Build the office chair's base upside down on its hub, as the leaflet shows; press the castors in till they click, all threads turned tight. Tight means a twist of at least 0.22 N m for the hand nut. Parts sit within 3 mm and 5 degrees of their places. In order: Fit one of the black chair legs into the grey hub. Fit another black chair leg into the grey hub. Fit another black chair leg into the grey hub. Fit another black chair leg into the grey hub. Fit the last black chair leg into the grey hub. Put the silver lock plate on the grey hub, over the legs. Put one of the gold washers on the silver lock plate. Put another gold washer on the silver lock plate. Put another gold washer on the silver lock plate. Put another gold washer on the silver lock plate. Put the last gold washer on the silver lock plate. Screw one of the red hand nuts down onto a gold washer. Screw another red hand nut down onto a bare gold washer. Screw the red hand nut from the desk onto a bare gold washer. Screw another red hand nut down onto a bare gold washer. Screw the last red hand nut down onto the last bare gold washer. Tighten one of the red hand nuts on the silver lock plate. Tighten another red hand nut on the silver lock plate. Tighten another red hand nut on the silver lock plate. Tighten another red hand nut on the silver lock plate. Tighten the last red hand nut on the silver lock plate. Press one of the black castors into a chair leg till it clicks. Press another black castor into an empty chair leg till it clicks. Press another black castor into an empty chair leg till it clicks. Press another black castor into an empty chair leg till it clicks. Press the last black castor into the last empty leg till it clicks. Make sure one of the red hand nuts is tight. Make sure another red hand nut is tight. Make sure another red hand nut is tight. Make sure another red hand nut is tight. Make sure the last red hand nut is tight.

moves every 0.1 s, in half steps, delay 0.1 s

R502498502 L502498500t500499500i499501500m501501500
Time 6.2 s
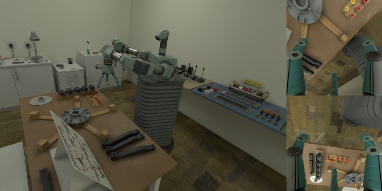C526 R444613625500600500530500405142t500418647i571541647m429541647e447574692 L446612519500600500470500595142t500582647i571459647m429459647e505562481

R508502521 L513506483t500491500i492505500m508505500
R515508550 L530518456t500488500i490506500m510506500
R527516589 L551532421500498500500t500489500i490506500m510505500
R536520615 L566542396t500492500i491505500m509505500
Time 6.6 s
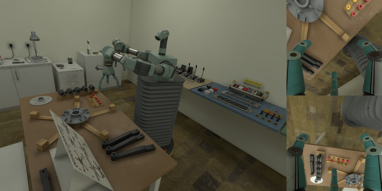C526 R445614629500600500530500405142t500418647i571541647m429541647e449574695 L448613515500600500470500595128t500572647i563464647m437464647e507563480

R538522627 L576546382500496500500t500494500i490505500m510505500
R538522627 L581550375500496500500t500495500i490505500m510506500
R533520610 L580552373500496500500t500495500i490505500m509506500
R527516591 L580554371500496500500t500493500i490506500m510506500
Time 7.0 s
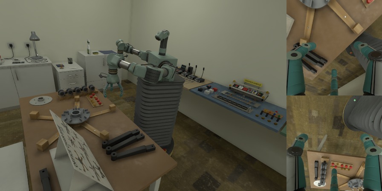C526 R451617649500600500530500405142t500418647i571541647m429541647e461578713 L460621496500600500468500595106t500564647i552470647m448470647e522568469

R519512559 L578554372500496500500t500492500i490506500m510506500
R510506533 L578554372500496500500t500492500i490506500m510506500
L578552372498496500500t500492500i490506500m510506500
R503498504 L580552373498494500500t500492500i491506500m510505500
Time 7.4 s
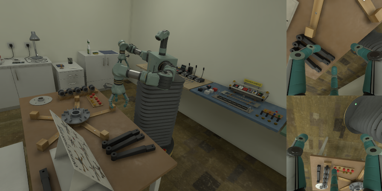C526 R453620659500600500530500405142t500418647i571541647m429541647e472579724 L472630475500600501466499594083t500555647i540477647m460477647e540574462

L580552373t500491500i496503500m505502500
L581552375500494500500t500489500i496502500m504502500
L579552376t500488500
L579552376500496500500t500495499i490506498m510506498
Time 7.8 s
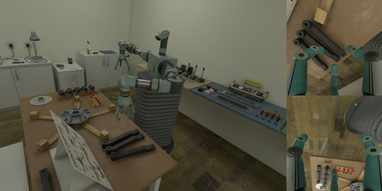C526 R453619659500600500530500405142t500418647i571541647m429541647e472579724 L487640452500600501463499593063t500542647i533481647m467481647e557580458

L578552374498496498500t500480494i472516488m527516488
L578552374498496500500t500493499i493504498m507504498
L575552380498496500500t500500501i508496502m492496502
L571552389
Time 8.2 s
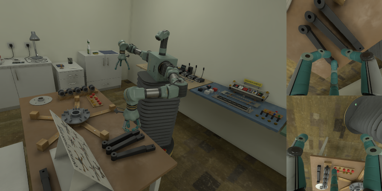C526 R453619659500600500530500405142t500418647i571541647m429541647e472579724 L498648434500600501462499592030t500529644i517490642m483490642e563582458

L557552412
L540550440498498500500
L522540467
L510524486
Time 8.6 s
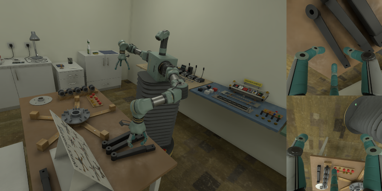C526 R453619659500600500530500405142t500418647i571541647m429541647e472579724 L507657420500600501460499592057t500536647i532482647m468482647e565585458

hold
hold
L502498502
hold
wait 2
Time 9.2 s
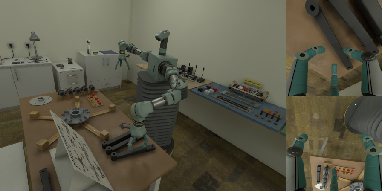C526 R453619659500600500530500405142t500418647i571541647m429541647e472579724 L507660419500600500460500592057t500537647i532482647m468482647e564586458

hold
hold
L501494504
R503496504 L503492506
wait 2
R501498504
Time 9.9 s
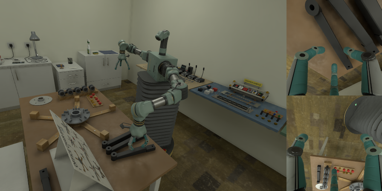C526 R453619659500600500530500405142t500418647i571541647m429541647e472579724 L508659419500600500460500592057t500537647i532482647m468482647e565586458

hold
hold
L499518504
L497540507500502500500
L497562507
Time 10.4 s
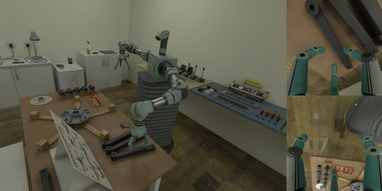C526 R453619659500600500530500405142t500418647i571541647m429541647e472579724 L507660419500600500460500592057t500537647i532482647m468482647e565586458

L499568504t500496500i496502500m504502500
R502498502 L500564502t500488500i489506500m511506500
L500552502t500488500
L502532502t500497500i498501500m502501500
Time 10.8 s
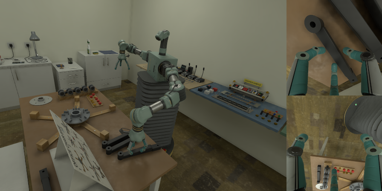C526 R453619659500600500530500405142t500418647i571541647m429541647e472579724 L507672420500600500461500592044t500530647i526485647m473485647e561590458

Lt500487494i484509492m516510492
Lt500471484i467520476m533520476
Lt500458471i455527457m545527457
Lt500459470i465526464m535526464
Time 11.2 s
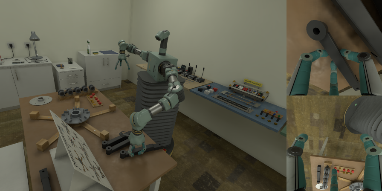C526 R453619659500600500530500405142t500418647i571541647m429541647e472579724 L507675420500600500461500592027t500526646i514488643m485487643e561591458

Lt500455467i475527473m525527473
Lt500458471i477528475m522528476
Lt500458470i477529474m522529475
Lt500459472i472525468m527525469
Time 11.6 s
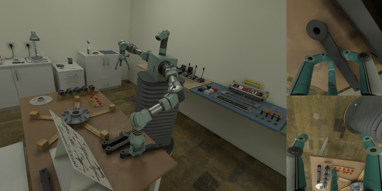C526 R453619659500600500530500405142t500418647i571541647m429541647e472579724 L507675419500600500461500592018t500525645i505488640m495488639e561591458

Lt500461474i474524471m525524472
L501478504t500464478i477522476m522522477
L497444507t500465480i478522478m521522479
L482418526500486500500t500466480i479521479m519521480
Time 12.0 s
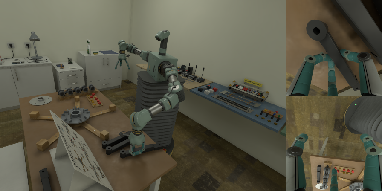C526 R453619659500600500530500405142t500418647i571541647m429541647e472579724 L507674420500600500461500592018t500525645i505488640m496488640e561591458

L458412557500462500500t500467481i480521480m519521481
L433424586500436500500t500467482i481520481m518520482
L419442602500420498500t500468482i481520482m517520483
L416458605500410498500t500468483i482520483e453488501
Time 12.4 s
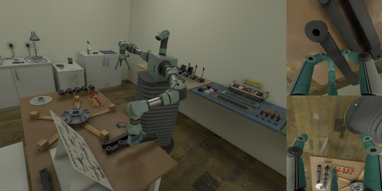C526 R454619659500600500530500405142t500418647i571541647m429541647e472579724 L500661428499600500442500581018t500525645i505488640m495488640e563587458

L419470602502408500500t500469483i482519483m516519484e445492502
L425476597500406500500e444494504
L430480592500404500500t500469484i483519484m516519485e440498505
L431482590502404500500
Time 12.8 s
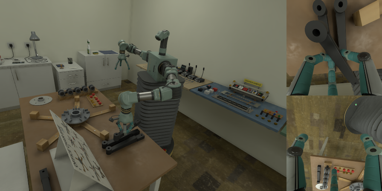C526 R453619659500600500530500405142t500418647i571541647m429541647e472579724 L485657446500600499407500537018t500526645i505488640m495488640e554586459

L433482586502404500500t500470484m515518485
L434482585502406502500i484518485m515518486
L434482583500406502500t500471485i485518486m514518487
L438484583502406500500m514517487
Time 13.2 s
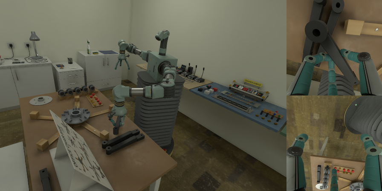C526 R453619659500600500530500405142t500418647i571541647m429541647e472579724 L475655458500600500400500491018t500526646i505488640m495488640e546586460

L438484581502404500500i485517486
L438484581502404500500i486517487m513517488
L438484581500406500500t500472486
L438482581500406500500
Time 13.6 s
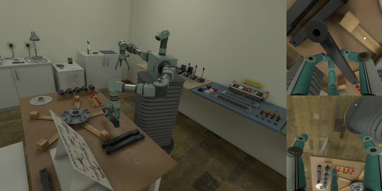C526 R453619659500600500530500405142t500418647i571541647m429541647e472579724 L464653471500600500419500442019t500526646i506488640m495488640e536587462

L436482581500406502500
L436482581500404502500
L434482583500404502500
L433482586500406500500
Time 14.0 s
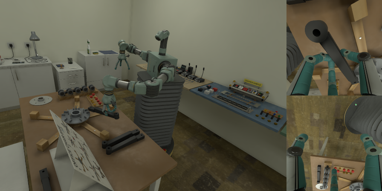C526 R453619659500600500530500405142t500418647i571541647m429541647e472579724 L452650485500600500465500406018t500526646i506488640m495488640e521590468

L431482590500406500500
L424480593500406502500
L409480602499408504500t500472487m509516490
L399484604499412504500t500473487
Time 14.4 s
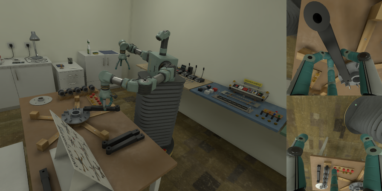C526 R454619659500600500530500405142t500418647i571541647m429541647e472579724 L445648497501600501512500401019t500526646i511490642m501488638e512591474

L399486604498418502500i481514486m505515492
L411494588498432502500t500474488i482513487m503514494
L433502565499448504500t500475489i484513489m502513495
L454510537499468504500i484513489
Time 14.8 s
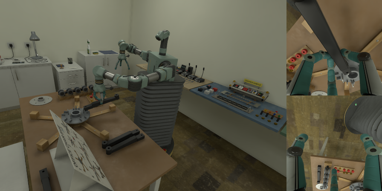C526 R453619660500600500530500405142t500418647i571541647m429541647e472579724 L430646515502600501554500416019t500527646i511489642m501489638e496593487

L472510511t500476489i485513489m502513495
hold
hold
hold
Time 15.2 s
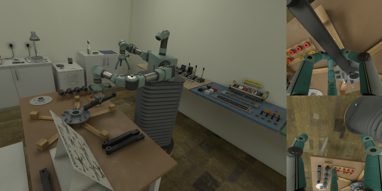C526 R454619660500600500530500405142t500418647i571541647m429541647e472579724 L427648520502600501563500422020t500527646i511489643m500489638e491594493

Lt500475489i484514488m504513494
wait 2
L491504483495504507500
L491506483492504510500
L491510483488506512500
L488510482486506515500
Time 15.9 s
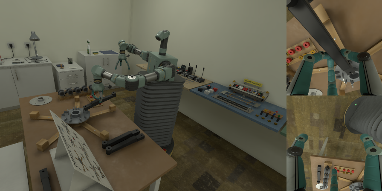C526 R454619660500600500530500405142t500418647i571541647m429541647e472579724 L427648520500600500563500422020t500527646i511488643m500489638e491595492

L488512480486506515500
L488512482486506515500
L488512480486506515500
L488510482486506515500
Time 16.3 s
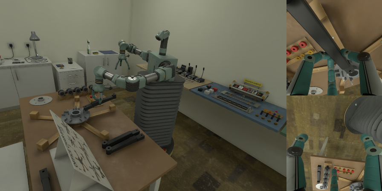C526 R454619660500600500530500405142t500418647i571541647m429541647e472579724 L426650520495600494562498421020t500527646i511488642m500489638e492596491

L488508482486506515500
L488508482486506515500e503500495
Le503496495
hold
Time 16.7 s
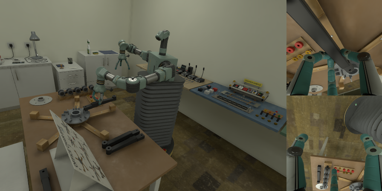C526 R454619660500600500530500405142t500418647i571541647m429541647e472579724 L426652519488598487561497421020t500527646i511488642m500489638e493598490

hold
hold
hold
L488498482
L488502482
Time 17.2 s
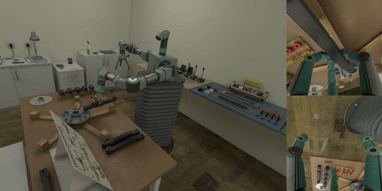C526 R453619660500600500530500405142t500418647i571541647m429541647e472579724 L426653519487598486561497421020t500527646i511488642m500489638e494597490

L490508481
L490510481e498498500
L490512481e498498500
L490512481e498498500
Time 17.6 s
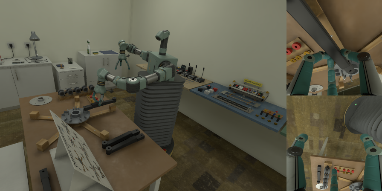C526 R454619660500600500530500405142t500418647i571541647m429541647e472579724 L426655519487598486561497420020t500527646i511488642m500489638e494598490

L488514482e496502503
L488514482e496502503
L488514482e496502503
L491512483
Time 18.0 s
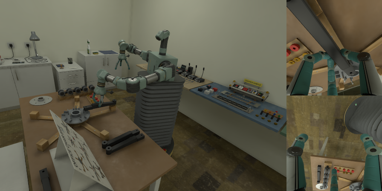C526 R454619660500600500530500405142t500418647i571541647m429541647e472579724 L426657519487598486561497421020t500527646i511488643m500489638e494598490

L491512483
L491516483
L491518483
L492514481
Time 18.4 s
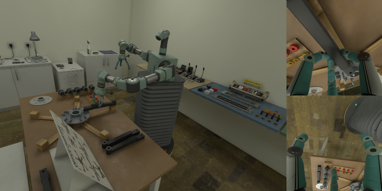C526 R454619660500600500530500405142t500418647i571541647m429541647e472579724 L425658519486598486560497420020t500526646i510488642m499488638e493598491

hold
hold
L502496487
L507478493
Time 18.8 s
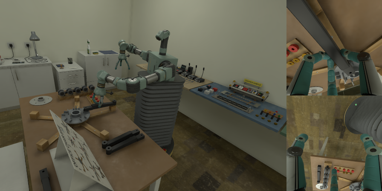C526 R454619660500600500530500405142t500418647i571541647m429541647e472579724 L425658519486598485560497420020t500526646i510488642m499488638e494599491

L507458493
L502440491
L497438484
L491446475t500477489i487514490m504513494
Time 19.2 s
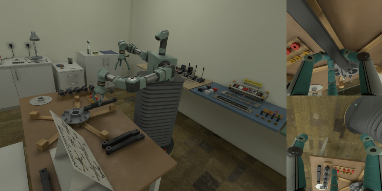C526 R453619659500600500530500405142t500418647i571541647m429541647e472579724 L426653519486598485560497420020t500526646i510488642m498488639e494596489

L489464476t500477490i488513491m504513495
Lt500478490i489513492
L493490483m503512495
hold
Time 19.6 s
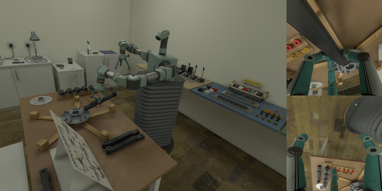C526 R454619660500600500530500405142t500418647i571541647m429541647e472579724 L425648517486598486560497420019t500526646i510488642m498488639e494592489

hold
hold
hold
L499498492
L505498495
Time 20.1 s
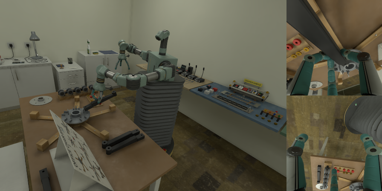C526 R453619660500600500530500405142t500418647i571541647m429541647e472579724 L425648517486598486560497420019t500526646i510488642m498488639e494591489

L510496500
L515492503497502505500
L518486507494500509500
L518482507489498516500
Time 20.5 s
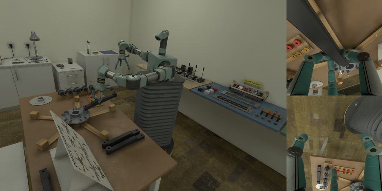C526 R453619659500600500530500405142t500418647i571541647m429541647e472579724 L426648517485598485560497420019t500526646i509488642m498488639e494591488

L516482507484496521500
L511482504482496524500
L502486500482494524500
L495488493484496521500
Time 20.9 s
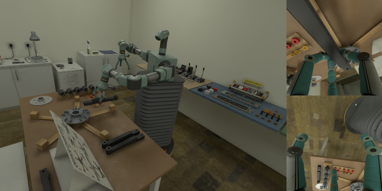C526 R453619660500600500530500405142t500418647i571541647m429541647e472579725 L427645518472593475562497422019t500526646i509488642m498488639e496590486

L485494486487496517500
L480496481490498514500e495496505
L480498479e496492503
L482498481497498505500e496488503
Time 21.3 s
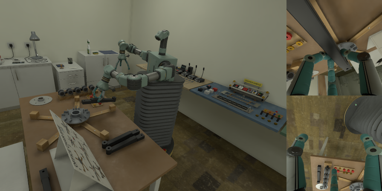C526 R453619660500600500530500405142t500418647i571541647m429541647e472579724 L424644516465588468564497423019t500526646i509488642m498488639e496590486

L487498486e495494505
Le495496505
hold
hold
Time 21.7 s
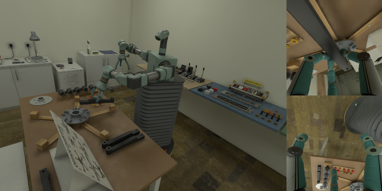C526 R453619660500600500530500405142t500418647i571541647m429541647e472579724 L422645514465588467564497423019t500526646i509488642m498488639e496589486

hold
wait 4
L503498495
hold
hold
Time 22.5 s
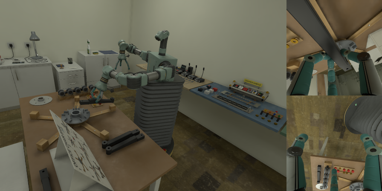C526 R453619660500600500530500405142t500418647i571541647m429541647e472579724 L422645514465588467564497423019t500526646i509488642m498488639e496589486

hold
hold
L502500502503500495500
L503502504508500488500
L501506506511500484500
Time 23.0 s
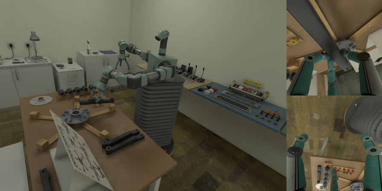C526 R453619660500600500530500405142t500418647i571541647m429541647e472579724 L422645514467589469564497423019t500526646i509488642m498488639e496589487

L501506506513500481500
L501508504514500479500
L502506502513500481500
L502504500510500486500
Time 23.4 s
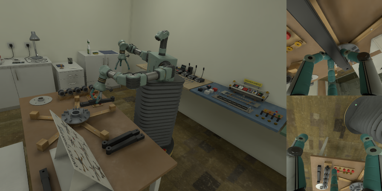C526 R453619660500600500530500405142t500418647i571541647m429541647e472579724 L422647515477594475564496423019t500526646i509488642m498488639e494589489

hold
hold
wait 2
L504498499502500502500
L504500499
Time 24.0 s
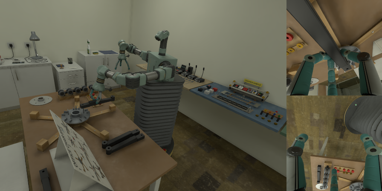C526 R453619660500600500530500405142t500418647i571541647m429541647e472579724 L422648515480595478564495423019t500526646i509488642m498488639e493589489

L504502499504500501500
L504504501
L504506499
L504508499
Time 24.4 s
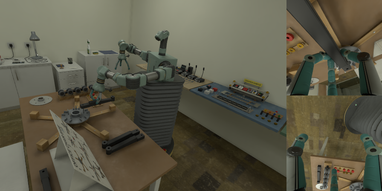C526 R453619660500600500530500405142t500418647i571541647m429541647e472579724 L422649515479596479564497423019t500526646i509488642m498488639e494591489

L504508499
L502510500
L502512500
L502512500
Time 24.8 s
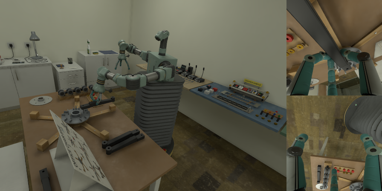C526 R453619660500600500530500405142t500418647i571541647m429541647e472579724 L422650515479596479564497423019t500526646i509488642m498488639e494591489

L504512499
L504510499
L504510499
L502510500
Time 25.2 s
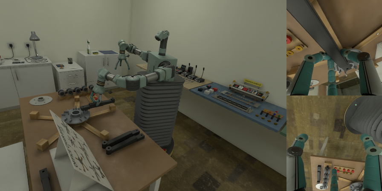C526 R453619660500600500530500405142t500418647i571541647m429541647e472579724 L422653515479596479564497423019t500526646i509488642m498488639e494594489

L502512500
L502512500
L504512499
L504512499
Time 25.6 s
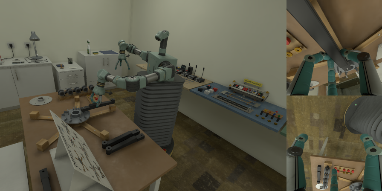C526 R453619660500600500530500405142t500418647i571541647m429541647e472579724 L422656515479596479564497423019t500526646i509488642m498488639e494595489

L504512499
L502512500
L502512500
L502510500
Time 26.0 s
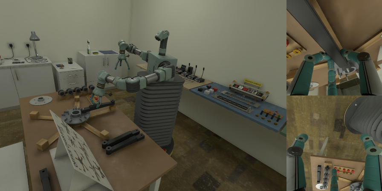C526 R453619660500600500530500405142t500418647i571541647m429541647e472579724 L422658515479596479564497423019t500526646i509488642m498488639e494597489

L504510499t499477490i489512492m505512495
L504510499
hold
Lt499478490i490512492
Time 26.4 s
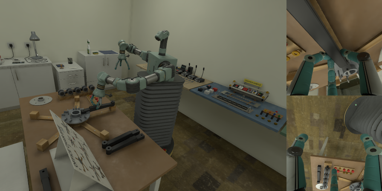C526 R453619660500600500530500405142t500418647i571541647m429541647e472579724 L422661515479596479564497423019t500526646i509488642m498488639e494598489

Lt499479491m503512496
Lt499480491i491511493m503511496
Lt499480491
Lt499480491i492511494
L502500498t499490496i496506497m502505498
Lt500500501i499500500m501500500
Lt500502500i501499500m499499500
Lt500503500i502499500m497499500
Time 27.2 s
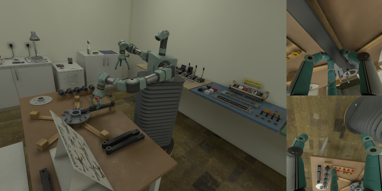C526 R453619660500600500530500405142t500418647i571541647m429541647e472579724 L422661515479596479564497423022t500527647i510487643m498487639e494598490

Lt500503499i503499499m496499500
Lt500507499i511496501m487496503
L504496499t500509500i517495503m479495506
Lt500505500i516496503m479496506
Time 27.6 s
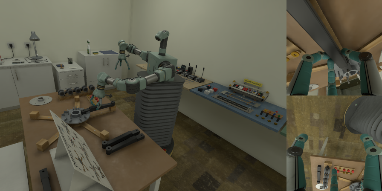C526 R453619660500600500530500405142t500418647i571541647m429541647e472579724 L422661515479596479564497423028t500531646i513485643m493485639e494598490

Li511498502m484498504
L502492500t500501500i507499501m490499502
L502466500m494499501
L504434497
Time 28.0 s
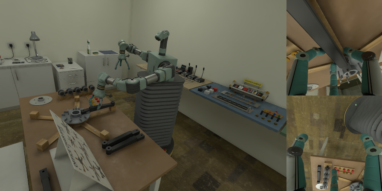C526 R453619660500600500530500405142t500418647i571541647m429541647e472579724 L422661515479596479564497423054t500537646i530482646m471482646e494598489

L519406480m498500501
L539400460
L565424431
L581454412
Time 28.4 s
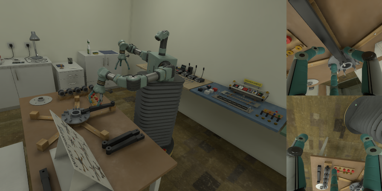C526 R453619660500600500530500405142t500418647i571541647m429541647e472579724 L424649513479596479564497423057t500537646i531481646m469481646e496591486

L586488407
L580510414
L556530441
L534542465
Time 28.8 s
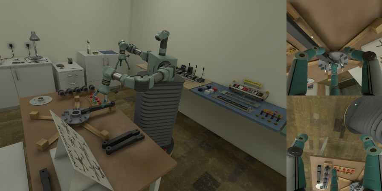C526 R453619659500600500530500405142t500418647i571541647m429541647e472579724 L437644499479596480564498423058t500537646i531481646m468482647e510588474

L516534487
L506520497
hold
hold
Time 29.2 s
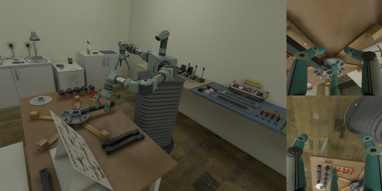C526 R453619660500600500530500405142t500418647i571541647m429541647e472579724 L441650495479596480564497423058t500537646i531481646m468482647e515592472

hold
R504498499
R502508500e498508498 L502508500e496506503
R502524500e498524498 L502524500e496522503
R502544500e498540498 L502542500e496540503
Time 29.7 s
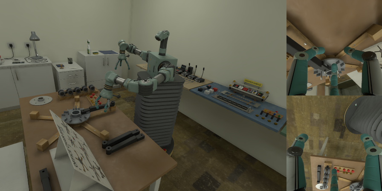C526 R453620659500600500530500405142t500418647i571541647m429541647e472580724 L441651495479596479564497423058t500537646i531481646m468482647e515592472

R502554500e498552498 L502554500e496554503
R502552500e498554498 L502552500e496554503
R502538500e497546496 L502538500e496546501
hold
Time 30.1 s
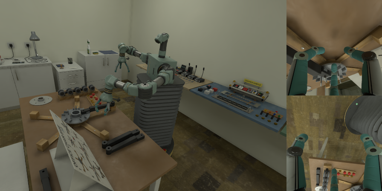C526 R453629659500600500530500405142t500418647i571541647m429541647e472589725 L441660495479596479564497423058t500537646i531481646m468482647e515601472

hold
hold
hold
hold
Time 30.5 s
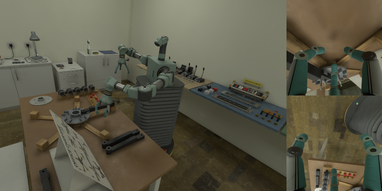C526 R453630659500600500530500405142t500418647i571541647m429541647e472590724 L441661495479596479564497423058t500537646i531481646m468482647e515602472

hold
L522496478497530492500
L543492455491560483500
L559488436487592476500
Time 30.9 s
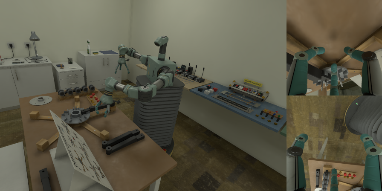C526 R453630660500600500530500405142t500418647i571541647m429541647e472590724 L442661493480596480558495419058t500537646i531481646m468482647e515602471

L565488431487608472500
L563488433487618472500
L559488436489622472500
L554488441489622474500
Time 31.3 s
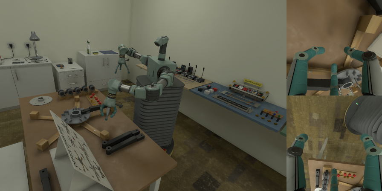C526 R453630659500600500530500405142t500418647i571541647m429541647e472590724 L452660482484597484502484401058t500537646i531481646m468482647e526597466

L553490443489622476500
L551490444492624477500
L551490444492624477500
L551490444494624479500
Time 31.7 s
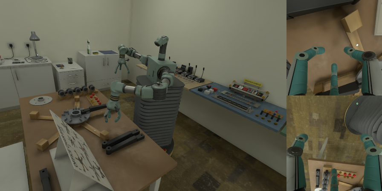C526 R453630659500600500530500405142t500418647i571541647m429541647e472590724 L461659473488599489437483424058t500537646i531481646m468482647e535593462

L551490446496624480500e535478491
L553490445499626482500e539476493
L553488443499626484500e537478493
L556490441499626486500
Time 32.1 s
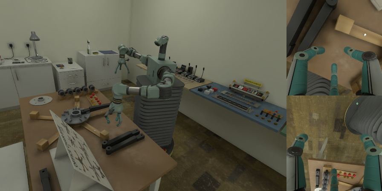C526 R453630659500600500530500405142t500418647i571541647m429541647e472590724 L470657463493600494401493492058t500537646i531481646m468482647e544588460

L558488438501626486500
L561492434502624487500
L563498433504618489500
R502498502 L553510443503594493500
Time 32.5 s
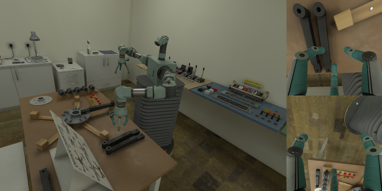C526 R453630659500600500530500405142t500418647i571541647m429541647e472590724 L480656453498600498418499557058t500537646i531481646m468482647e551587459

L539522460503566495500
L520522478502536498500
L511514492
hold
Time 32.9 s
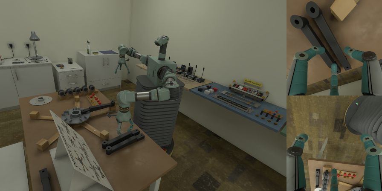C526 R453630659500600500530500405142t500418647i571541647m429541647e472590724 L484659448500600500437499578058t500537646i531481646m468482647e553588459

L502500502
L502498502
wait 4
L500496502
L501496504
hold
hold
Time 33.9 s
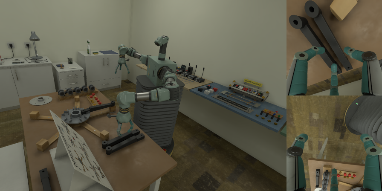C526 R453630659500600500530500405142t500418647i571541647m429541647e472590724 L485660448500600500438500578058t500537646i531481646m468482647e553589459

hold
hold
L504518501
L505538503500502500500
L507560503
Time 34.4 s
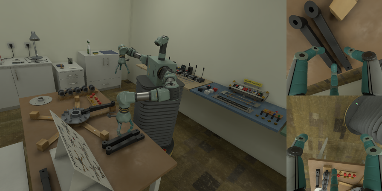C526 R453630659500600500530500405142t500418647i571541647m429541647e472590724 L484660448500600500438500578058t500537646i531481646m468482647e553589459

L505566503t500496500i497502500m504502500
L502562502t500488500i491506500m510506500
L502550502m510506500
L502530502t500489500i491506500m509505500
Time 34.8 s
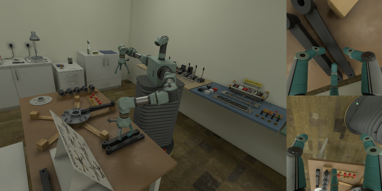C526 R453630659500600500530500405142t500418647i571541647m429541647e472590724 L485671448500600500438500579050t500533646i529483646m472483647e552592459

Lt500495498i493504498m508505497
Lt500486494i484510492m516511491
Lt500478489i475516485m525517484
Lt500476488i477516485m523517484
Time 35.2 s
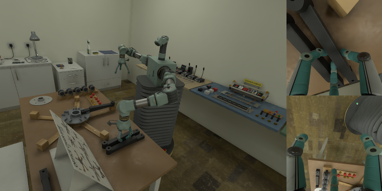C526 R453630659500600500530500405142t500418647i571541647m429541647e472590724 L485675448500600500438500579033t500527646i520487645m481487645e552594459

Lt500473487i483516489m518517488
Li492517493m509517492
Lt500475488i495518494m506518493
Lm506519492
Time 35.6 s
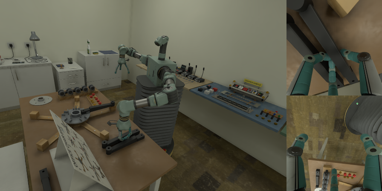C526 R453630659500600500530500405142t500418647i571541647m429541647e472590724 L485675448500600501438499579020t500526646i507488641m493488641e552594459

Lt500474487i496519493m505520492
L498478502
L494444503i498519493m504520493
L475416509498484500500i498520494m503520494
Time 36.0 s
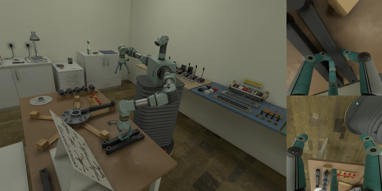C526 R453630659500600500530500405142t500418647i571541647m429541647e472590724 L485674448500600501438500579020t500527646i508489641m493489641e552594459

L449404520498458500500t500474488i487514489m514515488
L422412531500432500500
L411428535500414500500e408468519
L409444533500406500500
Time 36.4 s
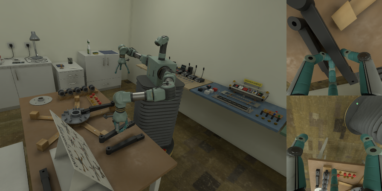C526 R454630659500600500530500405142t500418647i571541647m429541647e472590724 L477660451500600500422500562019t500526646i507489641m494488641e548589460

L414454532500404500500
L418462531500404500500
L420466531500406500500
L420466531500406500500
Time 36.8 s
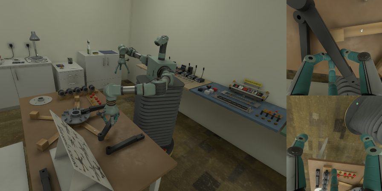C526 R453630659500600500530500405142t500418647i571541647m429541647e472590725 L462653456500600500401500513019t500526646i507488641m494488641e534586463

L418468529498406500500
L416466530498404502500i488515489m512516489
L414468532498404502500
L410468533500406502500
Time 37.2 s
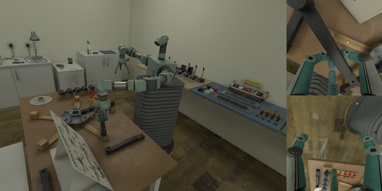C526 R453630659500600500530500405142t500418647i571541647m429541647e472590725 L447648461500600500411500455019t500526646i507488641m494488641e517584471

L405470536500410500500
L412482533500424500500
L432502527498444500500
L461516517498468500500
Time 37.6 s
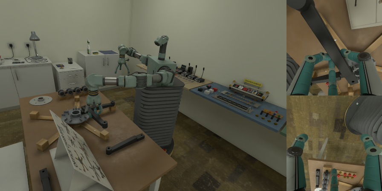C526 R453630660500600500530500405142t500418647i571541647m429541647e473590725 L432645466500600500439500421019t500526646i507488641m494488641e501585482

L483516507i488516489m511517489
L496506503500494502500
hold
hold
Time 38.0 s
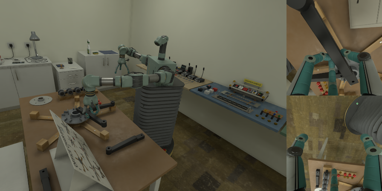C526 R453630659500600500530500405142t500418647i571541647m429541647e473590725 L429647466500600500445500417019t500526646i507489641m494488641e498586485

hold
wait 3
L506498501
hold
hold
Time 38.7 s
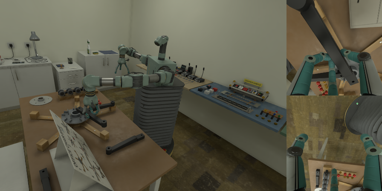C526 R453630659500600500530500405142t500418647i571541647m429541647e473590725 L429648467500600500445500417019t500526646i507489641m494488641e498587484

hold
hold
L507500503496500501500
L507502505494500501500i489516489m511518489
L507506505490500502500
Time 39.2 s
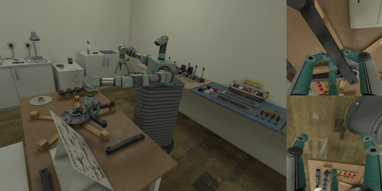C526 R453630659500600500530500405142t500418647i571541647m429541647e473590725 L429648467500600500445500417019t500526646i507489641m494488641e499587484

L507504503
L505504503494500501500
hold
hold
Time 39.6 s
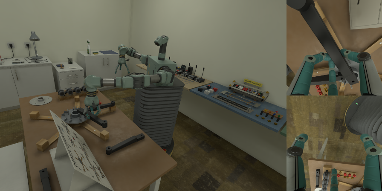C526 R453630659500600500530500405142t500418647i571541647m429541647e473590725 L430649467499600496445496417019t500527646i507489641m494489641e501587482

hold
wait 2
L504498501498498502500i489517489m510519489
L504500501
L504502501
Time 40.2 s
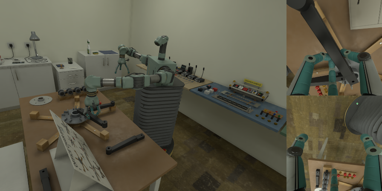C526 R453630659500600500530500405142t500418647i571541647m429541647e473590725 L430650467499600495445495417019t500527646i507489641m494489641e501587482

L502504500
L502506502
L502510502
L502510502
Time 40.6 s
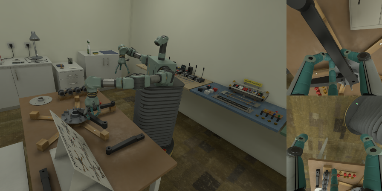C526 R453630659500600500530500405142t500418647i571541647m429541647e473590725 L430651467498600494446494416019t500527646i507489641m494489641e501588482

L504512499
L504512501
L504512501
L502512502
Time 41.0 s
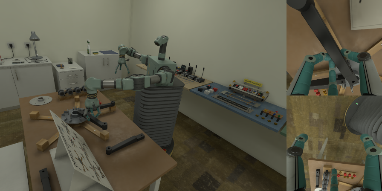C526 R453630659500600500530500405142t500418647i571541647m429541647e473590725 L430653467498600494446494416019t500527646i507489641m494489641e501589482

L502510502i490517490m509519489
L502510502
L502510502
L504512499
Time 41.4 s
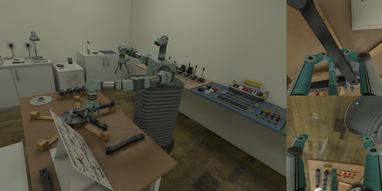C526 R453630659500600500530500405142t500418647i571541647m429541647e473590725 L430656467498600494446494416019t500527646i507489641m494489641e501590482

L504512499
L504512501
L504512501
L502512502
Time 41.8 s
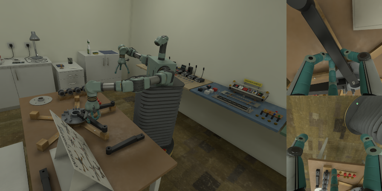C526 R453630659500600500530500405142t500418647i571541647m429541647e473590725 L430658467498600494446494416019t500527646i507489641m494489641e501592482

L502510500
L502510500
L504510501i491516491m508519490
L504510501
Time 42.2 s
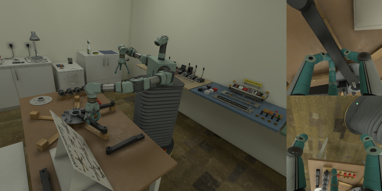C526 R453630659500600500530500405142t500418647i571541647m429541647e473590725 L430661467498600494445494416019t500527646i507489641m494489641e501593482

L504506501
hold
hold
Lt500483493i493508495m507511494
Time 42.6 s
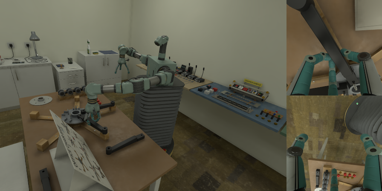C526 R453630660500600500530500405142t500418647i571541647m429541647e473590725 L430662467498600494446494416020t500528647i507489641m493489641e501594482

Lt500496499i499503499m501503499
Lt500501500i501500500m499500500
Lt500502500i502499500m498499500
Lt500503500i503498500m497498500
Lt500505499i508497501m492497501
Lt500511500i520493504m480492504
Lt500507500i519495504m480495504
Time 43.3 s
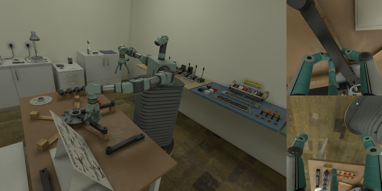C526 R453630660500600500530500405142t500418647i571541647m429541647e473590725 L430663467498600494446494416030t500533646i512486642m489486642e501594482

Lt500502501i515497504m485497504
Lt500498500i508499502m492499502
L504476499t500499500i505499501m495499501
L508444499500504500500
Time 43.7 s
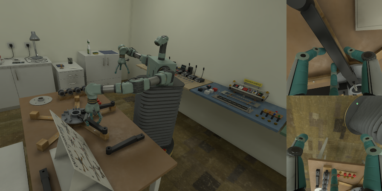C526 R453630660500600500530500405142t500418647i571541647m429541647e473590725 L430663467498600494446494416054t500537647i530482646m471482646e501594482

L534426486502522498500
L571428468502548498500m499500500
L609448449501578496500
L629470439501600496500
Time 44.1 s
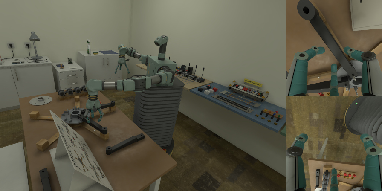C526 R453630660500600500530500405142t500418647i571541647m429541647e473590725 L436652464498600495434495425058t500537647i532481646m468481646e510587475

L637488436503614493500
L635498436503620493500
L631502439503622493500
L629502441503624495500
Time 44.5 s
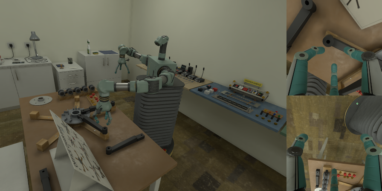C526 R453630659500600500530500405142t500418647i571541647m429541647e473590725 L457650454499600497402498478058t500537647i532481646m468481646e531585464

L631504441503624495500
L635506438503622495500
L631514439502612498500
L622522443502598498500
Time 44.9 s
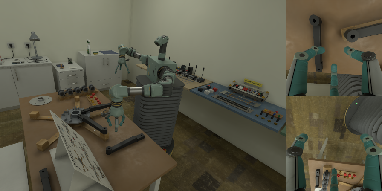C526 R453630659500600500530500405142t500418647i571541647m429541647e472590725 L479651444499600499411500545058t500537647i532481646m468481646e550585459

L594532456502574500500
L558542473502550498500
L528540489
L510528498500512498500
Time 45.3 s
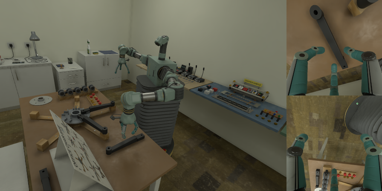C526 R454630659500600500530500405142t500418647i571541647m429541647e472590725 L492656437499600500434499575058t500537647i532481646m468481646e560588458

hold
hold
hold
L502496502
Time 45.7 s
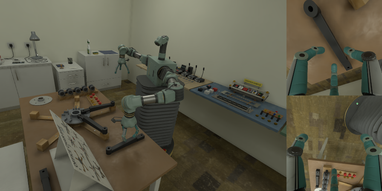C526 R453630659500600500530500405142t500418647i571541647m429541647e472590724 L493660437500600500438500578058t500537647i532481646m468481646e560589458

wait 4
L500496502
L498496502
hold
hold
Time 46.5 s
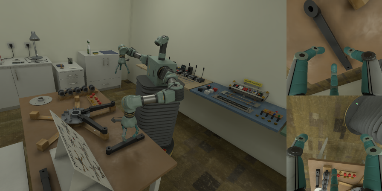C526 R453630659500600500530500405142t500418647i571541647m429541647e472590724 L493660437500600500438500578058t500537647i532481646m468481646e560589458

hold
L502500502
L504516501
L504538499
L504558499
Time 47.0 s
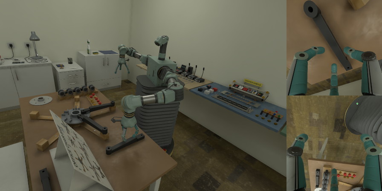C526 R453630659500600500530500405142t500418647i571541647m429541647e472590724 L493660437500600500438500578058t500537647i532481646m468481646e560589458

L502566500t500496500i497502500m503502500
L502562502t500488500i490506500m510506500
L502550502t500488500
L502530502t500489500i490506500m510506500
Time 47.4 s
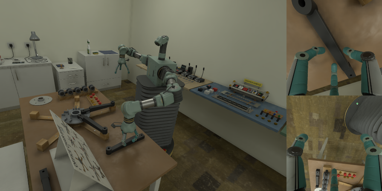C526 R453630659500600500530500405142t500418647i571541647m429541647e472590724 L493671437500600500438500578051t500533647i529483646m471483646e558593458

Lt500495498i493504498m507504498
Lt500486494i484510492m516510492
Lt500478488i476516484m524516484
Lt500476488i477517484m523517484
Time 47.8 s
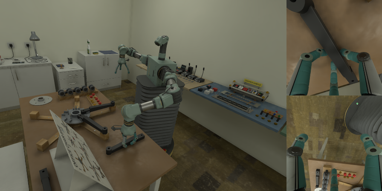C526 R453630659500600500530500405142t500418647i571541647m429541647e472590724 L494675437500600500438500578033t500526646i520486646m481486646e557594458

Lt500473487i483518488m517518488
Lt500475488i485516489m515516489
Li487516490m513516490
hold
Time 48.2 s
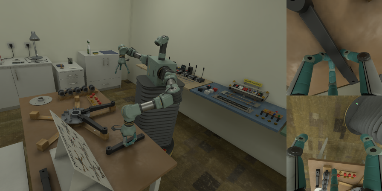C526 R453630659500600500530500405142t500418647i571541647m429541647e472590724 L494675437500600500438500578020t500525646i507488641m493488641e557594458

hold
L502464502
L502428500500504500500
L506388491500524502500e514460501
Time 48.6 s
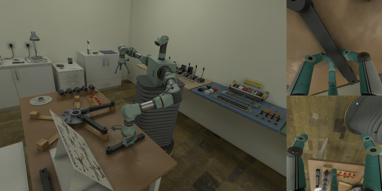C526 R453630659500600500530500405142t500418647i571541647m429541647e472590724 L494671437500600500438500579020t500525646i507488641m493488641e558593458

L512368479500548500500
L518366468500566500500
L522376463500572500500
L520398464500564500500
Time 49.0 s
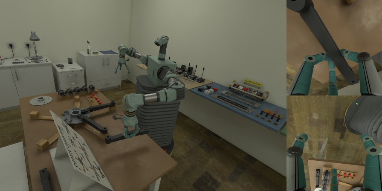C526 R453630659500600500530500405142t500418647i571541647m429541647e472590724 L495653433500600500459500591020t500525646i507488641m493488641e561588459

L517420470500548500500
L511448482500530500500
hold
hold
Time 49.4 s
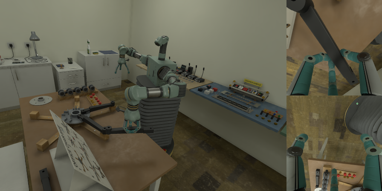C526 R453630659500600500530500405142t500418647i571541647m429541647e472590724 L498641428500600500485499599020t500525646i507488641m493488641e562583459

hold
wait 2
B503501494
B509502482
B516503468
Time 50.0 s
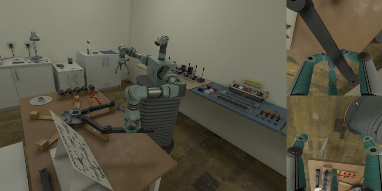C526 R454630660500600500529500404142t500418647i571541647m429541647e473590725 L496641428499600500487500599020t500525646i507488641m493488641e557583458

B523504456
B528504445
B533505436
B537505428
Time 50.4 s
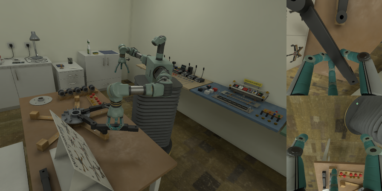C526 R453630667500600500518500402142t500418647i571541647m429541647e479590729 L469641432500600501498499600020t500525646i507488641m493488641e536583456

B540506422
B542505418
B542506418
B541505419
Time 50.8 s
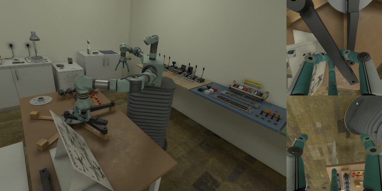C526 R454630681500600500497500400142t500418647i571541647m429541647e493590737 L420641448500600501519499598020t500525646i507488641m493488641e490583457

B539505423
B536505429
B532505437
B527504446
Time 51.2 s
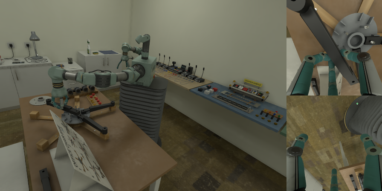C526 R458630696500600500475500403142t500418647i571541647m429541647e509590741 L374641476500600500540500592020t500525646i507488641m493488641e445583468

B522504457
B515503470
B508502484
hold
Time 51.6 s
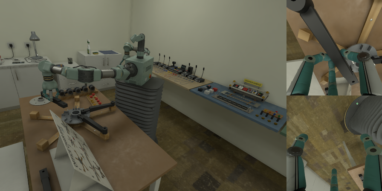C526 R462630703500600500463500407142t500418647i571541647m429541647e518590742 L350641496500600500552500586020t500525646i507488641m494488641e419583479

hold
hold
hold
hold
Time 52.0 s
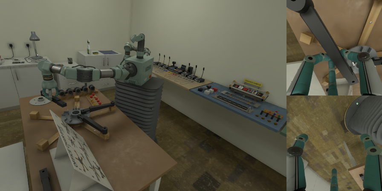C526 R463630703500600500462500407142t500418647i571541647m429541647e519590742 L349641497500600501552500585020t500525646i507488641m493488641e418583480

hold
hold
hold
L504496477500472500500
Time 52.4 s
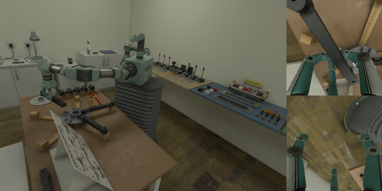C526 R462630704500600500462500407142t500418647i571541647m429541647e519590742 L349641497500600500552500585020t500525646i507488641m493488641e418583480

L504498457500446500500
L503502438500420500500
L503508438500416500500
L503522451498428500500
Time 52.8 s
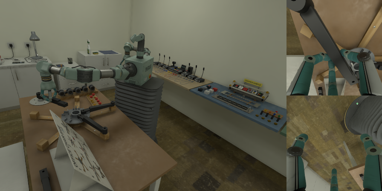C526 R462630704500600500462500407142t500418647i571541647m429541647e519590742 L349642491500600501526499597020t500525646i507488641m494488641e419584479

L504534467498448500500
L503530483498470500500
hold
hold
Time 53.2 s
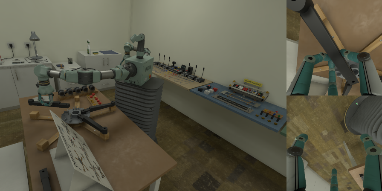C526 R462630703500600500462500407142t500418647i571541647m429541647e519590742 L349647485500600500498500600020t500525646i507488641m494488641e419586479

L502498502
hold
L504496501
hold
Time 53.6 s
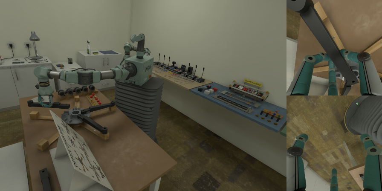C526 R462630703500600500462500407142t500418647i571541647m429541647e519590742 L349648485500600500496500600020t500525646i507488641m494488641e419587479

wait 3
L505500503504500501500
L505504505509500502500
L505508505511500502500
L505508505511500502500
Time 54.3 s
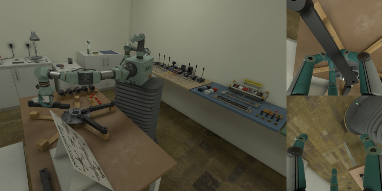C526 R462630703500600500462500407142t500418647i571541647m429541647e519590742 L349648485500600502496498600020t500525646i507488641m494488641e420588478

hold
L504502501
hold
hold
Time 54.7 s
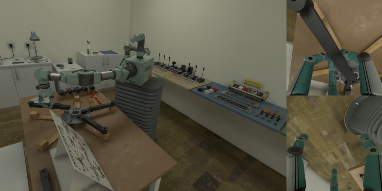C526 R462630703500600500462500407142t500418647i571541647m429541647e519590742 L349650486499600506496494600020t500525646i507488641m494488641e421588477

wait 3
L502496502
L502498502
L502500502
L502504502
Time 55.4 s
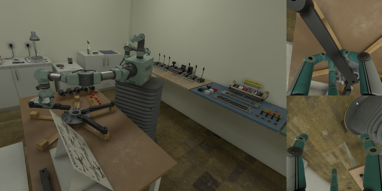C526 R462630703500600500462500407142t500418647i571541647m429541647e519590742 L349650486499600506496494600020t500525646i507488641m494488641e421588477

L502506502
L504508501
L504510501
L504510501
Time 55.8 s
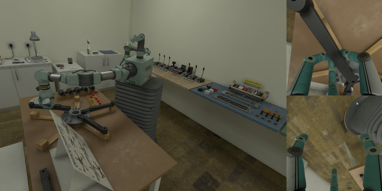C526 R462630703500600500462500407142t500418647i571541647m429541647e519590742 L349653486499600506496494600020t500525646i507488641m494488641e421589477

L502510502
L502510502
L502510502
L504510501
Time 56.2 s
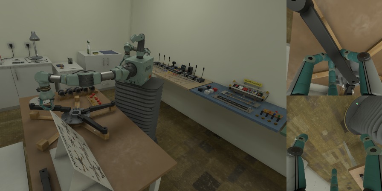C526 R462630703500600500462500407142t500418647i571541647m429541647e519590742 L349655486499600506496494600020t500525646i507488641m494488641e420590477

L502510500
L502510500
L502510500
L502510502
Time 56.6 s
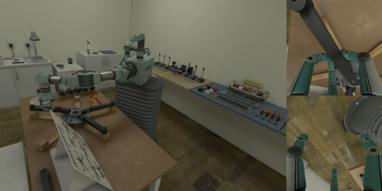C526 R462630703500600500462500407142t500418647i571541647m429541647e519590742 L349657486499600506496494600020t500525646i507488641m494488641e420590477

L502510502
L502510502
L504510501
L504510501
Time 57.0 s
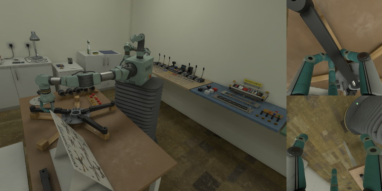C526 R462630703500600500462500407142t500418647i571541647m429541647e519590742 L349660486499600506496494600020t500525646i507488641m494488641e420591478

L504510501
L502510502
L502506502
L502502500
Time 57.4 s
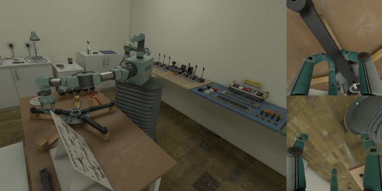C526 R462630703500600500462500407142t500418647i571541647m429541647e519590742 L349663486499600506496494600020t500525646i507488641m494488641e420592478

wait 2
Lt500476489i488514490m512514490
Lt500486494i497508497m503508497
Lt500501499i513499503m487499503
Lt500510501i523493506m477493506
L502496502t500511501i526492506m474492506
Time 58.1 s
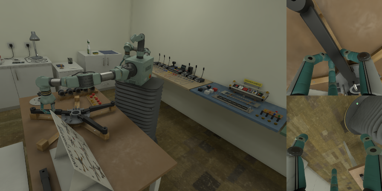C526 R462630704500600500462500407142t500418647i571541647m429541647e519590742 L349663486499600506496494600021t500526646i508487641m493487641e420592478

Lt500510501i522494504m478494504
Lt500504500i509498501m491498501
L502496502t500500499i501501500m499501500
L502478502t500499500i498501500m501501500
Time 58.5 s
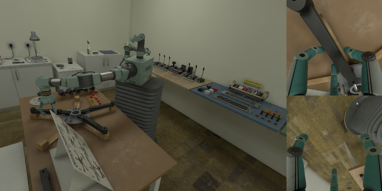C526 R462630703500600500462500407142t500418647i571541647m429541647e519590742 L349663486499600506496494600061t500538647i534481647m466481647e420592478

L502446502500498500500
L502418520500496500500
L500404555500492500500
L499416596500488498500
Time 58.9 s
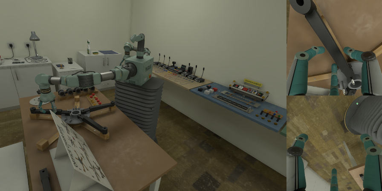C526 R462630703500600500462500407142t500418647i571541647m429541647e519590742 L349657486499600506495494600058t500537647i532482647m467482647e420590477

L497440629498484498500e469464530
L496464645498480498500e457468541
L496482653498478498500
L498490653500476498500
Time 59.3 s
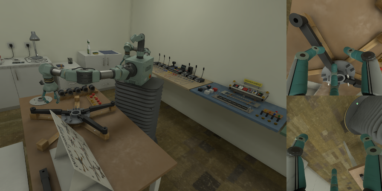C526 R462630704500600500462500407142t500418647i571541647m429541647e519590742 L348645507499600505486495599058t500537647i532482647m467482647e415584483

R502498500 L498496655500476498500
L498496655500476498500
L498498655498476498500
L498496655498474498500
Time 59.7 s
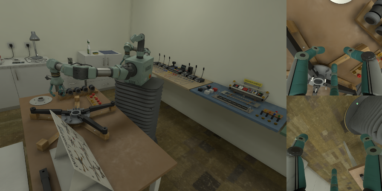C526 R462630704500600500462500407142t500418647i571541647m429541647e519590742 L347645532500600504473496596058t500537647i532482647m467482647e406582493

L496498655498474500500
L496498655498474500500
L496498653498474500500
L496498653500474500500
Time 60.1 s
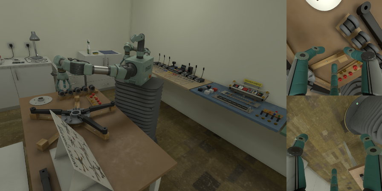C526 R462630704500600500462500407142t500418647i571541647m429541647e519590742 L346645554500600502461498592058t500537647i532482647m467482647e398581504

L498498653500476500500
L496504653500478500500
L498510651498480500500
L497528637498482500500
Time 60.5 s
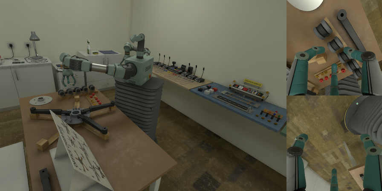C526 R462630704500600500462500407142t500418647i571541647m429541647e519590742 L345646582500600501447499585058t500537647i532482647m467482647e388581529

L499548614498484500500
L500564577500486500500
L501568540
L501556514
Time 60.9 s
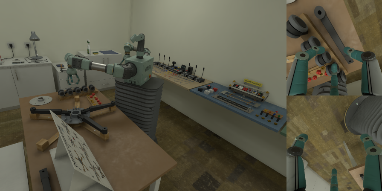C526 R462630704500600500462500407142t500418647i571541647m429541647e519590742 L344652599500600499440501580058t500537647i532482647m467482647e385585542

L500534500500498502500
L502514498
hold
hold
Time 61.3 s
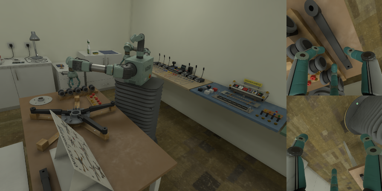C526 R462630704500600500462500407142t500418647i571541647m429541647e519590742 L344659601500600500439500579058t500537647i532482647m467482647e385589544

L502498498
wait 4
L501498496
hold
hold
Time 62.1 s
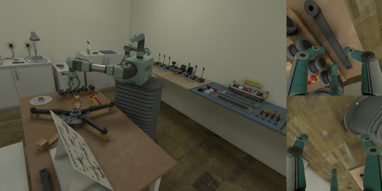C526 R462630704500600500462500407142t500418647i571541647m429541647e519590742 L344660601500600500439500579058t500537647i532482647m467482647e385589544

L501520496
L499540496
L499562494
L499568496t500495500i495503500m505502500
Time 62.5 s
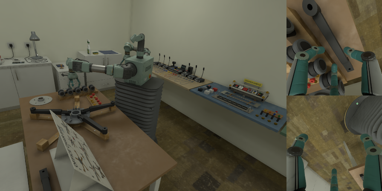C526 R462630704500600500462500407142t500418647i571541647m429541647e519590742 L344663601500600500439500579058t500537647i532482647m467482647e385591544

L500564498t500488500i489506500m511506500
L502552498t500488500i489506500m512506500
L502532498t500497499i495503498m505503498
Lt500492496i489507494m511507494
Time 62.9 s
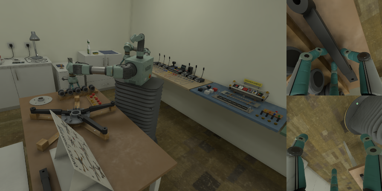C526 R462630704500600500462500407142t500418647i571541647m429541647e519590742 L344674601500600500439500579038t500527647i523486647m477486647e385597545

Lt500483492i480513488m519513489
Lt500476489i475516484m525516485
Lt500477489i481515488m519515488
Lt500473487i488516491m513515491
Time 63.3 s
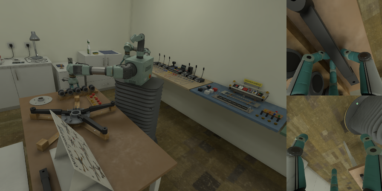C526 R462630704500600500462500407142t500418647i571541647m429541647e519590742 L344675601499600500439500579021t500527646i509488641m491489641e385599545

Lt500472487i494516495m506516494
Lt500474488i495517495m505517494
Lt500475488i496518494m505518493
hold
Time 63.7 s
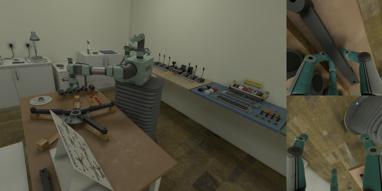C526 R462630704500600500462500407142t500418647i571541647m429541647e519590742 L344675601499600500439500579020t500527646i507489641m492489642e385599545

L502478500t500474488i497519493m504518493
L502444500i498520493m503519493
L502402498t500474487i499520494m502519494
L503366493
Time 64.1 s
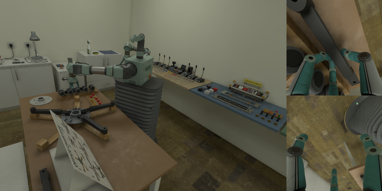C526 R462630704500600500462500407142t500418647i571541647m429541647e519590742 L344671601500600500439500579020t500527646i507489641m492490641e385597545

L513354473t500473486i500520494m500519494
L528362444i501520494
L542390409500516500500t500472486i502520495m499519495
L552424385500542498500
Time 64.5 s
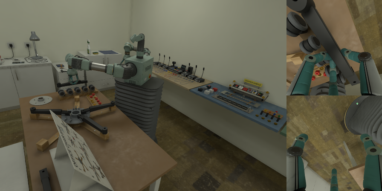C526 R462630704500600500462500407142t500418647i571541647m429541647e519590742 L347647594499600500440500580020t500528646i508490641m492490642e387581535

L556456376500570498500i503520495m498519495
L555478380500586498500
L553488389500594500500
L548494398500596500500
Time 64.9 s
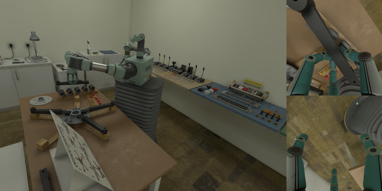C526 R462630704500600500462500407142t500418647i571541647m429541647e519590742 L355642577499600500471500596020t500528646i508490642m491490642e392577519

L545496402500596500500
L543496404500596498500
L544496406500596498500
L544496406500596498500t500471485i503520496
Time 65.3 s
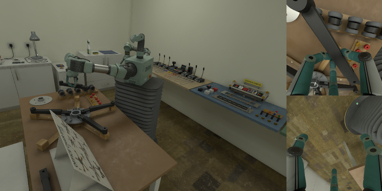C526 R462630704500600500462500407142t500418647i571541647m429541647e519590742 L362642561499600500524500597020t500528646i508490642m491490642e399577503

L545498404500596500500
L547498400500596500500
L550502395500594500500
L551506393498588500500m497519495
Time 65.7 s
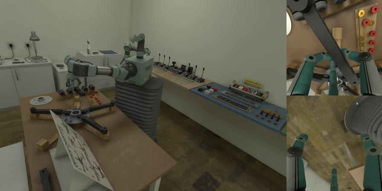C526 R462630704500600500462500407142t500418647i571541647m429541647e519590742 L370642543500600500575500566020t500528646i508490642m491491642e412579486

L546516406498574500500
L534528431498552500500
L519530460500532500500
L509522482
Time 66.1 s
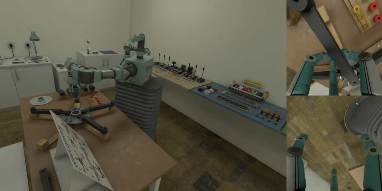C526 R462630703500600500462500407142t500418647i571541647m429541647e519590742 L376646530499600500593501537020t500528646i508491642m491491642e422585477

L505510493
hold
hold
hold
hold
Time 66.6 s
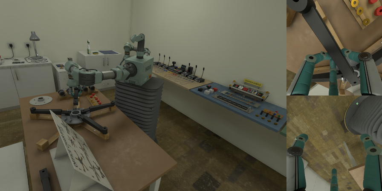C526 R462630704500600500462500407142t500418647i571541647m429541647e518590742 L376648529499600500594500534020t500528646i508491642m491491642e423586476

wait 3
L502494502
hold
hold
L498500502502500498500
L496504503506502497500
L496508503507502495500
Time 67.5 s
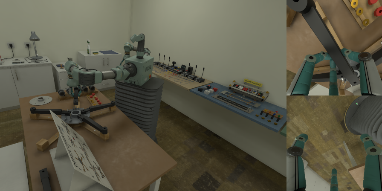C526 R462630704500600500462500407142t500418647i571541647m429541647e518590742 L376648529500600501594500535020t500528646i508491642m491491642e423586476

L498508502508502497500
hold
hold
L502498500
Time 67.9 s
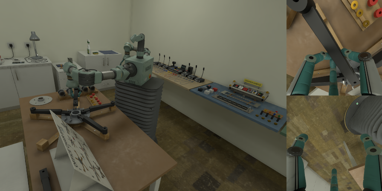C526 R462630704500600500462500407142t500418647i571541647m429541647e518590742 L375650530502600504594497534020t500528646i508491642m491491642e423587476

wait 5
L504496497
L504498497
L504502497
L502506500
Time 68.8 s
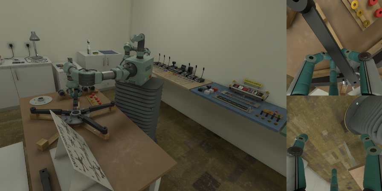C526 R462630704500600500462500407142t500418647i571541647m429541647e518590742 L375650530502600504594497534020t500528646i508491642m491491642e423587476

L502508500
L502510500
L502510500
L502512500
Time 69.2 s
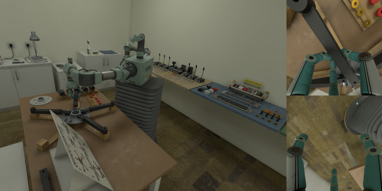C526 R462630704500600500462500407142t500418647i571541647m429541647e518590742 L375652529502600504594497534020t500528646i508491642m491491642e423588476

L502512500
L502512500
L502510502
L502510502
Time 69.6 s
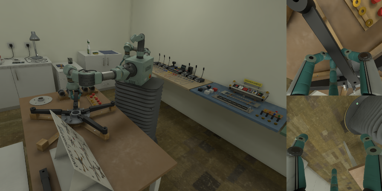C526 R462630704500600500462500407142t500418647i571541647m429541647e518590742 L375655529502600504594497534020t500528646i508491642m491491642e423588476

L502510502
L502512500
L502512500
L502512500
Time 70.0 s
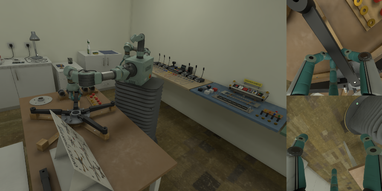C526 R462630704500600500462500407142t500418647i571541647m429541647e518590742 L375657530502600504594497533020t500528646i508491642m491491642e422589476

L502510500
L502510500
L502510500
L504512499
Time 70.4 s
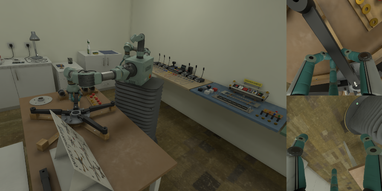C526 R462630704500600500462500407142t500418647i571541647m429541647e518590742 L375660529502600504594497534020t500528646i508491642m491491642e422589476

L502512500
L502512500
L502508500
hold
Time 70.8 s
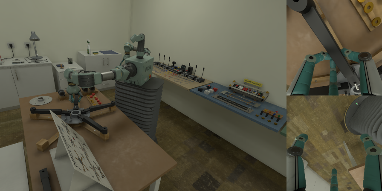C526 R462630704500600500462500407142t500418647i571541647m429541647e518590742 L375662529502600504594497534020t500528646i508491642m491491642e422590476

hold
Lt500473486i501515496m499514497
L502498500t500487495i499505499m501504499
Lt500501500i501500500m499500500
Lt500502500i502499500m498499500
Lt500503500i503499500m497499500
Lt500503500i504499500m496499500
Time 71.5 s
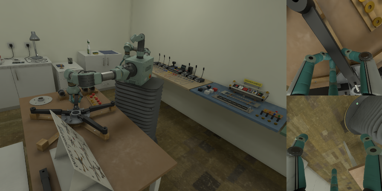C526 R462630704500600500462500407142t500418647i571541647m429541647e518590742 L375663529502600504594497534023t500530646i508489642m491489642e422590476

Lt500509500i518493503m484494503
Lt500509500i519493503m483494503
Lt500504500i516495503m485494503
Lt500498500i509498502m491497502
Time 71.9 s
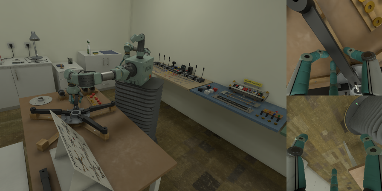C526 R462630704500600500462500407142t500418647i571541647m429541647e518590742 L375663529502600504594497534044t500538646i521485644m479485644e422590476

L500478500500496500500t500497500i506499501m494498501
L498446500500490500500i504499501m496499501
L488418502500466498500
L479406506500430498500
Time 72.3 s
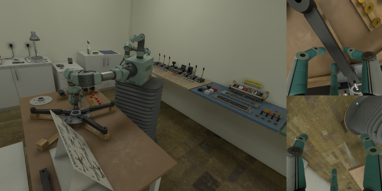C526 R462630704500600500462500407142t500418647i571541647m429541647e518590742 L375660529502600504594496535056t500537646i531482646m470482646e422590476

L469410508497398496500
L463420509495378495500
L461428507495372495500
L461436507495370495500e471468530
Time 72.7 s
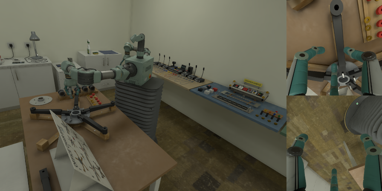C526 R462630704500600500462500407142t500418647i571541647m429541647e518590742 L371646530502600504568496574057t500537646i532482646m469482646e420586478

L463440507497368496500e473468529
L463442509497368496500
L465444509497368496500
L465446509495368497500
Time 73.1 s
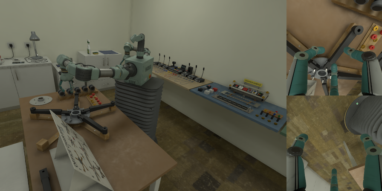C526 R462630704500600500462500407142t500418647i571541647m429541647e518590742 L364636532502600504501496600057t500537646i532482646m469482646e416581482

L465448507495368497500
L465448507496368499500
L467446506496368499500
L467446506498370498500
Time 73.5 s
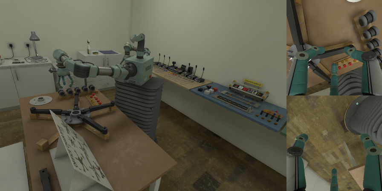C526 R462630704500600500462500407142t500418647i571541647m429541647e519590742 L358628533501600503433499574057t500537646i532482646m469482646e412577487

L467446506498370498500
L465446509498370498500
L463444509496368501500
L463440509496368501500
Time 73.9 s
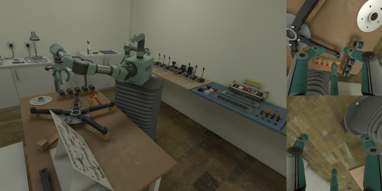C526 R462630704500600500462500407142t500418647i571541647m429541647e519590742 L352620534501600502401501511057t500537646i532482646m469482646e408574492

L461438507498368500500
L457434508498368500500
L457434508498376500500
L457434510498390500500
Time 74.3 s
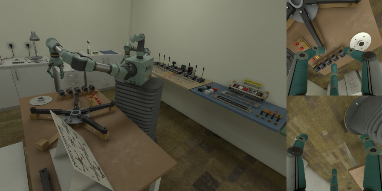C526 R462630704500600500462500407142t500418647i571541647m429541647e519590742 L345610535500600501420501441057t500537646i532482646m469482646e404570500

L467448508498418500500
L482468503500452500500
L494484501
L502494498500494502500
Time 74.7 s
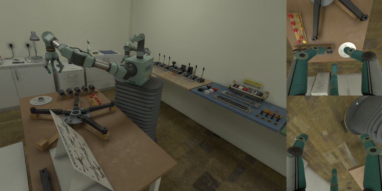C526 R462630704500600500462500407142t500418647i571541647m429541647e519590742 L339601537500600500461500408057t500537646i532482646m469482646e400564509

hold
hold
L502498500
hold
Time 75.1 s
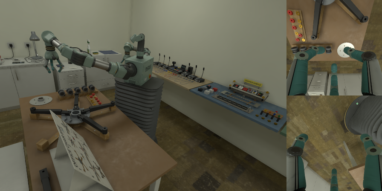C526 R462630704500600500462500407142t500418647i571541647m429541647e519590742 L339601536499600500462500407057t500537646i532482646m469482646e400564509

B498501500
B494503500
B488505500
B483508500
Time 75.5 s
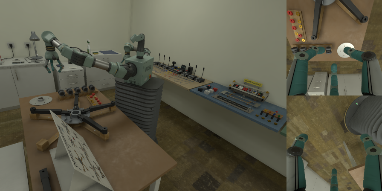C526 R463631703500600500462500407142t500418647i571541647m429541647e519590741 L339601536500600500462500407057t500537646i532482646m469482646e401564508

B479510500
B474512500
B470514500
B465516499
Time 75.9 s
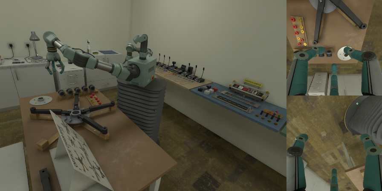C526 R470630695500600500462500407142t500418647i571541647m429541647e526590734 L347601528500600500462500407057t500537646i532482646m469482646e407564501

B462518499
B457520500
B453522500
B449523500
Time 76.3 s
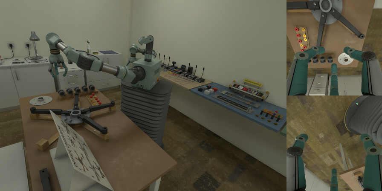C526 R482630682500600500462500408142t500418647i571541647m429541647e537590722 L358601515500600500462500408057t500537646i532482646m469482646e418564489

B446525499
B443526500
B440528499
B438529500
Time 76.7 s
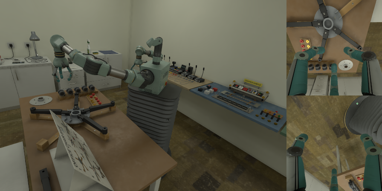C526 R499630664500600500462500408142t500418647i571541647m429541647e554590704 L375601497499600500462500408057t500537646i532482646m469482646e435564472

B435530499
B433531500
B431532500
B430532500
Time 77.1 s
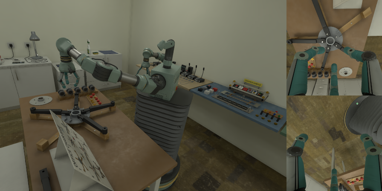C526 R519630642500600500462500408142t500418647i571541647m429541647e573590683 L395601476500600500462500408057t500537646i532482646m469482646e454564451

B429533499
B428533499
B427534499
B427533500
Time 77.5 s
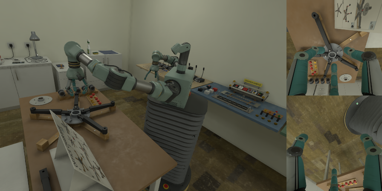C526 R541630619500600500462500408142t500418647i571541647m429541647e595590659 L416601452499600500462500408057t500537646i532482646m469482646e475564427

B428534500
B428533500
B429533499
B430532499
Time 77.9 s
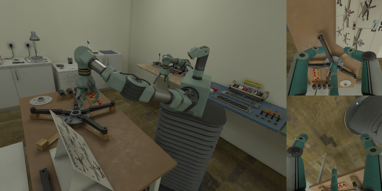C526 R563630595500600500461500408142t500418647i571541647m429541647e617590635 L438601428499600500462500408057t500537646i532482646m469482646e497564403

B432532499
B433531500
B436530500
B438528500
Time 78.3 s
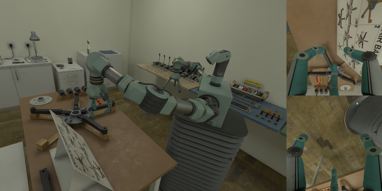C526 R584630572500600500461500408142t500418647i571541647m429541647e638590612 L459601406499600500461500408057t500537646i532482646m469482646e518564381

B441527499
B444526499
B447525500
B450523500
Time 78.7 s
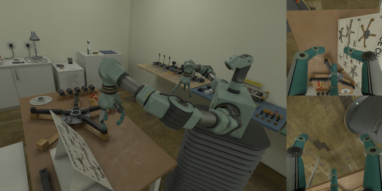C526 R602630553500600500461500408142t500418647i571541647m429541647e656590593 L477601387499600500461500408057t500537646i532482646m469482646e536564361

B454521500
B458519499
B462518500
B467516500
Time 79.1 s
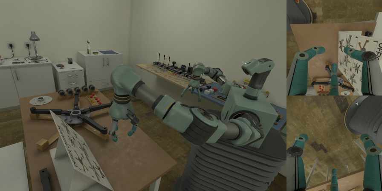C526 R616630538500600500461500408142t500418647i571541647m429541647e671590577 L490601372499600500461500408057t500537646i532482646m469482646e550564346

B471513500
B476511500
B480509500
B485507500
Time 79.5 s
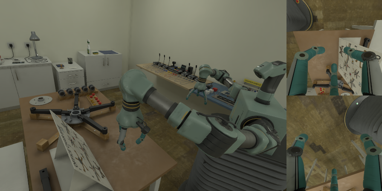C526 R624630528500600500461500408142t500418647i571541647m429541647e680590567 L499601362499600500461500408057t500537646i532482646m469482646e559565336

B490505499
B495503500
hold
hold
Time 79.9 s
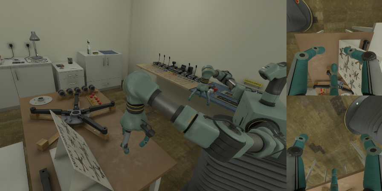C526 R627630525500600500461500408142t500418647i571541647m429541647e683590563 L501601359499600500461500408057t500537646i532482646m469482646e562564332

hold
hold
hold
hold
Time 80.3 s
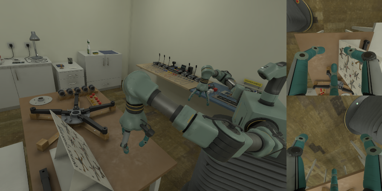C526 R627630526500600500461500408142t500418647i571541647m429541647e683590563 L501601360500600500461500408057t500537646i532482646m469482646e562564332

hold
hold
hold
hold
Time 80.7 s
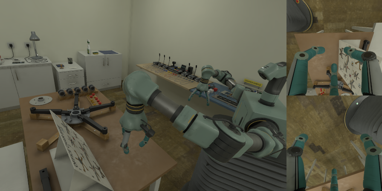C526 R627630526500600500461500408142t500418647i571541647m429541647e683590563 L501601360499600500461500408057t500537646i532482646m469482646e563564331

hold
B500502499
B500508495
B500517489
B500527484
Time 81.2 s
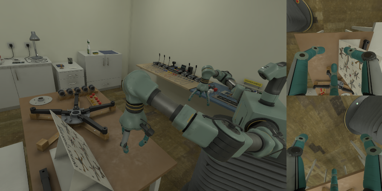C526 R627631525500600500460500408142t500418647i571541647m429541647e684590562 L500601360499600500460500408057t500537646i532482646m469482646e562564331

B500535479
B500543475
B500550470
B500556466
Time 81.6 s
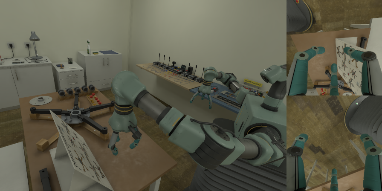C526 R628630513500600500455500411142t500418647i571541647m429541647e686590549 L491601356499600500455500411057t500537646i532482646m469482646e552565325

B501561462
B501566460
B501570458
B501572456
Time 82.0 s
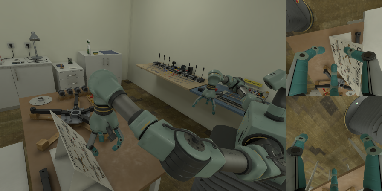C526 R628630494500600500445500416142t500418647i571541647m429541647e690590524 L475601353499600500445500416057t500537646i532482646m469482646e533564316

B502573455
B502573455
B501572456
B501570457
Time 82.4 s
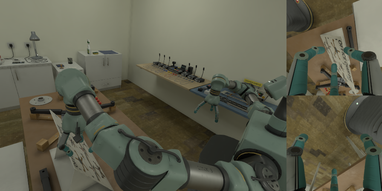C526 R625630471500600500435500424142t500418647i571541647m429541647e690590494 L455601351500600500435500424057t500537646i532482646m469482646e508564307

B501568459
B501564462
B501558465
B501551469
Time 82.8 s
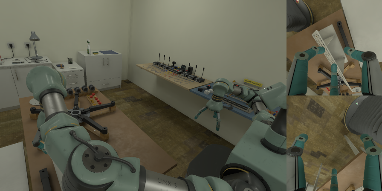C526 R619630451500600500427500432142t500418647i571541647m429541647e687590466 L437601351500600500427500432057t500537646i532482646m469482646e484564301

B500545473
B500537477
B500529482
B500520487
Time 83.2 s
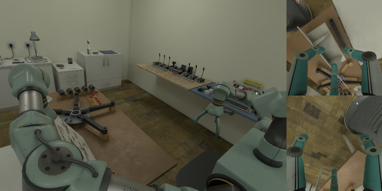C526 R615630439500600500422500437142t500418647i571541647m429541647e683590447 L425601353500600500422500437057t500537646i532482646m469482646e468564299

B499512493
hold
hold
hold
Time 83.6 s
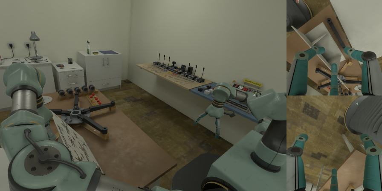C526 R614630436500600500421500439142t500418647i571541647m429541647e682590441 L423601353500600500421500439057t500537646i532482646m469482646e463564299

hold
hold
L495530497
L494564499
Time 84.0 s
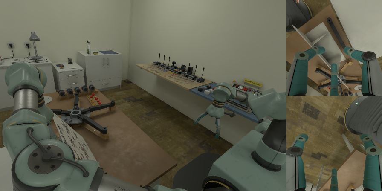C526 R614630436500600500421500439142t500418647i571541647m429541647e682590441 L423601353500600500421500439057t500537646i532482646m469482646e463564299

L490604502
L489626504
L486640503
L486644503
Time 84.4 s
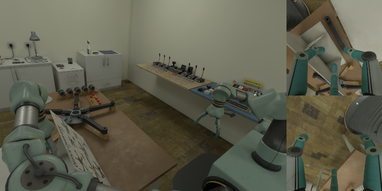C526 R614630436500600500421500439142t500418647i571541647m429541647e682590441 L421618354500600500421500439057t500537646i532482646m469482646e460573297

L486644503
L487642505
L486634503
L488622502
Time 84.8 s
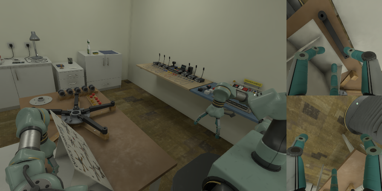C526 R614630436500600500421500439142t500418647i571541647m429541647e682590441 L419641355500600500421500439057t500537646i532482646m469482646e458586296

L492600499
L498576500
L500546500
L502522500
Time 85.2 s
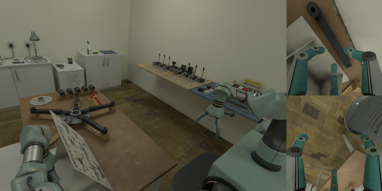C526 R614630436500600500421500439142t500418647i571541647m429541647e682590441 L417658355500600500421500439057t500537646i532482646m469482646e457596297

hold
L502500498
hold
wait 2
L502516498
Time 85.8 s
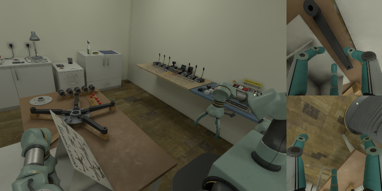C526 R614630436500600500421500439142t500418647i571541647m429541647e682590441 L417660355500600500421500439057t500537646i532482646m469482646e457597297

L501538496
L501558496
L501566496t500496500i497502500m503502500
L502560498t500489500i490506500m510506500
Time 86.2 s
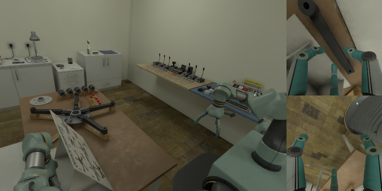C526 R614630436500600500421500439142t500418647i571541647m429541647e682590441 L417666355500600500421500439057t500537646i532482646m469482646e458600297

L502550498t500489500i490506500
L502530500i493504500m507504500
Lt500494498i492504497m507504497
Lt500486494i483511492m516510492
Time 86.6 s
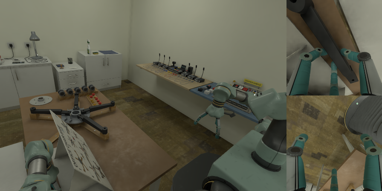C526 R614630436500600500421500439142t500418647i571541647m429541647e682590441 L417674355500600500421500439037t500527647i522486646m478486646e458605298

Lt500477489i474516484m525516484
Lt500476488i477517485m523516485
Lt500473487i484517488m517517488
Li493517493m508517493
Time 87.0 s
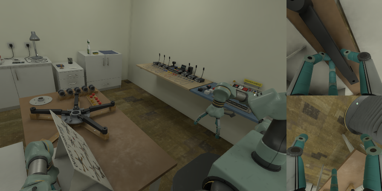C526 R614630436500600500421500439142t500418647i571541647m429541647e682590441 L417675355500600500421500439020t500526646i507488641m493488640e458605298

Lt500475488i495518493m506518494
L502498498t500474488i495519493m505519494
hold
Lt500475488i486515489m513515489
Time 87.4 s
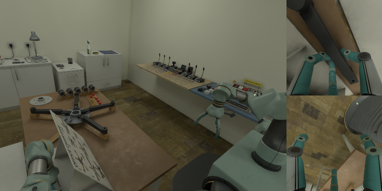C526 R614630436500600500421500439142t500418647i571541647m429541647e682590441 L417675355499600500421500439019t500526646i508489641m493489641e458605298

L502492498500498498500
L502464498
L499428496500502498500
L495388485500516500500
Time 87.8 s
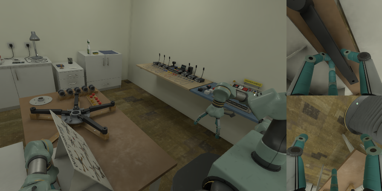C526 R614630436500600500421500439142t500418647i571541647m429541647e682590441 L417671355500600500421500438019t500526646i506488641m494488641e458603297

L492364469500532500500
L487354454500550502500
L485354444500562500500
L482356436500572500500
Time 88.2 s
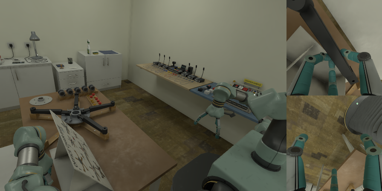C526 R614630436500600500421500439142t500418647i571541647m429541647e682590441 L415649349500600500409500458019t500526646i506488641m494488641e458591292

L480358435500576500500
L479358433500580500500
L479360433500582500500
L479360433500582500500
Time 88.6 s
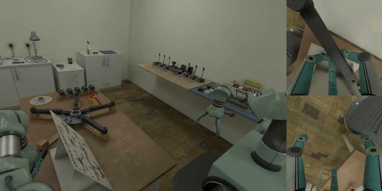C526 R614630436500600500421500439142t500418647i571541647m429541647e682590441 L411630339500600500400500494019t500526646i506488641m494488641e459582288

L480360435500578500500
L482366438500570502500
L485378442500558500500
L487398452498546502500
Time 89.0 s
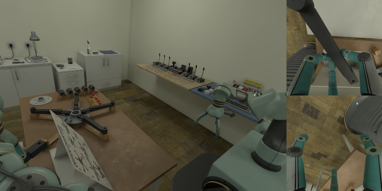C526 R614630436500600500421500439142t500418647i571541647m429541647e682590441 L408608329500600501406500535019t500526646i506488641m494488641e462569287

L491418461498532500500
L496446476498520502500
hold
hold
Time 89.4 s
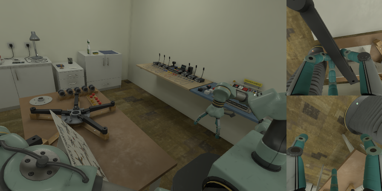C526 R614630436500600500421500439142t500418647i571541647m429541647e682590441 L406596323500600500414500551019t500526646i506488641m494488641e465560291

hold
hold
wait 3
L506498499
hold
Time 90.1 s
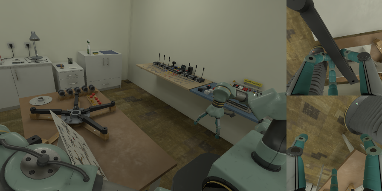C526 R614630436500600500421500439142t500418647i571541647m429541647e682590441 L406596323500600500415500552019t500526646i506488641m494488641e465560291

hold
hold
hold
B500495501
B501487503
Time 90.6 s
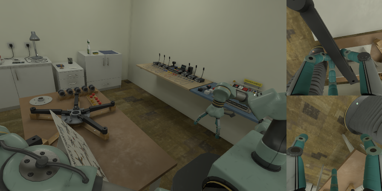C526 R614630436500600500421500439142t500418647i571541647m429541647e682590441 L406596323500600500415500552019t500526646i506488641m494488641e465560291

L506494501500500500500 B501477505
B502469507
B503460508
B503451510
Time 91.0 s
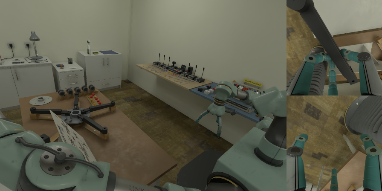C526 R620630443500600500422500438142t500418647i571541647m429541647e687590447 L413596326500600500414500551019t500526646i506488641m494488641e471560294

B503444512
B504439513
B505434514
B505430515
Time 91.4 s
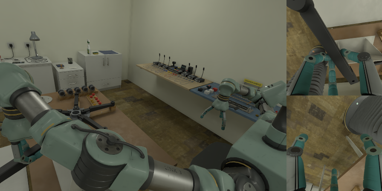C526 R633630459500600500424500435142t500418647i571541647m429541647e699590464 L431596336500600500412500548019t500526646i506488641m494488641e488560305

B505427516
B505426515
B506425515
B506427515
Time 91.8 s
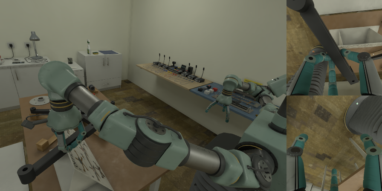C526 R649630481500600500427500432142t500418647i571541647m429541647e714590488 L452596348500600500410500544019t500526646i506488641m494488641e511560320

B505429516
B504433515
B504438513
B504444511
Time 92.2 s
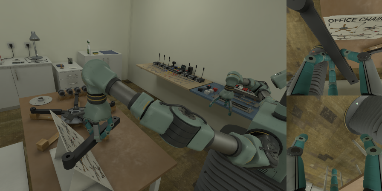C526 R665630504500600500430500428142t500418647i571541647m429541647e731590518 L475596363500600500408500540019t500526646i506488641m494488641e537560339

B503451510
B503458509
B502467507
B502476505
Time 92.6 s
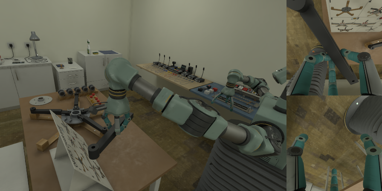C526 R673631517500600500432500427142t500418647i571541647m429541647e738590531 L486595371500600500407500537019t500526646i506488641m494488641e548560348

B501486503
hold
hold
hold
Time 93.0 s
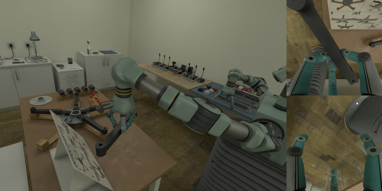C526 R675630521500600500432500426142t500418647i571541647m429541647e741590537 L490596374500600500407500537019t500526646i506488641m494488641e553560352

hold
hold
hold
hold
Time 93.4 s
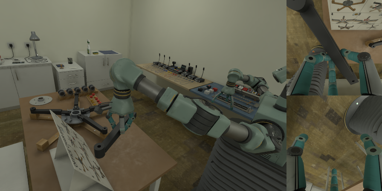C526 R675630520500600500432500426142t500418647i571541647m429541647e741590536 L489596373500600500407500537019t500526646i506488641m494488641e553560352

hold
hold
hold
B503500500
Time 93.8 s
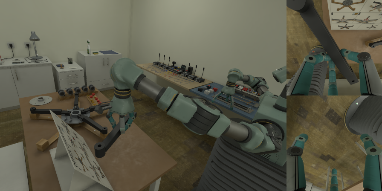C526 R675630520500600500432500426142t500418647i571541647m429541647e741590536 L489596373500600500407500537019t500526646i506488641m494488641e553560352

B508499501
B514498502
B519498502
B524497502
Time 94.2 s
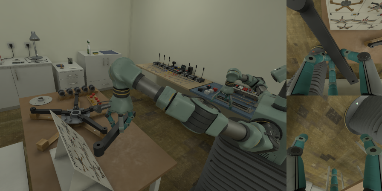C526 R671630524500600500433500426142t500418647i571541647m429541647e737590541 L487596376500600500407500536019t500526646i506488641m494488641e550560355

B529497503
B534496504
B539496504
B543495504
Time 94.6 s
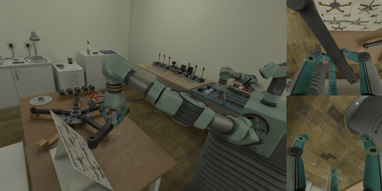C526 R663630532500600500433500425142t500418647i571541647m429541647e730590548 L479596383500600500407500536019t500526646i506488641m494488641e544560361

B546495505
B550494505
B553494506
B556494506
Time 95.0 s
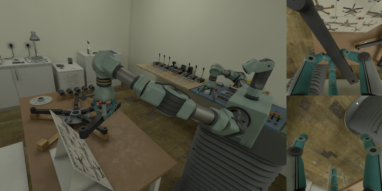C526 R648630547500600500434500425142t500418647i571541647m429541647e716590563 L467596395500600500406500534019t500526646i506488641m494488641e532560374

B559494506
B561493506
B562493507
B563493507
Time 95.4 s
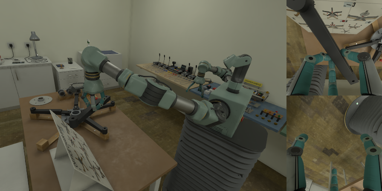C526 R630630564500600500436500423142t500418647i571541647m429541647e697590581 L451596409500600500405500533019t500526646i506488641m494488641e517560389

B565493507
B565493506
B564493507
B563493507
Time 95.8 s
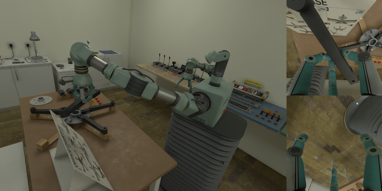C526 R609630583500600500437500422142t500418647i571541647m429541647e677590601 L433596425500600500405500531019t500526646i506488641m494488641e500560405

B563493507
B562494506
B559494506
B557494506
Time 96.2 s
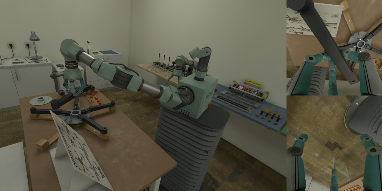C526 R589630601500600500439500421142t500418647i571541647m429541647e656590620 L416596440500600500404500529019t500526646i506488641m494488641e483560421

B554494506
B551494505
B547494505
B543495504
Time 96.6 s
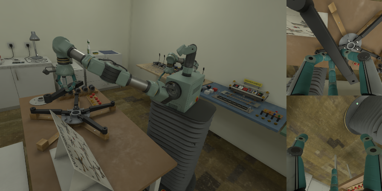C526 R571630616500600500440500420142t500418647i571541647m429541647e638590637 L401596452500600500404500528019t500526646i506488641m494488641e468560435

B539496504
B535496504
B531497504
B525497503
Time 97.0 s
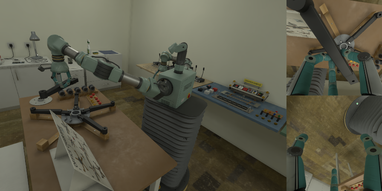C526 R557630628500600500441500419142t500418647i571541647m429541647e621590651 L389596461500600500404500526019t500526646i506488641m494488641e455560446

B520498502
B515498501
B510499501
hold
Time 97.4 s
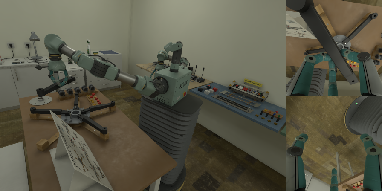C526 R552630632500600500441500419142t500418647i571541647m429541647e617590655 L385596465500600500403500526019t500526646i506488641m494488641e451560450

hold
hold
hold
hold
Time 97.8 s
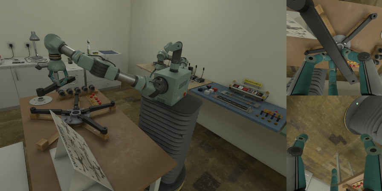C526 R552630632500600500441500419142t500418647i571541647m429541647e616590656 L385596464500600500403500526019t500526646i506488641m494488641e450560450

hold
L502532487
L502570469
L503614451
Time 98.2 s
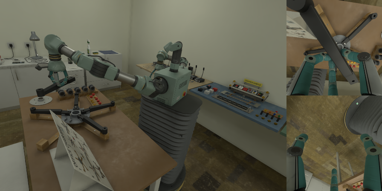C526 R552630633500600500441500419142t500418647i571541647m429541647e616590656 L384600463500600500403500526019t500526646i506488641m494488641e450563448

L502636443
L501648439
L501650441500502500500
L502644445
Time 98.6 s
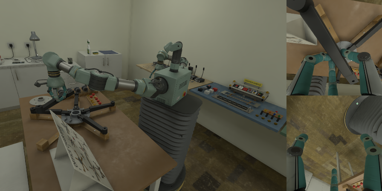C526 R552630632500600500441500419142t500418647i571541647m429541647e616590656 L384621455500600500403500526019t500526646i506488641m494488641e451573438

L501634451
L501612463
L504586477
L504552489
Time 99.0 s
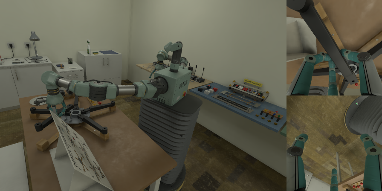C526 R552630632500600500441500419142t500418647i571541647m429541647e616590656 L384643448501600500404501527019t500526646i506488641m494488641e452585431

L504524497
Li488515489m511515489
hold
hold
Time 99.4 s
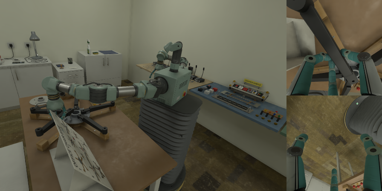C526 R552630632500600500441500419142t500418647i571541647m429541647e616590656 L384648447500600500404500527019t500526646i506488641m494488641e452588430

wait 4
L502492500
hold
hold
hold
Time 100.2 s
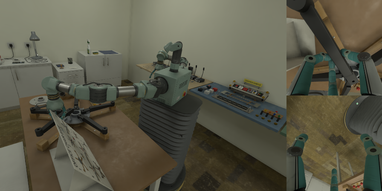C526 R552630632500600500441500419142t500418647i571541647m429541647e616590656 L384648447500600500404500527019t500526646i506488641m494488641e452588430

L502500502501500504500
L501504504501500508500
L503508504502500510500
L503506504502500510500
L502502502
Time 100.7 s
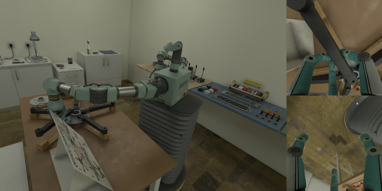C526 R552630632500600500441500419142t500418647i571541647m429541647e616590656 L383649447497600501404497527019t500526646i506488641m494488641e453589429

L502500502
hold
hold
hold
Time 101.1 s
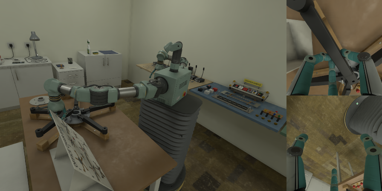C526 R552630632500600500441500419142t500418647i571541647m429541647e616590656 L383650447495600501404495527019t500526646i506488641m494488641e454590427

hold
L504496499
L504498499500500502500
hold
L502500500
L502504500
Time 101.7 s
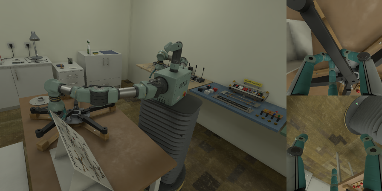C526 R552630632500600500441500419142t500418647i571541647m429541647e616590656 L383651447494600501404494527019t500526646i506488641m494488641e455590427

L502508500
L504510501
L504508501
L504508501
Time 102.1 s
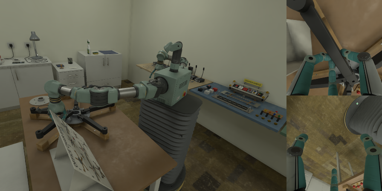C526 R552630632500600500441500419142t500418647i571541647m429541647e616590656 L383653447494600501404494527019t500526646i506488641m494488641e455591427

L502510500
L502510500
L502510500
L502510502
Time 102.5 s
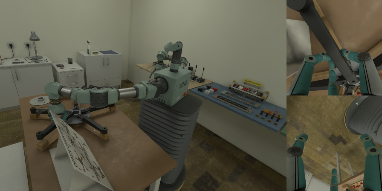C526 R552630632500600500441500419142t500418647i571541647m429541647e616590656 L383655447494600501404494527019t500526646i506488641m494488641e454592427

L504510501
L504510501
L504510499
L502510500
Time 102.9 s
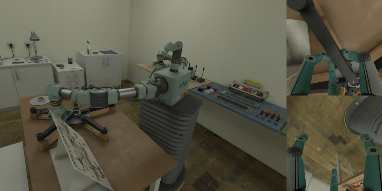C526 R552630632500600500441500419142t500418647i571541647m429541647e616590656 L383658447494600501404494527019t500526646i506488641m494488641e454592427

L502510500
L502510502
L504510501
L504510501
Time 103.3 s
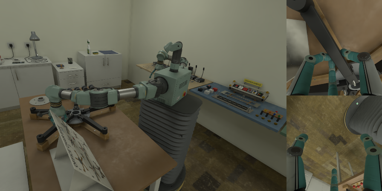C526 R552630632500600500441500419142t500418647i571541647m429541647e616590656 L383660447494600501404494527019t500526646i506488641m494488641e454593427

L504510499
L502510500
L502506500
L502502502
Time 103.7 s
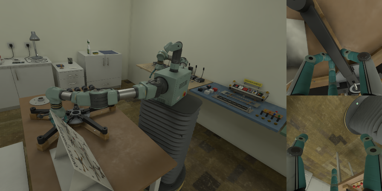C526 R552630632500600500441500419142t500418647i571541647m429541647e616590656 L383662447494600501404494527019t500526646i506488641m494488641e454594427

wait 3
Lt500481493i491509493m509509494
Lt500494498i497503498m503503498
Lt500501500i501500500m499500500
Lt500503500i502499500m498499500
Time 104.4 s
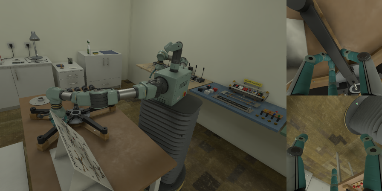C526 R552630632500600500441500419142t500418647i571541647m429541647e615590656 L383662447494600501404494527021t500527646i507488641m493487641e454594427

Lt500503500i503499500m497499500
Lt500504500i505498501m495498501
Lt500510500i518494504m481494504
Lt500508500i519495504m481495504
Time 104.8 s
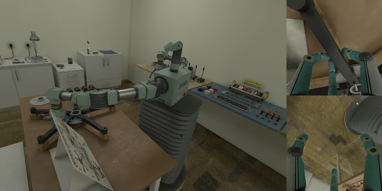C526 R552630632500600500441500419142t500418647i571541647m429541647e615590656 L383663447494600501404494527032t500533646i513485642m487485642e454594427

Lt500503500i517496504m483497504
hold
L502482500i505500501m495500501
L502456500
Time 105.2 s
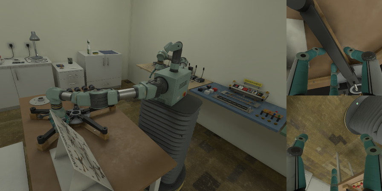C526 R552630632500600500441500419142t500418647i571541647m429541647e615590656 L383663447494600501404494527054t500536646i529482646m471483646e454594427

L503432493t500505500i506498500m494497500
L506418487
L506420477t500504500
L507434470
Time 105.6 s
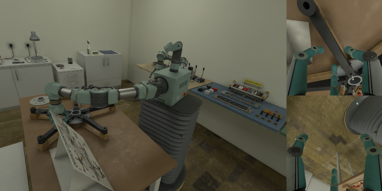C526 R552630632500600500441500419142t500418647i571541647m429541647e615590656 L383653446494600501404494527063t500540646i534480646m466480646e455592426

L505454473
L505474483
hold
hold
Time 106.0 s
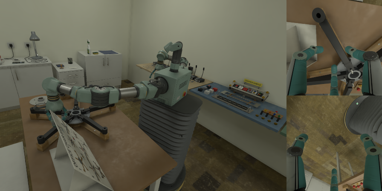C526 R552630632500600500441500419142t500418647i571541647m429541647e616590656 L384646442494600501404494527065t500541646i535480646m465480646e456589425

hold
hold
B503499500
B508498500
B514496500
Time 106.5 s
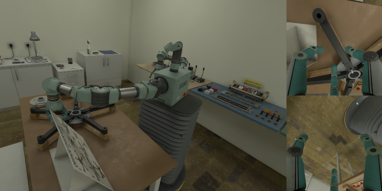C526 R552630632500600500441500419142t500418647i571541647m429541647e615590656 L384646442494600501404494527065t500541646i535480646m465480646e456589425

B519495500
B525493500
B531492499
L502496500 B536490499
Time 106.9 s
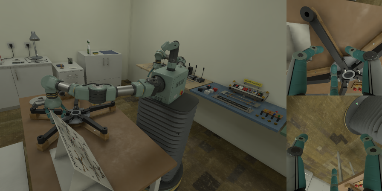C526 R546630639500600500441500419142t500418647i571541647m429541647e610590662 L378646449494600501404494527065t500541646i535480646m465480646e451589431

B541489499
B545488500
B549487500
B553486500
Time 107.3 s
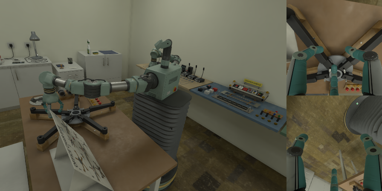C526 R535630653500600500441500419142t500418647i571541647m429541647e600590675 L367646463494600501404494527065t500541646i535480646m465480646e440589445

B556485499
B559484499
B562483499
B564483499
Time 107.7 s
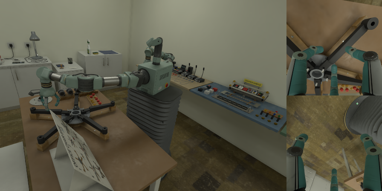C526 R520630672500600500441500419142t500418647i571541647m429541647e586590693 L351646482494600501404494527065t500541646i535480646m465480646e426589463

B565483499
B565483499
B566482499
B565482499
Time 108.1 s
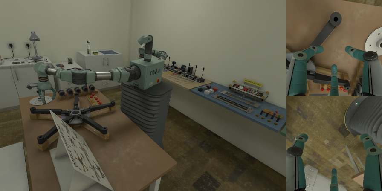C526 R501630696500600500441500419142t500418647i571541647m429541647e565590720 L332646507494600501404494527065t500541646i535480646m465480646e404589490

B565483500
B563483500
B562483499
B559484499
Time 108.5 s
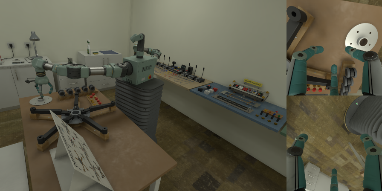C526 R485630717500600500441500419142t500418647i571541647m429541647e549590741 L315646528494600501404494527065t500541646i535480646m465480646e387589511

B557485499
B553486499
B550487499
B545488500
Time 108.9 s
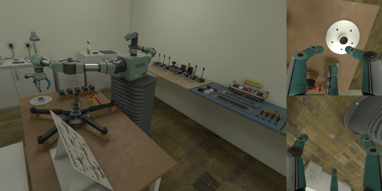C526 R471630735500600500440500420142t500418647i571541647m429541647e535590758 L300646547494600501404494528065t500541646i535480646m465480646e373589529

B541489500
B536490500
B531492499
B525493500
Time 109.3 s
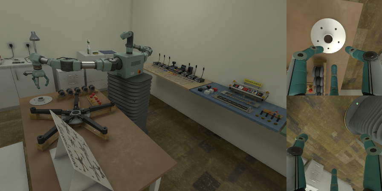C526 R462630747500600500440500420142t500418647i571541647m429541647e527590768 L291646558494600501404494528065t500541646i535480646m465480646e365589539

B520495500
B514496500
B508498499
hold
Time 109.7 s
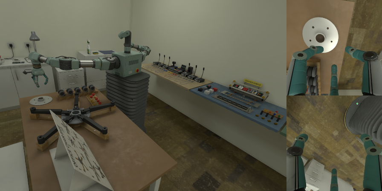C526 R457630753500600500440500420142t500418647i571541647m429541647e521590775 L286646564494600501404494528065t500541646i535480646m465480646e359589546

hold
hold
hold
hold
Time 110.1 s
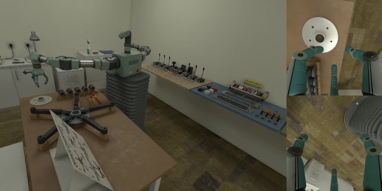C526 R457630752500600500440500420142t500418647i571541647m429541647e521590776 L287646564494600501404494528065t500541646i535480646m465480646e359589547

hold
hold
hold
L510508480498534498500
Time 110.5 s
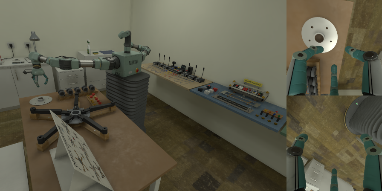C526 R457630753500600500440500420142t500418647i571541647m429541647e521590776 L286646565494600501404494528065t500541646i535480646m465480646e358589547

L517520460495570497500
L520530445495602497500
L522532443495616495500
L522536445495622495500
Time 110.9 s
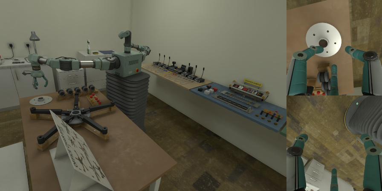C526 R457630753500600500440500420142t500418647i571541647m429541647e521590776 L289650558497600501426497567065t500541646i535480646m465480646e360591544

L521538447495620495500
L517544458497600496500
L513544469499572496500
L509534482500542498500
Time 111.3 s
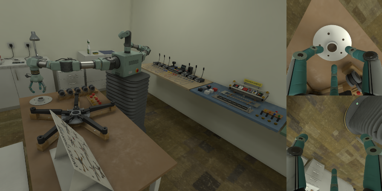C526 R457630753500600500440500420142t500418647i571541647m429541647e521590776 L291658550500600500476500597065t500541646i535480646m465480646e362593542

L507518493
L504504499
hold
hold
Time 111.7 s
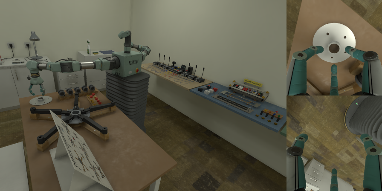C526 R457630753500600500440500420142t500418647i571541647m429541647e521590776 L292660549500600500484500599065t500541646i535480646m465480646e362594542

L504516499
L506536499
L506556499
L506562499t500496500i497502500m503502500
L504556499t500495500i496502500
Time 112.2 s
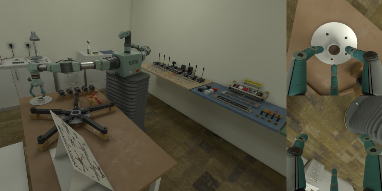C526 R457630753500600500440500420142t500418647i571541647m429541647e521590776 L292667549500600500484500599065t500541646i535480646m465480646e361596543

L504544499t500495500m504502500
L502526500t500495500i496502500m503502500
Lt500495500i496502500m504502500
Lt500495500i496502500
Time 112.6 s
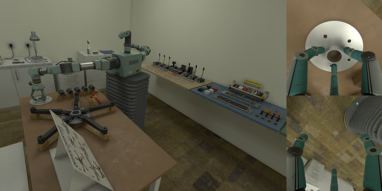C526 R457630753500600500440500420142t500418647i571541647m429541647e521590776 L292674549500600500484500599056t500535647i531482646m468482646e361597544

Lt500495500i496502500m503502500
Lt500501500i496502500m503502500
Lt500501500i497502501m503502501
Li501500500m503502501
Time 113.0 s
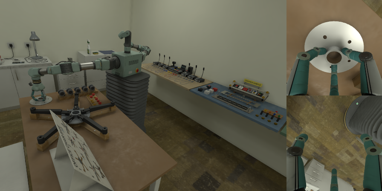C526 R457630753500600500440500420142t500418647i571541647m429541647e521590776 L292674549500600500484500599047t500533647i527484647m473484647e361598544

Lt500499500i500501500m499500500
Lt500493498i492505497m507504497
Lt500486496i484509494m515508494
Lt500482494i479512490m520512491
Lt500484494
L505478503
L506446509
L508418533
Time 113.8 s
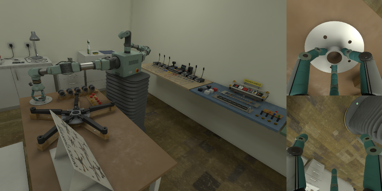C526 R457630753500600500440500420142t500418647i571541647m429541647e521590776 L292674549500600500484500599043t500530646i525485646m474486646e361597543

L513406571
L518410609
L521424634
L523436644e476472533
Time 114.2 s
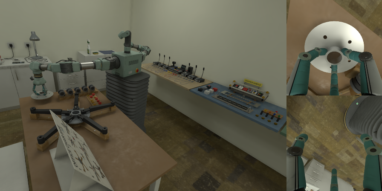C526 R457630753500600500440500420142t500418647i571541647m429541647e521590776 L294660560500600500484500599043t500530646i525485646m474486646e362593542

L525444648
L525446648
L527448647
L526450642
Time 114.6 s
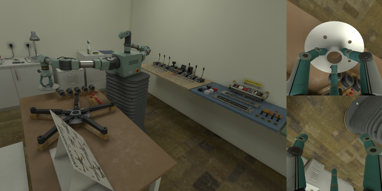C526 R457630753500600500440500420142t500418647i571541647m429541647e521590776 L297653581500600500484500599043t500530646i525485646m474486646e359590547

L525452634
L520456616
L518464596
L512474567
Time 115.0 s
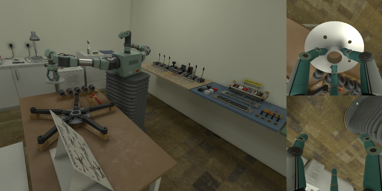C526 R457630753500600500440500420142t500418647i571541647m429541647e521590776 L300646603500600500484500599043t500530646i525485646m474486646e353586556

L509484537
L505490515
hold
hold
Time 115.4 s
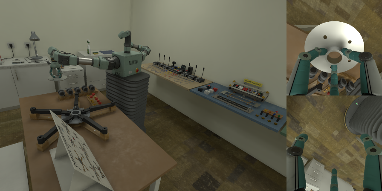C526 R457630753500600500440500420142t500418647i571541647m429541647e521590776 L301643612500600500484500599043t500530646i525485646m474486646e351585561

hold
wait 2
Li481512491m519510492 B498501506
B493503517
B488505530
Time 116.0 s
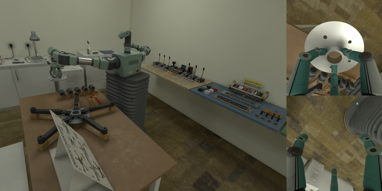C526 R456631753500600500441500419142t500418647i571541647m429541647e521590776 L302643610500600500483500599043t500530646i525485646m475485646e351584560

B483507542
B478509553
B474511562
B471512570
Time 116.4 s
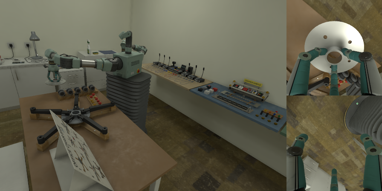C526 R446630743500600500452500412142t500418647i571541647m429541647e509590774 L311643582500600500471500596043t500530646i525486646m475485646e364584541

B469512576
B467512581
B466513582
B466513582
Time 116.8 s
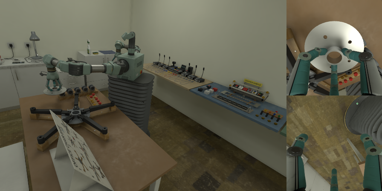C526 R432630723500600500472500404142t500418647i571541647m429541647e487590768 L335643537500600500451500587043t500530646i525486646m475485646e394584510

B467513580
B469512577
B471511570
R501500504 B475510562
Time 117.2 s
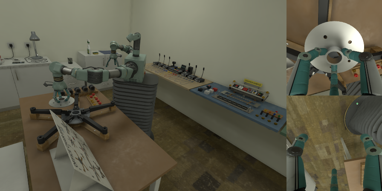C526 R422630699500600500494500400142t500418647i571541647m429541647e465590756 L369643497500600500433500574042t500530646i525486646m475485646e433585483

B479509552
B483507542
B488505529
B493503517
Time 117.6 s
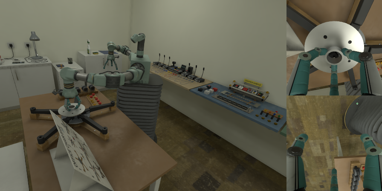C526 R419630684500600500508500400142t500418647i571541647m429541647e453590745 L395643476500600500423500564042t500530646i525485646m475485646e463584471

hold
hold
hold
L504494501
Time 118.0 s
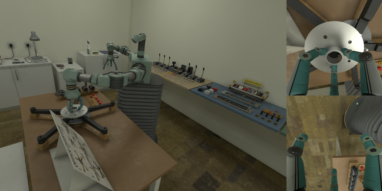C526 R418631683500600500510500400142t500418647i571541647m429541647e450590743 L398643474500600500422500562042t500530646i525486646m475485646e468584469

hold
hold
hold
hold
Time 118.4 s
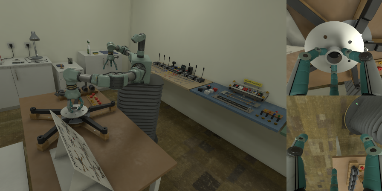C526 R419630683500600500510500400142t500418647i571541647m429541647e450590743 L398643474500600500422500562042t500530646i525486646m475485646e469585469

hold
L496498521500522500500
L491500538500546500500
L487504551500566500500
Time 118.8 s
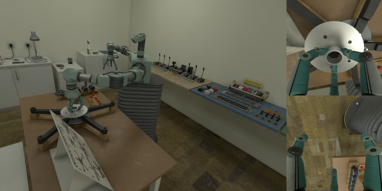C526 R418630683500600500510500400142t500418647i571541647m429541647e450590743 L397643476500600500428500569042t500530646i525486646m475485646e468584469

L486504554500574500500
L487504551500576500500
L487506551500576500500
L490512545500566502500i480511491m518511492
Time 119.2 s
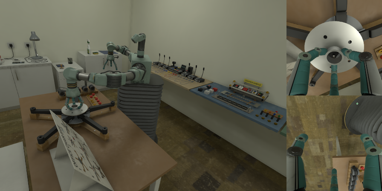C526 R418630683500600500510500400142t500418647i571541647m429541647e450590743 L395645483500600500457500590042t500530646i525486646m475485646e465584471

L491518538500552502500
L495514525500532500500
hold
L501500506
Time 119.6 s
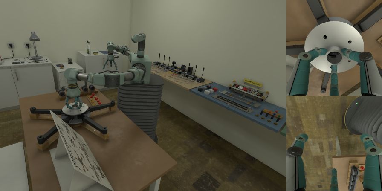C526 R418630683500600500510500400142t500418647i571541647m429541647e450590743 L393648489500600500484500599042t500530646i525485646m475485646e462584472

hold
hold
hold
L500498500
L500500500502502502500
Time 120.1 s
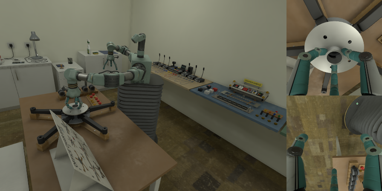C526 R418630683500600500510500400142t500418647i571541647m429541647e450590743 L393648489500600500485500599042t500530646i525485646m475485646e462584472

L500502500
L502502502
L502500502
L502498502
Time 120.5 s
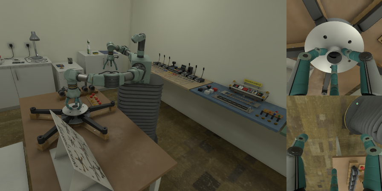C526 R418630683500600500510500400142t500418647i571541647m429541647e450590743 L393649489500600501486499599042t500530646i525485646m475485646e462585472

hold
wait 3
L502494500500502498500
L502496500
L502498502
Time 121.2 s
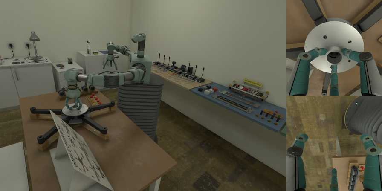C526 R418630683500600500510500400142t500418647i571541647m429541647e450590743 L393650489500600501487499599042t500530646i525485646m475485646e461585472

L502502502
L502506502
L502508502
L502510502
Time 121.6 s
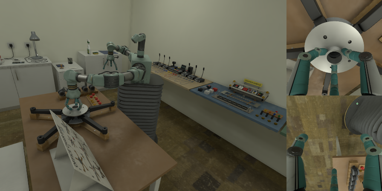C526 R418630683500600500510500400142t500418647i571541647m429541647e450590743 L393651489501600501487499599042t500530646i525485646m475485646e461586472

L502510502
L502510500
L502510500
L502510500
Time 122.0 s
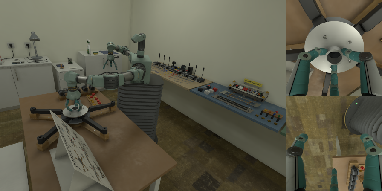C526 R418630683500600500510500400142t500418647i571541647m429541647e450590743 L393653489501600501487499599042t500530646i525485646m475485646e461587472

L502510502
L502510502
L502506502
hold
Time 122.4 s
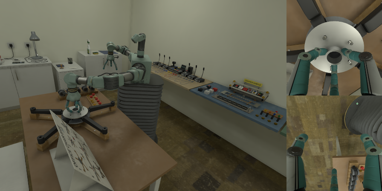C526 R418630683500600500510500400142t500418647i571541647m429541647e450590743 L393656489501600501487499599042t500530646i525485646m475485646e461588472

hold
Lt500486494i483511492m517509493
Lt500493498i492505497m508504498
Lt500501500i500500501m499500500
Lt500502500i501499500m498499500
Lt500503500i502499500m498499500
Lt500503500i503498500m497498500
Lt500504500i505497500m496498500
hold
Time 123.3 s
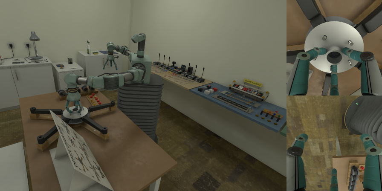C526 R418630683500600500510500400142t500418647i571541647m429541647e450590743 L393656489501600501487499599050t500534646i528483647m471484646e461588472

Li503499500
L502498500t500501500m499499500
Li501500500
L502500500t500501500
hold
L502498500
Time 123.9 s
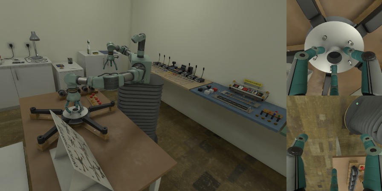C526 R418630683500600500510500400142t500418647i571541647m429541647e450590743 L393656489501600501487499599057t500537646i532482647m469482646e461588472

hold
hold
L502468500
L502442500
L502424500
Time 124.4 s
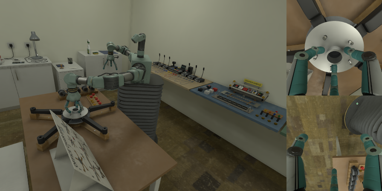C526 R418630683500600500510500400142t500418647i571541647m429541647e450590743 L393654489501600501487499599057t500537646i532481647m468482646e461588472

L502428502
L502450502
hold
hold
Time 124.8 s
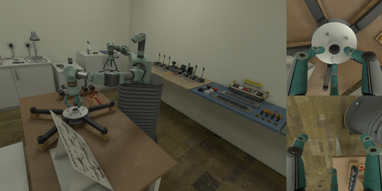C526 R419630683500600500510500400142t500418647i571541647m429541647e450590743 L393644489500600501487499599057t500537646i532481647m468482646e462583472

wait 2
L502496502t500502501i502499501m498499501
Lt500513503i511494503m488493503
Lt500529503i525486503m474485503
Lt500536501i534481500m466480500
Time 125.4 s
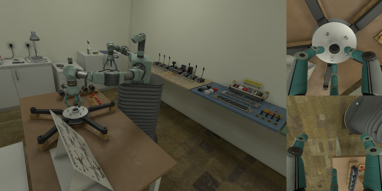C526 R418630683500600500510500400142t500418647i571541647m429541647e450590743 L393644489501600501487499599064t500540648i534480648m466480648e461583473

Lt500532497i529483497m471483497
hold
hold
Lt500503499
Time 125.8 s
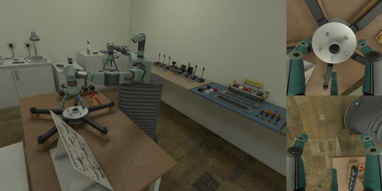C526 R418630683500600500510500400142t500418647i571541647m429541647e450590743 L393644489501600501487499599142t500579647i568461648m432460647e461583473

hold
hold
L503498536t500487500i493504500m507504500
L504498577i490506500m510506500
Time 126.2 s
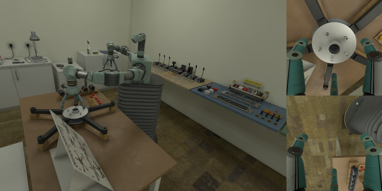C526 R418630683500600500510500400142t500418647i571541647m429541647e450590743 L393644489501600501487499599142t500582646i570459647m429459647e461583473

L506498621t500488500i490506500m510506500
L507498645500498500500t500493500i491505500m509505500
L509498657t500495500i491505500m509506500
L508498661500496500500t500495500i491505500m510506500
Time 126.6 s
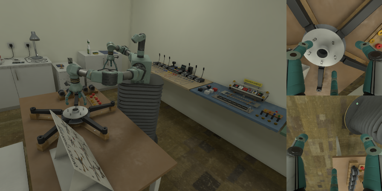C526 R419630683500600500510500400142t500418647i571541647m429541647e450590743 L393644504501600501487500599120t500568647i559466647m441466647e457582475

L508498661t500495500i491505500m509505500
L508502661t500494500i491505500m510505500
L503510660500498500500t500493500i491505500m510506500
L497522659t500492500i491506500m510506500
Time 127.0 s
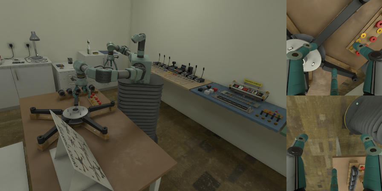C526 R418630683500600500510500400142t500418647i571541647m429541647e450590743 L394644530501600500485500599099t500561647i549472647m452472647e446582483

L486536655500498502500t500492500i490506497m510506496
L479548650500498502500t500492499i490506493m510506491
L472560644t500492500i490506489m510506488
L469568638t500490496i489506488m510506489
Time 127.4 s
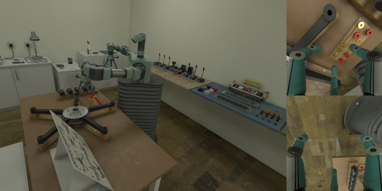C526 R418630683500600500510500400142t500418647i571541647m429541647e450590743 L392649556500600499484501599074t500551647i537479644m465480643e431585498

L469572628t500488493i490505492m510506494
L472572613500498502500t500488490i491505496m508504497
L481568585t500488489i498501499m503501499
L487560553t500490492i497502499m503501499
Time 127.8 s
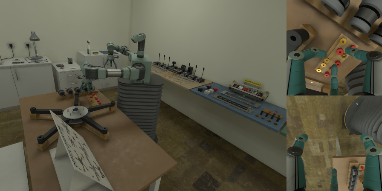C526 R418631683500600500510500400142t500418647i571541647m429541647e450590743 L386662580500600499483501599044t500536638i524486633m477487633e417595520

L495540525t500492496
L499520508t500494499
L500506502t500504503i496502498m503502498
Lt500506502i499501500m500501500
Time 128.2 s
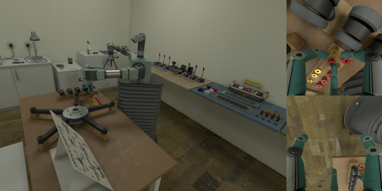C526 R418630683500600500510500400142t500418647i571541647m429541647e450590743 L384669585500600499483501599035t500527633i522487632m479487632e416598523

Lt500498499
hold
hold
hold
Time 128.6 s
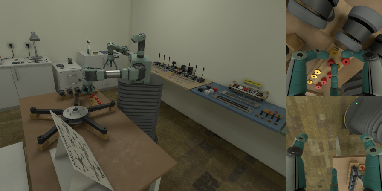C526 R418630683500600500510500400142t500418647i571541647m429541647e450590743 L384669585500600499483501599033t500526633i521488632m479488632e416599523

Lt500499500
hold
L504496497
L503496495
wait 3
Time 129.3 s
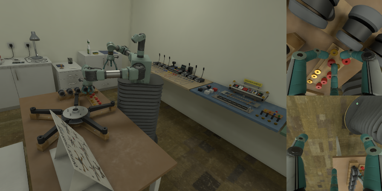C526 R418630683500600500510500400142t500418647i571541647m429541647e450590743 L384669585500600499483501599032t500524633i521488632m479488632e416598523

L502514498
L501530496
L503542495
L504538497
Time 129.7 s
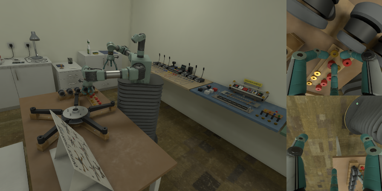C526 R418630683500600500510500400142t500418647i571541647m429541647e450590743 L384673584500600499483501599032t500524633i521488632m479488632e416601523

L502524498
hold
Lt500496500i497502500m503500501
Lt500496501i496502500
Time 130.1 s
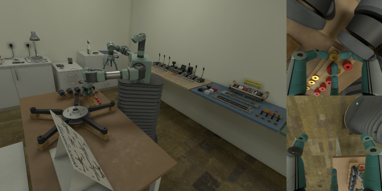C526 R419630683500600500510500400142t500418647i571541647m429541647e450590743 L384674584499600500483500599031t500524632i521488632m480490631e417602523

L501512496i496502500m503501501
Lt500497500i496502500m503500501
Lt500497500i496502500m503500501
Lt500497500i496502500m503499502
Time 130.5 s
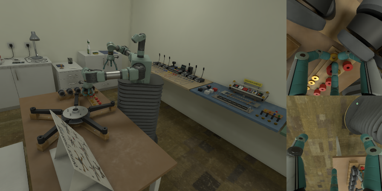C526 R419630683500600500510500400142t500418647i571541647m429541647e450590742 L384675584500600500483500599021t500519632i517491632m483493631e416602523

Lt500497501i496502500m503499502
Lt500496500i496502500m503499502
Lt500496500i496502500m503499502
Lt500501500i501500500m503500502
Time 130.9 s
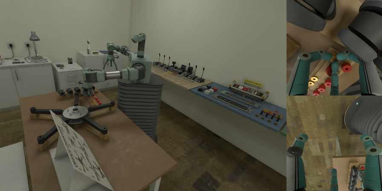C526 R418630683500600500510500400142t500418647i571541647m429541647e450590742 L384675584500600499483501599013t500515633i513492633m488494631e416603523

Lt500501500i501500500m503500502
Lm503501502
Lm502500502
Lm502501502
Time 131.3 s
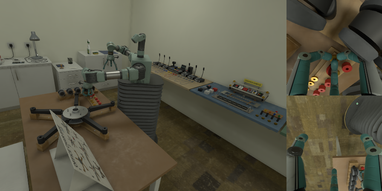C526 R419630683500600500510500400142t500418647i571541647m429541647e450590742 L384676584500600499483501599010t500516633i514493633m492496630e416603523

Lm502501503
hold
Lt500499500i499500500m498498503
Lt500497498i496502497m499499500
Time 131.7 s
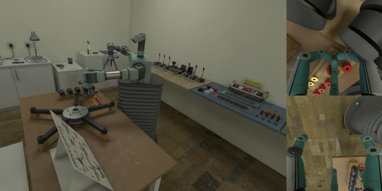C526 R419630683500600500510500400142t500418647i571541647m429541647e450590743 L384676584500600499483500599007t500516633i514492633m497498630e416603523

Lt500496498i495503497m500500499
Lt500496498i495503497m501500500
Li496502498
hold
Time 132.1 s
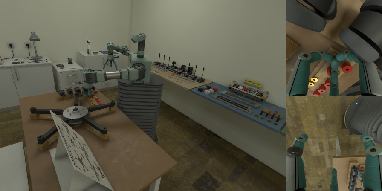C526 R418630683500600500510500400142t500418647i571541647m429541647e450590743 L384676584500600499483500599005t500514632i512493632m497498629e416603523

Li496503498
Lt500497499i496504498m501501500
Lt500496499i495504497m502501499
Lt500496498i494505496m503502499
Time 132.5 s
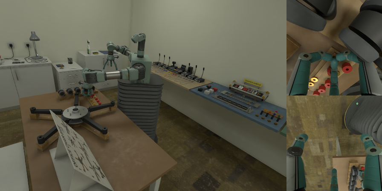C526 R418630683500600500510500400142t500418647i571541647m429541647e450590743 L384676584499600499483500599003t500513631i511493632m498499629e416603523

Lt500495498i493504496m503502499
Lm504502498
Li493504496
L504496497t500495497
L504490497
L504480497t500497499i496502498m501501499
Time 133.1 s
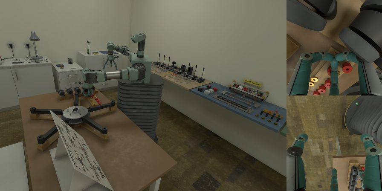C526 R418630683500600500510500400142t500418647i571541647m429541647e450590743 L384676584500600499483500599001t500512631i510495631m498499629e417603523

L504470499t500501501i501499501m494497502
L502462500t500510501i509495501m487492502
L502462500t500514502i512493501m483490502
L502470498t500511501m486491502
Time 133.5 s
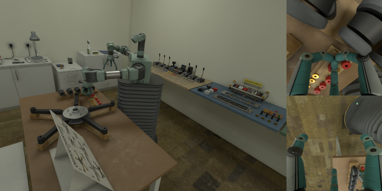C526 R418630683500600500510500400142t500418647i571541647m429541647e450590743 L384672584500600499483501599006t500513632i511494632m493497631e416600523

L502480498t500505500
hold
Lm498499500
hold
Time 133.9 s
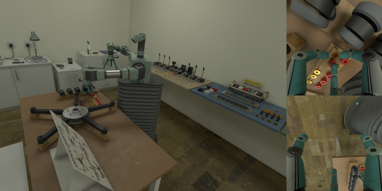C526 R418630683500600500510500400142t500418647i571541647m429541647e450590743 L384669584500600499483500599032t500524633i521488633m479488633e416598522

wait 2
L512498498t500495500i496502500m503502500
L522498496500502500500i496503500m504503500
L529498495500504500500t500495500i496503500
L531496494t500497500i496503500m504502500
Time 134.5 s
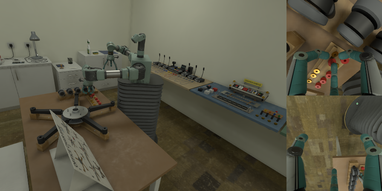C526 R418630683500600500510500400142t500418647i571541647m429541647e450590743 L386669584500600499484501599025t500520633i518489633m481489632e417598522

L531496494502506500500t500497500i496502500m504502500
L531498494t500497500i496502500m504502500
L529504495500506500500t500496500i495502500m504502500
L526510495t500496500i496503500m504502500
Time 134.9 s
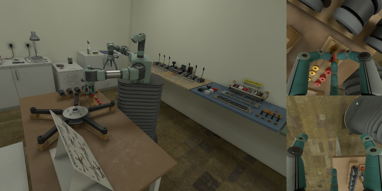C526 R418630683500600500510500400142t500418647i571541647m429541647e450590743 L391669583500600500486500599017t500516633i514492633m486492632e418598519

L518518497500504500500t500496500i496503500m504502500
L509520496500504500500t500496500i497502500m504503500
L507516493t500499499i497501498m502502498
L504508487t500498500i499500500m502501500
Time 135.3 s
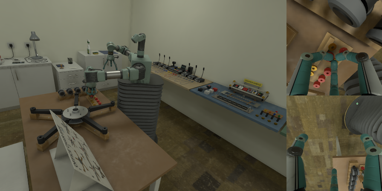C526 R418630683500600500510500400142t500418647i571541647m429541647e450590743 L393672583500600500489500599007t500512633i510495633m490494633e418599518

L505500483t500498499i497502498m503501498
L504498479t500499501i500500501m501500501
L504498479t500498499i497502499m502501499
L502496479t500500501i501499501m499500501
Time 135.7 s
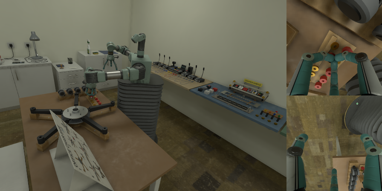C526 R418630683500600500510500400142t500418647i571541647m429541647e450590743 L394672580500600500489500599003t500510632i508496632m492495632e419600516

L503490485
L502484489t500505501i505497501m496497501
L505476481t500513500i512493501m489493501
L505472473t500516501i514492500m486492500
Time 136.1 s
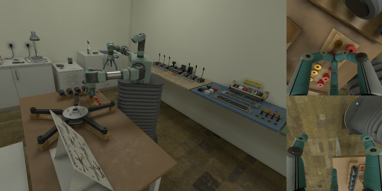C526 R418630683500600500510500400142t500418647i571541647m429541647e450590743 L394671578500600500489500599011t500514633i512493633m489493632e420599514

Lt500512500
L502486489
Lt500502499
L500496502
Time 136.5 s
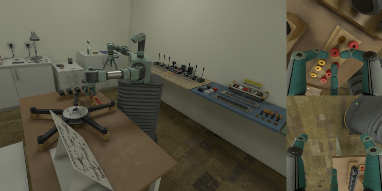C526 R419630683500600500510500400142t500418647i571541647m429541647e450590743 L394668575500600500489500599036t500526633i522487633m477487632e421597511

hold
hold
hold
L502504500500524500500
L502512502500550500500
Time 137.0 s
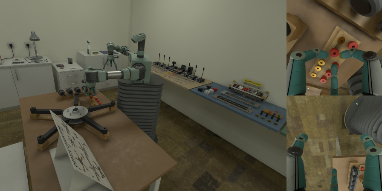C526 R418630683500600500510500400142t500418647i571541647m429541647e450590743 L394668575500600500489500599037t500527633i523487633m477487632e421597512

L502516502500572500500
L502518502500582500500
L502518500500584500500
L502520500500580500500
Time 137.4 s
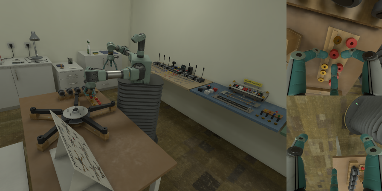C526 R418630683500600500510500400142t500418647i571541647m429541647e450590743 L394671576500600500521501598037t500527633i523487633m477487632e421596513

L502520498500560500500
L502520498500536500500t500494500i496502500m503502500
L502516498m504502500
Lt500494500i496503500
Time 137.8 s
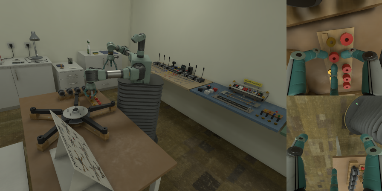C526 R418630683500600500510500400142t500418647i571541647m429541647e450590743 L394675576500600499556501583033t500524633i521487633m478488632e420596514

Lt500496500i496503500m504502500
Li496503500m504502500
Lt500502500i496502500m504502500
Lt500501499i498501499m502501499
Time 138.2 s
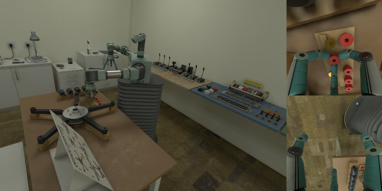C526 R418630683500600500510500400142t500418647i571541647m429541647e450590743 L394676576500600499557501582025t500520633i518490633m482489633e420596514

Lt500497497i495503496m505503496
Lt500493496i492504494m507504494
Li492504494m508504495
Lm507504496
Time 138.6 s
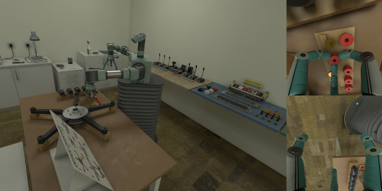C526 R418630683500600500510500400142t500418647i571541647m429541647e450590743 L394676576500600499557501582023t500520631i517491632m483490631e420596514

hold
Li493504496
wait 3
L506474501
L513454506502494500500
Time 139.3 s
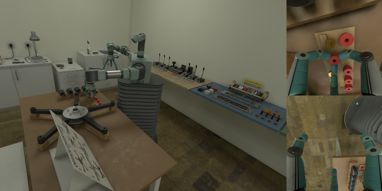C526 R418630683500600500510500400142t500418647i571541647m429541647e450590743 L394676576500600499557501582022t500519631i517491631m483490631e420596514

L536446520502472500500
L559458534500450500500
L577476545500428500500
L582492548500420500500
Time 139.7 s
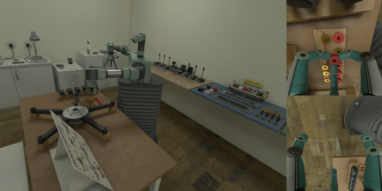C526 R418630683500600500510500400142t500418647i571541647m429541647e450590743 L400669579500600500543500590022t500519631i517491631m483490631e420593514

L579514544500424500500e490546522
L570532538500438500500m506505497e491558526
L547544526500460500500
L527548513
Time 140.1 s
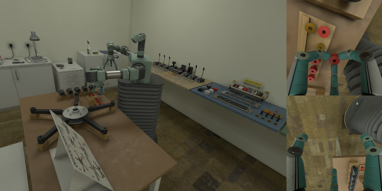C526 R418630683500600500510500400142t500418647i571541647m429541647e450590743 L412672587500600500502500600022t500520632i516491631m483491632e418601518

L511538504
L504526499
L502512498
L502506498
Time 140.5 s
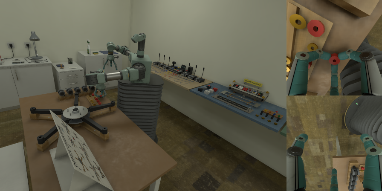C526 R418630683500600500510500400142t500418647i571541647m429541647e450590743 L414677588500600500499500600022t500520632i516491631m483491632e418605519

hold
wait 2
Lt500498499i496502498m503503498
L502496498t500499500i499500500m501500500
Lt500502500i501499500m499499500
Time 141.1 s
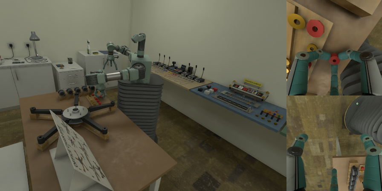C526 R418630683500600500510500400142t500418647i571541647m429541647e450590743 L413678588500600500499500600023t500520632i517491632m483491632e418606519

Lt500503500i502499500m498499500
Lt500504500i503498500m497498500
Lt500504500i503498500m497498500
Li503498500m497498500
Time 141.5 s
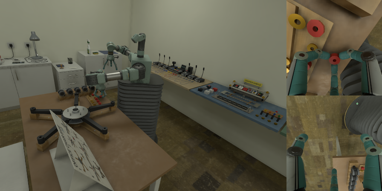C526 R418630683500600500510500400142t500418647i571541647m429541647e450590743 L413678588500600500499500600029t500523632i519489632m480489632e418605519

hold
L497484496500498500500t500499500m500500501
L488460492t500499501
L470444479500494500500
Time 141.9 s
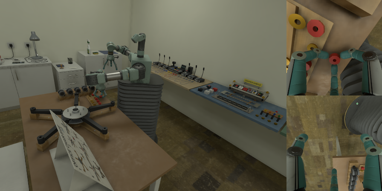C526 R418630683500600500510500400142t500418647i571541647m429541647e450590743 L413677588500600500498500600033t500525632i521488632m478488632e418604519

L449448465500490500500i500500501
L441468458500488500500
L446490463500490500500
L463502474
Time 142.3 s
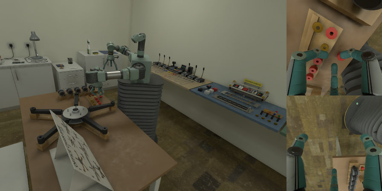C526 R419630683500600500510500400142t500418647i571541647m429541647e450590743 L407670583500600499494501600033t500524633i522488633m479488633e419599515

L481506485
hold
L499500496
hold
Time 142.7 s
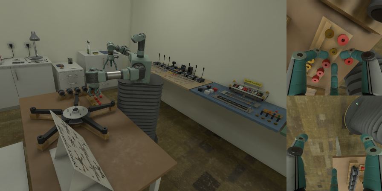C526 R418630683500600500510500400142t500418647i571541647m429541647e450590743 L402671580500600499492501600033t500524633i522488633m479488633e420599514

hold
hold
L502512498
L502528498
L502538498
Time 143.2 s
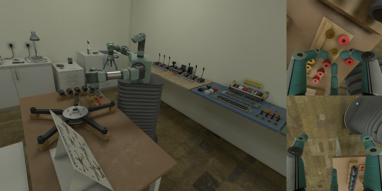C526 R418630683500600500510500400142t500418647i571541647m429541647e450590743 L401672580500600499492501600033t500524633i522488633m479488633e420599514

L502536500
L502524500
L502514498
L502504498
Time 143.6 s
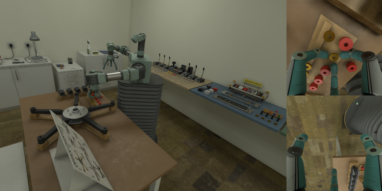C526 R418630683500600500510500400142t500418647i571541647m429541647e450590743 L401677580500600499492501600033t500524633i521488633m479488633e420603514

hold
hold
Lt500496500i496502500m504502500
Lt500495500m505503500
Li496502500
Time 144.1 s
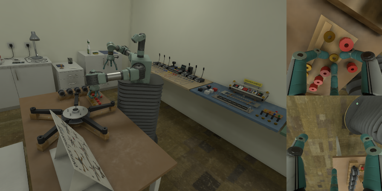C526 R418630683500600500510500400142t500418647i571541647m429541647e450590743 L401678580500600499492501600029t500523633i520489633m480489633e420603514

Lt500496500i496502500m505503500
Lt500497500i495503500m505503500
Lt500497500m505503500
Lt500496500i495503500m505503500
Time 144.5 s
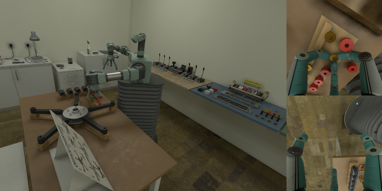C526 R418630683500600500510500400142t500418647i571541647m429541647e450590743 L401677580499600499492501600019t500518633i517490633m486492633e420603514

Lt500501500i495503500m500500499
Lt500499498i497502497m504502497
Lt500497497i495503496m506503495
Lm506503496
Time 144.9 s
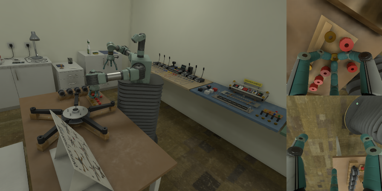C526 R418630683500600500510500400142t500418647i571541647m429541647e450590743 L401677580500600499492501600017t500518633i515492633m487493633e420603514

hold
Lt500495498i495503497m507504496
Lt500495497i494503496
Lt500494497m508505495
Li493504495m509505494
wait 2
L504468489
L506436477
L509404448
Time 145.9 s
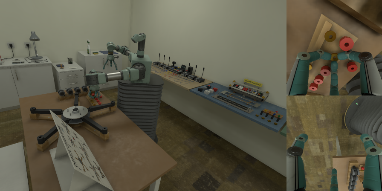C526 R418631683500600500510500400142t500418647i571541647m429541647e450590743 L401676579500600499492501600017t500518633i515492632m487492633e420603514

L516394420500504500500
L517400393500506500500
L516412377500506500500t500494496m509506494
L513432363500506500500
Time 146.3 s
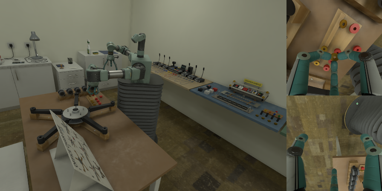C526 R419630683500600500510500400142t500418647i571541647m429541647e450590743 L403660567500600499494501600017t500518633i515492632m487492633e426592504

L510450356500506500500
L506468348500508500500
L504480347500508500500
L502490345500508500500
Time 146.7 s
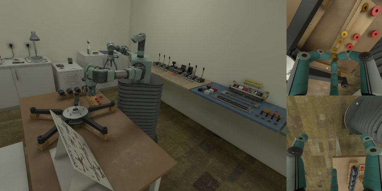C526 R418630683500600500510500400142t500418647i571541647m429541647e451590743 L404652544499600500497500600017t500518633i515492632m487492633e441585487

L502494345500508500500
L502496345500508498500
L502496345500508500500
L502498345498506500500
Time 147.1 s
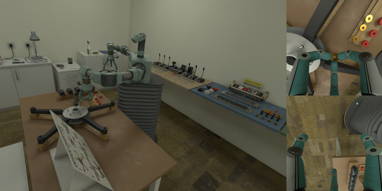C526 R419630683500600500510500400142t500418647i571541647m429541647e451590743 L405651518500600500502500600017t500518633i515492632m487492633e457585475

L502498347498506500500m508507494
L502500355498506500500
L502502369
L501508396498504500500
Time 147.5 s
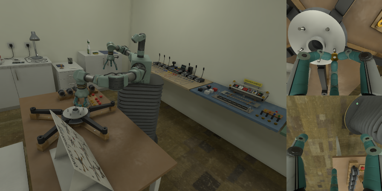C526 R419630683500600500510500400142t500418647i571541647m429541647e450590743 L405652494500600500505500600017t500518633i515492632m487493633e469586469

L500512425
L500512457
L502506479
hold
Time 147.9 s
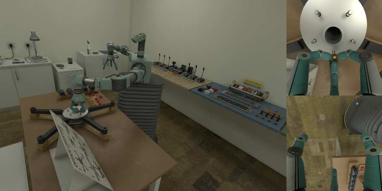C526 R418630683500600500510500400142t500418647i571541647m429541647e450590743 L405654482500600500506500600017t500518633i515492632m487493633e473587467

hold
hold
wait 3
L501498504
hold
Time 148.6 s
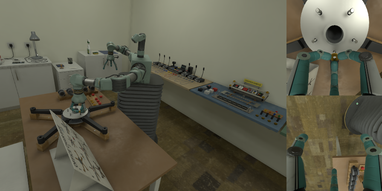C526 R418630683500600500510500400142t500418647i571541647m429541647e450590743 L405654481500600500506500600017t500518633i515492632m487493633e474587467

L501498504
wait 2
L502496502
Lt500493495i494504496
hold
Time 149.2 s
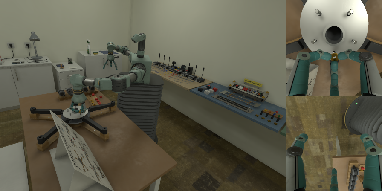C526 R418630683500600500510500400142t500418647i571541647m429541647e450590743 L405654482500600500506500600017t500518633i515492632m487493633e473587467

L500498500502500500500
hold
L500500500504500497500
hold
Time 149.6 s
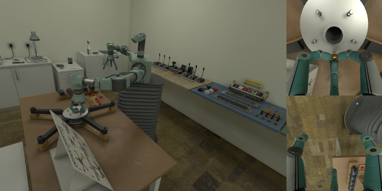C526 R418630683500600500510500400142t500418647i571541647m429541647e450590743 L404654482500600501506499600017t500518633i515492632m487493633e473587467

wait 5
L502498500
L502498500498500500500
L502500500
L502502500t500493496i495504497m508508493
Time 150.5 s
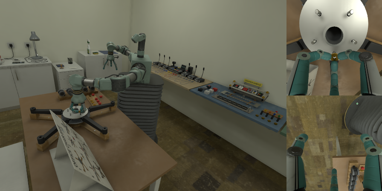C526 R418630683500600500510500400142t500418647i571541647m429541647e450590743 L404654482501600501506499600017t500518633i515492632m487493633e473587467

L502504500
L502508500
L502510500
L502512502
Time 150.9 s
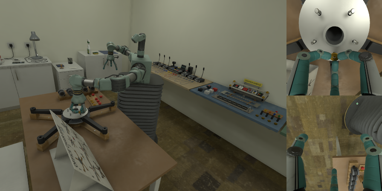C526 R419630683500600500510500400142t500418647i571541647m429541647e450590743 L404655481501600501506499600017t500518632i516492633m486495632e473588467

L502516500i493504495m509505494
L500514500
L500512500
L500512502
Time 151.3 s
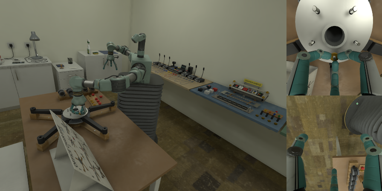C526 R418630683500600500510500400142t500418647i571541647m429541647e450590743 L405658481501600501506499600017t500518632i516492633m486495632e472589467

hold
L500504502
Li492504495m509504495
hold
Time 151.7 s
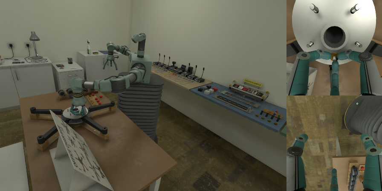C526 R419630683500600500510500400142t500418647i571541647m429541647e450590743 L405660481501600501506499600017t500518632i516492633m486495632e472589467

hold
Lt500497498i496503498m506502497
L500496500t500500499i499500500m501501499
Lt500502500i501499500m499500500
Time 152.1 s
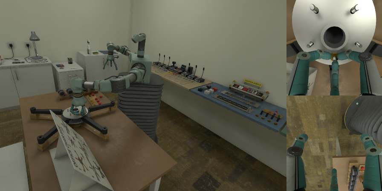C526 R419630683500600500510500400142t500418647i571541647m429541647e450590743 L405660481501600500506499600017t500517632i516492633m486494633e472590467

Lt500503500i503498500m497499500
Lt500504500i504497500m496498499
Lt500504500i504498500
Li502498500m496496500
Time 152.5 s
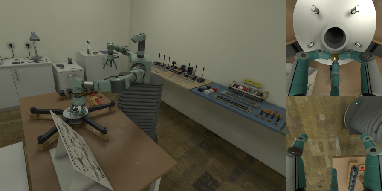C526 R418630683500600500510500400142t500418647i571541647m429541647e450590743 L404660481501600501506499600022t500520632i518491633m484494633e472589467

Lm498496500
hold
hold
L504498499
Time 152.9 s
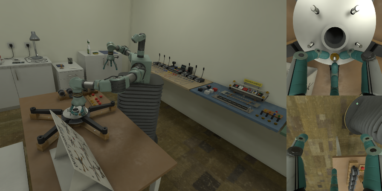C526 R419630683500600500510500400142t500418647i571541647m429541647e450590743 L404659481501600501506499600029t500523632i520489633m480489632e472589467

hold
hold
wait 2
L502464512m499499500
L501436528498500502500
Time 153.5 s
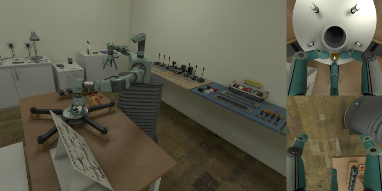C526 R419630683500600500510500400142t500418647i571541647m429541647e450590743 L405660481501600501506499600029t500523632i520489633m480489632e472589467

L497424570497500507500
L495438613496498511500
L492460646494496513500i501499500
L491474660493496516500
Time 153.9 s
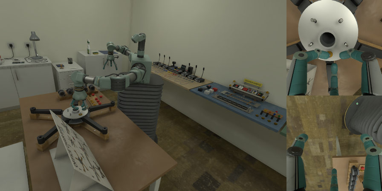C526 R419630683500600500510500400142t500418647i571541647m429541647e450590743 L404650490498600499506501600030t500523632i520489633m480488632e472586468

L492486664493496518500
L492492664493496518500
L492496664493496520500e401486559
L490502665493494520500
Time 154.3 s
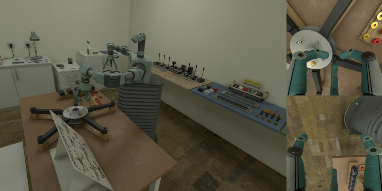C526 R418630683500600500510500400142t500418647i571541647m429541647e450590743 L402647516489599494504506600031t500523632i520488633m480488632e461584473

L486508665494494521500
L481516662493494520500
L477526659495496519500
L472536656495496519500
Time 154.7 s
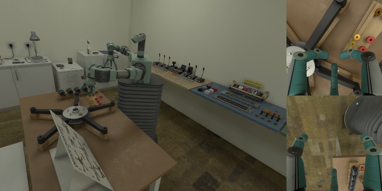C526 R418630683500600500510500400142t500418647i571541647m429541647e450590743 L399648542478597489500511599031t500523632i520488633m479488632e442582486

L467546653495496519500
L464554647495496519500
L466562634495496517500
L469566618497498515500
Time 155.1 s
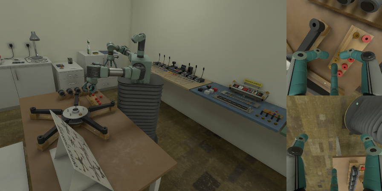C526 R418630683500600500510500400142t500418647i571541647m429541647e450590743 L392656570468594485496514599031t500523632i520488633m479488632e420587514

L479566583498498511500
L489562549
L495544519501500504500
hold
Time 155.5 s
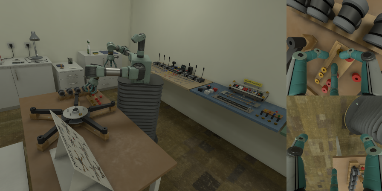C526 R418631683500600500510500400142t500418647i571541647m429541647e450590743 L388666583463591483494516599031t500523632i520488633m479488632e415593526

L502508500
hold
hold
hold
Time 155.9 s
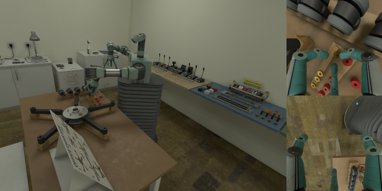C526 R418630683500600500510500400142t500418647i571541647m429541647e450590743 L388670584463591483494515599031t500523632i520488633m479488632e415595527

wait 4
L501496496
hold
hold
hold
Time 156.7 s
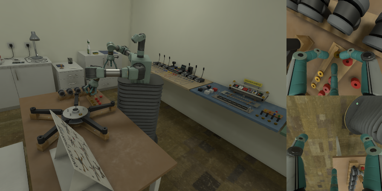C526 R418630683500600500510500400142t500418647i571541647m429541647e450590743 L387669584463591483494515599031t500523632i520488633m479488632e415595526

hold
L504512499
L504528499
L504538499
L502536498
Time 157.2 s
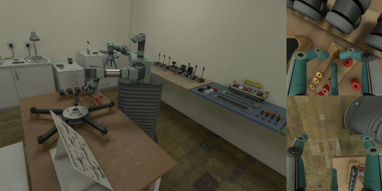C526 R418630683500600500510500400142t500418647i571541647m429541647e450590743 L388672584463591483494515599031t500523632i520488633m479488632e415597526

L502524498e498510511
L502512498e498496509
hold
L504500497
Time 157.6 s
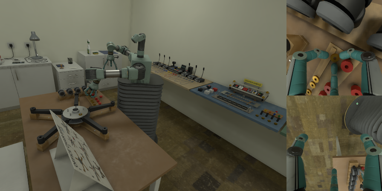C526 R418630683500600500510500400142t500418647i571541647m429541647e450590743 L388676584463591483494515599031t500523632i520488633m480488632e415599527

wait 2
Lm499500501
hold
Lt500495501i495503500m503502501
hold
Lt500496500m504502500
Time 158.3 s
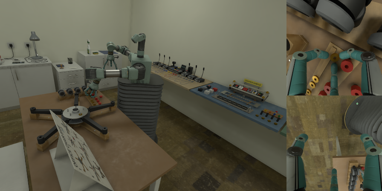C526 R418630683500600500510500400142t500418647i571541647m429541647e450590743 L388676584463591483494515599029t500522632i520488633m481489632e415598528

Lt500496499i495503499m504502500
Lt500496499i495503499m504503500
Li495503500m504502500
Lt500500499i499501499m501501499
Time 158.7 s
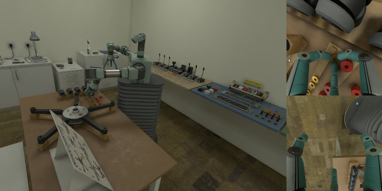C526 R418630683500600500510500400142t500418647i571541647m429541647e450590743 L388676584463591483494515599018t500517633i514492633m485491633e415598527

Lt500498497i495502496m505502496
Li495502496m505503496
Lt500495497i494503496m506504496
Lt500495498
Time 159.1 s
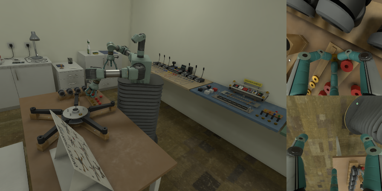C526 R418630683500600500510500400142t500418647i571541647m429541647e450590743 L388676583463591483494515599018t500518632i514492632m485492632e415598527

Li493503497m507504497
Li493503496m507504496
hold
Lt500494497i492504495m508505495
hold
Lt500494496i491504494
hold
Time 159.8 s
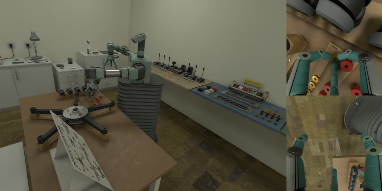C526 R418630683500600500510500400142t500418647i571541647m429541647e450590743 L388676584463591483494515599017t500517633i514492633m485491632e415598527

L501494496
L500464488
L501430473502498500500
L509406439505494495500
L519402403508490488500
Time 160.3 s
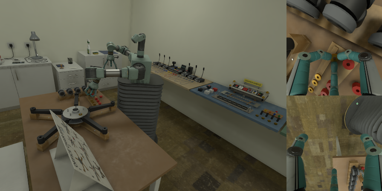C526 R418631683500600500510500400142t500418647i571541647m429541647e450590743 L387672582463591483494515599017t500517632i514492633m485491633e415595526

L525412371511486484500
L524424355515484481500
L518438346516482479500
L509452342516480479500
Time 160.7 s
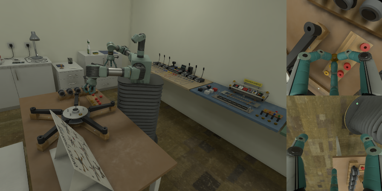C526 R419630683500600500510500400142t500418647i571541647m429541647e450590743 L391658565470595486488510599017t500517632i514492633m485491633e425586506

L500466337514480477500
L492478337514480477500
L485488334514480477500
L484494336512480477500
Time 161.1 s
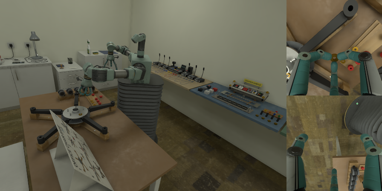C526 R419630683500600500510500400142t500418647i571541647m429541647e450590743 L392652539484598493478504598017t500517632i514492633m485491633e441584486

L483498342510482480500
L486500356507486482500
L487506384506490489500
L491512416502494491500
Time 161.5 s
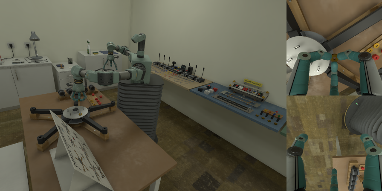C526 R418630683500600500510500400142t500418647i571541647m429541647e450590743 L389652511497600499468500595017t500517632i514492633m485491633e453585477

L497512450501496496500
L500508476
Lm509506494
hold
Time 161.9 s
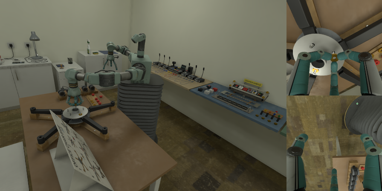C526 R418630683500600500510500400142t500418647i571541647m429541647e450590743 L388654502500600500466500594017t500517632i514492633m485491633e454586477

hold
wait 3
L501498504
hold
hold
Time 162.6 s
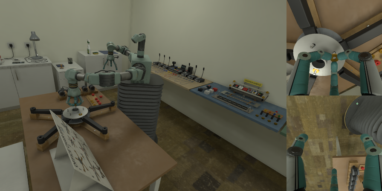C526 R418630683500600500510500400142t500418647i571541647m429541647e450590743 L388654502500600500466500594017t500517632i514492633m485491633e454586477

hold
hold
L502498498502500502500
L504498497507500503500
L504498497511500504500
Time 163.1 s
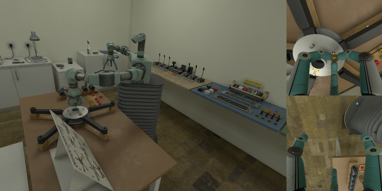C526 R418630683500600500510500400142t500418647i571541647m429541647e450590743 L388654502499600501466499594017t500517632i514492633m485491633e454586476

L504500497511500504500
L502500498509500504500
hold
hold
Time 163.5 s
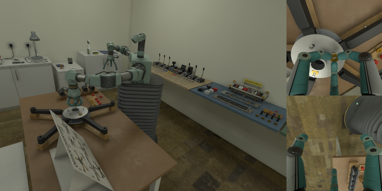C526 R419630683500600500510500400142t500418647i571541647m429541647e450590743 L388654502497600506466494594017t500517632i514492633m485491633e456587475

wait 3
L502500502
L502502500
L502504500
L502506500
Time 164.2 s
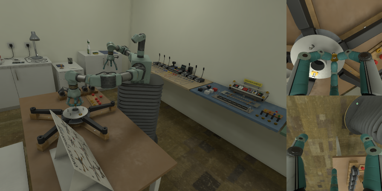C526 R418630683500600500510500400142t500418647i571541647m429541647e450590743 L388655502497600507466493594017t500517632i514492633m485491633e456588475

L502508502502500500500
L502510502
L502512500
L502512500
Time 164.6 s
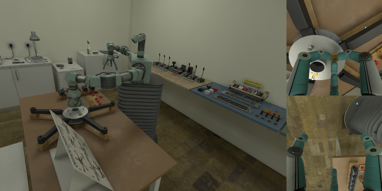C526 R418630683500600500510500400142t500418647i571541647m429541647e450590743 L388656502497600507466492594017t500517632i514492633m485491633e456589475

L502512500
L502512502
L502512502
L502510500
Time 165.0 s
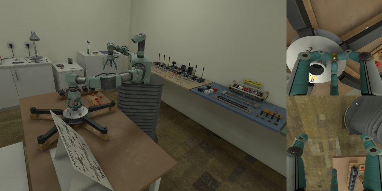C526 R418630683500600500510500400142t500418647i571541647m429541647e450590743 L388658502497600507466492594017t500517632i514492633m485491633e456590475

hold
L502498500
L502498500500500500500
hold
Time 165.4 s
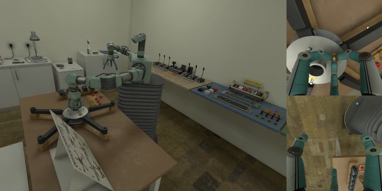C526 R419630683500600500510500400142t500418647i571541647m429541647e450590743 L388659502497600507466492594017t500517632i514492632m485492632e456590475

hold
hold
hold
L502496502t500495498i493503497m506505496
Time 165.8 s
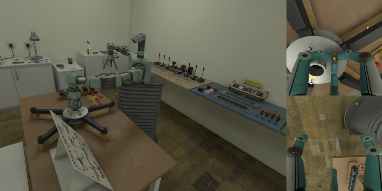C526 R419630683500600500510500400142t500418647i571541647m429541647e450590743 L388659502497600507466492594017t500517632i514492632m485492632e456590475

Lt500498499i498501499m502502499
Lt500501500i501500500m499500500
Lt500503500i502499500m498499500
Lt500504500i503498500m497498500
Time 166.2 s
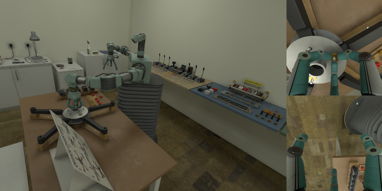C526 R418630683500600500510500400142t500418647i571541647m429541647e450590743 L388659502497600507466492594018t500518633i514492633m485492632e456590475

Lt500504500i505497500m496497500
Lt500503500
Li503498500
hold
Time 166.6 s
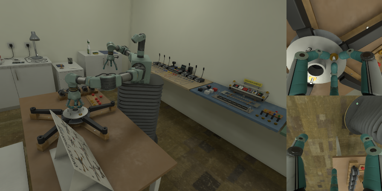C526 R418630683500600500510500400142t500418647i571541647m429541647e450590743 L388659502497600507466492594027t500522633i519490633m481489632e456590475

Li501499500
Lm499500500
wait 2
L508472509t500501500i501499500m499499500
L517452523498502500500
L533456559496508501500
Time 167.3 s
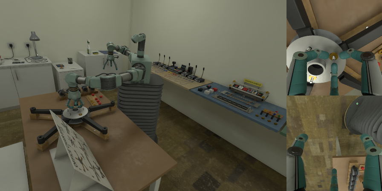C526 R418630683500600500510500400142t500418647i571541647m429541647e450590743 L388656503497600507466492594031t500523633i520488633m480488633e456589475

L551480590496512499500
L564510614494518499500
L569528621493520497500
L570538623493522497500
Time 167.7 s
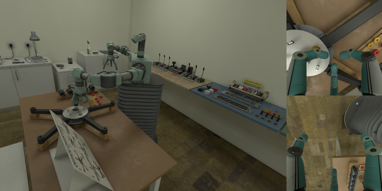C526 R419630683500600500510500400142t500418647i571541647m429541647e450590743 L396654517498600505472495596032t500524633i521488633m479488633e456587475

L569542621493520497500
L564544614495518497500
L557544599496516499500
L542546572498512498500
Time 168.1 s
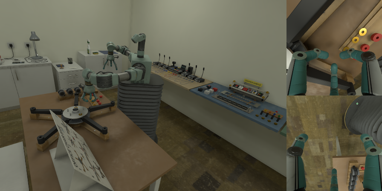C526 R418630683500600500510500400142t500418647i571541647m429541647e450590743 L406662536499600501483499599032t500524633i521488633m479488633e449590479

L529544546
L514534522
hold
L502506502500502500500
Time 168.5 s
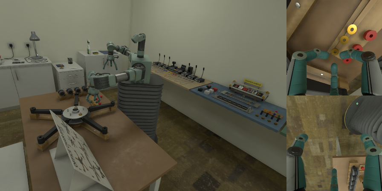C526 R418630683500600500510500400142t500418647i571541647m429541647e450590743 L410668544500600500487500599032t500524633i521488633m479488633e444594483

hold
hold
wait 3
L504498497
hold
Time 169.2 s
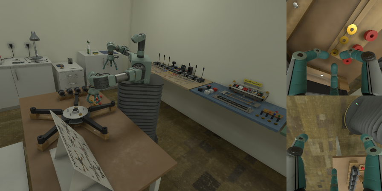C526 R418630683500600500510500400142t500418647i571541647m429541647e450590743 L410669544500600499488500599032t500524633i521488633m479488633e443595484

hold
hold
hold
L502514500
L502528500
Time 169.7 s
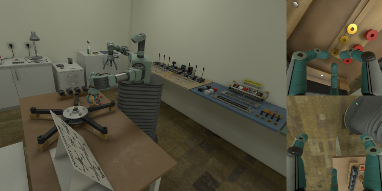C526 R418630683500600500510500400142t500418647i571541647m429541647e450590743 L411669544500600500488500599032t500524633i521488633m479488633e443595484

L502538500
L502534500t500495500i496502500m504502500
L502524500i495503500m504503500
Lt500495500m504503500
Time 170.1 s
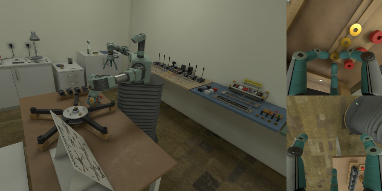C526 R418630683500600500510500400142t500418647i571541647m429541647e450590743 L411675544500600499488501599028t500521633i519489633m481489633e443598484

L502504500t500496500i495503500m504503500
Lt500497500i495503500m504502500
Lt500497500m505502500
Lt500501499i498501498m501500499
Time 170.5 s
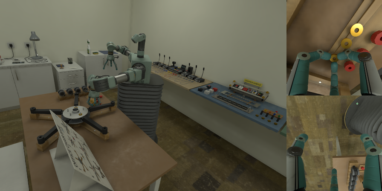C526 R419630683500600500510500400142t500418647i571541647m429541647e450590743 L411676544500600500488500599019t500517633i515491633m485491633e443599484

Lt500498498i496503496m504502497
Li495503496
Lt500496498m504503497
hold
Li496503498
hold
L502480498500498500500
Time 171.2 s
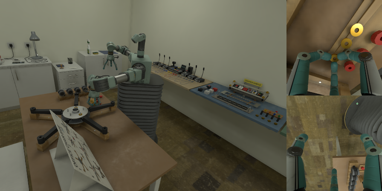C526 R418630683500600500510500400142t500418647i571541647m429541647e450590743 L411676544500600500488500599018t500517632i514492632m485492632e443599484

L499446494500496500500
L488410482500490500500i495503497m505503497
L472384460500482500500t500496498i494504497m505504497
L459384432500474500500
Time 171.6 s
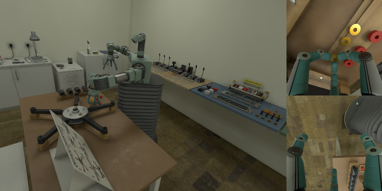C526 R418630683500600500510500400142t500418647i571541647m429541647e450590743 L410670543500600500486500599017t500517632i514492633m485492632e444595483

L452396405500468500500
L451422381500464500500
L454446364500460500500
L457468353500458500500
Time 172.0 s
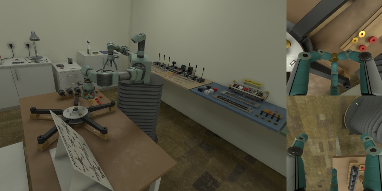C526 R419630683500600500510500400142t500418647i571541647m429541647e450590743 L403653530500600500470500596017t500517633i514492633m485492632e451586479

L462484348500458500500
L463492346500460500500
L465500346498460500500
L466502350498464502500
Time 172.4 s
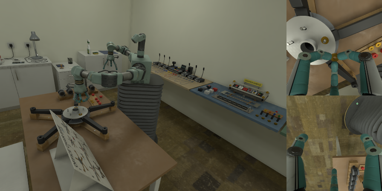C526 R418630683500600500510500400142t500418647i571541647m429541647e450590743 L395649503501600501447500585017t500517633i514492633m485492632e460586473

L470506359498468502500t500495497i494504495m506504496
L476514382498476502500i493504495m507504496
L482524416498482500500t500494496i492505494m508505495
L491526449
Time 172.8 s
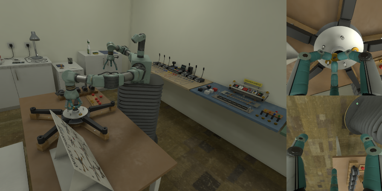C526 R418630683500600500510500400142t500418647i571541647m429541647e450590743 L391650483500600501434500575017t500517633i514492633m485492632e461587472

L496518476t500496498i495504496m505504497
hold
Lt500496497
hold
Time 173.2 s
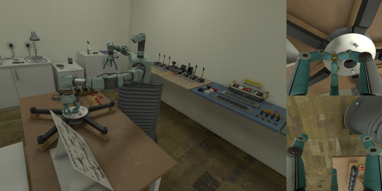C526 R418630683500600500510500400142t500418647i571541647m429541647e450590743 L389654476500600500431500572017t500518633i514493633m485493632e460589473

hold
hold
hold
hold
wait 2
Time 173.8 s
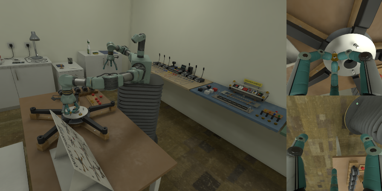C526 R418630683500600500510500400142t500418647i571541647m429541647e450590743 L389654476500600500431500572017t500518633i514493633m485493632e460589473

L504498501
L504498501500500502500
L504500501
hold
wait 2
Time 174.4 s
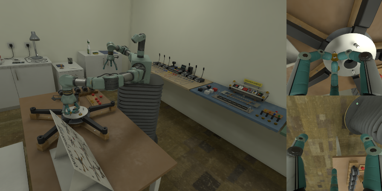C526 R419630683500600500510500400142t500418647i571541647m429541647e450590743 L389655476499600500431500572017t500518633i514493633m485493632e460589472

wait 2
L504498499
L504498499498500500500
L504500499
L502502500
L502504500
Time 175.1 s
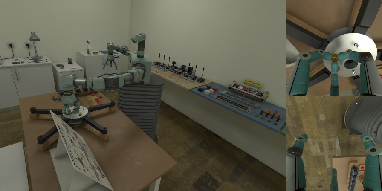C526 R418630683500600500510500400142t500418647i571541647m429541647e450590743 L390655476499600499431500572017t500518633i514493633m485493632e461589472

L502508500
L502510502
L502512502
L502512502
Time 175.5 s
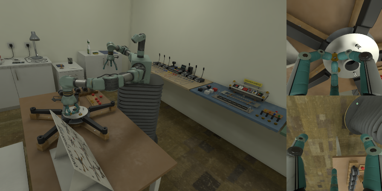C526 R418630683500600500510500400142t500418647i571541647m429541647e450590743 L390657476499600499431500572017t500518633i514493633m485493632e461590472

L502512502
L502512502
L502512502t500495497i495503496m504504497
hold
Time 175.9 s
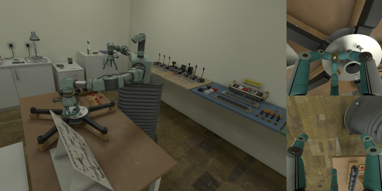C526 R418630683500600500510500400142t500418647i571541647m429541647e450590743 L390659476499600499431500572017t500518632i514493633m485493632e460591472

Li494504496m505505496
L504506499i493505496m506505496
Lt500494497i492505495m507506495
hold
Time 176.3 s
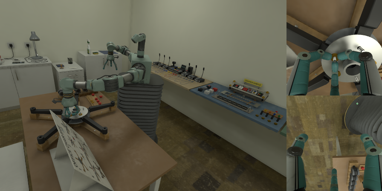C526 R418630683500600500510500400142t500418647i571541647m429541647e450590743 L390660476499600499431500572017t500518632i514493633m485494632e460591472

Lm507505496
Lt500496498i496503497m504503497
L502498500t500499500i499500500m501500500
Lt500501500i501499500m499499500
Lt500503500i503498500m497498500
Lt500505500i504498500m496498500
Li504498500m496498500
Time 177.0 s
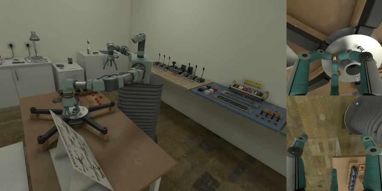C526 R419630683500600500510500400142t500418647i571541647m429541647e450590743 L390660476499600499431500572019t500519632i515492633m484493632e460591472

L502496502t500502500i503498500m497498500
Li502498500m499498500
L503492504t500501500i502498500m499497500
L504468509500498500500
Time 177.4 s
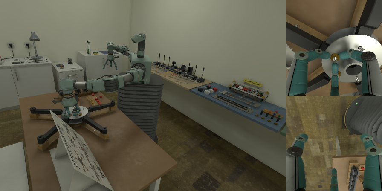C526 R418630683500600500510500400142t500418647i571541647m429541647e450590743 L390660476499600499431500572028t500523632i519490633m480491632e460591472

L504438522
L511428559500496500500e497460505
L517436601500496500500
L523458634502494498500
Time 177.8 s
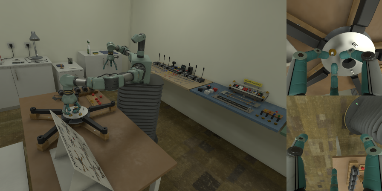C526 R418630683500600500510500400142t500418647i571541647m429541647e450590743 L390652481499600499430500571030t500523632i520489633m480489632e461586472

L524472650502494498500
L525484656501492496500
L525490656501492496500
L525496658501492496500
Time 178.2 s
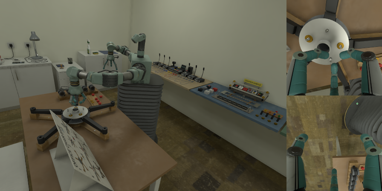C526 R419630683500600500510500400142t500418647i571541647m429541647e450590743 L393648501500600499428500569031t500523632i520489633m480489632e458584474

L525500656502492498500
L523510656502492498500
L523522654504490497500
L518538649504492497500
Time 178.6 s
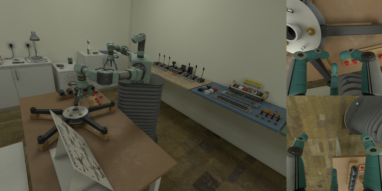C526 R418630683500600500510500400142t500418647i571541647m429541647e450590743 L397648527502600499424502566031t500523632i520489633m480488632e448584480

L514554644504492497500
L512568628502492498500
L508576610
L506576574
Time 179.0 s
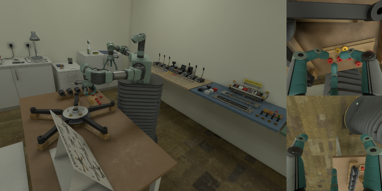C526 R418630683500600500510500400142t500418647i571541647m429541647e450590743 L399656551503600500422502562031t500523632i520489633m480488632e435590492

L504570542502498500500
L503548516502498500500
L503528504
hold
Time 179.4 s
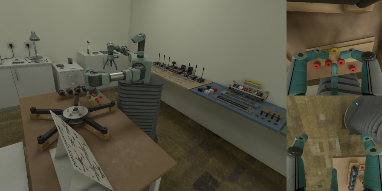C526 R418631683500600500510500400142t500418647i571541647m429541647e450590743 L399667561504600501420503560031t500523632i520489633m480488632e429598498

hold
hold
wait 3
L504498497
L503498495
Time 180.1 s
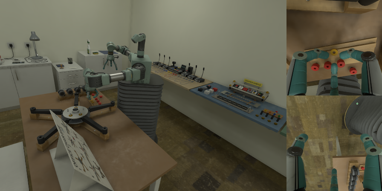C526 R418630683500600500510500400142t500418647i571541647m429541647e450590743 L399669561504600501420503560031t500523632i520489633m480488632e429599498

hold
hold
hold
L502512500
L502526500
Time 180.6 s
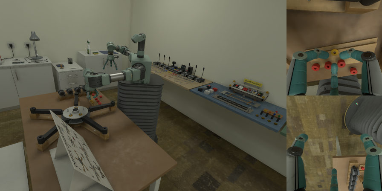C526 R418630683500600500510500400142t500418647i571541647m429541647e450590743 L399669560504600501420503560031t500523632i520489633m480488632e430599498

L502536500
L502534498t500495500i496502500m503502500
L502524498t500494500m504502500
L502514498i495502500m504502500
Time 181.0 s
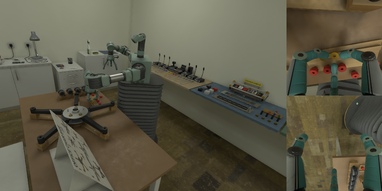C526 R418630683500600500510500400142t500418647i571541647m429541647e450590743 L399674560504600501420503560027t500521632i519489633m481489632e430603498

Lt500496500i495503500m504502500
Lt500497500i496503500m504502500
Lt500497500i496503500m504502500
Lt500501499i499501499m501501499
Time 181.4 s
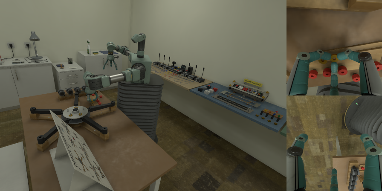C526 R418630683500600500510500400142t500418647i571541647m429541647e450590743 L399676560504600501420503560018t500517633i514492633m484491633e430603499

Lt500499498i496502497m504503497
Lt500498498i495503496
Lm504503497
Li495503497m505503497
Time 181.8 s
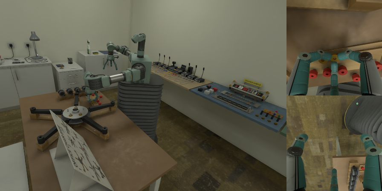C526 R418630683500600500510500400142t500418647i571541647m429541647e450590743 L399676560504600501420503560018t500517632i514492632m485492632e430603499

Lt500496498i494503496m506503496
Lt500495498i494504496m507504496
L503480495t500495497i493504495m508504495
L504448489500498500500
L508414468500496500500
L515392438498490502500
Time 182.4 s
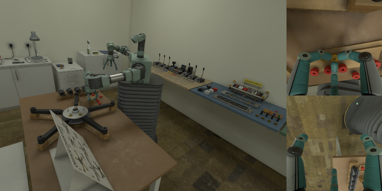C526 R418631683500600500510500400142t500418647i571541647m429541647e450590743 L399670559504600501420503560017t500517632i514492632m485492632e431600497

L519394405498486502500
L520408380498484502500
L519432362498482502500
L515454351498482502500
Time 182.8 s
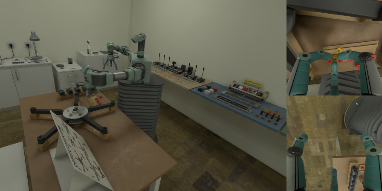C526 R419630683500600500510500400142t500418647i571541647m429541647e450590743 L402656545502600501416502554017t500517632i514492632m485492632e438591488

L510474346498480502500
L507486342498480502500
L506494346498482502500
L506498355498484502500
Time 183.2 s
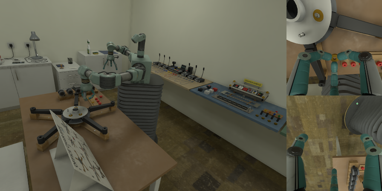C526 R418630683500600500510500400142t500418647i571541647m429541647e450590743 L403651520501600501410501544017t500517632i514492632m485492632e455588476

L506504377498488502500
L505512406498490502500
L503514438
L502510467
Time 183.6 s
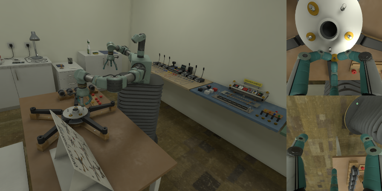C526 R419630683500600500510500400142t500418647i571541647m429541647e450590743 L404653500500600500407500538017t500517632i514492632m485492632e467589469

hold
hold
hold
Li493505495m508505494
hold
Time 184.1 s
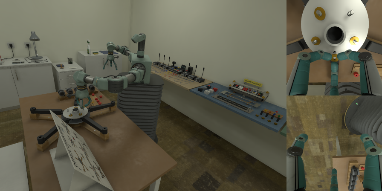C526 R418630683500600500510500400142t500418647i571541647m429541647e450590743 L404654497500600500407500537017t500517632i514492632m485492632e469590469

hold
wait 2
L500498502
hold
hold
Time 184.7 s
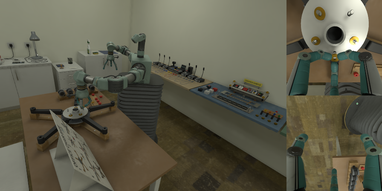C526 R418630683500600500510500400142t500418647i571541647m429541647e450590743 L404654498500600500407500537017t500517632i514492632m485492632e469590469

hold
L502498502502500498500
L500500502
L500500502503500495500
L500500500503500495500
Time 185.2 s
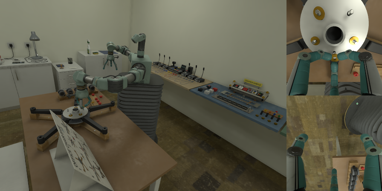C526 R419630683500600500510500400142t500418647i571541647m429541647e450590743 L404654498501600501407501537017t500517632i514492632m485492632e468590469

L502500500504500497500
hold
hold
hold
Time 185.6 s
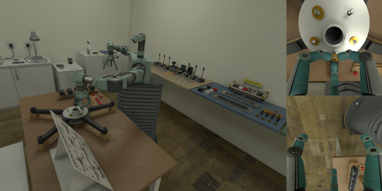C526 R418630683500600500510500400142t500418647i571541647m429541647e450590743 L404655498502600502407501537017t500517632i514492632m485492632e467590469

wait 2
L502498500
L504500499
L504502499i494506496m508505494
L502506500
L502508500
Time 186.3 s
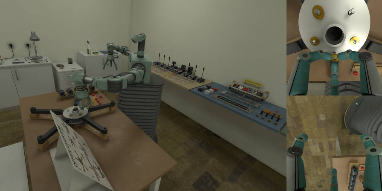C526 R418630683500600500510500400142t500418647i571541647m429541647e450590743 L404655498502600502407501537017t500517632i514492632m485492632e468591469

L502512500
L502512502
L502514502
L502512502
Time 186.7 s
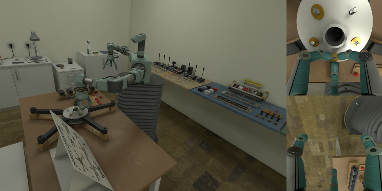C526 R418630683500600500510500400142t500418647i571541647m429541647e450590743 L404657498502600502407501537017t500518632i514493633m485492632e468591469

L502512500
L502512500
hold
hold
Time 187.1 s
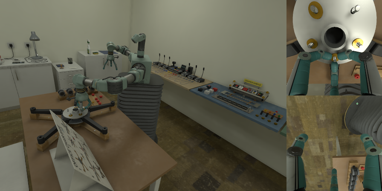C526 R418630683500600500510500400142t500418647i571541647m429541647e450590743 L404659498502600502407501537017t500518632i514493633m485492632e467592469

hold
Lt500497498i496503497m504503497
L502500500t500499500i499500500m501500500
Lt500501500i501499500m499499500
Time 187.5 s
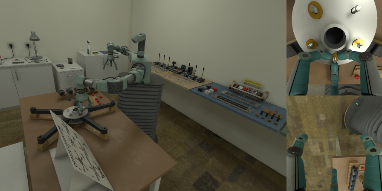C526 R419630683500600500510500400142t500418647i571541647m429541647e450590743 L404660498502600502407501537017t500518632i514493633m485492632e467593469

Lt500503500i503499500m497498500
L502498502t500505500i504498500m496498500
Lt500504500i506497500
Li504497500m498498500
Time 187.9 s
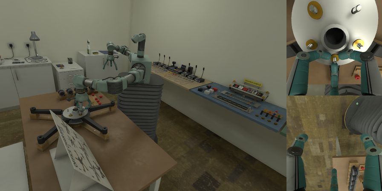C526 R418630683500600500510500400142t500418647i571541647m429541647e450590743 L404660497502600502407501537024t500521632i517492633m482491632e467593469

Li502498500m499499500
L502480502500498502500t500501500i501498500m498498500
L501450506500494500500
L502432530500482500500
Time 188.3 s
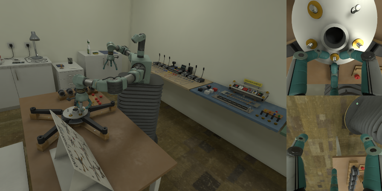C526 R418630683500600500510500400142t500418647i571541647m429541647e450590743 L404659498502600502407501537029t500523632i520489633m481489632e467593469

L501440573500466500500
L503466613498452500500
L503494638498440500500e431498535
L503514646496432501500e419510544
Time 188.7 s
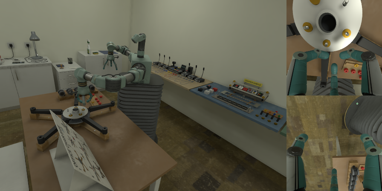C526 R419630683500600500510500400142t500418647i571541647m429541647e450590743 L404651512501600502401501515031t500523632i520488633m480488632e462590472

L503526648498426500500
L503532646498426500500
L505538646498426500500
L503544636498432500500
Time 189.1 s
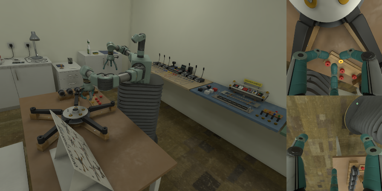C526 R418630683500600500510500400142t500418647i571541647m429541647e450590743 L404655533501600500402501479031t500523632i520488633m480488632e451592478

L504550621500440500500
L503556591500454502500
L504558554500468502500
L502550524500480502500
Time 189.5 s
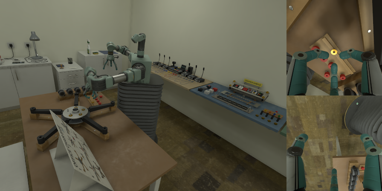C526 R418631683500600500510500400142t500418647i571541647m429541647e450590743 L404663552500600500414500450031t500523632i520488633m480488632e438600489

L503532506
L502514500
hold
hold
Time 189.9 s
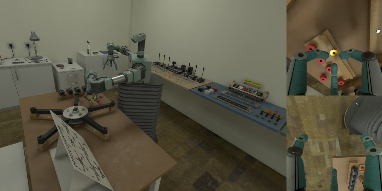C526 R419630683500600500510500400142t500418647i571541647m429541647e450590743 L404669554500600500417500444031t500523632i520488633m480488632e436605491

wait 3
L502498498
hold
L502498498
L502498498
hold
hold
L502514500
L502528500
L502538500
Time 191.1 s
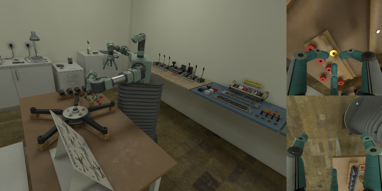C526 R418630683500600500510500400142t500418647i571541647m429541647e450590743 L404669553500600500417500444031t500523632i520488633m480488632e436605491

L502534500t500495501i496502500m503502501
L502524500i496503500m504502501
Lt500495500i496503500
L502506500t500496500i495503500m505503500
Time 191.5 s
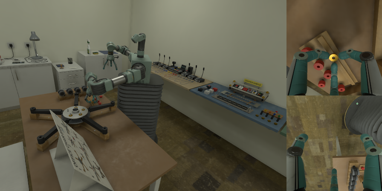C526 R418630683500600500510500400142t500418647i571541647m429541647e450590743 L404675553500600500417500444025t500520633i518490633m481489633e436609492

Lt500497500i495502500m505503500
Lt500497500i495502500m505503500
Lt500501499i499500499m501501499
Lt500498498i496502497m504502497
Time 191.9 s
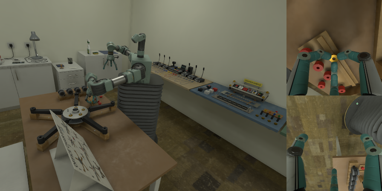C526 R419630683500600500510500400142t500418647i571541647m429541647e450590743 L404676554500600500417500444018t500517633i515492634m485491634e436609492

Lt500498498i494503496m505503496
Lm505502497
Li495502497
hold
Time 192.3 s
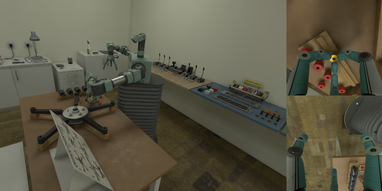C526 R418630683500600500510500400142t500418647i571541647m429541647e450590743 L404676554500600500417500444018t500516632i515492633m484492633e436609492

Lm506502497
L501482496
L499452492500502500500
L491420475500506500500
L479398451500514500500t500497498i494503496m506503496
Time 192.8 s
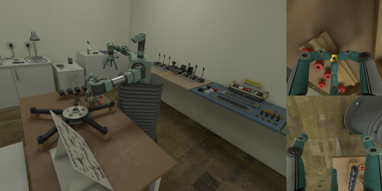C526 R418630683500600500510500400142t500418647i571541647m429541647e450590743 L403674553500600500417500444018t500517632i515492633m485492633e436608491

L467396423500522500500i493503496m507503496
L457408400500528500500t500496498i492504495m508504495
L454430382500532500500
L452450371500534500500t500495497i491504494m509504494
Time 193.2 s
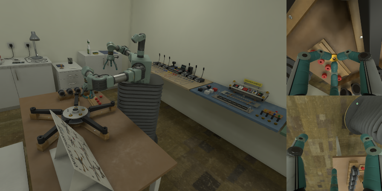C526 R419630683500600500510500400142t500418647i571541647m429541647e450590743 L399658543500600500412500453017t500517632i515492633m485492633e440597486

L452468364500536500500
L452482360500536500500
L454490360500536500500
L453496358498536500500
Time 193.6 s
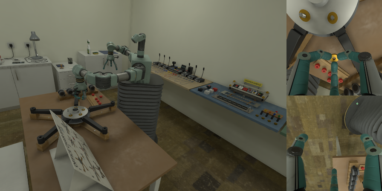C526 R418630683500600500510500400142t500418647i571541647m429541647e450590743 L390652519500600500404500473017t500517632i515492633m485492633e449590479

L455498366498534502500
L458500374498528502500
L464504395500522502500
L475510421500516500500
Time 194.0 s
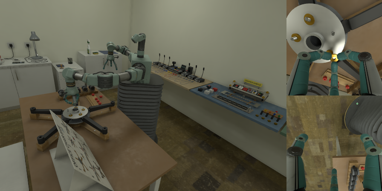C526 R418630683500600500510500400142t500418647i571541647m429541647e450590743 L383652500500600500401500489017t500517632i515492633m485492633e451589478

L485512450
L493508473
hold
hold
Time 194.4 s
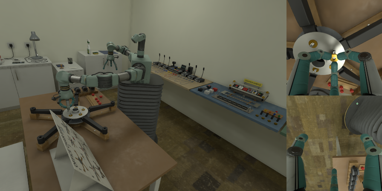C526 R418630683500600500510500400142t500418647i571541647m429541647e450590743 L379654489500600501400500496017t500517632i515492633m485492633e449590479

L502498500498500502500
hold
hold
hold
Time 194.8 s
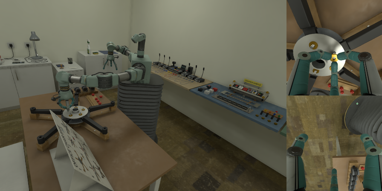C526 R419630683500600500510500400142t500418647i571541647m429541647e450590743 L379654488500600500400500496017t500517632i515492633m485492633e450590479

hold
hold
L502498502
L503498504
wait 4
L502498502502500500500
L502500502
hold
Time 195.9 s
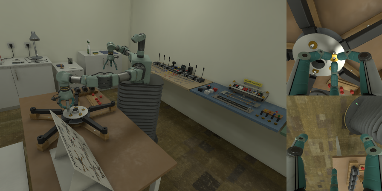C526 R418630683500600500510500400142t500418647i571541647m429541647e450590743 L379654489500600500400500496017t500517632i515492633m485492633e450590479

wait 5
L502498500
L500498500500500502500
L500500498
L502502500
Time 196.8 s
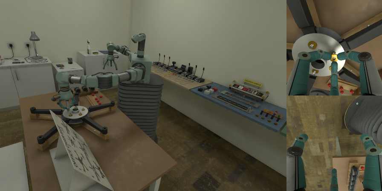C526 R418630683500600500510500400142t500418647i571541647m429541647e450590743 L379655489500600501400500496017t500517632i515492633m485492633e450590479

L502504500
L502508500
L502510500
L502512500
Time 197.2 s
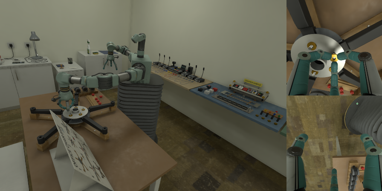C526 R418630683500600500510500400142t500418647i571541647m429541647e450590743 L379656489499600501400499496017t500517632i515492633m485492633e450591479

L502512502
L502512502
L502512502
L502512500
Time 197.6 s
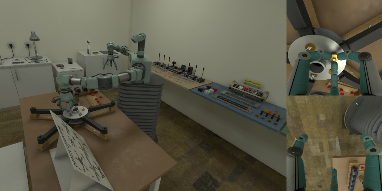C526 R418630683500600500510500400142t500418647i571541647m429541647e450590743 L379658489499600501400499496017t500517632i515492633m485492633e450592479

L502508500
hold
hold
L502498500
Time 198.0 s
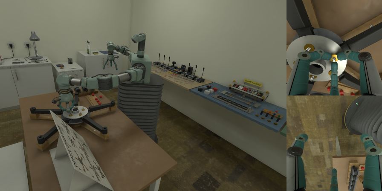C526 R419630683500600500510500400142t500418647i571541647m429541647e450590743 L379659489499600501400499496018t500517632i515492632m485492633e449593479

hold
hold
hold
hold
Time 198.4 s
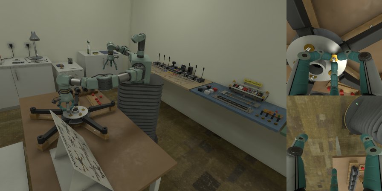C526 R418630683500600500510500400142t500418647i571541647m429541647e450590743 L379659489499600501400499496017t500516632i515492632m485492633e449593479

hold
Lt500496498i493504496m508504494
Lt500498499i497502498m504502498
Lt500501500i501500500m499500500
Lt500502500i502499500m498499500
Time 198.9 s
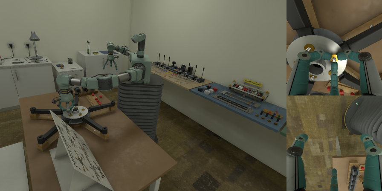C526 R419630683500600500510500400142t500418647i571541647m429541647e450590743 L379659489499600501400499496018t500517632i515492632m485492633e449593479

Lt500504500i503498500m497498500
L502496502t500505500i504497500m496497500
hold
hold
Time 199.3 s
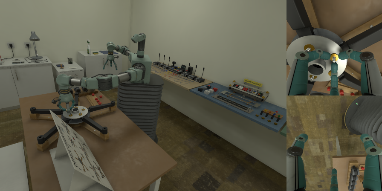C526 R418630683500600500510500400142t500418647i571541647m429541647e450590743 L379659489499600501400499496025t500521632i518490632m482490633e449593479

L502470500
L502446500
L502430500i501499501
L504434501
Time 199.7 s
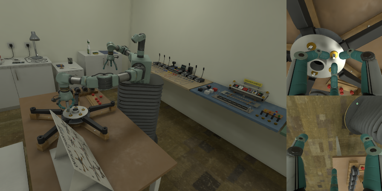C526 R418630683500600500510500400142t500418647i571541647m429541647e450590743 L379654489499600501400499496028t500522632i519489632m480489633e450591479

L504454501
hold
hold
hold
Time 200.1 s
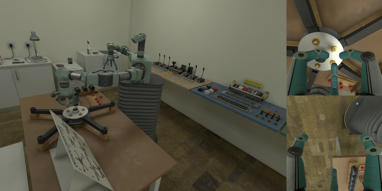C526 R418630683500600500510500400142t500418647i571541647m429541647e450590743 L379647489499600501400499496029t500522632i520489633m480489633e450587479

hold
Lt500503503i502499502m498499502
Lt500515511i513493510m487493510
Lt500531515i531482516m469482516
Lt500545512i544474512m456474512
Lt500544504i540477504m460477504
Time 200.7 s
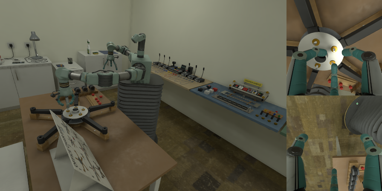C526 R418630683500600500510500400142t500418647i571541647m429541647e450590743 L379647489499600501400499496072t500543645i538478646m462478646e450587479

Lt500531499
hold
hold
hold
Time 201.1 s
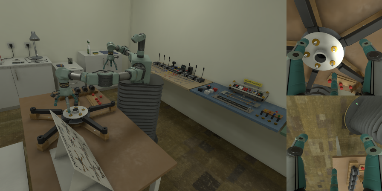C526 R418630683500600500510500400142t500418647i571541647m429541647e450590743 L379647489499600501400499496142t500581647i570460647m430460647e450587479

L511496537500502500500t500488500i493504500m508504500
L518496576500504500500t500485500i490506500m511506500
L529496621500508500500t500488500i491505500m510506500
L535496644500510500500t500493499i491505499m509505499
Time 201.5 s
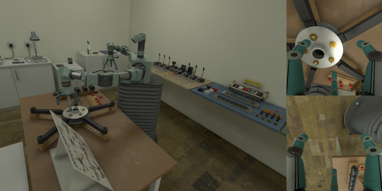C526 R418630683500600500510500400142t500418647i571541647m429541647e450590743 L381647498499600501400499498124t500568647i562465647m439465647e450587479

L539498657500512500500t500496500i491505500m510506500
L540498661500512500500t500495500i491505500m510506500
L540498661500512500500t500494500i490505500m511506500
L540500661500512500500t500493500i491505500m510506500
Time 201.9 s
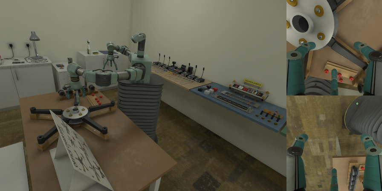C526 R419630683500600500510500400142t500418647i571541647m429541647e450590743 L386647520499600500400499504106t500564647i553470647m449471647e447587481

L536504660500514498500t500493500i491505500m510506500
L532510661502514498500t500492500i490506500m510506500
L526520660502514498500t500492500i490506500m510506500
L522528661502514500500t500492500i490506500m510506500
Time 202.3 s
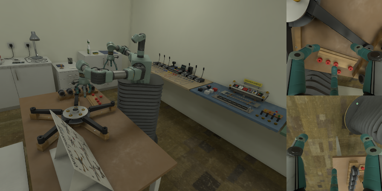C526 R418630683500600500510500400142t500418647i571541647m429541647e450590743 L391649547499600500401500511083t500555647i542476647m461477647e437588490

L515538660500514500500t500492500i490506500m511506500
L511542657500512500500t500489500i489506500m511506500
L507546647500510500500t500488500i489507500m510505500
L506548633500510500500t500488500i494504500m505503500
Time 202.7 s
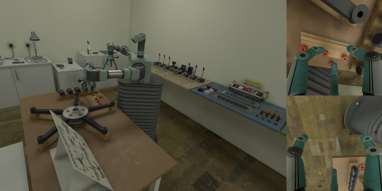C526 R418630683500600500510500400142t500418647i571541647m429541647e450590743 L393655573500600499402500519057t500543647i530483647m473484647e424592506

L506552599t500488500i495503500m503502500
L504550564t500488500i496502500
L504538530t500498499i493504498m506503498
L502520512t500498500i498501500m501500500
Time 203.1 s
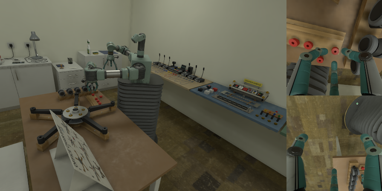C526 R418631683500600500510500400142t500418647i571541647m429541647e450590743 L393664589500600499402500522037t500528647i523487647m478487647e416599523

Lt500498499i497502499m503502499
Lt500492499i494503498m506503498
Lt500501500i501500500m499500500
Lt500499501i503498501m497499501
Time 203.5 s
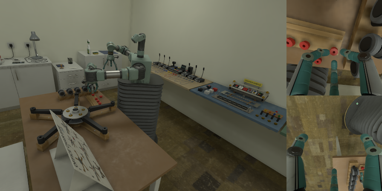C526 R418630683500600500510500400142t500418647i571541647m429541647e450590743 L394665590500600499402500522028t500525646i518490645m482489645e416600524

Lt500501501
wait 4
L502498498
L501498496
hold
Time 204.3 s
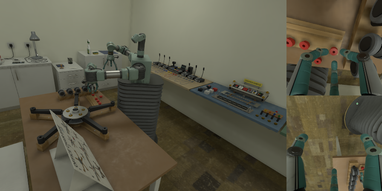C526 R418630683500600500510500400142t500418647i571541647m429541647e450590743 L394665590500600499402500522035t500526647i522487647m478488647e416600524

hold
hold
L504514499
L506528499t500496500i496502500m504502500
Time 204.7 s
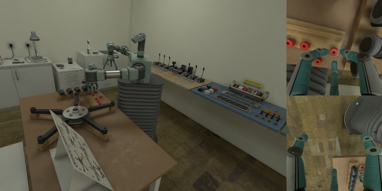C526 R418630683500600500510500400142t500418647i571541647m429541647e450590743 L393665589500600499402500522035t500526647i523487647m478488647e416600523

L508540499t500495500i495503500
L506536499t500495500m505502500
L504524499t500495500i495503500m505502500
Lt500495500i495503500m504502500
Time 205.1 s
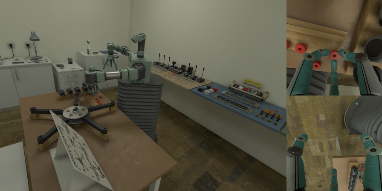C526 R418630683500600500510500400142t500418647i571541647m429541647e450590743 L394671589500600499402500522026t500521647i518489647m482489647e416603523

Lt500499499i498501499m501501499
Lt500495497i491505495m508505496
Lt500489495i485509491m515509492
L502500498t500485493i481511489m519511489
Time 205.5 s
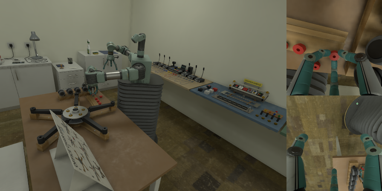C526 R418630683500600500510500400142t500418647i571541647m429541647e450590743 L394672590500600499402500522022t500519646i516491646m483490646e416604524

hold
hold
L503470481500488500500
L501440459500472500500
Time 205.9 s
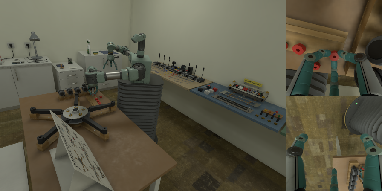C526 R418630683500600500510500400142t500418647i571541647m429541647e450590743 L394672589500600499402500522021t500519646i516491646m484491646e416604524

L500416423502440500500
L498412392502408500500
L499420374500384500500
L498428370500374500500
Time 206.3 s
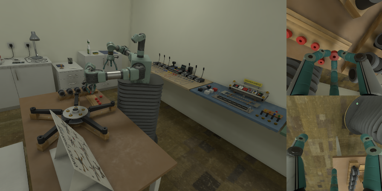C526 R418630683500600500510500400142t500418647i571541647m429541647e450590743 L394660577500600500401500488021t500519646i516491646m484491646e420599514

L495440375500370500500
L494448379500368500500
L490458380500366500500
L488466380500366500500
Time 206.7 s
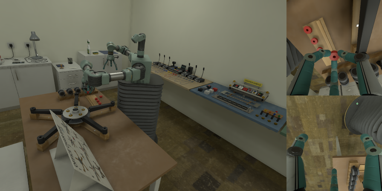C526 R418630683500600500510500400142t500418647i571541647m429541647e450590743 L393651557500600500434500425021t500519646i516491646m484491646e429596499

L484474381500366500500
L482480383500368498500
L480484382500368498500
L478488382498368500500
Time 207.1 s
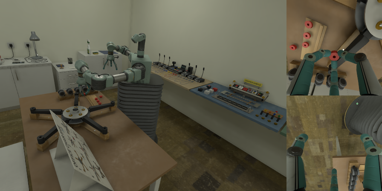C526 R419630683500600500510500400142t500418647i571541647m429541647e451590743 L390647538500600500503500400021t500519646i516491646m484491646e438597489

L476492380498366500500
L475496376498366500500
L474498369500366500500
L471498365500370500500
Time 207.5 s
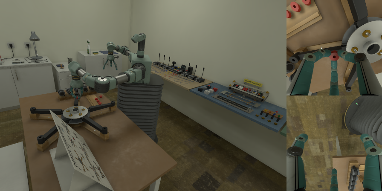C526 R418630683500600500510500400142t500418647i571541647m429541647e450590743 L385646516500600500577500436021t500519646i516491646m484491646e446599482

L473500365500378500500
L472502371498392500500
L478508392498416500500
L485512421498442500500
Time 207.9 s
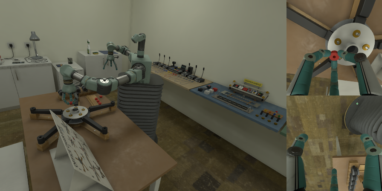C526 R418630683500600500510500400142t500418647i571541647m429541647e450590743 L381646497500600500599500489021t500519646i516491646m484491646e448600480

L492512455498468502500
L496506478
hold
hold
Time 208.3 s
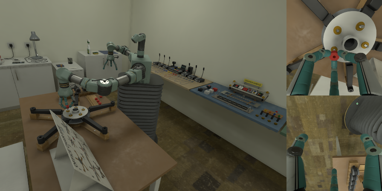C526 R418630683500600500510500400142t500418647i571541647m429541647e450590743 L379648489500600500600500509021t500519646i516491646m484491646e448601480

hold
L502498500500500500500
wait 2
L502500502500500498500
L502500502502500498500
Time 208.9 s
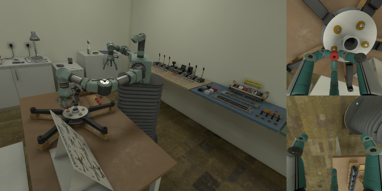C526 R418630683500600500510500400142t500418647i571541647m429541647e450590743 L379648488500600500600500509021t500519646i516491646m484491646e448601480

L502502502
L502500502502500498500
hold
hold
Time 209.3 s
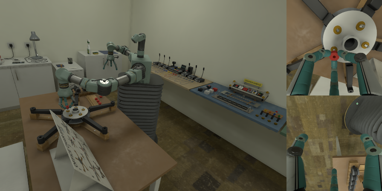C526 R418630683500600500510500400142t500418647i571541647m429541647e450590743 L379649489501600500600499509021t500519646i516491646m484491646e448601480

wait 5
L502498502
hold
hold
L502498502
hold
L502500502
L502502502
L502504502
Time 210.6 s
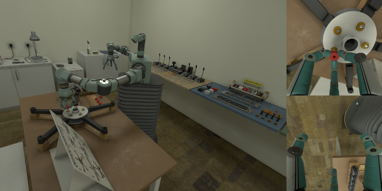C526 R418630683500600500510500400142t500418647i571541647m429541647e450590743 L379649489502600501600498509021t500519646i516491646m484491646e448601480

L502508502
L502510502
L502512500
L502510500
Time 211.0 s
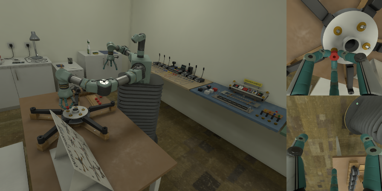C526 R418630683500600500510500400142t500418647i571541647m429541647e450590743 L379651489502600501600498509021t500519646i516491646m484491646e448602480

L502506500
hold
hold
L502500502500548502500
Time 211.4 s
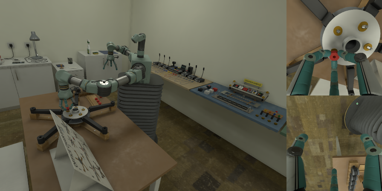C526 R419630683500600500510500400142t500418647i571541647m429541647e450590743 L379652489502600501600498509021t500519646i516491646m484491646e448603480

L502500500499596504500
L502498500499638504500
L502500500500652502500
L502500500500656500500
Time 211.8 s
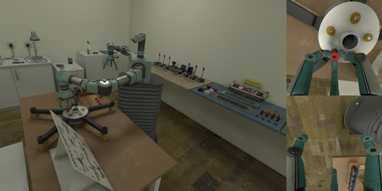C526 R419630683500600500510500400142t500418647i571541647m429541647e450590743 L379652489500600500592500460021t500519646i516491646m483491646e449601479

L502500500500656500500
L502498500500658500500
L502498500500658500500i483511490m519509490
L502500500500656500500
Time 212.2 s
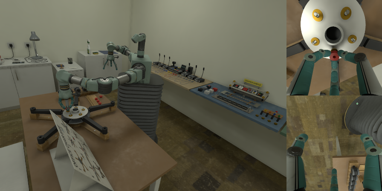C526 R419630683500600500510500400142t500418647i571541647m429541647e450590743 L379652489500600500538500408021t500519646i516491646m483491646e449598479

L502500500500656500500
L502500500500656500500
L500498500500658500500
L502500500500658500500
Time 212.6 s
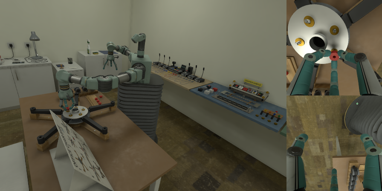C526 R419630683500600500510500400142t500418647i571541647m429541647e450590743 L379652489500600500444500417021t500519646i516491646m484491646e449594479

L502498500500658500500
L502500502500656500500
L502500502500656500500
L502500502500656500500
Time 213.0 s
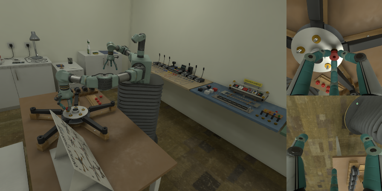C526 R418630683500600500510500400142t500418647i571541647m429541647e450590743 L379652489500600500401500489021t500519646i516491646m484490646e449591479

L502498500500656500500
L502498500500658500500
L502498500500658500500
L502500502500658500500
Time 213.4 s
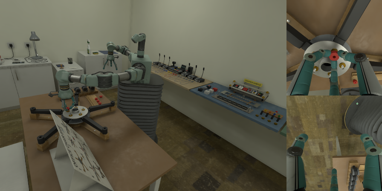C526 R418630683500600500510500400142t500418647i571541647m429541647e450590743 L379652489500600500421500561021t500519646i516491646m484490646e449589479

L502500502500656500500
L502498502500656500500
L502500500500656500500
L502498500500658500500
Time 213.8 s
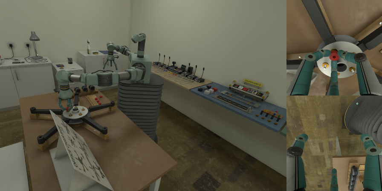C526 R419630683500600500510500400142t500418647i571541647m429541647e450590743 L379653489500600500496500600021t500519646i516491646m484490646e449587479

L502498500500648500500t500489495i487508493m514508493
L502498500500604500500t500496499i495503498m505503498
L502498500500546500500t500501500i501500500m499500500
L502496500500474500500t500502500i502499500m498499500
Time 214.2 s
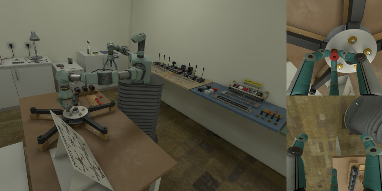C526 R419630683500600500510500400142t500418647i571541647m429541647e450590743 L379652489500600500572500569022t500519646i517490646m483490646e449585480

L502494500500416500500t500503500i503499500m498498500
L502492500500376500500
L502492502500358500500t500502500m499499500
L502494502500350500500
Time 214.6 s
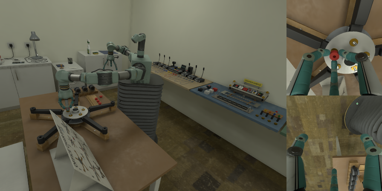C526 R418630683500600500510500400142t500418647i571541647m429541647e450590743 L379652489500600500537500593028t500522646i519489646m481489646e449586480

L502496502500348500500i501499500m499499500
L502496500500346500500t500501500m499499500
L502496500500348500500i501499500m498499500
L502498500500348500500i501499500m499500500
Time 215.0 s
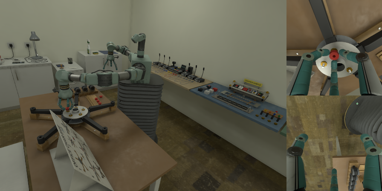C526 R418630683500600500510500400142t500418647i571541647m429541647e450590743 L379652489500600500455500589031t500524646i520489647m480488646e449588479

L502498502500348500500m499500500
L502498500500346500500
L504498501500346500500e496524501
L502496500498346500500
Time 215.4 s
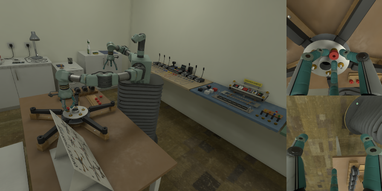C526 R418630683500600500510500400142t500418647i571541647m429541647e450590743 L379652489500600500403500525032t500524646i521488647m479488646e449590479

L502496502498348500500
L502496500500348500500
L502498502500348502500
L502498500500346502500
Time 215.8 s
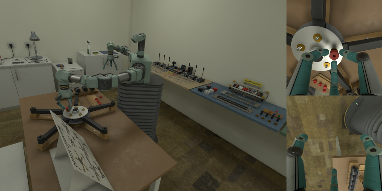C526 R418630683500600500510500400142t500418647i571541647m429541647e450590743 L379652489500600500412500453032t500524646i521488647m479488646e449593479

L502498500500346500500
L502498500500348500500
L502498502500348500500
L502498502500348500500
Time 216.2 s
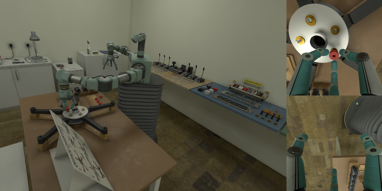C526 R419630683500600500510500400142t500418647i571541647m429541647e450590743 L379652489500600500478500402032t500524646i521488647m479488646e449596479

L502496502500346500500
L502496500500346500500
L502498500500346500500
L502498500500348500500
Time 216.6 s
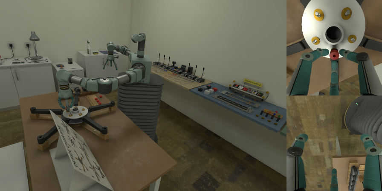C526 R418630683500600500510500400142t500418647i571541647m429541647e450590743 L379651489500600500567500426032t500524646i521488647m479488646e449600479

L502500502500348500500t500496500i496502500m503502500
L502502502500348500500m504502500
L502508502500356502500t500496500i496503500m504502500
L502508502500394502500t500501500i496503500m504502500
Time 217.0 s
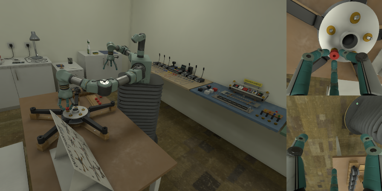C526 R418630683500600500510500400142t500418647i571541647m429541647e450590743 L379652489500600500600500491028t500521646i519489647m481489647e448602480

Lt500501500i495503500m504503500
L502500500500478500500t500497499i496502498m503502498
Lt500490496i490505494m510506494
Lt500485494i483509490m517510490
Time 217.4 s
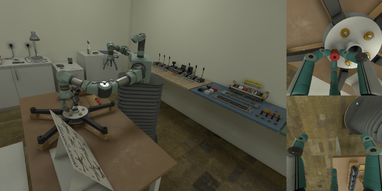C526 R418630683500600500510500400142t500418647i571541647m429541647e450590743 L379653489500600500593500537024t500521647i517491647m483490647e448605480

Lt500485493i481510489m518511489
L502496500500526500500
L502496500500570500500
L502496500500614500500m517511490
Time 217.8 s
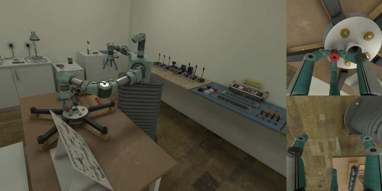C526 R418630683500600500510500400142t500418647i571541647m429541647e450590743 L379653489500600500594500535021t500519646i516492646m484490646e448605480

L502496500500640500500
L502496500500650500500
L502496500500652500500
L502496500500652500500
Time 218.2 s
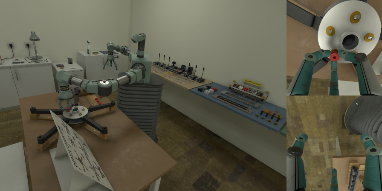C526 R419630683500600500510500400142t500418647i571541647m429541647e450590743 L379653489500600500595500468021t500519646i516491646m484490646e449602480

L502496500500652502500
L502496500500652502500
L502496500500652500500
L502496500500654500500m518509491
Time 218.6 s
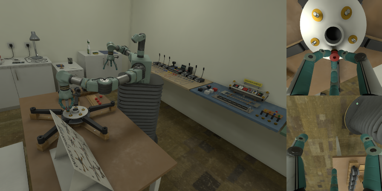C526 R419630683500600500510500400142t500418647i571541647m429541647e450590743 L379653489500600500538500408021t500519646i516491646m484490646e449598479

L500496500500654500500
L500496500500654500500
L500496500500652500500
L500496500500652500500
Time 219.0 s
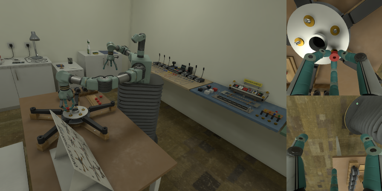C526 R419630683500600500510500400142t500418647i571541647m429541647e450590743 L379653489500600500456500410021t500519646i516491646m484490646e449595479

L500496502500652502500
L500496502500654502500
L502496502500654502500
L502496502500654500500
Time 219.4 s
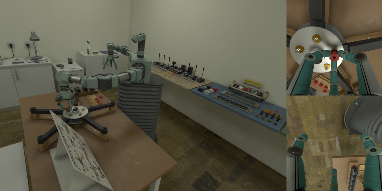C526 R418630683500600500510500400142t500418647i571541647m429541647e450590743 L379653489500600500403500474021t500519646i516491646m484489646e449592479

L502496502500652500500
L502496502500652500500
L502496502500652500500m519510490
L502496502500654500500
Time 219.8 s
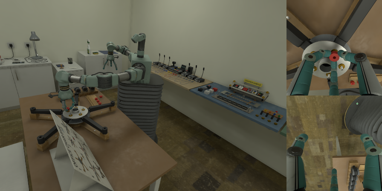C526 R418630683500600500510500400142t500418647i571541647m429541647e450590743 L379653489500600500417500556021t500519646i515491646m484490646e449590479

L502496502500654500500
L502496502500654500500
L502496502500652500500
L502496502500652500500
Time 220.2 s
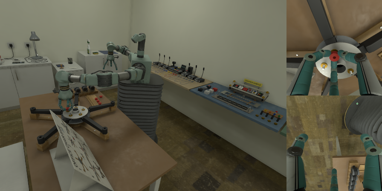C526 R418630683500600500510500400142t500418647i571541647m429541647e451590743 L379653489500600500488500599021t500519646i516491646m484490646e449587480

L502496502500652500500
L502496502500626500500t500493497i491505495m510505495
Lt500499500i499500500m501500500
L502492500500508500500t500502500i501499500m499499500
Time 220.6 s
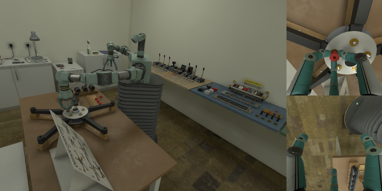C526 R418630683500600500510500400142t500418647i571541647m429541647e451590743 L379653489500600500565500576022t500519646i516491646m484490646e449585480

L502490500500442500500t500503500i502499500m498499500
L502488500500392500500i502499500m498499500
L504488499500364502500t500502500
L504490499500352502500t500501500
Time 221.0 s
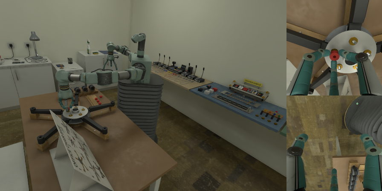C526 R418630683500600500510500400142t500418647i571541647m429541647e451590743 L379652489500600500546500589028t500522646i518489646m481488647e449586480

L504494499500350500500i502499500m499500500
L502496502500348500500i502499500m499500500
L502498502500348500500t500501500i502499500m498500500
L502498502500346500500
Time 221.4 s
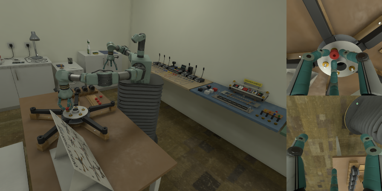C526 R419630683500600500510500400142t500418647i571541647m429541647e450590743 L379651489500600500475500597030t500523646i519488647m480488647e449587480

L502498500500346500500m499500500
L502496500500346500500i501500500
L502498500500348500500
L502498500500348502500
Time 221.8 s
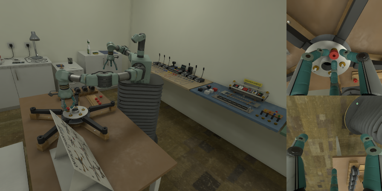C526 R418630683500600500510500400142t500418647i571541647m429541647e450590743 L379652489500600500410500544032t500524646i521488647m479488647e449589479

L502498500500348500500
L502498502500346500500
L502496502500346500500e492524503
L502498502500348500500
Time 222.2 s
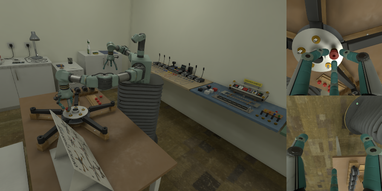C526 R418630683500600500510500400142t500418647i571541647m429541647e450590743 L379652489500600500408500462032t500524646i521488647m479488647e449592479

L502496500500348500500
L502496500500348500500
L502496500500346500500
L502498502500346500500
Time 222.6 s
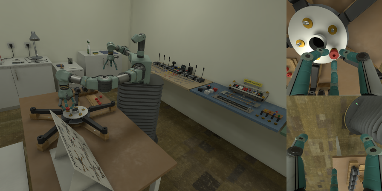C526 R418630683500600500510500400142t500418647i571541647m429541647e450590743 L379651489500600500468500405032t500524646i521488647m479488647e449595479

L502498502500348500500
L502498502500348500500
L502498500500348500500
L502498500500348500500
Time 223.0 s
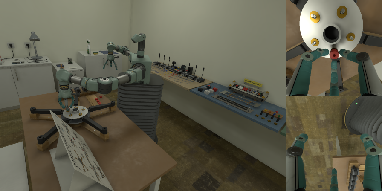C526 R418630683500600500510500400142t500418647i571541647m429541647e450590743 L379652489500600500559500419032t500524646i521488647m479488647e449599479

L502498500500346500500
L502500502500346500500t500496500i496502500m505503500
L502508502500346500500
L502510502500374500500t500496500i496502500
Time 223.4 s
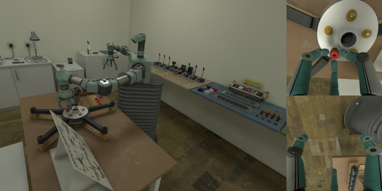C526 R418630683500600500510500400142t500418647i571541647m429541647e450590743 L379652489500600500598500481031t500523646i521488647m479488647e449602480

L502508502500418500500t500501500i495503500m505503500
Lm501500500
Lt500497499i497502498m504503498
Lt500490497i489505494m511507494
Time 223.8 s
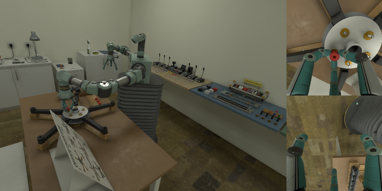C526 R418630683500600500510500400142t500418647i571541647m429541647e450590743 L379653489500600500593500537025t500522647i517491647m483490648e448605480

Lt500485494i484509490m518511489
L504498499500508500500t500489496i487507493m515509492
L504498499500548500500
L502498500500594500500
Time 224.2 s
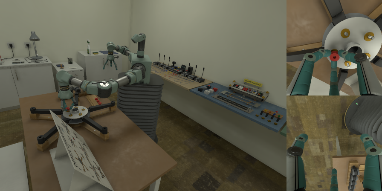C526 R418630683500600500510500400142t500418647i571541647m429541647e450590743 L379653489500600500593500537022t500520646i516492646m484490647e448605480

L502498500500630500500
L502498500500646500500
L502498500500652500500
L502498500500654500500t500490495i487508493m516508492
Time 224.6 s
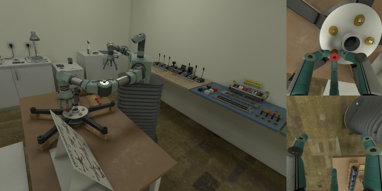C526 R419630683500600500510500400142t500418647i571541647m429541647e450590743 L379653489500600500598500479022t500520646i516491646m483490647e449602480

L502498500500654500500t500488495i485509492m518509491
L502498500500652500500t500486494i483510491m519510490
L502498500500652500500t500488495i485509492m517509491
L502496500500652500500t500487494i483510491m519510490
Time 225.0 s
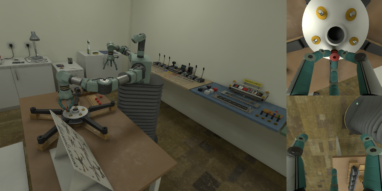C526 R419630683500600500510500400142t500418647i571541647m429541647e450590743 L379653489500600499548499412022t500520646i516491646m484490646e449599479

L502498500500654500500t500488495i485509492m517509491
L502498500500654500500t500487494i483510491m519510490
L502498500500654500500t500486493i482511490m520510489
L500498500500652500500
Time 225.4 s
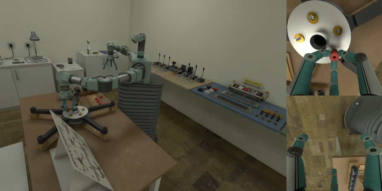C526 R418630683500600500510500400142t500418647i571541647m429541647e450590743 L379653489500600499466499406022t500519646i516491646m484490646e449596479

L500498500500652500500
L500496500500652500500
L502496502500654500500
L502498502500654500500
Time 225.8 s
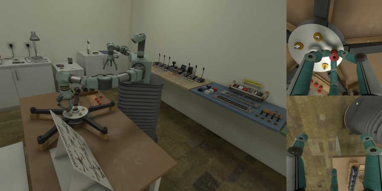C526 R419630683500600500510500400142t500418647i571541647m429541647e450590743 L379653489500600500407500464021t500519646i516491646m485489646e449593479

L502498502500654500500
L502496502500654500500
L502496502500654500500
L502496502500652500500
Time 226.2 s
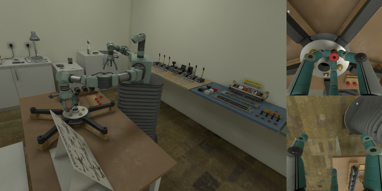C526 R418630683500600500510500400142t500418647i571541647m429541647e450590743 L379653489500600500417500556021t500519646i516491646m485489646e449590479

L502498502500652500500
L502498502500652500500
L502498502500654500500
L502498500500654500500
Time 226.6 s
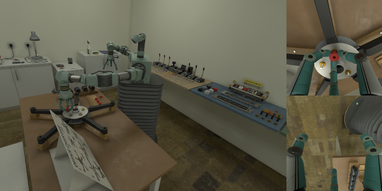C526 R418630683500600500510500400142t500418647i571541647m429541647e450590743 L379654489500600500487500599021t500519646i516491646m484489646e449587479

L502498500500654500500
L502496500500644500500t500490495i486508492m515508492
L502496502500602500500t500496499i495503498m505503498
L502494502500546500500t500501500i501500500m500499500
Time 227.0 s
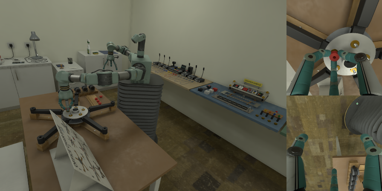C526 R418630683500600500510500400142t500418647i571541647m429541647e450590743 L379654489500600500565500576022t500519646i516491646m484489647e449586480

L502490500500472500500t500502500i502499500m499499500
L502488500500416500500t500503500i503499500m498498500
L502486500500376500500
L502488502500358500500
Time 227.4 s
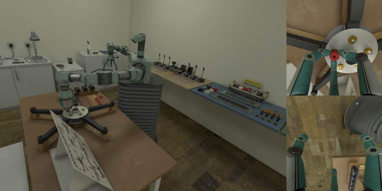C526 R418630683500600500510500400142t500418647i571541647m429541647e450590743 L379653489500600500562500579027t500522646i518490646m482488647e449585480

L502492502500350500500i502499500m498499500
L502496500500348500500m498500500
L502498500500346500500t500501500
L502496500500346500500i501499500
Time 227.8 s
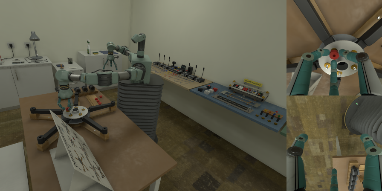C526 R418630683500600500510500400142t500418647i571541647m429541647e450590743 L379652489500600500475500597031t500523646i520488646m480487647e449587480

L504498499500346500500
L504498501500348502500
L504498499500348500500
L502496502500348500500
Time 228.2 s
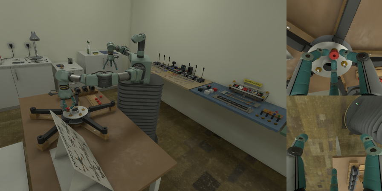C526 R418630683500600500510500400142t500418647i571541647m429541647e450590743 L379652489500600500416500554032t500524646i521488646m480487647e449589479

L502496500500348500500
L502496502500346500500
L502498500500346500500
L502498500500346500500
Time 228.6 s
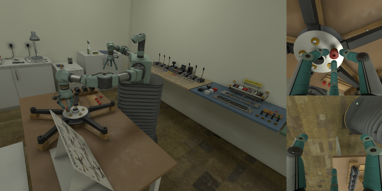C526 R418630683500600500510500400142t500418647i571541647m429541647e450590743 L379652489500600500404500473032t500524646i521488646m480487647e449591479

L502498502500348500500
Re496502499 L502498502500348500500e493526505
L502498502500348500500
L502498500500348500500
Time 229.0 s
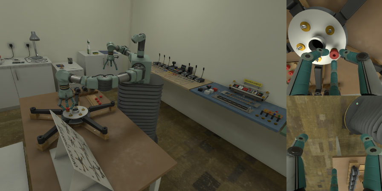C526 R418630683500600500510500400142t500418647i571541647m429541647e450590743 L379652489500600500467500405032t500524646i521488646m480487647e449595479

L502498500500348500500
L502498500500346500500
L502498502500346500500
L502498502500346500500
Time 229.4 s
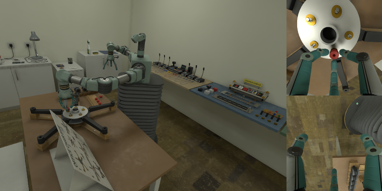C526 R418630683500600500510500400142t500418647i571541647m429541647e450590743 L379652489500600500540500408032t500524646i521488646m479487647e449598479

L502498502500348500500
L502498500500348500500t500497500i497502500m504503499
L502504500500348500500t500496500i496502500m505504499
L502510500500356500500t500496500i496502500
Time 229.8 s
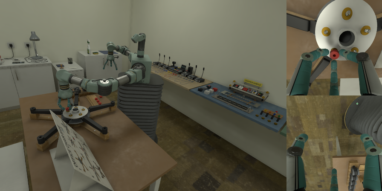C526 R418630683500600500510500400142t500418647i571541647m429541647e450590743 L379652489500600500595500470031t500523646i521488646m480488647e449601480

L502512502500394500500t500496500i496503500m504503500
Lt500501500i496503500m499500500
Lt500495498i493504497m507504497
L502500502500494500500t500489495i487507493m514509492
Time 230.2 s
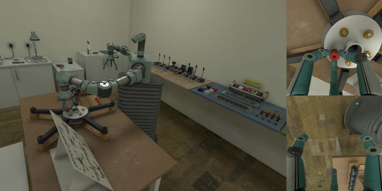C526 R419630683500600500510500400142t500418647i571541647m429541647e450590743 L379653489500600500593500536025t500522647i518491647m482489647e448605480

Lt500484493i482509489m520512488
Lt500487495i485507492m516511491
Lt500490496i488505494m513509493
L504498499500526500500m513510493
L504498499500570500500
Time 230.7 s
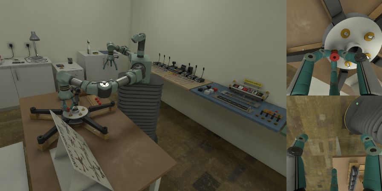C526 R418630683500600500510500400142t500418647i571541647m429541647e450590743 L379654489500600500593500537022t500520646i516491646m484490646e448605480

L502498500500614500500
L502498500500640500500
L502498500500650500500i490508494m514507493
L502498500500652500500
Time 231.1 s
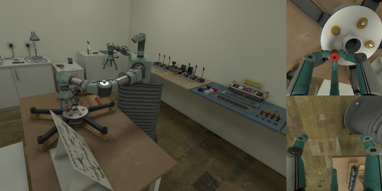C526 R418630683500600500510500400142t500418647i571541647m429541647e450590743 L379654489500600500599500488022t500520646i515489646m483492646e449603480

L502498500500652500500t500489495i488509493m517507492
L502498500500652500500t500490495i490508494m515506493
L502498500500654500500i489508494m515507493
L502498500500654500500t500488494i487509492m517508491
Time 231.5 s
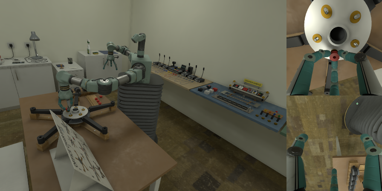C526 R419630683500600500510500400142t500418647i571541647m429541647e450590743 L379654489500600500557499418022t500520646i516490646m483491646e449599479

L502498500500654500500t500487494i485510491m518509490
L502498500500652500500t500486493i484511490m519510489
L502498500500652500500t500486494i484511491
L502498500500652500500
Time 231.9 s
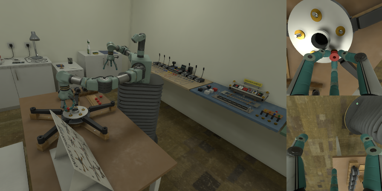C526 R419630683500600500510500400142t500418647i571541647m429541647e450590743 L379654489500600500475500403022t500519646i516490646m484491646e449596479

L502498500500654500500
L502498500500654500500
L500498500500654500500
L500498500500652500500
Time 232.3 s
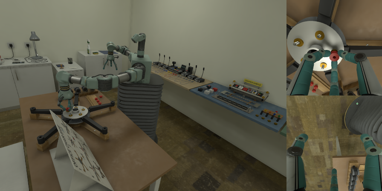C526 R419630683500600500510500400142t500418647i571541647m429541647e450590743 L379654489500600500411500455021t500519646i516490646m484491646e449593479

L500498500500652500500
L502498502500652500500
L502498502500654500500i484512491m519509490
L502498502500654500500
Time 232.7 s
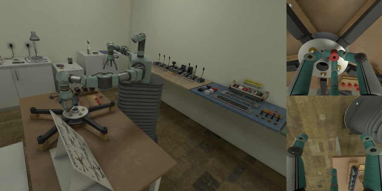C526 R419630683500600500510500400142t500418647i571541647m429541647e450590743 L379654489500600500412500547021t500519646i516490646m484491646e449590479

L502498502500654500500
L502498502500652500500
L502498500500652500500
L502498500500652500500
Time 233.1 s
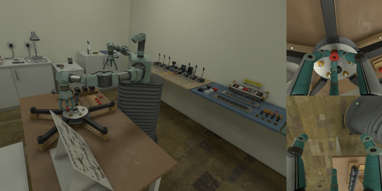C526 R418630683500600500510500400142t500418647i571541647m429541647e450590743 L379654489500600500477500597022t500519646i516490646m484491646e449588479

L502498500500654500500
L502498502500654500500
L502496502500626500500t500493497i492506496m510505495
Lt500499500i499500500m501500500
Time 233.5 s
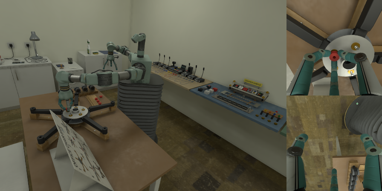C526 R418630683500600500510500400142t500418647i571541647m429541647e450590743 L379654489500600500558500581022t500519646i516490646m484491646e449586480

L502492502500508500500t500502500i501499500m499499500
L502488500500442500500t500503500i502499500m498499500
L502484500500392500500i503499499m498499499
L502484500500364500500t500502500
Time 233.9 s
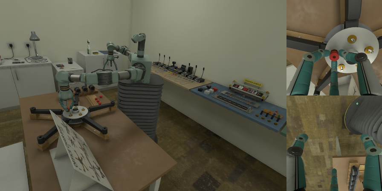C526 R418630683500600500510500400142t500418647i571541647m429541647e450590743 L379653489500600500562500579027t500522646i518489646m481489646e449585480

L502488502500354500500i501500500
L502494500500350500500i502500501m499499501
L502496500500348500500t500501500m499499501
L502498500500348500500m499499501
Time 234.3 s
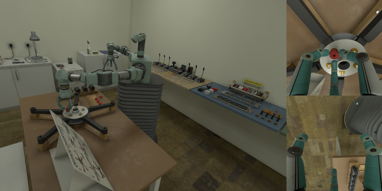C526 R419630683500600500510500400142t500418647i571541647m429541647e450590743 L379652489500600500496500600030t500523646i520488646m480489646e449586480

L502498500500348500500
L502498502500348500500t500501500
L502496500500348500500
L504498501500348500500
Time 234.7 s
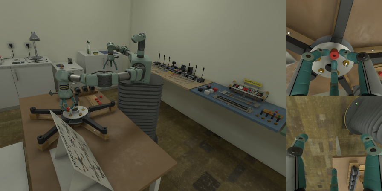C526 R418630683500600500510500400142t500418647i571541647m429541647e450590743 L379652489500600500423500563032t500524646i520488647m479488647e449588479

L502496500498348500500
L502498502498348500500
L502498500500346500500
L502498502500346502500
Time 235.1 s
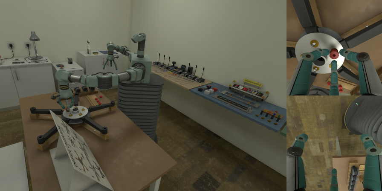C526 R419630683500600500510500400142t500418647i571541647m429541647e450590743 L379652489500600500401500484032t500525646i520488647m479488647e449591479

L504498499500348500500
L502496500500348500500e494524503
L502496502500348500500
L502498502500348500500
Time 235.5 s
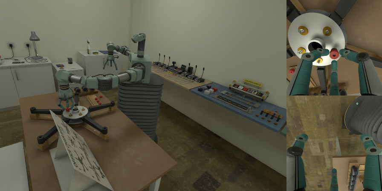C526 R419630683500600500510500400142t500418647i571541647m429541647e450590743 L379652489500600500447500415032t500525646i520488647m479488647e449594479

L502498502500348500500
L502498500500348500500
L502498500500348500500
L502498500500348500500
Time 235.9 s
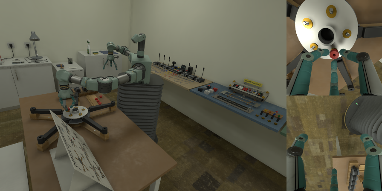C526 R418630683500600500510500400142t500418647i571541647m429541647e450591742 L379652489500600500529500404032t500525646i520488647m479488647e449597479

L502498502500348500500
L502496502500348500500
L502502502500348500500t500496500i496502500m504503500
L502508500500348500500
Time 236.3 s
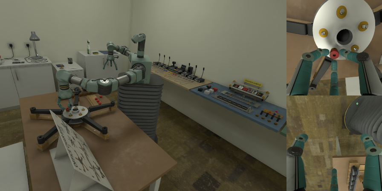C526 R418630683500600500510500400142t500418647i571541647m429541647e450591742 L379652489500600500591500459032t500525646i520488647m479488647e449601479

L502514500500372500500t500496500i495503500m504503500
L502510500500418500500t500496500i495503500m505502500
Lt500498499i496502498m504502498
Lt500492496i489505494m511506494
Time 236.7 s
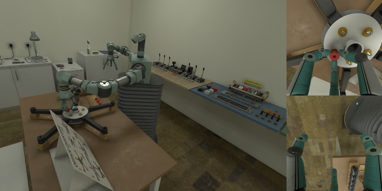C526 R418630683500600500510500400142t500418647i571541647m429541647e450591743 L379653489500600500595500530025t500521647i517490647m483490647e448605480

Lt500487494i482509490m517511490
Lt500486493i481510489m518512489
L502498502498508500500
L502498500498548500500
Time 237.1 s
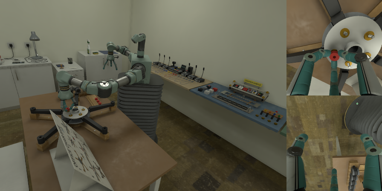C526 R418630683500600500510500400142t500418647i571541647m429541647e450591743 L379654489500600500594500535022t500520646i516491646m484490646e448605480

L502496500500594500500t500487494
L502496500500632500500
L502498500500648500500
L502498500500652500500
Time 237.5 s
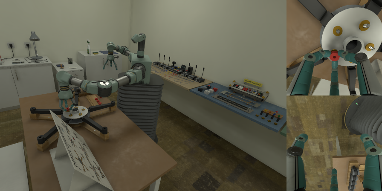C526 R418630683500600500510500400142t500418647i571541647m429541647e450591742 L379654489500600500600500496021t500519646i515490646m483492646e448603480

L502498500500654500500
L502498500500654500500i484511490m519509489
L502498500500654500500
L502498500500654500500
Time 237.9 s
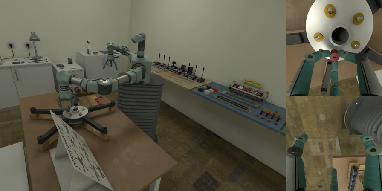C526 R419630683500600500510500400142t500418647i571541647m429541647e450591743 L379654489500600499563500422021t500520646i515490646m483492646e449600479

L502496500500654500500
L502498500500654500500
L502496500500654500500
L500498500500654500500
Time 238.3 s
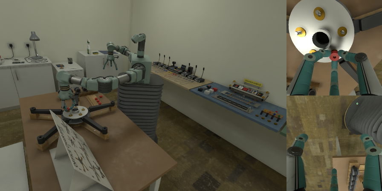C526 R419630683500600500510500400142t500418647i571541647m429541647e450591742 L379654489500600500472500404021t500519645i516490646m484491646e449596479

L500498500500648500500
L500498500500608500500i484513490m519508490
hold
hold
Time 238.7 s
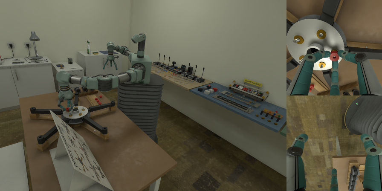C526 R419630683500600500510500400142t500418647i571541647m429541647e450591742 L379654489500600500417500445021t500519645i514488646m483493646e449594479

L500496500500506500500i486516490m521506490
hold
hold
hold
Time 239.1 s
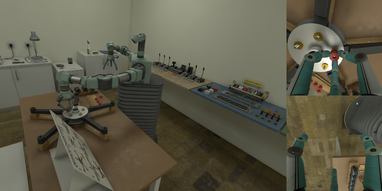C526 R419630683500600500510500400142t500418647i571541647m429541647e450591742 L379654489500600500412500453021t500519645i515489646m483492646e449593479

hold
L502496500500508500500t500479488i475521480m531512480
L502496500500516500500t500468479i464527464m541519464
L502496500500530500500t500468478i463527463m541519463
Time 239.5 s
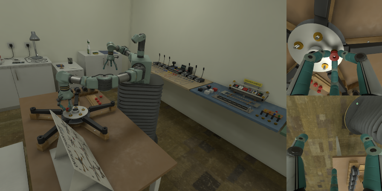C526 R419630683500600500510500400142t500418647i571541647m429541647e450591742 L379654489500600500411500454021t500519645i515489646m483492646e449593479

L502496500500540502500m541519463
L502496502500546502500
L502496502500548502500i464528463
L502496502500550500500
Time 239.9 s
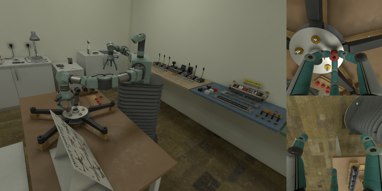C526 R418630683500600500510500400142t500418647i571541647m429541647e450591743 L379654489500600500404500472020t500518645i514489645m484492645e449593479

L502496502500550500500
L500496502500550500500m542518463
L500496502500548500500
L502496502500540500500
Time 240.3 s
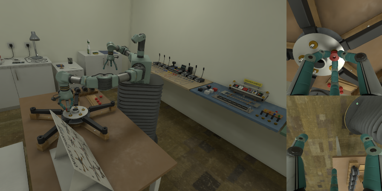C526 R418630683500600500510500400142t500418647i571541647m429541647e450591743 L379654489500600500400500498020t500518645i514489645m483493645e449592479

L502496502500532500500i465530463m543517463
L502496502500524500500
L502496502500496500500
hold
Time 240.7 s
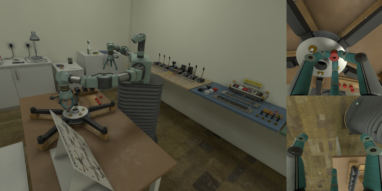C526 R418630683500600500510500400142t500418647i571541647m429541647e450591742 L379654489500600500402500519020t500518645i513489645m483493645e449591479

Li467531464m544515463
hold
hold
Lt499475486i469523473m534516474
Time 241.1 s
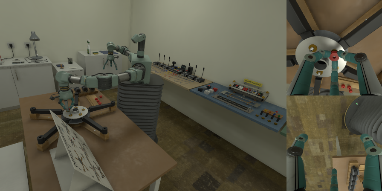C526 R418630683500600500510500400142t500418647i571541647m429541647e450591742 L379654489501600500401501512020t500518645i514490645m484492645e449591479

Lt500491496i489510494m514505494
Lt500501500i501500500m499500500
Lt500502500i502500500m499499500
Lt500502500i502500500m499498500
hold
L502496500
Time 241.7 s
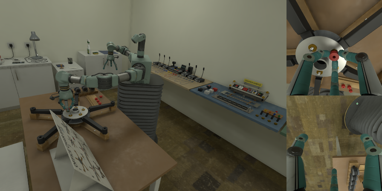C526 R418630683500600500510500400142t500418647i571541647m429541647e450591742 L379654489500600500401500513026t500521645i517488646m481491646e449591479

Li500501499
L505480503i501500499m499499499
L506452511500502500500
L517432538500504500500m499500500
L532434575500508500500t500501500i502499500m498499500
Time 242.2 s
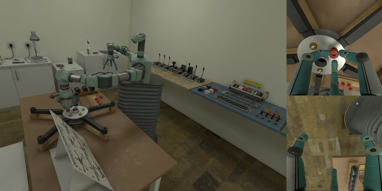C526 R418630683500600500510500400142t500418647i571541647m429541647e450591743 L379650490500600500401500513027t500521645i518488645m481490645e449590479

L549450611500512500500t500503501i503499501m497498501
L557468632500514500500i503499501
L560482639500516500500t500503501i503500501m498498501
L561490641500516500500
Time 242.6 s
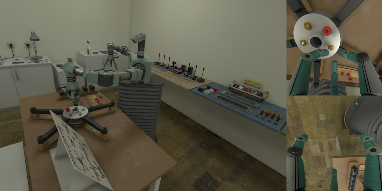C526 R419630683500600500510500400142t500418647i571541647m429541647e450591743 L386642507500600500402500520032t500524646i521487646m478488646e451586478

L561496641500516500500t500502500
L563500641502518500500
L566510638502518500500t500501500
L570520636502518500500
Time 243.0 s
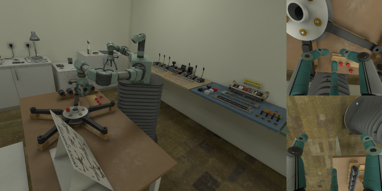C526 R418630683500600500510500400142t500418647i571541647m429541647e450591742 L397642532500600499405500530035t500526646i522487646m478488647e446586482

L572536627500516500500
L575552618500516500500
L570570603502514500500
L562582584502512500500
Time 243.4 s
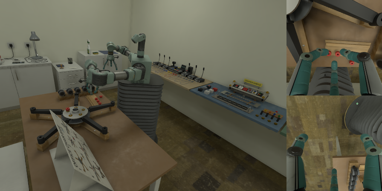C526 R418630683500600500510500400142t500418647i571541647m429541647e450591742 L408650553499600499408500539035t500526646i522487646m478488647e438591489

L545582559502510500500
L529576533
L513558514
L507536503
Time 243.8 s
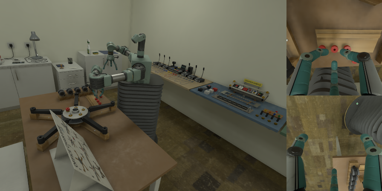C526 R418630683500600500510500400142t500418647i571541647m429541647e450591742 L414662560500600499410500543035t500526646i522487646m478488647e434598493

hold
hold
hold
hold
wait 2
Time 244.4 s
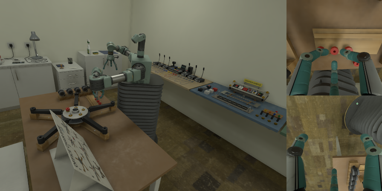C526 R418630683500600500510500400142t500418647i571541647m429541647e450591742 L414665560500600500410500543035t500526646i522487646m478488647e434602493

L502498498
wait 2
L502514498
L500530498t500497500i497502500m504502500
L502542500t500496500i496502500m505502500
L502540500t500496500i496502500m505502500
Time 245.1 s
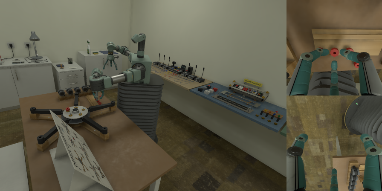C526 R418630683500600500510500400142t500418647i571541647m429541647e450591743 L414668560500600500410500543033t500525646i521488647m479488647e434603493

L502526500t500496500i496503500m505502500
Lt500496500i496503500m505503500
Lt500501500i499501500m501501500
Lt500495498i492504496m508505496
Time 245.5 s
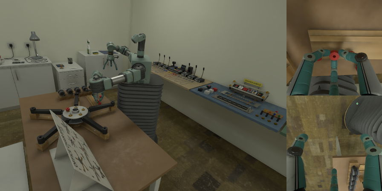C526 R418630683500600500510500400142t500418647i571541647m429541647e450591743 L414672560500600500410500543025t500521647i518490647m483490647e434606494

Lt500489495i485508492m514509492
Lt500485493i481511489m519511489
Li483510490m518510489
hold
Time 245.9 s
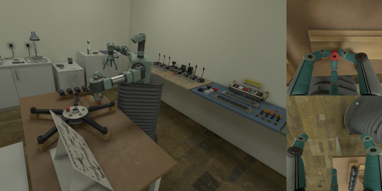C526 R418630683500600500510500400142t500418647i571541647m429541647e450591742 L414672560500600500410500543022t500521646i516490646m485491646e434606494

L500484490500492500500i484511490m516510490
L498462476500476500500
L494446454500450500500
L492444432500418500500
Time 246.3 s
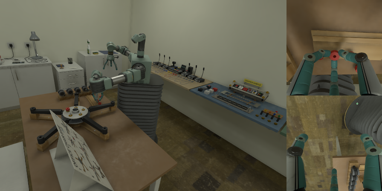C526 R418630683500600500510500400142t500418647i571541647m429541647e450591742 L413669558500600500407500537022t500521646i516490646m485491646e435605493

L489452421500394500500
L489460417500380500500
L487468421500374500500
L488472425500374500500
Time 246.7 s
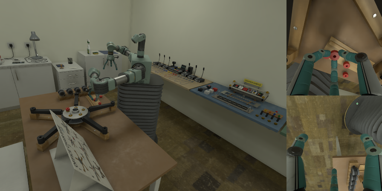C526 R419630683500600500510500400142t500418647i571541647m429541647e450591742 L411661545500600500404500472022t500521646i516490646m485491646e444603483

L489474429500374500500
L492474432500374500500t500485493i485512491
L492476432500374500500
L492476432500374500500
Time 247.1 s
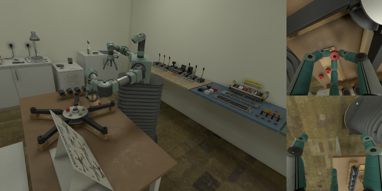C526 R418630683500600500510500400142t500418647i571541647m429541647e450591743 L409658535500600500439500421022t500521646i516490646m485491646e450604479

L490476433500374500500
L490476435498374500500
L490476433498374500500
L490476433498374500500
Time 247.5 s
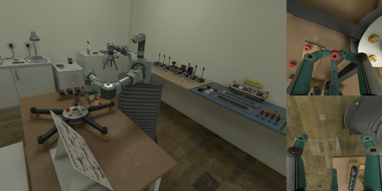C526 R418630683500600500510500400142t500418647i571541647m429541647e450591742 L407654524500600500505500400022t500521646i516491646m485491646e456605475

L489476429500374500500
L488474427500374502500
L488474423500374502500
L487474417498376502500i485513490m515510491
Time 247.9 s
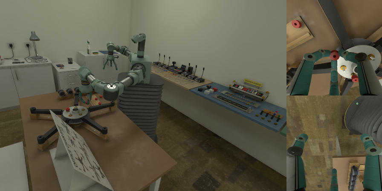C526 R418630683500600500510500400142t500418647i571541647m429541647e450591742 L405651512500600500569500427022t500521646i516491646m485491646e461605472

L489478421500388500500
L491488430500410500500
L493496450500440500500
L496500470500468500500
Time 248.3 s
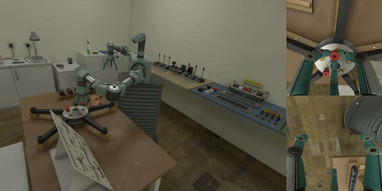C526 R419630683500600500510500400142t500418647i571541647m429541647e450591742 L403648500500600500598500479022t500521646i517491646m485491646e465605470

L499498486498486500500
L501498496
hold
hold
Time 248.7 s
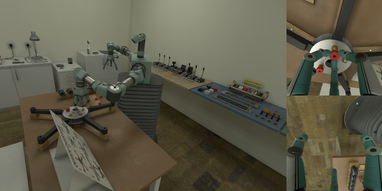C526 R418630683500600500510500400142t500418647i571541647m429541647e450591742 L403648497500600499599500489022t500521646i517491646m485491646e466606470

hold
hold
Lm514510492
L503498504
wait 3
L502498502502500498500
L502500502503500495500
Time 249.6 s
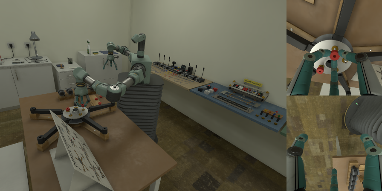C526 R418630683500600500510500400142t500418647i571541647m429541647e450591742 L403648498500600499599500489022t500521646i517491646m485492646e466606470

L502502502505500495500
L502502500505500495500
hold
L502500500502500498500
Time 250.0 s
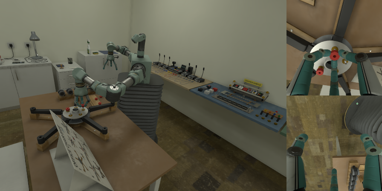C526 R418630683500600500510500400142t500418647i571541647m429541647e450591742 L403649498502600501599498489022t500521646i517491646m485492646e465606470

L502498502
hold
hold
L502498500
L504500499498500498500
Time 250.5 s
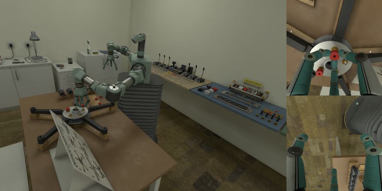C526 R418630683500600500510500400142t500418647i571541647m429541647e450591742 L403649498504600502599497489022t500521646i517491646m485492646e465606471

L504502499
L502504500
L502506500m513511492
L502508500
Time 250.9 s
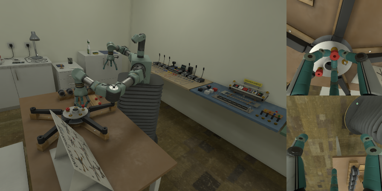C526 R418630683500600500510500400142t500418647i571541647m429541647e450591742 L403650498504600501599496489022t500521646i517491646m485492646e465606471

L502510500
L502512502
L502510502
L502506502t500489495i490509494m507506496
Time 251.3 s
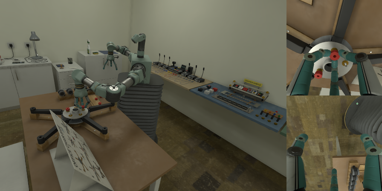C526 R418630683500600500510500400142t500418647i571541647m429541647e450591742 L403652498504600501599496489022t500521646i517491646m485492646e465607471

hold
Lt500488494
Lm508506496
Lm509506496
Lt500487494i490510494
Lm510507495
L502500500500508502500i489511493
L504500501499548506500
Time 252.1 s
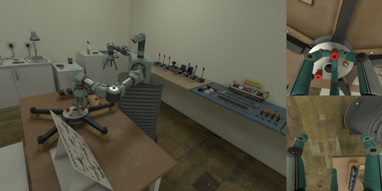C526 R418630683500600500510500400142t500418647i571541647m429541647e450591742 L403653498504600501599496488023t500521646i517491646m484492646e465607471

L506500501499596508500t500486494i488511493m511507495
L506500501499634508500t501485493i487512492m513508493
L506500501501652504500t501484493i486513491m515509492
L504500499500656502500
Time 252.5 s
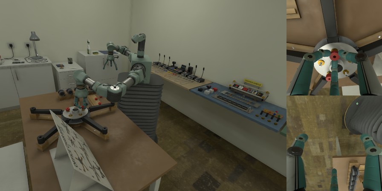C526 R419630683500600500510500400142t500418647i571541647m429541647e450591742 L403653498500600500575500434022t500520645i516491646m484492646e467605470

L504500499500658500500
L504500499500656500500
L504500499500656500500
L502500498500656500500
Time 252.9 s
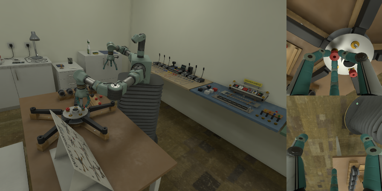C526 R419630683500600500510500400142t500418647i571541647m429541647e450591742 L404653498500600500497500400022t500520645i516491646m484492646e468601469

L502500498500658500500
L502500498500658500500
L502500498498658500500
L500500498498656500500m516509492
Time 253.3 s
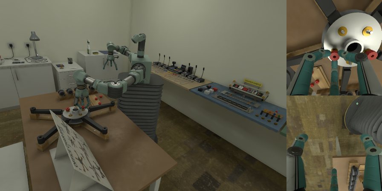C526 R419630683500600500510500400142t500418647i571541647m429541647e450591742 L404653498500600500421500438022t500520645i516491646m484492646e468598469

L500500500500656500500
L500500500500656500500
L500500500500658500500
L500500500500658500500
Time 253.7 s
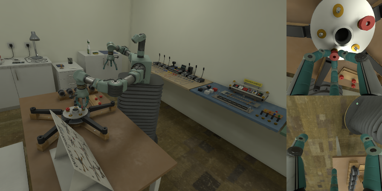C526 R419630683500600500510500400142t500418647i571541647m429541647e450591742 L404653498500600500400500510022t500520645i516491646m484491646e468596469

L500500500500658500500
L500500500500658500500
L500500500500658500500
L500500502500658500500m517509491
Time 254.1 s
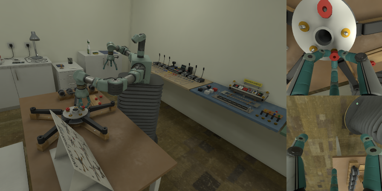C526 R419630683500600500510500400142t500418647i571541647m429541647e450591742 L404653498500600500444500583022t500520645i516491646m484491646e468594469

L500500502500658500500
L500498502500658500500
L502498502500658500500
L502500502500658500500
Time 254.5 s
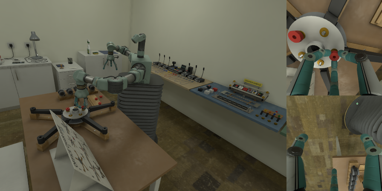C526 R419630683500600500510500400142t500418647i571541647m429541647e450591742 L404653498500600500528500596022t500519645i517492646m484491646e468591469

L502500502500648500500t500489495i488509493m513507493e498478502
L502498502500604500500t500496498i496503498m504503498
L502496502500548500500t500501500i501500500m499500500
L502494502500474500500t500502500i502499500m498499500
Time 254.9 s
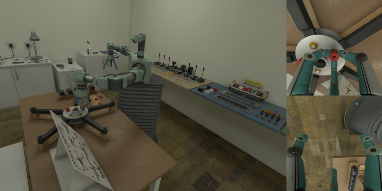C526 R419630683500600500510500400142t500418647i571541647m429541647e450591742 L404653498500600500586500550024t500520645i518491646m483491647e468588469

L502492502500416500500t500503500i502499500m498499500
L502492500500376500500
L502492500500356502500t500501500
L502492500500350502500i501499500m498499500
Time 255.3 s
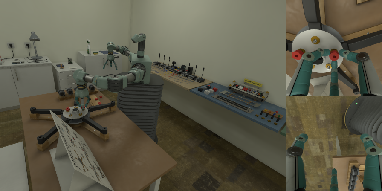C526 R418630683500600500510500400142t500418647i571541647m429541647e450591742 L404652498500600500556500583028t500523645i519490646m481490647e468589469

L502494500500348502500t500500501
L502496502500348500500t500501501i501499500
L502498500500346500500i501499500m499499500
L500498500500346500500i501499500
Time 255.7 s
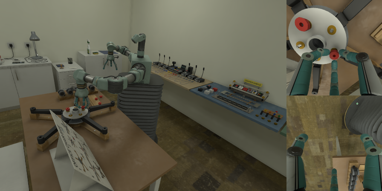C526 R419630683500600500510500400142t500418647i571541647m429541647e450591742 L404652498500600500475500597031t500523646i520489646m479489647e468591469

L500498500500346502500t500501500
L502498500500348502500
L502498502500348502500
L502496502500348500500
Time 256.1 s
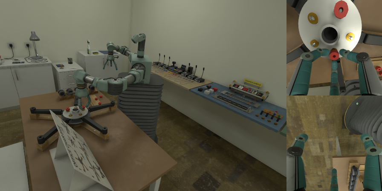C526 R418630683500600500510500400142t500418647i571541647m429541647e450591742 L404652498500600500411500545032t500524646i521488646m479488647e468594469

L502498502500348500500
L502498502500348500500
L502498500500346500500
L502498500500346500500
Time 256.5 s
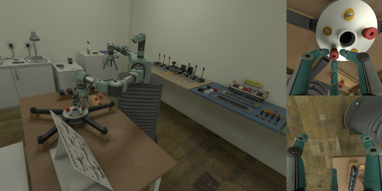C526 R418630683500600500510500400142t500418647i571541647m429541647e450591742 L404652498500600500407500463032t500524646i521488646m479488647e468597469

L502498500500346500500
L502498502500348502500
L502496502500348502500
L502496502500348502500
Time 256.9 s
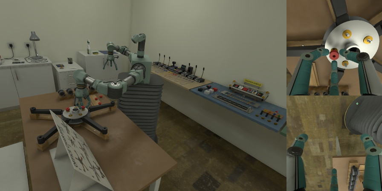C526 R418630683500600500510500400142t500418647i571541647m429541647e450591742 L404652498500600500468500405032t500524646i521488646m479488647e468600469

L502498500500348500500
L502498500500346500500e494514503
L502498500502346500500
L502498500500346502500
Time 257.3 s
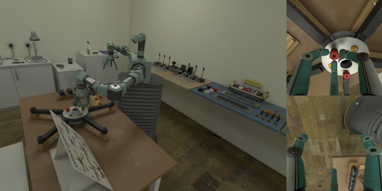C526 R418630683500600500510500400142t500418647i571541647m429541647e450591742 L404652498500600499550500413032t500524646i521488646m479488647e467603469

L502498502500348502500t500496500i497501500m504502500
L502504502500348500500i496501500m505502500
L502508502502356500500t500496500m505502500
L502508500502394500500t500496500i496502500m505503500
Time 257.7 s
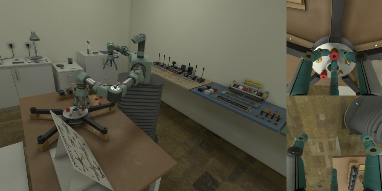C526 R419630683500600500510500400142t500418647i571541647m429541647e450591742 L404652498500600500600500490026t500521646i518489646m482489647e467607470

L502504500500440500500t500498500i497502500m500501499
Lt500498499i497502499m504503498
Lt500492496i490505495m511507494
Lt500487494i484509491m517511491
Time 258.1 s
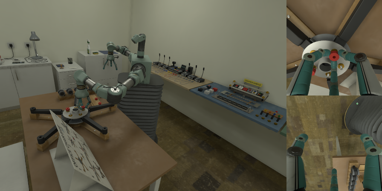C526 R419630683500600500510500400142t500418647i571541647m429541647e450591742 L404653498500600500599500517025t500520647i518490647m483489647e467609470

Lt500489495i487507493m514509493
L502498502500526500500t500490496m513509493
L502498502500572500500
L502498502500616500500
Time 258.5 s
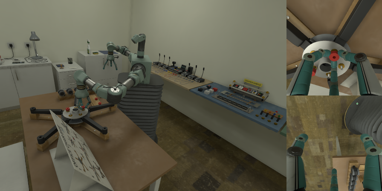C526 R418630683500600500510500400142t500418647i571541647m429541647e450591742 L404653498500600500600500505022t500519646i516490646m483491646e467608470

L502498500500642500500
L502498500500650500500
L502498500500652500500i488508494m515507493
L502498500500652500500t500488494i487509492m517508491
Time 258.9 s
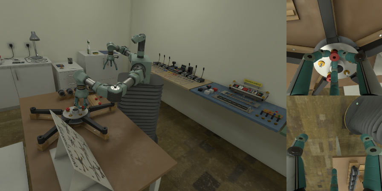C526 R419630683500600500510500400142t500418647i571541647m429541647e450591742 L404653498500600500573500431022t500519646i516490646m483491646e467605469

L502496500500654500500t500486494i485511492m519509490
L502498500500654500500t500486493i484511490m519510489
L502498500500654500500i484511491
L502498500500654500500
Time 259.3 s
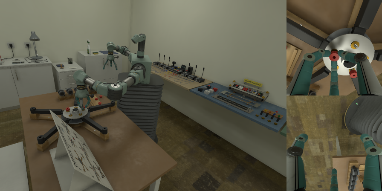C526 R418630683500600500510500400142t500418647i571541647m429541647e450591742 L404653498500600500496500400022t500519646i516490645m484491646e468601469

L502496500500654500500
L502496500500654500500
L502498500500654500500
L502498500498654500500
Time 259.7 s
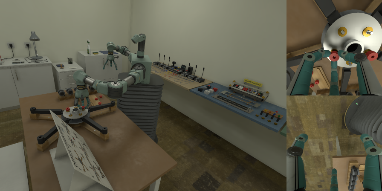C526 R418630683500600500510500400142t500418647i571541647m429541647e450591742 L404653498500600500429500430022t500519646i516490646m484491646e468599469

L502496502498654500500
L502496502500654500500
L502496500500654500500
L502498500500654500500i484512491m519509490
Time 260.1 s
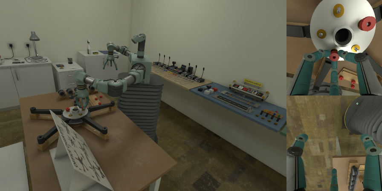C526 R418630683500600500510500400142t500418647i571541647m429541647e450591742 L404653498500600500400500508022t500519646i516490646m484491646e468596469

L502498500500654500500
L502498502500654500500
L502498500500654500500
L502496500500654500500
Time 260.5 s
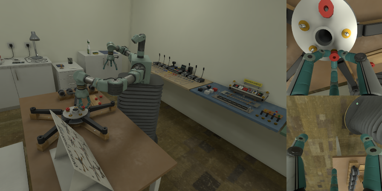C526 R419630683500600500510500400142t500418647i571541647m429541647e450591742 L404653498500600500441500581022t500519646i516490646m484491646e468594469

L502498500500654500500
L502498502500654500500
L502498502500654500500
L502498502500654500500e496478503
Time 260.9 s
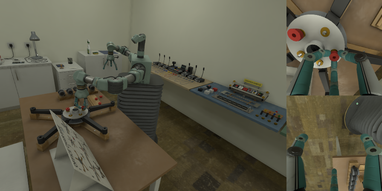C526 R418630683500600500510500400142t500418647i571541647m429541647e450591742 L404653498500600500522500597022t500519646i516490646m484490646e468592469

L502498502500654500500
L502496502500626500500t500493497i491506495m510505495
Lt500501500i499500500m500501500
L502494500500508500500t500502500i501499500m499499500
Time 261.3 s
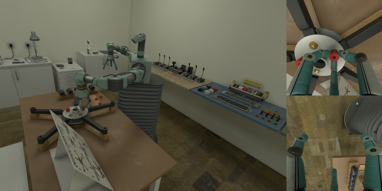C526 R418630683500600500510500400142t500418647i571541647m429541647e450591742 L404653498500600500585500552022t500519646i517490646m484490646e468589469

L502490500500442500500t500503500i503499500m498499500
L502488500500392500500m499499500
L502488500500364500500
L502492502500352500500m498499500
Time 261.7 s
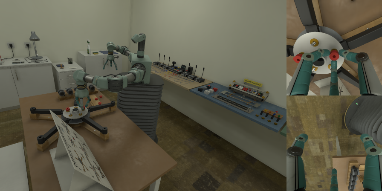C526 R419630683500600500510500400142t500418647i571541647m429541647e450591742 L404652498500600500559500581028t500522646i519489646m481489647e468589469

L502494500500350500500t500501500i501499500
L502496502500348502500m498499500
L502496500500348502500t500502501i501499501
L502498500500346500500
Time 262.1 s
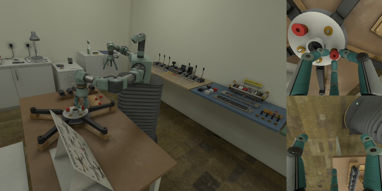C526 R418630683500600500510500400142t500418647i571541647m429541647e450591742 L404652498500600500489500599031t500523646i520488646m480488647e468591469

L502498500500346500500
L502498500500346500500i501500500
L502498502500348500500
L502498502500348500500
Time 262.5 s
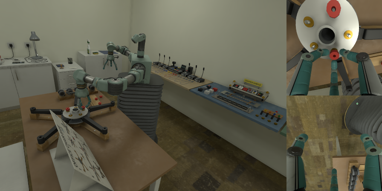C526 R418630683500600500510500400142t500418647i571541647m429541647e450591742 L404652498500600500412500548033t500525647i521488647m479488647e468594469

L502498502500348500500
L500496502500348500500
L500496500500348500500
L502498500500346500500
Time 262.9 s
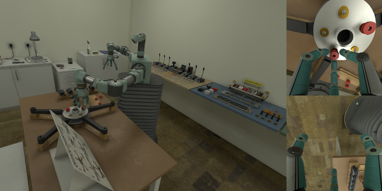C526 R418630683500600500510500400142t500418647i571541647m429541647e450591742 L404652498500600500406500466033t500525647i521488647m479488647e468597469

L502498500500346500500
L502498502500346502500e494514503
L502498502500348500500
L502498502500348500500
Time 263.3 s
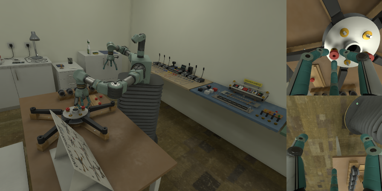C526 R418630683500600500510500400142t500418647i571541647m429541647e450591742 L404652498500600500455500411033t500525647i521488647m479488647e468599469

L502498500500348500500
L502498500500348500500
L502496500500346500500
L502496502500346500500
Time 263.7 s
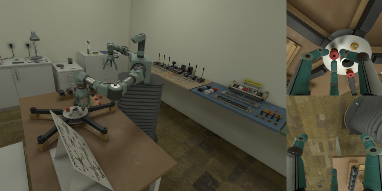C526 R418630683500600500510500400142t500418647i571541647m429541647e450590742 L404652498500600500537500407033t500525647i521488647m479488647e468602469

L502498500500346500500
L502502500500348500500t500494500i495503500m504503500
L502508500500348500500
L502510502500374502500t500494500m505503500
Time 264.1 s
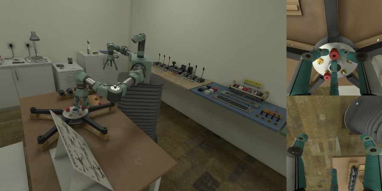C526 R419630683500600500510500400142t500418647i571541647m429541647e450590742 L404652498500600500597500477026t500521647i519489647m482490647e467607470

L502508502500418502500t500499500i495503500m505503500
Lt500496498i496502498m504502498
L502500500500488500500t500490495i489506494m510507494
Lt500485493i482509490m517510490
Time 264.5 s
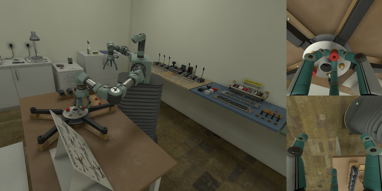C526 R419630683500600500510500400142t500418647i571541647m429541647e450590742 L404653498499600500599501513024t500520647i518490647m483490647e467610470

Lt500484493i480511489m519512489
L502498500500508500500t500484493i481510489
L502498500500548500500
L502498500500594500500
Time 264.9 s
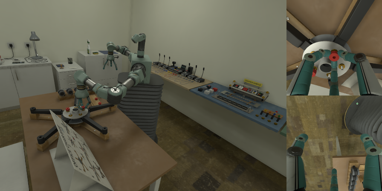C526 R419630683500600500510500400142t500418647i571541647m429541647e450590742 L404653498500600500600500507021t500519646i516490646m483491646e467609470

L502498500500630500500i482511490
L502498500500646500500
L502498500500650500500
L500498500500652500500
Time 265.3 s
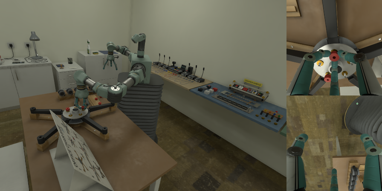C526 R419630683500600500510500400142t500418647i571541647m429541647e450590742 L404653498500600500578500437021t500518646i515490646m483492646e467606469

L500498500500652500500i483512490m520510489
L500498500500652500500
L502498500500652500500
L502498502500654500500
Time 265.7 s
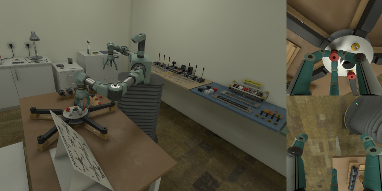C526 R419630683500600500510500400142t500418647i571541647m429541647e450590742 L404653498500600500515500401021t500518646i516490646m483491646e468603469

L502498502500654500500
L502498502500654500500
L502498502500652500500
L502498502500652500500i483513490m520510489
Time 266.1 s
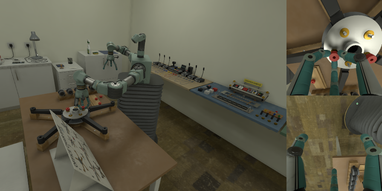C526 R418630683500600500510500400142t500418647i571541647m429541647e450590742 L404654498500600500435500424021t500518646i516490646m483491646e468600469

L502498502500652500500
L502498502500654500500
L502498500500654500500
L502498500500654500500
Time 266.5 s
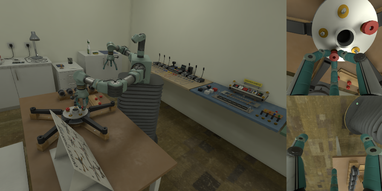C526 R418630683500600500510500400142t500418647i571541647m429541647e450590742 L404654498500600500400500499021t500518646i516490646m484491646e468597469

L502498500500652500500
L502498500500652500500
L502498500500652500500
L502498500500652500500
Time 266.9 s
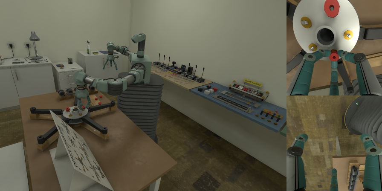C526 R419630683500600500510500400142t500418647i571541647m429541647e450590743 L404654498500600500433500574021t500518646i516491646m484491646e468595469

L502498500500652500500
L502498500500654500500
L502498500500654500500
L502498500500654500500
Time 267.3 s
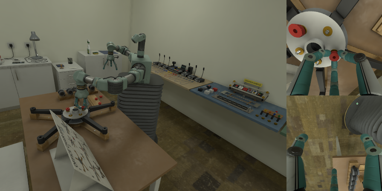C526 R418630683500600500510500400142t500418647i571541647m429541647e450590743 L404654498500600500522500597021t500519646i516491646m484491646e468592469

L502498500500652500500e496482503
L502498500500644500500t500488495i487509493m515508492
L502496500500602500500t500496499i495503498m505503498
L502496500500546500500t500501500i501500500m499500500
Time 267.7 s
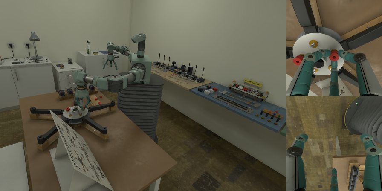C526 R419630683500600500510500400142t500418647i571541647m429541647e450591742 L404654498500600500581500558022t500519647i516490646m483491646e468590469

L502492502500472500500t500502500i502499500m498499500
L502488502500416500500t500503500i503499500m498498500
L502486502500376500500t500503499i503498499m497498499
L502488500500358500500
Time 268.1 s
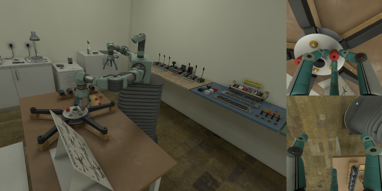C526 R418630683500600500510500400142t500418647i571541647m429541647e450591742 L404652498500600500566500575029t500522647i519489647m481489647e468589469

L502492500500350500500i501499500m498499500
L502496500500348500500t500501500
L502496500500346502500i501500501
L502498500500346502500
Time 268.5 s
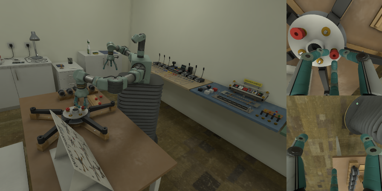C526 R418630683500600500510500400142t500418647i571541647m429541647e450591742 L404652498500600500499500600032t500524646i521488646m479488646e468591469

L502496502500346502500
L502498502500348500500
L502498502500348500500e494508503
L500498500500348500500
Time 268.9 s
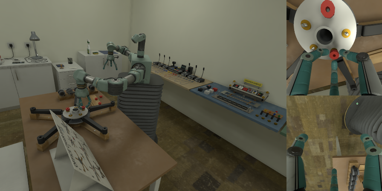C526 R419630683500600500510500400142t500418647i571541647m429541647e450591742 L404652498500600500424500565033t500524646i521488647m479488646e468594468

L502498500500348500500
L502496500500346500500
L502496502500346500500
L502498502500346500500
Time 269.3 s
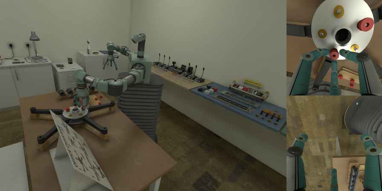C526 R418630683500600500510500400142t500418647i571541647m429541647e450591742 L404652498500600500401500485033t500524646i521488647m479488646e468595469

L502498502500348500500
L502498500500348502500
L502498500500348502500
L502498500500348500500
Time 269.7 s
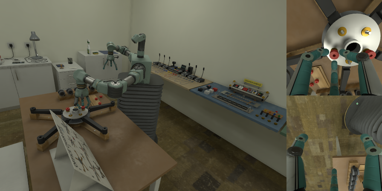C526 R418630683500600500510500400142t500418647i571541647m429541647e450591742 L404652498500600500446500416033t500524646i521488647m479488646e468598469

L502498502500348500500
L500498502500346500500
L502498502500346500500
L502498500500346502500
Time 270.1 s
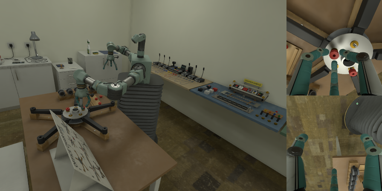C526 R418630683500600500510500400142t500418647i571541647m429541647e450591742 L404652498500600499528500404033t500524646i521488647m479488646e467602469

L502496500500348502500
L502498500500348502500t500497500i496502500m504502500
L502504502502348500500t500496500i495503500
L502512500502354500500t500496500i495503500m504502500
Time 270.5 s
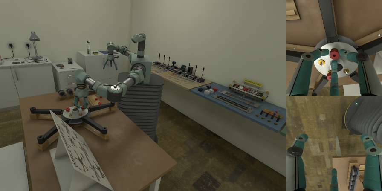C526 R419630683500600500510500400142t500418647i571541647m429541647e450591742 L404652498499600499591500458030t500523646i520489647m480489647e467606470

L502512500500394500500t500496500i495503499m504502500
L502506500500440500500t500501500i499500499m502501500
Lt500495498i492504496m507504497
Lt500489495i485508492m513508492
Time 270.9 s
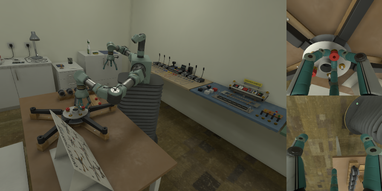C526 R419630683500600500510500400142t500418647i571541647m429541647e450591742 L404653498500600500599500514025t500521647i518491647m483490647e467610470

Lt500484493i479511489m518512489
Lt500490495i486507493m512508493
L502498500500526500500t500491496
L502498500500572500500
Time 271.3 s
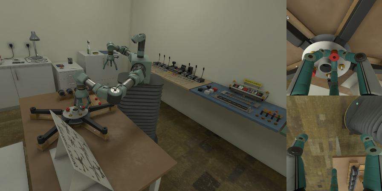C526 R418630683500600500510500400142t500418647i571541647m429541647e450591742 L404654498500600500599500512022t500519646i516491646m483491646e467610470

L502498500500614500500m512507494
L502498500500640500500
L502498500500650500500i488508494m513506494
L502498500500652500500
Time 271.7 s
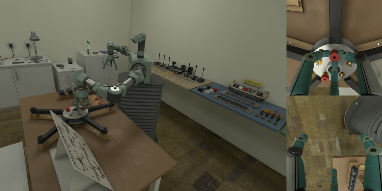C526 R419630683500600500510500400142t500418647i571541647m429541647e450591742 L404654498500600500590500456022t500519646i516490646m483491646e467607470

L502498500500652500500t500489495i486509492m515507492
L502498500500652500500t500487494i484510491m517508491
L502498500500654502500t500486493i482511490m518509490
L502498500500654502500
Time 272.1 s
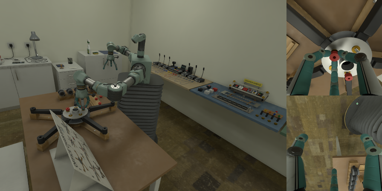C526 R419630683500600500510500400142t500418647i571541647m429541647e450591742 L404654498500600500526500403022t500519646i516491646m483491646e467604469

L502498500500654500500m518509490
L500498500498652500500i483512490
L500498500498652500500
L500498502500652500500
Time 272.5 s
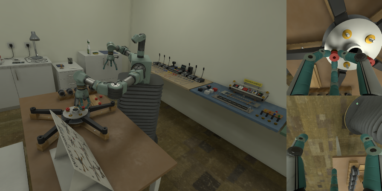C526 R419630683500600500510500400142t500418647i571541647m429541647e450591742 L404654498500600500436500423021t500519645i516491646m483491646e468600469

L500498502500654500500
L502498502500654500500
L502498502500654500500
L502498502500652500500
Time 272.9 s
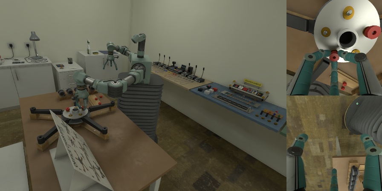C526 R418630683500600500510500400142t500418647i571541647m429541647e450591742 L404654498500600500400500498021t500519645i516491646m483491646e468597469

L502498502500652500500
L502498502500652500500
L502498502500654500500
L502498502500654500500
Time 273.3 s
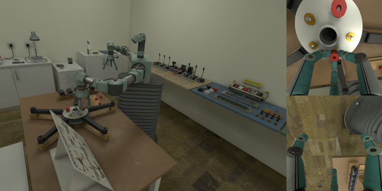C526 R418630683500600500510500400142t500418647i571541647m429541647e450591742 L404654498500600500433500574021t500519645i516491646m483491646e468595469

L502498502500654500500
L502498502500652500500
L502498502500652500500e496480503
L502498502500652500500
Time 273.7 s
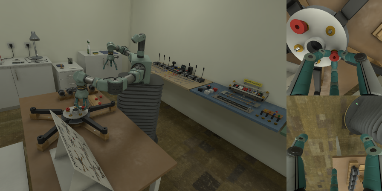C526 R418630683500600500510500400142t500418647i571541647m429541647e450591742 L404654498500600500511500599021t500519645i516491646m483491646e468592469

L502498500500652500500
L502498500500654500500
L502498500500626500500t500493497i491506496m510505496
L502496500t500499500i499500500m501500500
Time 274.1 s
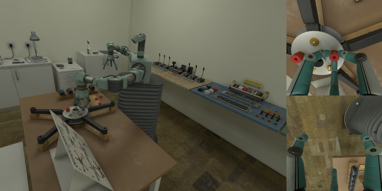C526 R418630683500600500510500400142t500418647i571541647m429541647e450591742 L404654498500600500576500565021t500519646i516491646m483491646e468590469

L502492500500508500500t500501500i501499500m499499500
L502488500500442500500t500502500i502499500m498498500
L502486500500392500500t500502499i502499499
L502486500500364500500
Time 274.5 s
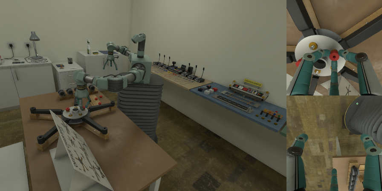C526 R418630683500600500510500400142t500418647i571541647m429541647e450591742 L404653498500600500578500562027t500521646i518489647m481489646e468589469

L502490502500354500500
L502492502500350500500t500501501i502499501m499500500
L502496502500348500500i502499501m499499500
L502496500500348500500t500502501m498499500
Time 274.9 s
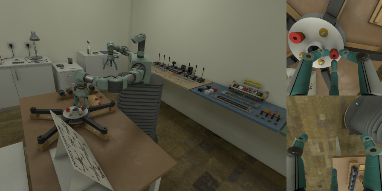C526 R419630683500600500510500400142t500418647i571541647m429541647e450591742 L404652498500600500510500600029t500523646i519489646m480489646e468591469

L502498500500348500500
L502498500500348502500i501500500
L502498500500348502500
L502498502500348500500e498512500
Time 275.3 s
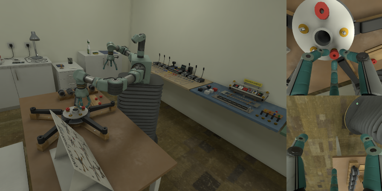C526 R418630683500600500510500400142t500418647i571541647m429541647e450591742 L404652498500600500432500573032t500524646i521488647m479488646e468593469

L502496500500348500500
L502496502500348500500
L502498502500348500500
L502498502500348500500
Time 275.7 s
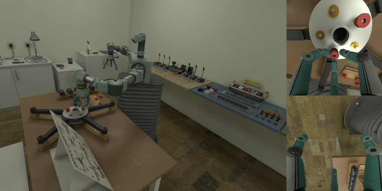C526 R418630683500600500510500400142t500418647i571541647m429541647e450590742 L404652498500600500400500497032t500524646i521488647m479488646e468595469

L502498500500348500500
L500498500500348500500
L502498500500348500500
L502498502500348500500
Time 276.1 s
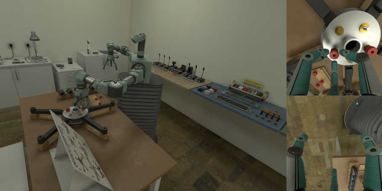C526 R419630683500600500510500400142t500418647i571541647m429541647e450591742 L404652498500600500445500417032t500524646i521488647m479488646e468599469

L502498502500348500500
L502496502500348500500
L502496500500348502500
L502498500500348502500
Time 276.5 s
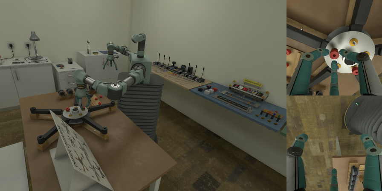C526 R418630683500600500510500400142t500418647i571541647m429541647e450591742 L404652498500600500516500401032t500524646i521488647m479488646e467602469

L502498500500348500500
L502498500500348500500
L502502500500348500500t500495500i495502500m504502500e493520505
L502510502500348500500
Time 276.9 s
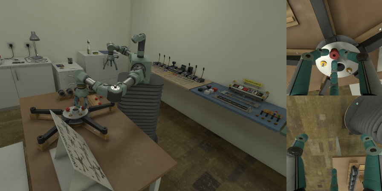C526 R419630683500600500510500400142t500418647i571541647m429541647e450591742 L404652498500600500584500446032t500524646i521488647m479488646e467605470

L502512502500372500500i495503500
L502508502500418500500t500501500i500501500m504502500
Lt500499500i498501499m501501500
L502500500t500493497i491504495m508505496
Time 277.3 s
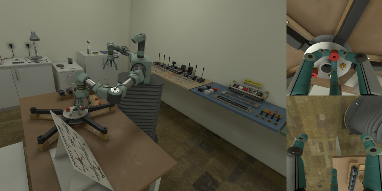C526 R418630683500600500510500400142t500418647i571541647m429541647e450591742 L404654498500600500599500510026t500521647i518490647m482489647e467609470

Lt500487495i484508492m514509492
Lt500486494i482509491m516510491
L502498500500508502500i483509491
L502498500500548502500t500487494i483510491m516509491
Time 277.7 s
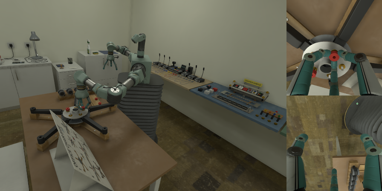C526 R418630683500600500510500400142t500418647i571541647m429541647e450591742 L404654498500600500599500511022t500519646i516491646m483490646e467609470

L502498500500596500500
L502498500500636500500m517509491
L502498500500654500500t500486493i483511490m518509490
L502498500500658500500
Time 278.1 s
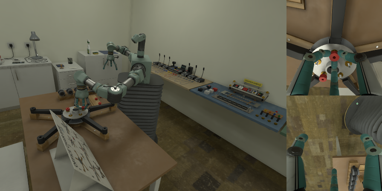C526 R419630683500600500510500400142t500418647i571541647m429541647e450591742 L404654498500600500592500461022t500519646i516491646m483491646e467607470

L500498500500660500500
L500498500500660500500
L500498500500660500500
L502498500500660500500
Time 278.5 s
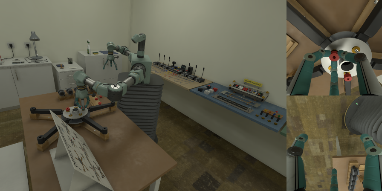C526 R419630683500600500510500400142t500418647i571541647m429541647e450591742 L404654498500600500517500401021t500519646i516491646m483491646e468603469

L502498500498660500500
L502498502500660500500
L502498502500660500500
L502498502500660500500
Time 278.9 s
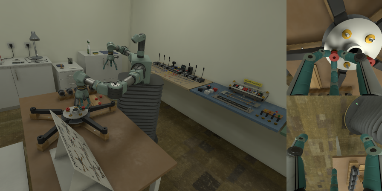C526 R418630683500600500510500400142t500418647i571541647m429541647e450591742 L404654498500600500443500418021t500519646i516490646m483491646e468600469

L502498502500652500500
L502498502500612500500i483512490m519508490
hold
Li485515490m520505490
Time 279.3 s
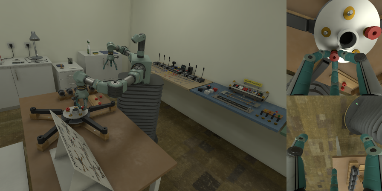C526 R418630683500600500510500400142t500418647i571541647m429541647e450591742 L404654498500600500402500481021t500518646i514489646m482492646e468597469

hold
hold
Lm520505490
L502496502500506500500t500477487i474520480m530511481
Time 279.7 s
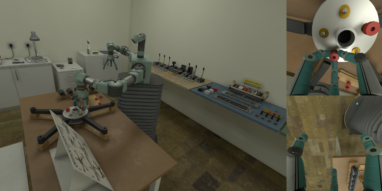C526 R418630683500600500510500400142t500418647i571541647m429541647e450591742 L404654498500600500401500486021t500519646i515490646m483492645e468597469

L502496502500512500500t500467478i463526465m541518466
L502496502500524500500t500466477i463526464m541518465
L502496502500534502500
L502496500500544502500i463526463
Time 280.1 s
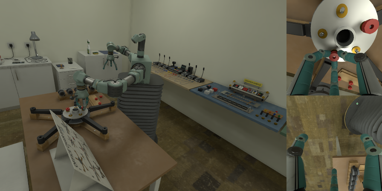C526 R418630683500600500510500400142t500418647i571541647m429541647e450591742 L404654498500600500400500494020t500518645i515490646m484491645e468597469

L502496500500548500500
L502496500500550500500
L502496502500550500500
L502496502500550500500
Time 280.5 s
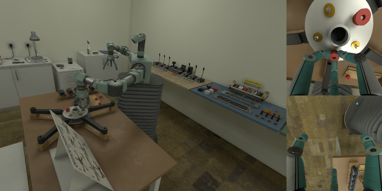C526 R418630683500600500510500400142t500418647i571541647m429541647e450591743 L404654498500600500403500523020t500518645i515490645m484491645e468596469

L502496502500552500500
L502496502500546500500
L502496502500536500500t499467477i464528464m542516465
L502496502500526500500
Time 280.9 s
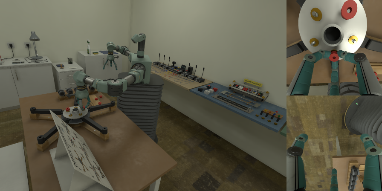C526 R418630683500600500510500400142t500418647i571541647m429541647e450591742 L404654498500600500411500545020t500517645i514489645m483492645e468596469

L502496502500520500500
L502496502500496500500
hold
Lt499468477i465530463
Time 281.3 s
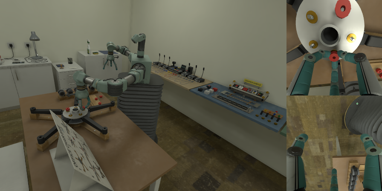C526 R418630683500600500510500400142t500418647i571541647m429541647e450591742 L404654498500600500413500549020t500517645i515489645m484492645e468595469

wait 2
Lt499476486i471522477m533513477
Lt500493497i491508496m511504496
Lt500501500i501500500m499500500
Lt500502500i502499500m498499500
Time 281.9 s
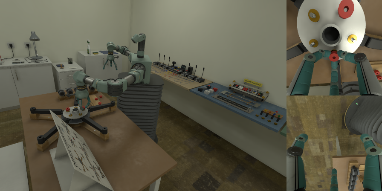C526 R419630683500600500510500400142t500418647i571541647m429541647e450591742 L404654498500600500412500547021t500518645i516489646m483491646e468595469

L502496500t500502499i502499499m498498499
hold
Lt500501500
hold
L503480506500502500500t500502500i502499500m499499500
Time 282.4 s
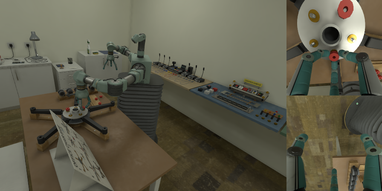C526 R418630683500600500510500400142t500418647i571541647m429541647e450591742 L404654498500600500412500548027t500521645i518488646m481490645e468595469

L504446511t500503501i504499501m498498501
L506430544500504500500t500503501
L512438587500506500500t500503501m498498501
L518466631500510500500m498499501
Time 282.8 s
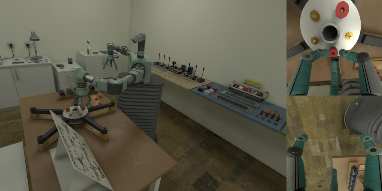C526 R418630683500600500510500400142t500418647i571541647m429541647e450591742 L404648500500600500413500549032t500524646i521487646m479488646e467593469

L520492653500512500500i501500500
L522508661500512500500
L522518663500512500500i501500500
L524522662500514500500
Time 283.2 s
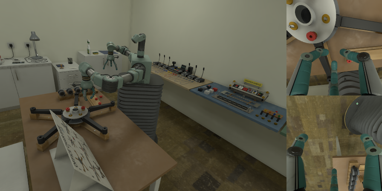C526 R418630683500600500510500400142t500418647i571541647m429541647e450591742 L406645522500600499416500554035t500526646i522487646m478487647e457592474

L524522662502514500500
L524522662502514500500
L524524660502514500500
L522526661502514500500
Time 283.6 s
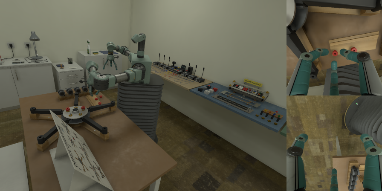C526 R418630683500600500510500400142t500418647i571541647m429541647e450591742 L409649548500600499420500560035t500526646i522487646m478487647e441595486

L521530659502514500500
L522540651502512500500
L519552633500510502500
L517564601500508502500
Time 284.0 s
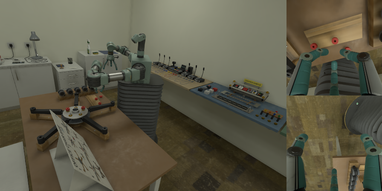C526 R418630683500600500510500400142t500418647i571541647m429541647e450591742 L412654574500600500425500566035t500526646i522487646m478487647e425600506

L511568559
L506558523
L503536504502502500500
L502516498
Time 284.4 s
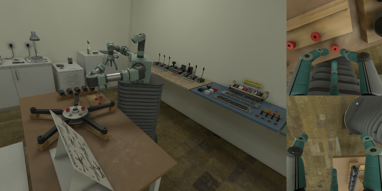C526 R418631683500600500510500400142t500418647i571541647m429541647e450591742 L414664587500600499427500569035t500526646i522487646m478487647e419608518

hold
hold
hold
hold
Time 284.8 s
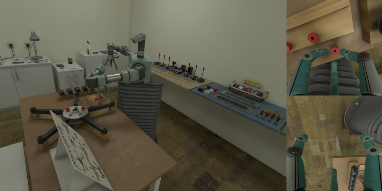C526 R418630683500600500510500400142t500418647i571541647m429541647e450591742 L414667587500600500428500569035t500526646i522487646m478487647e419609518

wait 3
L504498497
hold
hold
L502498498
hold
hold
L500514500
L498530502t500497500i497502500m504502500
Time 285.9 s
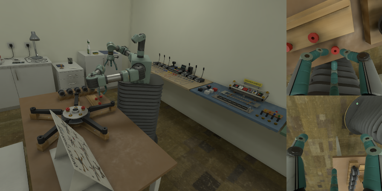C526 R418630683500600500510500400142t500418647i571541647m429541647e450591742 L414667587500600500428500569035t500526646i522487646m478487647e420609517

L498542502t500496500i496502500
L500538500t500496500i496502500m504502500
L502526498t500496500i496502500m505503500
Lt500496500i496503500
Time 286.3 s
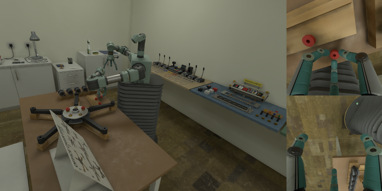C526 R418630683500600500510500400142t500418647i571541647m429541647e450591742 L414673588500600500428500569027t500522646i519489646m481489647e420613518

Lt500496500i496503500m505503500
Lt500498499i496503498m504503498
Lt500492496i489506494m511507494
L502500500t500487493i482510489m518510489
Lt500485493i482510489m519510489
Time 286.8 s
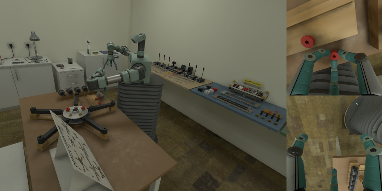C526 R419630683500600500510500400142t500418647i571541647m429541647e450591742 L414674587500600500428500569023t500520646i517490647m483491647e420614518

hold
Li483510490
L501492496500498500500
L497468484500486500500
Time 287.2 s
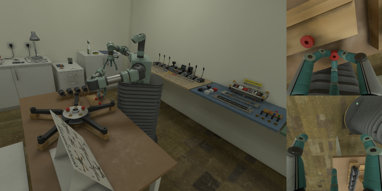C526 R418630683500600500510500400142t500418647i571541647m429541647e450591742 L413674588500600500428500569021t500519646i516491646m484491646e420614518

L492440469500468500500
L483420442500436500500e518472452
L475416419500406500500
L472424405500384500500
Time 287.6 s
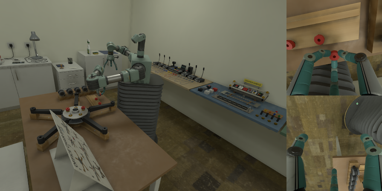C526 R418631683500600500510500400142t500418647i571541647m429541647e450591742 L412666582500600500415500552021t500519646i516491646m484491646e421610514

L470432404500376500500
L473440407500372500500
L473446411500372500500
L474454413500372500500
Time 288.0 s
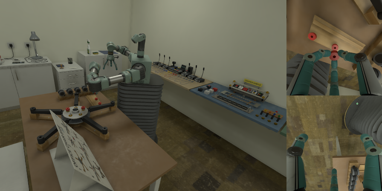C526 R418630683500600500510500400142t500418647i571541647m429541647e450591742 L407655567500600500401500486021t500519646i516491646m484491646e427608502

L474460413500372500500
L474468413500372500500
L475474411500372500500e537496459
L475478411498374500500e539488456
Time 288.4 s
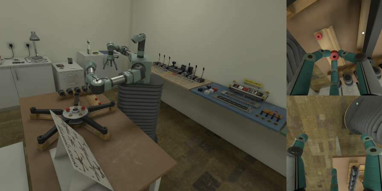C526 R418630683500600500510500400142t500418647i571541647m429541647e450591742 L402648551500600501442500419021t500519646i516491646m484491646e436607492

L475482409498374500500e537482459
L475486409498372500500e537484461
L475490409500372500500e536492465
L475492407500372500500e537492467
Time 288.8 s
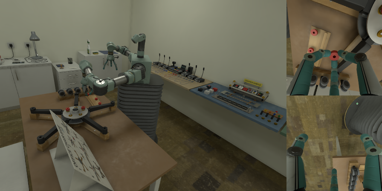C526 R419630683500600500510500400142t500418647i571541647m429541647e450591742 L397646537500600500510500400021t500519646i516491646m484491646e442605485

L472494404500372502500e533494471
L471498398500372502500e534502473
L470498394500374502500e529506478
L469500390500378500500
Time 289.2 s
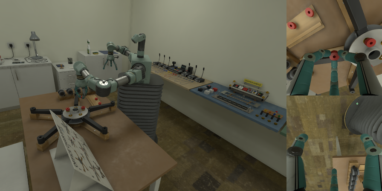C526 R418630683500600500510500400142t500418647i571541647m429541647e450591743 L393646523500600500566500425021t500519646i516491646m484491646e447604481

L469502390500388500500
L475508407500410500500
L483514430498436500500
L490512459498464500500
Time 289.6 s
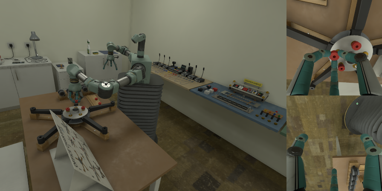C526 R418630683500600500510500400142t500418647i571541647m429541647e450591743 L388647505500600500598500480021t500519646i516491646m484491646e451606478

L496506480
hold
L502498498i484510491
hold
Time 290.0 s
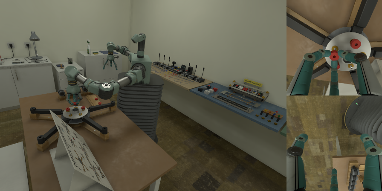C526 R418630683500600500510500400142t500418647i571541647m429541647e450591742 L387648502500600500599500487021t500519646i516491646m484491646e451606478

hold
L504500499
L506502501
L508504501498500500500
L506504501
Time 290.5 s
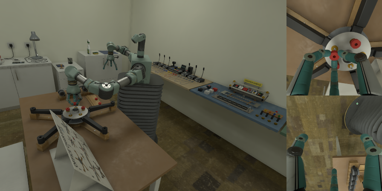C526 R418630683500600500510500400142t500418647i571541647m429541647e450591743 L387649502500600499599500487021t500519646i516491646m484491646e452607478

hold
hold
hold
hold
hold
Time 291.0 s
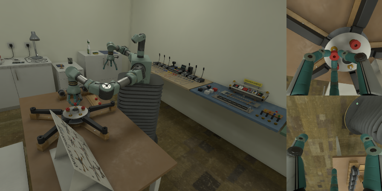C526 R418630683500600500510500400142t500418647i571541647m429541647e450591743 L388649502500600499599500487021t500519646i516491646m484491646e452607478

hold
hold
L502498502
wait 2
L502498502500498498500
hold
L503498504
L502500502500500498500
L502504502
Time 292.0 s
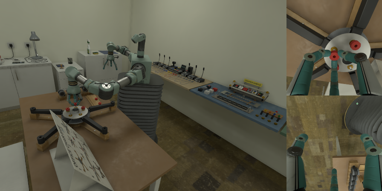C526 R418630683500600500510500400142t500418647i571541647m429541647e450591743 L388649502501600499599499488021t500519646i516491646m484491646e451607478

L502508500
L502510500
L502512500
L502510502
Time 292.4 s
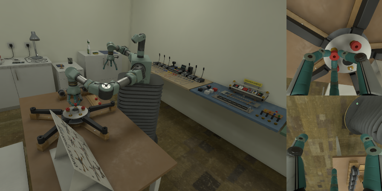C526 R418630683500600500510500400142t500418647i571541647m429541647e450591743 L388651502502600498599498487021t500519646i516491646m484491646e451608478

hold
hold
hold
L502500502502548502500
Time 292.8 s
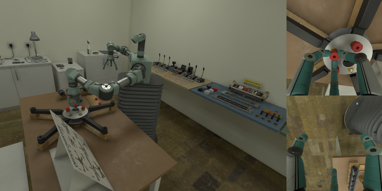C526 R419630683500600500510500400142t500418647i571541647m429541647e450591742 L388652502501600498599499488021t500519646i516491646m484491646e452608478

L504500501505596503500
L504498501505638503500
L502498502502652502500
L502500502500656500500
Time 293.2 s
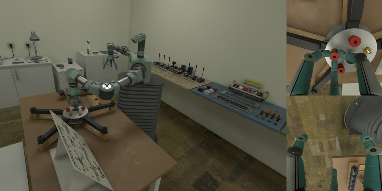C526 R418630683500600500510500400142t500418647i571541647m429541647e450591742 L388652502500600500587500451021t500519646i516490646m484492646e453607477

L502500502500656500500
L502500500500656500500
L502500500500654500500t500486493i485511492m519509489
L502500500500654500500
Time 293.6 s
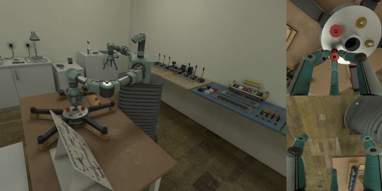C526 R419630683500600500510500400142t500418647i571541647m429541647e450591742 L388652502500600500518500402021t500519646i516490646m484492646e453602476

L502498500500654500500
L502498500500656500500
L502498500500656500500
L502500500500656502500
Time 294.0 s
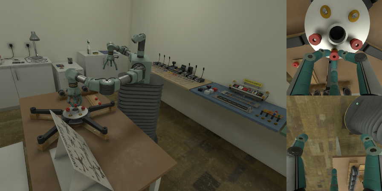C526 R418630683500600500510500400142t500418647i571541647m429541647e450591742 L388652502500600500429500429021t500519646i517491646m485491646e454597476

L502498500500656502500
L502500500500656502500
L502500500498656500500
L502498500498654500500i483511491
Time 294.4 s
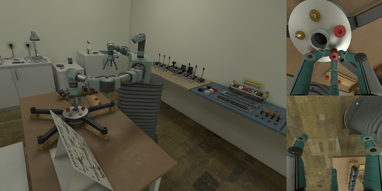C526 R419630683500600500510500400142t500418647i571541647m429541647e450591742 L388652502500600500400500498021t500519645i517491646m485491646e454594476

L502498500500654500500
L500498500500654500500
L500500500500656500500
L500500500500656500500
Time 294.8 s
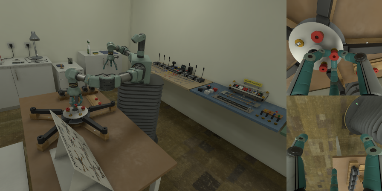C526 R418630683500600500510500400142t500418647i571541647m429541647e450591742 L388652502500600500433500574021t500519645i517491646m485491646e454591476

L500498502500656500500
L500498502500656500500
L500498502500656500500
L502500502500656500500
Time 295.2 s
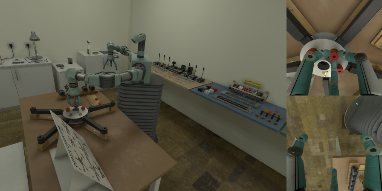C526 R419630683500600500510500400142t500418647i571541647m429541647e450591742 L388653502500600500513500599021t500519645i516490646m484491646e454588476

L502498502500646500500t500490495i488508493m514508492
L502498502500604500500t500497499i496503498m505503498
L502496502500546500500t500501500i501500500m499500500
L502496502500474500500t500502500i502499500m499499500
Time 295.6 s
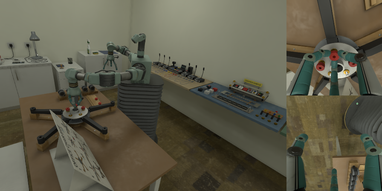C526 R418630683500600500510500400142t500418647i571541647m429541647e450591742 L388653502500600500583500556023t500519646i516490646m483491646e454585477

L502494502500416500500t500503500i503499500m498498500
L502492502502376500500
L502492500502356500500
L502492500500350500500t500499500
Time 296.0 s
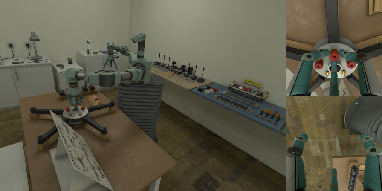C526 R418630683500600500510500400142t500418647i571541647m429541647e450591743 L388652502500600500560500580028t500522646i519489646m481489647e454586477

L502496500500348500500t500499500
L502496500500348500500i501500500m499500500
L502498500500348500500t500501500m499499500
L502498500500346500500t500502501i501499500
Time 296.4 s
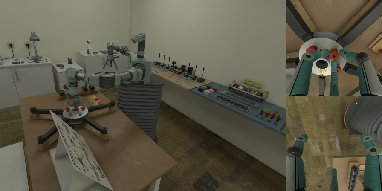C526 R418630683500600500510500400142t500418647i571541647m429541647e450591743 L388652502500600500481500598028t500522646i519488646m480489647e454589476

L502498500500346500500i501499500m499499500
L502498500500346500500t500502501
L502498500500348500500t500501500
L502496502500348500500
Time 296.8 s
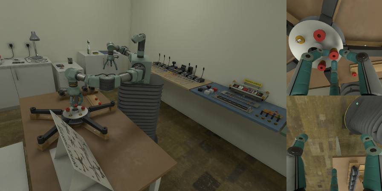C526 R418630683500600500510500400142t500418647i571541647m429541647e450591743 L388652502500600500409500540032t500524647i521488646m479488647e454593476

L502498502500348500500
L502496502500348500500
L502498500500346500500
L502498500500346500500
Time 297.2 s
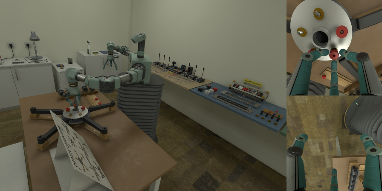C526 R418630683500600500510500400142t500418647i571541647m429541647e450591743 L388652502500600500405500468032t500524646i521488646m479488647e454595476

L502498500500346500500
L502498500500348500500
L502498500500348500500
L502498502500348500500
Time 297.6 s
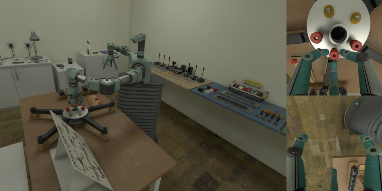C526 R418630683500600500510500400142t500418647i571541647m429541647e450591743 L388652502500600500462500407032t500524646i521488646m479488647e454599476

L502498502500348500500
L502498502500348500500
L502498500500348500500
L502498500500346500500
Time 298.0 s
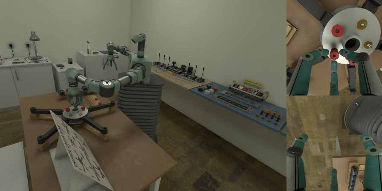C526 R418630683500600500510500400142t500418647i571541647m429541647e450591743 L388652502500600500544500410032t500524646i521488646m479488647e453603477

L502498500500346500500t500496500i497502500m504502500
L502502500500346500500t500495500i496502500m504503500
L502508500500356500500i496502500m504503500e494542511
L502508500500394500500t500501500i496503500m505503500
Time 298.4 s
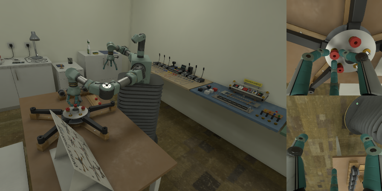C526 R418630683500600500510500400142t500418647i571541647m429541647e450591743 L388652502500600500599500485026t500521647i518489646m482489647e452609478

L502504502t500501500i496503500m500500499
Lt500496499i496502499m504503498
Lt500489496i489506494m512507494
Lt500485494i484508491m518511491
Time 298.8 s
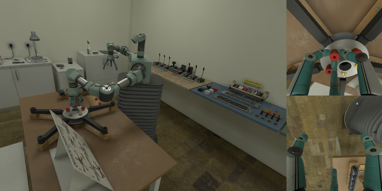C526 R418630683500600500510500400142t500418647i571541647m429541647e450591742 L388653502500600500598500521024t500521647i517491647m483489647e452611479

hold
L502498500500526502500i484509491m517511490
L502498500500570502500t500487494
L502498500500614500500t500486494m518511490
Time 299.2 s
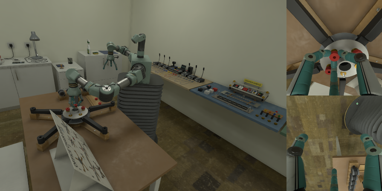C526 R418630683500600500510500400142t500418647i571541647m429541647e450591742 L388653502500600500599500515022t500519646i516491646m484490646e452611478

L502498500500638500500t500486493i484510490
L502498500500648500500m519510489
L502498500500650500500t500485493
L502496500500652500500i483510490
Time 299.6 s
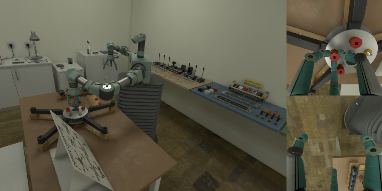C526 R419630683500600500510500400142t500418647i571541647m429541647e450591742 L388653502500600500588500453021t500519646i515491646m484491646e453607477

L502496500500652500500
L502496500500652500500
L502498500500652500500
L502498500500652500500
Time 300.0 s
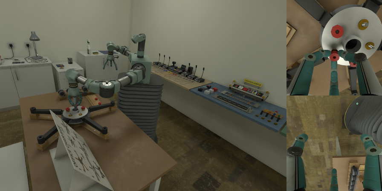C526 R418630683500600500510500400142t500418647i571541647m429541647e450591742 L388653502500600500523500403021t500519646i516491646m484490646e453602476

L500496500500652500500
L500496502500652500500
L500498502500652502500
L500498502500652502500
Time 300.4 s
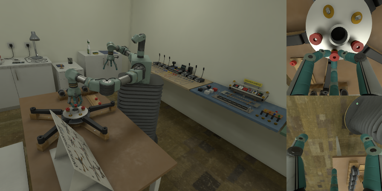C526 R419630683500600500510500400142t500418647i571541647m429541647e450591742 L388653502500600500443500418021t500519646i516491646m484490646e454598476

L502498502500652502500
L502496502500652500500
L502496502500652500500
L500496502500652500500i483510490m519510489
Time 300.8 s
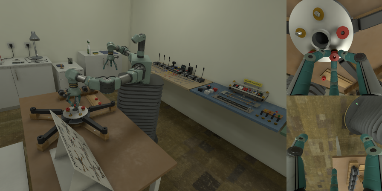C526 R419630683500600500510500400142t500418647i571541647m429541647e450591742 L388653502500600500401500489021t500519646i516491646m484490646e454595476

L502496502500652500500
L502496502500654500500
L502498502500652500500
L502498502500652500500
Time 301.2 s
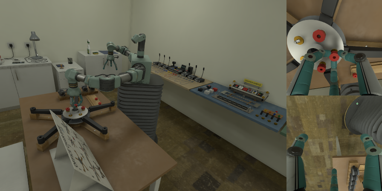C526 R418630683500600500510500400142t500418647i571541647m429541647e450591742 L388653502500600500426500567021t500519646i516491646m484490646e454592476

L502498502500652502500
L502496502500652502500
L502496502500652500500
L502496502498652500500
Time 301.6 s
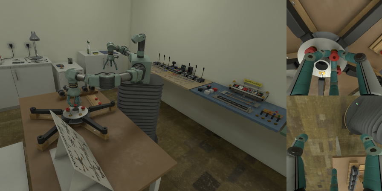C526 R418630683500600500510500400142t500418647i571541647m429541647e450591742 L388653502500600500501500600021t500519646i516491646m484489646e454589476

L502498502498652500500
L502496502500626500500t500493497i491505496m510505496
Lt500499500i500500501m501500500
L502494500500508500500t500502500i501499500m499499500
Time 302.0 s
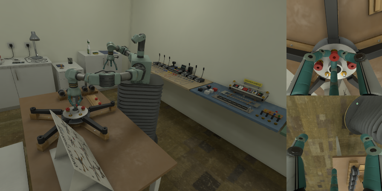C526 R418630683500600500510500400142t500418647i571541647m429541647e450591742 L388653502500600500574500567022t500519646i516490646m484489646e454586477

L502490500500442500500t500503500i502499500m498499500
L502488500500392500500t500503499i503499499m498499499
L502488500500364500500
L502492500500352500500
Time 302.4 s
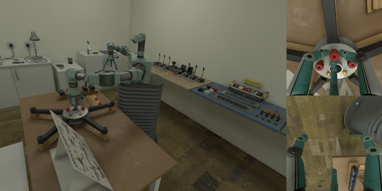C526 R418630683500600500510500400142t500418647i571541647m429541647e450591742 L388652502500600500557500582028t500522646i519489646m481488647e454587477

L502494500500348502500t500501500m499500500
L502496500500348502500i501499500m498500500
L502496502500348500500t500501501
L504498501500348500500i501500501
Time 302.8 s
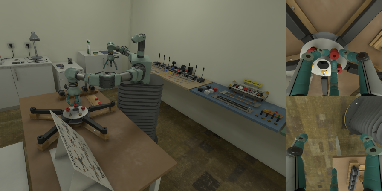C526 R418630683500600500510500400142t500418647i571541647m429541647e450591742 L388651502500600500488500599030t500523646i520488646m480488646e454589476

L502498500500348500500
L502498500500346500500
L502498500500346500500
L502498500500346500500
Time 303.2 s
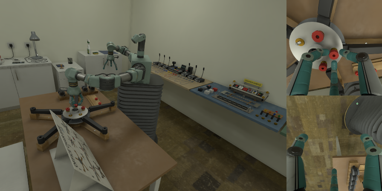C526 R418630683500600500510500400142t500418647i571541647m429541647e450591742 L388652502500600500418500557032t500524647i521488647m479488646e454592476

L502498500500348500500
L502498500500348500500
L502498500500348500500
L502496502500348502500
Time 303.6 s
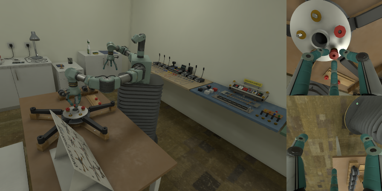C526 R418630683500600500510500400142t500418647i571541647m429541647e450591742 L388652502500600500403500475032t500524647i521488647m479488646e454595476

L502498502500346500500
L502496502500346500500
L502498500500346500500
L502498500500348500500
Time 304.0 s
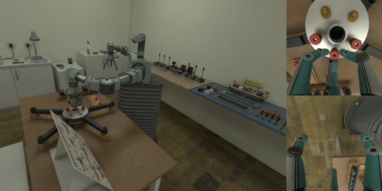C526 R418630683500600500510500400142t500418647i571541647m429541647e450591742 L388652502500600500465500406032t500524647i521488647m479488646e453599476

L502498500500348500500
L502498502500348500500
L502498502500348500500
L502498502500348500500
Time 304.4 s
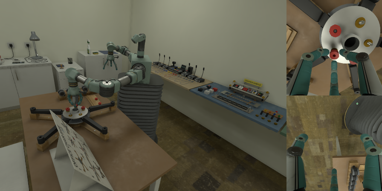C526 R418630683500600500510500400142t500418647i571541647m429541647e450591742 L388652502500600500538500408032t500524647i521488647m479488646e453602477

L502496500500348500500
L502500500500346500500t500495500i495503500m503502501
L502508500500346502500
L502510500500372502500t500495500i495503500m504502501
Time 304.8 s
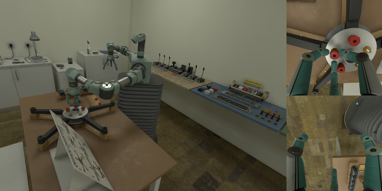C526 R418630683500600500510500400142t500418647i571541647m429541647e450591742 L388652502500600500598500478029t500522647i519489647m480488647e452608478

L502508502500418502500t500500499i494503500m505503500
L502502500500462500500i499500499m506503499
Lt500493497i491504495m507505496
Lt500486495i485508491m514509492
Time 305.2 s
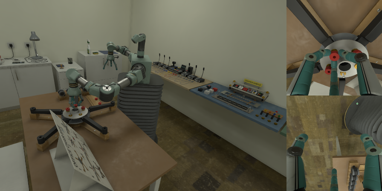C526 R419630683500600500510500400142t500418647i571541647m429541647e450591742 L388653502499600500597501524025t500521647i517491648m482489648e453611478

Lt500484494i481509490m516511490
L502498500500508500500t500488496i485507493m513509493
L502498500500548500500
L502498500500594500500
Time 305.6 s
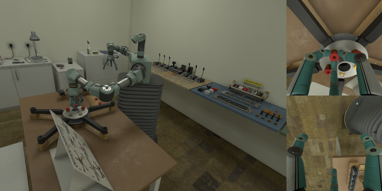C526 R419630683500600500510500400142t500418647i571541647m429541647e450591742 L388653502500600500597500524022t500519646i516491646m483490647e452611478

L502498500500632500500t500489495
L502498500500646500500
L502498500500652500500i487509493m515507493
L502498500500652502500t500487494i486511492m517508491
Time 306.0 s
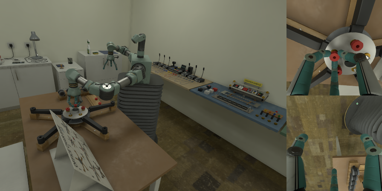C526 R419630683500600500510500400142t500418647i571541647m429541647e450591742 L388653503500600500594500465022t500519647i515490646m482491647e453607477

L500498500500654502500t500486493i484512490m519509490
L500498500500654500500t500484493i482513489m520510489
L500498500500654500500
L500498500500654500500
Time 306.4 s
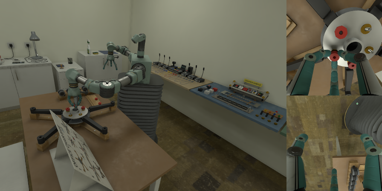C526 R419630683500600500510500400142t500418647i571541647m429541647e450591742 L388653502500600500525500403021t500519647i516491646m483491647e453601476

L500498500500654500500
L500498502500654500500
L500498502500652500500
L500498502500652500500
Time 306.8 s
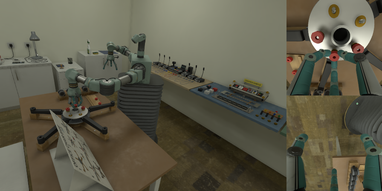C526 R419630683500600500510500400142t500418647i571541647m429541647e450591742 L388653502500600500452500412021t500519647i516491647m483490646e454598476

L502498502500654500500
L502498502500654500500
L502498502500654500500
L502498502500654500500
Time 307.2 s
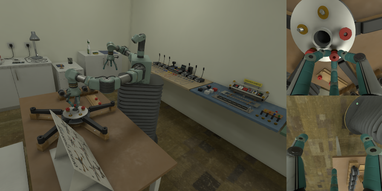C526 R418630683500600500510500400142t500418647i571541647m429541647e450591742 L388653502500600500402500478021t500519647i516491647m483490647e454595476

L502498502500654500500
L502498502500654500500
L502498502500654500500
L502498502500654500500
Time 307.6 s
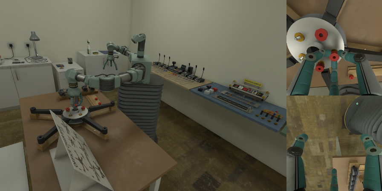C526 R418630683500600500510500400142t500418647i571541647m429541647e450591742 L388653502500600500426500568021t500518647i516491647m483490647e454591476

L502498502500654500500
L502498502500652500500
L502498502500652500500
L502498502500652500500
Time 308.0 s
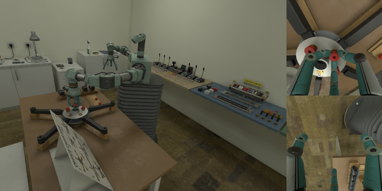C526 R418630683500600500510500400142t500418647i571541647m429541647e450591742 L388653502500600500492500600021t500518647i516491647m483490647e454589476

L502498502500654500500
L502498500500646500500t500489495i486510492m515508492
L502498500500604500500t500496499i495504498m505503498
L502496500500546500500t500501500i501500500m499500500
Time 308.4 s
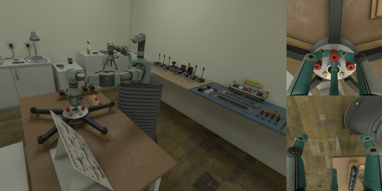C526 R418630683500600500510500400142t500418647i571541647m429541647e450591742 L388653502500600500569500572021t500518647i516491647m483490647e454586477

L502492500500472500500t500502500i502499500m498499500
L502488500500414500500t500503500i503499500m498498500
L502486500500376500500t500504499i503498499m497498499
L502488500500358500500i503498500
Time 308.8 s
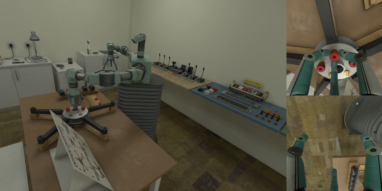C526 R418630683500600500510500400142t500418647i571541647m429541647e450591742 L388653502500600500573500569027t500521647i518490647m481489647e454586477

L504492499500350500500m499499500
L502496502500348500500
L502498500500348500500
L502498502500348500500
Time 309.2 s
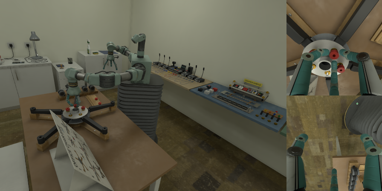C526 R419630683500600500510500400142t500418647i571541647m429541647e450591742 L388652502500600500501500600033t500524646i521488647m479487647e454588476

L502498500500346500500
L502496500500346500500
L502496500500346500500
L502496500500348500500
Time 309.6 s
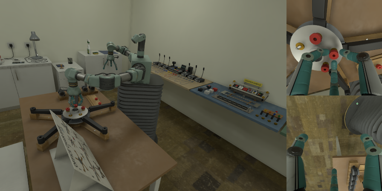C526 R418630683500600500510500400142t500418647i571541647m429541647e450591742 L388652502500600500425500566033t500525646i521488647m479487647e454591476

L502498500500348500500
L502498502500348500500
L502498502500346500500
L502498502500348500500
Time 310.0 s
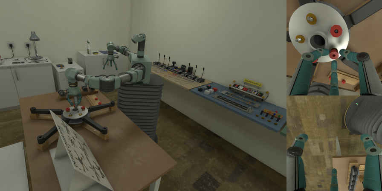C526 R418630683500600500510500400142t500418647i571541647m429541647e450591742 L388652502500600500403500477033t500525646i521488647m479487647e454595476

L502498500500348500500
L502498500500348500500
L502498500500346500500
L502498502500346500500
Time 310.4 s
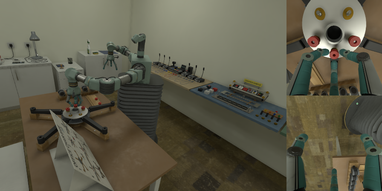C526 R418630683500600500510500400142t500418647i571541647m429541647e450591742 L388652502500600500453500412033t500525646i521488647m479487647e454598476

L502498502500346500500
L502496500500348500500
L502496500500348500500
L502498500500348500500
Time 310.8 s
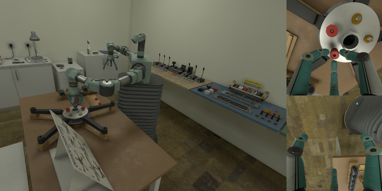C526 R418630683500600500510500400142t500418647i571541647m429541647e450591742 L388652502500600500526500403033t500525646i521488647m479487647e453601476

L502498502500348500500e492536510
L502500502500348500500t500497501i496502500m504503500
L502506502500348500500t500496501i495503500
L502512500500354500500t500496501m505503500
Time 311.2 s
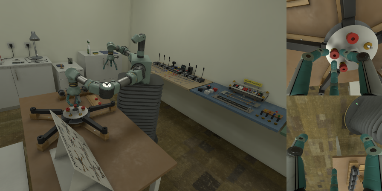C526 R418630683500600500510500400142t500418647i571541647m429541647e450591742 L388652502500600500590500456032t500524646i521488647m479488647e453606477

L502512500500394500500t500494500i495503500m505503500
L502506500500440502500t500498499i498501499m501501499
Lt500493497i491504496m508505496
Lt500488494i484508491m515510491
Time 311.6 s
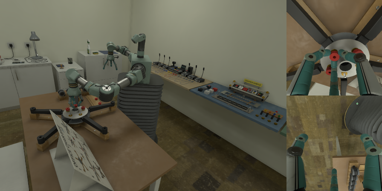C526 R419630683500600500510500400142t500418647i571541647m429541647e450591742 L388653502500600500598500520024t500520648i517491648m483489648e452611478

Lt500486493i482509490m517511490
Lt500489495i486507493m514509493
L502498500500526500500
L502498500500570500500
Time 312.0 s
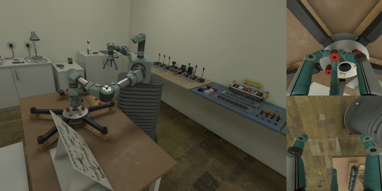C526 R418630683500600500510500400142t500418647i571541647m429541647e450591742 L388654502499600500597501522022t500519646i516491646m483490646e453611478

L502498500500614500500
L502498500500640500500
L502498500500650500500
L502498500500652500500
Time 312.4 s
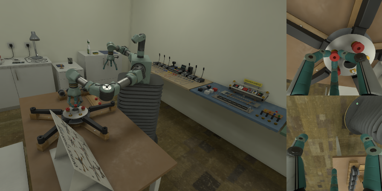C526 R419630683500600500510500400142t500418647i571541647m429541647e450591742 L388654503500600500593500463022t500519646i515490646m483491646e453607477

L502498500500652500500t500489495i487510492m516507492
L502498500500652500500
L500498500500652500500
L500498500500654500500t500487494i485510491m517508491
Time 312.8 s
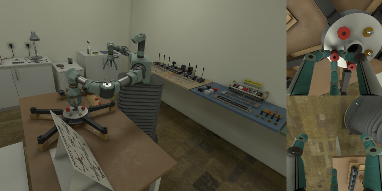C526 R419630683500600500510500400142t500418647i571541647m429541647e450591742 L388654502500600500544500410022t500519646i515491646m483491646e453604477

L500498500500654502500t500485493i483511490m518509490
L502498500500654502500i481511489m519510489
L500498500500652502500
L500498502498652500500
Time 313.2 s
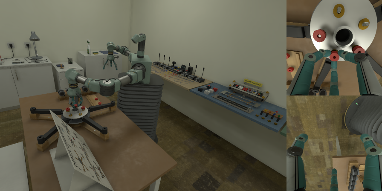C526 R419630683500600500510500400142t500418647i571541647m429541647e450591742 L388654502500600500461500408021t500519646i516491646m484490646e454600476

L500498502498652500500
L500498502498654500500
L500498502500654500500
L502498502500654500500
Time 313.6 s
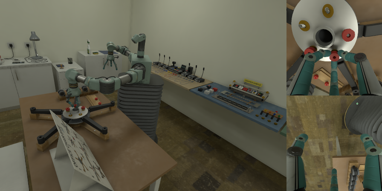C526 R419630683500600500510500400142t500418647i571541647m429541647e450591742 L388654502500600500405500468021t500519646i516491646m484490646e454596476

L502498502500652500500
L502498502500652500500
L502498502500652500500
L503498504500654500500t500488495i484510491m516509492
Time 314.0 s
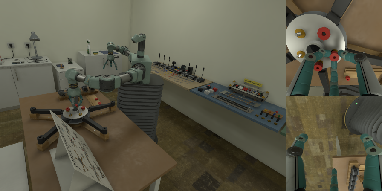C526 R418630683500600500510500400142t500418647i571541647m429541647e450591742 L388654502500600500420500559021t500519646i515491646m484490646e454592476

L502498502500654500500t500486494i482511490m518510491
L502498502500654500500i482512489m519510490
L502498502500652500500t500486493m519510489
L502498502500652500500
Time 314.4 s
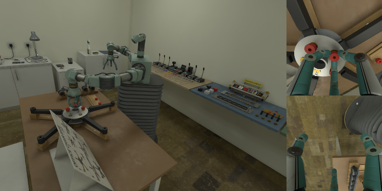C526 R418630683500600500510500400142t500418647i571541647m429541647e450591742 L388654502500600500492500600021t500519646i515491646m483490646e454589476

L502498502500652500500
L502498502500654500500
L502498502500626500500t500493497i490506495m510506495
L502496502t500500501i499500500m500501500
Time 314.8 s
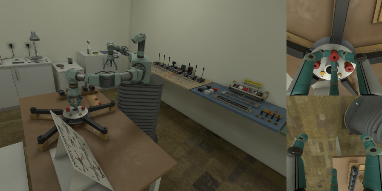C526 R418630683500600500510500400142t500418647i571541647m429541647e450591742 L388654502500600500562500579021t500519646i515491646m484490646e454587476

L502492500500508500500t500502500i501499500m499499500
L502488500500442500500t500503500i503499500m498498500
L502484500500392500500t500503499i503499499m498498499
L502484500500364500500
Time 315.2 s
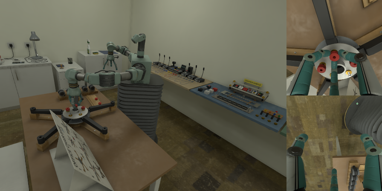C526 R418630683500600500510500400142t500418647i571541647m429541647e450591742 L388653502500600500578500563026t500521647i517489647m481489647e454586477

L502488500500354500500i502499500
L502494500500350500500t500501500i502499500m499500500
L502498500500348500500i502499501
L502498500500348500500m499500501
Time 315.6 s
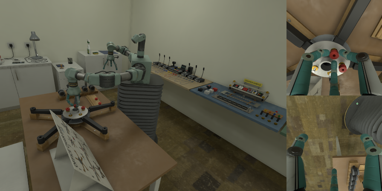C526 R419630683500600500510500400142t500418647i571541647m429541647e450591742 L388652502500600500511500599030t500523646i519488646m480488646e454588476

L504498499500346500500
L502496502500348500500
L504498501500348500500
L502498502500348500500t500501501
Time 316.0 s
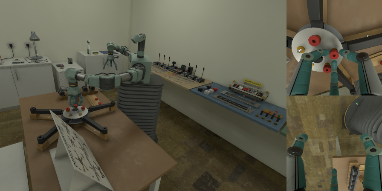C526 R418630683500600500510500400142t500418647i571541647m429541647e450591742 L388652502500600500433500574032t500524646i521487647m479488647e454591476

L502498500500348500500
L502496500500346502500
L502498500500346500500
L502498500500348500500
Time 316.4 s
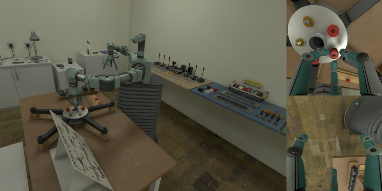C526 R418630683500600500510500400142t500418647i571541647m429541647e450591742 L388652502500600500400500498033t500525647i521487647m479488647e454594476

L502498500500348500500
L502498500500348500500
L502496502500348500500
L502498502500348500500
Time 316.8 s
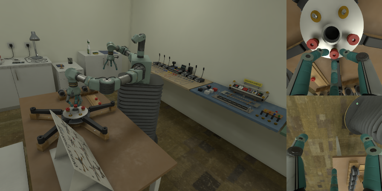C526 R418630683500600500510500400142t500418647i571541647m429541647e450591742 L388652502500600500444500417033t500525647i521487647m479488647e454598476

L502498502500348500500
L502498500500348500500
L502502500500348500500t500494500i495503500m505503500
L502510500500348500500
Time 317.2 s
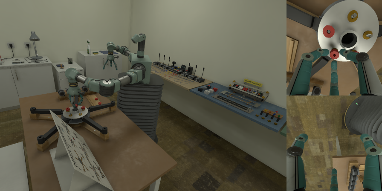C526 R418630683500600500510500400142t500418647i571541647m429541647e450591742 L388652502500600500525500403033t500525647i521487647m479488647e453602476

L502512502500372500500t500494500i495503500m505503500
L502510502500418500500t500499500i495504500m505503500
Lt500495498i494503498m505503498
L502500500500488500500t500489495i488507493m512507493
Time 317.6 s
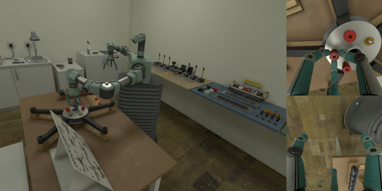C526 R419630683500600500510500400142t500418647i571541647m429541647e450591742 L388653502500600500577500437025t500521648i517490648m482489648e453605477

L502500500t500483492i482510489m519511489
Lt500483491i481510488m519512488
L502498500500508502500
L502498500500546502500t500484492
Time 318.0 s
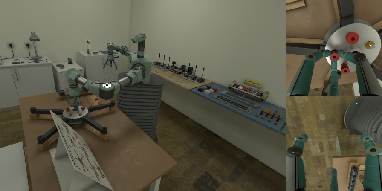C526 R418630683500600500510500400142t500418647i571541647m429541647e450591742 L388654502500600500581500441021t500519646i516491646m483490646e453606477

L502498500500588502500
L502498500500622500500
L500498500500638500500
L500498500500642500500
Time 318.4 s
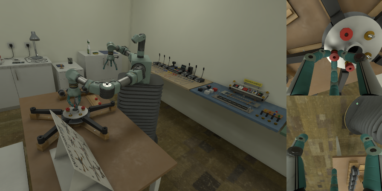C526 R419630683500600500510500400142t500418647i571541647m429541647e450591742 L388654502499600500554500416021t500519646i515490646m483491646e454604476

L500496502500644500500
L502498502498644500500
L502498502498644500500
L502498502500644500500
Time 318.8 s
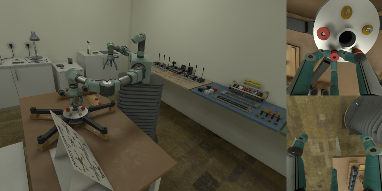C526 R419630683500600500510500400142t500418647i571541647m429541647e450591742 L388654502500600500477500403021t500519646i516491646m484490646e454600476

L502496502500644500500
L500498502500644500500
L502496502500644500500
L502498502500644500500
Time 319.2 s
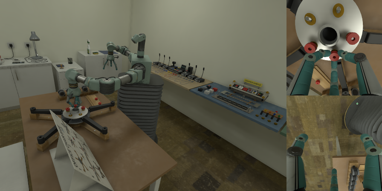C526 R418630683500600500510500400142t500418647i571541647m429541647e450591742 L388654502500600500414500449021t500519646i516490646m484490646e454597476

L502498502500644500500
L502498502500644500500
L502498502500636500500
L502496502500600500500
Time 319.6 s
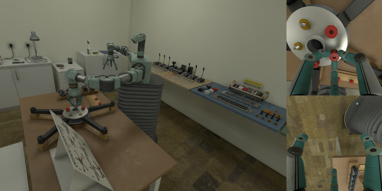C526 R418630683500600500510500400142t500418647i571541647m429541647e450591742 L388654502500600500403500526022t500519646i515489646m483491646e454593476

hold
L502496502500522500500
Lt500485493i483512490
hold
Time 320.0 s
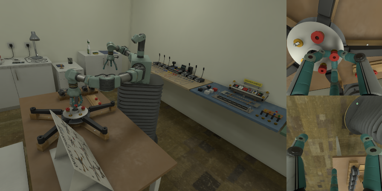C526 R418630683500600500510500400142t500418647i571541647m429541647e450591742 L388654502500600500423500564022t500519646i515489646m483491646e454592476

hold
L502498502500508500500t500476487i473518480m529516479
L502498502500516500500t500467478i464523467m539521466
L502496502500530500500i463524466
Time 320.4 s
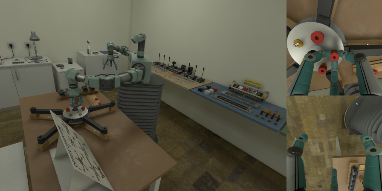C526 R418630683500600500510500400142t500418647i571541647m429541647e450591742 L388654502500600500424500565021t500519646i515490646m483491646e454592476

L502496502500540500500i464524467
L502496502500546500500t500467478i463525466m540522465
L504496501500550500500t500466477i463525464m541522463
L504496501500550502500m541522462
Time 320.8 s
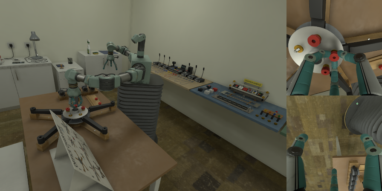C526 R418630683500600500510500400142t500418647i571541647m429541647e450591743 L388654502500600500440500580020t500518646i514489646m483492646e454591476

L504496501500550500500i463526464
L504496501500550500500
L504496501500550500500i464527464
L504496501500542500500i465527465m542519463
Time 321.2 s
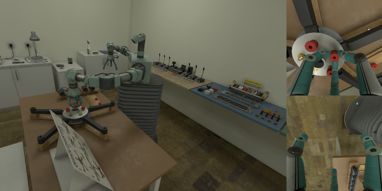C526 R418630683500600500510500400142t500418647i571541647m429541647e450591742 L388654502500600500461500592020t500518646i513489645m482493646e454590476

L504496501500532500500
L502496502500522500500t499468479i468530468m541515467
L502496502500518500500t499468479i469531467
L502496502500516500500t499467478i468532465m543514465
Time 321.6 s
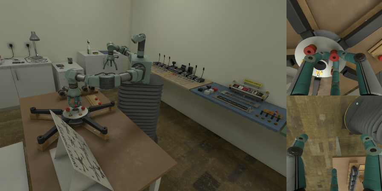C526 R419630683500600500510500400142t500418647i571541647m429541647e450591742 L388654502500600500482500598020t500518646i512486645m482496645e454590476

L502496502500518500500t499467478i468533465m543513465
L502496502500528500500t499467478i469534465m544512465
L502494502500536500500
L502494502500536500500t499467478i470535466m544511466
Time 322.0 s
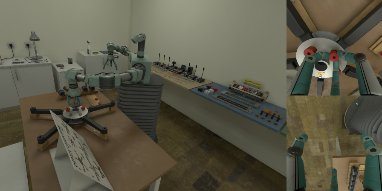C526 R418630683500600500510500400142t500418647i571541647m429541647e450591742 L388654502500600500490500600020t500518646i511485645m482496645e454589476

L502496502500530500500
L502498502500494500500t499467478i471536465m543512466
hold
Lt499467478i471537465m544511466
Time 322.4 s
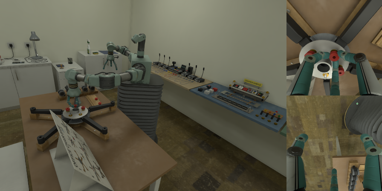C526 R418630683500600500510500400142t500418647i571541647m429541647e450591742 L388654502500600500505500600020t500518646i512486645m483495645e454589476

Lt499467478
Lt499468478i466530465
Lt499477487i473519480m529513480
L500496500t500494498i491503497m505507497
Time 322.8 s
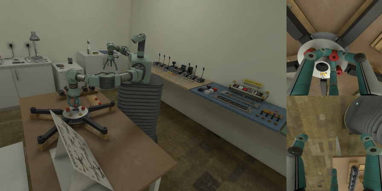C526 R419630683500600500510500400142t500418647i571541647m429541647e450591742 L388654502500600500497500600020t500518646i519495646m488487645e454589476

L500494500t500501500i499497500m497502500
Lt500502500i500496500m496501500
Lt500503500i501497500m496501500
Lm497502500
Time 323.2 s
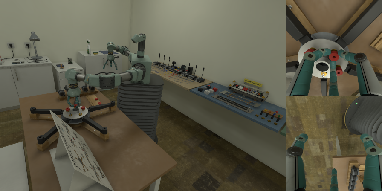C526 R418630683500600500510500400142t500418647i571541647m429541647e450591742 L388654502500600500498500600025t500520646i519492646m484487646e454589476

Lt500502500i501498500m497503500
hold
hold
L503476506500492500500t500502500i502498500m498499500
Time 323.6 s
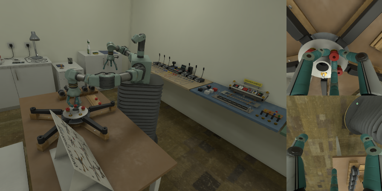C526 R419630683500600500510500400142t500418647i571541647m429541647e450591742 L388654502500600500498500600028t500522646i520490647m481490646e454589476

L506446513500484500500t500503500i502498500m498498500
L512430544500458500500i502498500
L524434583500432500500m498498501
L532454616500406500500
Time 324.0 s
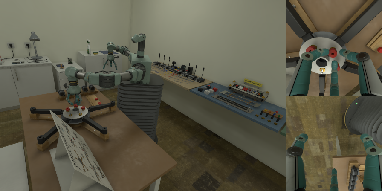C526 R418630683500600500510500400142t500418647i571541647m429541647e450591742 L389646506500600500485500599034t500525646i522488647m479488646e453585477

L537472632500390500500
L539486631500380500500
L538492627500376500500
L537498623500376500500
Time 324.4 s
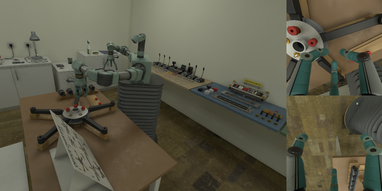C526 R418630683500600500510500400142t500418647i571541647m429541647e450591742 L394642524500600500439500579035t500525646i522488647m478487647e449586480

L535504622500376500500
L534512620502376500500
L534522618502376500500
L536538617502376500500
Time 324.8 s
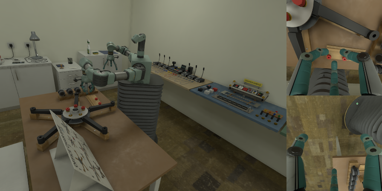C526 R418630683500600500510500400142t500418647i571541647m429541647e450591742 L399643546500600499401500514035t500525646i522488647m478487647e437592489

L536556617500376500500
L534572606500386500500
L529582588502400500500
L521580559502426500500
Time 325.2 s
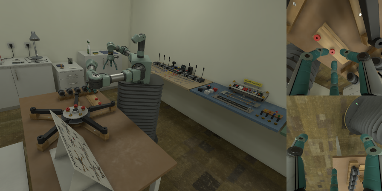C526 R418630683500600500510500400142t500418647i571541647m429541647e450591742 L404651563500600499410500456035t500525646i522487647m478487647e430601498

L514572530502450500500
L506552509500472500500
hold
L502512498
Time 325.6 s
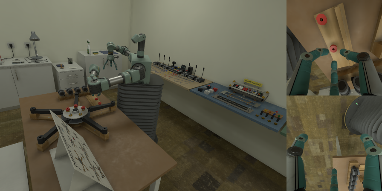C526 R418630683500600500510500400142t500418647i571541647m429541647e450591742 L406663571500600500431500428035t500525646i522487647m478487647e427613504

hold
hold
hold
hold
hold
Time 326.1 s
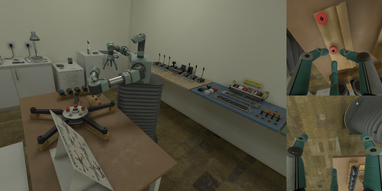C526 R418630683500600500510500400142t500418647i571541647m429541647e450591742 L406665570500600500432500427035t500525646i522487647m478487647e427614504

hold
L502498498
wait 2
L506514497
L509530496t500496500i496502500m504502500e508530501
L509542496m505502500
L508540497t500496500i496502500m505503500
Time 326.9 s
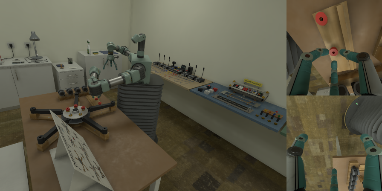C526 R418630683500600500510500400142t500418647i571541647m429541647e450591742 L407668570500600499432500427032t500524646i521488647m479488647e428616504

L504526497t500496500i495502500m505503500
Lt500496500i496502500m505503500
Lt500498500i498501500m501500500
Lt500496498i493504496m508504496
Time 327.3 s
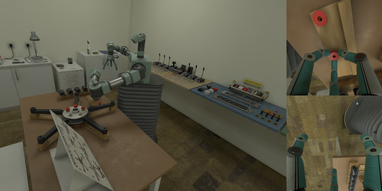C526 R418630683500600500510500400142t500418647i571541647m429541647e450591742 L407672570500600500432500427024t500520647i518490647m483490648e429620504

Lt500490495i486508492m515508491
Lt500485493i481511489m520512488
Lt500486493m519511489
L502498500
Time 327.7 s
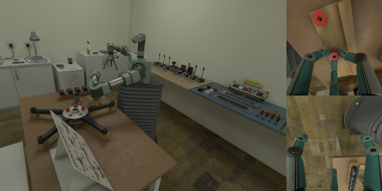C526 R418630683500600500510500400142t500418647i571541647m429541647e450591742 L407672570500600500432500427021t500519646i517491646m485491646e429620504

hold
hold
L500498500
hold
hold
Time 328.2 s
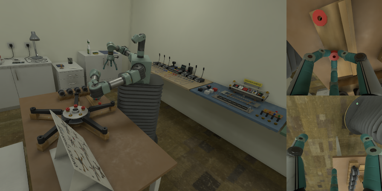C526 R418630683500600500510500400142t500418647i571541647m429541647e450591742 L407672570500600500432500427021t500519646i517491646m485491646e429620504

L502498500
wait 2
L500466490500492500500
L498436476500482500500
L490408447500460502500
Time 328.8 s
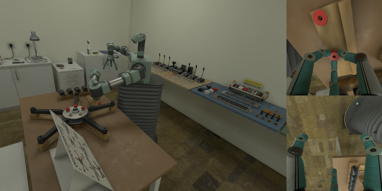C526 R418631683500600500510500400142t500418647i571541647m429541647e450591742 L407669569500600499435500424021t500519646i517491646m485491646e429618503

L485402417500438500500
L480404392500416500500
L477410378500404500500
L476424368500394500500
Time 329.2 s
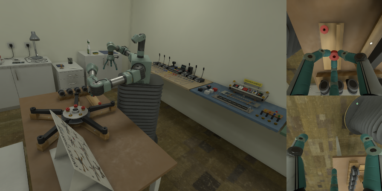C526 R418630683500600500510500400142t500418647i571541647m429541647e450591742 L404653554500600500470500405021t500519646i517491646m485491646e435609493

L474438362500388500500e564462429
L473452356500382500500e565468435
L473464353500378500500e566478441
L474476350500376500500e565482447
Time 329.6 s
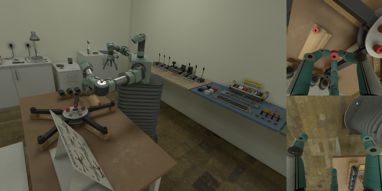C526 R418630683500600500510500400142t500418647i571541647m429541647e450591742 L400646535500600500525500403021t500519646i517491646m485491646e443605484

L474486350498376500500e557482457
L474494350498378500500e552492464
L474498350498382500500
L476500348498388500500
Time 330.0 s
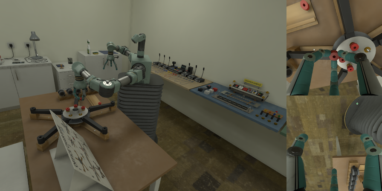C526 R419630683500600500510500400142t500418647i571541647m429541647e450591743 L395643510500600500581500442021t500519646i517491646m485491646e453602477

L476502350498396500500
L478504360498408500500m517511490
L481508373498424502500
L486518405498444502500
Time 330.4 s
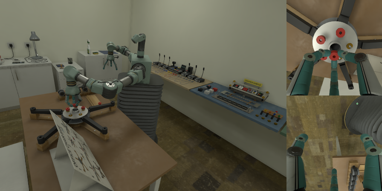C526 R418630683500600500510500400142t500418647i571541647m429541647e450591742 L391644486501600500600499496021t500519646i517491646m484491646e458602474

L490526437498462500500
L496522468498478500500
L497512486
hold
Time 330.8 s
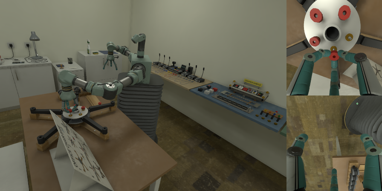C526 R418630683500600500510500400142t500418647i571541647m429541647e450591742 L389648476500600500598500518021t500519646i516491646m484491646e458604474

hold
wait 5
L503496504
hold
hold
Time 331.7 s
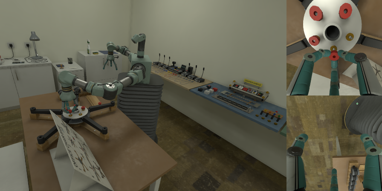C526 R418630683500600500510500400142t500418647i571541647m429541647e450591742 L389648476500600500598500518021t500519646i516491646m484491646e458604474

hold
L502500502502500500500
L501502504
hold
L501502504
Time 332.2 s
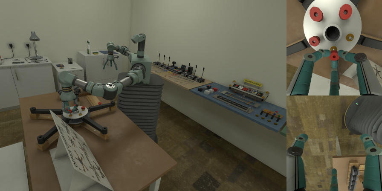C526 R419630683500600500510500400142t500418647i571541647m429541647e450591742 L389649476500600500598500518021t500519646i516491646m484491646e458604474

L502500502
hold
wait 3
L502498500502500500500
hold
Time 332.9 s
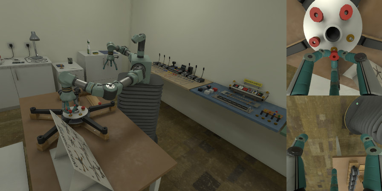C526 R418630683500600500510500400142t500418647i571541647m429541647e450591742 L389649476500600500598500518021t500519646i516491646m484491646e458605474

L502500500
L502502500
L502506500
L502508502
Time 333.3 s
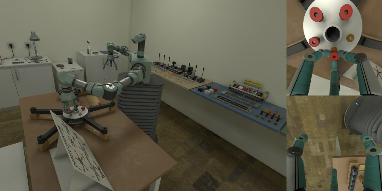C526 R418630683500600500510500400142t500418647i571541647m429541647e450591742 L389650476501600501598499518021t500519646i516491646m484491646e458605474

L502510502
L502512502
L502510502
hold
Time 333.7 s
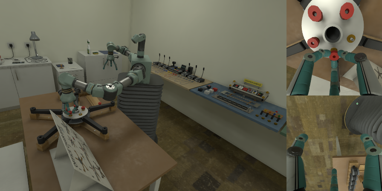C526 R418630683500600500510500400142t500418647i571541647m429541647e450591742 L389652476501600501598499518021t500519646i516491646m484491646e458606474

hold
hold
L502500502498548500500
L500500502498596502500
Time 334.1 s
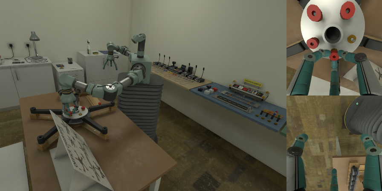C526 R419630683500600500510500400142t500418647i571541647m429541647e450591742 L389652476501600501598499518021t500519646i516490646m484491646e458606474

L500500502498638502500i483512490m518510490
L502500502498652502500
L502500502498656500500
L502500502500656500500
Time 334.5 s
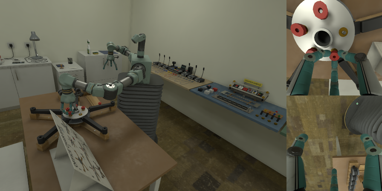C526 R419630683500600500510500400142t500418647i571541647m429541647e450591742 L389652476500600500586500449021t500519646i516491646m484492646e459603473

L502500502500656500500
L502500500500654500500
L502500500500654500500
L502500500500656500500
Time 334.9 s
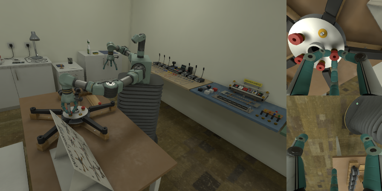C526 R419630683500600500510500400142t500418647i571541647m429541647e450591742 L389652476500600500527500404021t500519646i516491646m484492646e459600473

L502500500500656500500
L502500500500656500500
L502500500500656500500
L502500500500656500500
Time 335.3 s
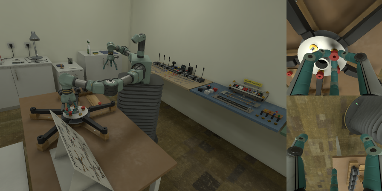C526 R419630683500600500510500400142t500418647i571541647m429541647e450591742 L389653476500600500436500423021t500519646i516491646m484491646e460597473

L500500500500656500500
L500500500500656500500
L500500500500656500500
L500500500500656500500
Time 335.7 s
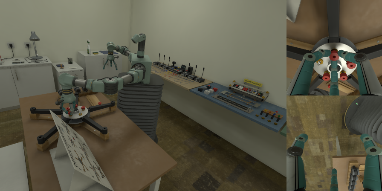C526 R419630683500600500510500400142t500418647i571541647m429541647e450591742 L389653476500600500401500488021t500519645i516491646m484491646e460595473

L500500500500656502500
L500500500500656502500
L500500500500656500500
L500500500500656500500
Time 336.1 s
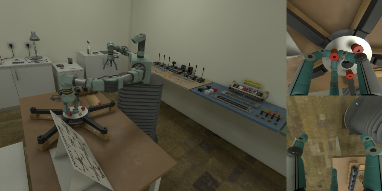C526 R419630683500600500510500400142t500418647i571541647m429541647e450591742 L389653476500600500427500568021t500519645i516491646m484491646e460592473

L500500502500656500500
L500500502500656500500
L500500502500656500500
L500500502500646500500t500490496i487509493m514507493
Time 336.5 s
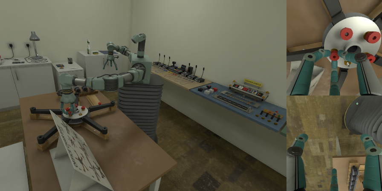C526 R419630683500600500510500400142t500418647i571541647m429541647e450591742 L389653476500600500505500600021t500519645i516491646m484491646e460590473

L500498502500604500500t500497499i496503498m505503498
L500498502500546500500t500501500i501500500m499500500
L500496502500474500500t500502500i502499500m499499500
L502494502500416500500t500503500i503499500m498498500
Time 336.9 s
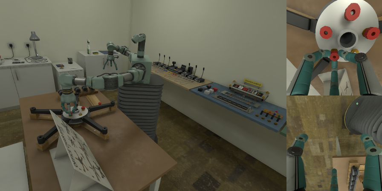C526 R419630683500600500510500400142t500418647i571541647m429541647e450591742 L389653476500600500564500577023t500520646i516490646m482491647e460588473

L502492502500376500500
L502490502500356500500
L502492502500350500500t500499500
L502494500500348500500
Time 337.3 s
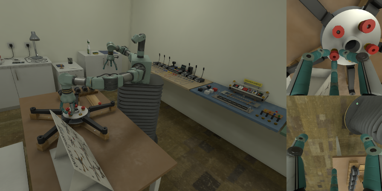C526 R418630683500600500510500400142t500418647i571541647m429541647e450591742 L389652476500600500503500600029t500523646i519489646m480489647e459590473

L502496500500348500500
L502496500498348500500m499500500
L502496502498346500500t500502500i501499500m499499500
L502496502498346500500
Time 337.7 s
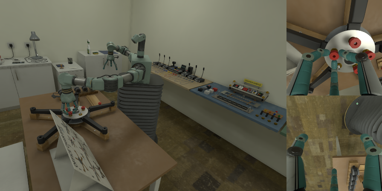C526 R418630683500600500510500400142t500418647i571541647m429541647e450591742 L389652476500600500435500576028t500522646i519489646m480489647e459591473

L502498502500346502500m499499500
L502498500500348502500i501499501
L502498500500348500500t500501501
L502496502500348500500
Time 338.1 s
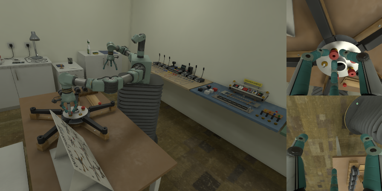C526 R418630683500600500510500400142t500418647i571541647m429541647e450591742 L389652476500600500401500490032t500524646i521488647m479488647e460594472

L502498502500346500500
L502498502500348500500
L502498502500348500500
L502496502500348500500
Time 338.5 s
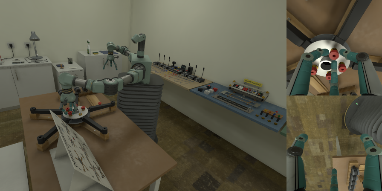C526 R418630683500600500510500400142t500418647i571541647m429541647e450591742 L389652476500600500434500425033t500525647i521487647m479488647e460596472

L502496502500346500500
L502498502500346500500
L502498502500346500500
L502498500500348500500
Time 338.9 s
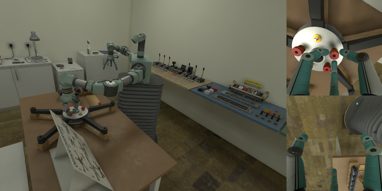C526 R418630683500600500510500400142t500418647i571541647m429541647e450591742 L389651476500600500513500401033t500525647i521487647m479488647e460599473

L502496500500348500500
L502496500500348500500
L502498502500348500500
L502498502500346500500t500495500i496503500m504502500
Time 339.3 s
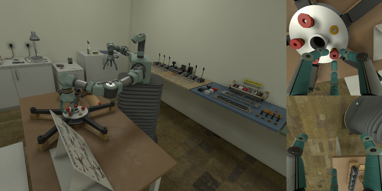C526 R418630683500600500510500400142t500418647i571541647m429541647e450591742 L389652476500600500583500444033t500525647i521487647m479488647e459602473

L502504502500346500500t500494500i495503500m505503500
L502508500500354500500t500494500i495503500
L502508500500396500500t500499500i495503500m505503500
L502504500500442500500t500495498i495503498m505503498
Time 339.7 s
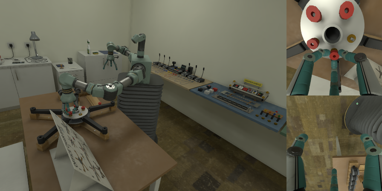C526 R419630683500600500510500400142t500418647i571541647m429541647e450591742 L389652476500600500597500526025t500521647i518490647m482490647e459606474

Lt500490495i488507493m512507493
Lt500484492i481510488m517511489
L502498502t500483492i480510488m518511489
hold
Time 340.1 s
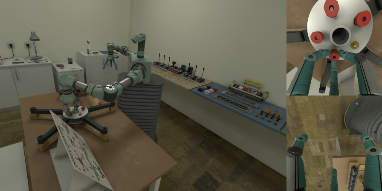C526 R418630683500600500510500400142t500418647i571541647m429541647e450591742 L389653476500600500587500549022t500519647i517491647m484490646e458608474

L502496502500524500500t500485493m517511490
L502496502500570500500
L502496502500614500500
L502496500500640500500
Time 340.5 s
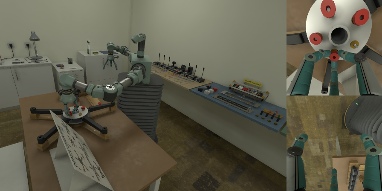C526 R418630683500600500510500400142t500418647i571541647m429541647e450591742 L389653476500600500595500531021t500519646i515490646m483491646e459606474

L502496500500650500500i483511490
L502498500500652500500
L502496500500652502500
L502496500500652502500
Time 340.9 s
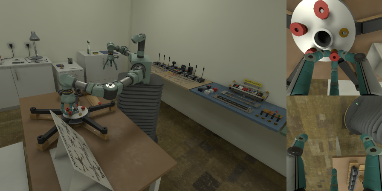C526 R419630683500600500510500400142t500418647i571541647m429541647e450591742 L389653476501600500592499461021t500519646i515490646m483491646e459603473

L502496500500652500500
L500496500500654500500
L500496500500654500500
L500498500500652500500
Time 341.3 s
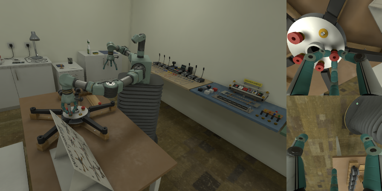C526 R419630683500600500510500400142t500418647i571541647m429541647e450591742 L389653476500600500531500405021t500519646i516490646m484491646e460600473

L500496500500652500500
L500496500500652500500
L500496502500654500500i483512489m518510489
L500496502500654500500
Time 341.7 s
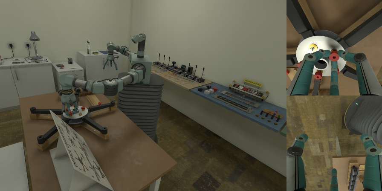C526 R419630683500600500510500400142t500418647i571541647m429541647e450591742 L389653476500600500441500420021t500519646i516490646m484491646e460597473

L502496502500654500500
L500496502500652500500
L502496502500652500500
L500496502500652500500
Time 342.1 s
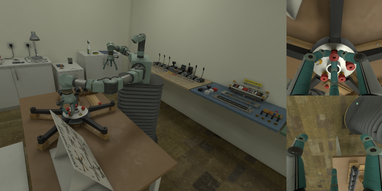C526 R418630683500600500510500400142t500418647i571541647m429541647e450591742 L389653476500600500402500482021t500519646i516490646m484491646e460595473

L502496502500654500500
L500496502502654500500
L502496502502654500500
L502496502500652500500
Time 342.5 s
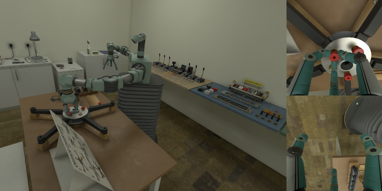C526 R418630683500600500510500400142t500418647i571541647m429541647e450591742 L389653476500600500428500570021t500518646i516490646m484491646e460592473

L502496502500652500500
L502496502500652500500
L502496502500654500500
L502496502500654500500
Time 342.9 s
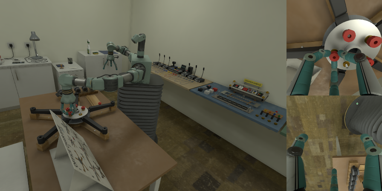C526 R418630683500600500510500400142t500418647i571541647m429541647e450591742 L389653476500600500494500600021t500519646i516490646m483491646e460590473

L502496502500626500500t500492497i491506496m510506496
Lt500499500i499500500m501500500
L502492500500508500500t500502500i501499500m499499500
L502490500500442500500t500503500i502499500m498499500
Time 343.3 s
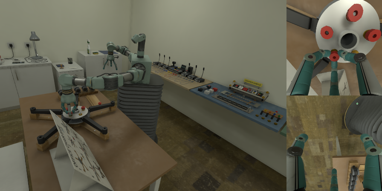C526 R419630683500600500510500400142t500418647i571541647m429541647e450591742 L389653476500600500564500577023t500520647i516489647m482490647e460588473

L502488500500392500500t500503499i503499499m497498499
L502488502500364500500
L502490502500352500500
L502494502500348500500t500501500i502499500
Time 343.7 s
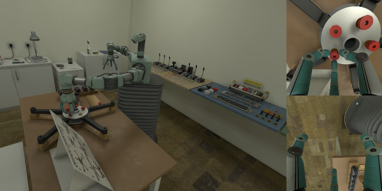C526 R418630683500600500510500400142t500418647i571541647m429541647e450591742 L389652476500600500513500599030t500523646i519488646m480488646e460589473

L502496500500348500500
L502496500500348500500t500501501m500500501
L502496500498348500500
L502498502498346500500t500501500
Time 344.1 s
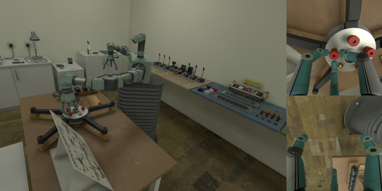C526 R418630683500600500510500400142t500418647i571541647m429541647e450591742 L389651476500600500443500582032t500524646i520488646m479488646e460591473

L502498502498346500500
L502498502500346500500
L502496502500348502500i501500500
L502498502500348500500
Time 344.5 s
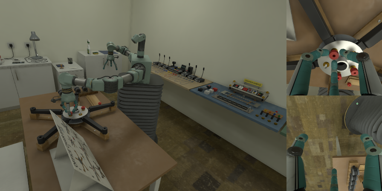C526 R418630683500600500510500400142t500418647i571541647m429541647e450591742 L389651476500600500401500510032t500524646i520488646m479488647e460593473

L502498502500348500500
L502498502500348500500
L502496500500348500500
L502496500500348500500
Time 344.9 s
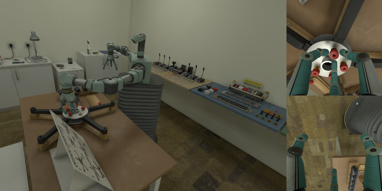C526 R419630683500600500510500400142t500418647i571541647m429541647e450591742 L389652476500600500426500432033t500525646i521487646m479488647e460596473

L502496500500346500500
L502498502498346500500
L502498502500346500500
L502498502500348500500
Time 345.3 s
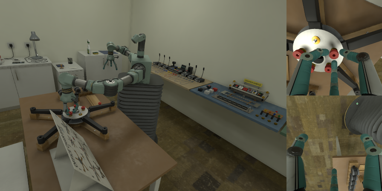C526 R418630683500600500510500400142t500418647i571541647m429541647e450591742 L389651476500600500503500400033t500525646i521487646m479488647e460598473

L502498502500348500500e491530508
L502498500500348500500
L502498502500346500500
L502498500500346500500
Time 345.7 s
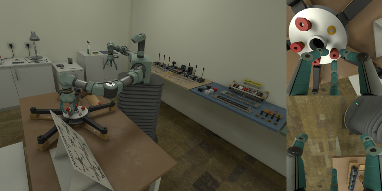C526 R418630683500600500510500400142t500418647i571541647m429541647e450590743 L389651476500600500577500436033t500525646i521487646m479488647e459602473

L502500502500348500500t500496500i497502500m505503499
L502506502500348500500
L502510502500374500500t500496500i497502500
L502508500500418500500t500496500i496502500m499500500
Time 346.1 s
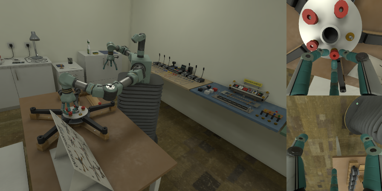C526 R418630683500600500510500400142t500418647i571541647m429541647e450590743 L389652476500600500596500526027t500522646i519489646m482490646e458608474

Lt500501500m499500500
Li496502500
Lt500496498i497502498m505502498
Lt500490496i491505495m511506495
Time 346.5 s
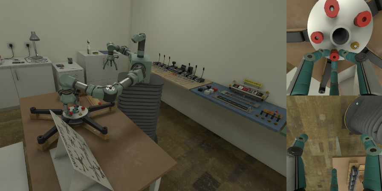C526 R419630683500600500510500400142t500418647i571541647m429541647e450590743 L389653476500600500587500550026t500522647i517490647m481490647e458609475

Lt500491497i492504496m509505496
Lt500491497i490505496m510506496
Lt500490496i489506494m511507494
Li487507494m512508494
Lt500490496
hold
Li488506494m512507494
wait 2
L502498500498546500500
L502498500498594500500
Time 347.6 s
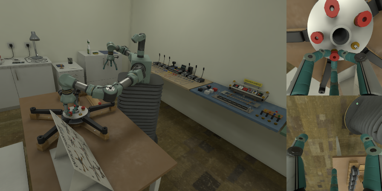C526 R418630683500600500510500400142t500418647i571541647m429541647e450590743 L389653476500600500587500550022t500520646i516491646m484490646e458609475

L502496500500634500500
L504496499500646500500t500489495i488507493m513507493
L502498498500650500500t500487494i486509492m515508492
L502498498500652500500t500486494i484510491m517509491
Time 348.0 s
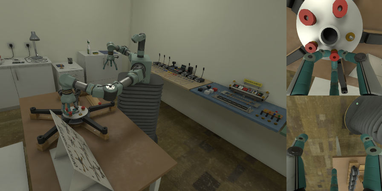C526 R419630683500600500510500400142t500418647i571541647m429541647e450590743 L389653476500600500600500492022t500519646i516490646m483491646e459606474

L502496498500652500500t500485493i483510490m518509490
L502496500500652500500
L502496500500652500500
L500496500500652500500
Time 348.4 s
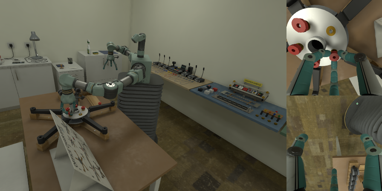C526 R419630683500600500510500400142t500418647i571541647m429541647e450590743 L389653476500600500561500420021t500519646i516490646m484490646e459602473

L500496500500652500500
L502496500500652500500
L502496500500652500500
L502496500500652500500
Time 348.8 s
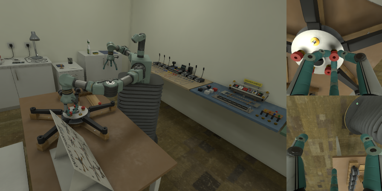C526 R419630683500600500510500400142t500418647i571541647m429541647e450590743 L389653476500600500480500402021t500518646i516490646m484490646e460599473

L502498500500652500500
L502496500502652500500
L502496502502652500500
L502496502500652500500i484512490m519509490
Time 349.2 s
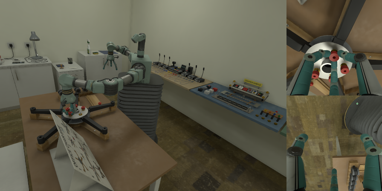C526 R418630683500600500510500400142t500418647i571541647m429541647e450590743 L389653476500600500413500450021t500518646i515490646m483490646e460596472

L502496502500652500500
L502496502500654500500
L502496500500654500500t500488494i486510492m517508491
L502498500500652500500t500486493i484511490m519509490
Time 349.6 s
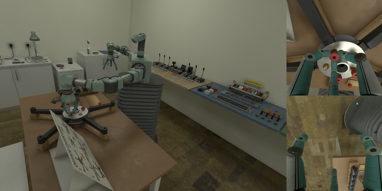C526 R418630683500600500510500400142t500418647i571541647m429541647e450590743 L389653476500600500405500532021t500518646i516490646m483490646e460594472

L502496500500652500500
L502498500500652500500
L502496500500652500500
L502496500500652500500
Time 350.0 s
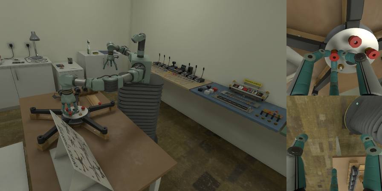C526 R419630683500600500510500400142t500418647i571541647m429541647e450590743 L389654476500600500461500592021t500519646i516491646m484490646e460591473

L502496500500652500500
L502496500500644500500t500489495i488508493m514507493
L502496500500602500500t500496498i496503498m505502498
L502494500500546500500t500501500i501500500m499500500
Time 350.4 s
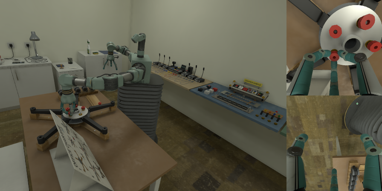C526 R418630683500600500510500400142t500418647i571541647m429541647e450590743 L389654476500600500551500586022t500519646i516491646m484490646e460589473

L502490500500472500500t500502500i501499500m498499500
L502486500500416500500t500502500i502498500m498498500
L502486500500376500500
L502488502500358500500m499499500
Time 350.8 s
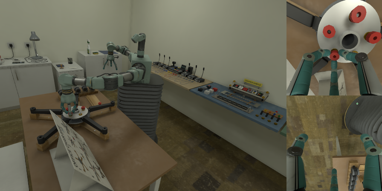C526 R418630683500600500510500400142t500418647i571541647m429541647e450590743 L389653476500600500547500588027t500522646i518490646m482489646e460589473

L504492501500350500500
L502494502500348500500
L502498502500346500500t500501500i501500500m499500500
L502498502500346500500t500502500i502500500
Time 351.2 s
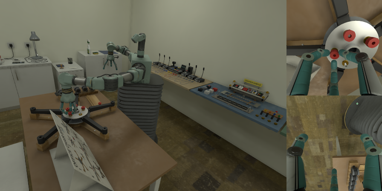C526 R418630683500600500510500400142t500418647i571541647m429541647e450590743 L389651476500600500469500595028t500522646i519489646m481488646e460590473

L502498502498348500500m498500500
L502496500498348500500
L502496500498348500500
L502498502500346500500i501499501m499500501
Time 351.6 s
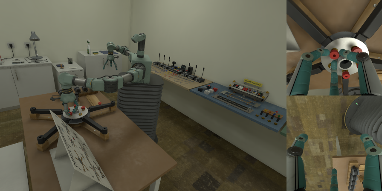C526 R418630683500600500510500400142t500418647i571541647m429541647e450590743 L389651476500600500408500539031t500524646i520489646m479488646e460592473

L502498502500346502500
L502498502500346502500
L502496500500348500500
L502496502500348500500
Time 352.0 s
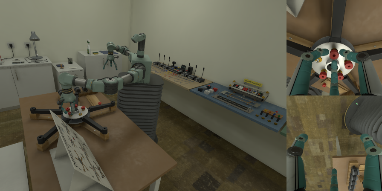C526 R418630683500600500510500400142t500418647i571541647m429541647e450590743 L389652476500600500410500456033t500524646i522488647m478488647e460595472

L502498502500348500500
L502498502500348500500
L502498502500348500500
L502496500500348500500
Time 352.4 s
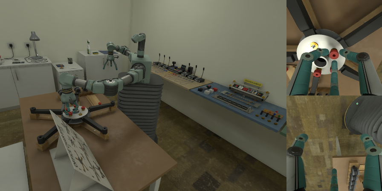C526 R418630683500600500510500400142t500418647i571541647m429541647e450590743 L389652476500600500484500401033t500524646i522488647m478488647e460598473

L502498500500346500500
L502498502500346500500
L502498502500346500500
L502498502500348500500
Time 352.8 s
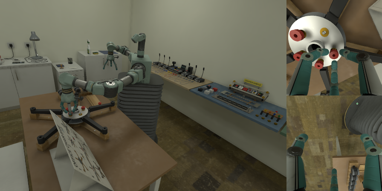C526 R418630683500600500510500400142t500418647i571541647m429541647e450590743 L389652476500600500564500423033t500524646i522488647m478488647e459602473

L502496500500348500500
L502498500500348500500t500497501i496502500m505502500
L502504502500348500500t500496501i495503500e490536510
L502512502500354500500t500495500m505503499
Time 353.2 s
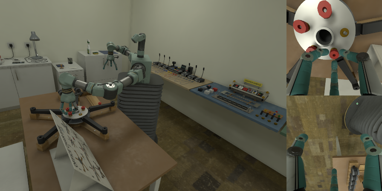C526 R418630683500600500510500400142t500418647i571541647m429541647e450590743 L389652476500600500600500498030t500523647i520488647m480489647e459605474

L502512502500394500500t500494500i495503500m505503500
L502506500500440500500t500498499i498501499m502501499
Lt500493497i491505496m508505496
Lt500487494i484508491m515509491
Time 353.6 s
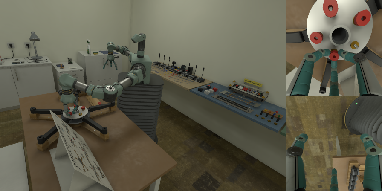C526 R419630683500600500510500400142t500418647i571541647m429541647e450590743 L389653476500600500586500552024t500520647i518490647m483490647e458609474

Lt500484492i479511488m519512489
Lm518511489
hold
L502498500500508500500i481510489
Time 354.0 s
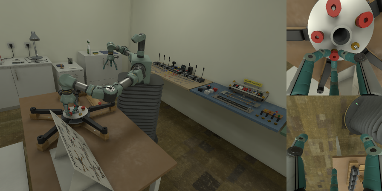C526 R418630683500600500510500400142t500418647i571541647m429541647e450590742 L389653476500600500585500552021t500519646i517491646m484491646e458609475

L502498500500548500500
L502498500500594500500
L502498500500630500500
L502498500500646500500
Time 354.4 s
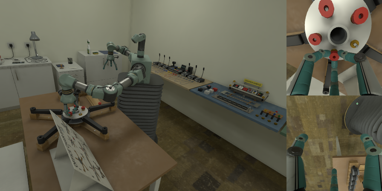C526 R418630683500600500510500400142t500418647i571541647m429541647e450591743 L389653476500600500594500534021t500519646i516490646m484492646e458608474

L502498500500650500500
L502498500500652502500
L502498500500652502500
L502498500500652500500i482512489m519509489
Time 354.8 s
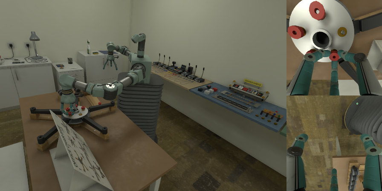C526 R419630683500600500510500400142t500418647i571541647m429541647e450591743 L389654476500600500589500454021t500519646i516490646m484492646e459604473

L502498500500654500500
L502498500500654500500
L502498500500654500500
L502498500500652500500
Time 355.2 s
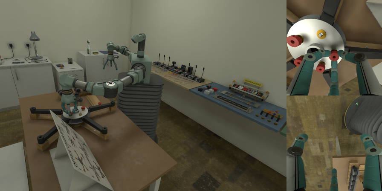C526 R418630683500600500510500400142t500418647i571541647m429541647e450591743 L389654476500600500524500403021t500519646i516490646m484491646e459601473

L502498500500652500500
L502498500500652500500
L502498500500652500500
L502498500500654500500
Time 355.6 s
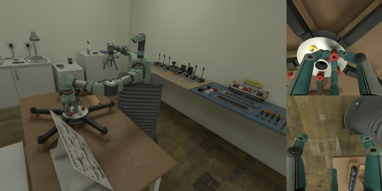C526 R418630683500600500510500400142t500418647i571541647m429541647e450591743 L389654476500600500435500424021t500518646i516490646m484491646e460597472

L502498500500654500500
L502498500500654500500
L502498500500652500500i483513489m520509489
L502498500500652500500
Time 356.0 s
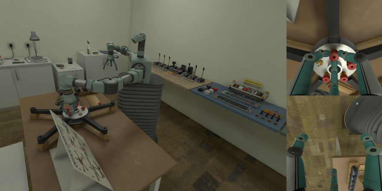C526 R418630683500600500510500400142t500418647i571541647m429541647e450591743 L389654476500600500401500489021t500518646i516490646m483491646e460595472

L502498500500652500500
L502498500500654500500
L502498500500654500500
L502498500500654500500
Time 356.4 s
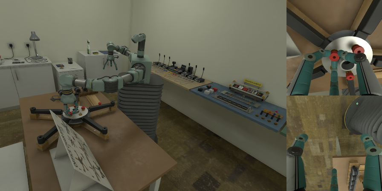C526 R418630683500600500510500400142t500418647i571541647m429541647e450590743 L389654476500600500426500567021t500519646i516490646m484491646e460593473

L502498500500654500500
L502498500500652500500
L502498500500652500500
L502498500500644500500t500489495i487509493m515506493
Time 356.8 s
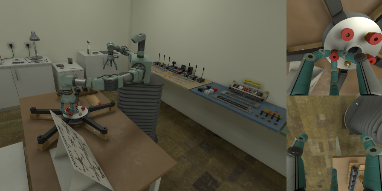C526 R418630683500600500510500400142t500418647i571541647m429541647e450590743 L389654476500600500503500600021t500519646i516491646m484491646e460591473

L502496500500602500500t500496499i495503498m505502498
L502496500500546500500t500501500i501500500m499500500
L502490500500472500500t500502500i502499500m498499500
L502486500500414500500t500503500i503499500m497498500
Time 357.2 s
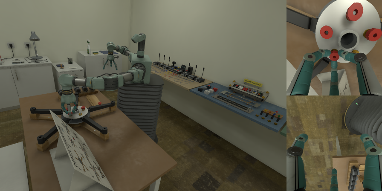C526 R418630683500600500510500400142t500418647i571541647m429541647e450591743 L389654476500600500561500579024t500521647i517490647m482491646e460589473

L502484502500374500500
L502486502500354500500i501499500
L502492502500346500500i501499500
L502494502500344502500t500501500i501499500m499499500
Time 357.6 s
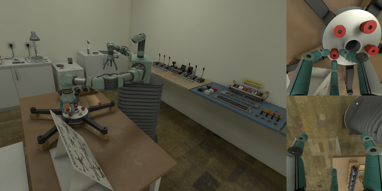C526 R418630683500600500510500400142t500418647i571541647m429541647e450590742 L389652476500600500499500600029t500523647i520489647m480489646e460590473

L502498500500344500500
L502498500500344500500
L502498500500344500500t500501500
L502496502500344500500
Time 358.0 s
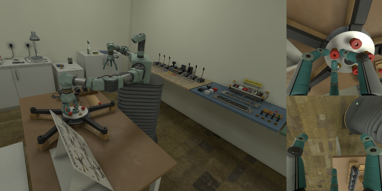C526 R419630683500600500510500400142t500418647i571541647m429541647e450590743 L389652476500600500430500571031t500524647i521488647m479488646e460592473

L502496502498344500500
L502498502500344500500i501500500
L502498502498344500500
L502498502500344500500
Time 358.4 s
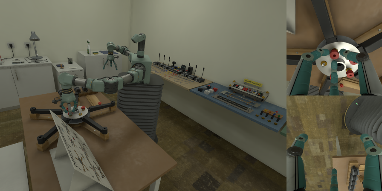C526 R419630683500600500510500400142t500418647i571541647m429541647e450591743 L389652476500600500402500482032t500525647i521488647m479488646e460595472

L502496502500344500500
L502496502500344500500
L502498502500344500500
L502498502498344500500
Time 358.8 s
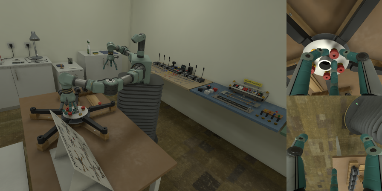C526 R418630683500600500510500400142t500418647i571541647m429541647e450590743 L389652476500600500442500419032t500525647i521488647m479488646e460597472

L502498502500344500500
L500496502500344500500
L502498500500344500500
L502498500500344500500t500495500i496502500m503502500
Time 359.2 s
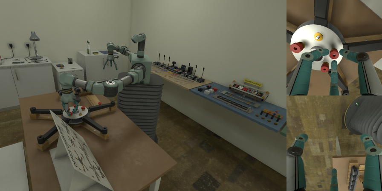C526 R418630683500600500510500400142t500418647i571541647m429541647e450591743 L389652476500600500524500403032t500525647i521488647m479488646e459600473

L502506500500344500500i495502500m504502500
L502512502500352500500t500494500
L502512502500394500500t500494500i495502500m504502500
L502506500498440500500t500498499i498501499m501501500
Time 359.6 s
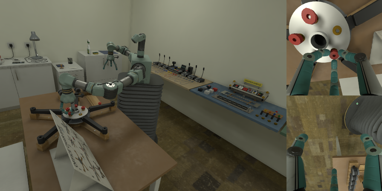C526 R419630683500600500510500400142t500418647i571541647m429541647e450590743 L389653476500600500590500456026t500521647i519490647m482490646e459603473

Lt500493496i491505495m508505496
Lt500488494i484509491m514509492
Lt500485492i480511488m518511489
Li480510489m517510490
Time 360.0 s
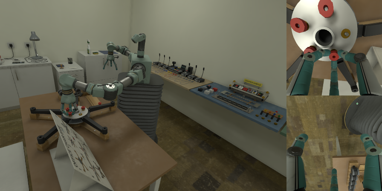C526 R418630683500600500510500400142t500418647i571541647m429541647e450591743 L389654476500600499598500480022t500519646i517491646m484491646e459605473

L502498502500524500500t500488494i483508491m514508492
L502498502500568500500t500489495i485507493m512507494
L502498502500608500500t500490496i486507494m511507495
L502498500500632500500
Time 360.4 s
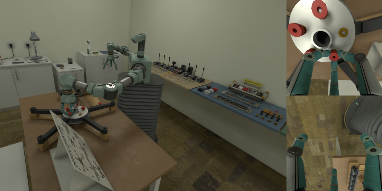C526 R419630683500600500510500400142t500418647i571541647m429541647e450591742 L389654476500600499593500462022t500518646i517490646m484491646e459605473

L500498500502640500500i487508494m512506494
L502498500502644500500
L502498500500644500500
L502498500500644500500m513505494
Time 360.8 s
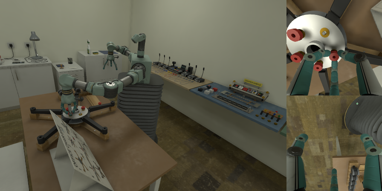C526 R419630683500600500510500400142t500418647i571541647m429541647e450591742 L389654476500600500530500405022t500518646i516490646m483491646e459601473

L502498500500644500500
L502498500500644500500
L502498502500644500500i488509493
L502498502500644500500
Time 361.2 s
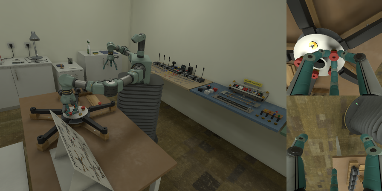C526 R418630683500600500510500400142t500418647i571541647m429541647e450591743 L389654476500600500452500412022t500518646i516490646m483491646e460598473

L502498502500644500500i487510493m514507493
L502498500500644500500m513506494
L502498500500644500500i488509494
L502498500500644500500
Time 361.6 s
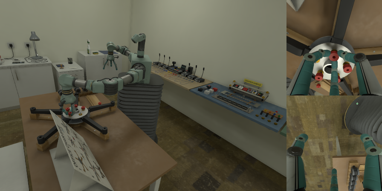C526 R418630683500600500510500400142t500418647i571541647m429541647e450590743 L389654476500600500407500464022t500518646i516490646m483491646e460596473

L502498500500620500500
L502498502500578500500t500489495i488512492m518504492
L502498502500538500500t500487494i488515491m521504490
Lt500485493i487518490m523503489
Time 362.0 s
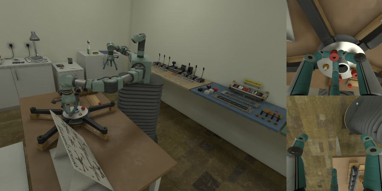C526 R418630683500600500510500400142t500418647i571541647m429541647e450591743 L389654476500600500403500525022t500518646i514487646m482495646e460594473

Li487519490m522501490
Li487520489
L502498498500502500500t500482491i483522486m526503487
L502498498500508500500t500472483i472528473m537510474
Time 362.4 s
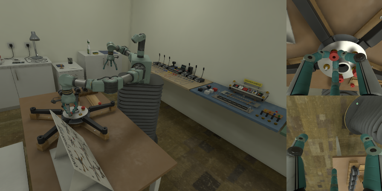C526 R419630683500600500510500400142t500418647i571541647m429541647e450591743 L389654476500600500404500527021t500518646i514487646m482495645e460594473

L502498500500518500500t500467478i467531465m542513466
L502496498500530502500m542512467
L502496498500540502500i467532465m542511467
L502496498500546500500t499467477i467534463m543511466
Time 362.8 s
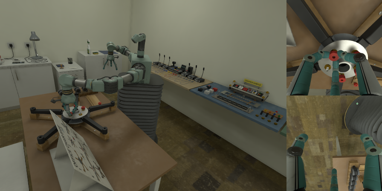C526 R418630683500600500510500400142t500418647i571541647m429541647e450591743 L389654476500600500407500536020t500517646i514486646m483496645e460594473

L502496498500550500500t499467477i467534462
L502496498500552500500
L502496498500550500500t499467477i468535462m543509466
L502496498500542500500
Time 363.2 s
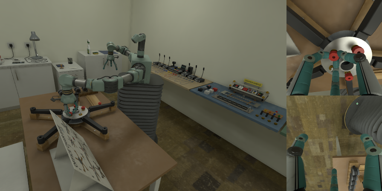C526 R418630683500600500510500400142t500418647i571541647m429541647e450590743 L389654476500600500420500559020t500517645i513485645m483497645e460593473

L502498500500486500500t499467477i469538462m544507466
hold
Lt499467477i470539462m544506466
hold
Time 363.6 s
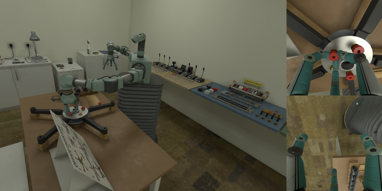C526 R419630683500600500510500400142t500418647i571541647m429541647e450590742 L389654477500600500418500558019t500517645i515487646m484495645e460593473

Lt499467477m543507467
Lt499482491i478524483m526504486
L502496498t500501500i499500500m500501500
Lt500502500i500499500m499500500
Lt500503500i502499500m498499500
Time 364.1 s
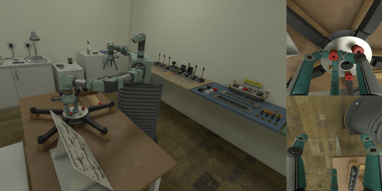C526 R419630683500600500510500400142t500418647i571541647m429541647e450591742 L389654477500600500418500557021t500518646i515486646m484495645e460593473

Lt500502500i503499500m499498500
hold
hold
Lm500498499
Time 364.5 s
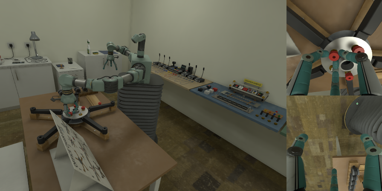C526 R418630683500600500510500400142t500418647i571541647m429541647e450591742 L389654476500600500418500557028t500521646i518484646m480493645e460593472

hold
hold
L500496502
Lm500501500
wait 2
L503466506500498500500t500502500i501500500m499499501
L509438517500496500500t500503500i503501500m498497501
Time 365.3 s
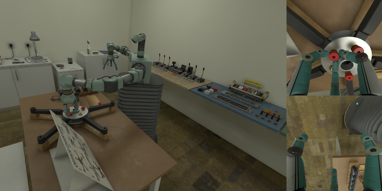C526 R418630683500600500510500400142t500418647i571541647m429541647e450591743 L389653476501600500418500557029t500522646i519484646m480493645e460593473

L522430553500492500500t500504500i503502500m498496501
L539446590500490500500i503502500m498496501
L553474620500486500500m499497501
L559494633500482500500
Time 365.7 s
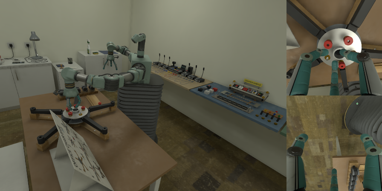C526 R419630683500600500510500400142t500418647i571541647m429541647e450590743 L392645485500600500416500554034t500525646i522486646m478489646e461589472

L560508637500480500500
L560516639500480500500
L560518639502478500500
L560520639502478500500
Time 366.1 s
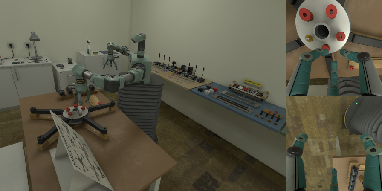C526 R418630683500600500510500400142t500418647i571541647m429541647e450591742 L403646510500600499410500543035t500526646i522487646m478488647e461592472

L560520637502478500500
L560522637502478500500
L558526636502478500500
L557534632502480500500
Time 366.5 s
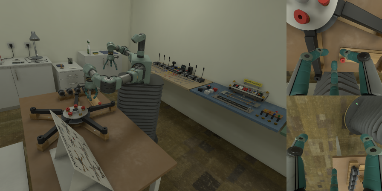C526 R419630683500600500510500400142t500418647i571541647m429541647e450591742 L411650530500600499406500533035t500526646i522487646m478488647e456594475

L550546617500482500500
L544558596500486500500
L527564560502490500500
L516560530502494500500
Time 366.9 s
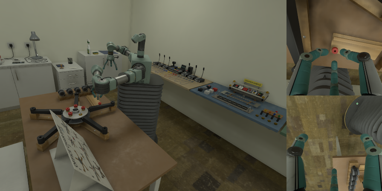C526 R418630683500600500510500400142t500418647i571541647m429541647e450590742 L418657549500600499403500524035t500526646i522487646m478488647e445601483

L506544509
hold
L502508498
hold
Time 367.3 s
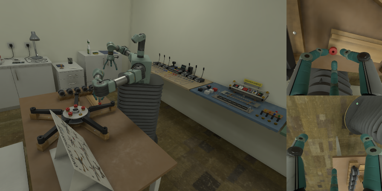C526 R418630683500600500510500400142t500418647i571541647m429541647e450590742 L419665551500600500403500522035t500526646i522487646m478488647e443607485

hold
L502498500
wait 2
L506514499
L510530498t500497500i497502500m504502500
L510542498t500496500i496503500
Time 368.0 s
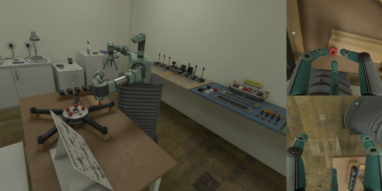C526 R418630683500600500510500400142t500418647i571541647m429541647e450590743 L419665551500600500403500522035t500526646i522487646m478488647e443607485

L508540499m505502500
L504526499t500496501i496503500m505502500
Lt500496501i496503500m505502500
L502502500t500496500i496502500m505503500
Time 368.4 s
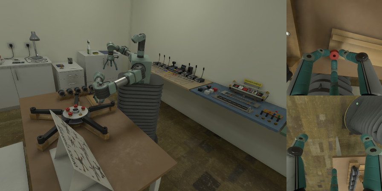C526 R418630683500600500510500400142t500418647i571541647m429541647e450591743 L421672551500600500403500522025t500521647i518490647m483490647e444612485

Lt500497498i496502498m504503498
Lt500492496i488506494m511507494
Lt500486493i482510489m518511489
Lt500485493i481511489m519511489
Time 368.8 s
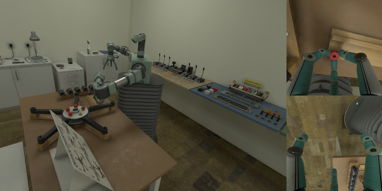C526 R418630683500600500510500400142t500418647i571541647m429541647e450591742 L421672551500600500403500522022t500520646i517491646m484491647e444612485

Li482510490m518510489
hold
hold
L502498498
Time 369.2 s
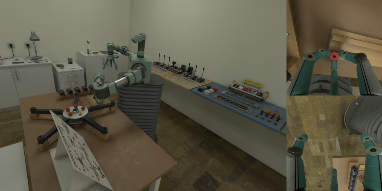C526 R418630683500600500510500400142t500418647i571541647m429541647e450591742 L421672551500600500403500522021t500520646i516491646m485491646e444612485

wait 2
L497466494500486500500
L491432485500468500500
L480404469500434500500
L471396454500404500500
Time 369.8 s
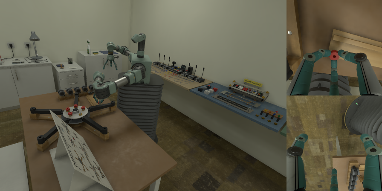C526 R418630683500600500510500400142t500418647i571541647m429541647e450590742 L420666549500600500401500513021t500520646i516491646m485491646e445608483

L465402441500384500500
L462414436500376500500
L466430429500374500500
L471444422500372500500
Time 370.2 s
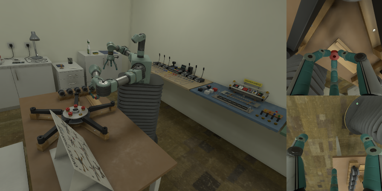C526 R418630683500600500510500400142t500418647i571541647m429541647e450590743 L415653542500600500408500460021t500520646i516491646m485491646e448603480

L476458417500372500500
L480468412500372500500
L484478412500372500500
L486486411498372500500
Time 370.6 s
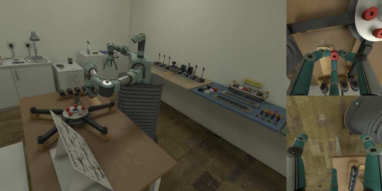C526 R418630683500600500510500400142t500418647i571541647m429541647e450591743 L410645527500600500466500406021t500520646i516491646m485491646e456601475

L488490411498372500500
L489494408498372500500
L491496406500374500500
L492498404500374500500
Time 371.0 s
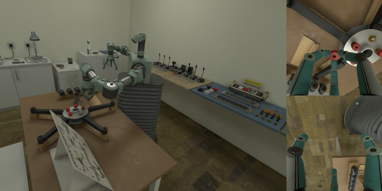C526 R418630683500600500510500400142t500418647i571541647m429541647e450591743 L407643514500600500528500404021t500520646i516491646m485491646e461602472

L491500398500372500500e538504483
L491502396498372500500e532500486
L490504390498376500500
L490508392498386500500
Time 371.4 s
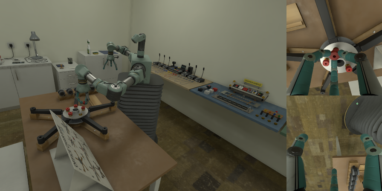C526 R419630683500600500510500400142t500418647i571541647m429541647e450590743 L406644496500600500589500454021t500520646i516491646m485491646e469603469

L492518412500408500500
L495526438500434500500
L498524466498462500500
hold
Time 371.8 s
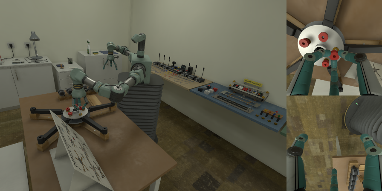C526 R418630683500600500510500400142t500418647i571541647m429541647e450590743 L404646483501600501600499499021t500520646i516491646m485491646e471605468

hold
hold
hold
hold
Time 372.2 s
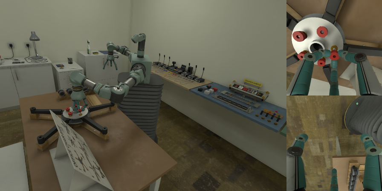C526 R418630683500600500510500400142t500418647i571541647m429541647e450590742 L404648481500600499600500507021t500520646i516491646m485491646e471606468

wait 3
L503498504
L503500506
L503502506
L503502506502500502500
hold
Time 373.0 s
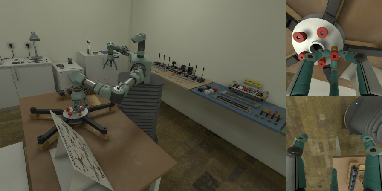C526 R418630683500600500510500400142t500418647i571541647m429541647e450590742 L404649481500600499600500507021t500520646i516491646m485491646e471606468

hold
L502498500500500500500
L502498500t500485493i483510491m517511490
hold
hold
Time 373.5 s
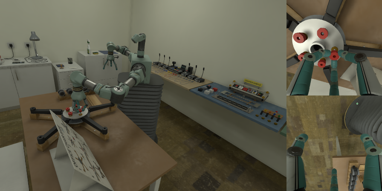C526 R419630683500600500510500400142t500418647i571541647m429541647e450590742 L404649482500600500600500507021t500520646i517491646m485491646e472606468

hold
L502498500500500498500
L504500499498500498500
hold
L502502500
L502506500
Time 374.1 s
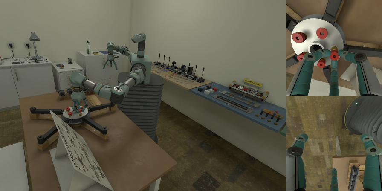C526 R418630683500600500510500400142t500418647i571541647m429541647e450590742 L404650481501600499600499507021t500520646i517491646m485491646e471606468

L502510500
L502512502
L502512502
L502508502
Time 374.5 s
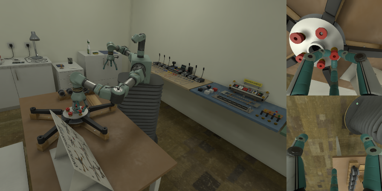C526 R418630683500600500510500400142t500418647i571541647m429541647e450590743 L404651481501600499600499507021t500520646i517491646m485491646e471607468

hold
L502500500
hold
hold
L502500502500548500500
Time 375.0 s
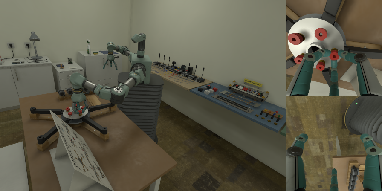C526 R419630683500600500510500400142t500418647i571541647m429541647e450590743 L404652481501600499600499507021t500519646i517491646m485491646e472608468

L505500503502598502500
L505500503502638502500
L504500501502652500500
L502500502500656500500
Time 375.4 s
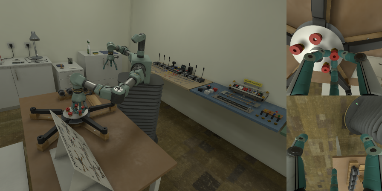C526 R418630683500600500510500400142t500418647i571541647m429541647e450590742 L404652482500600500595500468021t500519646i516490646m484491646e472606468

L502500502500658500500
L504500501500658500500
L504500501500658500500
L504500501500658500500
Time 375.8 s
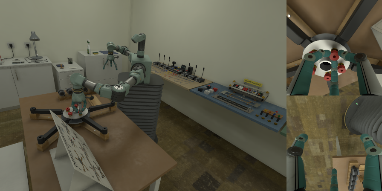C526 R419630683500600500510500400142t500418647i571541647m429541647e450590742 L404652482500600500537500407021t500519646i516490646m484492646e473603467

L502500500500658500500
L502500500500658500500i484511491m518509490
L502500500500658500500
L502500500500658500500
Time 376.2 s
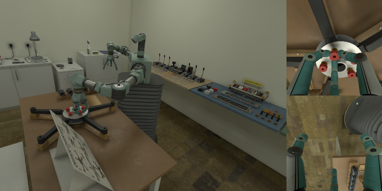C526 R419630683500600500510500400142t500418647i571541647m429541647e450590742 L404652482500600500443500418021t500519646i516490646m484491646e473600467

L502500500500658500500
L502500500500658500500
L502500500500658500500
L502500500500658500500
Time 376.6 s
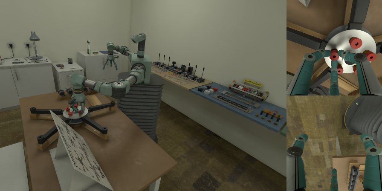C526 R419630683500600500510500400142t500418647i571541647m429541647e450590742 L404652482500600500402500481021t500519646i516490646m484491646e473598467

L502500500500658500500
L500500500500658500500
L500500502500658500500
L500500502500658500500
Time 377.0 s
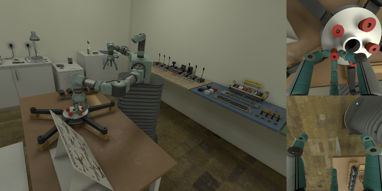C526 R419630683500600500510500400142t500418647i571541647m429541647e450590742 L405653482500600500430500571021t500519646i516490646m484491646e473595467

L500500502500658502500
L500500502500658500500
L500500502500658500500
L502500502500658500500
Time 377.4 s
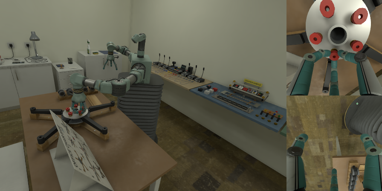C526 R419630683500600500510500400142t500418647i571541647m429541647e450590742 L404653482500600500509500600021t500519646i516490646m484491646e473593467

L502500502502648500500t500489495i488509494m514507493
L502498502502604500500t500496498i496503498m505503498
L502498502500548500500t500501500i501500500m499500500
L502496502500474500500t500502500i502499500m498499500
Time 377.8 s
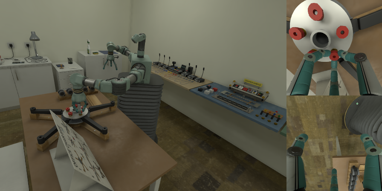C526 R418630683500600500510500400142t500418647i571541647m429541647e450590742 L404653482500600500574500567023t500520646i517490646m484491647e474592467

L502494502500416500500t500503500i503499500m498498500
L502492502500376500500t500503500m498499500
L500490502500358500500t500502500
L500492502500350500500i501499500m498500500
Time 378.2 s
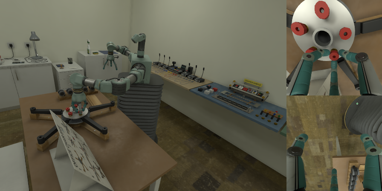C526 R418630683500600500510500400142t500418647i571541647m429541647e450590742 L404652482500600500539500592029t500523646i519489646m481489647e474593467

L502494502500348500500m498499500
L502496500500348500500t500501500i501499500
L502498500500348500500
L502498502500348500500e496508499
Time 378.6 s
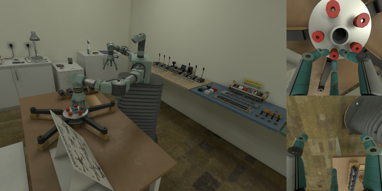C526 R418630683500600500510500400142t500418647i571541647m429541647e450590742 L404652482500600500467500594031t500523646i520488646m479488647e473595467

L502498502500346500500
L502496502500346500500
L502496502500346500500
L502498500500348500500
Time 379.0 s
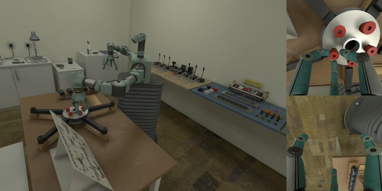C526 R419630683500600500510500400142t500418647i571541647m429541647e450590742 L404652482500600500407500537032t500524646i521488646m479488647e473596467

L502498500498348500500
L502498502500348500500
L500498502500346500500
L502498502500346500500
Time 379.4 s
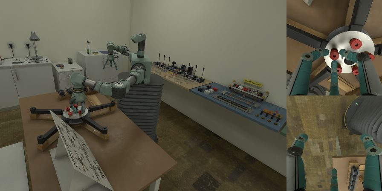C526 R418630683500600500510500400142t500418647i571541647m429541647e450590742 L404652482500600500416500446032t500524646i521488646m479488647e473599467

L500498502500346500500
L502498502500348500500
L502496502500348500500
L502496500500348500500
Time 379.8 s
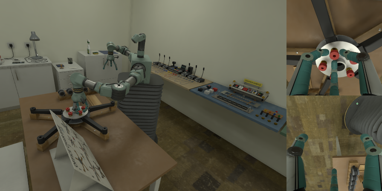C526 R418630683500600500510500400142t500418647i571541647m429541647e450590742 L404652482500600500486500401032t500524646i521488646m479488647e473602467

L502496500500348500500
L502498500500348500500
L502498500500346500500
L502498502500346500500
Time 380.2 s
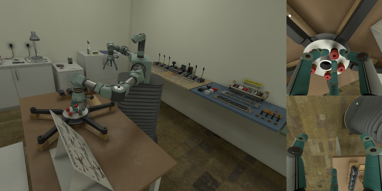C526 R418630683500600500510500400142t500418647i571541647m429541647e450590742 L404652482500600500557500418032t500524646i521488646m479488647e473604467

L502498502500346500500t500497500i497502500m504502500
L502504502500348500500t500496500i496503500m505503500
L502508500500356500500
L502508500500394500500t500496500i496503500m505503499
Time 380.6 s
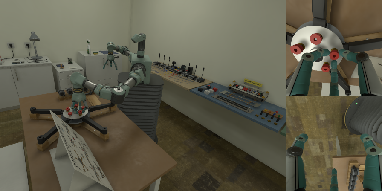C526 R418630683500600500510500400142t500418647i571541647m429541647e450590742 L404652482500600500599500489028t500522646i519489647m481489647e472607468

Lt500500501i499501500m502501499
Lt500495498i492504496m509505496
Lt500489495i484507492m515510492
Lt500485493i480509489m519512489
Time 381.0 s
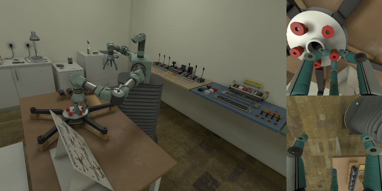C526 R418630683500600500510500400142t500418647i571541647m429541647e450590742 L404653482500600500594500534024t500521647i518491647m483489647e472610468

Lm518512489
L502498502500526500500
L502498502500570500500i482509490
L502498502500612500500
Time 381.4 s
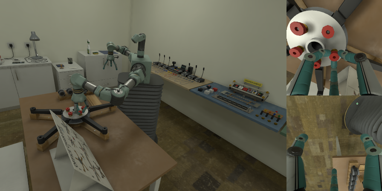C526 R418630683500600500510500400142t500418647i571541647m429541647e450590742 L404653482500600500596500529021t500519646i516491646m484491646e472610468

L502496502500638500500
L502496502500648500500
L502498500500652500500
L502498500500652500500
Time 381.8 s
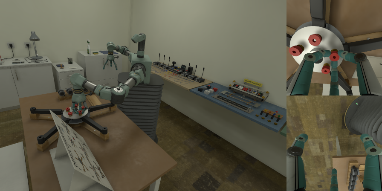C526 R418630683500600500510500400142t500418647i571541647m429541647e450590742 L404653482500600500594500466021t500519646i516491646m484491646e472607468

L502498500500652500500
L502498500500652500500
L502498500500652500500
L502496500500652500500
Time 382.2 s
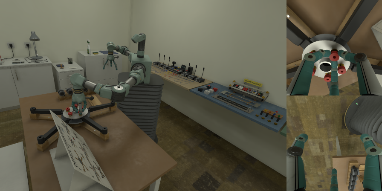C526 R419630683500600500510500400142t500418647i571541647m429541647e450590742 L404653482500600500537500407021t500519646i516491646m484491646e473604467

L502496500500652500500
L502498500500652500500
L502498500500652500500
L502498502500652500500t500487493i484511490m519510489
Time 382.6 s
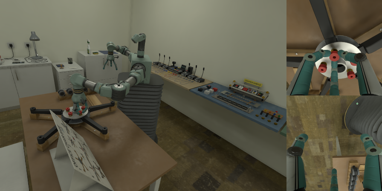C526 R418630683500600500510500400142t500418647i571541647m429541647e450590742 L404653482500600500455500411021t500519646i516490646m484491646e473601467

L500498502500652500500
L500498502500652500500
L500496502500652500500
L502496502500652500500
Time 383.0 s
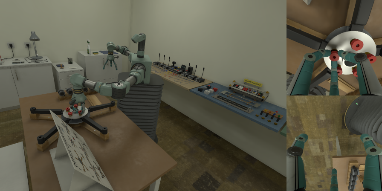C526 R419630683500600500510500400142t500418647i571541647m429541647e450590742 L404653482500600500403500475021t500519646i516491646m484491646e473599467

L502496502500652500500
L502496502500652500500
L502496502500652500500
L502496502500654500500
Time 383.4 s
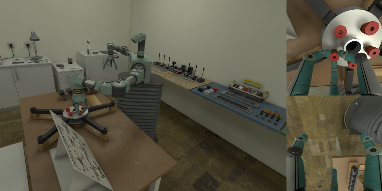C526 R418630683500600500510500400142t500418647i571541647m429541647e450590742 L404653482500600500423500564021t500519646i516491646m484491646e473596467

L502498502500654500500m517510490
L502496502500652500500
L502496502500652500500
L502496502500652500500
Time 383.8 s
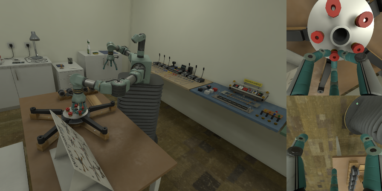C526 R418630683500600500510500400142t500418647i571541647m429541647e450590742 L404653482500600500488500599021t500519646i516491646m484491646e473595467

L502498502500652500500
L502496502500624500500t500493497i491505496m509506496
Lt500499500i499500500m501500500
L502492502500508500500t500502500i501499500m499499500
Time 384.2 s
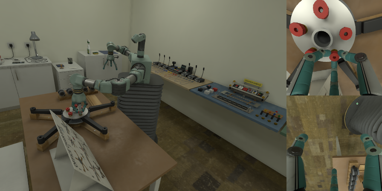C526 R418630683500600500510500400142t500418647i571541647m429541647e450590743 L404653482500600500564500577022t500519646i516491646m484491646e474593467

L502490502500442500500t500503500i502499500m498499500
L502488502500394500500i502500499m498499499
L502488502500364500500
L502490502500352500500t500499500e496500503
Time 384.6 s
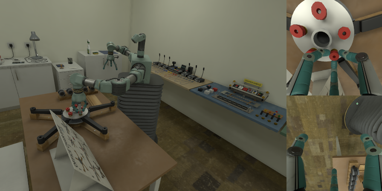C526 R419630683500600500510500400142t500418647i571541647m429541647e450590743 L404652482500600500554500584027t500522646i519490646m481489647e473593467

L502494500500348500500t500499500i501499500m498499500e496504501
L500496500500348502500t500499500
L502496500500348502500t500501500
L502498500500348500500t500502500
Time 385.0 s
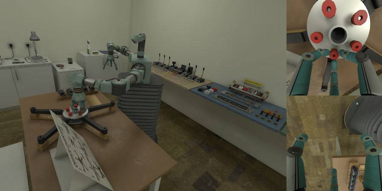C526 R418630683500600500510500400142t500418647i571541647m429541647e450591742 L404652482500600500464500593029t500521646i520489646m480488646e473594467

L502498502500348500500i501499500
L502498502500346500500t500502501i501499501
L502498502500346500500
L502496502500346500500
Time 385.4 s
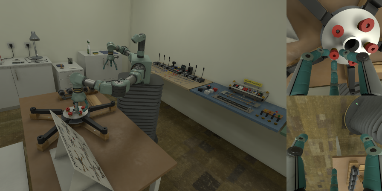C526 R418630683500600500510500400142t500418647i571541647m429541647e450591742 L404652482500600500410500544031t500523646i520488646m479488646e473596467

L502496500500348500500
L502498500500348500500
L502498500500348500500
L502498502500348500500
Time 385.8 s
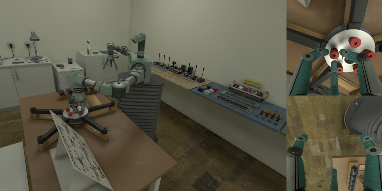C526 R419630683500600500510500400142t500418647i571541647m429541647e450591742 L404652482500600500408500461032t500524647i521488647m479488646e473598467

L502498502500348500500
L500496502500346500500
L500496502500346500500
L502496502500346500500
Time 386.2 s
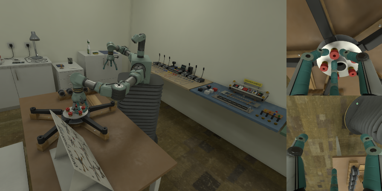C526 R418630683500600500510500400142t500418647i571541647m429541647e450591742 L404652482500600500468500405032t500524647i521488647m479488646e473601467

L502498500500348500500
L502498500500348500500
L502498500500348500500
L502498502500346500500
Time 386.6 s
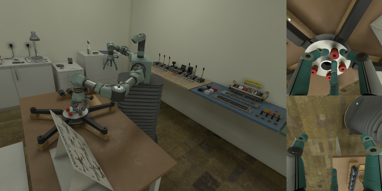C526 R419630683500600500510500400142t500418647i571541647m429541647e450591742 L404652482500600500559500420032t500524647i521488647m479488646e473604467

L502498502500346500500
L502502502500348500500t500495500i495503500m504502500
L502508502500348500500
L502510500500374500500t500495500i495503500
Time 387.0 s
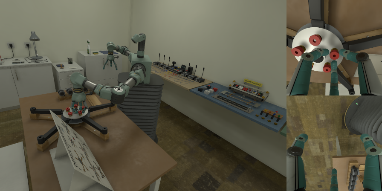C526 R418630683500600500510500400142t500418647i571541647m429541647e450591742 L404652482500600500598500482031t500524647i521488647m480488646e472607468

L502506500500418500500t500497500i495503500m499500500
Lt500496498i495503497m504503498
Lt500491496i488506494m511507495
Lt500489495i485507492m514509493
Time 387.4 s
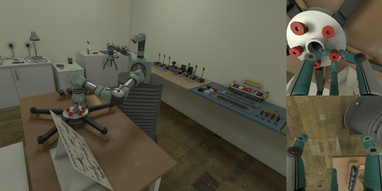C526 R419630683500600500510500400142t500418647i571541647m429541647e450591742 L404653482500600500593500537024t500520647i517491648m482489646e472610468

hold
L502498502500508500500m512507494
L502498502500546500500t500489495i485507492
L502498500500592500500m513508493
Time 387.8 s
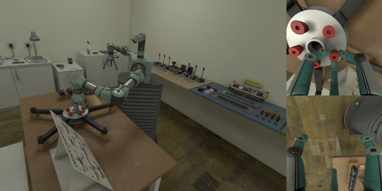C526 R418630683500600500510500400142t500418647i571541647m429541647e450591742 L404653482500600500593500536022t500519646i516491647m483490646e472610468

L502498500500630500500
L502498500500646500500t500489495i486509492m515507493
L502498500500652500500
L502498500500652500500t500488494i485510491m516507492
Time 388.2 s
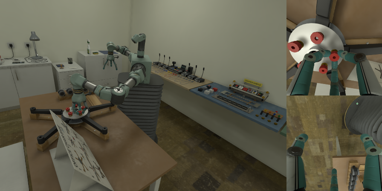C526 R419630683500600500510500400142t500418647i571541647m429541647e450591742 L404653482500600500598500479022t500519646i516490646m482491646e472608468

L502498500500654500500t500486494i483511490m518508491
L502498500500652500500t500486493i482511489m518508490
L500498502500654500500
L500498502500652500500m518509490
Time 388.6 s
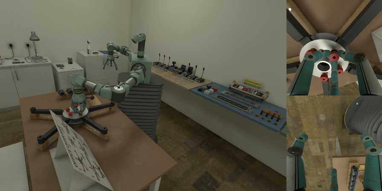C526 R419630683500600500510500400142t500418647i571541647m429541647e450591742 L405653482500600500539500408021t500518646i516491646m483491646e473603467

L500498502500654500500
L502498502500654500500
L502498502500654500500
L502498502500652500500
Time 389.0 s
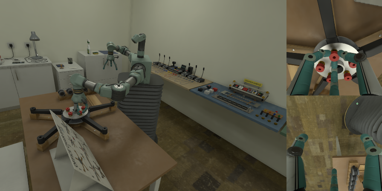C526 R419630683500600500510500400142t500418647i571541647m429541647e450591742 L404653482500600500466500406021t500518646i516491646m483491646e473601467

L502498502500652500500
L502496502500652500500
L502498502500654500500
L502498502500654500500m518508490
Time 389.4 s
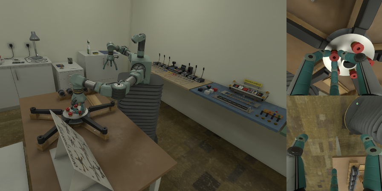C526 R418630683500600500510500400142t500418647i571541647m429541647e450591742 L404654482500600500407500463021t500518646i516491646m483491646e473599467

L502498502500654500500
L502496502500652500500
L502496502500652500500
L502498502500652500500
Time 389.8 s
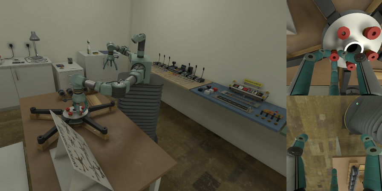C526 R418630683500600500510500400142t500418647i571541647m429541647e450591742 L404654482500600500411500546021t500518646i516491646m483491645e473597467

L502498502500654500500
L502498502500654500500
L502498502500654500500
L502496502500652500500
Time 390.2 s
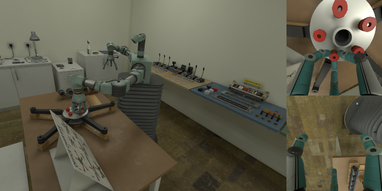C526 R418630683500600500510500400142t500418647i571541647m429541647e450591742 L404654482500600500487500599021t500518646i516491646m483490645e473595467

L502496502500652500500
L502496502500644500500t500490495i486509492m514506493
L502496500500602500500t500496499i495503498m505502498
L502494500500546500500t500501500i501500500m499500500
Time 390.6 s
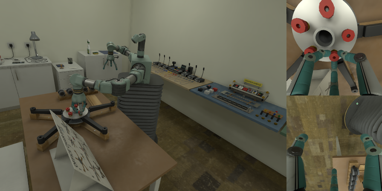C526 R418630683500600500510500400142t500418647i571541647m429541647e450591742 L404654482500600500557500582021t500518646i516491646m483490646e473593467

L502490500500474500500t500502500i502499500m498499500
L502488500500416500500t500503500i503499500m498498500
L502486502500376500500m498499500
L502488500498356500500i501499500
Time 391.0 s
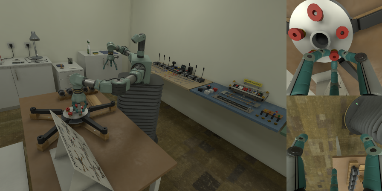C526 R419630683500600500510500400142t500418647i571541647m429541647e450591742 L404653482500600500561500579027t500521646i518490647m481489646e473593467

L502492502500350500500t500501500i501499500m499500500e498504500
L502496502500348500500t500502500i501499500
L502496502500348500500m500499500
L502498500500348500500i501499500m499499501
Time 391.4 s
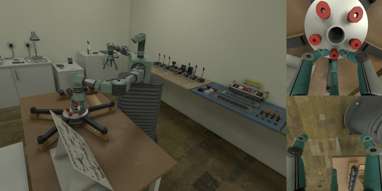C526 R418630683500600500510500400142t500418647i571541647m429541647e450590742 L404652482500600500485500599030t500523646i520489647m480489646e473594467

L502498500500348500500
L502498500500346500500
L502496502500346500500
L502496502500346500500
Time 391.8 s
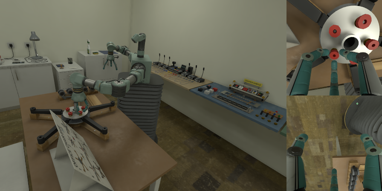C526 R418630683500600500510500400142t500418647i571541647m429541647e450590743 L404652482500600500416500554032t500524647i521488647m479488647e473596467

L502496502498348500500
L502498502500348500500
L500498502500348500500
L502498502500348500500
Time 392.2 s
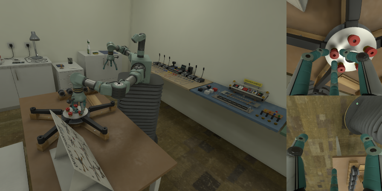C526 R419630683500600500510500400142t500418647i571541647m429541647e450590743 L404652482500600500404500472033t500524647i521488647m479488647e473598467

L502498500500346500500
L502496500500346500500
L502498502500346500500
L502498502500348500500
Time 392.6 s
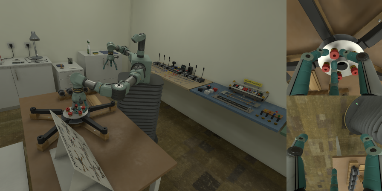C526 R418630683500600500510500400142t500418647i571541647m429541647e450590743 L404652482500600500468500405033t500524647i521488647m479488647e473601467

L502498502500348500500
L502496500500348500500
L502496500500348500500
L502498500500346500500
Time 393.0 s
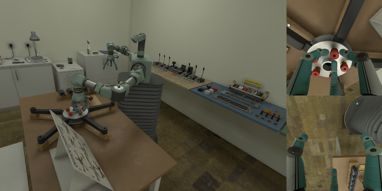C526 R418630683500600500510500400142t500418647i571541647m429541647e450590743 L404652482500600500550500414033t500524647i521488647m479488647e473604467

L502498502500346500500
L500500502500346500500t500496500i496502500m504502500
L502504502500348500500t500495500i496503500m505503500
L502512502500356500500t500495500i496503500m505503500
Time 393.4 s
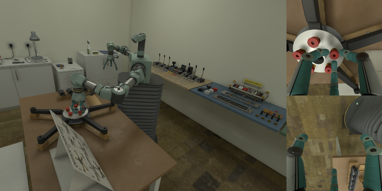C526 R418630683500600500510500400142t500418647i571541647m429541647e450590743 L404652482500600500596500471032t500524647i520488647m479488647e472607468

L502512500500396500500i496503500m505503500
L502508502500440500500t500497499i496502498m504502498
Lt500492496i489506494m511507494
Lt500486493i482509490m517511489
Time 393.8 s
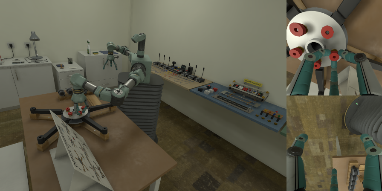C526 R419630683500600500510500400142t500418647i571541647m429541647e450590743 L404653482500600500594500535024t500520647i518491647m483490648e472611469

Lt500485493i481510489m519512489
hold
L502496500500526500500
L502496500500572500500
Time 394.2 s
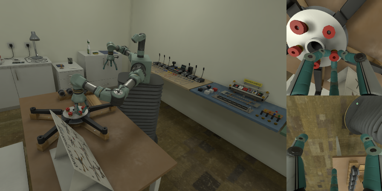C526 R418630683500600500510500400142t500418647i571541647m429541647e450590743 L404654482500600500592500538021t500518646i516491646m484490646e472611469

L502498500500614500500
L502498500500640502500
L502498500500650502500
L502498500500652500500
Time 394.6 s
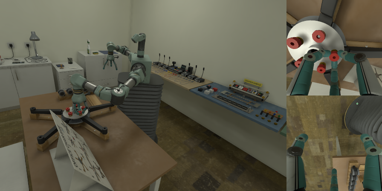C526 R419630683500600500510500400142t500418647i571541647m429541647e450590743 L404654482500600500598500479021t500518646i516490646m483491646e472608468

L502498500500652500500
L500498502500652500500
L500498502500652500500
L500496502500654500500
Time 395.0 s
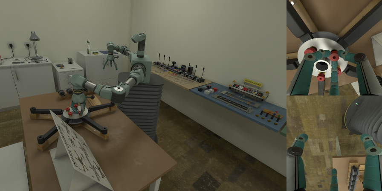C526 R419630683500600500510500400142t500418647i571541647m429541647e450590743 L404654482500600500558500418021t500518646i516490646m483491646e473605467

L502496502500654500500
L502498502500654500500
L502498502500652500500
L502498502500652500500i483511490m520509489
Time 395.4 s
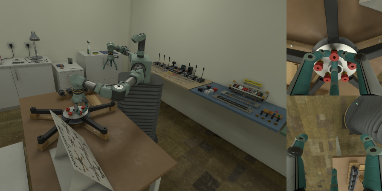C526 R418630683500600500510500400142t500418647i571541647m429541647e450590743 L404654482500600500476500403021t500519646i516490646m483491646e473602467

L502498502500652500500
L502498502500652500500
L502498502500652500500
L502498502500654500500
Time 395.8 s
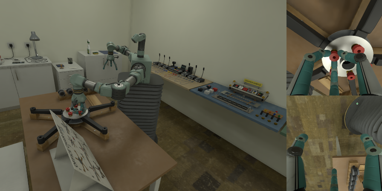C526 R418630683500600500510500400142t500418647i571541647m429541647e450590743 L404654482500600500407500463021t500519646i516491646m483491646e473599467

L502498502500654500500
L502498502500654500500
L502496502500652500500
L502498502500652500500
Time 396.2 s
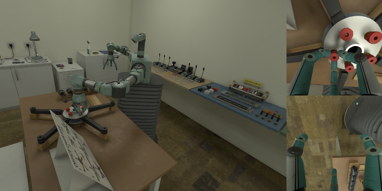C526 R418630683500600500510500400142t500418647i571541647m429541647e450590743 L404654482500600500411500546021t500519646i516491646m484491646e473597467

L502496502500652500500
L502498502500652500500
L502498502500654500500
L502498502500654500500
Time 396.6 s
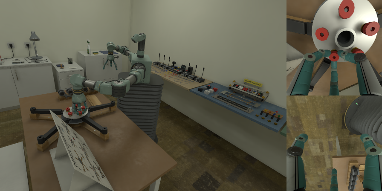C526 R418630683500600500510500400142t500418647i571541647m429541647e450590743 L404654482500600500465500594021t500518646i516491646m484490646e473595467

L502496502500654500500
L502498500500652500500
L502496500500624500500t500493497i491505496m510505495
Lt500499500i500500501m501500500
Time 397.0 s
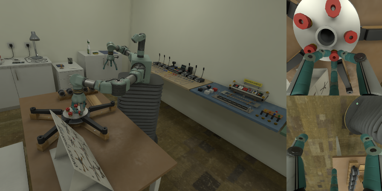C526 R418630683500600500510500400142t500418647i571541647m429541647e450590743 L404654482500600500557500582021t500518646i516491646m484490646e473593467

L502492502500510500500t500501500i501499500m499499500
L502486500500446500500t500503500i502499500m498499500
L502484500500398500500t500503499i502499499m498499499
L502484500500370500500i502499499
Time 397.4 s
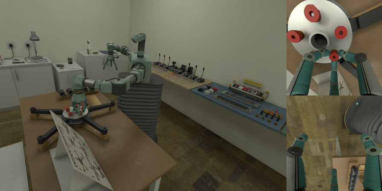C526 R419630683500600500510500400142t500418647i571541647m429541647e450590743 L404653482500600500567500575026t500521646i518489647m482489647e473593467

L502490502500358500500
L502492502500354500500t500501500m498499500
L502496502500352500500t500501501i501499501
L502496502500352500500t500502501m499499501
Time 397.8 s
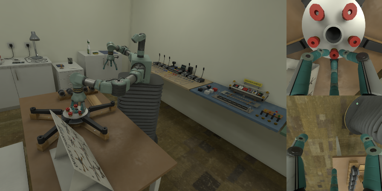C526 R419630683500600500510500400142t500418647i571541647m429541647e450590743 L404652482500600500498500600030t500523646i520488646m480489646e473594467

L502498500498352500500
L502498500498354500500i501500500e494506501
L502498502500354500500
L500496502500354500500
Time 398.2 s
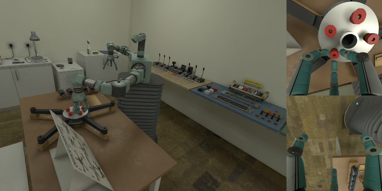C526 R418630683500600500510500400142t500418647i571541647m429541647e450590743 L404652482500600500419500559033t500524647i521488647m479488647e473596467

L500496502500352500500
L502498502500352500500
L502498502500352500500
L502498500500354500500
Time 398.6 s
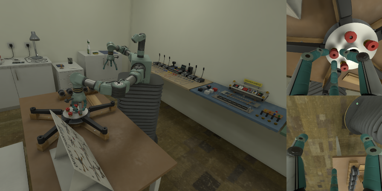C526 R418630683500600500510500400142t500418647i571541647m429541647e450590743 L404652482500600500402500480033t500524647i521488646m479488647e473598467

L502498500500354500500
L502496500500354500500
L502498502500352500500
L502498502500352500500
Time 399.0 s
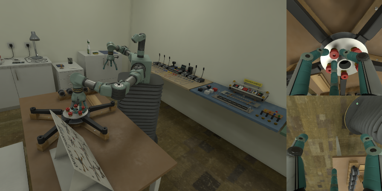C526 R418630683500600500510500400142t500418647i571541647m429541647e450590743 L404652482500600500447500415033t500524647i521488646m479488647e473601467

L502502502500352500500t500495500i496502500m505503500
L502510502500352500500
L502512502500378500500t500495500i496502500m505503500
L502510500500422500500i496502500m505503500
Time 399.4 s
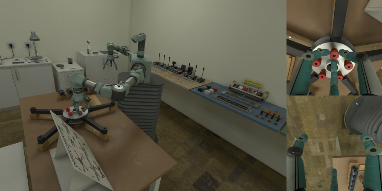C526 R418630683500600500510500400142t500418647i571541647m429541647e450590743 L404652482500600500517500401027t500521647i519489647m482489647e473603467

L502504502500464500500t500500499i498501500m501501499
Lt500494497i493504497m508506496
Lt500488494i486508492m515510491
L502498500t500483493i482511489m520513488
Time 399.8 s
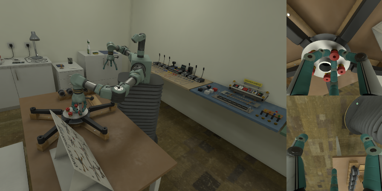C526 R418630683500600500510500400142t500418647i571541647m429541647e450590743 L404654482500600500549500413025t500521646i517490647m483489647e473605467

L502498500500508500500t500487495i487508493m515510491
L502496500500544500500t500489496i489507495m513509493
L502496500500588500500m513510493
L502498500500622500500i489507494
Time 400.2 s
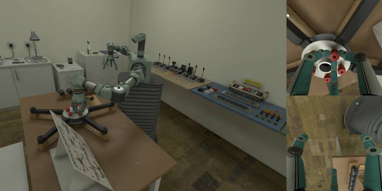C526 R419630683500600500510500400142t500418647i571541647m429541647e450590743 L404654482500600500544500410022t500520646i516490646m484490647e473605467

L502498500500636500500
L502498500500640500500
L502498502500642500500
L502498500500644500500
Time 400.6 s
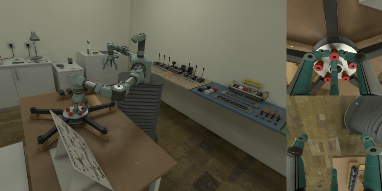C526 R419630683500600500510500400142t500418647i571541647m429541647e450590743 L404654482500600500476500403022t500520646i516490646m484490647e473602467

L502498500500644500500
L502498500500644500500i489508494
L502498502500644500500t500488495i487509493m516510492
L502498502500644500500t500489496i489508494m514509493
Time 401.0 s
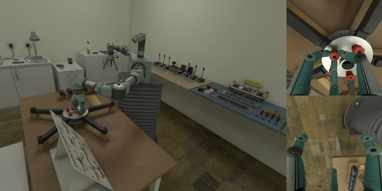C526 R419630683500600500510500400142t500418647i571541647m429541647e450590743 L404654482500600500409500459022t500520646i516490646m484490647e473599467

L502498502500644502500
L502498500500642500500
L500498502500642500500
L500498502500642500500
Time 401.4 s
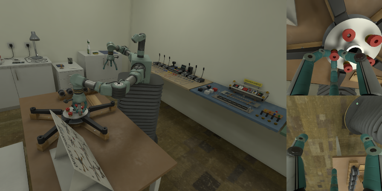C526 R418630683500600500510500400142t500418647i571541647m429541647e450590743 L405654482500600500404500527022t500520647i516491646m484490647e474598467

L500498502500636500500
L502498502500600500500t500488495i488509493m514510492
Lt500487494i486511492m516511491
L502498502500522500500t500486493i485513491m519511489
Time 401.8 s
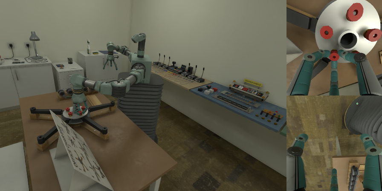C526 R419630683500600500510500400142t500418647i571541647m429541647e450590743 L404654482500600500447500585022t500519647i516489646m483491647e473596467

Lt500487494i488513492m517508491
Lt500486493i486514490m520508489
Lt500485493i485515490
L502496502500504500500t500477487i475521481m530514479
L502496502500512500500t500467477i465526466m540520464
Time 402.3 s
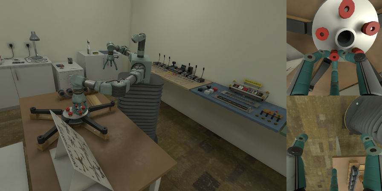C526 R418630683500600500510500400142t500418647i571541647m429541647e450590743 L404654482500600500456500590021t500519646i515489646m483492646e473596467

L500496502500524500500t500466477i464527465m541521463
L500496502500534500500t500466477i464527464
L502496502500544500500m541520463
L502496502500548500500m542520463
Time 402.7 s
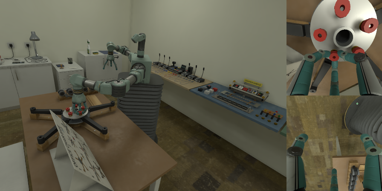C526 R418630683500600500510500400142t500418647i571541647m429541647e450590743 L404654482500600500465500594020t500518646i515489645m484493646e473596467

L502496502500550500500
L502496502500550502500
L502496502500550502500
L502496502500550500500i465529465m542519463
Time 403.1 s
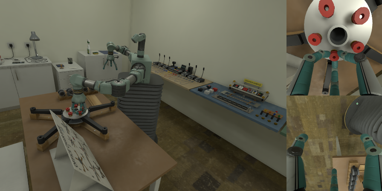C526 R418630683500600500510500400142t500418647i571541647m429541647e450590743 L404654482500600500491500600020t500518646i514488645m484493646e473595467

L502496502500550500500
L502496502500550500500i467530465m543517463
L502494502500546500500
L502494502500536500500
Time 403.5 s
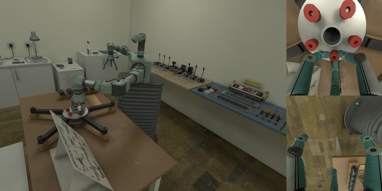C526 R418630683500600500510500400142t500418647i571541647m429541647e450590743 L404654482500600500518500598020t500518646i513488645m483494646e473594467

L502496502500526500500t499467477i468531465m544516463
L502496502500494500500
Li469533464m545515462
hold
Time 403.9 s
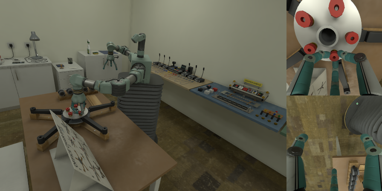C526 R418630683500600500510500400142t500418647i571541647m429541647e450590743 L404654482500600500533500594020t500518646i513488645m483494646e473594467

hold
hold
Lt499475485i471523475m535513475
L502494502t500492496i492508495m512504495
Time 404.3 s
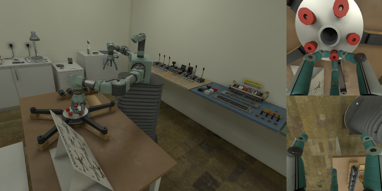C526 R418630683500600500510500400142t500418647i571541647m429541647e450590743 L404654482500600500526500596020t500518646i514489645m484493646e473594467

Lt500501500i500499500m499500500
Lt500502500i502500500m499499500
Lt500503500i503499500m498498500
hold
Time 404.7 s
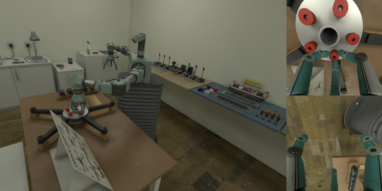C526 R419630683500600500510500400142t500418647i571541647m429541647e450590743 L404654482500600500527500596025t500520646i516487646m481492647e473594467

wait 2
L501476504500476500500t500501500i502500500m498498500
L502456510500450500500t500502500i503501500m498497500
L500450520500414500500i503501501
L502460530500390500500t500502501m499498500
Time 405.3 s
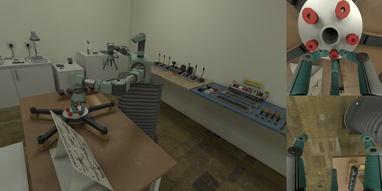C526 R418630683500600500510500400142t500418647i571541647m429541647e450590743 L404651482500600500517500598030t500523646i519487646m479490646e473593467

L501476536500374500500i502500501
L501486538498368500500m500499500
L499494539498366500500
L501496540500366500500
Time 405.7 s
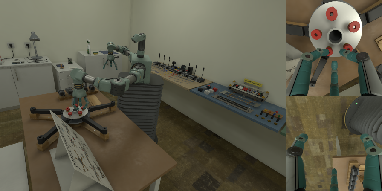C526 R418630683500600500510500400142t500418647i571541647m429541647e450590743 L404646488500600500447500585034t500525647i521487647m478488646e471594467

L499498541500366500500
L499500541500366500500
L501510536500370500500
L502518530500380502500
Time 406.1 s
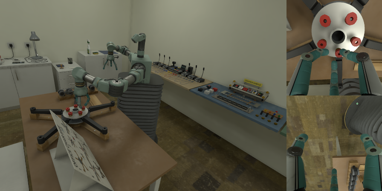C526 R418630683500600500510500400142t500418647i571541647m429541647e450590743 L404646494500600500406500535034t500525647i521487647m478488646e469596468

L502518520500416502500
hold
L501504504500482500500
hold
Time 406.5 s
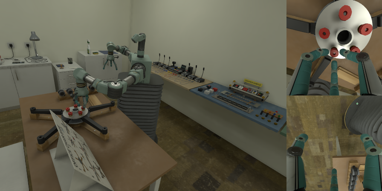C526 R418630683500600500510500400142t500418647i571541647m429541647e450590743 L404649498499600500402499481034t500525647i521487647m478488646e468600469

hold
hold
L504510501
L505520503
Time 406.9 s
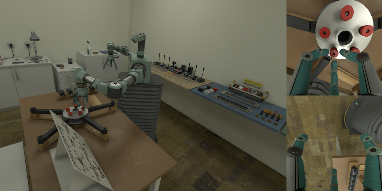C526 R418630683500600500510500400142t500418647i571541647m429541647e450590743 L403649498500600500402500479034t500525647i521487647m478488646e467600469

L505524503
L502520502t500495500i496502500m503502500
L502512500t500494500i495503500m504502500
L502506500500502500500t500494500m504502500
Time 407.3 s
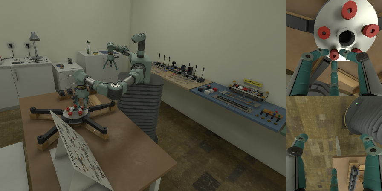C526 R418630683500600500510500400142t500418647i571541647m429541647e450590743 L404654498500600500402500480028t500521647i519489647m480489647e468602469

L502500500500512500500t500495500i495503500m504502500
L502500502500524500500t500500499i500500499m504502500
L502500502500536500500t500486493i483510490m516509491
L502500502500544500500t500474484i469519477m530517478
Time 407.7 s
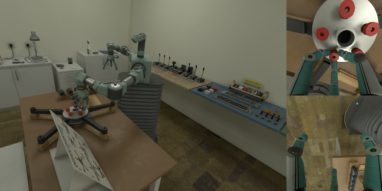C526 R419630683500600500510500400142t500418647i571541647m429541647e450590743 L404654498500600500401500490023t500519647i517490646m483491647e468601469

L502498500500542500500t500474485
L502496502500538500500t500473484i469520476m531516477
L502496502500534500500t500470481i467523471m536517471
L502496502500532500500t500467478i466526467m540518466
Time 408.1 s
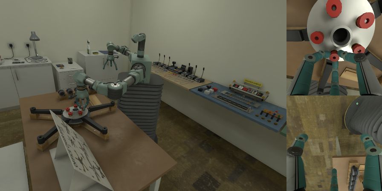C526 R418630683500600500510500400142t500418647i571541647m429541647e450590743 L404654498500600500401500512020t500518646i513488645m482494646e468601469

L503496504500532500500t500465476i465528465m542517464
L503496504500530500500i466528465
L503496504500526500500i467529465
L503496504500520500500m543515464
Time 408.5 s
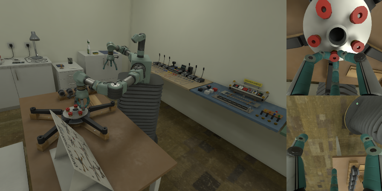C526 R418630683500600500510500400142t500418647i571541647m429541647e450590743 L404654498500600500404500528020t500518646i512488645m481495645e468600469

L503494504500516500500
L503494504500512500500i468530465m544515463
L503496504500512500500
L503496504500512500500i468531465m544514463
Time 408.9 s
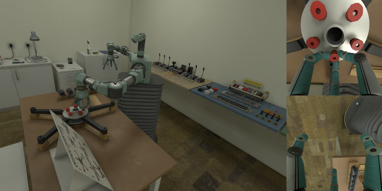C526 R418630683500600500510500400142t500418647i571541647m429541647e450590743 L404654498500600500406500534020t500518646i512488645m482495645e468600469

L503496504500512500500
L503494504500512500500i469532465
L503494504500512500500
L503496504500512500500t499466477i469532465m544513463
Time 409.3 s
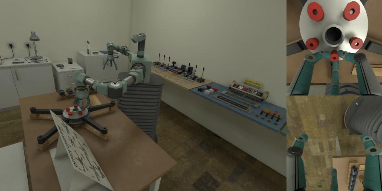C526 R418630683500600500510500400142t500418647i571541647m429541647e450590743 L404654498500600500408500540020t500518646i513488645m482494645e468600469

L503496504500512500500
L503496504500512500500
L503496504500512500500
L502496502500496500500t499466477i469533465m544513463
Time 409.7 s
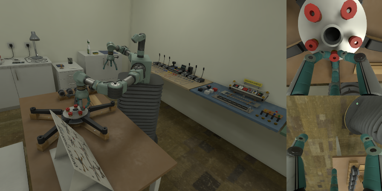C526 R418630683500600500510500400142t500418647i571541647m429541647e450590743 L404654498500600500410500544020t500518646i513489645m482494645e468599469

L502496502500494500500t499466477
Lt499466477m545512463
Lt499466477i469533465
Lt499466476
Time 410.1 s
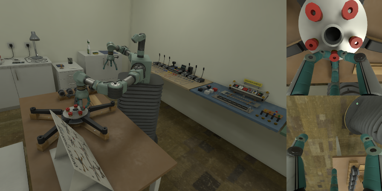C526 R419630683500600500510500400142t500418647i571541647m429541647e450590743 L404654498500600500409500542020t500518646i514489645m483493646e468600469

Lt499481490i480520485m527510484
Lt500501500i499500500m500501500
Lt500502500i501499500m499500500
Lt500502500i502499500m498498500
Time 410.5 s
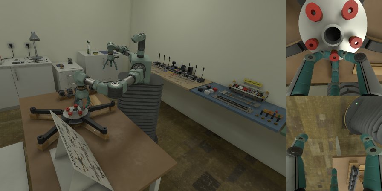C526 R419630683500600500510500400142t500418647i571541647m429541647e450590743 L404654498500600500409500542023t500520646i514488646m481493646e468599469

Lt500502499i502500499m498498499
Lt500502500
L502496500i501500499m499499500
hold
L502492500i501500500
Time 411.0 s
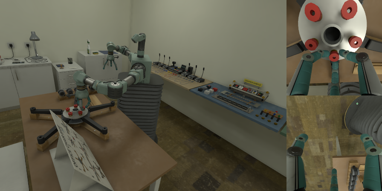C526 R418630683500600500510500400142t500418647i571541647m429541647e450590743 L404654498500600500409500542028t500523646i517487645m479491646e468599469

L500468502500502500500i502500500m500499500
L494444503500506500500t500501500i503500501m500498500
L467430510500514500500t500502500i503500501
L437436520500522500500i503500501m499498501
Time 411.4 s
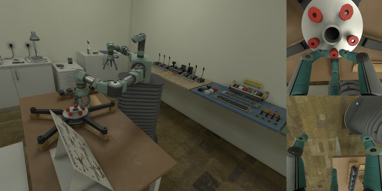C526 R419630683500600500510500400142t500418647i571541647m429541647e450590743 L403649498500600500410500544030t500523646i519487646m479490646e467598469

L417466526500526500500
L415496526498524500500
L440524517498518500500m500499500
L469536510498514500500
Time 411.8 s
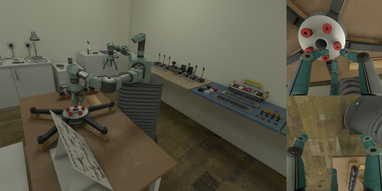C526 R418630683500600500510500400142t500418647i571541647m429541647e450590743 L390644501500600500417500555033t500525646i521487646m478488647e457594474

L492532503
L502518500500504502500
hold
L502500500
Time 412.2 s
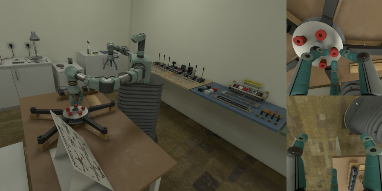C526 R419630683500600500510500400142t500418647i571541647m429541647e450590743 L388649502500600499419501559033t500525646i521487646m478488647e453596476

hold
hold
L504510501
L506522501
L506528501
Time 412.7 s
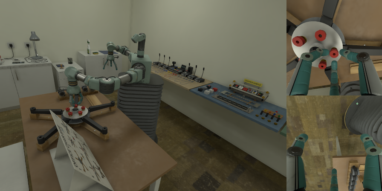C526 R418630683500600500510500400142t500418647i571541647m429541647e450590743 L388650502500600499419500559033t500525646i521487646m478488647e453596476

L504522501t500497500i497502500m504502500
L502514500t500496500i496503500
L502506500500502500500m504502500
L502502500500512500500t500496500i496503500m504502500
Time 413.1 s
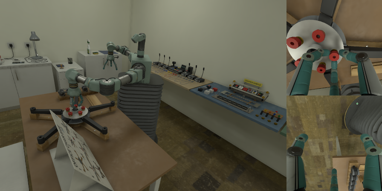C526 R418630683500600500510500400142t500418647i571541647m429541647e450590743 L388654502500600499420500559026t500521646i518489646m482490647e454599476

L502498502500524500500t500496500i496502500m504502500
L502498502500536500500t500495498i492505496m508504496
L502498500500542500500t500481490i476515484m525514484
L502498500500542500500t500470480i463523467m537521467
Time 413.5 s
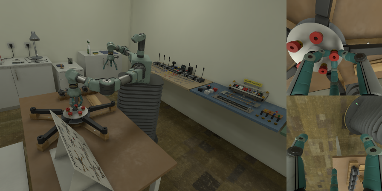C526 R418630683500600500510500400142t500418647i571541647m429541647e450590743 L388654502500600499428500569023t500520646i516489647m483491647e454598476

L502496500500538500500t500467477i462525463m540521463
L502496502500534500500m541519464
L502496500500532500500t500470480i467527467m539516468
L502494500500532500500t500476486i473525476m534511477
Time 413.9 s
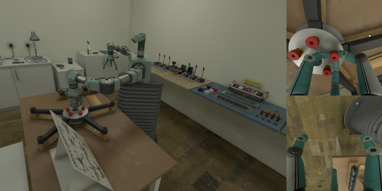C526 R418630683500600500510500400142t500418647i571541647m429541647e450590743 L388655502500600500446500584020t500518645i513486645m483496645e454597476

L502494500500532500500t500478488i476526478m533509479
L502494500500530500500t500475485i473529474m537510475
L502494500500530500500t500472482i470531469m540511470
L502494500500532500500t500469479i468533464m543511465
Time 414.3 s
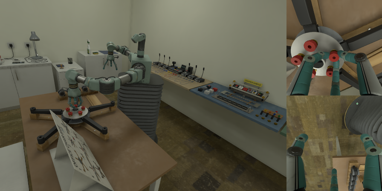C526 R419630683500600500510500400142t500418647i571541647m429541647e450590743 L388655502500600500459501591020t500518645i512485645m482497645e454597476

L502494500500532500500i468534464
L502494500500526500500i470536463m544508466
L502494500500520500500t499469479
L502494500500514500500t499469479i472538463m544505467
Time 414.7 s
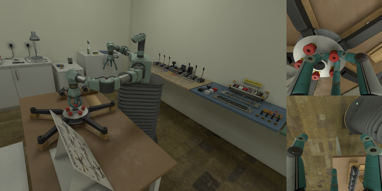C526 R418630683500600500510500400142t500418647i571541647m429541647e450590743 L388655502500600500474500596020t500518645i510484645m482499644e454596476

L502496500500498500500
Lt499469478i473539463m545504467
hold
Lt499469478i473541463m545503467
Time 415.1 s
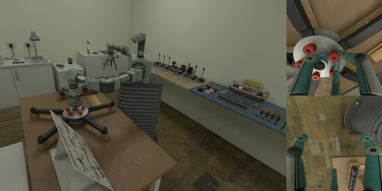C526 R419630683500600500510500400142t500418647i571541647m429541647e450590743 L388655502500600500473500596020t500518645i510484645m483499645e454596476

L502496500t499469478m545502467
Lt499477487i475534472m537505476
Lt500493497i492509495m511502496
L502494500t500501500i501500500m499500500
Lt500502500i502499500m499499500
Lt500502500i502499500m499498500
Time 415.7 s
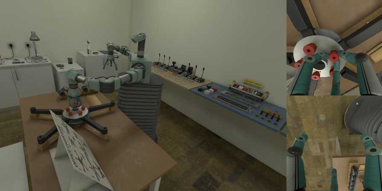C526 R418630683500600500510500400142t500418647i571541647m429541647e450590743 L388655502500600500473500596024t500520645i511483645m480498645e454596476

hold
Lt500500499m500499499
Lm501499499
Lm501500499
L502484500500486500500t500501500i501500500m500499500
L499464496500464500500
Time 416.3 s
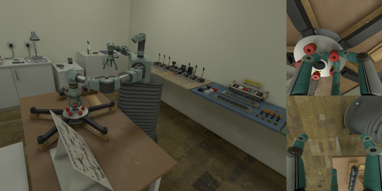C526 R418630683500600500510500400142t500418647i571541647m429541647e450590743 L388654502500600500474500596027t500521644i513482645m479497645e454596476

L494452487500434502500
L486456478500406502500t500499500
L483470473500386500500t500500501i504502501m499496501
L480482469500376500500t500502501i506504501m499494501
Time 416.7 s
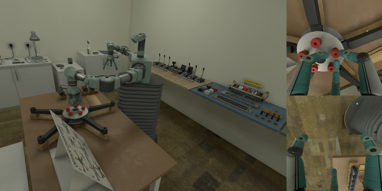C526 R419630683500600500510500400142t500418647i571541647m429541647e450590743 L387648500500600500440500580027t500522645i514482645m479496645e453594476

L478488468500374500500t500503501i506504501m499493501
L478492468500374500500t500503501i505503501m499495501
L477494466500372500500
L479496465500372500500
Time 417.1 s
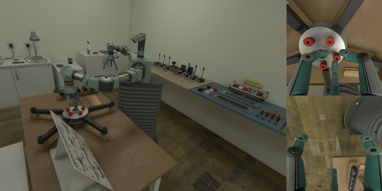C526 R418630683500600500510500400142t500418647i571541647m429541647e450590743 L383646495500600500405500531032t500524646i520486646m479489646e451595477

L480504467500376500500
L483516473498384500500m500499500
L488518480498410500500
L494514489498444500500
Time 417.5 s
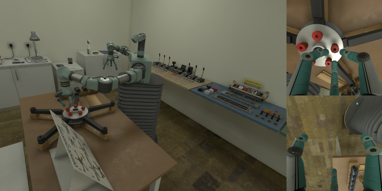C526 R418630683500600500510500400142t500418647i571541647m429541647e450590743 L380647490500600500407500463033t500525646i521487647m478488646e449597479

hold
L502500500
L502498500
hold
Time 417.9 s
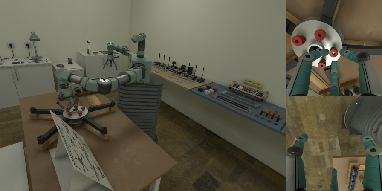C526 R418630683500600500510500400142t500418647i571541647m429541647e450590743 L379649489500600500419500441033t500525646i521487647m478488646e448599480

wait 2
L504508501i499501499m501500500
L507520503i500501500
L507524503
L504520501t500497500i497502500m503502500
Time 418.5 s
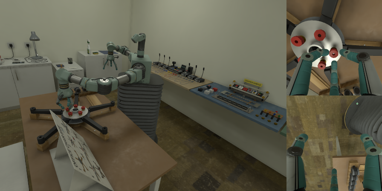C526 R418630683500600500510500400142t500418647i571541647m429541647e450590743 L379651489500600500419500442033t500525646i521488646m479488646e449600479

L504512499t500496500i496503500m504502500
L502506500500502500500i496503500m504502500
L502502500500512502500t500496500i496502500m504502500
L502498502500524502500t500496500i499500500m499500500e494506503
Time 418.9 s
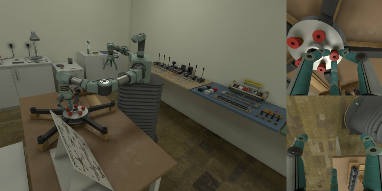C526 R418630683500600500510500400142t500418647i571541647m429541647e450590743 L379654489500600500419500442026t500521646i518490647m482489646e449601479

L502498502500536500500m499500500
L502498502500542500500t500488494i482511490m517510491
L502498502500542500500t500475485i468520475m533519476
L502498502500538500500t500466476i459525461m541523462
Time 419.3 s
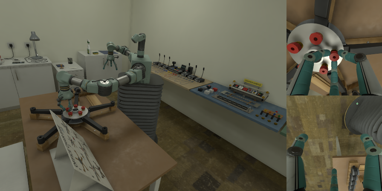C526 R418630683500600500510500400142t500418647i571541647m429541647e450590743 L379654489500600500409500458022t500519646i516490646m483491646e449601479

L502496502500534500500t500467477i461525462m541522463
L502496502500532500500i463525463m542520463
L501494504500532500500i465527464
L503494504500532500500t500468478m543518463
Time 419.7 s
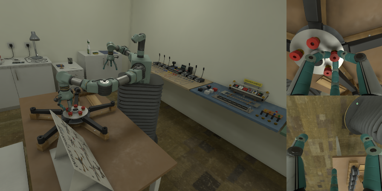C526 R418630683500600500510500400142t500418647i571541647m429541647e450590743 L379654488500600500403500474020t500518645i512488645m481494646e449601479

L503494504500532500500
L503494506500532500500i467529465m545516463
L503494506500526500500
L503494506500520500500i469531465m546514463
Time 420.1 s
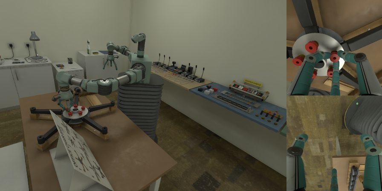C526 R418630683500600500510500400142t500418647i571541647m429541647e450590743 L379654488500600500400500493020t500518645i511488645m480495646e449600479

L503494506500514500500
L503494506500514500500
L503494506500512500500
L502496502500500500500t499468478i469532465m546513463
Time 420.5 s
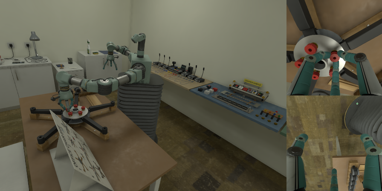C526 R418630683500600500510500400142t500418647i571541647m429541647e450590743 L379654488500600500400500500020t500518645i511488645m481495646e449600479

hold
hold
Lt499468477i469533464m547513462
hold
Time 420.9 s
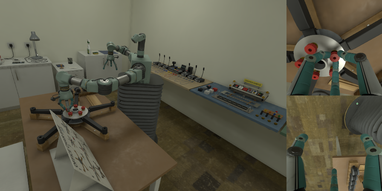C526 R419630683500600500510500400142t500418647i571541647m429541647e450590743 L379654488500600500400500499020t500518645i512489645m481494646e449600479

Lt499472482i468528467m543516466
Lt500487494i485512491m519507491
L502494502t500501500i500499500m499500500
Lt500502500i501499500m499499500
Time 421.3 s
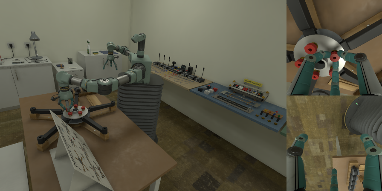C526 R419630683500600500510500400142t500418647i571541647m429541647e450590743 L379654488500600500400500499020t500518645i512489645m481494646e449600479

Lt500503500i503499500m498498500
hold
hold
hold
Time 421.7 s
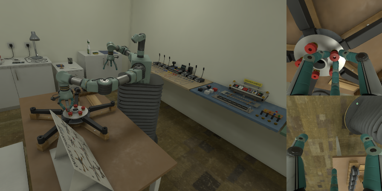C526 R418630683500600500510500400142t500418647i571541647m429541647e450590743 L379654488500600500400500500027t500521646i515487646m478492646e449599479

Lt500499500
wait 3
L504498499
hold
hold
L502498500
Lt500499499
L502496500t500500499
L502474500500502500500
L506448497500504500500
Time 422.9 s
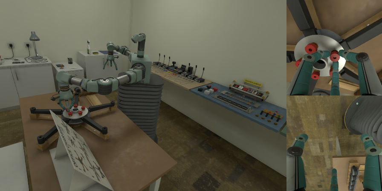C526 R418630683500600500510500400142t500418647i571541647m429541647e450590743 L379654488500600500400500500027t500522645i515487646m478492646e449599479

L520430478500514500500
L538432452500522500500t500501501i503499500m500499500
L553458435500528500500t500502501i505500500m500497500
L554490431500526500500t500503501
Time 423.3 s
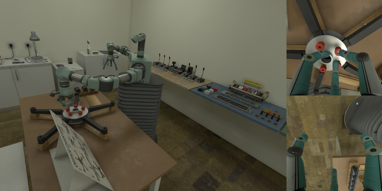C526 R418630683500600500510500400142t500418647i571541647m429541647e450590743 L382644484500600499400500508028t500522645i516487646m478492646e451594477

L543522447500522500500t500502501i504501501m500497500
L525538469500516500500
L510534488500510500500
L504520499i501500500m500499500
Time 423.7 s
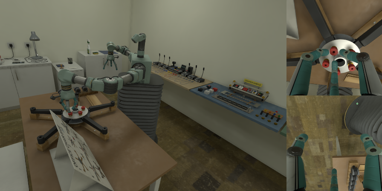C526 R419630683500600500510500400142t500418647i571541647m429541647e450590743 L389647476500600500402500520033t500524646i521487647m478488646e459594473

L502506502
hold
hold
hold
L503510504m501500500
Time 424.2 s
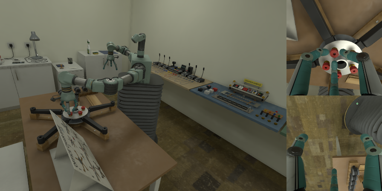C526 R419630683500600500510500400142t500418647i571541647m429541647e450590743 L389649476500600500402500521034t500525646i522487647m478488646e459595473

L505520505
L505526505
L504520501t500496500i496502500m503502500
L504512501t500495500i496503500m504502500
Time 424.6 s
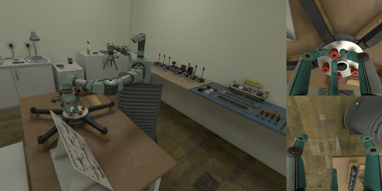C526 R418630683500600500510500400142t500418647i571541647m429541647e450590743 L389653476500600500402500521033t500524646i522487647m479488646e460597472

L502506500500502500500i496503500
L502500502500512500500t500495500i496503500m504502500
L502498502500524500500t500501500i496502500m504502500
L502498502500536500500t500487494i484509491m516509492
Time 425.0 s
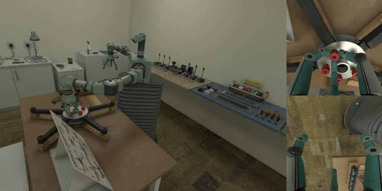C526 R418630683500600500510500400142t500418647i571541647m429541647e450590743 L389654476500600500403500524025t500520647i518490647m482490647e460598472

L502498500500542500500t500474484i469518476m530518477
L502498500500542500500t500465477i461523464m538521465
L502496502500538500500t500466477i463524465m539520465
L502496502500534500500m540519464
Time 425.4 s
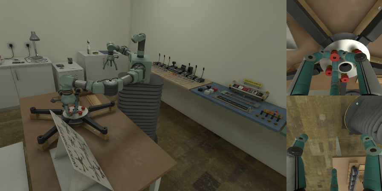C526 R418630683500600500510500400142t500418647i571541647m429541647e450590743 L389654476500600500411500545020t500519646i513489645m483493646e460597472

L504496501500532500500i465526465m541518464
L504496501500532500500
L504494501500530500500
L502496502500526500500
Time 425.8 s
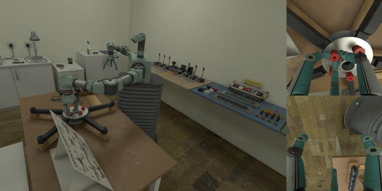C526 R418630683500600500510500400142t500418647i571541647m429541647e450590743 L389654476500600500420500560020t500518645i513489645m483493646e460596472

L504496501500520500500i466527465
L504496501500514500500
L504494501500512500500i466528465m542517463
L502496502500512500500
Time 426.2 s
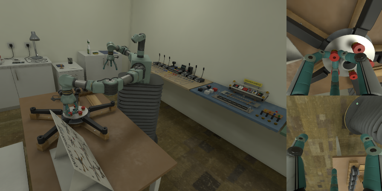C526 R418630683500600500510500400142t500418647i571541647m429541647e450590743 L389654476500600500427500568020t500519645i513488645m483494645e460596472

L502494502500512500500i466529465m541515465
L502494502500510500500
L502494502500510500500i467530464
L502494500500510500500
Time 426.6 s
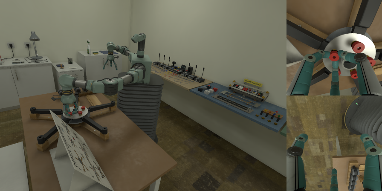C526 R418630683500600500510500400142t500418647i571541647m429541647e450590743 L389654476501600500431500573020t500518645i513488645m483495645e460596472

L502494500498512502500i467532464m542513465
L502494500498512502500
L502494500498512500500
L502496500500512500500
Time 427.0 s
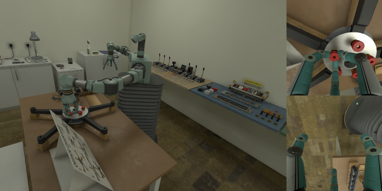C526 R418630683500600500510500400142t500418647i571541647m429541647e450590743 L389654476500600500435500576020t500519645i513488645m483495645e460596472

L502496500500512500500t499466477i468533463m542512465
L502494500500512500500
L502494500500512500500t499466477i468534464m542511466
L502494500500512500500
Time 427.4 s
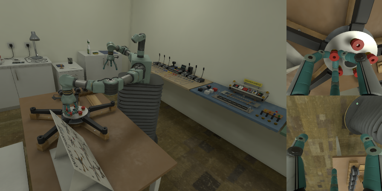C526 R418630683500600500510500400142t500418647i571541647m429541647e450590743 L389654476500600500440500580020t500519645i514488645m484495645e460596472

L502494500500512500500
L502496500500512500500t499466477i469535463m543510466
L502496500500512500500
L500496500500512500500
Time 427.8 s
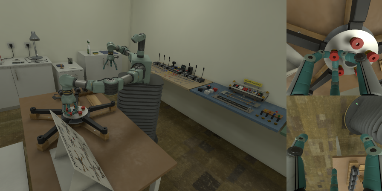C526 R418630683500600500510500400142t500418647i571541647m429541647e450590743 L390654476500600500444500583020t500519645i514488645m484494645e460595472

L500494500500512500500
L500494500500512500500t499466477i468535463m542509467
L500494500500512500500
L500496500500512500500t499466476i469536462
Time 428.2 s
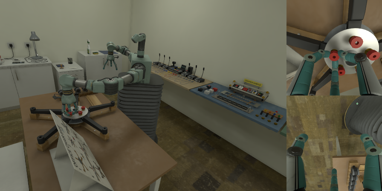C526 R419630683500600500510500400142t500418647i571541647m429541647e450590743 L390654476500600500449500586020t500519645i515489646m484494645e460595472

L500496500500512500500t499466477m542508467
L500496500500512500500t499466477
L502498500500498500500t499466477m542508467
L502498502t499466477i468536461m534518470
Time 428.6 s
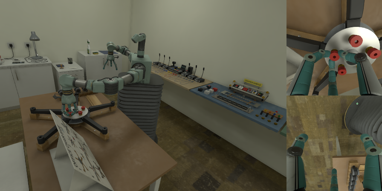C526 R419630683500600500510500400142t500418647i571541647m429541647e450590743 L389654476500600499454500589019t500520646i514491645m504485637e460595472

Lt500468478i462508470m504520493
Lt500473482i468496482m498514502
Lm499513500
Lt500514505i511479511m470486517
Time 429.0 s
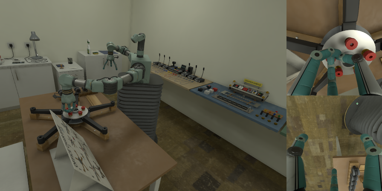C526 R418631684500600500510500400142t500418647i571541647m429541647e451590743 L388654479500600500452500588010t500508642i509515636m513499631e459595473

Lt500518504i516476510m467483515
L509496484m469485513
L509500492t500510501i512483505m470487511
L508500497t500502500i503486502m472489509
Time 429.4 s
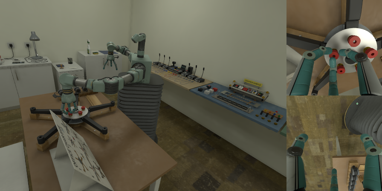C526 R419630683500600500510500400142t500418647i571541647m429541647e450590742 L389652476499600500451500587022t500524646i523495645m494492639e460595472

L511496492i499493501m472489509
L514494487500492500500i497497500m473490508
L512486488500458502500i498501500m495499502
L509484492500422502500m508504499
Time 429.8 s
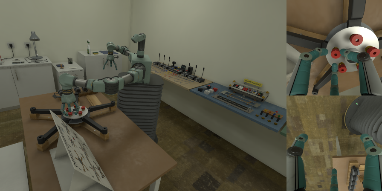C526 R418630683500600500510500400142t500418647i571541647m429541647e450590742 L390652475500600500447500585046t500527647i523486647m465482649e462594472

L506486497500394500500m512505498
L504490499500392500500t500499500
L502494502500420500500m505502499
hold
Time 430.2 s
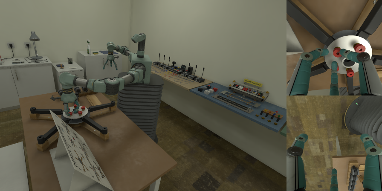C526 R418630683500600500510500400142t500418647i571541647m429541647e450590743 L391650474500600500410500544036t500525646i522487647m477487647e462595471

L502496502
hold
hold
hold
hold
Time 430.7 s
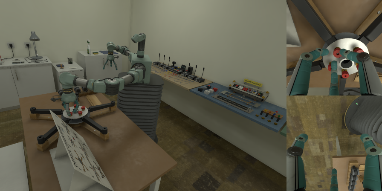C526 R418630683500600500510500400142t500418647i571541647m429541647e450590743 L391650474500600500407500537035t500525646i522487647m478488647e462595471

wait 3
L496504509t500499500i499501500m502501500
L489512516m501500500
L489518516
L494518509t500496500i497502500m504502500
L501512504t500495500i496502500m505503500
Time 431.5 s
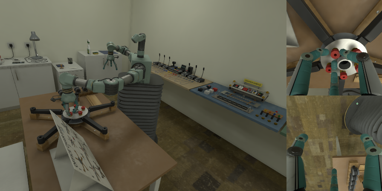C526 R419630683500600500510500400142t500418647i571541647m429541647e450590743 L389652476500600500407500537033t500524646i521488647m479488647e460596472

L502506502500502500500i496502500
L502500502500512500500t500495500i496502500m504503500
L502498502500524500500t500494498i492504497m508505496
L502498502500536500500t500480490i475514485m525514484
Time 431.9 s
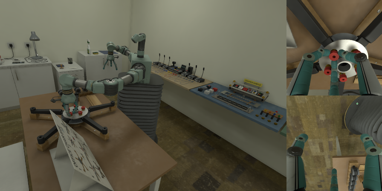C526 R419630683500600500510500400142t500418647i571541647m429541647e450590743 L389654476500600500408500539025t500520647i519489647m482490647e460597472

L502500500500542500500t500469480i463522469m538521468
L502498500500542500500t500468478i462523465m539520465
L502496500500538500500i462524465m540519465
L504496501500534500500t500469478i463525464m542517463
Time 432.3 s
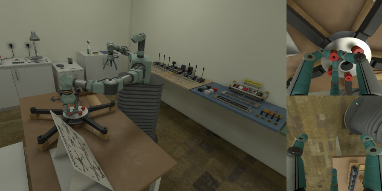C526 R418630683500600500510500400142t500418647i571541647m429541647e450590743 L389654476500600500418500557020t500517645i515489646m482495646e460596472

L504496501500532500500m543516463
L504496501500530500500i465528465m544515463
L504494501500530500500m544513463
L504494499500532500500
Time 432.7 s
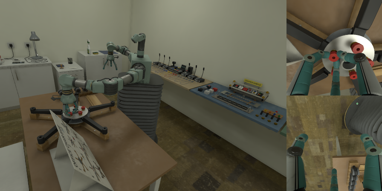C526 R418630683500600500510500400142t500418647i571541647m429541647e450590743 L389654476500600500431500573020t500516644i513486645m482498645e460596472

L504494499500532500500i467531464m545510463
L504494499500526500500
L506494499500518500500i468534464m546508464
L506494499500514500500i469535463m547507464
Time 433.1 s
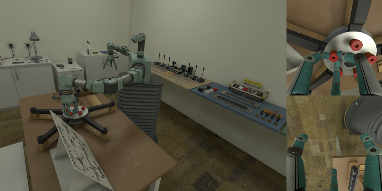C526 R418630683500600500510500400142t500418647i571541647m429541647e450590743 L389654476500600500444500583020t500516644i511485645m481499645e460595472

L502496502500500500500t499470480i469536463m547505464
hold
L502496500t499470479i471537464m547504464
Lt499470480m548503465
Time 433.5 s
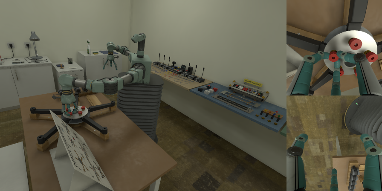C526 R419630683500600500510500400142t500418647i571541647m429541647e450590743 L389654477500600500444500583020t500516644i512485645m482499645e460595473

Lt499470479i471538463m548502464
Lt499472481i471537464m548503465
Lt499485492i482522485m530505483
Lt500501500i499500500m501500500
Lt500501500i501499500m499499500
L502496502t500502500i503499500m498498500
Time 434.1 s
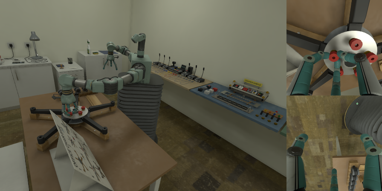C526 R419630683500600500510500400142t500418647i571541647m429541647e450590743 L389654476500600500444500583023t500518645i512484645m480500645e460595473

L502496502i503500500
Li502500500m500498500
Lt500501500
hold
L502490502
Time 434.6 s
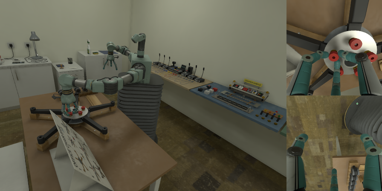C526 R418630683500600500510500400142t500418647i571541647m429541647e450590743 L389654476500600500444500583027t500520645i515483645m478497645e459595473

L504466501
L511442504500502500500t500499500
L539430511500506500500
L569440520500508500500t500502501i503502501m499495501
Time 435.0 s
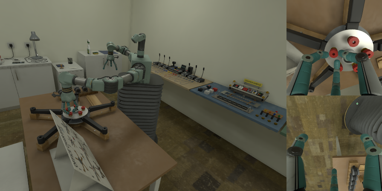C526 R418630683500600500510500400142t500418647i571541647m429541647e450590743 L389649477500600500445500583027t500520645i515483645m478497645e460593472

L586470525500510500500t500504501i505503501m500493501
L584500525500508500500t500504501i505503501m500493501
L558526518500506500500t500503501i504502501m500495501
L532538510502504500500m500497500
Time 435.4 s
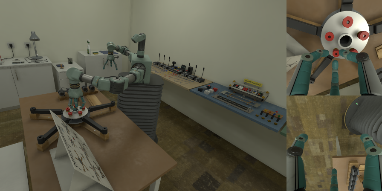C526 R419630683500600500510500400142t500418647i571541647m429541647e450590743 L403645481500600499449500586031t500524646i520487646m479490646e472591467

L511532504
Lt500501500
Lm500499500
L502498502
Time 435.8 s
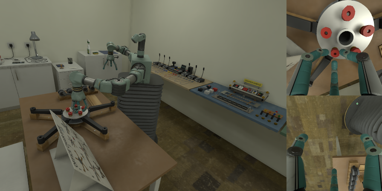C526 R418630683500600500510500400142t500418647i571541647m429541647e450590742 L404649481500600500450500587033t500525647i521487647m479488646e473593467

hold
hold
hold
L505510503i500501500
L505520505
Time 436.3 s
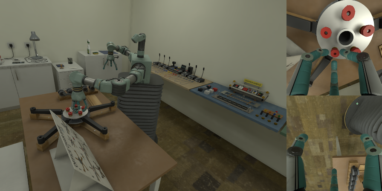C526 R418630683500600500510500400142t500418647i571541647m429541647e450590743 L404649481500600500450500587033t500525646i521487647m479488646e473593467

L507524505
L505520503t500496500i496502500m503502500
L502512502t500495500i495503500m504502500
L502506500498502500500m504502500
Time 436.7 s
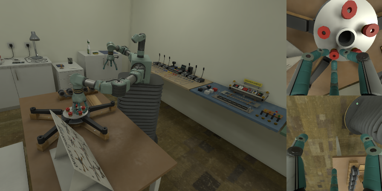C526 R419630683500600500510500400142t500418647i571541647m429541647e450590743 L405653482500600500450500587028t500522646i519489647m481489646e474595466

L502502500498512500500t500495500i499501500m504502500
L502498500500524500500t500499500i498501499m502501500
L502498502500536500500t500486494i482511490m516509491
L502498500500542500500t500476486i469518478m528516480
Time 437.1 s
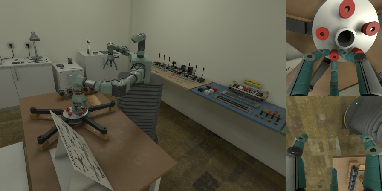C526 R418630683500600500510500400142t500418647i571541647m429541647e450590743 L405654482500600500457500590025t500520647i518489647m483490647e474595467

L502498500500542500500t500474485i468519476m530517477
L502496502500538500500i470519477m530516478
L504496501500534500500t500473483i468522473m534516474
L504496501500532500500t500470480i466525469m538517469
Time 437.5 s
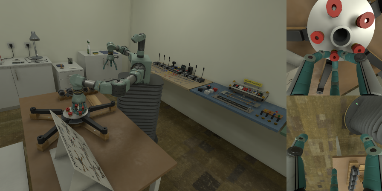C526 R418630683500600500510500400142t500418647i571541647m429541647e450590743 L404654482500600500478500598020t500518646i513488646m483493645e474595467

L504496501500532500500t500467477i464527464m541518464
L504496501500530500500i465528464m542517464
L504494501500526500500i467529465
L506494501500520500500i468530465m543515464
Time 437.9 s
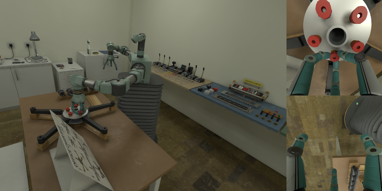C526 R418630683500600500510500400142t500418647i571541647m429541647e450590743 L404654482500600500497500600020t500518645i510486645m481496645e473594467

L506494501500514500500
L506494501500512500500i469532465m544513464
L506494501500512500500
L506494501500512500500
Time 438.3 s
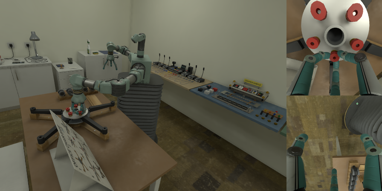C526 R418630683500600500510500400142t500418647i571541647m429541647e450590743 L404654482500600500503500600020t500518645i511487645m481496645e473594467

L506494501500512500500t499468478i470533465m545512464
L506494501500512500500
L506494499500512500500
L506494501500512500500t499468477i470534464m545512463
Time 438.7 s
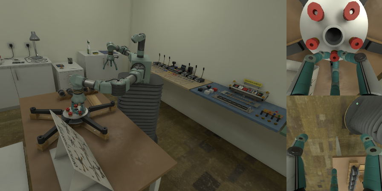C526 R418630683500600500510500400142t500418647i571541647m429541647e450590743 L404654482500600500510500600020t500518645i511487645m482495645e474594467

L502496502500498500500
Lt499467477i470535464m545511463
Lt499467477
Lt499468477m545511463
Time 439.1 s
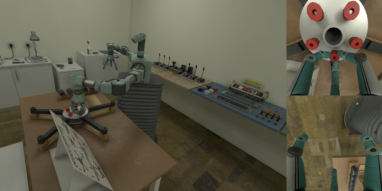C526 R419630683500600500510500400142t500418647i571541647m429541647e450590743 L404654482500600500509500600020t500518645i512488645m482494645e473594467

Lt499467478
Lt499482490i481521484m528507484
Lt500499500i499500500m500501500
L502494502t500502500i501500500m499500500
Lt500502500i502499500m498499500
Lt500502500i502500500m499498500
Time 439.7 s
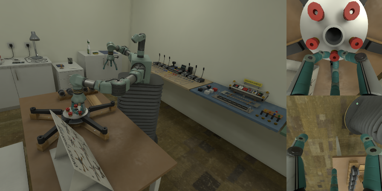C526 R419630683500600500510500400142t500418647i571541647m429541647e450590743 L404654482500600500508500600024t500520646i513486646m480494646e473594467

hold
Lt500501500
Lt500500499
L502492502t500502500i503499500m498498500
L500466512498498502500t500512500i514495500m491492500
L497438529497498505500t500519501i520493500m485488500
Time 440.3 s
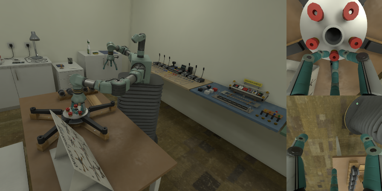C526 R418630683500600500510500400142t500418647i571541647m429541647e450590743 L404654482500600500509500600029t500523645i516485646m478491646e473594467

L491430571495496507500t500517501m487489501
L484440613492494510500i511496500
L480462646490494512500
L477476661488492514500
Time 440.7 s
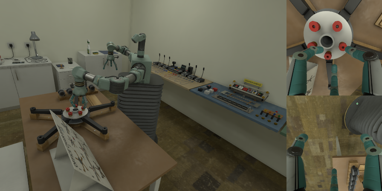C526 R419630683500600500510500400142t500418647i571541647m429541647e450590743 L402644493496600497506503600065t500541646i535479646m465480647e471591468

L478486665489492516500i501500500
L478490665489492518500
L475494663490490520500
L471494664488490521500
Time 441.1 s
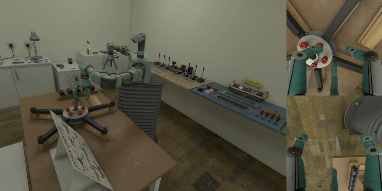C526 R418630683500600500510500400142t500418647i571541647m429541647e450590742 L397642523486598488501512599067t500541647i536479646m464480647e452589477

L467496663488490521500
L461498660488490523500
L454500657488490523500
L447502654490492522500
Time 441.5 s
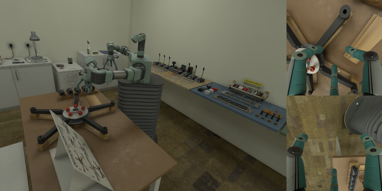C526 R418630683500600500510500400142t500418647i571541647m429541647e450590743 L391641546477595481494518598067t500541647i536479646m464480647e437587490

L441504651490492520500e406482654
L432506649490492520500e420472663
L427510646490492520500e435468667
L424514640491494520500e450474668
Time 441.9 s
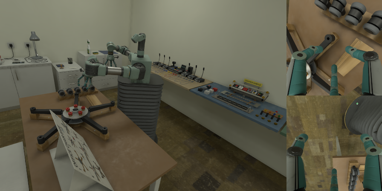C526 R418630683500600500510500400142t500418647i571541647m429541647e450590743 L380642570467591473487523596067t500541647i536479646m464480647e420584515

L426522628493494518500e464484659
L431532610495496515500e476502643
L446546573496498513500
L464552535
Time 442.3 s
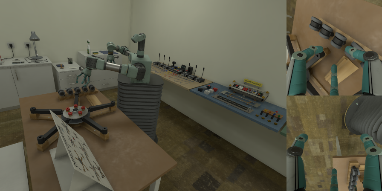C526 R418631683500600500510500400142t500418647i571541647m429541647e450590742 L368647591460586468481527595067t500541647i536479646m464480647e413580541

L483542507
L493524495500500502500
hold
hold
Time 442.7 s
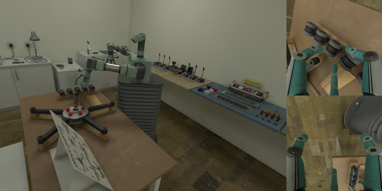C526 R418630683500600500510500400142t500418647i571541647m429541647e450590742 L364653593458585467480527594067t500541647i536479646m464480647e412585548

hold
hold
hold
hold
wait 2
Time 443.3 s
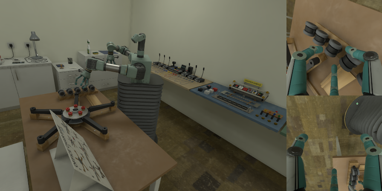C526 R418630683500600500510500400142t500418647i571541647m429541647e450590742 L364653593458585467480527594067t500541647i536479646m464480647e412585548

L503498495
hold
hold
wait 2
L492520489498500502500e499506506
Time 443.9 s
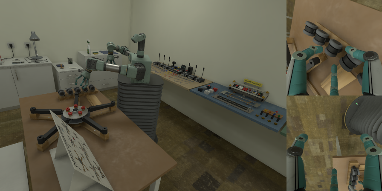C526 R418630683500600500510500400142t500418647i571541647m429541647e450590742 L364653593458585467480527594067t500541647i536479646m464480647e412585548

L482544479497500505500e497520507
L475558474
L475554476
L483534483
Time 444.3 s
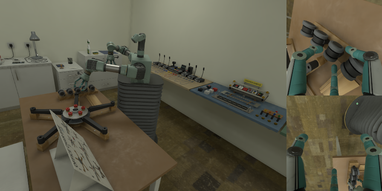C526 R418630683500600500510500400142t500418647i571541647m429541647e450590742 L360661590457583466480528594067t500541647i536479646m464480647e411589548

L492518489
hold
Lt500496500i497502500m504502500
Lt500489500i490506500m509505500
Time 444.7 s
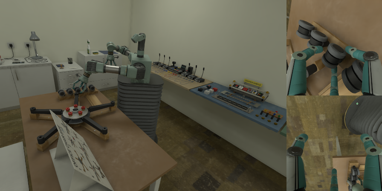C526 R418630683500600500510500400142t500418647i571541647m429541647e450590742 L359664589457583466480528594066t500541647i536479646m465480647e411591547

Lt500488498i486509497m515509496
L502498498t500473490i467519484m533519483
Lt500461478i457525467m546527464
Lt500457474i455525463m548529459
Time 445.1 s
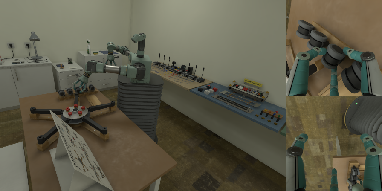C526 R418631683500600500510500400142t500418647i571541647m429541647e450590742 L359664589456583466480528594048t500534646i526486644m472483645e411591547

Lt500459475i457524465
hold
Lt500461477
Lm546531460
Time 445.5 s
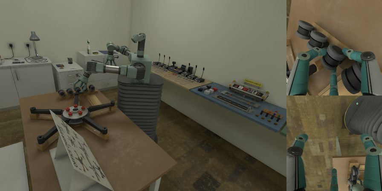C526 R418630683500600500510500400142t500418647i571541647m429541647e450590742 L359664589456583466480528594047t500532645i525485644m472481645e411591547

hold
hold
hold
L502462500
L505428493502496500500
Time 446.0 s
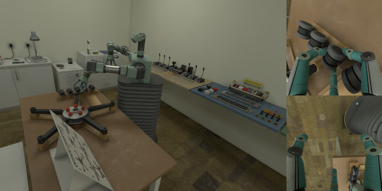C526 R418630683500600500510500400142t500418647i571541647m429541647e450590742 L359664588457583466480528594047t500532645i525485644m472481645e411590547

L522404465513484502500m545532460
L544406429525464502500
L564424397543440500500
L573436379555420500500
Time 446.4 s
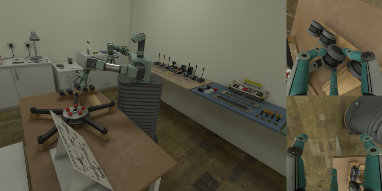C526 R418631683500600500510500400142t500418647i571541647m429541647e450590742 L363650583459586468469520593047t500532645i525485644m472482645e414581535

L580448373560404497500
L585454378560394493500
L592462393557386487500i458524466m545533459e564540362
L599470406552382482500
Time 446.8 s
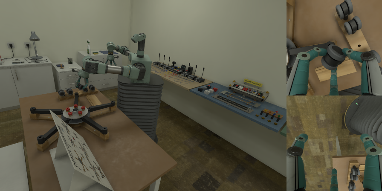C526 R418630683500600500510500400142t500418647i571541647m429541647e450590742 L374643565472594479431496573047t500532645i525485644m472482645e421582514

L605478421547380477500
L612482433540380474500
L616486444535380469500
L619490451528380464500
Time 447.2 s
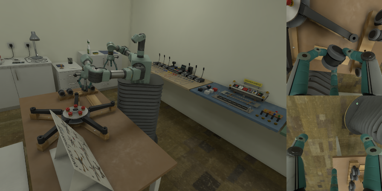C526 R418630683500600500510500400142t500418647i571541647m429541647e450590743 L393639551494600497400494504047t500532645i524485644m471483645e435591492

L623494459523378459500
L626498464518380454500t500460476i459523467
L630498468511380449500
L632500467506384444500
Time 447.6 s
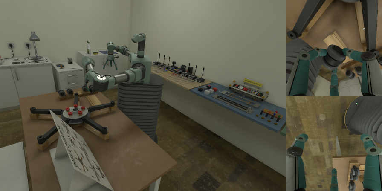C526 R418630683500600500510500400142t500418647i571541647m429541647e450590743 L411638546510599511416515448047t500532645i524485644m471483645e444598483

L639500468499386439500
L644502467497392438500
L640502468491404441500
L631504470490420447500
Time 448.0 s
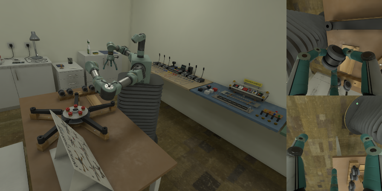C526 R418630683500600500510500400142t500418647i571541647m429541647e450590743 L433639541529592526472535411047t500532645i524485644m471483645e458607474

L602510477490442457500
L575516486492460469500i459523468
L541514492497478482500e537512491
L522510496
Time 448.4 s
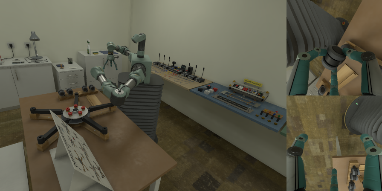C526 R419630683500600500510500400142t500418647i571541647m429541647e450590743 L452640537540584535516531406047t500532645i524485644m471483645e474610468

hold
hold
Li460523469m546533458
hold
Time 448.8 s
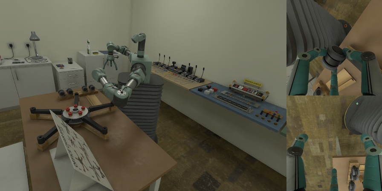C526 R418630683500600500510500400142t500418647i571541647m429541647e450590742 L454642537541583537522531407047t500532645i524485644m471483645e477611467

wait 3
L501498504
hold
hold
Lt500459475i461523470m546533457
hold
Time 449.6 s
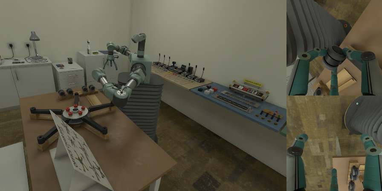C526 R418630683500600500510500400142t500418647i571541647m429541647e450590742 L454642537542583537521531407047t500533645i524485644m471483645e477612467

hold
L504500501500502500500
L505502503502504500500
L505504503504504499500
L505504503504504499500
L502502502504502499500i461522471
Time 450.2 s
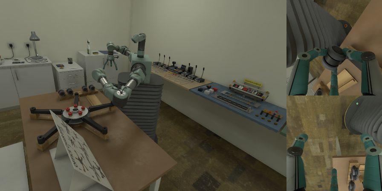C526 R418630683500600500510500400142t500418647i571541647m429541647e450590742 L454643538543582537520532407047t500533645i524485644m471483645e477612467

hold
hold
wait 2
L502500500
L502502500i462523472m546533456
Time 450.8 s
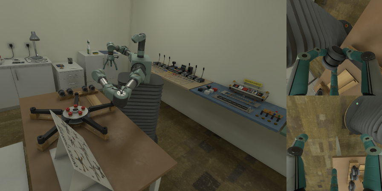C526 R418630683500600500510500400142t500418647i571541647m429541647e450590742 L454643538543582538519533408047t500532645i524485644m471483645e477612467

L502508500
L502512500
L502516500
L502520500
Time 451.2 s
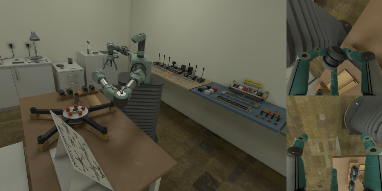C526 R418630683500600500510500400142t500418647i571541647m429541647e450590742 L454645538543582538519533408047t500533645i524485644m471483645e478613467

L502524500
L502526502
L502530502t500458474i462522473
L502534502
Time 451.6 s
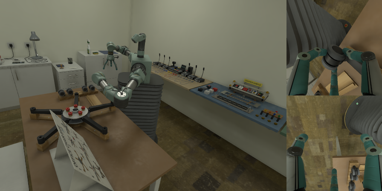C526 R418630683500600500510500400142t500418647i571541647m429541647e450590742 L454649538543582538519533408047t500533645i524485644m471483645e478614467

L502532500t500459475m546533457
L502538500500500500500t500461478i458526465m547529461
hold
hold
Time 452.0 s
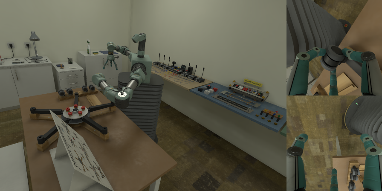C526 R419630683500600500510500400142t500418647i571541647m429541647e450590742 L455650537543582538520533408047t500530644i526483644m474479644e479615467

L501518504
L501504504
L501494504
L503488504
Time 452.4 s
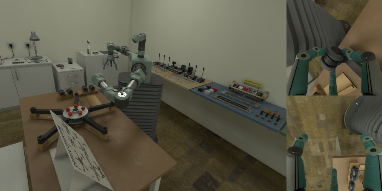C526 R419631683500600500510500400142t500418647i571541647m429541647e450590742 L455650537544581538521532408047t500530643i526484644m474479645e479615467

L502488502
hold
hold
Lt500461477i459525466m547529460
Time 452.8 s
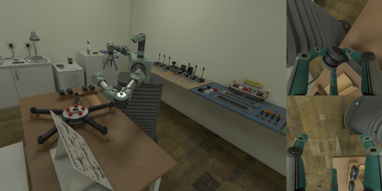C526 R418630683500600500510500400142t500418647i571541647m429541647e450590742 L455650538544582538520532407046t500532644i524485644m472481645e478615467

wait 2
L500498500t500478491i476514487m529517485
L500502500t500501500i499500500m500501500
Lt500502500i501500500m499500500
Lt500502500i502499500m498500500
Lt500503500i502499500m497499500
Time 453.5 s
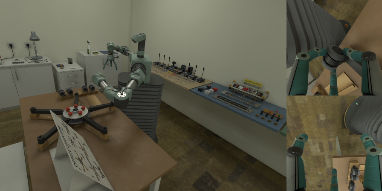C526 R419630683500600500510500400142t500418647i571541647m429541647e450590743 L455650538543582538520533408051t500534645i526484644m470479646e479615467

Lt500506501i507496501m495499500
Lt500508502i510495502m494499501
Lt500506502i509496502
L502490500t500502501m497500501
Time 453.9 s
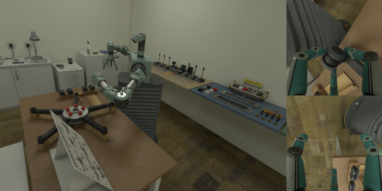C526 R418630683500600500510500400142t500418647i571541647m429541647e450590742 L454650538543582538520533408061t500540645i531481645m466479646e479615467

L499474496i502500501
L493450493502504502500
L488430488505512507500
L473414497509526517500
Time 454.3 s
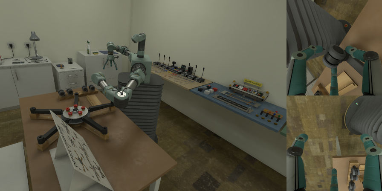C526 R419630683500600500510500400142t500418647i571541647m429541647e450590742 L454647537543582538519533408068t500542646i537479647m464479647e478614467

L452406513515544528500
L426414540521562537500
L405432567524578544500
L392456587527592548500
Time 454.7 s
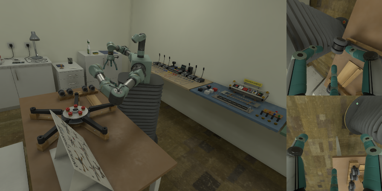C526 R419630683500600500510500400142t500418647i571541647m429541647e450590742 L445632539540585535490542410068t500542646i536479647m464479647e462608472

L386474598526602552500
L386486600526608554500
L390492600524612554500
L394496599524614551500
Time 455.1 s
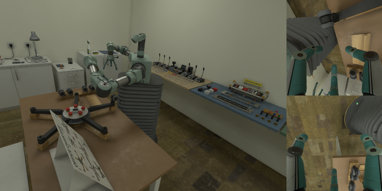C526 R418630683500600500510500400142t500418647i571541647m429541647e450590742 L428628552534590528440544433068t500542646i536479647m464479647e445604483

L396496597519618549500
L398498596517620546500
L397498594514620544500
L396498595512622541500
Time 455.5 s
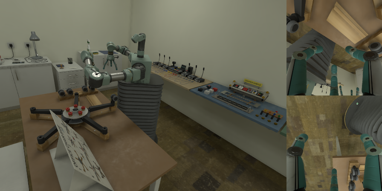C526 R418630683500600500510500400142t500418647i571541647m429541647e450590743 L410628568524595520404526491068t500542646i536479647m464479647e429595499

L394498595509622539500
L394502597505622536500
L394508597502620532500
L399522592499612529500
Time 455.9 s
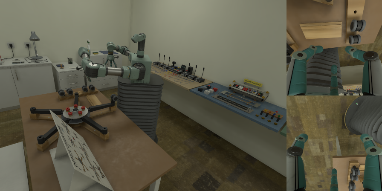C526 R418630683500600500510500400142t500418647i571541647m429541647e450590743 L390628585513599510422504563068t500542646i536479647m464479647e417582523

L408536584496602523500
L427554566495586519500e476518602
L449570544495572515500e481536575
L472578524496558511500
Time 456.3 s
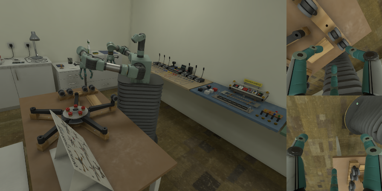C526 R418631683500600500510500400142t500418647i571541647m429541647e450590742 L375634599505600503467499595068t500542646i536479647m464479647e413582540

L489578508498548509500
L500566502499534506500
L504554499499522504500
L504538499
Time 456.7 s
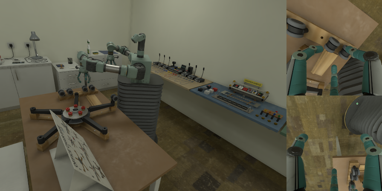C526 R418630683500600500510500400142t500418647i571541647m429541647e450590742 L372645601501600500492500600068t500542646i536479647m464479647e412587542

L502522498
hold
hold
hold
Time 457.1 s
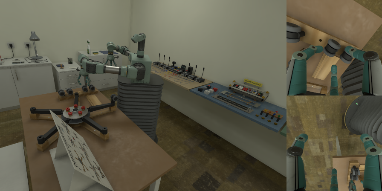C526 R418630683500600500510500400142t500418647i571541647m429541647e450590742 L372650601500600500496500600068t500542646i536479647m464479647e412590542

hold
L504498499
L502502498500502500500
L501526494500506500500
L498550490498510500500
L500566490
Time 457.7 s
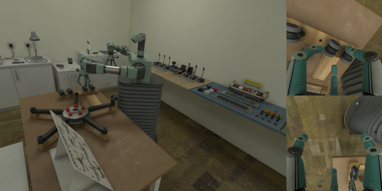C526 R418630683500600500510500400142t500418647i571541647m429541647e450590742 L372651601500600500497500600068t500542646i536479647m464479647e412590542

L501564492
L503544495500502500500
hold
hold
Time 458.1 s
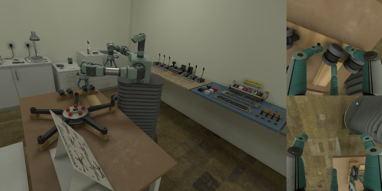C526 R418631683500600500510500400142t500418647i571541647m429541647e450590742 L372662599500600499501501600068t500542646i536479647m464479647e412596542

Lt500496500i496502500m504503500
L502498500t500489500i490505500m510506500
Lt500488498i485508496m515509496
Lt500498500i498501500m502501500
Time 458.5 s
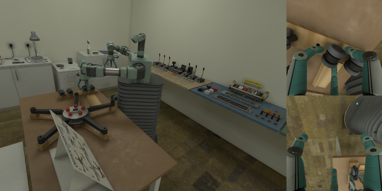C526 R418630683500600500510500400142t500418647i571541647m429541647e450590742 L372663599500600499501501600060t500538647i533481647m467481647e412597542

L502498498t500496499i497502499m505504498
Lt500477492i475514489m527517488
Lt500461480i457525469m545527469
Lt500455472i452528457m550530456
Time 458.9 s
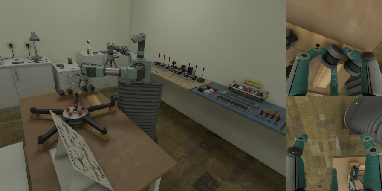C526 R418630683500600500510500400142t500418647i571541647m429541647e450590742 L372663600500600499501501600049t500534646i527485646m471482646e412597542

Lt500457474i454526460m549530458
Lt500459476i456525463m547530460
Lt500460477i456525464m546531461
Lt500461478i457525465m546531462
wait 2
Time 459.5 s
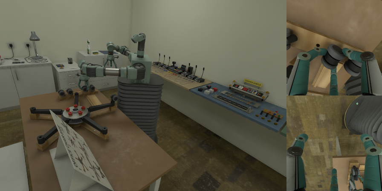C526 R418630683500600500510500400142t500418647i571541647m429541647e450590742 L372663599500600499501501600047t500532645i525485645m472482646e412597542

Li457525466m545531463
hold
L504496497
hold
hold
L504496497
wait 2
L504458497
L508424490
L529406458500492500500m545532462
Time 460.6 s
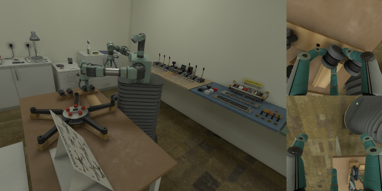C526 R418631683500600500510500400142t500418647i571541647m429541647e450590742 L372662599500600499501501600047t500532645i525485645m472482646e412597541

L554418419500482500500
L576438384500470500500e534474367
L587452366502460500500
L590462361502454500500
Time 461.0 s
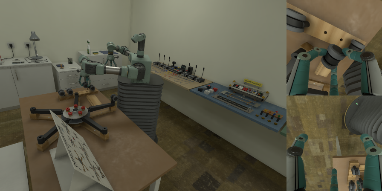C526 R419631683500600500510500400142t500418647i571541647m429541647e450590742 L379649590500600499493501600047t500532645i525485645m471482646e415588529

L592466361500448498500
L592468361500446498500
L592470361500442498500
L590472359500440498500
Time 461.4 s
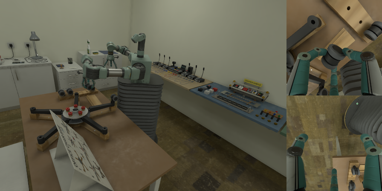C526 R418630683500600500510500400142t500418647i571541647m429541647e450590743 L395643565500600500463500593047t500532645i525485645m471482646e429587499

L589476357500438498500
L587478356500436500500
L585482354500434500500
L582484352502432500500
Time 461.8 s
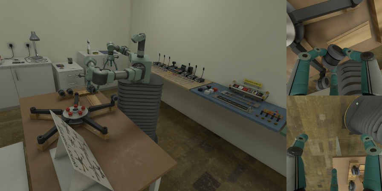C526 R418630683500600500510500400142t500418647i571541647m429541647e450590743 L407639545500600500437500577047t500532645i525485645m471482646e443587484

L580488353502432498500
L578492351502434498500
L576494352500434498500
L576496350500434498500
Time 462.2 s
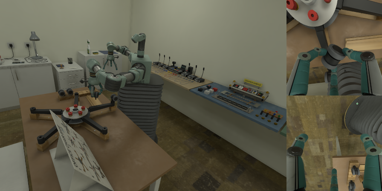C526 R419630683500600500510500400142t500418647i571541647m429541647e450590743 L420638521500600502412499548047t500532645i525485645m471482646e468589469

L574498350500434498500
L574498350500436498500i459525467m545532462
L574498350500438498500
L574498350500440498500
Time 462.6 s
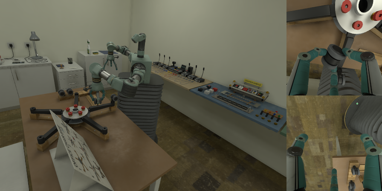C526 R419630683500600500510500400142t500418647i571541647m429541647e450590743 L432638496500600502401500513047t500532645i525485645m471482646e493592462

L574498350498442498500
L574498352498446498500
L575498354498450498500
L570500361500456498500
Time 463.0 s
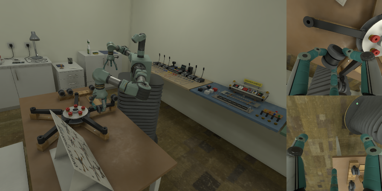C526 R419630683500600500510500400142t500418647i571541647m429541647e450590742 L445638469500600503403501477047t500532645i525485645m471482646e515595463

L566502372500462498500e548506507
L552508399500472500500e534506506
L537514428498480500500e521506504
L521512458e511504502
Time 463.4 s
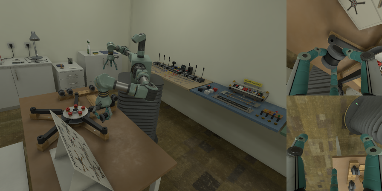C526 R419630683500600500510500400142t500418647i571541647m429541647e450591742 L455639450500600503409502458047t500532645i525485645m471482646e521595464

L510508480m545532461e504502499
Le500500500
hold
hold
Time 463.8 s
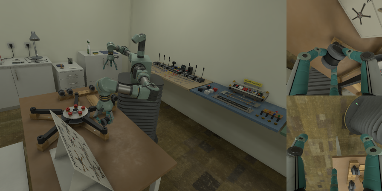C526 R418630683500600500510500400142t500418647i571541647m429541647e450591742 L457641445500600503411501454047t500532645i525485645m471483646e523596464

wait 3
L501496504t500460477i459525468m545532460
L501496506
hold
hold
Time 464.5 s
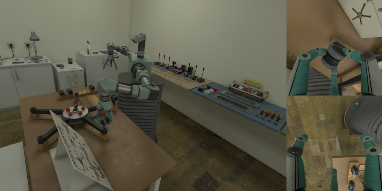C526 R419630683500600500510500400142t500418647i571541647m429541647e450591742 L457641445500600502411501454047t500532645i525485645m471482646e523596464

hold
L503498504500500498500
L505500505497500494500
L505502505495502493500
L505504505494502491500
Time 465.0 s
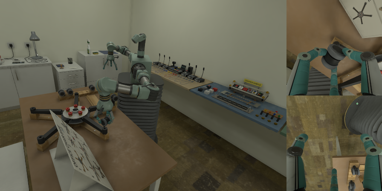C526 R419630683500600500510500400142t500418647i571541647m429541647e450591742 L458641446502600501411503454047t500532645i525485645m471482646e523595464

hold
hold
hold
hold
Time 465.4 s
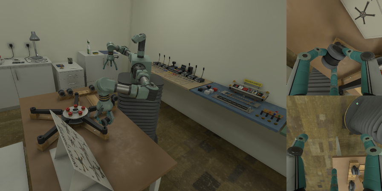C526 R419630683500600500510500400142t500418647i571541647m429541647e450591742 L458642446505600500411505455047t500532645i525485645m471483646e522595464

Li460525469m546533460
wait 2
L502500502
L502502502
L502508502
L502510502
L502516502
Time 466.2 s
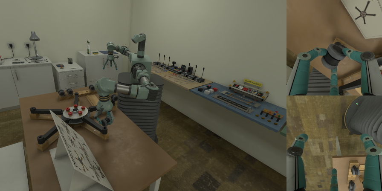C526 R419630683500600500510500400142t500418647i571541647m429541647e450591742 L458643446505600500411505455047t500532645i525485645m471483646e522595464

L502518502
L502522502
L502526502
L502530502
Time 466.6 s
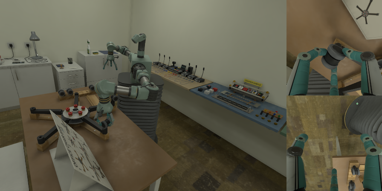C526 R419630683500600500510500400142t500418647i571541647m429541647e450591742 L458646446505600500411505455047t500532645i525485645m471483646e522596464

L502532502
L502532502t500461478i461525470m545533460
Re498500500 L502538502500500500500t500460477i457526464m547528462e500512500
L502538500i456526463m548529461
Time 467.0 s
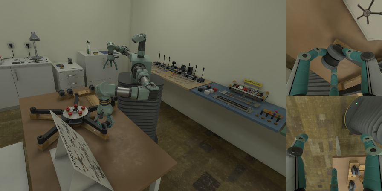C526 R419630683500600500510500400142t500418647i571541647m429541647e450591742 L458649446504600499411503455047t500532645i525485645m472482645e523596464

L502534500t500458475i455526461m548529459
L500518502t500458475i456526463
L502502502
L501492504
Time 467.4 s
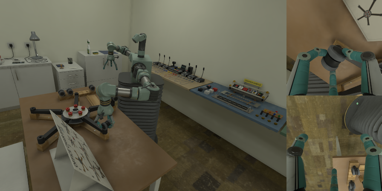C526 R419630683500600500510500400142t500418647i571541647m429541647e450591742 L458650445503600498411502454045t500531644i523486642m475480644e523597464

L501486504m546532459
L501486504
hold
hold
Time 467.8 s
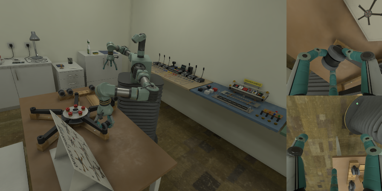C526 R418630682500600500510500400142t500418647i571541647m429541647e450591742 L458649445505600499411504454045t500531644i523485643m474480645e523597464

hold
hold
L499492504t500467484i465522475m539527472
L499496504t500488496i486509494m516511494
L499498504t500501500i500500501m500500501
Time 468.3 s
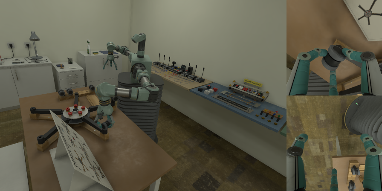C526 R419630682500600500510500400142t500418647i571541647m429541647e450591743 L458649445505600499411504454045t500531645i523485643m474480645e523597464

Lt500502500i501499500m499499500
Lt500502500i502499500m498499500
Lt500503500i502499500m497499500
Lt500507501i509496501m492499500
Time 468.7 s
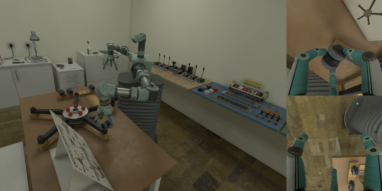C526 R419630683500600500510500400142t500418647i571541647m429541647e450591742 L458649445505600499411504455051t500535645i526484644m472478646e523597464

Lt500509501i511495502m491500500
Lt500505501m494501500
Li505498502
L502476502i501500501
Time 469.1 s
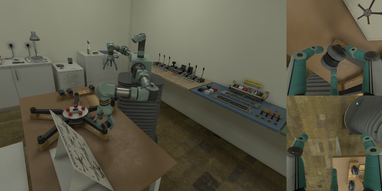C526 R419630683500600500510500400142t500418647i571541647m429541647e450591742 L458649446505600499411504455068t500542646i536479646m464478646e523597464

L500442502
L494406509
L483380519
L461384544
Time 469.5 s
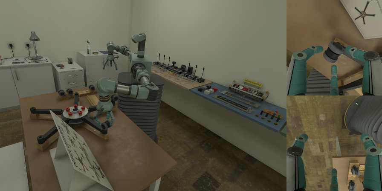C526 R419630683500600500510500400142t500418647i571541647m429541647e450591742 L457638446505600499411504455068t500542646i536479647m464478646e521594464

L436406571
L416438593
L404466605
L398488610
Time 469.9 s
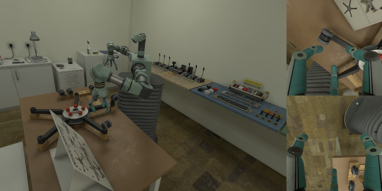C526 R419630683500600500510500400142t500418647i571541647m429541647e450591742 L447626457505600499411504455068t500542646i536479647m464478646e512592462

L399504612
L411524602
L426548585e423516510
L452562558e452518507
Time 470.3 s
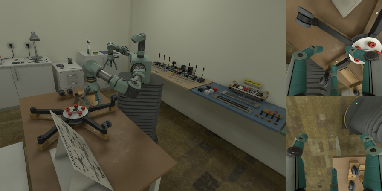C526 R418630683500600500510500400142t500418647i571541647m429541647e450591742 L431627474505600499411504455068t500542646i536479647m464478646e494593462

L475568531
L492554514
L501532504
hold
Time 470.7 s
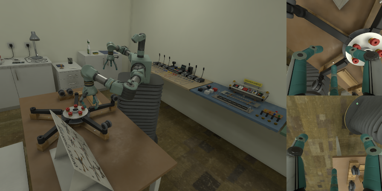C526 R419630683500600500510500400142t500418647i571541647m429541647e450590742 L426638479505600499411504455068t500542646i536479647m464478646e489596463

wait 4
L502498500
L502498498
hold
hold
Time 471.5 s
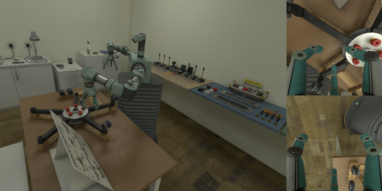C526 R419630683500600500510500400142t500418647i571541647m429541647e450590742 L426639479505600499411504455068t500542646i536479647m464478646e490597463

hold
B500501498
B500505488
B500512470
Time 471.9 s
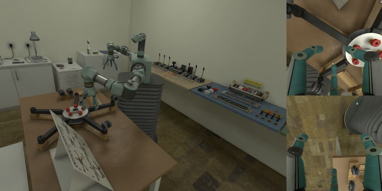C526 R419630683500600500509500400142t500418647i571541647m429541647e451590742 L425639479505600499410504456068t500542646i536479647m464478646e488597462

B499519452
B499523442
B500524442
B500520451
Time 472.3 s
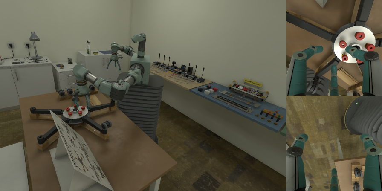C526 R431630687500600500496500400142t500418647i571541647m429541647e467590742 L410639484505600499405504468068t500542646i536479647m464478646e473597459

B500513468
hold
hold
hold
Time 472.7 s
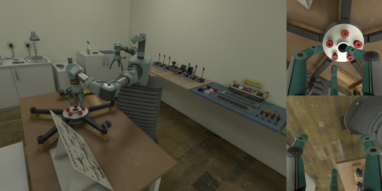C526 R437630687500600500488500401142t500418647i571541647m429541647e481590739 L400639486505600498403504475068t500542646i536479647m464478646e459597458

hold
hold
hold
hold
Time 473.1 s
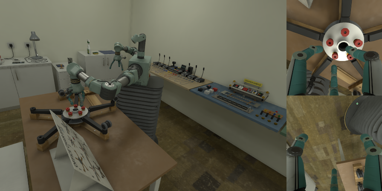C526 R437630688500600500488500401142t500418647i571541647m429541647e481590739 L401639487505600498403504475068t500542646i536479647m464478646e460597458

hold
hold
L488500533498510502500
L471504564497522507500
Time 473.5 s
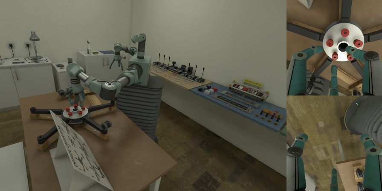C526 R437630688500600500488500401142t500418647i571541647m429541647e480590739 L401639487505600498403504475068t500542646i536479647m464478646e460597458

L454508602494538509500
L443510622490550512500
L438512636486560515500
L436512640484568515500
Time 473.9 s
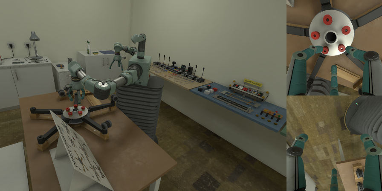C526 R437630688500600500488500401142t500418647i571541647m429541647e480590739 L393641502499600494400499495068t500542646i536479647m464478646e449598462

L436512640482572513500e391492579
Re500498500 L438512640478576512500e391482591
L438512640476578513500e393470601
L438512640472580511500e396472609
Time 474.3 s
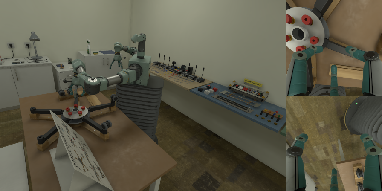C526 R437630688500600500488500401142t500418647i571541647m429541647e481590739 L382643525488598486407493536068t500542646i536479647m464478646e431598474

Re498496498 L436512640469578510500e404460619
L436512640467578508500e410454631
L436512638467574506500e420446639
Re494508499 L438512638464572505500
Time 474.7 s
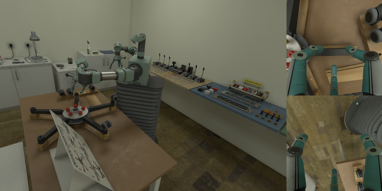C526 R437630688500600500489500401142t500418647i571541647m429541647e481590739 L369646550473593476436501576068t500542646i536479647m464478646e412590499

L438512638466566502500e440456658
L438514636466562502500e451468662
L438516625470552502500e464480655
L443518610474544501500e475496639
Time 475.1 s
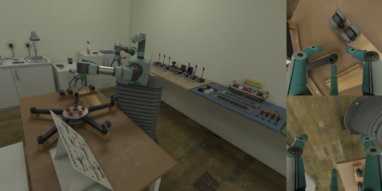C526 R437631688500600500488500401142t500418647i571541647m429541647e481591739 L358648572463588470466518592068t500542646i536479647m464478646e403583524

L451524578482530501500e484514603
L462528546488520500500e490524569
L477526517494510501500
hold
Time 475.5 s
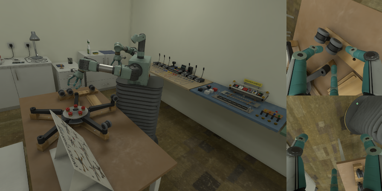C526 R437631688500600500488500401142t500418647i571541647m429541647e480591739 L351652582459585467479526594068t500542646i536479647m464478646e401585537

hold
hold
L502498500
hold
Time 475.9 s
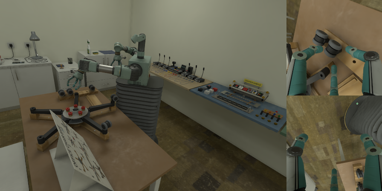C526 R437630688500600500488500401142t500418647i571541647m429541647e480591739 L350653582458585467480527594068t500542646i536479647m464478646e401586538

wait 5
L503496495
hold
hold
hold
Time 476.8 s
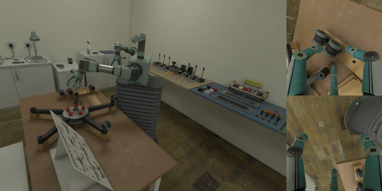C526 R437630688500600500488500401142t500418647i571541647m429541647e480591739 L350653582458585467480527594068t500542646i536479647m464478646e401586538

L502498498
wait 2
L492522487498500502500e499506506
L483544477496502503500
L476558470
L476554472
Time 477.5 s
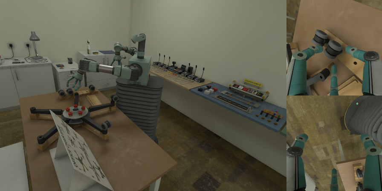C526 R437630688500600500488500401142t500418647i571541647m429541647e480591739 L348658580458584466480528594068t500542646i536479647m464478646e400588538

L484536481
L492518489500500502500
hold
Lt500497501i496502500m503502501
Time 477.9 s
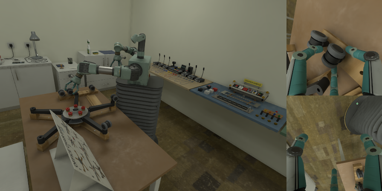C526 R437631688500600500488500401142t500418647i571541647m429541647e481591739 L346664578457584466480528594068t500542646i536479647m464478646e400591537

Lt500489501i490505500m510506501
Lt500496500i494503499m505504500
Lt500480494i475514491m524515491
L502498498t500499499i497502500m500501499
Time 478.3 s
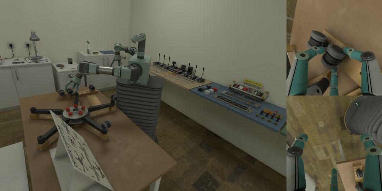C526 R437630688500600500488500401142t500418647i571541647m429541647e481591739 L345664578457584466480528594055t500536647i530483647m469482647e400592537

Lt500480494i480512492m523514491
Lt500464483i463522475m541524473
Lt500454472i453528457m550530456
Lt500456473i454527460m548530458
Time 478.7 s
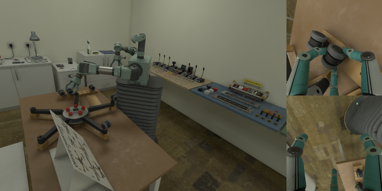C526 R437630688500600500488500401142t500418647i571541647m429541647e481591739 L345664578457584466480528594048t500533646i526485645m472482646e400592537

Lt500458476i457525465m546530462
Lt500460478i458524467m545530463
Lt500461479i458524468m544530464
Li459524468m544530465
Lt500462479i459524469
hold
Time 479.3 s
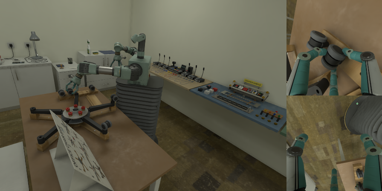C526 R437630688500600500488500401142t500418647i571541647m429541647e481591739 L345664578457583466480528594047t500532645i525485645m473482646e400592537

hold
L504460497
L503422493
L504382479500496500500
L508370454502492500500m543531465
L515386416502488498500
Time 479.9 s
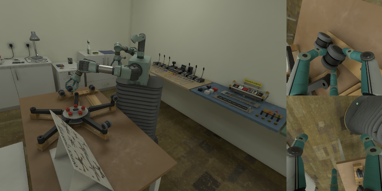C526 R437631688500600500488500401142t500418647i571541647m429541647e481591739 L345655577457583466480528594047t500532645i525485645m472482646e401585536

L519416381502486498500
L522450354502484498500
L525472341502484498500
L527486338502482498500
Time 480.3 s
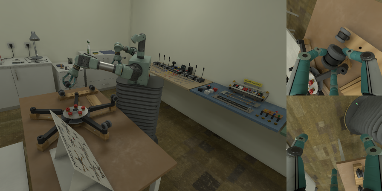C526 R437630688500600500488500401142t500418647i571541647m429541647e481591739 L348639558461584463472527592047t500533645i524485645m472482646e407573516

L527494338500482500500
L525496339500480500500e553508389
L527498338500480500500e556514394
L527498338500478498500e561516399
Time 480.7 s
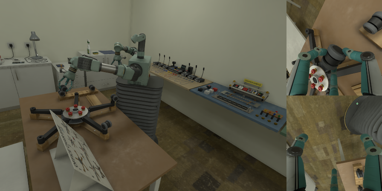C526 R437630688500600500488500401142t500418647i571541647m429541647e481591739 L352638535464585461464527590047t500533645i524485645m472482646e413573502

L527498338500478498500
L525498339500478498500
L525496339500478500500m543532464
L525496339500480500500
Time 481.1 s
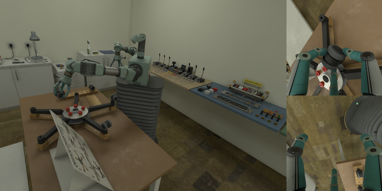C526 R437630688500600500488500401142t500418647i571541647m429541647e481591739 L356639509470585457454527585047t500533645i524485645m472482646e424575485

L527498338498478500500
L527496338498480500500
L527496338498480500500
L525496339498480502500
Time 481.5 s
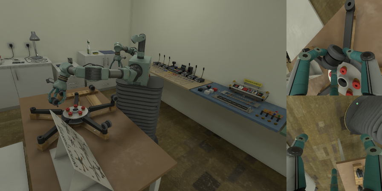C526 R437630688500600500488500401142t500418647i571541647m429541647e481591739 L361639479476585453443527578047t500533645i524485645m471483646e438579471

L527498340496480503500
L527498340496480503500
L527498340496482501500
L525496339496484501500
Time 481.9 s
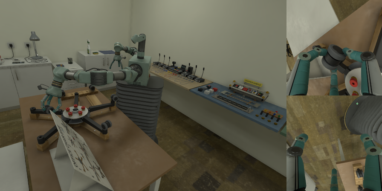C526 R437630688500600500488500401142t500418647i571541647m429541647e480591739 L365639456480584450436527572047t500533645i524485645m471483646e444582466

L526498343496484501500
L525498351496486503500
L523500363498488502500
L521508392498492502500t500460478m544531463
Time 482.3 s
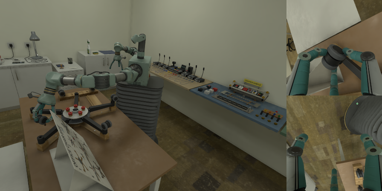C526 R437630688500600500488500401142t500418647i571541647m429541647e480591739 L369639427485584447429528565047t500533645i524485645m471483646e449585463

L514512424498494500500
L510512457
L505506481i461524470
hold
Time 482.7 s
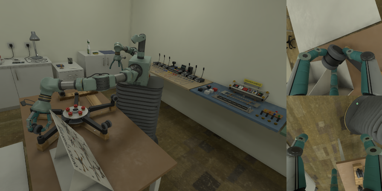C526 R437630687500600500488500401142t500418647i571541647m429541647e480591739 L371641415486583447427528562047t500533645i524485645m471483646e448587463

Lt500461479
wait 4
L503494506i462523471
hold
hold
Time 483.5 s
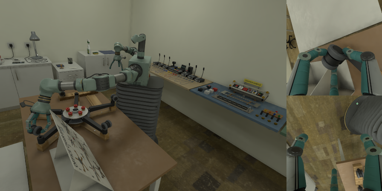C526 R437630687500600500488500401142t500418647i571541647m429541647e480591739 L371642414486583446427528562047t500533646i524485645m472483646e448587463

hold
L505498503
L505502503498502500500
L505504503
L505506503496502501500
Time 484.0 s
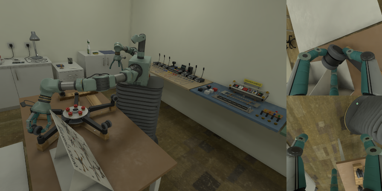C526 R437630687500600500488500401142t500418647i571541647m429541647e480591739 L371642414486583446427528562047t500533646i524485645m472483646e448587463

L505508503498502500500
L503512504
L502516502
L502518502
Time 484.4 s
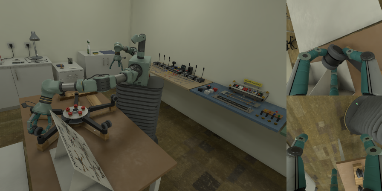C526 R437630687500600500488500401142t500418647i571541647m429541647e480591739 L372644414486582445428529562047t500533646i524485645m472483646e449588463

L502522502t500460478i462523472m544532462
L502524502
L502528502
L502532502t500461479m543532463
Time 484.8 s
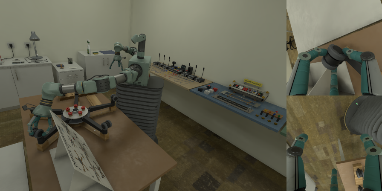C526 R437630687500600500488500401142t500418647i571541647m429541647e480591739 L372648414486582445428529563047t500533646i524485645m472483646e448589463

L503530504
L504536501
L504536501t500461478i458525467m545528465
Lt500461478i456526465m545529464
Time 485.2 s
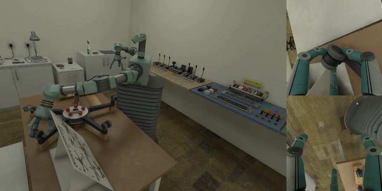C526 R437630688500600500488500401142t500418647i571541647m429541647e480591739 L371650415484582444427529562047t500532645i526485645m473481645e448591463

L506518497t500460476i454527462m545531461
L508502497t500460476i452527460m545534459
L508492497i452528460
L508486499
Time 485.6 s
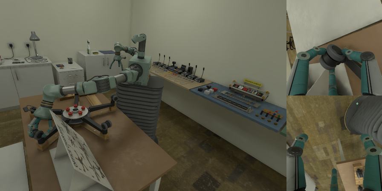C526 R437631688500600500488500401142t500418647i571541647m429541647e480591739 L371650415485582445427528562047t500530644i527485645m476478645e448591463

L506484499m545534458
L506486499
Lt500459475i455526462
Li457525463m546532458
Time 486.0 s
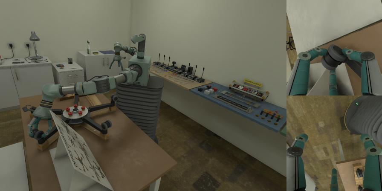C526 R437630687500600500488500401142t500418647i571541647m429541647e480591739 L371650414485582445428528563045t500531644i524486644m475479645e449590463

Lt500460476i457525464m546531459
Lt500460477i458524465m545531460
hold
Li458524466m545531461
L507492503t500478491i476514487m527519486
L507496503t500500499i499500500m501500500
Lt500501500i501499500m499499500
Lt500502500i502499500m498499500
Lt500502500i502498500m497499500
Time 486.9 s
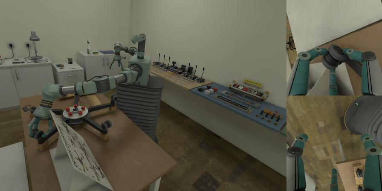C526 R437630688500600500488500401142t500418647i571541647m429541647e481591739 L371649414485582445428529563049t500534645i526486645m474478646e449590463

L504498501t500506500i507495500m493498500
Lt500508501i509494501m492500500
Lt500508501
L503492506t500502501m496502500
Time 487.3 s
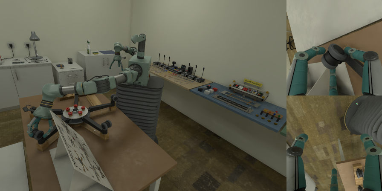C526 R437630687500600500488500401142t500418647i571541647m429541647e480591739 L372649414486582445428529563061t500540645i532482645m468477646e449590463

L504466522
L506440546500498502500
L500432586504490509500i500500501e514464497
L492444621507484515500m499500501e500470502
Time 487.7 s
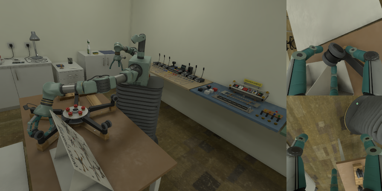C526 R437630687500600500488500401142t500418647i571541647m429541647e480591739 L372645418485582445427528562067t500542646i536479646m465479646e451588462

L480466646510478521500e484472511
L474482657510474523500e473484517
L471496660513470526500e462488523
L469502660515468528500e453492529
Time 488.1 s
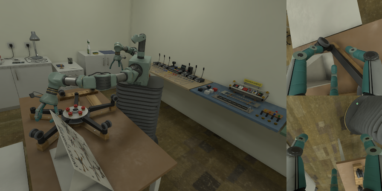C526 R437630688500600500488500401142t500418647i571541647m429541647e480591739 L369639438483583447419519556068t500542646i536479647m464479647e449584463

L469504660516466530500e442490537
L469504660518466531500
L471506660518464531500
L470506658520462533500
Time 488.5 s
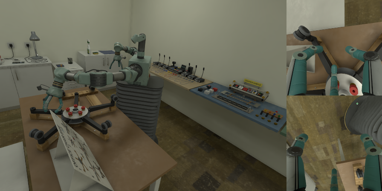C526 R437630688500600500488500401142t500418647i571541647m429541647e480591739 L363640464479584450409501540068t500542646i536479647m464479647e442583468

L468506658522460532500
L468506658522460532500
L469506660522460532500
L468506658524460530500
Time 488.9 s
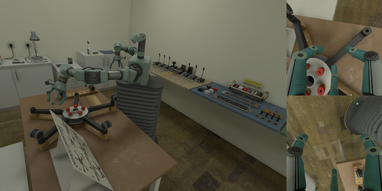C526 R437630688500600500488500401142t500418647i571541647m429541647e480591739 L357642493473585455404478516068t500542646i536479647m464479647e428583479

L468506658524460530500e426510585
L468506658524462530500e428504593
L470506658524462530500e431498600
L470506658524464528500e435496608
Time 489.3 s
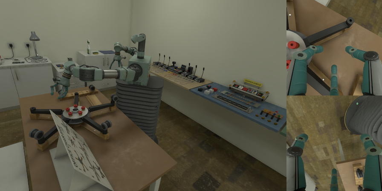C526 R437630688500600500488500401142t500418647i571541647m429541647e481591739 L352643515468585459407463494068t500542646i536479647m464479647e419584489

L470506658525464526500e438500615
L468506658525466524500e443498622
L468508658522468522500e449504630
L468512654522470522500e455508632
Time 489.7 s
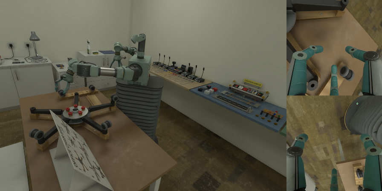C526 R437630688500600500488500401142t500418647i571541647m429541647e481591739 L346644542463585463417452471068t500542646i536479647m464479647e409584506

L468518644520474519500e463516631
L469522628517478517500
L474534588512484512500
L479542549508490509500e489530561
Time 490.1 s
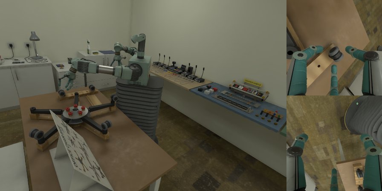C526 R437630688500600500488500401142t500418647i571541647m429541647e481591739 L339648568459585466430447451068t500542646i536479647m464479647e401586531

L486536515e494520534
L492520501502498502500
hold
hold
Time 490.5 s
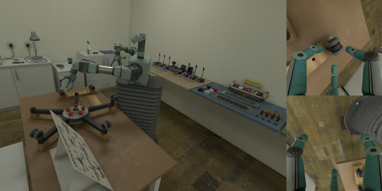C526 R437631688500600500488500401142t500418647i571541647m429541647e480591739 L337653572458585467433447448068t500542646i536479647m464479647e401588535

hold
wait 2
L503498495
L503500493
hold
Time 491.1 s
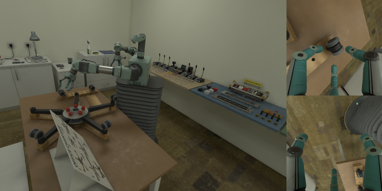C526 R437630688500600500488500401142t500418647i571541647m429541647e481591739 L337653572459585467433447448068t500542646i536479647m464479647e401588534

hold
hold
L491520483498500502500
L482540471
L475556464
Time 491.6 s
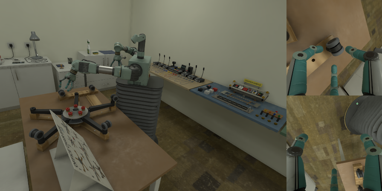C526 R437630688500600500488500401142t500418647i571541647m429541647e481591739 L337654572458585467433447448068t500542646i536479647m464479647e401589534

L474552468
L482536481
L492518489
hold
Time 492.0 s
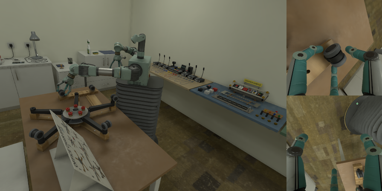C526 R437630688500600500488500401142t500418647i571541647m429541647e480591739 L332663567458584466434446448068t500542646i536479647m464479647e401595533

Lt500496501i496502500m504503500
Lt500489501i490505500m510506500
L502498498t500489498i485509496m515509496
Lt500498500i498501500m503501500
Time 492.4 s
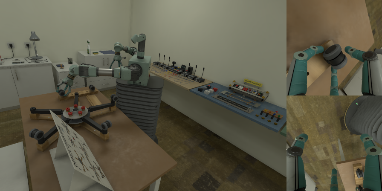C526 R437630688500600500488500401142t500418647i571541647m429541647e481591739 L332664566458584466434446448056t500535647i531482647m468482647e401596533

Lt500494499i492504498m508504498
Lt500478492i473514488m527515488
Lt500463481i456525470m544525470
L502498498t500460475i451528459m549528459
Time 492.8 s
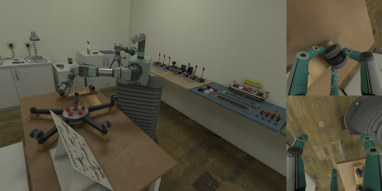C526 R437630688500600500488500401142t500418647i571541647m429541647e481591739 L332664566458584466434446448050t500531646i530483647m470483647e401596533

Lt500465480i455525466m546525466
Lt500469483i458523471m543523471
Lt500471485i459522473m541522473
Lt500472486i460522475m540521475
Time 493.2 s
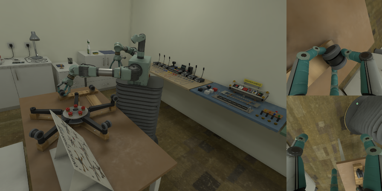C526 R437630688500600500488500401142t500418647i571541647m429541647e481591739 L332664566458584466434446448047t500528645i529484646m471484646e401596533

Lt500473487
Li461521475
hold
Li461521476m539520476
hold
L502478498t500474488
L502440498
L497414472500504500500
L488410427500512500500
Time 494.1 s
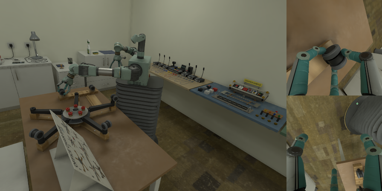C526 R437631688500600500488500401142t500418647i571541647m429541647e481591739 L332660566458584466434446448047t500528645i529484646m471484646e401594533

L480430380500520498500
L472450351502528498500i461520477m539519477
L468462339501534496500
L468468337502538498500
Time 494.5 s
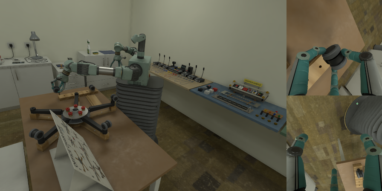C526 R437630688500600500488500401142t500418647i571541647m429541647e480591739 L328649549455585471428447456047t500528645i529484646m471484646e404587519

L470468337500540498500
L470470337500542500500
L469470335498542502500
L469472335499542504500
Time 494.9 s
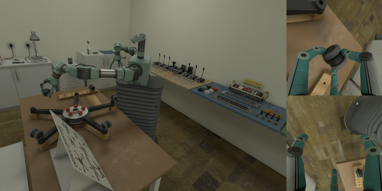C526 R437630688500600500488500401142t500418647i571541647m429541647e481591739 L322644520451585484418448476047t500528645i529484646m471484646e414587496

L470474339499538504500t500475489i461519477m539518477
L472476349499534504500
L476484370497528505500
L482496402497520505500
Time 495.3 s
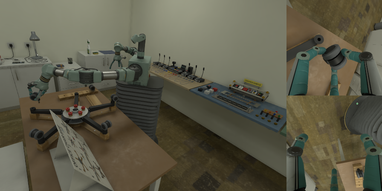C526 R437630688500600500488500401142t500418647i571541647m429541647e481591739 L317640497447585493416447491047t500528645i529484646m471484646e418589489

L490504437
L496504466498506502500
hold
Li461518478m539517478
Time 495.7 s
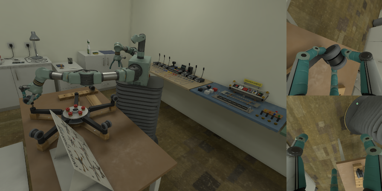C526 R437630688500600500488500401142t500418647i571541647m429541647e481591739 L315641487445584496416445497047t500528645i529484646m471484646e418591488

hold
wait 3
L505496503t500477490i462517478
hold
L505496503
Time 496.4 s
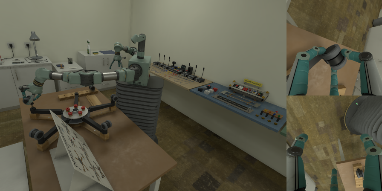C526 R437630688500600500488500401142t500418647i571541647m429541647e481591739 L315641486445584496416445498047t500528645i529483646m471483646e419592488

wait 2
L502500502
L500502502500500502500
L500504502
hold
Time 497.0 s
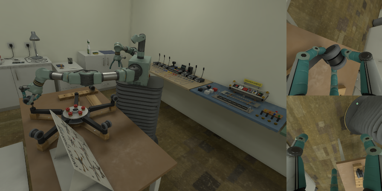C526 R437630688500600500488500401142t500418647i571541647m429541647e481591739 L315642487445583496417445498047t500528645i529483646m471483646e419592488

L502500500
hold
Li461517477
hold
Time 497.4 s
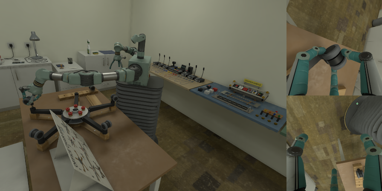C526 R437630688500600500488500401142t500418647i571541647m429541647e481591739 L315643487445583496417445498047t500528645i529483646m471483646e419592488

hold
L504498501500498500500
L504502499
L504506499
L504512499t500478491i461517478m539517478
L504516501
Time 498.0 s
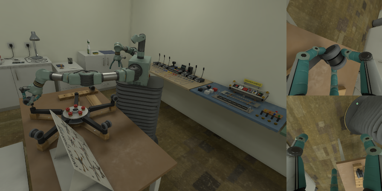C526 R437630688500600500488500401142t500418647i571541647m429541647e481591739 L315643486445583495417445497047t500528645i529483646m471483646e418593488

L504518501
L504522501i461516478m538516479
L504524501t500479491i462516479
L504530501m537515480
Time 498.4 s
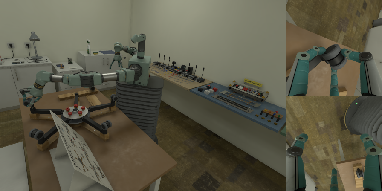C526 R437630688500600500488500401142t500418647i571541647m429541647e481591739 L315647486445583495417445497047t500528645i529483646m471483646e418594488

L504534501t500480492i463515480
L504532501
L504538499i462515479m538516479
L502538500t500478491i461515478m539515478
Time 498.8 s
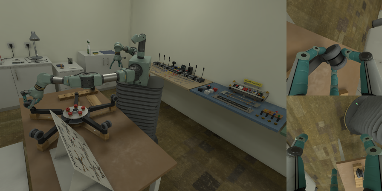C526 R437630688500600500488500401142t500418647i571541647m429541647e481591739 L315649487444582495418443497048t500529646i529484646m471484646e419597488

L502534500t500472486i463519479m536519479
L502518500t500469485i461519477m538520477
L502504500t500467483i460520475m539520475
L502494500t500464481i457521471m542522472
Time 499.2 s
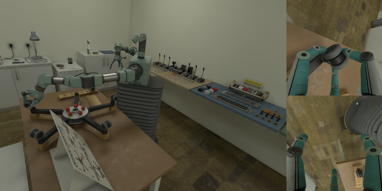C526 R437630688500600500488500401142t500418647i571541647m429541647e480591739 L315650487443582495418443497047t500531646i530487645m471486645e418597488

L502488500i456522469m543522470
L502488500t500465481i455523469m544523469
Li455524468m544524468
hold
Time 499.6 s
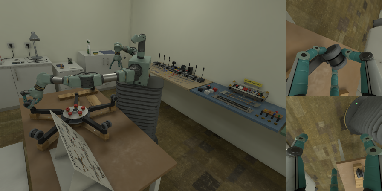C526 R437630688500600500488500401142t500418647i571541647m429541647e480591739 L315649487445583495417445497046t500529645i529485646m471485645e418596488

L504490501t500467482i456525468
Lt500468483i456524469m543524469
hold
Lt500469484i457524470m543524470
hold
L504492501t500484494i476514489m524513489
L504496501t500500499i499500500m501500500
L504498501t500502500i501499500m499499500
Lt500503500i502499500m498499500
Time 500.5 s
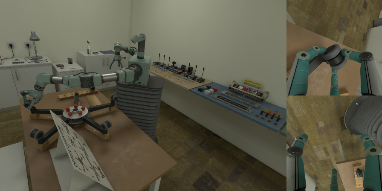C526 R437630688500600500488500401142t500418647i571541647m429541647e481591739 L315649487445583495417445497049t500529645i531484646m470484646e418596488

Lt500503500i502499500m498499500
Lt500508501i505496500m495497500
Lt500509501i505495500m495496500
Lt500508501i503496500
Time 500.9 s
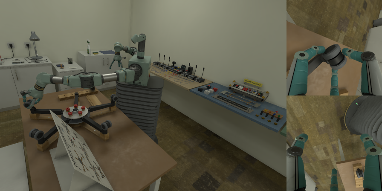C526 R437630688500600500488500401142t500418647i571541647m429541647e481591739 L315649487445583495417444497059t500535645i534482646m466482646e418596488

hold
Lt500502501
L511480502
L525448505t500501501
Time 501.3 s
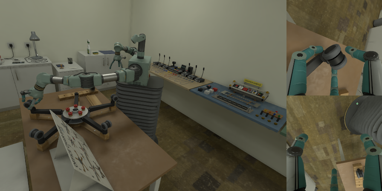C526 R437630688500600500488500401142t500418647i571541647m429541647e481591739 L315649487445583495417445497067t500541646i536479646m463479646e419596488

L549424525504498497500
L572420560507494493500
L589436593508490488500
L595456617509486484500
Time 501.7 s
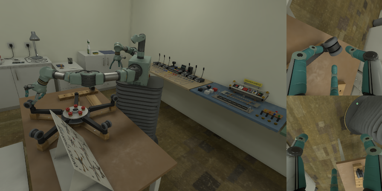C526 R437630688500600500488500401142t500418647i571541647m429541647e481591739 L322639492446584496416446494068t500542647i536479646m463479646e423591483

L597474626511484482500
L596486633510484480500
L594490635510482480500e487472519
L594492635512482477500e479470528
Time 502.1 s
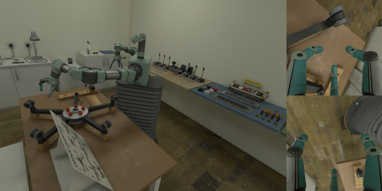C526 R437630688500600500488500401142t500418647i571541647m429541647e480591739 L339635515456590497412456483068t500542647i536479646m463479646e426584480

L592492635512480477500
L592494635512480475500
L590496636510480476500
L589496638510480476500
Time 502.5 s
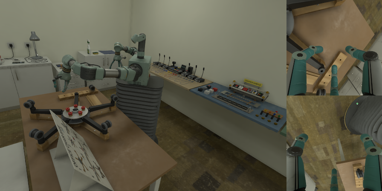C526 R437630688500600500488500401142t500418647i571541647m429541647e481591739 L352634534466594498410467472068t500542647i536479646m463479646e423580484

L585498639510478476500
L581500642510478476500
L575504643510478476500
L572508645508478476500
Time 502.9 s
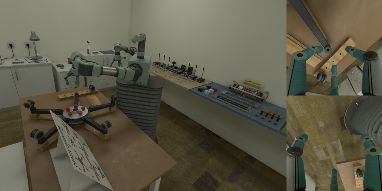C526 R437630688500600500488500401142t500418647i571541647m429541647e481591739 L368635560481598500411482458068t500542647i536479646m463479646e414578499

L566512646506478477500
L560514650506480477500
L554518651504480479500
L550522651505482481500
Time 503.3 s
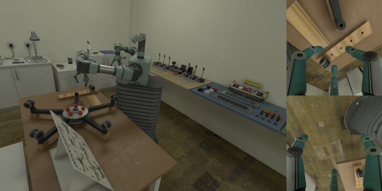C526 R437630688500600500488500401142t500418647i571541647m429541647e481591739 L376637582492600501415494448068t500542647i536479646m463479646e407579512

L549532643503484483500
L544540630503486485500
L535552601502488489500
L523558561502492491500
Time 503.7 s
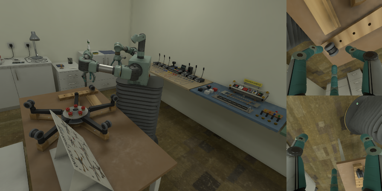C526 R437631688500600500488500401142t500418647i571541647m429541647e481591739 L384642605501600502420502441068t500542647i536479646m463479646e401584533

L513552526
L505534505
L502516500
hold
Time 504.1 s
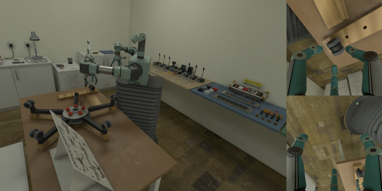C526 R437630688500600500488500401142t500418647i571541647m429541647e480591739 L386651611504600503421505439068t500542647i536479646m463479646e400591540

hold
hold
hold
hold
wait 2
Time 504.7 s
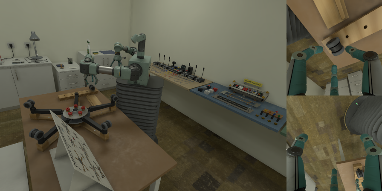C526 R437630688500600500488500401142t500418647i571541647m429541647e480591739 L386651611504600503421505439068t500542647i536479646m463479646e400591540

L501498494
hold
hold
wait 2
L503524493
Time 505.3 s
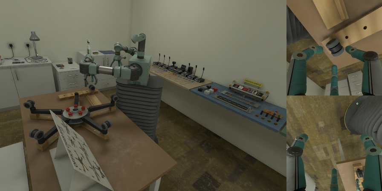C526 R437630688500600500488500401142t500418647i571541647m429541647e480591739 L386651610504600503421505439068t500542647i536479646m463479646e400591540

L504550489
L506568489
L505564493
L504542497502500500500
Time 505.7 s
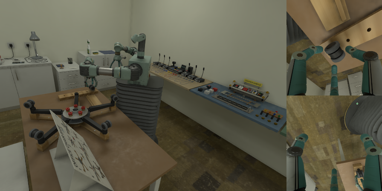C526 R437630688500600500488500401142t500418647i571541647m429541647e480591739 L386659609504600503421505439068t500542647i536479646m463479646e400595539

hold
hold
L502498498t500495500i497502501m503501501
Lt500489500i490506501m510505501
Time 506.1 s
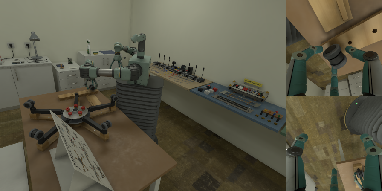C526 R437630688500600500488500401142t500418647i571541647m429541647e480591739 L386663609504600504421506439068t500542647i536479646m463479646e400599539

L502500498t500488497i486508497m514508497
Lt500497500i498501500m502501500
Lt500493498i490506497m510505497
Lt500478492i470516486m530516487
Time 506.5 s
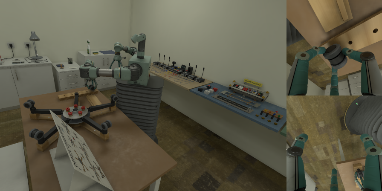C526 R437630688500600500488500401142t500418647i571541647m429541647e480591739 L386663609504600504421506439053t500533646i531483647m468483646e400599539

Lt500463480i454526467m546525468
Lt500459475i450527458m550527459
Lt500464479i453525464m546525465
Lt500469483i457523470m543523471
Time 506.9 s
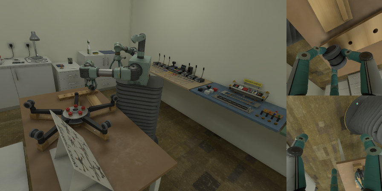C526 R437630688500600500488500401142t500418647i571541647m429541647e480591739 L386663609504600504421506439046t500528645i529485646m471484646e400599539

Lt500472486i459522473m540522474
Lt500473487i460521475m539521476
Lt500474488i461520476m538521477
hold
Lm538520477
Lt500475488i462519477m538519478
hold
L504476497t500475489i462519478m537519479
L504442497
L494414479500516502500
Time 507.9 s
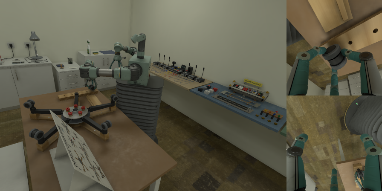C526 R437630688500600500488500401142t500418647i571541647m429541647e480591739 L386663609504600504421506439047t500528645i529485646m471484646e400599539

L477410443500546502500
L463424409501580504500t500476489i463518478m536518479
L456442392499608504500i463517479
L456456394499624504500m536518480
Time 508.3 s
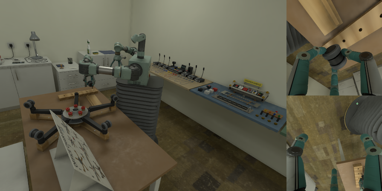C526 R437630688500600500488500401142t500418647i571541647m429541647e480591739 L382649601504600503408504462047t500528645i529485646m471484646e401586530

L459466400499632504500
L460470404498634502500
L460470404498634502500
L459470402498634502500
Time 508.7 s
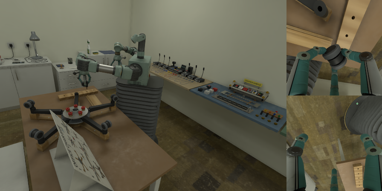C526 R437630688500600500488500401142t500418647i571541647m429541647e481591739 L375644584503600500405503533047t500528645i529484646m471484646e405578520

L457470398498630500500
L460480404496614501500
L467492421496588501500
L480500445498556500500
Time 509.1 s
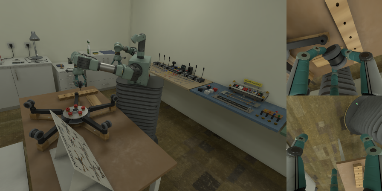C526 R437630688500600500488500401142t500418647i571541647m429541647e481591739 L369640570501600497442503582047t500528645i529484646m471484646e408573513

L490502469500530500500
L497500484500512500500i462517478m537517479
hold
hold
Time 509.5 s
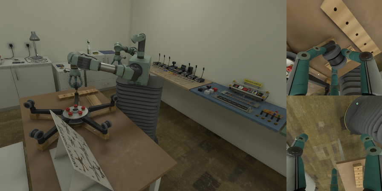C526 R437630688500600500488500401142t500418647i571541647m429541647e481591739 L366640563501600497464503593047t500528645i529484646m471484646e409573510

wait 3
L502498500
hold
hold
L500500500
L498502498
L498506498500502500500
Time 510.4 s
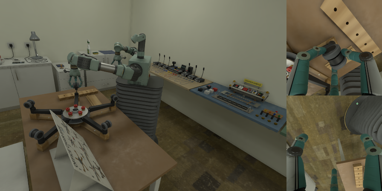C526 R437630688500600500488500401142t500418647i571541647m429541647e481591739 L366641563500600496465504593047t500528645i529484646m471484646e409573510

hold
L502504498t500477490i462516478
hold
hold
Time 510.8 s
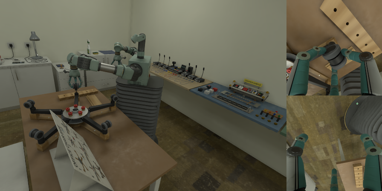C526 R437630688500600500488500401142t500418647i571541647m429541647e481591739 L366642563500600496465504594047t500528645i529484646m471484646e409573510

L502498498
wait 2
L502500498
L502502498502500500500
L501506496m538516479
L503512495
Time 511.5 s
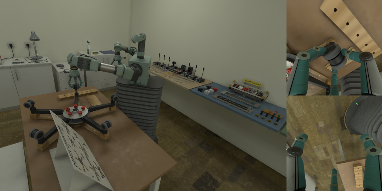C526 R437630688500600500488500401142t500418647i571541647m429541647e481591739 L365642563501600496465504594047t500528645i529484646m470484646e409574510

L504516497
L504520499
L502522500t500478491
L502526498
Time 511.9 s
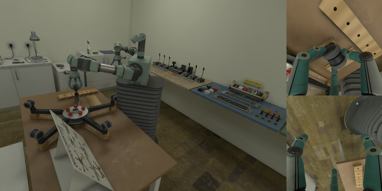C526 R437630688500600500488500401142t500418647i571541647m429541647e481591739 L366645563501600497465503594047t500528645i529484646m471484646e409576510

L502530498
L502534498
L502532498t500479491i463515479m537515480
L504538497
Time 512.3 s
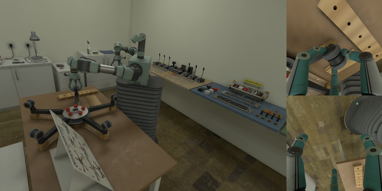C526 R437630688500600500488500401142t500418647i571541647m429541647e481591739 L365649563500600497465503594047t500528645i529484646m471483646e408578510

L502538498t500476489i465520480m535520481
L501534496t500473487i462522477m538522478
L503520495t500470484i458524472m542525473
L503500493m543522472
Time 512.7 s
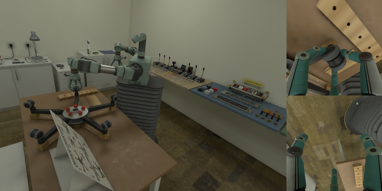C526 R437631688500600500488500401142t500418647i571541647m429541647e480591739 L365651564500600497465503594043t500524643i529487644m470487645e408579510

L504486491t500474486i459520474m541520474
L505480493t500475487i460519476m540519476
L505480493t500476487i461518477m539518477
Lt500476488i462517478m538517478
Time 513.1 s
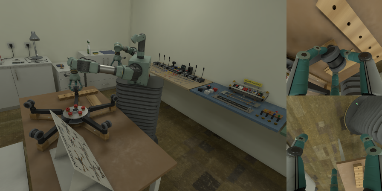C526 R437631688500600500488500401142t500418647i571541647m429541647e481591739 L365650564501600497466503594043t500525644i528488645m470488645e408578510

Lt500477489i464516480m537516480
Lt500478489i465515481m535515481
L503482495t500479490i467514482m534514483
Lt500481491i468513484m532513484
Lt500482492i470512486m530512486
Lt500483493i471511487m529511487
L503486495t500491497i485506495m515506495
L503492495t500499500i499500500m501500500
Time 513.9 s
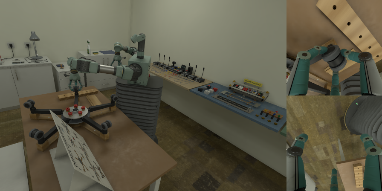C526 R437630688500600500488500401142t500418647i571541647m429541647e481591739 L365650563501600497466503594044t500527645i529488646m470488646e408578510

L503494495t500501500i501499500m499499500
Lt500502499i502498499m498498499
L501496496t500502499i502498499m497498499
Lt500508500i506494500m494494500
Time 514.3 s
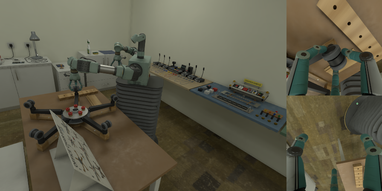C526 R437630688500600500488500401142t500418647i571541647m429541647e481591739 L366649563501600497465503594051t500531645i532487646m468487646e408578509

Lt500511501i506492501m495493501
Lt500511501i504494501m497494501
Lt500506501i501496501
L502492500t500496501i495501500m505500500
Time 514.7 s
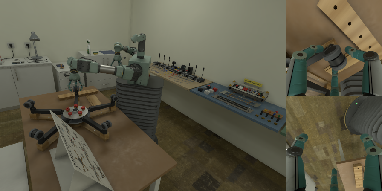C526 R437630688500600500488500401142t500418647i571541647m429541647e481591739 L365649563501600497465503594067t500541646i537481646m463481646e408578510

L502460500t500489500i489505500m511505500
L506420497500496500500t500488500
L524386485500490502500t500488500i489506500m510506500
L549374467500482502500t500497499i494503498m507503498
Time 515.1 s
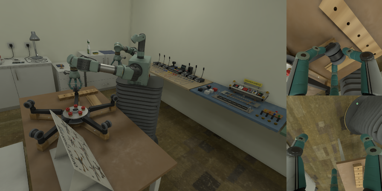C526 R437631688500600500488500401142t500418647i571541647m429541647e481591739 L366640563501600497464503593046t500530646i527485647m472484647e410573509

L580400438500474502500t500481492i475514488m525514488
L599436410502468500500t500466481i460523470m540523470
L596478381502466500500t500498500i497501500m503501500
L578506359502464500500t500493498i492505497m509505497
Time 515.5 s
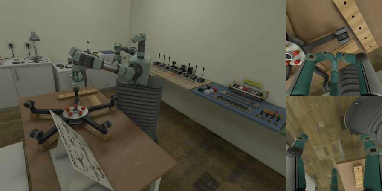C526 R437630688500600500488500401142t500418647i571541647m429541647e481591739 L379627551500600498449502586000t500509638i505499636m494498636e420566494

L553526346502462500500t500516508i516489510m484489510
L534536341502462500500m487492507
L521544341502462500500i514491507
L514550343502464500500
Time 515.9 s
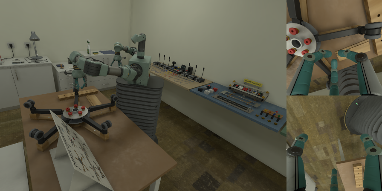C526 R437630688500600500488500401142t500418647i571541647m429541647e481591739 L386631529500600499434500575025t500522646i517490645m483490645e431570479

L511560353500468500500
L511568372500472500500
L508572413500480500500
L505568452500486500500
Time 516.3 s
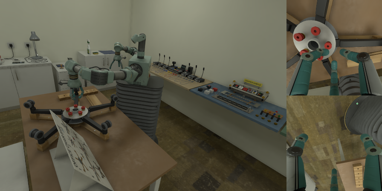C526 R437630688500600500488500401142t500418647i571541647m429541647e481591739 L388641506500600500422500563033t500525646i521488646m479488646e445579466

L503548483
L502526498
hold
hold
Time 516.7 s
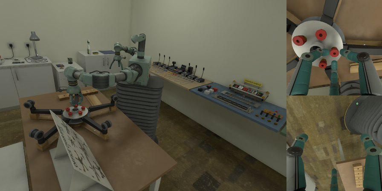C526 R437630688500600500488500401142t500418647i571541647m429541647e480591739 L388649502500600500419500559033t500525646i521488646m479488646e447584464

hold
L502510502m501500500
L502522502t500499500m500500501
L502528502m500500501
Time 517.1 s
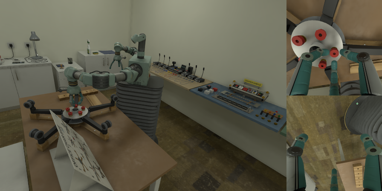C526 R437630688500600500488500401142t500418647i571541647m429541647e480591739 L388650502500600500419500559033t500525646i521488646m479488646e447584464

L502522502t500497500i497502500m503502500
L502512502t500496500i496502500m505503499
Lt500496500i496502500m506503499
L502500500500510500500t500496500i496502500m505503500
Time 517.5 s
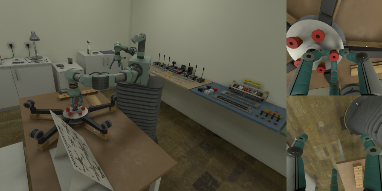C526 R437630688500600500488500401142t500418647i571541647m429541647e480591739 L388654502500600500419500559027t500522646i519489647m482489647e447586464

L502498500500522500500t500496500i501500500
L502498500500536500500t500494498i492505496m508505496
L502498500500544500500t500481490i475515484m525514483
L502500500500542500500t500476485i468519477m532517475
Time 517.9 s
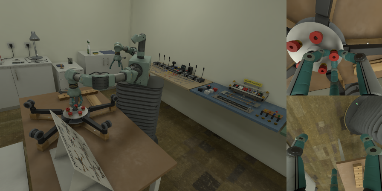C526 R437630688500600500488500401142t500418647i571541647m429541647e480591739 L388654502500600500429500571022t500519646i517489646m484492647e447586464

L502498500500538500500t500473483i467521474m535517472
L502496500500534502500t500470480i465524469m539517467
L502496500500532502500t500468478i463527464m541518463
L502496500500532502500i464529463m541517463
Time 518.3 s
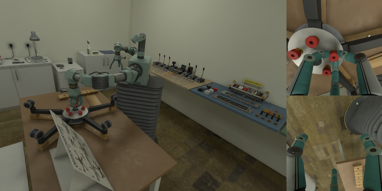C526 R437630688500600500488500401142t500418647i571541647m429541647e480591739 L388655503500600500445500584020t500517645i514486645m483496645e447586464

L502496500500532500500i465530464m542515464
L502496500500532500500
L502496500500530500500i467532465m543512464e493492505
L502496500500530500500i468533465m544511464
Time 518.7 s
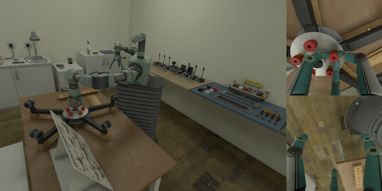C526 R437630688500600500488500401142t500418647i571541647m429541647e480591739 L388655502500600500459500591020t500517645i511485645m483498645e447585464

L502494500500530500500i469535464m544510464
L502494500500532500500
L502494500500532500500t499469479i470537463m544507465
L502494500500526500500
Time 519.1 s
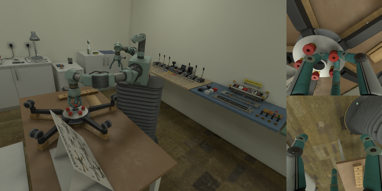C526 R437630688500600500488500401142t500418647i571541647m429541647e480591739 L388655503500600500474500597020t500517645i511484645m483499645e447585464

L502494500500520500500t499469479i471539463m545506465
L500494500500516500500t499469478i472539463m545505465
L502498500500498500500
Lt499469478i472540463m546503465
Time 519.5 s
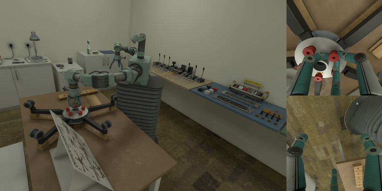C526 R437630688500600500488500401142t500418647i571541647m429541647e480591739 L388655502500600500484500599020t500517645i511484645m483499645e447584464

Lt499469478i473541463
L502496500t498469478m546503465
Lt498469478i473542462m546502465
Lt499478488i474533473m537506476
Lt500495498i494507497m509501497
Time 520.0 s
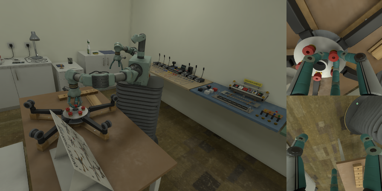C526 R437630688500600500488500401142t500418647i571541647m429541647e480591739 L388655503500600500480500598020t500517645i512484645m483498645e447584464

L502494500t500501500i500499500m499500500
Lt500502500i502499500m499498500
L502496502500500500500t500502500i503499500m499498500
Lt500501499m500498499
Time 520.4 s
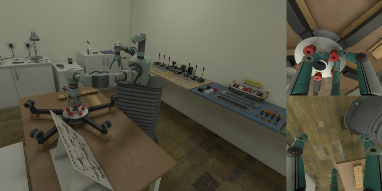C526 R437630688500600500488500401142t500418647i571541647m429541647e480591739 L388654502500600500481500598026t500520645i514482646m480497646e447584464

Lt500501499
L502498500t500500499
Lm500499500
L502478500t500499500m500499500
L502450498500502500500
L486430478500506500500
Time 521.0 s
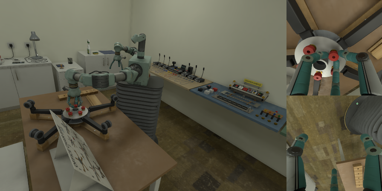C526 R437630688500600500488500401142t500418647i571541647m429541647e480591739 L388653502500600500481500598027t500520644i515482646m480496645e447584464

L468428449500510500500t500501501i502501500m498498500
L454454429500512500500t500503502i504503501m498495501
L449484422500512500500t500504502i505504501m498494502
L460516440i504504501m499495501
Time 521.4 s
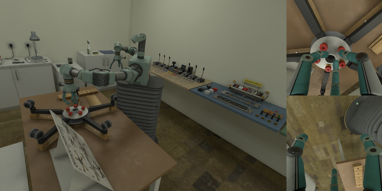C526 R437630688500600500488500401142t500418647i571541647m429541647e480591739 L382644493500600501487500599030t500522646i518485646m478491646e447581465

L477536464498506500500i503502500
L491534485498504502500t500501500i502501500m500498500
L499522496t500501500
hold
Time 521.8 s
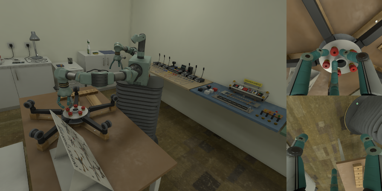C526 R437630688500600500488500401142t500418647i571541647m429541647e480591739 L379649489500600500489500599033t500524646i521487646m478489646e445582465

hold
hold
L504512501i500501500
L506524501
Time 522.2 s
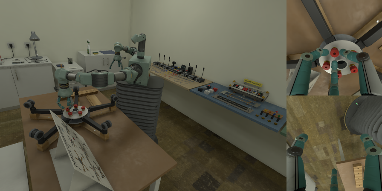C526 R437630688500600500488500401142t500418647i571541647m429541647e481591739 L379649489500600500490500599033t500525646i521487646m478488646e445583465

L506528501
L504522501t500496500i497502500m503501500
L502512502t500495500i496502500m504502500
L502506502500502500500i496502500
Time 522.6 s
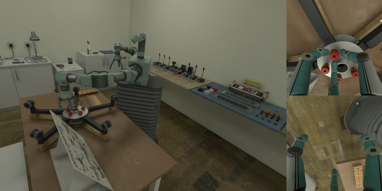C526 R437630688500600500488500401142t500418647i571541647m429541647e480591739 L379654489500600500490500599030t500523646i520488646m479488646e445584465

L502500500500512500500t500495500i496502500m504502500
L502498500500524500500t500501500i501500500m504502500
L502498500500536500500t500493497i491506496m508505496
L502498500500542500500t500479489i474516483m525514484
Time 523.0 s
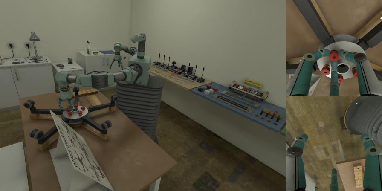C526 R437630688500600500488500401142t500418647i571541647m429541647e480591739 L379654489500600500497500600026t500521647i518489647m482490647e445585465

L502498500500542500500t500473485i468519476m531517477
L502496500500538500500m530515478
L502496500500534500500i471519478
L502496500500532500500t500474484i471521476m533514476
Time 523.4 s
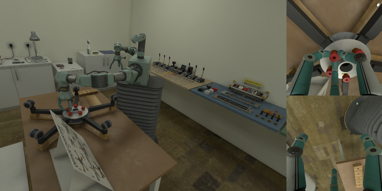C526 R437630688500600500488500401142t500418647i571541647m429541647e480591739 L379655489500600500520500598021t500518646i514489645m483493645e445584465

L504496499500530500500t500471481i469524472m537515471
L504496499500530500500t500468479i466526468m540516467
L504496499500532500500t500467477i466528465m542516464e495488505
L504496499500532500500
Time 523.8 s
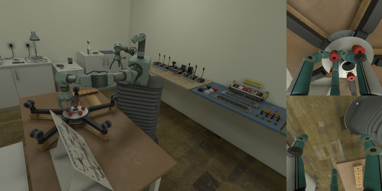C526 R437630688500600500488500401142t500418647i571541647m429541647e481591739 L379655489500600500536500593020t500518645i512487645m482495645e445584465

L504494499500526500500i468530465
L504494499498518500500
L504494499500514500500i469531466m544513464
L504494499500512502500
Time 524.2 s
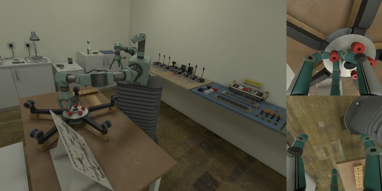C526 R437630688500600500488500401142t500418647i571541647m429541647e481591739 L379655489500600500549500587020t500517645i512486645m482496645e445583466

L504494499500512502500i469532466m544512464
L504494497500512502500
L504494497500512500500t499468478i470533465
L504494497500512500500
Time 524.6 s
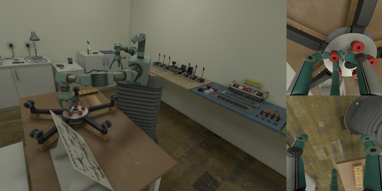C526 R437630688500600500488500401142t500418647i571541647m429541647e481591739 L379655489500600500554500584020t500518645i512487645m482495645e445583465

L504494499498510500500t499468478i470534465m544511464
L504494499498512500500
L504494499500512500500
L504494499500512500500t499468478i470534464m545510464
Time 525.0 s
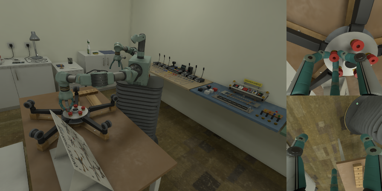C526 R437630688500600500488500401142t500418647i571541647m429541647e481591739 L379655489500600500558500581020t500518645i513487645m482495645e445583465

L504494499500512500500
L502496500500500500500
Lt499468478i470535464
Lt499468478m545510464
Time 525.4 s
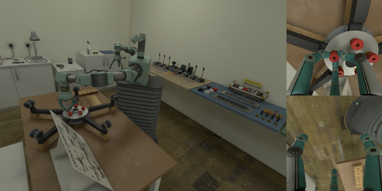C526 R437630688500600500488500401142t500418647i571541647m429541647e481591739 L379655489500600500561500580020t500518645i513488645m483494645e445583465

Lt499468478i470535464
Lt499468478m545510464
Lt499471482i469530467m541513468
Lt499487494i485512491m519505491
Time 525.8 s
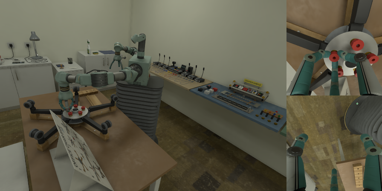C526 R437630688500600500488500401142t500418647i571541647m429541647e481591739 L379655489500600500559500581020t500518645i514490645m484492645e445583466

L502494502t500501500i499499500m499501500
Lt500502500i501499500m498500500
Lt500503500i502499500m498499500
hold
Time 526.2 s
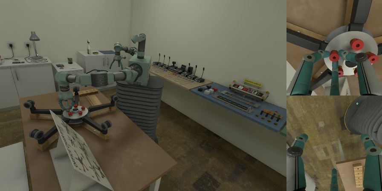C526 R437630688500600500488500401142t500418647i571541647m429541647e480591739 L379654489500600500559500580025t500521646i515487646m481492646e445583466

hold
Lt500500499
hold
Lt500499500
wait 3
L504476499500476500500t500501500i501500500m500500499
L507456495500450500500
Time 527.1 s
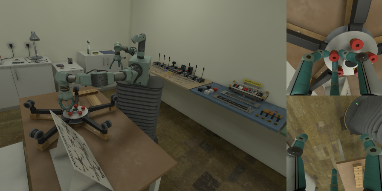C526 R437630688500600500488500401142t500418647i571541647m429541647e480591739 L379654489500600500560500580026t500521646i516487646m480492646e445583466

L514448485500416500500
L520460478500392500500i502500500m499499501
L525474471500378500500t500502500i503500500m498497501
L527486469500372500500t500502501i503501501
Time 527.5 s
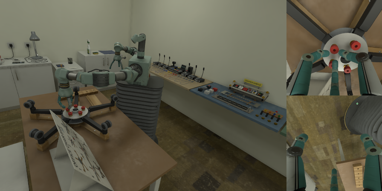C526 R437630688500600500488500401142t500418647i571541647m429541647e480591739 L381648487500600500518500598028t500522646i518487646m480491646e447582464

L527490469500370500500t500502501i503501501m499497501
L527494469500368500500
L527496469500368500500t500501500
L526498467500370500500
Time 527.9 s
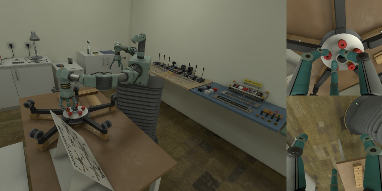C526 R437630688500600500488500401142t500418647i571541647m429541647e480591739 L385646481500600500448500585033t500524646i521488647m478488647e452584461

L523508471500374500500e521508490
L520516476500386500500e513506494
L514516485500420500500e506504497
L509510492500456500500e504508497
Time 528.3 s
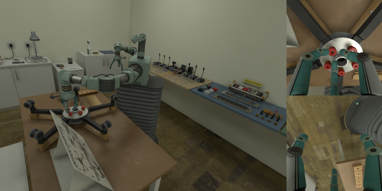C526 R437630688500600500488500401142t500418647i571541647m429541647e480591739 L389649476500600500404500528033t500525646i521488647m478488647e457587459

hold
hold
hold
hold
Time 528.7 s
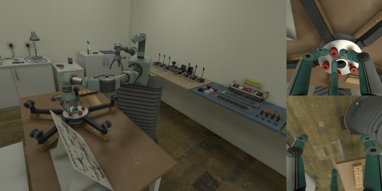C526 R437630688500600500488500401142t500418647i571541647m429541647e480591739 L389649476500600500402500521033t500525646i521488647m478488647e458587459

hold
L504510501
L504520501
L504524501
L504520501t500497500i496502500m504502500
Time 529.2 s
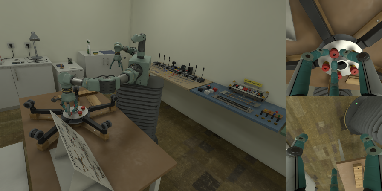C526 R437630688500600500488500401142t500418647i571541647m429541647e480591739 L389651476500600500402500521033t500525646i521488647m478488647e458588459

L502512500t500496500i495503500m505502500
Lt500496500m505502500
L502500500500510500500t500496501i495503500m505503500
L502498502498524500500t500496501i499501500m501501500
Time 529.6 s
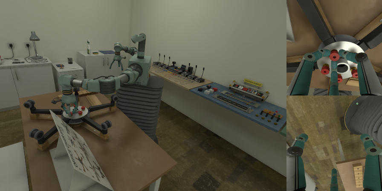C526 R437630688500600500488500401142t500418647i571541647m429541647e480591739 L389654476500600500403500522025t500521647i517490647m482490647e458589458

L502498502498536500500t500488494i483510490m517510490
L502498502500544500500t500475485i468519476m532518476
L502498502500542500500t500471481i465522470m536520471
L502496502500538500500t500471481i466523470m537518470
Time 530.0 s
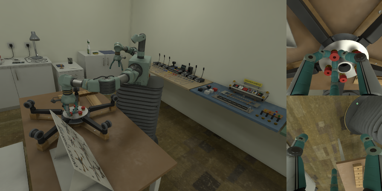C526 R437630688500600500488500401142t500418647i571541647m429541647e480591739 L389654476500600500408500540021t500519646i514489646m483493646e458589459

L502496502500534500500t500468478i465526465m542519464
L503496504500532500500t500468477i465528464m543518462
L502496502500526500500m543517463
L502494500500518500500t500473483i470528471m539512471
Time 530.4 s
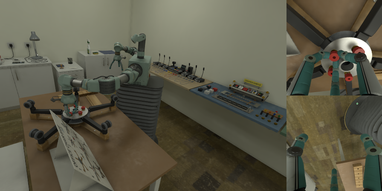C526 R437630688500600500488500401142t500418647i571541647m429541647e481591739 L389654476500600500417500556020t500518645i512486645m483496645e458589459

L502494500500514500500t500474485i473529473m538510474
L502494500500510500500t500472482i470532468m541511469
L502494500500512500500t500468478i467533462m544513463
L502496500500510502500i467534462m544512463
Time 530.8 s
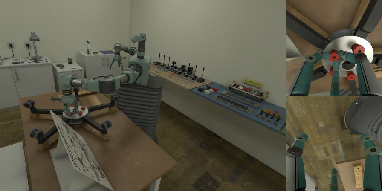C526 R437630688500600500488500401142t500418647i571541647m429541647e481591739 L389654476500600500422500563020t500518645i512486645m483496645e457589459

L502496500500512502500i468534462
L502494500500512502500i468535462m545510464
L502494500500512500500
L502494500500512500500t499468478i469536462m545509464
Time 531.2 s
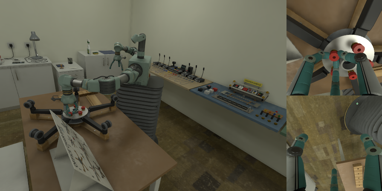C526 R437630688500600500488500401142t500418647i571541647m429541647e481591739 L389654476500600500426500568020t500518645i512486645m483496645e458589459

L502494500500512500500
L502494500500512500500
L502494500500512500500t499468478i469537462m545508465
L502494500500512500500
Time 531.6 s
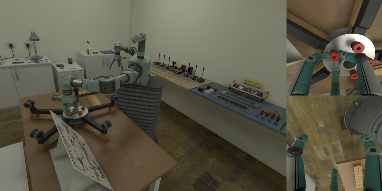C526 R437630688500600500488500401142t500418647i571541647m429541647e480591739 L389654476500600500430500571020t500518645i512486645m483496645e458589459

L502494500500512500500t499468478i470538462m545506465
L502494500500512500500
L502494500500512502500t499468478i470539461
L503496504500512500500t499466477i471537462m518520483
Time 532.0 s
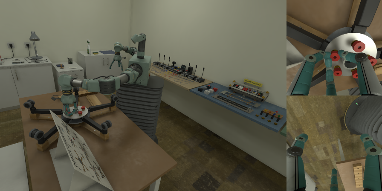C526 R437630687500600500488500401142t500418647i571541647m429541647e480591739 L389654476499600500434500575017t500518645i515500644m511489632e458589459

L512498498498510498500t500472481i468500478m501518497
L513496495500510500500t500477486i470494485m496514503
L513496494500510500500t500506505i505477512m470492520
Li506478510
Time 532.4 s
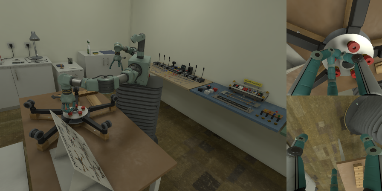C526 R437631688500600500488500401142t500418647i571541647m429541647e481590739 L388654478499600500440500580011t500509642i510515637m513499632e457588459

L512500490m476492512
Lt500503501m479492510
Lt500500499i501488504m480493509
Lt500498497i500489503m480492509
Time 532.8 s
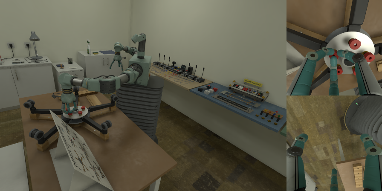C526 R437630688500600500488500401142t500418647i571541647m429541647e481590739 L389652476498600500441499581010t500518647i517499645m496496641e458588458

Lt500497497i499492502m478491510
L502498500500500500500t500497497i497493500m476490510
Lt500497498i496495499m474489510
L502500500t500498499i497498499m473488510
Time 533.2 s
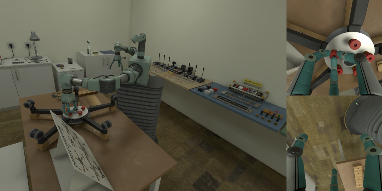C526 R437630688500600500488500401142t500418647i571541647m429541647e480591739 L388652476498600499442499581013t500515644i516488648m493495643e458588459

Lt500501502i499503499m475490508
Lt500502503i500505500m477490508
Lt500506503i504502500m475489507
Lt500510502i508498500m472486505
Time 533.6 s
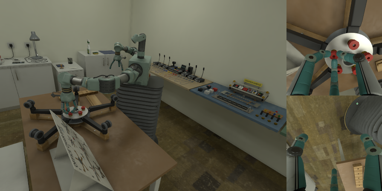C526 R437630688500600500488500401142t500418647i571541647m429541647e480591739 L388650476498600499442499581019t500516646i514490647m483491646e457588459

L508510499m472486503
L508508499t500506500m477488502
L504494499m508503497
L508494501502500498500m518508497
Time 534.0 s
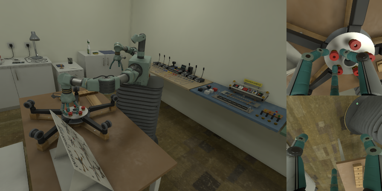C526 R437630687500600500488500401142t500418647i571541647m429541647e480591739 L388652476498600499442500581049t500525647i521487647m458478650e457588459

L514504499501498496500m518508497
L516508499501478496500
L512504500501448496500
L506496501500420498500
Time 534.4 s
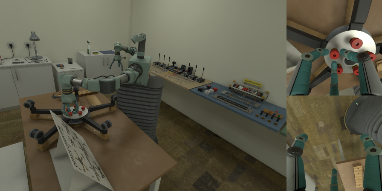C526 R437630688500600500488500401142t500418647i571541647m429541647e480591739 L390653476500600500437500578036t500526647i522487647m476486647e458588459

L502492502500408500500
L500492502500424500500
L502494502500454500500
L502494500500480500500
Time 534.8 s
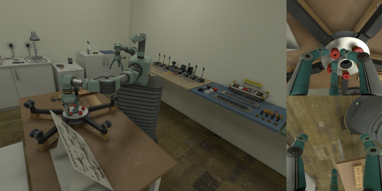C526 R437630688500600500488500401142t500418647i571541647m429541647e480591739 L390652476501600501409501542036t500526647i522487647m477487647e458589458

hold
hold
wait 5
L500502502t500499500i499501500m502501500
L498506502
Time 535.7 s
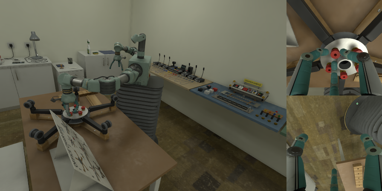C526 R437630688500600500488500401142t500418647i571541647m429541647e480591739 L390652476501600501407501538036t500526647i522487647m477487647e458589458

L496508503
L498506502t500496500i496502500m504502500
L500504502t500495500i495503500m505503500
L502502502500502500500t500495500i495503500m505503500
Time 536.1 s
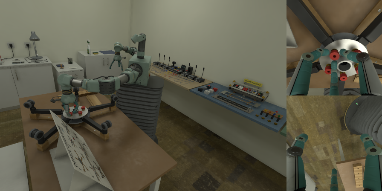C526 R437630688500600500488500401142t500418647i571541647m429541647e480591739 L389653476501600501407501538032t500524647i521488647m479488647e457589459

L502500500500512500500t500495500i496503500m505503500
L502498500500524500500t500494497i492505496m508505496
L502498500500536500500t500482491i477513485m522513486
L502498502500542500500t500475485i469518476m531517476
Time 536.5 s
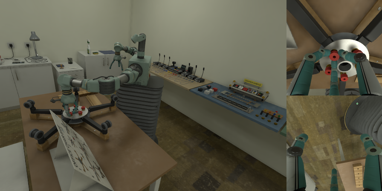C526 R437630688500600500488500401142t500418647i571541647m429541647e480591739 L389654476501600501410501543024t500520647i517490647m483491647e457589459

L502496502500542502500t500477487i472517479m529514479
L504496501500538502500t500472483i469522473m536516472
L504496501500534500500t500468479i466526467m540518466
L504496501500530500500t500467477i465528464m542517463
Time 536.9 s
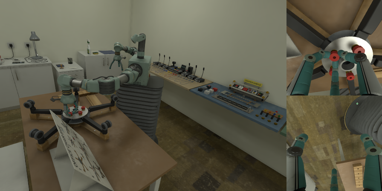C526 R437630687500600500488500401142t500418647i571541647m429541647e480591739 L389654476501600501421500562021t500519646i513488646m482494646e457589459

L502494500500524500500m541516464
L502494500500518500500i465530464m542514465
L502494500500514500500i466532464
L502494500500512500500
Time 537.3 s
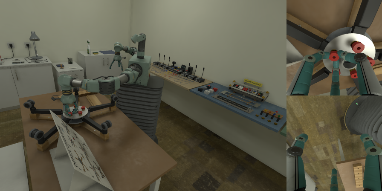C526 R437630688500600500488500401142t500418647i571541647m429541647e481591739 L389654476501600501431500573020t500518645i512486645m483497645e457589459

L502494500500512500500i468533463m543512464
L502494500500510500500
L502494500500510500500i468535463m543510465
L502494500500510502500
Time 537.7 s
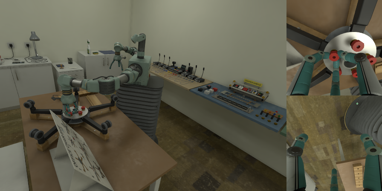C526 R437630688500600500488500401142t500418647i571541647m429541647e481591739 L389654476501600501436500577020t500518645i512486645m483497645e457589459

L502494500500512502500t499468478i469536462m544509465
L502494500500512502500
L502496502500500500500t499468478i470537463m544507466
hold
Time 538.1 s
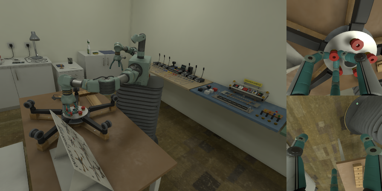C526 R437630688500600500488500401142t500418647i571541647m429541647e481591739 L389654476501600501440500580020t500518645i512486645m483497645e457589459

Lt499467478i470538462m544506466
L502496500
Lt499468477i470539461m544506466
Lt499469479i470538462m543506467
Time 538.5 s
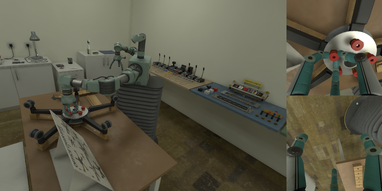C526 R437630688500600500488500401142t500418647i571541647m429541647e480591739 L389654476501600501438500578020t500518645i512486645m484496645e457589459

Lt499484492i478521483m525503487
Lt500500501i499500500m500500501
Lt500501500i501499500m499499500
Lt500502500i503499500m499498500
Lt500502499i503500500m499498499
hold
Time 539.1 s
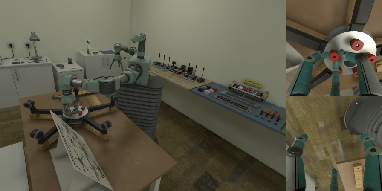C526 R437630688500600500488500401142t500418647i571541647m429541647e480591739 L389654476501600501438500579026t500521646i514484646m480496646e457589459

L502496502
hold
L502490502t500499500
L502466502500502500500t500499500i502500500m498498500
L511442504500506500500t500500501
L539430511500512502500t500501500
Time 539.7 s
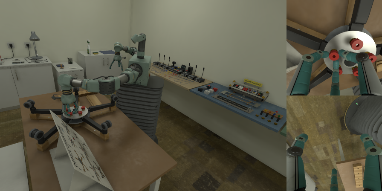C526 R437630688500600500488500401142t500418647i571541647m429541647e480591739 L389653476501600501439500579027t500521645i516484646m480494645e457589459

L567438522498516502500t500502500i502501500m499497500
L584468527498518502500t500502500i503502500m500496501
L580498526498516500500t500502501i503503500m500496501
L556526518500514500500t500502501m500497501
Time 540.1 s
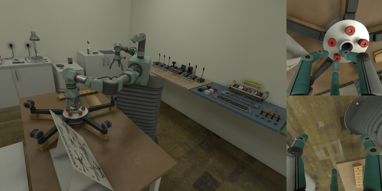C526 R437630688500600500488500401142t500418647i571541647m429541647e480591739 L397644479500600500445500583031t500523646i518485646m478491645e464589456

L530538511i502501501
L511532504
Lm500499500
L502504500
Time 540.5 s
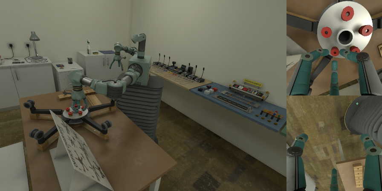C526 R437630688500600500488500401142t500418647i571541647m429541647e480591739 L404649481500600500450500587033t500525646i521487647m479488646e470592455

hold
hold
hold
L505510503i500501499
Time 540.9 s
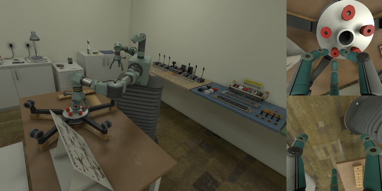C526 R437630688500600500488500401142t500418647i571541647m429541647e480591739 L404649481500600500450500587034t500525646i522487647m479488646e470593454

L505520505
L507524505i500501500
L504520501t500496500i497502500m503502500
L504512501t500495500m504502500
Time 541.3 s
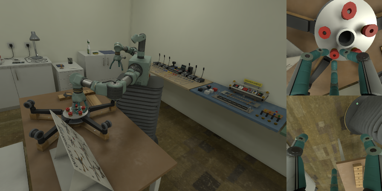C526 R437630688500600500488500401142t500418647i571541647m429541647e480591739 L405653482500600500450500587033t500525646i522488646m479488646e470593454

L502506500500504500500i496502500
L502500502500512500500t500501500i496502500m504502500
L502500500500524500500t500501500i496502500m504502500
L502498500500536500500t500493497i492504496m507504496
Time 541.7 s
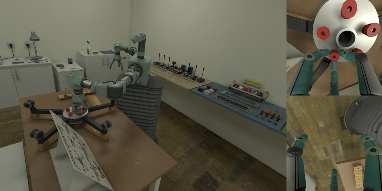C526 R437630688500600500488500401142t500418647i571541647m429541647e480591739 L405654482500600500453500588026t500522647i518489647m483490646e470593454

L502498500500544500500t500480491i478513486m521512487
L502498502500542500500t500470483i467520473m533518474
L502496502500538500500t500473485i471519477m529516478
L502496502500534500500i473521479m529515479
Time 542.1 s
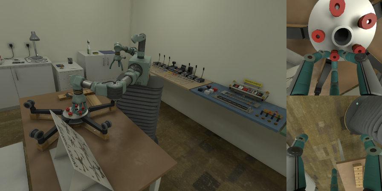C526 R437630688500600500488500401142t500418647i571541647m429541647e480591739 L405654481500600500474500597020t500519646i513488645m484492645e470593454

L502494502500532500500t500472483i472524475m533516475
L502494502500532500500t500469480i469527470m537517470
L502494502500530500500t500466477i467529466m540518465
L502494502500532500500i468530466m540517465
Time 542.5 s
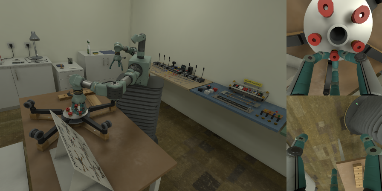C526 R437630687500600500488500401142t500418647i571541647m429541647e480591739 L405654481500600500492500600020t500519646i511486645m484495645e470593454

L502494502500530502500m540516465
L504494501498526502500i471532467m541515465
L504494501498520502500
L504494501498514500500i473534468m542513466
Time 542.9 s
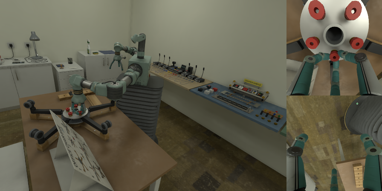C526 R437630687500600500488500401142t500418647i571541647m429541647e480591739 L404654482500600501507500600020t500519645i509484644m483496644e470594454

L498494502500512500500t499466477i474536467m539511468
L494492503500512500500i475538466m535509471
L492492503500512500500t499466476i475539466m535508472
L494492503498518502500
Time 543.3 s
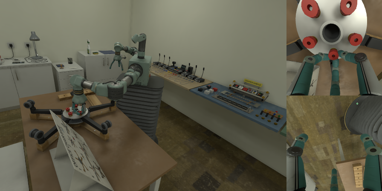C526 R437630687500600500489500401142t500418647i571541647m429541647e480591739 L406655481501600501515499599016t500518645i508483643m489498643e470594454

L494492503498524502500t499466476i476540466m535506473
L494492503498528502500t499466476i477541466
L492492503498530502500t499466476i478542466m535505474
L492492503500532502500t499466476i479544465m535504474
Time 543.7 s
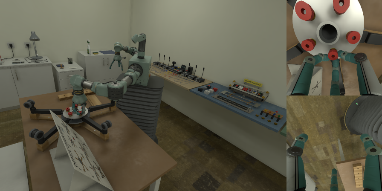C526 R437630687500600500488500401142t500418647i571541647m429541647e480591739 L406655481501600500526499597014t500517644i506482643m490499642e470594454

L483488505499534506500t500473481i482525476m528514472
L478492502499534504500t500477485i486518483m525509479
L478492502499532504500t500478487i488517486m523508482
L480494502498532502500t500502501i511504507m500493504
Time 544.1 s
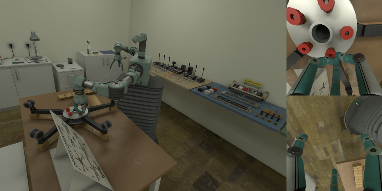C526 R437630688500600500488500401142t500418647i571541647m429541647e480591739 L407655481501600500544499590003t500511643i492493635m494505638e471594454

L482494501499532504500t500492495i502510500m512499496
L482494501499532504500t500489493i501511498m515499494
L484494503501530504500t500493497i507507503m511494498
L484494503500524502500t500492498i507506505m511493500
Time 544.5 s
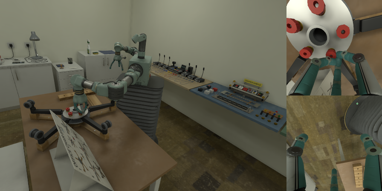C526 R437630687500600500488500401142t500418647i571541647m429541647e480591739 L407655481501600500559499581008t500513644i490495635m491508639e470594454

Lt500495499i511504507m508491502
Lt500496499i513503507m506490503
L486496503499502504500t500497499i514503508m506490503
Lt500497499i515502508m505489503
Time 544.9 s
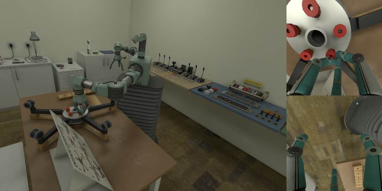C526 R437630687500600500488500401142t500418647i571541647m429541647e480591739 L407654481502600501563498577010t500514646i490496636m490508641e470594454

Lt500498499m504488503
Lt500499499i522498509m499485503
L484496503t500500499i520493509m496489503
L484494503t500504500i524491509m493487504
L484490501t500509501i528489511m489485505
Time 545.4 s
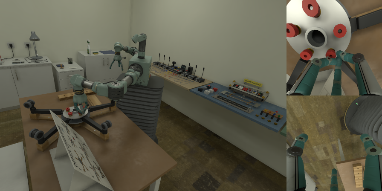C526 R437630687500600500488500401142t500418647i571541647m429541647e480591739 L407654481501600501563499578011t500515646i490495636m489508641e470594454

L484486503t500510501i529488511m490486504
L487480505i535485513
L485476507i541483514m499492500
L485476507499482504500i547481515m501494500
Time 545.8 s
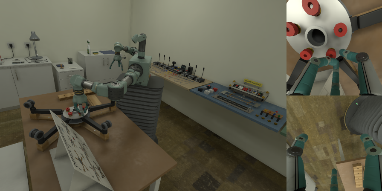C526 R437630687500600500488500401142t500418647i571541647m429541647e480591739 L407654481502600501563498578023t500525647i492495633m477493647e471594454

L496490503500444498500i538487508
L504494499500410500500i515499503
L504492497500388500500i501504501
L504492499500382500500i488507499
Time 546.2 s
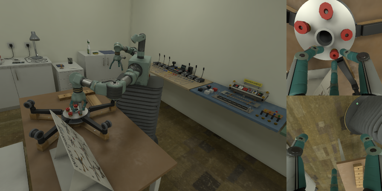C526 R437630688500600500488500401142t500418647i571541647m429541647e480591739 L404651482500600500537500593046t500525647i537480648m478487646e470593454

L502492500500380500500i487506498
L500492502500400500500i490503498
L502494502500434500500
Li497501500
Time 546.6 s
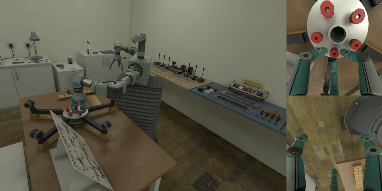C526 R437630688500600500488500401142t500418647i571541647m429541647e480591739 L405651482500600500481500598037t500526647i525487647m478487646e470593454

hold
hold
L502498500
hold
hold
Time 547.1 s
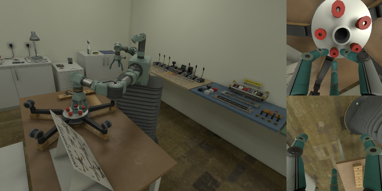C526 R437630688500600500488500401142t500418647i571541647m429541647e480591739 L405650482500600500468500595035t500525647i522487647m478487646e470593454

hold
hold
L500498502
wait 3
L502504502t500499500i499501500m501500500
L500510502i499500500
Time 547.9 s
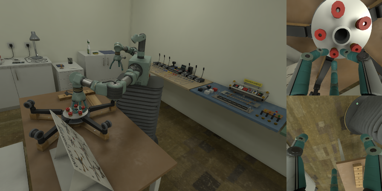C526 R437630688500600500488500401142t500418647i571541647m429541647e480591739 L404651482500600500468500595035t500525647i522487647m478487646e470593454

L500516502
L500514500t500496500i496502500m503502500
L502510500t500495500i495503500m504503500
L502504500500502500500t500495500
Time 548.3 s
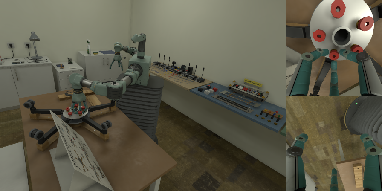C526 R437630688500600500488500401142t500418647i571541647m429541647e480591739 L404653482500600500468500595030t500523647i520488647m480488646e469594455

L502500502500512500500t500495500i496503500m504503500
L502498502500524500500t500493497i491505496m508505496
L502498502500536500500t500480489i475515483m525514484
L502500500500542500500t500469479i463522467m537521468
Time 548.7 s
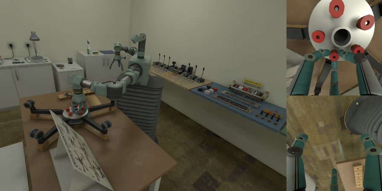C526 R437630688500600500488500401142t500418647i571541647m429541647e480591739 L404654482500600500473500596024t500519647i517490647m482490647e469594455

L502498500500542500500t500469479i463523466m538521467
L502496500500538500500t500468478i463524464m540521465
L504496501500534500500i464525465m541519465
L504496501500532502500i465526465m542518464
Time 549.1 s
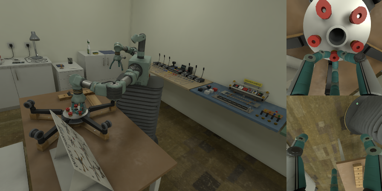C526 R437630688500600500488500401142t500418647i571541647m429541647e480591739 L404654482500600500498500600020t500517645i512488645m481494645e469594455

L504496501500532502500i466527465m543517464
L504496499500530500500
L506496499498524500500i468530466m544514464
L506494499498518500500
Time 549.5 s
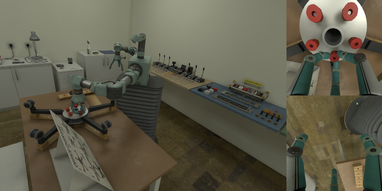C526 R437630688500600500488500401142t500418647i571541647m429541647e481591739 L404654482500600501515499599020t500517645i510486645m480496645e469594455

L506494499500514500500i470531466m546512464
L506496499500512500500
L502496500500500500500t499468478i471533466m546511464
hold
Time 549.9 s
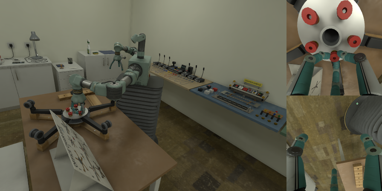C526 R437630688500600500488500401142t500418647i571541647m429541647e481591739 L404654482500600500521500598020t500517645i510486645m480496645e469594455

hold
Lt499468478i471533465m547510463
hold
L504496499t499471481i470531467m545512465
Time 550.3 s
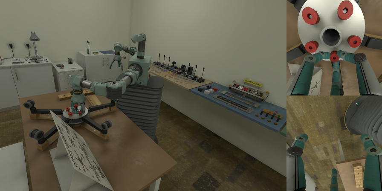C526 R437630688500600500488500401142t500418647i571541647m429541647e481591739 L404654482500600500520500598020t500517645i511487645m480495645e469594455

Lt499486493i484514489m522508489
Lt500501500i499500500m500501500
Lt500502500i501499500m499499500
L504496501t500502500i502499500m498498500
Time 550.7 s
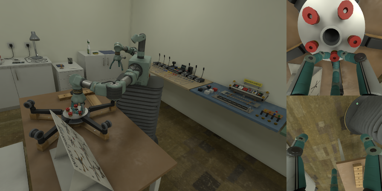C526 R437630688500600500488500401142t500418647i571541647m429541647e480591739 L404654482500600500520500598023t500519646i511486645m479495646e469594455

Lt500502500i502500500
hold
Li501500499
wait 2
L501474504500476500500
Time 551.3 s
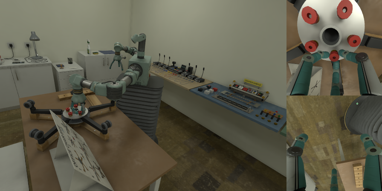C526 R437630688500600500488500401142t500418647i571541647m429541647e480591739 L404654482500600500520500598028t500522646i514485645m477494646e469594455

L501456508500450500500
L501450518500416500500
L501462528500394500500t500501500i503501501m500498500
L501476536500380500500t500502500i505502501m501496500
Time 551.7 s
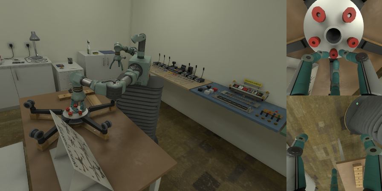C526 R437630688500600500488500401142t500418647i571541647m429541647e480591739 L404648483500600500491500600028t500522646i514485645m477494646e468593455

L501486540500374500500t500503501i506502502m501495501
L503492540500370500500
L503494540500370500500i503501501
L503496540500368500500m500499500
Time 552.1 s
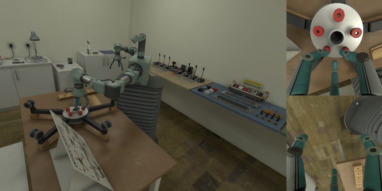C526 R437630688500600500488500401142t500418647i571541647m429541647e480591739 L404646489500600500436500577032t500524646i520487646m478489646e466592456

L501500540500370500500m500499500
L502510534500374500500
L501518528500386500500e483500507
L501518518500420500500e487498506
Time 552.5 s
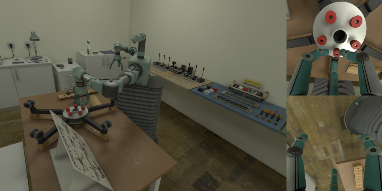C526 R437630688500600500488500401142t500418647i571541647m429541647e480591739 L404647496500600500400500507033t500524647i521488647m478488647e462593457

L502510510500456500500
L503504504
hold
hold
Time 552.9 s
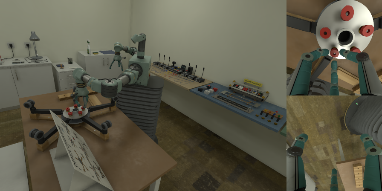C526 R437630688500600500488500401142t500418647i571541647m429541647e480591739 L404649497500600500402500480033t500524647i521488647m478488647e461592457

hold
L503510504
L503520504
L503526504
L502520502t500495500i496502500m504502500
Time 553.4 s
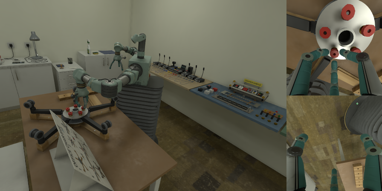C526 R437630688500600500488500401142t500418647i571541647m429541647e480591739 L404652498500600500402500480033t500524647i521488647m478488647e461593457

L502514502i496503500
Lt500495500i495503500m504502500
L502502502500510500500t500499500i495503500m505502500
L502498502500524500500t500494497i493504496m507504497
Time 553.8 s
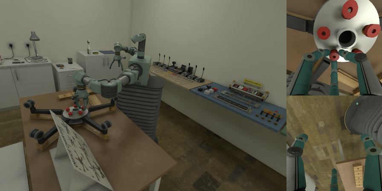C526 R437630688500600500488500401142t500418647i571541647m429541647e480591739 L404654498500600500402500480026t500521647i518490647m482489647e461593457

L502498502500536500500t500481490i478513486m521512487
L502498502500544500500t500470482i466520473m533519474
L502498502500542500500t500465476i461524463m539521464
L502496502500538500500i463526464
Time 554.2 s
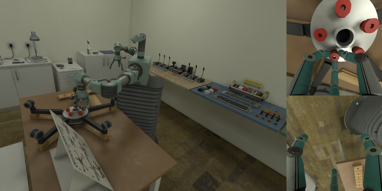C526 R437630688500600500488500401142t500418647i571541647m429541647e480591739 L404654498500600500400500495021t500519646i515489646m483493646e461593457

L502496500500534500500t500468479i466527467m538516469
L504494499500532502500t500474484i472526475m533511477
L504494501500532502500t500474485i474527476m533510478
L504494501500530500500t500471482i471529471m537511473
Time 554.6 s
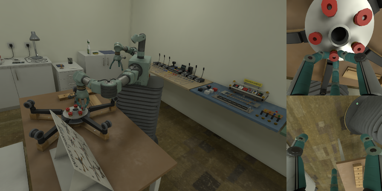C526 R437630688500600500488500401142t500418647i571541647m429541647e480591739 L404655498500600500401500516020t500518645i512486645m483496645e461593457

L502496500500532500500t500468479i468531466m540512468
L502496500500530500500t500467477i467533463m542512466
L502494500500526500500i469534463
L502494502500520500500i470535463m542512466
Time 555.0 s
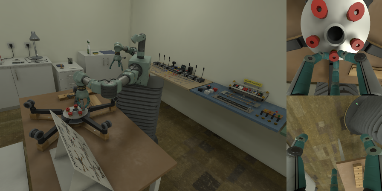C526 R437630688500600500488500401142t500418647i571541647m429541647e480591739 L404655498500600500405500532020t500518645i510485645m483496645e461593457

L502494502500514500500
L502494502500512500500i471537463m542511466
L502494502500512500500t499467478m542510467
L502494502500512500500
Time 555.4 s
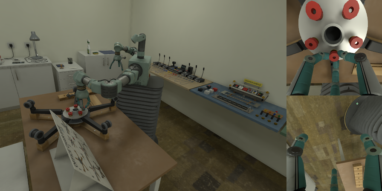C526 R437630688500600500488500401142t500418647i571541647m429541647e480591739 L404655498500600500409500541020t500518645i510485645m483496645e461593457

L502494502500512500500t499467477i472538462m543509467
L502494502500512500500
L502494502500512500500t499467477i472539462m543509467
L502496502500512500500t499466477i472539462
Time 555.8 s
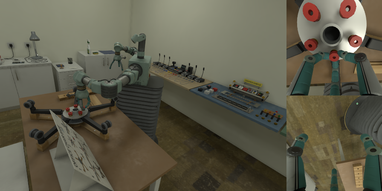C526 R437630688500600500488500401142t500418647i571541647m429541647e480591739 L404655498500600500411500546020t500518645i511485645m484494645e461593457

L502496502500514500500t499466477i472540462m541510468
L502496502500500500500t499466477i472540462
L502496502500496500500t499466477
Lt498466477i473541462m540512469
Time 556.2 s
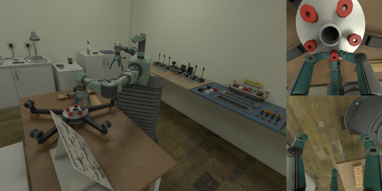C526 R437630688500600500488500401142t500418647i571541647m429541647e480591739 L404655498500600500413500550019t500518645i511486645m485491645e461593457

Lt498466477m539513469
Lt498466477i472541461
Lt499472483i471535465m532514476
Lt500488495i488516491m514505493
Lt500501500i500499500m500499500
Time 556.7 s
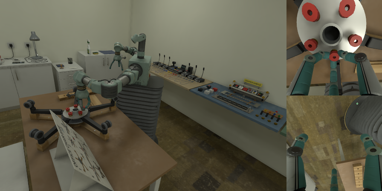C526 R437630688500600500488500401142t500418647i571541647m429541647e480591739 L404654498500600500412500547020t500519645i512487645m486490645e461593457

Lt500501500i502499500m499498500
Lt500503500i503499500m498498500
L502496500
hold
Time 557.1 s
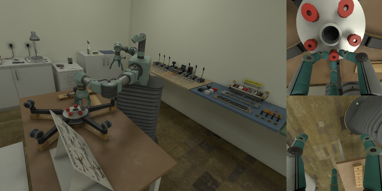C526 R437630688500600500488500401142t500418647i571541647m429541647e480591739 L404654498500600500412500548027t500523646i515484646m484488645e461593457

Lt500499500
hold
L503484504t500506500i508498500m493496500
L504456509t500516501i517495501m484492501
L507428525t500525500i524491500m477489501
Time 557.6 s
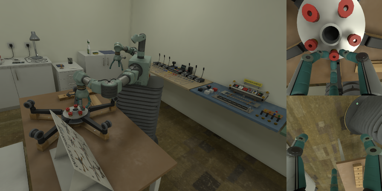C526 R437630688500600500488500401142t500418647i571541647m429541647e480591739 L404653498500600500412500548033t500525646i519484646m481486645e461593457

L511406551t500528500i527489500m474487501
L518400576t500522500i521490500m479489500
L522400596i513494500
L524404605
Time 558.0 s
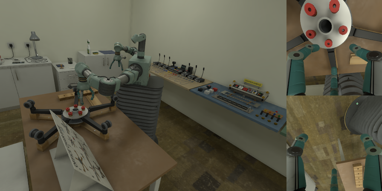C526 R437630688500600500488500401142t500418647i571541647m429541647e480591739 L406639506500600500412500548092t500555647i546473647m454473647e458590458

L524408607
L524414605
L523420600
L520438586i501500500e438452550
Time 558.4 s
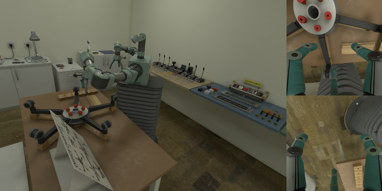C526 R437630688500600500488500401142t500418647i571541647m429541647e480591739 L409623526500600500412500548099t500558647i549471647m450471646e443581467

L516460566e451464544
L512482544
L508494523
hold
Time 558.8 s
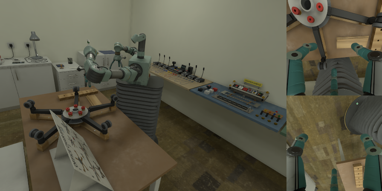C526 R437630688500600500488500401142t500418647i571541647m429541647e480591739 L411618535500600500412500548099t500558647i550471647m450471646e437577472

hold
L502498500
hold
hold
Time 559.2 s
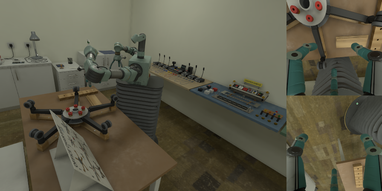C526 R437630688500600500488500401142t500418647i571541647m429541647e480591739 L411619535500600500412500548099t500558647i550471647m450471646e437577472

hold
hold
hold
hold
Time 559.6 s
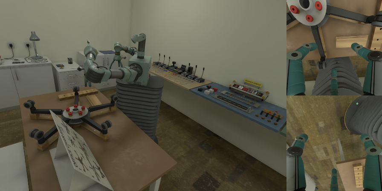C526 R437630688500600500488500401142t500418647i571541647m429541647e481591739 L411619535500600500412500548099t500558647i550471647m450471646e437577472

done
